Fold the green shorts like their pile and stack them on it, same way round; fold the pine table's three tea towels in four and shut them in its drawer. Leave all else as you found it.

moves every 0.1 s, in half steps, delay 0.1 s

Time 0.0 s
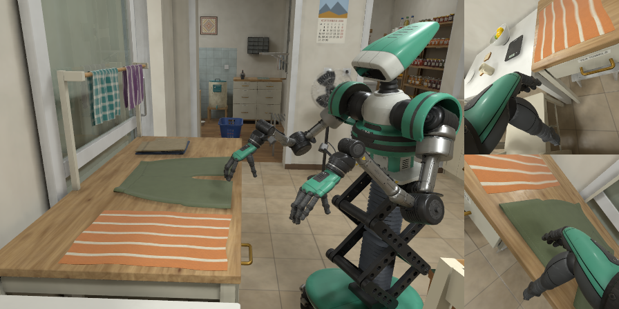C517 R513623577500600500407500463096t515488623i521606624m504606625r487607622l472604602e584606649 L559612474500600500594500535096t515512623i521394624m504394625r487393622l472396602e648614489

hold
B502499501
B506495502
B511490504
R496502502 B517485506
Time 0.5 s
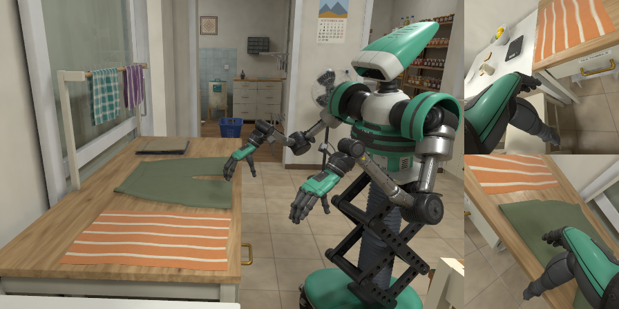C517 R511622577500600500407500463096t515488623i521606624m504606625r487607622l472604602e581606649 L557612474500600500594500535096t515512623i521394624m504394625r487393622l472396602e646614490

B523480509
B528476511
L497500500 B531472512
B535469513
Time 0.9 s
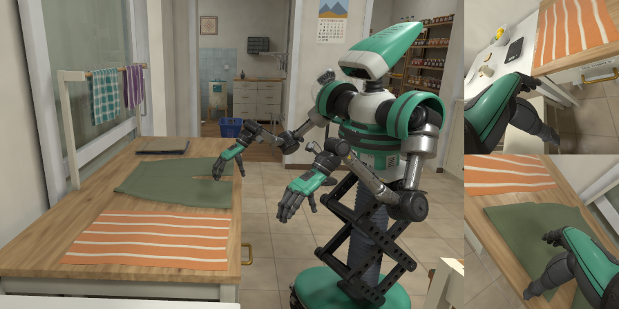C517 R496623578500600500408500460096t515488623i521606624m504606625r487607622l472604602e565606652 L546612477500600500592500538096t515512623i521394624m504394625r487393622l472396602e635614494

B538467515
B540465516
B541464516
B542464516
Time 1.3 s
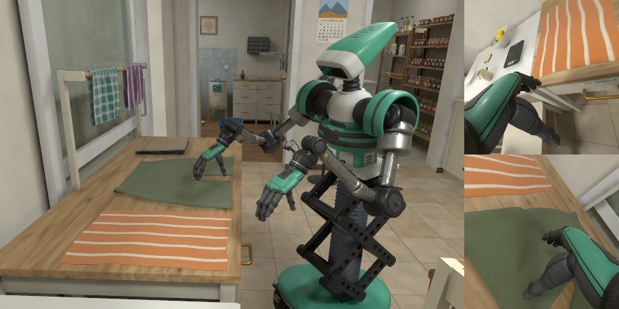C517 R476623578500600500410500456096t515488623i521606624m504606625r487607622l472604602e541606655 L530612479500600500591500542096t515512623i521394624m504394625r487393622l472396602e618614501

B542464516
B541465516
B539467515
B536469514
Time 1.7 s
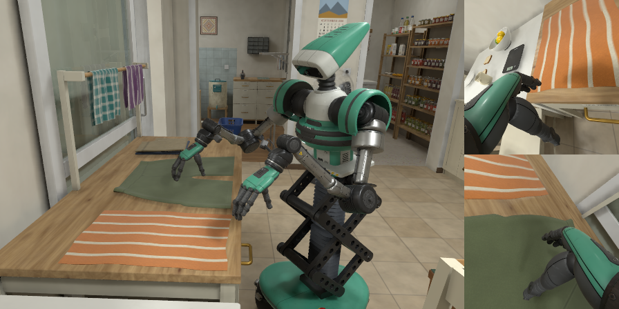C517 R454623577500600500412500452096t515488623i521606624m504606625r487607622l472604602e516606657 L513612481500600500589500547096t515512623i521394624m504394625r487393622l472396602e600614506

B532472512
B527476510
B522480509
B517484507
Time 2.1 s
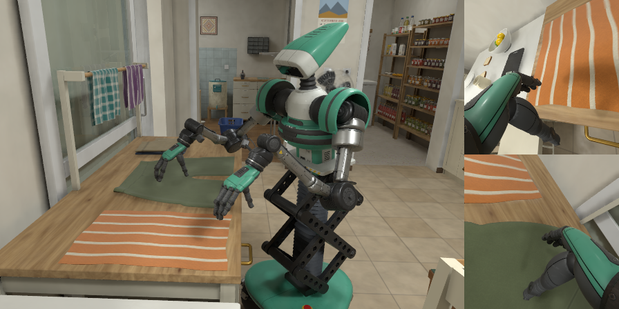C517 R440623575500600500414500449096t515488623i521606624m504606625r487607622l472604602e499606658 L501612481501600500587500549096t515512623i521394624m504394625r487393622l472396602e588614510

B512489505
B506495502
hold
hold
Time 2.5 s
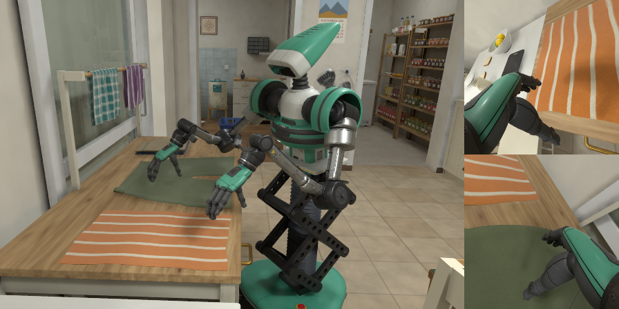C517 R436623575500600500414500448096t515488623i521606624m504606625r487607622l472604602e494606658 L498612482501600500587500550096t515512623i521394624m504394625r487393622l472396602e584614511

hold
hold
hold
hold
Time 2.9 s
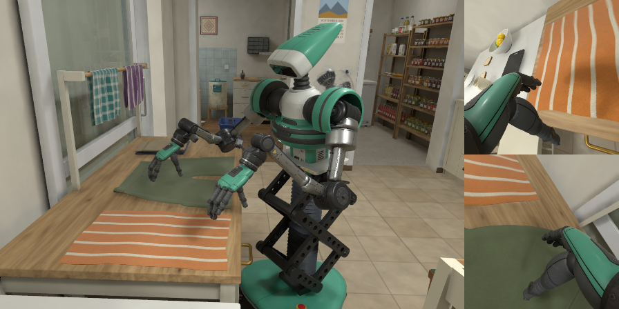C517 R436623575500600500414500448096t515488623i521606624m504606625r487607622l472604602e494606658 L498612481500600500587500550096t515512623i521394624m504394625r487393622l472396602e584614511

hold
Lm500501500r500501500
R496500499500498500500m500499500 L499500507500506500500
R490500499500496500500t500502501i500498501m500498500r500498500l500499501 L497502516500514500500t500498501i500502501m500502500r500502500l500501501
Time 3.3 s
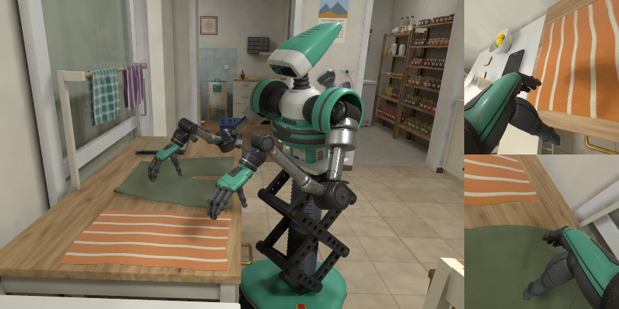C517 R436623575500600500415500448096t515488623i521606624m504606625r487607622l472604602e494606658 L498612482500600500587500549096t515512623i521394624m504394625r487394622l472396602e585614511

R484498497500494500500t500507502i500497501 L496504526500524500500t500493502i500503501
R481498497500494500500t500502501i500498501m500498500 L497506531500530500500t500498501i500502501m500502500r500502500
R479498498500492500500t500501500m500498500r500498500l500499501 L496506536500534500500t500499500l500501501
R479498498500492500500t500499500i500498500m500497500r500498500 L494504535500534500500t499500500i500502500m500503500r500502500
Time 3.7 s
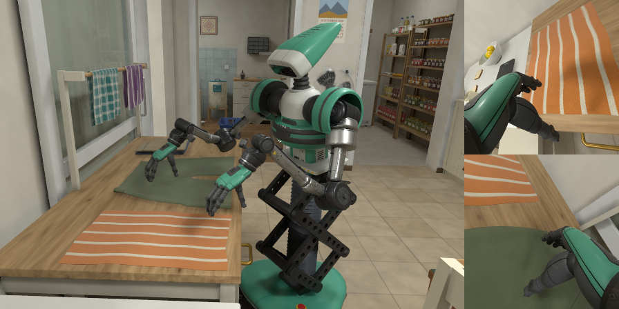C517 R432623574500600500417500444096t515491624i521603625m504604625r488604622l472603603e492605657 L498613488501600500595500530096t515509624i521397625m504396625r488396622l472397603e586614511

R479500498500492500500t500504501m500499500r500498500l500498501 L494504535500534500500t500494501m500501500l500502501
R479500498500492500500t500513503i500496501m500498500r500497500l500498501 L494506535502532501500t500498501i500499500m500502500r500502500
R477498496499492502500t500502500i500501499m500498500r500498500 L496506536502532501500t500496501i500497499r500502500l500501500
R477498496499492502500t500508502i500501500m500497501r500497500l500499500 L496504536500534500500t500486502i500503501m500505500r500503500l500501500
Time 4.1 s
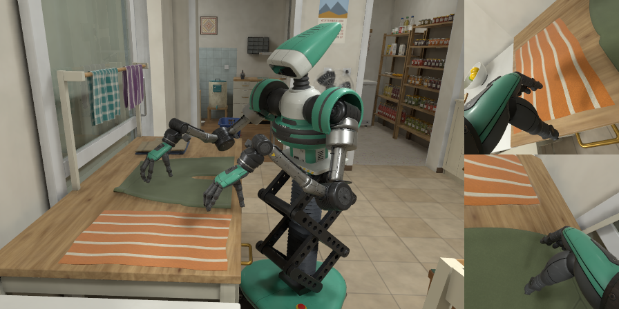C517 R427623574500600500421500439084t515499626i521595627m504601625r488601622l472599605e490603655 L496615496500600500600500506091t515505625i521401626m504399625r488398622l472401605e587614511

R480500496500490500500t500494498i500507498m500498500l500501500 L494504535500534500500t500500499i500500499m500503500
R479498498500492500500t500498499i500504498m500497500r500497500l500501500 L494506535500534500500t500502499i500499499m500503500r500503500
R479500498500492500500 L494506535500532500500i500497498l499498499
R479498498500492500500t500501499i500501499m500497500r500498500l500499501 L494506535500532500500t500501499i500496498m500502500r500503500l499498499
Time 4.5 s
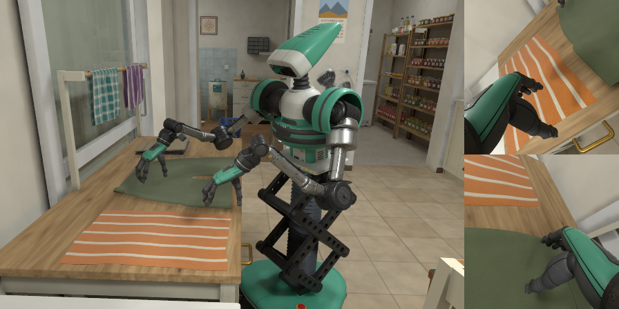C517 R422623573500600500425500434086t515496625i521596627m504598625r488598622l473598606e488601653 L495616503500600499598500482084t515503625i521405627m504402625r488402622l473405607e586614510

R480498496500492500500 L496506536502534501500
R479500498499492502500t500502500m500497500r500498500l500499501 L496506536502534501500t500498500m500503500r500502500l499499500
R477500496499492502500t500503501i500507499m500499500r500498500 L494506535501534498500t500491501i500497499m500504500
R477500496500492500500t500515501i501500500m500496500r500497500l500498501 L494504535501532498500t500498500i500493498m500502500r500502500l500499500
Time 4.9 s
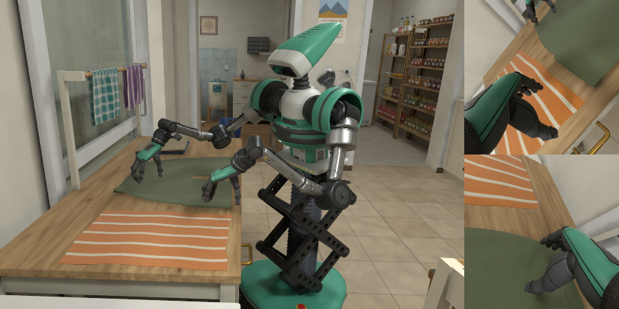C517 R418623572500600500429500430082t515499625i521597627m504595625r488596622l473596607e486600651 L494617510500600500591500458080t515500625i520405627m504405625r488404621l472405607e584613510

R480498496500492500500t500502500i500502499m500498500 L496504536500532500500i501498498m500501500r500502500
R480498496500492500500t500500499i500498499m500497500r500497500l500499501 L496506536500534500500t500501499i501503498m500502500r500503500l500502501
R479498498500492500500m500499500 L494504535500534500500
R479498498500492500500t500499499i500498499m500498500r500497500l500498501 L493504536500532500500t500491500i500499500m500504500r500503500l500501501
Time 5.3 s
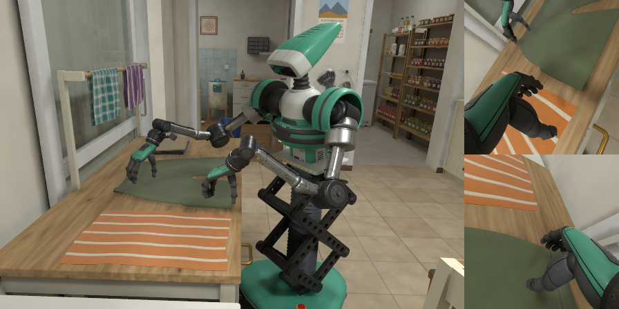C517 R413623571500600500434500425077t515503625i521596626m504592625r488593622l473594607e484597648 L493618518500600500578500437076t515498624i521407626m504408625r488407621l472407608e581612509

R479500498499492502500i500496500 L495506537500532500500t500498500i500501500m500502500e479498509
R480500496499490502500t500502500i500495500m500497500r500498500l500498501 L496506536502534501500t500495500i500504500r500503500l500502501e478498510
R478498495500490500500i500495500 L496506536502534501500t501487500i499511500m500503500
R478498495500492500500t500503500i500495500m500497500r500497500l500498501 L494504535500532500500t500499500i500501500r500503500l500502501
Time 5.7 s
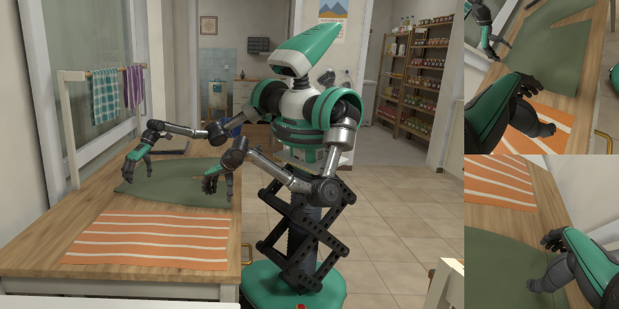C517 R408623570500600500439500421072t515504624i521591625m504590625r488590622l473592608e482594645 L492620526500600500560500420065t515491624i521411626m504410625r488410621l472408608e576611511

R479498498500492500500t500507500i500498500 L494506535500532500500t500501500i500500499m500501500
R479500498500492500500t500516500i500494501m500496500r500497500l500498501 L494506535500534500500t499506500i500500499m500502500r500502500l500502501e478486495
R479498498500492500500t500502500i500499500m500499500 L496504536500534500500i500502500e480480483
R479500498500492500500t500508500i500493500m500496500r500498500l500497500 L494504535500532500500t500499500i500503500m500503500r500502500l500502500e480478480
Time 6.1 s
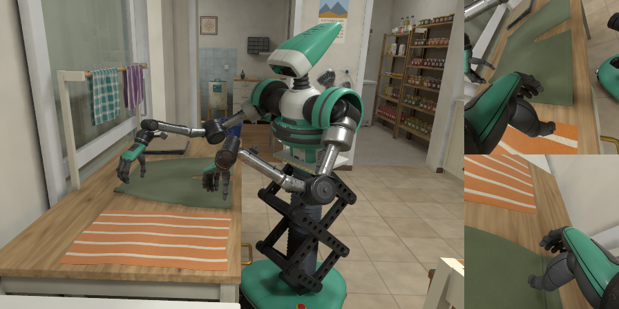C517 R404622570500600500444500417057t515515624i521586626m504586625r488587622l473590609e480591642 L491621533500600500539500408064t515492625i521413625m504413625r488412621l472411609e571608510

R477500496499492502500t500494500i500499500m500499500l499500500 L494506535500532500500t500496500i500503500m499500500l500502500e477482491
R477498496499492502500t500496500i500499500m500498500r500498500l500498500 L496504533500532500500t501489500i500506500m500502500r500502500l500502500e475482495
R484498497500494500500l500499500 L497504529500526500500t500497500i500502500e479486500
R490498499500496500500 L498502521500520500500t500503500i500499500e485492503
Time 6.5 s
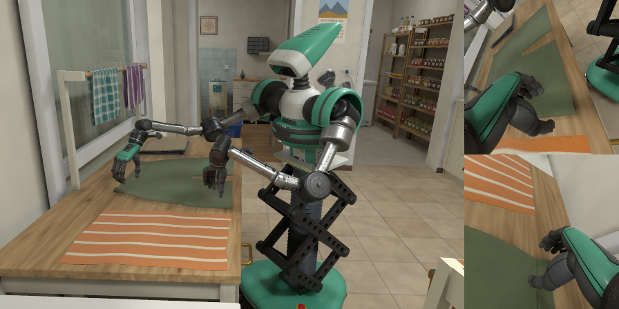C517 R399623569500600500448500414060t515510624i521584626m504584626r488585622l472587609e478587638 L490622540500600499518499402054t515485625i521418625m504415625r488414621l472413609e567605508

R494498500 L500500513i500498500
hold
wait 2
R500508500 L502510501
R500518503 L502520501
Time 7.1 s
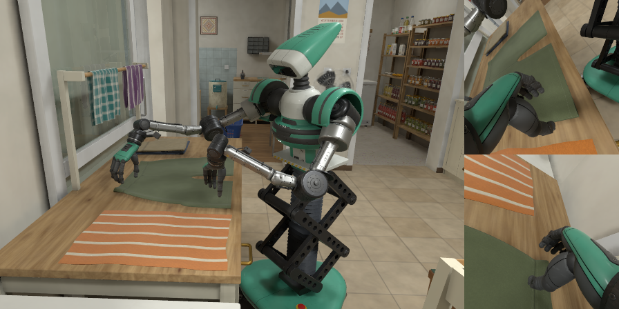C517 R399622569500600500449500414060t515509624i521585626m504584626r488585622l472587609e478586637 L490623541500600500513500401060t515491625i521416625m504416625r488414621l472413609e566604509

R500532503 L503534503
R500538506 L502538504
R502534504 L502536504
R500522503 L502526501
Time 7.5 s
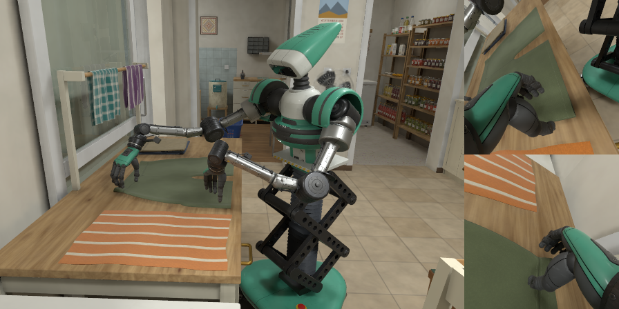C517 R398629570500600500449500414060t515509624i521585626m504584626r488585622l472587609e479588637 L490630542500600500513500401060t515491625i521416625m504416625r488415621l472413609e568607510

R502512501 L502514501
R500504500
hold
hold
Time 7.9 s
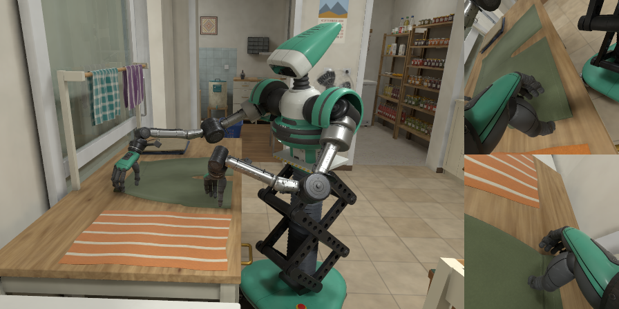C517 R398632570500600500449500414060t515509624i521585626m504584626r488585622l472587609e479589637 L491632542500600500513500401060t515491625i521416625m504416625r488415621l472413609e569607510

hold
R500502500 L500502500
R502504501 L500504500
R502506501 L500506500
R500506500 L500506500
R500506500 L502506501
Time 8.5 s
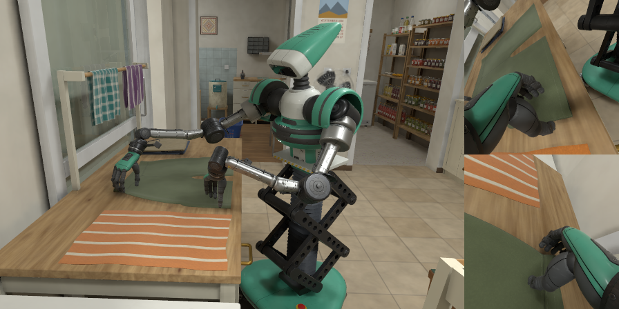C517 R398633570500600500449500414060t515509624i521585626m504584626r488585622l472587609e479589637 L490633542500600500514500401060t515491625i521416625m504416625r488415621l472413609e569607510

R501506498 L502506501
R500506500 L500506500
R500506500 L500506500
R500506500 L500506500
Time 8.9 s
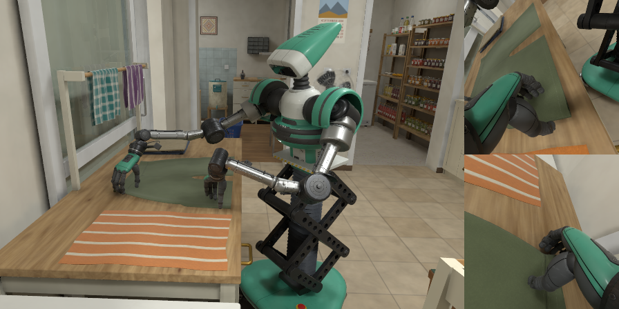C517 R398634570500600500449500414060t515509624i521585626m504584626r488585622l472587609e479589636 L491635542500600500513500401060t515491625i521416625m504416625r488415621l472413609e569608510

R502506501 L500506500
R502506501 L500506500
R500506500 L500506500
R500506500
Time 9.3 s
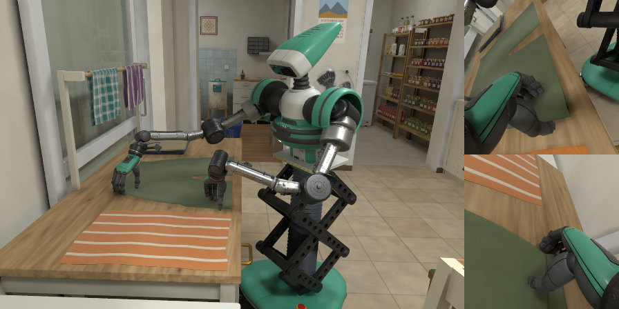C517 R399635570500600500449500414060t515510624i521585626m504584626r488585622l472587609e480589636 L491636542500600500513500401060t515491625i521416625m504416625r488415621l472413609e569608510

hold
hold
L500504500501500498500
R499506502501500498500 L501506498503500500500m499500501
R500508500 L501506498503500500500
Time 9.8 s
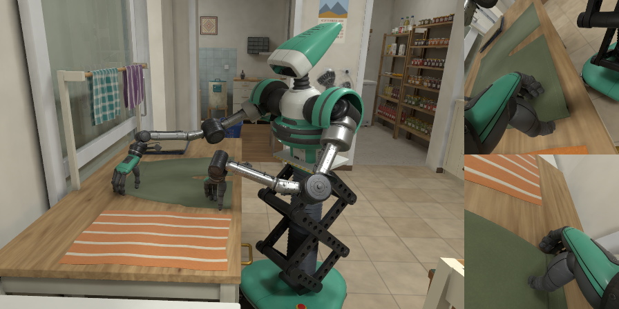C517 R399635570500600500449500414060t515509624i521585626m504584626r488585622l472587609e479589636 L491636542500600501513501401060t515491625i521416625m504416625r488415621l472413609e570608511

R500508500503500500500 L501504498503500500500
L498506499503500500500
R500508503501500498500 L498506499506500500500m500499500
Rt500502500r500496500l500496500 Lt500498500i500501500m500501500r500505500l500504500
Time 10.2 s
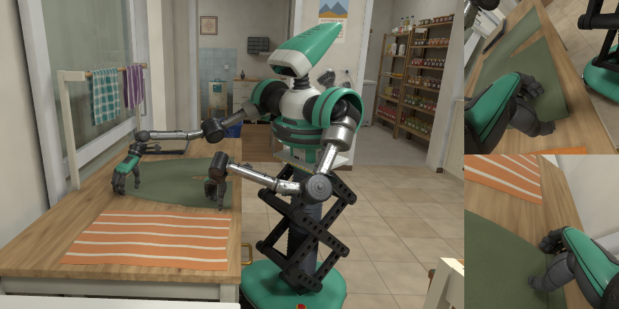C517 R398635570500600501449501414060t515509624i521585626m504584625r488585622l472587609e479589635 L491636542499600504513504401060t515491624i521416625m504416626r488415621l472413609e570608511

R500510503t501513499i500494499m500496499r500494500l500494500 Lt500488499i500506500m500504499r500507500l500507500
Rt502528496i500486499m500492499 Lt501478498i500512500m501507499
R502510504t503542489i500478497m500487498r500496500l500497500 L500506503t502463492i500519498m501510498r500504500l500503500
Rt503541487i500478496m500487498r500494500l500495500 L499506504t503464490i500520496m500512498r500506500l500505500
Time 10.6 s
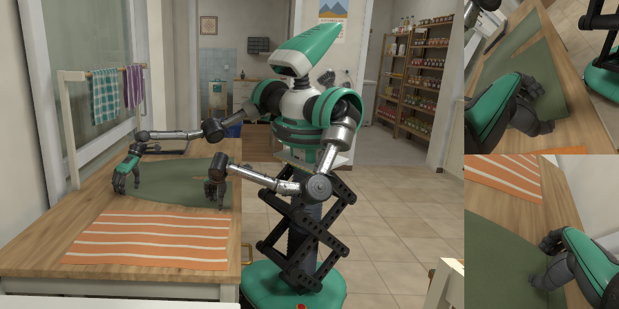C517 R399635570501600501449501414039t516523623i521576625m504579624r488580622l472581609e479589636 L491636542499600504513504401041t515479624i521424625m504421625r488421621l472420609e570608511

R502508504501500498500t502521492i500484496m500488498r500490500l500490500 L499504504i500517496m500512498r500510500l500509500
Rt500503499i500493499m500493500l500492500 Lt501493497i500509498m500507499r500508500l500507500
R503504505t499488505i500502501m500501501r499498500l500498500 L502502501t499510505i500498501m500500501r500501500l500501500
Rt498475508i500508502m500506502r499502500l500503500 L502502501t498522507i500492502m500495502r500497500l500497500
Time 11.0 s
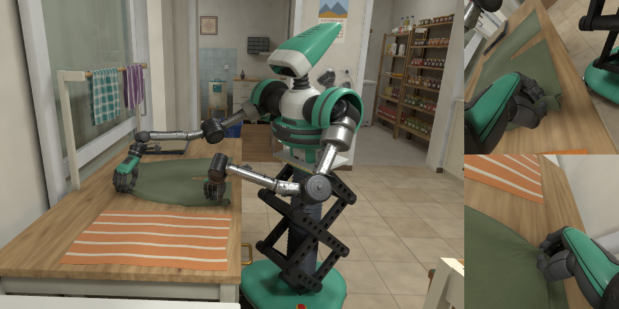C517 R399636570501600501449502414000t518549615i521563623m504566623r488571622l472572609e479589636 L490637543499600505513505401003t517454617i521437623m504433623r488430621l472428609e570609511

R500506506t498472508i500511502m500507502r500503500l500504500 L500502503t498525507i500489502m500493502r500496500l500496500
R500506506t498483505i500509503m500504502r500499500l500501500 Lt499519504i500491502m500496502r499500500l501500500
Rt499489503i500507502m500503502r500499500l500499500 L499504502t499515503r500501500
R502510504t499498501i500502500m500501500r500495500l500495500 L499508502t500503501i500499500m500499500r500505500l500505500
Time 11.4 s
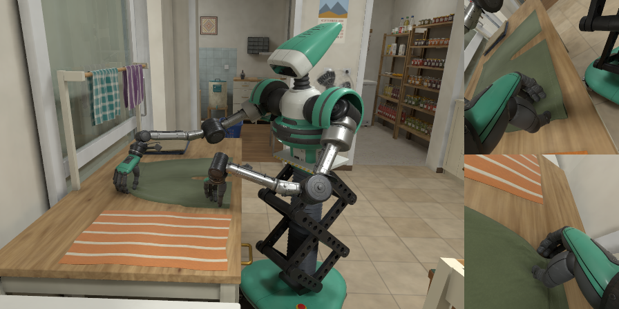C517 R399635571501600501449501414030t516526624i521571625m504572625r487573622l472575609e480589637 L491636544499600505513505401031t515474623i521428625m504427625r487427622l473425609e570609511

Rt500508499i500497499m500498499r500494500l500494500 Lt501492499i500505499m500501499r500505500l500505500
R502512504t501520495i500489498m500494499 L498508499t502478494i500512497m500505498
Rt503532488i500482496m500490498 L499506502t504465486i500518495m500509497
R500508503t504534484i499481494m500489497r500498500l500498500 L497504503t505467484i499518494m500510497r500501500l500501500
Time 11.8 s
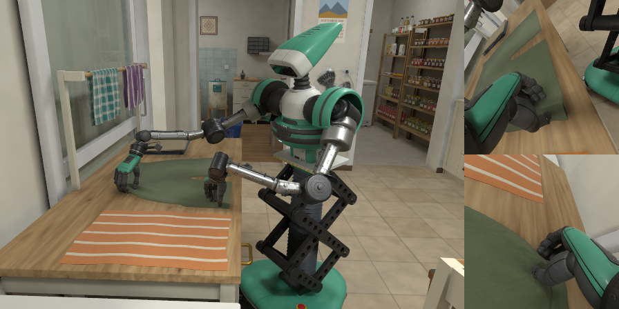C517 R400636571501600502449502414015t515537622i521565624m504568624r487567622l472569609e480590637 L490637544499600505513505401014t516462621i521435624m504431624r487432622l473430609e570609511

R500506506t503523488i499486495m500491497r500496500l500496500 L497502503t503479489i499514496m500508498r500503500l500503500
R502506507i499486495m500493498r500495500l500495500 L500504503t503483492m500506499
Rt503518491m500493498 L500504503t503483491i500516495m500506499r500504500l500504500
R502510504t503519490i500483494m500493498r500497500l501497500 L500506503t504481490i500517494m500507499r500504500l500504500
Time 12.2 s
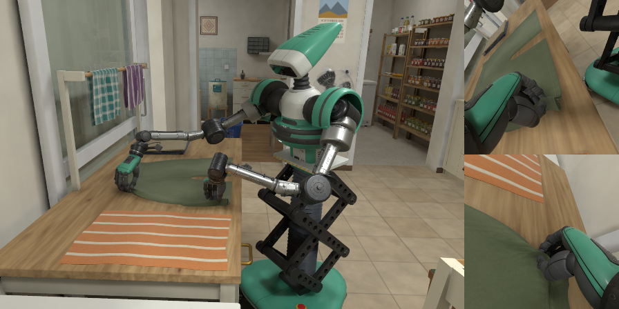C517 R400636572501600501449502414000t516549617i520562624m504562623r487563622l472565609e480590638 L490637544499600505513506401000t516451618i520437624m504437623r487435622l472433610e570609512

R502510504i500482494m500492498r500497500l501497500 L499506504t504480489i500519493m500507498r500504500l500504500
R502510504t503520489i500481493 Lm501507498
R502510504i499480493r500498500l500498500 L500506503t504479488i499519493m501507498r500502500l500502500
R503512505t503521488i499479492m501492497r500498500l500498500 L500506503r500502500
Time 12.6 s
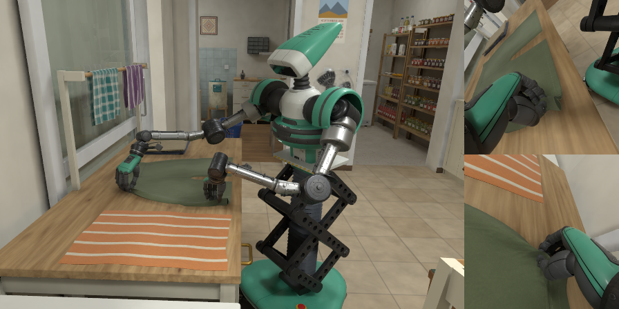C517 R400636572501600501449501414000t517550618i522563624m503560624r488560622l473562609e480590638 L490637545499600506513506401000t516451618i521438624m504439623r487439622l472437609e570609512

Rr500498500l500498500 Li499520493m500507498l500501500
R503510505i499478492r500498500 L499506504t504478487m500508497r500502500l500502500
R503510505m501492497l500499500 L499506504i499521492
R503512505t502521487l500499500 Lt503477487m500508497r500502500
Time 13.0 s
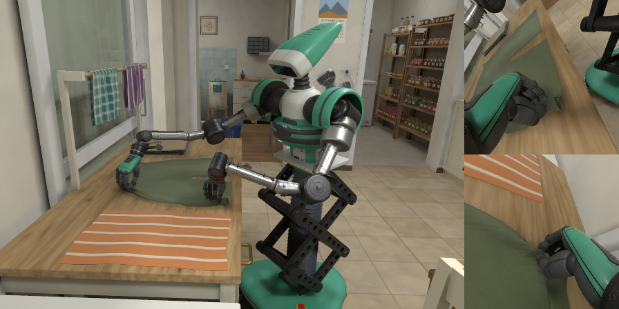C517 R400636573501600501449501414000t518551618i523563625m504559624r487558622l473560609e480591639 L490636545499600506513506401000t517451619i522439625m504440623r487441622l472439610e569609512

Rt502522487i497477491m500492497r500498500l500499500 Ll500501500
Rl500499500 Lt503476486
R502510504m500492496l500499500 L499506502i498522492m500508497r500501500l500501500
Ri498476491l500499500 Li498522491
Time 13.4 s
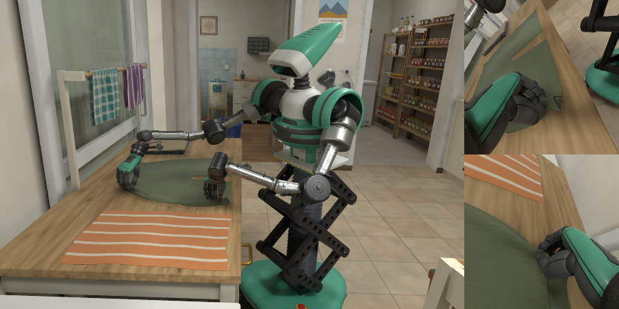C517 R400635573501600501449501414000t518551618i521563625m504558624r487556622l473558609e480591639 L490636545499600506513506401000t517451619i522438625m504441624r487442622l472441609e569609512

Rm501492496 L499506502r500502500l500501500
Rt503522486 Lt504475485i500523490m501508496l500501500
Ri500475490r500499500l500499500
Rt503523486 Li501523491
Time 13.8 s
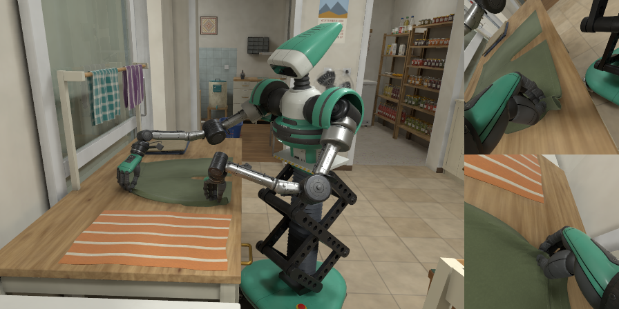C517 R400635573501600501449501414000t518551619i523563626m504557624r487556622l473557609e480591639 L490636546499600506513506401000t515451619i519438625m504441624r487444622l472442609e569609512

Rm501492497
Ri490480492r500499500
Ri489483493m500491496l500499500
R500510503503500500500i492481492m500490496
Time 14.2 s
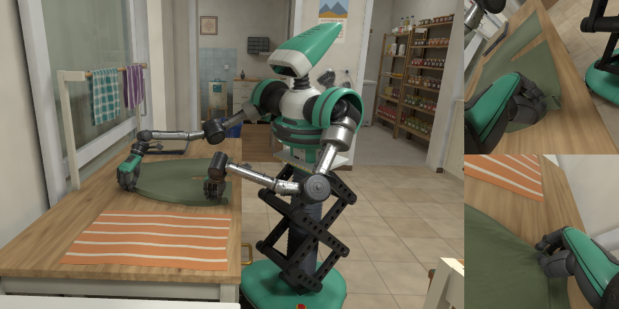C517 R401635573501600501449501414000t515553618i523560625m503559625r487555622l472557609e480591639 L490636546499600506513506401000t515450619i518438625m504441624r487444622l472442609e569609512

Rt505521487i497477490r500499500 Lm501509497
L499504502
R497504503m502489495 L499494502m501509496l500501500
R496498505 L497480503t505474484i502524490r500501500
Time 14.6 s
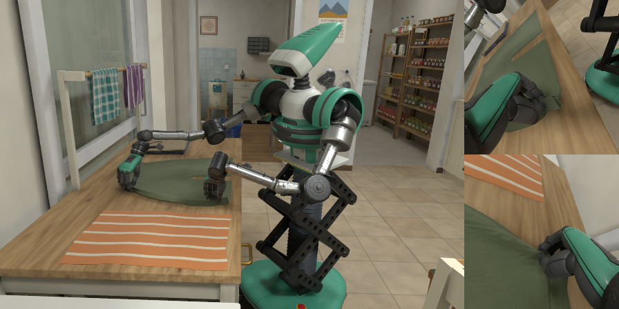C517 R401635573501600501449502414000t514554618i521561626m502559625r487554622l472556609e480591639 L490636546499600505513506401000t515451620i518438625m504441624r487444622l472442609e569609512

R496486505t506521487r500499499l500499500 L496460507
R498476506 L498446512
R498470506 L500442516
R498468506 L501444517r500501499
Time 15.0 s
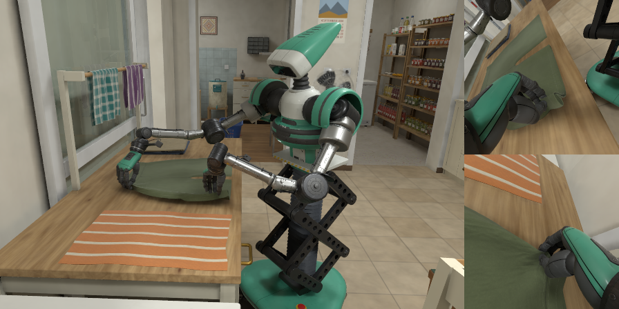C517 R400631574501600502449502414000t513554618i520561626m503560626r487554621l472555609e479590640 L490626548499600505513505401000t517450620i522438626m504441624r487444622l472443609e566607511

R498470509 L499446520500504500500
R498472512 L499448523497506500500m500509496e474478494
R497472513 L498450530496506499500e472470487
R498472514 L498452533496506499500r500501500e472470490
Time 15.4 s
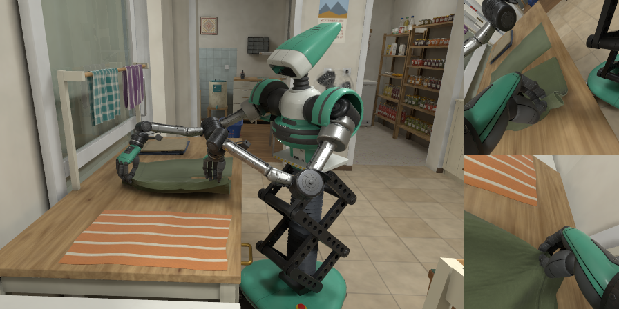C517 R399625576501600502449502414000t513554618i520561626m503560626r487554621l472555609e479589642 L489615553500600503510503401000t517450620i522438626m503442624r487445621l472443609e561602510

R498472514499500502500 L497454537497506500500e471466491
R499472517 L496456541497506500500m501509496l501501500e470468495
R499474520 L497458544497506500500e467468498
R497476519 L497460547497506500500e467464496
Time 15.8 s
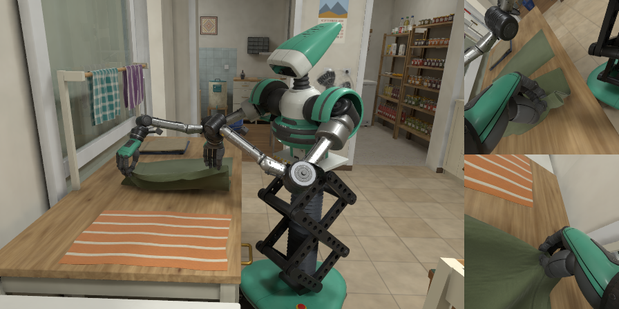C517 R399619580500600502449501414000t513554618i520561626m503560626r487554621l472555609e478588645 L489606561500600501505501400000t517450620i522438626m504442624r487445622l473444609e554596509

R499480517 L498466540497506500500e474460491
R498484514 L498476530e482466490
L500488516e492480494
hold
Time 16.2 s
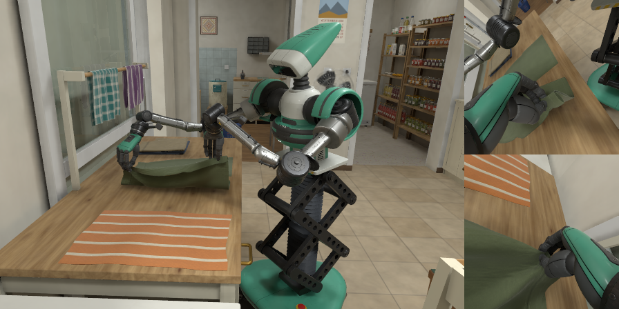C517 R398616583500600502449502414000t513554618i520561626m503560626r487554621l472555609e478587646 L488601568500600499503499400000t517450620i522438626m504442624r487445622l473444609e550589508

hold
R500500500500498500500
R500498500
hold
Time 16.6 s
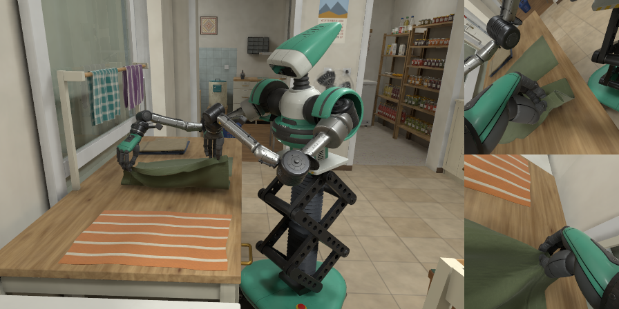C517 R398616582500600502450502414000t513554618i520561626m503560626r487554621l472555609e478587646 L488601568500600500503500400000t517450620i522438626m504442624r487445622l473444609e550589508

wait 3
B499498501
B495494502
B491488504
B487483505
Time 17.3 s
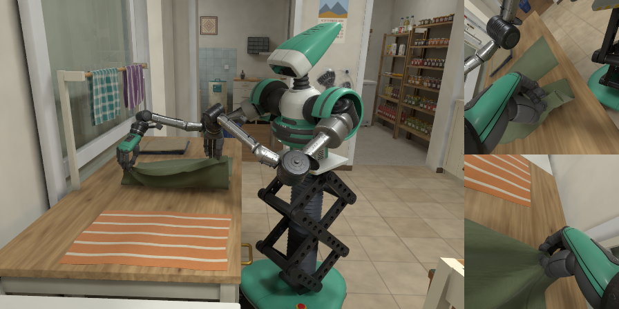C517 R399617583500600502450502413000t513554618i520561626m503560626r487554621l472555609e478587649 L488601568500600500503500400000t517450620i522438626m504442624r487445622l473444609e551589510

B484478507
B480474508
B477469510
B475465511
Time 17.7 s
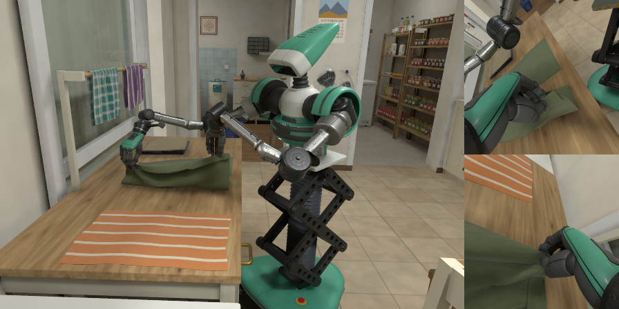C517 R400616592500600502452502412000t513554618i520561626m503560626r487554621l472555609e478587659 L491601579500600500505500400000t517450620i522438626m504442624r487445622l473444609e555589523

B472462512
B470460513
B469458513
B468456514
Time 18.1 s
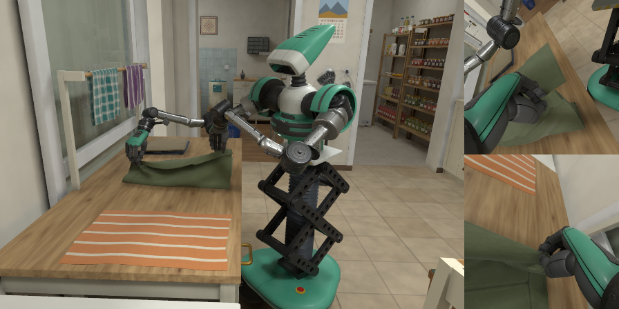C517 R403616605500600502455502411000t513554618i520561626m503560626r487554621l472555609e478587676 L493601596500600500509500400000t517450620i522438626m504442624r487445622l473444609e560589543

B467456514
B467456514
B468456514
B469457514
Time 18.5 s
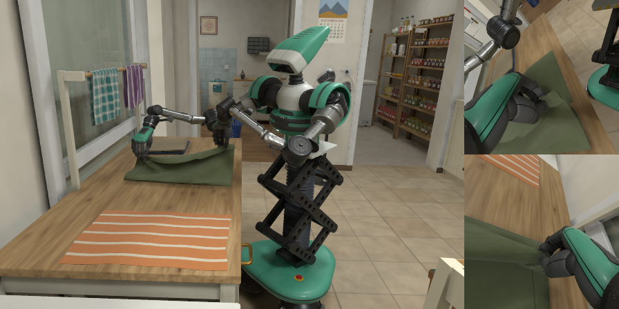C517 R405616621500600502459502409000t513554618i520561626m503560626r487554621l472555609e477587695 L496601616500600500513500401000t517450620i522438626m504442624r487445622l473444609e564589565

Rt507521487 B470460513
B472462512
B475465511
Ri499475490 B477469510
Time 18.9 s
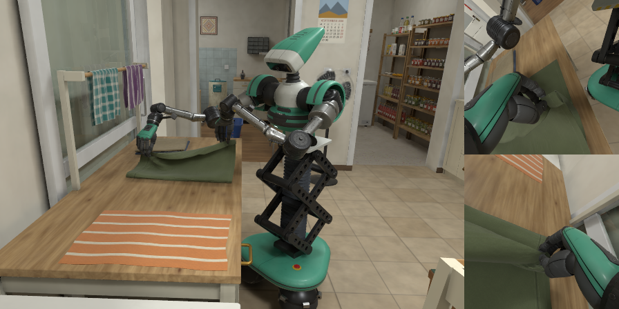C517 R407616636500600502462502407000t513554618i520561626m503560626r487554621l472555609e476587711 L498601633500600499517500401000t517450620i522438626m504442624r487445622l473444609e568589585

B480474508
Rm501486493r500499500 B483478507
Rt505521486l500499500 B487483506
Ri493481491 B491488504
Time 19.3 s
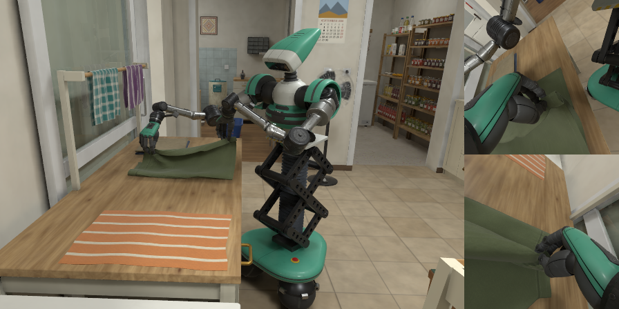C517 R407616645500600502465501407000t514555618i527555625m503560626r487553621l472555609e475587721 L498601645500600499519499402000t517450620i522438626m504442624r487445622l473444609e569589596

Ri493482491r500499500 B495493502
Rt506522487
Ri496481491
hold
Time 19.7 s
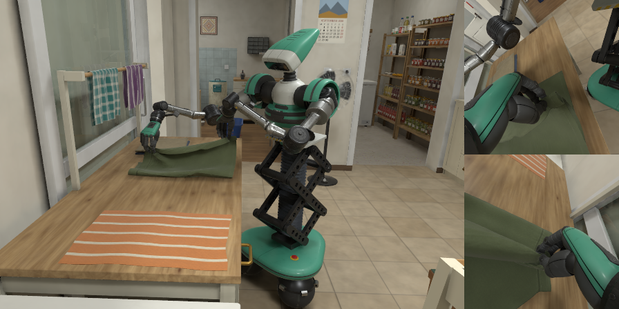C517 R407616647500600502465502406000t513555618i524556625m502561626r487553622l472554609e475587723 L498601647500600499520499402000t517450620i522438626m504442624r487445622l473444609e570589599

Rm503485493
Ri499478490
hold
hold
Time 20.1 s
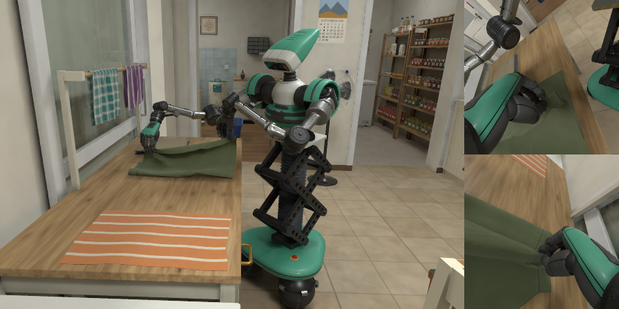C517 R407616647500600502465502406000t511556617i521557625m502562627r487554622l472554609e475587723 L498601647500600500520500402000t517450620i522438626m504442624r487445622l473444609e570589598

Rm502483492
hold
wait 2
R499500504496498502500 L498504512497502500500
R498502509490494502500 L495512522493502499500e490488499
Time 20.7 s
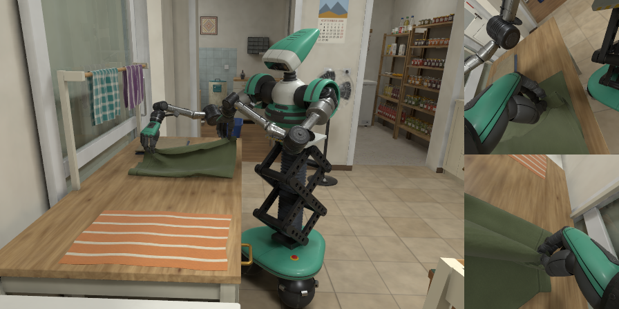C517 R407616647500600501466501406000t511556618i522557625m503562627r487554622l472554609e475587723 L498601648500600499519499402000t517450620i522438626m504442624r487445622l473444609e569589599

R494506516486492501500 L492520535489504501500e486480498
R493508520482490500500 L489526541486504501500e481484507
R493510520479488503500 L489530543484504500500
R493514518479488503500 L491532542484504500500
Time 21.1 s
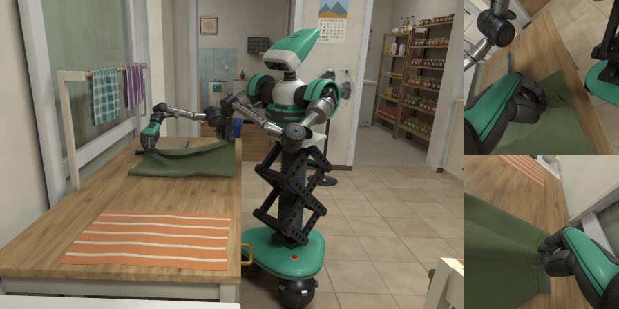C517 R406618650499599488473488405000t511556618i522557625m503562627r487554622l472554609e476590728 L496607655500599489516489402000t517450620i522438626m504442624r487445622l473444609e565586601

R494516516479488503500 L493534539486506501500
R494516516479486503500 L495536537486506501500
R494518516480484504500 L496538536484504500500
R494520516479484506500 L496538536483504501500
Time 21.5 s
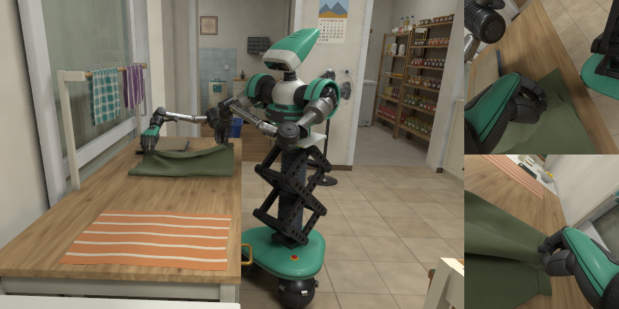C517 R405622653498596473483473405000t511556618i522557625m503562627r487554622l472554609e478593730 L495614662499598478513478403000t517450620i522438626m504442624r487445622l473444609e561586605

R496522515478484507500 L496540533482502500500
R496524515479482509500 L498544530482502500500
R494528513481480507500 L499546528482502500500
R495528512481482507500 L499544528483504501500
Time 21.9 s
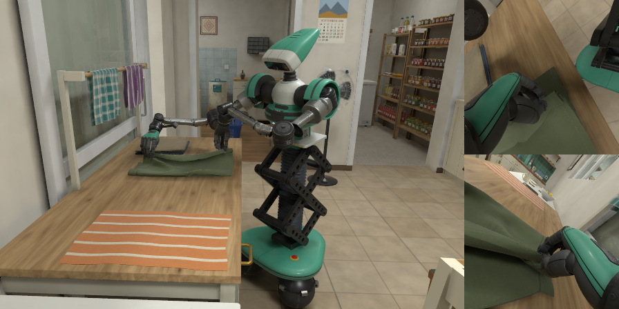C517 R403627655497591459497459409000t511556618i522557625m503562627r487553622l472554609e478594729 L494624669499594465511465407000t517450620i522438626m504442624r487445622l473444609e557586611

R498526509484486507500r500498500 L499536523486502501500e486496517
R498518506488490505500 L501528514489502501500e488490508
R499510504495494503500 L500514506e493492502
hold
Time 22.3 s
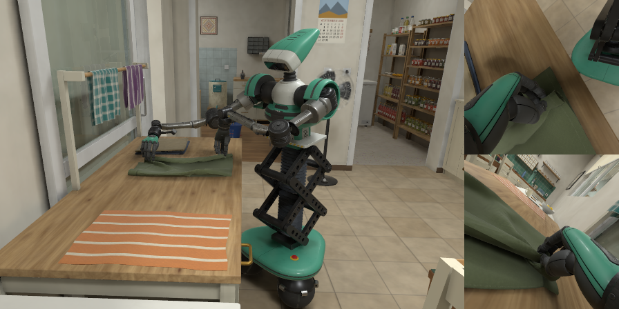C517 R403631656497587450506450413000t511556618i522557625m503562627r487553623l472554609e477592726 L494630672498590457509458410000t517450619i522438626m504442624r487445622l473444609e554585614

hold
hold
L502500501
Lt503477487i498523491
Rt507512493i498483493m502486494r501500499l500501500 L500500503t501484492i498519493m501506497
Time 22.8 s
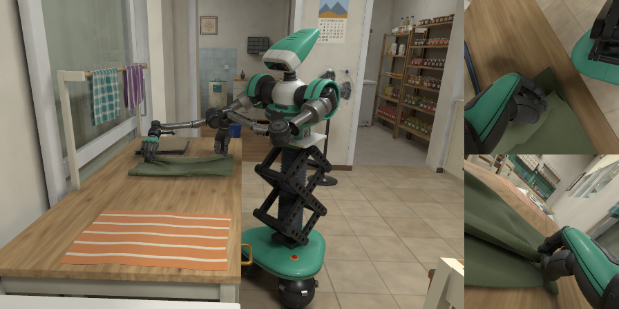C517 R403631656497587450506451413000t511556618i522557625m503562627r487553623l472554609e477592727 L494630672498591458509458410000t518450620i523438626m504442624r487445622l473444609e554585614

Rt505494502i499493497m502492496r501504499l500504500 L500498503t500488494i497517494m501505498e495488496
R500498503t504480507i499502500m501497498r500507499l499508500 L500498503t499494498i496513496m500503499r500499500l500498500e494480495
Rt505478507i499502500m501496497l500506500 L500498503t498506502i498507498m500500501r500496500l500496500e495480493
R500498503t506471507i499508500m501500497r500507500l500507500 L502498504t498518504i499501499m500495501r500492500l500492500e495484496
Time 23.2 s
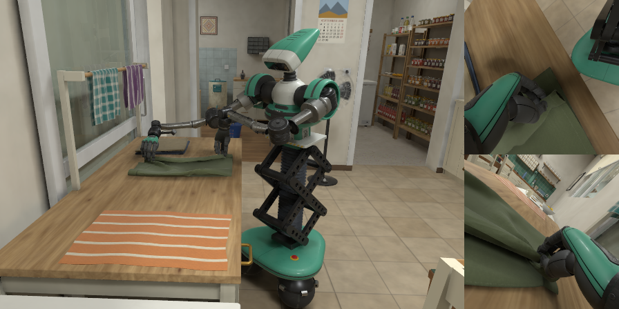C517 R403631657497587450506451413001t513543622i521558625m503560626r487559621l472561609e477591727 L494630672498591458509458410000t517452621i521438626m504442625r487444621l473442609e553582613

R500498503t505483503i499503500m501500498r500502500l501502500 L500498503t498516504i500503499m500498500r500495500l500496500e494486495
R500498503t500491500i500507500m500506500r500506500l501506500 L500498503t499519502i500494500m500493500r500493500l500493500e494484495
R500498503t499500500i500503500m500504501r500503500l500504500 L500498503t500506501i500498500m500499500r500498500l500498500e495484496
Rt498498500i500506500m500507501r500507500l500507500 L499496504t500506500i500493500m500494500r500494500l500493500e495484496
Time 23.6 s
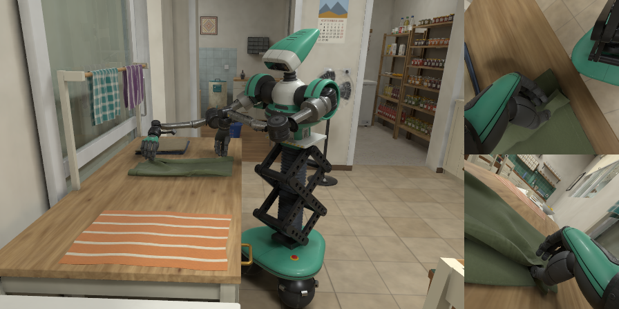C517 R403630657497587451506451413022t516527624i521565625m504564625r487564621l473566609e477592727 L494629673498591458509458410020t515472625i521437625m504436625r487436621l473435610e552579612

R502498504t499499500i500503500m500504501r500503500l500503500 Lt501500500i500498500m500498500r500498500l500497500e496486499
Rt499495500i500505500m500506500r500506500l500506500 L500500503t500506500i500493500m500493500r500493500l500493500
R500498503t500498500i500501500m500502500r500502500l500502500 L500498503t500501500i500498500m500498500r500498500l500498500
R502498501t500494500i500506500m500506500r500506500l500506500 L502500504t500506500i500494500m500494500r500493500l500494500
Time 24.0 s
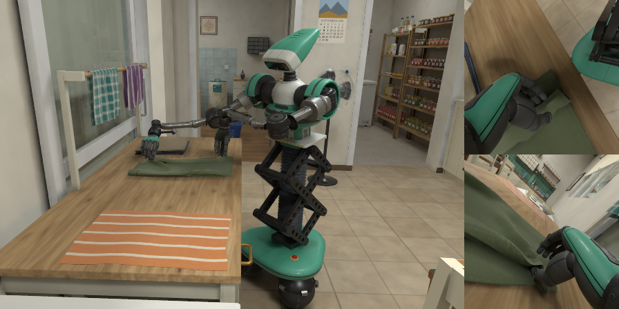C517 R403630658497587450506451413030t515524624i521569625m504570625r487570621l472572609e477592728 L494629673498591458509458410029t515475625i521431625m504431625r487431622l473429610e551577612

R500498503t500498500i500502500m500502500r500502500l500502500 L502498504t500502500i500499500m500499500r500498500l500498500
R500498503t500494500i500507500m500506500r500506500l500506500 Lt500507500i500493500m500493500r500494500l500493500
R500498503t500498500i500502500m500502500r500502500l500502500 L500498503t500502500i500499500m500498500r500499500l500499500
Rt500493500i500507500m500507500r500507500l500507500 L499498504t500506500i500494500m500494500r500494500l500494500
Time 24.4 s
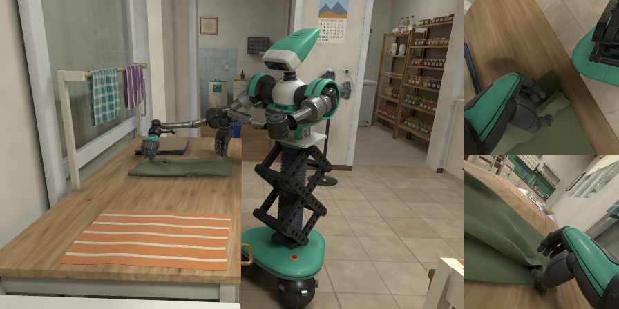C517 R403630658497587450506451413040t515520624i521575625m504575625r487575622l472577610e477592728 L494629674498591458509458410039t515480625i521426625m504426625r487426622l472423610e551577612

R500498503m500505500r500505500l500505500 Lt500506500i500494500m500495500r500494500l500495500
Ri500504500 L500498503
L502498501
hold
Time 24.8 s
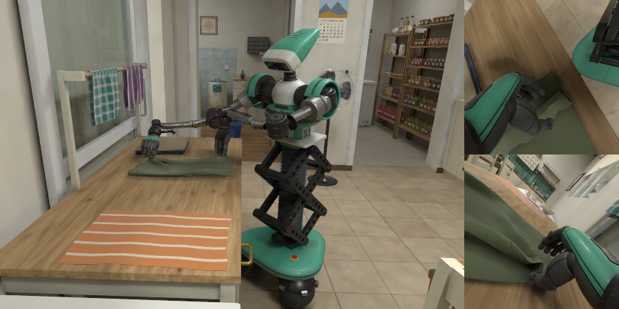C517 R403630659497587450506451413050t515515624i521579625m504580625r487580622l472582610e477592728 L494629675498591458509458410050t515485625i521421625m504421625r487420622l472419610e551577612

hold
R508490499506500500500 L500494494507498501500
R518482497514500499500 L496488489516498500500
R534474494524502497500 L494482482524498499500
R543468492531502497500 L493480478530496499500
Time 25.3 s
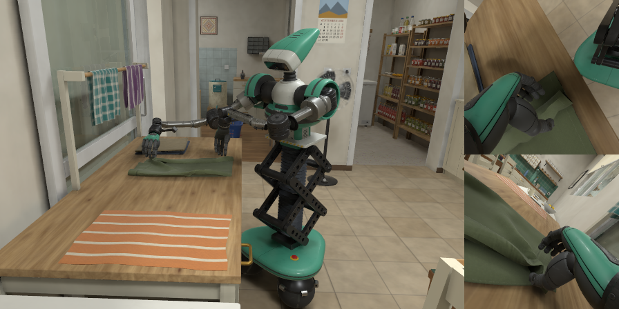C517 R405628658498590457505457410050t515515624i521579625m504580625r487580622l472582610e479595732 L494627673498593464510465407050t515486625i521420625m504421625r487420622l472419610e554578609

R552472491534502497500 L489482475533496499500
R556482493534504497500 L489488475533496499500
R565492492531504497500 L487496476530498499500
R573498494529502496500 L482500474530500499500
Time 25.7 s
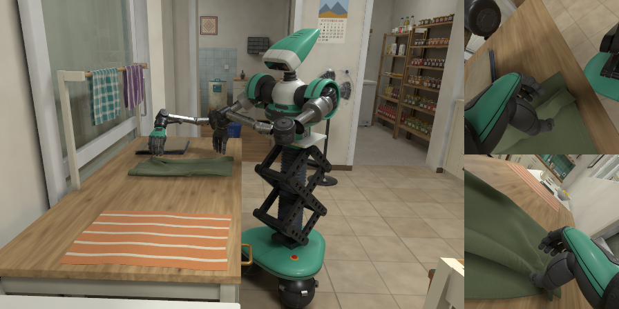C517 R416623658499598480502480402050t515515624i521579625m504580625r487580622l472582610e481597738 L491624669500599487513487402050t515486625i521420625m504421625r487420622l472419610e560583604

R580500495528502498500 L479502475530500499500
R584502497528502498500 L479504475530500499500
R581506498528502498500 L481508476530500499500
R568508497527502496500 L483510480528500498500
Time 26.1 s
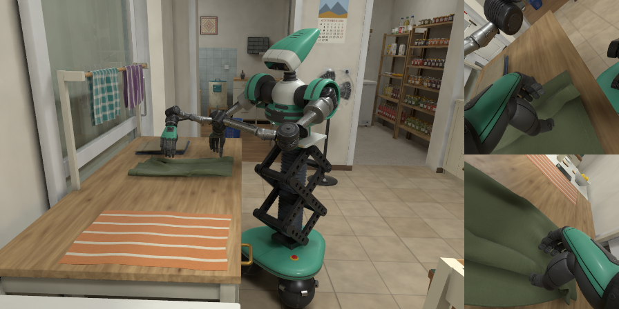C517 R434624658500600501500501400050t515515624i521579625m504580625r487580622l472582610e483599742 L487625665500600509513509401050t515486625i521420625m504421625r487420622l472419610e563588605

R545510496524502497500 L489510485525500498500
R523512498518502497500 L494514492520500498500
R508522499511500499500 L497522497510500501500
R503530500 L499526502
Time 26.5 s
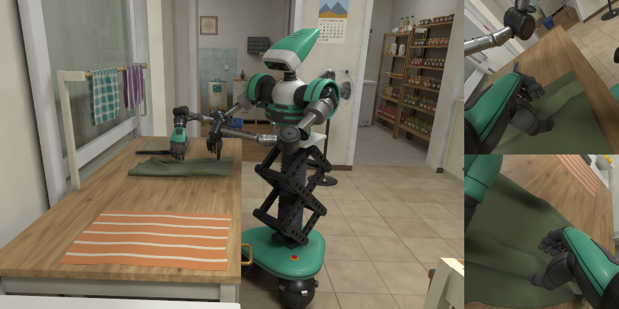C517 R442627658501599516499516401050t515515624i521579625m504580625r487580622l472582610e483599741 L485628663502597526513525404050t515486625i521420625m504421625r487420622l472419610e564592607

R502530501 L500524500
R502522501 L500520500
R500512500 L500512500
hold
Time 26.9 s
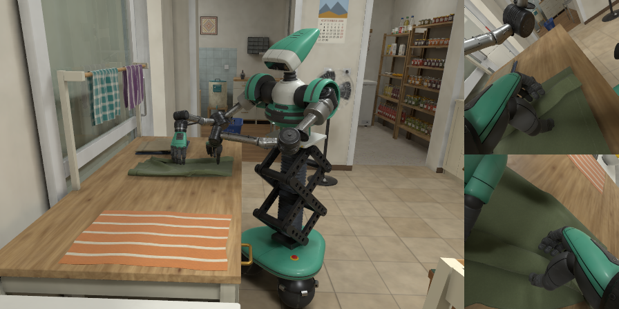C517 R442632658501598517499517401050t515515624i521579625m504580625r487580622l472582610e484600741 L485633663501597526513525404050t515486625i521420625m504421625r487420622l472419610e564593608

hold
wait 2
R500500506 L502498507
R501500511 L501498514
R502498520 L502500523e495498503
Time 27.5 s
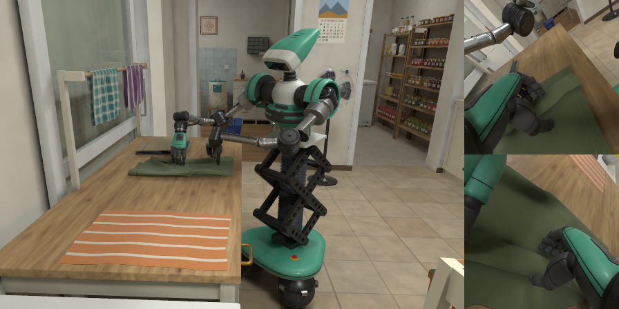C517 R442633659501599517499517401050t515515624i521579625m504580625r487580622l472582610e484600742 L485633664501597526513525404050t515486625i521420625m504421625r487420622l472419610e564593608

R501498527 L501500527e493498505
R501500530 L501498530e494500508
R502500528500502500500 L501498533e494504508
R502498528 L503500531
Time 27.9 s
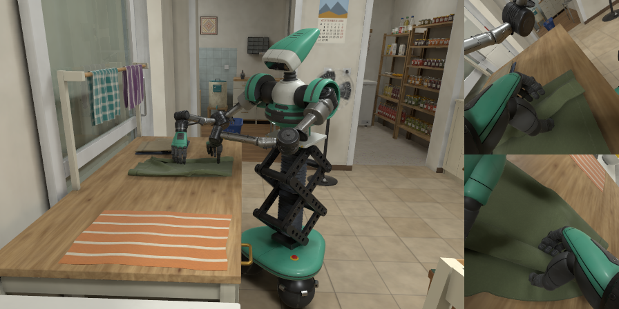C517 R442632664501599517499517401050t515515624i521579625m504580625r487580622l472582610e485600747 L485633670501597526513525404050t515486625i521420625m504421625r487420622l472419610e563593609

R502500528 L503500531
R499498528 L503498531501502498500
R502500528 L503498531
R501498530 L501498530
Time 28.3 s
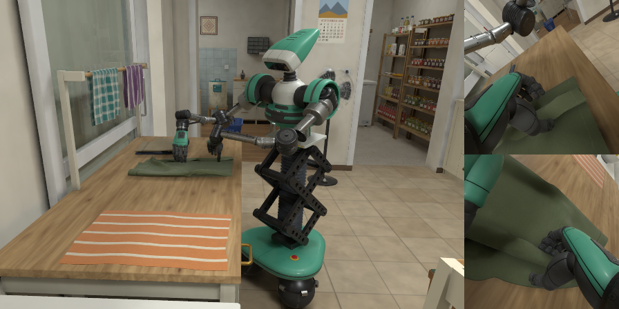C517 R443632670501599517499517401050t515515624i521579625m504580625r487580622l472582610e486599753 L485633676502597526512525404050t515486625i521420625m504421625r487420622l472419610e561594612

R501500530 L500498531
R501498530 L503498531
R503496531 L503498531
R503494531 L503496531
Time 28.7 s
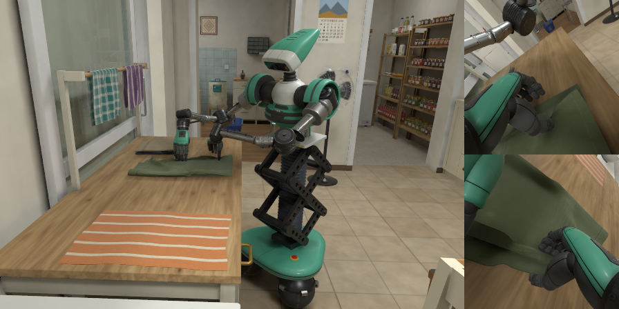C517 R443632676501599517499517401050t515515624i521579625m504580625r487580622l472582610e488598759 L486632682502597526512525404050t515486625i521420625m504421625r487420622l472419610e560594614

R503494531 L501494533
R501492530 L503494531e492490501
R501490530 L501492530e488480495
R502486528 L501490527e487474494
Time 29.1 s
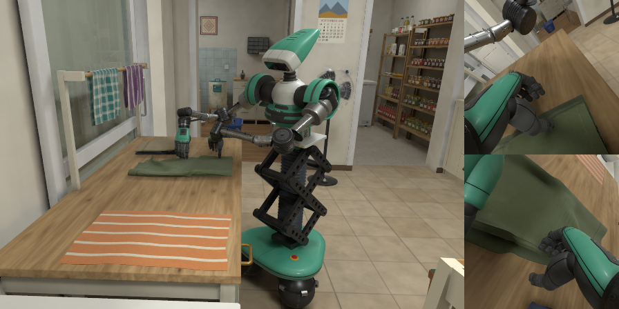C517 R443631683501599517498517401050t515515624i521579625m504580625r487580622l472582610e489596764 L486631689502597526512525404050t515486625i521420625m504421625r487420622l472419610e558592615

R502482528502500501500 L502484528e487472494
R502470525 L504470527e485466490
R501456524 L502458525e483462489
R502456520 L502458520e483460489
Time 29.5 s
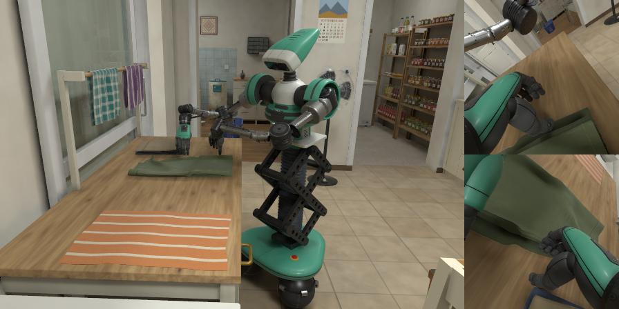C517 R443626688500599517498517401050t515515624i521579625m504580625r487580622l472582610e490593768 L486627695502597526512525404050t515486625i521420625m504421625r487420622l472419610e554585614

R501466514 L501466514e488462490
R502480507 L500480506e492476494
hold
hold
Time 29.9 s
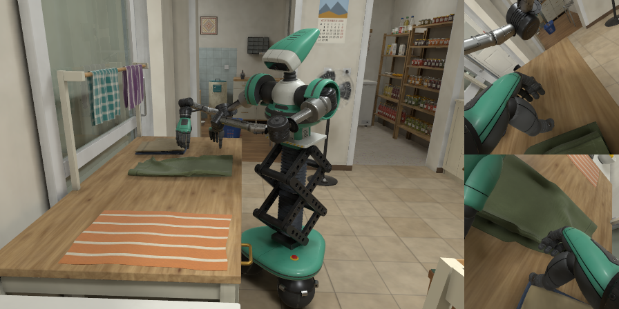C517 R444620691501598517498517402050t515515624i521579625m504580625r487580622l472582610e489591770 L487621697502597526513525404050t515486625i521420625m504421625r487420622l472419610e552580612

L500498500
hold
R501500498
R501500496 L500500497 B500500498
R501500493500498500500 L501500496499498502500 B500500497
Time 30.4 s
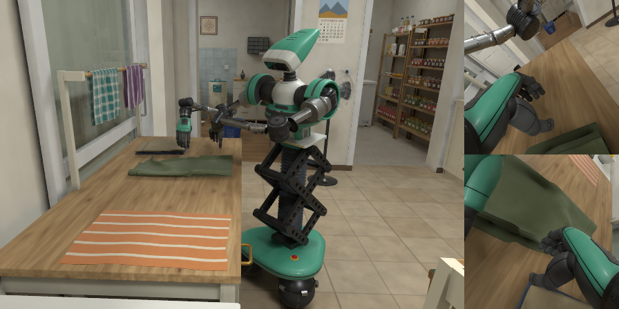C517 R444620691501598517498517402050t515515624i521579625m504580625r487580622l472582610e489591770 L486621697502597526512526404050t515486625i521420625m504421625r487420622l472419610e552580612

R499498492 L501500493 B501500495
R501498490500498500500 L501500493500498500500 B501500494
R502500488500498500500 L501498493502498501500 B501500493
R503500487500496500500 L502498491500496500500 B500500492
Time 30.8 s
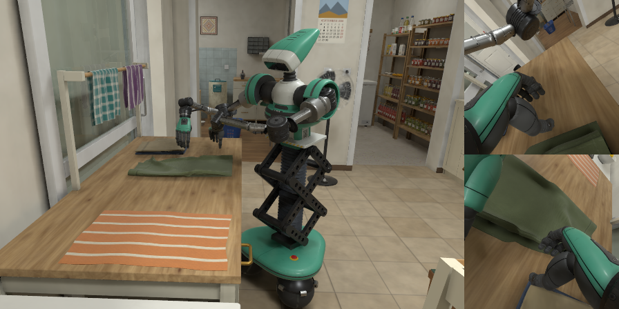C517 R443620691501598518498518402050t515515624i521579625m504580625r487580622l472582610e489592769 L486621697502597526512526404050t515486625i521420625m504421625r487420622l472419610e552580611

R503500484500496500500 L502498488500496500500 B501501491
R503500481498496499500 L503500487500496500500 B501501490
R502500479500496500500 L502500486500496500500 B501500489
R505500475500494500500 L503500484500494500500 B501500487
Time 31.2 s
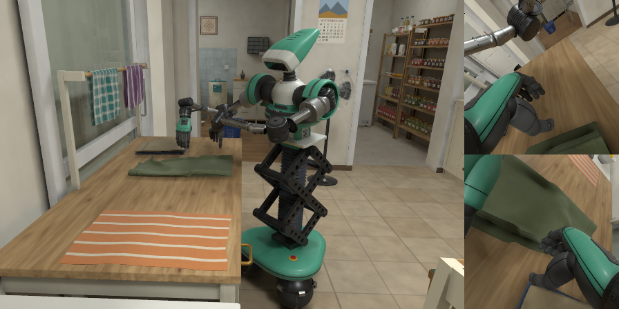C517 R444620690501598518499518402050t515515624i521579625m504580625r487580622l472582610e490592769 L487621697502597526512525404050t515486625i521420625m504421625r487420622l472419610e550581609

R504498477500494500500 L503500484500494500500 B501500486
R504498474500494500500 L503500481500494500500 B502501485
R503498471500494500500 L501498480500494500500 B502501484
R506500468500494500500 L502498479500494500500 B502501483
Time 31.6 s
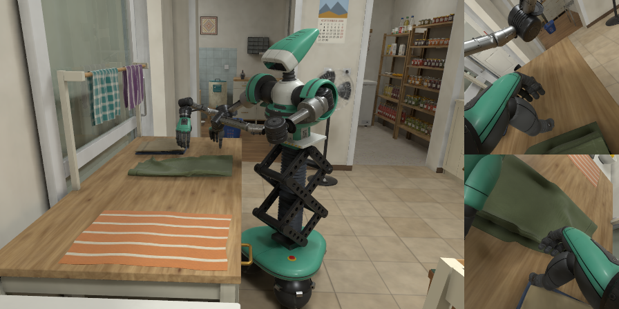C517 R444620691501598518499518402050t515515624i521579625m504580625r487580622l472582610e490593767 L486621697502597526513525404050t515486625i521420625m504421625r487420622l472419610e549581607

R506500465500494500500 L502500479500492500500 B501500482
R504500467499492502500 L502500479500492500500 B502500481
R504500467499492502500 L505500478500492500500 B502500480
R506500465500492500500 L505500475500492500500 B502501480
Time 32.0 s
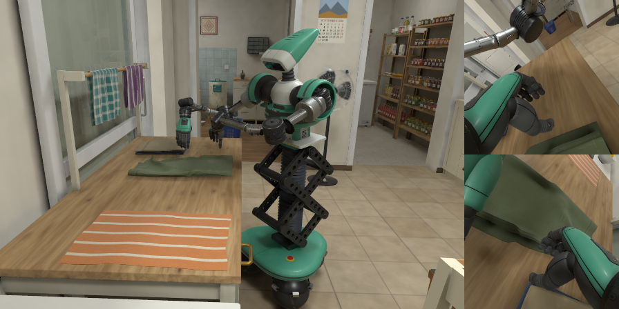C517 R443620691501598517498517402050t515515624i521579625m504580625r487580622l472582610e491595767 L486621697501597526513525404050t515486625i521420625m504421625r487420622l472419610e546581604

R507500461498492499500 L504500474500492500500 B502501479
R508498460498492499500 L504498474500492500500e515494476 B502501478
R507500458500490500500 L504500474500492500500e516492475 B502501477
R505500460500490500500 L504500474500490500500 B502501477
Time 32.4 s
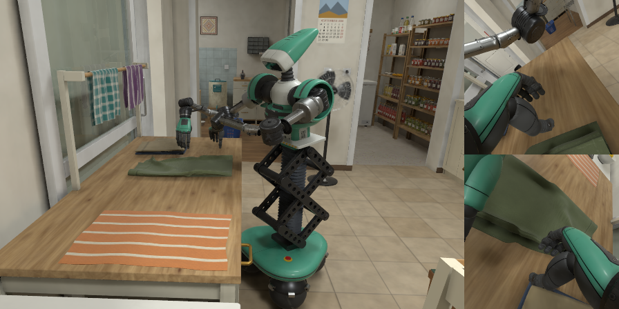C517 R444620690501598517499517402050t515515624i521579625m504580625r487580622l472582610e492596765 L486621697501597526512526404050t515486625i521420625m504421625r487420622l472419610e543580600

R505498460500490500500 L503498471500490500500 B503500476
R508498457500490500500 L505498470500490500500 B503500476
R506500455499490502500 L503500471500490500500 B502501476
R506500455499492502500 L505500470500490500500 B502501475
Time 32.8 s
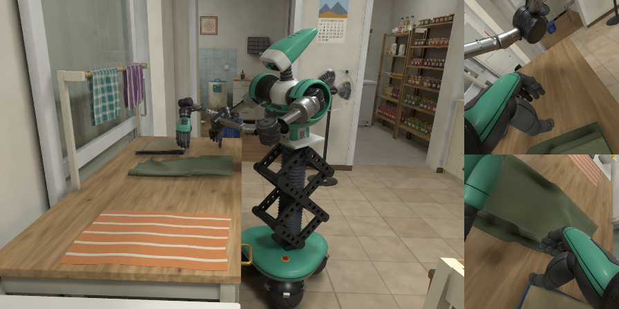C517 R443620691501598517499517402050t515515624i521579625m504580625r487580622l472582610e493596764 L486621697501597526513525404050t515486625i521420625m504421625r487420622l472419610e539580597

R509498455500490500500 L507498470500490500500 B502501475
R506498455500490500500 L505500470500490500500 B503501475
R505500454500490500500 L502502470501490498500 B503501474
R508500454500490500500 L503500469500490500500 B503500474
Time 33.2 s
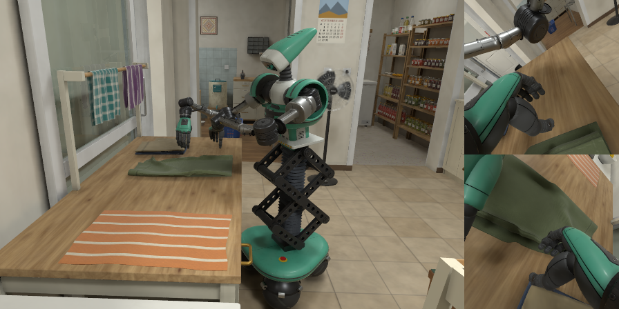C517 R444620691501598517498517402050t515515624i521579625m504580625r487580622l472582610e495596762 L486621697501596526513526404050t515486625i521420625m504421625r487420622l472419610e535579594

R508500454500490500500 L505500470500490500500 B502500474
R509500455500490500500 L506498471500490500500e519492474 B502501474
R508498454499490502500 L506498471500490500500e519488474 B502501474
R508500454499490502500 L504500467500490500500 B503501475
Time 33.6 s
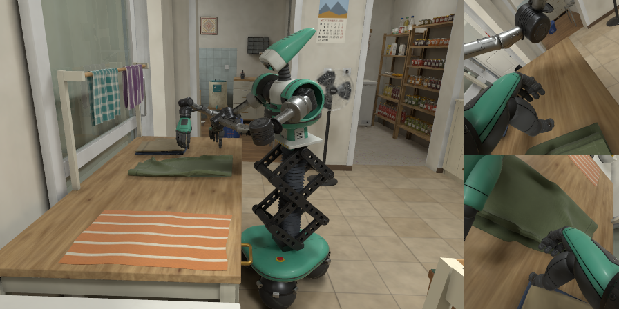C517 R444620691501598518498518402050t515515624i521579625m504580625r487580622l472582610e497596761 L487621697501596526513526404050t515486625i521420625m504421625r487420622l472419610e531578591

R505498454500490500500 L503500469500490500500 B503501475
R506500455500490500500 L503500471500492500500 B503501475
R506498455500490500500 L503498471500492500500 B502500475
R507500458500490500500 L506500471498490499500 B502500476
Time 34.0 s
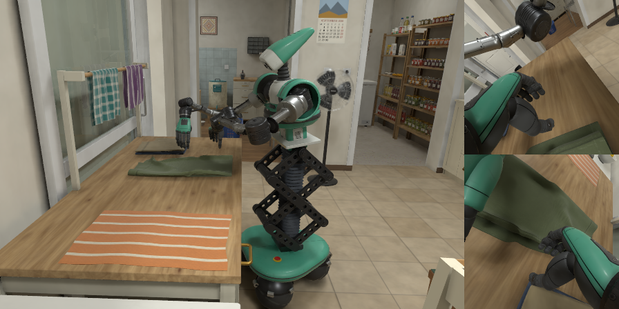C517 R443620691501598518498518402050t515515624i521579625m504580625r487580622l472582610e498595759 L486621697502596526512526404050t515486625i521420625m504421625r487420622l472419610e527577589

R508500460500490500500 L505500473498490499500 B502501476
R507500458499490502500 L505500473500490500500 B502501477
R507500458498492499500 L503500471500492500500 B502501477
R507498461498492499500 L502500473500492500500 B502501478
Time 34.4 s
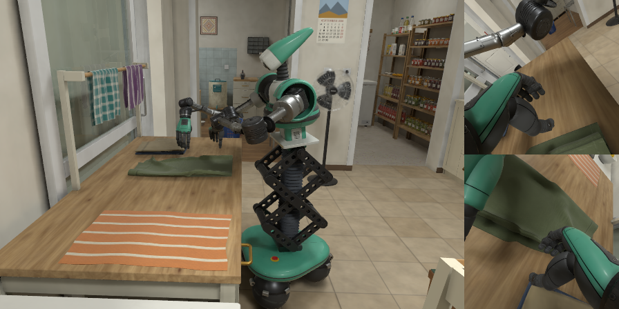C517 R444620691501598517498517402050t515515624i521579625m504580625r487580622l472582610e500594758 L486621697502597526513526404050t515486625i521420625m504421625r487420622l472419610e524576587

R505498463500492500500 L504498477500492500500 B502501479
R504500464500492500500 L504500477500492500500 B502500480
R506498465499492502500 L504500477500492500500 B502500480
R504498467499492502500 L504500477500492500500 B502501481
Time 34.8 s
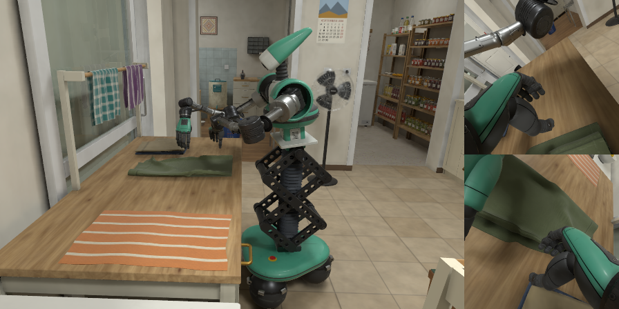C517 R444620691501599517498517401050t515515624i521579625m504580625r487580622l472582610e501593757 L486621697502597526513526404050t515486625i521420625m504421625r487420622l472419610e521575585

R506500468500492500500 L502498479500494500500e514488480 B502501482
R506500468500494500500 L502500479500494500500 B502500483
R503500471500494500500 L503500481500494500500 B502500484
R502498476500494500500 L503500484500494500500 B502501485
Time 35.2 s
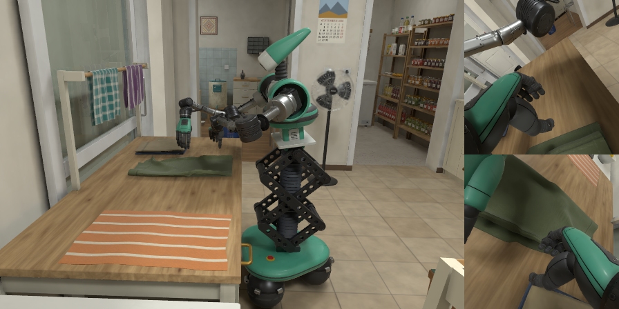C517 R443620691501599517498517401050t515515624i521579625m504580625r487580622l472582610e502593756 L486621697502596526512526404050t515486625i521420625m504421625r487420622l472419610e518573584

R505498475500494500500 L503500484500494500500 B501501486
R505500475500496500500 L503500484500494500500 B501500487
R504500477500496500500 L503500484 B501500488
R501500483500496500500 L502498488500496500500 B501500489
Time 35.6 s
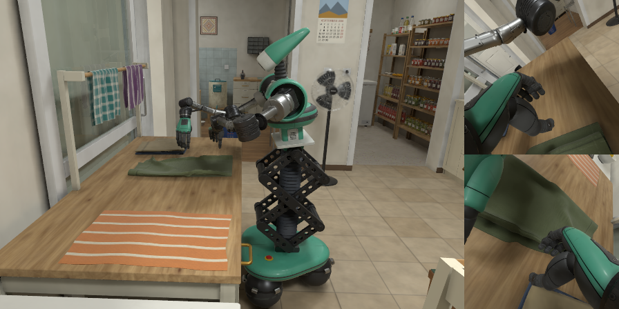C517 R444620691501598517498517402050t515515624i521579625m504580625r487580622l472582610e503592755 L486621697501597526512526404050t515486625i521420625m504421625r487420622l472419610e516573584

R502500486500496500500 L501498490 B501500490
R502498486499496502500 L501500490500496500500 B501500492
R502498488 L502500491 B501501493
R502498488500498500500 L501500493500498500500 B500501494
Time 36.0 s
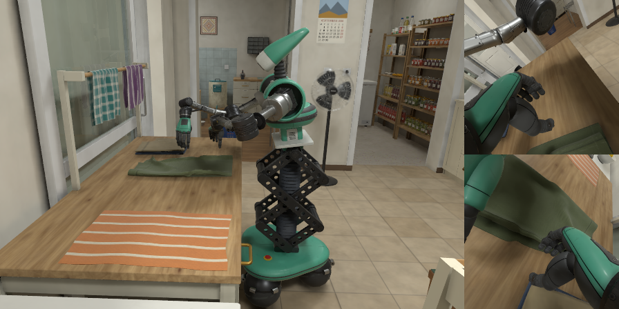C517 R443620691501599517498517401050t515515624i521579625m504580625r487580622l472582610e504591755 L486621697502596526512526404050t515486625i521420625m504421625r487420622l472419610e514572583

R502498491 L501498496500498500500 B500500495
R502500494500498500500 L501498496
R501500498 B501500498
hold
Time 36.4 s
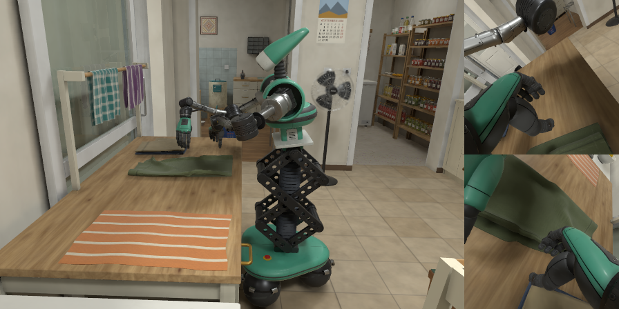C517 R444620691501599517498517401050t515515624i521579625m504580625r487580622l472582610e504591755 L486621698502596526512526404050t515486625i521420625m504421625r487420622l472419610e514572583

hold
hold
hold
L501498498t500499500i500501500r500501500
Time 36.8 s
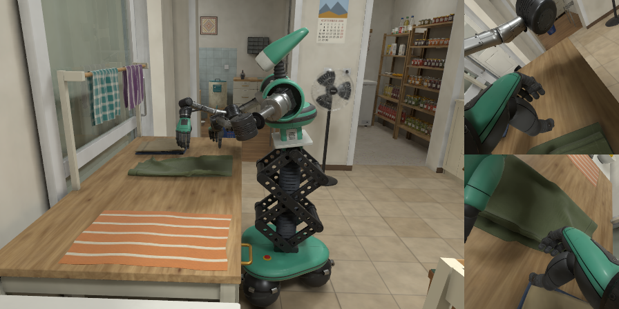C517 R443620691501599517498517401050t515515624i521579625m504580625r487580622l472582610e504591755 L486621697502596526512526404050t515486625i521420625m504421625r487420622l472419610e514572583

R503498497499506502500t500499500 L497494485498494499500t500501500i500499500m500499500r501500500l500499500
R502496491499514502500t500498500i500501500m500501500r500501500l500501500 L494490466497488497500m500498500r500499500l500498500
R505494488497524503500 L490486444495482496500
R506492484496530505500t500498500i500502500m500502500r500502500l500502500 L487482429495476496500t500502500i500498500m500498500r500498500l500498499
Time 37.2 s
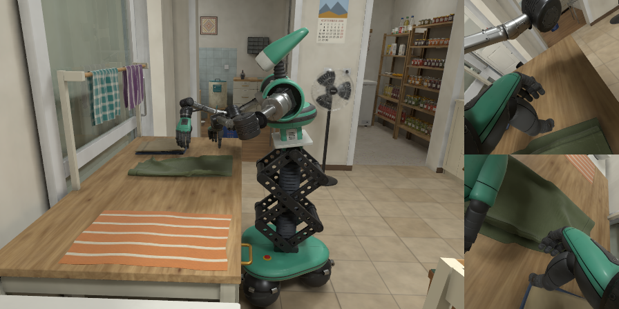C517 R444619690502599516488516402052t515513624i521580625m504580625r487581622l472583610e505593755 L485619691501597524520524405052t515486625i521420625m504420625r487420622l472417610e518569579

R507494482495534506500 L484482423494472495500
R507492482495534506500t500498500i500502500m500502500r500502500l500502500e511512515 L482482425494472495500t500502500i500498500m500498500r500498500l500498500
R509496484496534505500e508510515 L478484427493474496500
R507494485496534505500t500498500i500502500m500502500r500502500l500501500e507506514 L477488428493474496500t500502500i500498500m500498500r500498500l500499500
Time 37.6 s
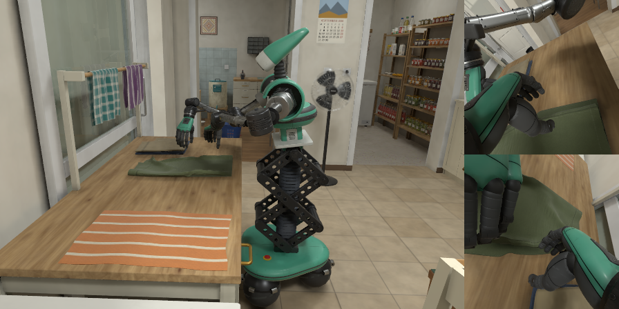C517 R445618686501599512464512407056t515511625i521582625m504582625r487583622l472585610e508596758 L481615675500598520539519410056t515488625i521418625m504418625r487418622l472415609e530563570

R509498484495534503500e508510509 L477492428492474494500i500499500
R507496482493532505500t500498500i500502500m500502500r500502500l500502500 L476492430494474495500t500502500i500498500m500498500r500498500l500498500
R508500481496532505500 L474494431494474495500i500499500
R507498482496534505500t500498500i500502500m500502500r500502500 L474496431494472495500t500502500i500498500r500498500
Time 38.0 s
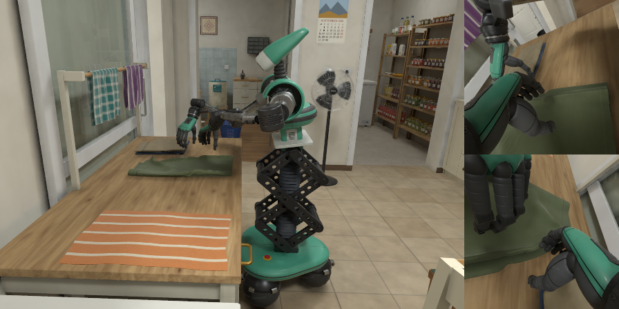C517 R447618682501600508442507419059t515509625i521584625m504584625r487585622l472587610e509598759 L476614660500599516556513418059t515490625i521416625m504416625r487416622l472413609e540558567

R509498484497534503500m500501500 L473498433493470496500
R509500484497534503500t500498500i500502500m500502500r500502500l501501500 L472500434491468498500t500502500i500498500m500498500r500498500l500499500
R507502482496534502500m500501500 L468502436491468498500
R508502481496534502500t500498500i500502500m500502500l500502500 L466506437494468498500t500502500i500498500m500498500r500498500l501498500
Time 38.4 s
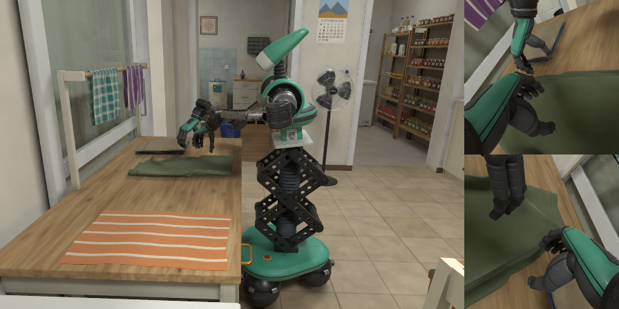C517 R449618678500600505424504436063t515508625i521586625m504586625r487587622l472589609e511601756 L469614646499599510574507433063t515492625i521414625m504414625r487414622l472412609e546555565

R510502482497534500500i500501500 L466508437494468498500i500499500
R510502482499532502500t500498500i500502500m500502500r500502500 L464508438493468499500t500502500i500498500m500498500r500498500l500499500
R510504482499532502500t500499500i500501500l500502499 L460508439493468499500i500499500l500499500
R509506484497534503500t500498500i500502500m500502500l500503499 L458512441493468499500t500502500i500498500r500498500l500498499
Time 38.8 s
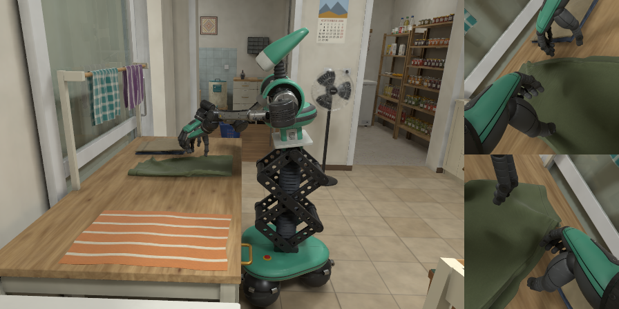C517 R450618675501600503410502456067t515506625i521588625m504588625r487588622l473588610e513603751 L462616632499600506587504452066t515494625i521412625m503412625r487412622l472410609e548555565

R510506482496534502500i500501500m500501500 L458514444494468498500
R510506482497532500500i500501500m500501500r501501500 L459514447494468498500m501499500l500498499
R507506485497526500500l500502499 L464512456493474499500
R505506491499520502500r500501500 L472510468494482500500m500499500
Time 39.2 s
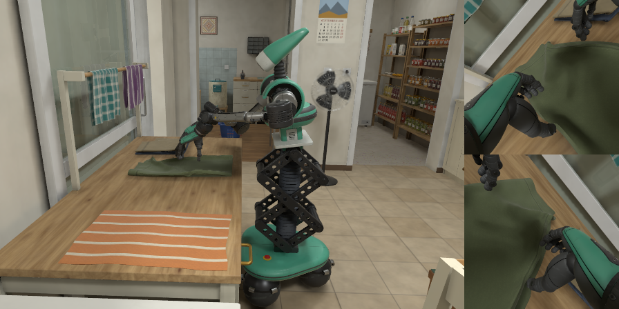C517 R452620671500600500403500478069t515505625i521589625m504589625r488589622l473590609e514605746 L453619621500600501596500472069t515495625i521411625m504411625r487410622l473412610e545556565

R504502495 L486506483497490500500
hold
R502498501500500500500
R500498500
R500500500
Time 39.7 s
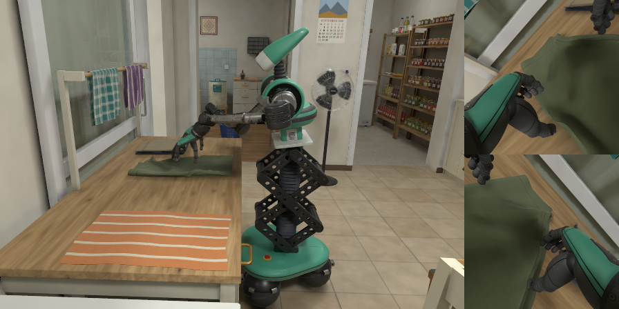C517 R453620670500600500402500482069t515505625i521589625m504589625r487590622l473588610e515605745 L451620619500600500597500476069t515495625i521411625m504411625r487410622l473412610e544557565

R500508500 L500508503
R500518500501498498500 L500518506
R500530500 L499530510498502499500
R500538500500498497500 L499538510500504497500
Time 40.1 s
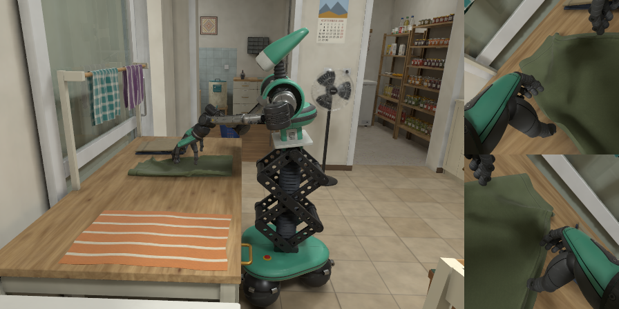C517 R453623670500600500402501481069t515505625i521589625m504589625r487590622l473588610e515606745 L451624620500600499597499475069t515495625i521411625m504411625r487410622l473412610e543558566

R500544500500498497500 L498540512
R500542500501496498500 L499540510500502500500
R503534500 L499534510500502500500
R503524500500498500500 L501524508
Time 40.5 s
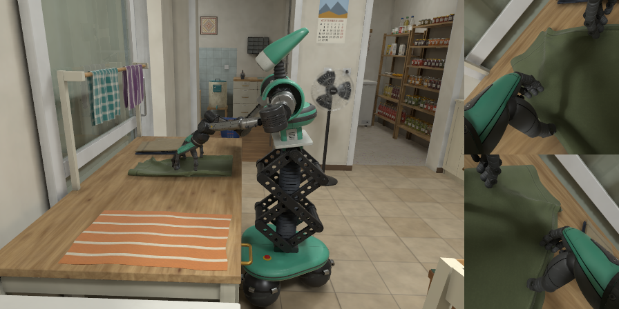C517 R453632670502600501402502479069t515505625i521589625m504589625r487590622l473588610e518608746 L451632622501600500596498473069t515495625i521411625m504411625r487410622l473412610e540560567

L502512504500502500500
R500502500
hold
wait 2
R500502500 L500500500
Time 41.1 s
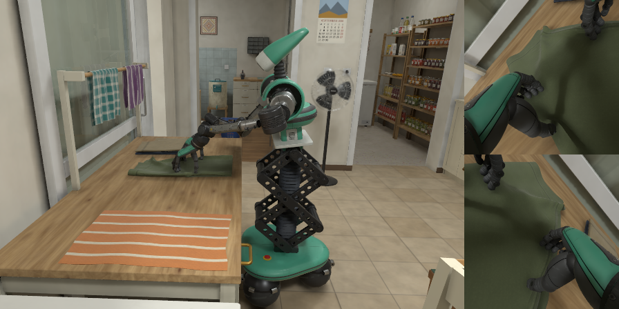C517 R453633670502600501402502479069t515505625i521589625m504589625r487590622l473588610e518608746 L451634622502600500596498472069t515495625i521411625m504411625r487410622l473412610e539561567

R500506500 L500504500
R500508500 L500508500
R500508500 L500510500
R502510501 L500508500
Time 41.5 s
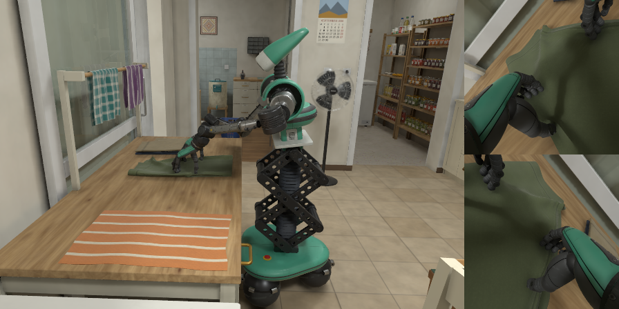C517 R453634670501600501402501479069t515504625i521589625m504589625r487590622l473588610e519609746 L451635622501600500596499473069t515495625i521411625m504411625r487410622l473412610e539561567

R502510501i500501500 L500508500
Rm501501501 L500510500
R500510500 L500510500t501501500
Rm501501501 L500510500
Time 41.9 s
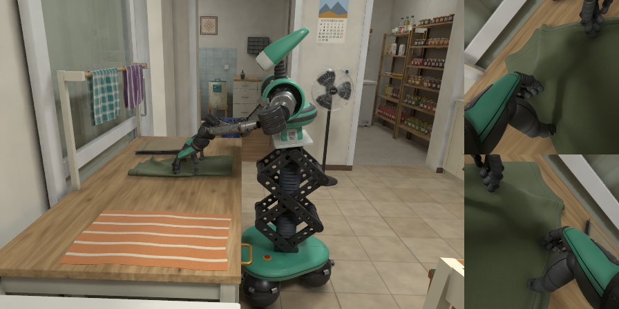C517 R453634670501600500402501479069t515504625i521589625m504589625r487590622l473588610e519609746 L451636622501600500596499473070t514496625i521411625m504411625r487410622l473412610e539562567

R500512500i501500500m500500501r500499500l499502499 Lm500501501l499497499
Rt500505500i500497500m500498500r500495500l499499500 Lt501499500i500501500m500501500r500504500l499500500
R500510500t501517499i500491500m500495500r500493500l499497500 Lt501484500i500508500m500504500r500506500l499502500
Rt502528497i499485499m500492499l499499499 L500510500t502470497i499516500m500508500l499502499
Rt501525497i500485499m500491500r500495500l499499498 Lt503463493i499520498m501511499r500504500l499501499
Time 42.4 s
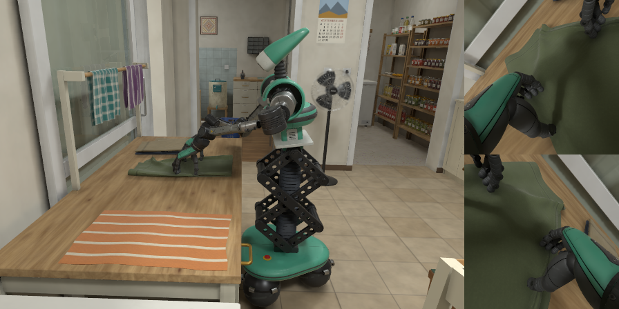C517 R453634670500600500402500479058t515513624i521585625m504587625r487584622l473582611e519609746 L451636623500600500596499472062t515490625i521414625m504413625r487415622l473416611e539562567

R502512501t501515498i500487499m500490500r500492500l499496498 Lt503468492i499521497m501514499r500507500l500505499
Rt500504499m500492500r500490500l499494499 Lt501485495i500516497m500513499r500511500l499507500
Rt500498500i499494500m500495500r500493500 Lt500498500i500509499m500507500r500508500l500506500
R503510503t499490502i500502501m500501501r500501500l500501500 Lt498515504i500496501m500498501r500500501l500500499
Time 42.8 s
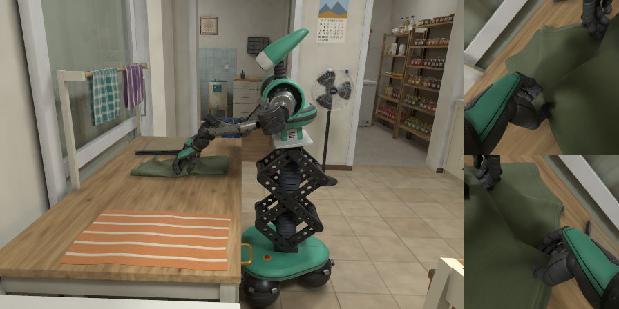C517 R452635670500600500402500479029t516530622i521574625m504576624r487575622l472577610e519609746 L451636623500600500596500472013t517458618i521432624m504428624r487424622l472422610e538562567

Rt499483502i500508501m500506501r500508500l500507499 Lt498527506i500487502m500490502r500493500l500494500
Rt499483502i500509501m500507501r500509500l500508499 Lt498527504i500485501m500489501r500492500l500492500
Rt500485501i500509500m500507501 Lt499523502i500485501m499489501
Rt500489500i500508500m500506501 Lt500517500i500488500m499492501
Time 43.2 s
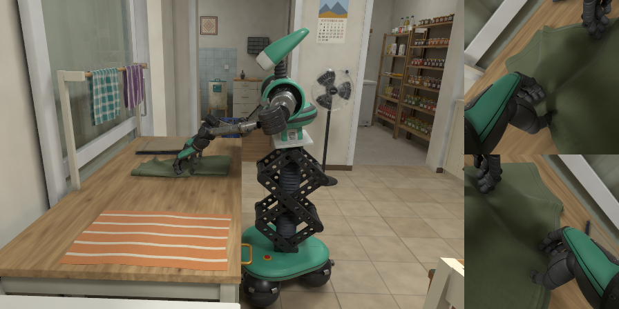C517 R453634670501600500402501479049t515515624i521578625m504580625r487581622l472584609e519609746 L451636623500600500596499472047t515483624i521422625m504420625r487419622l472416609e539562567

Ri500508500 Lt500512500i500491500r500499500
Rt500498500i500504500m500503501r500499500l500499500 Lt500504500i501495500r500501500
Rt500507500i500498500m500500501r500495500l500494500 Lt501492500i501502500m500500501r500504500l500505500
Rt501520499i500491500m500496500r500494500 Lt502475498i500511500m500505500r500505500l500506500
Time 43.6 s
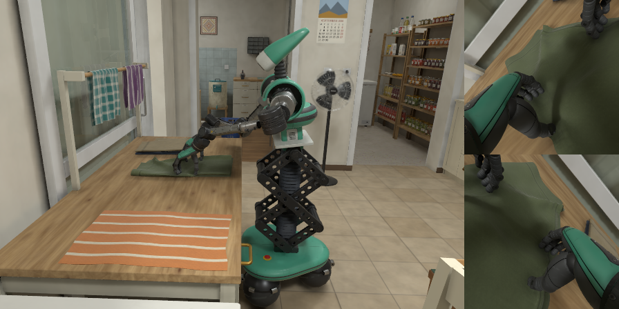C517 R453634670501600500402501479059t515508624i521582625m504583625r487582622l472584609e519609746 L451636623500600500596500472063t514494624i521416625m504416625r487418622l472415609e539562567

Rt502533494i500484498m500492499 Lt503461492i500519498m500509499
Rt503535491i499480497m500490498r500496500l500497500 Lt504459488i500523496m500512498r500503500l500503500
Rt502522493i499483497m500490499r500494500l500494500 Lt502473491i500520496m500512498r500507500l500507500
Rt500504499i499490499m500493500r500492500l500491500 Lt500493498i499512498m500509499r500510500l500509500
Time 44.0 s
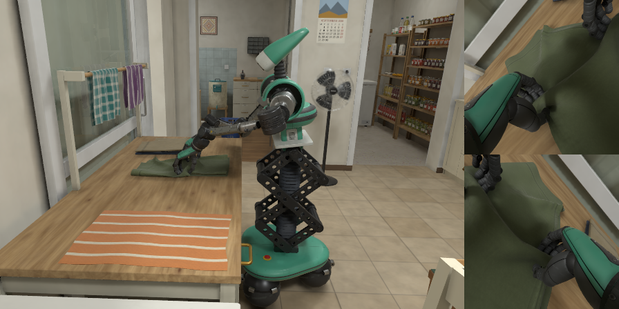C517 R452635670501600500402501479015t517541619i521569624m504574623r487576622l472578609e519609746 L451636623501600500596500472010t518455617i521433623m504427623r487423622l472421609e538562567

Rt499495503i500496500m500497501l500494500 Lt499502502i499507499m500504500r500507500l500506500
Rt498486505i500502501m500502501r500501500l500501500 Lt499513505i500500501m500498502r500500499l500499500
Rt498479505i500508501m500505501r500506500l501507500 Lt498524506i500492501m500492502r500494500l500494500
Rt499480503i500510501m500506501r500507500l501507500 Lt498525505i500490501m500492502r500493500l501493500
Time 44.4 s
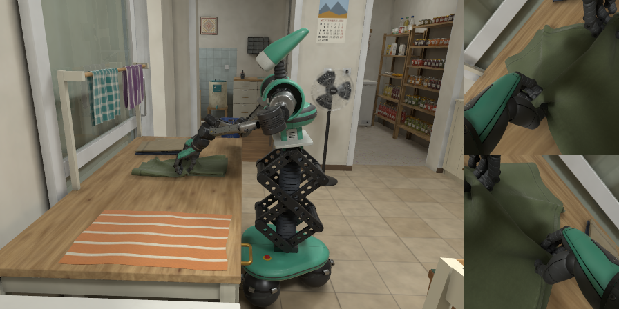C517 R453635670501600500402501479019t516535622i521567624m504571624r487571622l472573609e519609746 L451636623501600500596499472014t516461620i521433624m504431624r487429621l472427610e538562567

Rt499483502i500510501m500506501 L501508496t499521503i500489501m500492502
Rt500487501i500509501m500505501l500502500 Lt499515501i500491501m500493501
Rt500491501i500508501m500504502 Lt500511501i500493501m499494501
R499512502t500497500i500505501r500499500l500499500 Lt500504501m499496501r500501500l500499500
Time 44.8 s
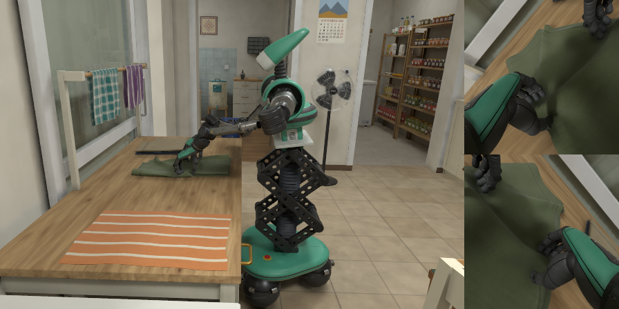C517 R453634670501600500402501479045t515515624i521574625m504576625r487576622l473578609e519609746 L451636623501600500596499472045t515485624i521425625m504424625r487423622l473421610e539562567

Rt500503500i500501501m500501501r500496500l500496500 Lt501492499i500501500m500500501r500505500l500505500
Rt501518497i500493499m500497499r500495500l500495500 Lt502475496i500510499m500505500
Rt502533492i500486497m500493498 Lt503461489i500518496m500510498
R499512502t504540486i500479494m500490497r500497500l500497500 Lt504461486i499521495m500512497r500503500l500503500
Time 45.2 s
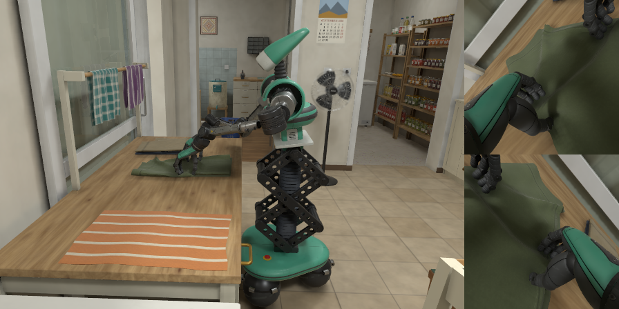C517 R453635670501600500402501479036t515523623i521573625m504575624r487572622l473574609e519609746 L451636623501600500596499472031t516473623i521428625m504426625r487427622l473426610e539562567

Rt503530488i499481495m500490498r500496500l500496500 Lt503475490i499518496m500510498r500506500l500505500
Rt501511496i499488497r500494500l500494500 L503508497t501492498i499511498r500507500l500507500
R502510504t500503500i499490499m500496501r500494500l500494500 Lt500497499i500509498m500503500r500505500l500504500
Rt500499502i500493499r500495500l500495500 Lt499507503i500503500m500500501r500500499l500500499
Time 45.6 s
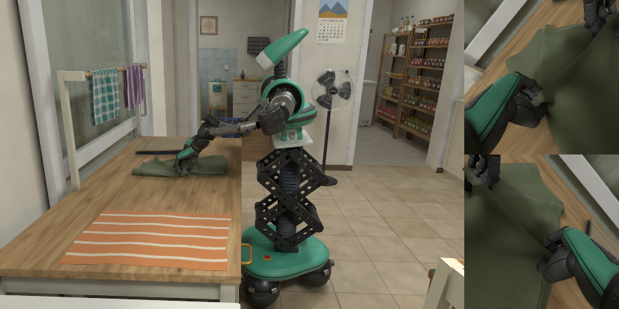C517 R453635670501600500402501479006t517545618i521565624m504566623r487567622l472569609e519609746 L451636623500600500596500472004t517455619i521435624m504435623r487433622l473432610e538562567

Rt500496503i500494500m500498501r500496500l500496500 Lt499518505i500497501m500496502r500497500l500496500
Rt499495503i500496500r500497500l500497500 Lt498520505i500495501l500496500
R503514503t499494502i499497500r500497500l500497500 Lt499518504m500495502r500498500
R503514503t499495502m500499501r500497500 L501510496t499511502i500497501m500497501r500501500l500501500
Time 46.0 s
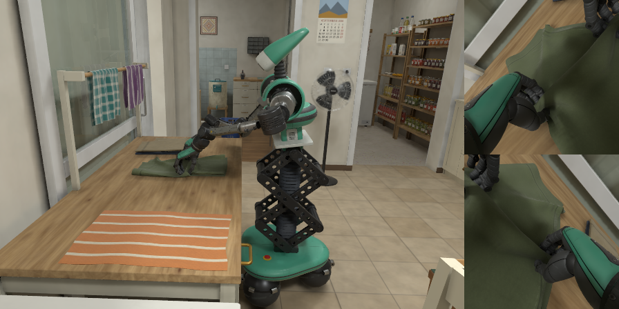C517 R452635670501600500402500479010t516539622i521564625m504565624r487562622l472564609e519609746 L451636623501600500596500472022t515471623i521434624m504433624r487431622l473429609e539562567

Rt499495501i500498500m500500501r500499500l500499500 Li500497502m500498502
Rt499494501i500501500m500501500r500503500l500503500 Lt500495500i500499501m500500501r500505500l500505500
R500512503t499491502i500503501m500502501r500506500l500506500 Lt501486497i500503499m500502500
Rm500502501r500506500l500507500 Lt502480495i500507498m500504499r500504500l500504500
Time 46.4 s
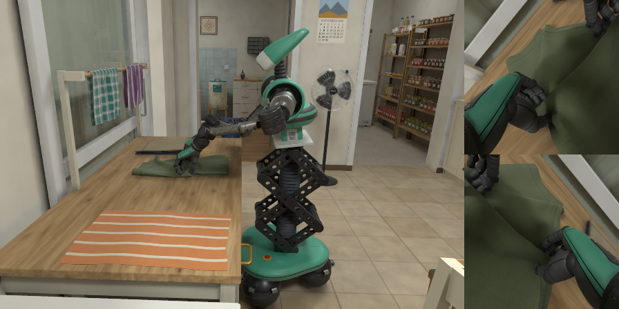C517 R453635670500600500402500479016t515533623i521564625m504565624r487563622l472564609e519609746 L451636623501600500596499472025t515474624i521433625m504433625r487433622l472432609e539562567

Rt500492501i500503501m500502501 L500510497t501487497i500505499m500503499r500504500l500503500
Ri500504501m500503501 Lt500498500i499502500m500501500
Rt500494501 Lt500503501r500503499l500502500
Rt500497501i500502501m500502501r500498500l500499500 L503510497t500504501i499500500l500502500
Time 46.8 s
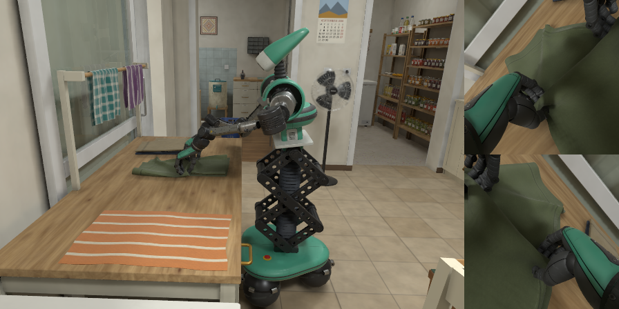C517 R453634670501600500402501479024t515527624i521565625m504566625r487567622l472570609e519609746 L451636623501600500596499472012t516462622i521435624m504436624r487436622l472435609e538562567

R500512503t500504499i500499500m500500501r500494500l500494500 Lt500503501l500501500
Rt501514496i499494498m500497499r500494500l500493500 L501510496t500504502i500500501r500499500l500498500
Rt502522493i499489497m500495498r500495500 Lt499506502m500499501r500497500l500496500
Rt502517495 Lt500504501i500498501r500499500l500498500
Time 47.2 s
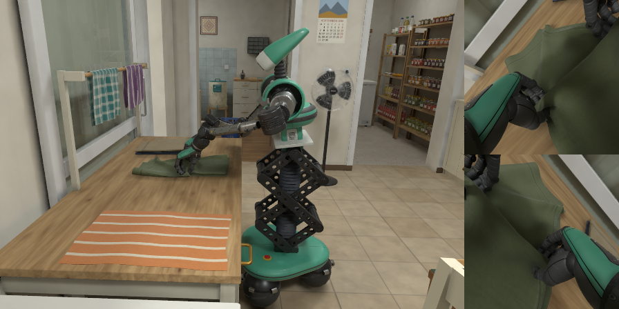C517 R453635670501600500402501479015t515534622i521563625m504565624r487562622l472564609e519609746 L451636623500600500596500472015t515466623i521436625m504436624r487437622l472435609e538562567

Rt503521491i499486495m500494498l500499500 Lt500502500i500499500m500498501r500501500l500501500
Rt503524488i499483494m500492498r500499500l500498500 Lt501491498i500504499m500501500r500504500l500504500
Rt503521490i499484494m500493498r500498500 Lt502482495i500509498m500503499
R502512504t502518492i500486495l500498500 Lt502477491i499512496m500505498
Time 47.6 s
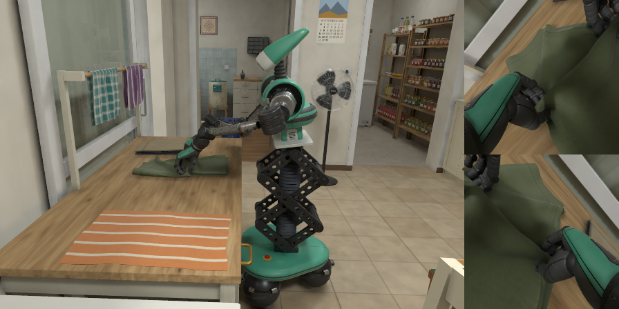C517 R453635670501600500402501479004t516542620i520561624m504561624r487560622l472562609e519609746 L451636623500600500596500472013t516464623i521436625m504436625r487437622l472436609e538562567

Rt503522489i500482494m501492498r500497500l500498500 Lt503471485i499518494m500508497r501502500
Rt503521490i500483494l500498500 Lt503475487r501503500l500501500
Rt503526486i499479492m500491497l500498500 Lt504473485i499519493m500508497
Rt503528485i498478492m500490496r500498499 Lt504472484i499520492m500509497l500502500
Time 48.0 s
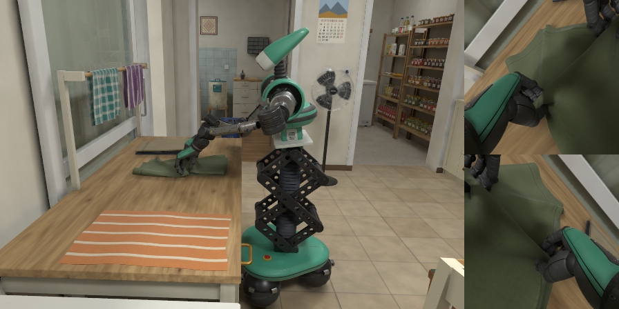C517 R453635670501600500402501479004t517542621i522561625m504561624r487558622l472559609e519609746 L451636623500600500596500472004t516457621i521438625m504438624r488438622l472438609e538562567

Rt503529484l501499500 Lt504471483r500503499
Ri498478491r501498499l501499500 Li498521492m501510497r500504499
Rt504530484i500477491m501489496r501497500l500498500 Ll500501500
Lt504471483
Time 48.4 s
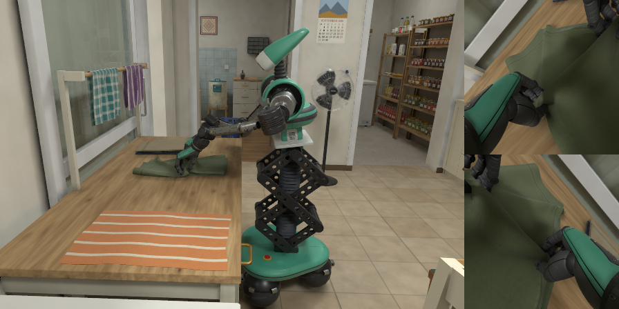C517 R453634670501600500402501479003t517542621i524560625m504560624r488557622l473558609e519609746 L451636623500600500596500472003t516457621i520438625m505439624r487440622l472440609e538562567

Rt503530483l500498500 Lt504470483m500510496l500501500
R501512498t501532482m500488495r500497499l500498500 Li500521492r500503500
Ri489481492
Li500522491l501501500
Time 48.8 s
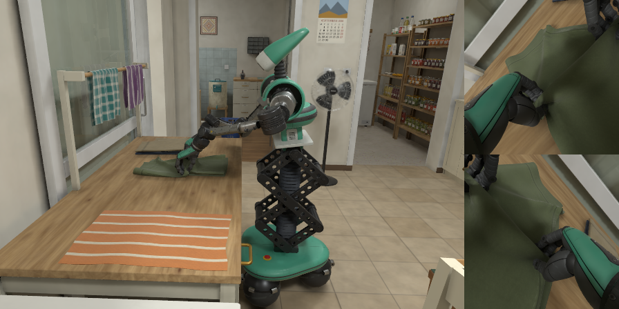C517 R453634670501600500402501479002t519541622i530558625m505559625r488555622l472555609e519609746 L451636623500600500596500472003t516457621i520438625m504439624r487441622l472441609e538562567

R502512501i490480491 Lr500503499
Ri492478490r500498500l500499500 Lt504469482
Rt503532482i495476490m500488495
hold
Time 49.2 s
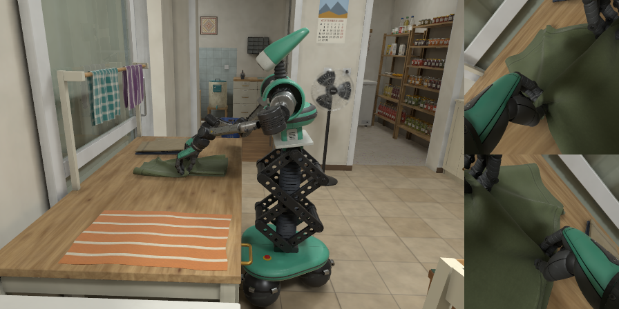C517 R453634670501600500402501479002t517542622i524559626m504559625r487554622l472554609e519609746 L451636623500600500596500472003t516456622i520438625m504439624r487441622l473442609e538562567

hold
Ri500475489m501488495r500498499
Ri502475489 Lm500511496
Rt505533481
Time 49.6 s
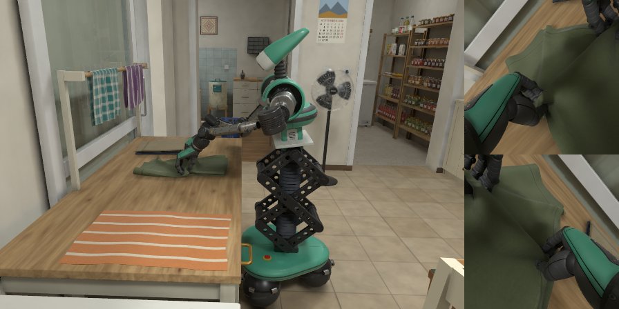C517 R453634670501600500402501479002t516542622i521559626m504559625r487553622l472554609e519609746 L451636623500600500596500472003t516456622i520438625m504439625r487441622l473442609e538562567

Rt504533481m500487495
R499512504 L501508493i500523491r501503499l500501500
R499506504l500499500 L502504494
R499498504i499474489r500498500 L501496496
R499488504 L503484497r500503499
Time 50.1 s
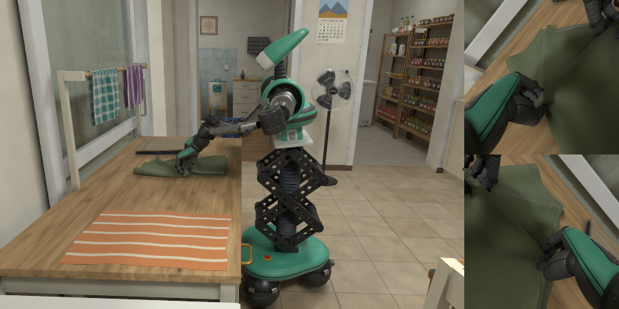C517 R453634670501600500402501479002t516542622i520560626m503558625r487553622l472554609e519609746 L451636623501600500596499472003t518457622i525439625m504439625r487442622l473442609e539562567

R499480504 L501474498t502468481m501511495
R500474503t504534480i498474488r501498499 L501468498r500502500
R502472501m502487494 L500468500r500502500
R500472500 L500468500
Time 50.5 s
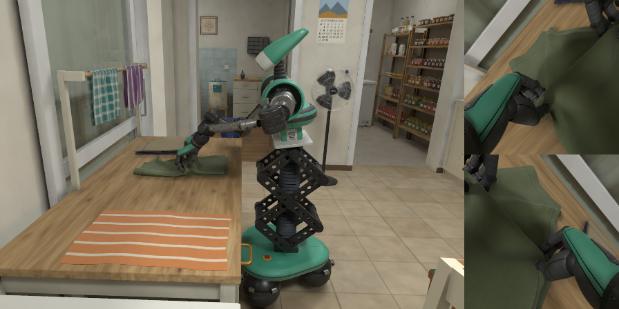C517 R453630670502600501402502479002t516542622i522559626m503558625r487552622l472553609e517608745 L451631623501600500596499473002t519457622i526439625m504440625r487443622l473443609e540560567

R500472500 L500468500t502468481
R500472500 L500468500
R500474500 L502472501
R500478500 L502476501
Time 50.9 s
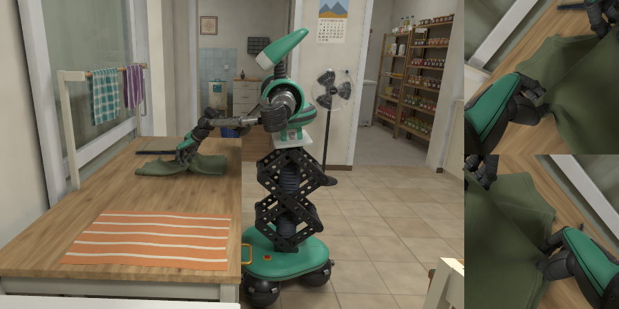C517 R453624670502600501402502479002t517541622i522559626m505558626r488552622l472553609e516606744 L451624623501600500596499473002t519457622i526439625m504439625r487444622l473443609e541559566

R500484500 L500482500
hold
hold
hold
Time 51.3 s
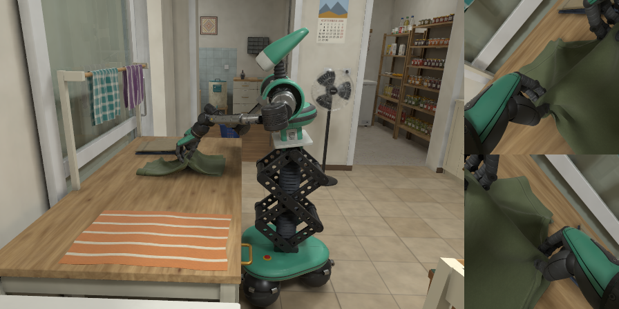C517 R452622670502600501402502479002t517541622i522559626m505558626r488552622l472553609e515605744 L451621623501600500596499472002t519456622i526439625m504439625r487444622l473443609e541558566

hold
R502486501499500502500 L503486500500500503500
R502468501498500506500 L503468500500500506500
R502448501498502512500 L503448500502498510500
R502438501498502514500 L503438500504498514500
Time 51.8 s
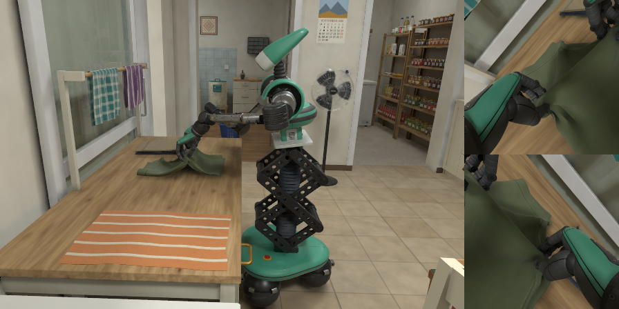C517 R453617670499600500402499479002t517541622i522559626m505558626r488552622l472553609e514605744 L451617623499600500596501473002t519456622i526439625m504439625r487444622l473443609e543557566

R502432501497500516500e479478509 L503432500506498515500
R502432501497500516500e470468519 L502434501506500515500
R499434502497502516500e473468516 L500436503504500514500
R499436502496502515500e474466515 L500436503503500515500l500501500
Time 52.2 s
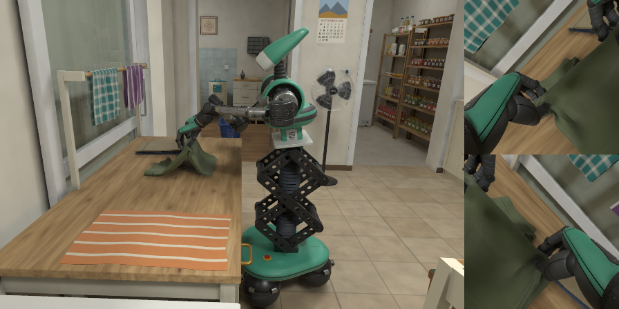C517 R452603670487599498403487480002t517542622i522559626m505558626r488552622l472553609e509599747 L451603623488599503596513474002t519456622i526438626m504439625r487444622l473443609e549553564

R500438500496500515500e473464516 L500438503503498515500
R502438501497500516500e478470513 L500440503506498515500
R499442504497500516500e486478507 L499442504506500515500
R496442507496502517500e489484507 L496442507504500517500
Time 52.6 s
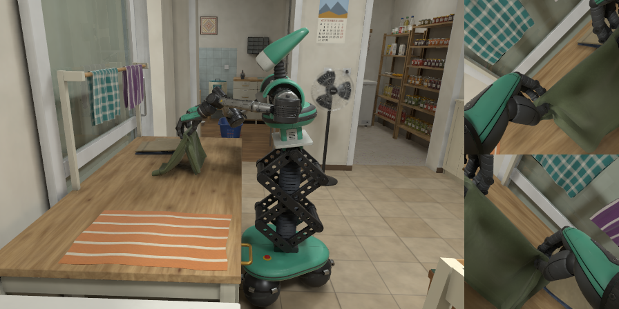C517 R452591670476597495405476481002t517542622i522559626m505558626r488552622l472553609e505593749 L450591624477597506594524476002t519456622i526438626m504439625r487444622l473443609e553550564

R493444515496502517500 L493444515506500518500
R489446522497502519500 L489446522506498518500m500512495
R485446530496500520500e488472539 L484448531504498520500
R482448537496500520500e487466552 L482450537504500520500
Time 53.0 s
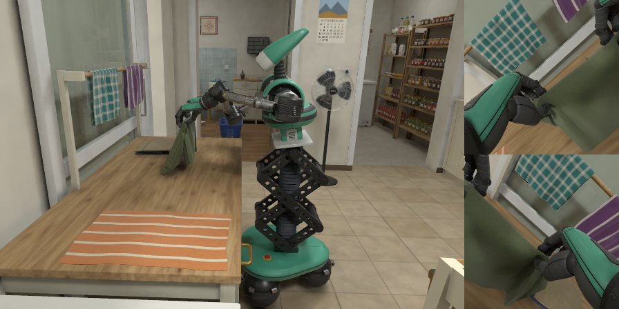C517 R449579674464593493409463483002t517542622i522559626m505558626r488552622l472553609e503589754 L448579627464593509590537477002t519456622i526438626m504439626r487444622l473444609e552550564

R478450544497502519500l500499500e495476549 L479450543504500520500
R477456546496502517500e502488541 L479452543504498520500i494524490
R480464538497500516500 L483460535504498517500
R487474528498500512500 L488474527504500511500r500501500
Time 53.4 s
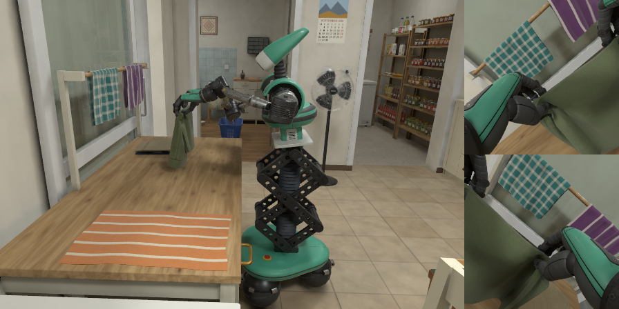C517 R444569682452587491414451485002t517542622i522559626m505558626r488552622l472552609e502585763 L443569636452587511584549479002t519455621i525438626m503439626r487444622l473444609e545552565

R493484515 L493486515
Lm502513494
hold
L501498498
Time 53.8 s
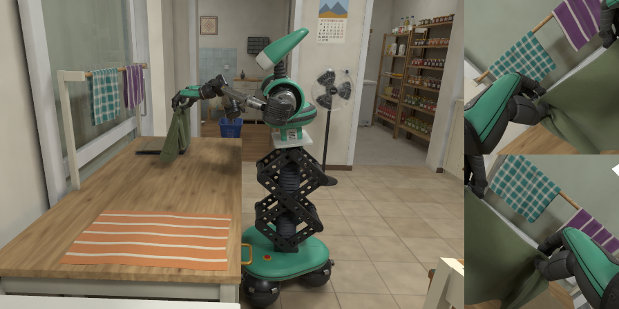C517 R443566685449585490416448485002t517542622i522559626m505558626r488552622l472552609e503585764 L441566639449585512583552480002t519455621i525438626m504439626r487445622l473444609e543553566

hold
hold
hold
hold
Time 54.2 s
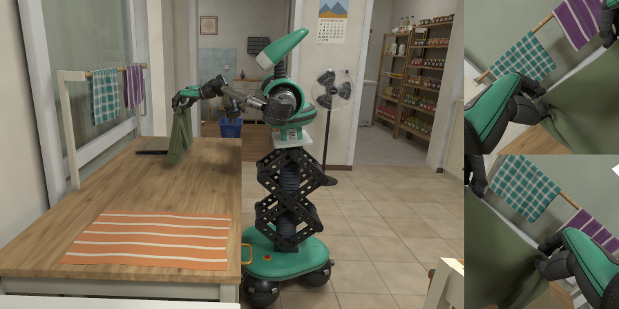C517 R443567685449585491416448485002t517542622i522559626m505558626r488552622l472552609e503585764 L441566639449585512583552480002t519455621i525438626m505438626r487445622l473444609e543553566

hold
hold
hold
hold
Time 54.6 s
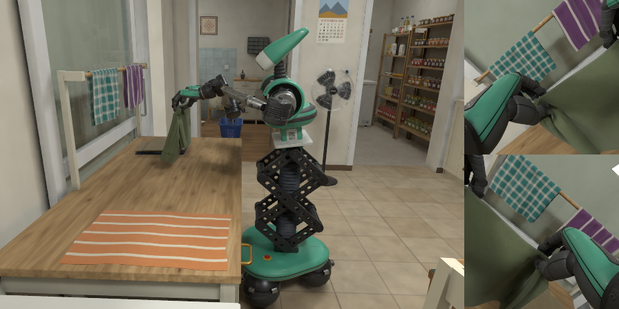C517 R443567685449585491416448485002t517542622i522559626m505558626r488552622l472552609e503585764 L441566639449585512583552480002t519455621i525438626m505438626r487445622l473444609e543553566

hold
hold
hold
hold
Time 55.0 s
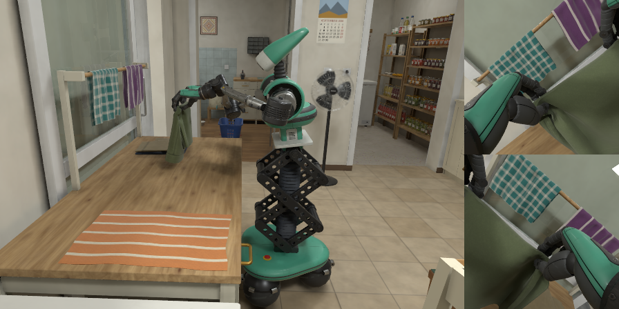C517 R443567685449585491416448485002t517542622i522559626m505558626r488552622l472552609e503585764 L441566639449585512583552480002t519455621i525438626m505438626r487445622l473444609e543553566

hold
hold
hold
hold
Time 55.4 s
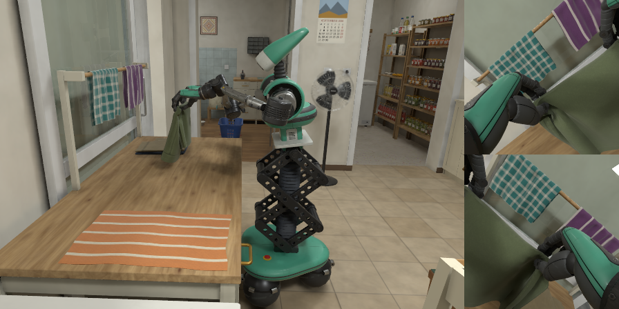C517 R443567685449585491416448485002t517542622i522559626m505558626r488552622l472552609e503585764 L441566639449585512583552480002t519455621i525438626m505438626r487445622l473444609e543553566

hold
hold
hold
hold
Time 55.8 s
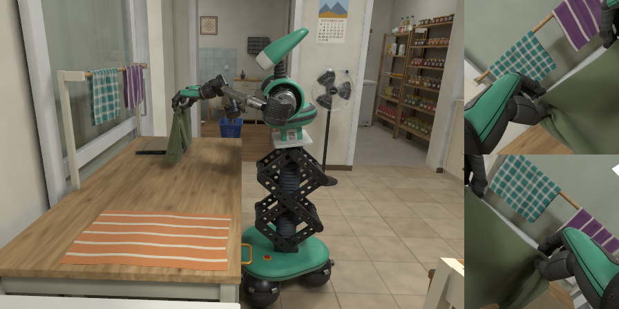C517 R443567685449585491416448485002t517542622i522559626m505558626r488552622l472552609e503585764 L441566639449585512583552480002t519455621i525438626m505438626r487445622l473444609e543553566

hold
hold
hold
R496496515500500503500 L496496515500500503500
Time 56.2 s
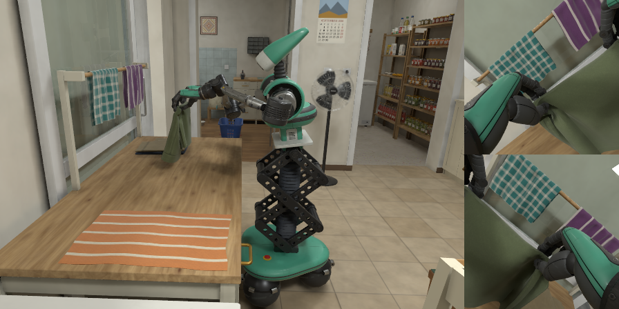C517 R443567685449585491416448485002t517542622i522559626m505558626r488552622l472552609e503585764 L441566639449585512583552480002t519455621i525438626m505438626r487445622l473444609e543553566

R487496531499500504500 L488496529502500504500
R477494549498500506500 L480494548502498504500
R470494561498500506500 L472494560502498507500
R467494567499498507500 L468492565501498508500e427516530
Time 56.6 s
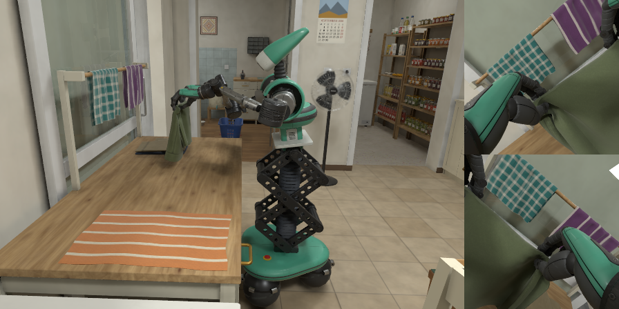C517 R439566692446583490418445485002t517542622i522559626m505558626r488552622l472552609e506586771 L438566646447584513582554481002t519455621i525437626m505438626r487445622l473444609e533556569

R466494565499498507500 L467494564502498507500e429514534
R465494562499500507500 L467492561502498507500
R464496561499500507500 L465496560502500507500
R462496560499498507500 L464494558502500507500
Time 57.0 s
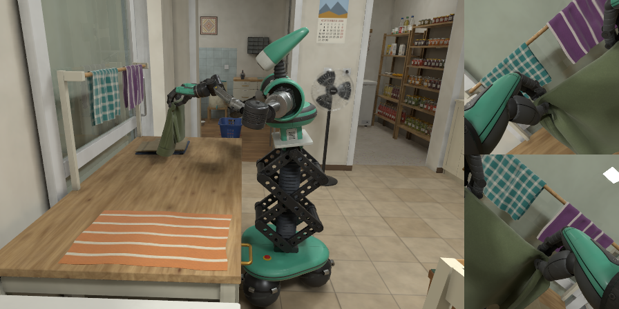C517 R431565706442581489421441485002t517542622i522559626m505558626r488552622l472552609e511586781 L431565659443581513579559482002t519455621i525437626m505438626r487445622l473444609e518559577

R461498559498498506500 L464496558502498507500
R459496557496500507500 L462496557501498508500
R458496556498500509500 L461496556501498508500
R458498553499498507500 L459498552502498507500e456506546
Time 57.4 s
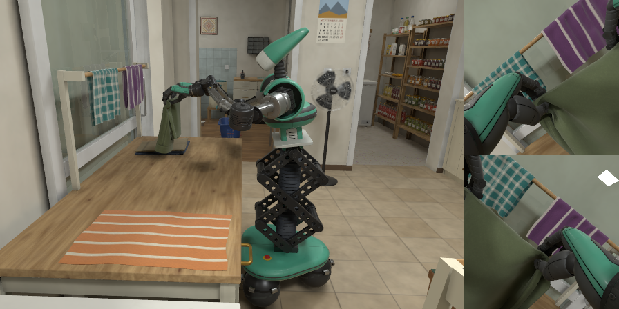C517 R423564718438578487424437485002t517542622i522559627m505558626r488552622l472552609e515586787 L422564671439578513576562483002t519455621i525437626m505438626r487445622l473444609e506563588

R458498553499498507500e511490525 L460498550502500507500
R456498552499500507500e509488521 L459498549502500507500
R456496549499500507500 L456496549504498508500
R454498548 L456498546502498507500
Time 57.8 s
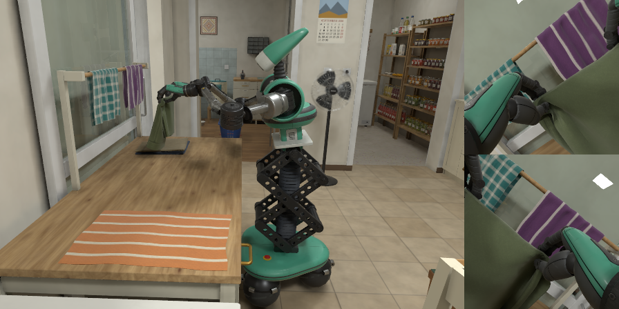C517 R413564729435575486427434485002t517542622i522559627m505558626r488552622l472552609e517584792 L413564682436575514574566485002t519455621i525437626m505438626r487445622l473444609e498564598

R453500546499500504500 L456498546
R450498547499500504500 L451498545500500503500
R448500545499498504500 L450500544502500504500
R445500543 L448502543502500504500
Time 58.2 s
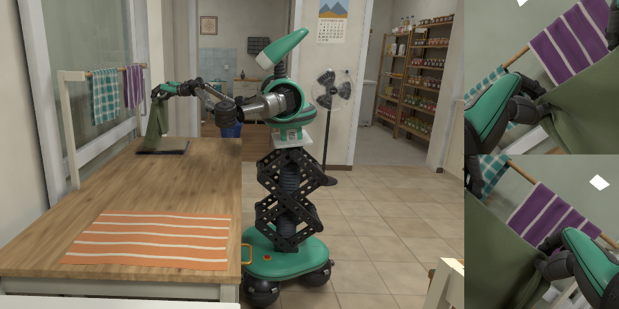C517 R402564738433573486428432485002t517542622i522559627m505558626r488552622l472552609e516582792 L402564692434574513572568485002t519455621i525437626m505438626r487445622l473444609e492564610

R444502542499500504500 L447502541500498506500e479492558
R445502540 L444502539
R444504539 L443500536
R442502537499500504500 L443502536500500503500
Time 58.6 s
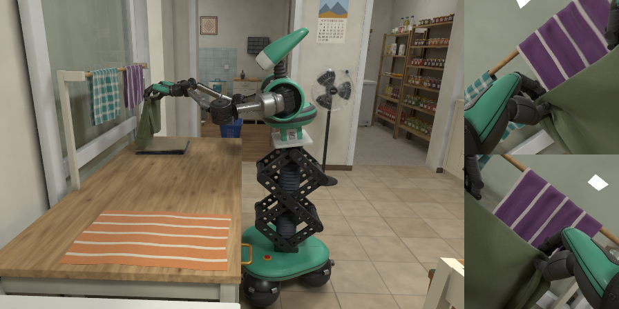C517 R390565747432572485430431484002t517542622i522559627m505558626r488552622l472552609e512577789 L390565700432572513571569486002t519455621i525437626m505438626r487445622l473444609e488563623

R442504535 L443502536502500504500
R451504530 L453504528
R466500521500500503500 L466502518
R484498510 L484498507
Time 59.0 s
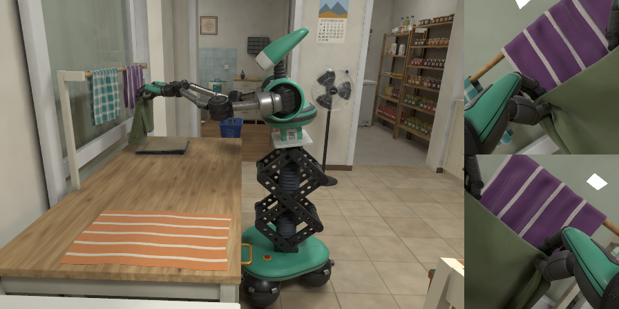C517 R378566754431571484431429485002t517542622i522559627m505558626r488552622l472552609e507572785 L379566707431571513570570487002t519455621i525437626m505438626r487445622l473444609e487561636

hold
L501496498
hold
hold
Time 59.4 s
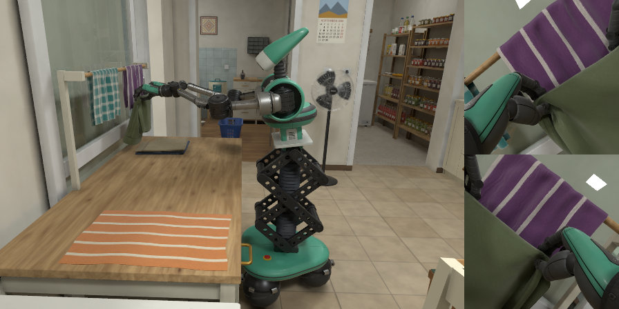C517 R377566755431570484432429484002t517542622i522559627m505558626r488552622l472552609e506572785 L378566708431571513570571487002t519455621i525437626m505438626r487445622l473444609e487561637

hold
hold
hold
hold
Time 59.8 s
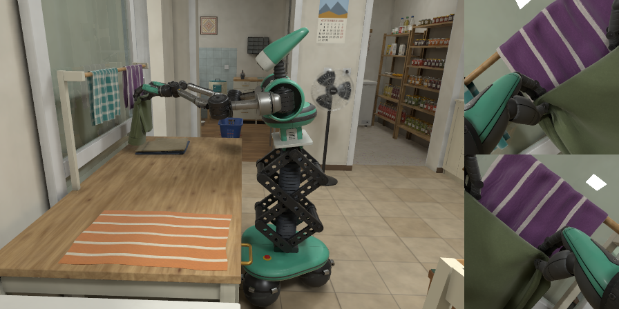C517 R377566755431570484432429484002t517542622i522559627m505558626r488552622l472552609e506572785 L378566708431571514569571487002t519455621i525437626m505438626r487445622l473444609e487561637

hold
hold
hold
hold
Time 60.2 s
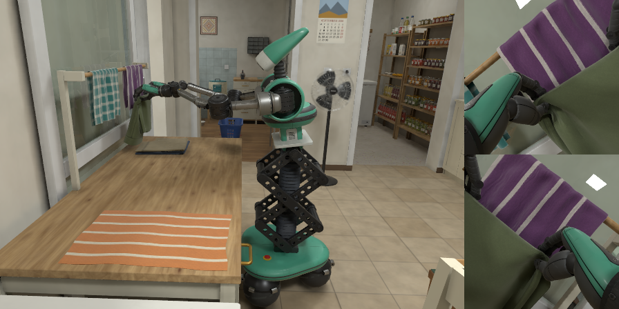C517 R377566755431570484432429484002t517542622i522559627m505558626r488552622l472552609e506572785 L378566708431571513569571487002t519455621i525437626m505438626r487445622l473444609e487561637

hold
hold
hold
hold
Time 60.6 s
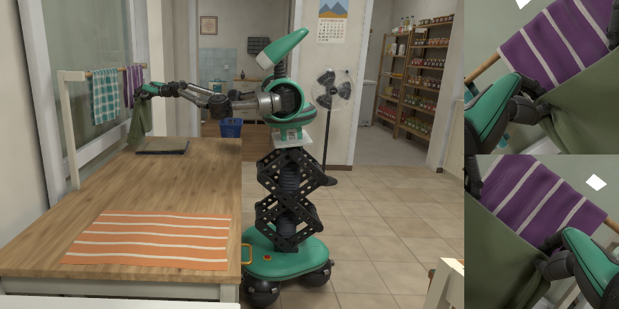C517 R377566755431570484431429484002t517542622i522559627m505558626r488552622l472552609e506572785 L378566708431571513569571487002t519455621i525437626m505438626r487445622l473444609e487561637

hold
hold
hold
hold
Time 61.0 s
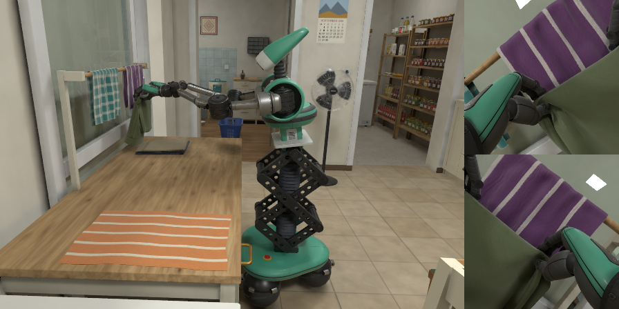C517 R377566755431570484432429484002t517542622i522559627m505558626r488552622l472552609e506572785 L378566708431571513569571487002t519455621i525437626m505438626r487445622l473444609e487561637

hold
hold
hold
hold
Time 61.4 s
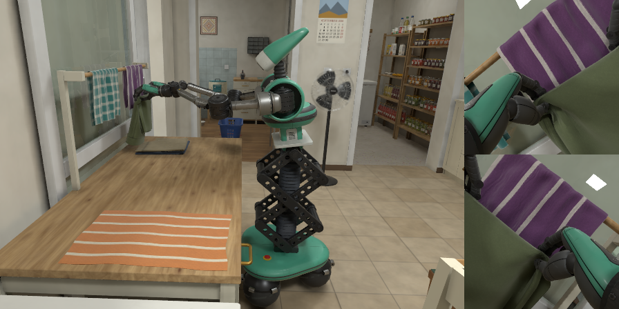C517 R377566755431570484432429484002t517542622i522559627m505558626r488552622l472552609e506572785 L378566708431571513569571487002t519455621i525437626m505438626r487445622l473444609e487561637

hold
hold
hold
hold
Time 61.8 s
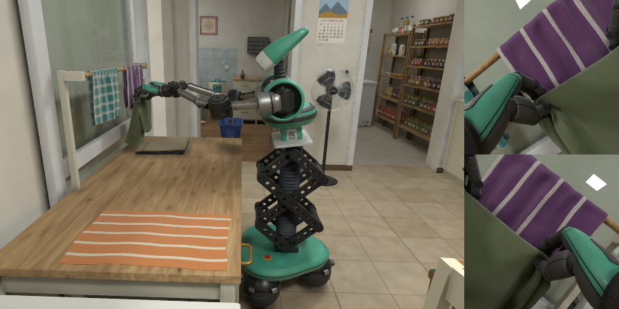C517 R377566755431570484431429484002t517542622i522559627m505558626r488552622l472552609e506572785 L378566708431571513569571487002t519455621i525437626m505438626r487445622l473444609e487561637

hold
hold
hold
hold
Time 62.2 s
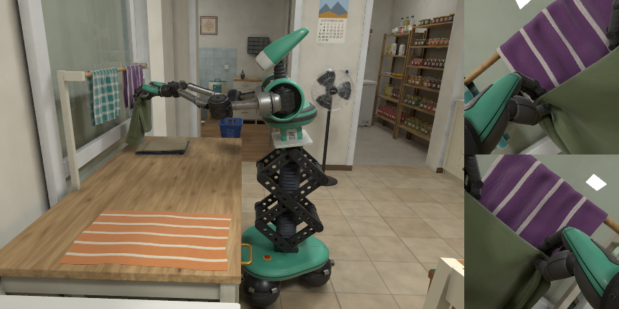C517 R377566755431570484432429484002t517542622i522559627m505558626r488552622l472552609e506572785 L378566708431571513569571487002t519455621i525437626m505438626r487445622l473444609e487561637

hold
hold
hold
hold
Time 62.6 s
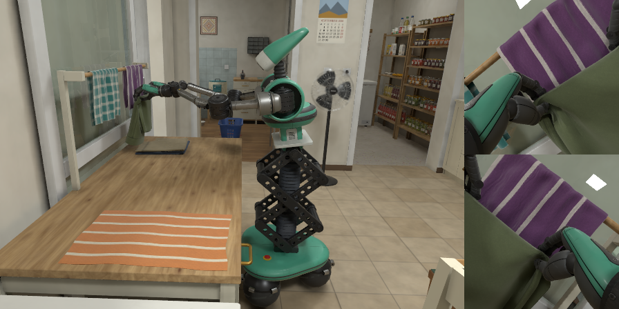C517 R377566755431570484431429484002t517542622i522559627m505558626r488552622l472552609e506572785 L378566708431571513569571487002t519455621i525437626m505438626r487445622l473444609e487561637

hold
R504506501 L506506500
R510516501500498500500 L510516501
R514530502 L514528502
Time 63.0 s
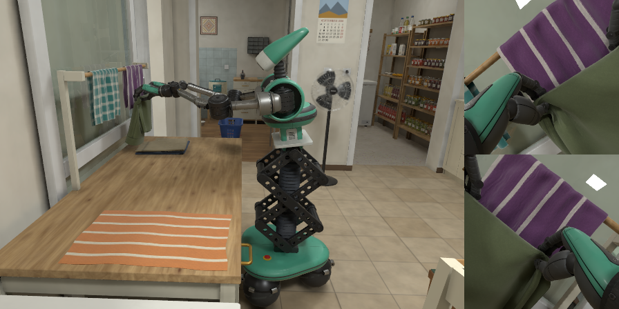C517 R377567755431570484431429484002t517542622i522559627m505558626r488552622l472552609e507573785 L378567708431571513569571487002t519455621i525437626m505438626r487445622l473444609e487562636

R517538501498498499500 L519536503
R518542500 L520542501e503522484
R517542501 L517542499499498502500e503520487
R517542501 L516542500e505522491
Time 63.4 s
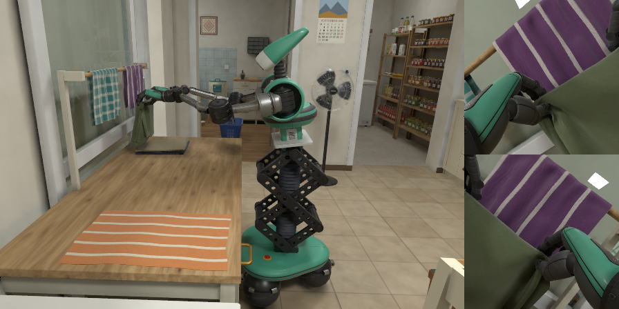C517 R381575755431571483431429484002t517542622i522559627m505558626r488552622l472552609e511578788 L382575708430571513569571487002t519455621i525437626m505438626r487444622l473444609e488567634

R517540501 L514542502e506524492
R517542501 L517544501e508524491
R518542500 L518542500
R521538500 L521538500
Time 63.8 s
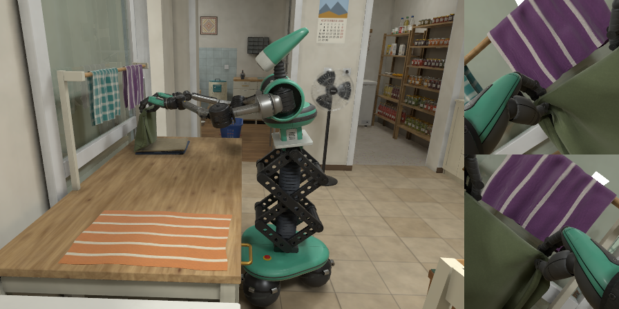C517 R384585755431571483431429484002t517542622i522559627m505558626r488552622l472552609e515583789 L385585708430570512569571487002t519455621i525437626m505438626r487444622l473444609e489572632

R526538501501500498500 L524538502
R527536502 L527536502
R528538501 L528536501
R531536500 L530534499
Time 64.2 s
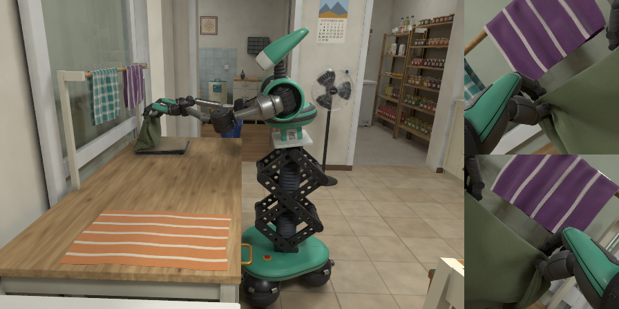C517 R389593756432571483431430484002t517542622i522559627m505558626r488552622l472552609e520589791 L390593709430570513569571487002t519455621i525437626m505438626r487444622l473444609e491577629

R531534500 L531534500
R526526501 L526528501e506514487
R520518501e518512507 L520518501e503506490
R511508499e510504506 L510508501
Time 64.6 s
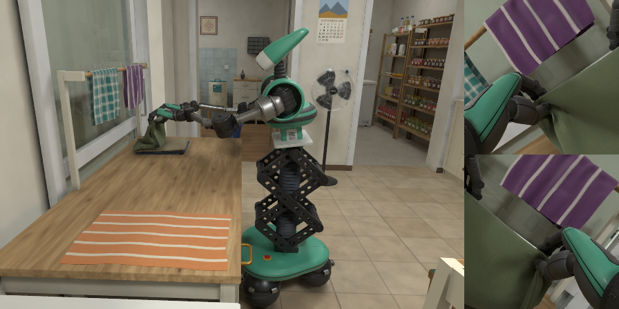C517 R395599756432571483431430484002t517542622i522559627m505558626r488552622l472552609e525593793 L396599709430570513569571487002t519455621i525437626m505438626r487444622l473444609e492581627

Re503500503
R501500498
hold
hold
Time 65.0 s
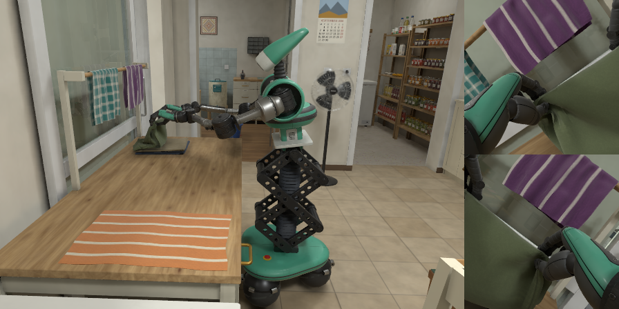C517 R396600756432571483431430484002t517542622i522559627m505558626r488552622l472552609e526593793 L397600709430571513569571487002t519455621i525437626m505438626r487444622l473444609e493581627

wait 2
R507506501 L508506499
R513512500 L516514500
R524520499502500501500 L524522499
R530526499 L530524499502500501500
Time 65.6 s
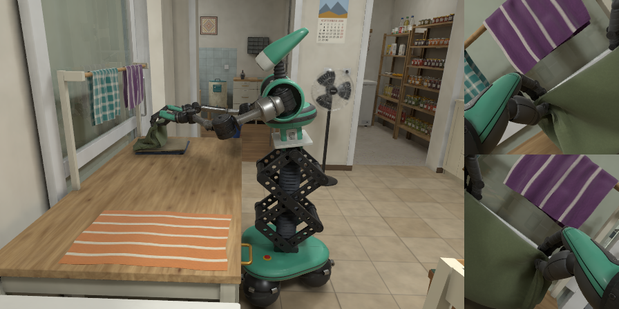C517 R398602756432571483431430484002t517542622i522559627m505558626r488552622l472552609e528595794 L399602709430571513569571487002t519455621i525437626m505438626r487444622l473444609e494583626

R533530499 L533528499
R533528502 L533528502
R534528500 L533528499
R534526500 L534526500
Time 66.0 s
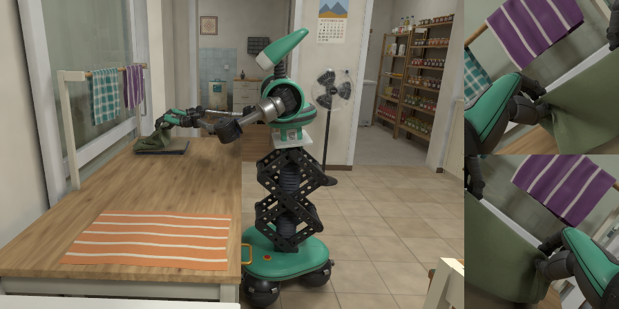C517 R405608756431571484431429484002t517542622i522559627m505558626r488552622l472552609e535600794 L406608709430570513569571487002t519455621i525437626m505438626r487445622l473444609e496587623

R534526500 L534526500500502500500e510510488
R534526500 L534526500e509508489
R535526499502502501500 L534526500
R535526499 L537526500
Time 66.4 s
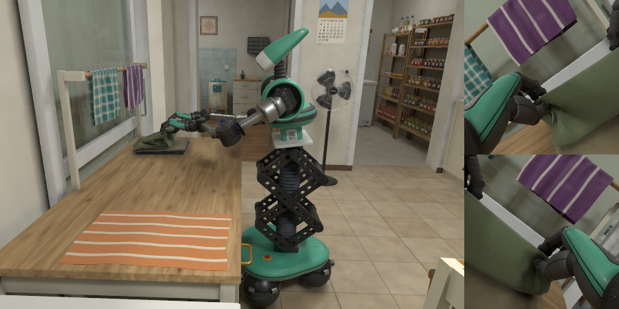C517 R412614756431571484431429484002t517542622i522559627m505558626r488552622l472552609e542604794 L413614709430570514569571487002t519455621i525437626m505438626r487445622l473444609e499590621

R535524499 L535522499
R537522500 L536522501
R537522500 L536522501
R537522500 L537522500
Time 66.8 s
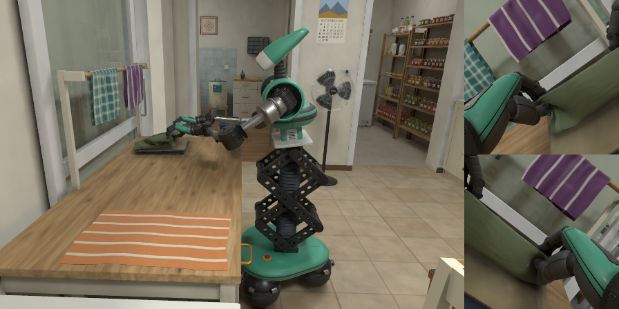C517 R419619756431571485431429484002t517542622i522559627m505558626r488552622l472552609e550608794 L420619709430570514569571487002t519455621i525437626m505438626r487445622l473444609e501594619

R538522498 L538522498e511510491
R538520498 L537522500e509510492
R533518499 L531516500e507510495
R521512500 L523512501
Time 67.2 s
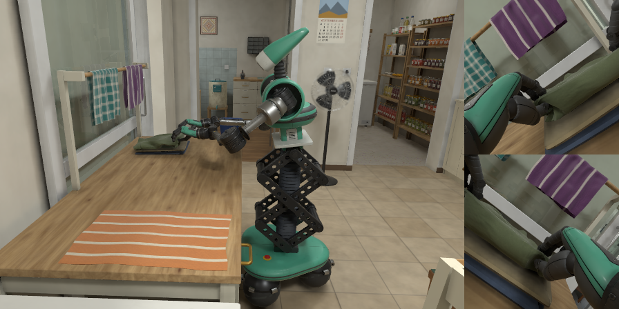C517 R427623756431571485431429484002t517542622i522559627m505558626r488552622l472552609e558610793 L428623709430570514569571487002t519455621i525437626m505438626r487445622l473444609e504596617

R511506499 L511506499
hold
hold
R500498500
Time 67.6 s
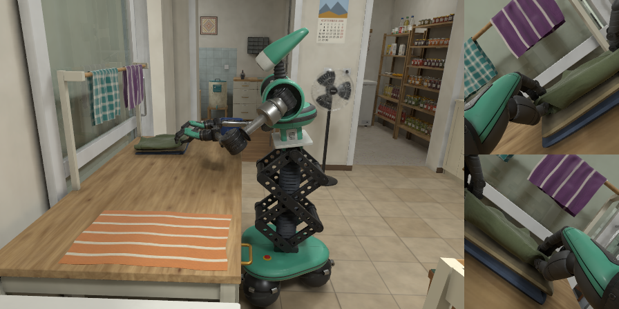C517 R429624756431571485431429484002t517542622i522559627m505558626r488552622l472552609e560610793 L430625709430570514569571487002t519455621i525437626m505438626r487445622l473444609e504597617

hold
R503500500499498502500 L502500501
R506504500497498503500 L504504501500500503500
R507508501499500504500 L507508501502500504500
R508510499498500506500 L510510501502500507500
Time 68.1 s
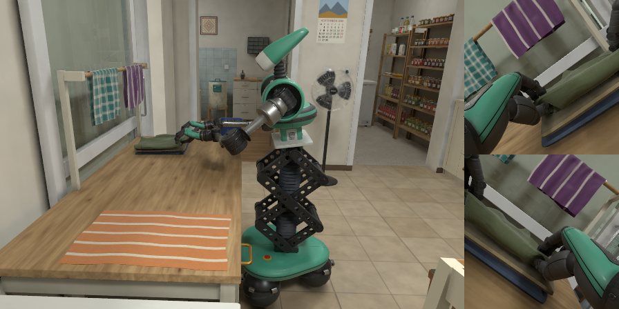C517 R430625756429569484433428484002t517542622i522559627m505558626r488552622l472552609e561611793 L431625709429569514568572487002t519455621i525437626m505438626r487445622l473444609e505597617

R508510499 L508508499
R507506501499500504500 L506506500500500503500
L503502500
L502502501
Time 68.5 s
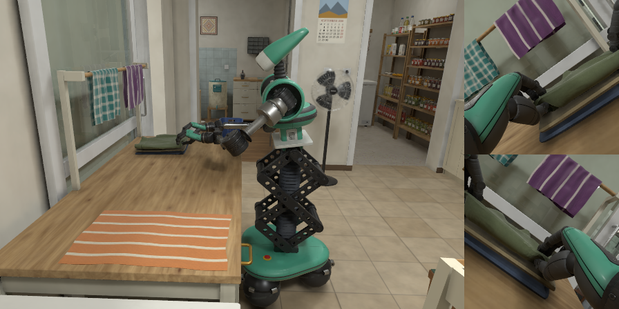C517 R431626756427567483435425485002t517542622i522559627m505558626r488553622l472552609e563612791 L432627709427567514566574487002t519455621i525437626m505438626r487444622l473444609e505598617

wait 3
Rt503534481
Rt502526487i497479491m499489495r500500499l500502500 Lt501473485i495523491m500513495
Rt499509497i498490496m499496498r500504500l499506500 L503498500t500481491i495519493m500510496r500500499l500499500
R503500500t498495501i500498498m499500499r500506500l500507500 L503496500t498498499i496510497m500505498r500496499l500495500
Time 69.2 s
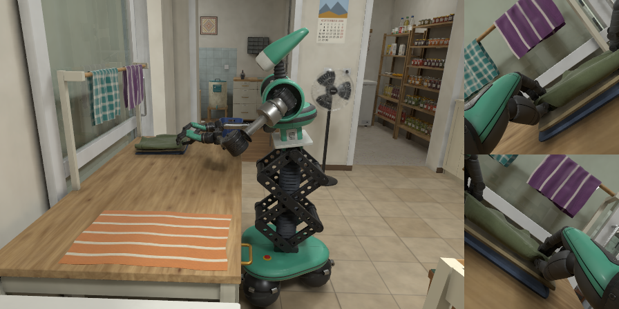C517 R431626756427567483435425485002t516542623i519560626m503558626r487554622l472554609e563612791 L432627709427567514566574487002t518455622i524437626m504438626r487444622l473443609e505598617

R503498500t499488502i502503499m501505499r500509499l501508500 L501498498499498502500t497513503i497501499m500499499r500492500l500491500
Rt499492502i501500499m501501499r500504499l501505500 L501498498i499503499m500501499r501495500l500495500
Rt499489501i500505500m501506500r500507500l500508500 Lt498516501i499496499m500495499r501493500l500493500
Rt499492501i500502500m500502500r500503500l500505500 L502498501t499508501i499499500m500498500r500499500l500498500
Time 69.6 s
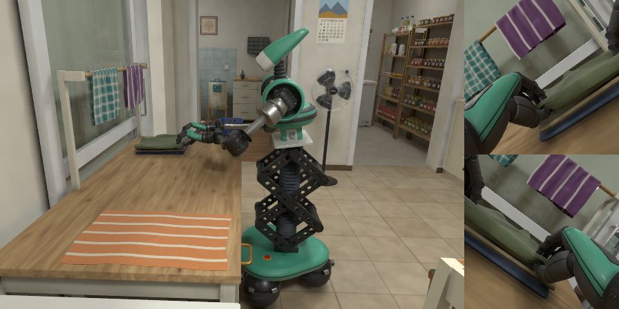C517 R432626756427567483435425485014t515533624i521562625m504562625r487562621l472563609e563612791 L433626709427567513566574488015t515468624i521438625m504438625r488437622l473436609e506599617

R502500501t499486500i500507500m500507500r500508500l500508500 L500498500t500507500i500494500m500493500r500494500l500494500
R503500500t500490500i500502500m500502500r500502500l500502500 L502496501t500501500i500497500m500497500r500497500l500497500
Rt500484500i500506500m500506500r500506500l500507500 Lt500505500i500492500m500493500r500492500l500492500
Rt500484500i500505500m500505500r500505500
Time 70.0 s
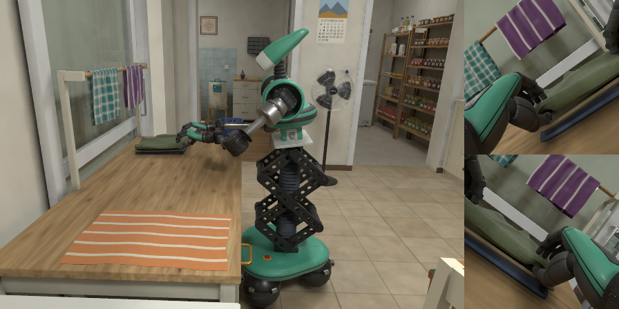C517 R432626756427567483435425485025t515527623i521567625m504567625r487568621l472570609e563612791 L433626709427567513566574488027t515474624i521432625m504432625r488432622l472430609e506599617

Rt500484501 Li500496500l500496500
R502504501500500497500
Rt500487501 L500500500t500502500
Rt500487501 Lt500502500
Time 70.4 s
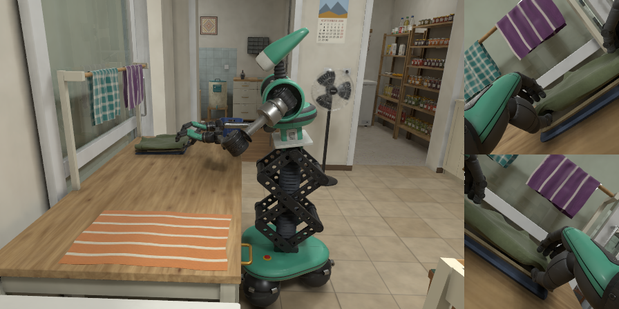C517 R432625756428567483435426485034t515522623i521572625m504572625r487572621l472574609e563611792 L433626709427567513566574488034t515477624i521428625m504428625r487427622l472426609e506599617

Lt500502500
R504504498t499485502i500502500m500502500r500502500l500503500 L506498500t500505500i500498500m500498500r500498500l500498500
R517502499 L517494499
R531496497501500496500t499481501i500506500m500506500r500506500l500506500 L530486499500500497500t500507500i500496500m500496500r500496500l500496500
R544482498t500495500 L541478498500500494500i500495500m500495500r500495500l500495500e503494484
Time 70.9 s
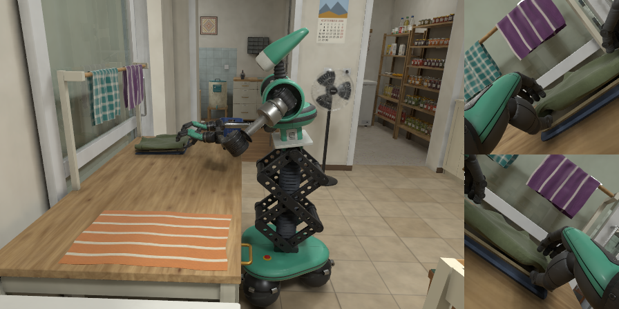C517 R434626756428568483434426485048t515510625i521573625m504574625r487574621l472577609e566611792 L435625709427567514566574487040t515481624i521426625m504427625r487426622l472424609e506599616

R549470497501500496500t501504500i500506500m500506500r500506500l500505500 L549470497500502494500e503492484
R547466498504500493500t501508500 L549466497498502493500t500503500i500496500m500496500r500496500l500496500e502494486
R542462497503500490500t500505500i500503500m500503500r500503500l500503500 L542462497498500490500i500496500m500496500r500497500l500496500e499494489
R538458495502500488500 L537456497498500487500t500502500r500497500e495490493
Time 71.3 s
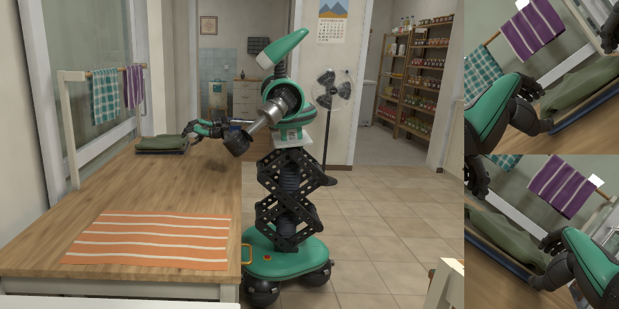C517 R444619755431571484431430484053t515511625i521580625m504580625r487581621l472582609e574608796 L445619708430571514569571486050t515486624i521421625m504421625r487420622l472418610e507598613

R535454493502500488500t500499500i500502500m500502500r500502500l500503500 L534452494498500487500t500503500i500497500m500497500r500497500l500497500e494488495
R532448490503500487500 L533448492498500487500e491486495
R529442488503500487500t500498500i500503500m500502500r500502500l501502500 L530444489498500487500t500503500i500498500m500498500r500498500l500498500e490486497
R526438488502500488500r500502500 L526440491498498487500e487482500
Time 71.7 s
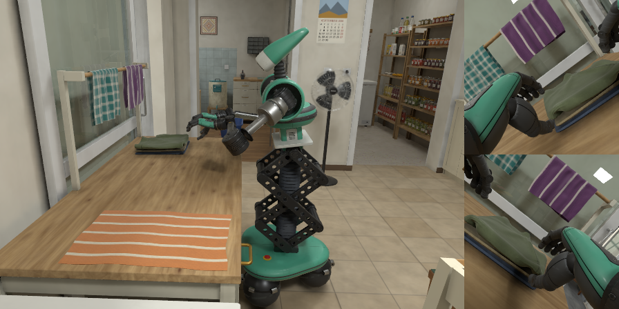C517 R452609754438577486425436483056t515511625i521582625m504582625r487583621l472585609e575602802 L453608707437577512575564485056t515489624i521418625m504418625r487417622l472415610e505595612

R520440488502500488500t500498500m500502500r500502500l500501500e482460534 L521442491498498490500i500498500m500498500r500498500e486482504
R514450493502498491500l500501500e477464530 L514450493499500492500
R507464495502498494500e482478519 L508466494498500493500
Re491492508
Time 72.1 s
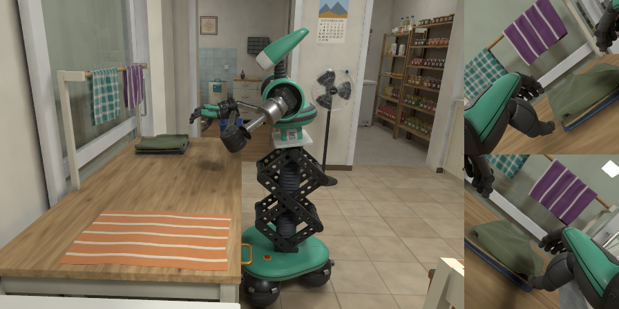C517 R456599752444582487421442481059t515509625i522584625m504584625r487585621l472587609e571595807 L457597705443581511580558485059t515490624i521416625m504416625r487415622l472414610e502592612

R501494498
hold
R500498500 L500498500
hold
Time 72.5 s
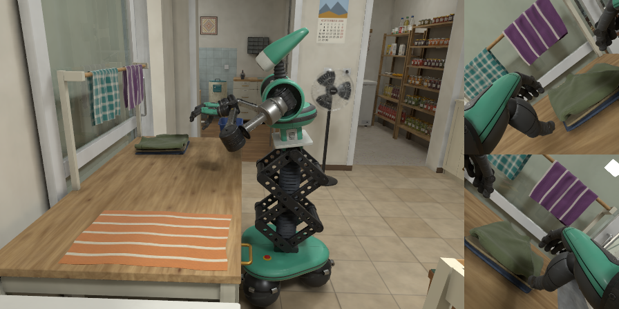C517 R456597752444582487420443481060t515509625i522584625m504584625r487585621l473587609e571595807 L457596705443582511580558485059t515490624i521416625m504416625r487415622l472414610e502591612

hold
R500494500 L500494500e509506502
R500484500e501492496 L500484500e520512507
R503472500e502484491 L503472500e529508509
R503462500e503474490 L503464500e533496510
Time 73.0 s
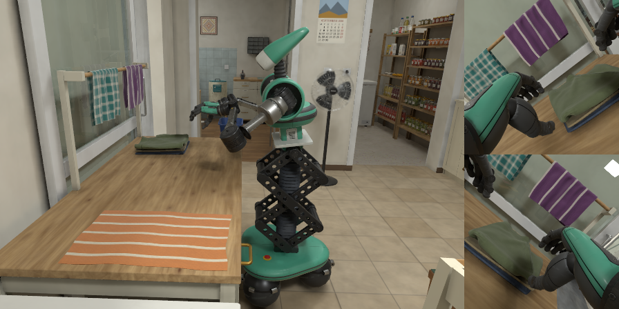C517 R456595752444582487420443481060t515509625i522584625m504584625r487585621l473587609e571593807 L457594705443582511580558484059t515490624i521416625m504416625r487415622l472414610e506593614

R503454500e502464491 L503454500e535486511
R500446500499502502500e500460494 L501448498e534480513
R500446500e498458496 L500448500e529478512
R500450500500500500500e500458497 L498450499e525474511
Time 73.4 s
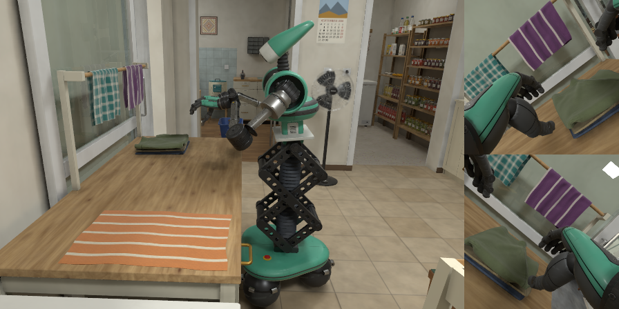C517 R456584752444581487421442482060t515509625i522584625m504584625r487585621l473587609e571585806 L457584705443582511580558484059t515490624i521416625m504416625r487415622l472414610e512589617

R500460500e501460496 L500458500e523470507
R500460500e502460494 L500462500e522470505
R500458500e501460496 L500458500e522468505
R500456500e501460496 L500456500e520468507
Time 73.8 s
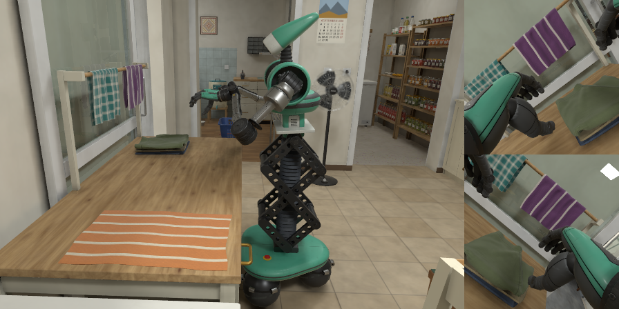C517 R456575752444582487421442481060t515509625i522584625m504584625r487585621l473587609e571576805 L457574705443582511580558484059t515490624i521416625m504416625r487415622l472414610e517582618

R500456500e501460496 L500456500e521468510
R500460500e501460496 L500460500e520468507
R500460500e503458497 L500460500e520468507
R500458500e501458496 L500460500e519468508
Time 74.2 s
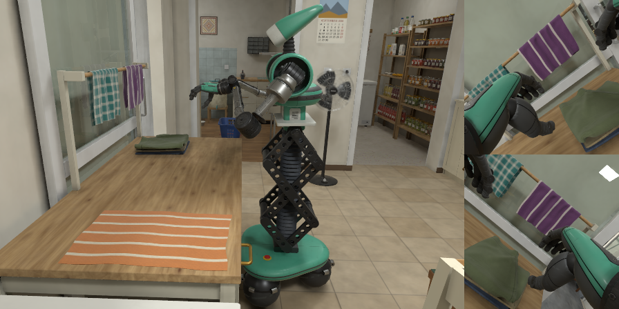C517 R456566752444582487421442481060t515509625i522584625m504584625r487585621l473587609e572568804 L457565705443582511580558484059t515490624i521416625m504416625r487415622l472414610e521576620

R500458500e501458496 L500458500e519468508
R500458500e500458497 L500458500e518468510
R500460500e501460496 L500458500e518468510
R500460500e501460496 L501462498e519470508
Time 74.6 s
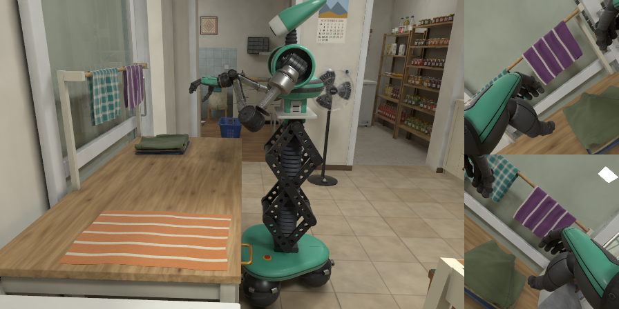C517 R456557751444582487421442481060t515509625i522584625m504584625r487585621l473587609e572559803 L457556705443582511580558484059t515490624i521416625m504416625r487415622l472414610e524569622

R500460500e501460496 L498460499e519470511
R500460500e501460496 L500460500e522472514
R500462500e501460496 L500462500e524474515
R500470500501500498500e504464495 L500470500e527476515
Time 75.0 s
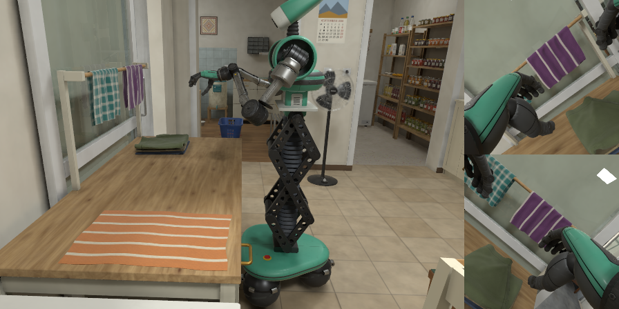C517 R456548751444582487421442481060t515509625i522584625m504584625r487585621l473587609e572550802 L457547705443582511580558484059t515490624i521416625m504416625r487415622l472414610e529563625

R500480500e505472494 L500480500e530484515
R500490500 L501490498e525498516
Le514506512
hold
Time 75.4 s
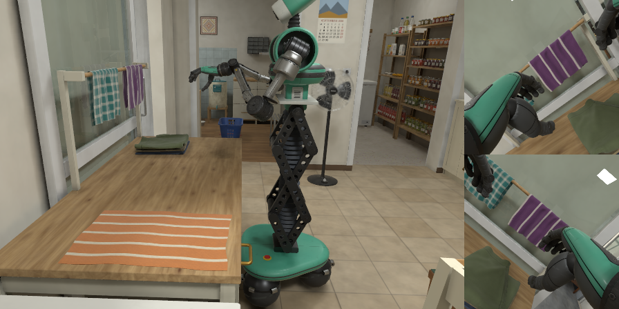C517 R456545752444582487420443481060t515509625i522584625m504584625r487585621l473587609e573547802 L457544705443582511580558484059t515490624i521416625m504416625r487415622l472414610e534561628

hold
hold
hold
L500498500 B504497498
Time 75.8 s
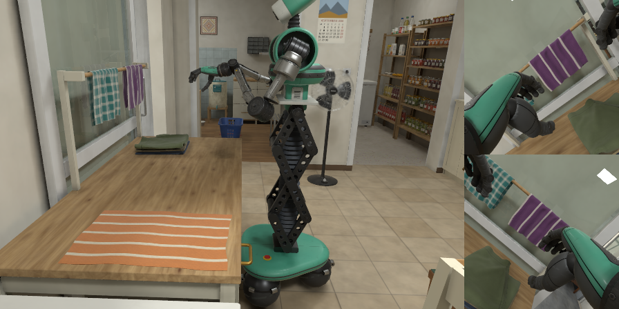C517 R456545752444582487420443481060t515509625i522584625m504584625r487585621l473587609e573547802 L457544705443581511580558485059t515490624i521416625m504416625r487415622l472414610e534562628

B512490495
L497500503500500497500 B522482491
B528477489
L487504512498500499500 B530476489
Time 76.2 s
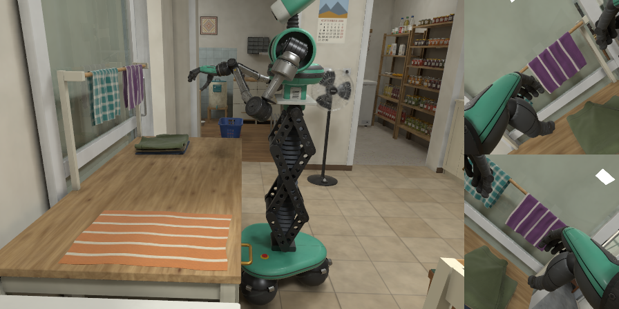C517 R453544758444582489420442482060t515509625i522584625m504584625r487585621l473587609e568547808 L453543711444582512580558483059t515490624i521416625m504416625r487415622l472414610e525562636

B525479491
L503496497 B515487494
hold
hold
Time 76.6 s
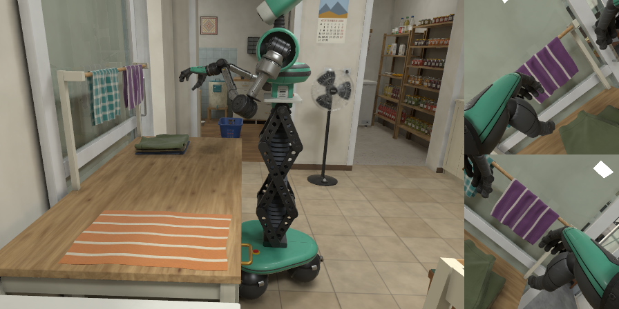C517 R443546772445582489419443485060t515509625i522584625m504584625r487585621l473587609e563547815 L442545725445582513580557481059t515490624i521416625m504416625r487415622l472414610e517562643

hold
hold
hold
hold
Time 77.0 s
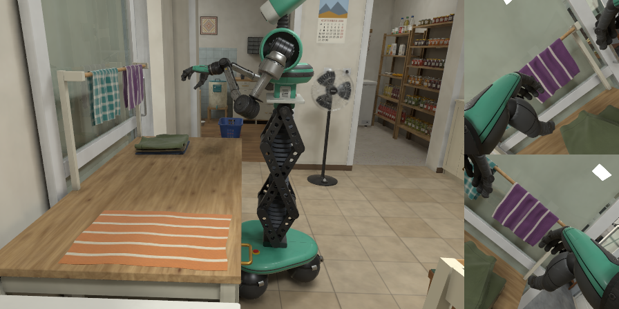C517 R446544768444582490420443484060t515509625i522584625m504584625r487585621l473587609e564547815 L445543722444582513579558481059t515490624i521416625m504416625r487415622l472414610e517562643

hold
hold
hold
hold
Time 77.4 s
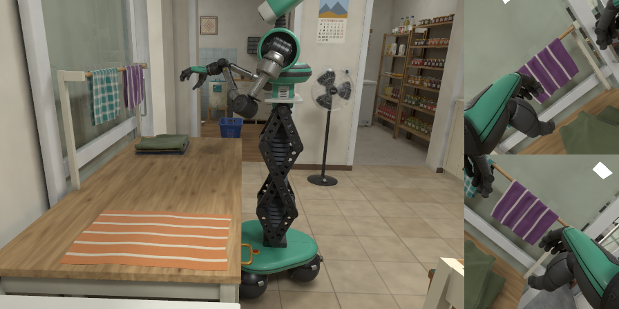C517 R445545770444582489419443484060t515509625i522584625m504584625r487585621l473587609e563547815 L444544723444582513580557481059t515490624i521416625m504416625r487415622l472414610e517562643

R487486497l500499500 L487486497
R471470497498502499500t500501500i499499500m500499500r500499500l500498500 L471470494498498499500t500499500r500501500l500501500
R455450494500506497500t500505500i499497500 L454452490500496497500i500501500m500501500e446464502
R444438489500506497500t500502500i500498500m500498500r500498500l500499500 L444440486500496497500t500498500i500502500m500502500r500502500l500502500e433452501
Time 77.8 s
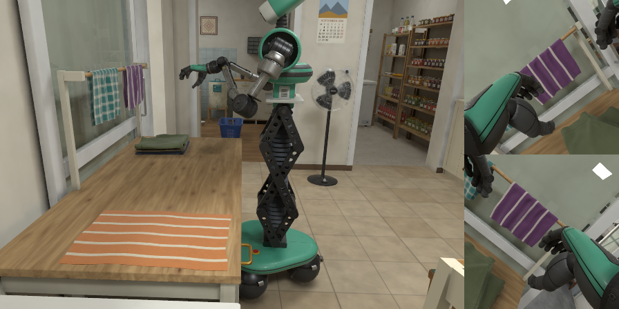C517 R442541769444582490419443485059t515510625i521583625m504584625r487584621l473585609e555547814 L440540722444582512580557482059t515490624i521416625m504416625r487416622l472414610e512558644

R436434485501506498500t500505500i500497500m500498500 L436436483500496497500t501493500i500503500e433444498
R435438487501506498500t501513499i500493500m500495500r500498500l500499500 L436438483500494497500t500498500i500502500m500502500r500502500e439442501
R435442490500506497500t500502500i500498500m500499500 L435442484500494497500t500494500i500503500m500502500e449448504
R434448491498506499500t500497500i500501500m500499500r500498500l500498500 L434448486500496497500t500501500i500502500m500502500r500502500l500501500e458454509
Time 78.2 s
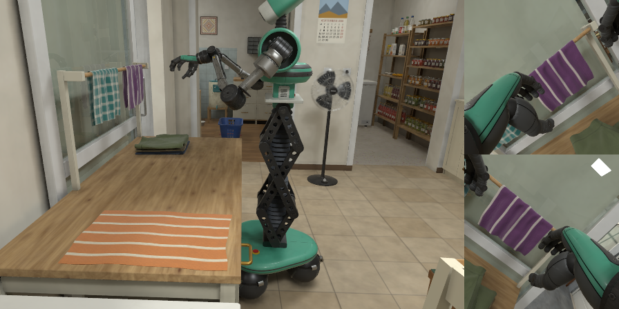C517 R428528766446584493417445488045t516519624i521578625m504580625r487582621l473584609e535544809 L427527718446583510582555485053t515486624i521418625m504418625r487417622l472416610e499546644

R433454493498506499500 L432456487501496498500t500497500i500502500m500501500e457448501
R431458494501506498500t500498500i500501500m500499500r500498500l500498500 L431460486501496498500t500501500m500502500r500502500e460446498
R429466495501506498500 L426466485501496498500t500501500l500501500e469452505
R426474495500506500500 L427472488500496500500e472450505
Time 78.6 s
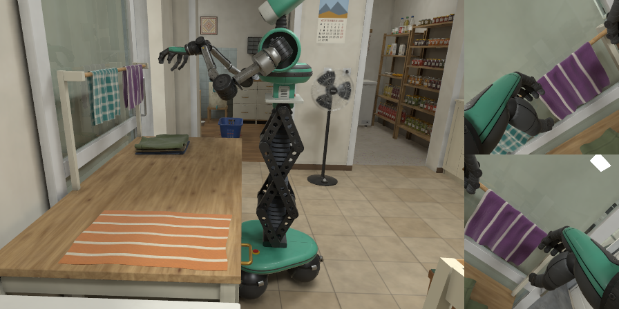C517 R414518765447585495416447492051t515514625i521580625m504580625r487580621l473582609e520538802 L412518716447585508584553487049t515484624i521420625m504420625r487419622l472417610e491536645

R426478498 L427478488500498500500e473446498
R425482499 L424482488e476454503
R422484499 L421484488e480460517
R419488500 L420486490e483462523
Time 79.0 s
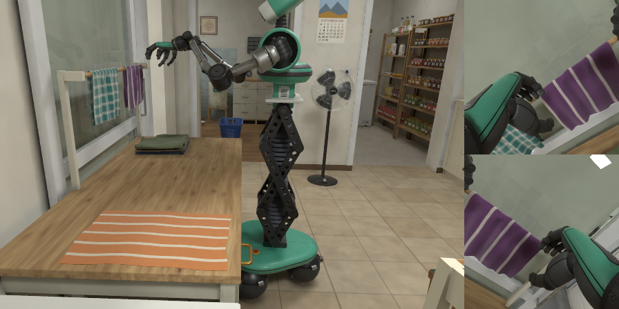C517 R397514764448585496415447494050t515514625i521580625m504580625r487580621l473582609e508530794 L396514713448585507584552488050t515485624i521421625m504421625r487420622l472418610e486526647

R415488501 L417488490
R416492503 L418492491
R432496503 L431496491
R452500501 L451498495
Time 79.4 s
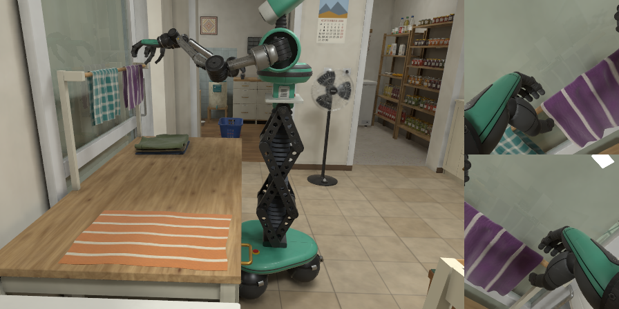C517 R380512764448585496415448493050t515514625i521580625m504580625r487580621l473582609e499520785 L378512711448585507584552489050t515485624i521421625m504421625r487420622l472418610e483516653

R475500502 L476500498
R493500502
L502498501
R502500501500500500500
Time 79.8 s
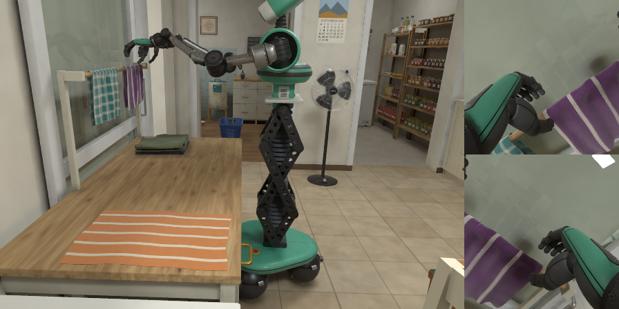C517 R375512764447585496415447493050t515514625i521580625m504580625r487580621l473582609e498517783 L373512710448585507584553489050t515485624i521421625m504421625r487420622l472418610e482514655

hold
hold
hold
hold
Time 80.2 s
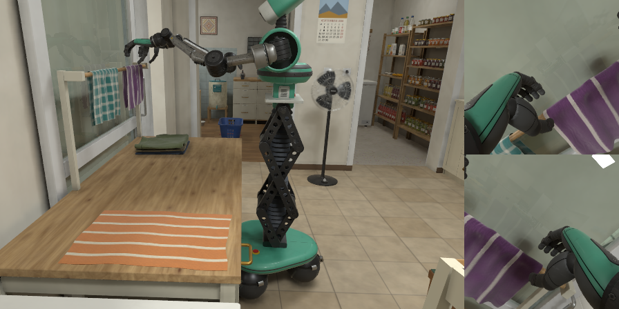C517 R375512764447585496415447493050t515514625i521580625m504580625r487580621l473582609e498517783 L373512710447585507584553489050t515485624i521421625m504421625r487420622l472418610e482514655

R497506500i500499500m500499500 L496506502l500501500
R490512502m499500500r500499500l500499500 L490512502498500499500r500501500
R483520501500502497500t500506500i500497500m500499500 L483520504500498497500t500495500i500503500m500501500
R477526502t500502500i500498500m500498500r500498500l500499500 L480524504500498497500t500498500i500502500m500502500r500502500
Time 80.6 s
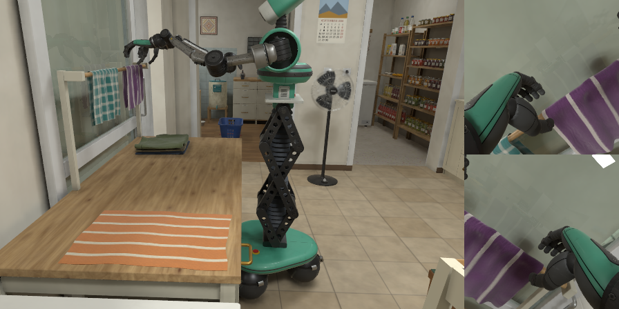C517 R374513765447585496415447494049t515515625i521579625m504579625r487579621l473581609e497516781 L372513710448585507584553488050t515485624i521421625m504421625r487420622l472419610e482513657

R476528501t500507499i500496500l500499500 L478528505t501493500i500504500l500501500
R477528502500502497500t500499500i500499500m500498500l500498500 L478528505500500497500t500501500i500501500m500502500r500502500
R477528502r500499500 L478528505t500501500l500502500
R477526502 L480526504498498499500
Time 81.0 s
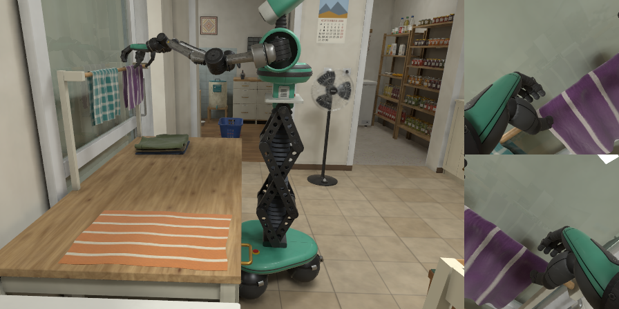C517 R369520765449586497414449495042t515519624i521576626m504577625r487578621l473580609e495512776 L367519712450586507586551489043t515481624i521424625m504423625r487422622l472420610e482510662

R482522500t500499500 L483524504498498499500e500472521
R486514501500502500500 L487514502
L493506499
hold
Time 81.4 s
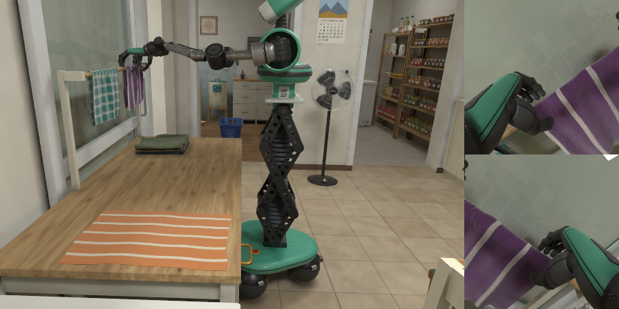C517 R365524766450586497414450496044t515517624i521576626m504577625r487577621l472579609e493508772 L364524712450587506586550490044t515483624i521424625m504423625r487423622l472421610e483506666

hold
hold
Rt500503500i500497500m500497500r500497500l500497500 Lt500498500i500503500m500503500r500503500l501501500
Rt500502500i500498500m500499500r500495500l500496500 Li500501500m500501500r500505500l501505500
R500500500t500507499i500496499m500499500l500496500 Lt500493500i500503500m500501500
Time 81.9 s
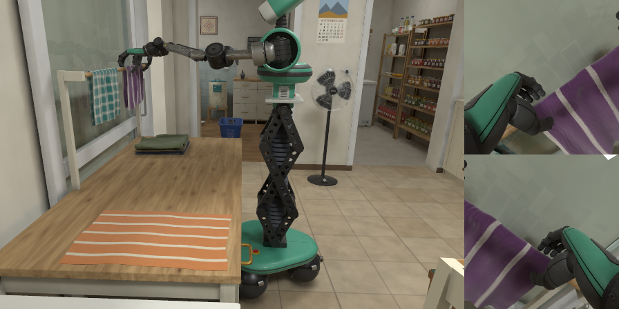C517 R365524766450586497414450496042t515518624i521575626m504575625r487576621l472577609e493508773 L364524712450587506586550490042t515482624i521425625m504425625r487424622l472421610e483506666

Rt499500500i500499500 Lt500497500i500503500m500503500l500502500
Rt500504500i500497500m500498500 Lt500497500m500502500l500501500
Rt500500501i500499500 Lt500501500
Rt500502500m500499500 Lt500501500m500501500
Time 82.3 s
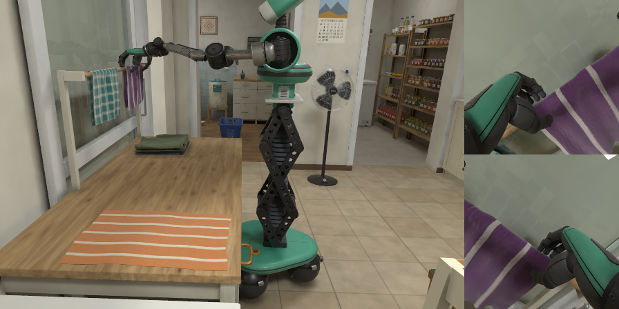C517 R365524766450586497414450496035t515522625i521572625m504573625r487572621l472574609e493508772 L364524712450587506586550490036t515479624i521428625m504428625r487428622l473426610e483506666

Rt500499500m500498500
Rt500503500i500498500m500498500r500498500l500497500 Lt500497500i500503500m500503500r500503500l500501500
Rt500503500i500496500m500495500r500496500l500496500 Lt500498500i500501500m500501500r500504500l500504500
Rt500501500i500501500m499500500 Lt500493499i500503500m500501500
Rt500506499i500498500m500498500 Lt500499500i500501500
Rt500501500m500498500 Lt500496500i500503500m500501500
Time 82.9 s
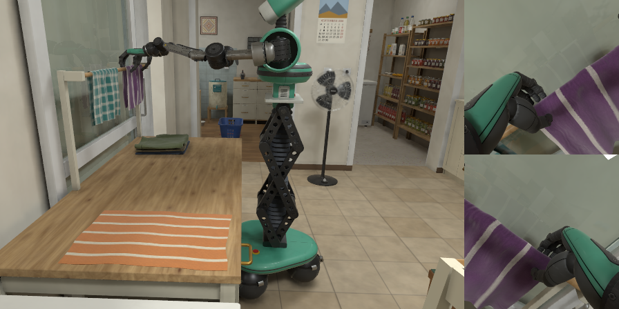C517 R365524766450586497414450496031t515524625i521570625m504571625r488569621l472571609e493508772 L364524712450587506586550490030t515475624i521431625m504429625r487431622l473429610e483506666

Rt500503499i500499500m500499500 Lt500500501i500501500m500502500
Rt500506499i500497500m500498500r500496500l500496500 Lt500498500i500502500m500501500r500504500l500504500
Rt500503500i500496500m500496500 Lt500493498i500504499m500503499r500506500l500506500
Rm500495500 Lt500496500i500504500m500504500r500503500l500503500
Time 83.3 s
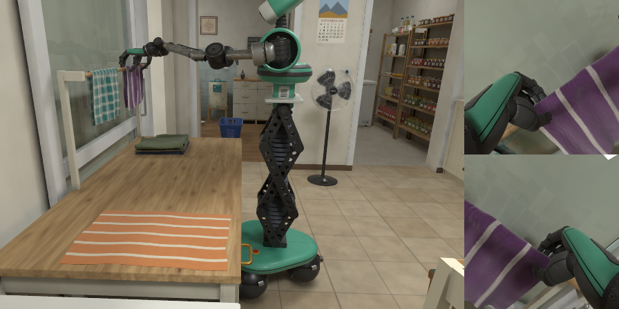C517 R365524766450586497414450496021t515531624i521567625m504568625r488566621l472568609e493508772 L364524712450587506586550490025t515472624i521433625m504431625r487435622l473433610e483506666

Ri500499500m500499500r500496500l500497500 Lm500504500
Rt500505499i500497499m500499499r500496500l500496500 Lm500504501
Rt501509498i500495499m500498499r500496500 Lt500497499i500503499m500501500r500504500l500504500
Rt501510497i500494498 Lt501491497i500507498m500502499r500505500l500505500
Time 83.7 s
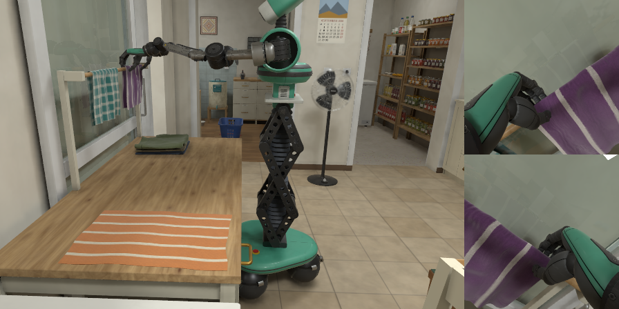C517 R365524766450586497414449496019t515532624i521566625m504566625r487565622l472564609e493508772 L364524712450587506586550490020t515469624i521434626m504435626r487436622l472434610e483506666

Ri500494499 Lt501491498r500505500
Lt501492498i500508498m500503499
Lt501491497r500504499
Rm500497499l500499500
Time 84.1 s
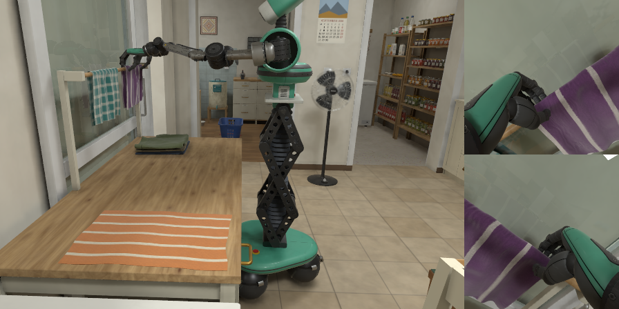C517 R365524766450586497414450496018t515532624i521566625m504566625r487565622l472563609e493508772 L363524712450586506586550489017t515467624i521435625m504435625r487437623l472438610e483506666

Lr501505498
hold
hold
Lr500504499
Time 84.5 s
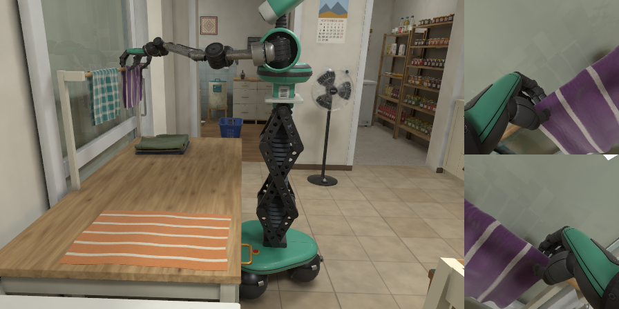C517 R365524766450586497414450495018t515532624i521565625m504566625r487565622l472562609e493508772 L363524712450586506586550489017t516467623i521435625m504435625r487438623l472438610e483506666

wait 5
R503500500 L502500501
R503498500t501513496i500492498m501496499 L504498501t501487496i500510497m500504498
R503496500t501514496i500491498r501495498 L504496501t501485496m500504499r501505498
R504496501t501515496m500495499 Le498494493
R506494500i499491497 L504494501i499511498
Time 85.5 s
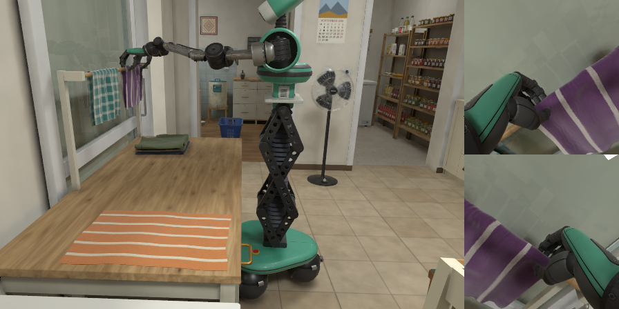C517 R365524766450586497414450496018t516532624i521565626m504566625r487565622l472562609e493508773 L364523712450587506586550489016t516466624i521435625m504436625r487438622l472438610e482505665

Ri499490497r500496499l500499500 L506494500i499511497r500504499l500501500
R504492501500500500500t501515495m500494498 L506494500t501485495i499511497m500504499r500503499
R506490500i500489497 Lt501484495m500504499l500502500
R506490500 L504496498t501489497i500509498m500503499
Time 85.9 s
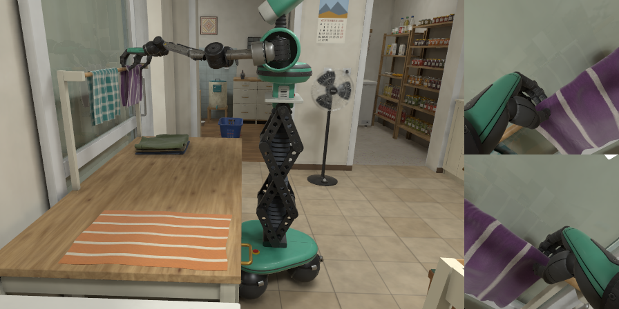C517 R365523766450587497413450495018t516533624i521566626m504566626r487566623l472561609e493508773 L364522712450587506586550490013t516465623i521437625m504437625r487440622l472439610e482505664

R504490501m501493498 L504496498t500496499i500505499m500501500
R504490501 Li500504499
R506488500 L503498497t500497499i500504499l500501500
R507488501 Lt500496499i500505499m500501500
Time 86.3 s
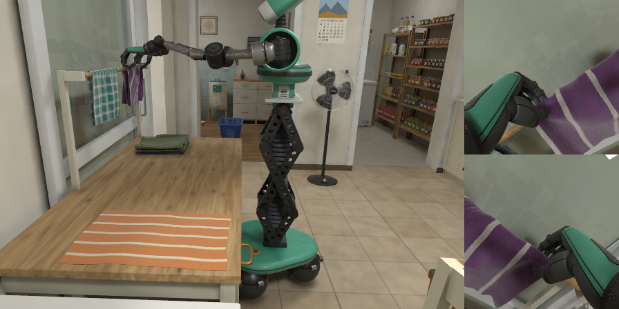C517 R365523766450587497413450495017t516534624i521566626m504566626r487566623l472561609e494508773 L364522712450587506586550490008t516462623i521439625m504439625r488441621l472441610e482505664

R507488501l500499500 L504496498t500494499
R507488501 Lt500493498i500505499
R506490502r500496498 L504496498t500492497i499505498m500502499l500501500
R504492501 L503496500t500492497i499506498m500503499l500502500
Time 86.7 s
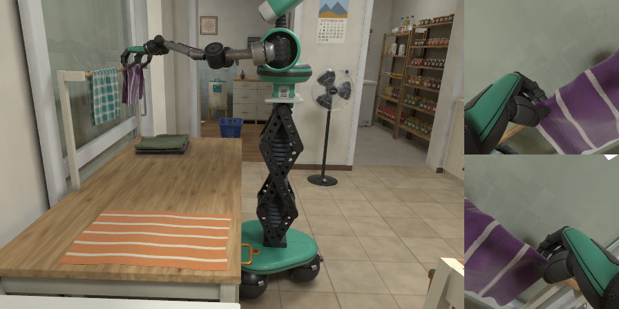C517 R366521766450586497414450495012t516537623i521564625m504565626r487563622l472560609e494509774 L365521712450587506586550490004t516460623i521442625m504440625r488441621l472441610e482505663

R502498501t500507498i499492498 L502496501t500492497r500501500
R499500502 L500496500t501491497i500506499
Rt500505498i500495498 L500496500t501490496i500506498
R502498501t501506498i500494499m500496499l500499500 L500496500t501490496i500507498m500502500r500501500
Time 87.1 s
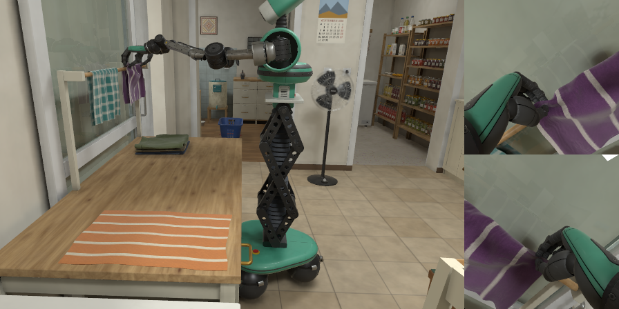C517 R367520766450586497414450495002t516543621i521559624m504562625r487561621l472560609e494509775 L365520712450587506586550490001t516458622i521443625m504442624r488442621l472443610e482506663

L502496501t501490496
R502498501m500496499 L502496501
R502498501t501507498i500494498m500496499l501499500 L502496501t501489496r500501500l500501500
R502496501m500496499l501498500 L503496500i499507497m500502499
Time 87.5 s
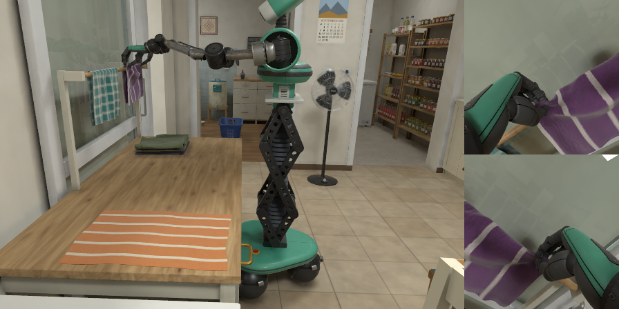C517 R367520766450586497414450495001t516543621i521558625m504560625r487561620l472559609e494510775 L366520712450587506586550490000t516458622i521443625m504442624r488443621l472443610e482506663

R503496500 L503494500
R503496500t500508497i499493498m500496499 Li500508497m500503499r500501500
R503496500l500499500 L503494500
R502494501
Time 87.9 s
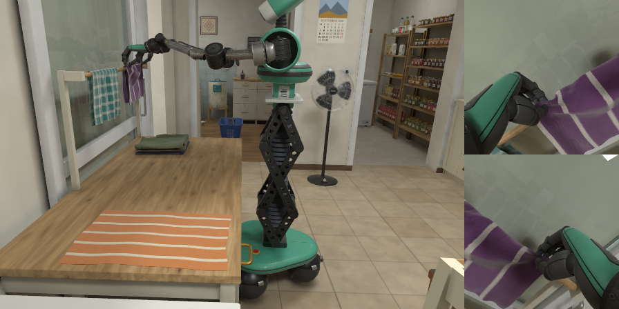C517 R367519766450587497414450495000t516544621i521558625m504558624r487561620l473557609e494510776 L366519712450587506586550490000t516458622i521443625m504442624r488444621l472444610e482506662

R502494501l500499500 L503496500r500501500
R503494500t501509497i500492497m500497499 L501496498
L501496498
R503496500 L503496500r500501500
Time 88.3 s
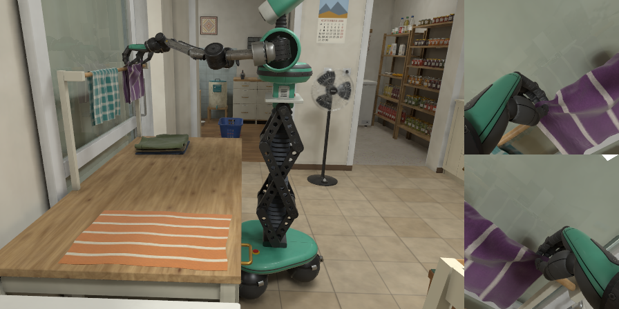C517 R368518766450587497414450495000t516544622i521558625m504558625r487561620l473556609e494510776 L366518712450587506586550490000t516458622i522443625m504442625r488445621l472444610e482506662

R503496500l500499500 L503494500
R503494500
L503496500r500501500
R502496501
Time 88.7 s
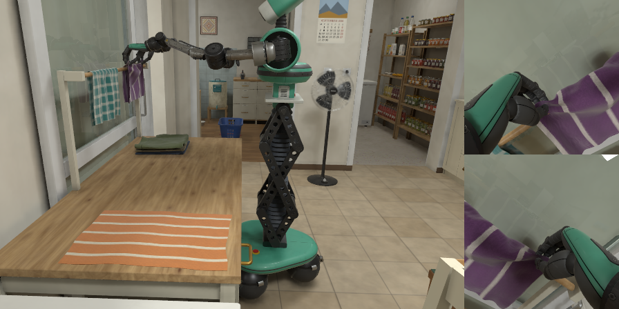C517 R368518766450587497414450495000t516544622i521558625m504558625r487561620l473556609e494510776 L366518712450587506586550490000t516458622i522443625m504442625r488446621l472444610e482506661

Rm500496498
L500498500r500501500
hold
hold
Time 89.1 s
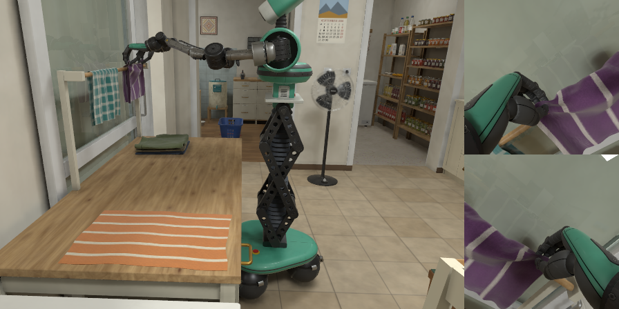C517 R368518766450587497414450495000t516544622i521558625m504558625r487561621l473555609e494510776 L367518712450587506586550490000t516458622i522443625m504442625r488447621l472444610e482506661

Lr500501500
hold
hold
Lr500501499
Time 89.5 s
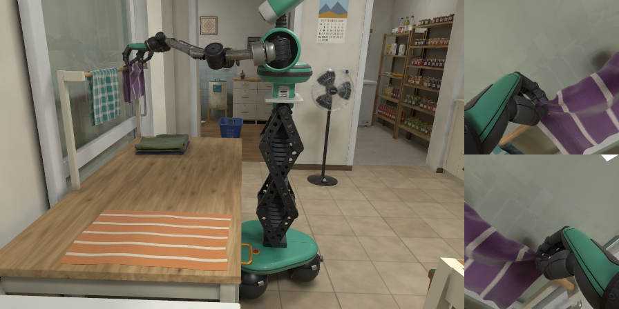C517 R368518766450587497414450495000t516544622i521558625m504558625r487561620l473555609e494510776 L367518712450587506586550490000t516458622i522443625m504443625r488448621l472444610e482506661

hold
R501498498t501513494i499490496m500496498 Lt501486494i499510496m500503498r500502499
R503492500t503522489i499484494m500493497r501498500 L504492498t503476488i498516494m501506497
R507484501500500503500t503525487i499483493m501492497 L507484498500500503500t503473486i498517493m501507497
R510472503500500506500 L510474498500498506500r501502499
R512468502499500507500t503525486i498482492m501492496r500498500l500499500 L513468498502498507500t504473485i500518492m500507497l500501500
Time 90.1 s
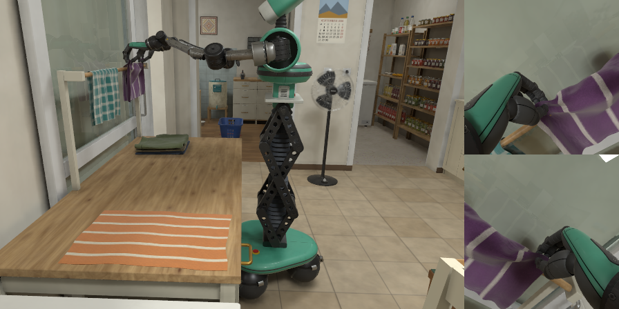C517 R369515766448586497415448495000t516546622i522558625m504557625r488559620l473555609e495511778 L367515712449586505585552490000t515457622i519442625m504443624r488450620l472444610e481506660

R513462500499502507500i498481492 L513464498502498507500t504472485i500519492m500508497
R514464502499502507500m500491496r500498500 L513464498501500508500
R513464500499500507500 L513464498501500508500
R512464502499500507500r500498500 L511466496502498507500i501520492l500501500
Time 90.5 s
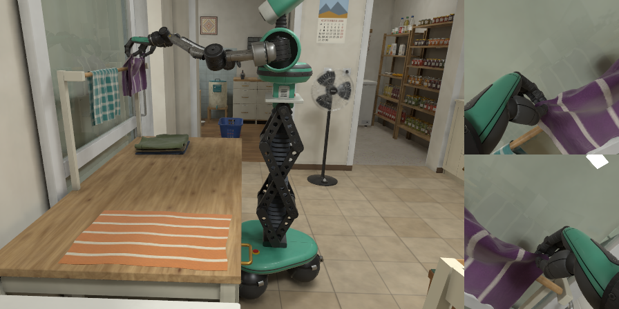C517 R372507766444583497417444496000t516546621i524557625m504556625r488557621l473554609e496513781 L370507711444582506582557491000t514457622i518442625m504444624r489451619l472445610e481507656

R512464502501500508500l500499500 L513464498502498507500i502520492
R512466502501500508500r500498499 L514464499501500508500
R512472502500500506500 L510472498e499494486
R510478501499502504500 L507480498500500503500t505471485e496490492
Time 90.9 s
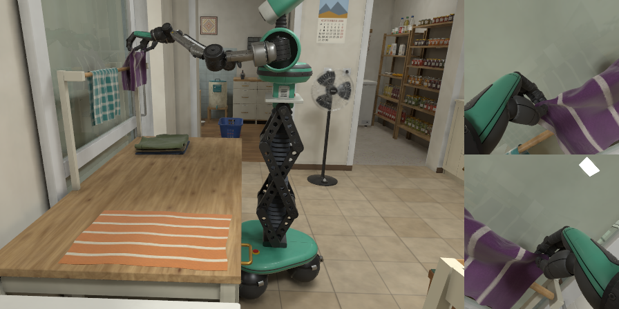C517 R374500767439580497421439496000t516546621i524557625m504556625r488555620l473554609e497514783 L372500711440580506579561492000t515457622i519442625m504444625r489451619l472446610e481507653

L504488498
hold
L500498500i501521491m501508496l501501500
hold
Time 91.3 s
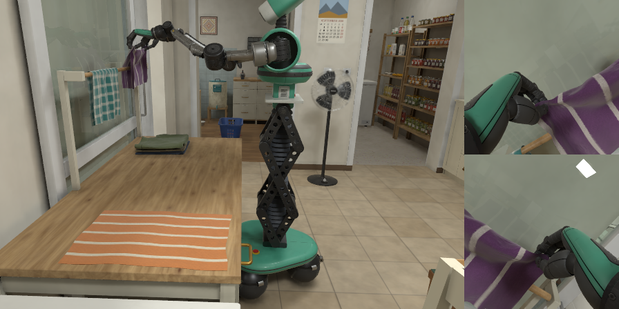C517 R374499767439579498421439497000t516546621i524557625m504556625r488555620l473554609e497514783 L372499711439579506579561492000t516457623i521442626m504443625r489451619l472446610e481506653

R500498500 Lm500509496
hold
Li494520492
hold
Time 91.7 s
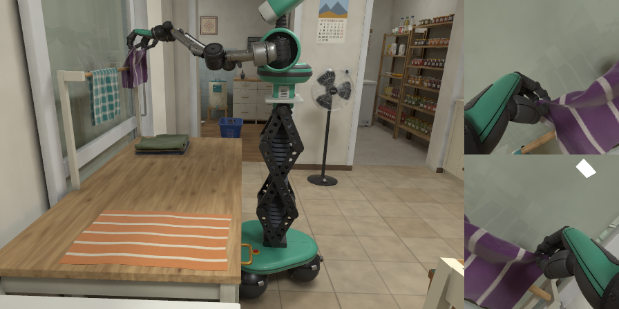C517 R374499767439579498421439497000t516546621i524557625m504556625r488555620l473554609e497514783 L372499711439579506579561492000t518456623i525443626m503445624r489451619l473447610e481506653

hold
Li498522491
Ll500501500
Lt504471485
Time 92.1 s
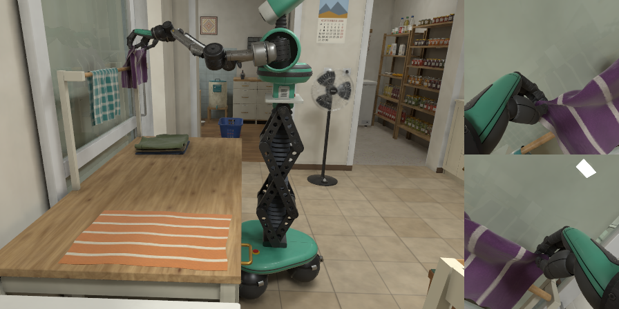C517 R374499767439579498421439497000t516546621i524557625m504556625r488555620l473554609e497514783 L372499711439579506579561492000t514456622i515441626m503445624r489451619l473447610e481506653

hold
Li504523490
Lt505472484
Lt504472484m501508496
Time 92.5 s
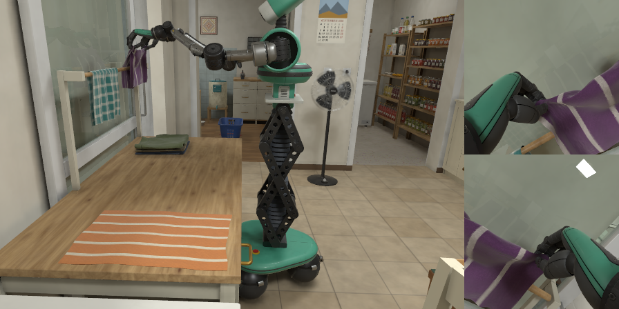C517 R374499767439579498421439497000t516546621i524557625m504556625r488555620l473554609e497514783 L372499711439579506579561492000t518454623i521440627m503446624r489451619l473448610e481506653

Lm501507497
hold
hold
hold
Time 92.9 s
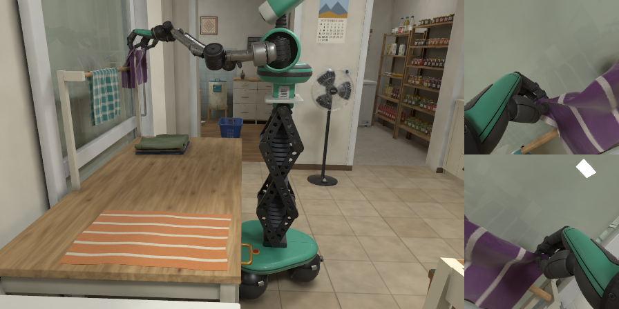C517 R374499767439579498421439497000t516546621i524557625m504556625r488555620l473554609e497514783 L372499711439579506579561492000t518454622i523441627m504447624r489451619l473448610e481506653

hold
hold
hold
hold
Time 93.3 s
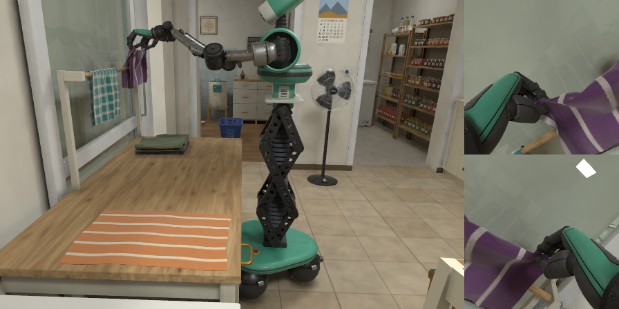C517 R374499767439579498421439497000t516546621i524557625m504556625r488555620l473554609e497514783 L372499711439579506579561492000t518454622i523441627m504447624r489451619l473448610e481506653

hold
hold
hold
hold
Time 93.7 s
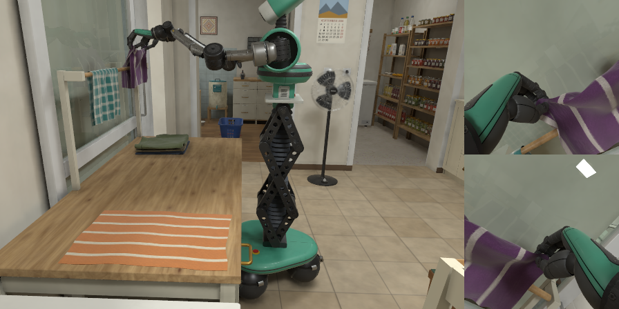C517 R374499767439579498421439497000t516546621i524557625m504556625r488555620l473554609e497514783 L372499711439579506579561492000t518454622i523441627m504447624r489451619l473448610e481506653

hold
hold
hold
hold
R504484501500500503500 L503484500500498503500
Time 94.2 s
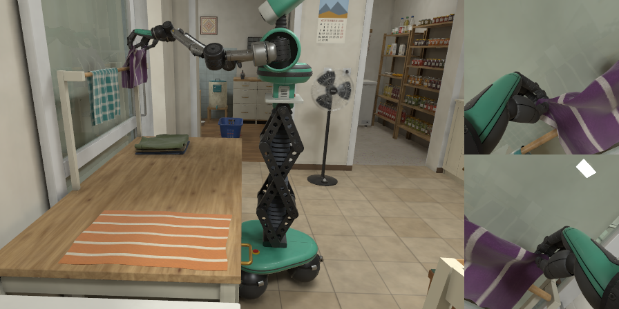C517 R374499767439579498421439497000t516546621i524557625m504556625r488555620l473554609e497514783 L372499711439579506579561492000t518454622i523441627m504447624r489451619l473448610e481506653

R507468501 L507468498500498506500
R514450502500500506500 L514450499499500507500
R520440501499500507500 L521438497501500508500
R524436499499502510500 L525436495501498508500
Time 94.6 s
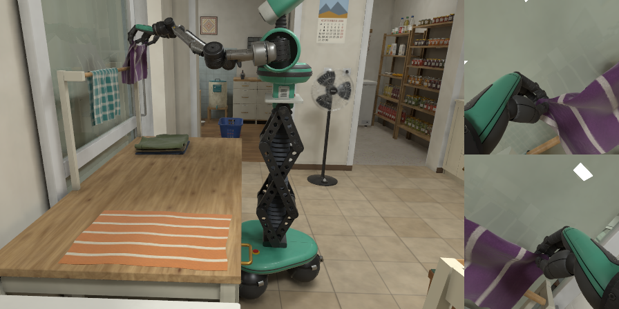C517 R376490767436576498424436497000t516546621i524557625m504556625r488555620l473554609e497512784 L375490710436576506576565493000t518454622i523441627m504447624r489451619l473448610e481504652

R525442498501502508500 L528444495501498508500
R528452498501500508500 L528454495501498508500
R531462500501500508500e510506522 L529462496501500508500
R531474500499502507500 L531472495501500508500
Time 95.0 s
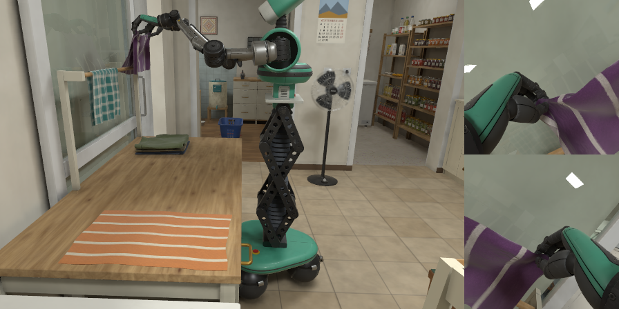C517 R382479767431572498428431498000t516546621i524557625m504556625r488555620l473554609e498513787 L380479709431572506572569494000t518454622i523441627m504447624r489451619l473448610e481503649

R535482499 L536482494
R542488497 L543488492
R549490495 L549490492e503508471
R553490493 L555492491e503508471
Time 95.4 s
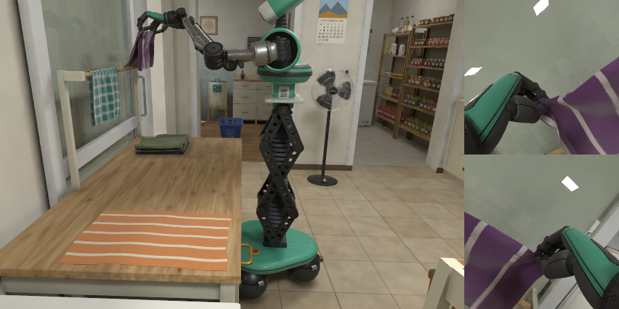C517 R391476766429571499429429499000t516546621i524557625m504556625r488555620l473554609e501516791 L389476708429570506570571494000t518454622i523441627m504447624r489451619l473448610e481506644

R555492491 L557492491500498500500e504508474
R552494491 L550494490
R546498492 L543498489
R537506490500500497500 L534506487500502497500
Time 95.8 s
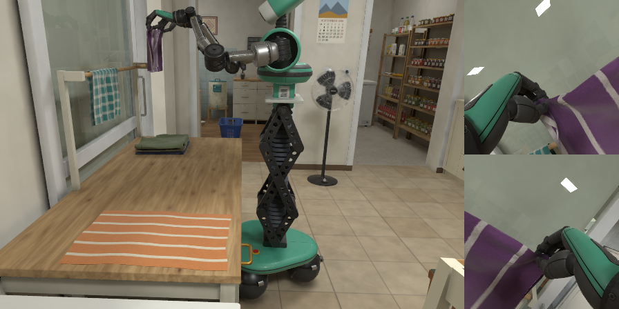C517 R402475765429571499429429499000t516546621i524557625m504556625r488555620l473554609e504520794 L400475706429570505570571495000t518454622i523441627m504447624r489451619l473448610e482508639

R530516486500500494500 L527516486500502494500
R527534481499502492500 L523536483499502492500
R527552478501502490500 L521554478498502490500
R525572477501502490500 L518570476498502490500
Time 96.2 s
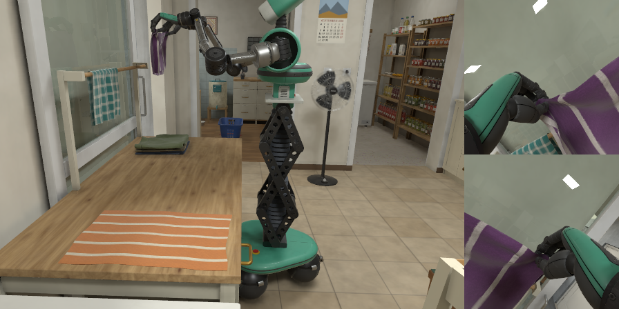C517 R408482761433574499426433499000t516546621i524557625m504556625r488555620l473554609e506525795 L405483702433574506573568493000t518454622i523441627m504447624r489451619l473448610e484513633

R524582475502502491500 L518582476499502492500e521540460
R521590476499502492500 L517590477501502490500e525542458
R517594477499502492500 L512594479498502490500e528542461
R511592481501500490500 L508590481498502490500e527540468
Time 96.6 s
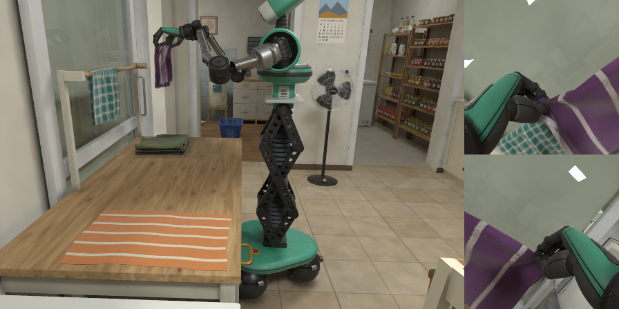C517 R412501756437578500422437501000t516546621i524557625m504556625r488555620l473554609e512535796 L409501697438578506577563492000t518454622i523441627m504447624r489451619l473448610e489522625

R507588482501500490500 L504588485499502492500e526536472
R503582487499502492500 L500582487499502492500e524532478
R498576490501502493500 L495576490499502492500e520524483
R494574492501502493500 L491574492499502492500
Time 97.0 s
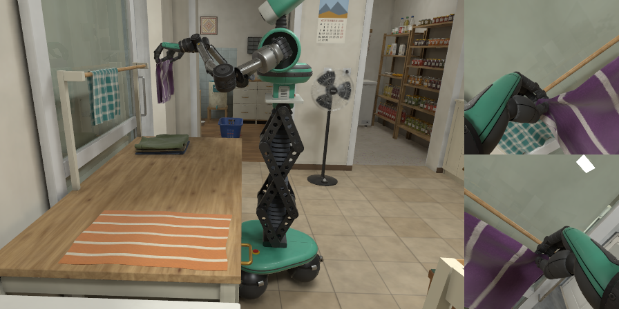C517 R413519753442582501418442501000t516546621i524557625m504556625r488555620l473554609e517542795 L409519695443582507581558490000t518454622i523441627m504447624r489451619l473448610e494529620

R491574492501502493500 L488576492498502493500
R490574494501502493500e515518494 L484574494500502494500
R487574494500502494500e512516495 L480574496500502494500
R483576496500502494500 L475574495500502494500
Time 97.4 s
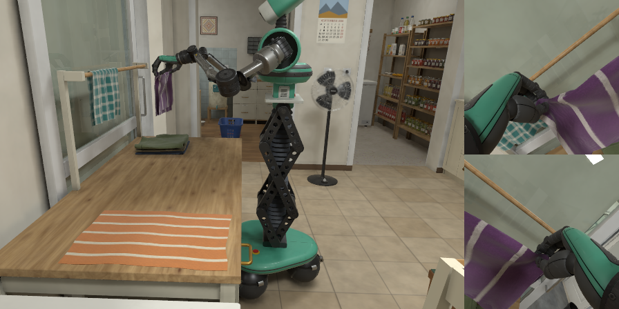C517 R411534752446584502416446502000t516546621i524557625m504556625r488555620l473554609e521546794 L406535693447584507583554488000t518454622i523441627m504447624r489451619l473448610e497533619

R480576496501502493500 L474572496500502494500
R480560499500502494500 L477558499500502494500
R484542500498502496500 L482544500
R493522502 L490522499
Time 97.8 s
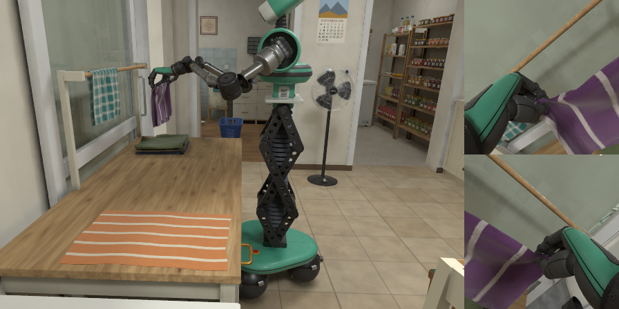C517 R407548751450587502413450504000t516547621i524557625m504556625r488555620l473554609e521549791 L401548693450586508585550487000t518454622i523441627m504447624r489451619l473448610e498536620

L497506500500500500500
hold
hold
hold
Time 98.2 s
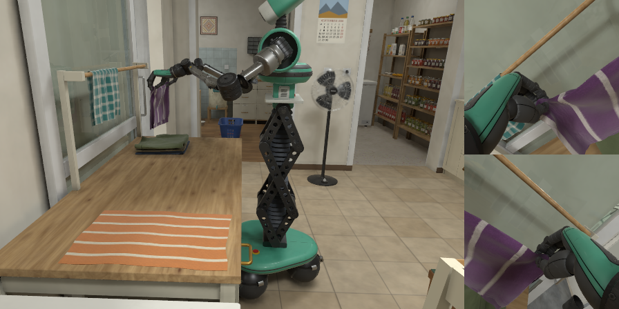C517 R407549751450587502413450504000t516547621i524557625m504556625r488555620l473554609e521549791 L401549693450586508585550487000t518454622i523441627m504447624r489451619l473448610e498537621

hold
hold
R500498500
hold
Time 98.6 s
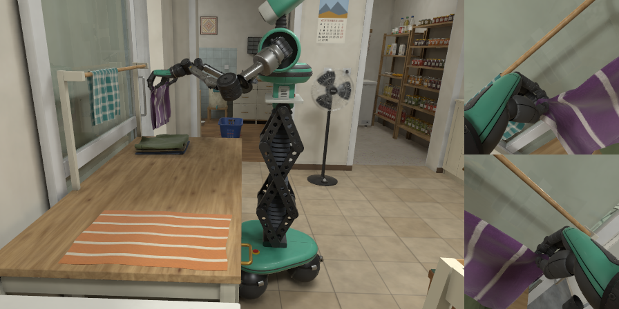C517 R407549751450587502413450504000t516547621i524557625m504556625r488555620l473554609e521549791 L401549693450586508585550487000t518454622i523441627m504447624r489451619l473448610e498537621

R500498500
hold
hold
hold
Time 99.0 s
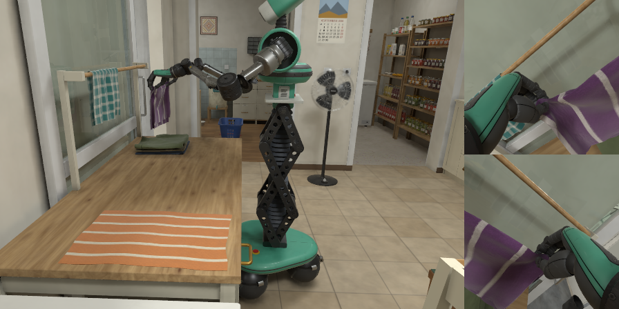C517 R407549751450587502413450504000t516547621i524557625m504556625r488555620l473554609e521549791 L401549693450586508585550487000t518454622i523441627m504447624r489451619l473448610e498537621

hold
hold
hold
hold
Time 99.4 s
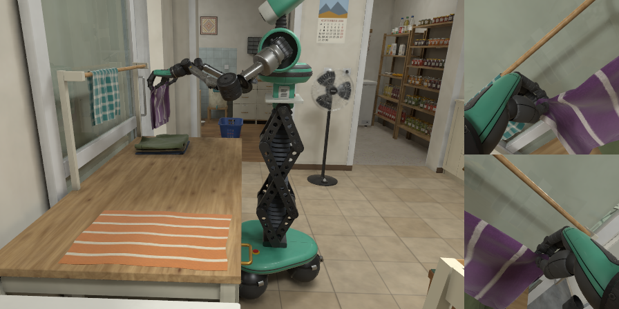C517 R407549751450587502413450504000t516547621i524557625m504556625r488555620l473554609e521549791 L401549693450586508585550487000t518454622i523441627m504447624r489451619l473448610e498537621

hold
hold
B500505501
B500513502
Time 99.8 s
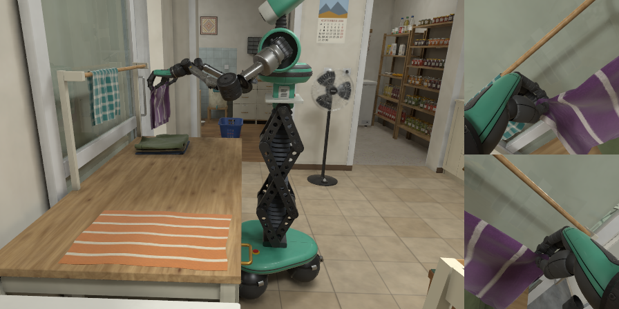C517 R407549751450587502413450504000t516547621i524557625m504556625r488555620l473554609e521549790 L401549693450586507585550487000t518454622i523441627m504447624r489451619l473448610e498537620

B499522503
B498530504
B498538505
B498544506
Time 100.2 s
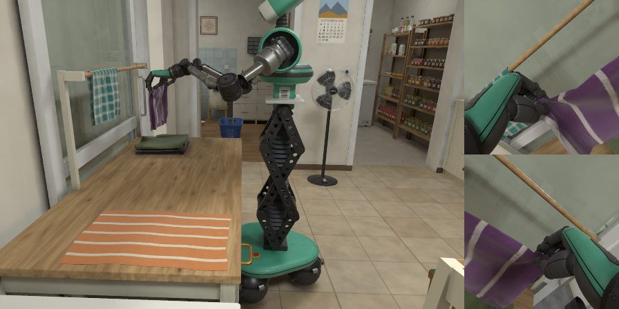C517 R406549738450587501413450503000t516547621i524557625m504556625r488555620l473554609e520549778 L400549679450586507586550488000t518454622i523441627m504447624r489451619l473448610e499537608

B498549506
B497553507
B497555508
B497556508
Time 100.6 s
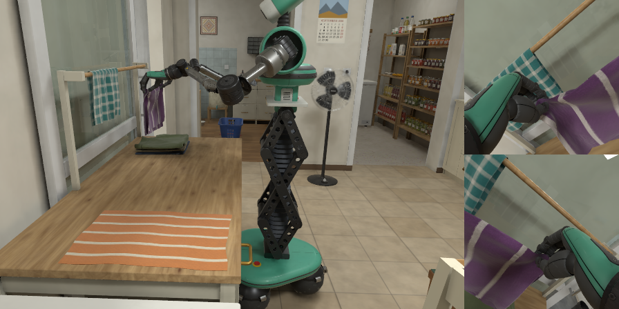C517 R404549712450587500413450501000t516547621i524557625m504556625r488555620l473554609e517549755 L400549654450586506586550490000t518454622i523441627m504447624r489451619l473448610e500537584

B497556507
B497555507
B497551507
B498546507
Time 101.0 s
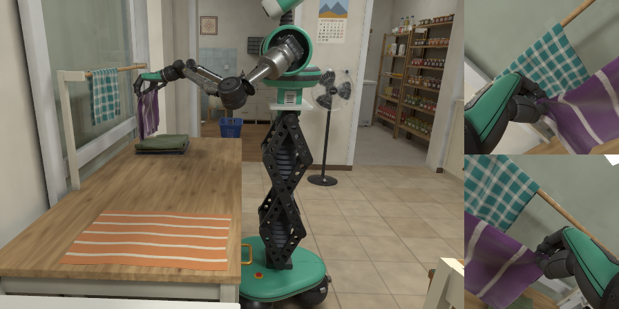C517 R403548685450587499413450499000t516547621i524557625m504556625r488555620l473554609e515549731 L400549627450586505586551492000t518454622i523441627m504447624r489451619l473448610e501537560

B498540506
B499534505
B499526503
B499517502
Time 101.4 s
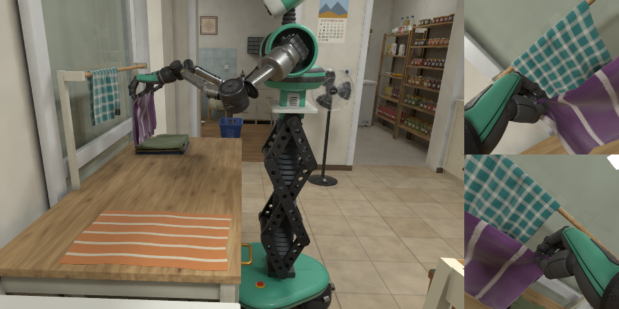C517 R402548668450587499413450498000t516547621i524557625m504556625r488555620l473554609e514549716 L400549609450586504586551493000t518454622i523441627m504447624r489451619l473448610e502537544

B499508501
hold
hold
hold
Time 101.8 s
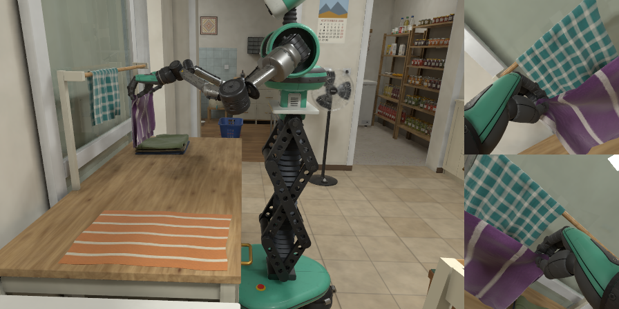C517 R402548666450587498413450498000t516547621i524557625m504556625r488555620l473554609e514549713 L401549608450586504586551493000t518454622i523441627m504447624r489451619l473448610e503537542

hold
hold
hold
hold
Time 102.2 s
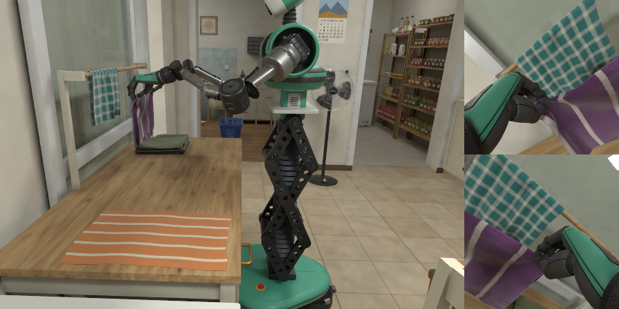C517 R402549666450587499413450498000t516547621i524557625m504556625r488555620l473554609e514549714 L401549607450586504586550493000t518454622i523441627m504447624r489451619l473448610e503537542

hold
hold
hold
hold
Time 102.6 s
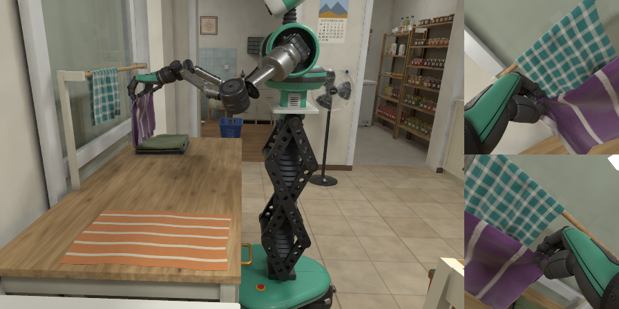C517 R402549666450587498413450498000t516547621i524557625m504556625r488555620l473554609e514549713 L401549608450586504586550493000t518454622i523441627m504447624r489451619l473448610e503537542

hold
hold
hold
hold
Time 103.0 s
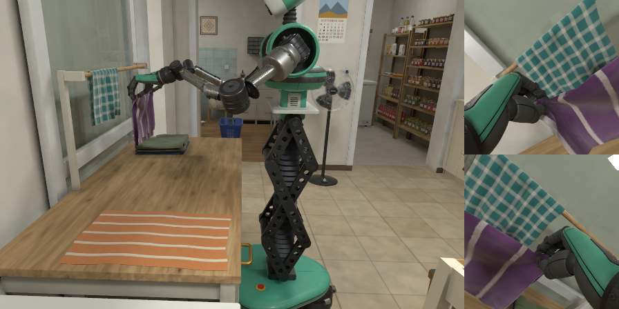C517 R402549666450587498413450498000t516547621i524557625m504556625r488555620l473554609e514549713 L401549608450586504586550493000t518454622i523441627m504447624r489451619l473448610e503537542

hold
hold
hold
hold
hold
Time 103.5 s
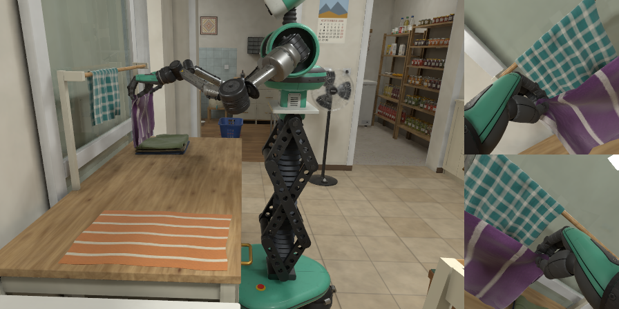C517 R402549666450587498413450498000t516547621i524557625m504556625r488555620l473554609e514549713 L401549608450586504586550493000t518454622i523441627m504447624r489451619l473448610e503537542

hold
hold
hold
hold
hold
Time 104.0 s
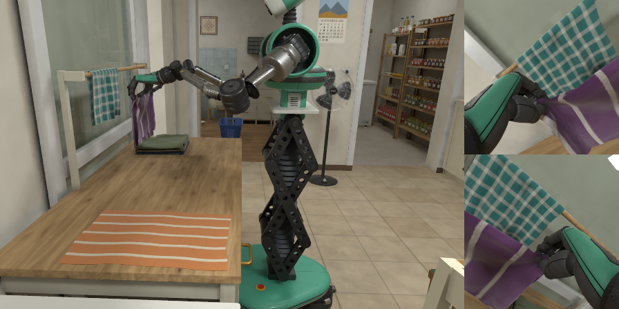C517 R402549666450587498413450498000t516547621i524557625m504556625r488555620l473554609e514549713 L401549608450586504586550493000t518454622i523441627m504447624r489451619l473448610e503537542

hold
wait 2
Re498494509
Re494484519
R500498500e491476526
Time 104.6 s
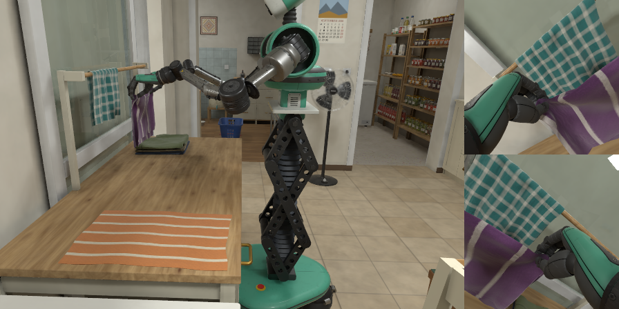C517 R402549666450587499413450498000t516547621i524557625m504556625r488555620l473554609e513547715 L401549608450586504586550493000t518454622i523441627m504447624r489451619l473448610e503537542

R493504505 L495506503
R484520510 L484520510
R473536516 L472536518
R464552524 L462550523
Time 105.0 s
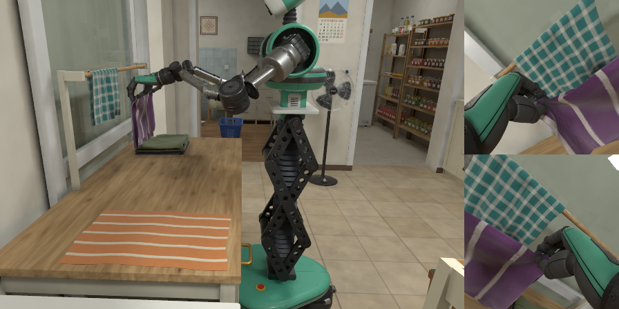C517 R400551667450587499413450498000t516547621i524557625m504556625r488555620l473554609e512546717 L398552609450586504586550493000t518454622i523441627m504447624r489451619l473448610e502538546

R464560527 L462558526
R468560525 L468558525
R478556520 L476556522
R487552518 L486552517500502500500
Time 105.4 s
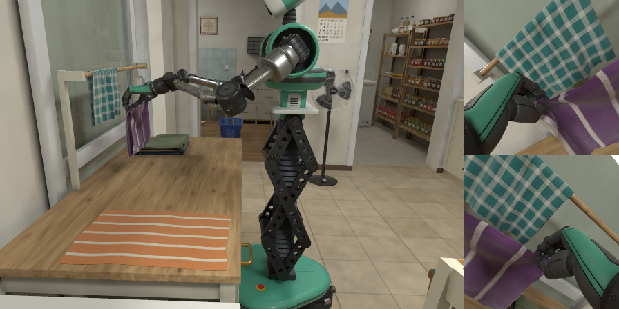C517 R393564673451587498413450498000t516547621i524557625m504556625r488555620l473554609e512547715 L391564614450586504586550493000t518454622i523441627m504447624r489451619l473448610e500541554

R497550513502502501500 L496550515
R505548510 L504548511500500500500e504510514
R513546509 L515546507
R522544508 L523542507
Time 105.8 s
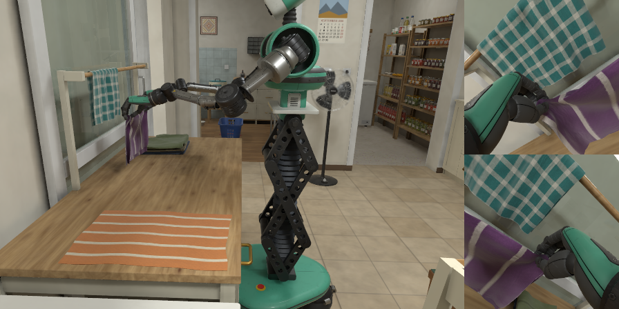C517 R392574675450587499413450498000t516547621i524557625m504556625r488555620l473554609e515550714 L390574617450587504586550493000t518454622i523441627m504447624r489451619l473448610e501543558

R530542505 L530542505
R534538503 L531540503
R534538503 L533538502
R534538503500500503500 L533538502499500502500
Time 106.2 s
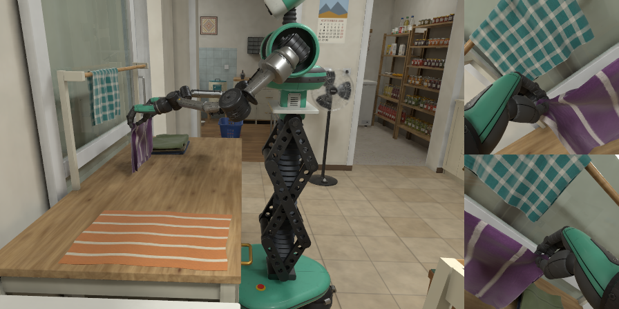C517 R398583676450587499413450498000t516547621i524557625m504556625r488555620l473554609e521554715 L396583618450587504586550493000t518454622i523441627m504447624r489451619l473448610e505548557

R534538500 L534538500500500503500
R536536501500500503500 L535536499500500503500
R537534500 L537534500500500503500
R538534501500500503500 L538534501500500503500
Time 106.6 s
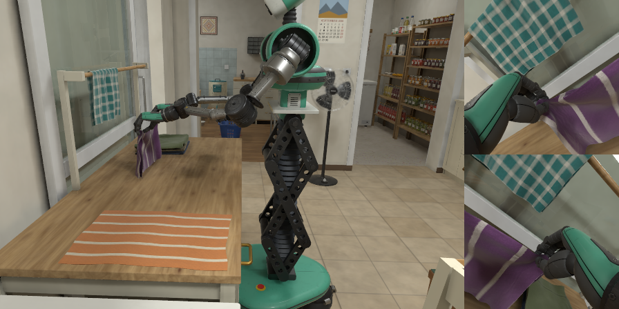C517 R406591677448586499414448498000t516547621i524557625m504556625r488555620l473554609e529559715 L404591618449586504585552493000t518454622i523441627m504447624r489451619l473448610e511553555

R540534500 L540534500500500503500e526516488
R541534498500500503500 L540534500500500503500
R540532500e538514501 L540534500500500503500
R540534500500500503500e540514500 L540532500500500503500
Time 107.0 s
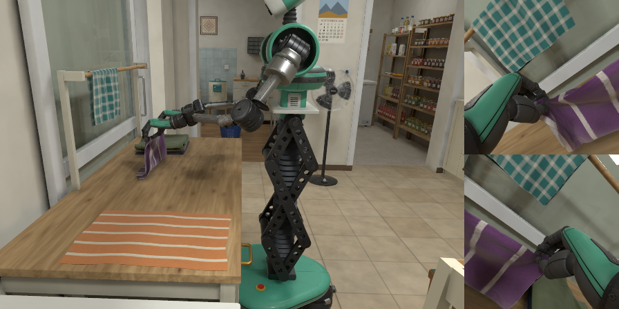C517 R414598677447585499415447498000t516547621i524557625m504556625r488555620l473554609e538562715 L412598618447584504584554493000t518454622i523441627m504447624r489451619l473448610e517557553

R540532500e541514495 L540532500500500503500
R541532498500500503500e543516489 L540532500500500503500
R540532500500500503500e543514487 L538532498500500503500
R538534498499500504500e543514484 L538532498500500503500
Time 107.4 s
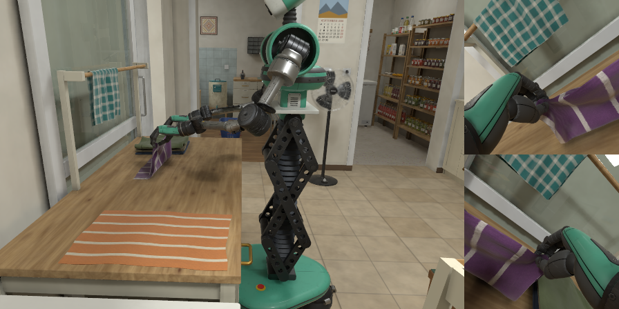C517 R422605676445583499417445498000t516546621i524557625m504556625r488555620l473554609e547565713 L420605618445583505583555493000t518454622i523441627m504447624r489451619l473448610e523560552

R537532497e542514481 L535532499500500503500
R535532499500500503500e541514477 L535534499500500503500
R535532499500500503500e542512472 L535534499500500503500
R535532499500500503500e541512470 L534530500500500503500
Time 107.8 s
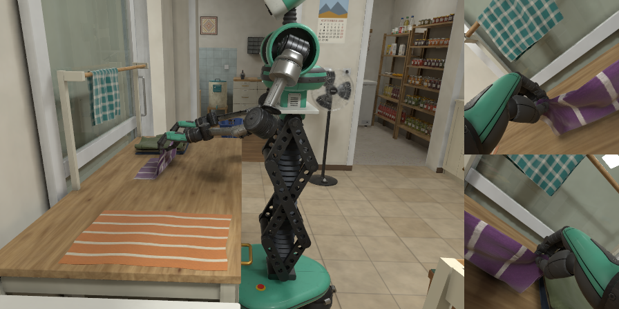C517 R430612676443582499418443499000t516546621i524557625m504556625r488555620l473554609e555568708 L428612618443582505582557493000t518454622i523441627m504447624r489451619l473448610e529562551

R535530499500500506500e542512462 L534530500499500504500
R534530500 L534532500
R534530500500500503500e536506467 L534530500500500503500
R535530499500500503500e533504470 L535530499502500504500
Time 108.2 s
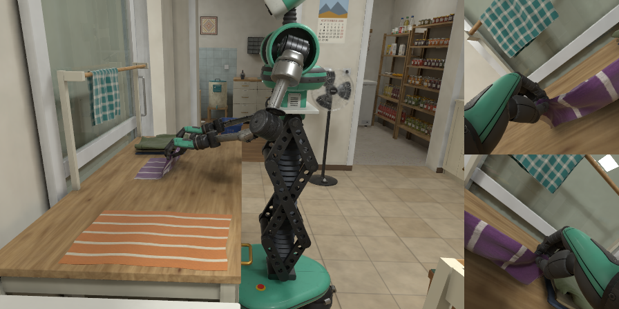C517 R437618676441580499420441499000t516546621i524557625m504556625r488555620l473554609e564570701 L435618618441581505580559493000t518454622i523441627m504447624r489451619l473448610e533564551

R535530499500500503500e530502481 L535528499
R535530499500500503500e523498498 L535530499500500503500
R535528499499500504500e515494516 L534528500499500504500
R537526500500500506500e511492530 L537528500499500504500
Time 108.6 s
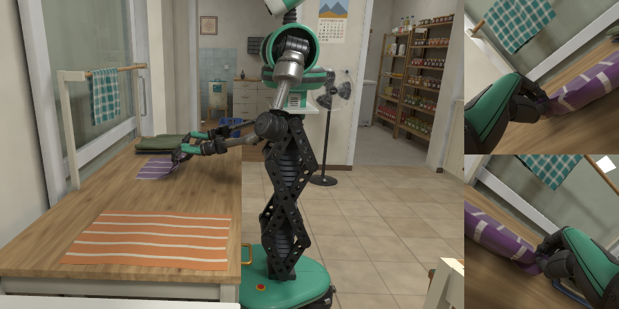C517 R444624676439579499421439499000t516546621i524557625m504556625r488555620l473554609e569570700 L442624617439579505579561493000t518454622i523441627m504447624r489451619l473448610e537565551

R538526501 L537526500500500503500
R538526498499500504500 L538526498502500504500
R533522499 L535522499
R527516499500500503500 L527518499500500503500
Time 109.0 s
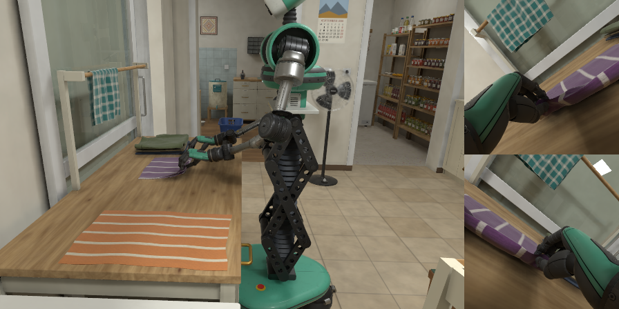C517 R452630675436577499423436499000t516546621i524557625m504556625r488555620l473554609e570568707 L450630617437577506577564493000t518454622i523441627m504447624r489451619l473448610e541566551

R517510499 L517512499
hold
hold
hold
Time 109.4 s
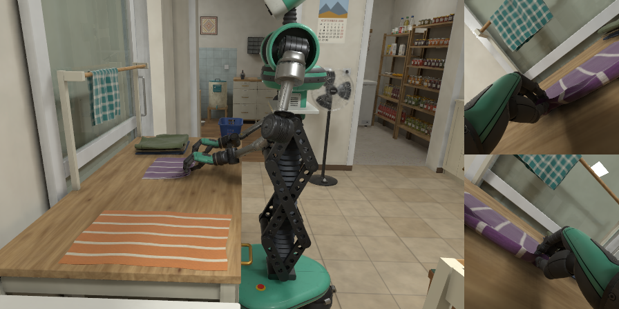C517 R455632675436577499423436499000t516546621i524557625m504556625r488555620l473554609e571568708 L453632617436577505576564494000t518454622i523441627m504447624r489451619l473448610e542567552

hold
R504502501499500504500 L504502498499500504500
R512506502501500508500 L510504498501500508500
R516510503500500513500 L517510496501500514500
R520510501500498516500 L520512496501500517500
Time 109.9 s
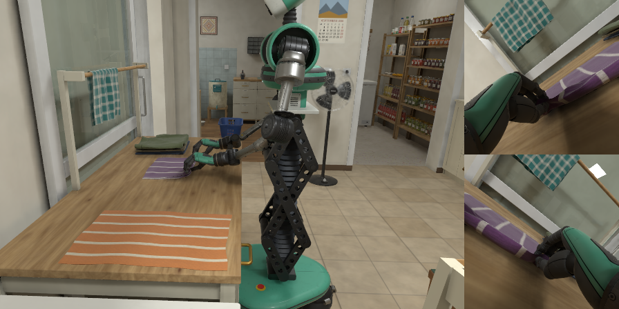C517 R457633676433574499426433499000t516546621i524557625m504556625r488555620l473554609e569567710 L454632616433574506574567494000t518454622i523441627m504447624r489451619l473448610e543567552

R517510501500498516500 L518510497501500514500
R513508500500500513500 L513506498501500511500
R507502501 L507504498
R503500500
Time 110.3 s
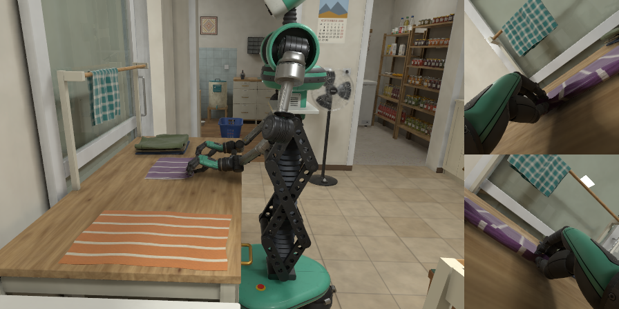C517 R460634676425567498433425499000t516546621i524557625m504556625r488555620l473554609e567567711 L457634616426567506567574494000t518454622i523441627m504447624r489451619l473448610e543568554

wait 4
R501500498
hold
hold
hold
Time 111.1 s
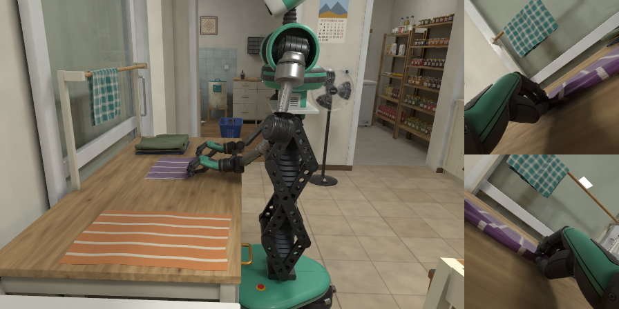C517 R460634675426567499433426499000t516546621i524557625m504556625r488555620l473554609e568567711 L458634616426567506567574494000t518454622i523441627m504447624r489451619l473448610e543568554

Rt503522489i496483493r500500501l500501500 L501498498t501476487i497522491m501505498r500499501
R502498501t501509496i497490496m500497498r500502501l500504500 Lt499489495i497514495m501501500r499496501l499496500
R503496500t499494501i498499499m500502500r499504502l500506500 L504496498t497506501i496503498m500495501r499491502l500496499
Rt500488503i499501500m500503501r499504501l500507500 Lt496511503i494501499r499493501l500492500
R503496503t500484503i499504500m500506501r500506501l500507500 L504496498t497517503i497497498m500490501r500491501l500494500
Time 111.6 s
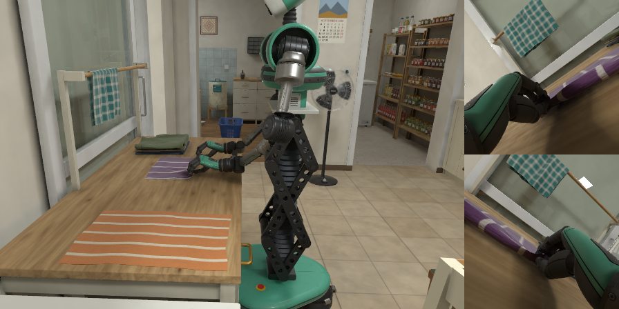C517 R460634675426567498433426499000t515544622i522558625m504557625r488557621l473558609e568567711 L458634616426567506567574494000t517455622i523441626m504446624r488445621l472445609e543567554

Rm500504501r500503500l500504500 Lt497512502i498499499m500495501r500497500l500495500
R503496500t500492501i500505500m500505500r500505500l500505500 L503496500t499509500i499494500m500493501r500493500l500493500
Rt500496501i500502500m500502500r500503500l500503500 Lt500501499i500498500m500499500r500498500l500495500
R503498500t500493501i500505500m500505500r500506500l500506500 L503498500t501504500i501494501m500495500r500494500l500493500
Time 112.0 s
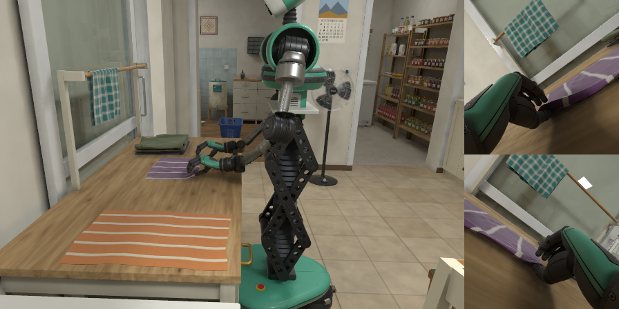C517 R461633676426567499433426499016t515532624i521563625m504563625r487563621l473565609e569567712 L459633615426567506567574494017t514470625i520438625m504437626r488437621l472436609e544567553

R503498500i500502500m500502500r500503500l500503500 L504496501t501501500i501498500m500498500r500498500l500497500
R503498500t500489500i500505500m500505500r500505500l500505500 Lt500506500i500494500m500494500r500494500l500494500
R503498500t500489500m500504500 L503496500t500504500
Rt500489500i500503500
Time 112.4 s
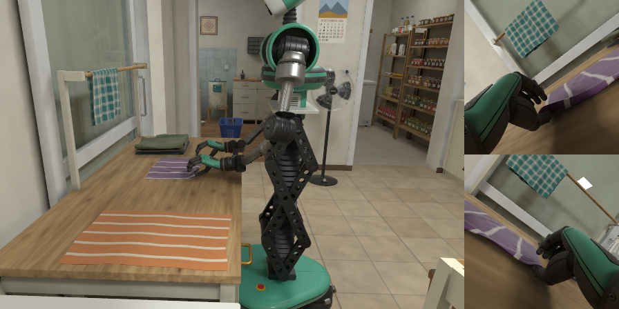C517 R461632676426567499433425499024t515528624i521567625m504567625r487568622l472570609e569566712 L459633615426567506567574494025t515473624i521433625m504433625r488432621l472430609e544567552

Rt499490501
hold
hold
R510498501500498497500t499490501i500502500m500501500r500502500l500502500 L506494500501500498500t500502500i500499500m500499500r500499500l500499500
R517492499500498494500t499486501i500504500m500504500r500504500l500504500 L513488500501500496500i500498500m500498500r500498500l500498500
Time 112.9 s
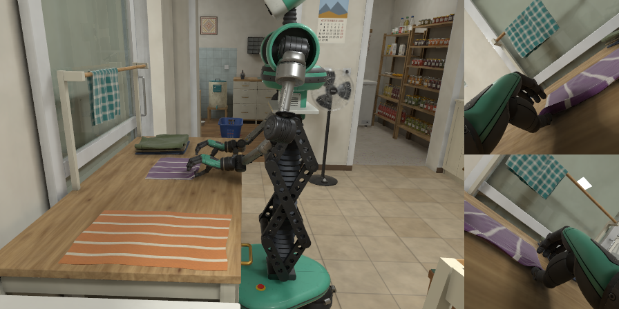C517 R461632676426567498433426499029t515525624i521569625m504569625r487570622l472571609e570566713 L460632615426567506567574494030t515475624i521431625m504430625r488430621l472428609e545567552

R524484499501500493500t499486501l500504500 L520482501500500494500t500504500i500496500m500496500r500496500l500496500
R525476498501500490500t500488501i500503500m500503500r500503500l500503500 L523474501499500492500t500502500i500498500m500498500r500498500l500498500
R517468499502500488500t500491500i500502500m500502500r500502500l500502500e547490498 L516466500499500489500t500504500i500496500m500497500r500497500l500496500
R506462500502500488500t501500500i500502500m500502500r500502500l500502500e544492488 L506462500499500489500i500498500l500498500
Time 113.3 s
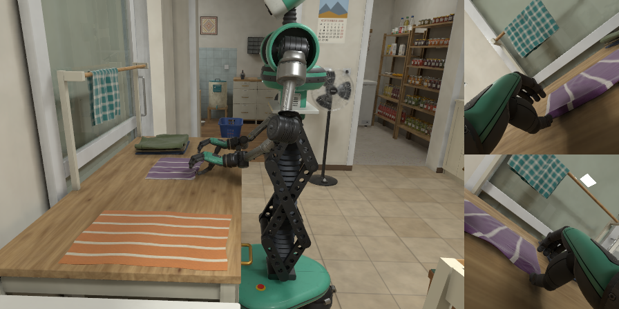C517 R466628675430571498429430498047t514511625i521573625m504573626r487574622l472576609e578564714 L464628615430571506571570494036t515479624i521428625m504427625r487427621l472425609e548566546

R498458499500500487500t501506500i500502500r500502500l500502500 L497458497499500489500t500503500i500497500m500497500r500497500l500497500
R494452495499500489500t501504500m500501500r500502500l500502500 L493452496499500489500
R490448494499500489500t500509499i500498499m500499499 L490450497499500489500t500502500r500498500
R487444494501500490500t500502500i500501500m500502500r500501500l500502500e525500464 L487446497499500489500i500499500m500499500r500498500l500498500
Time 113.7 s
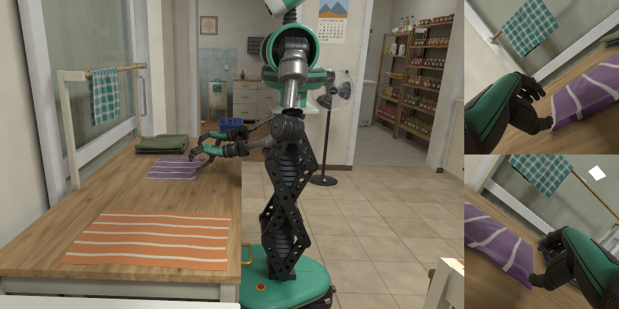C517 R466619675437577498423437498046t515514625i521575625m504575626r487576622l472578609e587563706 L463619615436577506577564494042t515482624i521425625m504424625r487424621l472422609e550563541

R481436494501500490500t500501500r500501500l500501500e494496519 L484440497499502489500i500499500m500499500e488484474
R477432493502500488500t500498500i500503500m500503500r500502500l500501500 L480434496499502486500t500502500i500498500m500498500e481482473
R474432491502498486500i500502500r500501500l500501500 L473430495499500486500r500499500e477484478
R469428490500498484500t500499500i500502500m500501500r500501500 L465424494499500489500r500499500l500499500e471484481
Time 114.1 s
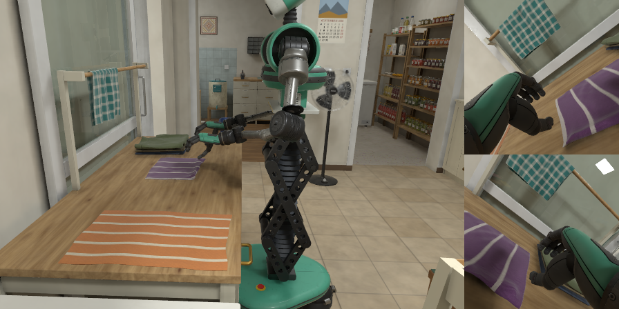C517 R462606673443582499418443498045t515516624i521576625m504577625r487578622l472579609e582562716 L460606614444583506582556492045t515483624i521423625m504423625r487423621l472420609e546560536

R462422489499500486500t500499500r500501500l500501500 L462420492499500489500i500499500r500499500e465482483
R456416487500500487500t500499500i500502500m500501500r500502500l500502500 L458414491500500487500t501501500i500499500m500499500r500498500l500498500
R450410484500500487500t500499500 L454410490499500486500i500499500
R446408486500498487500t500499500m500501500 L450410491499502486500t500502500i500499500m500499500
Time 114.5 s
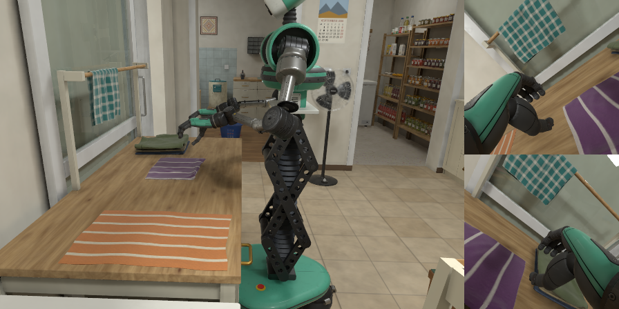C517 R454589671452587499413452497048t515516624i521579625m504578625r487579622l472581609e565561724 L452589613451587505587549492047t515484624i521422625m504422626r487421621l472419609e538556534

R451420487499498489500t500499500 L453422494499502489500t500501500i500499500
R461440490499500492500 L461440496501500493500e455482501
R478466495 L479466498500500497500e473488501
L494486498
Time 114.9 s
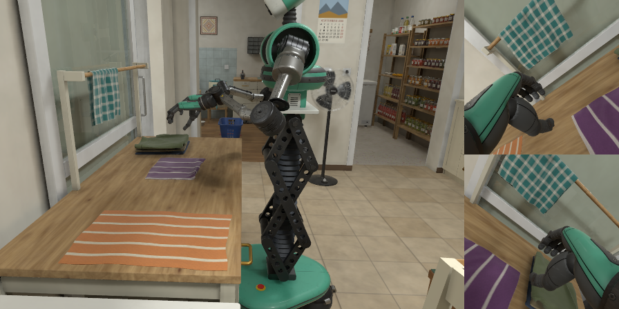C517 R445575669458591498409458496049t515515624i521579625m504579625r487580622l472582609e552561724 L443575611457590505590543491049t515485624i521421625m504421626r487420621l472418609e529553534

L501496498500500500500
hold
hold
hold
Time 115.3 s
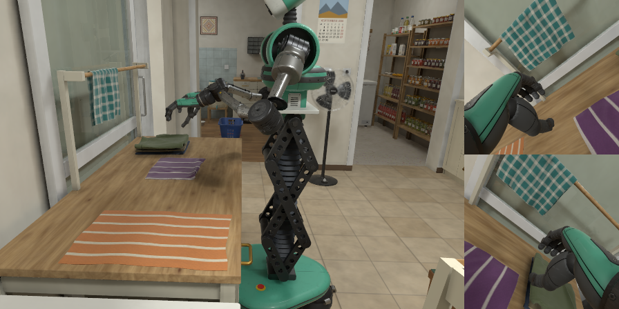C517 R445574669458591498409458497049t515515624i521579625m504579625r487580622l472582609e552561724 L443574611458591505590543491049t515485624i521421625m504421626r487420621l472418609e529552534

hold
hold
L500500500
hold
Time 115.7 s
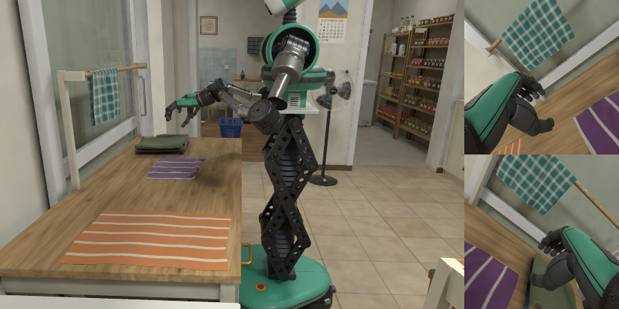C517 R445574669458591498409458497049t515515624i521579625m504579625r487580622l472582609e552561724 L443574611458591504590542491049t515485624i521421625m504421626r487420621l472418609e529553534

R500498500
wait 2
R493478499 L494478498
R484454497 L485454496
R473426495500500503500 L474426496500500503500
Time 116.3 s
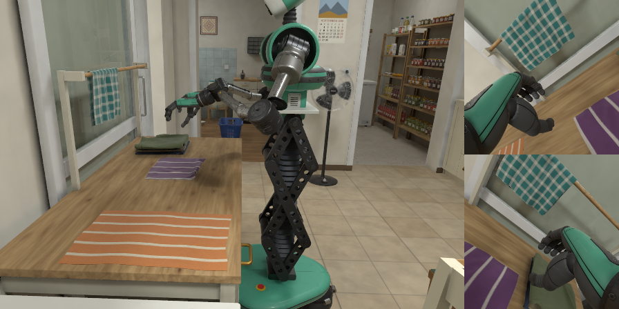C517 R444571669458591498409458497049t515515624i521579625m504579625r487580622l472582609e549561723 L442571611458590504590543491049t515485624i521421625m504421626r487420621l472418609e527552534

R464410493e434488494 L466410497
R457404492500498503500 L459404496500500503500
R454408492500498503500t500501500r500499500l500499500 L454408495500500503500t500499500i500501500r500501500l501501500e448472511
R450414494499500504500i500499500 L453414497500502503500e448470511
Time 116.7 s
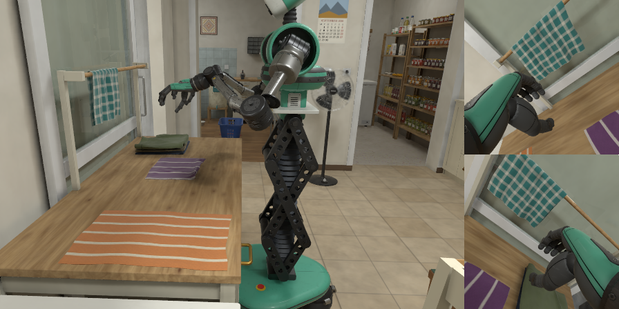C517 R436553667456590498410456496049t515515624i521579625m504579625r487580622l472582609e534558721 L434553610456590505589544491049t515485624i521421625m504421626r487420621l472418609e517547536

R447416494i500500501 L450416497502502504500m500501500l500501500e450470515
R446422496499500504500i500499500m500499500 L449422496
R444428495m501500500 L444428497500500503500t500499500
R440434496499498504500m500499500 L442436498499500504500
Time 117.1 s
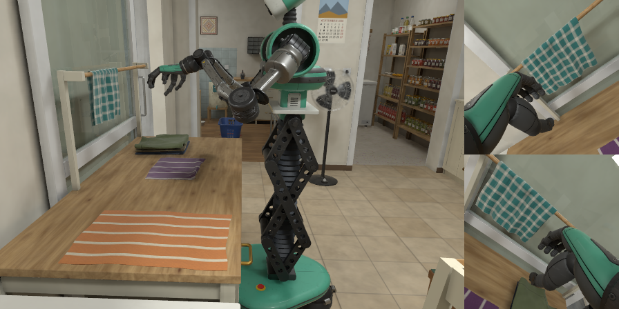C517 R425536666454589498411454496048t515515624i521578625m504578625r487579622l472581609e519552716 L423536609454589505588546490048t515485624i521422625m504422626r487421621l472420609e507541540

R439440498t500501500r500499500l500499500 L440440499r500501500
R439448498499500504500m500499500 L439446498502500504500i500501500
R437454497499500504500 L436452498502502504500m500501500l500501500
R434460497499500504500i500499500 L436462498502502504500
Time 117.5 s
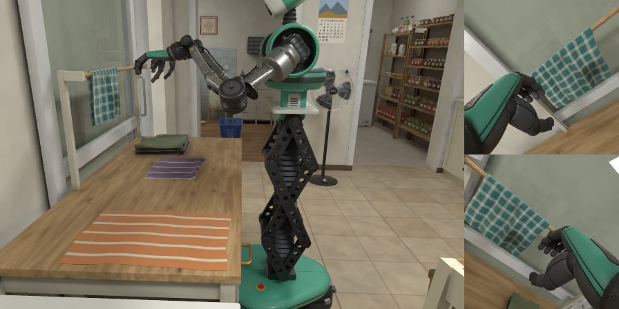C517 R412524665452588497412452495047t515516624i521578625m504578625r487578622l472580609e507544710 L410524609452588506587548490047t515484624i521422625m504422626r487422621l472420609e499534546

R432466497 L435466500
R428474499500500503500 L430472499500500503500
R423476501 L426476500
R419478500 L419480502
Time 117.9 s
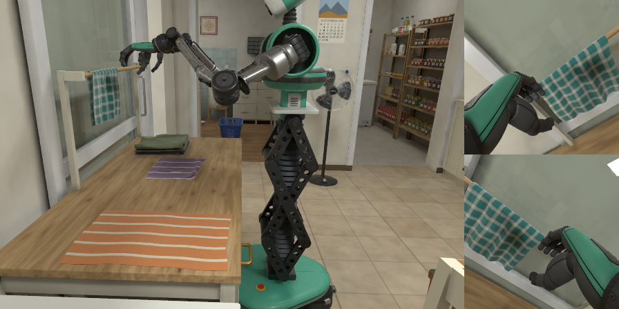C517 R397517665451587497413451495046t515516624i521577625m504577625r487578622l472580609e499535704 L395517609451587506586549490046t515484624i521423625m504423625r487422621l472420609e493528553

R415482498 L414482503e469452542
R409486499e464430475 L409484502
R411488500e466420479 L412488502
R424492503 L426494503
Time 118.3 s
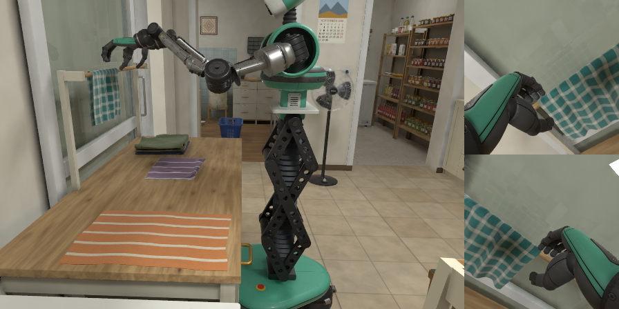C517 R378513664451587497413451495046t515516624i521577625m504577625r487578622l472580609e491521698 L376513609451587506586549490046t515484624i521423625m504423625r487422621l472420609e486516564

R445496503 L446496502
R472500499 L472498499
R492500501
L501500498
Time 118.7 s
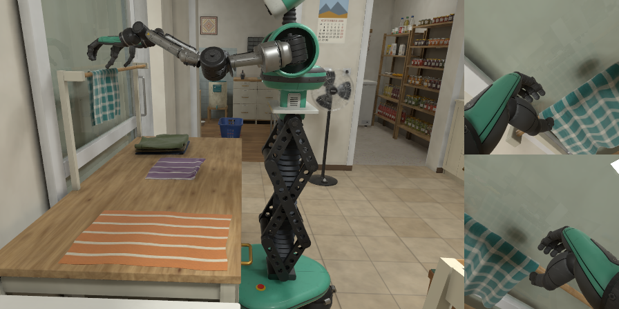C517 R368513665451587497413451495046t515516624i521577625m504577625r487578622l472580609e488513694 L367513610451587506586550490046t515484624i521423625m504423625r487422621l472420609e484511570

hold
hold
hold
R494508498 L494508500
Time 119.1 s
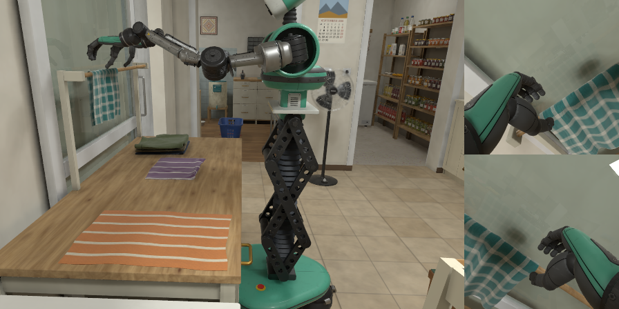C517 R368513665450587497413450495046t515516624i521577625m504577625r487578622l472580609e488514694 L367513610450587506586550490046t515484624i521423625m504423625r487422621l472420609e484511570

R491514495r500499500l500499500 L490516499r500501500l500501500
R485524493t500506500i500498500m500499500 L486524501t500495500i500502500m500502500
R479530490t500502500m500498500r500498500l500498500 L482530500t500498500r500502500
R478534489t500508499i500496500m500497500 L479534500t500493499i500504500m500502499
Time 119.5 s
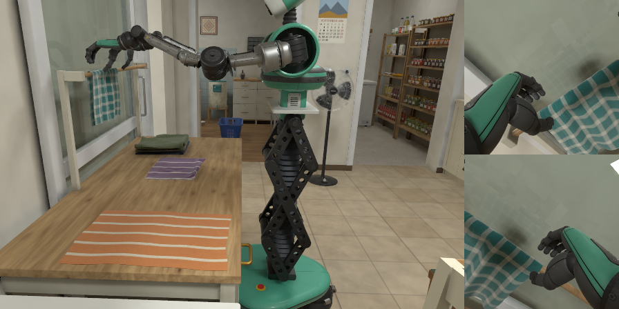C517 R365517664451587497413451495042t515519624i521576625m504577625r487577622l472579609e488512691 L364518610450587506586550490042t515481624i521424625m504424625r487423621l472421609e484511572

R478532489499500502500t500499500i500499500m500499500 L480534499t499500500i500500501m500501500l500501500
R482526493 L484528500497500500500t500501500i500499500
R488520495 L490520499i500499500m500499500
R494510498 L496508502
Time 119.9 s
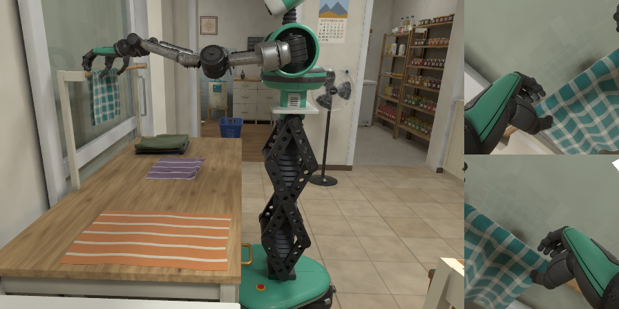C517 R361523662450587497413450495041t515519624i521575625m504575625r487576622l472578609e487509686 L360524609450587505586550490041t515481624i521424626m504425625r487424621l472422609e483509576

Lt500501500
L500498500
hold
hold
hold
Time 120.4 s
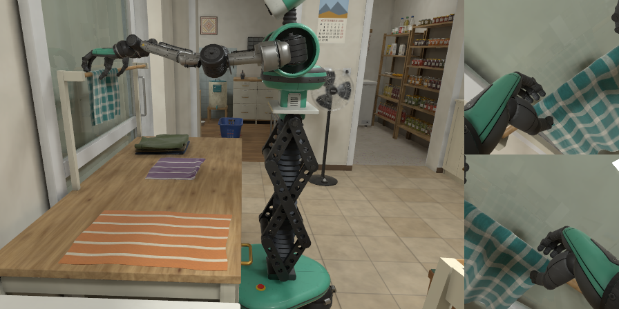C517 R361524662450587497414450495041t515519624i521575625m504575625r487576622l472578609e487509685 L360524610450587505586550490042t515482624i521424625m504424625r487424621l472422609e483509577

hold
hold
L503498500
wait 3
Rt500502500i500498500m500497500r500497500l500497500 Lt500497500i500503500m500502500r500503500l501502500
Ri499500500m500499500r500495500l500495500 Lt500496500i500505500m500504500r500505500l501504500
Rt500506499i500498500m500499500r500496500 Lt500499500i500501500m500501500r500504500
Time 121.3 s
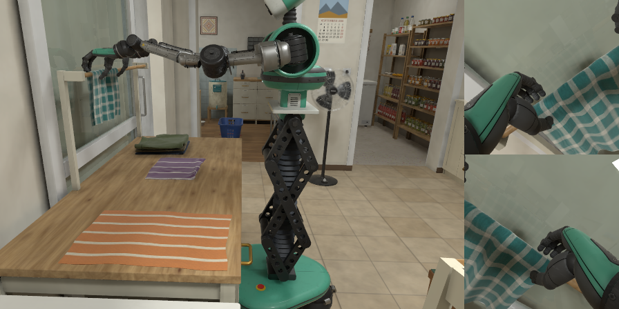C517 R361524662450587497414450495039t515519624i521574625m504574625r487575622l472576609e487509685 L360524610450587505586550490040t515480624i521426626m504425625r487425622l472423609e483509576

Rt500503500i500497500m500497500 Lt500496499i500502499m500501500
Rt500503500i500498500m500499500r500497500l501497500 Lt500499500i500501500m500502500
Rt500500501m500498500r500499500l501500500 Lt500498500i500502500m500501500
Rt500501500i500499500r500497500l500497500 Lt500495500i500504500m500501500
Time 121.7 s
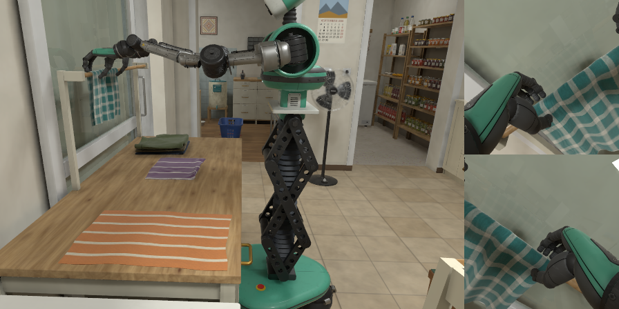C517 R361524662450587497414450495033t515523624i521572625m504572625r487570622l472572609e487509685 L360524610450587505586550490034t515477624i521429625m504428625r487428621l473426609e483509576

Rt500506499i500497500m500498500r500496500l500497500 Lt500500501i500501500m500501500
Rt500503500i500498500m500498500r500497500l500498500 Lt500497500i500502500r500504500l500505500
Rt500502500i500496500m500496500r500499500l500499500 Lt500499500m500501500r500502500l500501500
Rt500502500i500499500m500499500r500498500l500497500 Lt500497500i500502500m500504500r500503500l500504500
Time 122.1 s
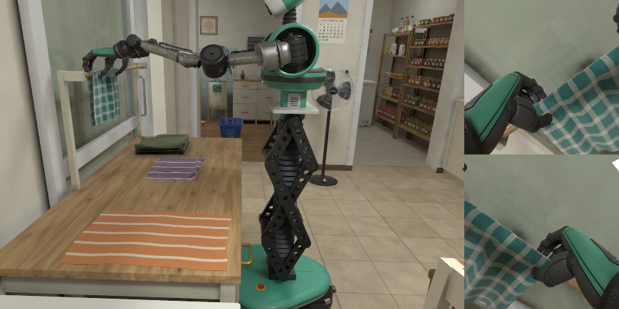C517 R361524662450587497414450495028t515527624i521569625m504570625r487567622l472570609e487509685 L360524610450587505586550490030t515475624i521431625m504429625r487430621l473428609e483509576

Rt500500501m500498500r500501500l500499500 Lt500496499m500501500r500502500
Rt500501500r500497500l500497500 Lt500499500m500501500l500502500
Rt500505499i500497500m500498500r500497500l500497500 Lt500499500r500504500l500503500
Rt500502500i500496500m500496500r500498500l500499500 Lt500496499i500503499m500501500r500504500l500504500
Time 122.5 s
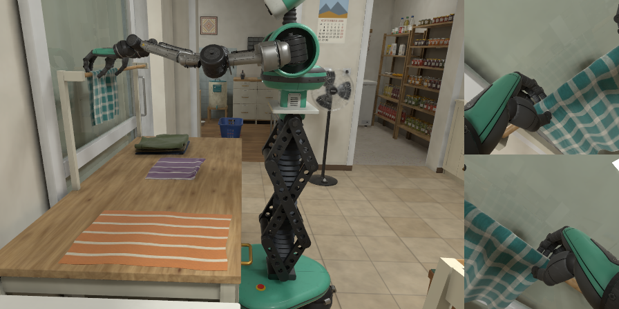C517 R361524662450587497414450495025t515528624i521568625m504568625r487565622l472567609e487509685 L360524610450587505586550490025t515472624i521433625m504431625r488433621l473431609e483509576

Rt500502500m500495500r500499500l500499500 Lt500491498i500505499m500503500
Rt500499500i500501500m499500500r500498500l500498500 Lt500490498i500505499
Rt500505499i500498500m500499500r500496500l500496500 Li500505499m500503499r500501500l500501500
Rt501510498i500495499m500499499 Lt501494498i500505499r500502500l500502500
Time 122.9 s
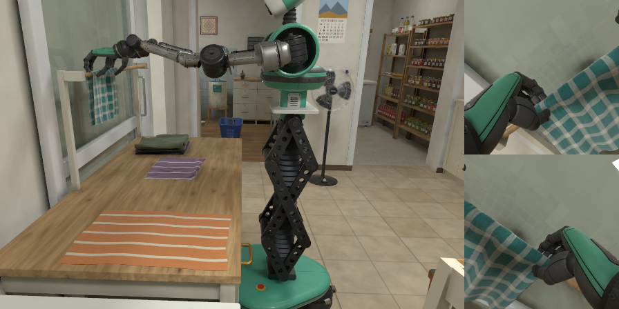C517 R361524662450587497414450495020t515530624i521566625m504565625r487563622l472565609e487509685 L360524610450587505586550490018t515467623i521434625m504433625r487436622l473434609e483509576

Rt501511497i500494499m500497499 L500500500t501493498i500506499m500502499r500503500
Rl500499500 Ll500502500
Rt501510497r500497499
Ri500494498
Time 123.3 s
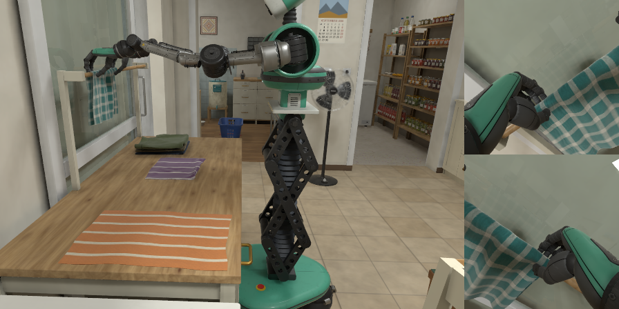C517 R361524662450587497414450495016t515532624i521564625m504563625r487563622l472562609e487509685 L360524610450587505586550490017t516467623i521435625m504435624r487437622l473437609e483509576

hold
hold
hold
hold
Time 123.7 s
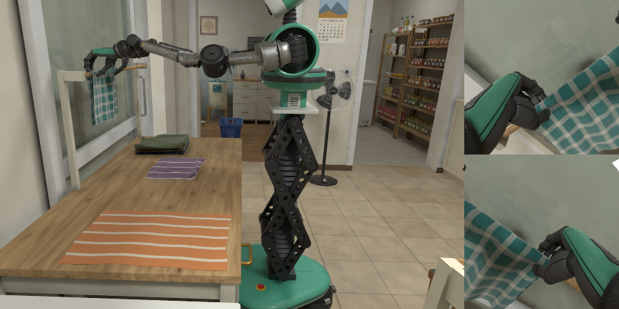C517 R361524662450587497414450495016t515532624i521564625m504563625r487562622l472562609e487509685 L360524610450587505586550490017t516467623i521435625m504435624r487437622l473437609e483509576

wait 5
R502496501 L500498500
Rt501514496i499492498m500497499 L503498500t501488497i499508498m500503500
R503494500t501515495 L503496500t501487496i499509498
Rt501516495 L503494500t501487496l500501500
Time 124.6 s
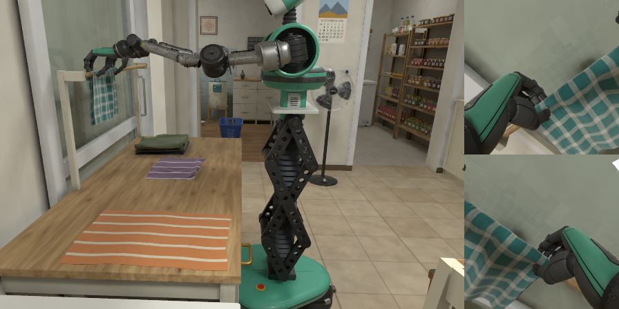C517 R361524662450587497413450495016t516532624i521564625m504563625r487562622l472562609e487509686 L360524610450587505586550490016t516466623i521435625m504435624r487437622l473437609e483509576

R504492501m501496499l500499500 L503494500t501486495i500510497m500504499r500504499
R506490500i500492498 L506494500l500501500
R506488500i500491498r501496499 L506494500l500501500
Rt501516495 L506492500
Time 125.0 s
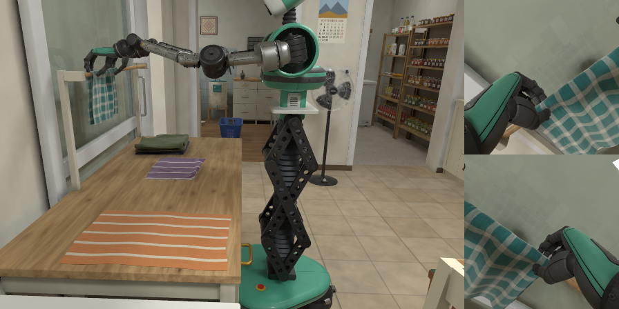C517 R361524662450587497413450495016t515533624i521564625m504563625r487562622l472561609e487510686 L360523609451587505586550490015t516466623i521436625m504436625r487438622l472438609e484510575

R507486501
R508486499l500499500 L507492501
R508486499t501517494i500490497m500495498 L506492500
R508484499 L506494500
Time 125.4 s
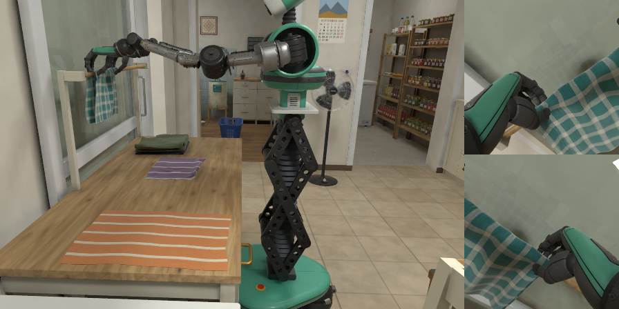C517 R361523662450587497413450495016t516533624i521564626m504564625r488563623l472560609e487510687 L361522609450587505586550490010t516463622i521439624m504438624r487440621l472439609e484510575

R508482499 L506494500t500490497i500505499
Ri499489497
R508482499 L507494498m500501500r500501500l500501500
R510480501 L507494498t500491497i500505499m500502500
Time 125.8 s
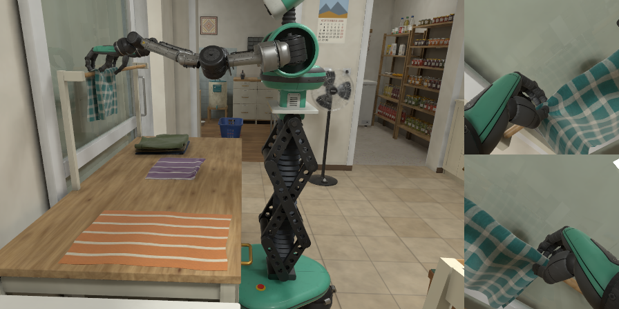C517 R361523662451587497413451495017t516532624i521565626m504564626r488563623l472560609e487510687 L361522610451587505586550490005t516460622i521442624m504439624r487441621l472439609e484510574

R510480501 L507494498r500502500l500502500
R510478501 L508492496t500493498
R509484502 Li499507498m500502500
R503496503t501515495r500498499 L503496497t500493498r500501500l500501500
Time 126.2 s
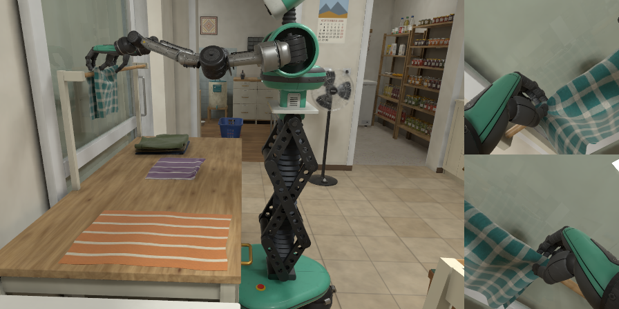C517 R363520662450586497414450495003t516540622i521557624m504560624r488559621l472560609e487510688 L362520609450587505586550490001t516456621i521442624m504440624r487443621l472441609e484510574

R499502502 L498498499r500501500l500501500
R499502502l501499500 L498498499i500507498m500503499r500502500l500502500
R502500504m500497500 L503496500t501493497i500508498
R505496504 L504494498
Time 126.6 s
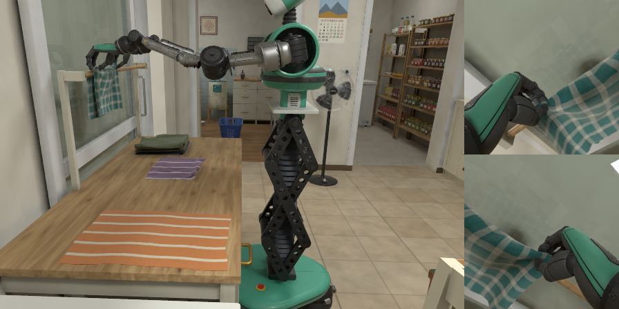C517 R363519662450587497414450495001t516543621i521557624m504560624r488558621l472559609e487511689 L362520609450587505586550490000t516456621i521442625m504441624r487444621l472442609e484510573

Ri500496499l500499500 L504494498t501492497r500501500
R504496501t501508498m500496499 L504494498m500503499l500501500
R503496503 Li500508497
R503496503t501508497i500495498l500499500 L501496498t501491497r500501500
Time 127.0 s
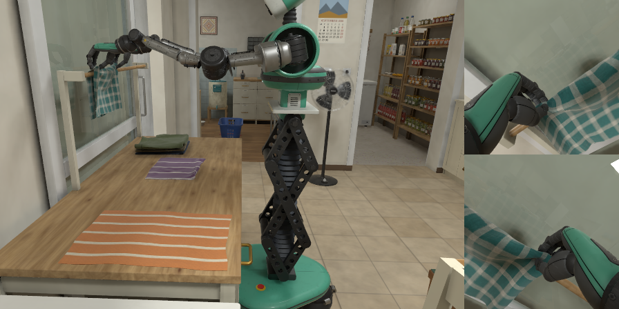C517 R363519663450586497414450495001t516543622i521558624m504560625r488558621l473558609e487511689 L363519608450587505586550490000t516457622i521442625m504441624r487445621l472443609e484511572

R503494503t501509497i500493498m500495498l500498500 L503494497
R503494503 L504494498
R504494501 L504496498
R504494501i499493498m500496499 L504496498
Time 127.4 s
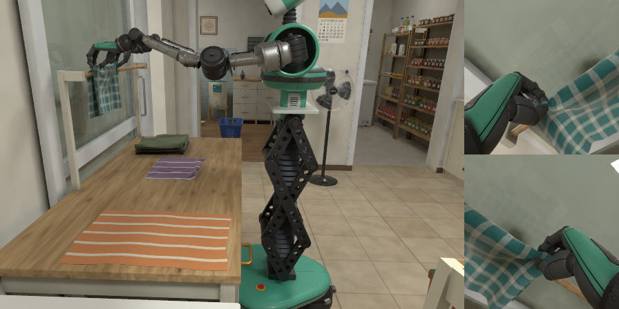C517 R364518663450587497413450495000t516544622i521558625m504558624r488558621l473557609e487512690 L363518608450587505586550490000t516456622i521442625m504441625r487446621l472444609e484511572

R503496503 L503496497
R503496503t501509496l500499500 L501496498
R502496501t501510496m500496499
Ri500492497
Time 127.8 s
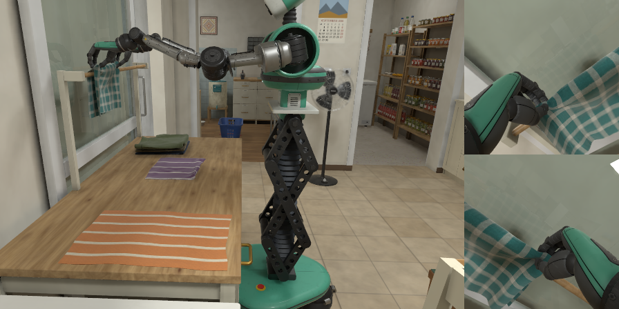C517 R364517664450587497414450495000t516543622i521557625m504558625r488558621l472556609e487512690 L363518607450587505586550490000t516456622i521442625m504441625r487446621l472444609e484511571

hold
hold
hold
hold
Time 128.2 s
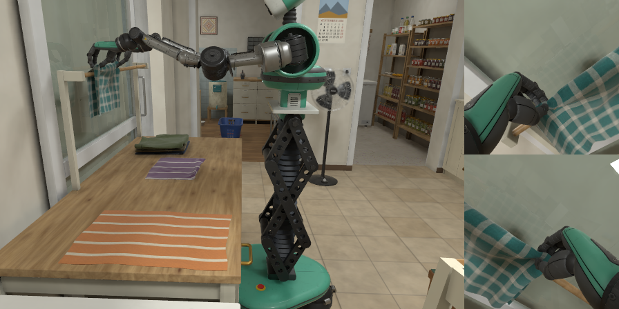C517 R364517664450587497414450495000t516543622i522557625m504557625r488558621l472555609e487512690 L363518608450587505586550490000t516456622i521442625m504441625r487446621l472444609e484511571

hold
hold
hold
hold
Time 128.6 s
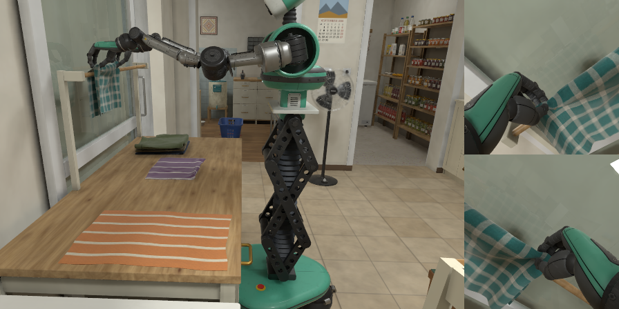C517 R364517664450587497414450495000t516543622i522557625m504557625r488558621l472555609e487512690 L363518608450587505586550490000t516456622i521442625m504441625r487446621l472444609e484511571

hold
hold
hold
hold
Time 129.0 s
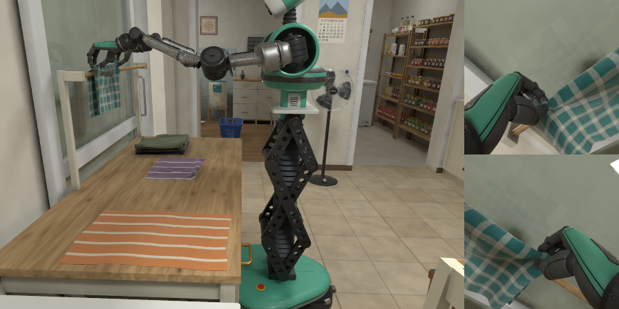C517 R364517664450587497414450495000t516543622i522557625m504557625r488558621l472555609e487512690 L363518608450587505586550490000t516456622i521442625m504441625r487446621l472444609e484511571

hold
hold
hold
hold
hold
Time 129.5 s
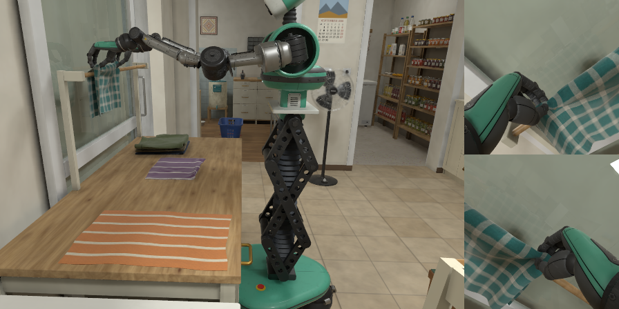C517 R364517664450587497414450495000t516543622i522557625m504557625r488558621l472555609e487512690 L363518608450587505586550490000t516456622i521442625m504441625r487446621l472444609e484511571

R503492500500500503500t501513495i499491497m501495498 L504490498502500501500t501488495i499510496m501504498
R507482501t501516493i499489496 L507480498502500504500t501485493i499512495m501505498
R512470502500502506500t501517493m500494498 L510470498502500507500
R514462502499502510500t501517492r500499500l500499500 L511462499501500508500
R517460501499502510500i499488495 L514456496502498510500
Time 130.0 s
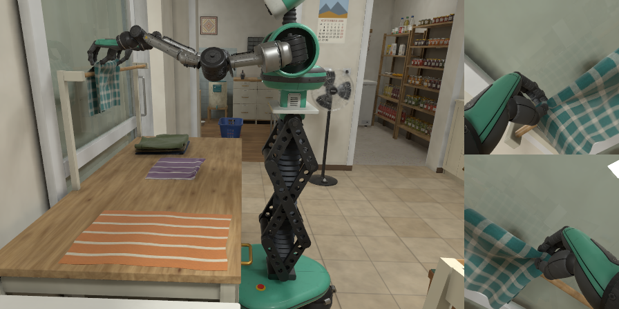C517 R366513664447585497415447496000t517544622i522557625m504557625r488558621l472555609e488514693 L365513607447585506584553490000t516456622i521441625m505442624r487446621l472444609e484512569

R517458501499502510500t501517492m501494497 L515454497502498510500
R518456500501500508500 L515456497501500508500i499513495l500501500
R518456500501500508500r500499500 L515456497501500508500e503496481
R518452500499502510500 L518454497502498510500
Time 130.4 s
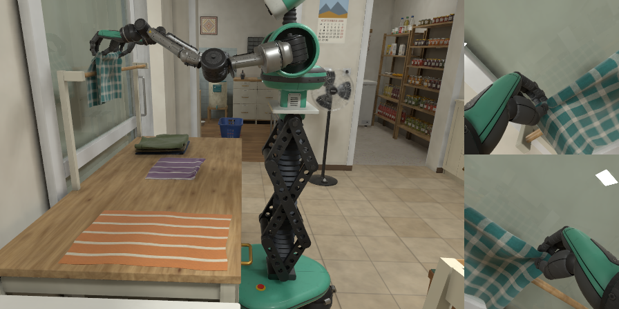C517 R369504664441581498419441496000t517544622i522557625m504557625r488557621l472555609e489516695 L367504607442581507581558491000t516456622i520441625m505442624r487446621l472444609e485512565

R520450501499502510500 L520450498501498511500t502485493
R521446502501502508500 L521446497501500508500
R521440502501500508500r500499500e499484520 L521440497501500508500
R523436501501500508500e498478521 L523436498501498508500m500505498
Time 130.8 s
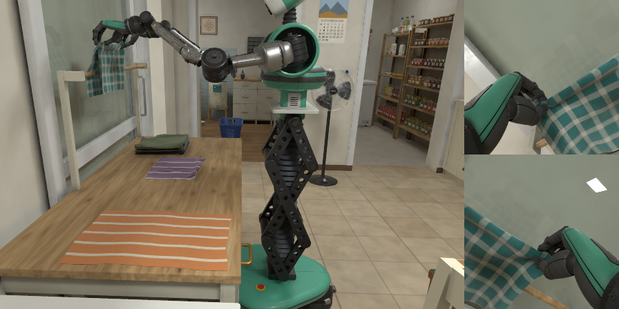C517 R373493664436577498423436497000t517544622i522558625m504556625r488556621l472554609e489515698 L371493607436577507577564492000t516456622i520441625m505442624r487446621l472445609e485511563

R526438501499502507500 L525438498501498508500
R528444501499502507500 L528444498501498508500
R528454501499500510500r500499500 L529454496501498508500
R531468500499500507500 L534468497
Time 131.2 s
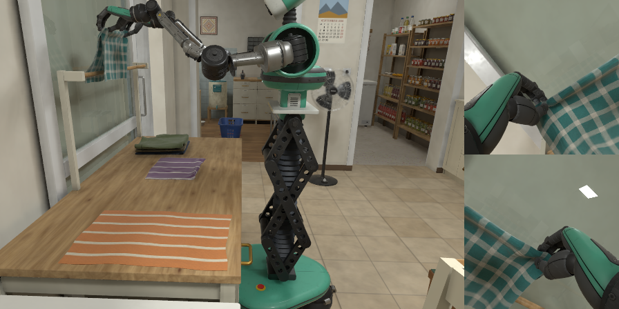C517 R378481664431573499427431498000t517544622i522558625m504556625r488555621l472554609e489513701 L376481606432573506572569494000t516456622i520441625m504442624r487446621l472445609e485510561

R537480503499502504500 L538480498502500504500
R549486505 L547486500500500503500
R557488504 L557488501e510514472
R562490508r500499500 L563490503e510512472
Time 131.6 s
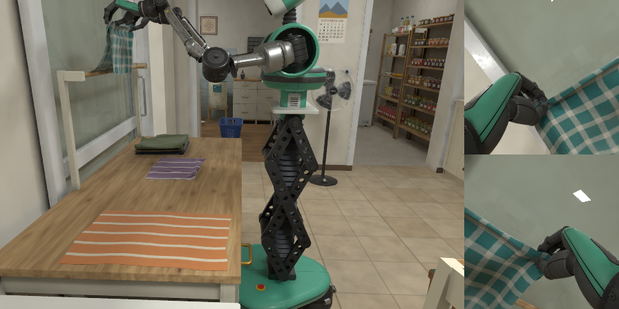C517 R387477664429570499430429499000t517544622i522558625m504557625r488554621l472554609e491516705 L385476606429570506570571494000t516456622i520441625m504442624r487446621l472445609e487513556

R562492508 L562494508e509510477
R550496509 L550496509e506510487
R536498510 L536498510
R518506513r500499500 L518506510
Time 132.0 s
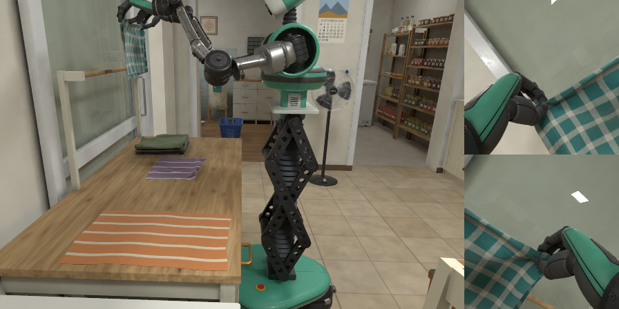C517 R399475666429570499430429499000t517544622i522558625m504556625r488553621l472554609e493520709 L397475608429570506570571494000t516456622i520441625m504442624r487446621l472445609e488515553

R505514512501500496500 L505514510500500497500
R498530512 L498532512
R497546513500500497500 L497546510500500497500
R497562513500500497500 L497560513501500496500
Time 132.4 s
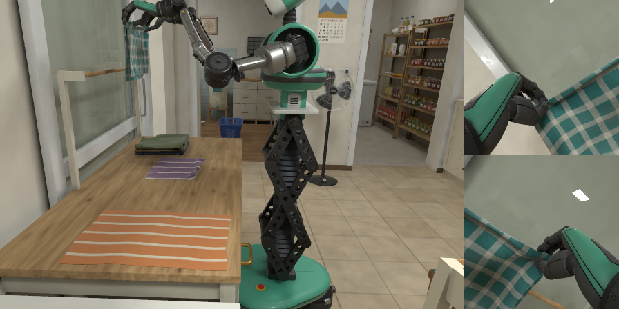C517 R400480668430572499428430499000t517544622i522558625m504556625r488552621l472554609e495524712 L398480610430571506571570494000t516456622i520441625m504442624r487446621l472445609e489518553

R497572513501500496500r500499500e526536522 L497572513500500494500
R494584516 L493584515
R493588515500498497500 L491588513
R491578513 L492578512500500497500
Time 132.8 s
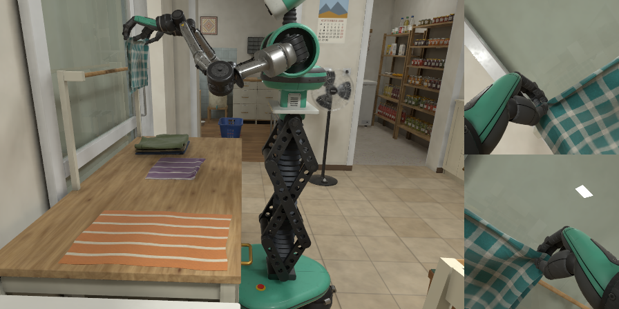C517 R399496671432573499427432498000t517544622i522558625m504556625r488552621l472554609e501532716 L397496613432573506573568494000t516456622i520441625m504442624r487446621l472445609e492526553

R494558510500500497500r500499500 L492558509
R498532506 L496530505
L500510500
Rr500499500
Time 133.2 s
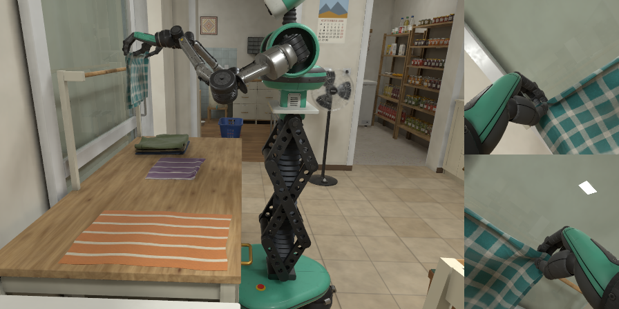C517 R398507673433574499426433498000t517544622i522558625m504556625r488551621l472554609e504536717 L396506615433574506574567494000t516456622i520441625m504442624r487446621l472445609e494530554

hold
hold
Rr500499500
hold
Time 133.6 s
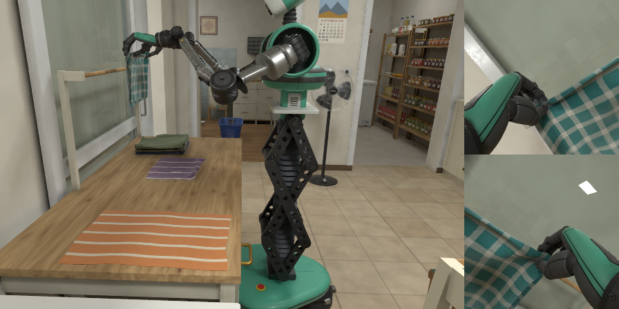C517 R398506673433574499426433498000t517544622i522558625m504556625r488550621l472554609e504536717 L396506615433574506574567494000t516456622i520441625m504442624r487446621l472445609e494530554

hold
Rr500501500
hold
L500500500
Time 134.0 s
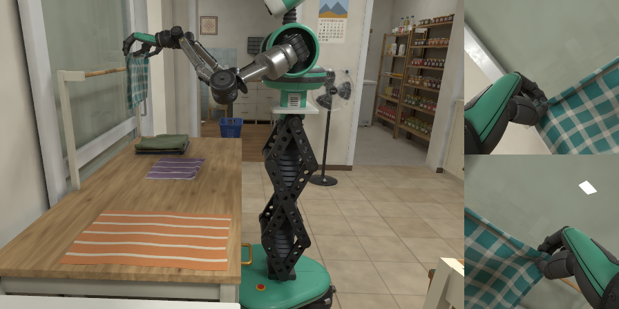C517 R398506673433574499426433498000t517544622i522558625m504556625r488550621l472554609e504536717 L396506615433574506574567494000t516456622i520441625m504442624r487446621l472445609e494530554

Rr500499500
hold
hold
Rr500501500
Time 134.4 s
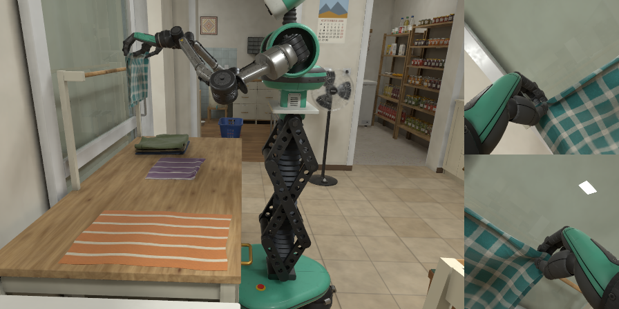C517 R398506673433574499426433498000t517544622i522558625m504556625r488549621l472554609e504536717 L396506615433574506574567494000t516456622i520441625m504442624r487446621l472445609e493530554

hold
hold
Rr500499500
hold
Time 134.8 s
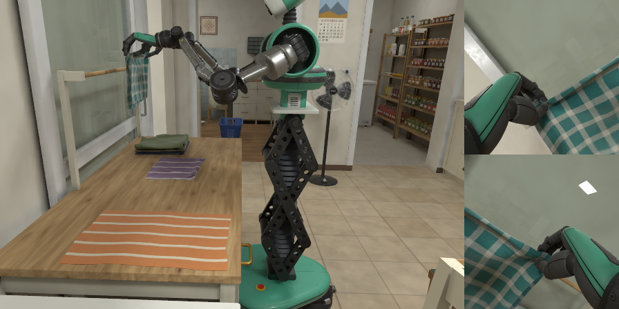C517 R398506673433574499426433498000t517544622i522558625m504556625r488550621l472554609e504536717 L396506615433574506574567494000t516456622i520441625m504442624r487446621l472445609e493530554

hold
Rr500501500
hold
hold
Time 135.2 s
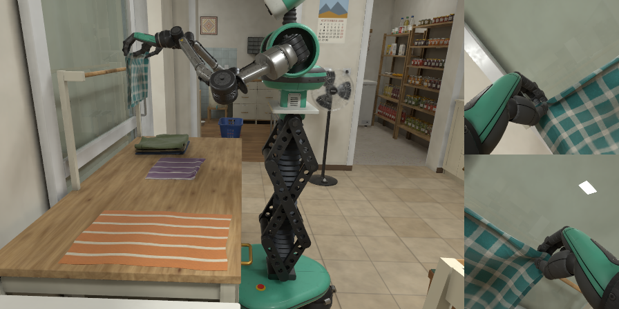C517 R398506673433574499426433498000t517544622i522558625m504556625r488550621l472554609e504536717 L396506615433574506574567494000t516456622i520441625m504442624r487446621l472445609e493530554

Rr500499500
hold
hold
Rr500501500
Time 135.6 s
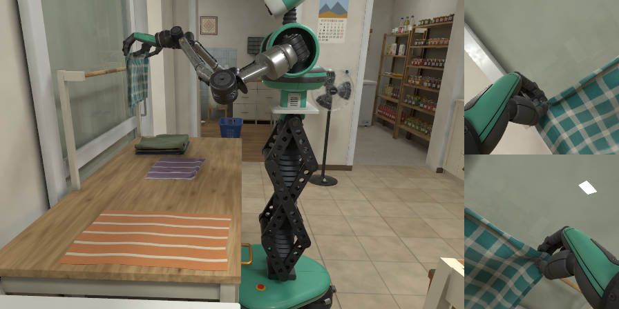C517 R398506673433574499426433498000t517544622i522558625m504556625r488550621l472554609e504536717 L396506615433574506574567494000t516456622i520441625m504442624r487446621l472445609e493530554

hold
hold
Rr500499500
hold
hold
Rr500501500
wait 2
Rr500499500 B499503500
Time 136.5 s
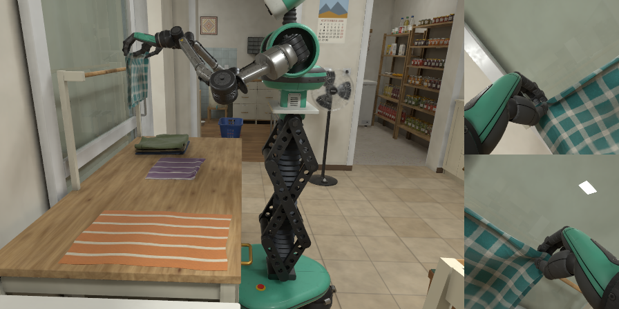C517 R398506673433574499426433498000t517544622i522558625m504556625r488551621l472554609e504536717 L396506615433574506574567494000t516456622i520441625m504442624r487446621l472445609e493530554

B498508500
B496515500
Rr500501500 B494522500
B492528500
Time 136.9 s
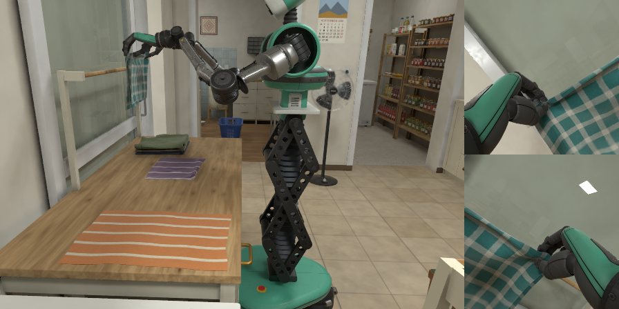C517 R399507668433574499426433499000t517544622i522558625m504556625r488550621l472554609e506536711 L397507610433574506574567493000t516456622i520441625m504442624r487446621l472445609e495530548

B491534500
Rr500499500 B490539499
B488543499
B487546500
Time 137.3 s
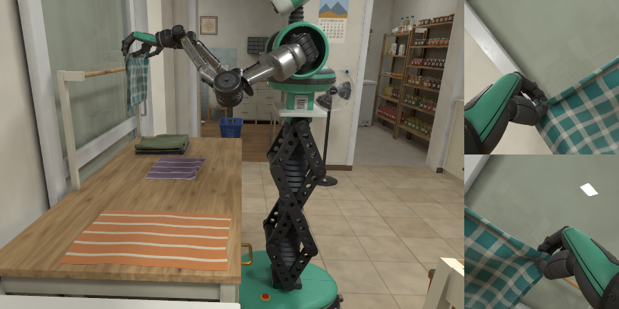C517 R403507652433574499426433499000t517544622i522558625m504556625r488550621l472554609e510536695 L401506594433574506574567493000t516456622i520441625m504442624r487446621l472445609e498530532

R501498498r500501500 B486549500
B486551499
B486552499
Rr500499500 B486552500
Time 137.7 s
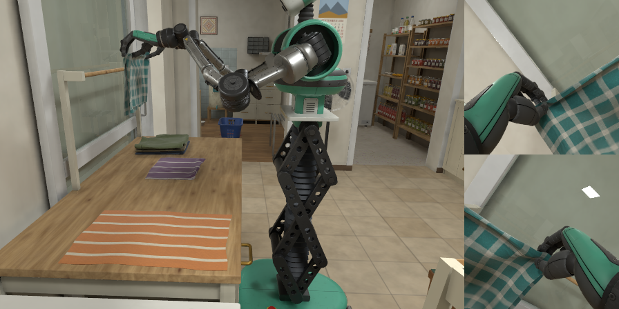C517 R408506630433574499426433499000t517544622i522558625m504556625r488551621l472554609e515536674 L406506572433574506574567493000t516456622i520441625m504442624r487446621l472445609e504530511

B486552500
B486551500
Rr500501500 B486549499
B487545499
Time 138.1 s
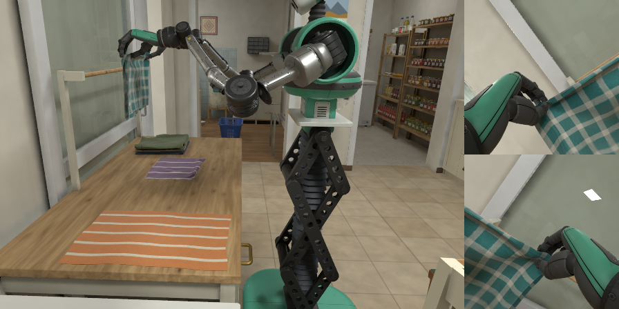C517 R413506608433574499426433499000t517544622i522558625m504556625r488550621l472554609e520536652 L411506550433574506574567493000t516456622i520441625m504442624r487446621l472445609e509530489

L502498501 B489542500
Rr500499500 B490537500
B491532500
B493526499
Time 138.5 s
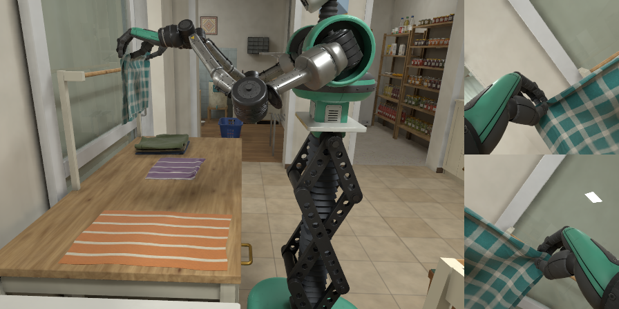C517 R417506592433574499426433499000t517544622i522558625m504556625r488550621l472554609e524536636 L415506534433574507574567493000t516456622i520441625m504442624r487446621l472445609e513530473

B495520500
Rr500501500 B496514500
B498507500
hold
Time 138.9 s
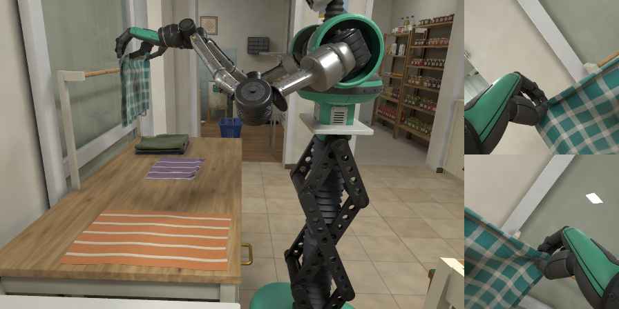C517 R419506586433574499426433499000t517544622i522558625m504556625r488550621l472554609e526536629 L417506527433574507574567493000t516456622i520441625m504442624r487446621l472445609e514530466

Rr500499500
hold
hold
Rr500501500
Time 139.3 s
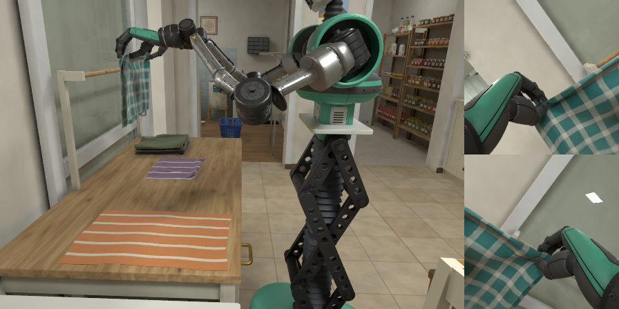C517 R419507587433574499426433499000t517544622i522558625m504556625r488549621l472554609e526536630 L416506529433574506574567493000t516456622i520441625m504442624r487446621l472445609e514530467

hold
hold
Rr500499500
hold
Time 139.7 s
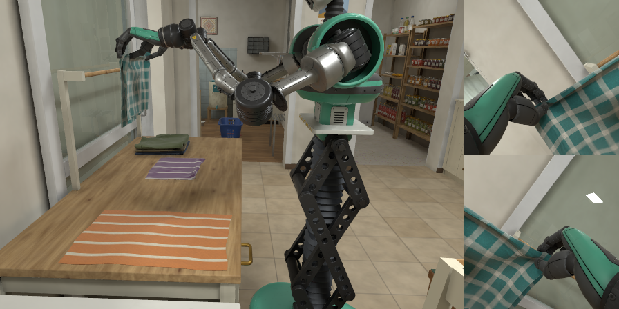C517 R419506586433574499426433499000t517544622i522558625m504556625r488550621l472554609e526536630 L417506528433574507574567493000t516456622i520441625m504442624r487446621l472445609e514530467

hold
Rr500501500
R501500498 L501500498
R501506498e500512494 L501506498e502514507
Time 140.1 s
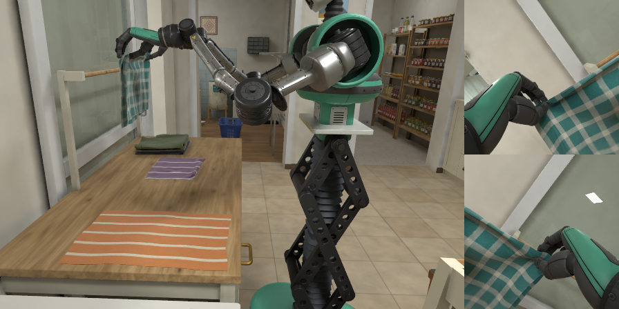C517 R419506586433574499426433499000t517544622i522558625m504556625r488550621l472554609e526536630 L417506528433574506574567493000t516456622i520441625m504442624r487446621l472445609e514530467

R500516500r500499500e499526489 L500516500e503532515
R499530502e499542486 L500530500e503548518
R499540502e499550486 L499540502e500556518
R500548500r500501500e500558487 L500548500e501564517
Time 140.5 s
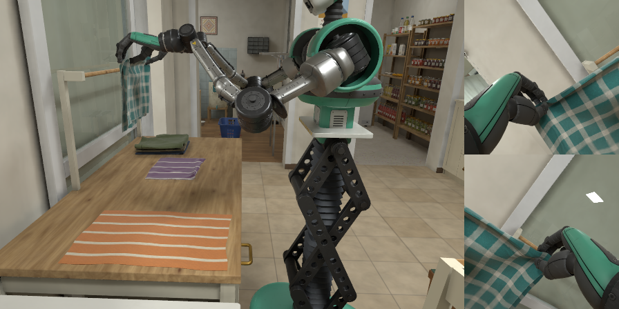C517 R419513586433574499426433499000t517544622i522558625m504556625r488550621l472554609e526543627 L417513528433574507574567493000t516456622i520441625m504442624r487446621l472445609e515539470

R500552500e499560489 L500552500500500500500e503566515
R500550500e498558490 L501550498e501562514
R500542500500500500500r500499500e496552492 L500544500e498556512
R500540500e495550493 L500540500e497552510
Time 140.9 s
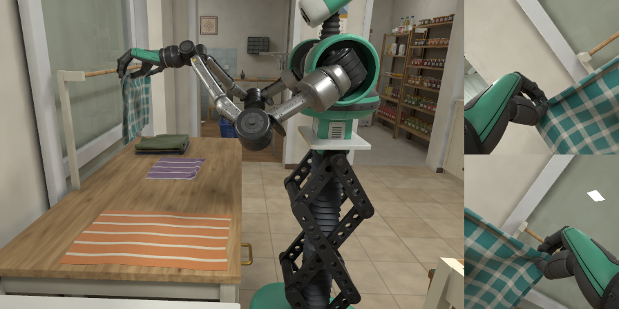C517 R418524586433575499426433499000t517544622i522558625m504556625r488551621l472554609e526556625 L416523528433574507574567493000t516456622i520441625m504442624r487446621l472445609e515552473

R500540500e495550493 L498542499e497552510
R500544500r500501500e495552493 L500544500e497554510
R500544500e495552493 L500544500e497554510
R500542500e494550495 L501540498e495552509
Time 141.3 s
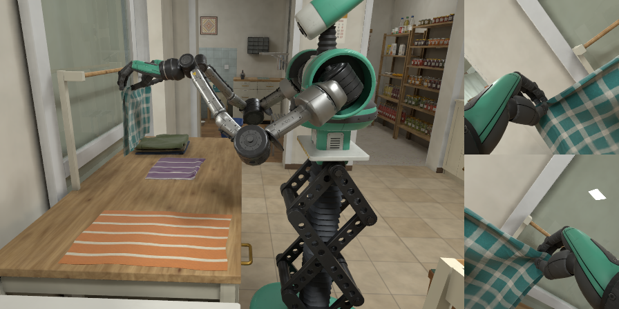C517 R418533586433575499425433499000t517544622i522558625m504556625r488550621l472554609e525567624 L416533528433574507574567493000t516456622i520441625m504442624r487446621l472445609e515564475

R502540501r500499500e494548495 L501540498e495552509
R502540501e494550495 L500542500e495552509
R500542500e494550495 L500544500501500498500e495552509
R500540500r500501500e492550494 L500540500e494552510
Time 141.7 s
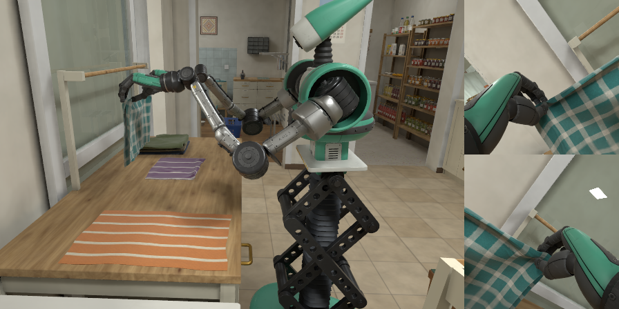C517 R418542587433575499426433499000t517544622i522558625m504556625r488550621l472554609e524578623 L416542528434575507574567493000t516456622i520441625m504442624r487446621l472445609e514575476

R500540500e492550494 L501540498e494552510
R501540498e491550495 L501540498e494554510
R502542501r500499500e492552494 L501542498e495556512
R502540501e491552492 L500538500e494554513
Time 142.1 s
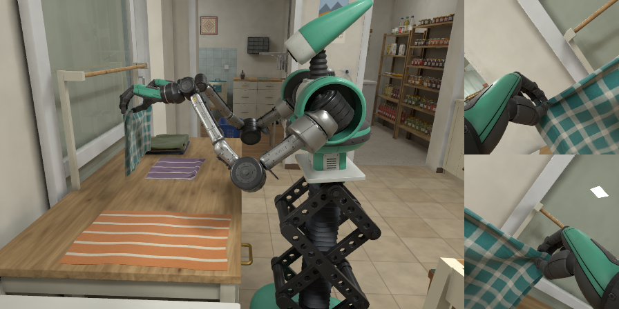C517 R418551586433574499426433499000t517544622i522558625m504556625r488551621l472554609e522589621 L416551528434575507574567494000t516456622i520441625m504442624r487446621l472445609e513587479

R502534501e489550491 L500534500e491552513
R503524500r500501500e484544491 L503524500499500502500e487548515
R503514500e487532491 L503514500e491536516
R503502500e494514492 L503504500e497516513
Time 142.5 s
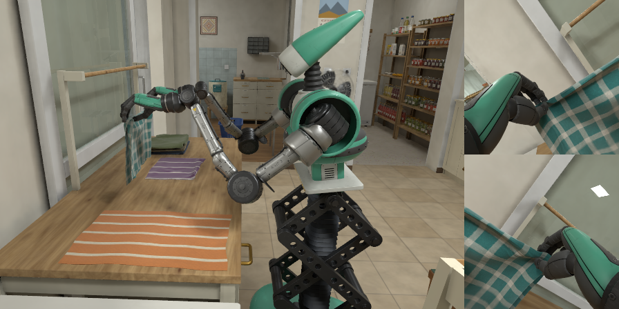C517 R419557586433575499425433499000t517544622i522558625m504556625r488551621l472554609e519598620 L416557528433574507574567493000t516456622i520441625m504442624r487446621l472445609e511597482

Rr500499500 L503496500
hold
hold
Rr500501500
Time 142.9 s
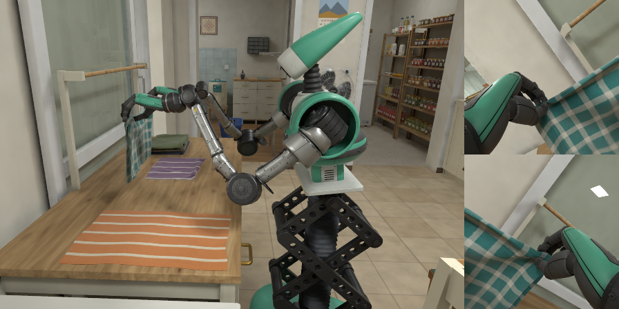C517 R419556586433574499426433499000t517544622i522558625m504556625r488550621l472554609e519598619 L417556528433574507574567493000t516456622i520441625m504442624r487446621l472445609e511597483

hold
hold
Rr500499500
hold
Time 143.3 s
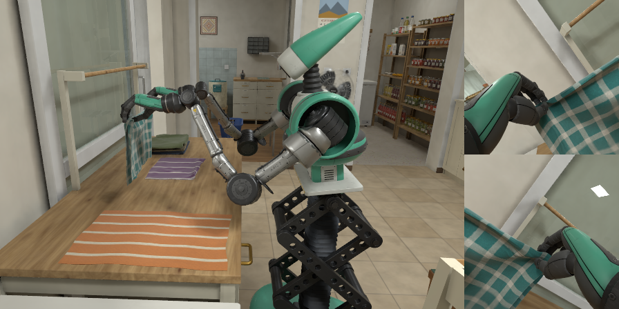C517 R419556586433574499426433499000t517544622i522558625m504556625r488551621l472554609e519598619 L417556528433574507574567493000t516456622i520441625m504442624r487446621l472445609e511597483

hold
Rr500501500
hold
hold
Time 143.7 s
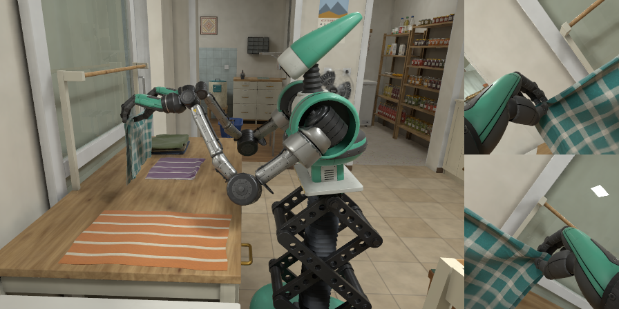C517 R419556586433574499426433499000t517544622i522558625m504556625r488551621l472554609e519598619 L417556528433574507574567493000t516456622i520441625m504442624r487446621l472445609e511597483

Rr500499500
hold
R497500500 L497500500
R479504506r500501500 L480502504e491488495
R456506512 L456504512e479472488
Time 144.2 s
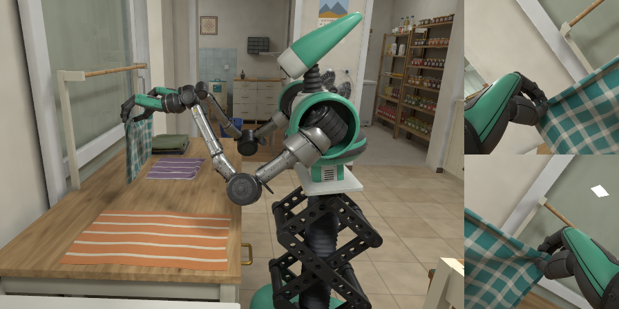C517 R418556586433574499426433499000t517544622i522558625m504556625r488550621l472554609e519597619 L416556528433574507574567493000t516456622i520441625m504442624r487446621l472445609e510596482

R431512520 L431510520e469452481
R411516524500500503500r500499500 L413516526500500503500e463438482
R410520526 L410518526e465436489
R417524524 L417522524e469440500
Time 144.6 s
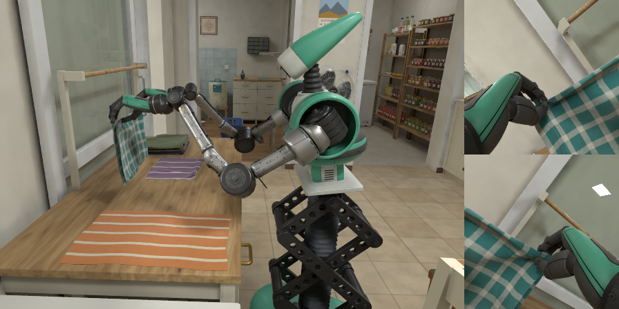C517 R403559591433574500426433499000t517544622i522558625m504556625r488550621l472554609e514592617 L401559533433574506574567493000t516456622i520441625m504442624r487446621l472445609e503584479

R428526523499500504500r500501500 L429524521500500503500e475450511
R441526520 L439526519e483466523
R453528518 L450528518500500503500e488480529
R463532516r500499500 L462532517
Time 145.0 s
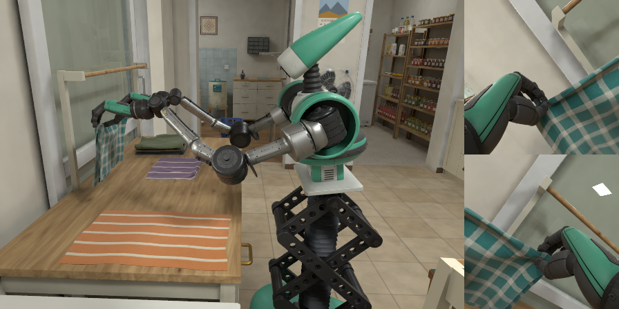C517 R388564595432573499427432499000t517544622i522558625m504556625r488551621l472554609e510587616 L386564537432573506573568493000t516456622i520441625m504442624r487446621l472445609e499576484

R476534513500500503500 L476532513
R487534510 L488534511500500503500
R501538508r500501500 L501538508
R510542506 L510544506500500500500
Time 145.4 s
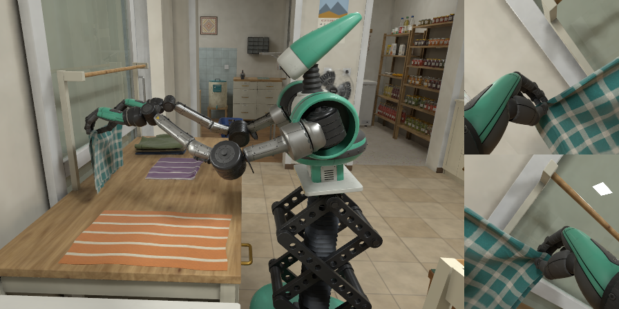C517 R383572598431572499428431499000t517544622i522558625m504556625r488550621l472554609e511588616 L381571540431572506572569493000t516456622i520441625m504442624r487446621l472445609e499578487

R519546506498500499500 L519546506
R523550504r500499500 L524550502
R527548502 L526548501501500498500
R527544499501500498500 L527544499
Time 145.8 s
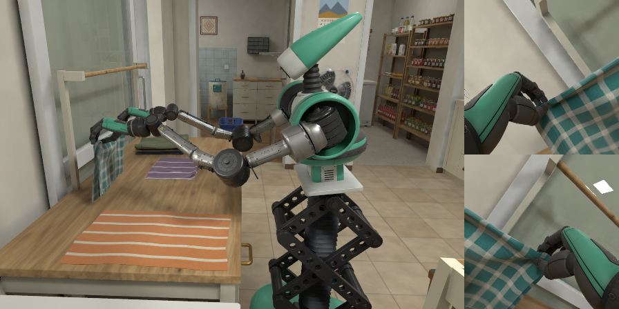C517 R387582599432573499427432499000t517544622i522558625m504556625r488551621l472554609e516595617 L386582541431573506572569493000t516456622i520441625m504442624r487446621l472445609e502585485

R530540499r500501500 L528540498
R531540500 L531540497500500497500
R534540500 L533538499e518526481
R535538499r500499499 L535538499e520526480
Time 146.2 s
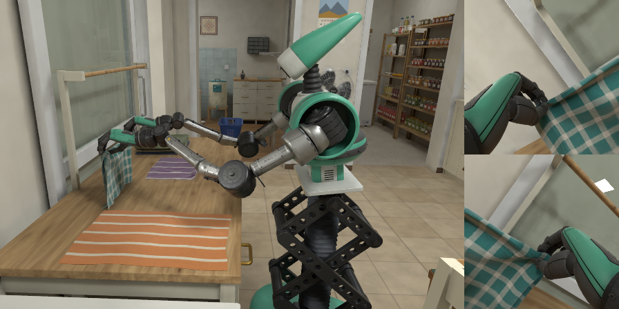C517 R394590598432573499427432499000t517544622i522558625m504556625r488551621l472554609e523602618 L392590540433574506573568494000t516456622i520441625m504442624r487446621l472445609e507591482

R538536498500498497500 L537538497e524528481
R538534498 L538536498
R541534498 L540534500
R541536498 L541534498e531536492
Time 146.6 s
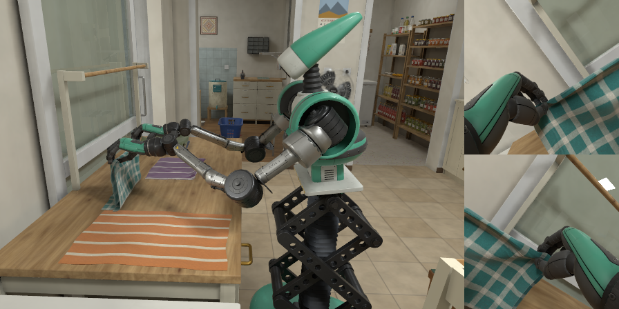C517 R402598598433574498426433498000t517544622i522558625m504556625r488550620l472554609e531608620 L400598540433574506573568494000t516456622i520441625m504442624r487446621l472445609e512598478

R540534500 L541534498498498499500
R540534500 L541534498
R540532500 L538532498
R538532498 L537534497
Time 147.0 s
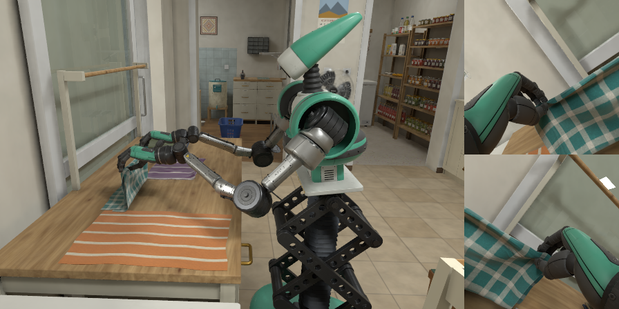C517 R410606598433574498426433498000t517544622i522558625m504556625r488550620l472554609e540613620 L408605540433574505574567494000t516456622i520441625m504442624r487446621l472445609e519604476

R537534497 L535534499
R535534499 L535534499
R535534499 L535534499502500501500
R537534500500500503500 L535534499500500503500
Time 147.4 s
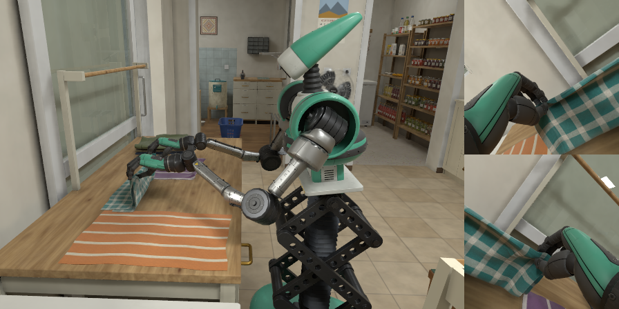C517 R418613597433574498426433498000t517544622i522558625m504556625r488550620l472554609e548617620 L416613539433574505574567494000t516456622i520441625m504442624r487446621l472445609e525609474

R537534500 L535532499
R535532499 L535532499e527512486
R535530499 L535532499502500501500e526512485
R535532499 L534532497500500503500
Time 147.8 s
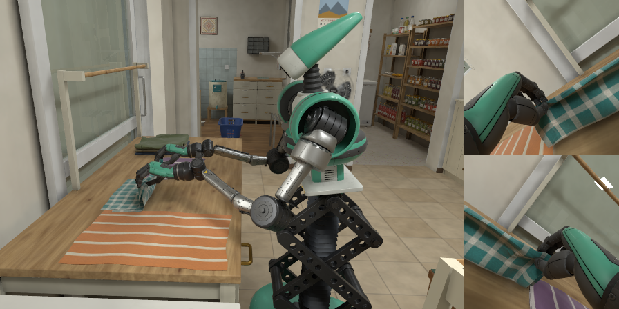C517 R426619597432573498427432499000t517544622i522558625m504556625r488550620l472554609e558620619 L424619539432573506573568494000t516456622i520441625m504442624r487446621l472445609e531612471

R534532497500500503500 L534530500
R533528499 L533528499
R534526500500500503500 L533528499500500503500
R533524499500500503500 L533526499
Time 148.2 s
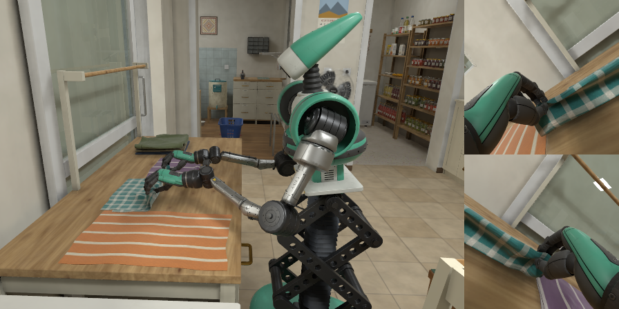C517 R433626597431572499428431499000t517544622i522558625m504556625r488550620l472554609e566622616 L431626539431572506572569494000t516456622i520441625m504442624r487446621l472445609e538615469

R533526499500500503500 L533524499500500503500
R533524499499500504500 L531522497500500506500
R531522500499500504500 L531522497
R530520499499500504500 L530522499499500504500
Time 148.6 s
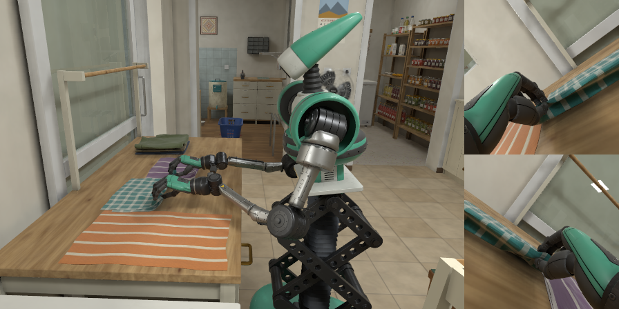C517 R440631597429570498430429499000t517544622i522558625m504556625r488550620l472554609e575622613 L437631539429570506570572494000t516456622i520441625m504442624r487446621l472445609e544617468

R524518499500500503500 L524518499500500503500
R518514500500500503500 L517512499500500503500
R510506501 L508506499
hold
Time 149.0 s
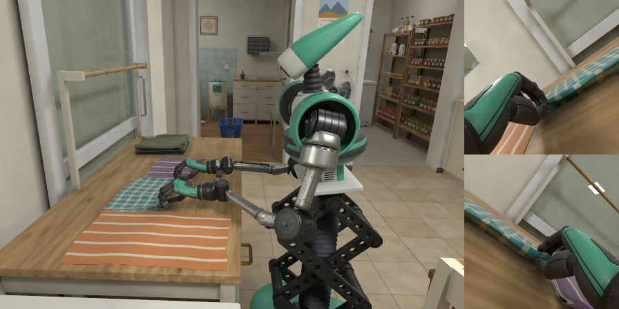C517 R444634597427568498432427499000t517544622i522558625m504556625r488550620l472554609e579623611 L442634538427568506568573494000t516456622i520441625m504442624r487446621l472445609e547618467

hold
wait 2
R500498500t501515494i498489496m500495498 L503498500t502486494i500513496
R503496500t500505498i499494498m500498499r500504501l500503500 L503496500i500512496
R503496500t499494501i499500500m500502500r500508501l500506500 L503496500t501492497i500509497m500503499r500499500l500498500
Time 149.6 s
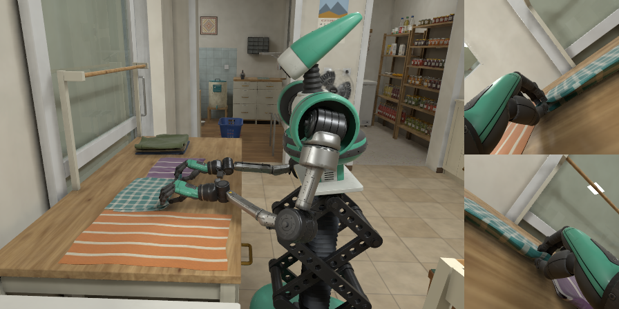C517 R444634597427568498432427499000t516544622i521558625m504556625r488550620l472555609e580622611 L442634539427568506568573494000t516456622i520441625m504442624r487446621l472445609e547618467

R503496500t499490502i500502500m500503500r500509501l500506500 L503494500t500503501i500503499m499500500r500495500l500495500
R503496500t498487502i500505500m500506500r500509501l500507500 Lt499511503i501497500m500497501r500492500l500494500
R503494500t499492501i500504500m500503500r500504500l500504500 L504496501t499511503i501498500r500494500l500494500
R503496500t500494500i500505500m500505500r500505500l500506500 L504496501t499513501i501493500m500494500r500494500l500493500
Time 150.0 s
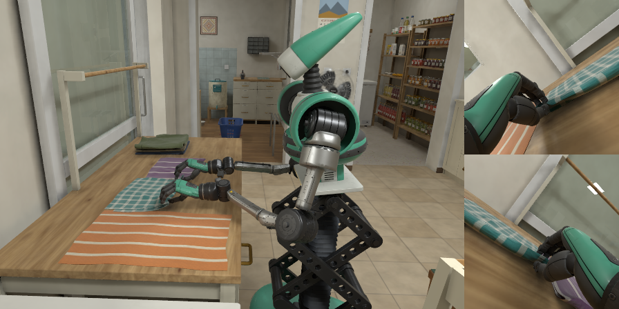C517 R445633597427568498432427499011t515534624i521561625m504561625r488561622l472562609e580622611 L443633539427568506568573494006t515462624i521441625m504440625r487440621l472440609e548618467

R503498500t500496500i500503500m500503500l500503500 L504496501t500504500i500498500m500498500r500499500l501497500
R503496500t500493500i500505500m500505500r500506500l500505500 L503496500t500506500i500494500m500495500r500495500l501494500
R503496500i500503501r500503500 L503496500t500502500i500498500m500498500r500497500l500497500
R504496498t500491501i500505501m500505501r500505500l500505500 L503496500t500506500i500494500m500494500r500494500l500494500
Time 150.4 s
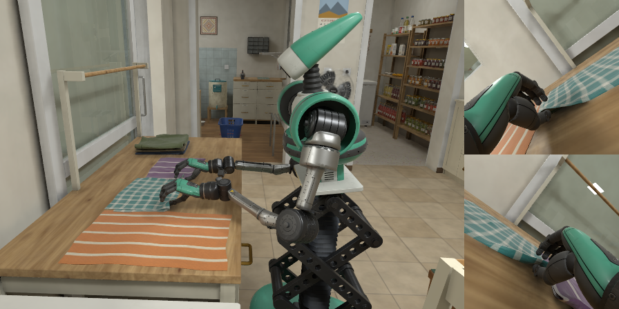C517 R445632597427568498432427499021t515529624i521565625m504565625r488566621l472568609e580622611 L444632539427568506568573494020t515471624i521436625m504436625r487435621l473433609e548618467

R504498498501500498500t500492501 L503496500
Rt500492501i500502500 Lr500497500
R500500500m500501500
Rt500493501
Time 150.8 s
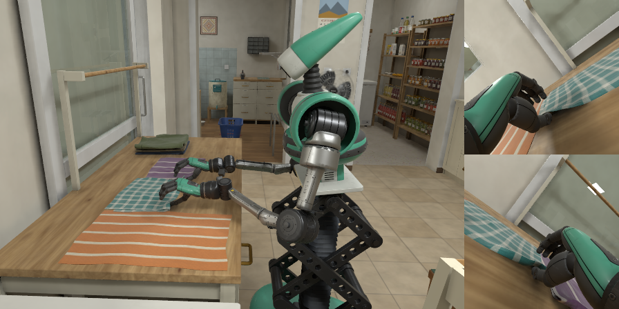C517 R446632596427569499431427499029t515525624i521569626m504569626r487570622l472571609e581622612 L444632539427568506568573494030t515475624i521431625m504431625r487431621l473429609e548618467

Rt500493501
Rt500492501i500501500m500501500r500501500l500502500 L502498501t500501500i500499500m500499500r500498500l500498500
R504496501 L504492501501500498500e497496495
R510488501501500496500t500490501i500503500m500502500r500503500l500503500 L510484501501500496500t500503500i500497500m500498500r500497500l500497500e496496492
R517478501499500492500t500490501i500503500m500503500r500503500l500503500 L517476499499500492500t500503500i500497500m500497500r500497500l500497500e498496490
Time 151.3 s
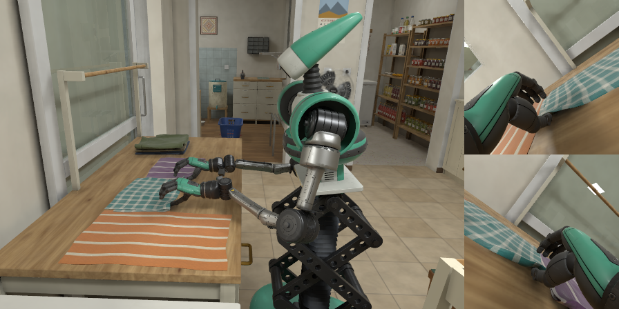C517 R446631597427569499431427499033t515522625i521570626m504570626r487571622l472573609e581622613 L445631539428569506569573494031t515476624i521430625m504430625r487429621l473427609e548618466

R521472500501500490500t500493500l500502500 L521472500499500489500
R518472500499500492500t500500499i500502500m500503500r500502500l500502500 L520472501501500490500t500503500i500498500m500497500r500498500l500498500
R514480499501500493500t500504500r500502500 L514480502501500493500i500498500
R508490499t500505500 L507490501
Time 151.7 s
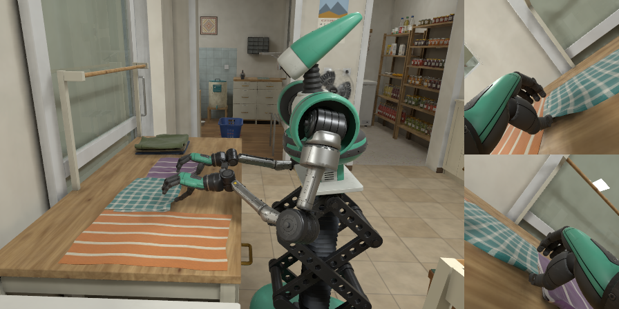C517 R450626597432573499427432499043t515515625i521573626m504574626r487574622l472576609e583621617 L449626539433574506573568494038t515480624i521427625m504426625r487426621l472424609e548617464

L501496498498500499500
R500500500
hold
R500496497i500501500l500501500 L501496498r500499500l500499500
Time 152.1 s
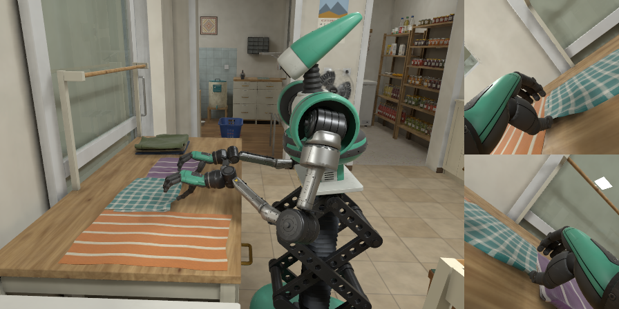C517 R451625596433574499426433498040t515519625i521574626m504575626r487575622l472576609e583621618 L449625539434574506574567494040t515481624i521426625m504426625r487425621l472424609e548617464

R499484483500500494500 L499484486500500494500
R499468467499500489500t500499500i500502500m500501500r500501500l500502500e472504499 L499468467499500489500t500502500i500498500m500498500r500498500l500498500
R498448443500500482500m500502500r500502500e452506491 L497450448499500483500
R498438428501500477500e433510474 L499442433498502477500t500503500i500498500m500497500r500498500l500498500
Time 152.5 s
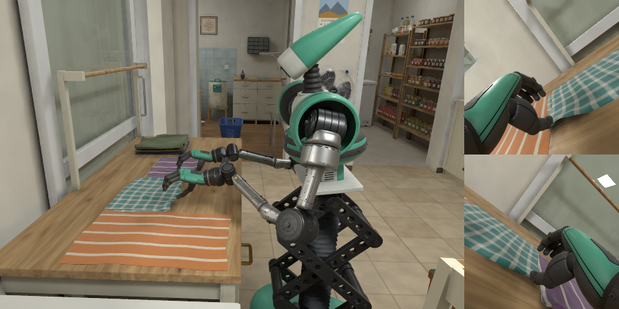C517 R451621592437578499422437498041t515519625i521575626m504575626r487576622l472578609e577621617 L449621534438578505578563494042t515481624i521425625m504425625r487424621l472422609e546615460

R496438418501500474500t500498500i500502500m500502500r500502500l500502500e411506475 L498440425498502475500l500498500
R496448415501498474500r500501500l500501500e401498481 L499448423498502475500t501503500i500498500m500498500r500498500l500497500
R496456418501498474500t500497500i500502500m500502500r500502500l500502500e394488486 L497458424498502475500
R495468420499500473500t500498500e394480486 L497470424498502475500t500502500i500498500m500498500r500498500
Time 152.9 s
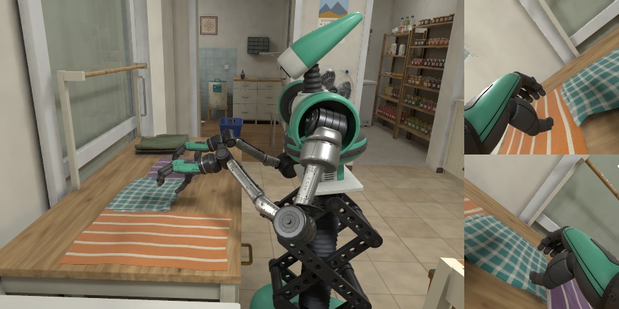C517 R451610574452588499412452497045t515517625i521577626m504577626r487577622l472579609e557621612 L449610518452588505587548491047t515484624i521423625m504422625r487422621l472419610e542606448

R495480417498500475500t500498500i500502500m500502500r500502500l500502500e398472484 L495480422498500475500t500501500m500499500
R493488415499498476500e406468481 L494488421498500475500
R494498414501498477500e413464479 L495496420498502477500
R494502414501500480500e420460477 L495504420498502480500
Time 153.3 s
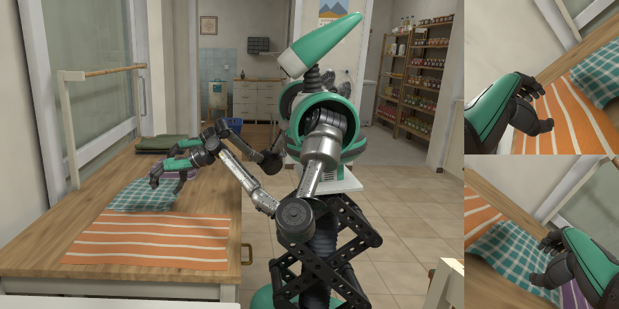C517 R450606557469595499405469497049t515515625i521579626m504579626r487579622l472581609e537615608 L449606502469595503594531490049t515485624i521421625m504421625r487421621l472419609e542597438

R493508413500500482500e424454478 L493510418498500480500
R491514411500498482500e427448478 L492514417498500480500
R490520413500498482500e434448470 L490522416497500482500
R488526412498498480500e452458449 L490528416497502482500
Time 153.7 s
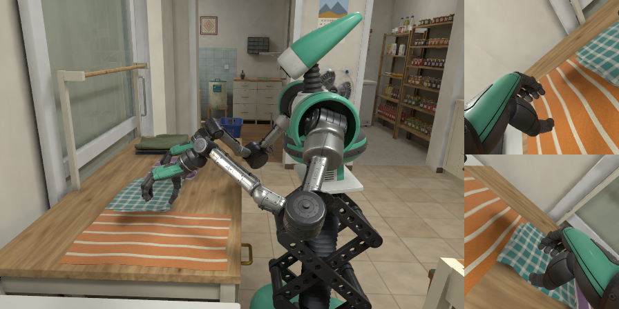C517 R449609538482598500402482496049t515515625i521579626m504579626r487580622l472581609e522604603 L447609484483598502598517489049t515485624i521421625m504421625r487421621l472419609e545590430

R488536412500498479500e469470432 L492536414498502480500
R491540411500498482500e471464436 L490540416498500480500
R492538425499500486500e472462455 L491538430499500486500
R491528448498500490500e478466471 L493528449498500490500
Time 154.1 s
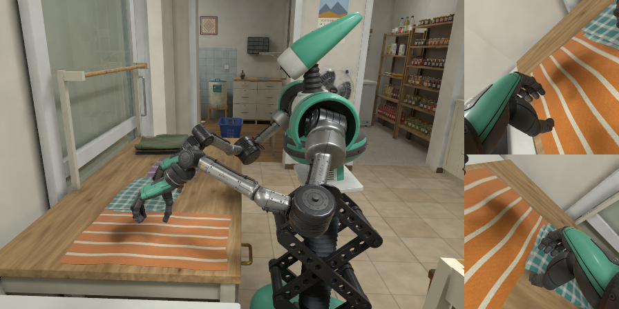C517 R448617520496600501400496495049t515515625i521579626m504579626r487580622l472581609e515596590 L446617466496600501599504488049t515485624i521421625m504421625r487421621l472419609e547585427

R496518473e489482485 L498518475
hold
hold
R500498503500500500500 L499498502500500500500
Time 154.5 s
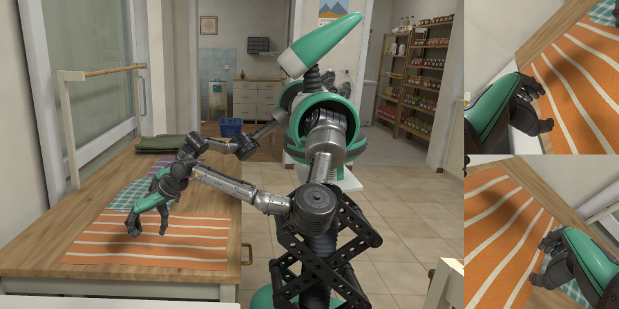C517 R447620515500600500400500495049t515515625i521579626m504579626r487580622l472581609e513594588 L445620461499600500599501488049t515485624i521421625m504421625r487421621l472419609e547585427

hold
hold
R498510499 L500508500
R497520497e496496505 L500520500498500499500
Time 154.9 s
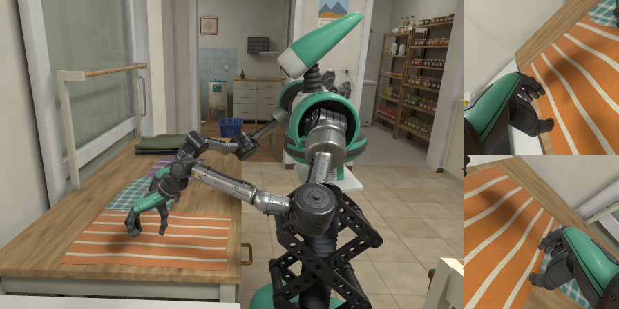C517 R447620515500600500400500495049t515515625i521579626m504579626r487580622l472581609e513594588 L445620461500600500599500488049t515485624i521421625m504421625r487421621l472419609e547585427

R497532495498500499500e492492509 L498534499
R495538496e491490511 L497540497
R495544496500500497500e491490508 L497544495500500497500
R497542495e490488505 L498544496
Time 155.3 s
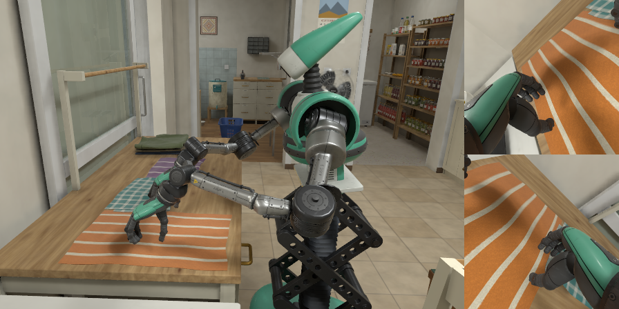C517 R446627514501600500400501495049t515515625i521579626m504579626r487580622l472581609e512592590 L445627461501600500599499488049t515485624i521421625m504421625r487421621l472419609e547588428

R495536496e493492502 L497538497
R497524497500498500500e496494502 L498526499500500500500
R498514499e499496502
L500502500
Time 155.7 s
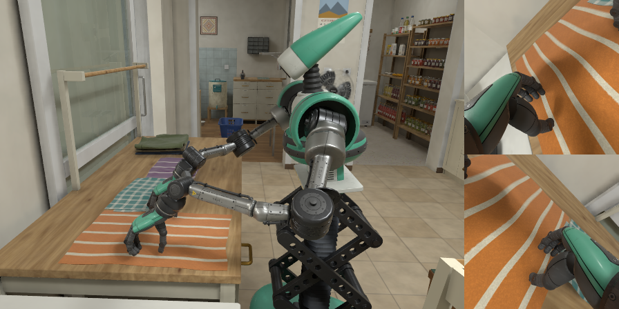C517 R446634513502600500400502494049t515515625i521579626m504579626r487580622l472581609e511591590 L444634460502600500599498488049t515485624i521421625m504421625r487421621l472419609e547590430

hold
hold
L500500500
R502502501 L500502500
R502504501 L502504501
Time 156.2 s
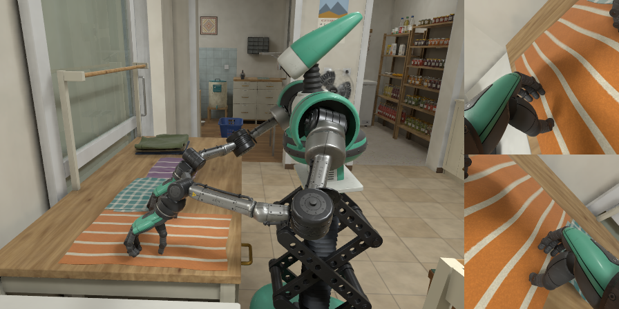C517 R445635513502600500400502494049t515515625i521579626m504579626r487580622l472581609e511591590 L444635460502600500599498488049t515485624i521421625m504421625r487421621l472419609e547590430

R500506500 L502506501
R500506500 L500506500
R501508498 L500508500
L500508500
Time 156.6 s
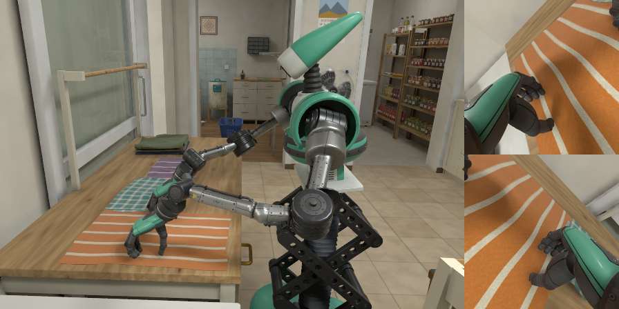C517 R445635513501600500400501494049t515515625i521579626m504579625r487580622l472581609e511591590 L444636461502600500599498488049t515485624i521421625m504421625r487421621l472419609e547590430

R502508501m500501500 L500508500
Rt500502500i500499500m501500500r500498500l501498500 L501508498t500498500i500502500m500502500r500502500l500502500
Ri500498500m500498500 L501508498t500493500i500503500r500506500l500506500
Rt500507499i500497499r500495500l500496500 Lt500498500i500501500r500502500l500501500
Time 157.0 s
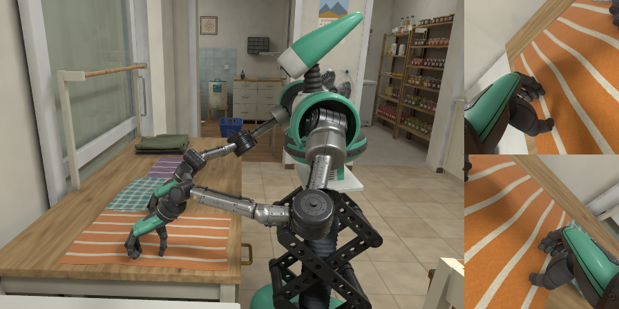C517 R445635513501600500400501494048t515516625i521579626m504579625r487578622l473580609e511591590 L444636461501600500599499488047t515484624i521422625m504422625r487423621l472421609e548590430

Rt501513498i500493499m500497500r500495500l500495500 Lt500492499i499504500m500502500r500505500l500504500
Rt501520496i500489499m500495499r500495500 L500510500t501484497i499509499m500504499l500503500
Rt502523494i500487498m500492499r500496500l500496500 Lt502476495i499514498m500507499l500504500
R503508500t501518495i499488498m500492499r500496500l500495500 L501508498t502479495i500514498m500508499r500503500l500504500
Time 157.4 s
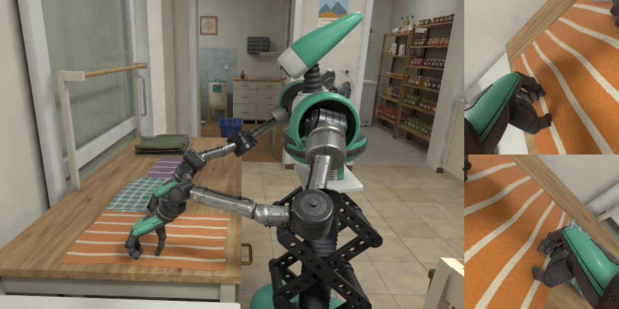C517 R445635513501600500400501494021t516535621i521569624m504573624r487572622l473575609e511591590 L444637461501600500599499488026t516468622i521429624m504426624r487427621l472425610e547590430

Rt499486503i500503501m500499501r500501500l500500499 Lt501486496i500512498m500507499r500505500l500505500
R502506501t498482505i500506502m500500502r500499500l500499500 Lt498516504i500496501m500499501r500501500l500501500
Ri500507502 L503506500i500493502m500498502
R499508502t500497501i500502501m500499501r500497500l500497500 Lt498515504i500494502m500499502r500501500l500501500
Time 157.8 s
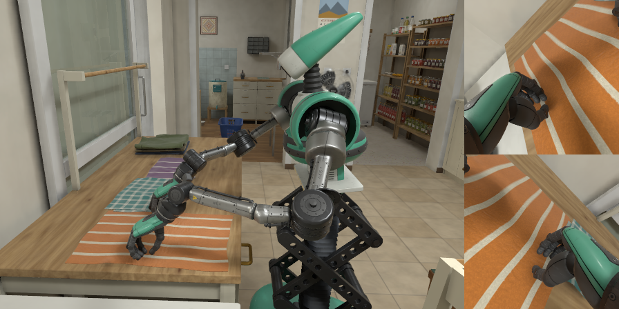C517 R446635513501600500400501494029t515525624i521569625m504570625r487571622l472573609e511591590 L444637461501600500599499488022t515470623i521434624m504431624r487430621l472428610e547590430

R499510502t501505499i500499500r500494500l500494500 L501508498t500502501i500495502m500498502
Rt501515497i500494499m500497499 L498510499t501490498i500502500m500501500r500505500l500505500
Rt502523493i500489497m500495498 Lt502482495i500507498m500503499
Rt502520493i499489497m500495498r500498500l500498500 Lt502479494i500509498m500505499r500504500l501504500
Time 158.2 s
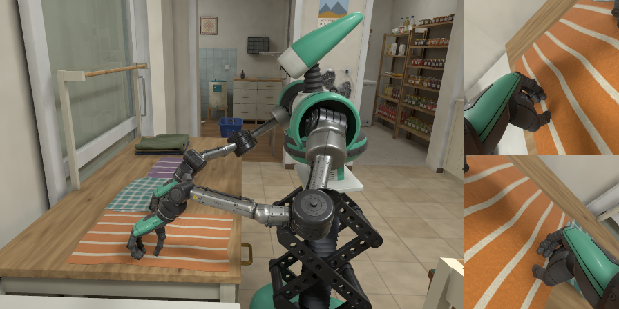C517 R445636513501600500400501494012t516538621i521564624m504567624r487565622l472567609e511591590 L444637461501600500599499488016t516465622i521435624m504433624r487434621l472432610e547591430

Rt502514495i499491498m500495499r500498500l500498500 Lt501483495i500509498m500504499
Rt498485506i500506503m500502503r500499500l500499500 Lt500493498r500502500l500502500
Rm500505503r500498500l500498500 L504506498t498517506i500496502m500500502l500500499
R502508501t499493503i500503501m500502501r500497500l500497500 Lt499512505i500496502m500498502r500503500l500503500
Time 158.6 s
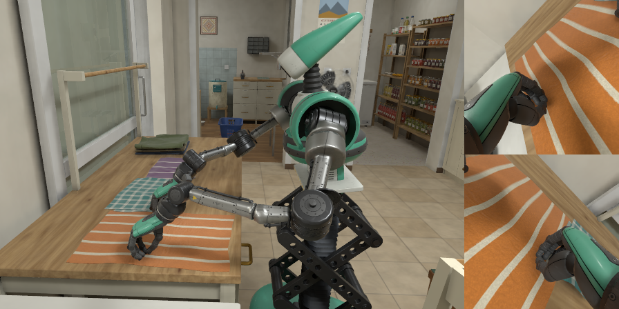C517 R446636513501600500400501494011t515536623i521561624m504564624r487563622l472565609e511591590 L444637461501600500599499488001t516455620i521440623m504437624r487436621l472435609e547591430

Rt500496501i500502501m500500501r500498500l500498500 Lt499513505i500496502m500499502r500502500l500502500
Rt500501500m500501501r500498500l500498500 Lt500503501m500499501r500503500l500503500
R499508502t501509497i500497499m500499500 Lt501491498i500503500m500502500r500503500l500503500
Rt502519493i500492498m500497499 Lt502482493i499508497m500505498
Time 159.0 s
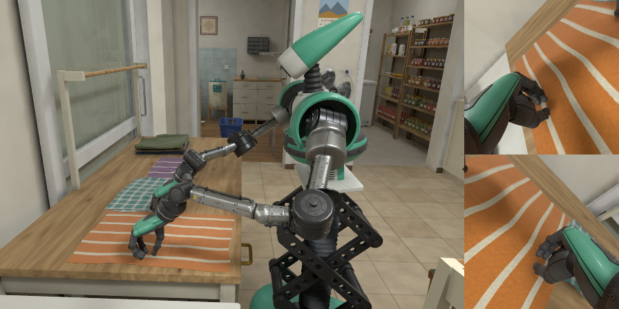C517 R446636513501600500400501494010t515537623i521560624m504564624r487561622l472563609e511591590 L444637461501600500599499488010t515463623i521439625m504437625r487440621l472438609e547590430

Rt502520492i500491497m500496499r500499500 Lt502481492i499509497
Rm500497499 Lt499511503i500497502m500501502r500498500l500498500
R500500500500500500500t499484505i500504502m500502502r500501500l500501500 L500500500500500500500i500495503
Rt500490504i500503501r500498500l500498500 Li501494503m500498502
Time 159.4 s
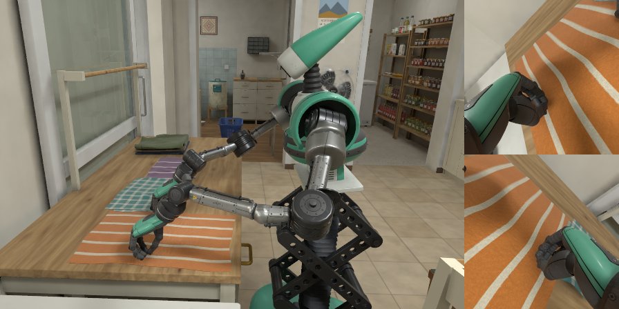C517 R445636513501600499400501494000t516547619i521558624m504560623r487560622l472562609e511591590 L444637461501600500599499488006t515462623i521442625m504441625r487439621l472437609e547590430

Rt501500501i500498500m500500501 Li501495502l500499500
Rt502517493i499492497m500496498 Li501495501m500498500
Rt502518492i499491497m500496498l501499500
Rt499487504i500504502m500501502r500501500l501500500 Li500495501
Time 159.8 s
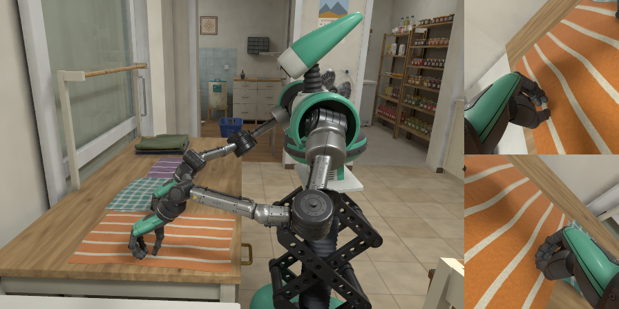C517 R445636513501600500400501494000t516548620i520557624m504558623r487558622l472560609e511591590 L444636461501600500599499488012t515467624i521440625m504439625r487439621l472437609e547590430

Rt499485505m500502502r500503500l500503500 Li500496501m500501500l500501500
R500498500i501505502m500502502 L500502500t499500500i500497501
R500494500i501505501e493492505 L501496498
R503488500502500501500i501504501e489486509 L501490498500500500500
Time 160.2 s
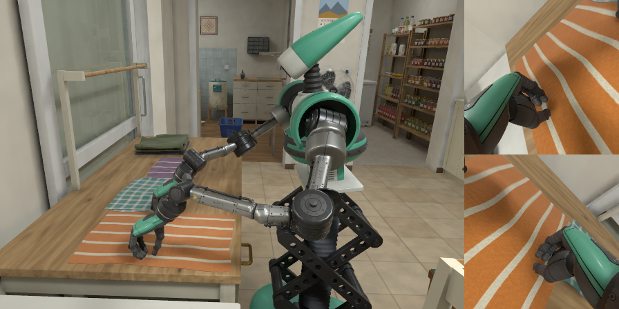C517 R446635513501600500400501494012t515534624i521561626m504560625r487561622l472563609e510590590 L444636461501600500599499488013t515467624i521438626m504440625r487439621l472437609e548590430

R504484501500500503500i500501500e489486509 L504484498500500503500t500501500m500499500r500499500l500499500
R507486501t500498500i500501500m500502500r500502500l500502500e495490509 L506484500t501502500i500500499m500498500r500498500l500498500
R507490501500500503500t500499500i499499500m500501500r500501500l500501500 L506488500t501501500i500502499m500499500r500499500
R507494501t500494500i500504500m500506500r500506500l500505500 L506492500t500505500i500497499m500495500r500495500l500495500
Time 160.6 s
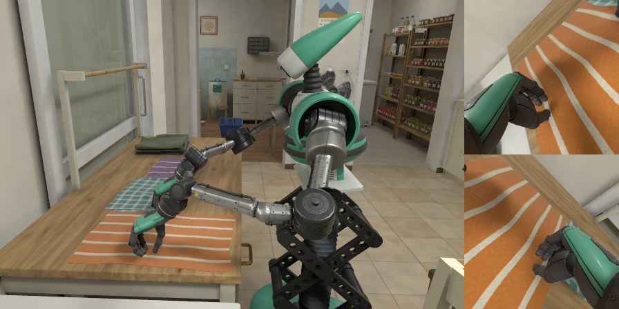C517 R447632513499600500400499494015t515532624i521563626m504562625r487562622l472564609e509588592 L445633461499600500599501488015t515468624i521437626m504438625r487437621l472436609e549589429

R507498501t500499500i500499500m500501500r500501500l501500500 L506496500t500501500i500499500m500499500r500499500l500499500
Rt500495500i500505500m500505500r500505500l500505500 L506498500t500506500i500494500m500494500r500494500l500494500
R507498501t501500500i500501500m500501500r501500500l500501500 L506498500500500503500t500501500i500499500m500499500r500499500l500499500
R507498501t500494500i500506500m500506500r500506500l500506500 L507498501t500507500i500494500m500494500r500494500l500494500
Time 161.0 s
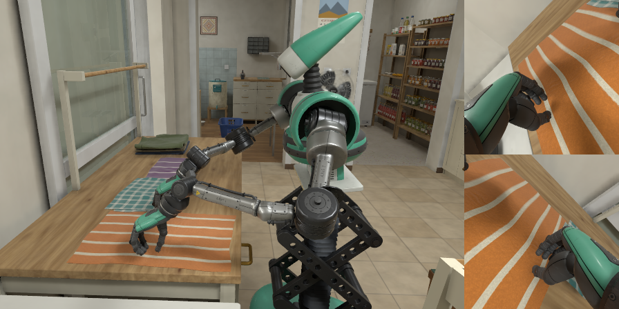C517 R448632513499600500400499494022t515528625i521566626m504566625r488566622l472568609e509589593 L446633460499600500599501488024t515472624i521433625m504434625r487433622l472431609e550588428

R507498501t500498500i500503500m500503500r500502500l500501500 L507498501t500501500i500498500m500498500r500499500l500499500
R506500500499500502500t500494500i500505500m500505500r500505500l500505500 L507498501t500506500i500494500m500494500r500495500l501494500
R506500500t500499500i500501500m500501500r500501500l501500500 L508498499t500501500i500498500m500498500r500498500l501499500
R507500501t500495500i500504500m500504500r500505500l500505500 L508498499t500506500i500495500m500494500r500494500l500494500
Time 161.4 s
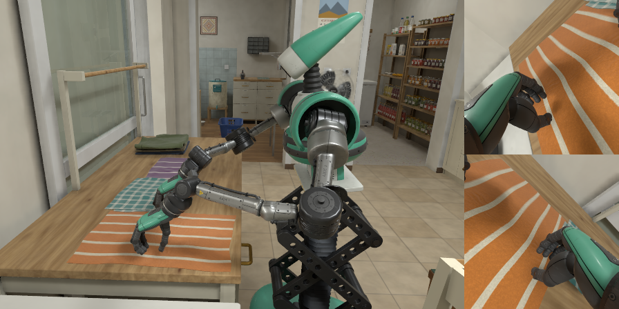C517 R449632513498600500400498494031t515524625i521570626m504570625r488571622l472572609e510589594 L447633461498600500599502488033t515477624i521429625m504429625r487429622l473427610e551587427

R507500501t500499500i500501500m500501500r500501500l500501500 L508498499t500501500i500499500m500498500r500498500l500499500
R507500501502500501500t500495500i500505500m500505500r500505500l500506500 L507500501t500506500i500495500m500495500r500495500l500494500
R506500500t500490500i500509500m500509500r500509500l500510500 L506500500t500510500i500491500m500491500r500491500l501492500
Rt500487500i500512500m500512500r500512500l500512500 Lt500512500i500490500m500490500r500490500l500490500
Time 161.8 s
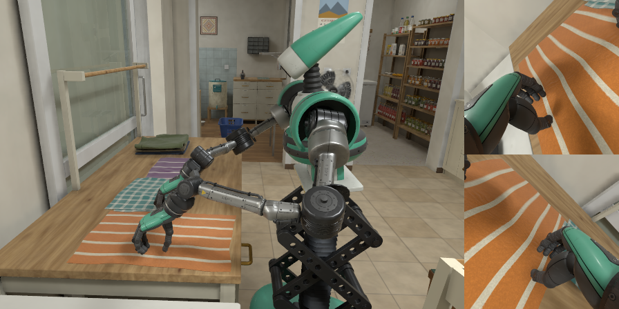C517 R450632513497600500400497494042t515519625i521575626m504576625r488576622l472578610e510590594 L449632460498600500599502488045t515483624i521423625m504423625r487422622l473420610e553587426

Ll500493499
hold
Rl500501500
Ll500499500
hold
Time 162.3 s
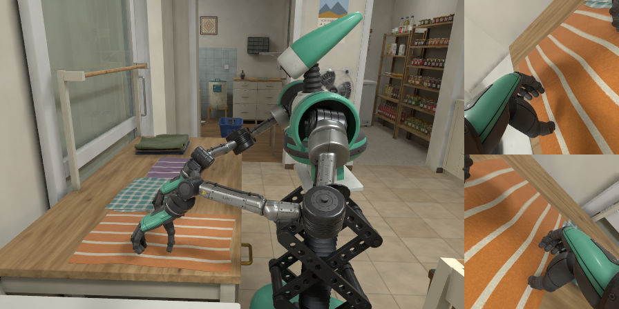C517 R450632513497600500400497494060t515509625i521584626m504584625r488585622l472587609e510590594 L449632460498600500599502488060t515491624i521416625m504416625r487416622l472413609e553586426

hold
R500502500 L500504500
R500508500 L500508500
R500512500 L500512503
R501512498 L500514503
hold
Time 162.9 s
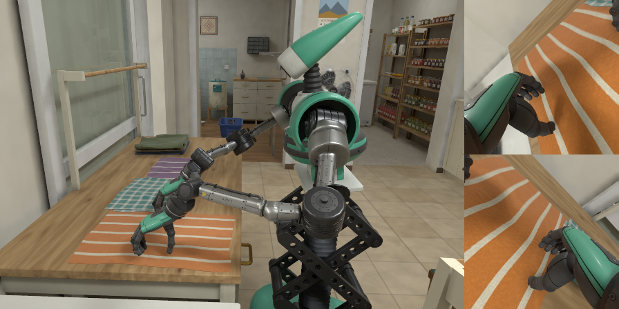C517 R450634513498600500400498494060t515509625i521584626m504584625r488585622l472587609e510591594 L449634461498600500599502488060t515491624i521416625m504416625r487416622l472413609e553587427

R500502500 L500504500
hold
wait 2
R500502500 L502502501
R500506500 L500504500
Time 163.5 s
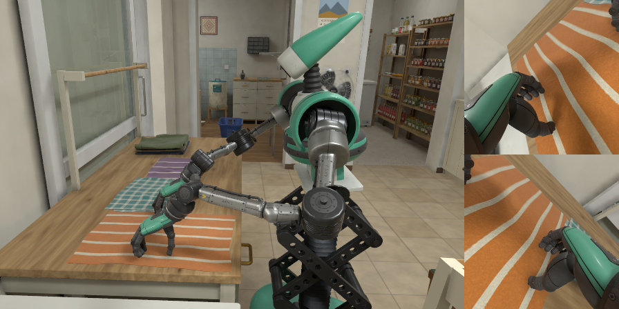C517 R450635513497600500400497494060t515509625i521584626m504584625r488585622l472587609e510591594 L449635461498600500599502488060t515491624i521416625m504416625r487416622l472413609e553588427

R502508501 L500508500
R502508501 L500508500
Rt501501500 L500508500
L500508500
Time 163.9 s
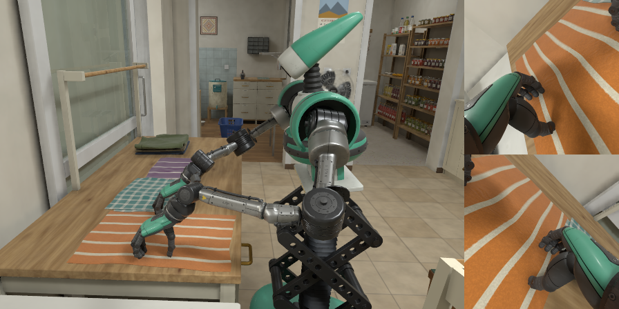C517 R451635513498600500400498494060t515509624i521584626m504584625r488585622l472587609e511591594 L449636461498600500599502488060t514491624i521416625m504416625r487416622l472413609e553588427

R500510500t501500500 L500510500t501499500
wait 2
R499508502 L501508498
Lt502499501
L498508499500500503500
hold
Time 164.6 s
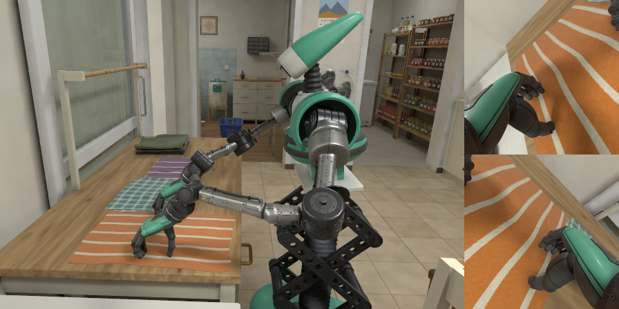C517 R451635513498600500400498494060t515509624i521584626m504584625r488585622l472587609e511591593 L449636461498600500599502488060t515491624i521416625m504416625r487416622l472413609e553588427

hold
Lt502499500
R500508500500502500500t502500501
L500510500501500498500
R500510500501500498500 L500508500
R500510500500500497500 L500508500500500497500
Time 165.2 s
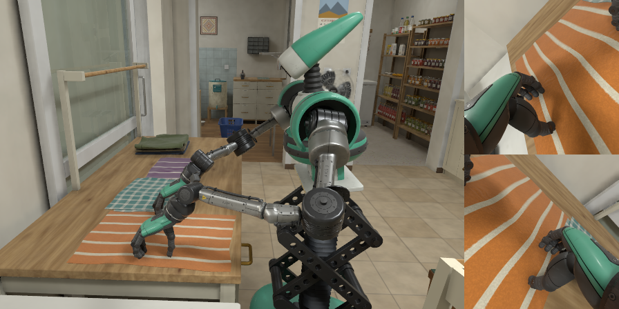C517 R451635513498600500400498495059t515510625i521584626m504584625r488585622l472587609e511591593 L449636461499600500599501488060t515491624i521416625m504416625r487416622l472413609e552588427

R500510500501500498500 Lt502499500
R500508500t502498500 Lt502499500
Rt501505500i500498500m500498500r500495500l500495500 Li499499500
Rt501512499i500494500m500496500 L500508500
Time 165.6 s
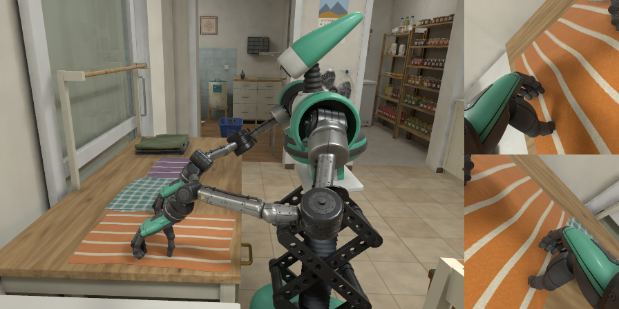C517 R450635513500600500400500494060t515509625i521584626m504584625r488585622l472587609e511591593 L449637461500600500599500488060t515491624i521416625m504416625r487416622l472413609e552588427

Rt501518498i500491499m500495499l500496500
Rm500495499r500496500l500497500
Rt500508499i500493499m500494500r500493500l500493500
R499508502t500501500m500494500r500492500l500492500
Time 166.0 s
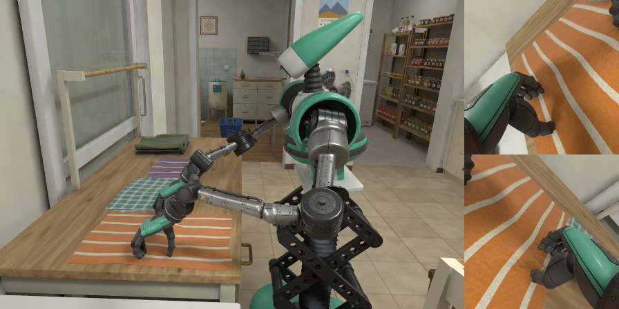C517 R451635513499600500400499494038t516525623i521577625m504579624r488579622l472580610e511591593 L449637461500600500599500488060t515491624i521416625m504416625r487416622l472413609e552588427

Rt500498500r500493500l500493500 Lm500499500
Rm500497500r500495500l500496500
Rt500497501l500497500
Rt500496501 Li500499500
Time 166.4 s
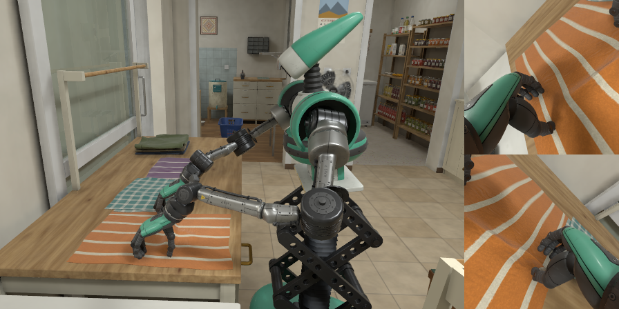C517 R450636513499600500400499494034t516525623i521574625m504573625r488570622l472572610e511591593 L449637461500600500599500488060t515491624i521416625m504416625r487416622l472413609e552588427

R502508501r500499500
R502510501i500499501r500499500l500499500 L500510500i501499500m500499501
hold
Lt501497500i500502500m500501500r501501500l500502500
R500512503t500495501i500502500m500502501r500503500l500503500 Lt501490500i500505500m500502500r501505500l500506500
Rt500491501i500506500m500506501r500510500l500509500 Lt501479498i499510499m500505499
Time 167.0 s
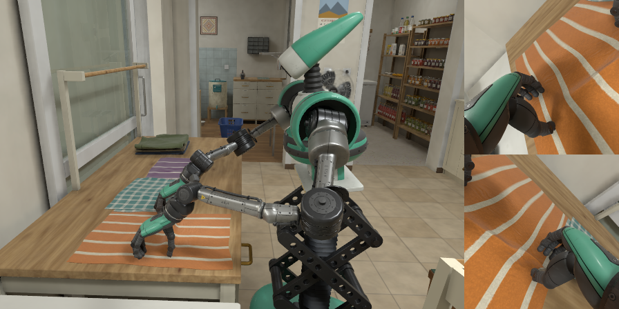C517 R450635513499600500400499495035t515523624i521573626m504573625r488568622l472570610e511591593 L449637461500600500599500488060t515491624i521416625m504416625r487416622l473414609e552588428

Rt499489501i500509500m500509500r500512500l501513500 Lt502473496i499513499m500507499r500505500l500504500
Rt499488501i500508500m500509500r500511500l501509500 Lt501481497m500507499r500505500l500504500
Rt499488500i500504500m500507500l500506499 Lt501493499i500507500m500507500r500508500l500507500
Rt500488500m500504500 Lt499520503i501492501m500496501r500496500l500496500
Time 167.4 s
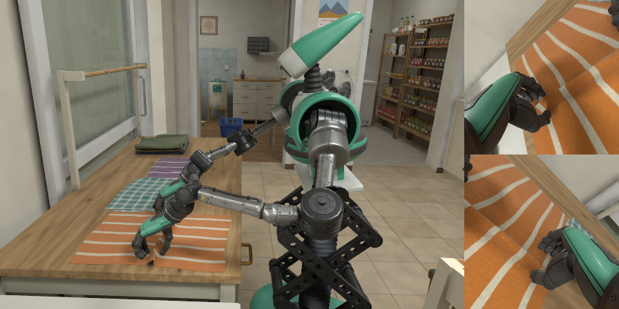C517 R450635513499600500400499495049t515518624i521582625m504582625r488581622l473583610e511591593 L448637461499600500599501488026t516467621i520427625m504424624r488423622l472421609e552589428

R498500499500500500500t500488500m500503500 L498500499500500500500t499522503i501488501m500493501r500493500l500492500
R498500499t500491500l500501500 Lt499519502i501486501l500492500
Rt500497500 Lt499513501i500494500
Rt500503500m500498500 Lt500509500i500501500r500499500
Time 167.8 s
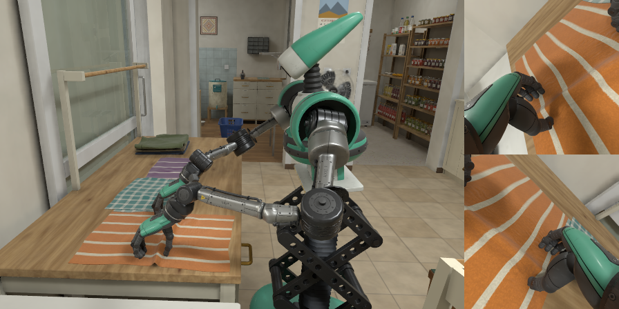C517 R450635512500600500400500494063t515506624i521583625m504585625r488583622l472585609e511591593 L448636461499600500599501488054t515486624i521415626m504418625r488418622l472415609e552589428

Rt500505501 Lt500507500
Rt500502501m500500501
Rt501512500i500494500m500497500r500495500l500494500
Rt501522497i499488499m500495499
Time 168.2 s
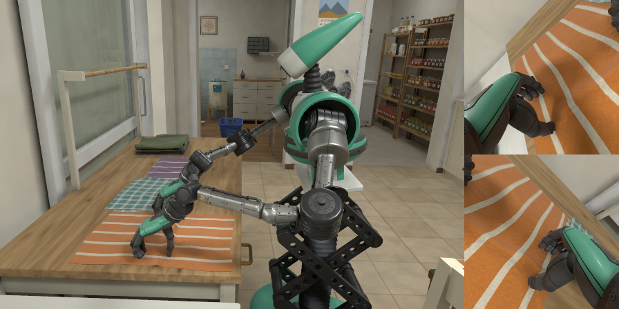C517 R450635512499600500400499494059t515509625i521582625m504584625r488583622l472585609e511591593 L448636461499600500599501488060t515492624i521417626m504418625r488418622l472415609e552588428

Rt502532494i499484498m500492499 Lt500501500
Rt501522495i500487498m500491499r500493500l500494500 Lt500500499
Rt501510498i500491499m500491500r500490500l500491500
Rt499476504i501514502m500505501r500504500l500505500 Lt500498500
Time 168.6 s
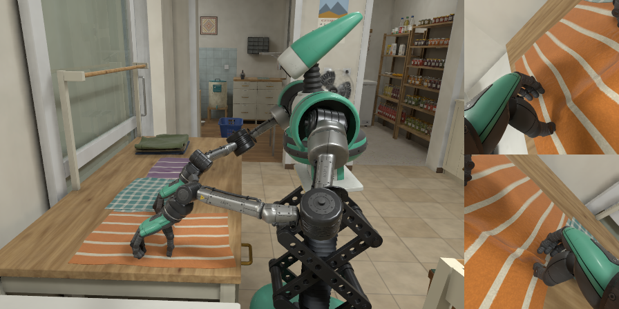C517 R450635513500600500400500494016t517538620i521565624m504574624r488575622l472577609e511591593 L448636461499600500599501488060t515492624i521417626m504418625r488418622l472415609e552589428

Rt498473505i500518502m500510501r500510500l500510500
Lt500497500
Rt499490500i500509500 Lt500497500
Rt500494500i500503500 Lt500497500
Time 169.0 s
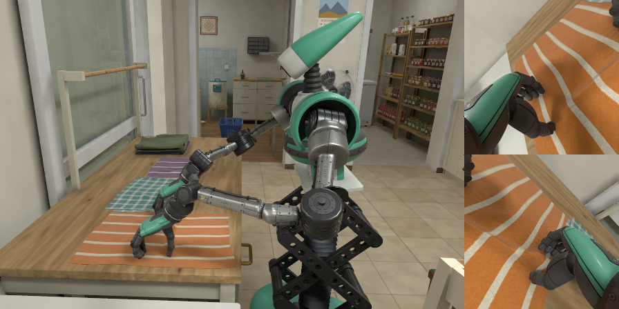C517 R450635512499600500400499494053t515514625i521581626m504582625r488582622l472584609e511591593 L448637461499600500599501488059t515491624i521417626m504418625r488418622l472415609e552588428

Ri500501500 L500502500t500497500
Rt500497500i500499500 Lt500497500i500501499
Lt500497501
Lt500497501
Rt501497499i500502500m500502500r500502500l501502500 Li500499500m500499500r500499500
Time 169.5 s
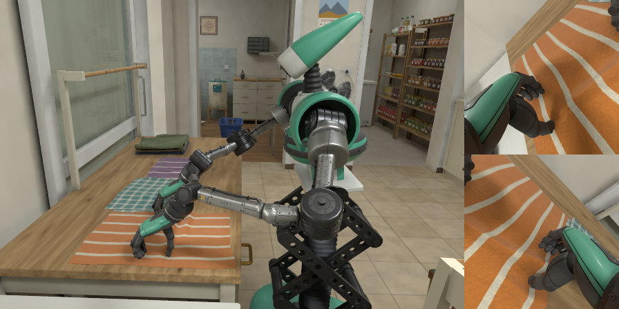C517 R450635513499600500400499495058t515509624i521583626m504582625r488583622l472585609e511591593 L448636461499600500599501488056t515489625i521418625m504418625r488418622l472415609e552588428

R500504500m500503500 L500504500
R500506500l500502500 L500506500500500500500t500498500
R500508500t500501501
Rm500502501
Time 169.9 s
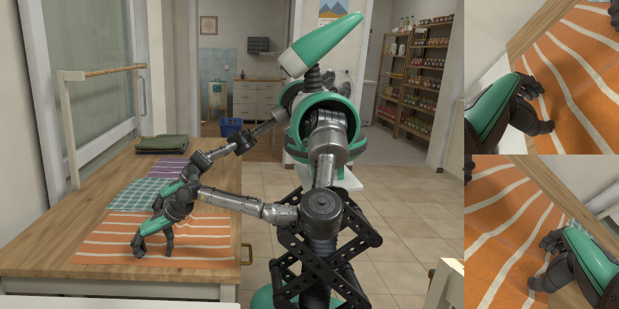C517 R450635512499600500400499494062t515507624i521584626m504584625r488585622l472587609e511591593 L449636461500600500599500488056t515489625i521417625m504417625r488417622l472415609e552589428

R499508502t500502501 L498508499500500500500
Rt500503500i500499499m500499500r500498500l500498500 Lt501498500i500502500m500501500r500502500l500502500
R499510502t500505500i500498500r500495500l500494500 Lt501494499i500504500r500506500l500506500
Rt501522497i500489499m500494499 Lt501481498i499510500m500505500
Rt502538492i500481498m500489498r500496500 L497508500t502469493i499516498m500509498r500505500l500504500
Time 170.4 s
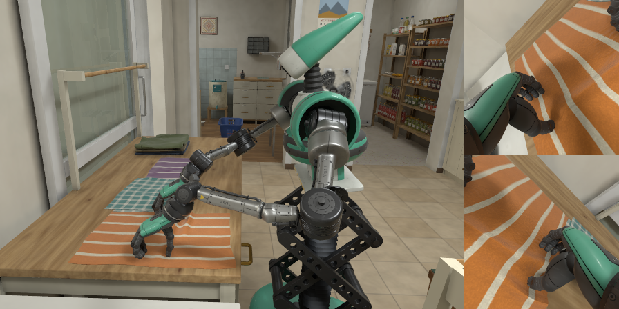C517 R450635512499600500400499494060t515508624i521583625m504584625r488581622l472583609e511591593 L449637461500600500599500488053t515487624i521420625m504418625r488420622l472419609e552589428

Rt504543488i500478496m500486498r500496500l500497500 Lt502472494i500515498m500510499r500504500l500504500
Rt502526492i500483497m500487499r500491500l500492500 L500508500t501486496i500511498m500509499r500507500l500507500
Rt500505500i500491499m500491500r500488500l500488500 Lt499523505i501489502m500496502r500498500l500498500
Rt498491505i500498501m500495501r500488500l500488500 Li500484503m500492502
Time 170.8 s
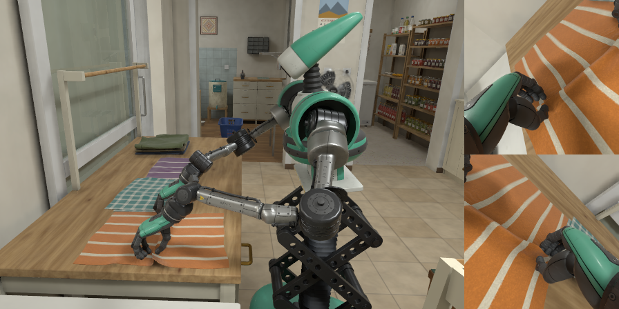C517 R450636512499600500400499494002t518548616i521563623m504569623r488574622l472576609e511591593 L448637461499600500599501488012t517459619i521435623m504429623r488427622l472425609e552589428

R500500500i500497501m500496501r500491500l500491500 L500500500500500500500i500482502m500491502
Rt499496502i500497500m500496500r500494500l500494500 Lt499513501i500489500m500495501
Rt500501500i500497499m500496500r500496500l500496500 Lt499509501i500496500m500499500
Rt500503500i500497499r500497500l501497500 Lt499508500i500503500m500502500
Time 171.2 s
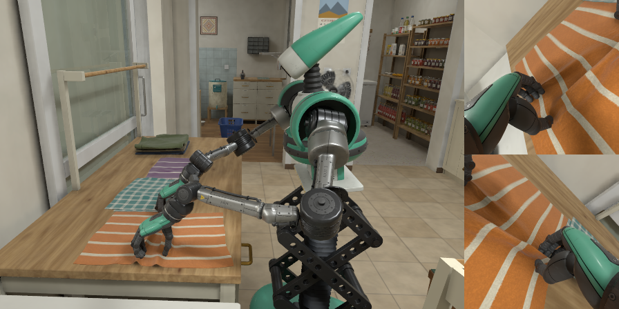C517 R450636512499600500400499494005t516541620i521560623m504563624r488563622l472564609e511591593 L448636461499600500599501488049t515482624i521417625m504420626r488422622l472420609e552589428

Rt500503500m500497500r500497500l501497500 Li500504500
Rt500499501i500500501m500499500 Li500504500
Rt499498501m500499500r500498500l500498500 Li500503500
Rt499497502m500499501r500498500l500498500 Li500501500
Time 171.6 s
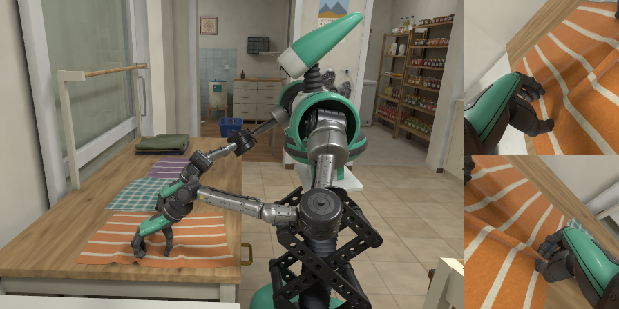C517 R450636512499600500400499494004t516540621i521558624m504561624r488559622l473561609e511591593 L448636461499600500599501488050t515487624i521422626m504422626r488422622l472420609e552589428

Rt499496502i500501501
Lt500502501
Rt500497501r500498499l500498500 Lt500501501
Lm500499500
Rt500497501 Lt500501500
Rr500499500 Lt500501500
Lt500500499i500502500m500502500r500501500l500501500
R500504500t501509497i500496499m500496499 Lt500495500i500505500m500506500r500505500l500505500
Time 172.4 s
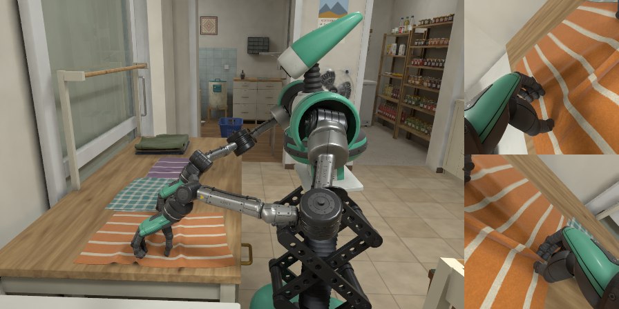C517 R450636512499600500400499494007t516537623i521558624m504561625r488556621l473558609e511591593 L448636461499600500599501488049t515486624i521422626m504422626r488422622l472420609e551589428

Rt502522491i499488496m500492498 Li500505500
R500506500t505534481i499482492m501489495l500499500 Lt500495500i500506500m500506500r500505500l500505500
Ri499483492m501490496r500499500 L500506500t500495500i500506500m500506500r500505500l500505500
Rt504529483i499482492r500498500l500498500 Lt500495500i500506500m500506500r500505500l500505500
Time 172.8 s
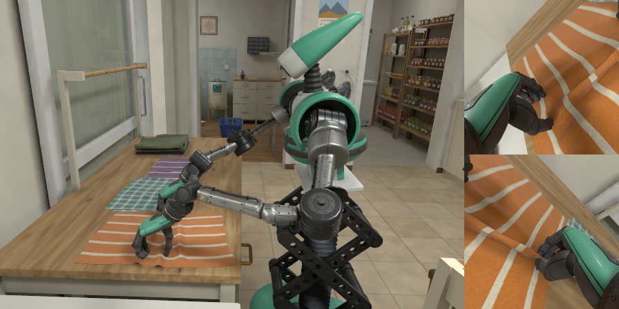C517 R450636512499600500400499494000t516544621i520556624m505556623r488555621l473557609e511591593 L448636461499600500599501488039t515483624i521429626m504429626r488428622l472426609e552589428

L498506499t500495500i500506500m500506500r500505500l501505500
R499506502t505529483i501481492m500491496r500498500l500498500 Lt501494500i500506500m500506500r500505500l501505500
Lt500494500i500506500m500506500r500505500l500505500
R497508503i503480492 Lt500494500i500507500m500506500r500505500l500505500
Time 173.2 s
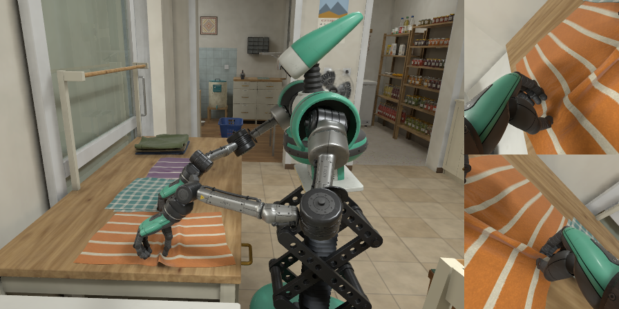C517 R450636512499600500400499494000t514544621i517557624m504555624r488553621l472555609e511591593 L448636461499600500599501488028t515479625i521436626m504437626r488435622l473433609e552589428

Rt506529483r500499500l500499500 Lt500493500i500507500m500506500r500505500l500505500
R499508502m501491496 Lt500493499i500507499m500506499r500505500l500505500
Rt504530483i499480491m501490496r500499500 Lt500493499i500508499m500506499r500505500l500505500
R501506498l500499500 Lt500493500i500507500m500505500r500505500l500505500
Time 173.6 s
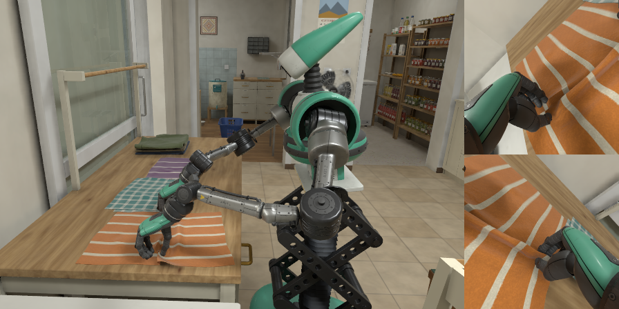C517 R450636513499600500400499495000t517544621i522556624m504555624r488552621l472554609e511591593 L448636461499600500599501488014t515473624i521443626m504444625r488441622l472439609e552589428

Ri498479491r500499500 Li500506500m500504500r500506500l500505500
Lt500495500i500507499m500505500r500506500l500506500
Rm500490495r500499500l500499500 Lt500493500i500507498m500505500r500506500l500506500
Rt505529483 Lt500493499m500505500r500506500l500506500
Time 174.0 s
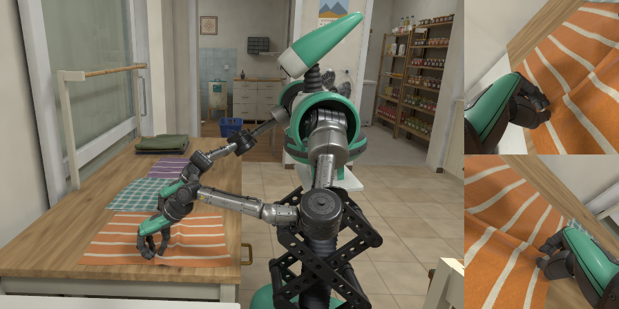C517 R450635512499600499400499494000t515546621i518557625m504555625r488551621l472553609e511591593 L448636461499600500599501488004t515468625i522449626m504450625r488448622l472446609e552589428

Ri502477490 Lt500495499i499504499m500502500r500505500l501505500
Rm501490495 Lt502479493i498513495m500506497
Rm501489495 Lt504464484i497520490m501510494
Rr500499500 Lt506456476i497524487m501512492
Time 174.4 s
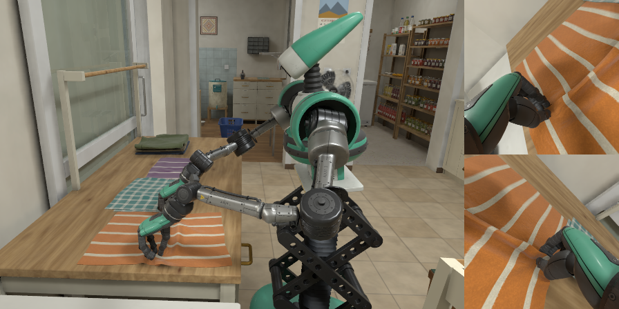C517 R450635512499600500400499494000t515546621i518557625m504555625r488551621l472552609e511591593 L448636461499600500599501488000t516465625i521452625m504452625r488453622l473451610e552589428

R497506503t505530482 Lt505458477m501511494
hold
Rl500499500
R499506502 Li497524487m502512493
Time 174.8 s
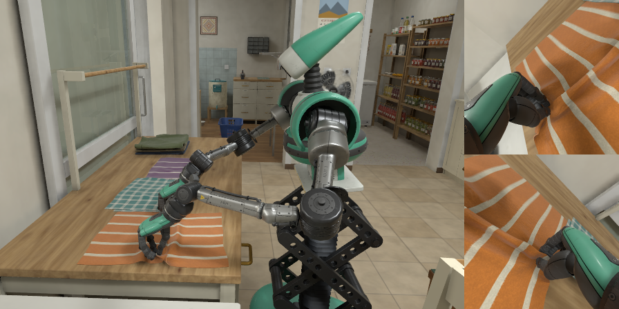C517 R450635512499600499400499494000t515546621i518557625m503554625r488550621l472552609e511591593 L448636461499600500599501488000t516464624i521451625m503452625r488453622l473451609e552589428

L500506500
Lt505459477
hold
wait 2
R499504502 L500500500
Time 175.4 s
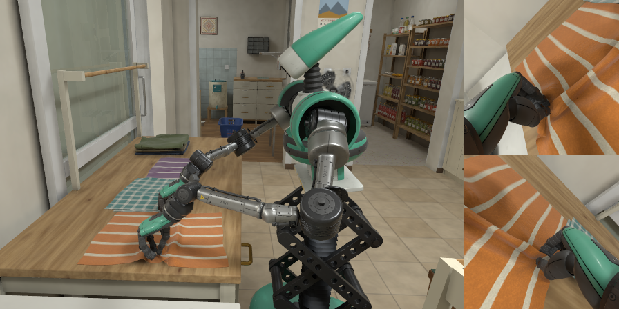C517 R450635512499600500400499494000t515546621i518557625m503554625r488550621l472552609e511591593 L448636461499600500599501488000t516463624i521451625m503453625r488453622l473451609e552589428

R497498503 L500492500
R497492503 L500480500
R499486502 L500472500t504461479
R502484501 L500474500t502469485i498519491m501504498r500498500l499498500
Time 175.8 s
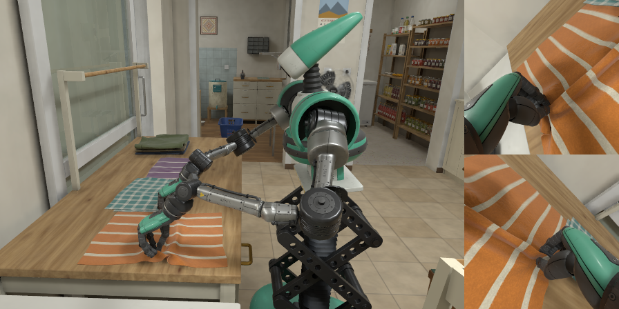C517 R450634513500600500400500495000t515546621i518557625m503554625r488550621l472552609e510591593 L448633461499600500599501488000t517460624i522448626m504456623r488453622l473451609e551587427

R502488501i501476489 L500482500t500486495i499508496m500496500r500495500l500496500
R500492500 L500486500t498504501i500493500m500487502r500491500l499490500
Rt505530482 L500490500t498502501i500500499m500490502r500494500l500495500
R500496500t504530482r500499500 L502492501t497509502i499496498m501486502r500492500l500493500
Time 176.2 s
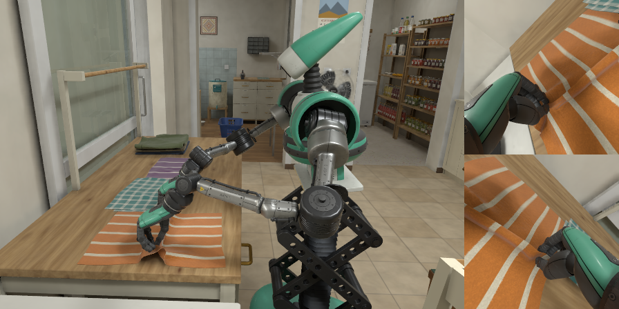C517 R450632513499600500400499494000t517546621i522557626m504554625r488550621l472552609e510590593 L448630461499600500599501488000t516460624i521444626m504446625r488446622l472444609e551586427

R500496500m501489495 L502492501t499505501i500498499m501495501r500496500
R500496500 L502494501t500508500i500492500m500493500r500492500l500491500
L500494500t500502500i500497501m500499500r500497500l500496500
R500498500t504531482l500499500 L500494500t500506500i500494500m500494500r500493500l500493500
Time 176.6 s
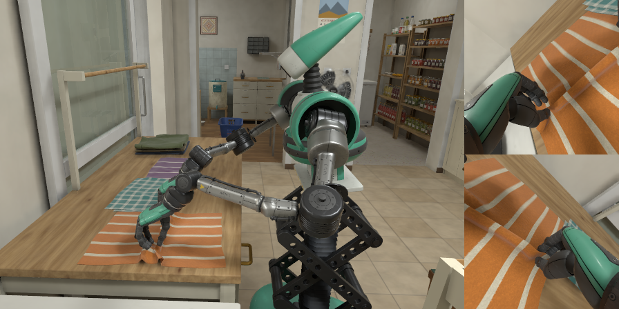C517 R450632513499600500400499494000t517546621i522557626m503553625r488549621l472552609e510590593 L448628461499600500599501488014t515468625i521438625m504438625r488438622l472436609e551586426

Lt500502500i500498500m500498500r500498500l500498500
R502496501i497475489 L503496500t500507500i500493500m500493500r500493500l500493500
Rr500499500 L503496500500500497500t500502500i500499500m500499500r500499500l500499500
R500498500t504531481 L503496500t500506500i500494500m500494500r500494500l500494500
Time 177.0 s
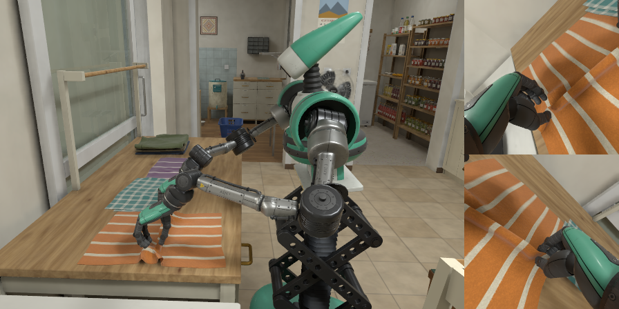C517 R450631513499600500400499494000t517547622i522558626m503553625r488549622l472551609e510590593 L449628461500600500599500488024t515473625i521433625m504433625r488433622l472431610e551586426

Rm502489494 Lt500502500i500499500m500499500r500499500l500498500
Ri498474488 L502498501t500507500i500493500m500494500r500493500l500493500
L503498500t500502500i500499500m500499500r500499500l500499500
L503498500t500506500i500494500m500494500r500494500l500494500
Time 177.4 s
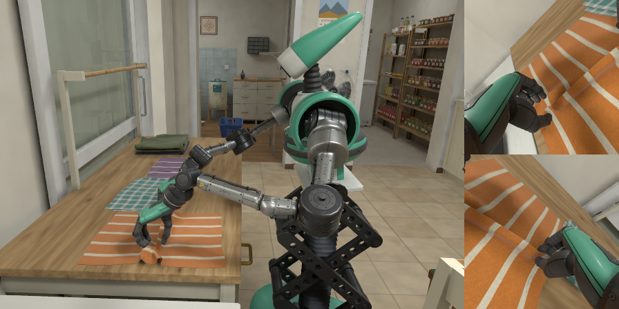C517 R450631513499600500400499494000t517547622i521558626m505553625r488548622l472551609e510590593 L449627461500600500599500488034t515478625i521429625m504429625r488428622l472426610e551585426

Lt500508500i500492500m500492500r500492500l500492500
hold
hold
hold
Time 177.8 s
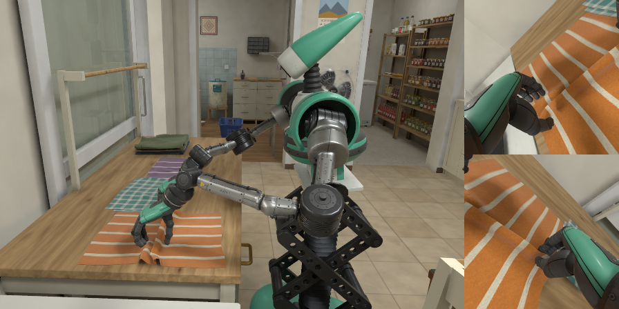C517 R450631513499600500400499494000t517547622i521558626m505553625r488548622l472551609e510590593 L449627461500600500599500488049t515485625i521421625m504421625r488420622l472418610e551585426

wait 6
L500508500
L500516500
L501528498
L501534498
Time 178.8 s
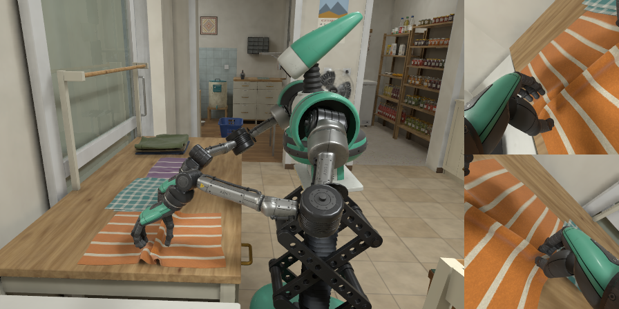C517 R450631513499600500400499494000t517547622i521558626m505553625r488548622l472551609e510590593 L449629461500600500599500488049t515485625i521421625m504421625r488420622l472418610e551586426

L500532500502498501500
L502522501
L500512500
hold
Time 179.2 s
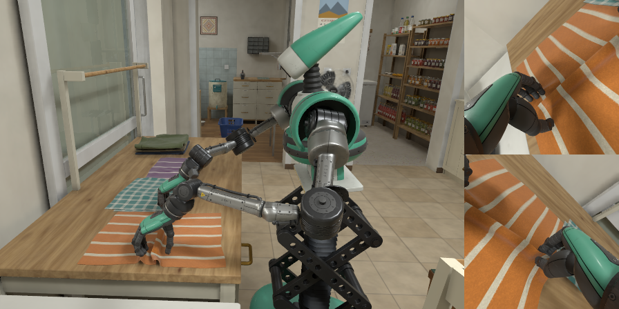C517 R450631513499600500400499494000t517547622i521558626m505553625r488548622l472551609e510590593 L449635461500600501599500489049t515485625i521421625m504421625r488420622l472418610e552588427

hold
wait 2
L503500500
L503502500
L500502500
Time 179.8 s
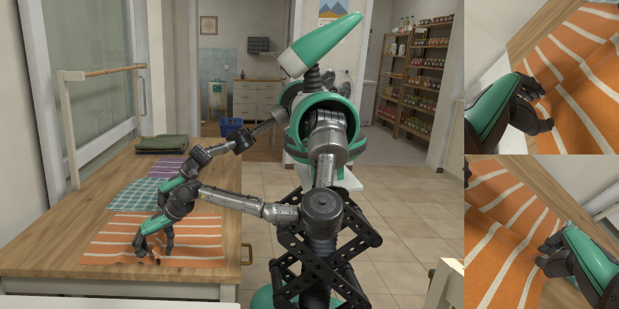C517 R450631513499600500400499494000t517547622i521558626m505553625r488548622l472551609e510590593 L449636461500600500599500489049t515485625i521421625m504421625r488420622l472418610e552588427

L500502500t500497500i500502500m500502500r500502500
L500502500t500493500i500505500m500505500r500505500l500503500
Li500505500m500505500r500505500
Lt500495500i500505500m500505500r500506500l500503500
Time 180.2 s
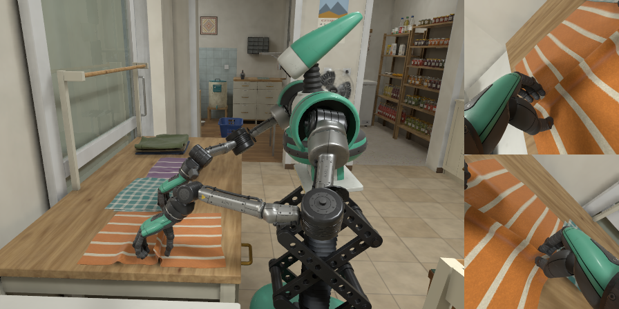C517 R450631513499600500400499494000t517547622i521558626m505553625r488548622l472551609e510590593 L449636461500600500599500489040t515480625i521425626m504425625r488424622l472420610e552588427

Lt500495500i500505500m500505500r500506500l501503500
L500502500i500505500m500505500r500506500l501503500
L500504500t500495500i500506500m500505500r500506500l500503500
Lt500495500i500506500m500505500r500506500l500503500
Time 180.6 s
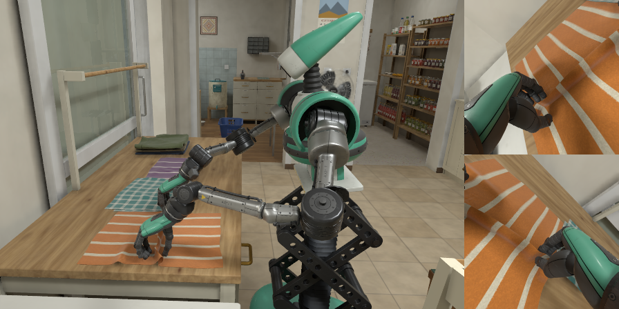C517 R450631513499600500400499494000t517547622i521558626m505553625r488548622l472551609e510590593 L449636461500600500599500489031t515477625i521431626m504431625r488431622l473424610e552588427

Lt500494500i500506500m500505500r500506500l500503500
Lt500494500i500506500m500505500r500506500l500504500
Lt501494500i500506500m500505500r500506500
Lt501494500i500506500m500505500r500506500l500504500
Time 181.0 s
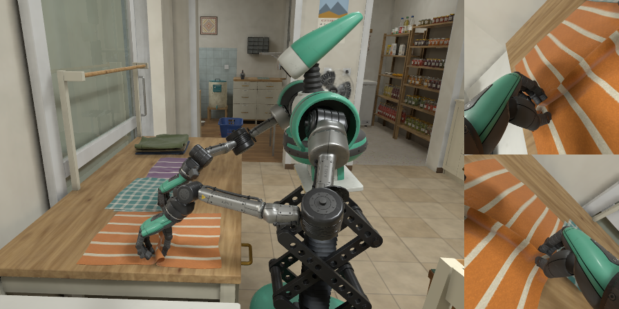C517 R450631513499600500400499494000t517547622i521558626m505553625r488548622l472551609e510590593 L449636461500600500599500489019t514472625i521438626m504437626r488439622l472428610e552588427

Lt501493500i500506500m500505500r500506499l500505500
Lt500493500i500506500m500505500r500506499l500505500
L500504500t500492499i500507500m500505500r500506500l500506500
Lt500492499i500507499m500506500l500506500
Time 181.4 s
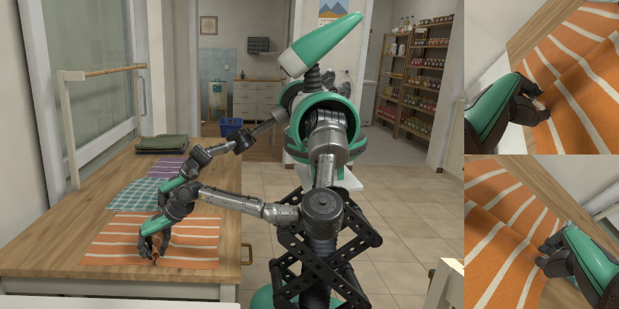C517 R450631513499600500400499494000t517547622i521558626m505553625r488548622l472551609e510590593 L449636461500600500599500489006t515465625i521445626m504443626r488446622l472434610e552588427

L500502500t500492499i500508498m500506499r500505500l500506500
Lt500494499m500506499r500505500l500506500
L502504501t500498499m500506500l500507500
Lt501491498i499503499m500502499l501508499
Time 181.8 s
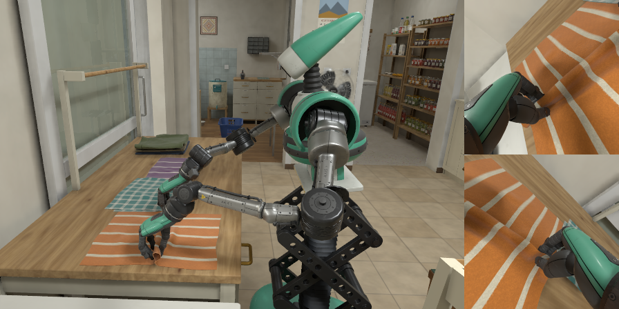C517 R450631513499600500400499495000t517547622i521558626m505553625r488548622l472551609e510590593 L449636461500600500599500489001t515464626i522449626m504447627r488452622l472442610e552588427

Lt502474490i498511495m500506496l501509499
Lt505460481i498519491m501509494
L501504498t506456474i498523488m501513493
hold
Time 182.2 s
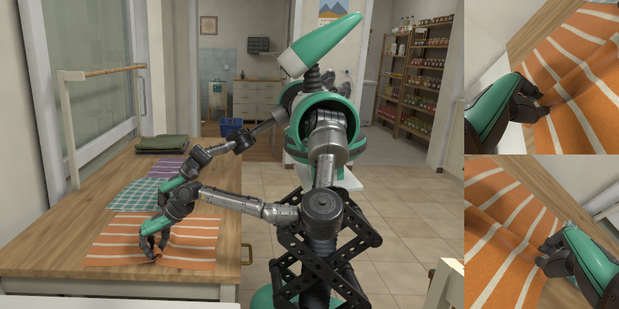C517 R450631513499600500400499495000t517547622i521558626m505553625r488548622l472551609e510590593 L449636461500600501599500488000t516460625i520448626m504448625r488453622l473451609e552588427

Lt505458475i498525488
hold
hold
Lt505459476i497526487
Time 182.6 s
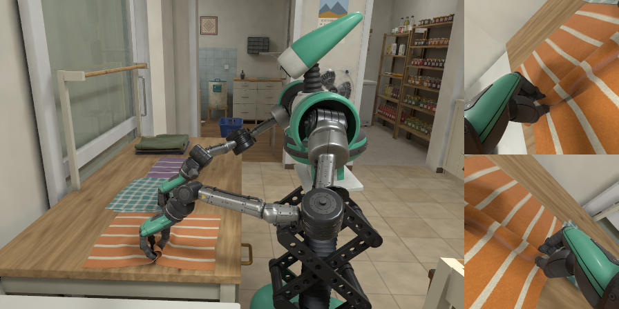C517 R450631513499600500400499494000t517547622i521558626m505553625r488548622l472551609e510590593 L449636461500600501599500488000t516459624i521447626m503450624r488453622l473451609e552588427

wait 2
R500488500499500502500t503530482 L500492500499500502500t504460477
R500478500t503528484i498476490m499490495 L500480500t504462479i497525488m502509495
R502464501500500503500t503526485i499477490 L501462498t504463480i497524489m502508496
R503454500t502525486i498478490 L502450501500502503500t503465481i497523489
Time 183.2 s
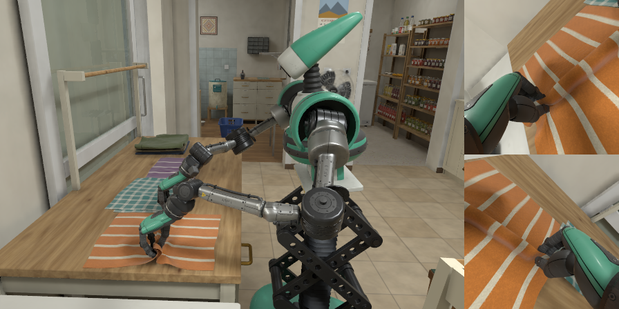C517 R450627513498600500400498494000t517547622i522558627m504553625r488548622l472551609e509589593 L449632461499600500599501489000t517458625i522447626m504450625r488453622l473451609e552587426

R502448501500500503500m501491495l500499500 L502444501t503465482i497522490
R500448500500500503500t503524487i501478491 L500446500500500503500t503466483
R500450500500500503500 L500446500500500503500
R501450498499500504500e489478501 L500446500500500506500
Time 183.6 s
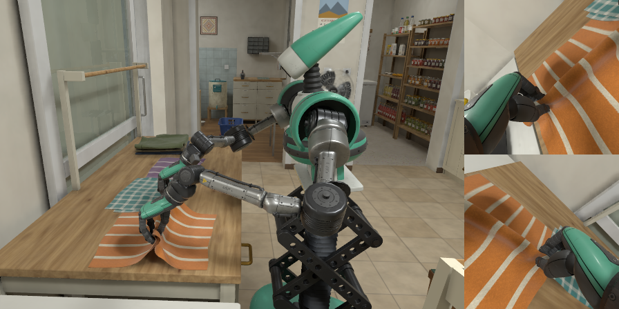C517 R450616513496600500400496495000t516547622i518558626m504553625r488548621l472550609e507586593 L449621461497600500599503488000t517458625i522447627m504450625r488453622l473451609e552583424

R502448501500500506500t503523488m501492496 L502446501500500506500t502467483
R503448503501500508500 L500446503501500508500i497522490
R503448503501500511500 L500446503501500511500
R502448501500502513500i501479491 L502446501501500514500m500508496
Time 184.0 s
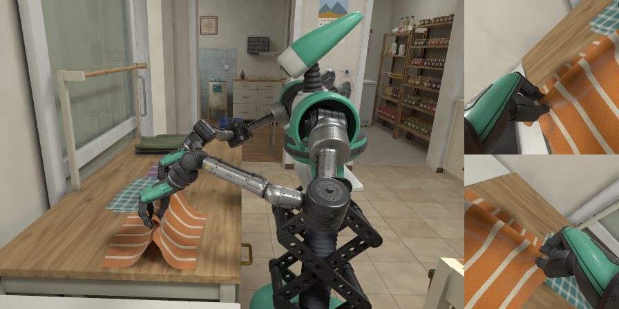C517 R450606513490600500401490495000t516547622i518558626m504553625r488548621l472550609e505582594 L449610461490600500599510488000t517458625i522447627m504450625r488453622l473451609e553579423

R500448503498502514500 L503446503503500515500
R502448504500500516500 L502446504503498515500m501508496
R503446505500500516500 L500446506501498514500
R500446506500500516500 L500446506501500514500
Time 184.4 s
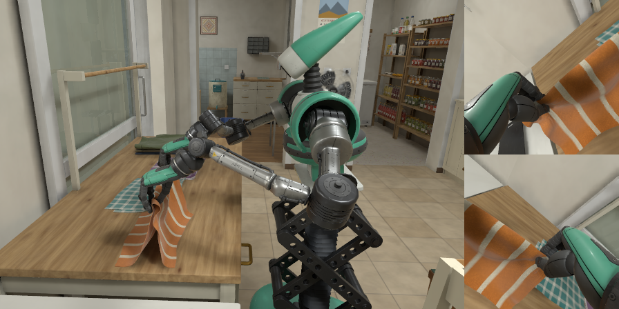C517 R450594514479598499402479495000t516547622i516558626m504552625r488548621l472550609e504579595 L449598462480598502597520489000t517458625i522447627m504450625r488453622l473451609e555576421

R500446506498502514500e489478509 L500448506501500514500
R499446507498502514500 L500448506503498515500
R501446508500500516500 L500448506503498515500
R502448507500500516500 L500448506501500514500
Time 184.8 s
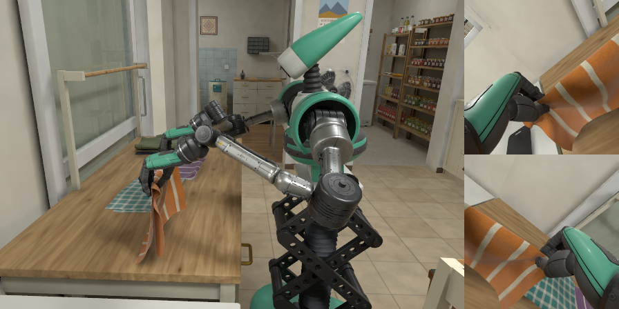C517 R450583515469595499405468496000t516546622i516558626m504552625r488548621l472550609e502575597 L448587463469595503595531490000t517458625i522447627m504450625r488453622l473451609e557576420

R502458504500500513500 L500458506501500511500
R499468504 L500468506501500508500
R500482503500500503500 L500484503500500506500
hold
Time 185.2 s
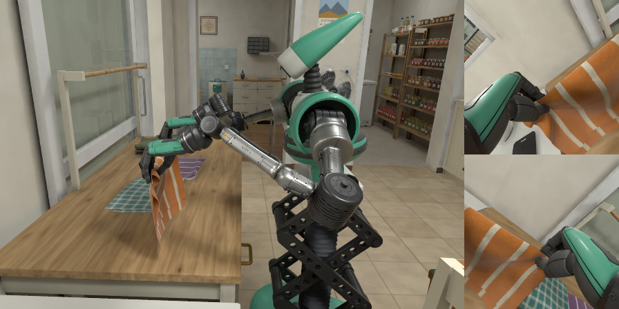C517 R450576516463593499407463496000t516546622i516558626m504552625r488548621l472550609e501572597 L448580464463593503592537490000t517458625i522447627m504450625r488453622l473451609e556576421

hold
hold
hold
hold
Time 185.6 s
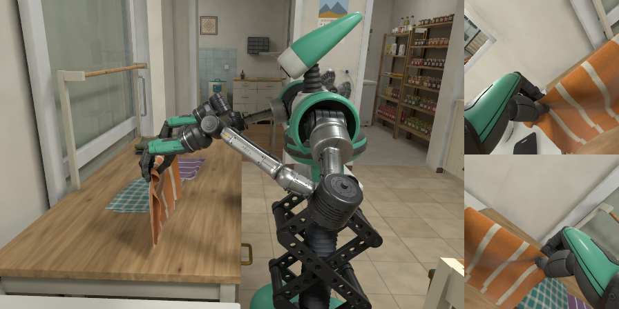C517 R450576516463593499407463496000t516546622i516558626m504552625r488548621l472550609e501572597 L448580464463593503592537490000t517458625i522447627m504450625r488453622l473451609e557577421

hold
hold
hold
hold
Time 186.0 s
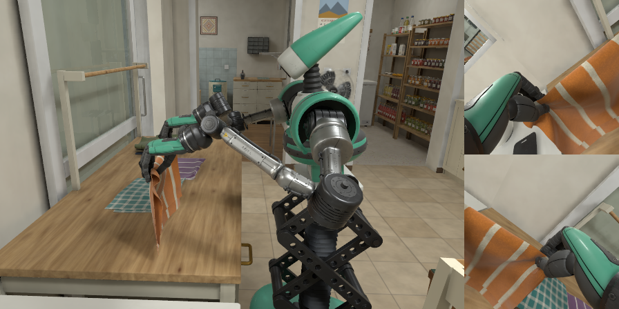C517 R450576516463593499407463496000t516546622i516558626m504552625r488548621l472550609e501572597 L448581464463593503592537490000t517458625i522447627m504450625r488453622l473451609e557577421

hold
hold
hold
hold
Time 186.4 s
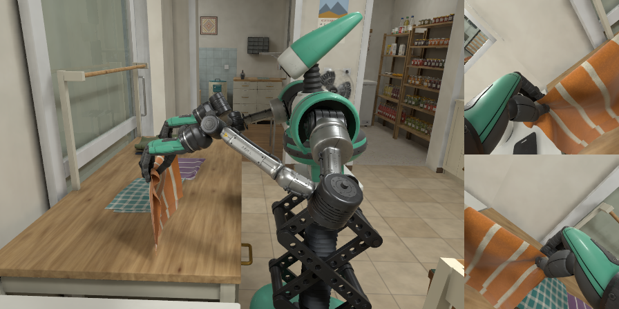C517 R450576516463593499407463496000t516546622i516558626m504552625r488548621l472550609e501572597 L448581464463593503592537490000t517458625i522447627m504450625r488453622l473451609e557577421

hold
hold
hold
hold
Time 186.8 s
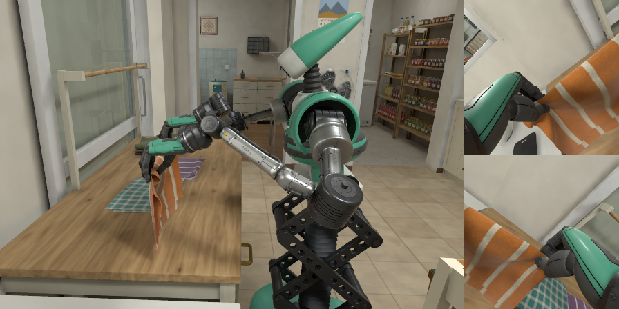C517 R450576516463593499407463496000t516546622i516558626m504552625r488548621l472550609e501572597 L448581464463593503592537490000t517458625i522447627m504450625r488453622l473451609e557577421

hold
hold
hold
hold
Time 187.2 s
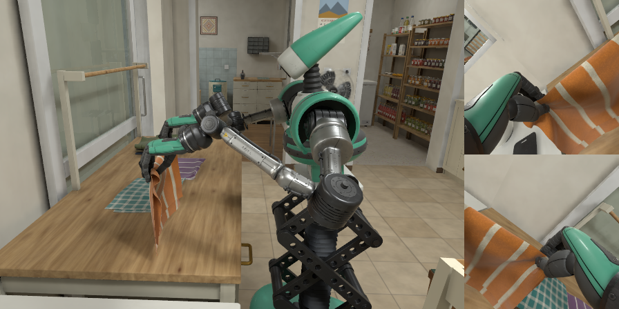C517 R450576516463593499407463496000t516546622i516558626m504552625r488548621l472550609e501572597 L448581464463593503592537490000t517458625i522447627m504450625r488453622l473451609e557577421

hold
hold
hold
hold
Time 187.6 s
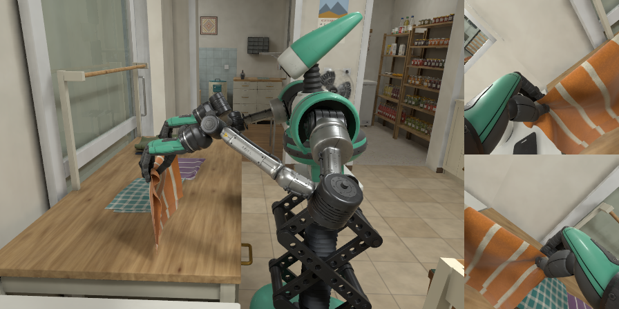C517 R450576516463593499407463496000t516546622i516558626m504552625r488548621l472550609e501572597 L448581464463593503592537490000t517458625i522447627m504450625r488453622l473451609e557577421

hold
R499498517 L499498517
R497498534 L497496534
R496498557 L496496557
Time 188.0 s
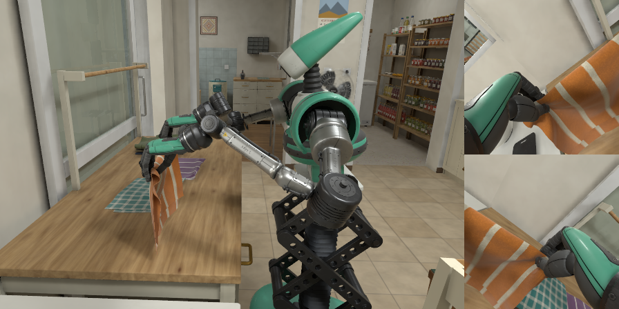C517 R449576519463593499407463496000t516546622i516558626m504552625r488548621l472550609e502573600 L447580467463593503592537490000t517458625i522447627m504450625r488453622l473451609e555575420

R497496571e507506563 L497496571
R497496578e510504572 L497496578
R497496578e514506570 L495496577
R497496578e518508568 L495496577
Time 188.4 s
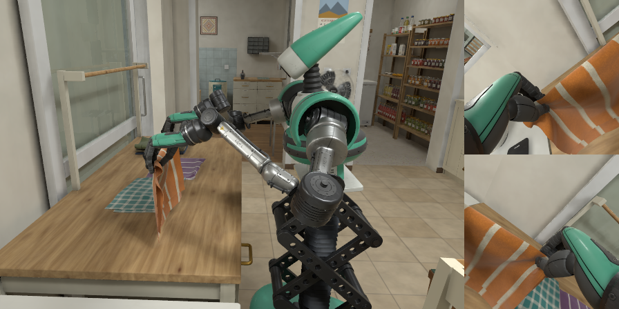C517 R449575535463593498407462496000t516546622i516558626m504552625r488548621l472550609e504575614 L447580483463593503592537490000t517458625i522447627m504450625r488453622l473451609e544579425

R497496578e522506566 L495496577
R495496577e525504566 L497494578502500501500
R497496578e528502566 L497494578
R497496578e532502564 L498496577
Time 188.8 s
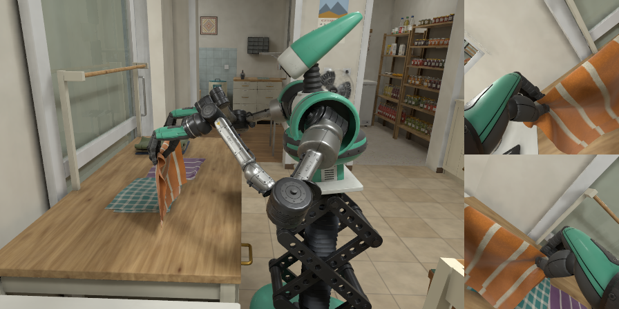C517 R448575551463593498407463496000t516546622i516558626m504552625r488548621l472550609e509576628 L446579499463593504592538490000t517458625i522447627m504450625r488453622l473451609e531585435

R497496578e535500564 L496496576
R496496576e538498561 L496496576
R498496577500502500500e540496561 L495498577
R497494578 L495496577
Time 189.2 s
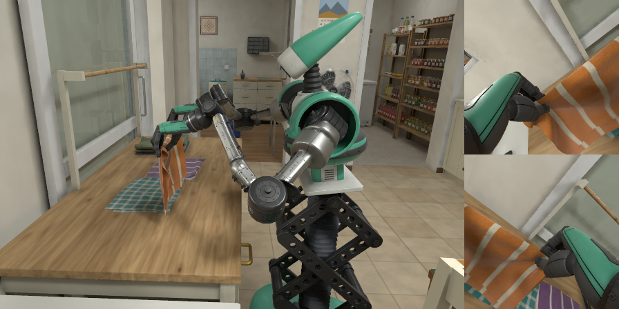C517 R447574568463593499407463497000t516546622i516558626m504552625r488548621l472550609e517575641 L445578515462593504592538490000t517458625i522447627m504450625r488453622l473451609e520588447

R497496578 L498496577
R495496577 L498496577
R498496574 L498496574
R498496561 L496496560
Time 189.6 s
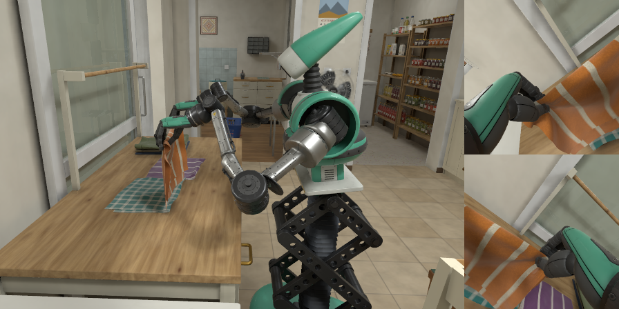C517 R446574584463593499407463497000t516546622i516558626m504552625r488548621l472550609e527574652 L444578531462593503592538490000t517458625i522447627m504450625r488453622l473451609e511588460

R499498544 L498498543
R499498523502500501500 L499498523
hold
hold
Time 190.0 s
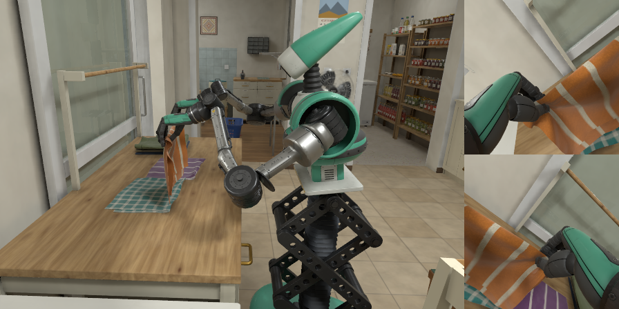C517 R446573590462593499407462497000t516546622i516558626m504552625r488548621l472550609e531573656 L444577537462593503592538490000t517458625i522447627m504450625r488453622l473451609e509588465

hold
R500498500 L501500498501500498500
L500500500
R499498502
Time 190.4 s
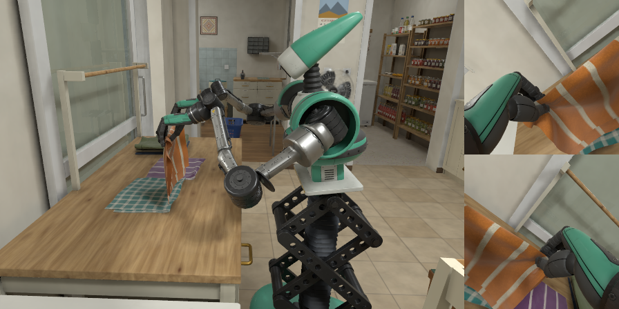C517 R446573590462593499407462497000t516546622i516558626m504552625r488548621l472550609e531573656 L444578537463593504592537491000t517458625i522447627m504450625r488453622l473451609e509588465

L496498502 B499499501
R496500502 L493498502 B497498503
R495500503499502502500 L495498503500502500500 B496498504
R496498505 L493498505 B495498505
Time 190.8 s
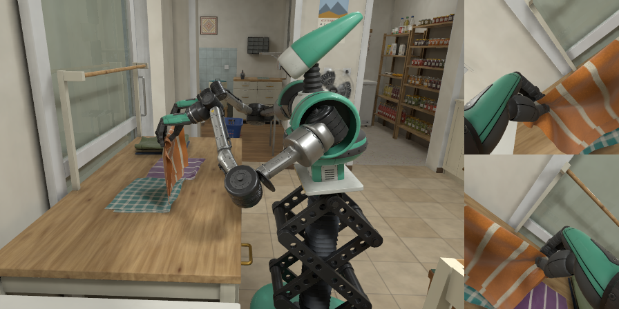C517 R445573590462593499408462497000t516546622i516558626m504552625r488548621l472550609e531573656 L443578537463593504592537491000t517458625i522447627m504450625r488453622l473451609e510588466

R495498503500502500500 L490498505500502503500 B495497505
R492498504500502500500 L486500504500504500500 B494496506
R491500508500504500500 L485500506500504500500 B493496507
R489500509 L484498507 B492496508
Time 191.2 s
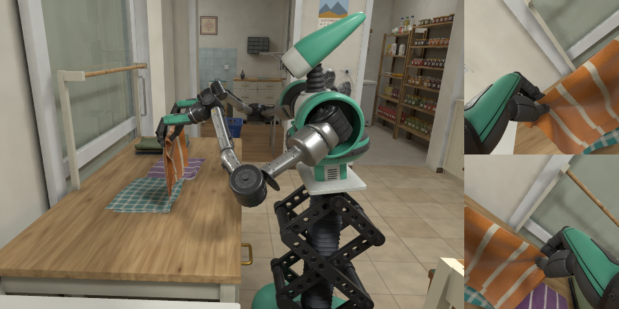C517 R445573590462593499408462497000t516546622i516558626m504552625r488548621l472550609e531573656 L443578537463593504592537490000t517458625i522447627m504450625r488453622l473451609e513587467

R491498508500504500500 L485498508500504500500 B491496508
R489498507 L482498509 B490495509
R485500508500504500500 L479498509502504501500 B490494510
R484500510500504500500 L477498509500504503500 B489494511
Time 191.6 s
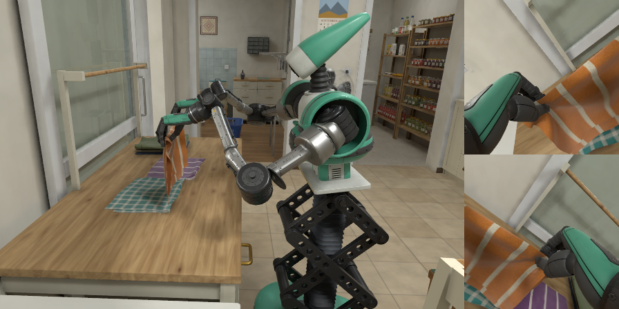C517 R445573590462593499407462497000t516546622i516558626m504552625r488548621l472550609e532573656 L444578537463593504592537491000t517458625i522447627m504450625r488453622l473451609e518586469

R484500513500504500500 L474500512499504502500 B488494511
R484498510500506500500 L474500512500506500500 B488493512
R484496510e494494498 L475498511500506500500 B488492513
R482498511500506500500e496492499 L473498511500506500500 B487492513
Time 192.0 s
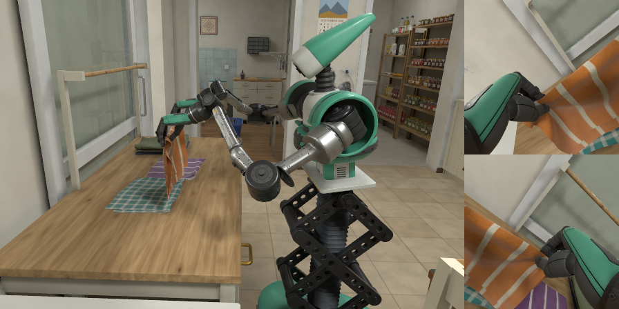C517 R445573590462593499407462497000t516546622i516558626m504552625r488548621l472550609e531573656 L443577537463593504592537490000t517458625i522447627m504450625r488453622l473451609e524585471

R480500514500506500500 L470500514500506500500 B486493513
R481498513500506503500 L471498512502506501500 B485493514
R482500511500506503500 L471498512502504501500 B485492515
R482498511500506500500 L471498512502504501500 B485491515
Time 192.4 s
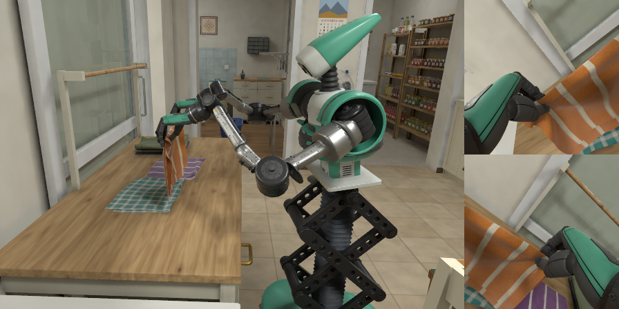C517 R445573590462592499408462497000t516546622i516558626m504552625r488548621l472550609e532572656 L443578537463593504592537491000t517458625i522447627m504450625r488453622l473451609e531583475

R480498514500506500500 L469498515499506502500 B485491515
R477500515500506500500 L466500516500508500500 B485492515
R478500513500506500500 L468500513500506500500 B485492515
R480500512500506500500 L470498511502506501500 B485491515
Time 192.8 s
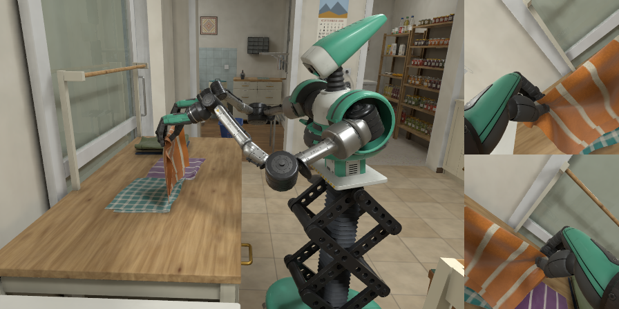C517 R445573590462593499407462497000t516546622i516558626m504552625r488548621l472550609e533572656 L443578537463593504592537490000t517458625i522447627m504450625r488453622l473451609e538581480

R481500513500506500500 L468498513502506501500e487482512 B484491515
R479498516500506500500 L469498515500506500500 B484492515
R480498514500506500500 L469498515499506502500 B484492515
R480498512502506501500 L468500513499506502500 B485491515
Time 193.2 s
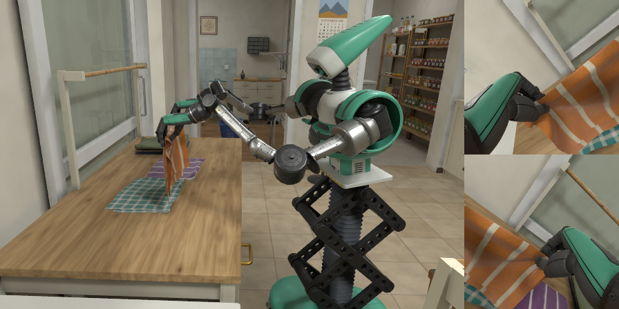C517 R445573590463593499407463497000t516546622i516558626m504552625r488548621l472550609e533572655 L443577538463593504592537490000t517458625i522447627m504450625r488453622l473451609e545577485

R480500512500506503500 L468500513500506500500 B485491515
R480500514499506502500 L469500515500506500500 B486492514
R480500514500506500500 L470498514502506501500 B486492514
R481498510500506500500 L473498511502506501500 B486492514
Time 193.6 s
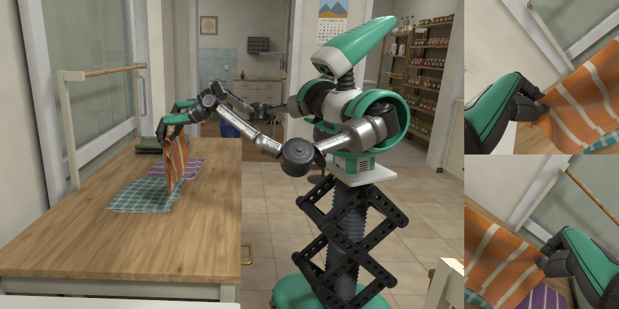C517 R445573591462593499408462497000t516546622i516558626m504552625r488548621l472550609e534572655 L443578538463593504592537490000t517458625i522447627m504450625r488453622l473451609e551573492

R482500509500506500500 L473498511502506501500 B486492514
R484498513 L474498512499504502500 B487493512
R484498513500504500500 L474500512499504502500 B487493512
R482498511500506500500 L474500512500504500500 B488494512
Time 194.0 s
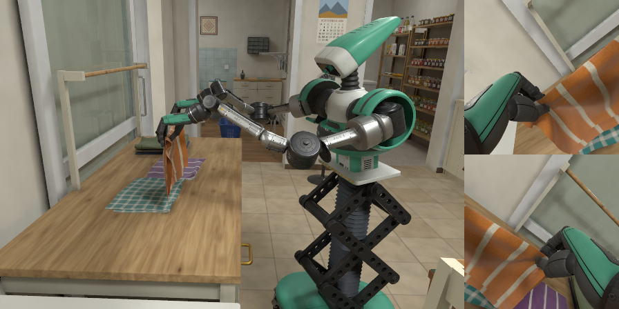C517 R445573591462593499407462497000t516546622i516558626m504552625r488548621l472550609e535571655 L443577538463593504592538490000t517458625i522447627m504450625r488453622l473451609e556570499

R485498508 L477500509500504500500 B489494511
R486498507500504500500 L479498509502504501500 B490494510
R486500507500504500500 L481500507500504500500 B490494510
R487500510500504500500 L481498510500504500500 B490495509
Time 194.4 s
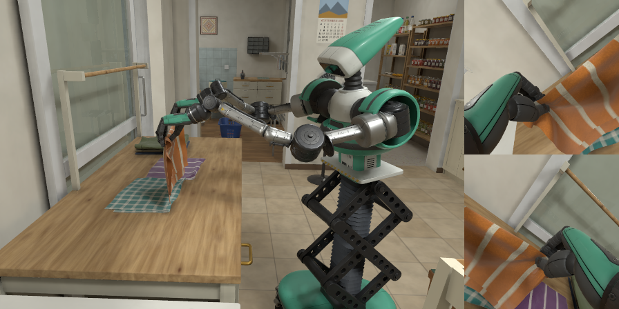C517 R445573590463593499407463497000t516546622i516558626m504552625r488548621l472550609e535571655 L443578537463593504592537490000t517458625i522447627m504450625r488453622l473451609e560566505

R489500509 L482498509500504500500 B491496508
R492498506500504503500 L486500507 B493496507
R492498504 L488498505500502503500 B494496507
R492502504500502500500 L486500504 B494497506
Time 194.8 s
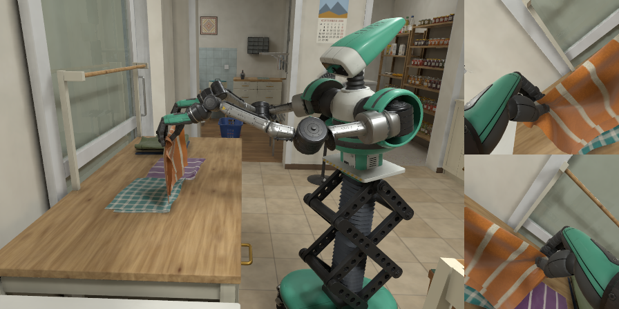C517 R445573590462592499408462497000t516546622i516558626m504552625r488548621l472550609e535571655 L443578538463593504592537490000t517458625i522447627m504450625r488453622l473451609e562562510

R492500506 L489500504500502500500 B495497505
R496498505500502500500 L493498505 B496498504
R497498503 L495498503500502500500 B497498503
R497500500 L496500502 B497499502
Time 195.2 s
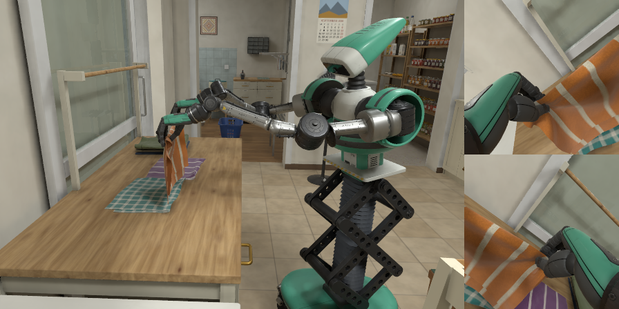C517 R445573590462593499408462497000t516546622i516558626m504552625r488548621l472550609e536571655 L443578538463593504592537490000t517458625i522447627m504450625r488453622l473451609e564559514

hold
hold
hold
hold
hold
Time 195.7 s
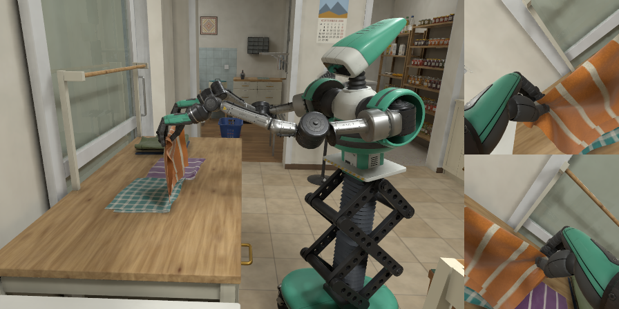C517 R445573590462593499408462497000t516546622i516558626m504552625r488548621l472550609e536571655 L443578538463593504592537490000t517458625i522447627m504450625r488453622l473451609e564559514

L500498500
hold
hold
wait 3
R506508500 L504506498
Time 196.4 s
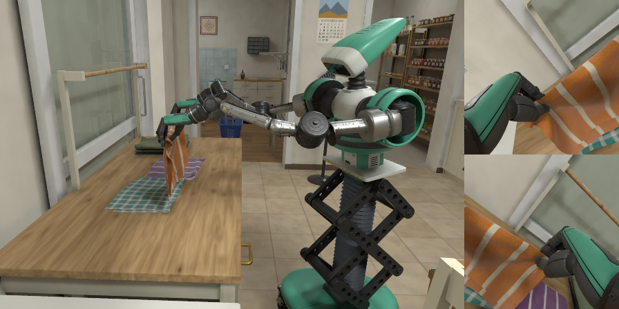C517 R445573590462592499408462497000t516546622i516558626m504552625r488548621l472550609e536571655 L443578538463593504592537490000t517458625i522447627m504450625r488453622l473451609e564559514

R511518499500500503500 L510516498500500503500
R517528499500500506500 L515530497500500506500e512538461
R523536498500500506500 L520538498500500506500e519542456
R525538498499500504500 L524540497500500506500
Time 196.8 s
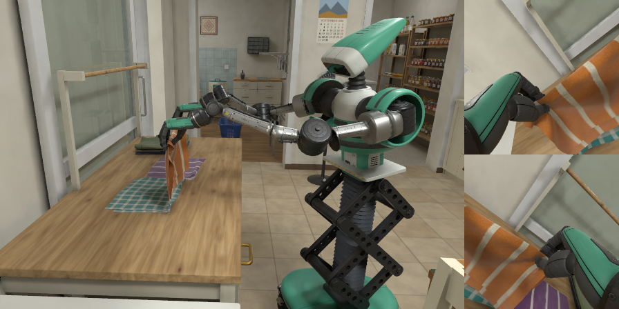C517 R449579590459591499409459497000t516546622i516558626m504552625r488548621l472550609e538574658 L446583537460592504591540490000t517458625i522447627m504450625r488453622l473451609e567566508

R527538499499500504500 L527536499502502507500
R528536501500500506500 L527536499502502507500
R530536499500500506500 L527534499500500506500
R531536497500500506500 L528532498500500506500
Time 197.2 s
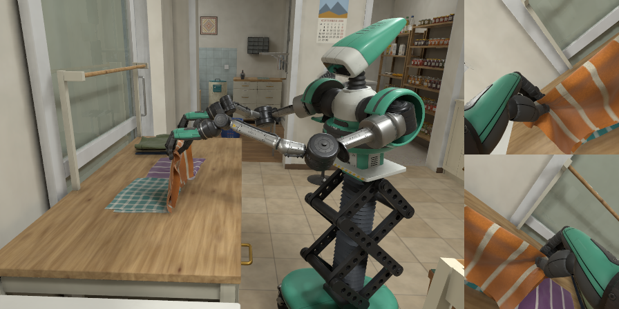C517 R454587590456590499410456497000t516546622i516558626m504552625r488548621l472550609e542577662 L452591537456590505589544490000t517458625i522447627m504450625r488453622l473451609e571576501

R533536499499500507500 L528532498500500506500
R533534499499500507500 L529532496500500506500
R533534499500500506500 L530532499501500508500
R535534499500500506500 L531530500501500508500
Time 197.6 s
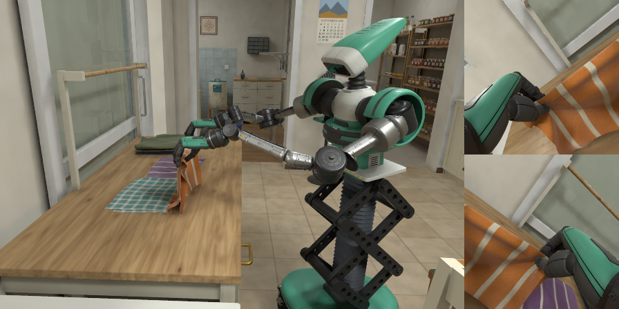C517 R461594589451587498413451497000t516546622i516558626m504552625r488548621l472550609e546581666 L458598537451587505587549490000t517458625i522447627m504450625r488453622l473451609e577584497

R535532499500500506500 L533530499500500506500
R535532499499500507500 L532528496500500506500
R535532499499500507500e515506516 L533530499500500506500
R534534500500500506500 L533530499500500506500
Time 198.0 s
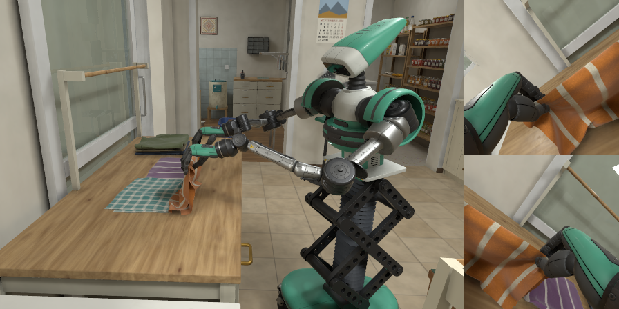C517 R468601589447585498415447497000t516546622i516558626m504552625r488548621l472550609e550583669 L464604537447585506584553490000t517458625i522447627m504450625r488453622l473451609e584592493

R534532500500500506500 L531530497502500507500
R535532499500500506500 L531528497502500507500
R535532499501500508500 L534528497500500506500
R535532499 L534530497499500507500
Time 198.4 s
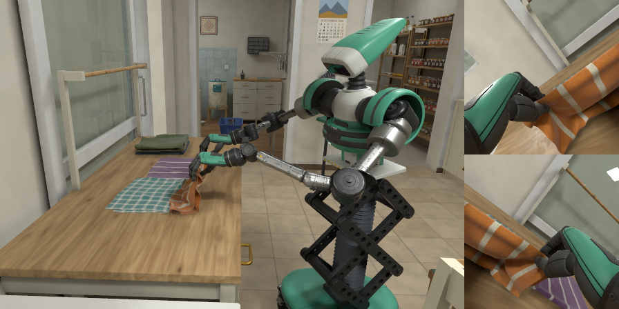C517 R475608589443582498418443497000t516546622i516558626m504552625r488548621l472550609e554585672 L471610536444582506582557491000t517458625i522447627m504450625r488453622l473451609e592599491

R535532499500500506500 L533530499500500506500
R535532499499500507500 L533530499500500506500
R535534499499500507500 L533528499502500507500
R535532499500500506500 L533530499502500507500
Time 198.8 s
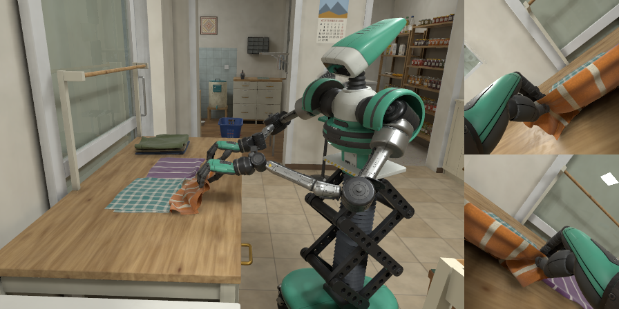C517 R483615589439579498421439498000t516546622i516558626m504552625r488548621l472550609e557588673 L478616536440579507579561491000t517458625i522447627m504450625r488453622l473451609e600605491

R537532497500500506500 L533530499500500506500
R535532499500500506500 L533530499499500507500
R535532499499500507500e512510502 L533530499499500507500
R535532499499500507500 L534530497500500506500
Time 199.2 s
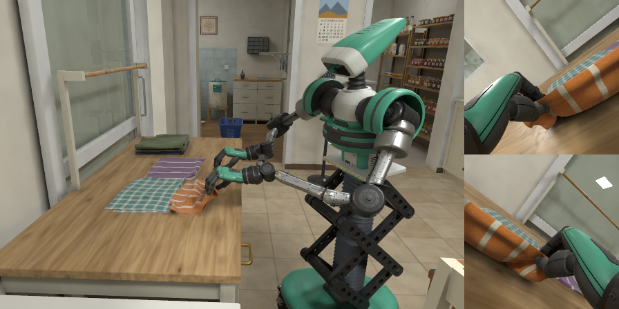C517 R490621588436577498423436498000t516546622i516558626m504552625r488548621l472550609e561591673 L485622536436576507576565491000t517458625i522447627m504450625r488453622l473451609e609610492

R535530499500500506500 L534530497500500506500
R537530500500500506500 L534528497500500506500
R537530500500500506500 L534530500500500506500
R538532498500500506500 L533528499502500507500
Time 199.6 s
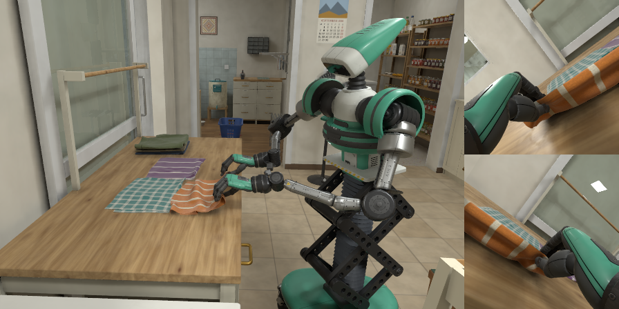C517 R498628588432574498426432498000t517546622i516558626m504552625r488548621l472550609e564594673 L492628535433574507573568492000t517458625i522447627m504450625r488453622l473451609e618615494

R535530499500500506500 L533528499502500507500
R528524498500500506500 L528524498500500506500
R520518498 L521516500
R511510499500500503500 L510508501
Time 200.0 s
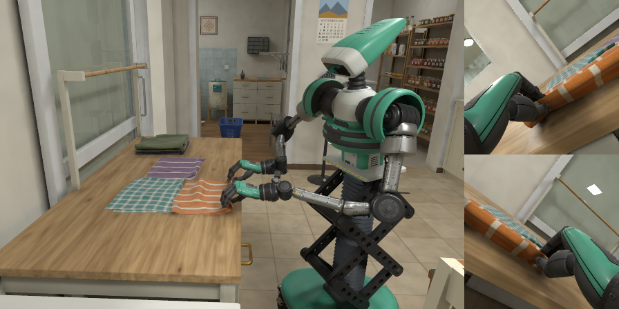C517 R504633588430571498429430498000t517546622i516558626m504552625r488548621l472550609e567597673 L498633535430571508571570492000t517458625i522447627m504450625r488453622l473451609e627618497

hold
hold
hold
R504500501 L506500500
R510500501 L511500499
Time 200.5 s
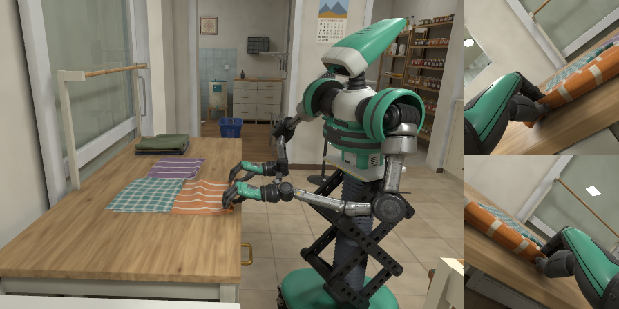C517 R504633588429571498430429498000t517546622i516558626m504552625r488548621l472550609e567597673 L498634535430571508571570492000t517458625i522447627m504450625r488453622l473451609e627618498

R516500500 L514500499499498502500
R520500498 L517500499
R521500500 L521498500
R521500500 L521500500
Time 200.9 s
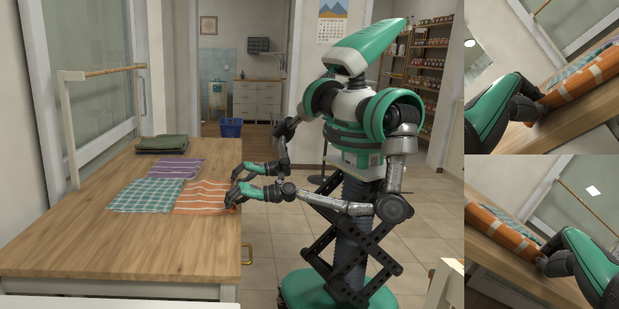C517 R508633588429571498430429498000t517546622i516558626m504552625r488548621l472550609e568598673 L501634535430571507570571492000t517458625i522447627m504450625r488453622l473451609e631619498

R518500500498500499500 L517500499
R514500499 L511500499
L506500500
hold
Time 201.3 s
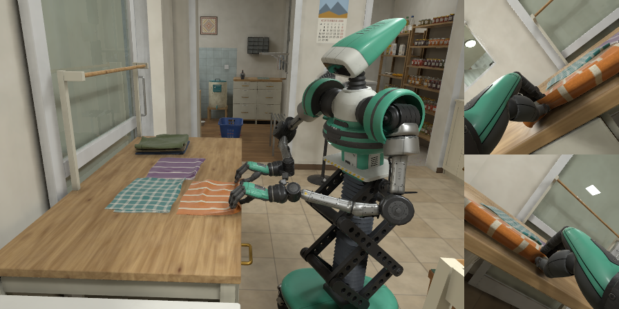C517 R511634588430571497429429498000t517546622i516558626m504552625r488548621l472550609e569598673 L504634535430571507570571492000t517458625i522447627m504450625r488453622l473451609e634619498

R500500500
hold
R500498500e493496499 L500496500
R494484500 L494484500
R486464501 L489466501
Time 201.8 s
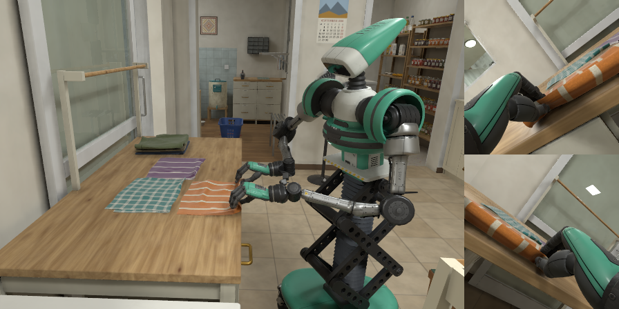C517 R511632588429571498429429498000t517546622i516558626m504552625r488548621l472550609e568598673 L504633535430571507570571492000t517458625i522447627m504450625r488453622l473451609e633619497

R479444500501500498500 L482446500
R473430501 L476434501
R467424501 L470428501501500498500
R465426501e476472506 L467428501e443472468
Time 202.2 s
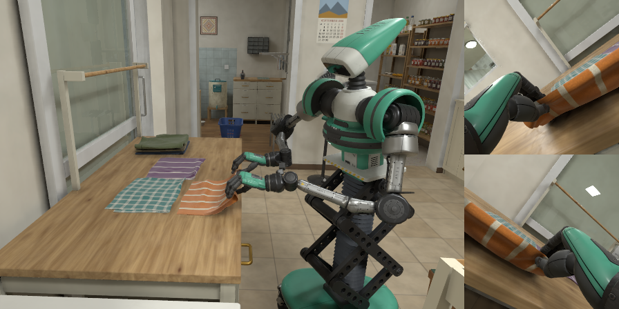C517 R505619588430571498429430498000t517546622i516558626m504552625r488548621l472550609e565594675 L499620535430571507571571493000t517458625i522447627m504450625r488453622l473451609e625616492

R462430502498500499500 L466432503500502497500e442470472
R462432502 L465434501e445472482
R462436502 L465438501e447476489
R459438502500500500500 L462440502e447474492
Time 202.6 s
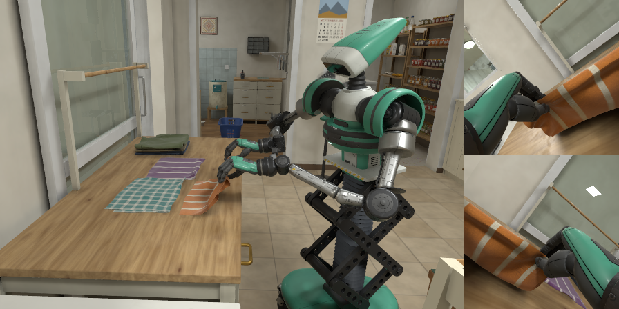C517 R497605588431572498428431498000t517546622i516558626m504552625r488548621l472550609e560588675 L492606535431572508571570492000t517458625i522447627m504450625r488453622l473451609e613610488

R456442502501500498500 L460444500
R456444502 L459446502501500498500
R456448502 L459450502
R453452502 L457454501498500499500
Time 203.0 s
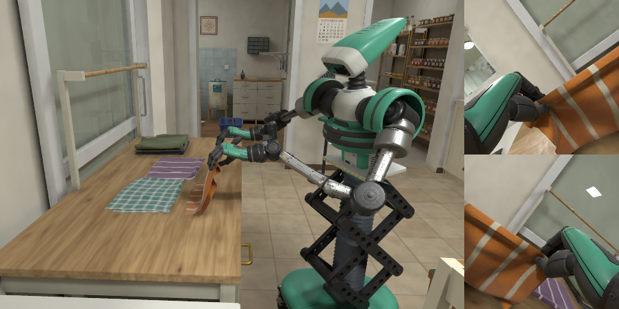C517 R488594589431573498427431497000t517546622i516558626m504552625r488548621l472550609e556585674 L483595536432573508572569492000t517458625i522447627m504450625r488453622l473451609e602604488

R452456501498500499500 L456458502498500499500
R451458503 L456460502
R451462503 L453464502501500498500
R451468503501500498500 L453468502
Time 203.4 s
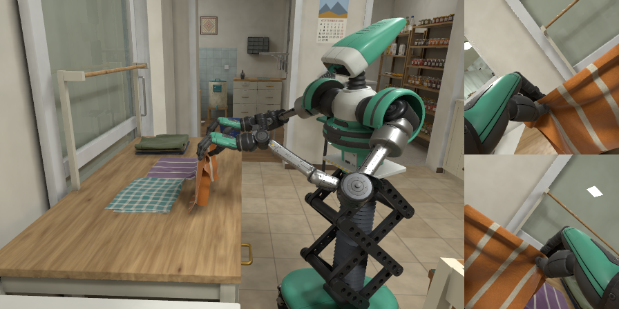C517 R477585589432573498427432498000t517546622i516558626m504552625r488548621l472550609e552583672 L473587536433574508573568492000t517458625i522447627m504450625r488453622l473451609e592598490

R451472503e480486486 L453472502
R449474504 L453476502500500500500
R448480503500500500500 L452480501
R448484503 L451484503500500500500
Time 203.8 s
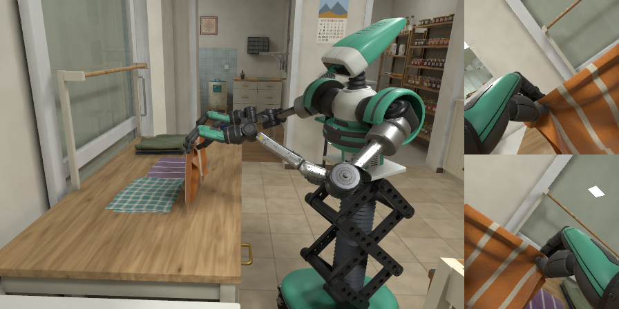C517 R466580589433574498426433497000t517546622i516558626m504552625r488548621l472550609e549581669 L463582537433574508573567492000t517458625i522447627m504450625r488453622l473451609e584591494

R445486503 L448486503
R442488503 L446488502500500500500
R439490504 L443490502
R436492504 L439492504
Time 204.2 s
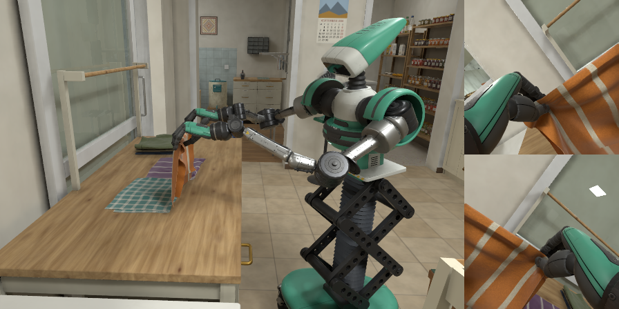C517 R454578590433574498426433497000t517546622i516558626m504552625r488548621l472550609e545580665 L451580537434574508574567492000t517458625i522447627m504450625r488453622l473451609e576584499

R435492503e479490475 L436492504500500500500
R435494503 L438494505
R445496503 L449496504e469440534
R461498503 L463498503e476448525
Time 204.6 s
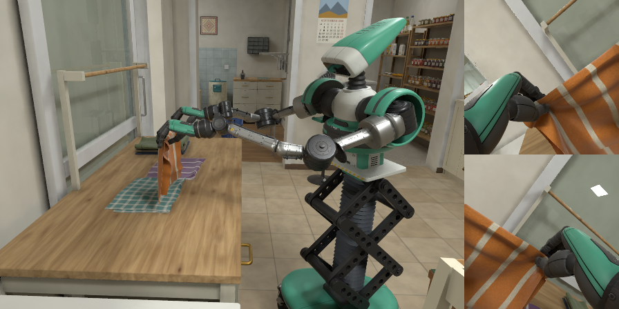C517 R440577591433574499426433497000t517546622i516558626m504552625r488548621l472550609e541579659 L438579538434575508574567492000t517458625i522447627m504450625r488453622l473451609e568572508

R482498500 L481496497
R496498499
hold
L500500500
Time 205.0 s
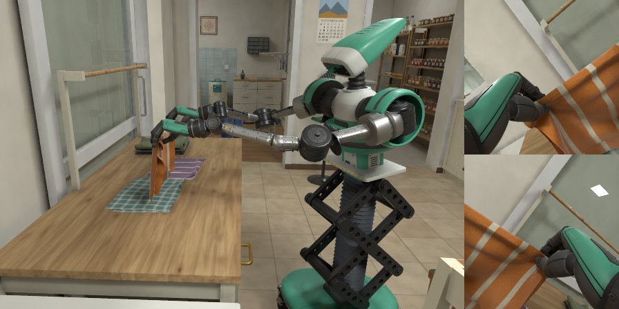C517 R438576590433574498426433497000t517546622i516558626m504552625r488548621l472550609e540579658 L436579538433574508574567492000t517458625i522447627m504450625r488453622l473451609e567568510

hold
hold
hold
R500498500498500499500
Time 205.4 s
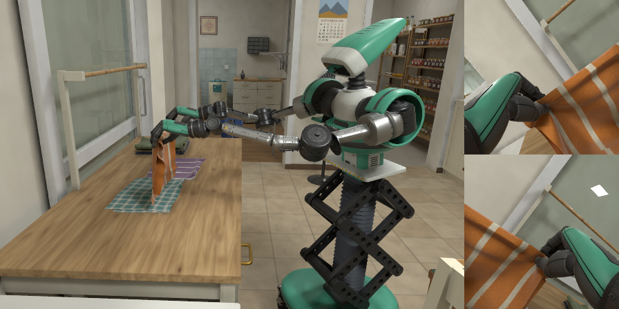C517 R438577590433574498426433497000t517546622i516558626m504552625r488548621l472550609e540579658 L436579538433574508574567492000t517458625i522447627m504450625r488453622l473451609e567568510

hold
hold
hold
hold
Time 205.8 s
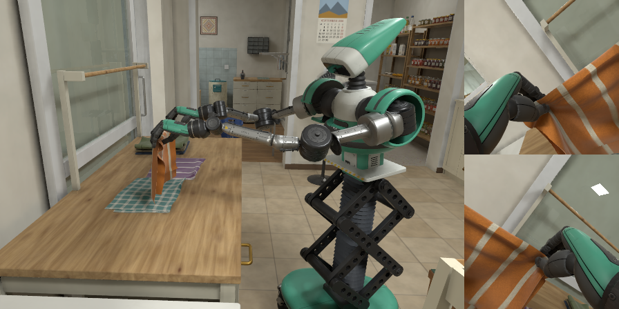C517 R438577590433574498426433498000t517546622i516558626m504552625r488548621l472550609e540578658 L436579538433574508574567492000t517458625i522447627m504450625r488453622l473451609e567568510

R503508500 L504508501
R507520501 L507518501e505508491
R513530500 L511530499e509516484
R516534500 L515534497e511524481
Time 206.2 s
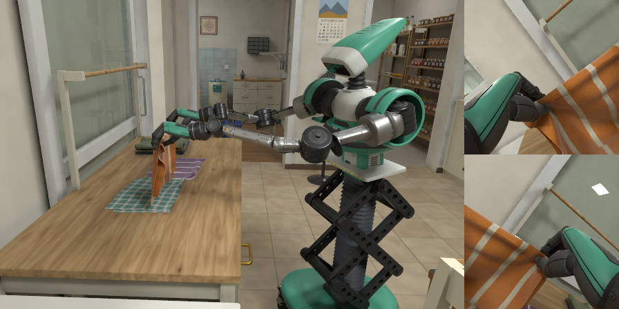C517 R439580591433574498426433498000t517546622i516558626m504552625r488548621l472550609e541580659 L437582538433574508574567492000t517458625i522447627m504450625r488453622l473451609e568570508

R523538498 L524536499
R530532499 L530532499
R535530499 L535530499
R540526500 L539528497
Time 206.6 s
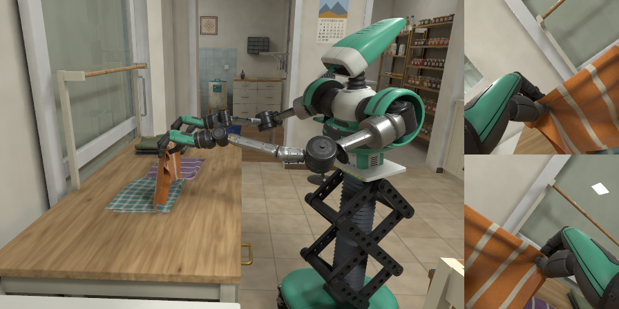C517 R445588590433574498426433498000t517546622i516558626m504552625r488548621l472550609e545583661 L443590538434574508574567492000t517458625i522447627m504450625r488453622l473451609e572578503

R541524498 L541524498499500502500
R541522498 L541522498
R541520498e513502516 L541518498
R544518498 L542516497
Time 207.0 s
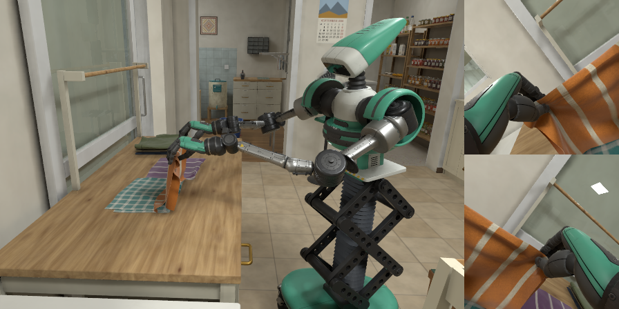C517 R453593590433574498426433498000t517546622i516558626m504552625r488548621l472550609e548585665 L451595537433574507573567492000t517458625i522447627m504450625r488453622l473451609e578587498

R544514498 L544514498
R545514496500500500500 L545516499
R545512499 L545514499502500501500
R545514499 L544514498
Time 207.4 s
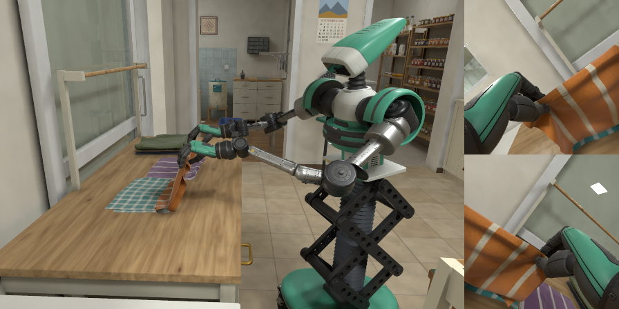C517 R463596590433574498426433498000t517546622i516558626m504552625r488548621l472550609e551586668 L461598537433574508573568492000t517458625i522447627m504450625r488453622l473451609e586594494

R544514498502500501500 L542514497499500502500
R541516498 L539516497499500502500
R539520497499500502500 L538520498
R538520498e512502510 L537520500
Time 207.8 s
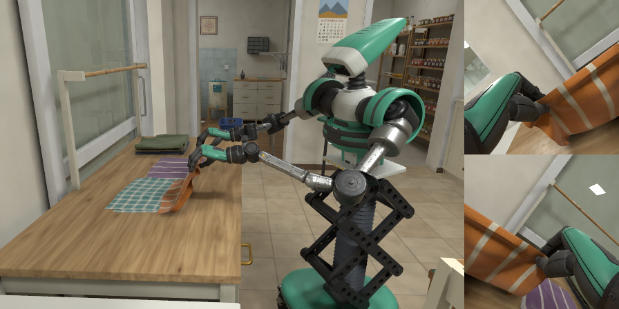C517 R472599589432573498427432498000t517546622i516558626m504552625r488548621l472550609e555587671 L470601537432573507572568492000t517458625i522447627m504450625r488453622l473451609e593599491

R538522498e509502511 L537522497
R538522498502500501500e511504509 L535522499502500501500
R538526498 L535524499
R537524500 L535522499
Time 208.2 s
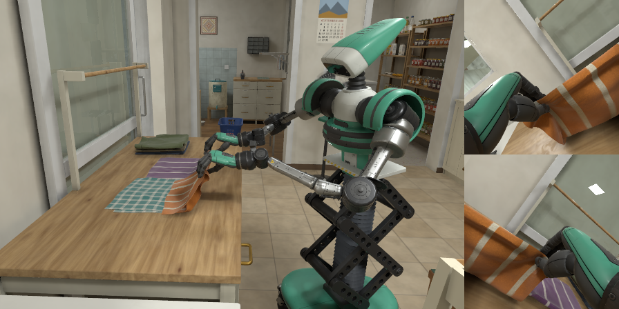C517 R480604589431573498427431498000t517546622i516558626m504552625r488548621l472550609e557588673 L477606536432573508572569492000t517458625i522447627m504450625r488453622l473451609e600604489

R537526500 L535526499499500502500
R535528499 L534526500
R535528499 L533526499
R535530499499500502500 L531526497
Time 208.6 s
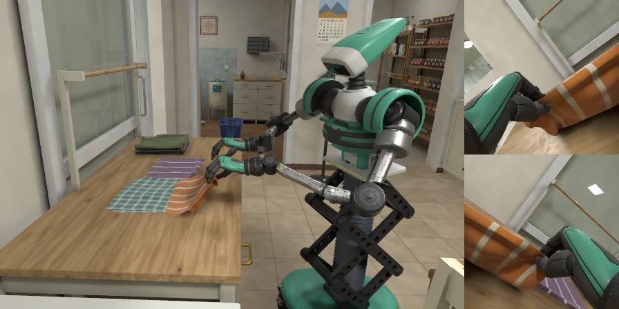C517 R487610589432573498427431498000t517546622i516558626m504552625r488548621l472550609e560590674 L485612536431572508572569492000t517458625i522447627m504450625r488453622l473451609e608608488

R535530499 L533528499
R534532497502500501500 L533530499
R534532497 L533530499500500503500
R533534499 L531532497
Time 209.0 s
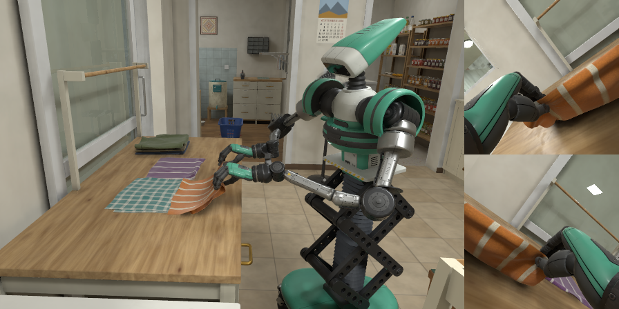C517 R495617588431572498428431498000t517546622i516558626m504552625r488548621l472550609e564593674 L491618536431572508571570492000t517458625i522447627m504450625r488453622l473451609e616612489

R533534499499500502500 L530534499
R533536499e511508499 L527534499
R530538499e510508498 L527534499
R530538499 L527534499
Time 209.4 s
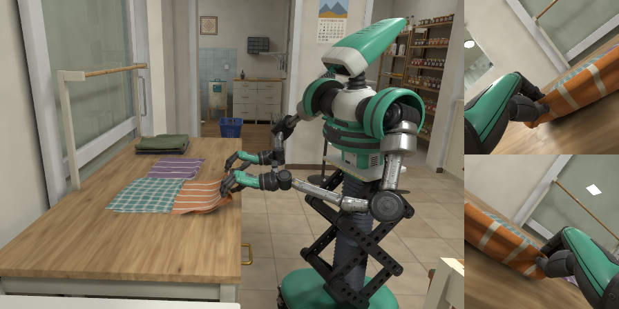C517 R501624588430572498428430498000t517546622i516558626m504552625r488548621l472550609e566595674 L497625535430571508571570492000t517458625i522447627m504450625r488453622l473451609e623615491

R530540499502500501500 L527538499
R527538499 L525536498
R524534499 L520530498
R517524499 L514522499499500502500
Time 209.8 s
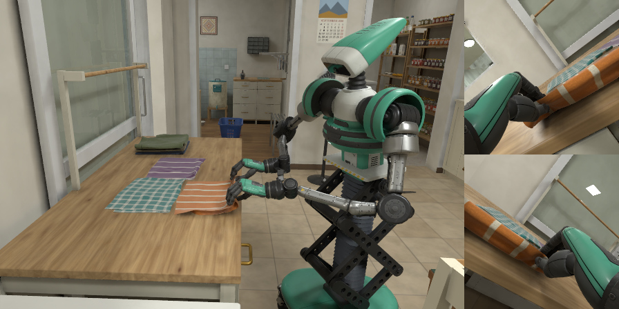C517 R507632588430571498429430498000t517546622i516558626m504552625r488548621l472550609e569598673 L503632535430571508571570492000t517458625i522447627m504450625r488453622l473451609e630617494

R508512499
hold
L500500500
hold
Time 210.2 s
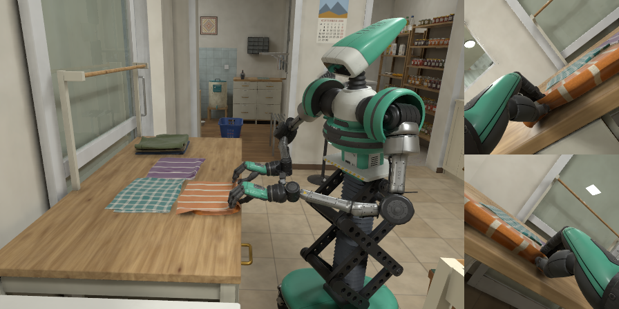C517 R508633588430571498429430498000t517546622i516558626m504552625r488548621l472550609e570599673 L503633535430571507570571492000t517458625i522447627m504450625r488453622l473451609e632618495

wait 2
Rt502521489i503480492m501493496l500501500 Lt502471485i497520491m500507496r500499500l500499501
Rt500510496i503486495m501497498r500504500l500504500 L500498500t500483493i498511495m500502498r500496500l499496501
Rt499497501i504494498m500502500r500507500l500506500 Lt499499498i498501498m500496500r500492500l500494500
Rt498492502i503498499m500504500r500508500l501506500 L500498500t498504500i498498499m500494501r500492500l500494500
Rt497491502i503497499l500505500 Lt499506500m500495501l500495500
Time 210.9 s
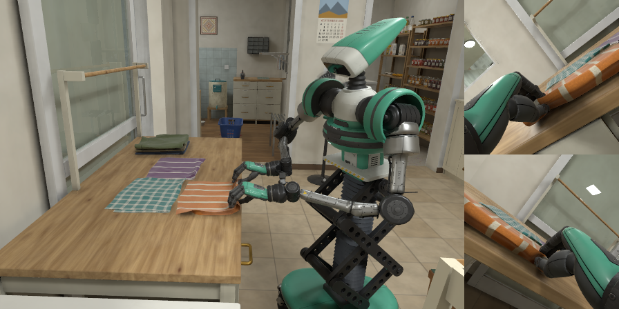C517 R508633588430571498429430498000t517544623i519558626m504553625r488553621l472554609e570599673 L503633535430571507570571492000t516458624i521445626m504447625r488447622l472447609e632618495

Rt497493501m500503500 Lt499505500i500499499m500497500l500496500
R500498500t499494500i501503500m500504500r500504500l500505500 L500498500t500505500i500496500m500496500r500496500l500494500
R500496500t500497500m500503500r500503500 Lt500503500
Rt501496500i500506500m500504500r500505500l500506500 L500496500t500504500i500495500m500495500r500494500l500494500
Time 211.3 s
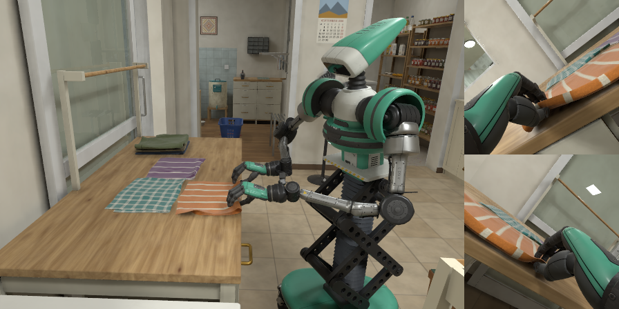C517 R508633588430571498429430498008t514535624i521557625m504558625r488558621l472560609e570599673 L503633535430571507570571492007t515465624i521442625m504442625r488442622l472440609e631618495

R500496500m500504500r500504500 L500496500t500504500i500496500
R500496500t500496500i500505500m500505500r500505500l500505500 L500496500t500505500i500495500m500496500r500495500l500496500
R500494500t500496500i500504500m500505500r500504500l500504500 L500496500t500505500i500495500m500496500r500496500l500496500
Rt500496500i500504500m500504500r500504500l500504500 L500496500t500504500i500496500m500495500r500496500l500496500
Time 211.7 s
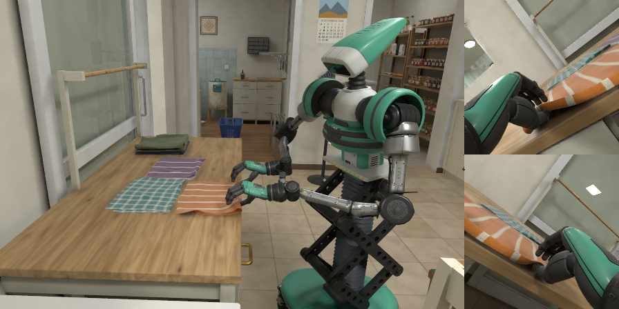C517 R508633588430571498429430498017t515531624i521563625m504563625r488564621l472566609e570599673 L503632535430571508570571492017t515470624i521437625m504437625r488436622l472435609e631617494

R500496500t500495500i500505500m500505500r500505500l500505500 L500496500t500505500i500495500m500495500r500495500l500495500
Rt500496500 Li500496500m500496500r500496500l500496500
R500496500t500496500i500504500m500504500r500504500l500504500 L502496501t500504500i500496500m500496500r500496500l500496500
hold
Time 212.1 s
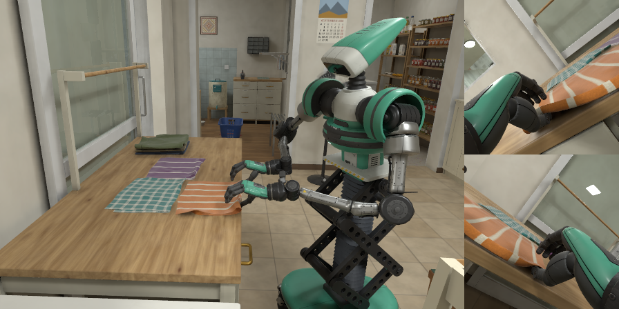C517 R508632588430571498429430498028t515526624i521568625m504569625r488569621l472571609e570598673 L503632535430571508570571492028t515475624i521431625m504431625r488431622l472429609e631617494

Rt500498500
hold
hold
hold
R511500499 L511498499
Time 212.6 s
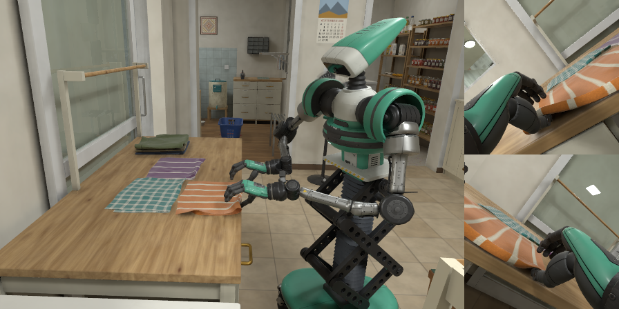C517 R508632588430571498429430498032t515523624i521570625m504571625r488571621l472573609e570598673 L503632535430571508570571492032t515477624i521430625m504429625r488429622l472427609e631617494

R525498498500500497500 L527496499
R535496496500500494500 L544496498
R536494494500500494500 L555494497502500501500
R526492491499498492500 L558496494
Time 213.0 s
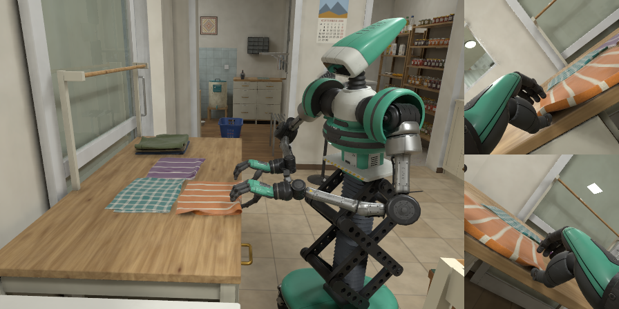C517 R514631587432573498427432498032t515523624i521570625m504571625r488571621l472573609e572599673 L512631535430571508570571492032t515477624i521430625m504429625r488429622l472427609e639617493

R510486488500498487500e488496498 L558500494500498503500
R497474485501496483500 L558506484500496506500
R493464481501494480500 L559510474501496508500
R491456477501492480500 L554510467502496510500
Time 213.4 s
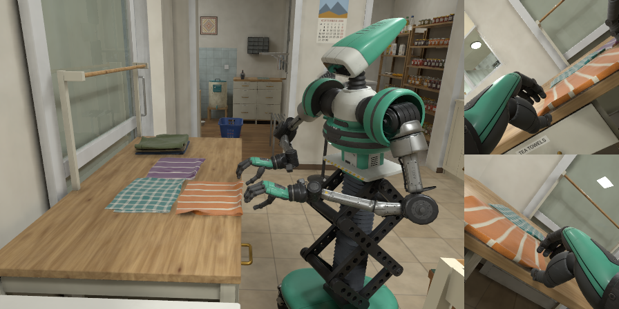C517 R515627584441581496420441496032t515523624i521570625m504571625r488571621l472573609e569598673 L524631531427568507567574494032t515477624i521430625m504429625r488429622l472427609e655616497

R488454474501492480500 L547512466501496508500
R481454473503488481500 L534516469501496508500
R472456474503482481500 L523522473501496508500
R461458475503478481500 L516530475501496508500
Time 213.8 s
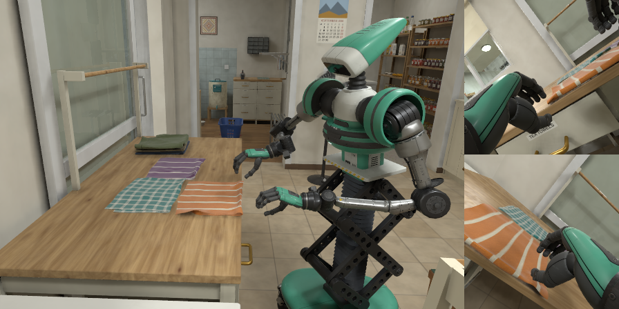C517 R512618578453588493413453487032t515523624i521570625m504571625r488571621l472573609e563596670 L531634525422563506562578496032t515477624i521430625m504429625r488429622l472427609e666616510

R453462476503476484500t500499500i500501500m500501500r500501500l500502500 L514536475499496507500
R452468483503474487500 L509534477500496506500
R457472489505472488500t500497500i500503500m500502500r500503500l500503500 L508530478500496506500e494502560
R461474493505468488500t500496500i500503500m500503500r500503500l500503500 L507526480500498506500e491502548
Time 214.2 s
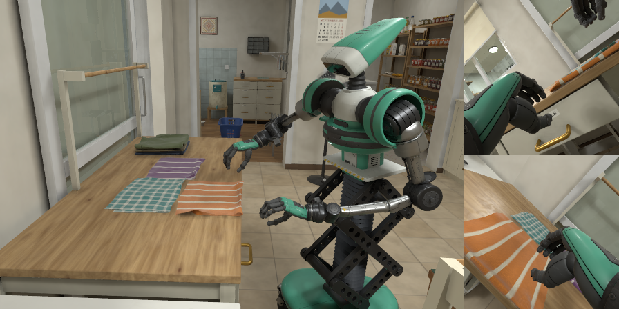C517 R503611574465593488413463469034t515522624i522571625m504572625r488572621l472575609e557590671 L533641519419558504558581498032t515477624i521430625m504429625r488429622l472427609e667617526

R461478496505466491500t500497500l500502500 L507526482
R463480497506466492500t500496500i499504500m500504500r500504500l500504500 L507526482500500503500
R464480499506468492500t500498500i499502500m500502500r500502500l500502500 L506524481500500506500e493504499
R466480497506468492500t500495500i500505500m500505500r500505500l500505500 L504522483
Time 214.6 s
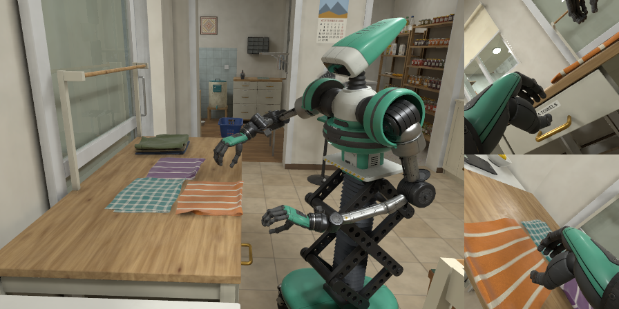C517 R495607573474595486421470446042t515518624i521576625m504576625r488576621l472579609e554582674 L535646516417556504556583498032t515477624i521430625m504429625r488429622l472427609e666617530

R467482498505466491500t500498500i500502500m500502500r500502500l500502500 L504522483500500503500t500501500l500499500
R467484498505466491500t500494500i500506500m500506500r500506500l501505500e482470500 L504520483500500503500e493504496
R469486500505466494500t500498500i500502500m500502500r500502500l500501500 L504520485499500504500e492504494
R469486500505466494500t501493500i500507500m500506500r500506500l500506500 L503518487499500504500e491504492
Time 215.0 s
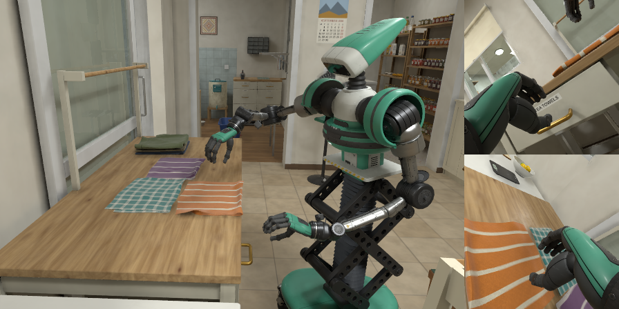C517 R488603573483597485435477427052t514513624i521580625m504581625r487581622l472583609e549576673 L536651512416553504553585498033t514477624i521430625m504429625r488429622l472427609e664618528

R470488498506466492500t501498500i500502500m500501500r500502500l500502500 L503518487502500504500i500499500m500499500r500499500e491504492
R472490499506466492500t500493500i500506500m500506500r500507500l500506499 L502518486502500504500e491504492
R474494499506466492500t500498500i500501500m500502500r500502500l500501500 L502516488500500503500e491504492
R479496500505472494500t500494500i500505500m500506500r500505500l500505499 L501512493500500503500e495502490
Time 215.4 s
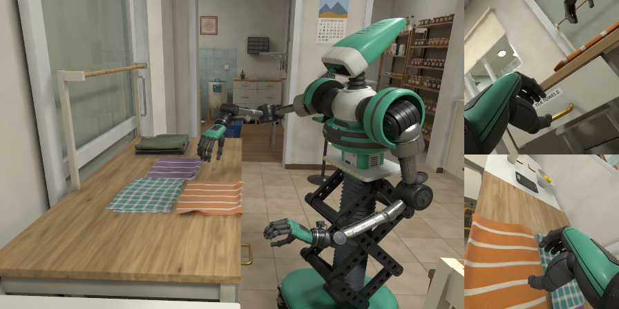C517 R482602572492599486454484413062t515508624i521585625m504585625r487587622l472588609e545575668 L536654509414551504551586499034t514477624i521429625m504428625r488428622l472427609e662619527

R486498498503480497500i500504500 L501508496e496502489
R493500499501490498500 L500504497
hold
R502498501
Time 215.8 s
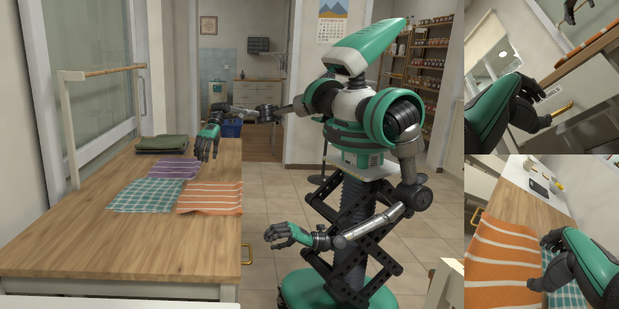C517 R480601572495599487462486408070t515504624i521589625m504589625r487589622l472591608e542575665 L536655509414550504550586499034t514477624i521429625m504428625r488428622l472427609e662619525

hold
L499500502499500502500
L493504502
L484510500e485506490
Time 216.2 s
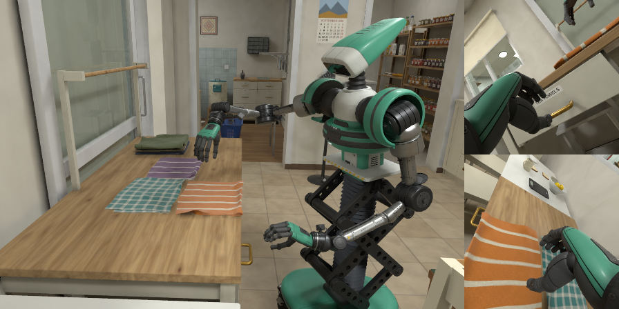C517 R481601572495599487462486409070t515504624i521589625m504589625r487589622l472591608e543575665 L535656509413550504550587498034t514477624i521429625m504428625r488428622l472427609e661619526

L474518499e476508479
L466522500e467510477
L462524502e462510480
L463524500498500499500
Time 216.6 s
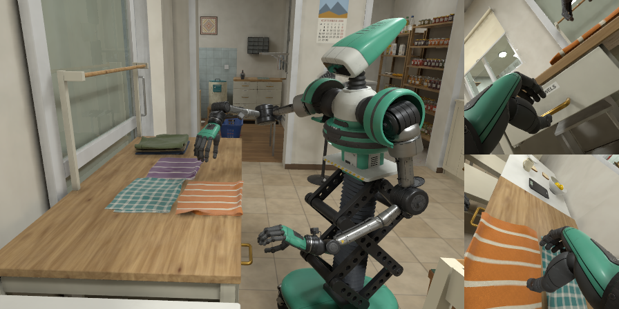C517 R481601572495599487462486409070t515504624i521589625m504589625r487589622l472591608e543575665 L529660509413550504549587498034t514477624i521429625m504428625r488428622l472427609e654621522

L463522500
L465520501
L470516501
L479512500
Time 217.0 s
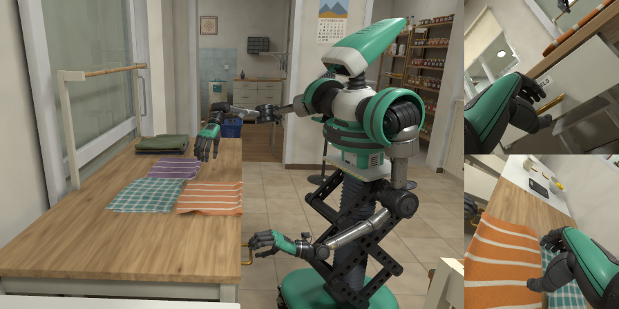C517 R481601572495599487462486409070t515504624i521589625m504589625r487589622l472591608e543575665 L521665509413550503550587498034t514477624i521429625m504428625r488428622l472427609e646623521

L490506499500500500500
hold
L500500500
hold
Lt501498500i500503500m500503500r500503500l500503500
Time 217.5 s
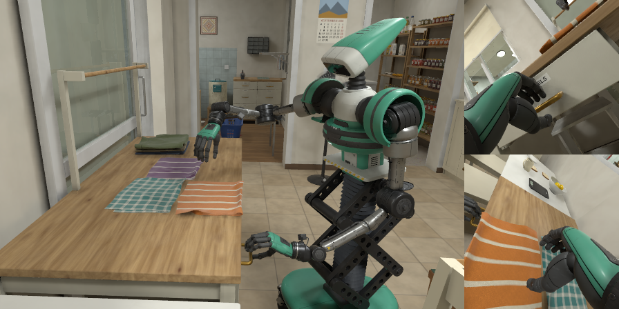C517 R481601572495599487462486409070t515504624i521589625m504589625r487589622l472591608e543575665 L520665509413550503550587498034t514477624i521429625m504428625r488428622l472427609e644623521

Lt501495500i500505500m500505500r500506500l500505500
R500500500 Li500505500m500505500
Lt500496500i500505500m500505500r500506500l500505500
Lt500497500i500505500m500505500r500506500l500506500
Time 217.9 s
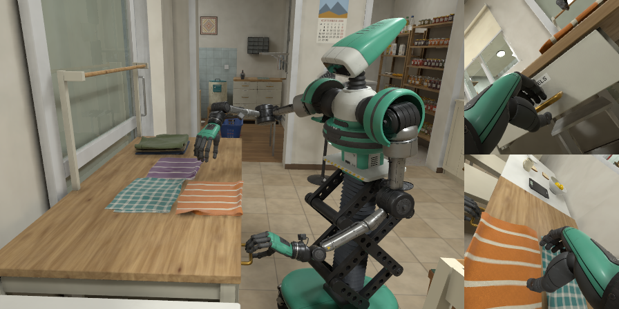C517 R481601572495599487462486409070t515504624i521589625m504589625r487589622l472591608e543575665 L520665509413550503550587498023t515473624i521434625m504434625r488434622l472432609e644623521

Lt500497500i500505500m500505500r500506500l500506500
Lt500496500i500505500m500505500r500506500l501506500
Li500505500m500506500r500506500l501506500
Lt500496500i500505500m500506500r500501499l500506500
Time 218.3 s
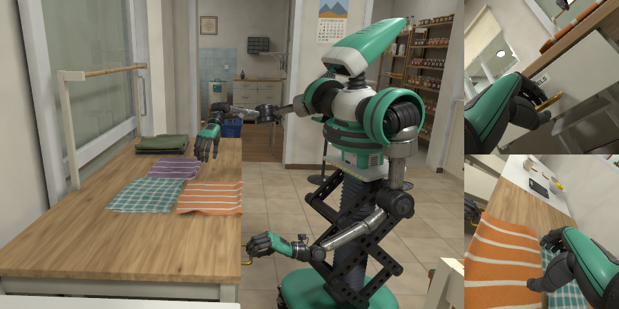C517 R481601572495599487462486409070t515504624i521589625m504589625r487589622l472591608e543575665 L520665509413550503550587498014t515469624i521440626m504440626r487441622l473440609e644623521

Lt500496500i500500499m500501499l500506500
Lt500496500i500499499r500499499l500505500
Lt499496500m500499499
Lt499496500
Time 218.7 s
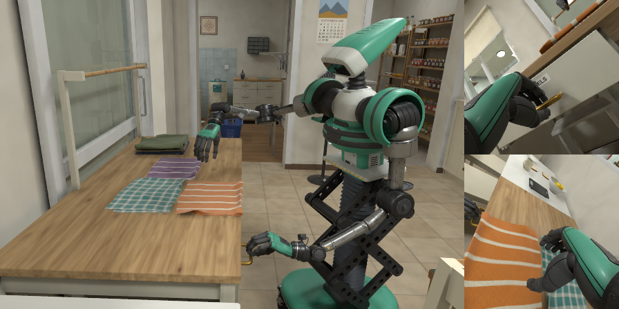C517 R481601572495599487462486409070t515504624i521589625m504589625r487589622l472591608e543575665 L520665509413550503550587498010t515465624i521439625m504440625r487440621l472446610e644623521

Lt500499500l500497500
Lt502485495i500508498m500505498r500502499l500496500
Lt504471486i499516494m501510496r501504499
Lt505462478i499521491m501513494r501506498
Lt505464479
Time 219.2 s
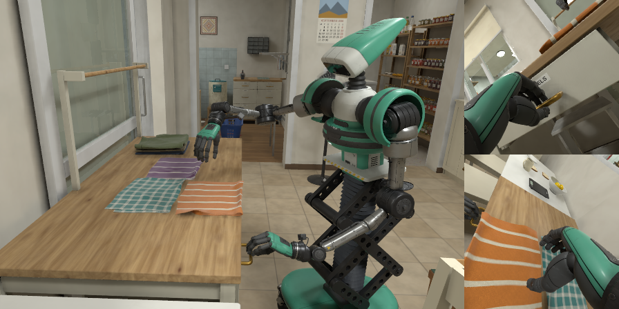C517 R481601572495599487462486409070t515504624i521589625m504589625r487589622l472591608e543575665 L520666509413550503550587498006t516461624i521440625m504440625r488440621l472443610e644623521

Li499521491m500513494l500501500
hold
hold
Lt505463479i495520491m501512495r500505498
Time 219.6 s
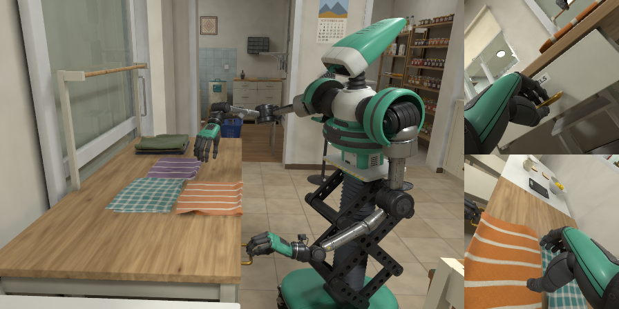C517 R481601572495599487462486409070t515504624i521589625m504589625r487589622l472591608e543575665 L520666509413550503550587498005t516461623i526441625m503441625r488440621l472444609e644623521

L504498501
L507498501
L511498499
L517498499
L523498498
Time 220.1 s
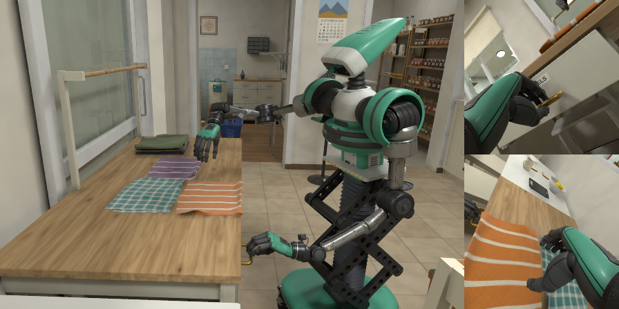C517 R480602572495599487462486409070t515504624i521589625m504589625r487589622l472591608e543575665 L520666509413550503550587497006t516461623i523440625m504440626r487440621l472444609e645623521

L527498499
L533498499
L535498499
L541498498
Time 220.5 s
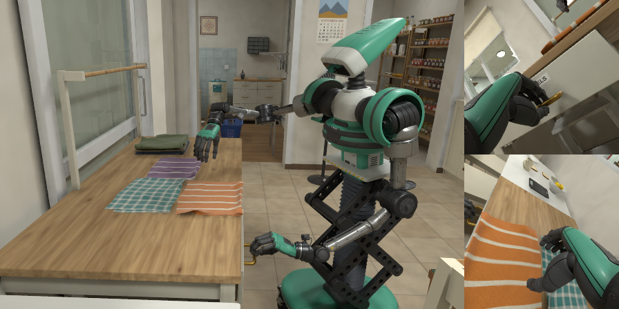C517 R480602572495599487462486409070t515504624i521589625m504589625r487589622l472591608e543575665 L525666509413550503550587497005t516461623i523440625m504440626r487440621l472444609e649622521

L545498499
L549498497
L549498497
L552498497
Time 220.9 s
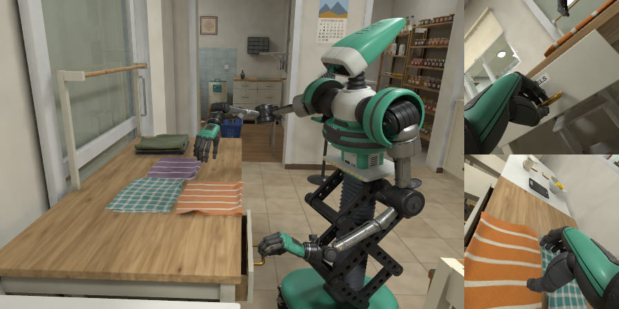C517 R480602572495599487462486409070t515504624i521589625m504589625r487589622l472591608e543575665 L532666508413550503550587497005t516461623i523440625m504440626r487440621l472444609e656621522

L552498497
L552498497
L551498496
L552498497
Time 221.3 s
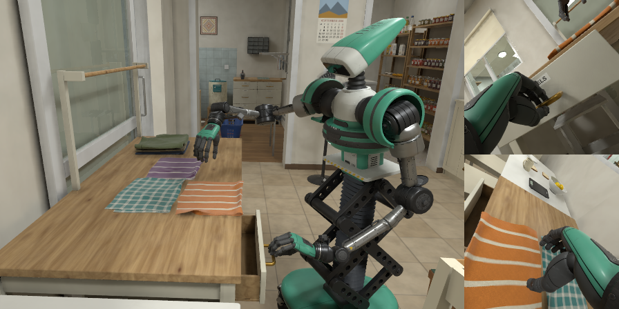C517 R480602572495599487462486409070t515504624i521589625m504589625r487589622l472591608e543575665 L541666508413550503550587497005t516461623i523440625m504440626r487440621l472444609e663619522

L552498497
L552500497
L551500496
L551498496500500500500
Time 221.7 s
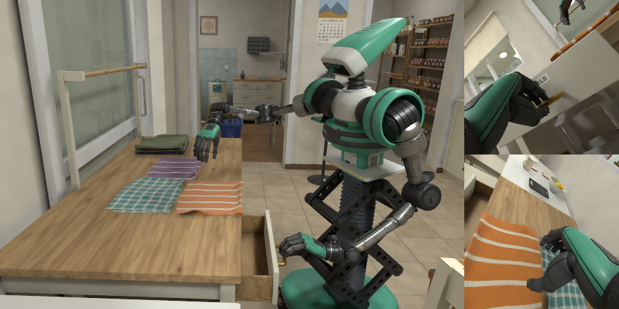C517 R480602572495599487462486409070t515504624i521589625m504589625r487589622l472591608e543575665 L550666508413550503550587498005t516460623i523440625m504440626r487440621l472444609e669616523

L551498496
L547500498
L539500497
L532498496
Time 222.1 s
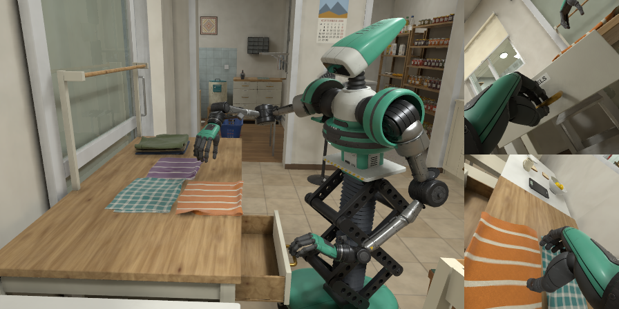C517 R480602572495599487462486409070t515504624i521589625m504589625r487589622l472591608e543575665 L558666507413550503550587497005t516460623i523440625m504440626r487440621l472444609e674613524

L525498498
hold
hold
L510500498
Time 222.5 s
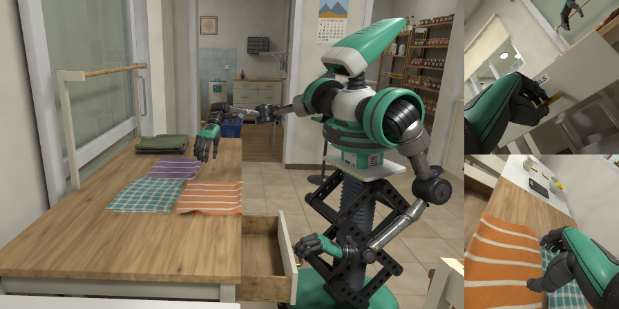C517 R480602572495599487462486409070t515504624i521589625m504589625r487589622l472591608e543575665 L561666507413550503549587497005t516460623i523440625m504440626r487440621l472444609e676612524

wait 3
L510498498
L514498499
L518500497
L521500497
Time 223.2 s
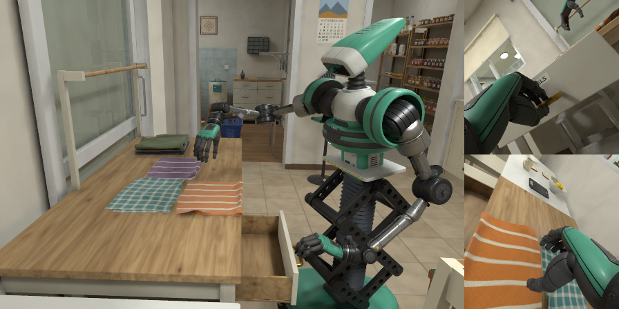C517 R480602572495599487462486409070t515504624i521589625m504589625r487589622l472591608e543575665 L562665507413550503550587497005t516460623i523440625m504440626r487440621l472444609e677612524

L521500497
L521498497
L521498497
L520500498
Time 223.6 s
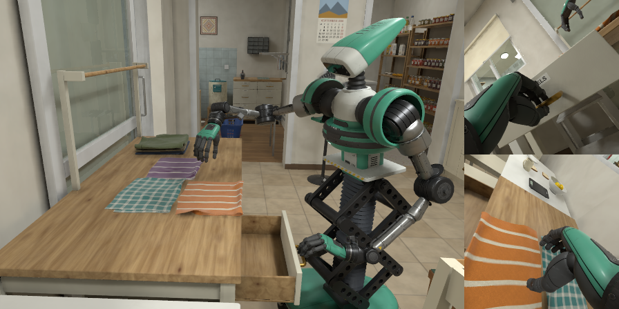C517 R480602572495599487462486409070t515504624i521589625m504589625r487589622l472591608e543575665 L565665507413550503550587497005t516460623i523440625m504440626r487440621l472444609e678611524

L520500498
L521500497
L521500497
L521500497
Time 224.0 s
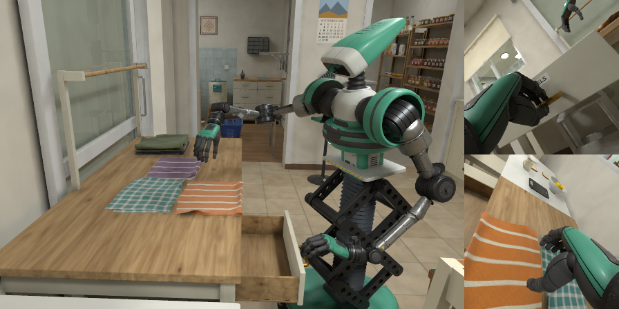C517 R480602572495599487462486409070t515504624i521589625m504589625r487589622l472591608e543575665 L567665507413550503549587497005t516460623i523440625m504440626r487440621l472444609e679610524

L521500497
L521500497
L521500497
L521500497
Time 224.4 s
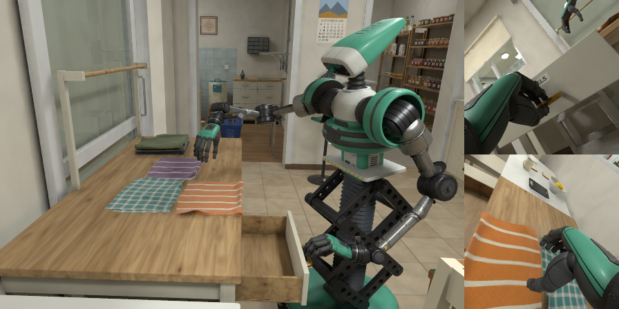C517 R480602572495599487462486409070t515504624i521589625m504589625r487589622l472591608e543575665 L570665507413549503549587497005t516460623i523440625m504440626r487440621l472444609e681609525

L521500497
L520500498
L518500497
L521500497
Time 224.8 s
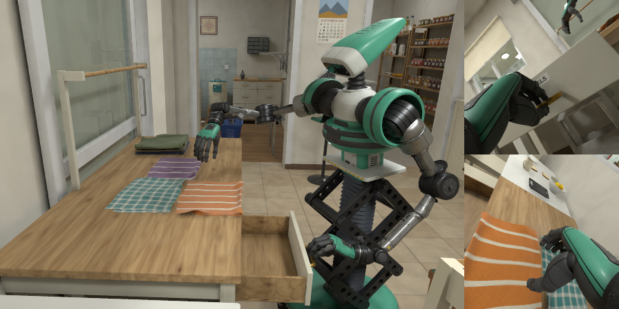C517 R480602572495599487462486409070t515504624i521589625m504589625r487589622l472591608e543575665 L572665507413549503549587497005t516460623i523440625m504440626r487440621l472444609e682608525

L521500497
L521500497
L521500497
L521500497
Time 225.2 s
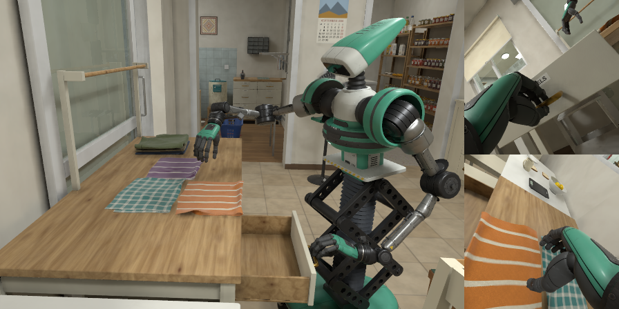C517 R480602572495599487462486409070t515504624i521589625m504589625r487589622l472591608e543575665 L575665507413549503549587497005t516460623i523440625m504440626r487440621l472444609e683607525

L521500497
L521500497
L521500497
L520500498
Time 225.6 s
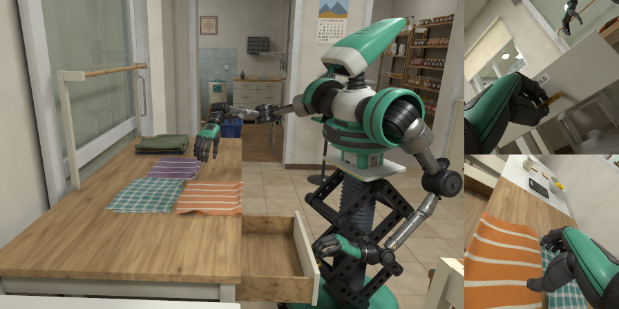C517 R480602572495599487462486409070t515504624i521589625m504589625r487589622l472591608e543575665 L577665507413549503549587497005t516460623i523440625m504440626r487440621l472444609e685605525

L518500497
L521500497
L521500497
L521500497
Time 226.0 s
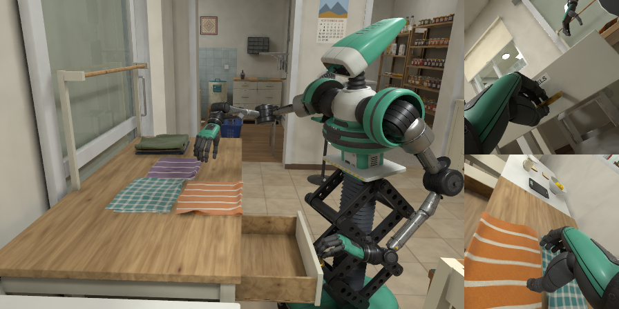C517 R480602572495599487462486409070t515504624i521589625m504589625r487589622l472591608e543575665 L580665507413549503549587497005t516460623i523440625m504440626r487440621l472444609e686604525

L521500497
L521500497
L521500497
L521500497
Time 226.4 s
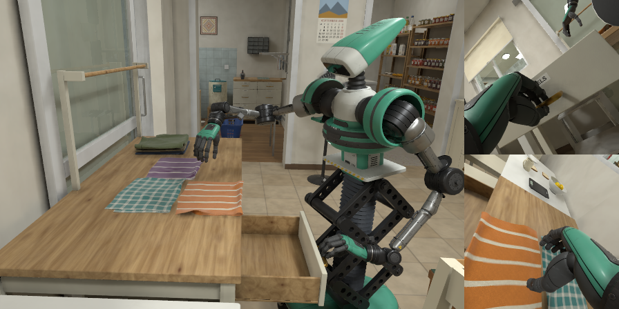C517 R480602572495599487462486409070t515504624i521589625m504589625r487589622l472591608e543575665 L582665507413549503549587497005t516460623i523440625m504440626r487440621l472444609e687603525

L521500497
L521500497
L521500497
L521500497
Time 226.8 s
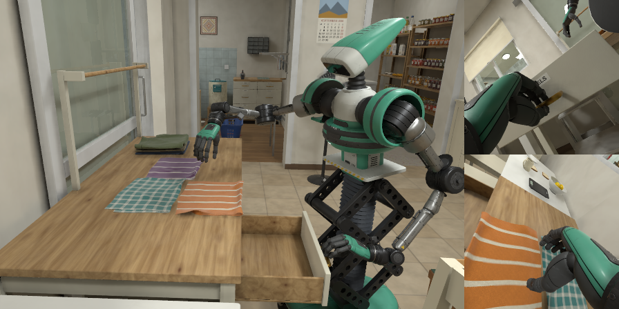C517 R480602572495599487462486409070t515504624i521589625m504589625r487589622l472591608e543575665 L585665506413549503549587497005t516460623i523440625m504440626r487440621l472444609e688602526

L521500497
L521500497
L521500497
L521500497
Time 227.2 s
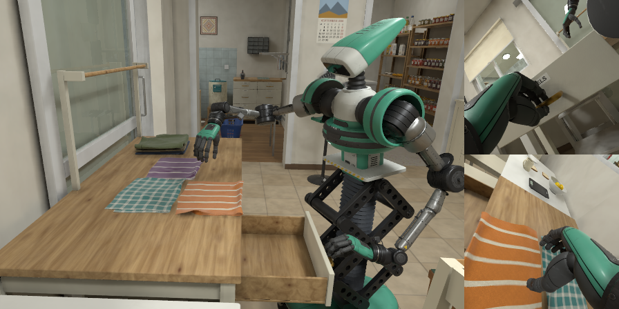C517 R480602572495599487462486409070t515504624i521589625m504589625r487589622l472591608e543575665 L587665506413549503549587497005t516460623i523440625m504440626r487440621l472444609e689601526

L521500497
L521500497
L520500498
L518500497
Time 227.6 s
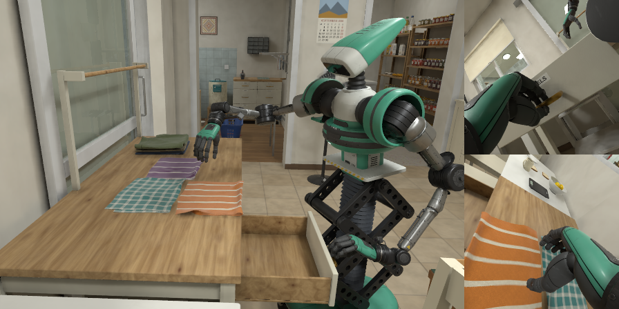C517 R480602572495599487462486409070t515504624i521589625m504589625r487589622l472591608e543575665 L590665506413549503549587497005t516460623i523440625m504440626r487440621l472444609e690600526

L521500497
L521500497
L521500497
L521500497
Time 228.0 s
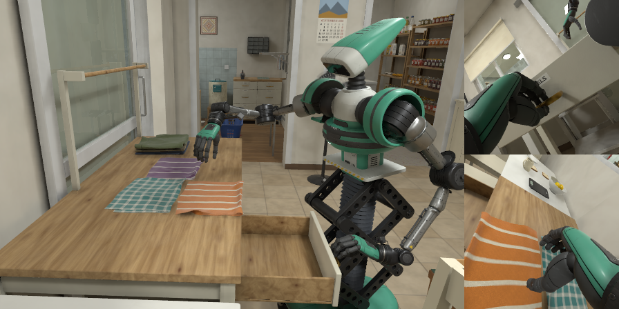C517 R480602572495599487462486409070t515504624i521589625m504589625r487589622l472591608e543575665 L592665506413549503549587497005t516460623i523440625m504440626r487440621l472444609e691599526

L521500497
L521500497
L518500497
hold
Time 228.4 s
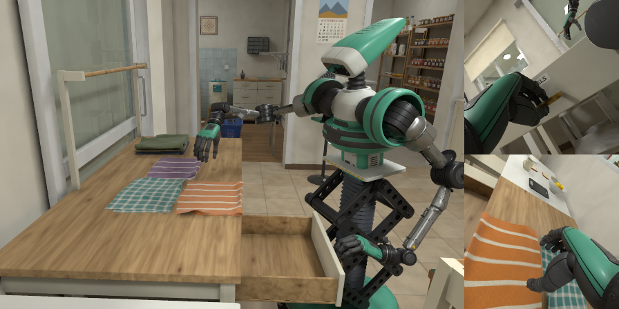C517 R480602572495599487462486409070t515504624i521589625m504589625r487589622l472591608e543575665 L595665506413549503549587497005t516460623i523440625m504440626r487440621l472444609e692598526

hold
L510500498
hold
L500500500500500500500
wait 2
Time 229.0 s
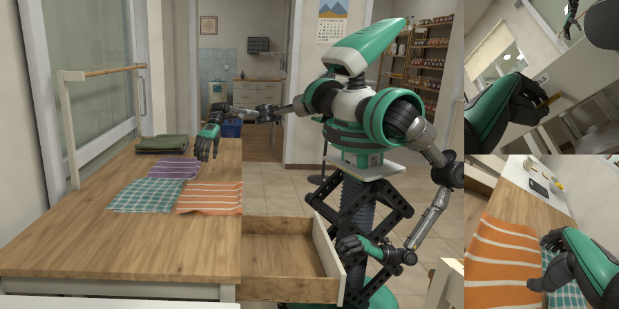C517 R481601572495599487462486409070t515504624i521589625m504589625r487589622l472591608e543575665 L595665506413549503549587497005t516460623i523440625m504440626r487440621l472444609e692599526

hold
L500500500500500500500
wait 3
Lt503472486i497516494m501510496r501503499
Lt501490496i499506498m500503498r500501500
Lt500501500i501500500m500499500r500499500l500499500
Lt500501500i501499500m500499500r500499500l500498500
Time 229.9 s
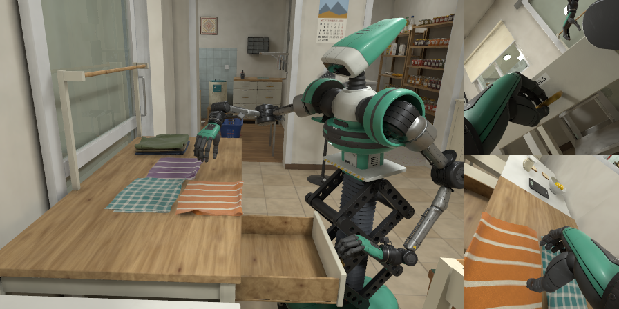C517 R481601572495599487462486409070t515504624i521589625m504589625r487589622l472591608e543575665 L595665506413549503549587497008t516462624i523439625m504439626r487439621l472444609e692599526

Lt500501500i500498500m500498500r500498500l500497500
Lt500501500i500498500m500498500r500497500l500497500
Lt500507500i500495500m500495500r500494500l500493500
Lt500513500i499491500m500492500r500491500l501490500
Li499493500m500494500r500494500l500492500
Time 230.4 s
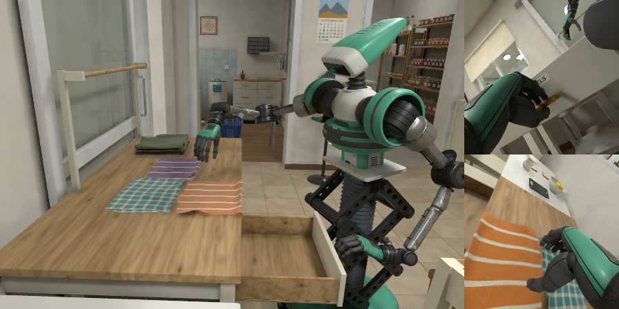C517 R481601572495599487462486409070t515504624i521589625m504589625r487589622l472591608e543575665 L595666506413549503549587497017t515467624i523435626m504435626r487434621l472437610e692599526

Lt500507501i499498500r500498500l500493500
Li499501500
hold
hold
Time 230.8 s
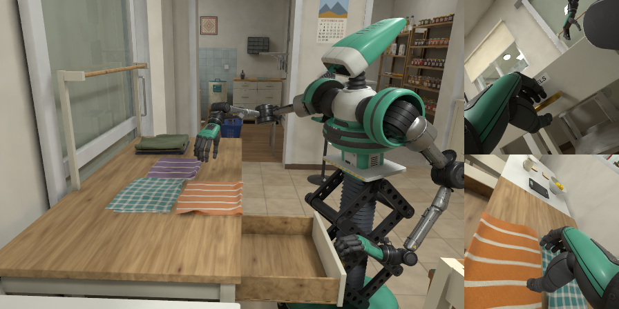C517 R481601572495599487462486409070t515504624i521589625m504589625r487589622l472591608e543575665 L595665506413549503549587497031t515476625i521431626m504430626r487430621l472429610e692599526

hold
L521490497501500498500e515482492
L541480495503498497500e528466492
L539462494501498496500
L524446494502500494500
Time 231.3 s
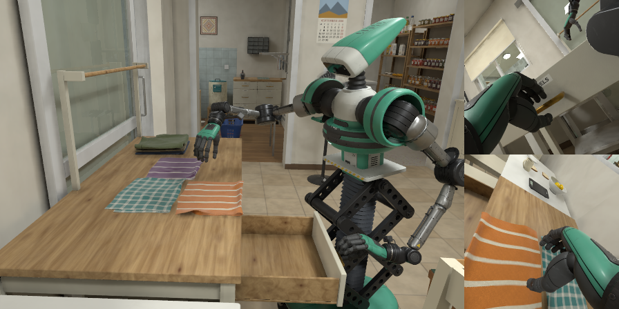C517 R481601572495599487462486409070t515504624i521589625m504589625r487589622l472591608e543575665 L600663505414551503551586498031t515476625i521431626m504430626r487430621l472429610e696592525

L508428491502500491500
L498416487499500489500
L490416487498500490500e532436506
L487424491501500490500e512464554
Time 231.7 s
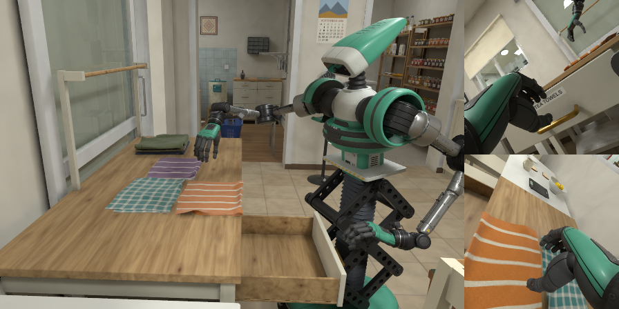C517 R481601572495599487462486409070t515504624i521589625m504589625r487589622l472591608e543575665 L601647503418557504557582498031t515476625i521431626m504430626r487430621l472429610e704579525

L483446496501500490500e500486571
L477466499499498489500e492500556
L465480501499498489500e496504517
L449482504499500489500e499508483
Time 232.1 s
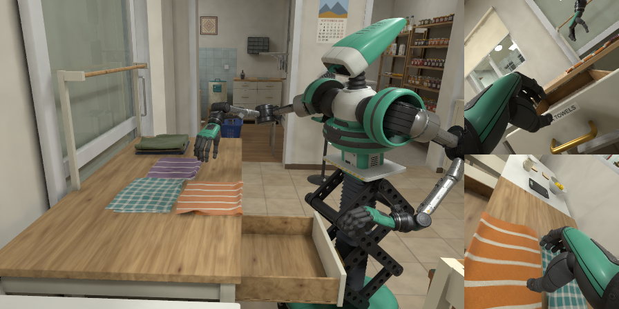C517 R481601573495599487462486409070t515504624i521589625m504589625r487589622l472591608e543574665 L597638503423563503563577498031t515476625i521431626m504430626r487430621l472429610e704577535

L435486508499500489500
L423486513499500489500
L412488517499500489500
L406490518499500489500
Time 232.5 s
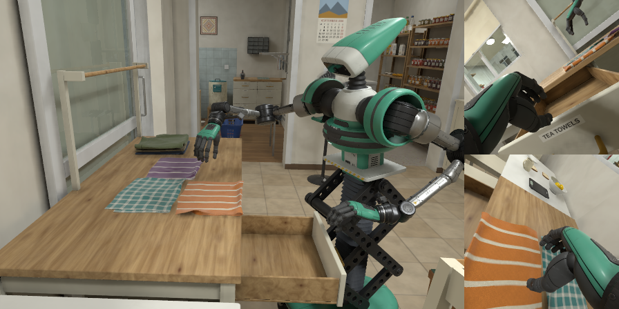C517 R481601572495599487462486409070t515504624i521589625m504589625r487589622l472591608e543575665 L583635505429570503570571498031t515476625i521431626m504430626r487431621l472429610e702582523

L418494517501500490500
L439496514501500493500
L467498508
hold
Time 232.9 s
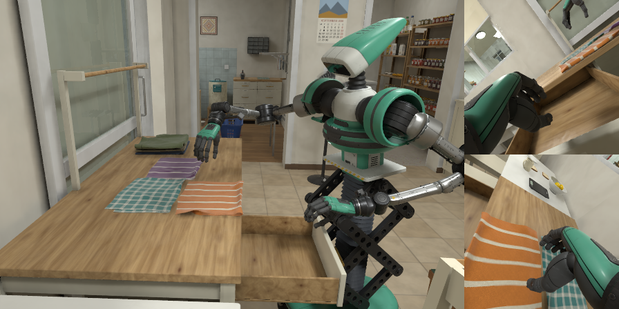C517 R481601572495599487462486409070t515504624i521589625m504589625r487589622l472591608e543575665 L568634508434575503575567498031t515476625i521431626m504430626r487430621l472429610e697589507

hold
L502500501
hold
hold
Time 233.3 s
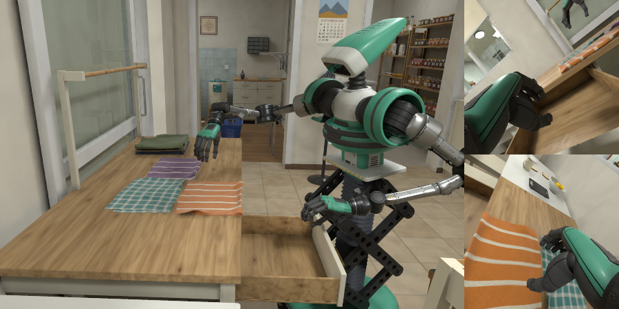C517 R481601572495599487462486409070t515504624i521589625m504589625r487589622l472591608e543575665 L567634508433575503575567498031t515476625i521431626m504430626r487430621l472429610e697589507

R498502499500498500500t500501500i500499500m500499500 L479494509498502496500t500501500i500498500m500499500r500498500l500498500
R495506496503498500500t500502500i500498500m500498500r500498500l500498501 L455488522498504493500
R491510492503496500500t500508500i500496500 L429482534499508489500t500505500i500495500m500495500r500495500l500495500
R489514491504494498500t500502500i500498500m500498500r500498500l500497501 L414478543499510486500t500501500i500499500m500499500r500499500l500499500
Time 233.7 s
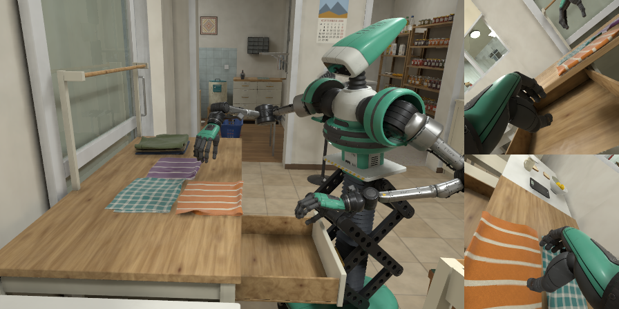C517 R480602572495599488464487408065t515507624i521587625m504588625r487588622l472590609e542575663 L559633513437578505577563495034t515478625i521428626m504428626r487428621l472426610e688592492

R489514491504494498500t500505500i500497500m500498500r500498500 L413478544497512485500t500506500i500494500m500494500r500494500l500494500
R489514491503494500500t500501500m500498500r500498500 L417480542497512482500t500501500i500499500m500500499r500499500l500499500e368524417
R491514492503494500500t500503500m500499500r500497500l500498500 L423482542497512482500t500506500i500494500m500494500r500494500l500494500
R492514494504494498500t500509500i500495500m500497500 L429482547499514483500t500501500i499500500m500500499r500499500l500500499
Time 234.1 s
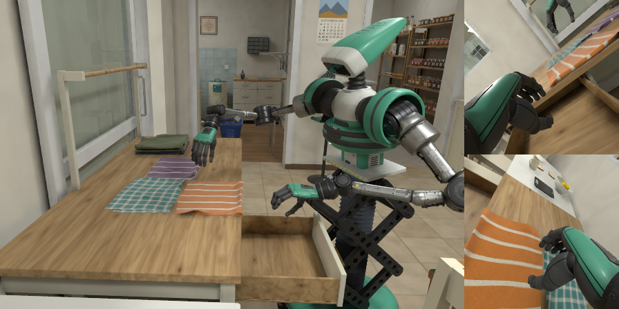C517 R478606570497599490468490406060t515510624i521585625m504586625r487586622l472587610e540576659 L542629522448585507584552487042t515481625i521424626m504425625r487424621l472422610e661597472

R492512491503494500500t500501500i500499500m500499500 L437484543497516485500t500506500i500495500m500494500r500494500l500494499
R492512491503494500500t500498500m500498500r500499500 L445488540496520486500t500507500i500494500m500494500r500494500l501495500
R491514492503496500500 L452490538493526489500l500494500
R492514494503496500500t500497500 L455490538492532491500l500497500
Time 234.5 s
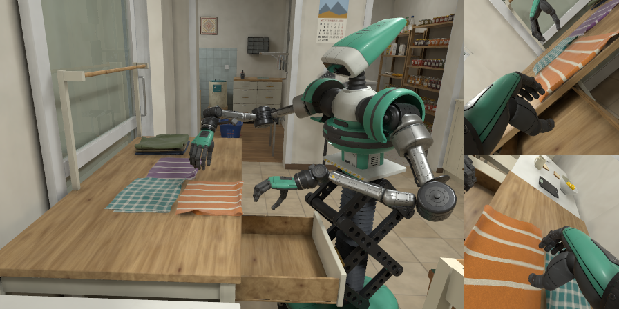C517 R476609568498600493472492404057t515512625i521583625m504584625r488584622l472586609e538576655 L531628530459591509586542473056t515489625i521418626m504418625r487417621l473415609e640598468

R494514492501496498500 L456492539494534492500
R492514491501496498500 L458492538492534494500m500499500
R491514492502496501500 L459492536492532494500
R492514494502496501500 L459492536491532492500
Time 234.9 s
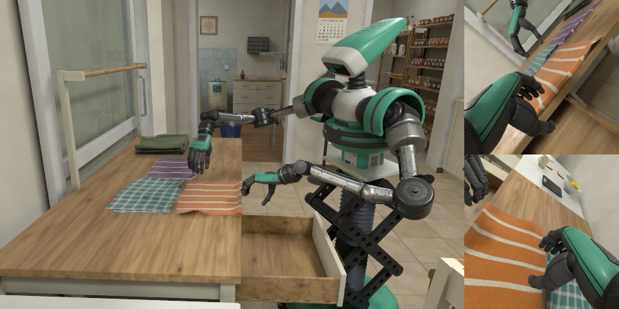C517 R474612567498600494475494404058t515510625i521583625m504583625r488584622l472586609e537577652 L522627537467593512580535450058t515490625i521417626m504417625r487417621l472414609e623595466

R492512494503496500500 L460494534491532492500
R494512492501496498500 L463494534491532492500
R492514491500496500500 L464494533492532491500
R492514494502496501500 L467494532492532491500
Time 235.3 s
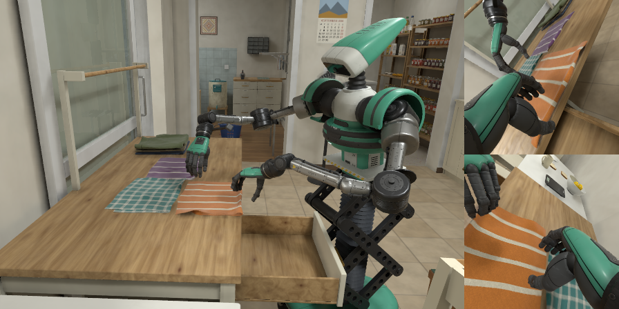C517 R472615565499600495477495403058t515510625i521583625m504583625r488584622l472586609e536578648 L515626544476596512568526431058t515490625i521417626m504417625r487417621l472414609e608590469

R492514494503496500500 L468494531491532492500
R494514492503496500500 L471496531491532492500
R495514493503496500500 L474496528491532492500
R494512495503494500500 L477496527491532492500
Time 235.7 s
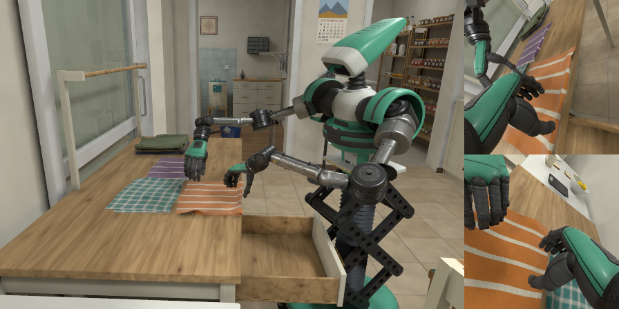C517 R471618563499600497480497402058t515510625i521583625m504583625r488584622l472586609e535578645 L509626550484598510551517415058t515490625i521417626m504417625r487417621l472414609e594587476

R494514495 L480496527491532492500
R494514492500496500500 L480498527491532492500
R494514492500496500500 L484498525491530492500
R494512495503496500500 L486498522491530492500
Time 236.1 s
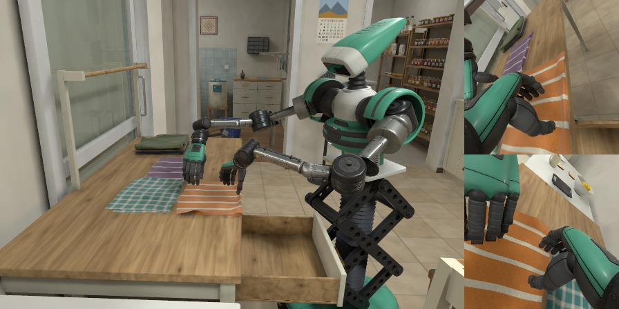C517 R469621562500600497484497401058t515510625i521583625m504583625r488584622l472586609e535578641 L505625556492599507530509405058t515490625i521417626m504417625r487417621l472414609e584584485

R494512495503496500500 L489498522491532492500
R494512495502496501500 L493498520491532492500
R495512496502496501500 L496498517492526494500
R498508496 L498498512494518495500
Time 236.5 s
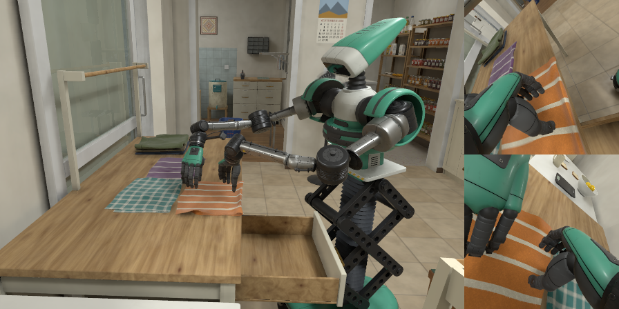C517 R468624561499600499487499401058t515510625i521583625m504583625r488584622l472586609e534578638 L503625559499600502509502400058t515490625i521417626m504417625r487417621l472414609e575579495

L500500506497510497500
R498500499500500500500
hold
hold
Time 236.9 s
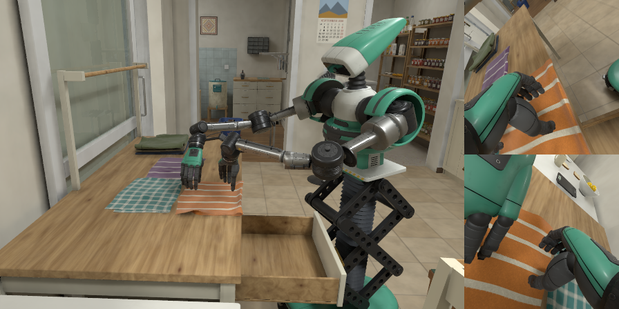C517 R468624561500600499487499401058t515510625i521583625m504583625r488584622l472586609e534578637 L503625560500600500504500400058t515490625i521417626m504417625r487417621l472414609e574578497

R503506500 L500504500
R503512500 L500510500
R502520501 L499520502
R501526498 L497526500
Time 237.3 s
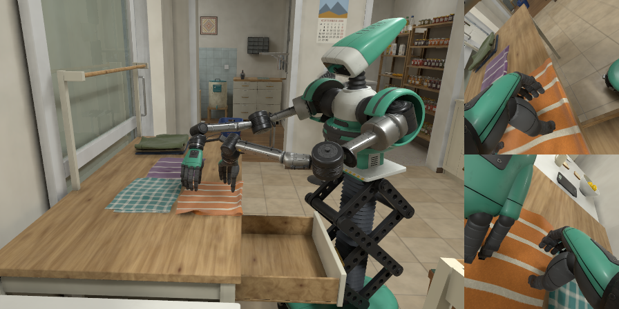C517 R468627561499600499487499401058t515510625i521583625m504583625r488584622l472586609e534579637 L503627560500600500505500400058t515490625i521417626m504417625r487417621l472414609e574579498

R501528498 L497526500
R501526498 L498526499
R503522500 L500522500
R503516500 L502516501497500500500
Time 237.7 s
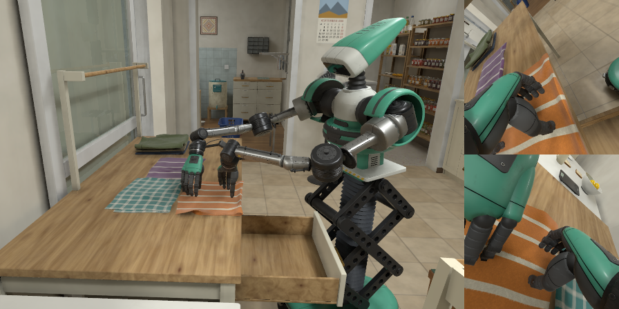C517 R468632560500600499487499401058t515510625i521583625m504583625r488584622l472586609e535581636 L502633560500600500505500400058t515490625i521417626m504417625r487417621l472414609e575581500

R500508500
hold
hold
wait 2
L500500500
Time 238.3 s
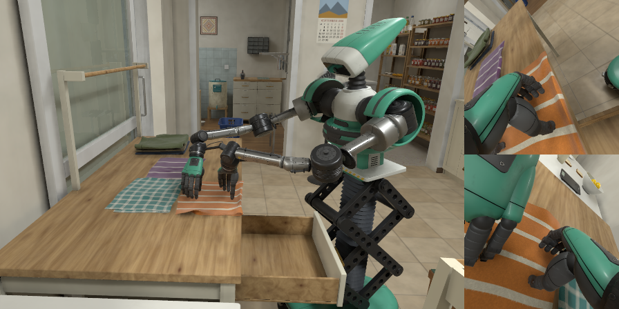C517 R468634560499600499487499401058t515510625i521583625m504583625r488584622l472586609e535582635 L502634560500600499505499400058t515490625i521417626m504417625r487417621l472414609e574581500

R502502501 L500502500
R502506501 L500504500
R500506500 L500506500
R500506500 L500506500
R500506500 L500506500
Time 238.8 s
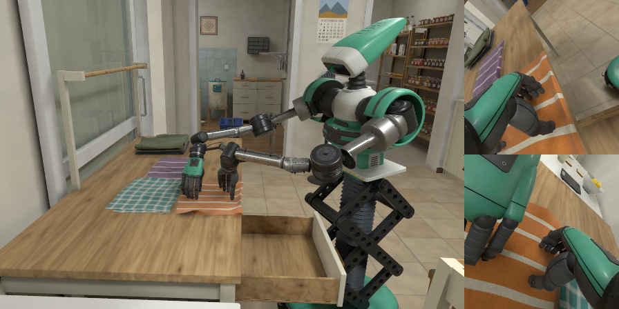C517 R468635561500600499487499401058t515510625i521583625m504583625r488584622l472586609e535582635 L502635560500600499505499400058t515490625i521417626m504417625r487417621l472414609e575582500

R501508498 L500506500
R501506498501498498500 L500508500
R502508501 L500508500
L500508500
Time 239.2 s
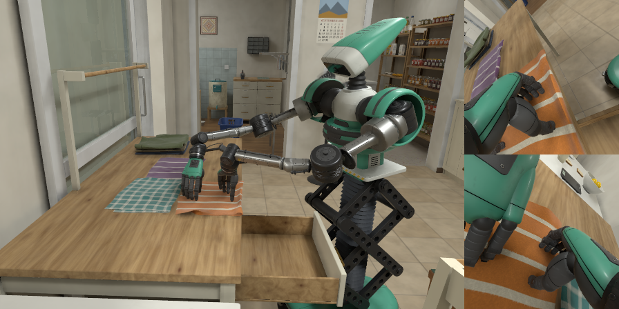C517 R468635560500600500488500401058t515510624i521583625m504583625r488584622l472586609e535582634 L502636560500600499505499400058t515490625i521417626m504417625r487416621l472414609e575582501

L501508498
hold
Rm501501500 Li500499500
hold
Rt500501500
Lt500500499m501499500
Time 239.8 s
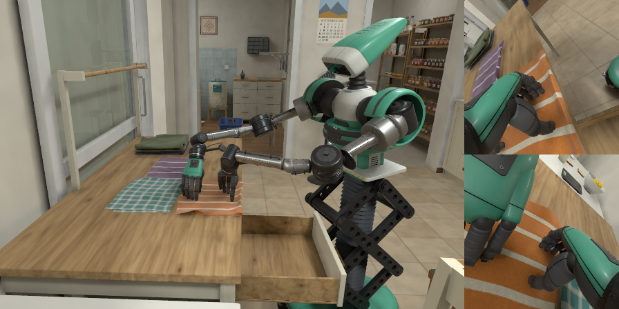C517 R468635560500600499488499401058t515510624i521583625m504583625r488584622l472586609e535582634 L502636560499600500505500400058t515490625i521417625m504417625r487417621l472414609e575582501

L501508498501500498500
R500508500t501501500i501500500
Li500498500
L500508500500500500500
Rm499501501 Lt500499501
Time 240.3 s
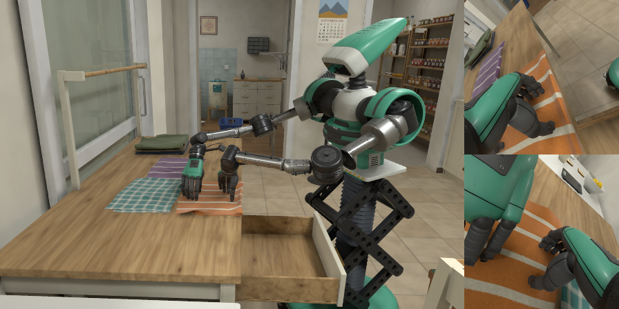C517 R468635560500600500488500401058t515510624i521583625m505583625r488584622l472586609e535582634 L502637560499600501505501400058t515490624i521417625m504417625r487417621l472414609e575583501

L501506498m500499501
hold
L500508497
L498508499501500498500t501499500
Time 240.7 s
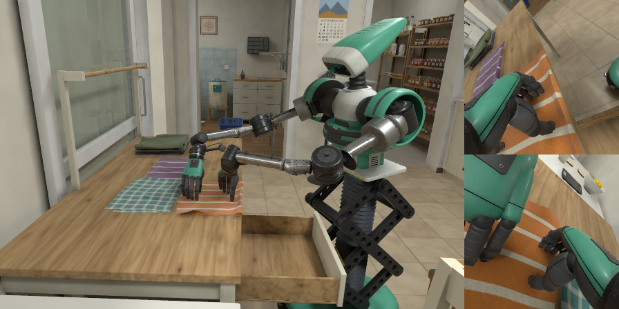C517 R468635560500600499488499401058t515510624i521583625m504583625r488584622l472586609e535582634 L502636560499600501505501400059t515490625i521416625m504416626r487417621l472414609e575583500

Rt500502500
hold
Ri499500500 Li500501500m499500500
Rt500504500i500497500m500497500r500497500l500498500 Lt500497500i500503500m499503500r500503500l500503500
Rt500505500i500495500m500495500r500495500l500496500 Lt500495500i500505500m500505500r500505500l500505500
R499510502i500495500r500495500 Li500505500m500505500r500505500l500505500
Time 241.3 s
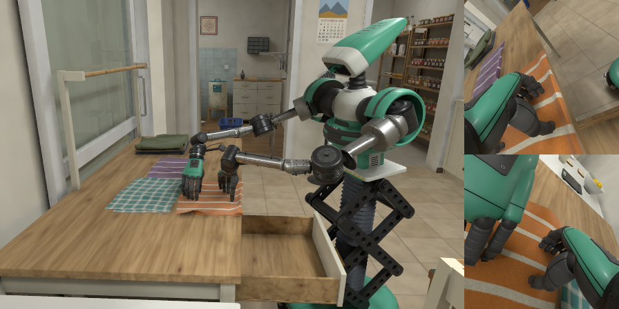C517 R468635560500600499488499401055t515511624i521581625m504581625r488581622l472584610e535582634 L502636560499600501505501400057t515490624i521418625m504418626r487419621l472417609e575583501

Rt500505500i500495500m500495500r500495500l500496500 Li500505500m500505500r500505500l500505500
R500510503i500495500m500495500r500495500l500496500 Lt500495500i500505500m500505500r500505500l500505500
Rt500505500i500495500m500495500r500495500 Li500505500m500505500r500505500l500505500
Rt500505500i500495500m500495500r500495500l500496500 L501506498t500495500i500505500m500505500r500505500l500505500
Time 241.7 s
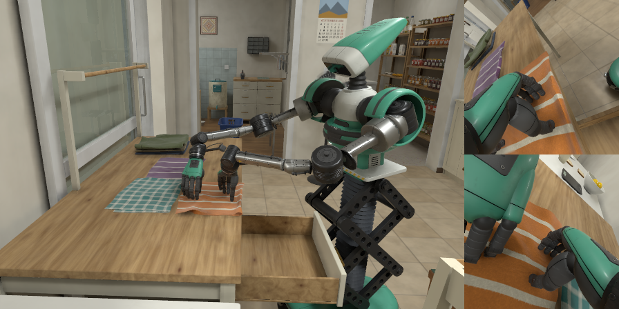C517 R468635560500600499488499401048t515513624i521577625m504575625r488575622l472579610e535582634 L502636560499600501505501400049t515488624i521424625m504424625r487425621l472424609e575583501

R500508503i500495500m500495500r500495500l500496500 Lt500495500i500505500m500505500r500505500l500505500
Rt500505500i500495500m500495500r500495500l500496500 L501508498t501495500i500505500m500505500r500505500l500505500
Rt500505500i500495500m500495500r500495500l500496500 Lt501494500i500505500m500505500r500505500l500505500
R499510502t500506500i500495500m500495500r500495500l500496500 Lt501494500i500506500m500506500r500505500l500505500
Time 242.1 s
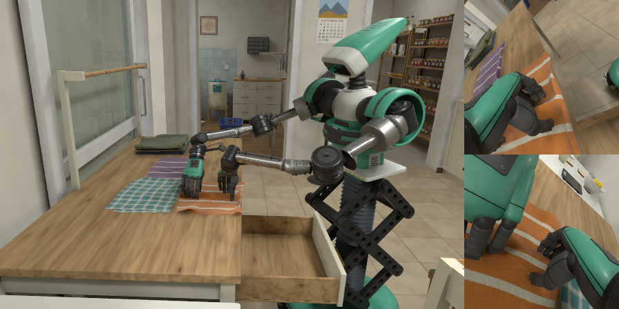C517 R468635560500600499488499401039t515516625i521571625m504570625r488569622l472574610e535582634 L502636560499600501505501400041t514485625i521429626m504429626r487432621l472430609e575583500

Ri500495500m500495500r500495500l500495500 Lt501494500i500506500m500506500r500505500l500505500
Rt500506500i500495500m500495500r500495500l500495500 Lt501494500i500506500m500506500r500505500l500505500
Rt500506500i500495500m500495500r500495500l500495500 L498508499t501493500i500506500m500506500r500505500l501505500
R500508503t500507500i500495500m500495500r500495500l500494500 Lt500493500i500506500m500506500r500505500l501505500
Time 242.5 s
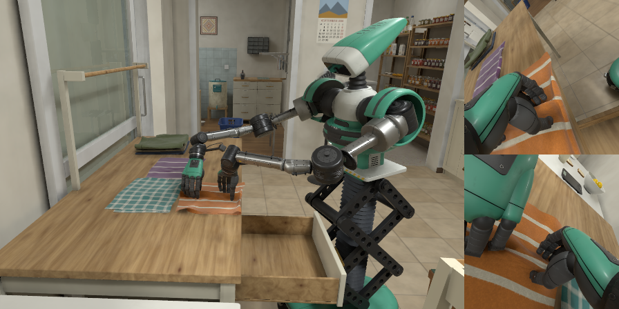C517 R468635560500600500488500401030t516520625i521566626m504564625r488563622l472568610e535582634 L502636560499600502505502400029t515480625i521436626m504436626r487438622l472436609e575583500

Rt499507500i500495500m500495500r500495500l500494500 Lt500493500i500506500m500506500r500505500l500505500
R499510502t499507500i500494500m500495500r500495500l501494500 Lt500493500i500507500m500506500r500505500l500505500
Rt499508500i500494500m500495500r500495500l501494500 L501508498t500492499i500507499m500506499r500505500l500505500
Rt499509500i500494500m500494500r500495500l500494500 Lt500492499i500507499m500507499r500505500l500505500
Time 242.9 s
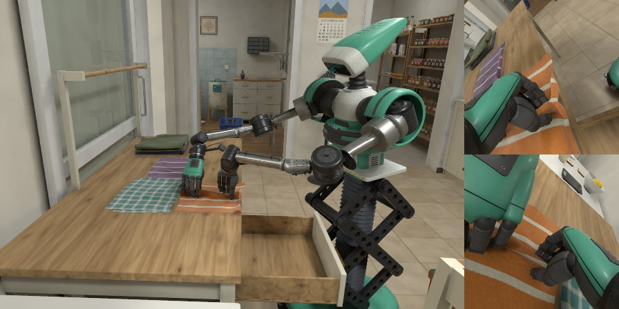C517 R468635560500600500488500401019t516525625i521560626m504558626r488556622l473561610e535582634 L502636561499600502505502400016t514474625i520442626m504443626r487444622l472442609e575583501

R499510502t499509499i500493500m500494500r500495500l500494500 Lt501492499i501507499m500506499r500505500l500505500
Rt499504499i500493500m500494500r500495500l500494500 Lm500505500r500505500l500505500
R499508502i500492499m500494500r500494500l500494500 Lt501494500i500506499m500505500r500506500l500505500
Ri500491498m500494499l500494499 Lt501494500i500506499m500506500
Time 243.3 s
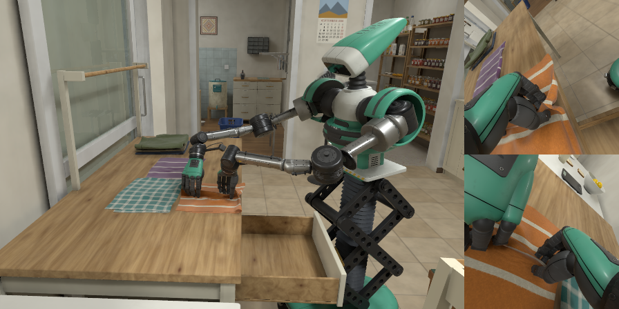C517 R468635560500600499488499401008t516529625i521554627m504551626r487550622l472553610e535582634 L502636561499600502505502400007t514469625i521447626m504448626r487450622l472449609e575583501

Rt500511498m500498499 Lt501498500i500506499m500501500
R499508504t501523493i499489495m501496497 L501510496t501489497i499505498m501504498
Rt503533487i498484492m501493495 Lt502476492i498511495m501507496
R500508503t503532486i498482492m501491495 L501508496t504466486i498516493m501511495
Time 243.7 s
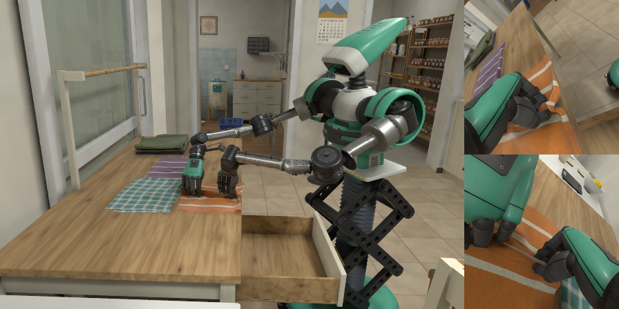C517 R468635560500600499488499401000t516535624i521551626m504549625r488547622l472549609e535582634 L502636561499600502505502400003t514468625i521450625m504449626r487452622l472451609e575583500

Lt505465485i498518492m501511495
R497510503
R497510503t503531486i499481491m501491496 L500508497m502510495
Lt506466485
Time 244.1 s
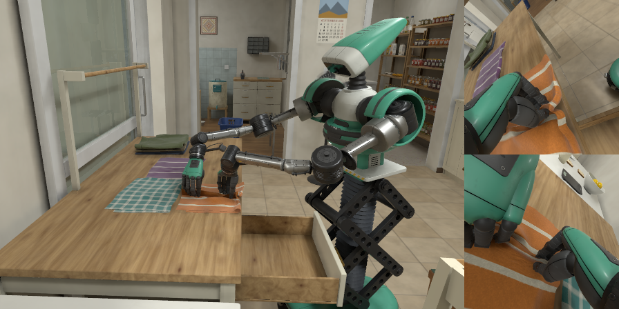C517 R469635560500600499488499401000t516536624i520550626m505549625r488547622l472549609e535582634 L502636560499600502505502400000t513465624i522451625m502452625r487452622l472451609e575583501

Li497518492
hold
R500508503 Lt506465484
Rm498490495
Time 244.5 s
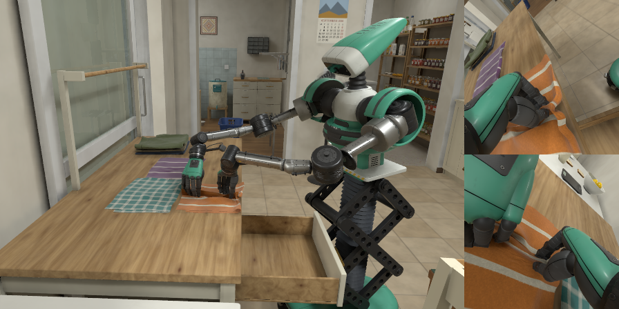C517 R468635560500600499488499401000t517536624i522551626m507549626r488547622l472549609e535582634 L502636560499600502505502400000t512465625i521452625m502452625r487452622l472451609e575583501

R500510503
hold
hold
Rt503532486i497480491
hold
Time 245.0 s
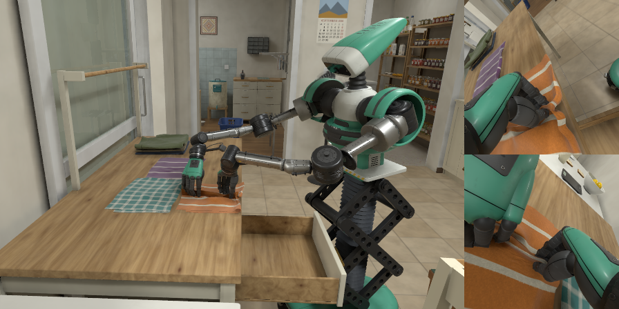C517 R468635560500600499488499401000t516536624i522551626m502548625r488547622l472549609e535582634 L502636560499600502505502400000t512465625i521451625m502452625r487452622l472451609e575583501

hold
Rt503533485m503490495
Ri497480490
hold
Ri497479490
Rt503532485
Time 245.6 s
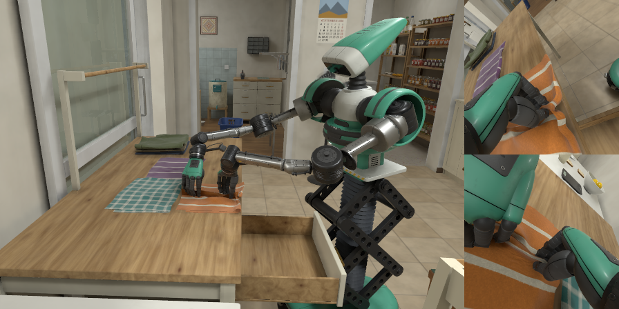C517 R469635560500600499488499401000t516537624i521552626m502548625r488547622l472549609e535582634 L502636560499600502505502400000t512465625i521451625m502452625r487452622l472451609e575583501

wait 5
R499508502
hold
hold
R497502503 L500504497
R497496503 L500496497
R497486503 L500486497498500499500
R499474502 L501476498
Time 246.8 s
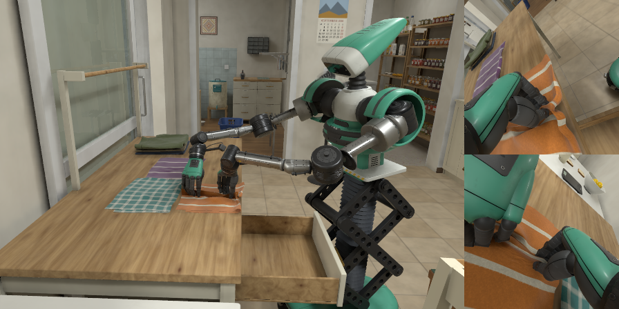C517 R468635560500600500488500401000t516537624i521552626m502548626r488547622l472549609e535582634 L502636560500600502505502400000t512465625i521451625m502452626r487452622l472451609e575582500

R502468501 L503470500
R502468501500502500500 L503468500498500499500
R500470500 L501468498
R499472502 L500470500
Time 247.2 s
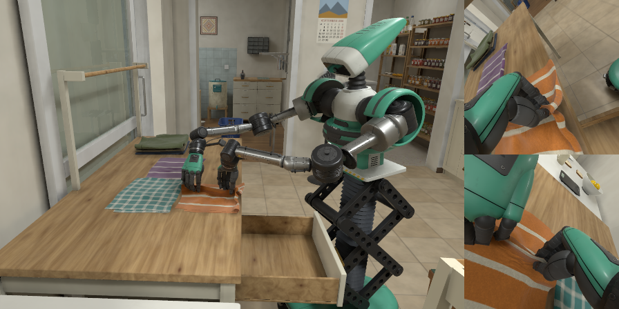C517 R468628561500600500487500401000t516537624i521552626m502548626r488547622l472549609e534580636 L502630560500600500505500400000t512465625i521451625m502452626r487452622l472451609e574580499

R499472502 L500472500
R500472500 L502472501
R500476500 L503474500498500499500
R500482500 L501482498
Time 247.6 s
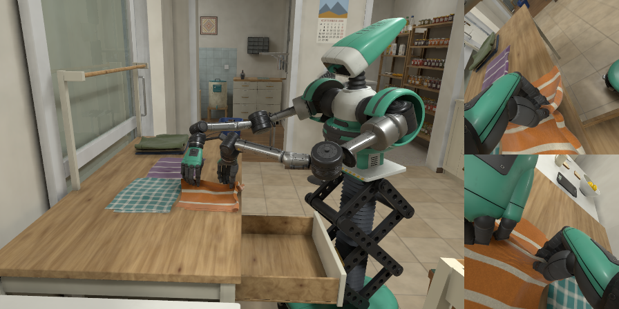C517 R468623561500600500487500401000t516537624i521552626m502547625r488547622l472549609e534578637 L502624560500600500505500400000t512465625i521451625m502452626r487452622l472451609e574578498

L500492500
hold
hold
hold
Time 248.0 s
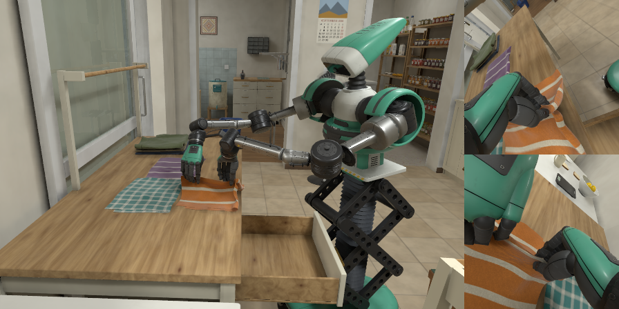C517 R468621561500600500487500401000t516537624i521552626m502547625r488547622l472549609e534578637 L502622560501600500505500400000t512465625i521451625m502452626r487452622l472451609e573578498

R500490500 L503490500
R501478498 L503478500
R503466500502500501500 L503466497
R504458498 L504460498
R504454498 L504456498
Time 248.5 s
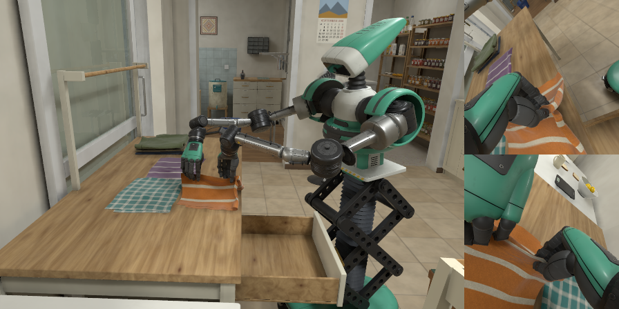C517 R468616561500600500487500401000t516537624i521552626m502547625r488547622l472549609e533576637 L503617560501600500505500400000t512465625i521451625m502452626r487452622l472451609e573576497

R504454498 L504454498502500501500
R504454498 L504454498e498478487
R504456498 L505454497
R503454497 L505456497
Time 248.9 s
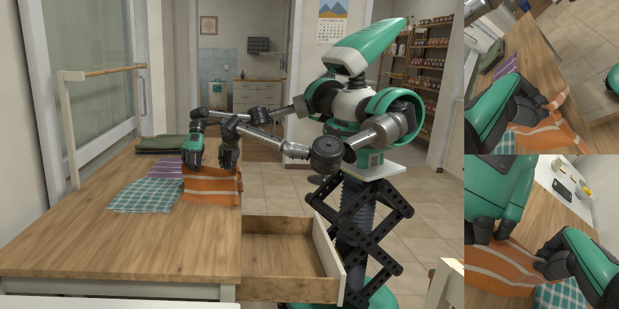C517 R469607560500600501487501401000t516537624i521552626m502547625r488547622l472549609e532572638 L503608559500600500505500400000t512465625i521451625m502452626r487452622l472451609e572572495

R503456497 L504456498
R504464498 L503464500
R503474500 L503474500499500502500
R501486498 L503486500
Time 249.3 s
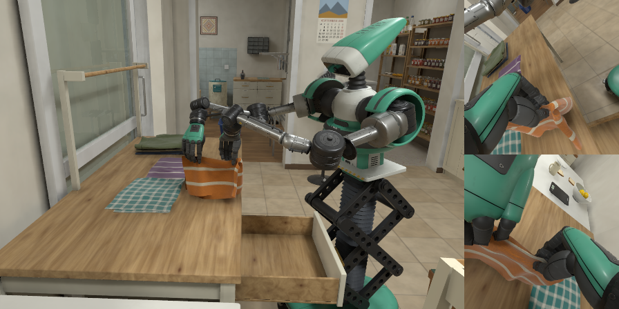C517 R470598560500600501487501401000t516537624i521552626m502547626r488547622l472549609e531569637 L504599559500600500505500400000t512465625i521451625m502452626r487452622l472451609e572569494

R501494498 L501494498500500500500
hold
hold
hold
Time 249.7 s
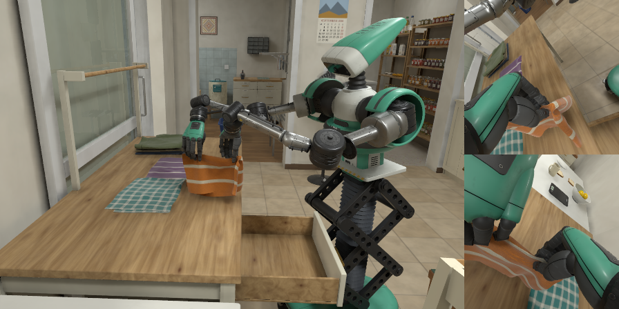C517 R470597560500600501487501401000t516537624i521552626m502547626r488547622l472549609e531569637 L504598559500600500505500400000t512465625i521451625m502452626r487452622l472451609e572568494

hold
hold
hold
hold
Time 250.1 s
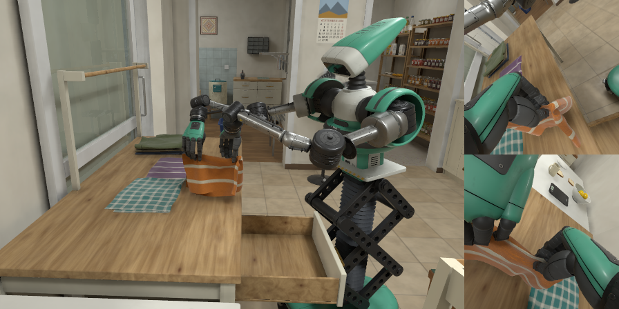C517 R470597560500600501487501401000t516537624i521552626m502547626r488547622l472549609e531569637 L504598559500600500505500400000t512465625i521451625m502452626r487452622l472451609e572568494

hold
hold
hold
hold
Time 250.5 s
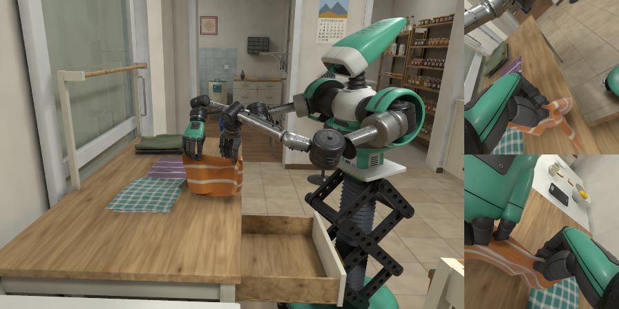C517 R470597560500600501487501401000t516537624i521552626m502547626r488547622l472549609e531569637 L504598559500600500505500400000t512465625i521451625m502452626r487452622l472451609e572568494

hold
hold
hold
hold
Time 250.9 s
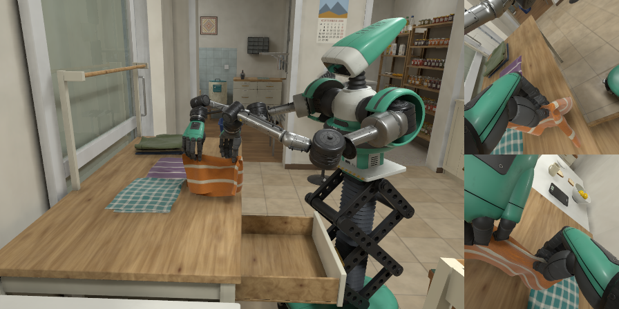C517 R470597560500600501487501401000t516537624i521552626m502547626r488547622l472549609e531569637 L504598559500600500505500400000t512465625i521451625m502452626r487452622l472451609e572568494

hold
hold
R522498505e503502524 L523498507
R548498512e510510547 L549498510
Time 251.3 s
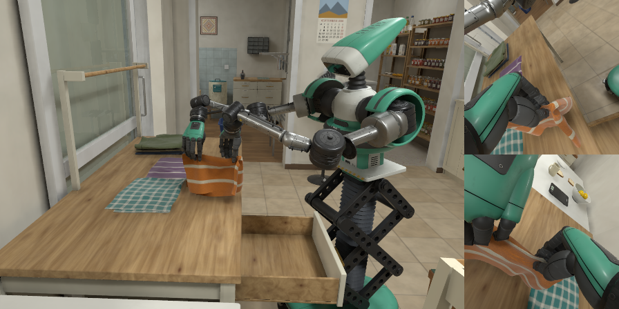C517 R470597560500600501487501401000t516537624i521552626m502547626r488547622l472549609e531569639 L504598559500600500505500400000t512465625i521451625m502452626r487452622l472451609e572569493

R577498518e518518565 L577498518
R595496521 L594498522
R601496523 L601498523
R598498523 L597498522e532514462
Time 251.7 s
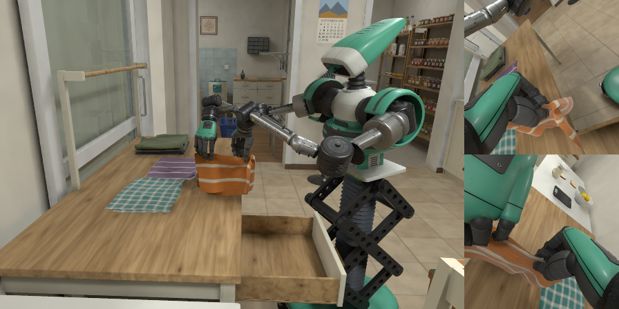C517 R487597563499600501487500401000t516537624i521552626m502547626r488547622l472549609e536573653 L521598563499600500505500400000t512465625i521451625m502452626r487452622l472451609e579574484

R591498522 L590498521
R587498521 L585500520
R583500520 L580500520
R578500519 L577498521
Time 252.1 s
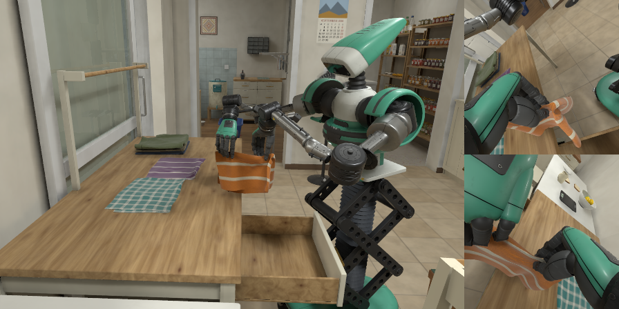C517 R506597568499600500487500401000t516537624i521552626m502548626r488547622l472549609e542574665 L540598567499600500505500400000t512465625i521451625m502452626r487452622l472451609e585576479

R573498520 L573500520
R570498520 L567500517
R564500517 L561500518
R558500518 L558500518
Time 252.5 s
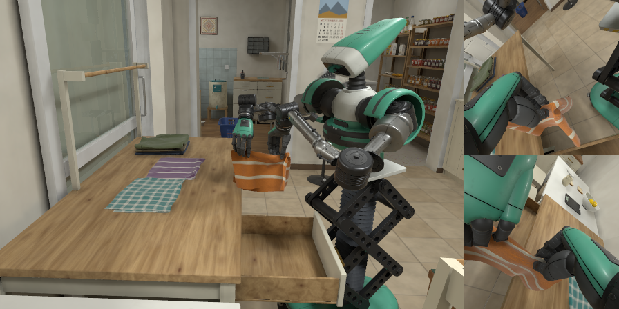C517 R521597572499600500487500401000t516537624i521552626m502548626r488547622l472549609e548572673 L555598571500600500504500400000t512465625i521451625m502452626r487452622l472451609e587578476

R555502518e524482533 L554502517
R551510517e526482535 L550510519
R547538516498498499500 L545538518
R540568515 L538568514
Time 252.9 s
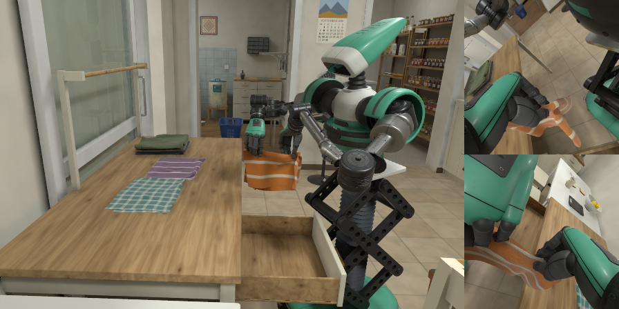C517 R532598575499600500487500401000t516537624i521552626m502548626r488547622l472549609e553569680 L566599575500600500504500400000t512465625i521451625m502452626r487452622l472451609e590581476

R523580509 L523580509
R507580504 L507580504
R500580500 L500580500
R500580500 L498580499e525522495
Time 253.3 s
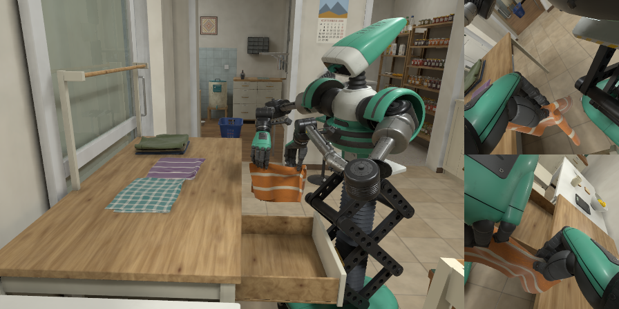C517 R536615577500600500488500401000t516537624i521552626m502548626r488547622l472549609e558572683 L570616576500600500504500400000t512465625i521451625m502452626r487452622l472451609e596588475

R502580501 L498580499
R502580501 L498580499
R500568500 L500566500
R499550502502500501500 L500548500
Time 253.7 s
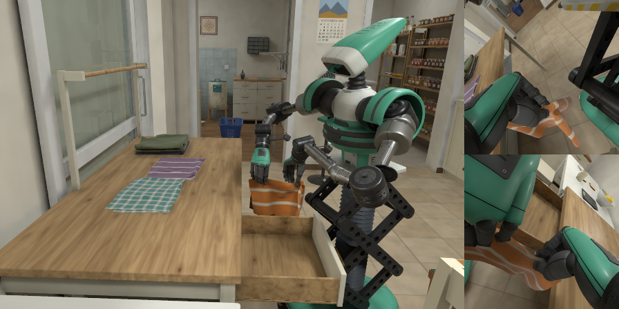C517 R536632577501600500488500401000t516537624i521552626m502548626r488547622l472549609e560577682 L570633576501600500504500400000t512465625i521451625m502452626r487452622l472451609e601592475

R499524502 L500526500
hold
hold
hold
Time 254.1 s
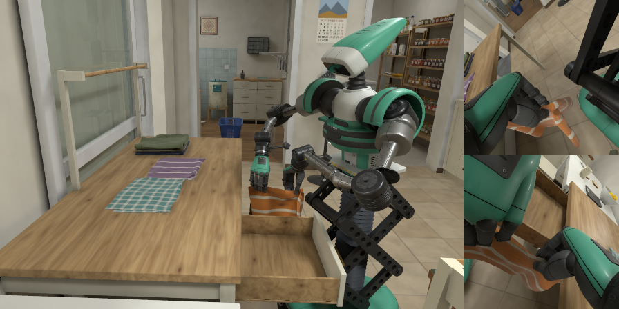C517 R536637577500600500488500401000t516537624i521552626m502548626r488547622l472549609e560578682 L570638576500600500504500400000t512465625i521451625m502452626r487452622l472451609e602593475

hold
hold
hold
hold
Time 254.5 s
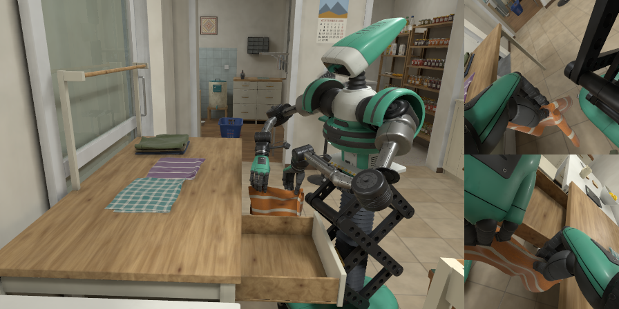C517 R536637577500600500488500401000t516537624i521552626m502548626r488547622l472549609e560578682 L570638576500600500504500400000t512465625i521451625m502452626r487452622l472451609e602593475

hold
hold
hold
hold
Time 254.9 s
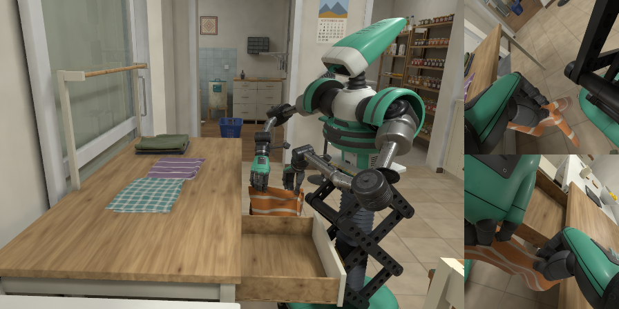C517 R536637577500600500488500401000t516537624i521552626m502548626r488547622l472549609e560578682 L570638576500600500504500400000t512465625i521451625m502452626r487452622l472451609e602593475

R501500498
hold
R500500500
hold
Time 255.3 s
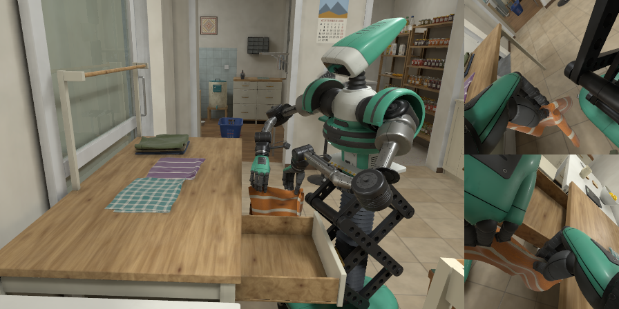C517 R536637577500600500488500401000t516537624i521552626m502548626r488547622l472549609e560579682 L570638576500600500504500400000t512465625i521451625m502452626r487452622l472451609e602593475

hold
hold
hold
R501500490 L501500490
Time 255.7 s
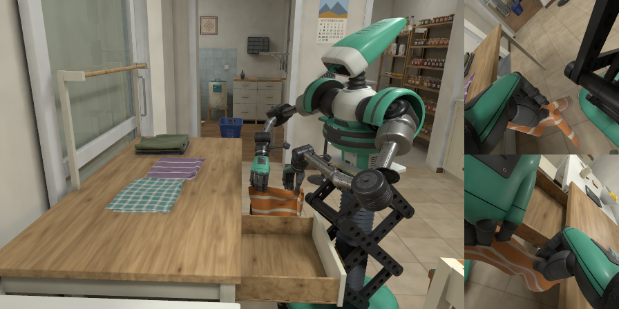C517 R536637577500600500488500401000t516537624i521552626m502548626r488547622l472549609e560578682 L570638576500600500504500400000t512465625i521451625m502452626r487452622l472451609e602593475

R500500479 L500500479502500501500
R499500465503500500500 L500500466
R498500456506500500500 L499502457503500500500
R499502452 L499504455504500498500
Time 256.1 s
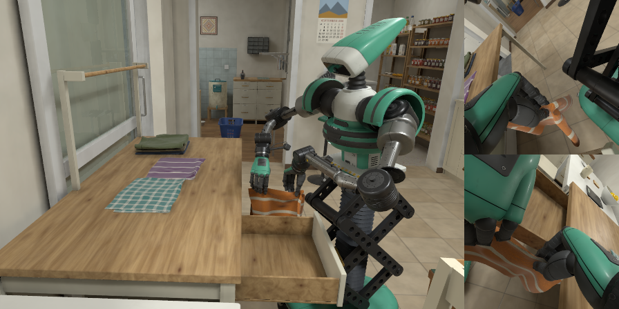C517 R536637571501600502488502401000t516537624i521552626m502548626r488547622l472549609e557584676 L570638570500600501504501400000t512465625i521451625m502452626r487452622l472451609e606591471

R499504455504502501500 L499506455506500500500
R499506455e478524455 L499506455
R499506455503500500500 L499506455503500500500
R499508455503500500500 L499508455503500500500
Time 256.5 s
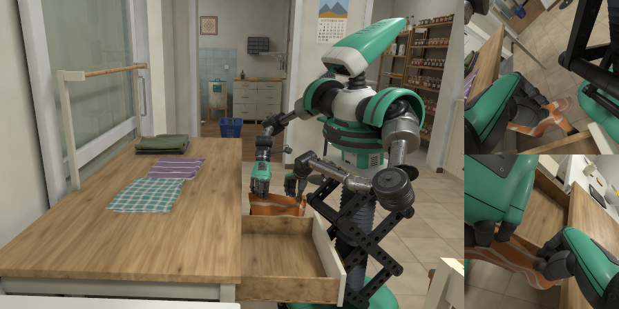C517 R536638561501600505487505401000t516537624i521552626m502548626r488547622l472549609e552590666 L570639561500600505505505400000t512465625i521451625m502452626r487452622l472451609e613588465

R498508456504500501500 L499510455503500500500
R498510456504500501500 L499510455503500500500
R498508456504500501500 L499510455504500498500
R499510457 L498510456506500500500
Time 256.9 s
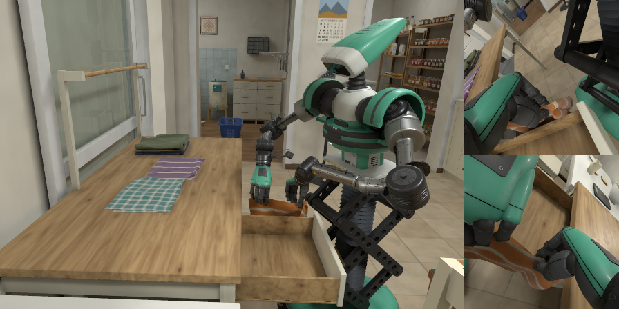C517 R535640552500600508487508401000t516537624i521552626m502548626r488547622l472549609e549594655 L569641551500600507505507400000t512465625i521451625m502452626r487452622l472451609e620584460

R499510457504500501500 L498512456506500500500
R499514457506500500500 L499514457506500500500
R498514456506500500500 L499516457506500500500
R499518457506500500500 L499518457506500500500
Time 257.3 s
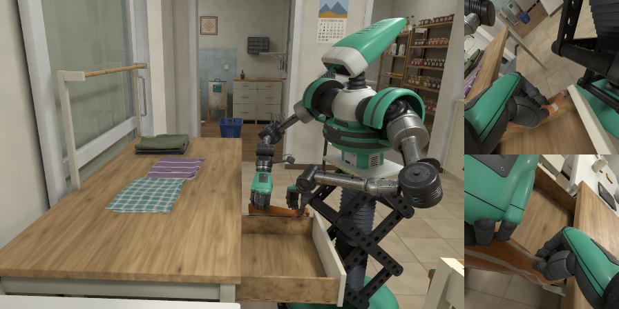C517 R535643543501599512487512402000t516537624i521552626m502548626r488547622l472549609e547597645 L569644542500599512505512401000t512465625i521451625m502452626r487452622l472451609e626581458

R499518457506500500500 L498520456506500500500
R498520459506500500500 L498520459506500500500
R500522460504500501500 L498522459506500500500
R500524463 L500526463
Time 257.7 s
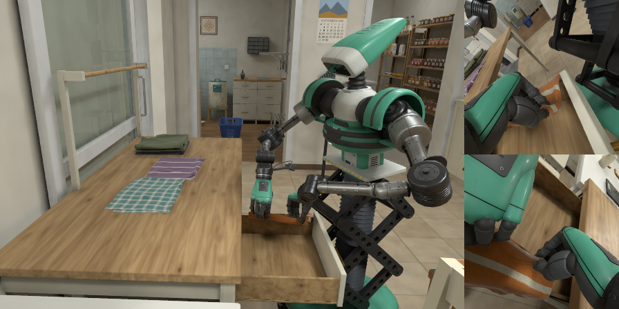C517 R534648534501599516487516402000t516537624i521552626m502548626r488547622l472549609e546599634 L568648534501599516505516401000t512465625i521451625m502451626r487452622l472451609e631580456

R499528465 L500528463
R499532467 L500532466497500500500e503496497
R499536467 L499536467
R499536470497502500500 L497536469497500500500
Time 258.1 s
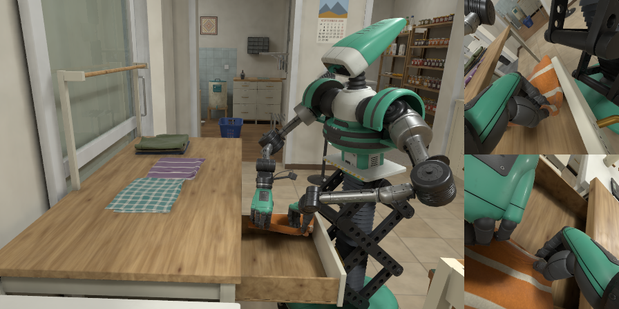C517 R534654527501599516487516402000t516537624i521552626m502548626r488547622l472549609e548601627 L568655526500599516505516401000t512465625i521451625m502451626r487452622l472451609e632580456

R499532470 L499532470497500500500
R500528469497500500500 L500528469497500500500
R500520466496498502500 L500520466497500500500
R499514465496500502500 L499512465496500499500
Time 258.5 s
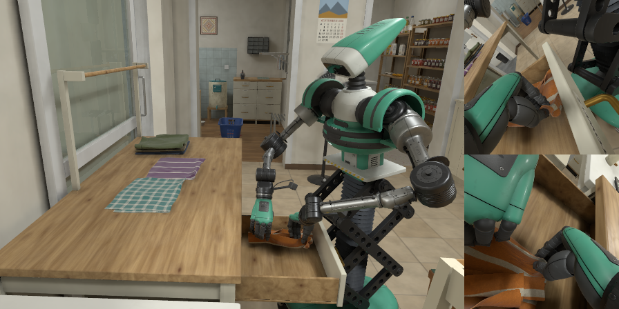C517 R534660520501599514487514402000t516537624i521552626m502548626r488547622l472549609e550602620 L568661520500599514505514401000t512465625i521451625m502451626r487452622l472451609e633581456

R497508463494500500500 L498508462494500500500
R498504462494500500500 L498506462494500500500
R500504460494500500500 L500504460494500500500
R500504460494500500500 L500502460494500500500
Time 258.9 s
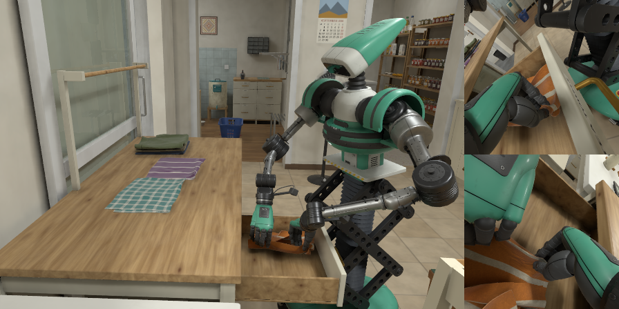C517 R534662512501599511487511401000t516537624i521552626m502548626r488547622l472549609e551602613 L568663511500599510505510401000t512465625i521451625m502451626r487452622l472451609e634579456

R498502459494500500500 L498502459494500500500
R498502459494500500500 L498504459494500500500
R499502457494500500500 L499504457
R498502456494502500500e507486461 L499502455496498499500
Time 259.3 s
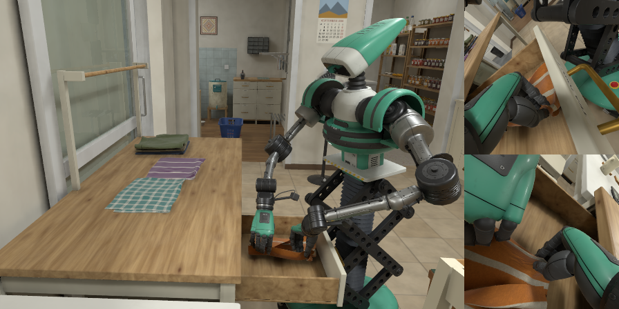C517 R533663503501600507487507401000t516537624i521552626m502548626r488547622l472549609e553601605 L567664502500600507505507400000t512465625i521451625m502451626r487452622l472451609e635578455

R499502455494500500500e501478459 L499502455494500500500
R499502455493500502500e499472457 L498500453494500500500
R498500453493500502500e502472454 L498500453494500500500
R499498452494500500500e506470450 L499500452494500500500
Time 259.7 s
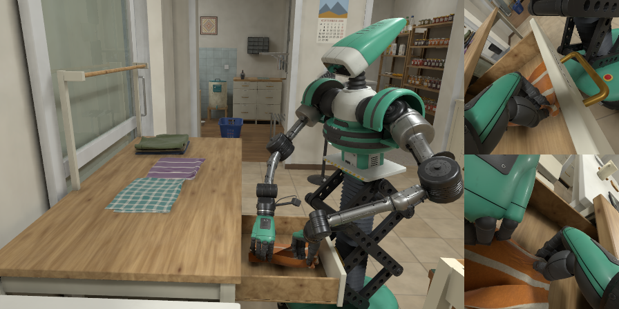C517 R533663493500600503487503401000t516537624i521552626m502548626r488547622l472549609e553595596 L567664492500600503505503400000t512465625i521451625m502451626r487452622l472451609e635576455

R499500452494500500500e511472447 L500502453494500500500
R497500461e513474454 L500500460496500499500
R498498472497500500500e514480465 L499500470496500499500
R499498486 L499500486
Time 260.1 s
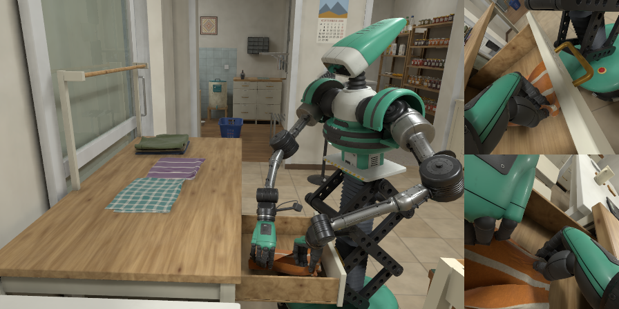C517 R532663485500600501487501401000t516537624i521552626m502548626r488547622l472549609e556590586 L566664484500600500505500400000t512465625i521451625m502451626r487452622l472451609e636575454

hold
hold
hold
hold
Ri497479490m503491495 Lt506466485m503510495
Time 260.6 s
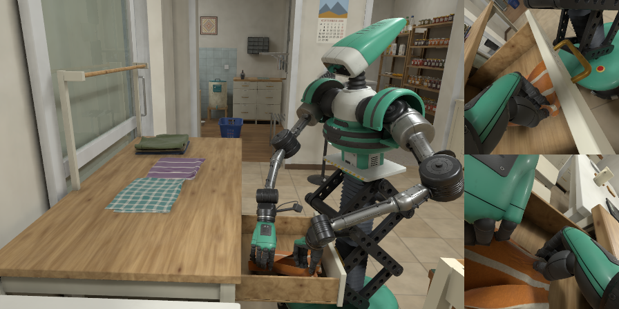C517 R532663484500600500487500401000t516537624i521552626m502548626r488547622l472549609e556590585 L566664483500600500505500400000t512465625i521451625m502451626r487452622l472451609e636575454

R500500500t501522491i499487495m502497497r499505500l499505501 Lt505476491i499509496m502504497r500495500l499495501
Rt499503498i499504499m501511500r499514501l499514501 Lt503495497i500491501m502490500r500489500l499488501
Rt498489500i499516500m499519500r500517500l500520501 Lt503509500i500482501m501484500r499480500l500481500
Rt498486500i499518499m500516499r500518500l501515500 Lt502513500i499481500m501482499r501486500
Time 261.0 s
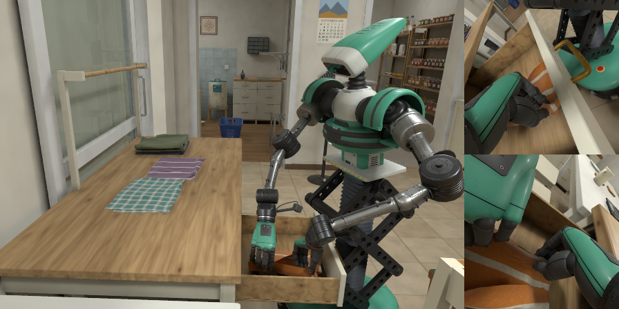C517 R532663484500600500487500401001t517538624i522554626m504554626r487556622l471558610e557590585 L566664483500600500505500400002t513463623i522446626m503446625r487445622l471443610e636575454

Rt498485501i499515499m500513499r501511499 Lt501514501i499485499m501486500r501491499l501493499
Rt499494500i499506499m500505499l501505499 Lt500506500i500494499m501493500r501495500l501495499
Ri500501500m500502500 Lm500498500
Rl500502500 Li500501500m500501500
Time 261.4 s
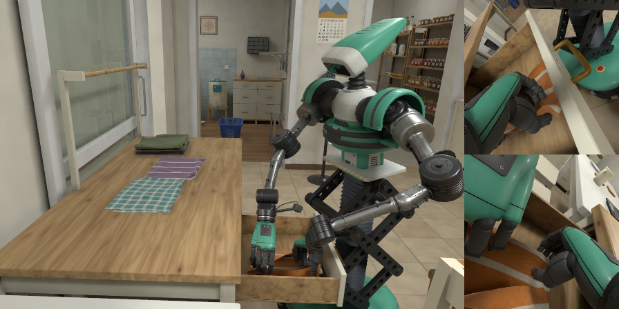C517 R532663484500600500487500401031t515524624i521570625m504570625r488570621l472571609e557590585 L566664483500600500505500400031t515476624i521430625m504430625r488432622l472430609e636575454

Ri500499500
Ri500499500
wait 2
R500492494492500501500 L501494493
R500484487485500503500e486504517 L499488486
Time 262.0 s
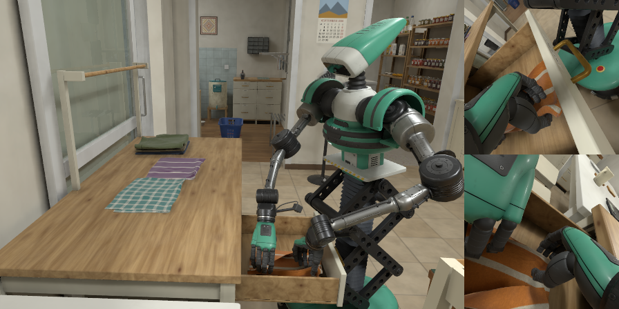C517 R532663484500600500487500401030t515524624i521569625m504569625r488570621l472572609e556590586 L566664483500600500505500400031t515476624i521431625m504431625r488430622l473428609e636575454

R500478482475500505500e480504527 L498482480
R500474482471500504500e481508531 L500476479
R501476490472500502500e484512534 L500470484
R501480498477500502500e483508533 L500466494
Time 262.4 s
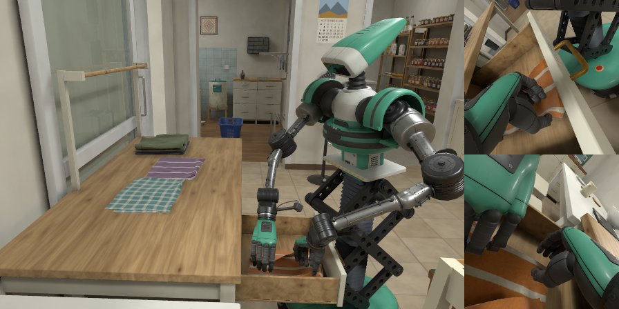C517 R532659480498598482488482402030t515524624i521569625m504569625r488570621l472572609e552592592 L566660479500600500505500400031t515476624i521431625m504431625r488430622l473428609e637573453

R500482503482500503500e483506530 L499464502
R502482504485500503500e485504527 L499460502
R503486505486500501500e491508526 L499456502
R505488507486500501500e495512525 L497452503
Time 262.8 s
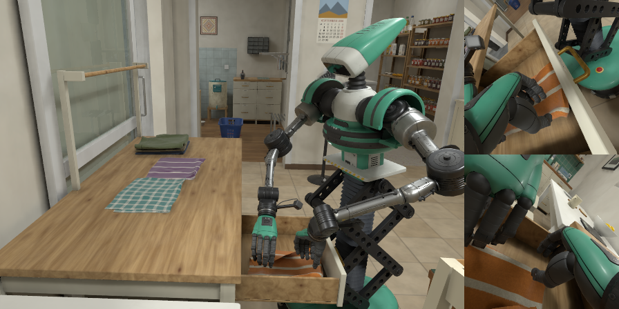C517 R532655480496595469488469406030t515524624i521569625m504569625r488570621l472572609e549593598 L566652479500600499505500400030t515476624i521431625m504431625r488430622l473428609e639569452

R504490508486500501500 L499450504
R502490510486500501500 L496448505
R505494510489500501500 L496456505
R504498508493500502500 L497466503
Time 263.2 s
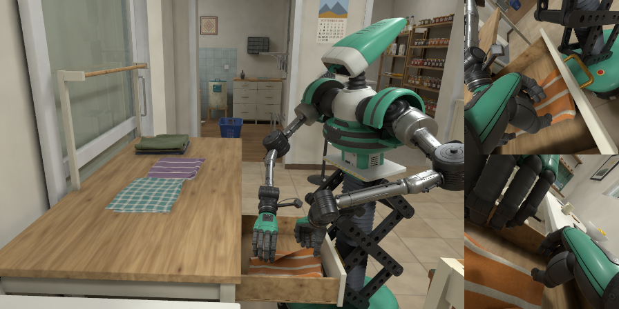C517 R533653481495592460488460409030t515524624i521569625m504569625r488570621l472572609e549596603 L565642480500600499505499400030t515476624i521431625m504431625r488430622l473428609e641565452

R502500504 L500482503
hold
L500500500
hold
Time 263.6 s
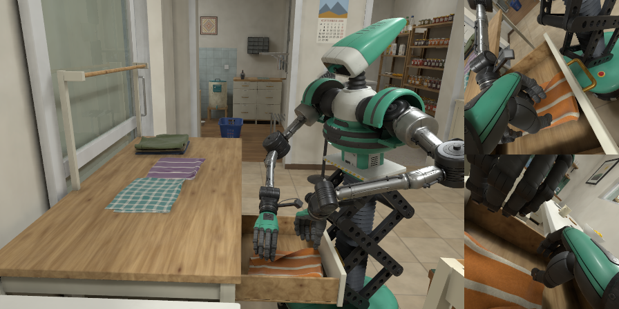C517 R533653482494591458488458410030t515524624i521569625m504569625r488570621l472572609e550597604 L565639480500600500505500400030t515476624i521431625m504431625r488430622l473428609e641565451

R500500500
R500508500
R500520503
R500532506
R498538509
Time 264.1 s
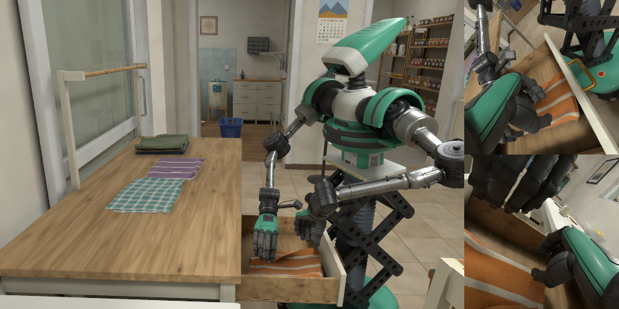C517 R533655482494591458489458410030t515524624i521569625m504569625r488570621l472572609e550597603 L565639480500600500505500400030t515476624i521431625m504431625r488430622l473428609e641565451

R499536510498500499500
R500528513
R501520517
R502514523
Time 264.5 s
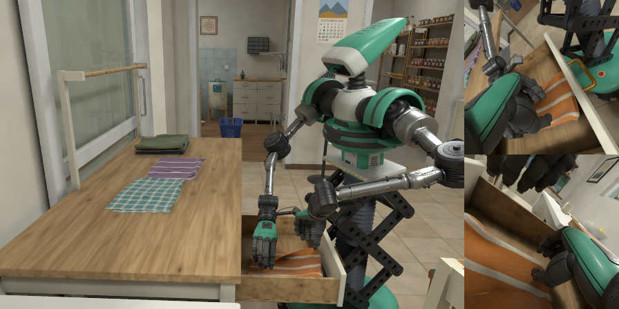C517 R533663484495590458488457410030t515524624i521569625m504569625r488570621l472572609e551597604 L565639480500600500505500400030t515476624i521431625m504431625r488430622l473428609e641565451

R503508531
R502504538
R502502541
R503500539
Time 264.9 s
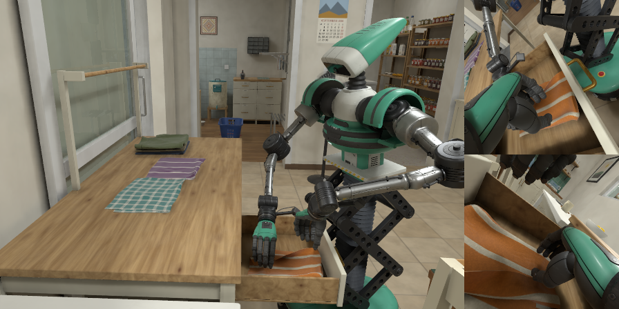C517 R534664491495590458488457410030t515524624i521569625m504569625r488570621l472572609e551601612 L565639480500600500505500400030t515476624i521431625m504431625r488430622l473428609e641565451

R502500538
R502500541
R502500541
R502500541
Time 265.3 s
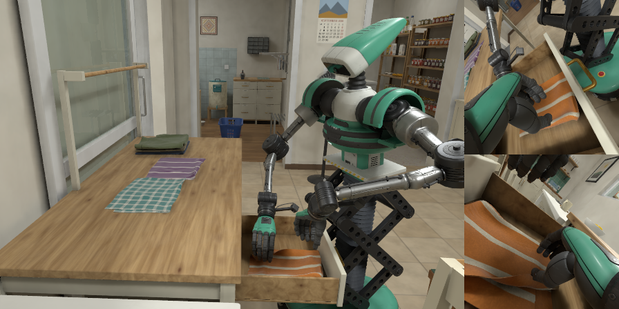C517 R534664499495590458488457410030t515524624i521569625m504569625r488570621l472572609e551603621 L565639480500600500505500400030t515476624i521431625m504431625r488430622l473428609e641565451

R502500538
R503500537
R503500534
R500498531
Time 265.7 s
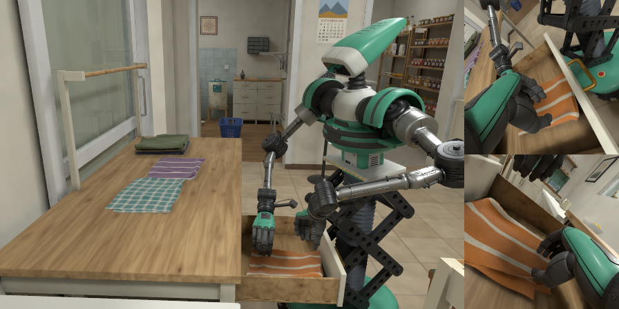C517 R534664507495590457488457410030t515524624i521569625m504569625r488570621l472572609e551604629 L565639480500600500505500400030t515476624i521431625m504431625r488430622l473428609e641565451

R501496527503500500500t501500500
R502494523506500500500
R502482520508500499500
R500470518511500499500
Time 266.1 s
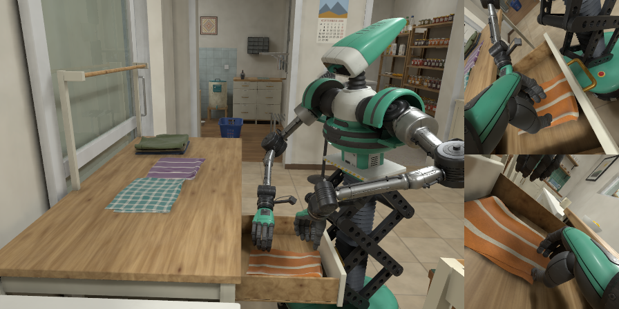C517 R535663513495591460488460409030t515524624i521569625m504569625r488570621l472572609e551603634 L565639480500600500505500400030t515476624i521431625m504431625r488430622l473428609e641565451

R501462514513500498500
R501458511513500498500
R499460510510500498500
R499462510510500498500
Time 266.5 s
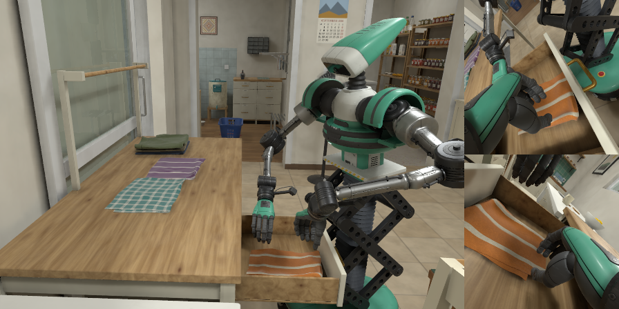C517 R535656516496595468488468406030t515524624i521569625m504569625r488570621l472572609e549601637 L565639480500600500505500400030t515476624i521431625m504431625r488430622l473428609e641565451

R499464510511500499500
R499464507511500499500e479478500
R499464507510500498500
R499464507510500498500
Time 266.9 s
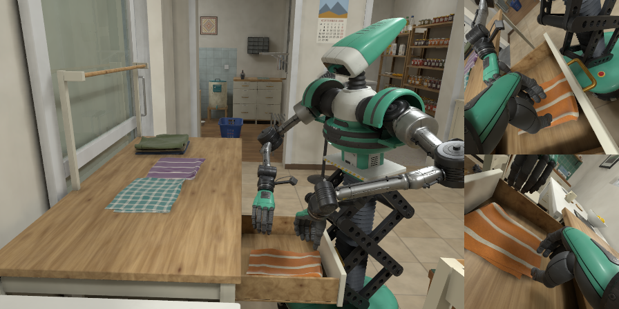C517 R535648519497597475487475404030t515524624i521569625m504569625r488570621l472572609e545597638 L565639480500600500505500400030t515476624i521431625m504431625r488430622l473428609e641565451

R499464507511500499500 L500498500
R496464507511500499500
R498464506510500498500
R498464506510500498500
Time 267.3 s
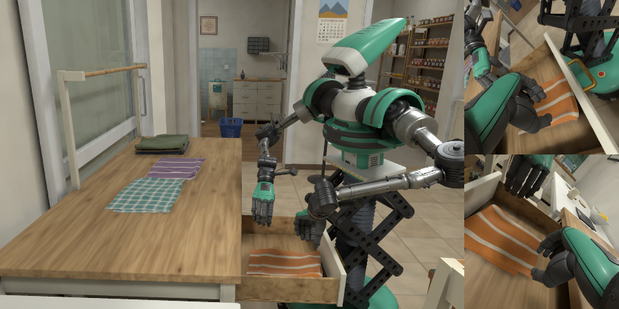C517 R534641520498598483487482402030t515524624i521569625m504569625r488570621l472572609e542593637 L565639480500600500505500400030t515476624i521431625m504431625r488430622l473428609e641565451

R496462505511500499500
R496462505511500499500
R496462505510500498500
R496464502510498498500
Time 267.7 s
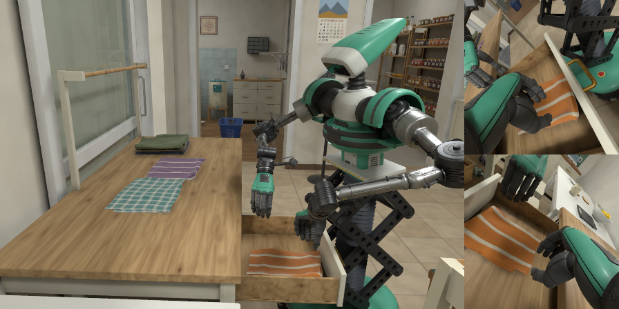C517 R533633522499600490487490401030t515524624i521569625m504569625r488570621l472572609e539589635 L565639480500600500505500400030t515476624i521431625m504431625r488430622l473428609e641565451

R496462502511498499500
R494462500511500499500
R497470500508500499500
R497478500507500498500
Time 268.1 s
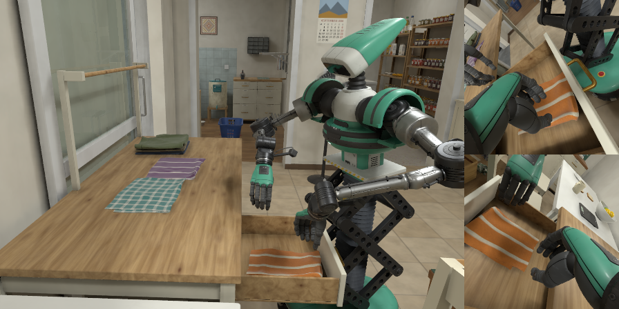C517 R532626523499600498487498401030t515524624i521569625m504569625r488570621l472572609e536584632 L565639480500600500505500400030t515476624i521431625m504431625r488430622l473428609e641565451

hold
hold
hold
hold
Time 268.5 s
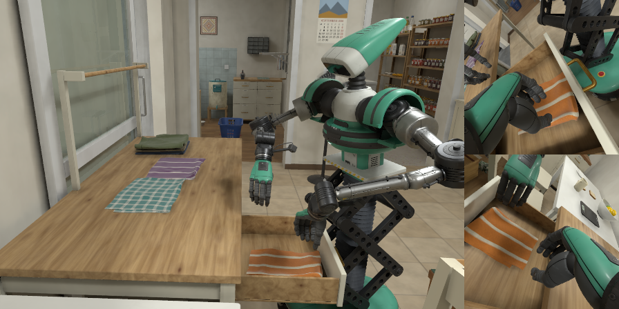C517 R532624523500600500487500401030t515524624i521569625m504569625r488570621l472572609e536584631 L565639480500600500505500400030t515476624i521431625m504431625r488430622l473428609e641565451

R485494511499506502500 L496494505t500501500i500499500m500498500r500498500l500498500
R466490521497512500500 L491486511t500503500i500496500m500496500r500496500l500496500
R445484534496518502500e497486537 L484480518
R431484544496524502500 L479476524t500503500m500497500r500497500l500497500
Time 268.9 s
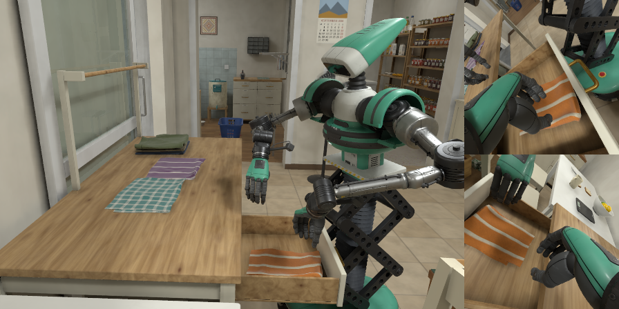C517 R526622526500600498480498402030t515524624i521569625m504569625r488570621l472572609e535582636 L563636482500600500505500400036t515478624i521427625m504428625r488427622l473425609e640565451

R426482547496526502500 L475474526t500504500i500497500m500497500r500497500l500497500
R424486546496526502500 L474474525503500500500
R423486545495526503500 L474476525t500505500i500496500m500496500r500496500l500496500
R421490543495526503500 L475478523500500500500t500502500
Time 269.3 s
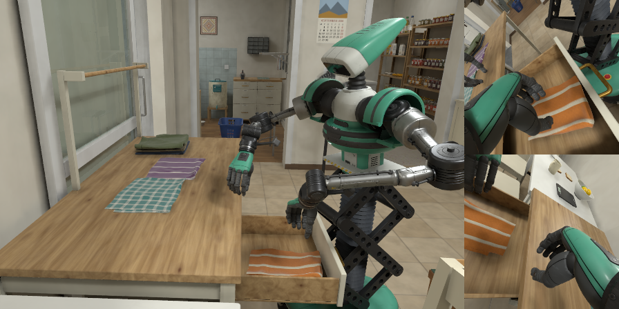C517 R510619536498600495461494408030t515524624i521569625m504569625r488570621l472572609e536580644 L558631487500600501505501400043t515482624i521424625m504424625r488424622l472422609e635567452

R423492542496526502500 L474480525t500505500i500495500m500495500r500495500l500495500
R422494539496526502500 L472480526t500502500i500498500m500498500r500498500l500498500e472502502
R422496539495526503500 L471482525t500506500i500495500m500495500r500495500l501497500
R421496538495526503500 L471484525l500497500
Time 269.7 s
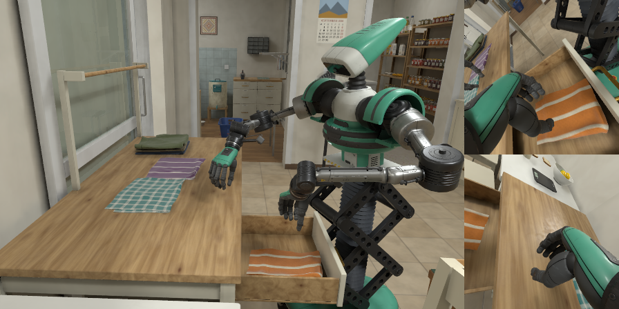C517 R493618544495600492445491417030t515524624i521569625m504569625r488570621l472572609e537579648 L552627493500600500505500400051t515486624i521420625m504420625r488419622l473418609e630568452

R418498538496526505500 L471488525
R415500535496528507500 L468486525l500498500
R412502536496528507500e496494499 L467488524
R410506539496528507500e495494493 L467488524
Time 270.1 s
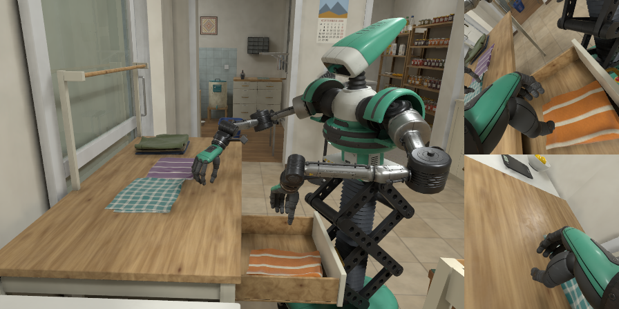C517 R475618552490599491430486430030t515524624i521569625m504569625r488570621l472572609e537578649 L545625498500600500505500400058t515490624i521417625m504417625r488417622l473414609e623570454

R407506539496530507500e495498488 L464488524
R406508536496530507500e494500479 L464488524
R410512531495528506500 L462490526
R413512528495528506500 L462492526
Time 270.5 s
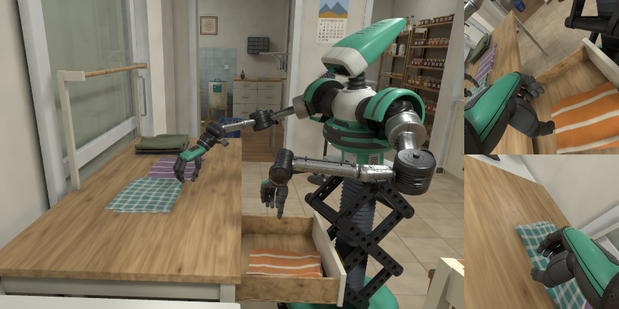C517 R455620560484598490418481447030t515524624i521569625m504569625r488570621l472572609e535578645 L538622503500600500505500400058t515490624i521417625m504417625r488416622l473414609e615572457

R421516525496528507500 L464492527
R428518520496528507500 L465494528
R439524514496528507500 L465496528
R449530507496524507500 L467498527
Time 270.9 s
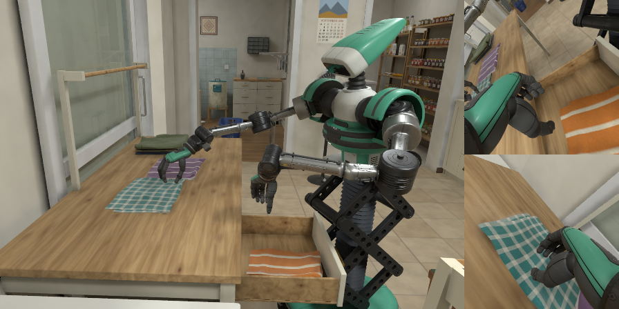C517 R439624564478597491409476465030t515524624i521569625m504569625r488570621l472572609e534579636 L530621509500600500505500400058t515490624i521417625m504417625r488416622l473414609e606574461

R466538503 L474498525
R482540500500504503500 L483498520
R493528499 L492498512
hold
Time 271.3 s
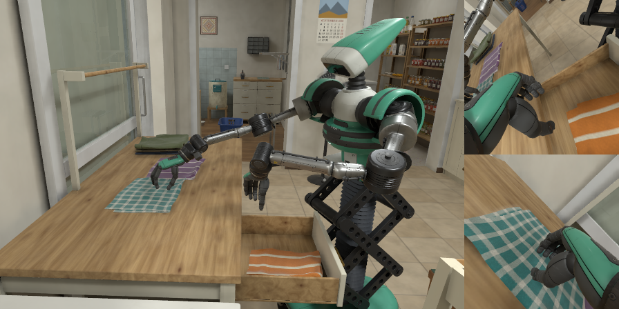C517 R433631565475597492408474471030t515524624i521569625m504569625r488570621l472572609e534580629 L526621513500600500505500400058t515490624i521417625m504417625r488416622l473414609e602574463

hold
L500500500
hold
R500504500
R500510500
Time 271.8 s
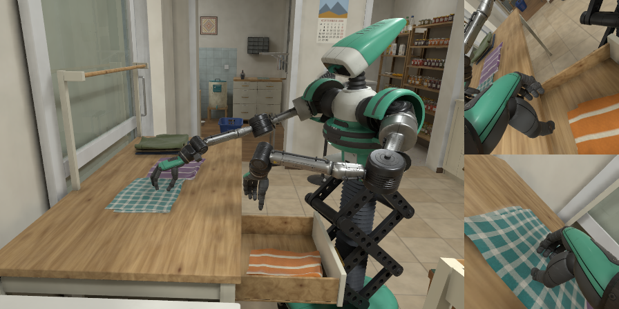C517 R433631565475597492408474471030t515524624i521569625m504569625r488570621l472572609e534580629 L526621513500600500505500400058t515490624i521417625m504417625r488416622l473414609e602575463

R500512500
R500512500
R500508500
R500504500
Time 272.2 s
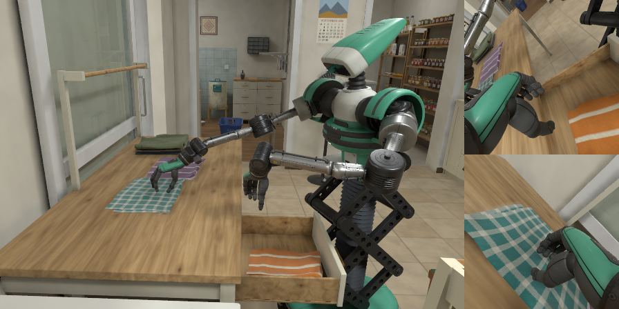C517 R433634565475597492408474471030t515524624i521569625m504569625r488570621l472572609e534581628 L526621513500600500505500400058t515490624i521417625m504417625r488416622l473414609e602575463

R500502500t499500500
R500504500
hold
hold
Rt500500501
hold
Rt500499501
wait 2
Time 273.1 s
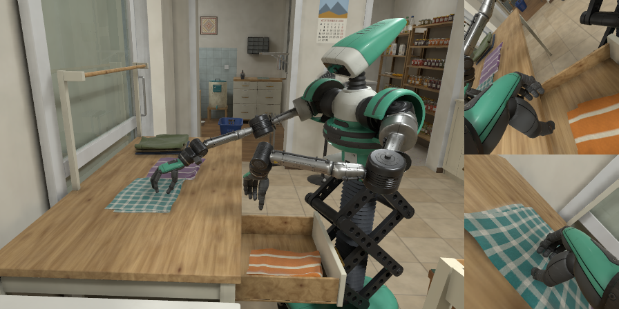C517 R433634564475597492408474471029t515525625i521569625m504569625r488570621l472572609e534581627 L526621513500600500505500400058t515490624i521417625m504417625r488416622l473414609e602575463

R503504500
R508504499
R517504499t500498500
R523504498
R525504498t501496500
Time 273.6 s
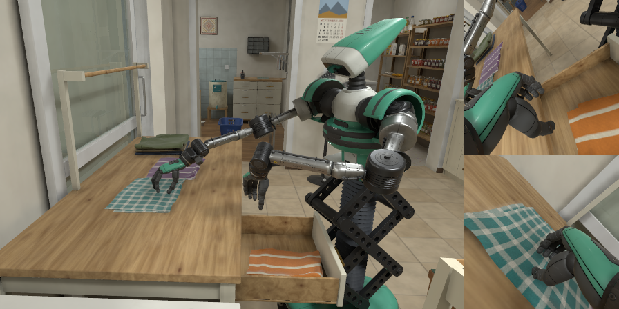C517 R436634564475597492408474470027t515527624i521569625m504569625r488570621l472572609e535583630 L526621513500600500505500400058t515490624i521417625m504417625r488416622l473414609e602575463

R528506498t501495500
R528506498t501494500
R528508498t500493501
R528508498
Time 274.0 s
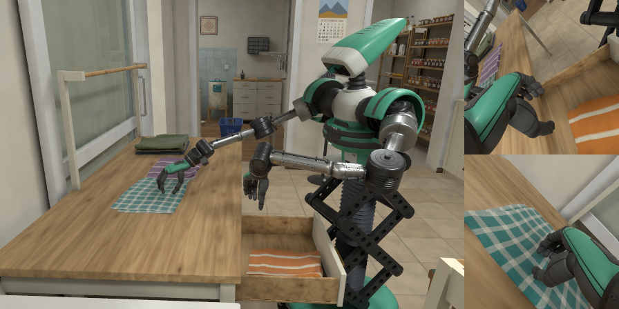C517 R441634564475596492408474471027t515527623i521569625m504569625r488570621l472572609e537585635 L526621513500600500505500400058t515490624i521417625m504417625r488416622l473414609e602575463

R528508498t501492502
hold
R507508501t501491502
Rt501490502
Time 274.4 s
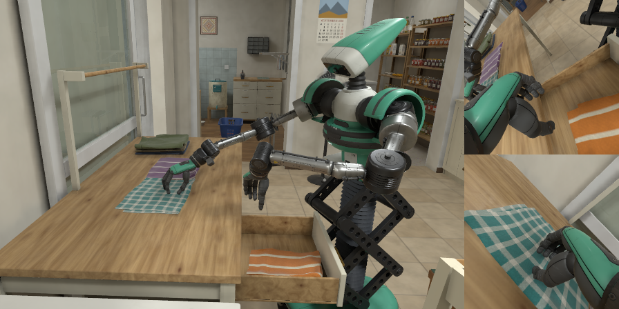C517 R445634563475596492408474471027t515527624i521569625m504569625r488570621l472572609e538586637 L526621513500600500505500400058t515490624i521417625m504417625r488416622l473414609e602575463

Rt501489502
hold
R510508501t501489502
R518508500t501489502
R527508499t501489501
R533510499t501489501
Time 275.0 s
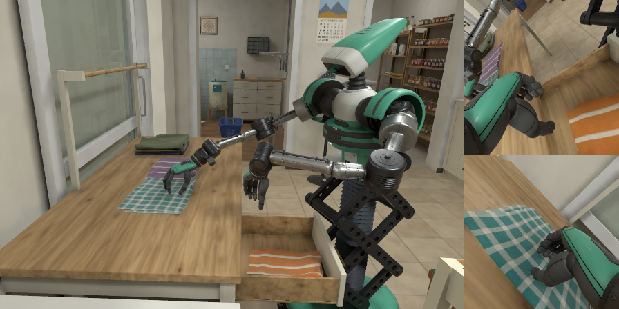C517 R447634563475596492408474471029t515525625i521569625m504569625r488570621l472572609e538587639 L526621513500600500505500400058t515490624i521417625m504417625r488416622l473414609e602575463

R538512498
R544512498
R545514499
R545514499
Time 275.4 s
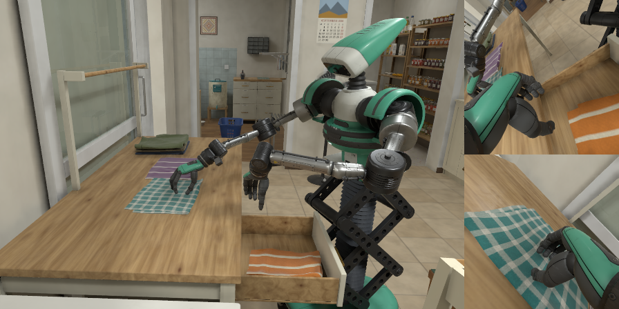C517 R455634563475596492408473471030t515524624i521569625m504569625r488570621l472572609e541589644 L526621513500600500505500400058t515490624i521417625m504417625r488416622l473414609e602575463

R545516499
R545516496
R545516496
R545516499t502489502
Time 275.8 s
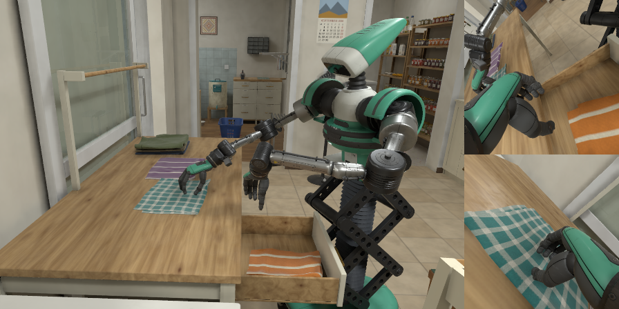C517 R464634562475596492408473471029t514525624i521569625m504569625r488570621l472572609e543591647 L526621513500600500505500400058t515490624i521417625m504417625r488416622l473414609e602575463

R545516499
R547516498
R547516498t502486502
R547516498t502485502
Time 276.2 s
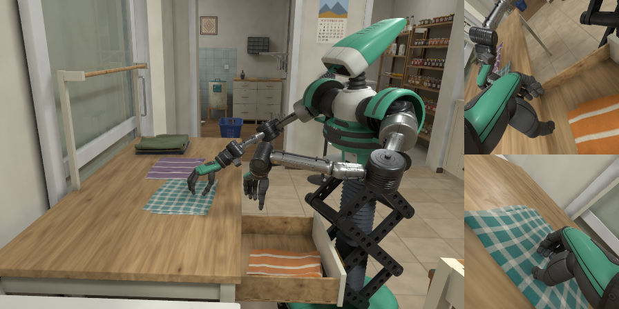C517 R473634561475596492408473471026t515528624i521569625m504569625r488570621l472572609e546593650 L526621513500600500505500400058t515490624i521417625m504417625r488416622l473414609e602575463

R548518499t502484501
R548518499
R548518499t502483501
R547516498t501482502
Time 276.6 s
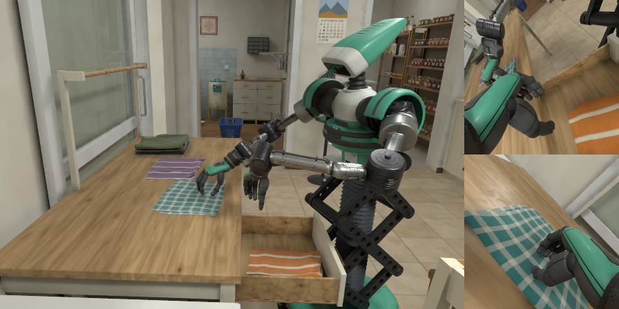C517 R482634561475596491408473471027t515527623i521569625m504569625r488570621l472572609e548595653 L526621513500600500505500400058t515490624i521417625m504417625r488416622l473414609e602575463

R547516498
R545518499t501482502
R541518498
R535518499
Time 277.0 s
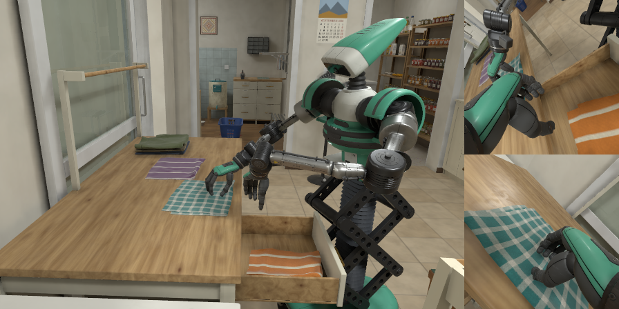C517 R490634560475596491408473471028t515526624i521569625m504569625r488570621l472572609e551596654 L526621513500600500505500400058t515490624i521417625m504417625r488416622l473414609e602575463

R527516499t501482502
R520516501
hold
hold
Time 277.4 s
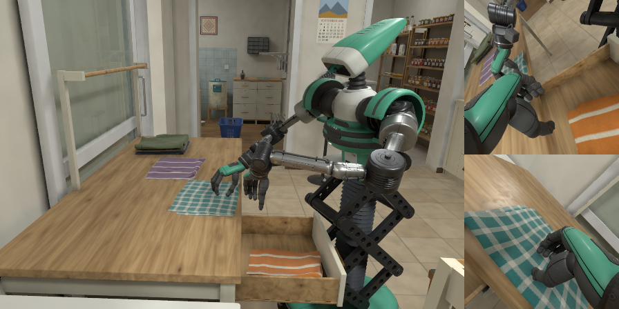C517 R494634560475596491408473471029t515525624i521569625m504569625r488570621l472572609e551597655 L526621513500600500505500400058t515490624i521417625m504417625r488416622l473414609e602575463

hold
R506500502 L497500503
R504482501t501482501i500501500m500501500r500501500l500501500 L496500505
R500472500501492498500t501486501 L492500509e492494504
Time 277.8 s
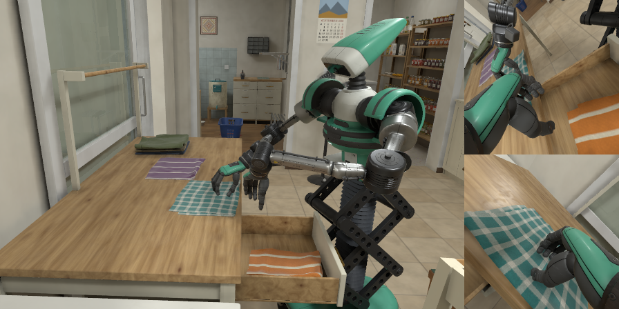C517 R495633560476597492408474471038t516516625i521569625m504569625r488570621l472572609e551597655 L526621513500600500505500400058t515490624i521417625m504417625r488416622l473414609e601575463

R496470499504484498500t500498500i500503500m500503500r500503500l500503500 L493498515
R489476504505476497500t499510499 L490498521
R480486504505470494500t499496499m500503500r500504500l500504500 L489502525
R471492507505466494500t500510498i500496499m500499499 L485502527
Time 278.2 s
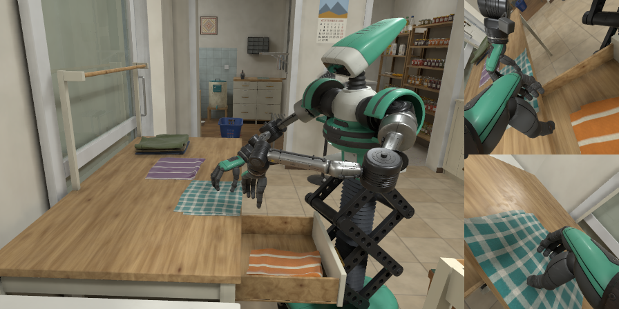C517 R494628561479597492412477458044t516513625i521572625m504572625r488573621l472575610e549592658 L524621517500600500505500400058t515490624i521417625m504417625r488416622l473414609e599574465

R466492506505464494500t499504499i500504500m500504500r500503500l500504500 L484500531
R459492508505466494500r500502500 L484500534
R457494508506466492500t499499500i500508501m500506501r500503500l500503500 L483500535
R454496508506466492500t500498500r500503500l500503500 L480502538
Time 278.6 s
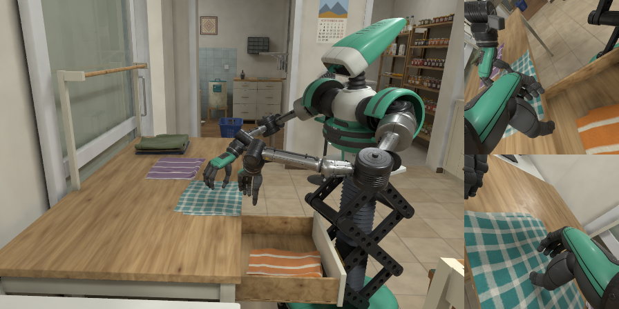C517 R486627562485599492425484436043t515517624i521575625m504576625r488576621l472579610e545585660 L520621523500600500505500400058t515490624i521417625m504417625r488416622l473414609e594575469

R454496508505466494500i500503500m500503500r500503500 L481502541
R455496507504466493500t500497500i500503500m500503500r500503500l500503500 L479502543
R458496506505466494500 L478502544
R463498503505466494500t500496500i500503500m500503500r500503500l500503500e478480471 L478502547e471496528
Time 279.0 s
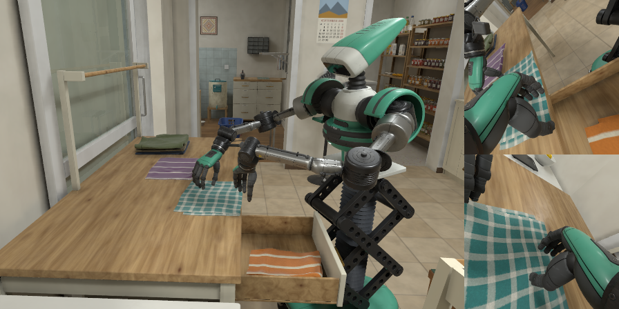C517 R477626563493599493442490419051t515514624i521580626m504580625r488580621l472582610e541581656 L516622532500600500505500400058t515490624i521417625m504417625r488416622l473414609e588576475

R469498503505466494500t500498500 L478502547e470496529
R475498502504468495500t500497500i500503500m500503500r500503500l501502500 L474502549e467498535
R480500502505472497500i500502500 L471504556e465500544
R484502500504474498500 L463506565503500500500e459498554
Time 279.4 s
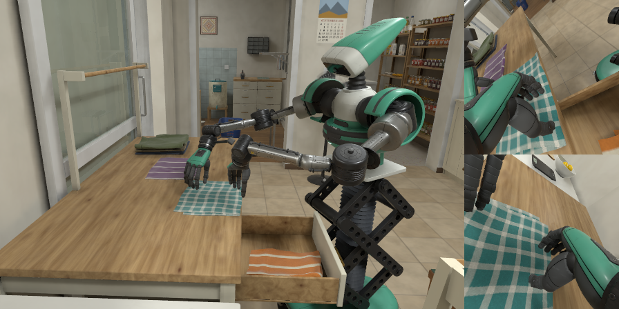C517 R471626564498600496463495407057t515511624i521583626m504583625r488583621l472585610e536578649 L511623542500600500505500400058t515490624i521417625m504417625r488416622l473414609e581575482

R487504500503476500500 L459510573
R489508501504478498500 L460514571
R489508501504478498500 L465516562
R494518500503482500500 L476526540
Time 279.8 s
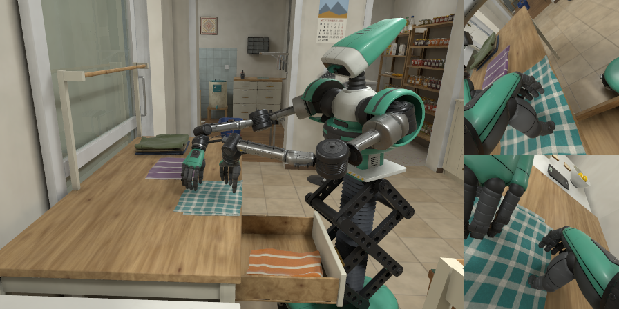C517 R467627564500600498479498402058t515510624i521583626m504584625r488584621l473586610e534577641 L502625557501600501505501400058t515490624i521417625m504417625r488416622l473414609e573575496

R498526499502488501500 L488534521
R500530500503494500500 L496540507
R500532500 L500538500
R500522500 L501524498
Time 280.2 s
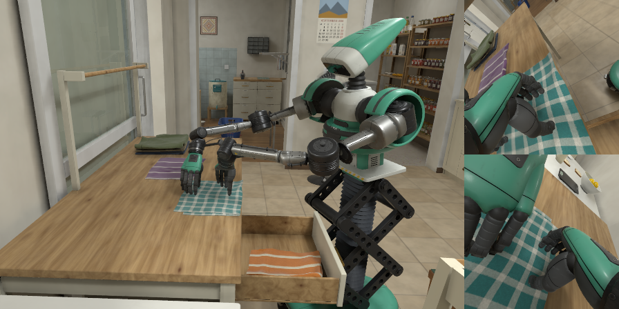C517 R467633564500600500487500401058t515510624i521583626m504584625r488584621l473586610e534579638 L500632561501600501505501400058t515490624i521417625m504417625r488416622l473414609e572578501

L500508500
hold
hold
hold
R500502500 L500502500
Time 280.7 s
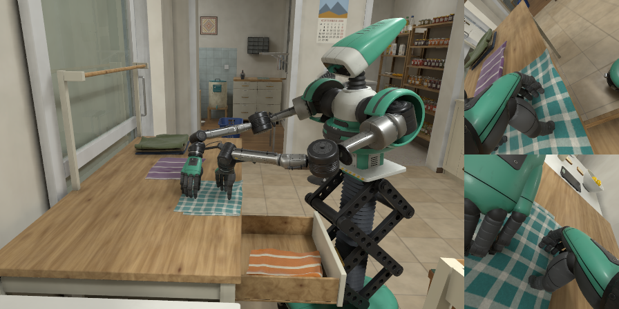C517 R467635564500600500487500401058t515510624i521583626m504584625r488584621l473586610e534579637 L500634561500600501505501400058t515490624i521417625m504417625r488416622l473414609e572578502

R500506500 L500506500
R501508498 L500506500
R500506500 L501506498
R502508501 L500506500
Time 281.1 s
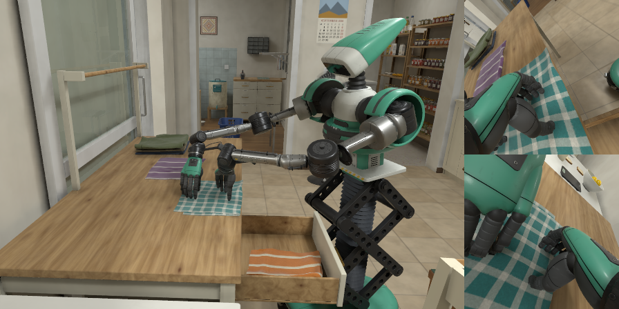C517 R467635564500600500487500401058t515510624i521583626m504583625r488584621l473586610e534580637 L500636561500600501505501400058t515490624i521417625m504417625r488416622l473414609e572579502

Rm501500501 L500508500
L500506500
L500508500
Rt501501501i499500500
hold
R500510500 Lt501499501
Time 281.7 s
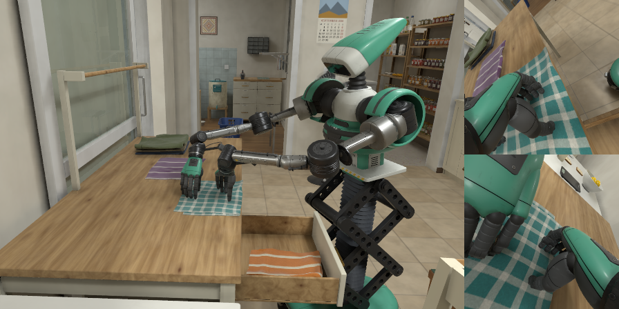C517 R467635564499600499487499401058t514510625i521583625m504583625r488584621l473586610e534580637 L500637561500600501505501400058t515490624i521417625m504417625r488416622l473414609e572579503

Lm500499500
hold
Rt501500500r500498500l500499500
Rt501506500i500497500m500498500r500494500l500494500 Lt501499500
Rt501511499i500494500m500497500r500494500
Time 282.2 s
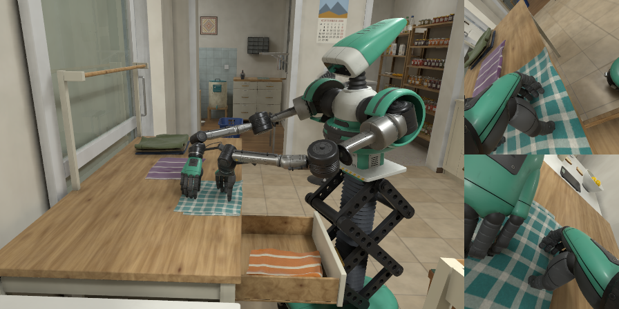C517 R467635564499600500487500401058t514510625i520583626m504583625r488583621l473585610e534580637 L500636561500600501505501400058t515490625i521417625m504417625r488416622l473414609e572579503

R502508501t501514498i500493499m500496499 Lm500499501
Rt501511499i500494500m500495500r500496500l500497500 L500508500498500499500
Ri500494500m500495500r500494500l500495500 Lt501499500
Rt500501500m500495500r500493500l500494500
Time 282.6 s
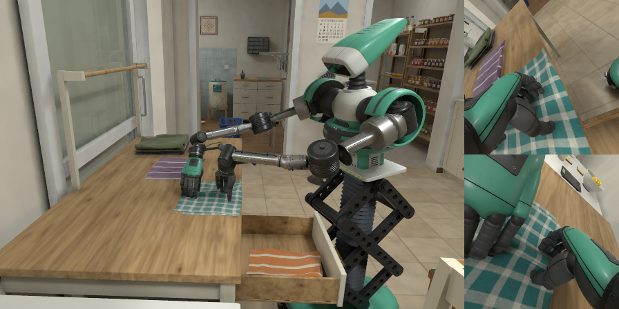C517 R467635564499600500487500401041t515521624i520577625m504578625r488576621l473578610e534580637 L500636561500600500505500400058t515490624i521417625m504417625r488416622l473414609e572579503

Rm500496500r500494500l500494500 L500506497i500499500
Rt500499500m500497500r500496500l500495500 Lt501499500
Rr500497500
L500508500t501499500
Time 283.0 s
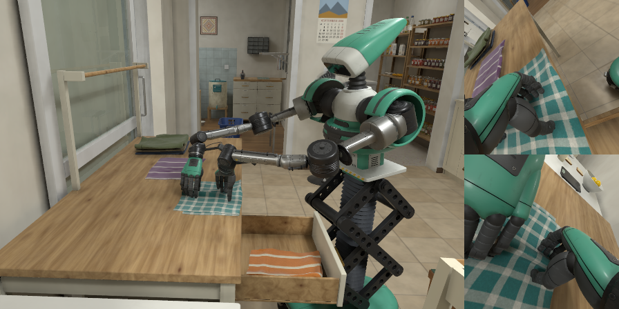C517 R467635564500600499487499401038t515521624i520575625m504574625r488569621l473571610e534580637 L500636561500600500505500400058t515490624i521417625m504417625r488416622l473414609e572579503

R499510504t500499501 Lm500498500
hold
Rt500498500m500499500r500499500l500499500
Rt500501500i500496500m500497501 Lt500497500i500503500m500502500r500503500l500504500
Rt501511498i500491499m500495500r500499500l500498500 Lt500495500i500505500m500504500r500505500l500506500
R499508502t502522494i500486497m500492498 Li500505500m500505500
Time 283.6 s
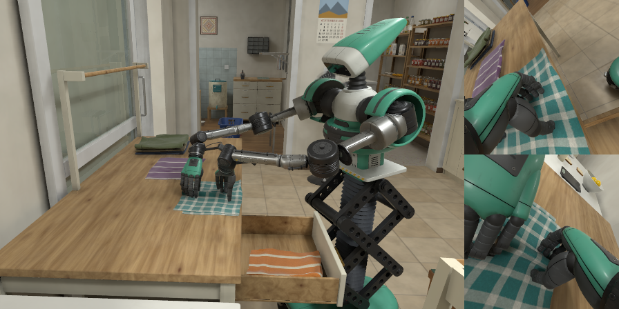C517 R467635564500600499487499401033t515523624i520572625m504571625r488567621l473569610e534580637 L500636561500600500505500400056t515489624i521418625m504418625r488419622l473418609e572579503

Rt502529490i500483495m500491497r500498500l500498500 Lt500495500i500505500m500505500r500505500l500505500
R499508502t502522492i500486496m500492498r500496500l500497500 Lt500495500i500505500m500504500r500505500l500506500
Ri500489497m500494499r500495500l500496500 Li500505500m500504500r500505500
Rm500494500r500496500l500496500 Lt500495500i500505500m500504500r500506500l500505500
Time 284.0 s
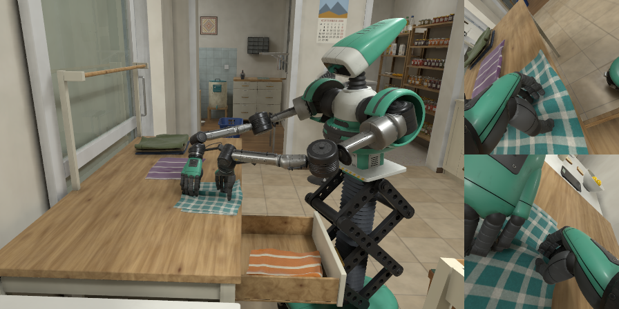C517 R467636564500600500487500401004t516543618i521562623m504563623r488563621l472566610e535580637 L500636561500600500505500400047t515485624i521422625m504423625r488425622l473425609e572579503

R500508500t501511496i499488497m500494499r500496500l500496500 Lt500495500i500505500m500504500r500506500l500505500
Rt502512496i499487497m500493499r500497500l500496500 Li500505500m500504500r500506500l500505500
R499508502t502512495m500493498r500497500 Lt500495500i500505500m500504500r500506500l500505500
Rt503514495i500487496m500493498r500497500l500497499 Lt501495500i500505500m500504500r500506500l500505500
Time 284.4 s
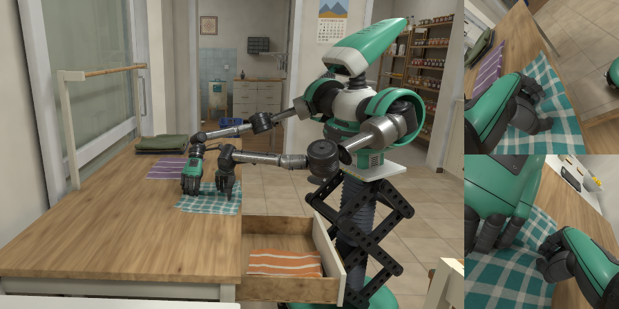C517 R467636564500600500487500401000t515544619i520559624m504560624r488559621l472561610e535580637 L500636561500600500505500400039t514482625i521427625m504428625r488432622l473431609e572579503

Rt503515494i500486495m501493498r500496500l500497500 Lt501494500i500505500m500504500r500506500l500505500
Rm501493498l500497500 Lt501494500i500505500m500504501r500506500l500505500
Rt503516493i499485495m501492498r500497500l500497500 Lt500494500i501505500m500504501r500506500l500505500
Lt500494500i501505500m500505500r500506499l500505500
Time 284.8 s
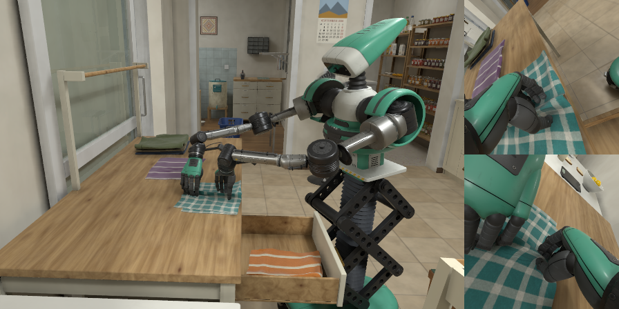C517 R467636564500600499487499401000t516545620i521559625m505559624r488555621l472557609e534580637 L500636561500600500505500400030t515478625i521432625m504433626r488440622l472437609e572579503

Rm500491497 L501508498t500493500i500505500m500505500r500506499l500505500
Rt503518492i499484494r500498500l500498500 Lt500493500i500505500m500505500r500506500l500505500
R497508503m500491497 Lt501492500i500505500m500505500r500505500l500505500
Lt501492499i500505500m500505500r500505500l500505500
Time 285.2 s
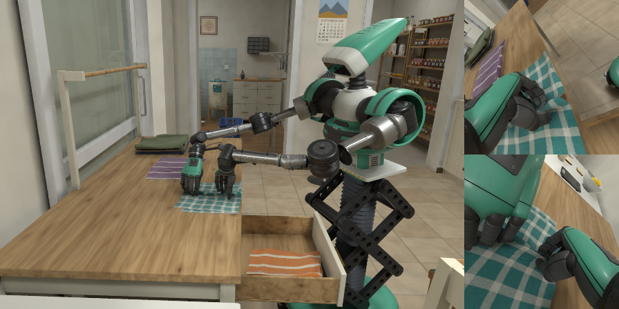C517 R467635564500600499487499401000t515544620i520558625m504558625r488554622l472555609e534580637 L500636561500600500505500400019t514473625i521438626m504439626r488446622l472443609e572579503

Rt503519491i500483493m500490496r500498500l500499500 Lt501491499i500506500m500506500r500506499l500505500
L498508499t501492499i500506500m500505500r500506500l500505500
Rl500499500 Lt500493500i500506500m500506500l500505500
Lt500494500i500507500m500506500
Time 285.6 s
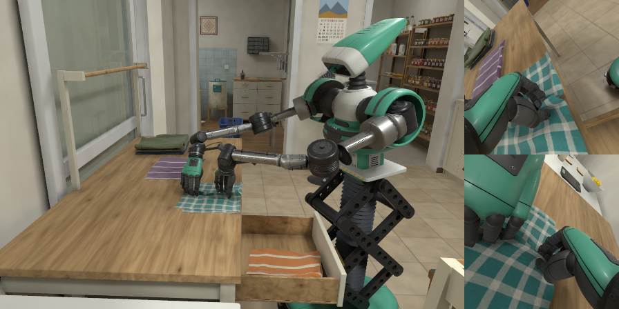C517 R467635564500600499487499401000t515544620i520558625m503558625r487552622l472554609e534580637 L500636561500600500505500400007t515466625i521443626m504445626r487452622l472450609e572579503

Lt500493499i500508499m500506499
Lt501496499i500509498m500507499
L501508498t501489497m500504498
Lt503476492i499512495m501506497
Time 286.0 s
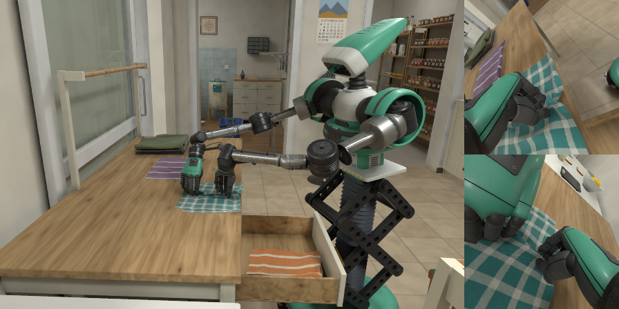C517 R467635564500600500487499401000t515544620i520558625m503557625r487552622l472554609e534580637 L500636561500600500505500400002t514466625i521448626m504449626r487453622l472451609e572579503

Lt504465485i498517492m501509495
Lt505464483i498519491m501510494
Lr500501499
hold
hold
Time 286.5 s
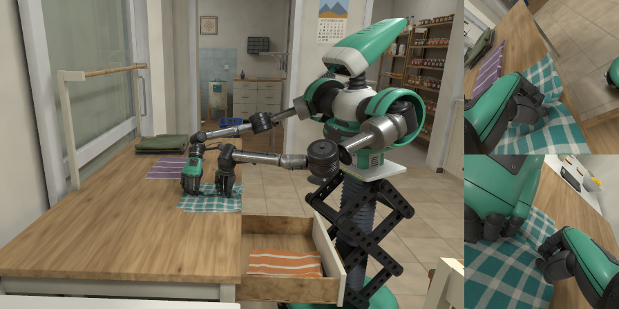C517 R467635564500600500487500401000t515544620i520558625m503557625r487552622l472554609e534580637 L500636561500600500505500400000t513462625i519447626m504448626r487452622l472451609e572579503

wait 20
R500504503 L498502499
R500496503 L498496499
R499486502 L500486500
R499474502 L501474498
R500468500 L503468500
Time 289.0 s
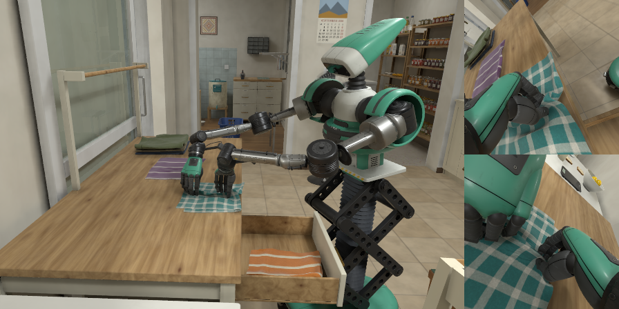C517 R467634564500600500487500401000t515544620i520558625m503557625r487552622l472554609e534579638 L500634561500600500505500400000t513462625i519447626m504448626r487452622l472451609e572578502

R500468500500498500500 L503470500
R501468498 L502472501
R500470500 L500472500
R500470500 L500470500
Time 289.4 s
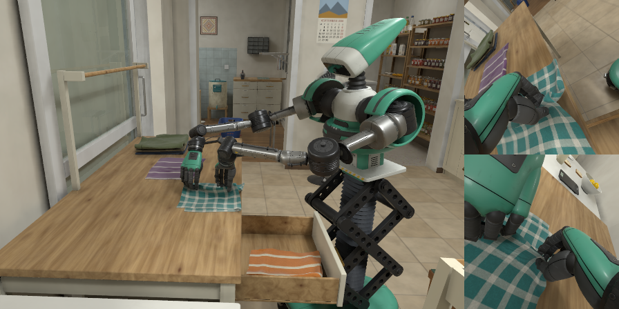C517 R467627564500600500488500401000t515544620i520558625m503557625r487552622l472554609e533577639 L500628561500600500505500400000t513462625i519447626m504448626r487452622l472451609e572576500

R500472500 L500470500
R500476500 L503476500
R500482500 L503484500
R500490500 L500492500
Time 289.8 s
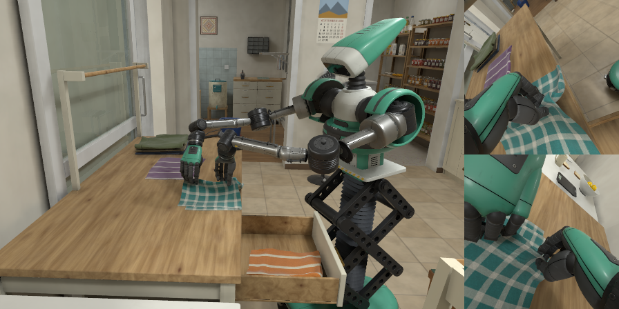C517 R467622564500600500488500401000t515544620i520558625m503557625r487552622l472554609e533575639 L500623561500600500505500400000t513462625i519447626m504448626r487452622l472451609e571574499

hold
hold
hold
R500484500 L503484500
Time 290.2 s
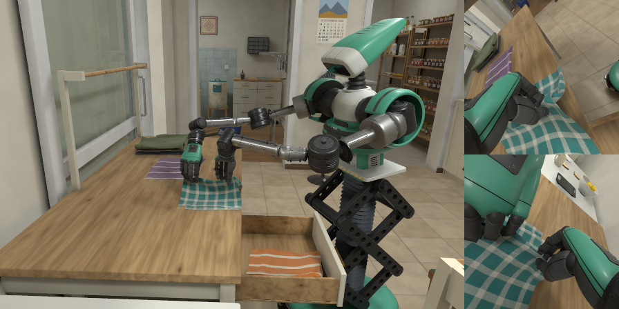C517 R467621564500600500488500401000t515544620i520558625m503557625r487552622l472554609e533575640 L500622561500600500505500400000t513462625i519447626m504448626r487452622l472451609e571574499

R503466500 L503466500
R506446500 L506446500
R510436501 L512438502e499472483
R513432500 L513434503
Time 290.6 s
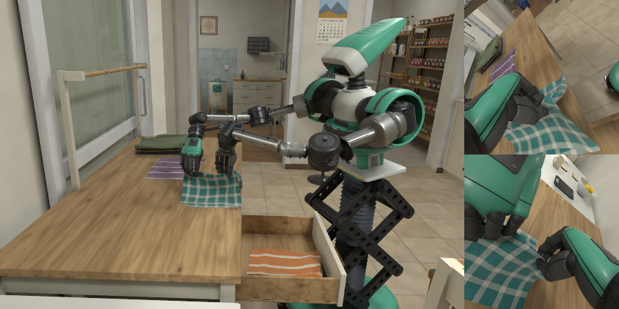C517 R468611564500600500488500401000t515544620i520558625m503557625r487552622l472554609e532572641 L501612561500600500505500400000t513462625i519447626m504448626r487452622l472451609e571570497

R517436501e496474517 L519436503
R529438503 L530438505500500500500
R540442508 L540442508
R549458510 L550460509
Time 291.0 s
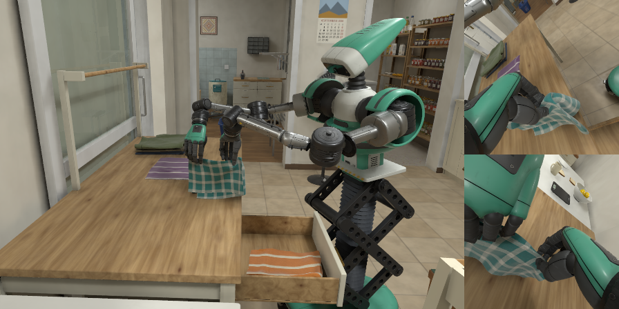C517 R474598565500600500488500401000t515544620i520558625m503557625r487552622l472554609e532568647 L506599562500600500505500400000t513462625i519447626m504448626r487452622l472451609e572566492

R556480511 L556480511
R561494512 L561496512
R563498512 L565498513e524506465
R569500514 L569500514e524504465
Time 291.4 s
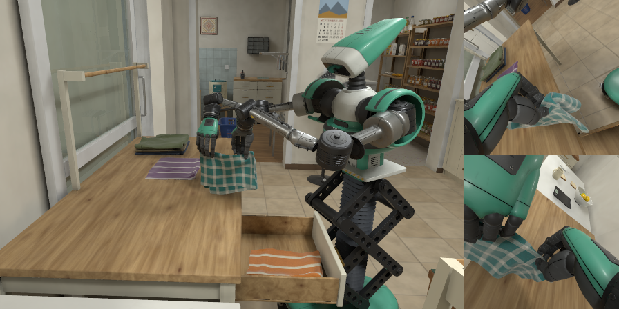C517 R486596567499600500488500401000t515544620i520558625m503557625r487552622l472554609e536568656 L519597565500600500505500400000t513462625i519447626m504448626r487452622l472451609e576567485

R575500514 L574500515
R576502515 L576504515
R576502515 L576500515
R578502516 L576500515
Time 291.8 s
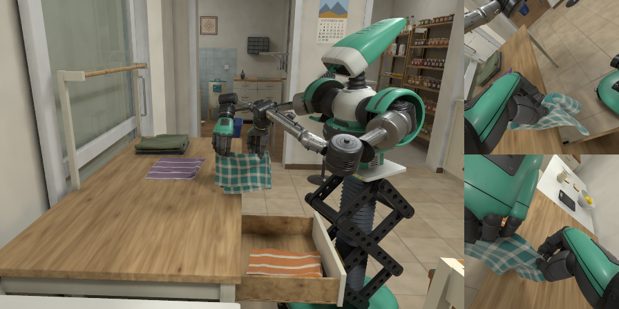C517 R502596571499600500488500401000t515544620i520558625m503557625r487552622l472554609e541569666 L535597568500600500505500400000t513462625i519447626m504448626r487452622l472451609e581569479

R578502516e528488545 L576502515500500500500
R576502515 L575502517
R572500514 L571502515
R566502514 L566502514e512500486
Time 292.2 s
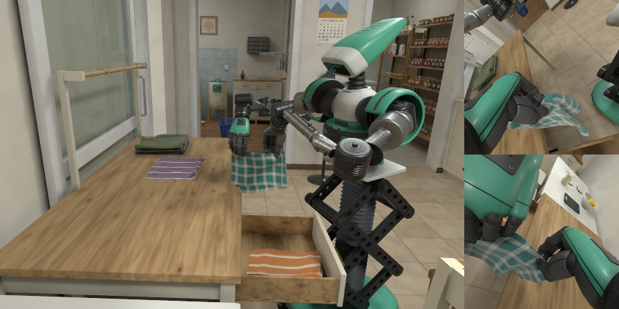C517 R518596574499600500488500401000t515544620i520558625m503557625r487552622l472554609e547567675 L551597571499600500505500400000t513462625i519447626m504448626r487452622l472451609e585571475

R561502515 L561502515e509498489
R554504514 L555502515
R548508515 L548508515
R545530515 L542530515
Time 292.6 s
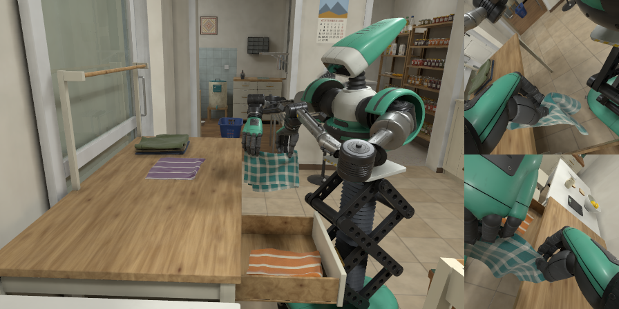C517 R529597577500600500488500401000t515544620i520558625m503557625r487552622l472554609e552564681 L562598574500600500505500400000t513462625i519447626m504448626r487452622l472451609e587571473

R538550514 L535550514
R525564511 L525564511
R513568506 L513568506
R506568502 L506568502
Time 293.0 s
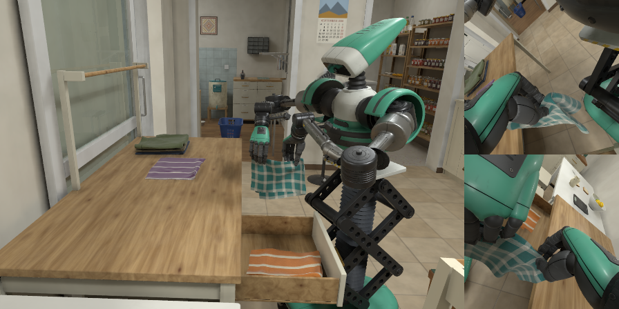C517 R535609579500600500488500401000t515544620i520558625m503557625r487552622l472554609e557565685 L568610576500600500505500400000t513462625i519447626m504448626r487452622l472451609e590577473

R500566500 L501566498
R500566500 L500566497
R500568500 L498568499
R500568500 L500570500
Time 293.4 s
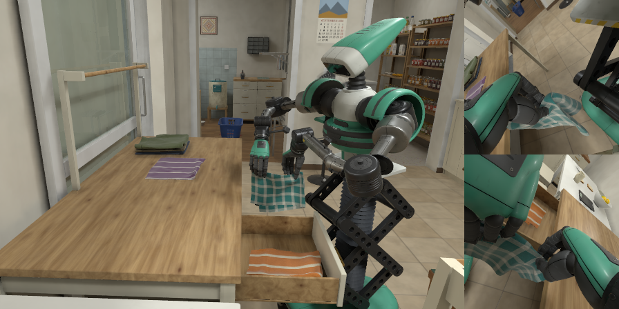C517 R535624579500600500488500401000t515544620i520558625m503557625r487552622l472554609e558569684 L568625576500600500504500400000t513462625i519447626m504448626r487452622l472451609e594583473

R500568500 L500568500e514520502
R500556500 L500556500e510514501
R500540500 L500540500
R500522500 L500520500
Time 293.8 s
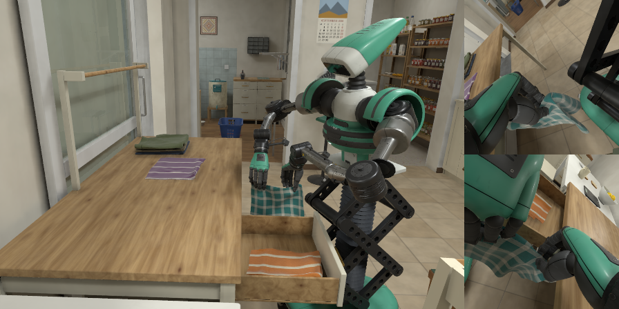C517 R535636579500600500488500401000t515544620i520558625m503557625r487552622l472554609e559573683 L568637576500600500505500400000t513462625i519447626m504448626r487452622l472451609e596587474

hold
hold
hold
L500500500
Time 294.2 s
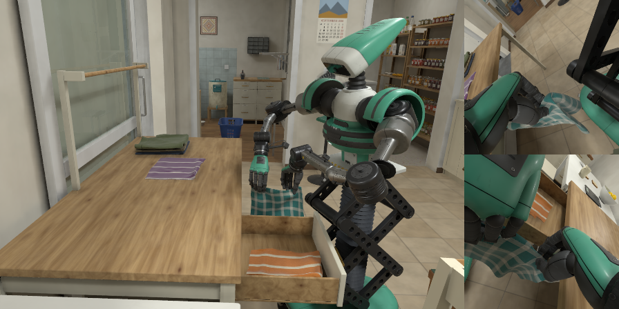C517 R535637579500600500488500401000t515544620i520558625m503557625r487552622l472554609e559574683 L568637576500600500505500400000t513462625i519447626m504448626r487453622l472451609e596587474

hold
hold
hold
hold
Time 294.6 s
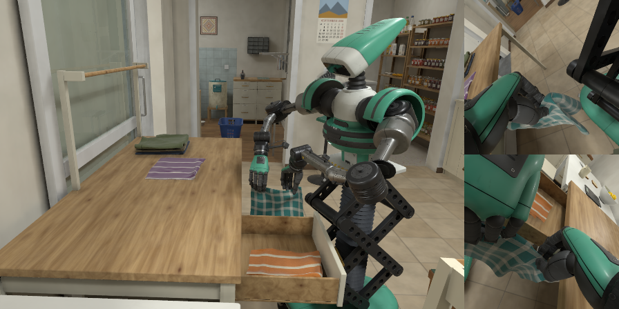C517 R535637579500600500488500401000t515544620i520558625m503557625r487552622l472554609e559574683 L568638576500600500505500400000t513462625i519447626m504448626r487453622l472451609e596587474

hold
hold
R499500492502500501500 L501500490
R500502482e486510483 L500502482
R499504470503500500500 L499504470503500500500
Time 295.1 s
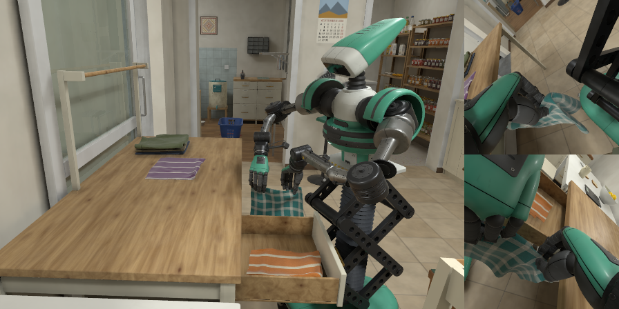C517 R535637577500600500488500401000t515544620i520558625m503557625r487552622l472554609e558575682 L568638574500600500505500400000t513462625i519447626m504448626r487453622l472451609e598586473

R498504462504502498500 L498506462506500500500
R499506457506500500500 L499508457
R499506457504500501500 L499508457503500500500
R498506459 L498506459503500500500
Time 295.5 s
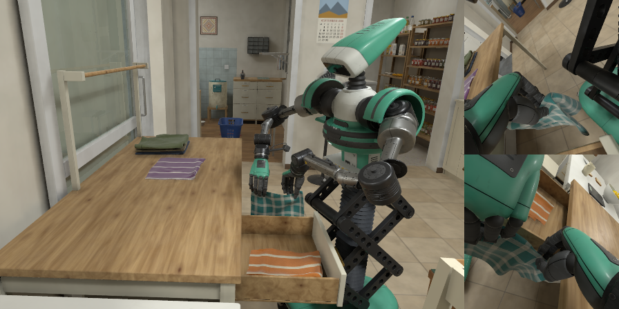C517 R535638569500600504487504401000t515544620i520558625m503557625r487552622l472554609e553581674 L568639566500600503505503400000t513462625i519447626m504448626r487453622l472451609e604584467

R498506459503500500500 L499506457503500500500
R498506459504500501500 L499506457503500500500
R499504457 L499508457504500498500
R499504457503500500500 L499508457504500498500
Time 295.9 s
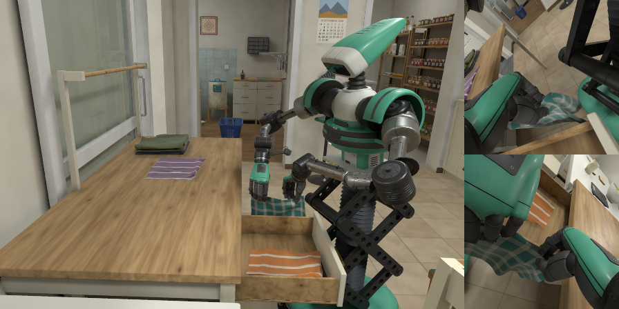C517 R534640560500600506487506401000t515544620i520558625m503557625r487552622l472554609e549586665 L568641558500600506505506400000t513462625i519447626m504448626r487452622l472451609e611582462

R498506459503500500500 L498506459504500501500
R498506459504500501500 L498506459
R498504459 L499506457503500500500
R499504457503500500500 L499506457504500498500
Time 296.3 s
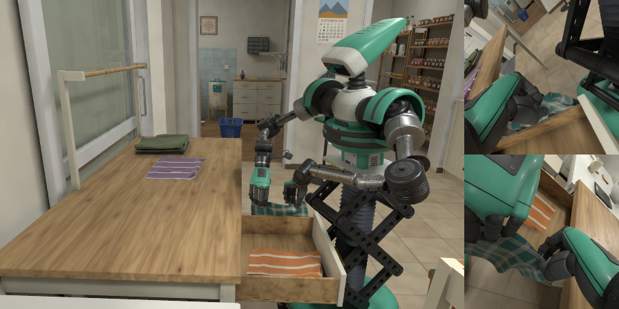C517 R534641552500600509487509401000t515544620i520558625m503557625r487552622l472554609e546590655 L567642549500600508505508400000t513462625i519447626m504448626r487452622l472451609e618579458

R499504457504500501500 L499506457504500498500
R498504456504500501500 L498504456503500500500
R498504456503502500500 L499504455503500500500
R499504457503502500500 L501504456504500498500
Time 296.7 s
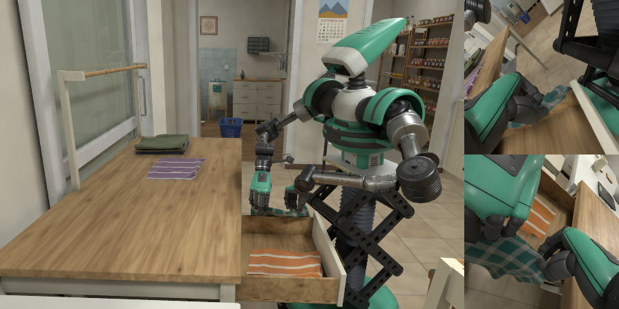C517 R534642543500599512487512402000t515544620i520558625m503557625r487552622l472554609e544592645 L567643540500599511505511401000t513462625i519447626m504448626r487452622l472451609e624577456

R499504457504500501500 L499506457504500498500
R498504456e489498451 L498506456503500500500
R498504456503500500500 L498506456504500501500
R498506459504500498500 L498506459
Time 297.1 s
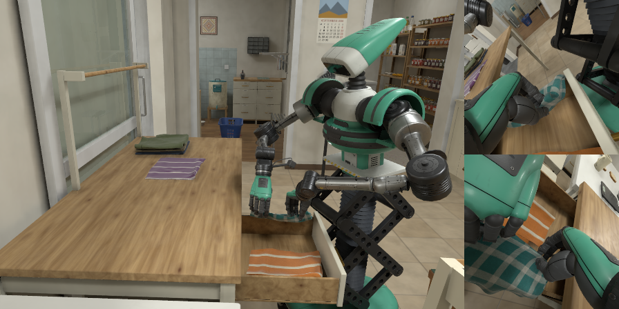C517 R533643534500599515487515402000t515544620i520558625m503557625r487552622l472554609e542593635 L566644531500599515505515401000t513462625i519447626m504448626r487452622l472451609e629575454

R500506460504500498500 L500506460503500500500
R500506463503500500500 L498508462504500498500e510488495
R499508465502500501500 L500508463
R499512465 L499512465
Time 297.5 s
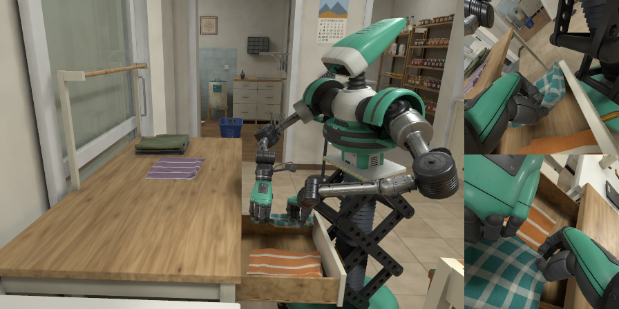C517 R533645526501598518487517402000t515544620i520558625m503557625r487552622l472554609e541593625 L566646523501599517505517402000t513462625i519447626m504448626r487452622l472451609e631572453

R499514465 L500516466
R500518466 L500518466
R499522467 L499522467
R499526470 L499526467
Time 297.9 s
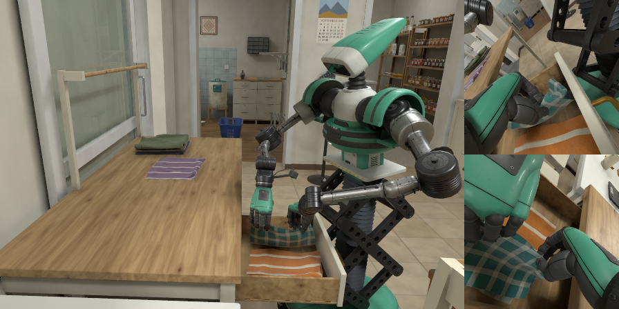C517 R533649518500598518487518402000t515544620i520558625m503557625r487552622l472554609e543594618 L566650515501599517505517402000t513462625i519447626m504448626r487452622l472451609e632573453

R499528470 L499528470
R499530470 L499530470
R499532470 L499532470
R499534473 L499534473
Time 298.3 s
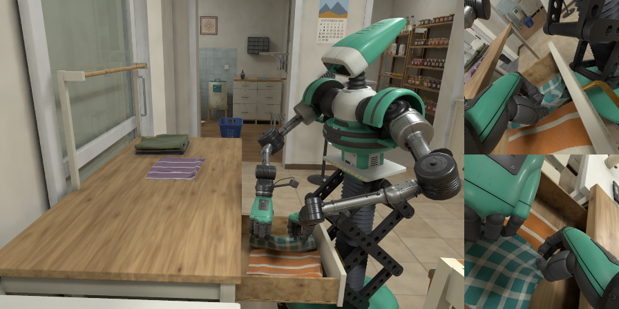C517 R532655512500598518487518402000t515544620i520558625m503557625r487552622l472554609e545595611 L565656509501599517505517402000t513462625i519447626m504448626r487452622l472451609e632575454

R499534473 L501534474
R500528479 L500530479
R499522486 L500522484
R500512494
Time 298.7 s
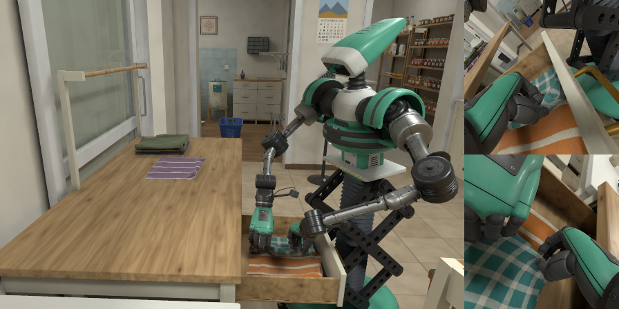C517 R532661507500598518487517402000t515544620i520558625m503557625r487552622l472554609e548596605 L565663504501599517505517402000t513462625i519447626m504448626r487452622l472451609e631577455

L500502497
hold
R500498500
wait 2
Rt503516493i500485494m501492497r500501500l500501500 Lt505471487i500517493m501508496r500498500l500498500
Rt501502499i500496498m501501499r500508500l499508501 Lt503488494i502503497m501498498r500492500l498490501
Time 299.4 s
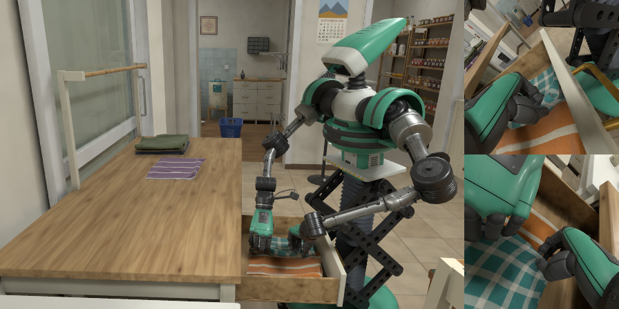C517 R532662507500598517487517402000t515544621i521558625m503557625r487552622l472554609e549596604 L565663504501599517505517402000t513462625i519447626m504448626r487452622l472451609e631577455

Rt500485503i500508500m501510500r500517500l500512500 Lt503508499i503487500m500485500r499482500l499480501
Rt499479504i499513500m500513500r500513500l500515500 Lt502516500i504483500m500486499r500481500l501478500
Rt499477503i500514500m500512500r500509499 Lt501519501i502483499m500484500r501488500l502486499
Rt500489501i500507500m500505500r500505499l501508500 Lt500511501i501492500m500492500r501492500l502493499
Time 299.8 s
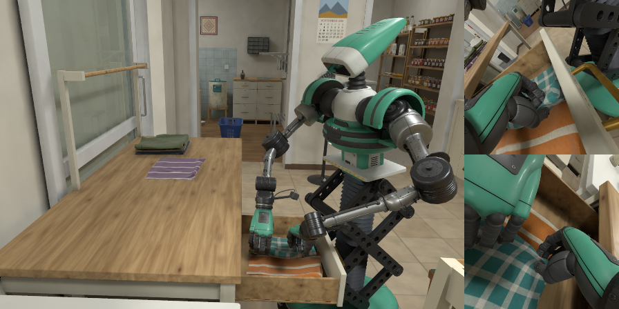C517 R532662507500599517487517402024t515529624i521567625m504568625r487567622l472567610e549596604 L565663504501599517505517402022t515471624i520434626m504434625r487434622l472430610e631577455

Rt500497500 Lm500497500
Ri500499500r500502500 Li500501500l500499500
Lt500499500
hold
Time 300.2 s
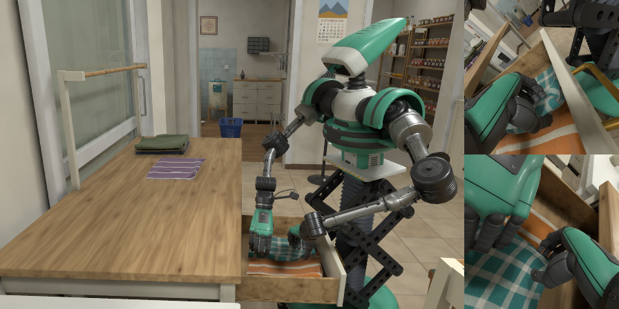C517 R532662507500599517487517402033t515522624i521571625m504571625r487571621l473573610e549596604 L565663504501599517505517402033t515477624i521430625m504429625r487429622l472427609e631577455

hold
R500494487 L501494490502502501500
R499488476498500499500 L500488479
R501478472493500499500 L499476467500500500500
R501468474489500501500 L499466467497500500500
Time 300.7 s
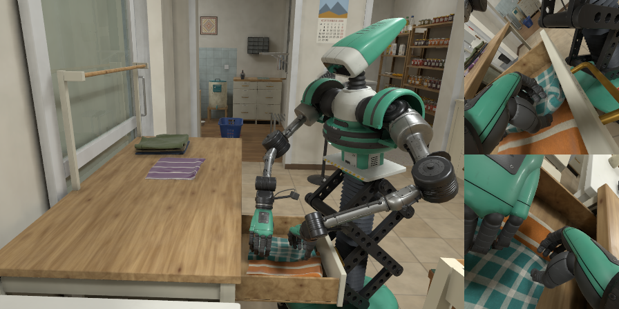C517 R532660503501599515487515402033t515522624i521571625m504571625r487571621l473573610e549595601 L565661500501598517504517402033t515477624i521430625m504429625r487429622l472427609e632576455

R499454483484500500500 L499454473493500499500
R498446493482500500500 L500446482490500499500
R500446500483500501500e481496531 L499446489489500501500
R500450503487500500500 L501452496490500499500
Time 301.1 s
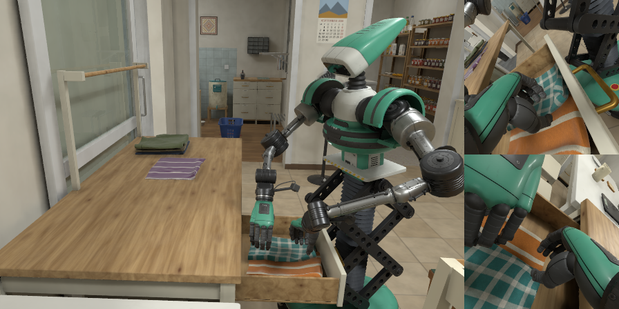C517 R532649500500600504487504401033t515522624i521571625m504571625r487571621l473573610e547594606 L565650495500599511504511401033t515477624i521430625m504429625r487429622l472427609e636570453

R500454506493500499500 L500458500493500499500
R499458510 L500462500
R499458517 L497464500497500500500
R501460524 L497464500497500500500
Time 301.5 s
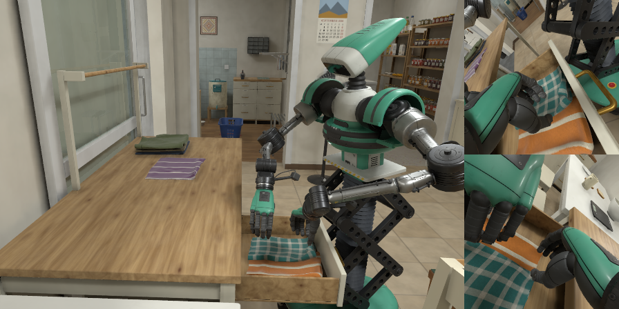C517 R532640502500600500487500401033t515522624i521571625m504571625r487571621l473573610e544593610 L565642495500600507505507400033t515477624i521430625m504429625r487429622l472427609e638567452

R500462531 L499466502496500502500
R499462538 L497468503497500500500e503484497
R499464544 L497470503496500499500e500484497
R498466548 L496470502496500499500
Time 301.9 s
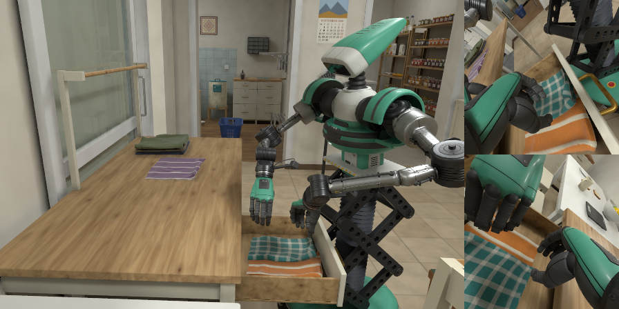C517 R532632510500600500487500401033t515522624i521571625m504571625r487571621l473573610e541592618 L564635495500600505505505400033t515477624i521430625m504429625r487429622l472427609e638563451

R499470554 L497474503
R498472561 L496478505497500500500
R500474568 L496480505
R499476570 L495482503497500500500
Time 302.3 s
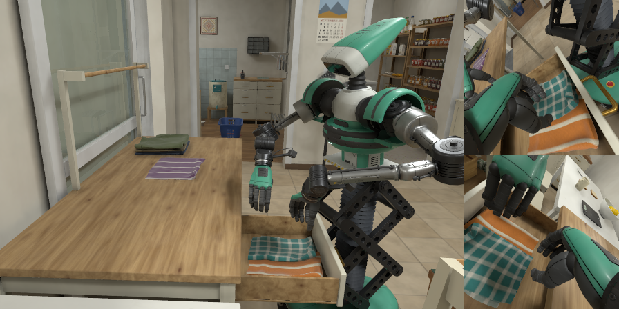C517 R532626523500600500487500401033t515522624i521571625m504571625r487571621l473573610e540591630 L563630496500600502505502400033t515477624i521430625m504429625r487429622l472427609e638562451

R499484560 L496488505497500500500
R501490545 L496494505497500500500
R499494526
hold
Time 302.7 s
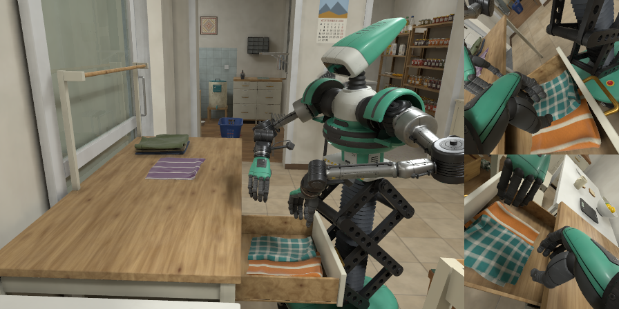C517 R531624533500600500487500401033t515522624i521571625m504571625r487571621l473573610e540590640 L562629497500600501504501400033t515477624i521430625m504429625r487429622l472427609e638562451

hold
hold
R484498507t500499500i500501500m500501500r500502500l500502500 L490494512t500501500i500498500m500499500r500499500l500499500
R463494516t500497500i500503500m500503500r500504500l500504500 L474488528t500503500i500497500m500497500r500497500l500497500
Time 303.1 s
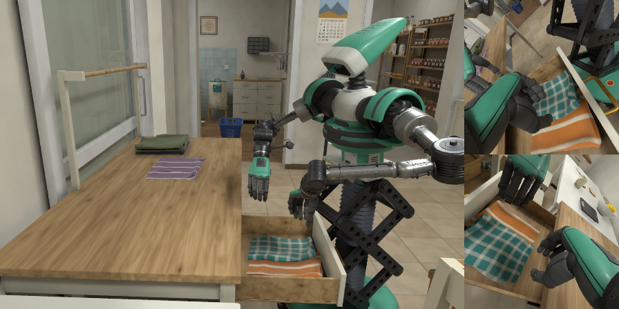C517 R530624533501600501487501401033t515522624i521571625m504571625r487571621l473573610e540589640 L562628497500600501505501400033t515477624i521429625m504429625r487429622l472427609e637563451

R438490526i500504500m500504500 L457484545t500504500i500496500m500496500r500496500l500496500
R423490532t500497500 L445482556t500503500i500498500
R418490535t500496500i500504500m500504500r500503500l500503500e490476518 L441480560t500504500i500496500m500496500r500496500l500496500
R420490532499500502500t500497500i500502500m500502500 L440480562t500502500i500498500m500498500r500498500l500498500
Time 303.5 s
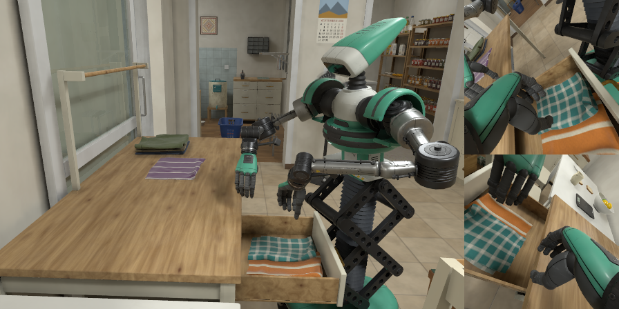C517 R516622539501600501487501401041t515519624i521575625m504575625r487575621l473577610e539586644 L551625508500600501504501400041t515481624i521425625m504425625r487424622l472422609e625567453

R423490532t500495500i500504500m500504500r500505500l500505500 L441482560t500505500i500495500m500495500r500495500l500495500e425512520
R427492533t500497500i500502500m500502500r500503500l500503500 L441484560t500502500i500498500m500498500r500498500l500498500
R429492531t500495500i500505500m500505500r500505500l500505499 L440488559t500506500i500495500m500495500r500495500l500495500
R432494531t500498500i500502500m500502500r500502500l500502499 L440490562t500502500i500498500m500498500r500498500l500498500
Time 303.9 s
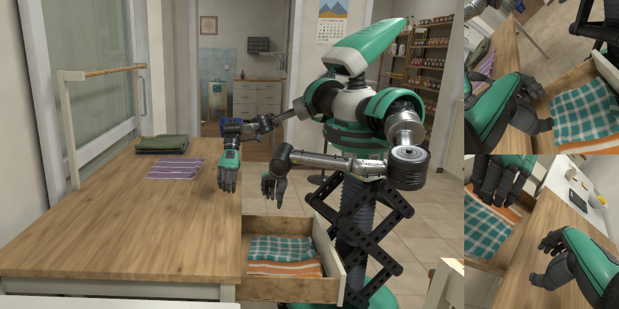C517 R500620546500600500487500401050t515514624i521579625m504579625r487580621l473582609e537583645 L538622521500600500504500400049t515485624i521421625m504421625r487420622l472418609e609570458

R434498528t500496500i500504500m500504500r500504500l500504500 L440492562t500505500i500496500m500496500r500496500l500496500
R437498528 L438496560t500503500
R441498526 L440498559
R442498525 L440498559e435498549
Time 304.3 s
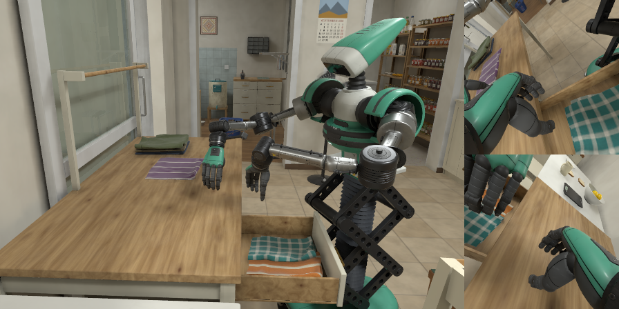C517 R486620552500600500487500401057t515511624i521583625m504583625r487584621l472586609e536581643 L525621533500600500504500400057t515490624i521417625m504417625r487417622l472414609e594572467

R445500524 L440496559
R445500524499498502500 L438496560
R448500524 L438498560
R449498523 L438498560
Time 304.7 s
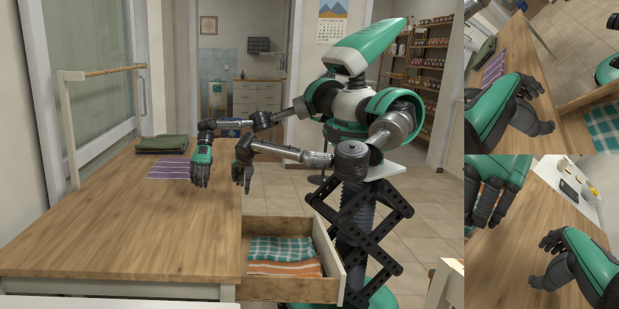C517 R475620557500600499488499401057t515510624i521583625m504583625r487584621l472586609e534578639 L512621546500600500504500400058t515490624i521417625m504417625r487416622l472414609e581572480

R452498522 L438498558
R456500521 L439500556
R465498517 L450498547
R477500512 L466498534500500500500
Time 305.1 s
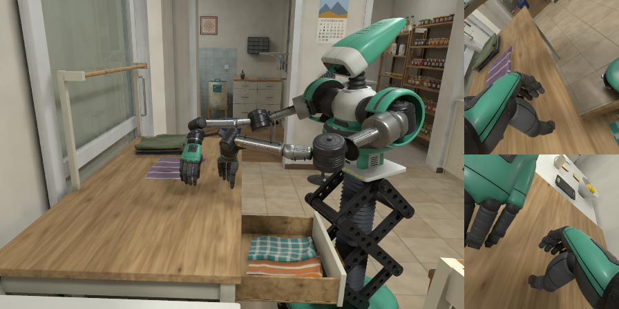C517 R465620561500600499488499401057t515510624i521583625m504583625r487584621l472586609e533576635 L500621558500600500504500400058t515490624i521417625m504417625r487416622l472414609e571570496

R489498507 L483498517
hold
hold
R501500498
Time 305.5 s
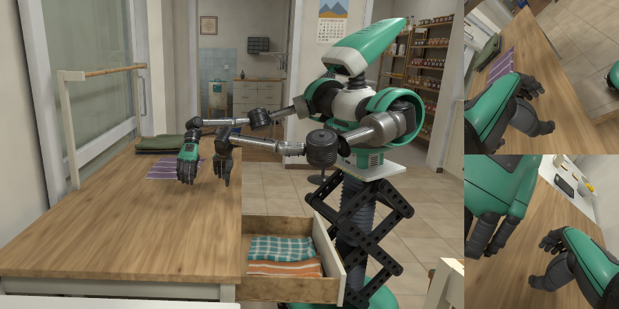C517 R464620562499600499488499401057t515510624i521583625m504583625r487584621l472586609e532575634 L498620560500600500504500400058t515490624i521417625m504417625r487416622l472414609e570570500

L500500500
B501495500
B502486500
B504476501
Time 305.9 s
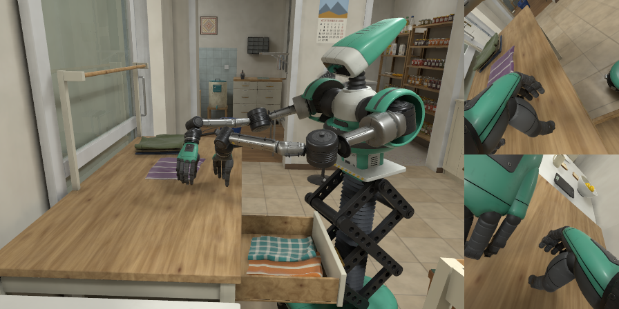C517 R463619563499600500488500401057t515510624i521583625m504583625r487584621l472586609e531575636 L497620561500600501504501400058t515490624i521417625m504417625r487416622l472414609e569570502

B505467500
B506458500
B507450500
B509443501
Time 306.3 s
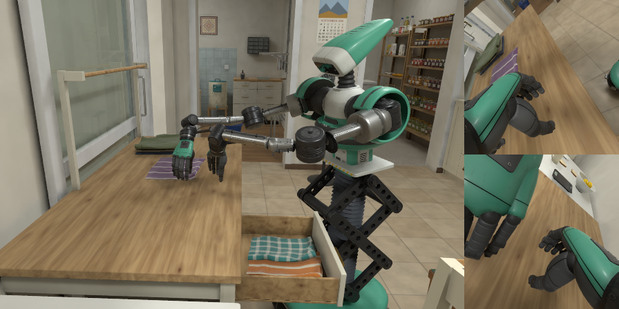C517 R455620579499600500488500401057t515510624i521583625m504583625r487584621l472586609e523575651 L489621577500600500504500400058t515490624i521417625m504417625r487416622l472414609e561570517

B510438500
B510435500
B511432500
B511431501
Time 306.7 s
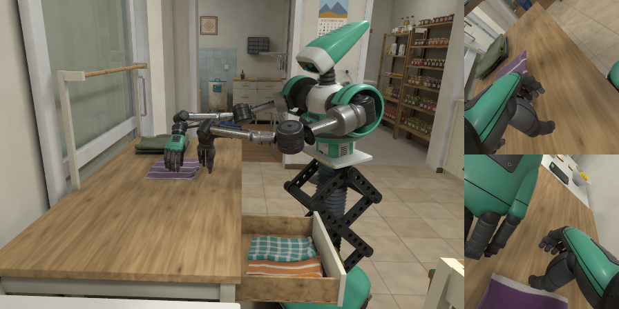C517 R442620603499600500488500401057t515510624i521583625m504583625r487584621l472586609e510575675 L476621601500600500504500400058t515490624i521417625m504417625r487416622l472414609e548570542

B511432501
B510435500
B509438500
B508443500
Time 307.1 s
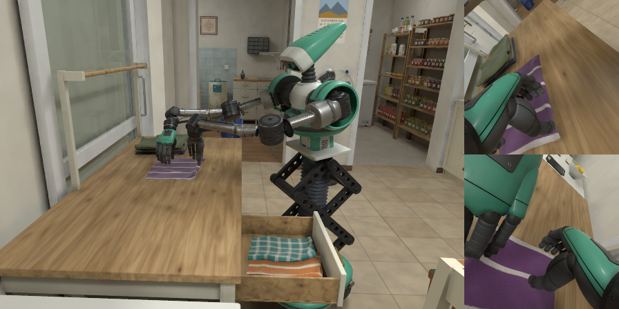C517 R429620628500600499488499401057t515510624i521583625m504583625r487584621l472586609e497575700 L462621626500600500505500400058t515490624i521417625m504417625r487416622l472414609e535570566

B508450500
B507458500
B505466501
B504475501
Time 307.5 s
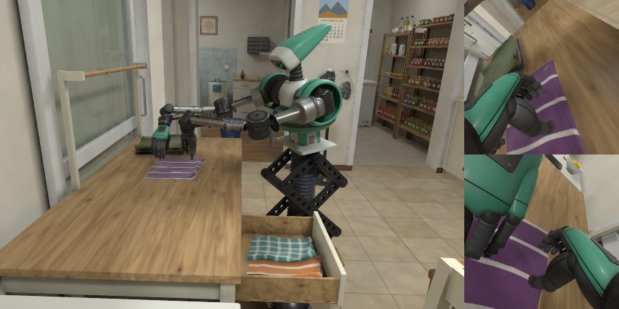C517 R420620645500600499488499401057t515510624i521583625m504583625r487584621l472586609e488575717 L454621643500600500505500400058t515490624i521417625m504417625r487416622l472414609e526570583

B502485500
hold
hold
hold
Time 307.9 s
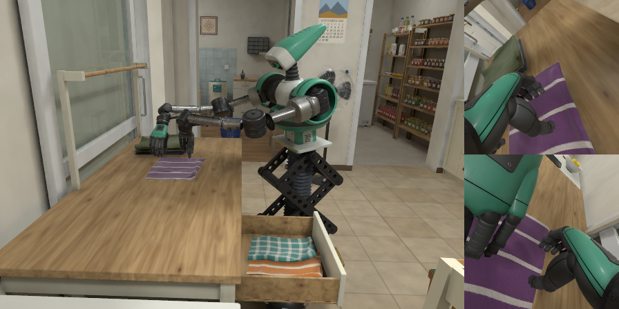C517 R418620648500600499488499401057t515510624i521583625m504583625r487584621l472586609e487575720 L452621646500600500505500400058t515490624i521417625m504417625r487416622l472414609e525570587

hold
hold
hold
hold
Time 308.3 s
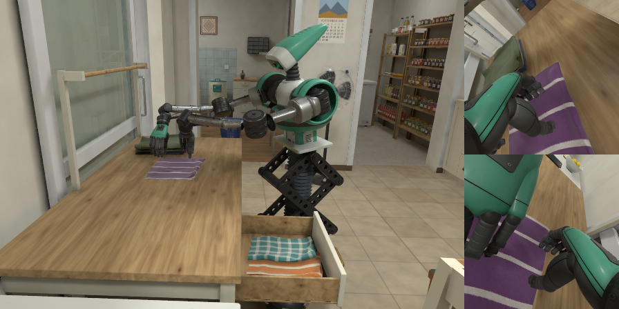C517 R418620648499600500488499401057t515510624i521583625m504583625r487584621l472586609e487575720 L452621646500600500505500400058t515490624i521417625m504417625r487416622l472414609e525570586

hold
R501508498 L501508498
R501518498 L503518500
R503532497 L503532500
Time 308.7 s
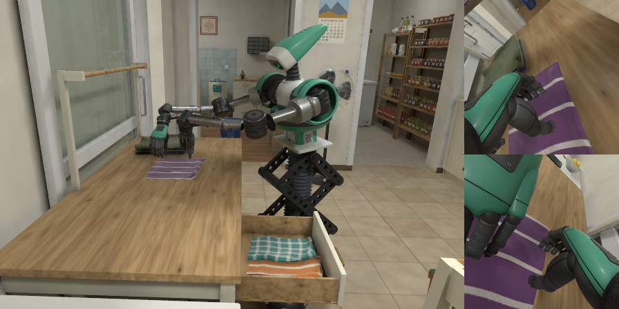C517 R419622648500600500488500401057t515510624i521583625m504583625r487584621l472586609e487576720 L452622646500600500505500400058t515490624i521417625m504417625r487416622l472414609e525571587

R501538496500502500500 L504538498
R501542496 L506542500
R503542497 L506542500
R503534497 L506536500
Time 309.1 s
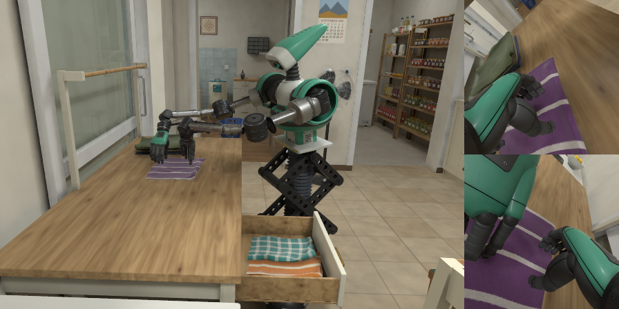C517 R419630647500600500488500401057t515510624i521583625m504583625r487584621l472586609e488579718 L453631646500600500505500400058t515490624i521417625m504417625r487416622l472414609e526575588

R503524497 L503524500
R501512498 L501512498
R500504500500502500500
hold
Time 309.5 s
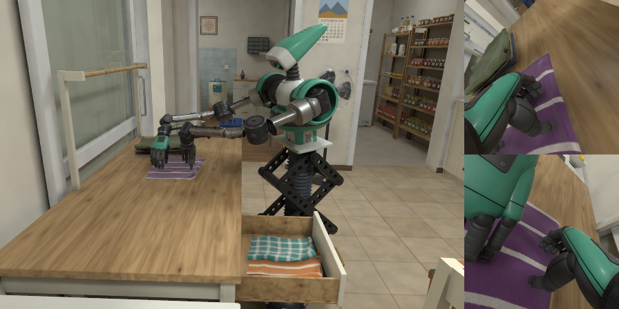C517 R419634646500600500487500401057t515510624i521583625m504583625r487584621l472586609e489580717 L454634645500600500505500400058t515490624i521417625m504417625r487416622l472414609e526576588

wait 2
R500502500 L500502500
R500504500 L500504500
R501506498 L502506501
R503506500 L502506501
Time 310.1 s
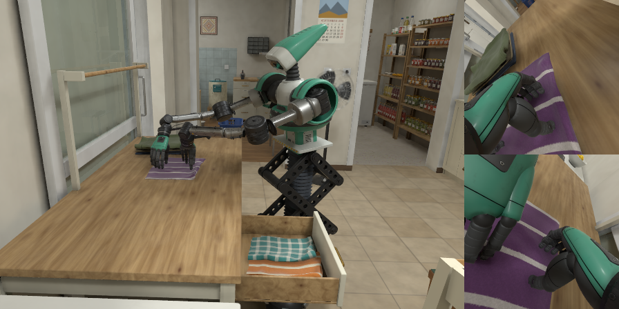C517 R419634646500600500487500401057t515510624i521583625m504583625r487584621l472586609e489580717 L454635645500600500505500400058t515490624i521417625m504417625r487416622l472414609e527576588

R502506501 L500506500
R500506500 L500506500
R500508500 L500506500
R500508500 L500508500
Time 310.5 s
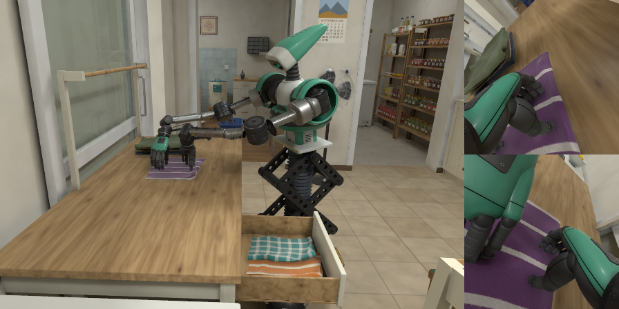C517 R419635646500600499487499401058t515510624i521583625m504583625r487584621l472586609e489581716 L454636646500600500505500400058t515490624i521417625m504417625r487416622l472414609e527577589

L500508500
L500508500500500500500
hold
Rt501501500 Li499499500
Lm501499501
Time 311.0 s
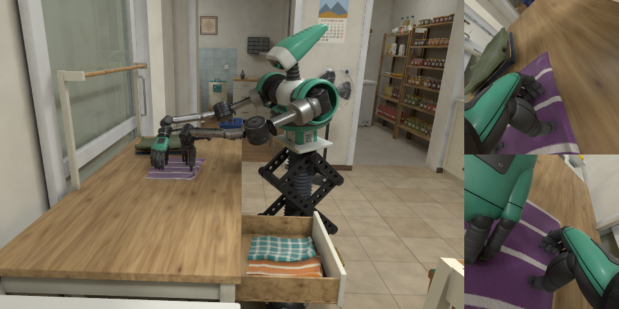C517 R419635646499600499487499401058t515510624i521583625m504583625r487584621l472586609e489581716 L454637646500600501505501400058t515491624i521417625m504418625r487416622l472414609e527577589

Rm500501501 Lt501499500
Rt501501501 Li500498501m501498501
Rm500502501 Lt501498500
hold
Li500498500
R502510501501500498500 Lm500498500
Rt501501500
R500508500
hold
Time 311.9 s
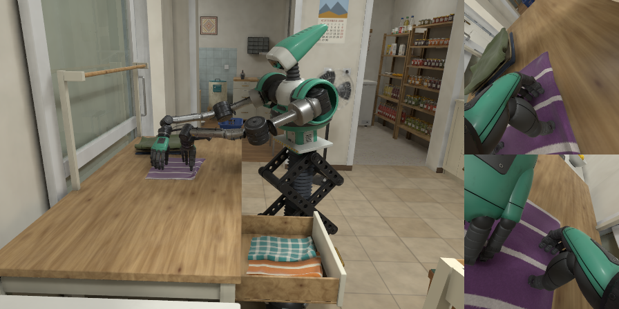C517 R419635646499600500487500401058t515510625i521583625m504583625r487584621l472586609e489581716 L454636646500600501505501400058t515490624i521417626m504416625r487416622l472414609e527577589

L500506500i500499499
Rt501501499m499503500 Lm499499500
hold
Lt500498500i501499500
Rm500502501 Lm500499501
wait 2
Rt500506501i500495501m500496501r500495500l500496500 Lt500494500i500505500m500505500r500505500l500504500
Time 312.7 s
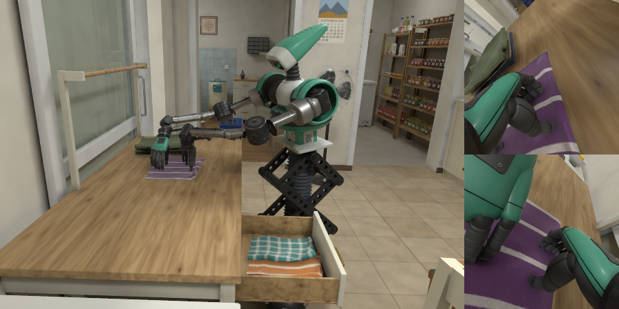C517 R419635646499600499487499401058t515510624i521583625m504583625r487584621l472586609e489581716 L454636646500600501505501400058t515489624i522416625m504417625r487416622l472414609e527577589

R502508501 Lt500495500i499506500
Ri500495500m500495500r500495500 L498508499t500495500m500505500r500505500l500504500
R500510503t500504500i500494500m500495500r500495500l500497500 Lt500496500i500505500m500505500r500505500l500504500
Rt500504500i500494500m500495500r500495500l500496500 Li500505500m500505500r500506500l500504500
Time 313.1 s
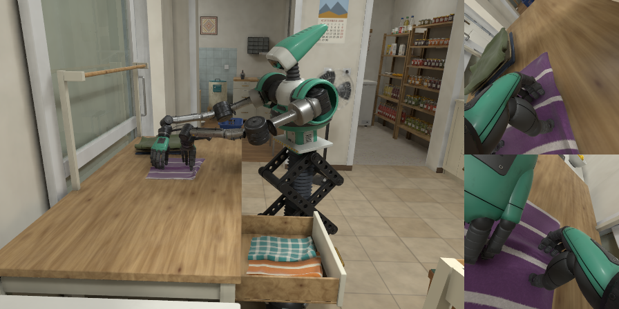C517 R419635646499600500487499401049t515514625i521578626m504579625r487578621l472582610e489581716 L454637646500600501505501400050t515486624i521421625m504421625r487422622l472419609e527577589

Ri500494500m500495500r500495500 Lt500496500m500505500r500506500l500504500
Rt500505500i500493500m500495500r500495500l500497500 L500508497t500495500i500504500m500505500r500506500l500504500
Ri500493499m500495500r500495500l500496500 Li500504500m500505500r500506500l500504500
Rt500506499i500493499m500495500r500495500 Lt500495500i500504500m500505500r500506500l500504500
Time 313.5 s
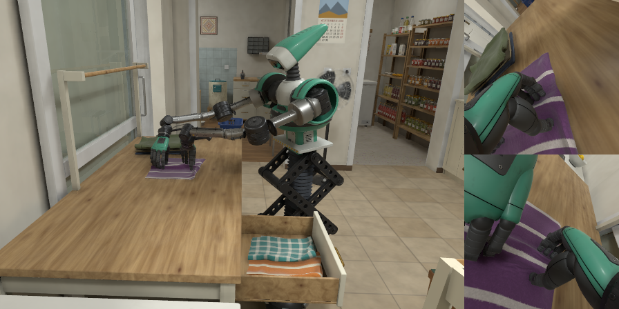C517 R419635646500600500487499401040t515516625i521571626m504572625r487571621l472577610e489581716 L454636646500600501505501400042t514484624i521426625m504427625r487430622l472425609e527577589

R499508502i500493499m500495500r500495500l500496500 Lt501495500i500504500m500505500r500506500l500504500
Rt500506500i500495500m500495500r500495500l500496500 Lt501494500i500504500m500504500r500506500l500505500
R500508500t500505500i500496500m500496500r500495500l500496500 Lt501494500i500504500m500504500r500506500l500505500
Rt500505500i500496500m500496500r500495500l500496500 Lt501494500i500504500m500504500r500506499l500505500
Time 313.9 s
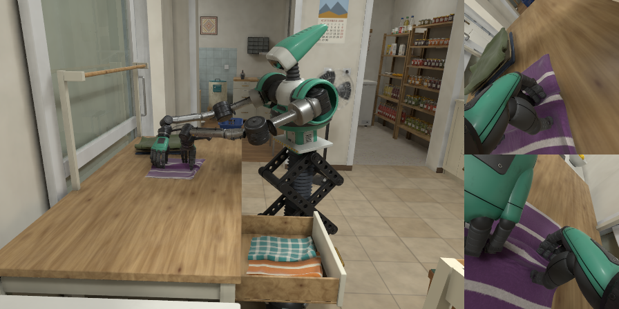C517 R419635646500600500487500401030t515521624i521565625m504566625r487565621l472572610e489581716 L454636646500600501505501400034t515480625i521430625m504433625r487437622l472430609e527577589

Rt500506500i500495500m500496500r500495500l500495500 Lt500494499i500504500m500504500r500506499l500506500
Ri500495500m500496500r500495500l500495500 L500508500t500493499i500504500m500504500r500506500l501506500
R499510502t500506500i500495500m500496500r500495500l500494500 Lt500494500i500504500m500504500r500505500l501506500
Rt500506500i500495500m500496501r500495500l500494500 Lt501495500i500504500m500504500r500505500l500506500
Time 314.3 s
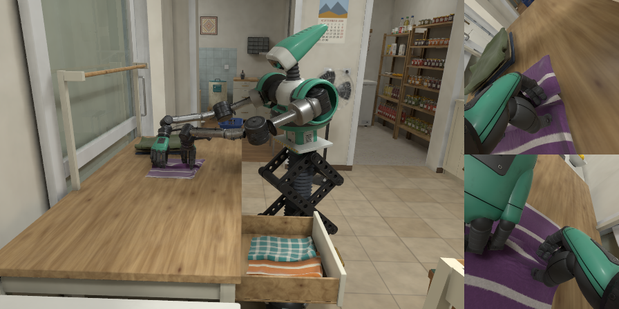C517 R419635646500600500487500401021t515525625i521561626m504561625r487559621l472566610e489581716 L454636646500600501505501400023t514475624i521435625m504438625r487444622l473438610e527577589

Rt500507500i500494500m500496501r500495500l500494500 Lt501495500i500504500m500504500r500506500l500506500
Rt500507499i500493499m500495500r500495500l500494500 Lt501494500i500504500m500505500r500506500l500506500
R500508503t500504499i500493499m500494499r500495500l500494500 Lt500493500i500504500m500505500r501507499l500506500
Ri500493499m500494499r500495500l500494500 Lt500493500i500505500m500505500l500506500
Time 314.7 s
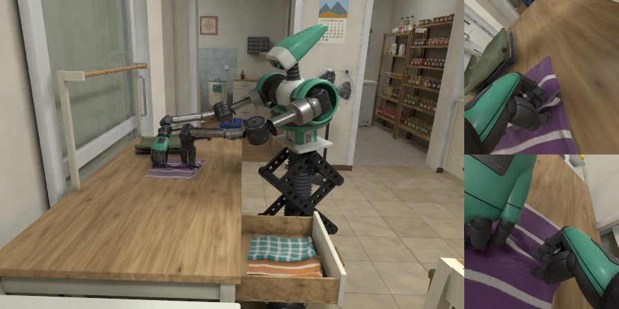C517 R419635646500600500487500401011t515529625i521554625m504555625r487553622l472558610e489581716 L454636646499600501504501400016t515472625i521439625m504443625r487449623l472445610e527577589

R500508500m500495500r500495500l501494500 Lt500497499i500505500m500505500l500506500
Ri500495500m500496501r500496500l501494500 Li500505500m500505500r500503499
Ri500495499m500495500l501495499 Li500506500m500506500
R500510500t500504500i500499500m500499500 Li500506500m500506500
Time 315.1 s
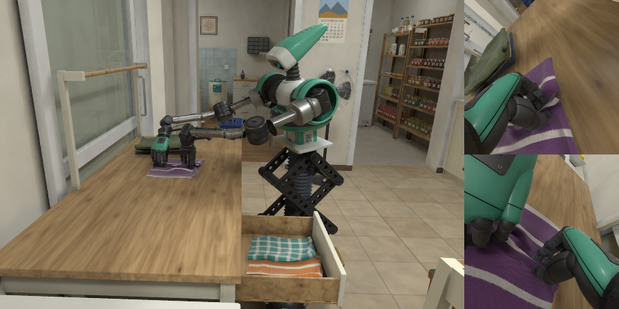C517 R419635646500600500487500401006t515528625i521550625m504549625r487548622l473551610e489581716 L454636646499600501504501400009t514471624i521444626m504448626r487452622l472451610e527577589

Rt501517496i499493497m501497498 Li500506500m500506500
R499508502t502528491i498488495m501495497 Li500506499m500502500
Rt503535486i498483492m501492496 Lt501492499i500503499m501502499
Lt502480494i499508496m501505497
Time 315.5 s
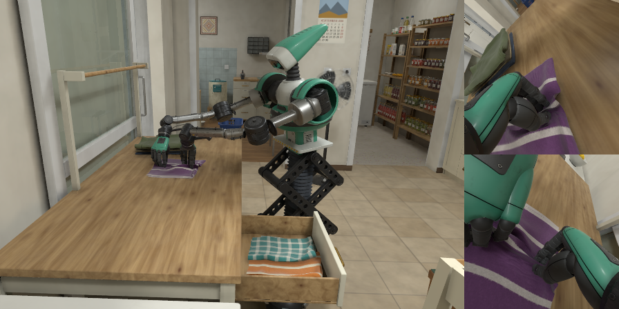C517 R419635646500600500487500401001t515532624i519549625m504548625r487548622l473549609e489581716 L454636646499600501504501400005t514471624i521451625m504451626r487453621l472451610e527577589

Ri500483492m500492496 Lt504469489i499513494m501509496
Rt503533486m500491496 Lt504466486i498515493m501511495
hold
Ri497482491m502490495
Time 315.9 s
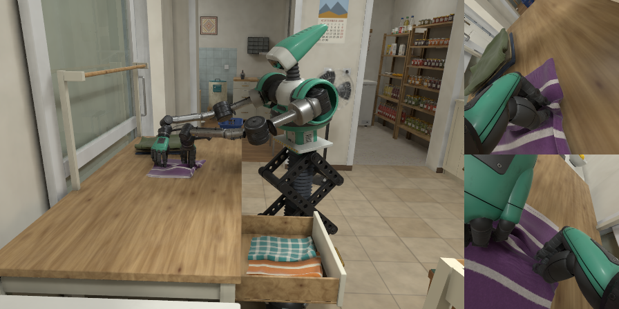C517 R419635646500600500487500401000t516533624i521549625m503548625r487548622l473549609e489581716 L454636646499600501504501400000t515466624i523453625m503452626r487453621l472451610e527577589

R500510500t503533485 Lt504468486i496515492
Ri497481491 Li496516492
Lt505468486
R500508500m497490495 L500508494t505468486
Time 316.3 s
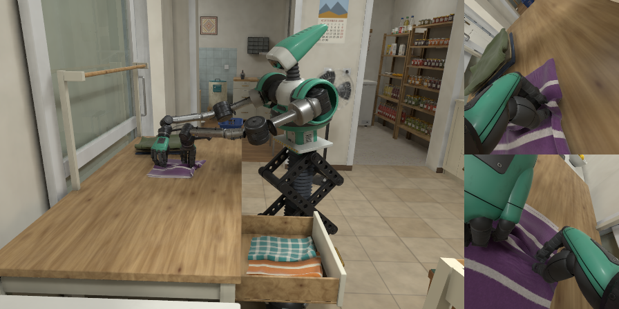C517 R419635646499600500487500401000t517533625i521549625m508548625r487548622l473549609e489581716 L454636646499600501504501400000t514465624i522451625m503452626r487453621l472451610e527577589

hold
hold
R499510502
Rt503534485
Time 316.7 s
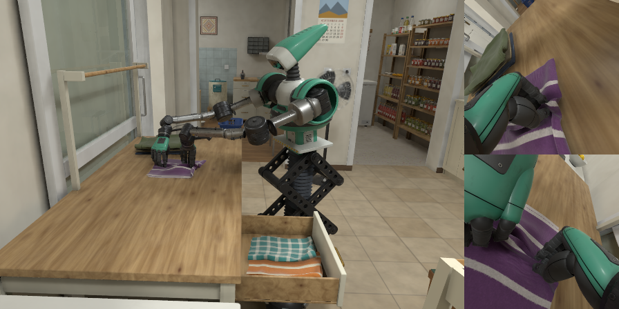C517 R419635646500600500487500401000t516533625i521549625m503548625r487548622l473549609e489581716 L454636646499600501504501400000t514465624i522451625m503451626r487453621l472451610e527577589

R499508502
hold
L500510497
hold
R499510502 L500508497
hold
hold
hold
R499508502
L500510497
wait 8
R499504502 L500504497
R499498502 L498498496
R499488502 L498490496
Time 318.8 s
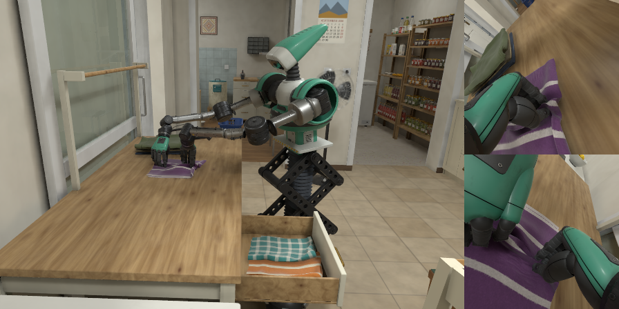C517 R419635646500600500487500401000t516533625i521549625m503548625r487548622l473549609e489581716 L454636646500600501504501400000t514464624i522451625m503451626r487453621l472451610e527577589

R499480502 L500480497
R500474500500498500500 L503474500
R500474500 L503474500
R500474500 L501474498498500499500
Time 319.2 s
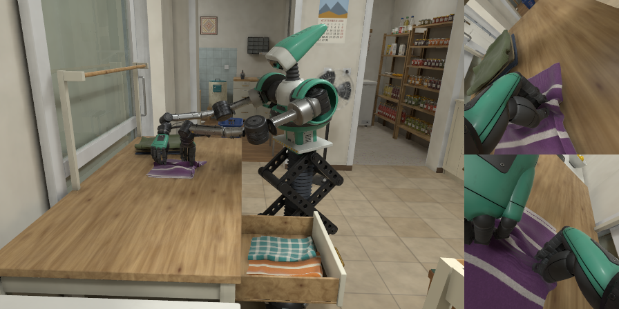C517 R419630646500600500488500401000t516534625i521549625m503548626r487548622l473549609e488579717 L454631645500600500505500400000t514464624i522451625m503451627r487453621l472451610e526575587

R499476502 L501476498
R499480502 L500480500
R499484502 L500486500
hold
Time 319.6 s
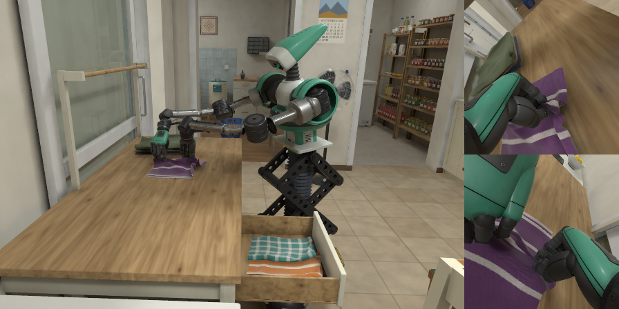C517 R419626646500600500488500401000t516534624i521549625m503548626r487548622l473549609e488578718 L453627645500600500504500400000t514464624i522451625m503451627r487453622l472451610e526574587

L503498500
hold
hold
hold
R500494500 L500496500
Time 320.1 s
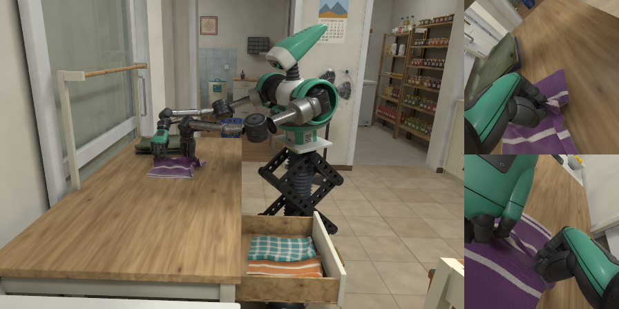C517 R419626646500600500488500401000t516534624i521549625m503548626r487547622l473549609e488578718 L454627645500600500504500400000t514464624i522451625m503451627r487453622l472451610e526574586

R500488500 L500490500
R500482500 L502482501
R502478501 L503478500
R502476501 L501476498
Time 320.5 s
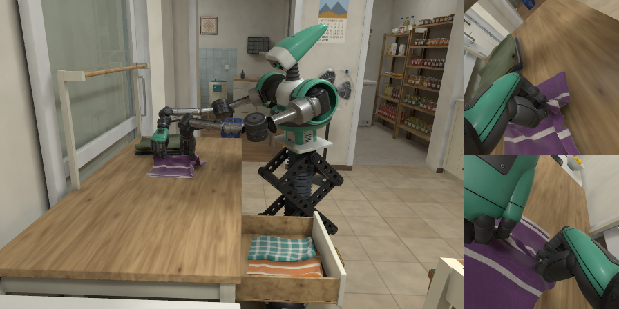C517 R419623646500600500488500401000t516534624i521549625m503548626r487547622l473549609e487577719 L454624645500600500504500400000t514464624i522451625m503451627r487453622l472451610e526572586

R500476500 L500476500500498500500
R500476500 L500476500
R500476500 L500476500
R500480500500502500500 L500480500
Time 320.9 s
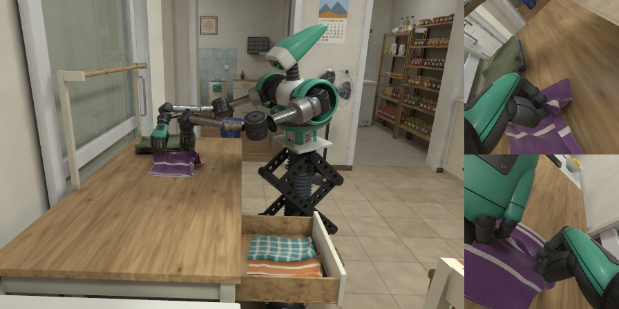C517 R419618646500600500488500401000t516534624i521549625m503548626r487547622l473549609e487575719 L453619645500600500505500400000t514464624i522451625m503451627r487453622l472451610e526571585

R500486500 L502486501
R502492501 L502492501
hold
hold
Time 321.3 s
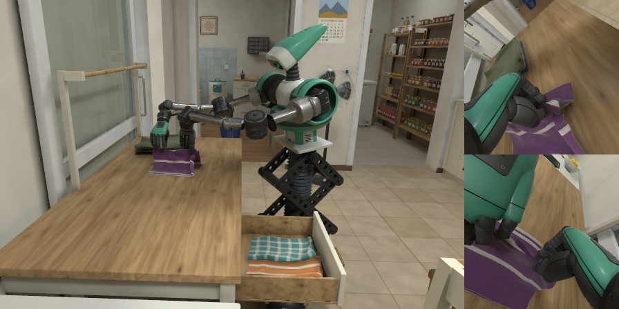C517 R419616646500600500487500401000t516534624i521549625m503548626r487547622l473549609e487575720 L453617645500600500505500400000t514464624i522451625m503451627r487453622l472451610e525570585

hold
R501498498 L501498498
R503490500 L503490500
R506478500 L507478501e502488488
R510464501 L512464502e501482483
R513454500 L514454502e501482483
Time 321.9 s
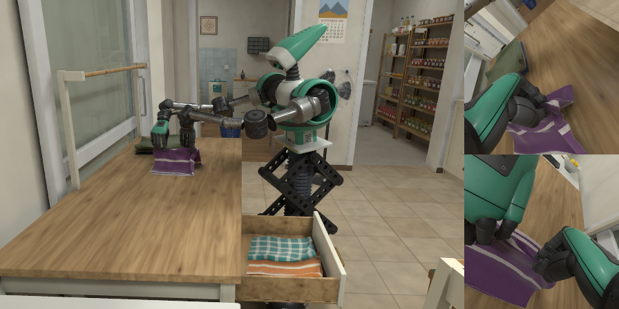C517 R420613646500600500487500401000t516534624i521549625m503548626r487547622l473549609e486574721 L454614645500600500505500400000t514464624i522451625m503451627r487453621l472451610e526568583

R513450503 L514450502e503482484
R513448503 L514448502
R514448502500498500500 L514450502
R514450502 L514452502500502500500
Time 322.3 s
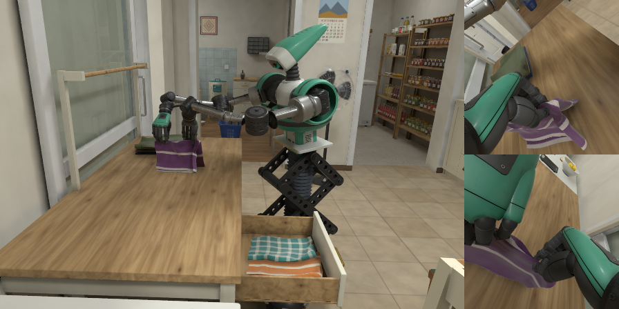C517 R423603647500600500487500401000t516534624i521549625m503548626r487547622l473549609e486571724 L457604646500600500505500400000t514464624i522451625m503451627r487453621l472451610e526564580

R512460502e495480509 L512460502
R507472501 L509470502
R504484501 L504484501
hold
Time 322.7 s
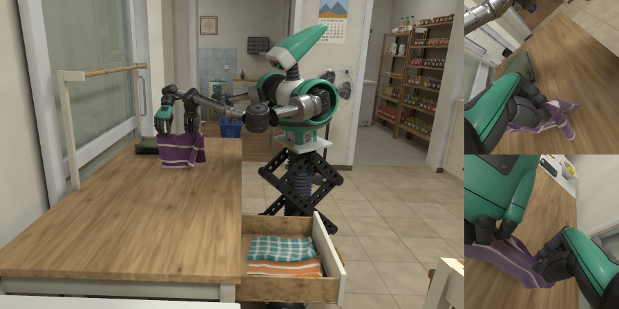C517 R425595647500600500488500401000t516534624i521549625m503548626r487547622l473549609e485568725 L459596646500600500504500400000t514464624i522451625m503451627r487453621l472451610e526562579

L501500498
hold
hold
hold
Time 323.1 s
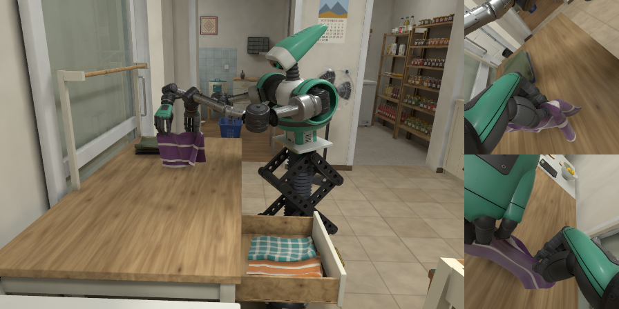C517 R425595647500600500488500401000t516534624i521549625m503548626r487547622l473549609e485568725 L459596646500600500504500400000t514464624i522451625m503451627r487453621l472451610e526562579

hold
hold
hold
hold
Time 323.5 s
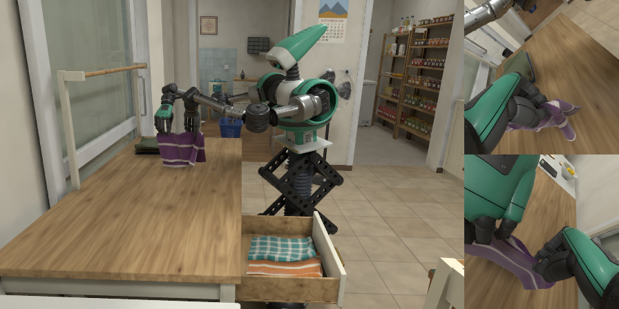C517 R425595647500600500488500401000t516534624i521549625m503548626r487547622l473549609e485568725 L459596646500600500504500400000t514464624i522451625m503451627r487453621l472451610e526562579

hold
hold
hold
hold
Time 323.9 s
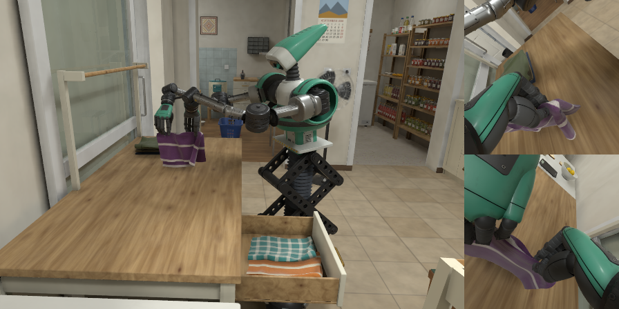C517 R425595647500600500488500401000t516534624i521549625m503548626r487547622l473549609e485568725 L459596646500600500504500400000t514464624i522451625m503451627r487453621l472451610e526562579

hold
hold
hold
hold
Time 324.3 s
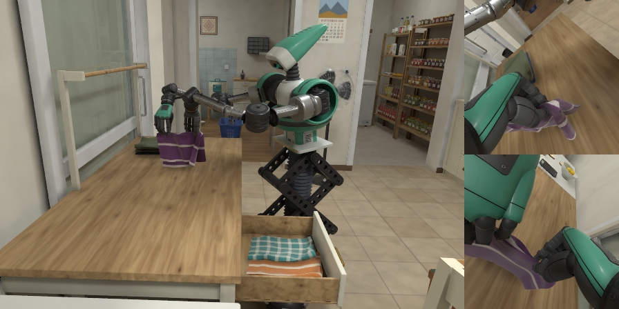C517 R425595647500600500488500401000t516534624i521549625m503548626r487547622l473549609e485568725 L459596646500600500504500400000t514464624i522451625m503451627r487453621l472451610e526562579

hold
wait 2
B499505500
B498512500
B497521500
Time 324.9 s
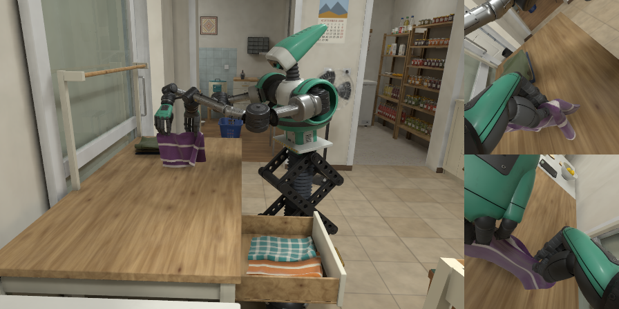C517 R426595646500600500488500401000t516534624i521549625m503548626r487547622l473549609e486568723 L460596645500600499504499400000t514464624i522451625m503451627r487453621l472451610e527562577

R504496493 B495529500
B493536500
B492543500
B492548500
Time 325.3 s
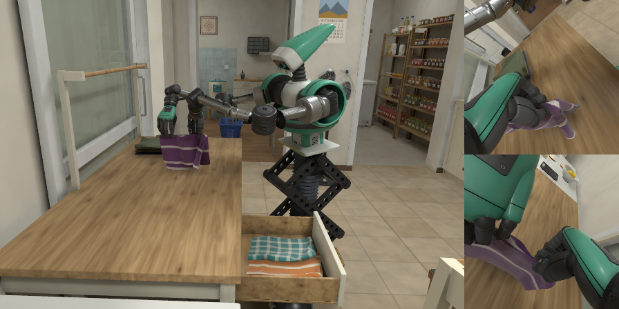C517 R433595632500600500488500401000t516534624i521549625m503548626r487547622l473549609e493568710 L467596632500600500504500400000t514464624i522451625m503451627r487453621l472451610e534562564

B491553499
B490557499
B490560500
B490562500
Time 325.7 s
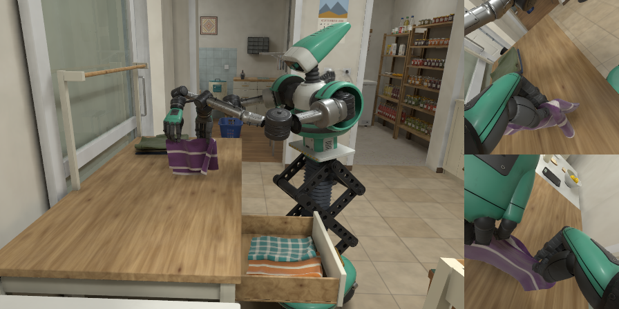C517 R445595612500600500487500401000t516534624i521549625m503548626r487547622l473549609e505568689 L479596611500600500504500400000t514464624i522451625m503451627r487453621l472451610e546562543

B489562500
B489562500
B490560500
B490557500
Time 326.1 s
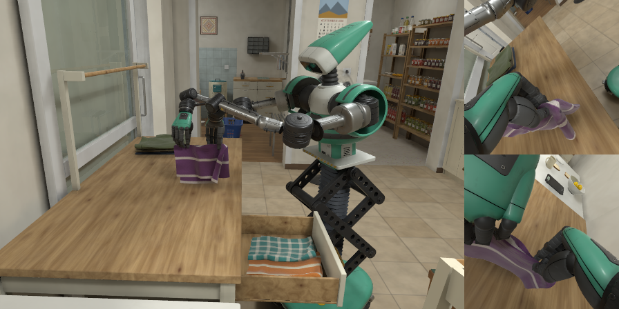C517 R458595588500600500487500401000t516534624i521549625m503548626r487547622l473549609e518568666 L492596587500600500504500400000t514464624i522451625m503451627r487453621l472451610e558562520

B491552500
B492547500
B493542500
B494535500
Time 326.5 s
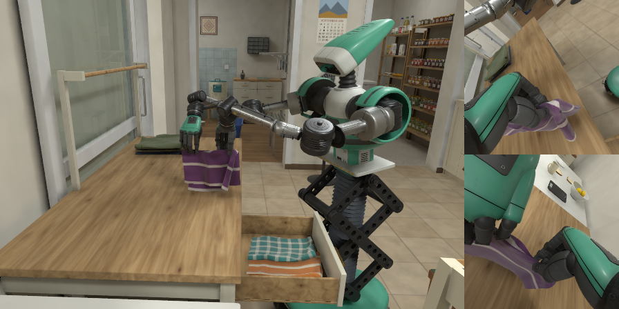C517 R468595570500600500487500401000t516534624i521549625m503548626r487547622l473549609e528568648 L502596569500600500504500400000t514464624i522451625m503451627r487453621l472451610e568562502

B495528500
B496520500
B498511500
hold
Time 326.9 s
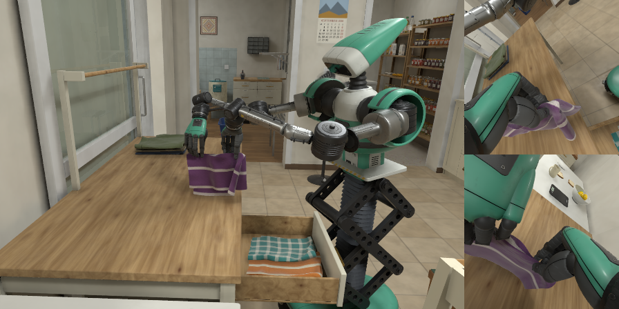C517 R472595561500600501487501401000t516534624i521549625m503548626r487547622l473549609e532568640 L506596560500600500504500400000t514464624i522451625m503451627r487453621l472451610e573562494

hold
hold
hold
hold
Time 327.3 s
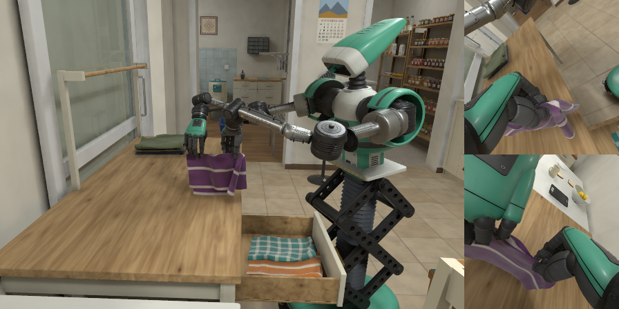C517 R472595562500600500487500401000t516534624i521549625m503548626r487547622l473549609e532568640 L506596561500600500504500400000t514464624i522451625m503451627r487453621l472451610e572562494

hold
hold
hold
hold
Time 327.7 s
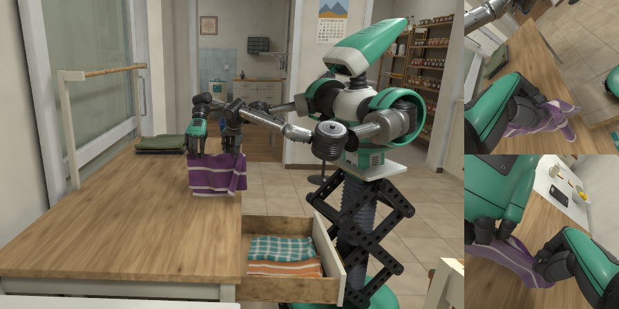C517 R472595562500600500487500401000t516534624i521549625m503548626r487547622l473549609e532568640 L506596561500600500504500400000t514464624i522451625m503451627r487453621l472451610e573562494

hold
R523498504 L523498504
R549498510 L549498510
R575498517 L575500517
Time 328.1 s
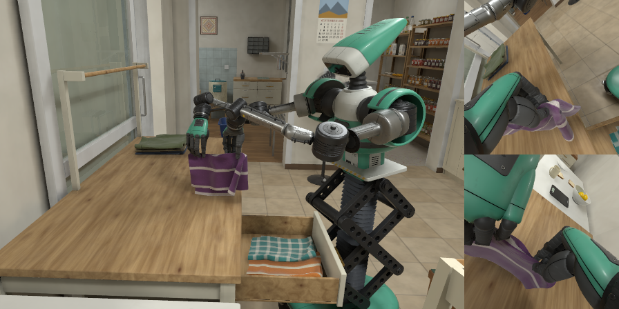C517 R476595563500600500487500401000t516534624i521549625m503548626r487547622l473549609e533570644 L510596562500600500504500400000t514464624i522451625m503451627r487453621l472451610e574563491

R593498521 L593500521
R598498520 L597500522e534512453
R595500521 L595498521e531504458
R588500520 L590500521
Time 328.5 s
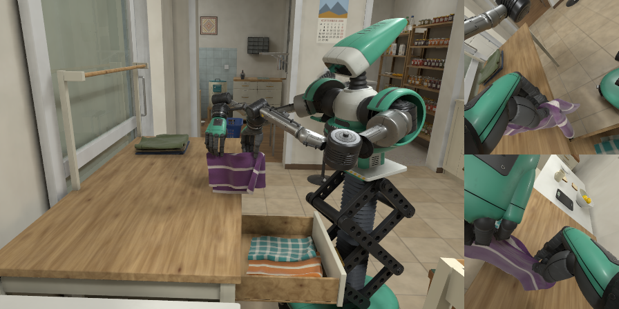C517 R496595567499600500487500401000t516534624i521549625m503548626r487547622l473549609e539574658 L530596566500600500504500400000t514464624i522451625m503451627r487453621l472451610e581565481

R584500519 L583502520
R579498518e527492549 L577500518
R575500519 L574500518500500500500
R571502518 L568500519
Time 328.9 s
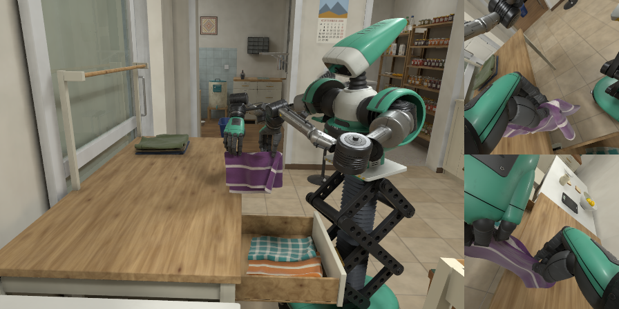C517 R512595571499600500487500401000t516534624i521549625m503548626r487547622l473549609e545573668 L546596570499600500504500400000t514464624i522451625m503451627r487453621l472451610e586566476

R565502516 L564504517
R560502516 L558502518
R554502517 L554504517
R551510517 L550510516
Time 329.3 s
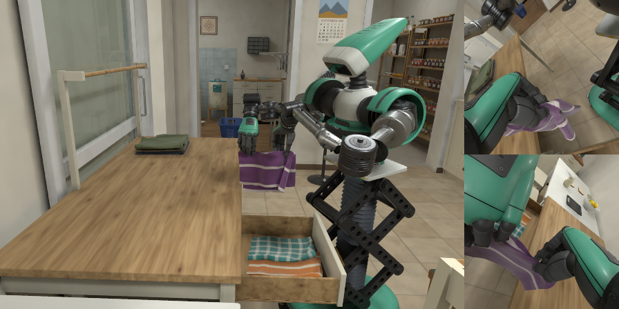C517 R525596575500600500487500401000t516534624i521549625m503548626r487547622l473549609e550572676 L559597574500600500504500400000t514464624i522451625m503451626r487453621l472451610e588567474

R548522517 L547522516e506506492
R541548514 L540548515
R532572512 L531572513
R519580508500500500500 L518580507
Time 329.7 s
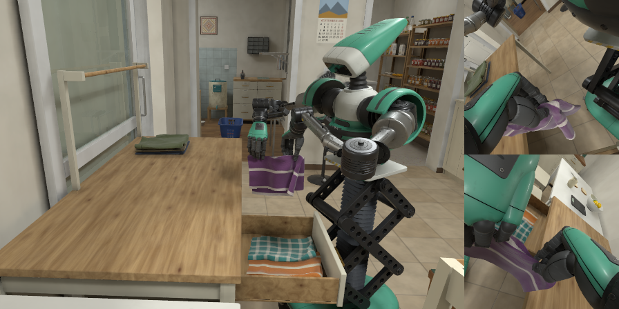C517 R534605578500600500487500401000t516534624i521549625m503548626r487548622l473549609e556571682 L568606577500600500504500400000t514464624i522451625m503451626r487453621l472451610e589571474

R507578504 L507578501500498500500
R500576500 L501576498
R500578500 L500578500
R499580502 L500580500
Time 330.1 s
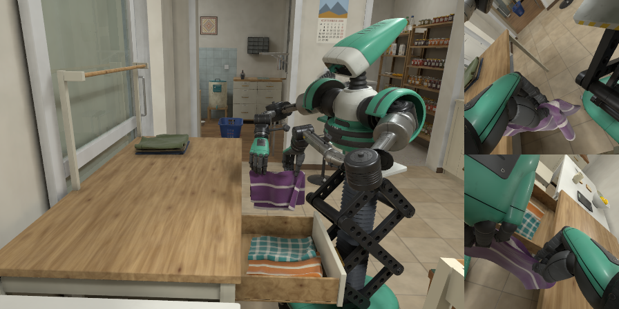C517 R535622578500600500487500401000t516534624i521549625m503548626r487548622l473549609e559575683 L569623577500600500505500400000t514463624i522451625m503451626r487453621l472451610e593579474

R499578502 L498578499
R500564500 L498564499
R502546501 L500546500e506512502
R500524500 L500526500
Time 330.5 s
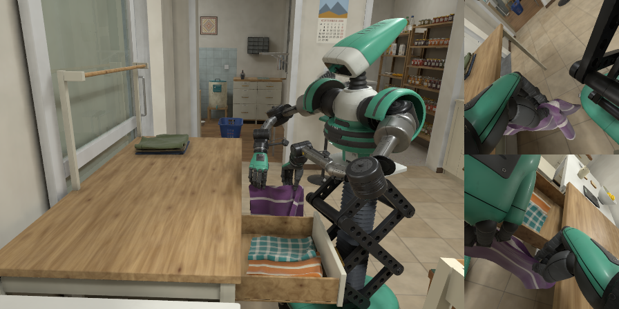C517 R535635578500600500487500401000t516534624i521549625m503548626r487548622l473549609e561579682 L568636577500600500505500400000t514463624i522451625m503451626r487453621l472451610e596584475

R500508500
hold
hold
hold
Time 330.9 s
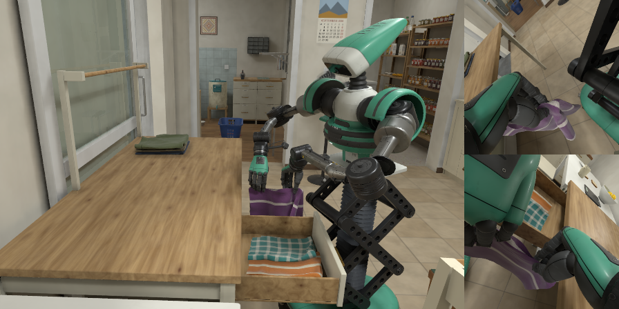C517 R535637578500600500487500401000t516534624i521549625m503548626r487547622l473549609e561580682 L568638577500600500505500400000t514463624i522451625m503451626r487453621l472451610e596584475

hold
hold
hold
hold
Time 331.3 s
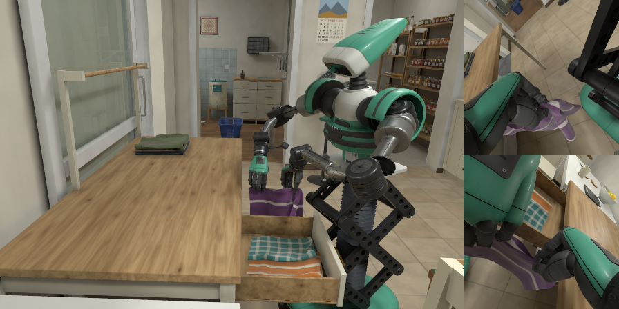C517 R535637578500600500487500401000t516534624i521549625m503548626r487547622l473549609e561580682 L568638577500600500505500400000t514463624i522451625m503451626r487453621l472451610e596584475

hold
R499500492 L499500492
R499502483503500500500 L497502482503500500500
R496504471 L496504471
R494504464503500500500e477522465 L497506463503500500500i497518491
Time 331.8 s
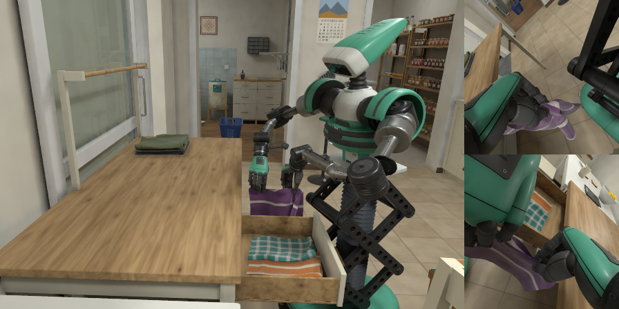C517 R534637576500600501487501401000t516534625i521549625m503548626r487547622l473549609e559583679 L568638575500600501505501400000t514463624i522451625m503451626r487453621l472451610e599583472

R495504459503500500500 L498506459503500500500
R495506459504500501500 L497506458506500500500
R498506459504500501500 L497504458
R497504461504500501500 L497506458503500500500
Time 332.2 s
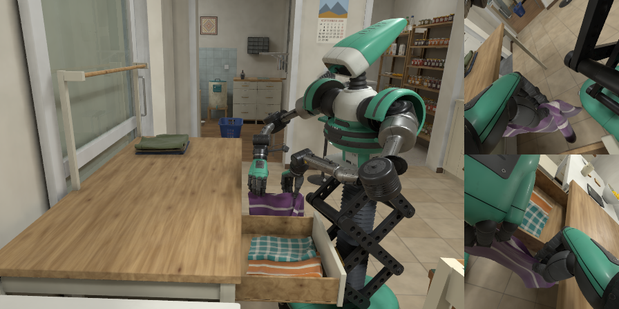C517 R533638567500600503487503401000t516534625i521549625m503548626r487547622l473549609e555588670 L567639566500600504505504400000t514463624i522451625m503451626r487453621l472451610e605581467

R495504459503500500500 L497506461503500500500
R497504461503500500500 L498506459504500498500
R497504461504500501500 L498504459
R497504461 L498504459503500500500
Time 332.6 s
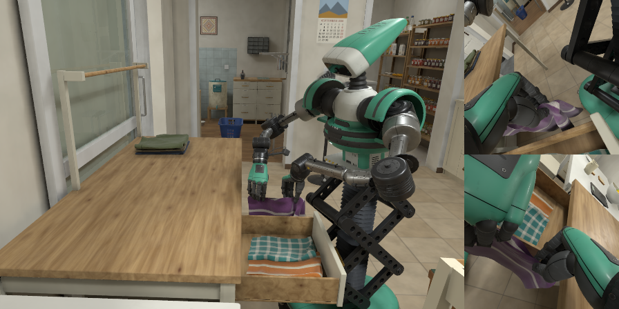C517 R533639559500600506487506401000t516534625i521549625m503548626r487547622l473549609e551592661 L566640558500600506505506400000t514463624i522451625m503451626r487453621l472451610e612579463

R498504459503500500500 L498504459503500500500
R498504459503500500500 L498504459503500500500
R498504459504500501500 L499504457503500500500
R498504459504500501500 L499504457506500500500
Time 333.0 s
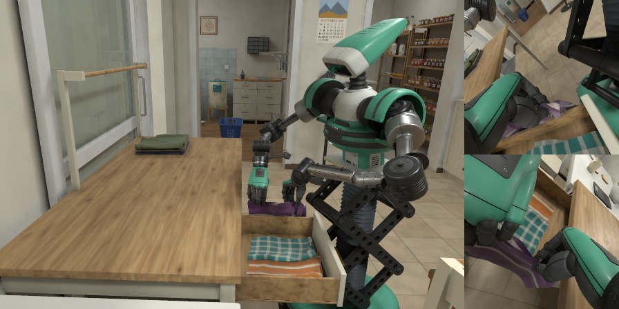C517 R532640550501600509487509401000t516534625i521549625m503548626r487547622l473549609e549595652 L566641549500600509505509400000t514463624i522451625m503451626r487453621l472451610e618577459

R498502456503500500500 L499504457
R499502457503500500500 L499504457503500500500
R499500457503500500500 L499504457503500500500
R498502459504500501500 L499502457504500498500
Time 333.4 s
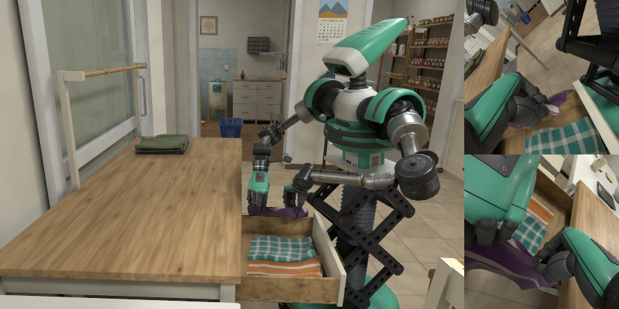C517 R532641541501599512487512402000t516534625i521549625m503548626r487547622l473549609e547597641 L565642541500599512505512401000t514463624i522451625m503451627r487453621l472451610e624575457

R498502459504500501500 L499502457504500498500e518484491
R498502459 L499502457503500500500
R498504459503500500500 L498504459503500500500
R498504459504500501500 L498504459503500500500
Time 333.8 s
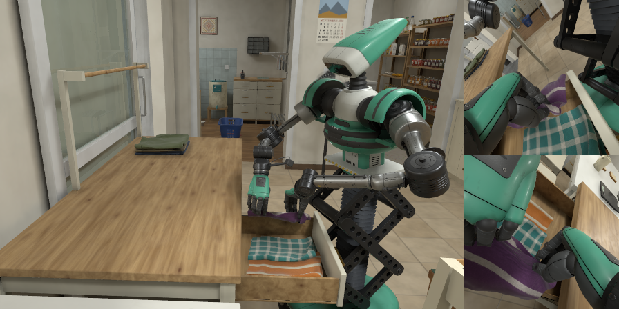C517 R531642533501599514487514402000t516534625i521549625m503548626r487547622l473549609e546597631 L565643532500599515505515401000t514463624i522451625m503451627r487453621l472451610e628573455

R497502461504500501500 L500504460503500500500
R498504462503500500500 L500506460503500500500
R500508463 L500508463503500500500
R499510465502500501500 L501510464503500500500
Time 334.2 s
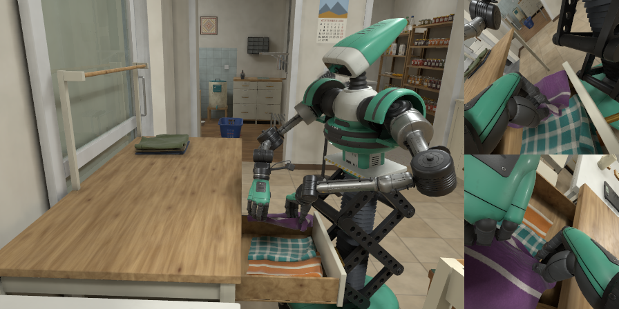C517 R531643524501598517487517402000t516534625i521549625m503548626r487548622l473549609e545596622 L565644523501599517505517402000t514463624i522451625m503451626r487453621l472451610e631572455

R499512467 L499512465503500500500
R499516467502500501500 L499516465
R499520467 L499522467
R499524467501500498500 L500524469501500498500
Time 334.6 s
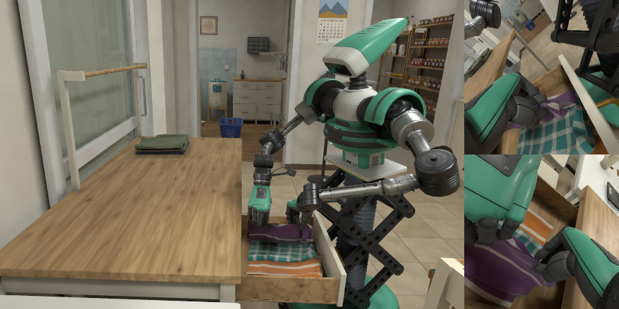C517 R531646517501598519487519403000t517534625i521549625m503548626r487547622l473549609e547596614 L564647516501598519505519402000t514463624i522451625m503451626r487453621l472451610e632572455

R499526467 L500526469
R499528467502500501500 L500528469503500500500
R499530470 L500532469
R499530473502500501500 L499532470
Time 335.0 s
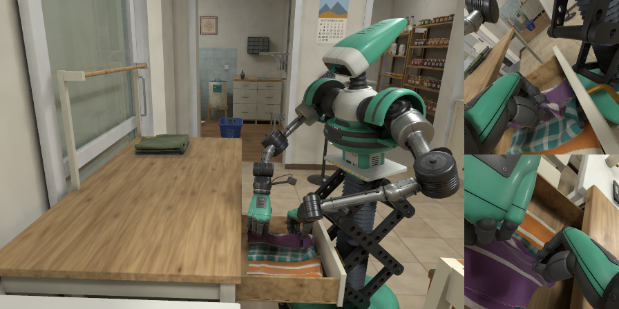C517 R531652510501598520487520403000t517534624i521549625m503548626r487547622l473549609e549595606 L564653510501598521505521402000t514463624i522451625m503451626r487453621l472451610e632574455

R500526479e507490470 L499526476500500500500
R499518483e501486477 L500518484
R499510492 L499510492
hold
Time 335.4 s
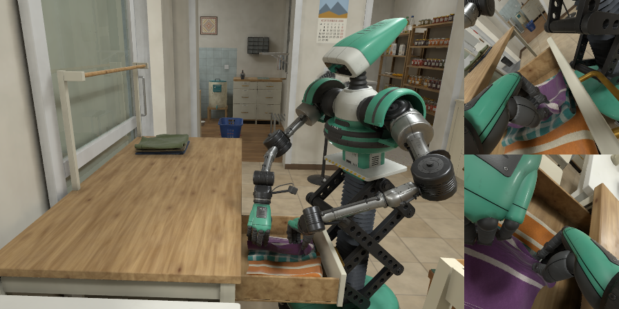C517 R530657506501598521487521403000t517534624i521549625m503548626r487547622l473549609e551593601 L564658505501598521504521402000t514463624i522451625m503451626r487453621l472451610e631576456

R500500500500500500500
hold
R500498500
hold
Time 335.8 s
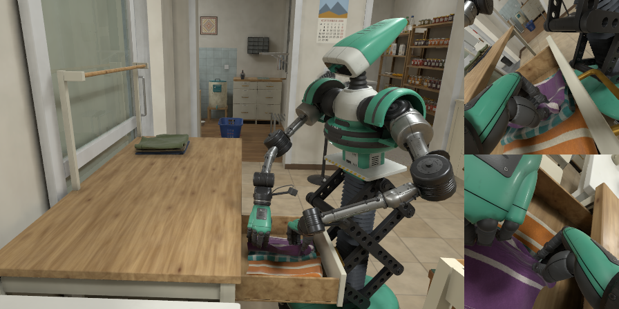C517 R530657506501598521487521403000t517534624i521549625m503548626r487547622l473549609e551593601 L564658505501598521504521402000t514463624i522451625m503451626r487453621l472451610e631576456

Rt502533486 Lt504471487i497517492m502510494
Rt501523491i499491495m502498497r500505501l498505501 Lt503480492i498509496m501503496r500494501l499495500
Rt499504497i500508500m500511499r499516501l498515502 Lt501499498i499492500m500487500r499486501l498487501
Rt498490500i500518501m500519500r499520500l500521501 Lt501512501i500482501m500481499r499478500l499479500
Rt498486501i499519500m501515500r501514499 Lt501516501i500480500r500482500l501483500
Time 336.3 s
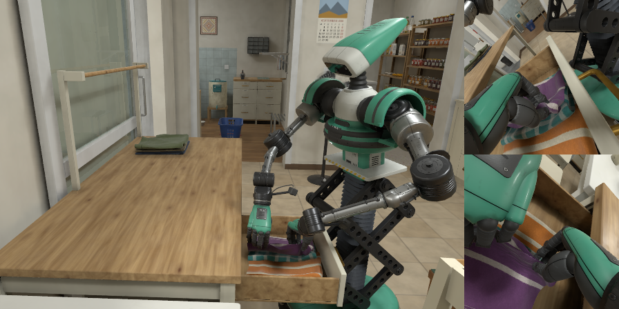C517 R530657506501598521487521403004t517536623i522554626m503555625r487557623l471559610e551593601 L564658505501598521504521402001t514462623i521447625m504444626r487444622l471443610e631576456

Rt499486501i499516499m501514500r501509499l501508499 Lt500515502i500483500m500488500r501489499l501491499
Rt500494500i500506499m501506500r501506500l500505499 Lt500506501i500493500m500495500l501495499
Rt500499500r500504500l500503499 Li500499500
Lr500499500
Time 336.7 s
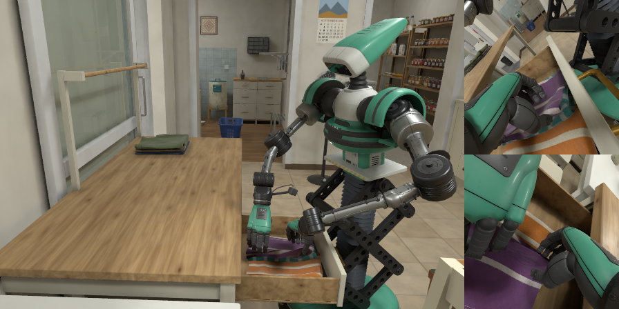C517 R530657506501598521487521403034t515522624i521572625m504571625r487570622l472572609e550593601 L564658505501598521505521402034t515478625i521428626m504429626r487429621l472429609e631576456

hold
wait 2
R499496489497500500500 L500496487
R500492479494500500500e496488486 L499490476
R499482473490500499500e488480492 L500482466
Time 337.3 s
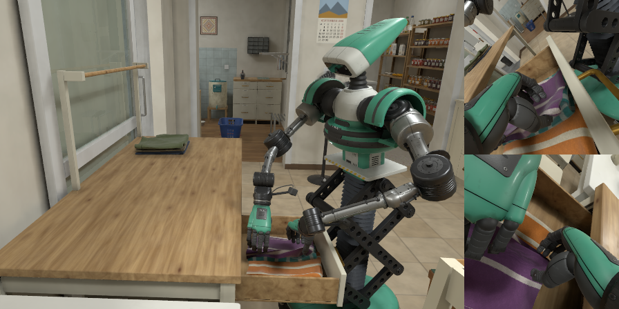C517 R530657504501598520487519403033t515523624i521571625m504571625r487571622l472573609e550592599 L564658503501598521505521402033t515477625i521429626m504429626r487429621l472427609e632575456

R499472476486500501500e482480503 L499472465497500500500
R499458486483500501500e476484522 L499458470492500501500
R498448496480500502500e475490536 L500448479487498500500
R500446503482500500500 L501450490487498500500
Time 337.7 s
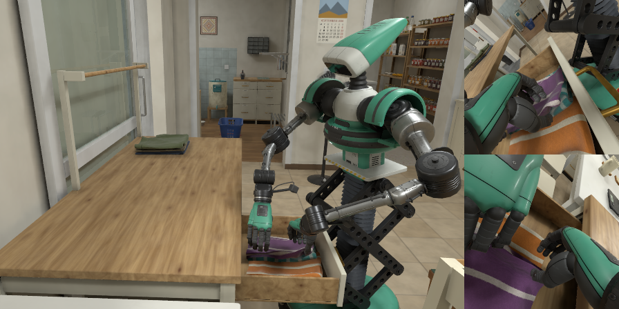C517 R530650500500600510487510401033t515523624i521571625m504571625r487571622l472573609e546589603 L564651496500599517505517402033t515477625i521429626m504429626r487429621l472427609e635570454

R500450503484500500500 L501454496489500501500
R500458506490500499500 L500462497492498501500
R499460510 L501468498
R500462516 L502470501
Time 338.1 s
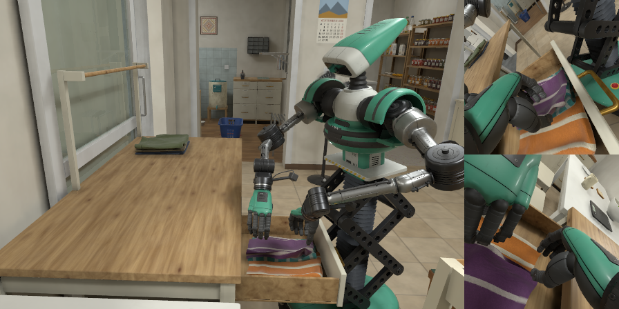C517 R530640500500600500487500401033t515523624i521571625m504571625r487571622l472573609e543588609 L564642495500600510506510401033t515477625i521429626m504429626r487429621l472427609e638566453

R500464521 L502472501500498500500
R499466528 L502472501498496499500
R500466534 L503474503497496500500
R499468541 L503476503
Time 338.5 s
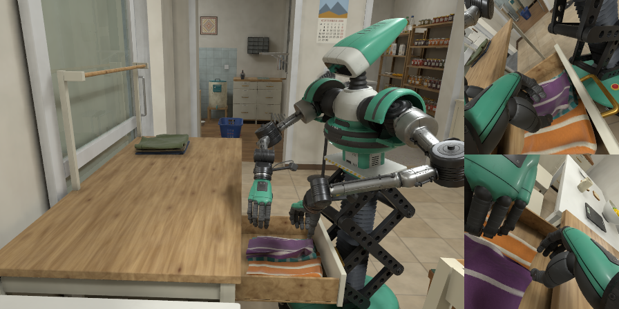C517 R530633505500600500487500401033t515523624i521571625m504571625r487571622l472573609e541587615 L564636495500600509508509401033t515477625i521429626m504429626r487429621l472427609e640564452

R500470547 L505478504497496500500
R500472552 L503478505
R500474555 L503480505
R499476562 L505484504500498500500
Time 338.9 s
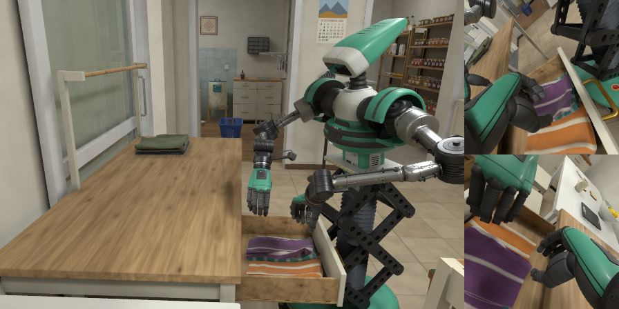C517 R530626516500600500487500401033t515523624i521571625m504571625r487571622l472573609e539586625 L565631496500600507510507401033t515477625i521429626m504429626r487429621l472427609e642562452

R500478568 L505488507497496500500
R500482574 L506490508497496500500
R500486574 L505492510
R499490562 L505494507500498500500
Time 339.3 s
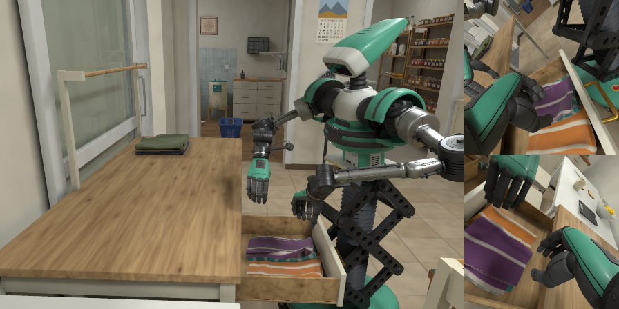C517 R530622530500600499487499401033t515523624i521571625m504571625r487571622l472573609e539585640 L566629497499600506512506401033t515477625i521429626m504429626r487429621l472427609e643561452

R500494547 L503498505500498500500
R501496524 L502500504
L502500501
R500500500
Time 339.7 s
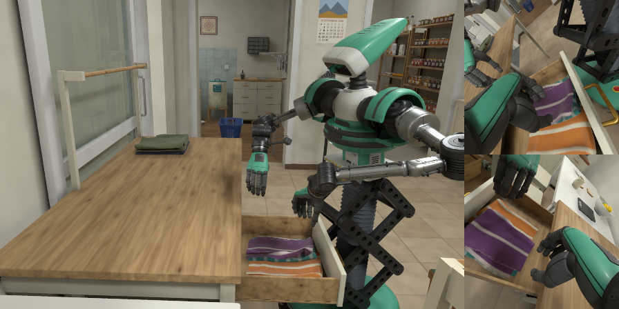C517 R530621538500600500487500401033t515523624i521571625m504571625r487571622l472573609e540585646 L566629498499600506513506401033t515477625i521429626m504429626r487429621l472427609e644560452

hold
L499500502500498500500
L496500502500492500500
L493502502500486500500
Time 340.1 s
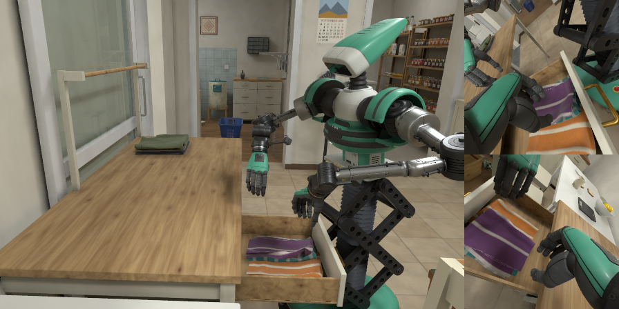C517 R530621538500600500487500401033t515523624i521571625m504571625r487571622l472573609e540584646 L566629498499600506516506401033t515477625i521429626m504429626r487429621l472427609e644560452

L487504502502478501500
R500500500 L485506506503470503500
L485508506503466503500
L485506506503466503500
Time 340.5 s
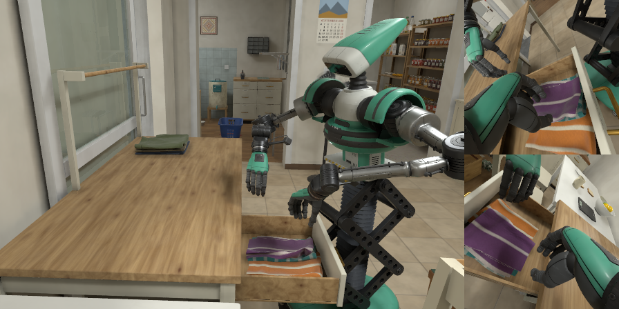C517 R530621538500600500487500401033t515523624i521571625m504571625r487571622l472573609e540584646 L563630499497600507535507407033t515477625i521429626m504429626r487429621l472427609e646559452

L486506507503466503500
L486506507503466503500
L489508507502466501500
L490508505502466501500
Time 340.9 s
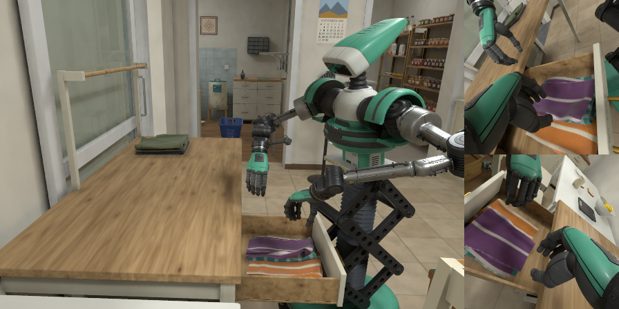C517 R530621538500600500487500401033t515523624i521571625m504571625r487571622l472573609e540584646 L560632500494600507557509418033t515477625i521429626m504429626r487429621l472427609e649558452

L492508506503466503500
L495506506503466503500
L496506507502468504500
L499508507502468504500
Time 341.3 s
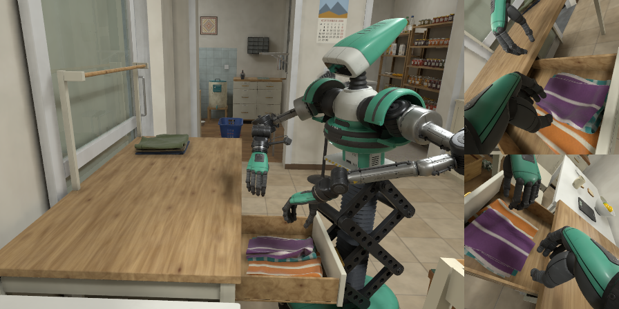C517 R530621538500600500487500401033t515523624i521571625m504571625r487571622l472573609e540584646 L558633502491599507575512435033t515477625i521429626m504429626r487429621l472427609e651557453

L502508507504468508500
L503508505505468512500
L505508507507472514500
L505508507505476512500
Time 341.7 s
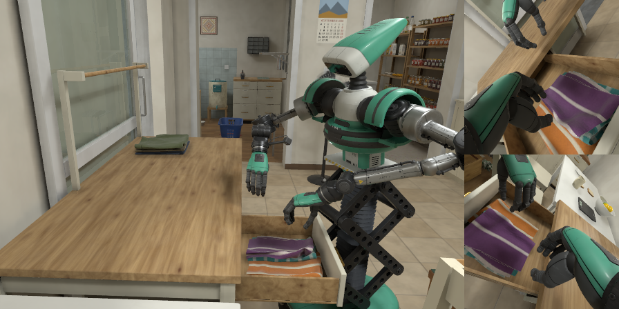C517 R530621538500600500487500401033t515523624i521571625m504571625r487571622l472573609e540584646 L559635503482598508586519453033t515477625i521429626m504429626r487429621l472427609e655556453

L502506507504478511500
L502506507504478511500
L503506505502478513500
L503506505504476514500
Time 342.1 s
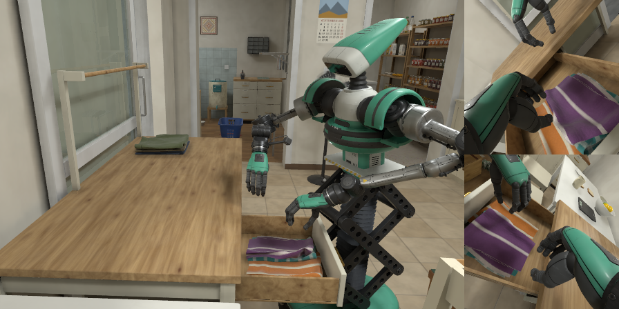C517 R530621538500600500487500401033t515523624i521571625m504571625r487571622l472573609e540584646 L559637505474596507591527468033t515477625i521429626m504429626r487429621l472427609e656556454

L504506508506472515500
L504506511507470516500
L504504511506470518500
L509502511506474518500
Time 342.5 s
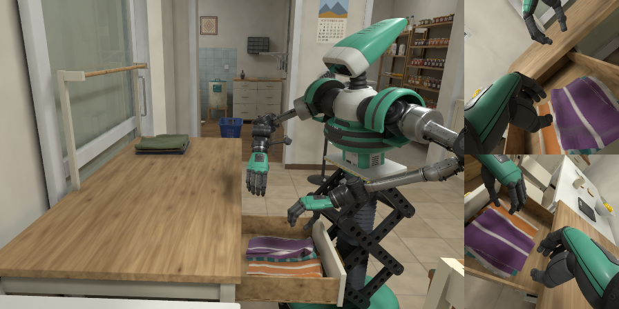C517 R530621538500600500487500401033t515523624i521571625m504571625r487571622l472573609e540584646 L560638506462592504592538488033t515477625i521429626m504429626r487429621l472427609e655559454

L518500510504482520500
L536500510502492523500
L558502509501498524500
L576502509501500524500
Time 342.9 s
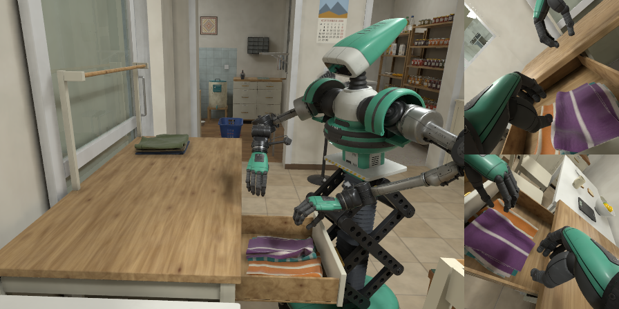C517 R530621538500600500487500401033t515523624i521571625m504571625r487571622l472573609e540584646 L567638508448585502585552497033t515477625i521429626m504429626r487429621l472427609e657560454

L584502509501500527500
L584502509501502524500
L579502506500502518500
L573504504500500513500
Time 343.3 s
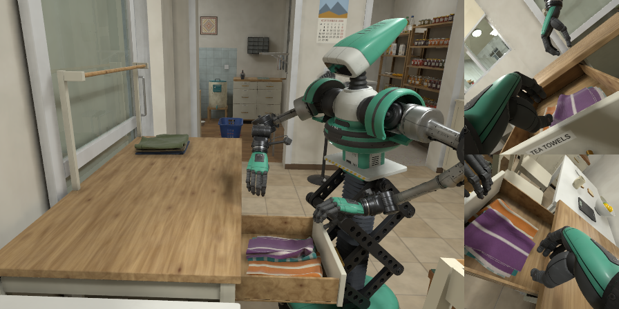C517 R530621538500600500487500401033t515523624i521571625m504571625r487571622l472573609e540584646 L583637510434575502575566497033t515477625i521429626m504429626r487429621l472427609e661557455

L570506504501500511500
L561506502
L547504500500500506500
L527502499
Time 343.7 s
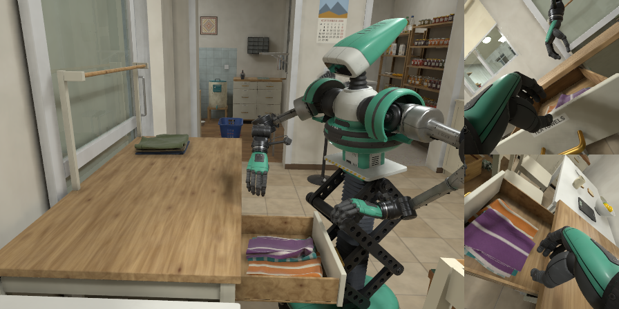C517 R530621538500600500487500401033t515523624i521571625m504571625r487571622l472573609e540584646 L596638510430571503571570498033t515477625i521429626m504429626r487429621l472427609e662557456

hold
L502500501
L500500500
hold
L500506500
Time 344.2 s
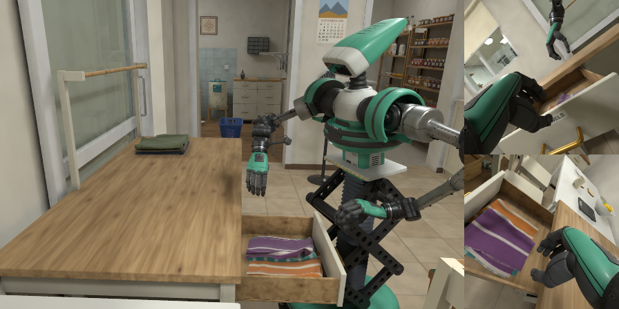C517 R530621538500600500487500401033t515523624i521571625m504571625r487571622l472573609e540584646 L597638510429571503571571498033t515477625i521429626m504429626r487429621l472427609e662557456

L500516500
L498526499
L498534499500502500500
L498540499
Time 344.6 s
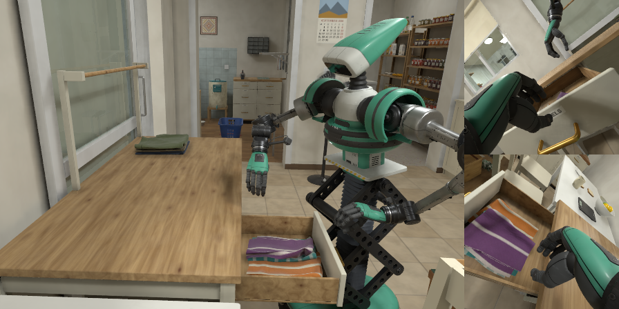C517 R530621538500600500487500401033t515523624i521571625m504571625r487571622l472573609e540584646 L597643510429571503571571497033t515477625i521429626m504429626r487429621l472427609e661562456

L500540500
L497538500
L494536500
L486528501
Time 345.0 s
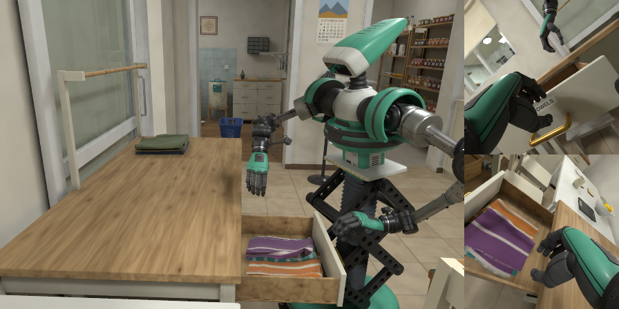C517 R530621538500600500487500401033t515523624i521571625m504571625r487571622l472573609e540584646 L596652510429571503571571497033t515477625i521429626m504429626r487429621l472427609e660569457

L476516501
L469506500499500502500
L466502500500500503500
L463500500500500503500
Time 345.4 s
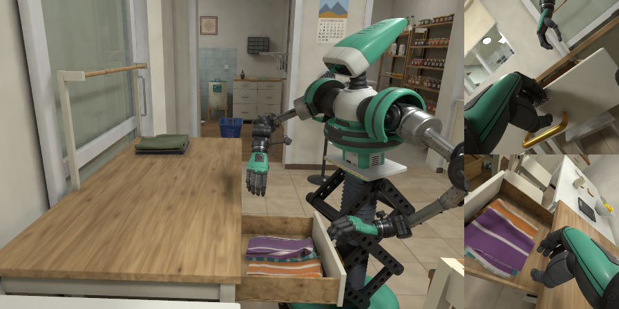C517 R530621538500600500487500401033t515523624i521571625m504571625r487571622l472573609e540584646 L591654510428570503570572497031t515477625i521431625m504433624r487429621l472427609e659572458

L455502501500500503500m500496501
L450502500i500498500m500495501
L449502499499500502500i500497500m500494502
L450502500499500502500i500496500m500493502
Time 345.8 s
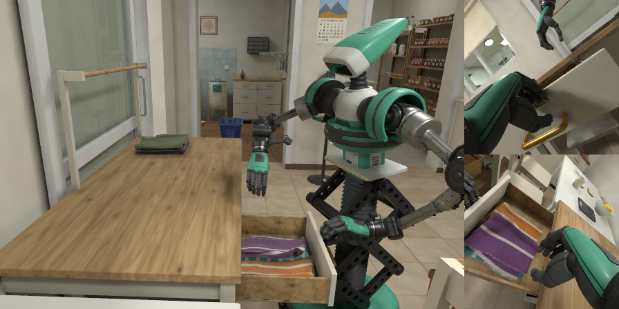C517 R530621538500600500487500401033t515523624i521571625m504571625r487571622l472573609e540584646 L583654511427568503568573497030t515477625i521431625m504433624r487429621l472427609e657575458

L449500499500500503500
L449500499m499492503
L448500500502500501500i499496501m499491503
L446498499500500503500
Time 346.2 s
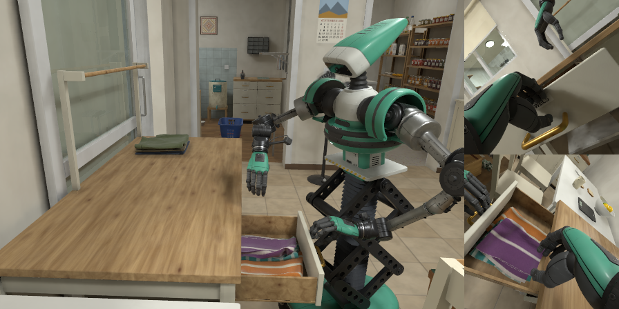C517 R530621538500600500487500401033t515523624i521571625m504571625r487571622l472573609e540584646 L574654511425566503566575497031t515477625i521430625m504432625r487429621l472427609e654579459

L447498497i500496501m499491502
L449498499500500503500
L449498499m499490503
L450498500500500503500
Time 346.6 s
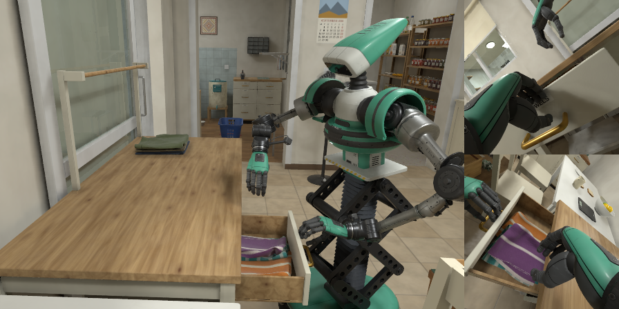C517 R530621538500600500487500401033t515523624i521571625m504571625r487571622l472573609e540584646 L565654511424565504565576497032t515477625i521430625m504431625r487429621l472427609e651582460

L450496500m499490502
L450496500e475512502
L450496500
L450496500500498503500i500496501m499490502
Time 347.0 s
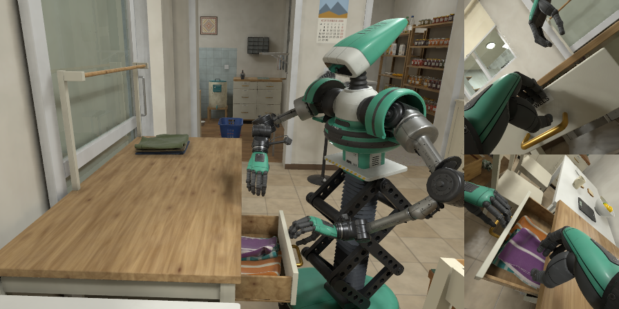C517 R530621538500600500487500401033t515523624i521571625m504571625r487571622l472573609e540585646 L556655511424564504564577497032t515477625i521430625m504430625r487429621l472427609e647585461

L450496500
L450496500m499489502
L452494498m500489502
L452494498
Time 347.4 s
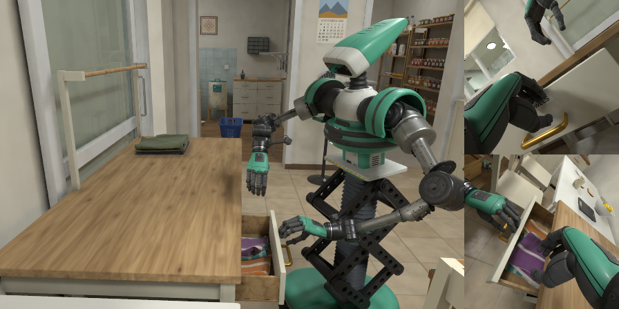C517 R530621538500600500487500401033t515523624i521571625m504571625r487571622l472573609e540585646 L548655512423564503564577497032t515477625i521430626m504430625r487429621l472427609e643588462

L450494500500500503500i501495501
L450496500
L450496500
L451494503i500495500m499489502
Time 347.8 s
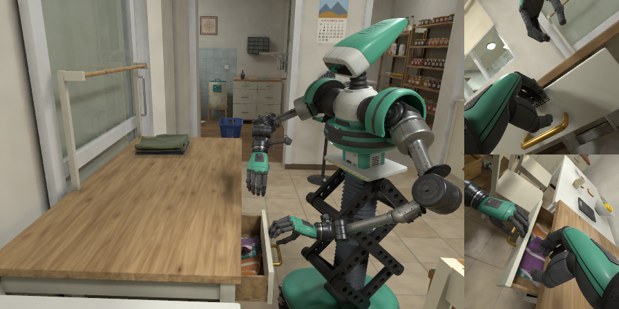C517 R530621538500600500487500401033t515523624i521571625m504571625r487571622l472573609e540584646 L539655512422563504563578497033t515477625i521430626m504429625r487429621l472427609e639591464

L452494501500500503500i500495500
L456494502
L463494500
L474494499
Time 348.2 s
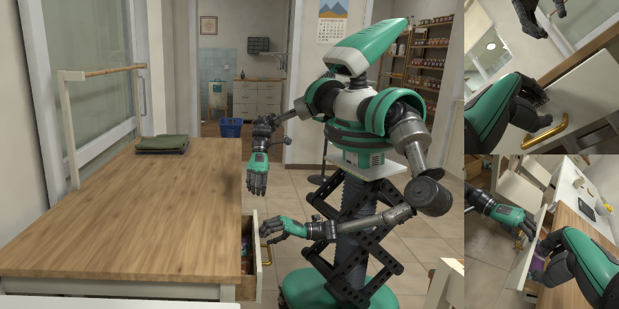C517 R530621538500600500487500401033t515523624i521571625m504571625r487571622l472573609e540585646 L532655512422562504562578497033t515477625i521429625m504429625r487429621l472427609e635594465

hold
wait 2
L490496499
L484496500
L482494500
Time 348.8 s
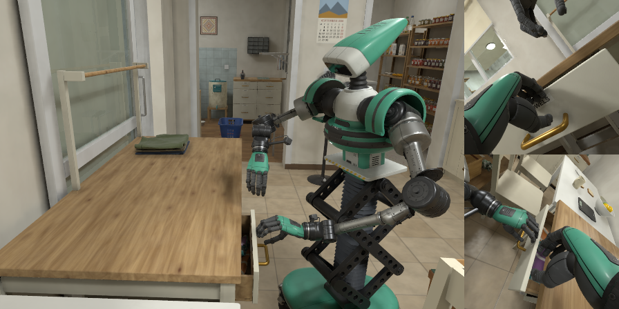C517 R530621538500600500487500401033t515523624i521571625m504571625r487571622l472573609e540585646 L531655512422562504562578497033t515477625i521429625m504429625r487429621l472427609e634594466

L479494500
L479494500
L480494499
L482494500
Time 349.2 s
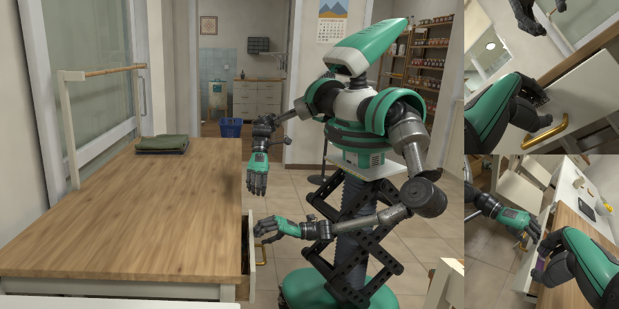C517 R530621538500600500487500401033t515523624i521571625m504571625r487571622l472573609e540585646 L528655512422562504562578497033t515477625i521429625m504429625r487429621l472427609e633595466

L482496500
L480496502m500489503
L480496502i500496501
L482494500
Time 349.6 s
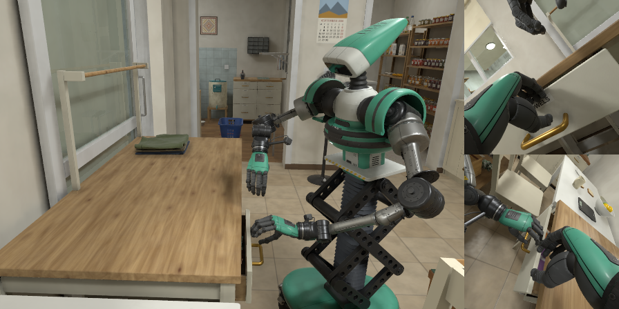C517 R530621538500600500487500401033t515523624i521571625m504571625r487571622l472573609e540584646 L525655512422562504562578498034t515477625i521429625m504429625r487429621l472427609e632595467

L482494500i500497501
L479494500m500490502
L479494500
L480496502i500497500m500491502
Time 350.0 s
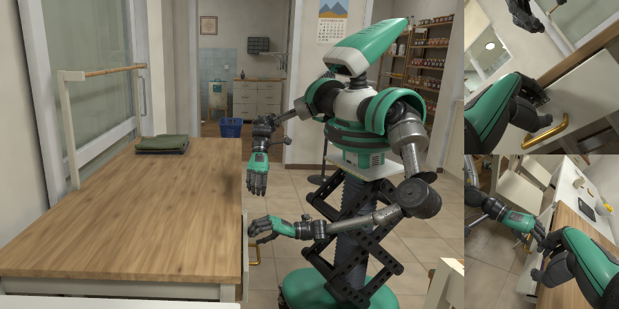C517 R530621538500600500487500401033t515523624i521571625m504571625r487571622l472573609e540585646 L523655513422562504562578498034t515477625i521429626m504429626r487429621l472427609e630596468

L480496502
L480496502
L480496502e483498501
L480496502i500498500
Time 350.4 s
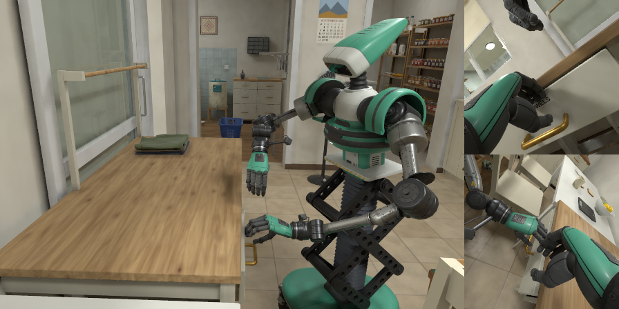C517 R530621538500600500487500401033t515523624i521571625m504571625r487571622l472573609e540585646 L520655513422562504562579498034t515477625i521429625m504429625r487429621l472427609e628596469

L480496502
L482496500
L482496500i500498501
L480496502
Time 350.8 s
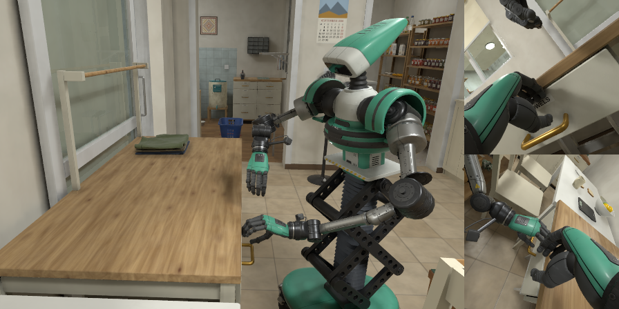C517 R530621538500600500487500401033t515523624i521571625m504571625r487571622l472573609e540584646 L518654513421562504562579498033t515477625i521429625m504430625r487429621l472427609e627597469

L477498502
L500500500
Li500494501m500487502
Li500497500
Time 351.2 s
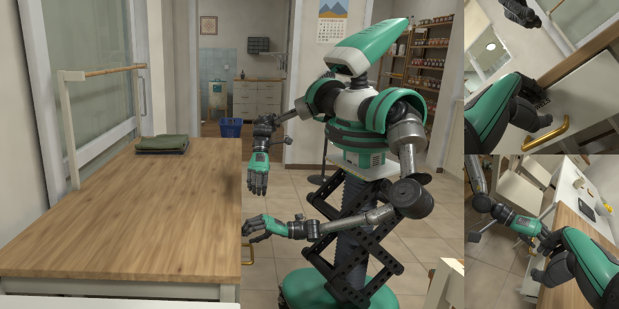C517 R530621538500600500487500401033t515523624i521571625m504571625r487571622l472573609e540585646 L518654513421561504561579498034t515477625i521428626m504428626r487429621l472427609e627597469

Li500499500
hold
Li500501500m499492502
L494498500499500502500m499493502
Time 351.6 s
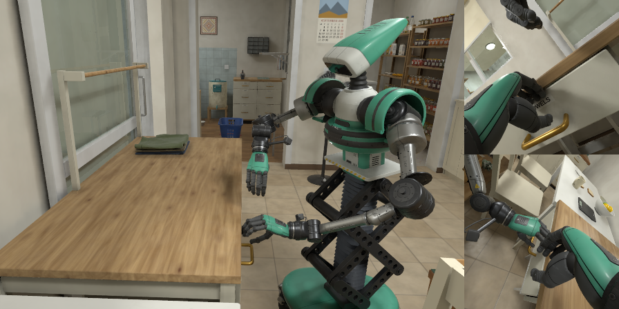C517 R530621538500600500487500401033t515523624i521571625m504571625r487571622l472573609e540584646 L518654513421561504561579498035t515477625i521428626m504427626r487429621l472427609e627597469

L494500500499500507500
L496502499500500513500i500501500m500493502
L497502500502500520500m500493502
L497504500501500524500
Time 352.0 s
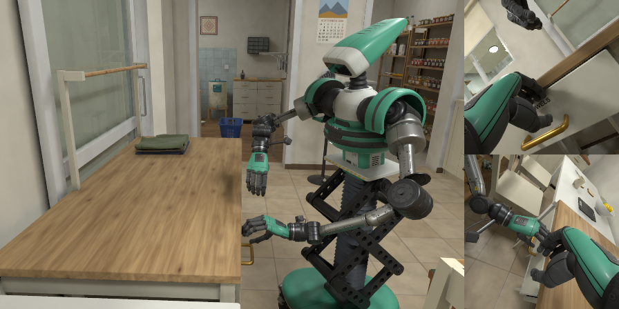C517 R530621538500600500487500401033t515523624i521571625m504571625r487571622l472573609e540584646 L518655513417556503556583497034t515477625i521429626m504428626r487429621l472427609e626599471

L499504502499500526500m500495501
L500504500499500523500
L500502500501500517500
L502502501501500511500m500498500
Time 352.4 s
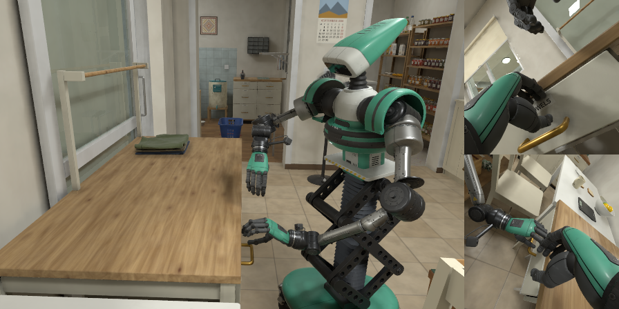C517 R530621538500600500487500401033t515523624i521571625m504571625r487571622l472573609e540584646 L517655513409541503541591498035t515477625i521429626m504425626r487429621l472427609e623603476

Lm500499500
Lm500502500
L500500500m500505499
hold
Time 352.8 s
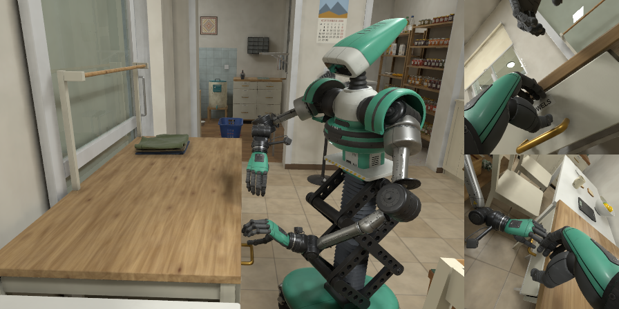C517 R530621538500600500487500401033t515523624i521571625m504571625r487571622l472573609e540584646 L517655513407538503538593498035t515477625i521429626m504425626r487429621l472427609e623603477

L499500502m500503499
L496498502
L493498499
L493500499
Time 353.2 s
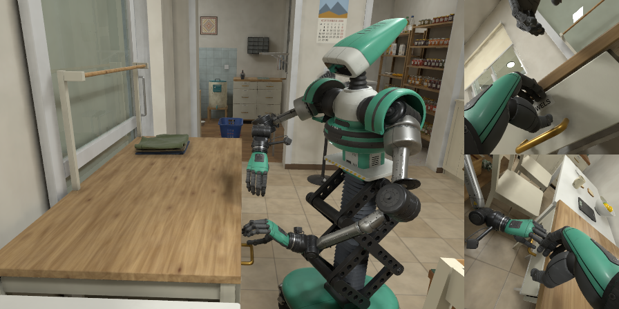C517 R530621538500600500487500401033t515523624i521571625m504571625r487571622l472573609e540584646 L517655513408538503538593498033t515477625i521429626m504429625r487429621l472427609e622603477

L493500499
L490500499i500499500
L487502500
L484502500
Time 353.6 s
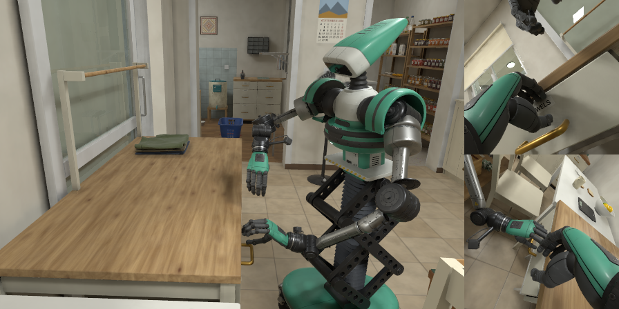C517 R530621538500600500487500401033t515523624i521571625m504571625r487571622l472573609e540584646 L516654513407537503537593498032t515477625i521431625m504429625r487429621l472427609e622604477

L484502500i500497500
L484502500
L483502499i500496501
L480502499
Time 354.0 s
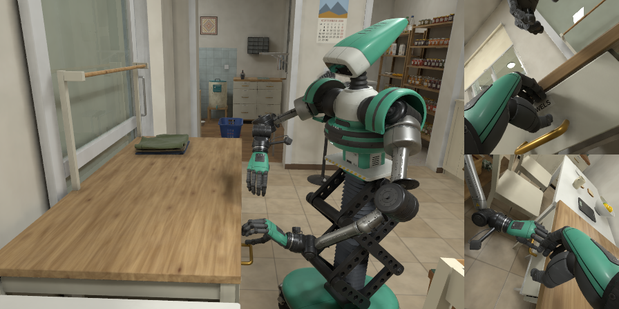C517 R530621538500600500487500401033t515523624i521571625m504571625r487571622l472573609e540584646 L516655513407537503537593498031t515477625i521431624m504431624r487429621l472427609e621604478

Li500495502
L497502500500500500500m500496502
L498502499500500497500i501494502m500495503
Lm500495502
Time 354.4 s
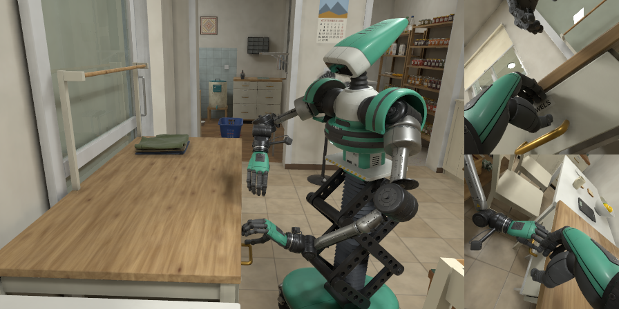C517 R530621538500600500487500401033t515523624i521571625m504571625r487571622l472573609e540585646 L516655513407536503536593498032t515477625i521430625m504430625r487429621l472427609e621604478

Li501495501
hold
Lm499496501
R499500502 L494498500
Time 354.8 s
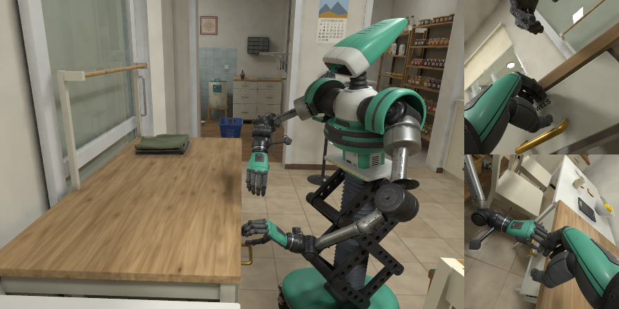C517 R530621538500600500487500401033t515523624i521571625m504571625r487571622l472573609e540584646 L516655513407537503537593498033t515477625i521429626m504430626r487429621l472427609e621604477

R499498504 L500498500501500498500i500496500
R502494507 L506496500
R505490512 L516494500500500497500m500497500
R507488516 L525494498500500497500i500501500
R507488519 L530494499500500497500i500503499m500501499
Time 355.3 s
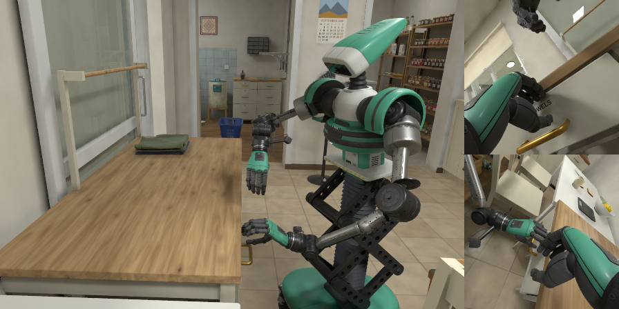C517 R531620540500600500487500401033t515523624i521571625m504571625r487571622l472573609e540584648 L518654513408539503539592498036t515477625i521425626m504426626r487429621l472427609e624603475

R507488519 L530494499m500503499
R506488518 L527492499501500498500i500502500
R506488518t500498500i500502500m500502500r500503500l500503500 L527492499503500497500t500502500i500499501m500499500r500497500l501497500
R507488519 L526492501501500496500i500498500
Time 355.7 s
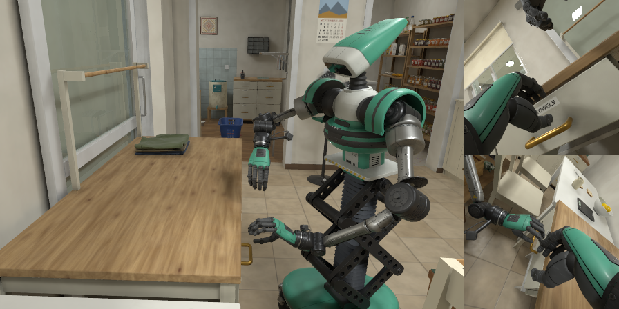C517 R532617544500600500487500401033t515523624i521571625m504571625r487571622l472573609e541583652 L524653512409540503540592499034t515477625i521428625m504429625r487429621l472427609e629601472

R509486518498502499500t500497500i500503500m500503500 L524492499498500496500t500503499l500497500
R507486519497502500500t500495500i500505500m500505500r500504500l500504500 L524490499498502496500t500505500i500495500m500496500r500496500l500495500
R507486519497502500500t500497500i500503500m500503500r500502500l500502500 L524488499500502494500t500502500i500498500m500498500r500498500l500498500
R509488521497502500500t500493500i500506500m500507500r500507500l501505500 L525486498500500494500t500507500i500494500m500493500r500494500l500494500
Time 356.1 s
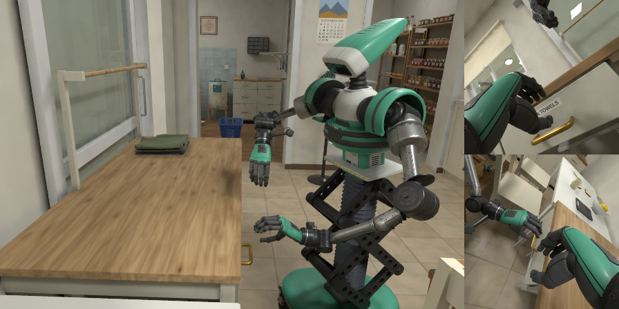C517 R533615548500600498486498401042t515519624i521576625m504576626r487576622l472578609e542581657 L529651512410543504543590498042t515482625i521425625m504425625r487424621l473422609e633598469

R509488521497504500500t500497500i500502500m500502500r500502500l500502500 L525486498501500496500t500502500i500498500m500498500r500498500l500498500
R509488521t500493500i500507500m500507500r500507500l500506500 L524486499501500496500t500507500i500493500m500493500r500493500l500494500
R507486519499502502500t500498500i500502500m500501500r500502500l500503500 L523486498500500494500t500502500i500498500m500499500r500498500l500498500
R509486521497502500500t500493500i500507500m500507500r500507500l500507500 L523484498500500494500t500507500i500493500m500493500r500493500l500493500
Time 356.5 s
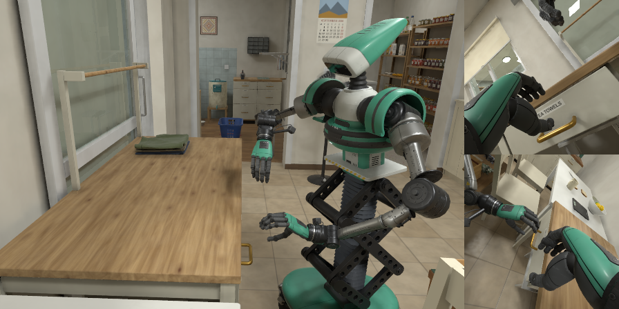C517 R535612552500600497484497401053t515513624i521581625m504581626r487582622l472583609e544580662 L535648512412547504547588498052t515487625i521419625m503419625r487419621l472417609e637594466

R509486521t500498500i500502500m500502500r500502500l500502500 L523482498500500494500t500502500i500498500m501498500r500498500l500498500
R509488521498502499500t500493500i500507500m500507500r500507500l500506499 L523482498500500494500t500507500i500493500m501493500r500493500l501497500
R509486521499504502500t500498500i500502500m500502500r500502500l500502500 L524482497500500494500t500503500i500498500m500498500r500498500l500498500
R510486522497504500500t500493500i500507500m500507500r500507500l501504499 L523482498500500494500t500508500i500493500m500493500r500493500l500496499
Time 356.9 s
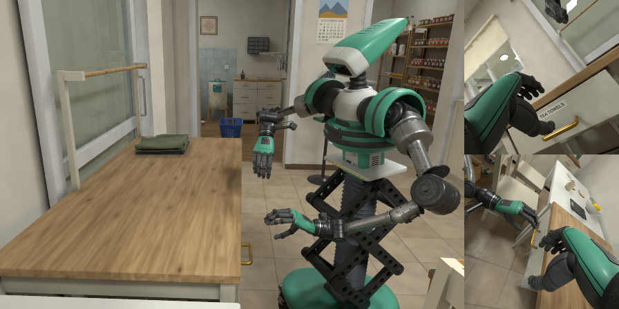C517 R537609557499600495482495402064t515508625i521587625m504587626r487587622l472589609e546578667 L540645512414551504551586498063t515492625i521414626m504414625r487413621l473412609e641589463

R509486521497502500500t500497500i500502500m500502500r500502500l501500500 L521480497500500494500t500503500i500497500m500497500r500497500l500496499
R509488521497502500500t500492500i500507500m500507500r500507500l500506498 L521478497501500496500t500508500i500492500m500492500r500492500l500493497
R510486522t500497500i500502500m500503500r500503500l500503499 L521478497501500496500t500504500i500496500m500496500r500496500l499494498
R510486522497502500500t500493500i499507500m500507500r500507500l499507497 L521478497500500494500t500508500i500492500m500492500r500492500l499492497
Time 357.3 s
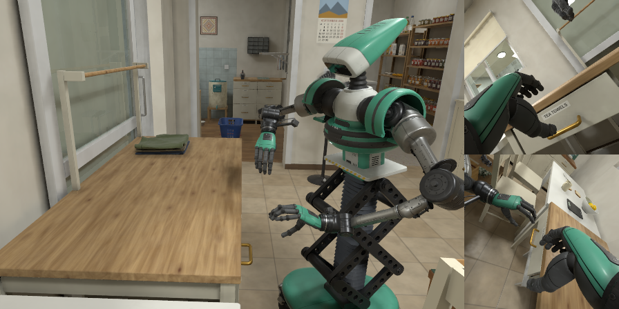C517 R539607561499600493480493402076t515501625i522593625m504592626r487593622l473593608e549575672 L544641511416554504554584498077t515499625i522407626m504407626r487406622l473407608e645584460

R509488521t500497500i499503500m500503500r500503500l500503499 L518478497500500494500t500504500i499496500m500496500r500496500l499495498
R507490516500502500500t500492500i500508500m500508500r500508500l500507497 L515482497t500508499i499493500m500491500r500492500l500493496
R505492512500502500500t501491499i500506500m500510500r500508500l500507496 L511488499500500497500t501508498i500493499m500491500r500493500l500493496
Ri500507499r500508500 L506494500i500494499r500493500
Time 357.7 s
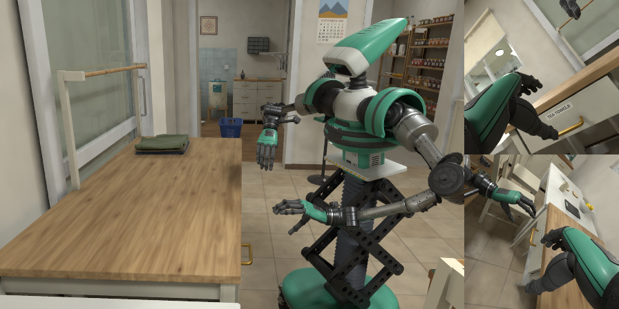C517 R541604565498600492479492403091t515494624i521601626m504600626r487600622l472600605e551573676 L548637510418557503557582498094t515507624i521399625m504399626r487399622l472401605e648580458

R502498501i500504499
Lt500501500l499496498
Rt500499500
hold
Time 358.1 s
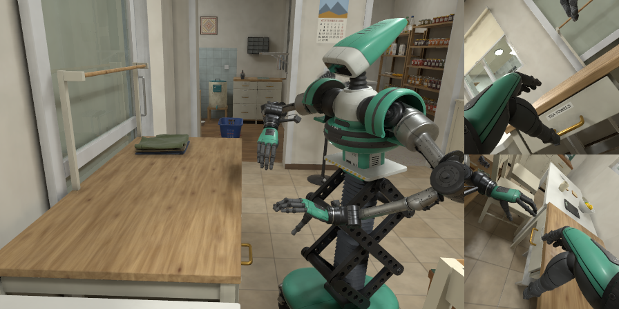C517 R541604565498600492479491403096t515488623i521606624m504606626r487606622l473601604e551573677 L549637510418558503558582498096t515512623i521395624m504394626r487393622l472398603e648579458

hold
hold
hold
hold
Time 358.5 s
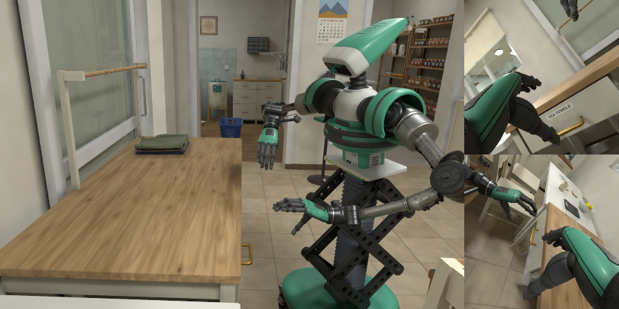C517 R541604565498600492479491403096t515488623i521606624m504606626r487606622l473601604e551573677 L548637510418558503558582498096t515512623i521395624m504394626r487393622l472396602e648579458

hold
hold
hold
hold
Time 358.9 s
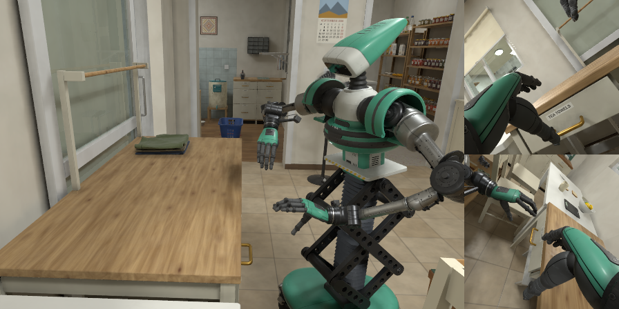C517 R541604565498600492479491403096t515488623i521606624m504606626r487606622l473601604e551573677 L548637510418558503558582498096t515512623i521395624m504394626r487393622l472396602e648579458

hold
hold
hold
hold
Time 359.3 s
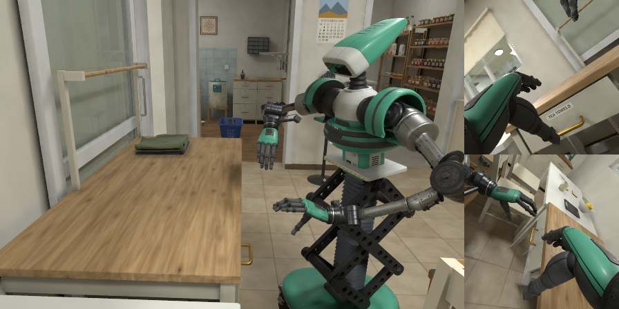C517 R541604565498600492479491403096t515488623i521606624m504606626r487606622l473601604e551573677 L548637510418558503558582498096t515512623i521395624m504394626r487393622l472396602e648579458

done
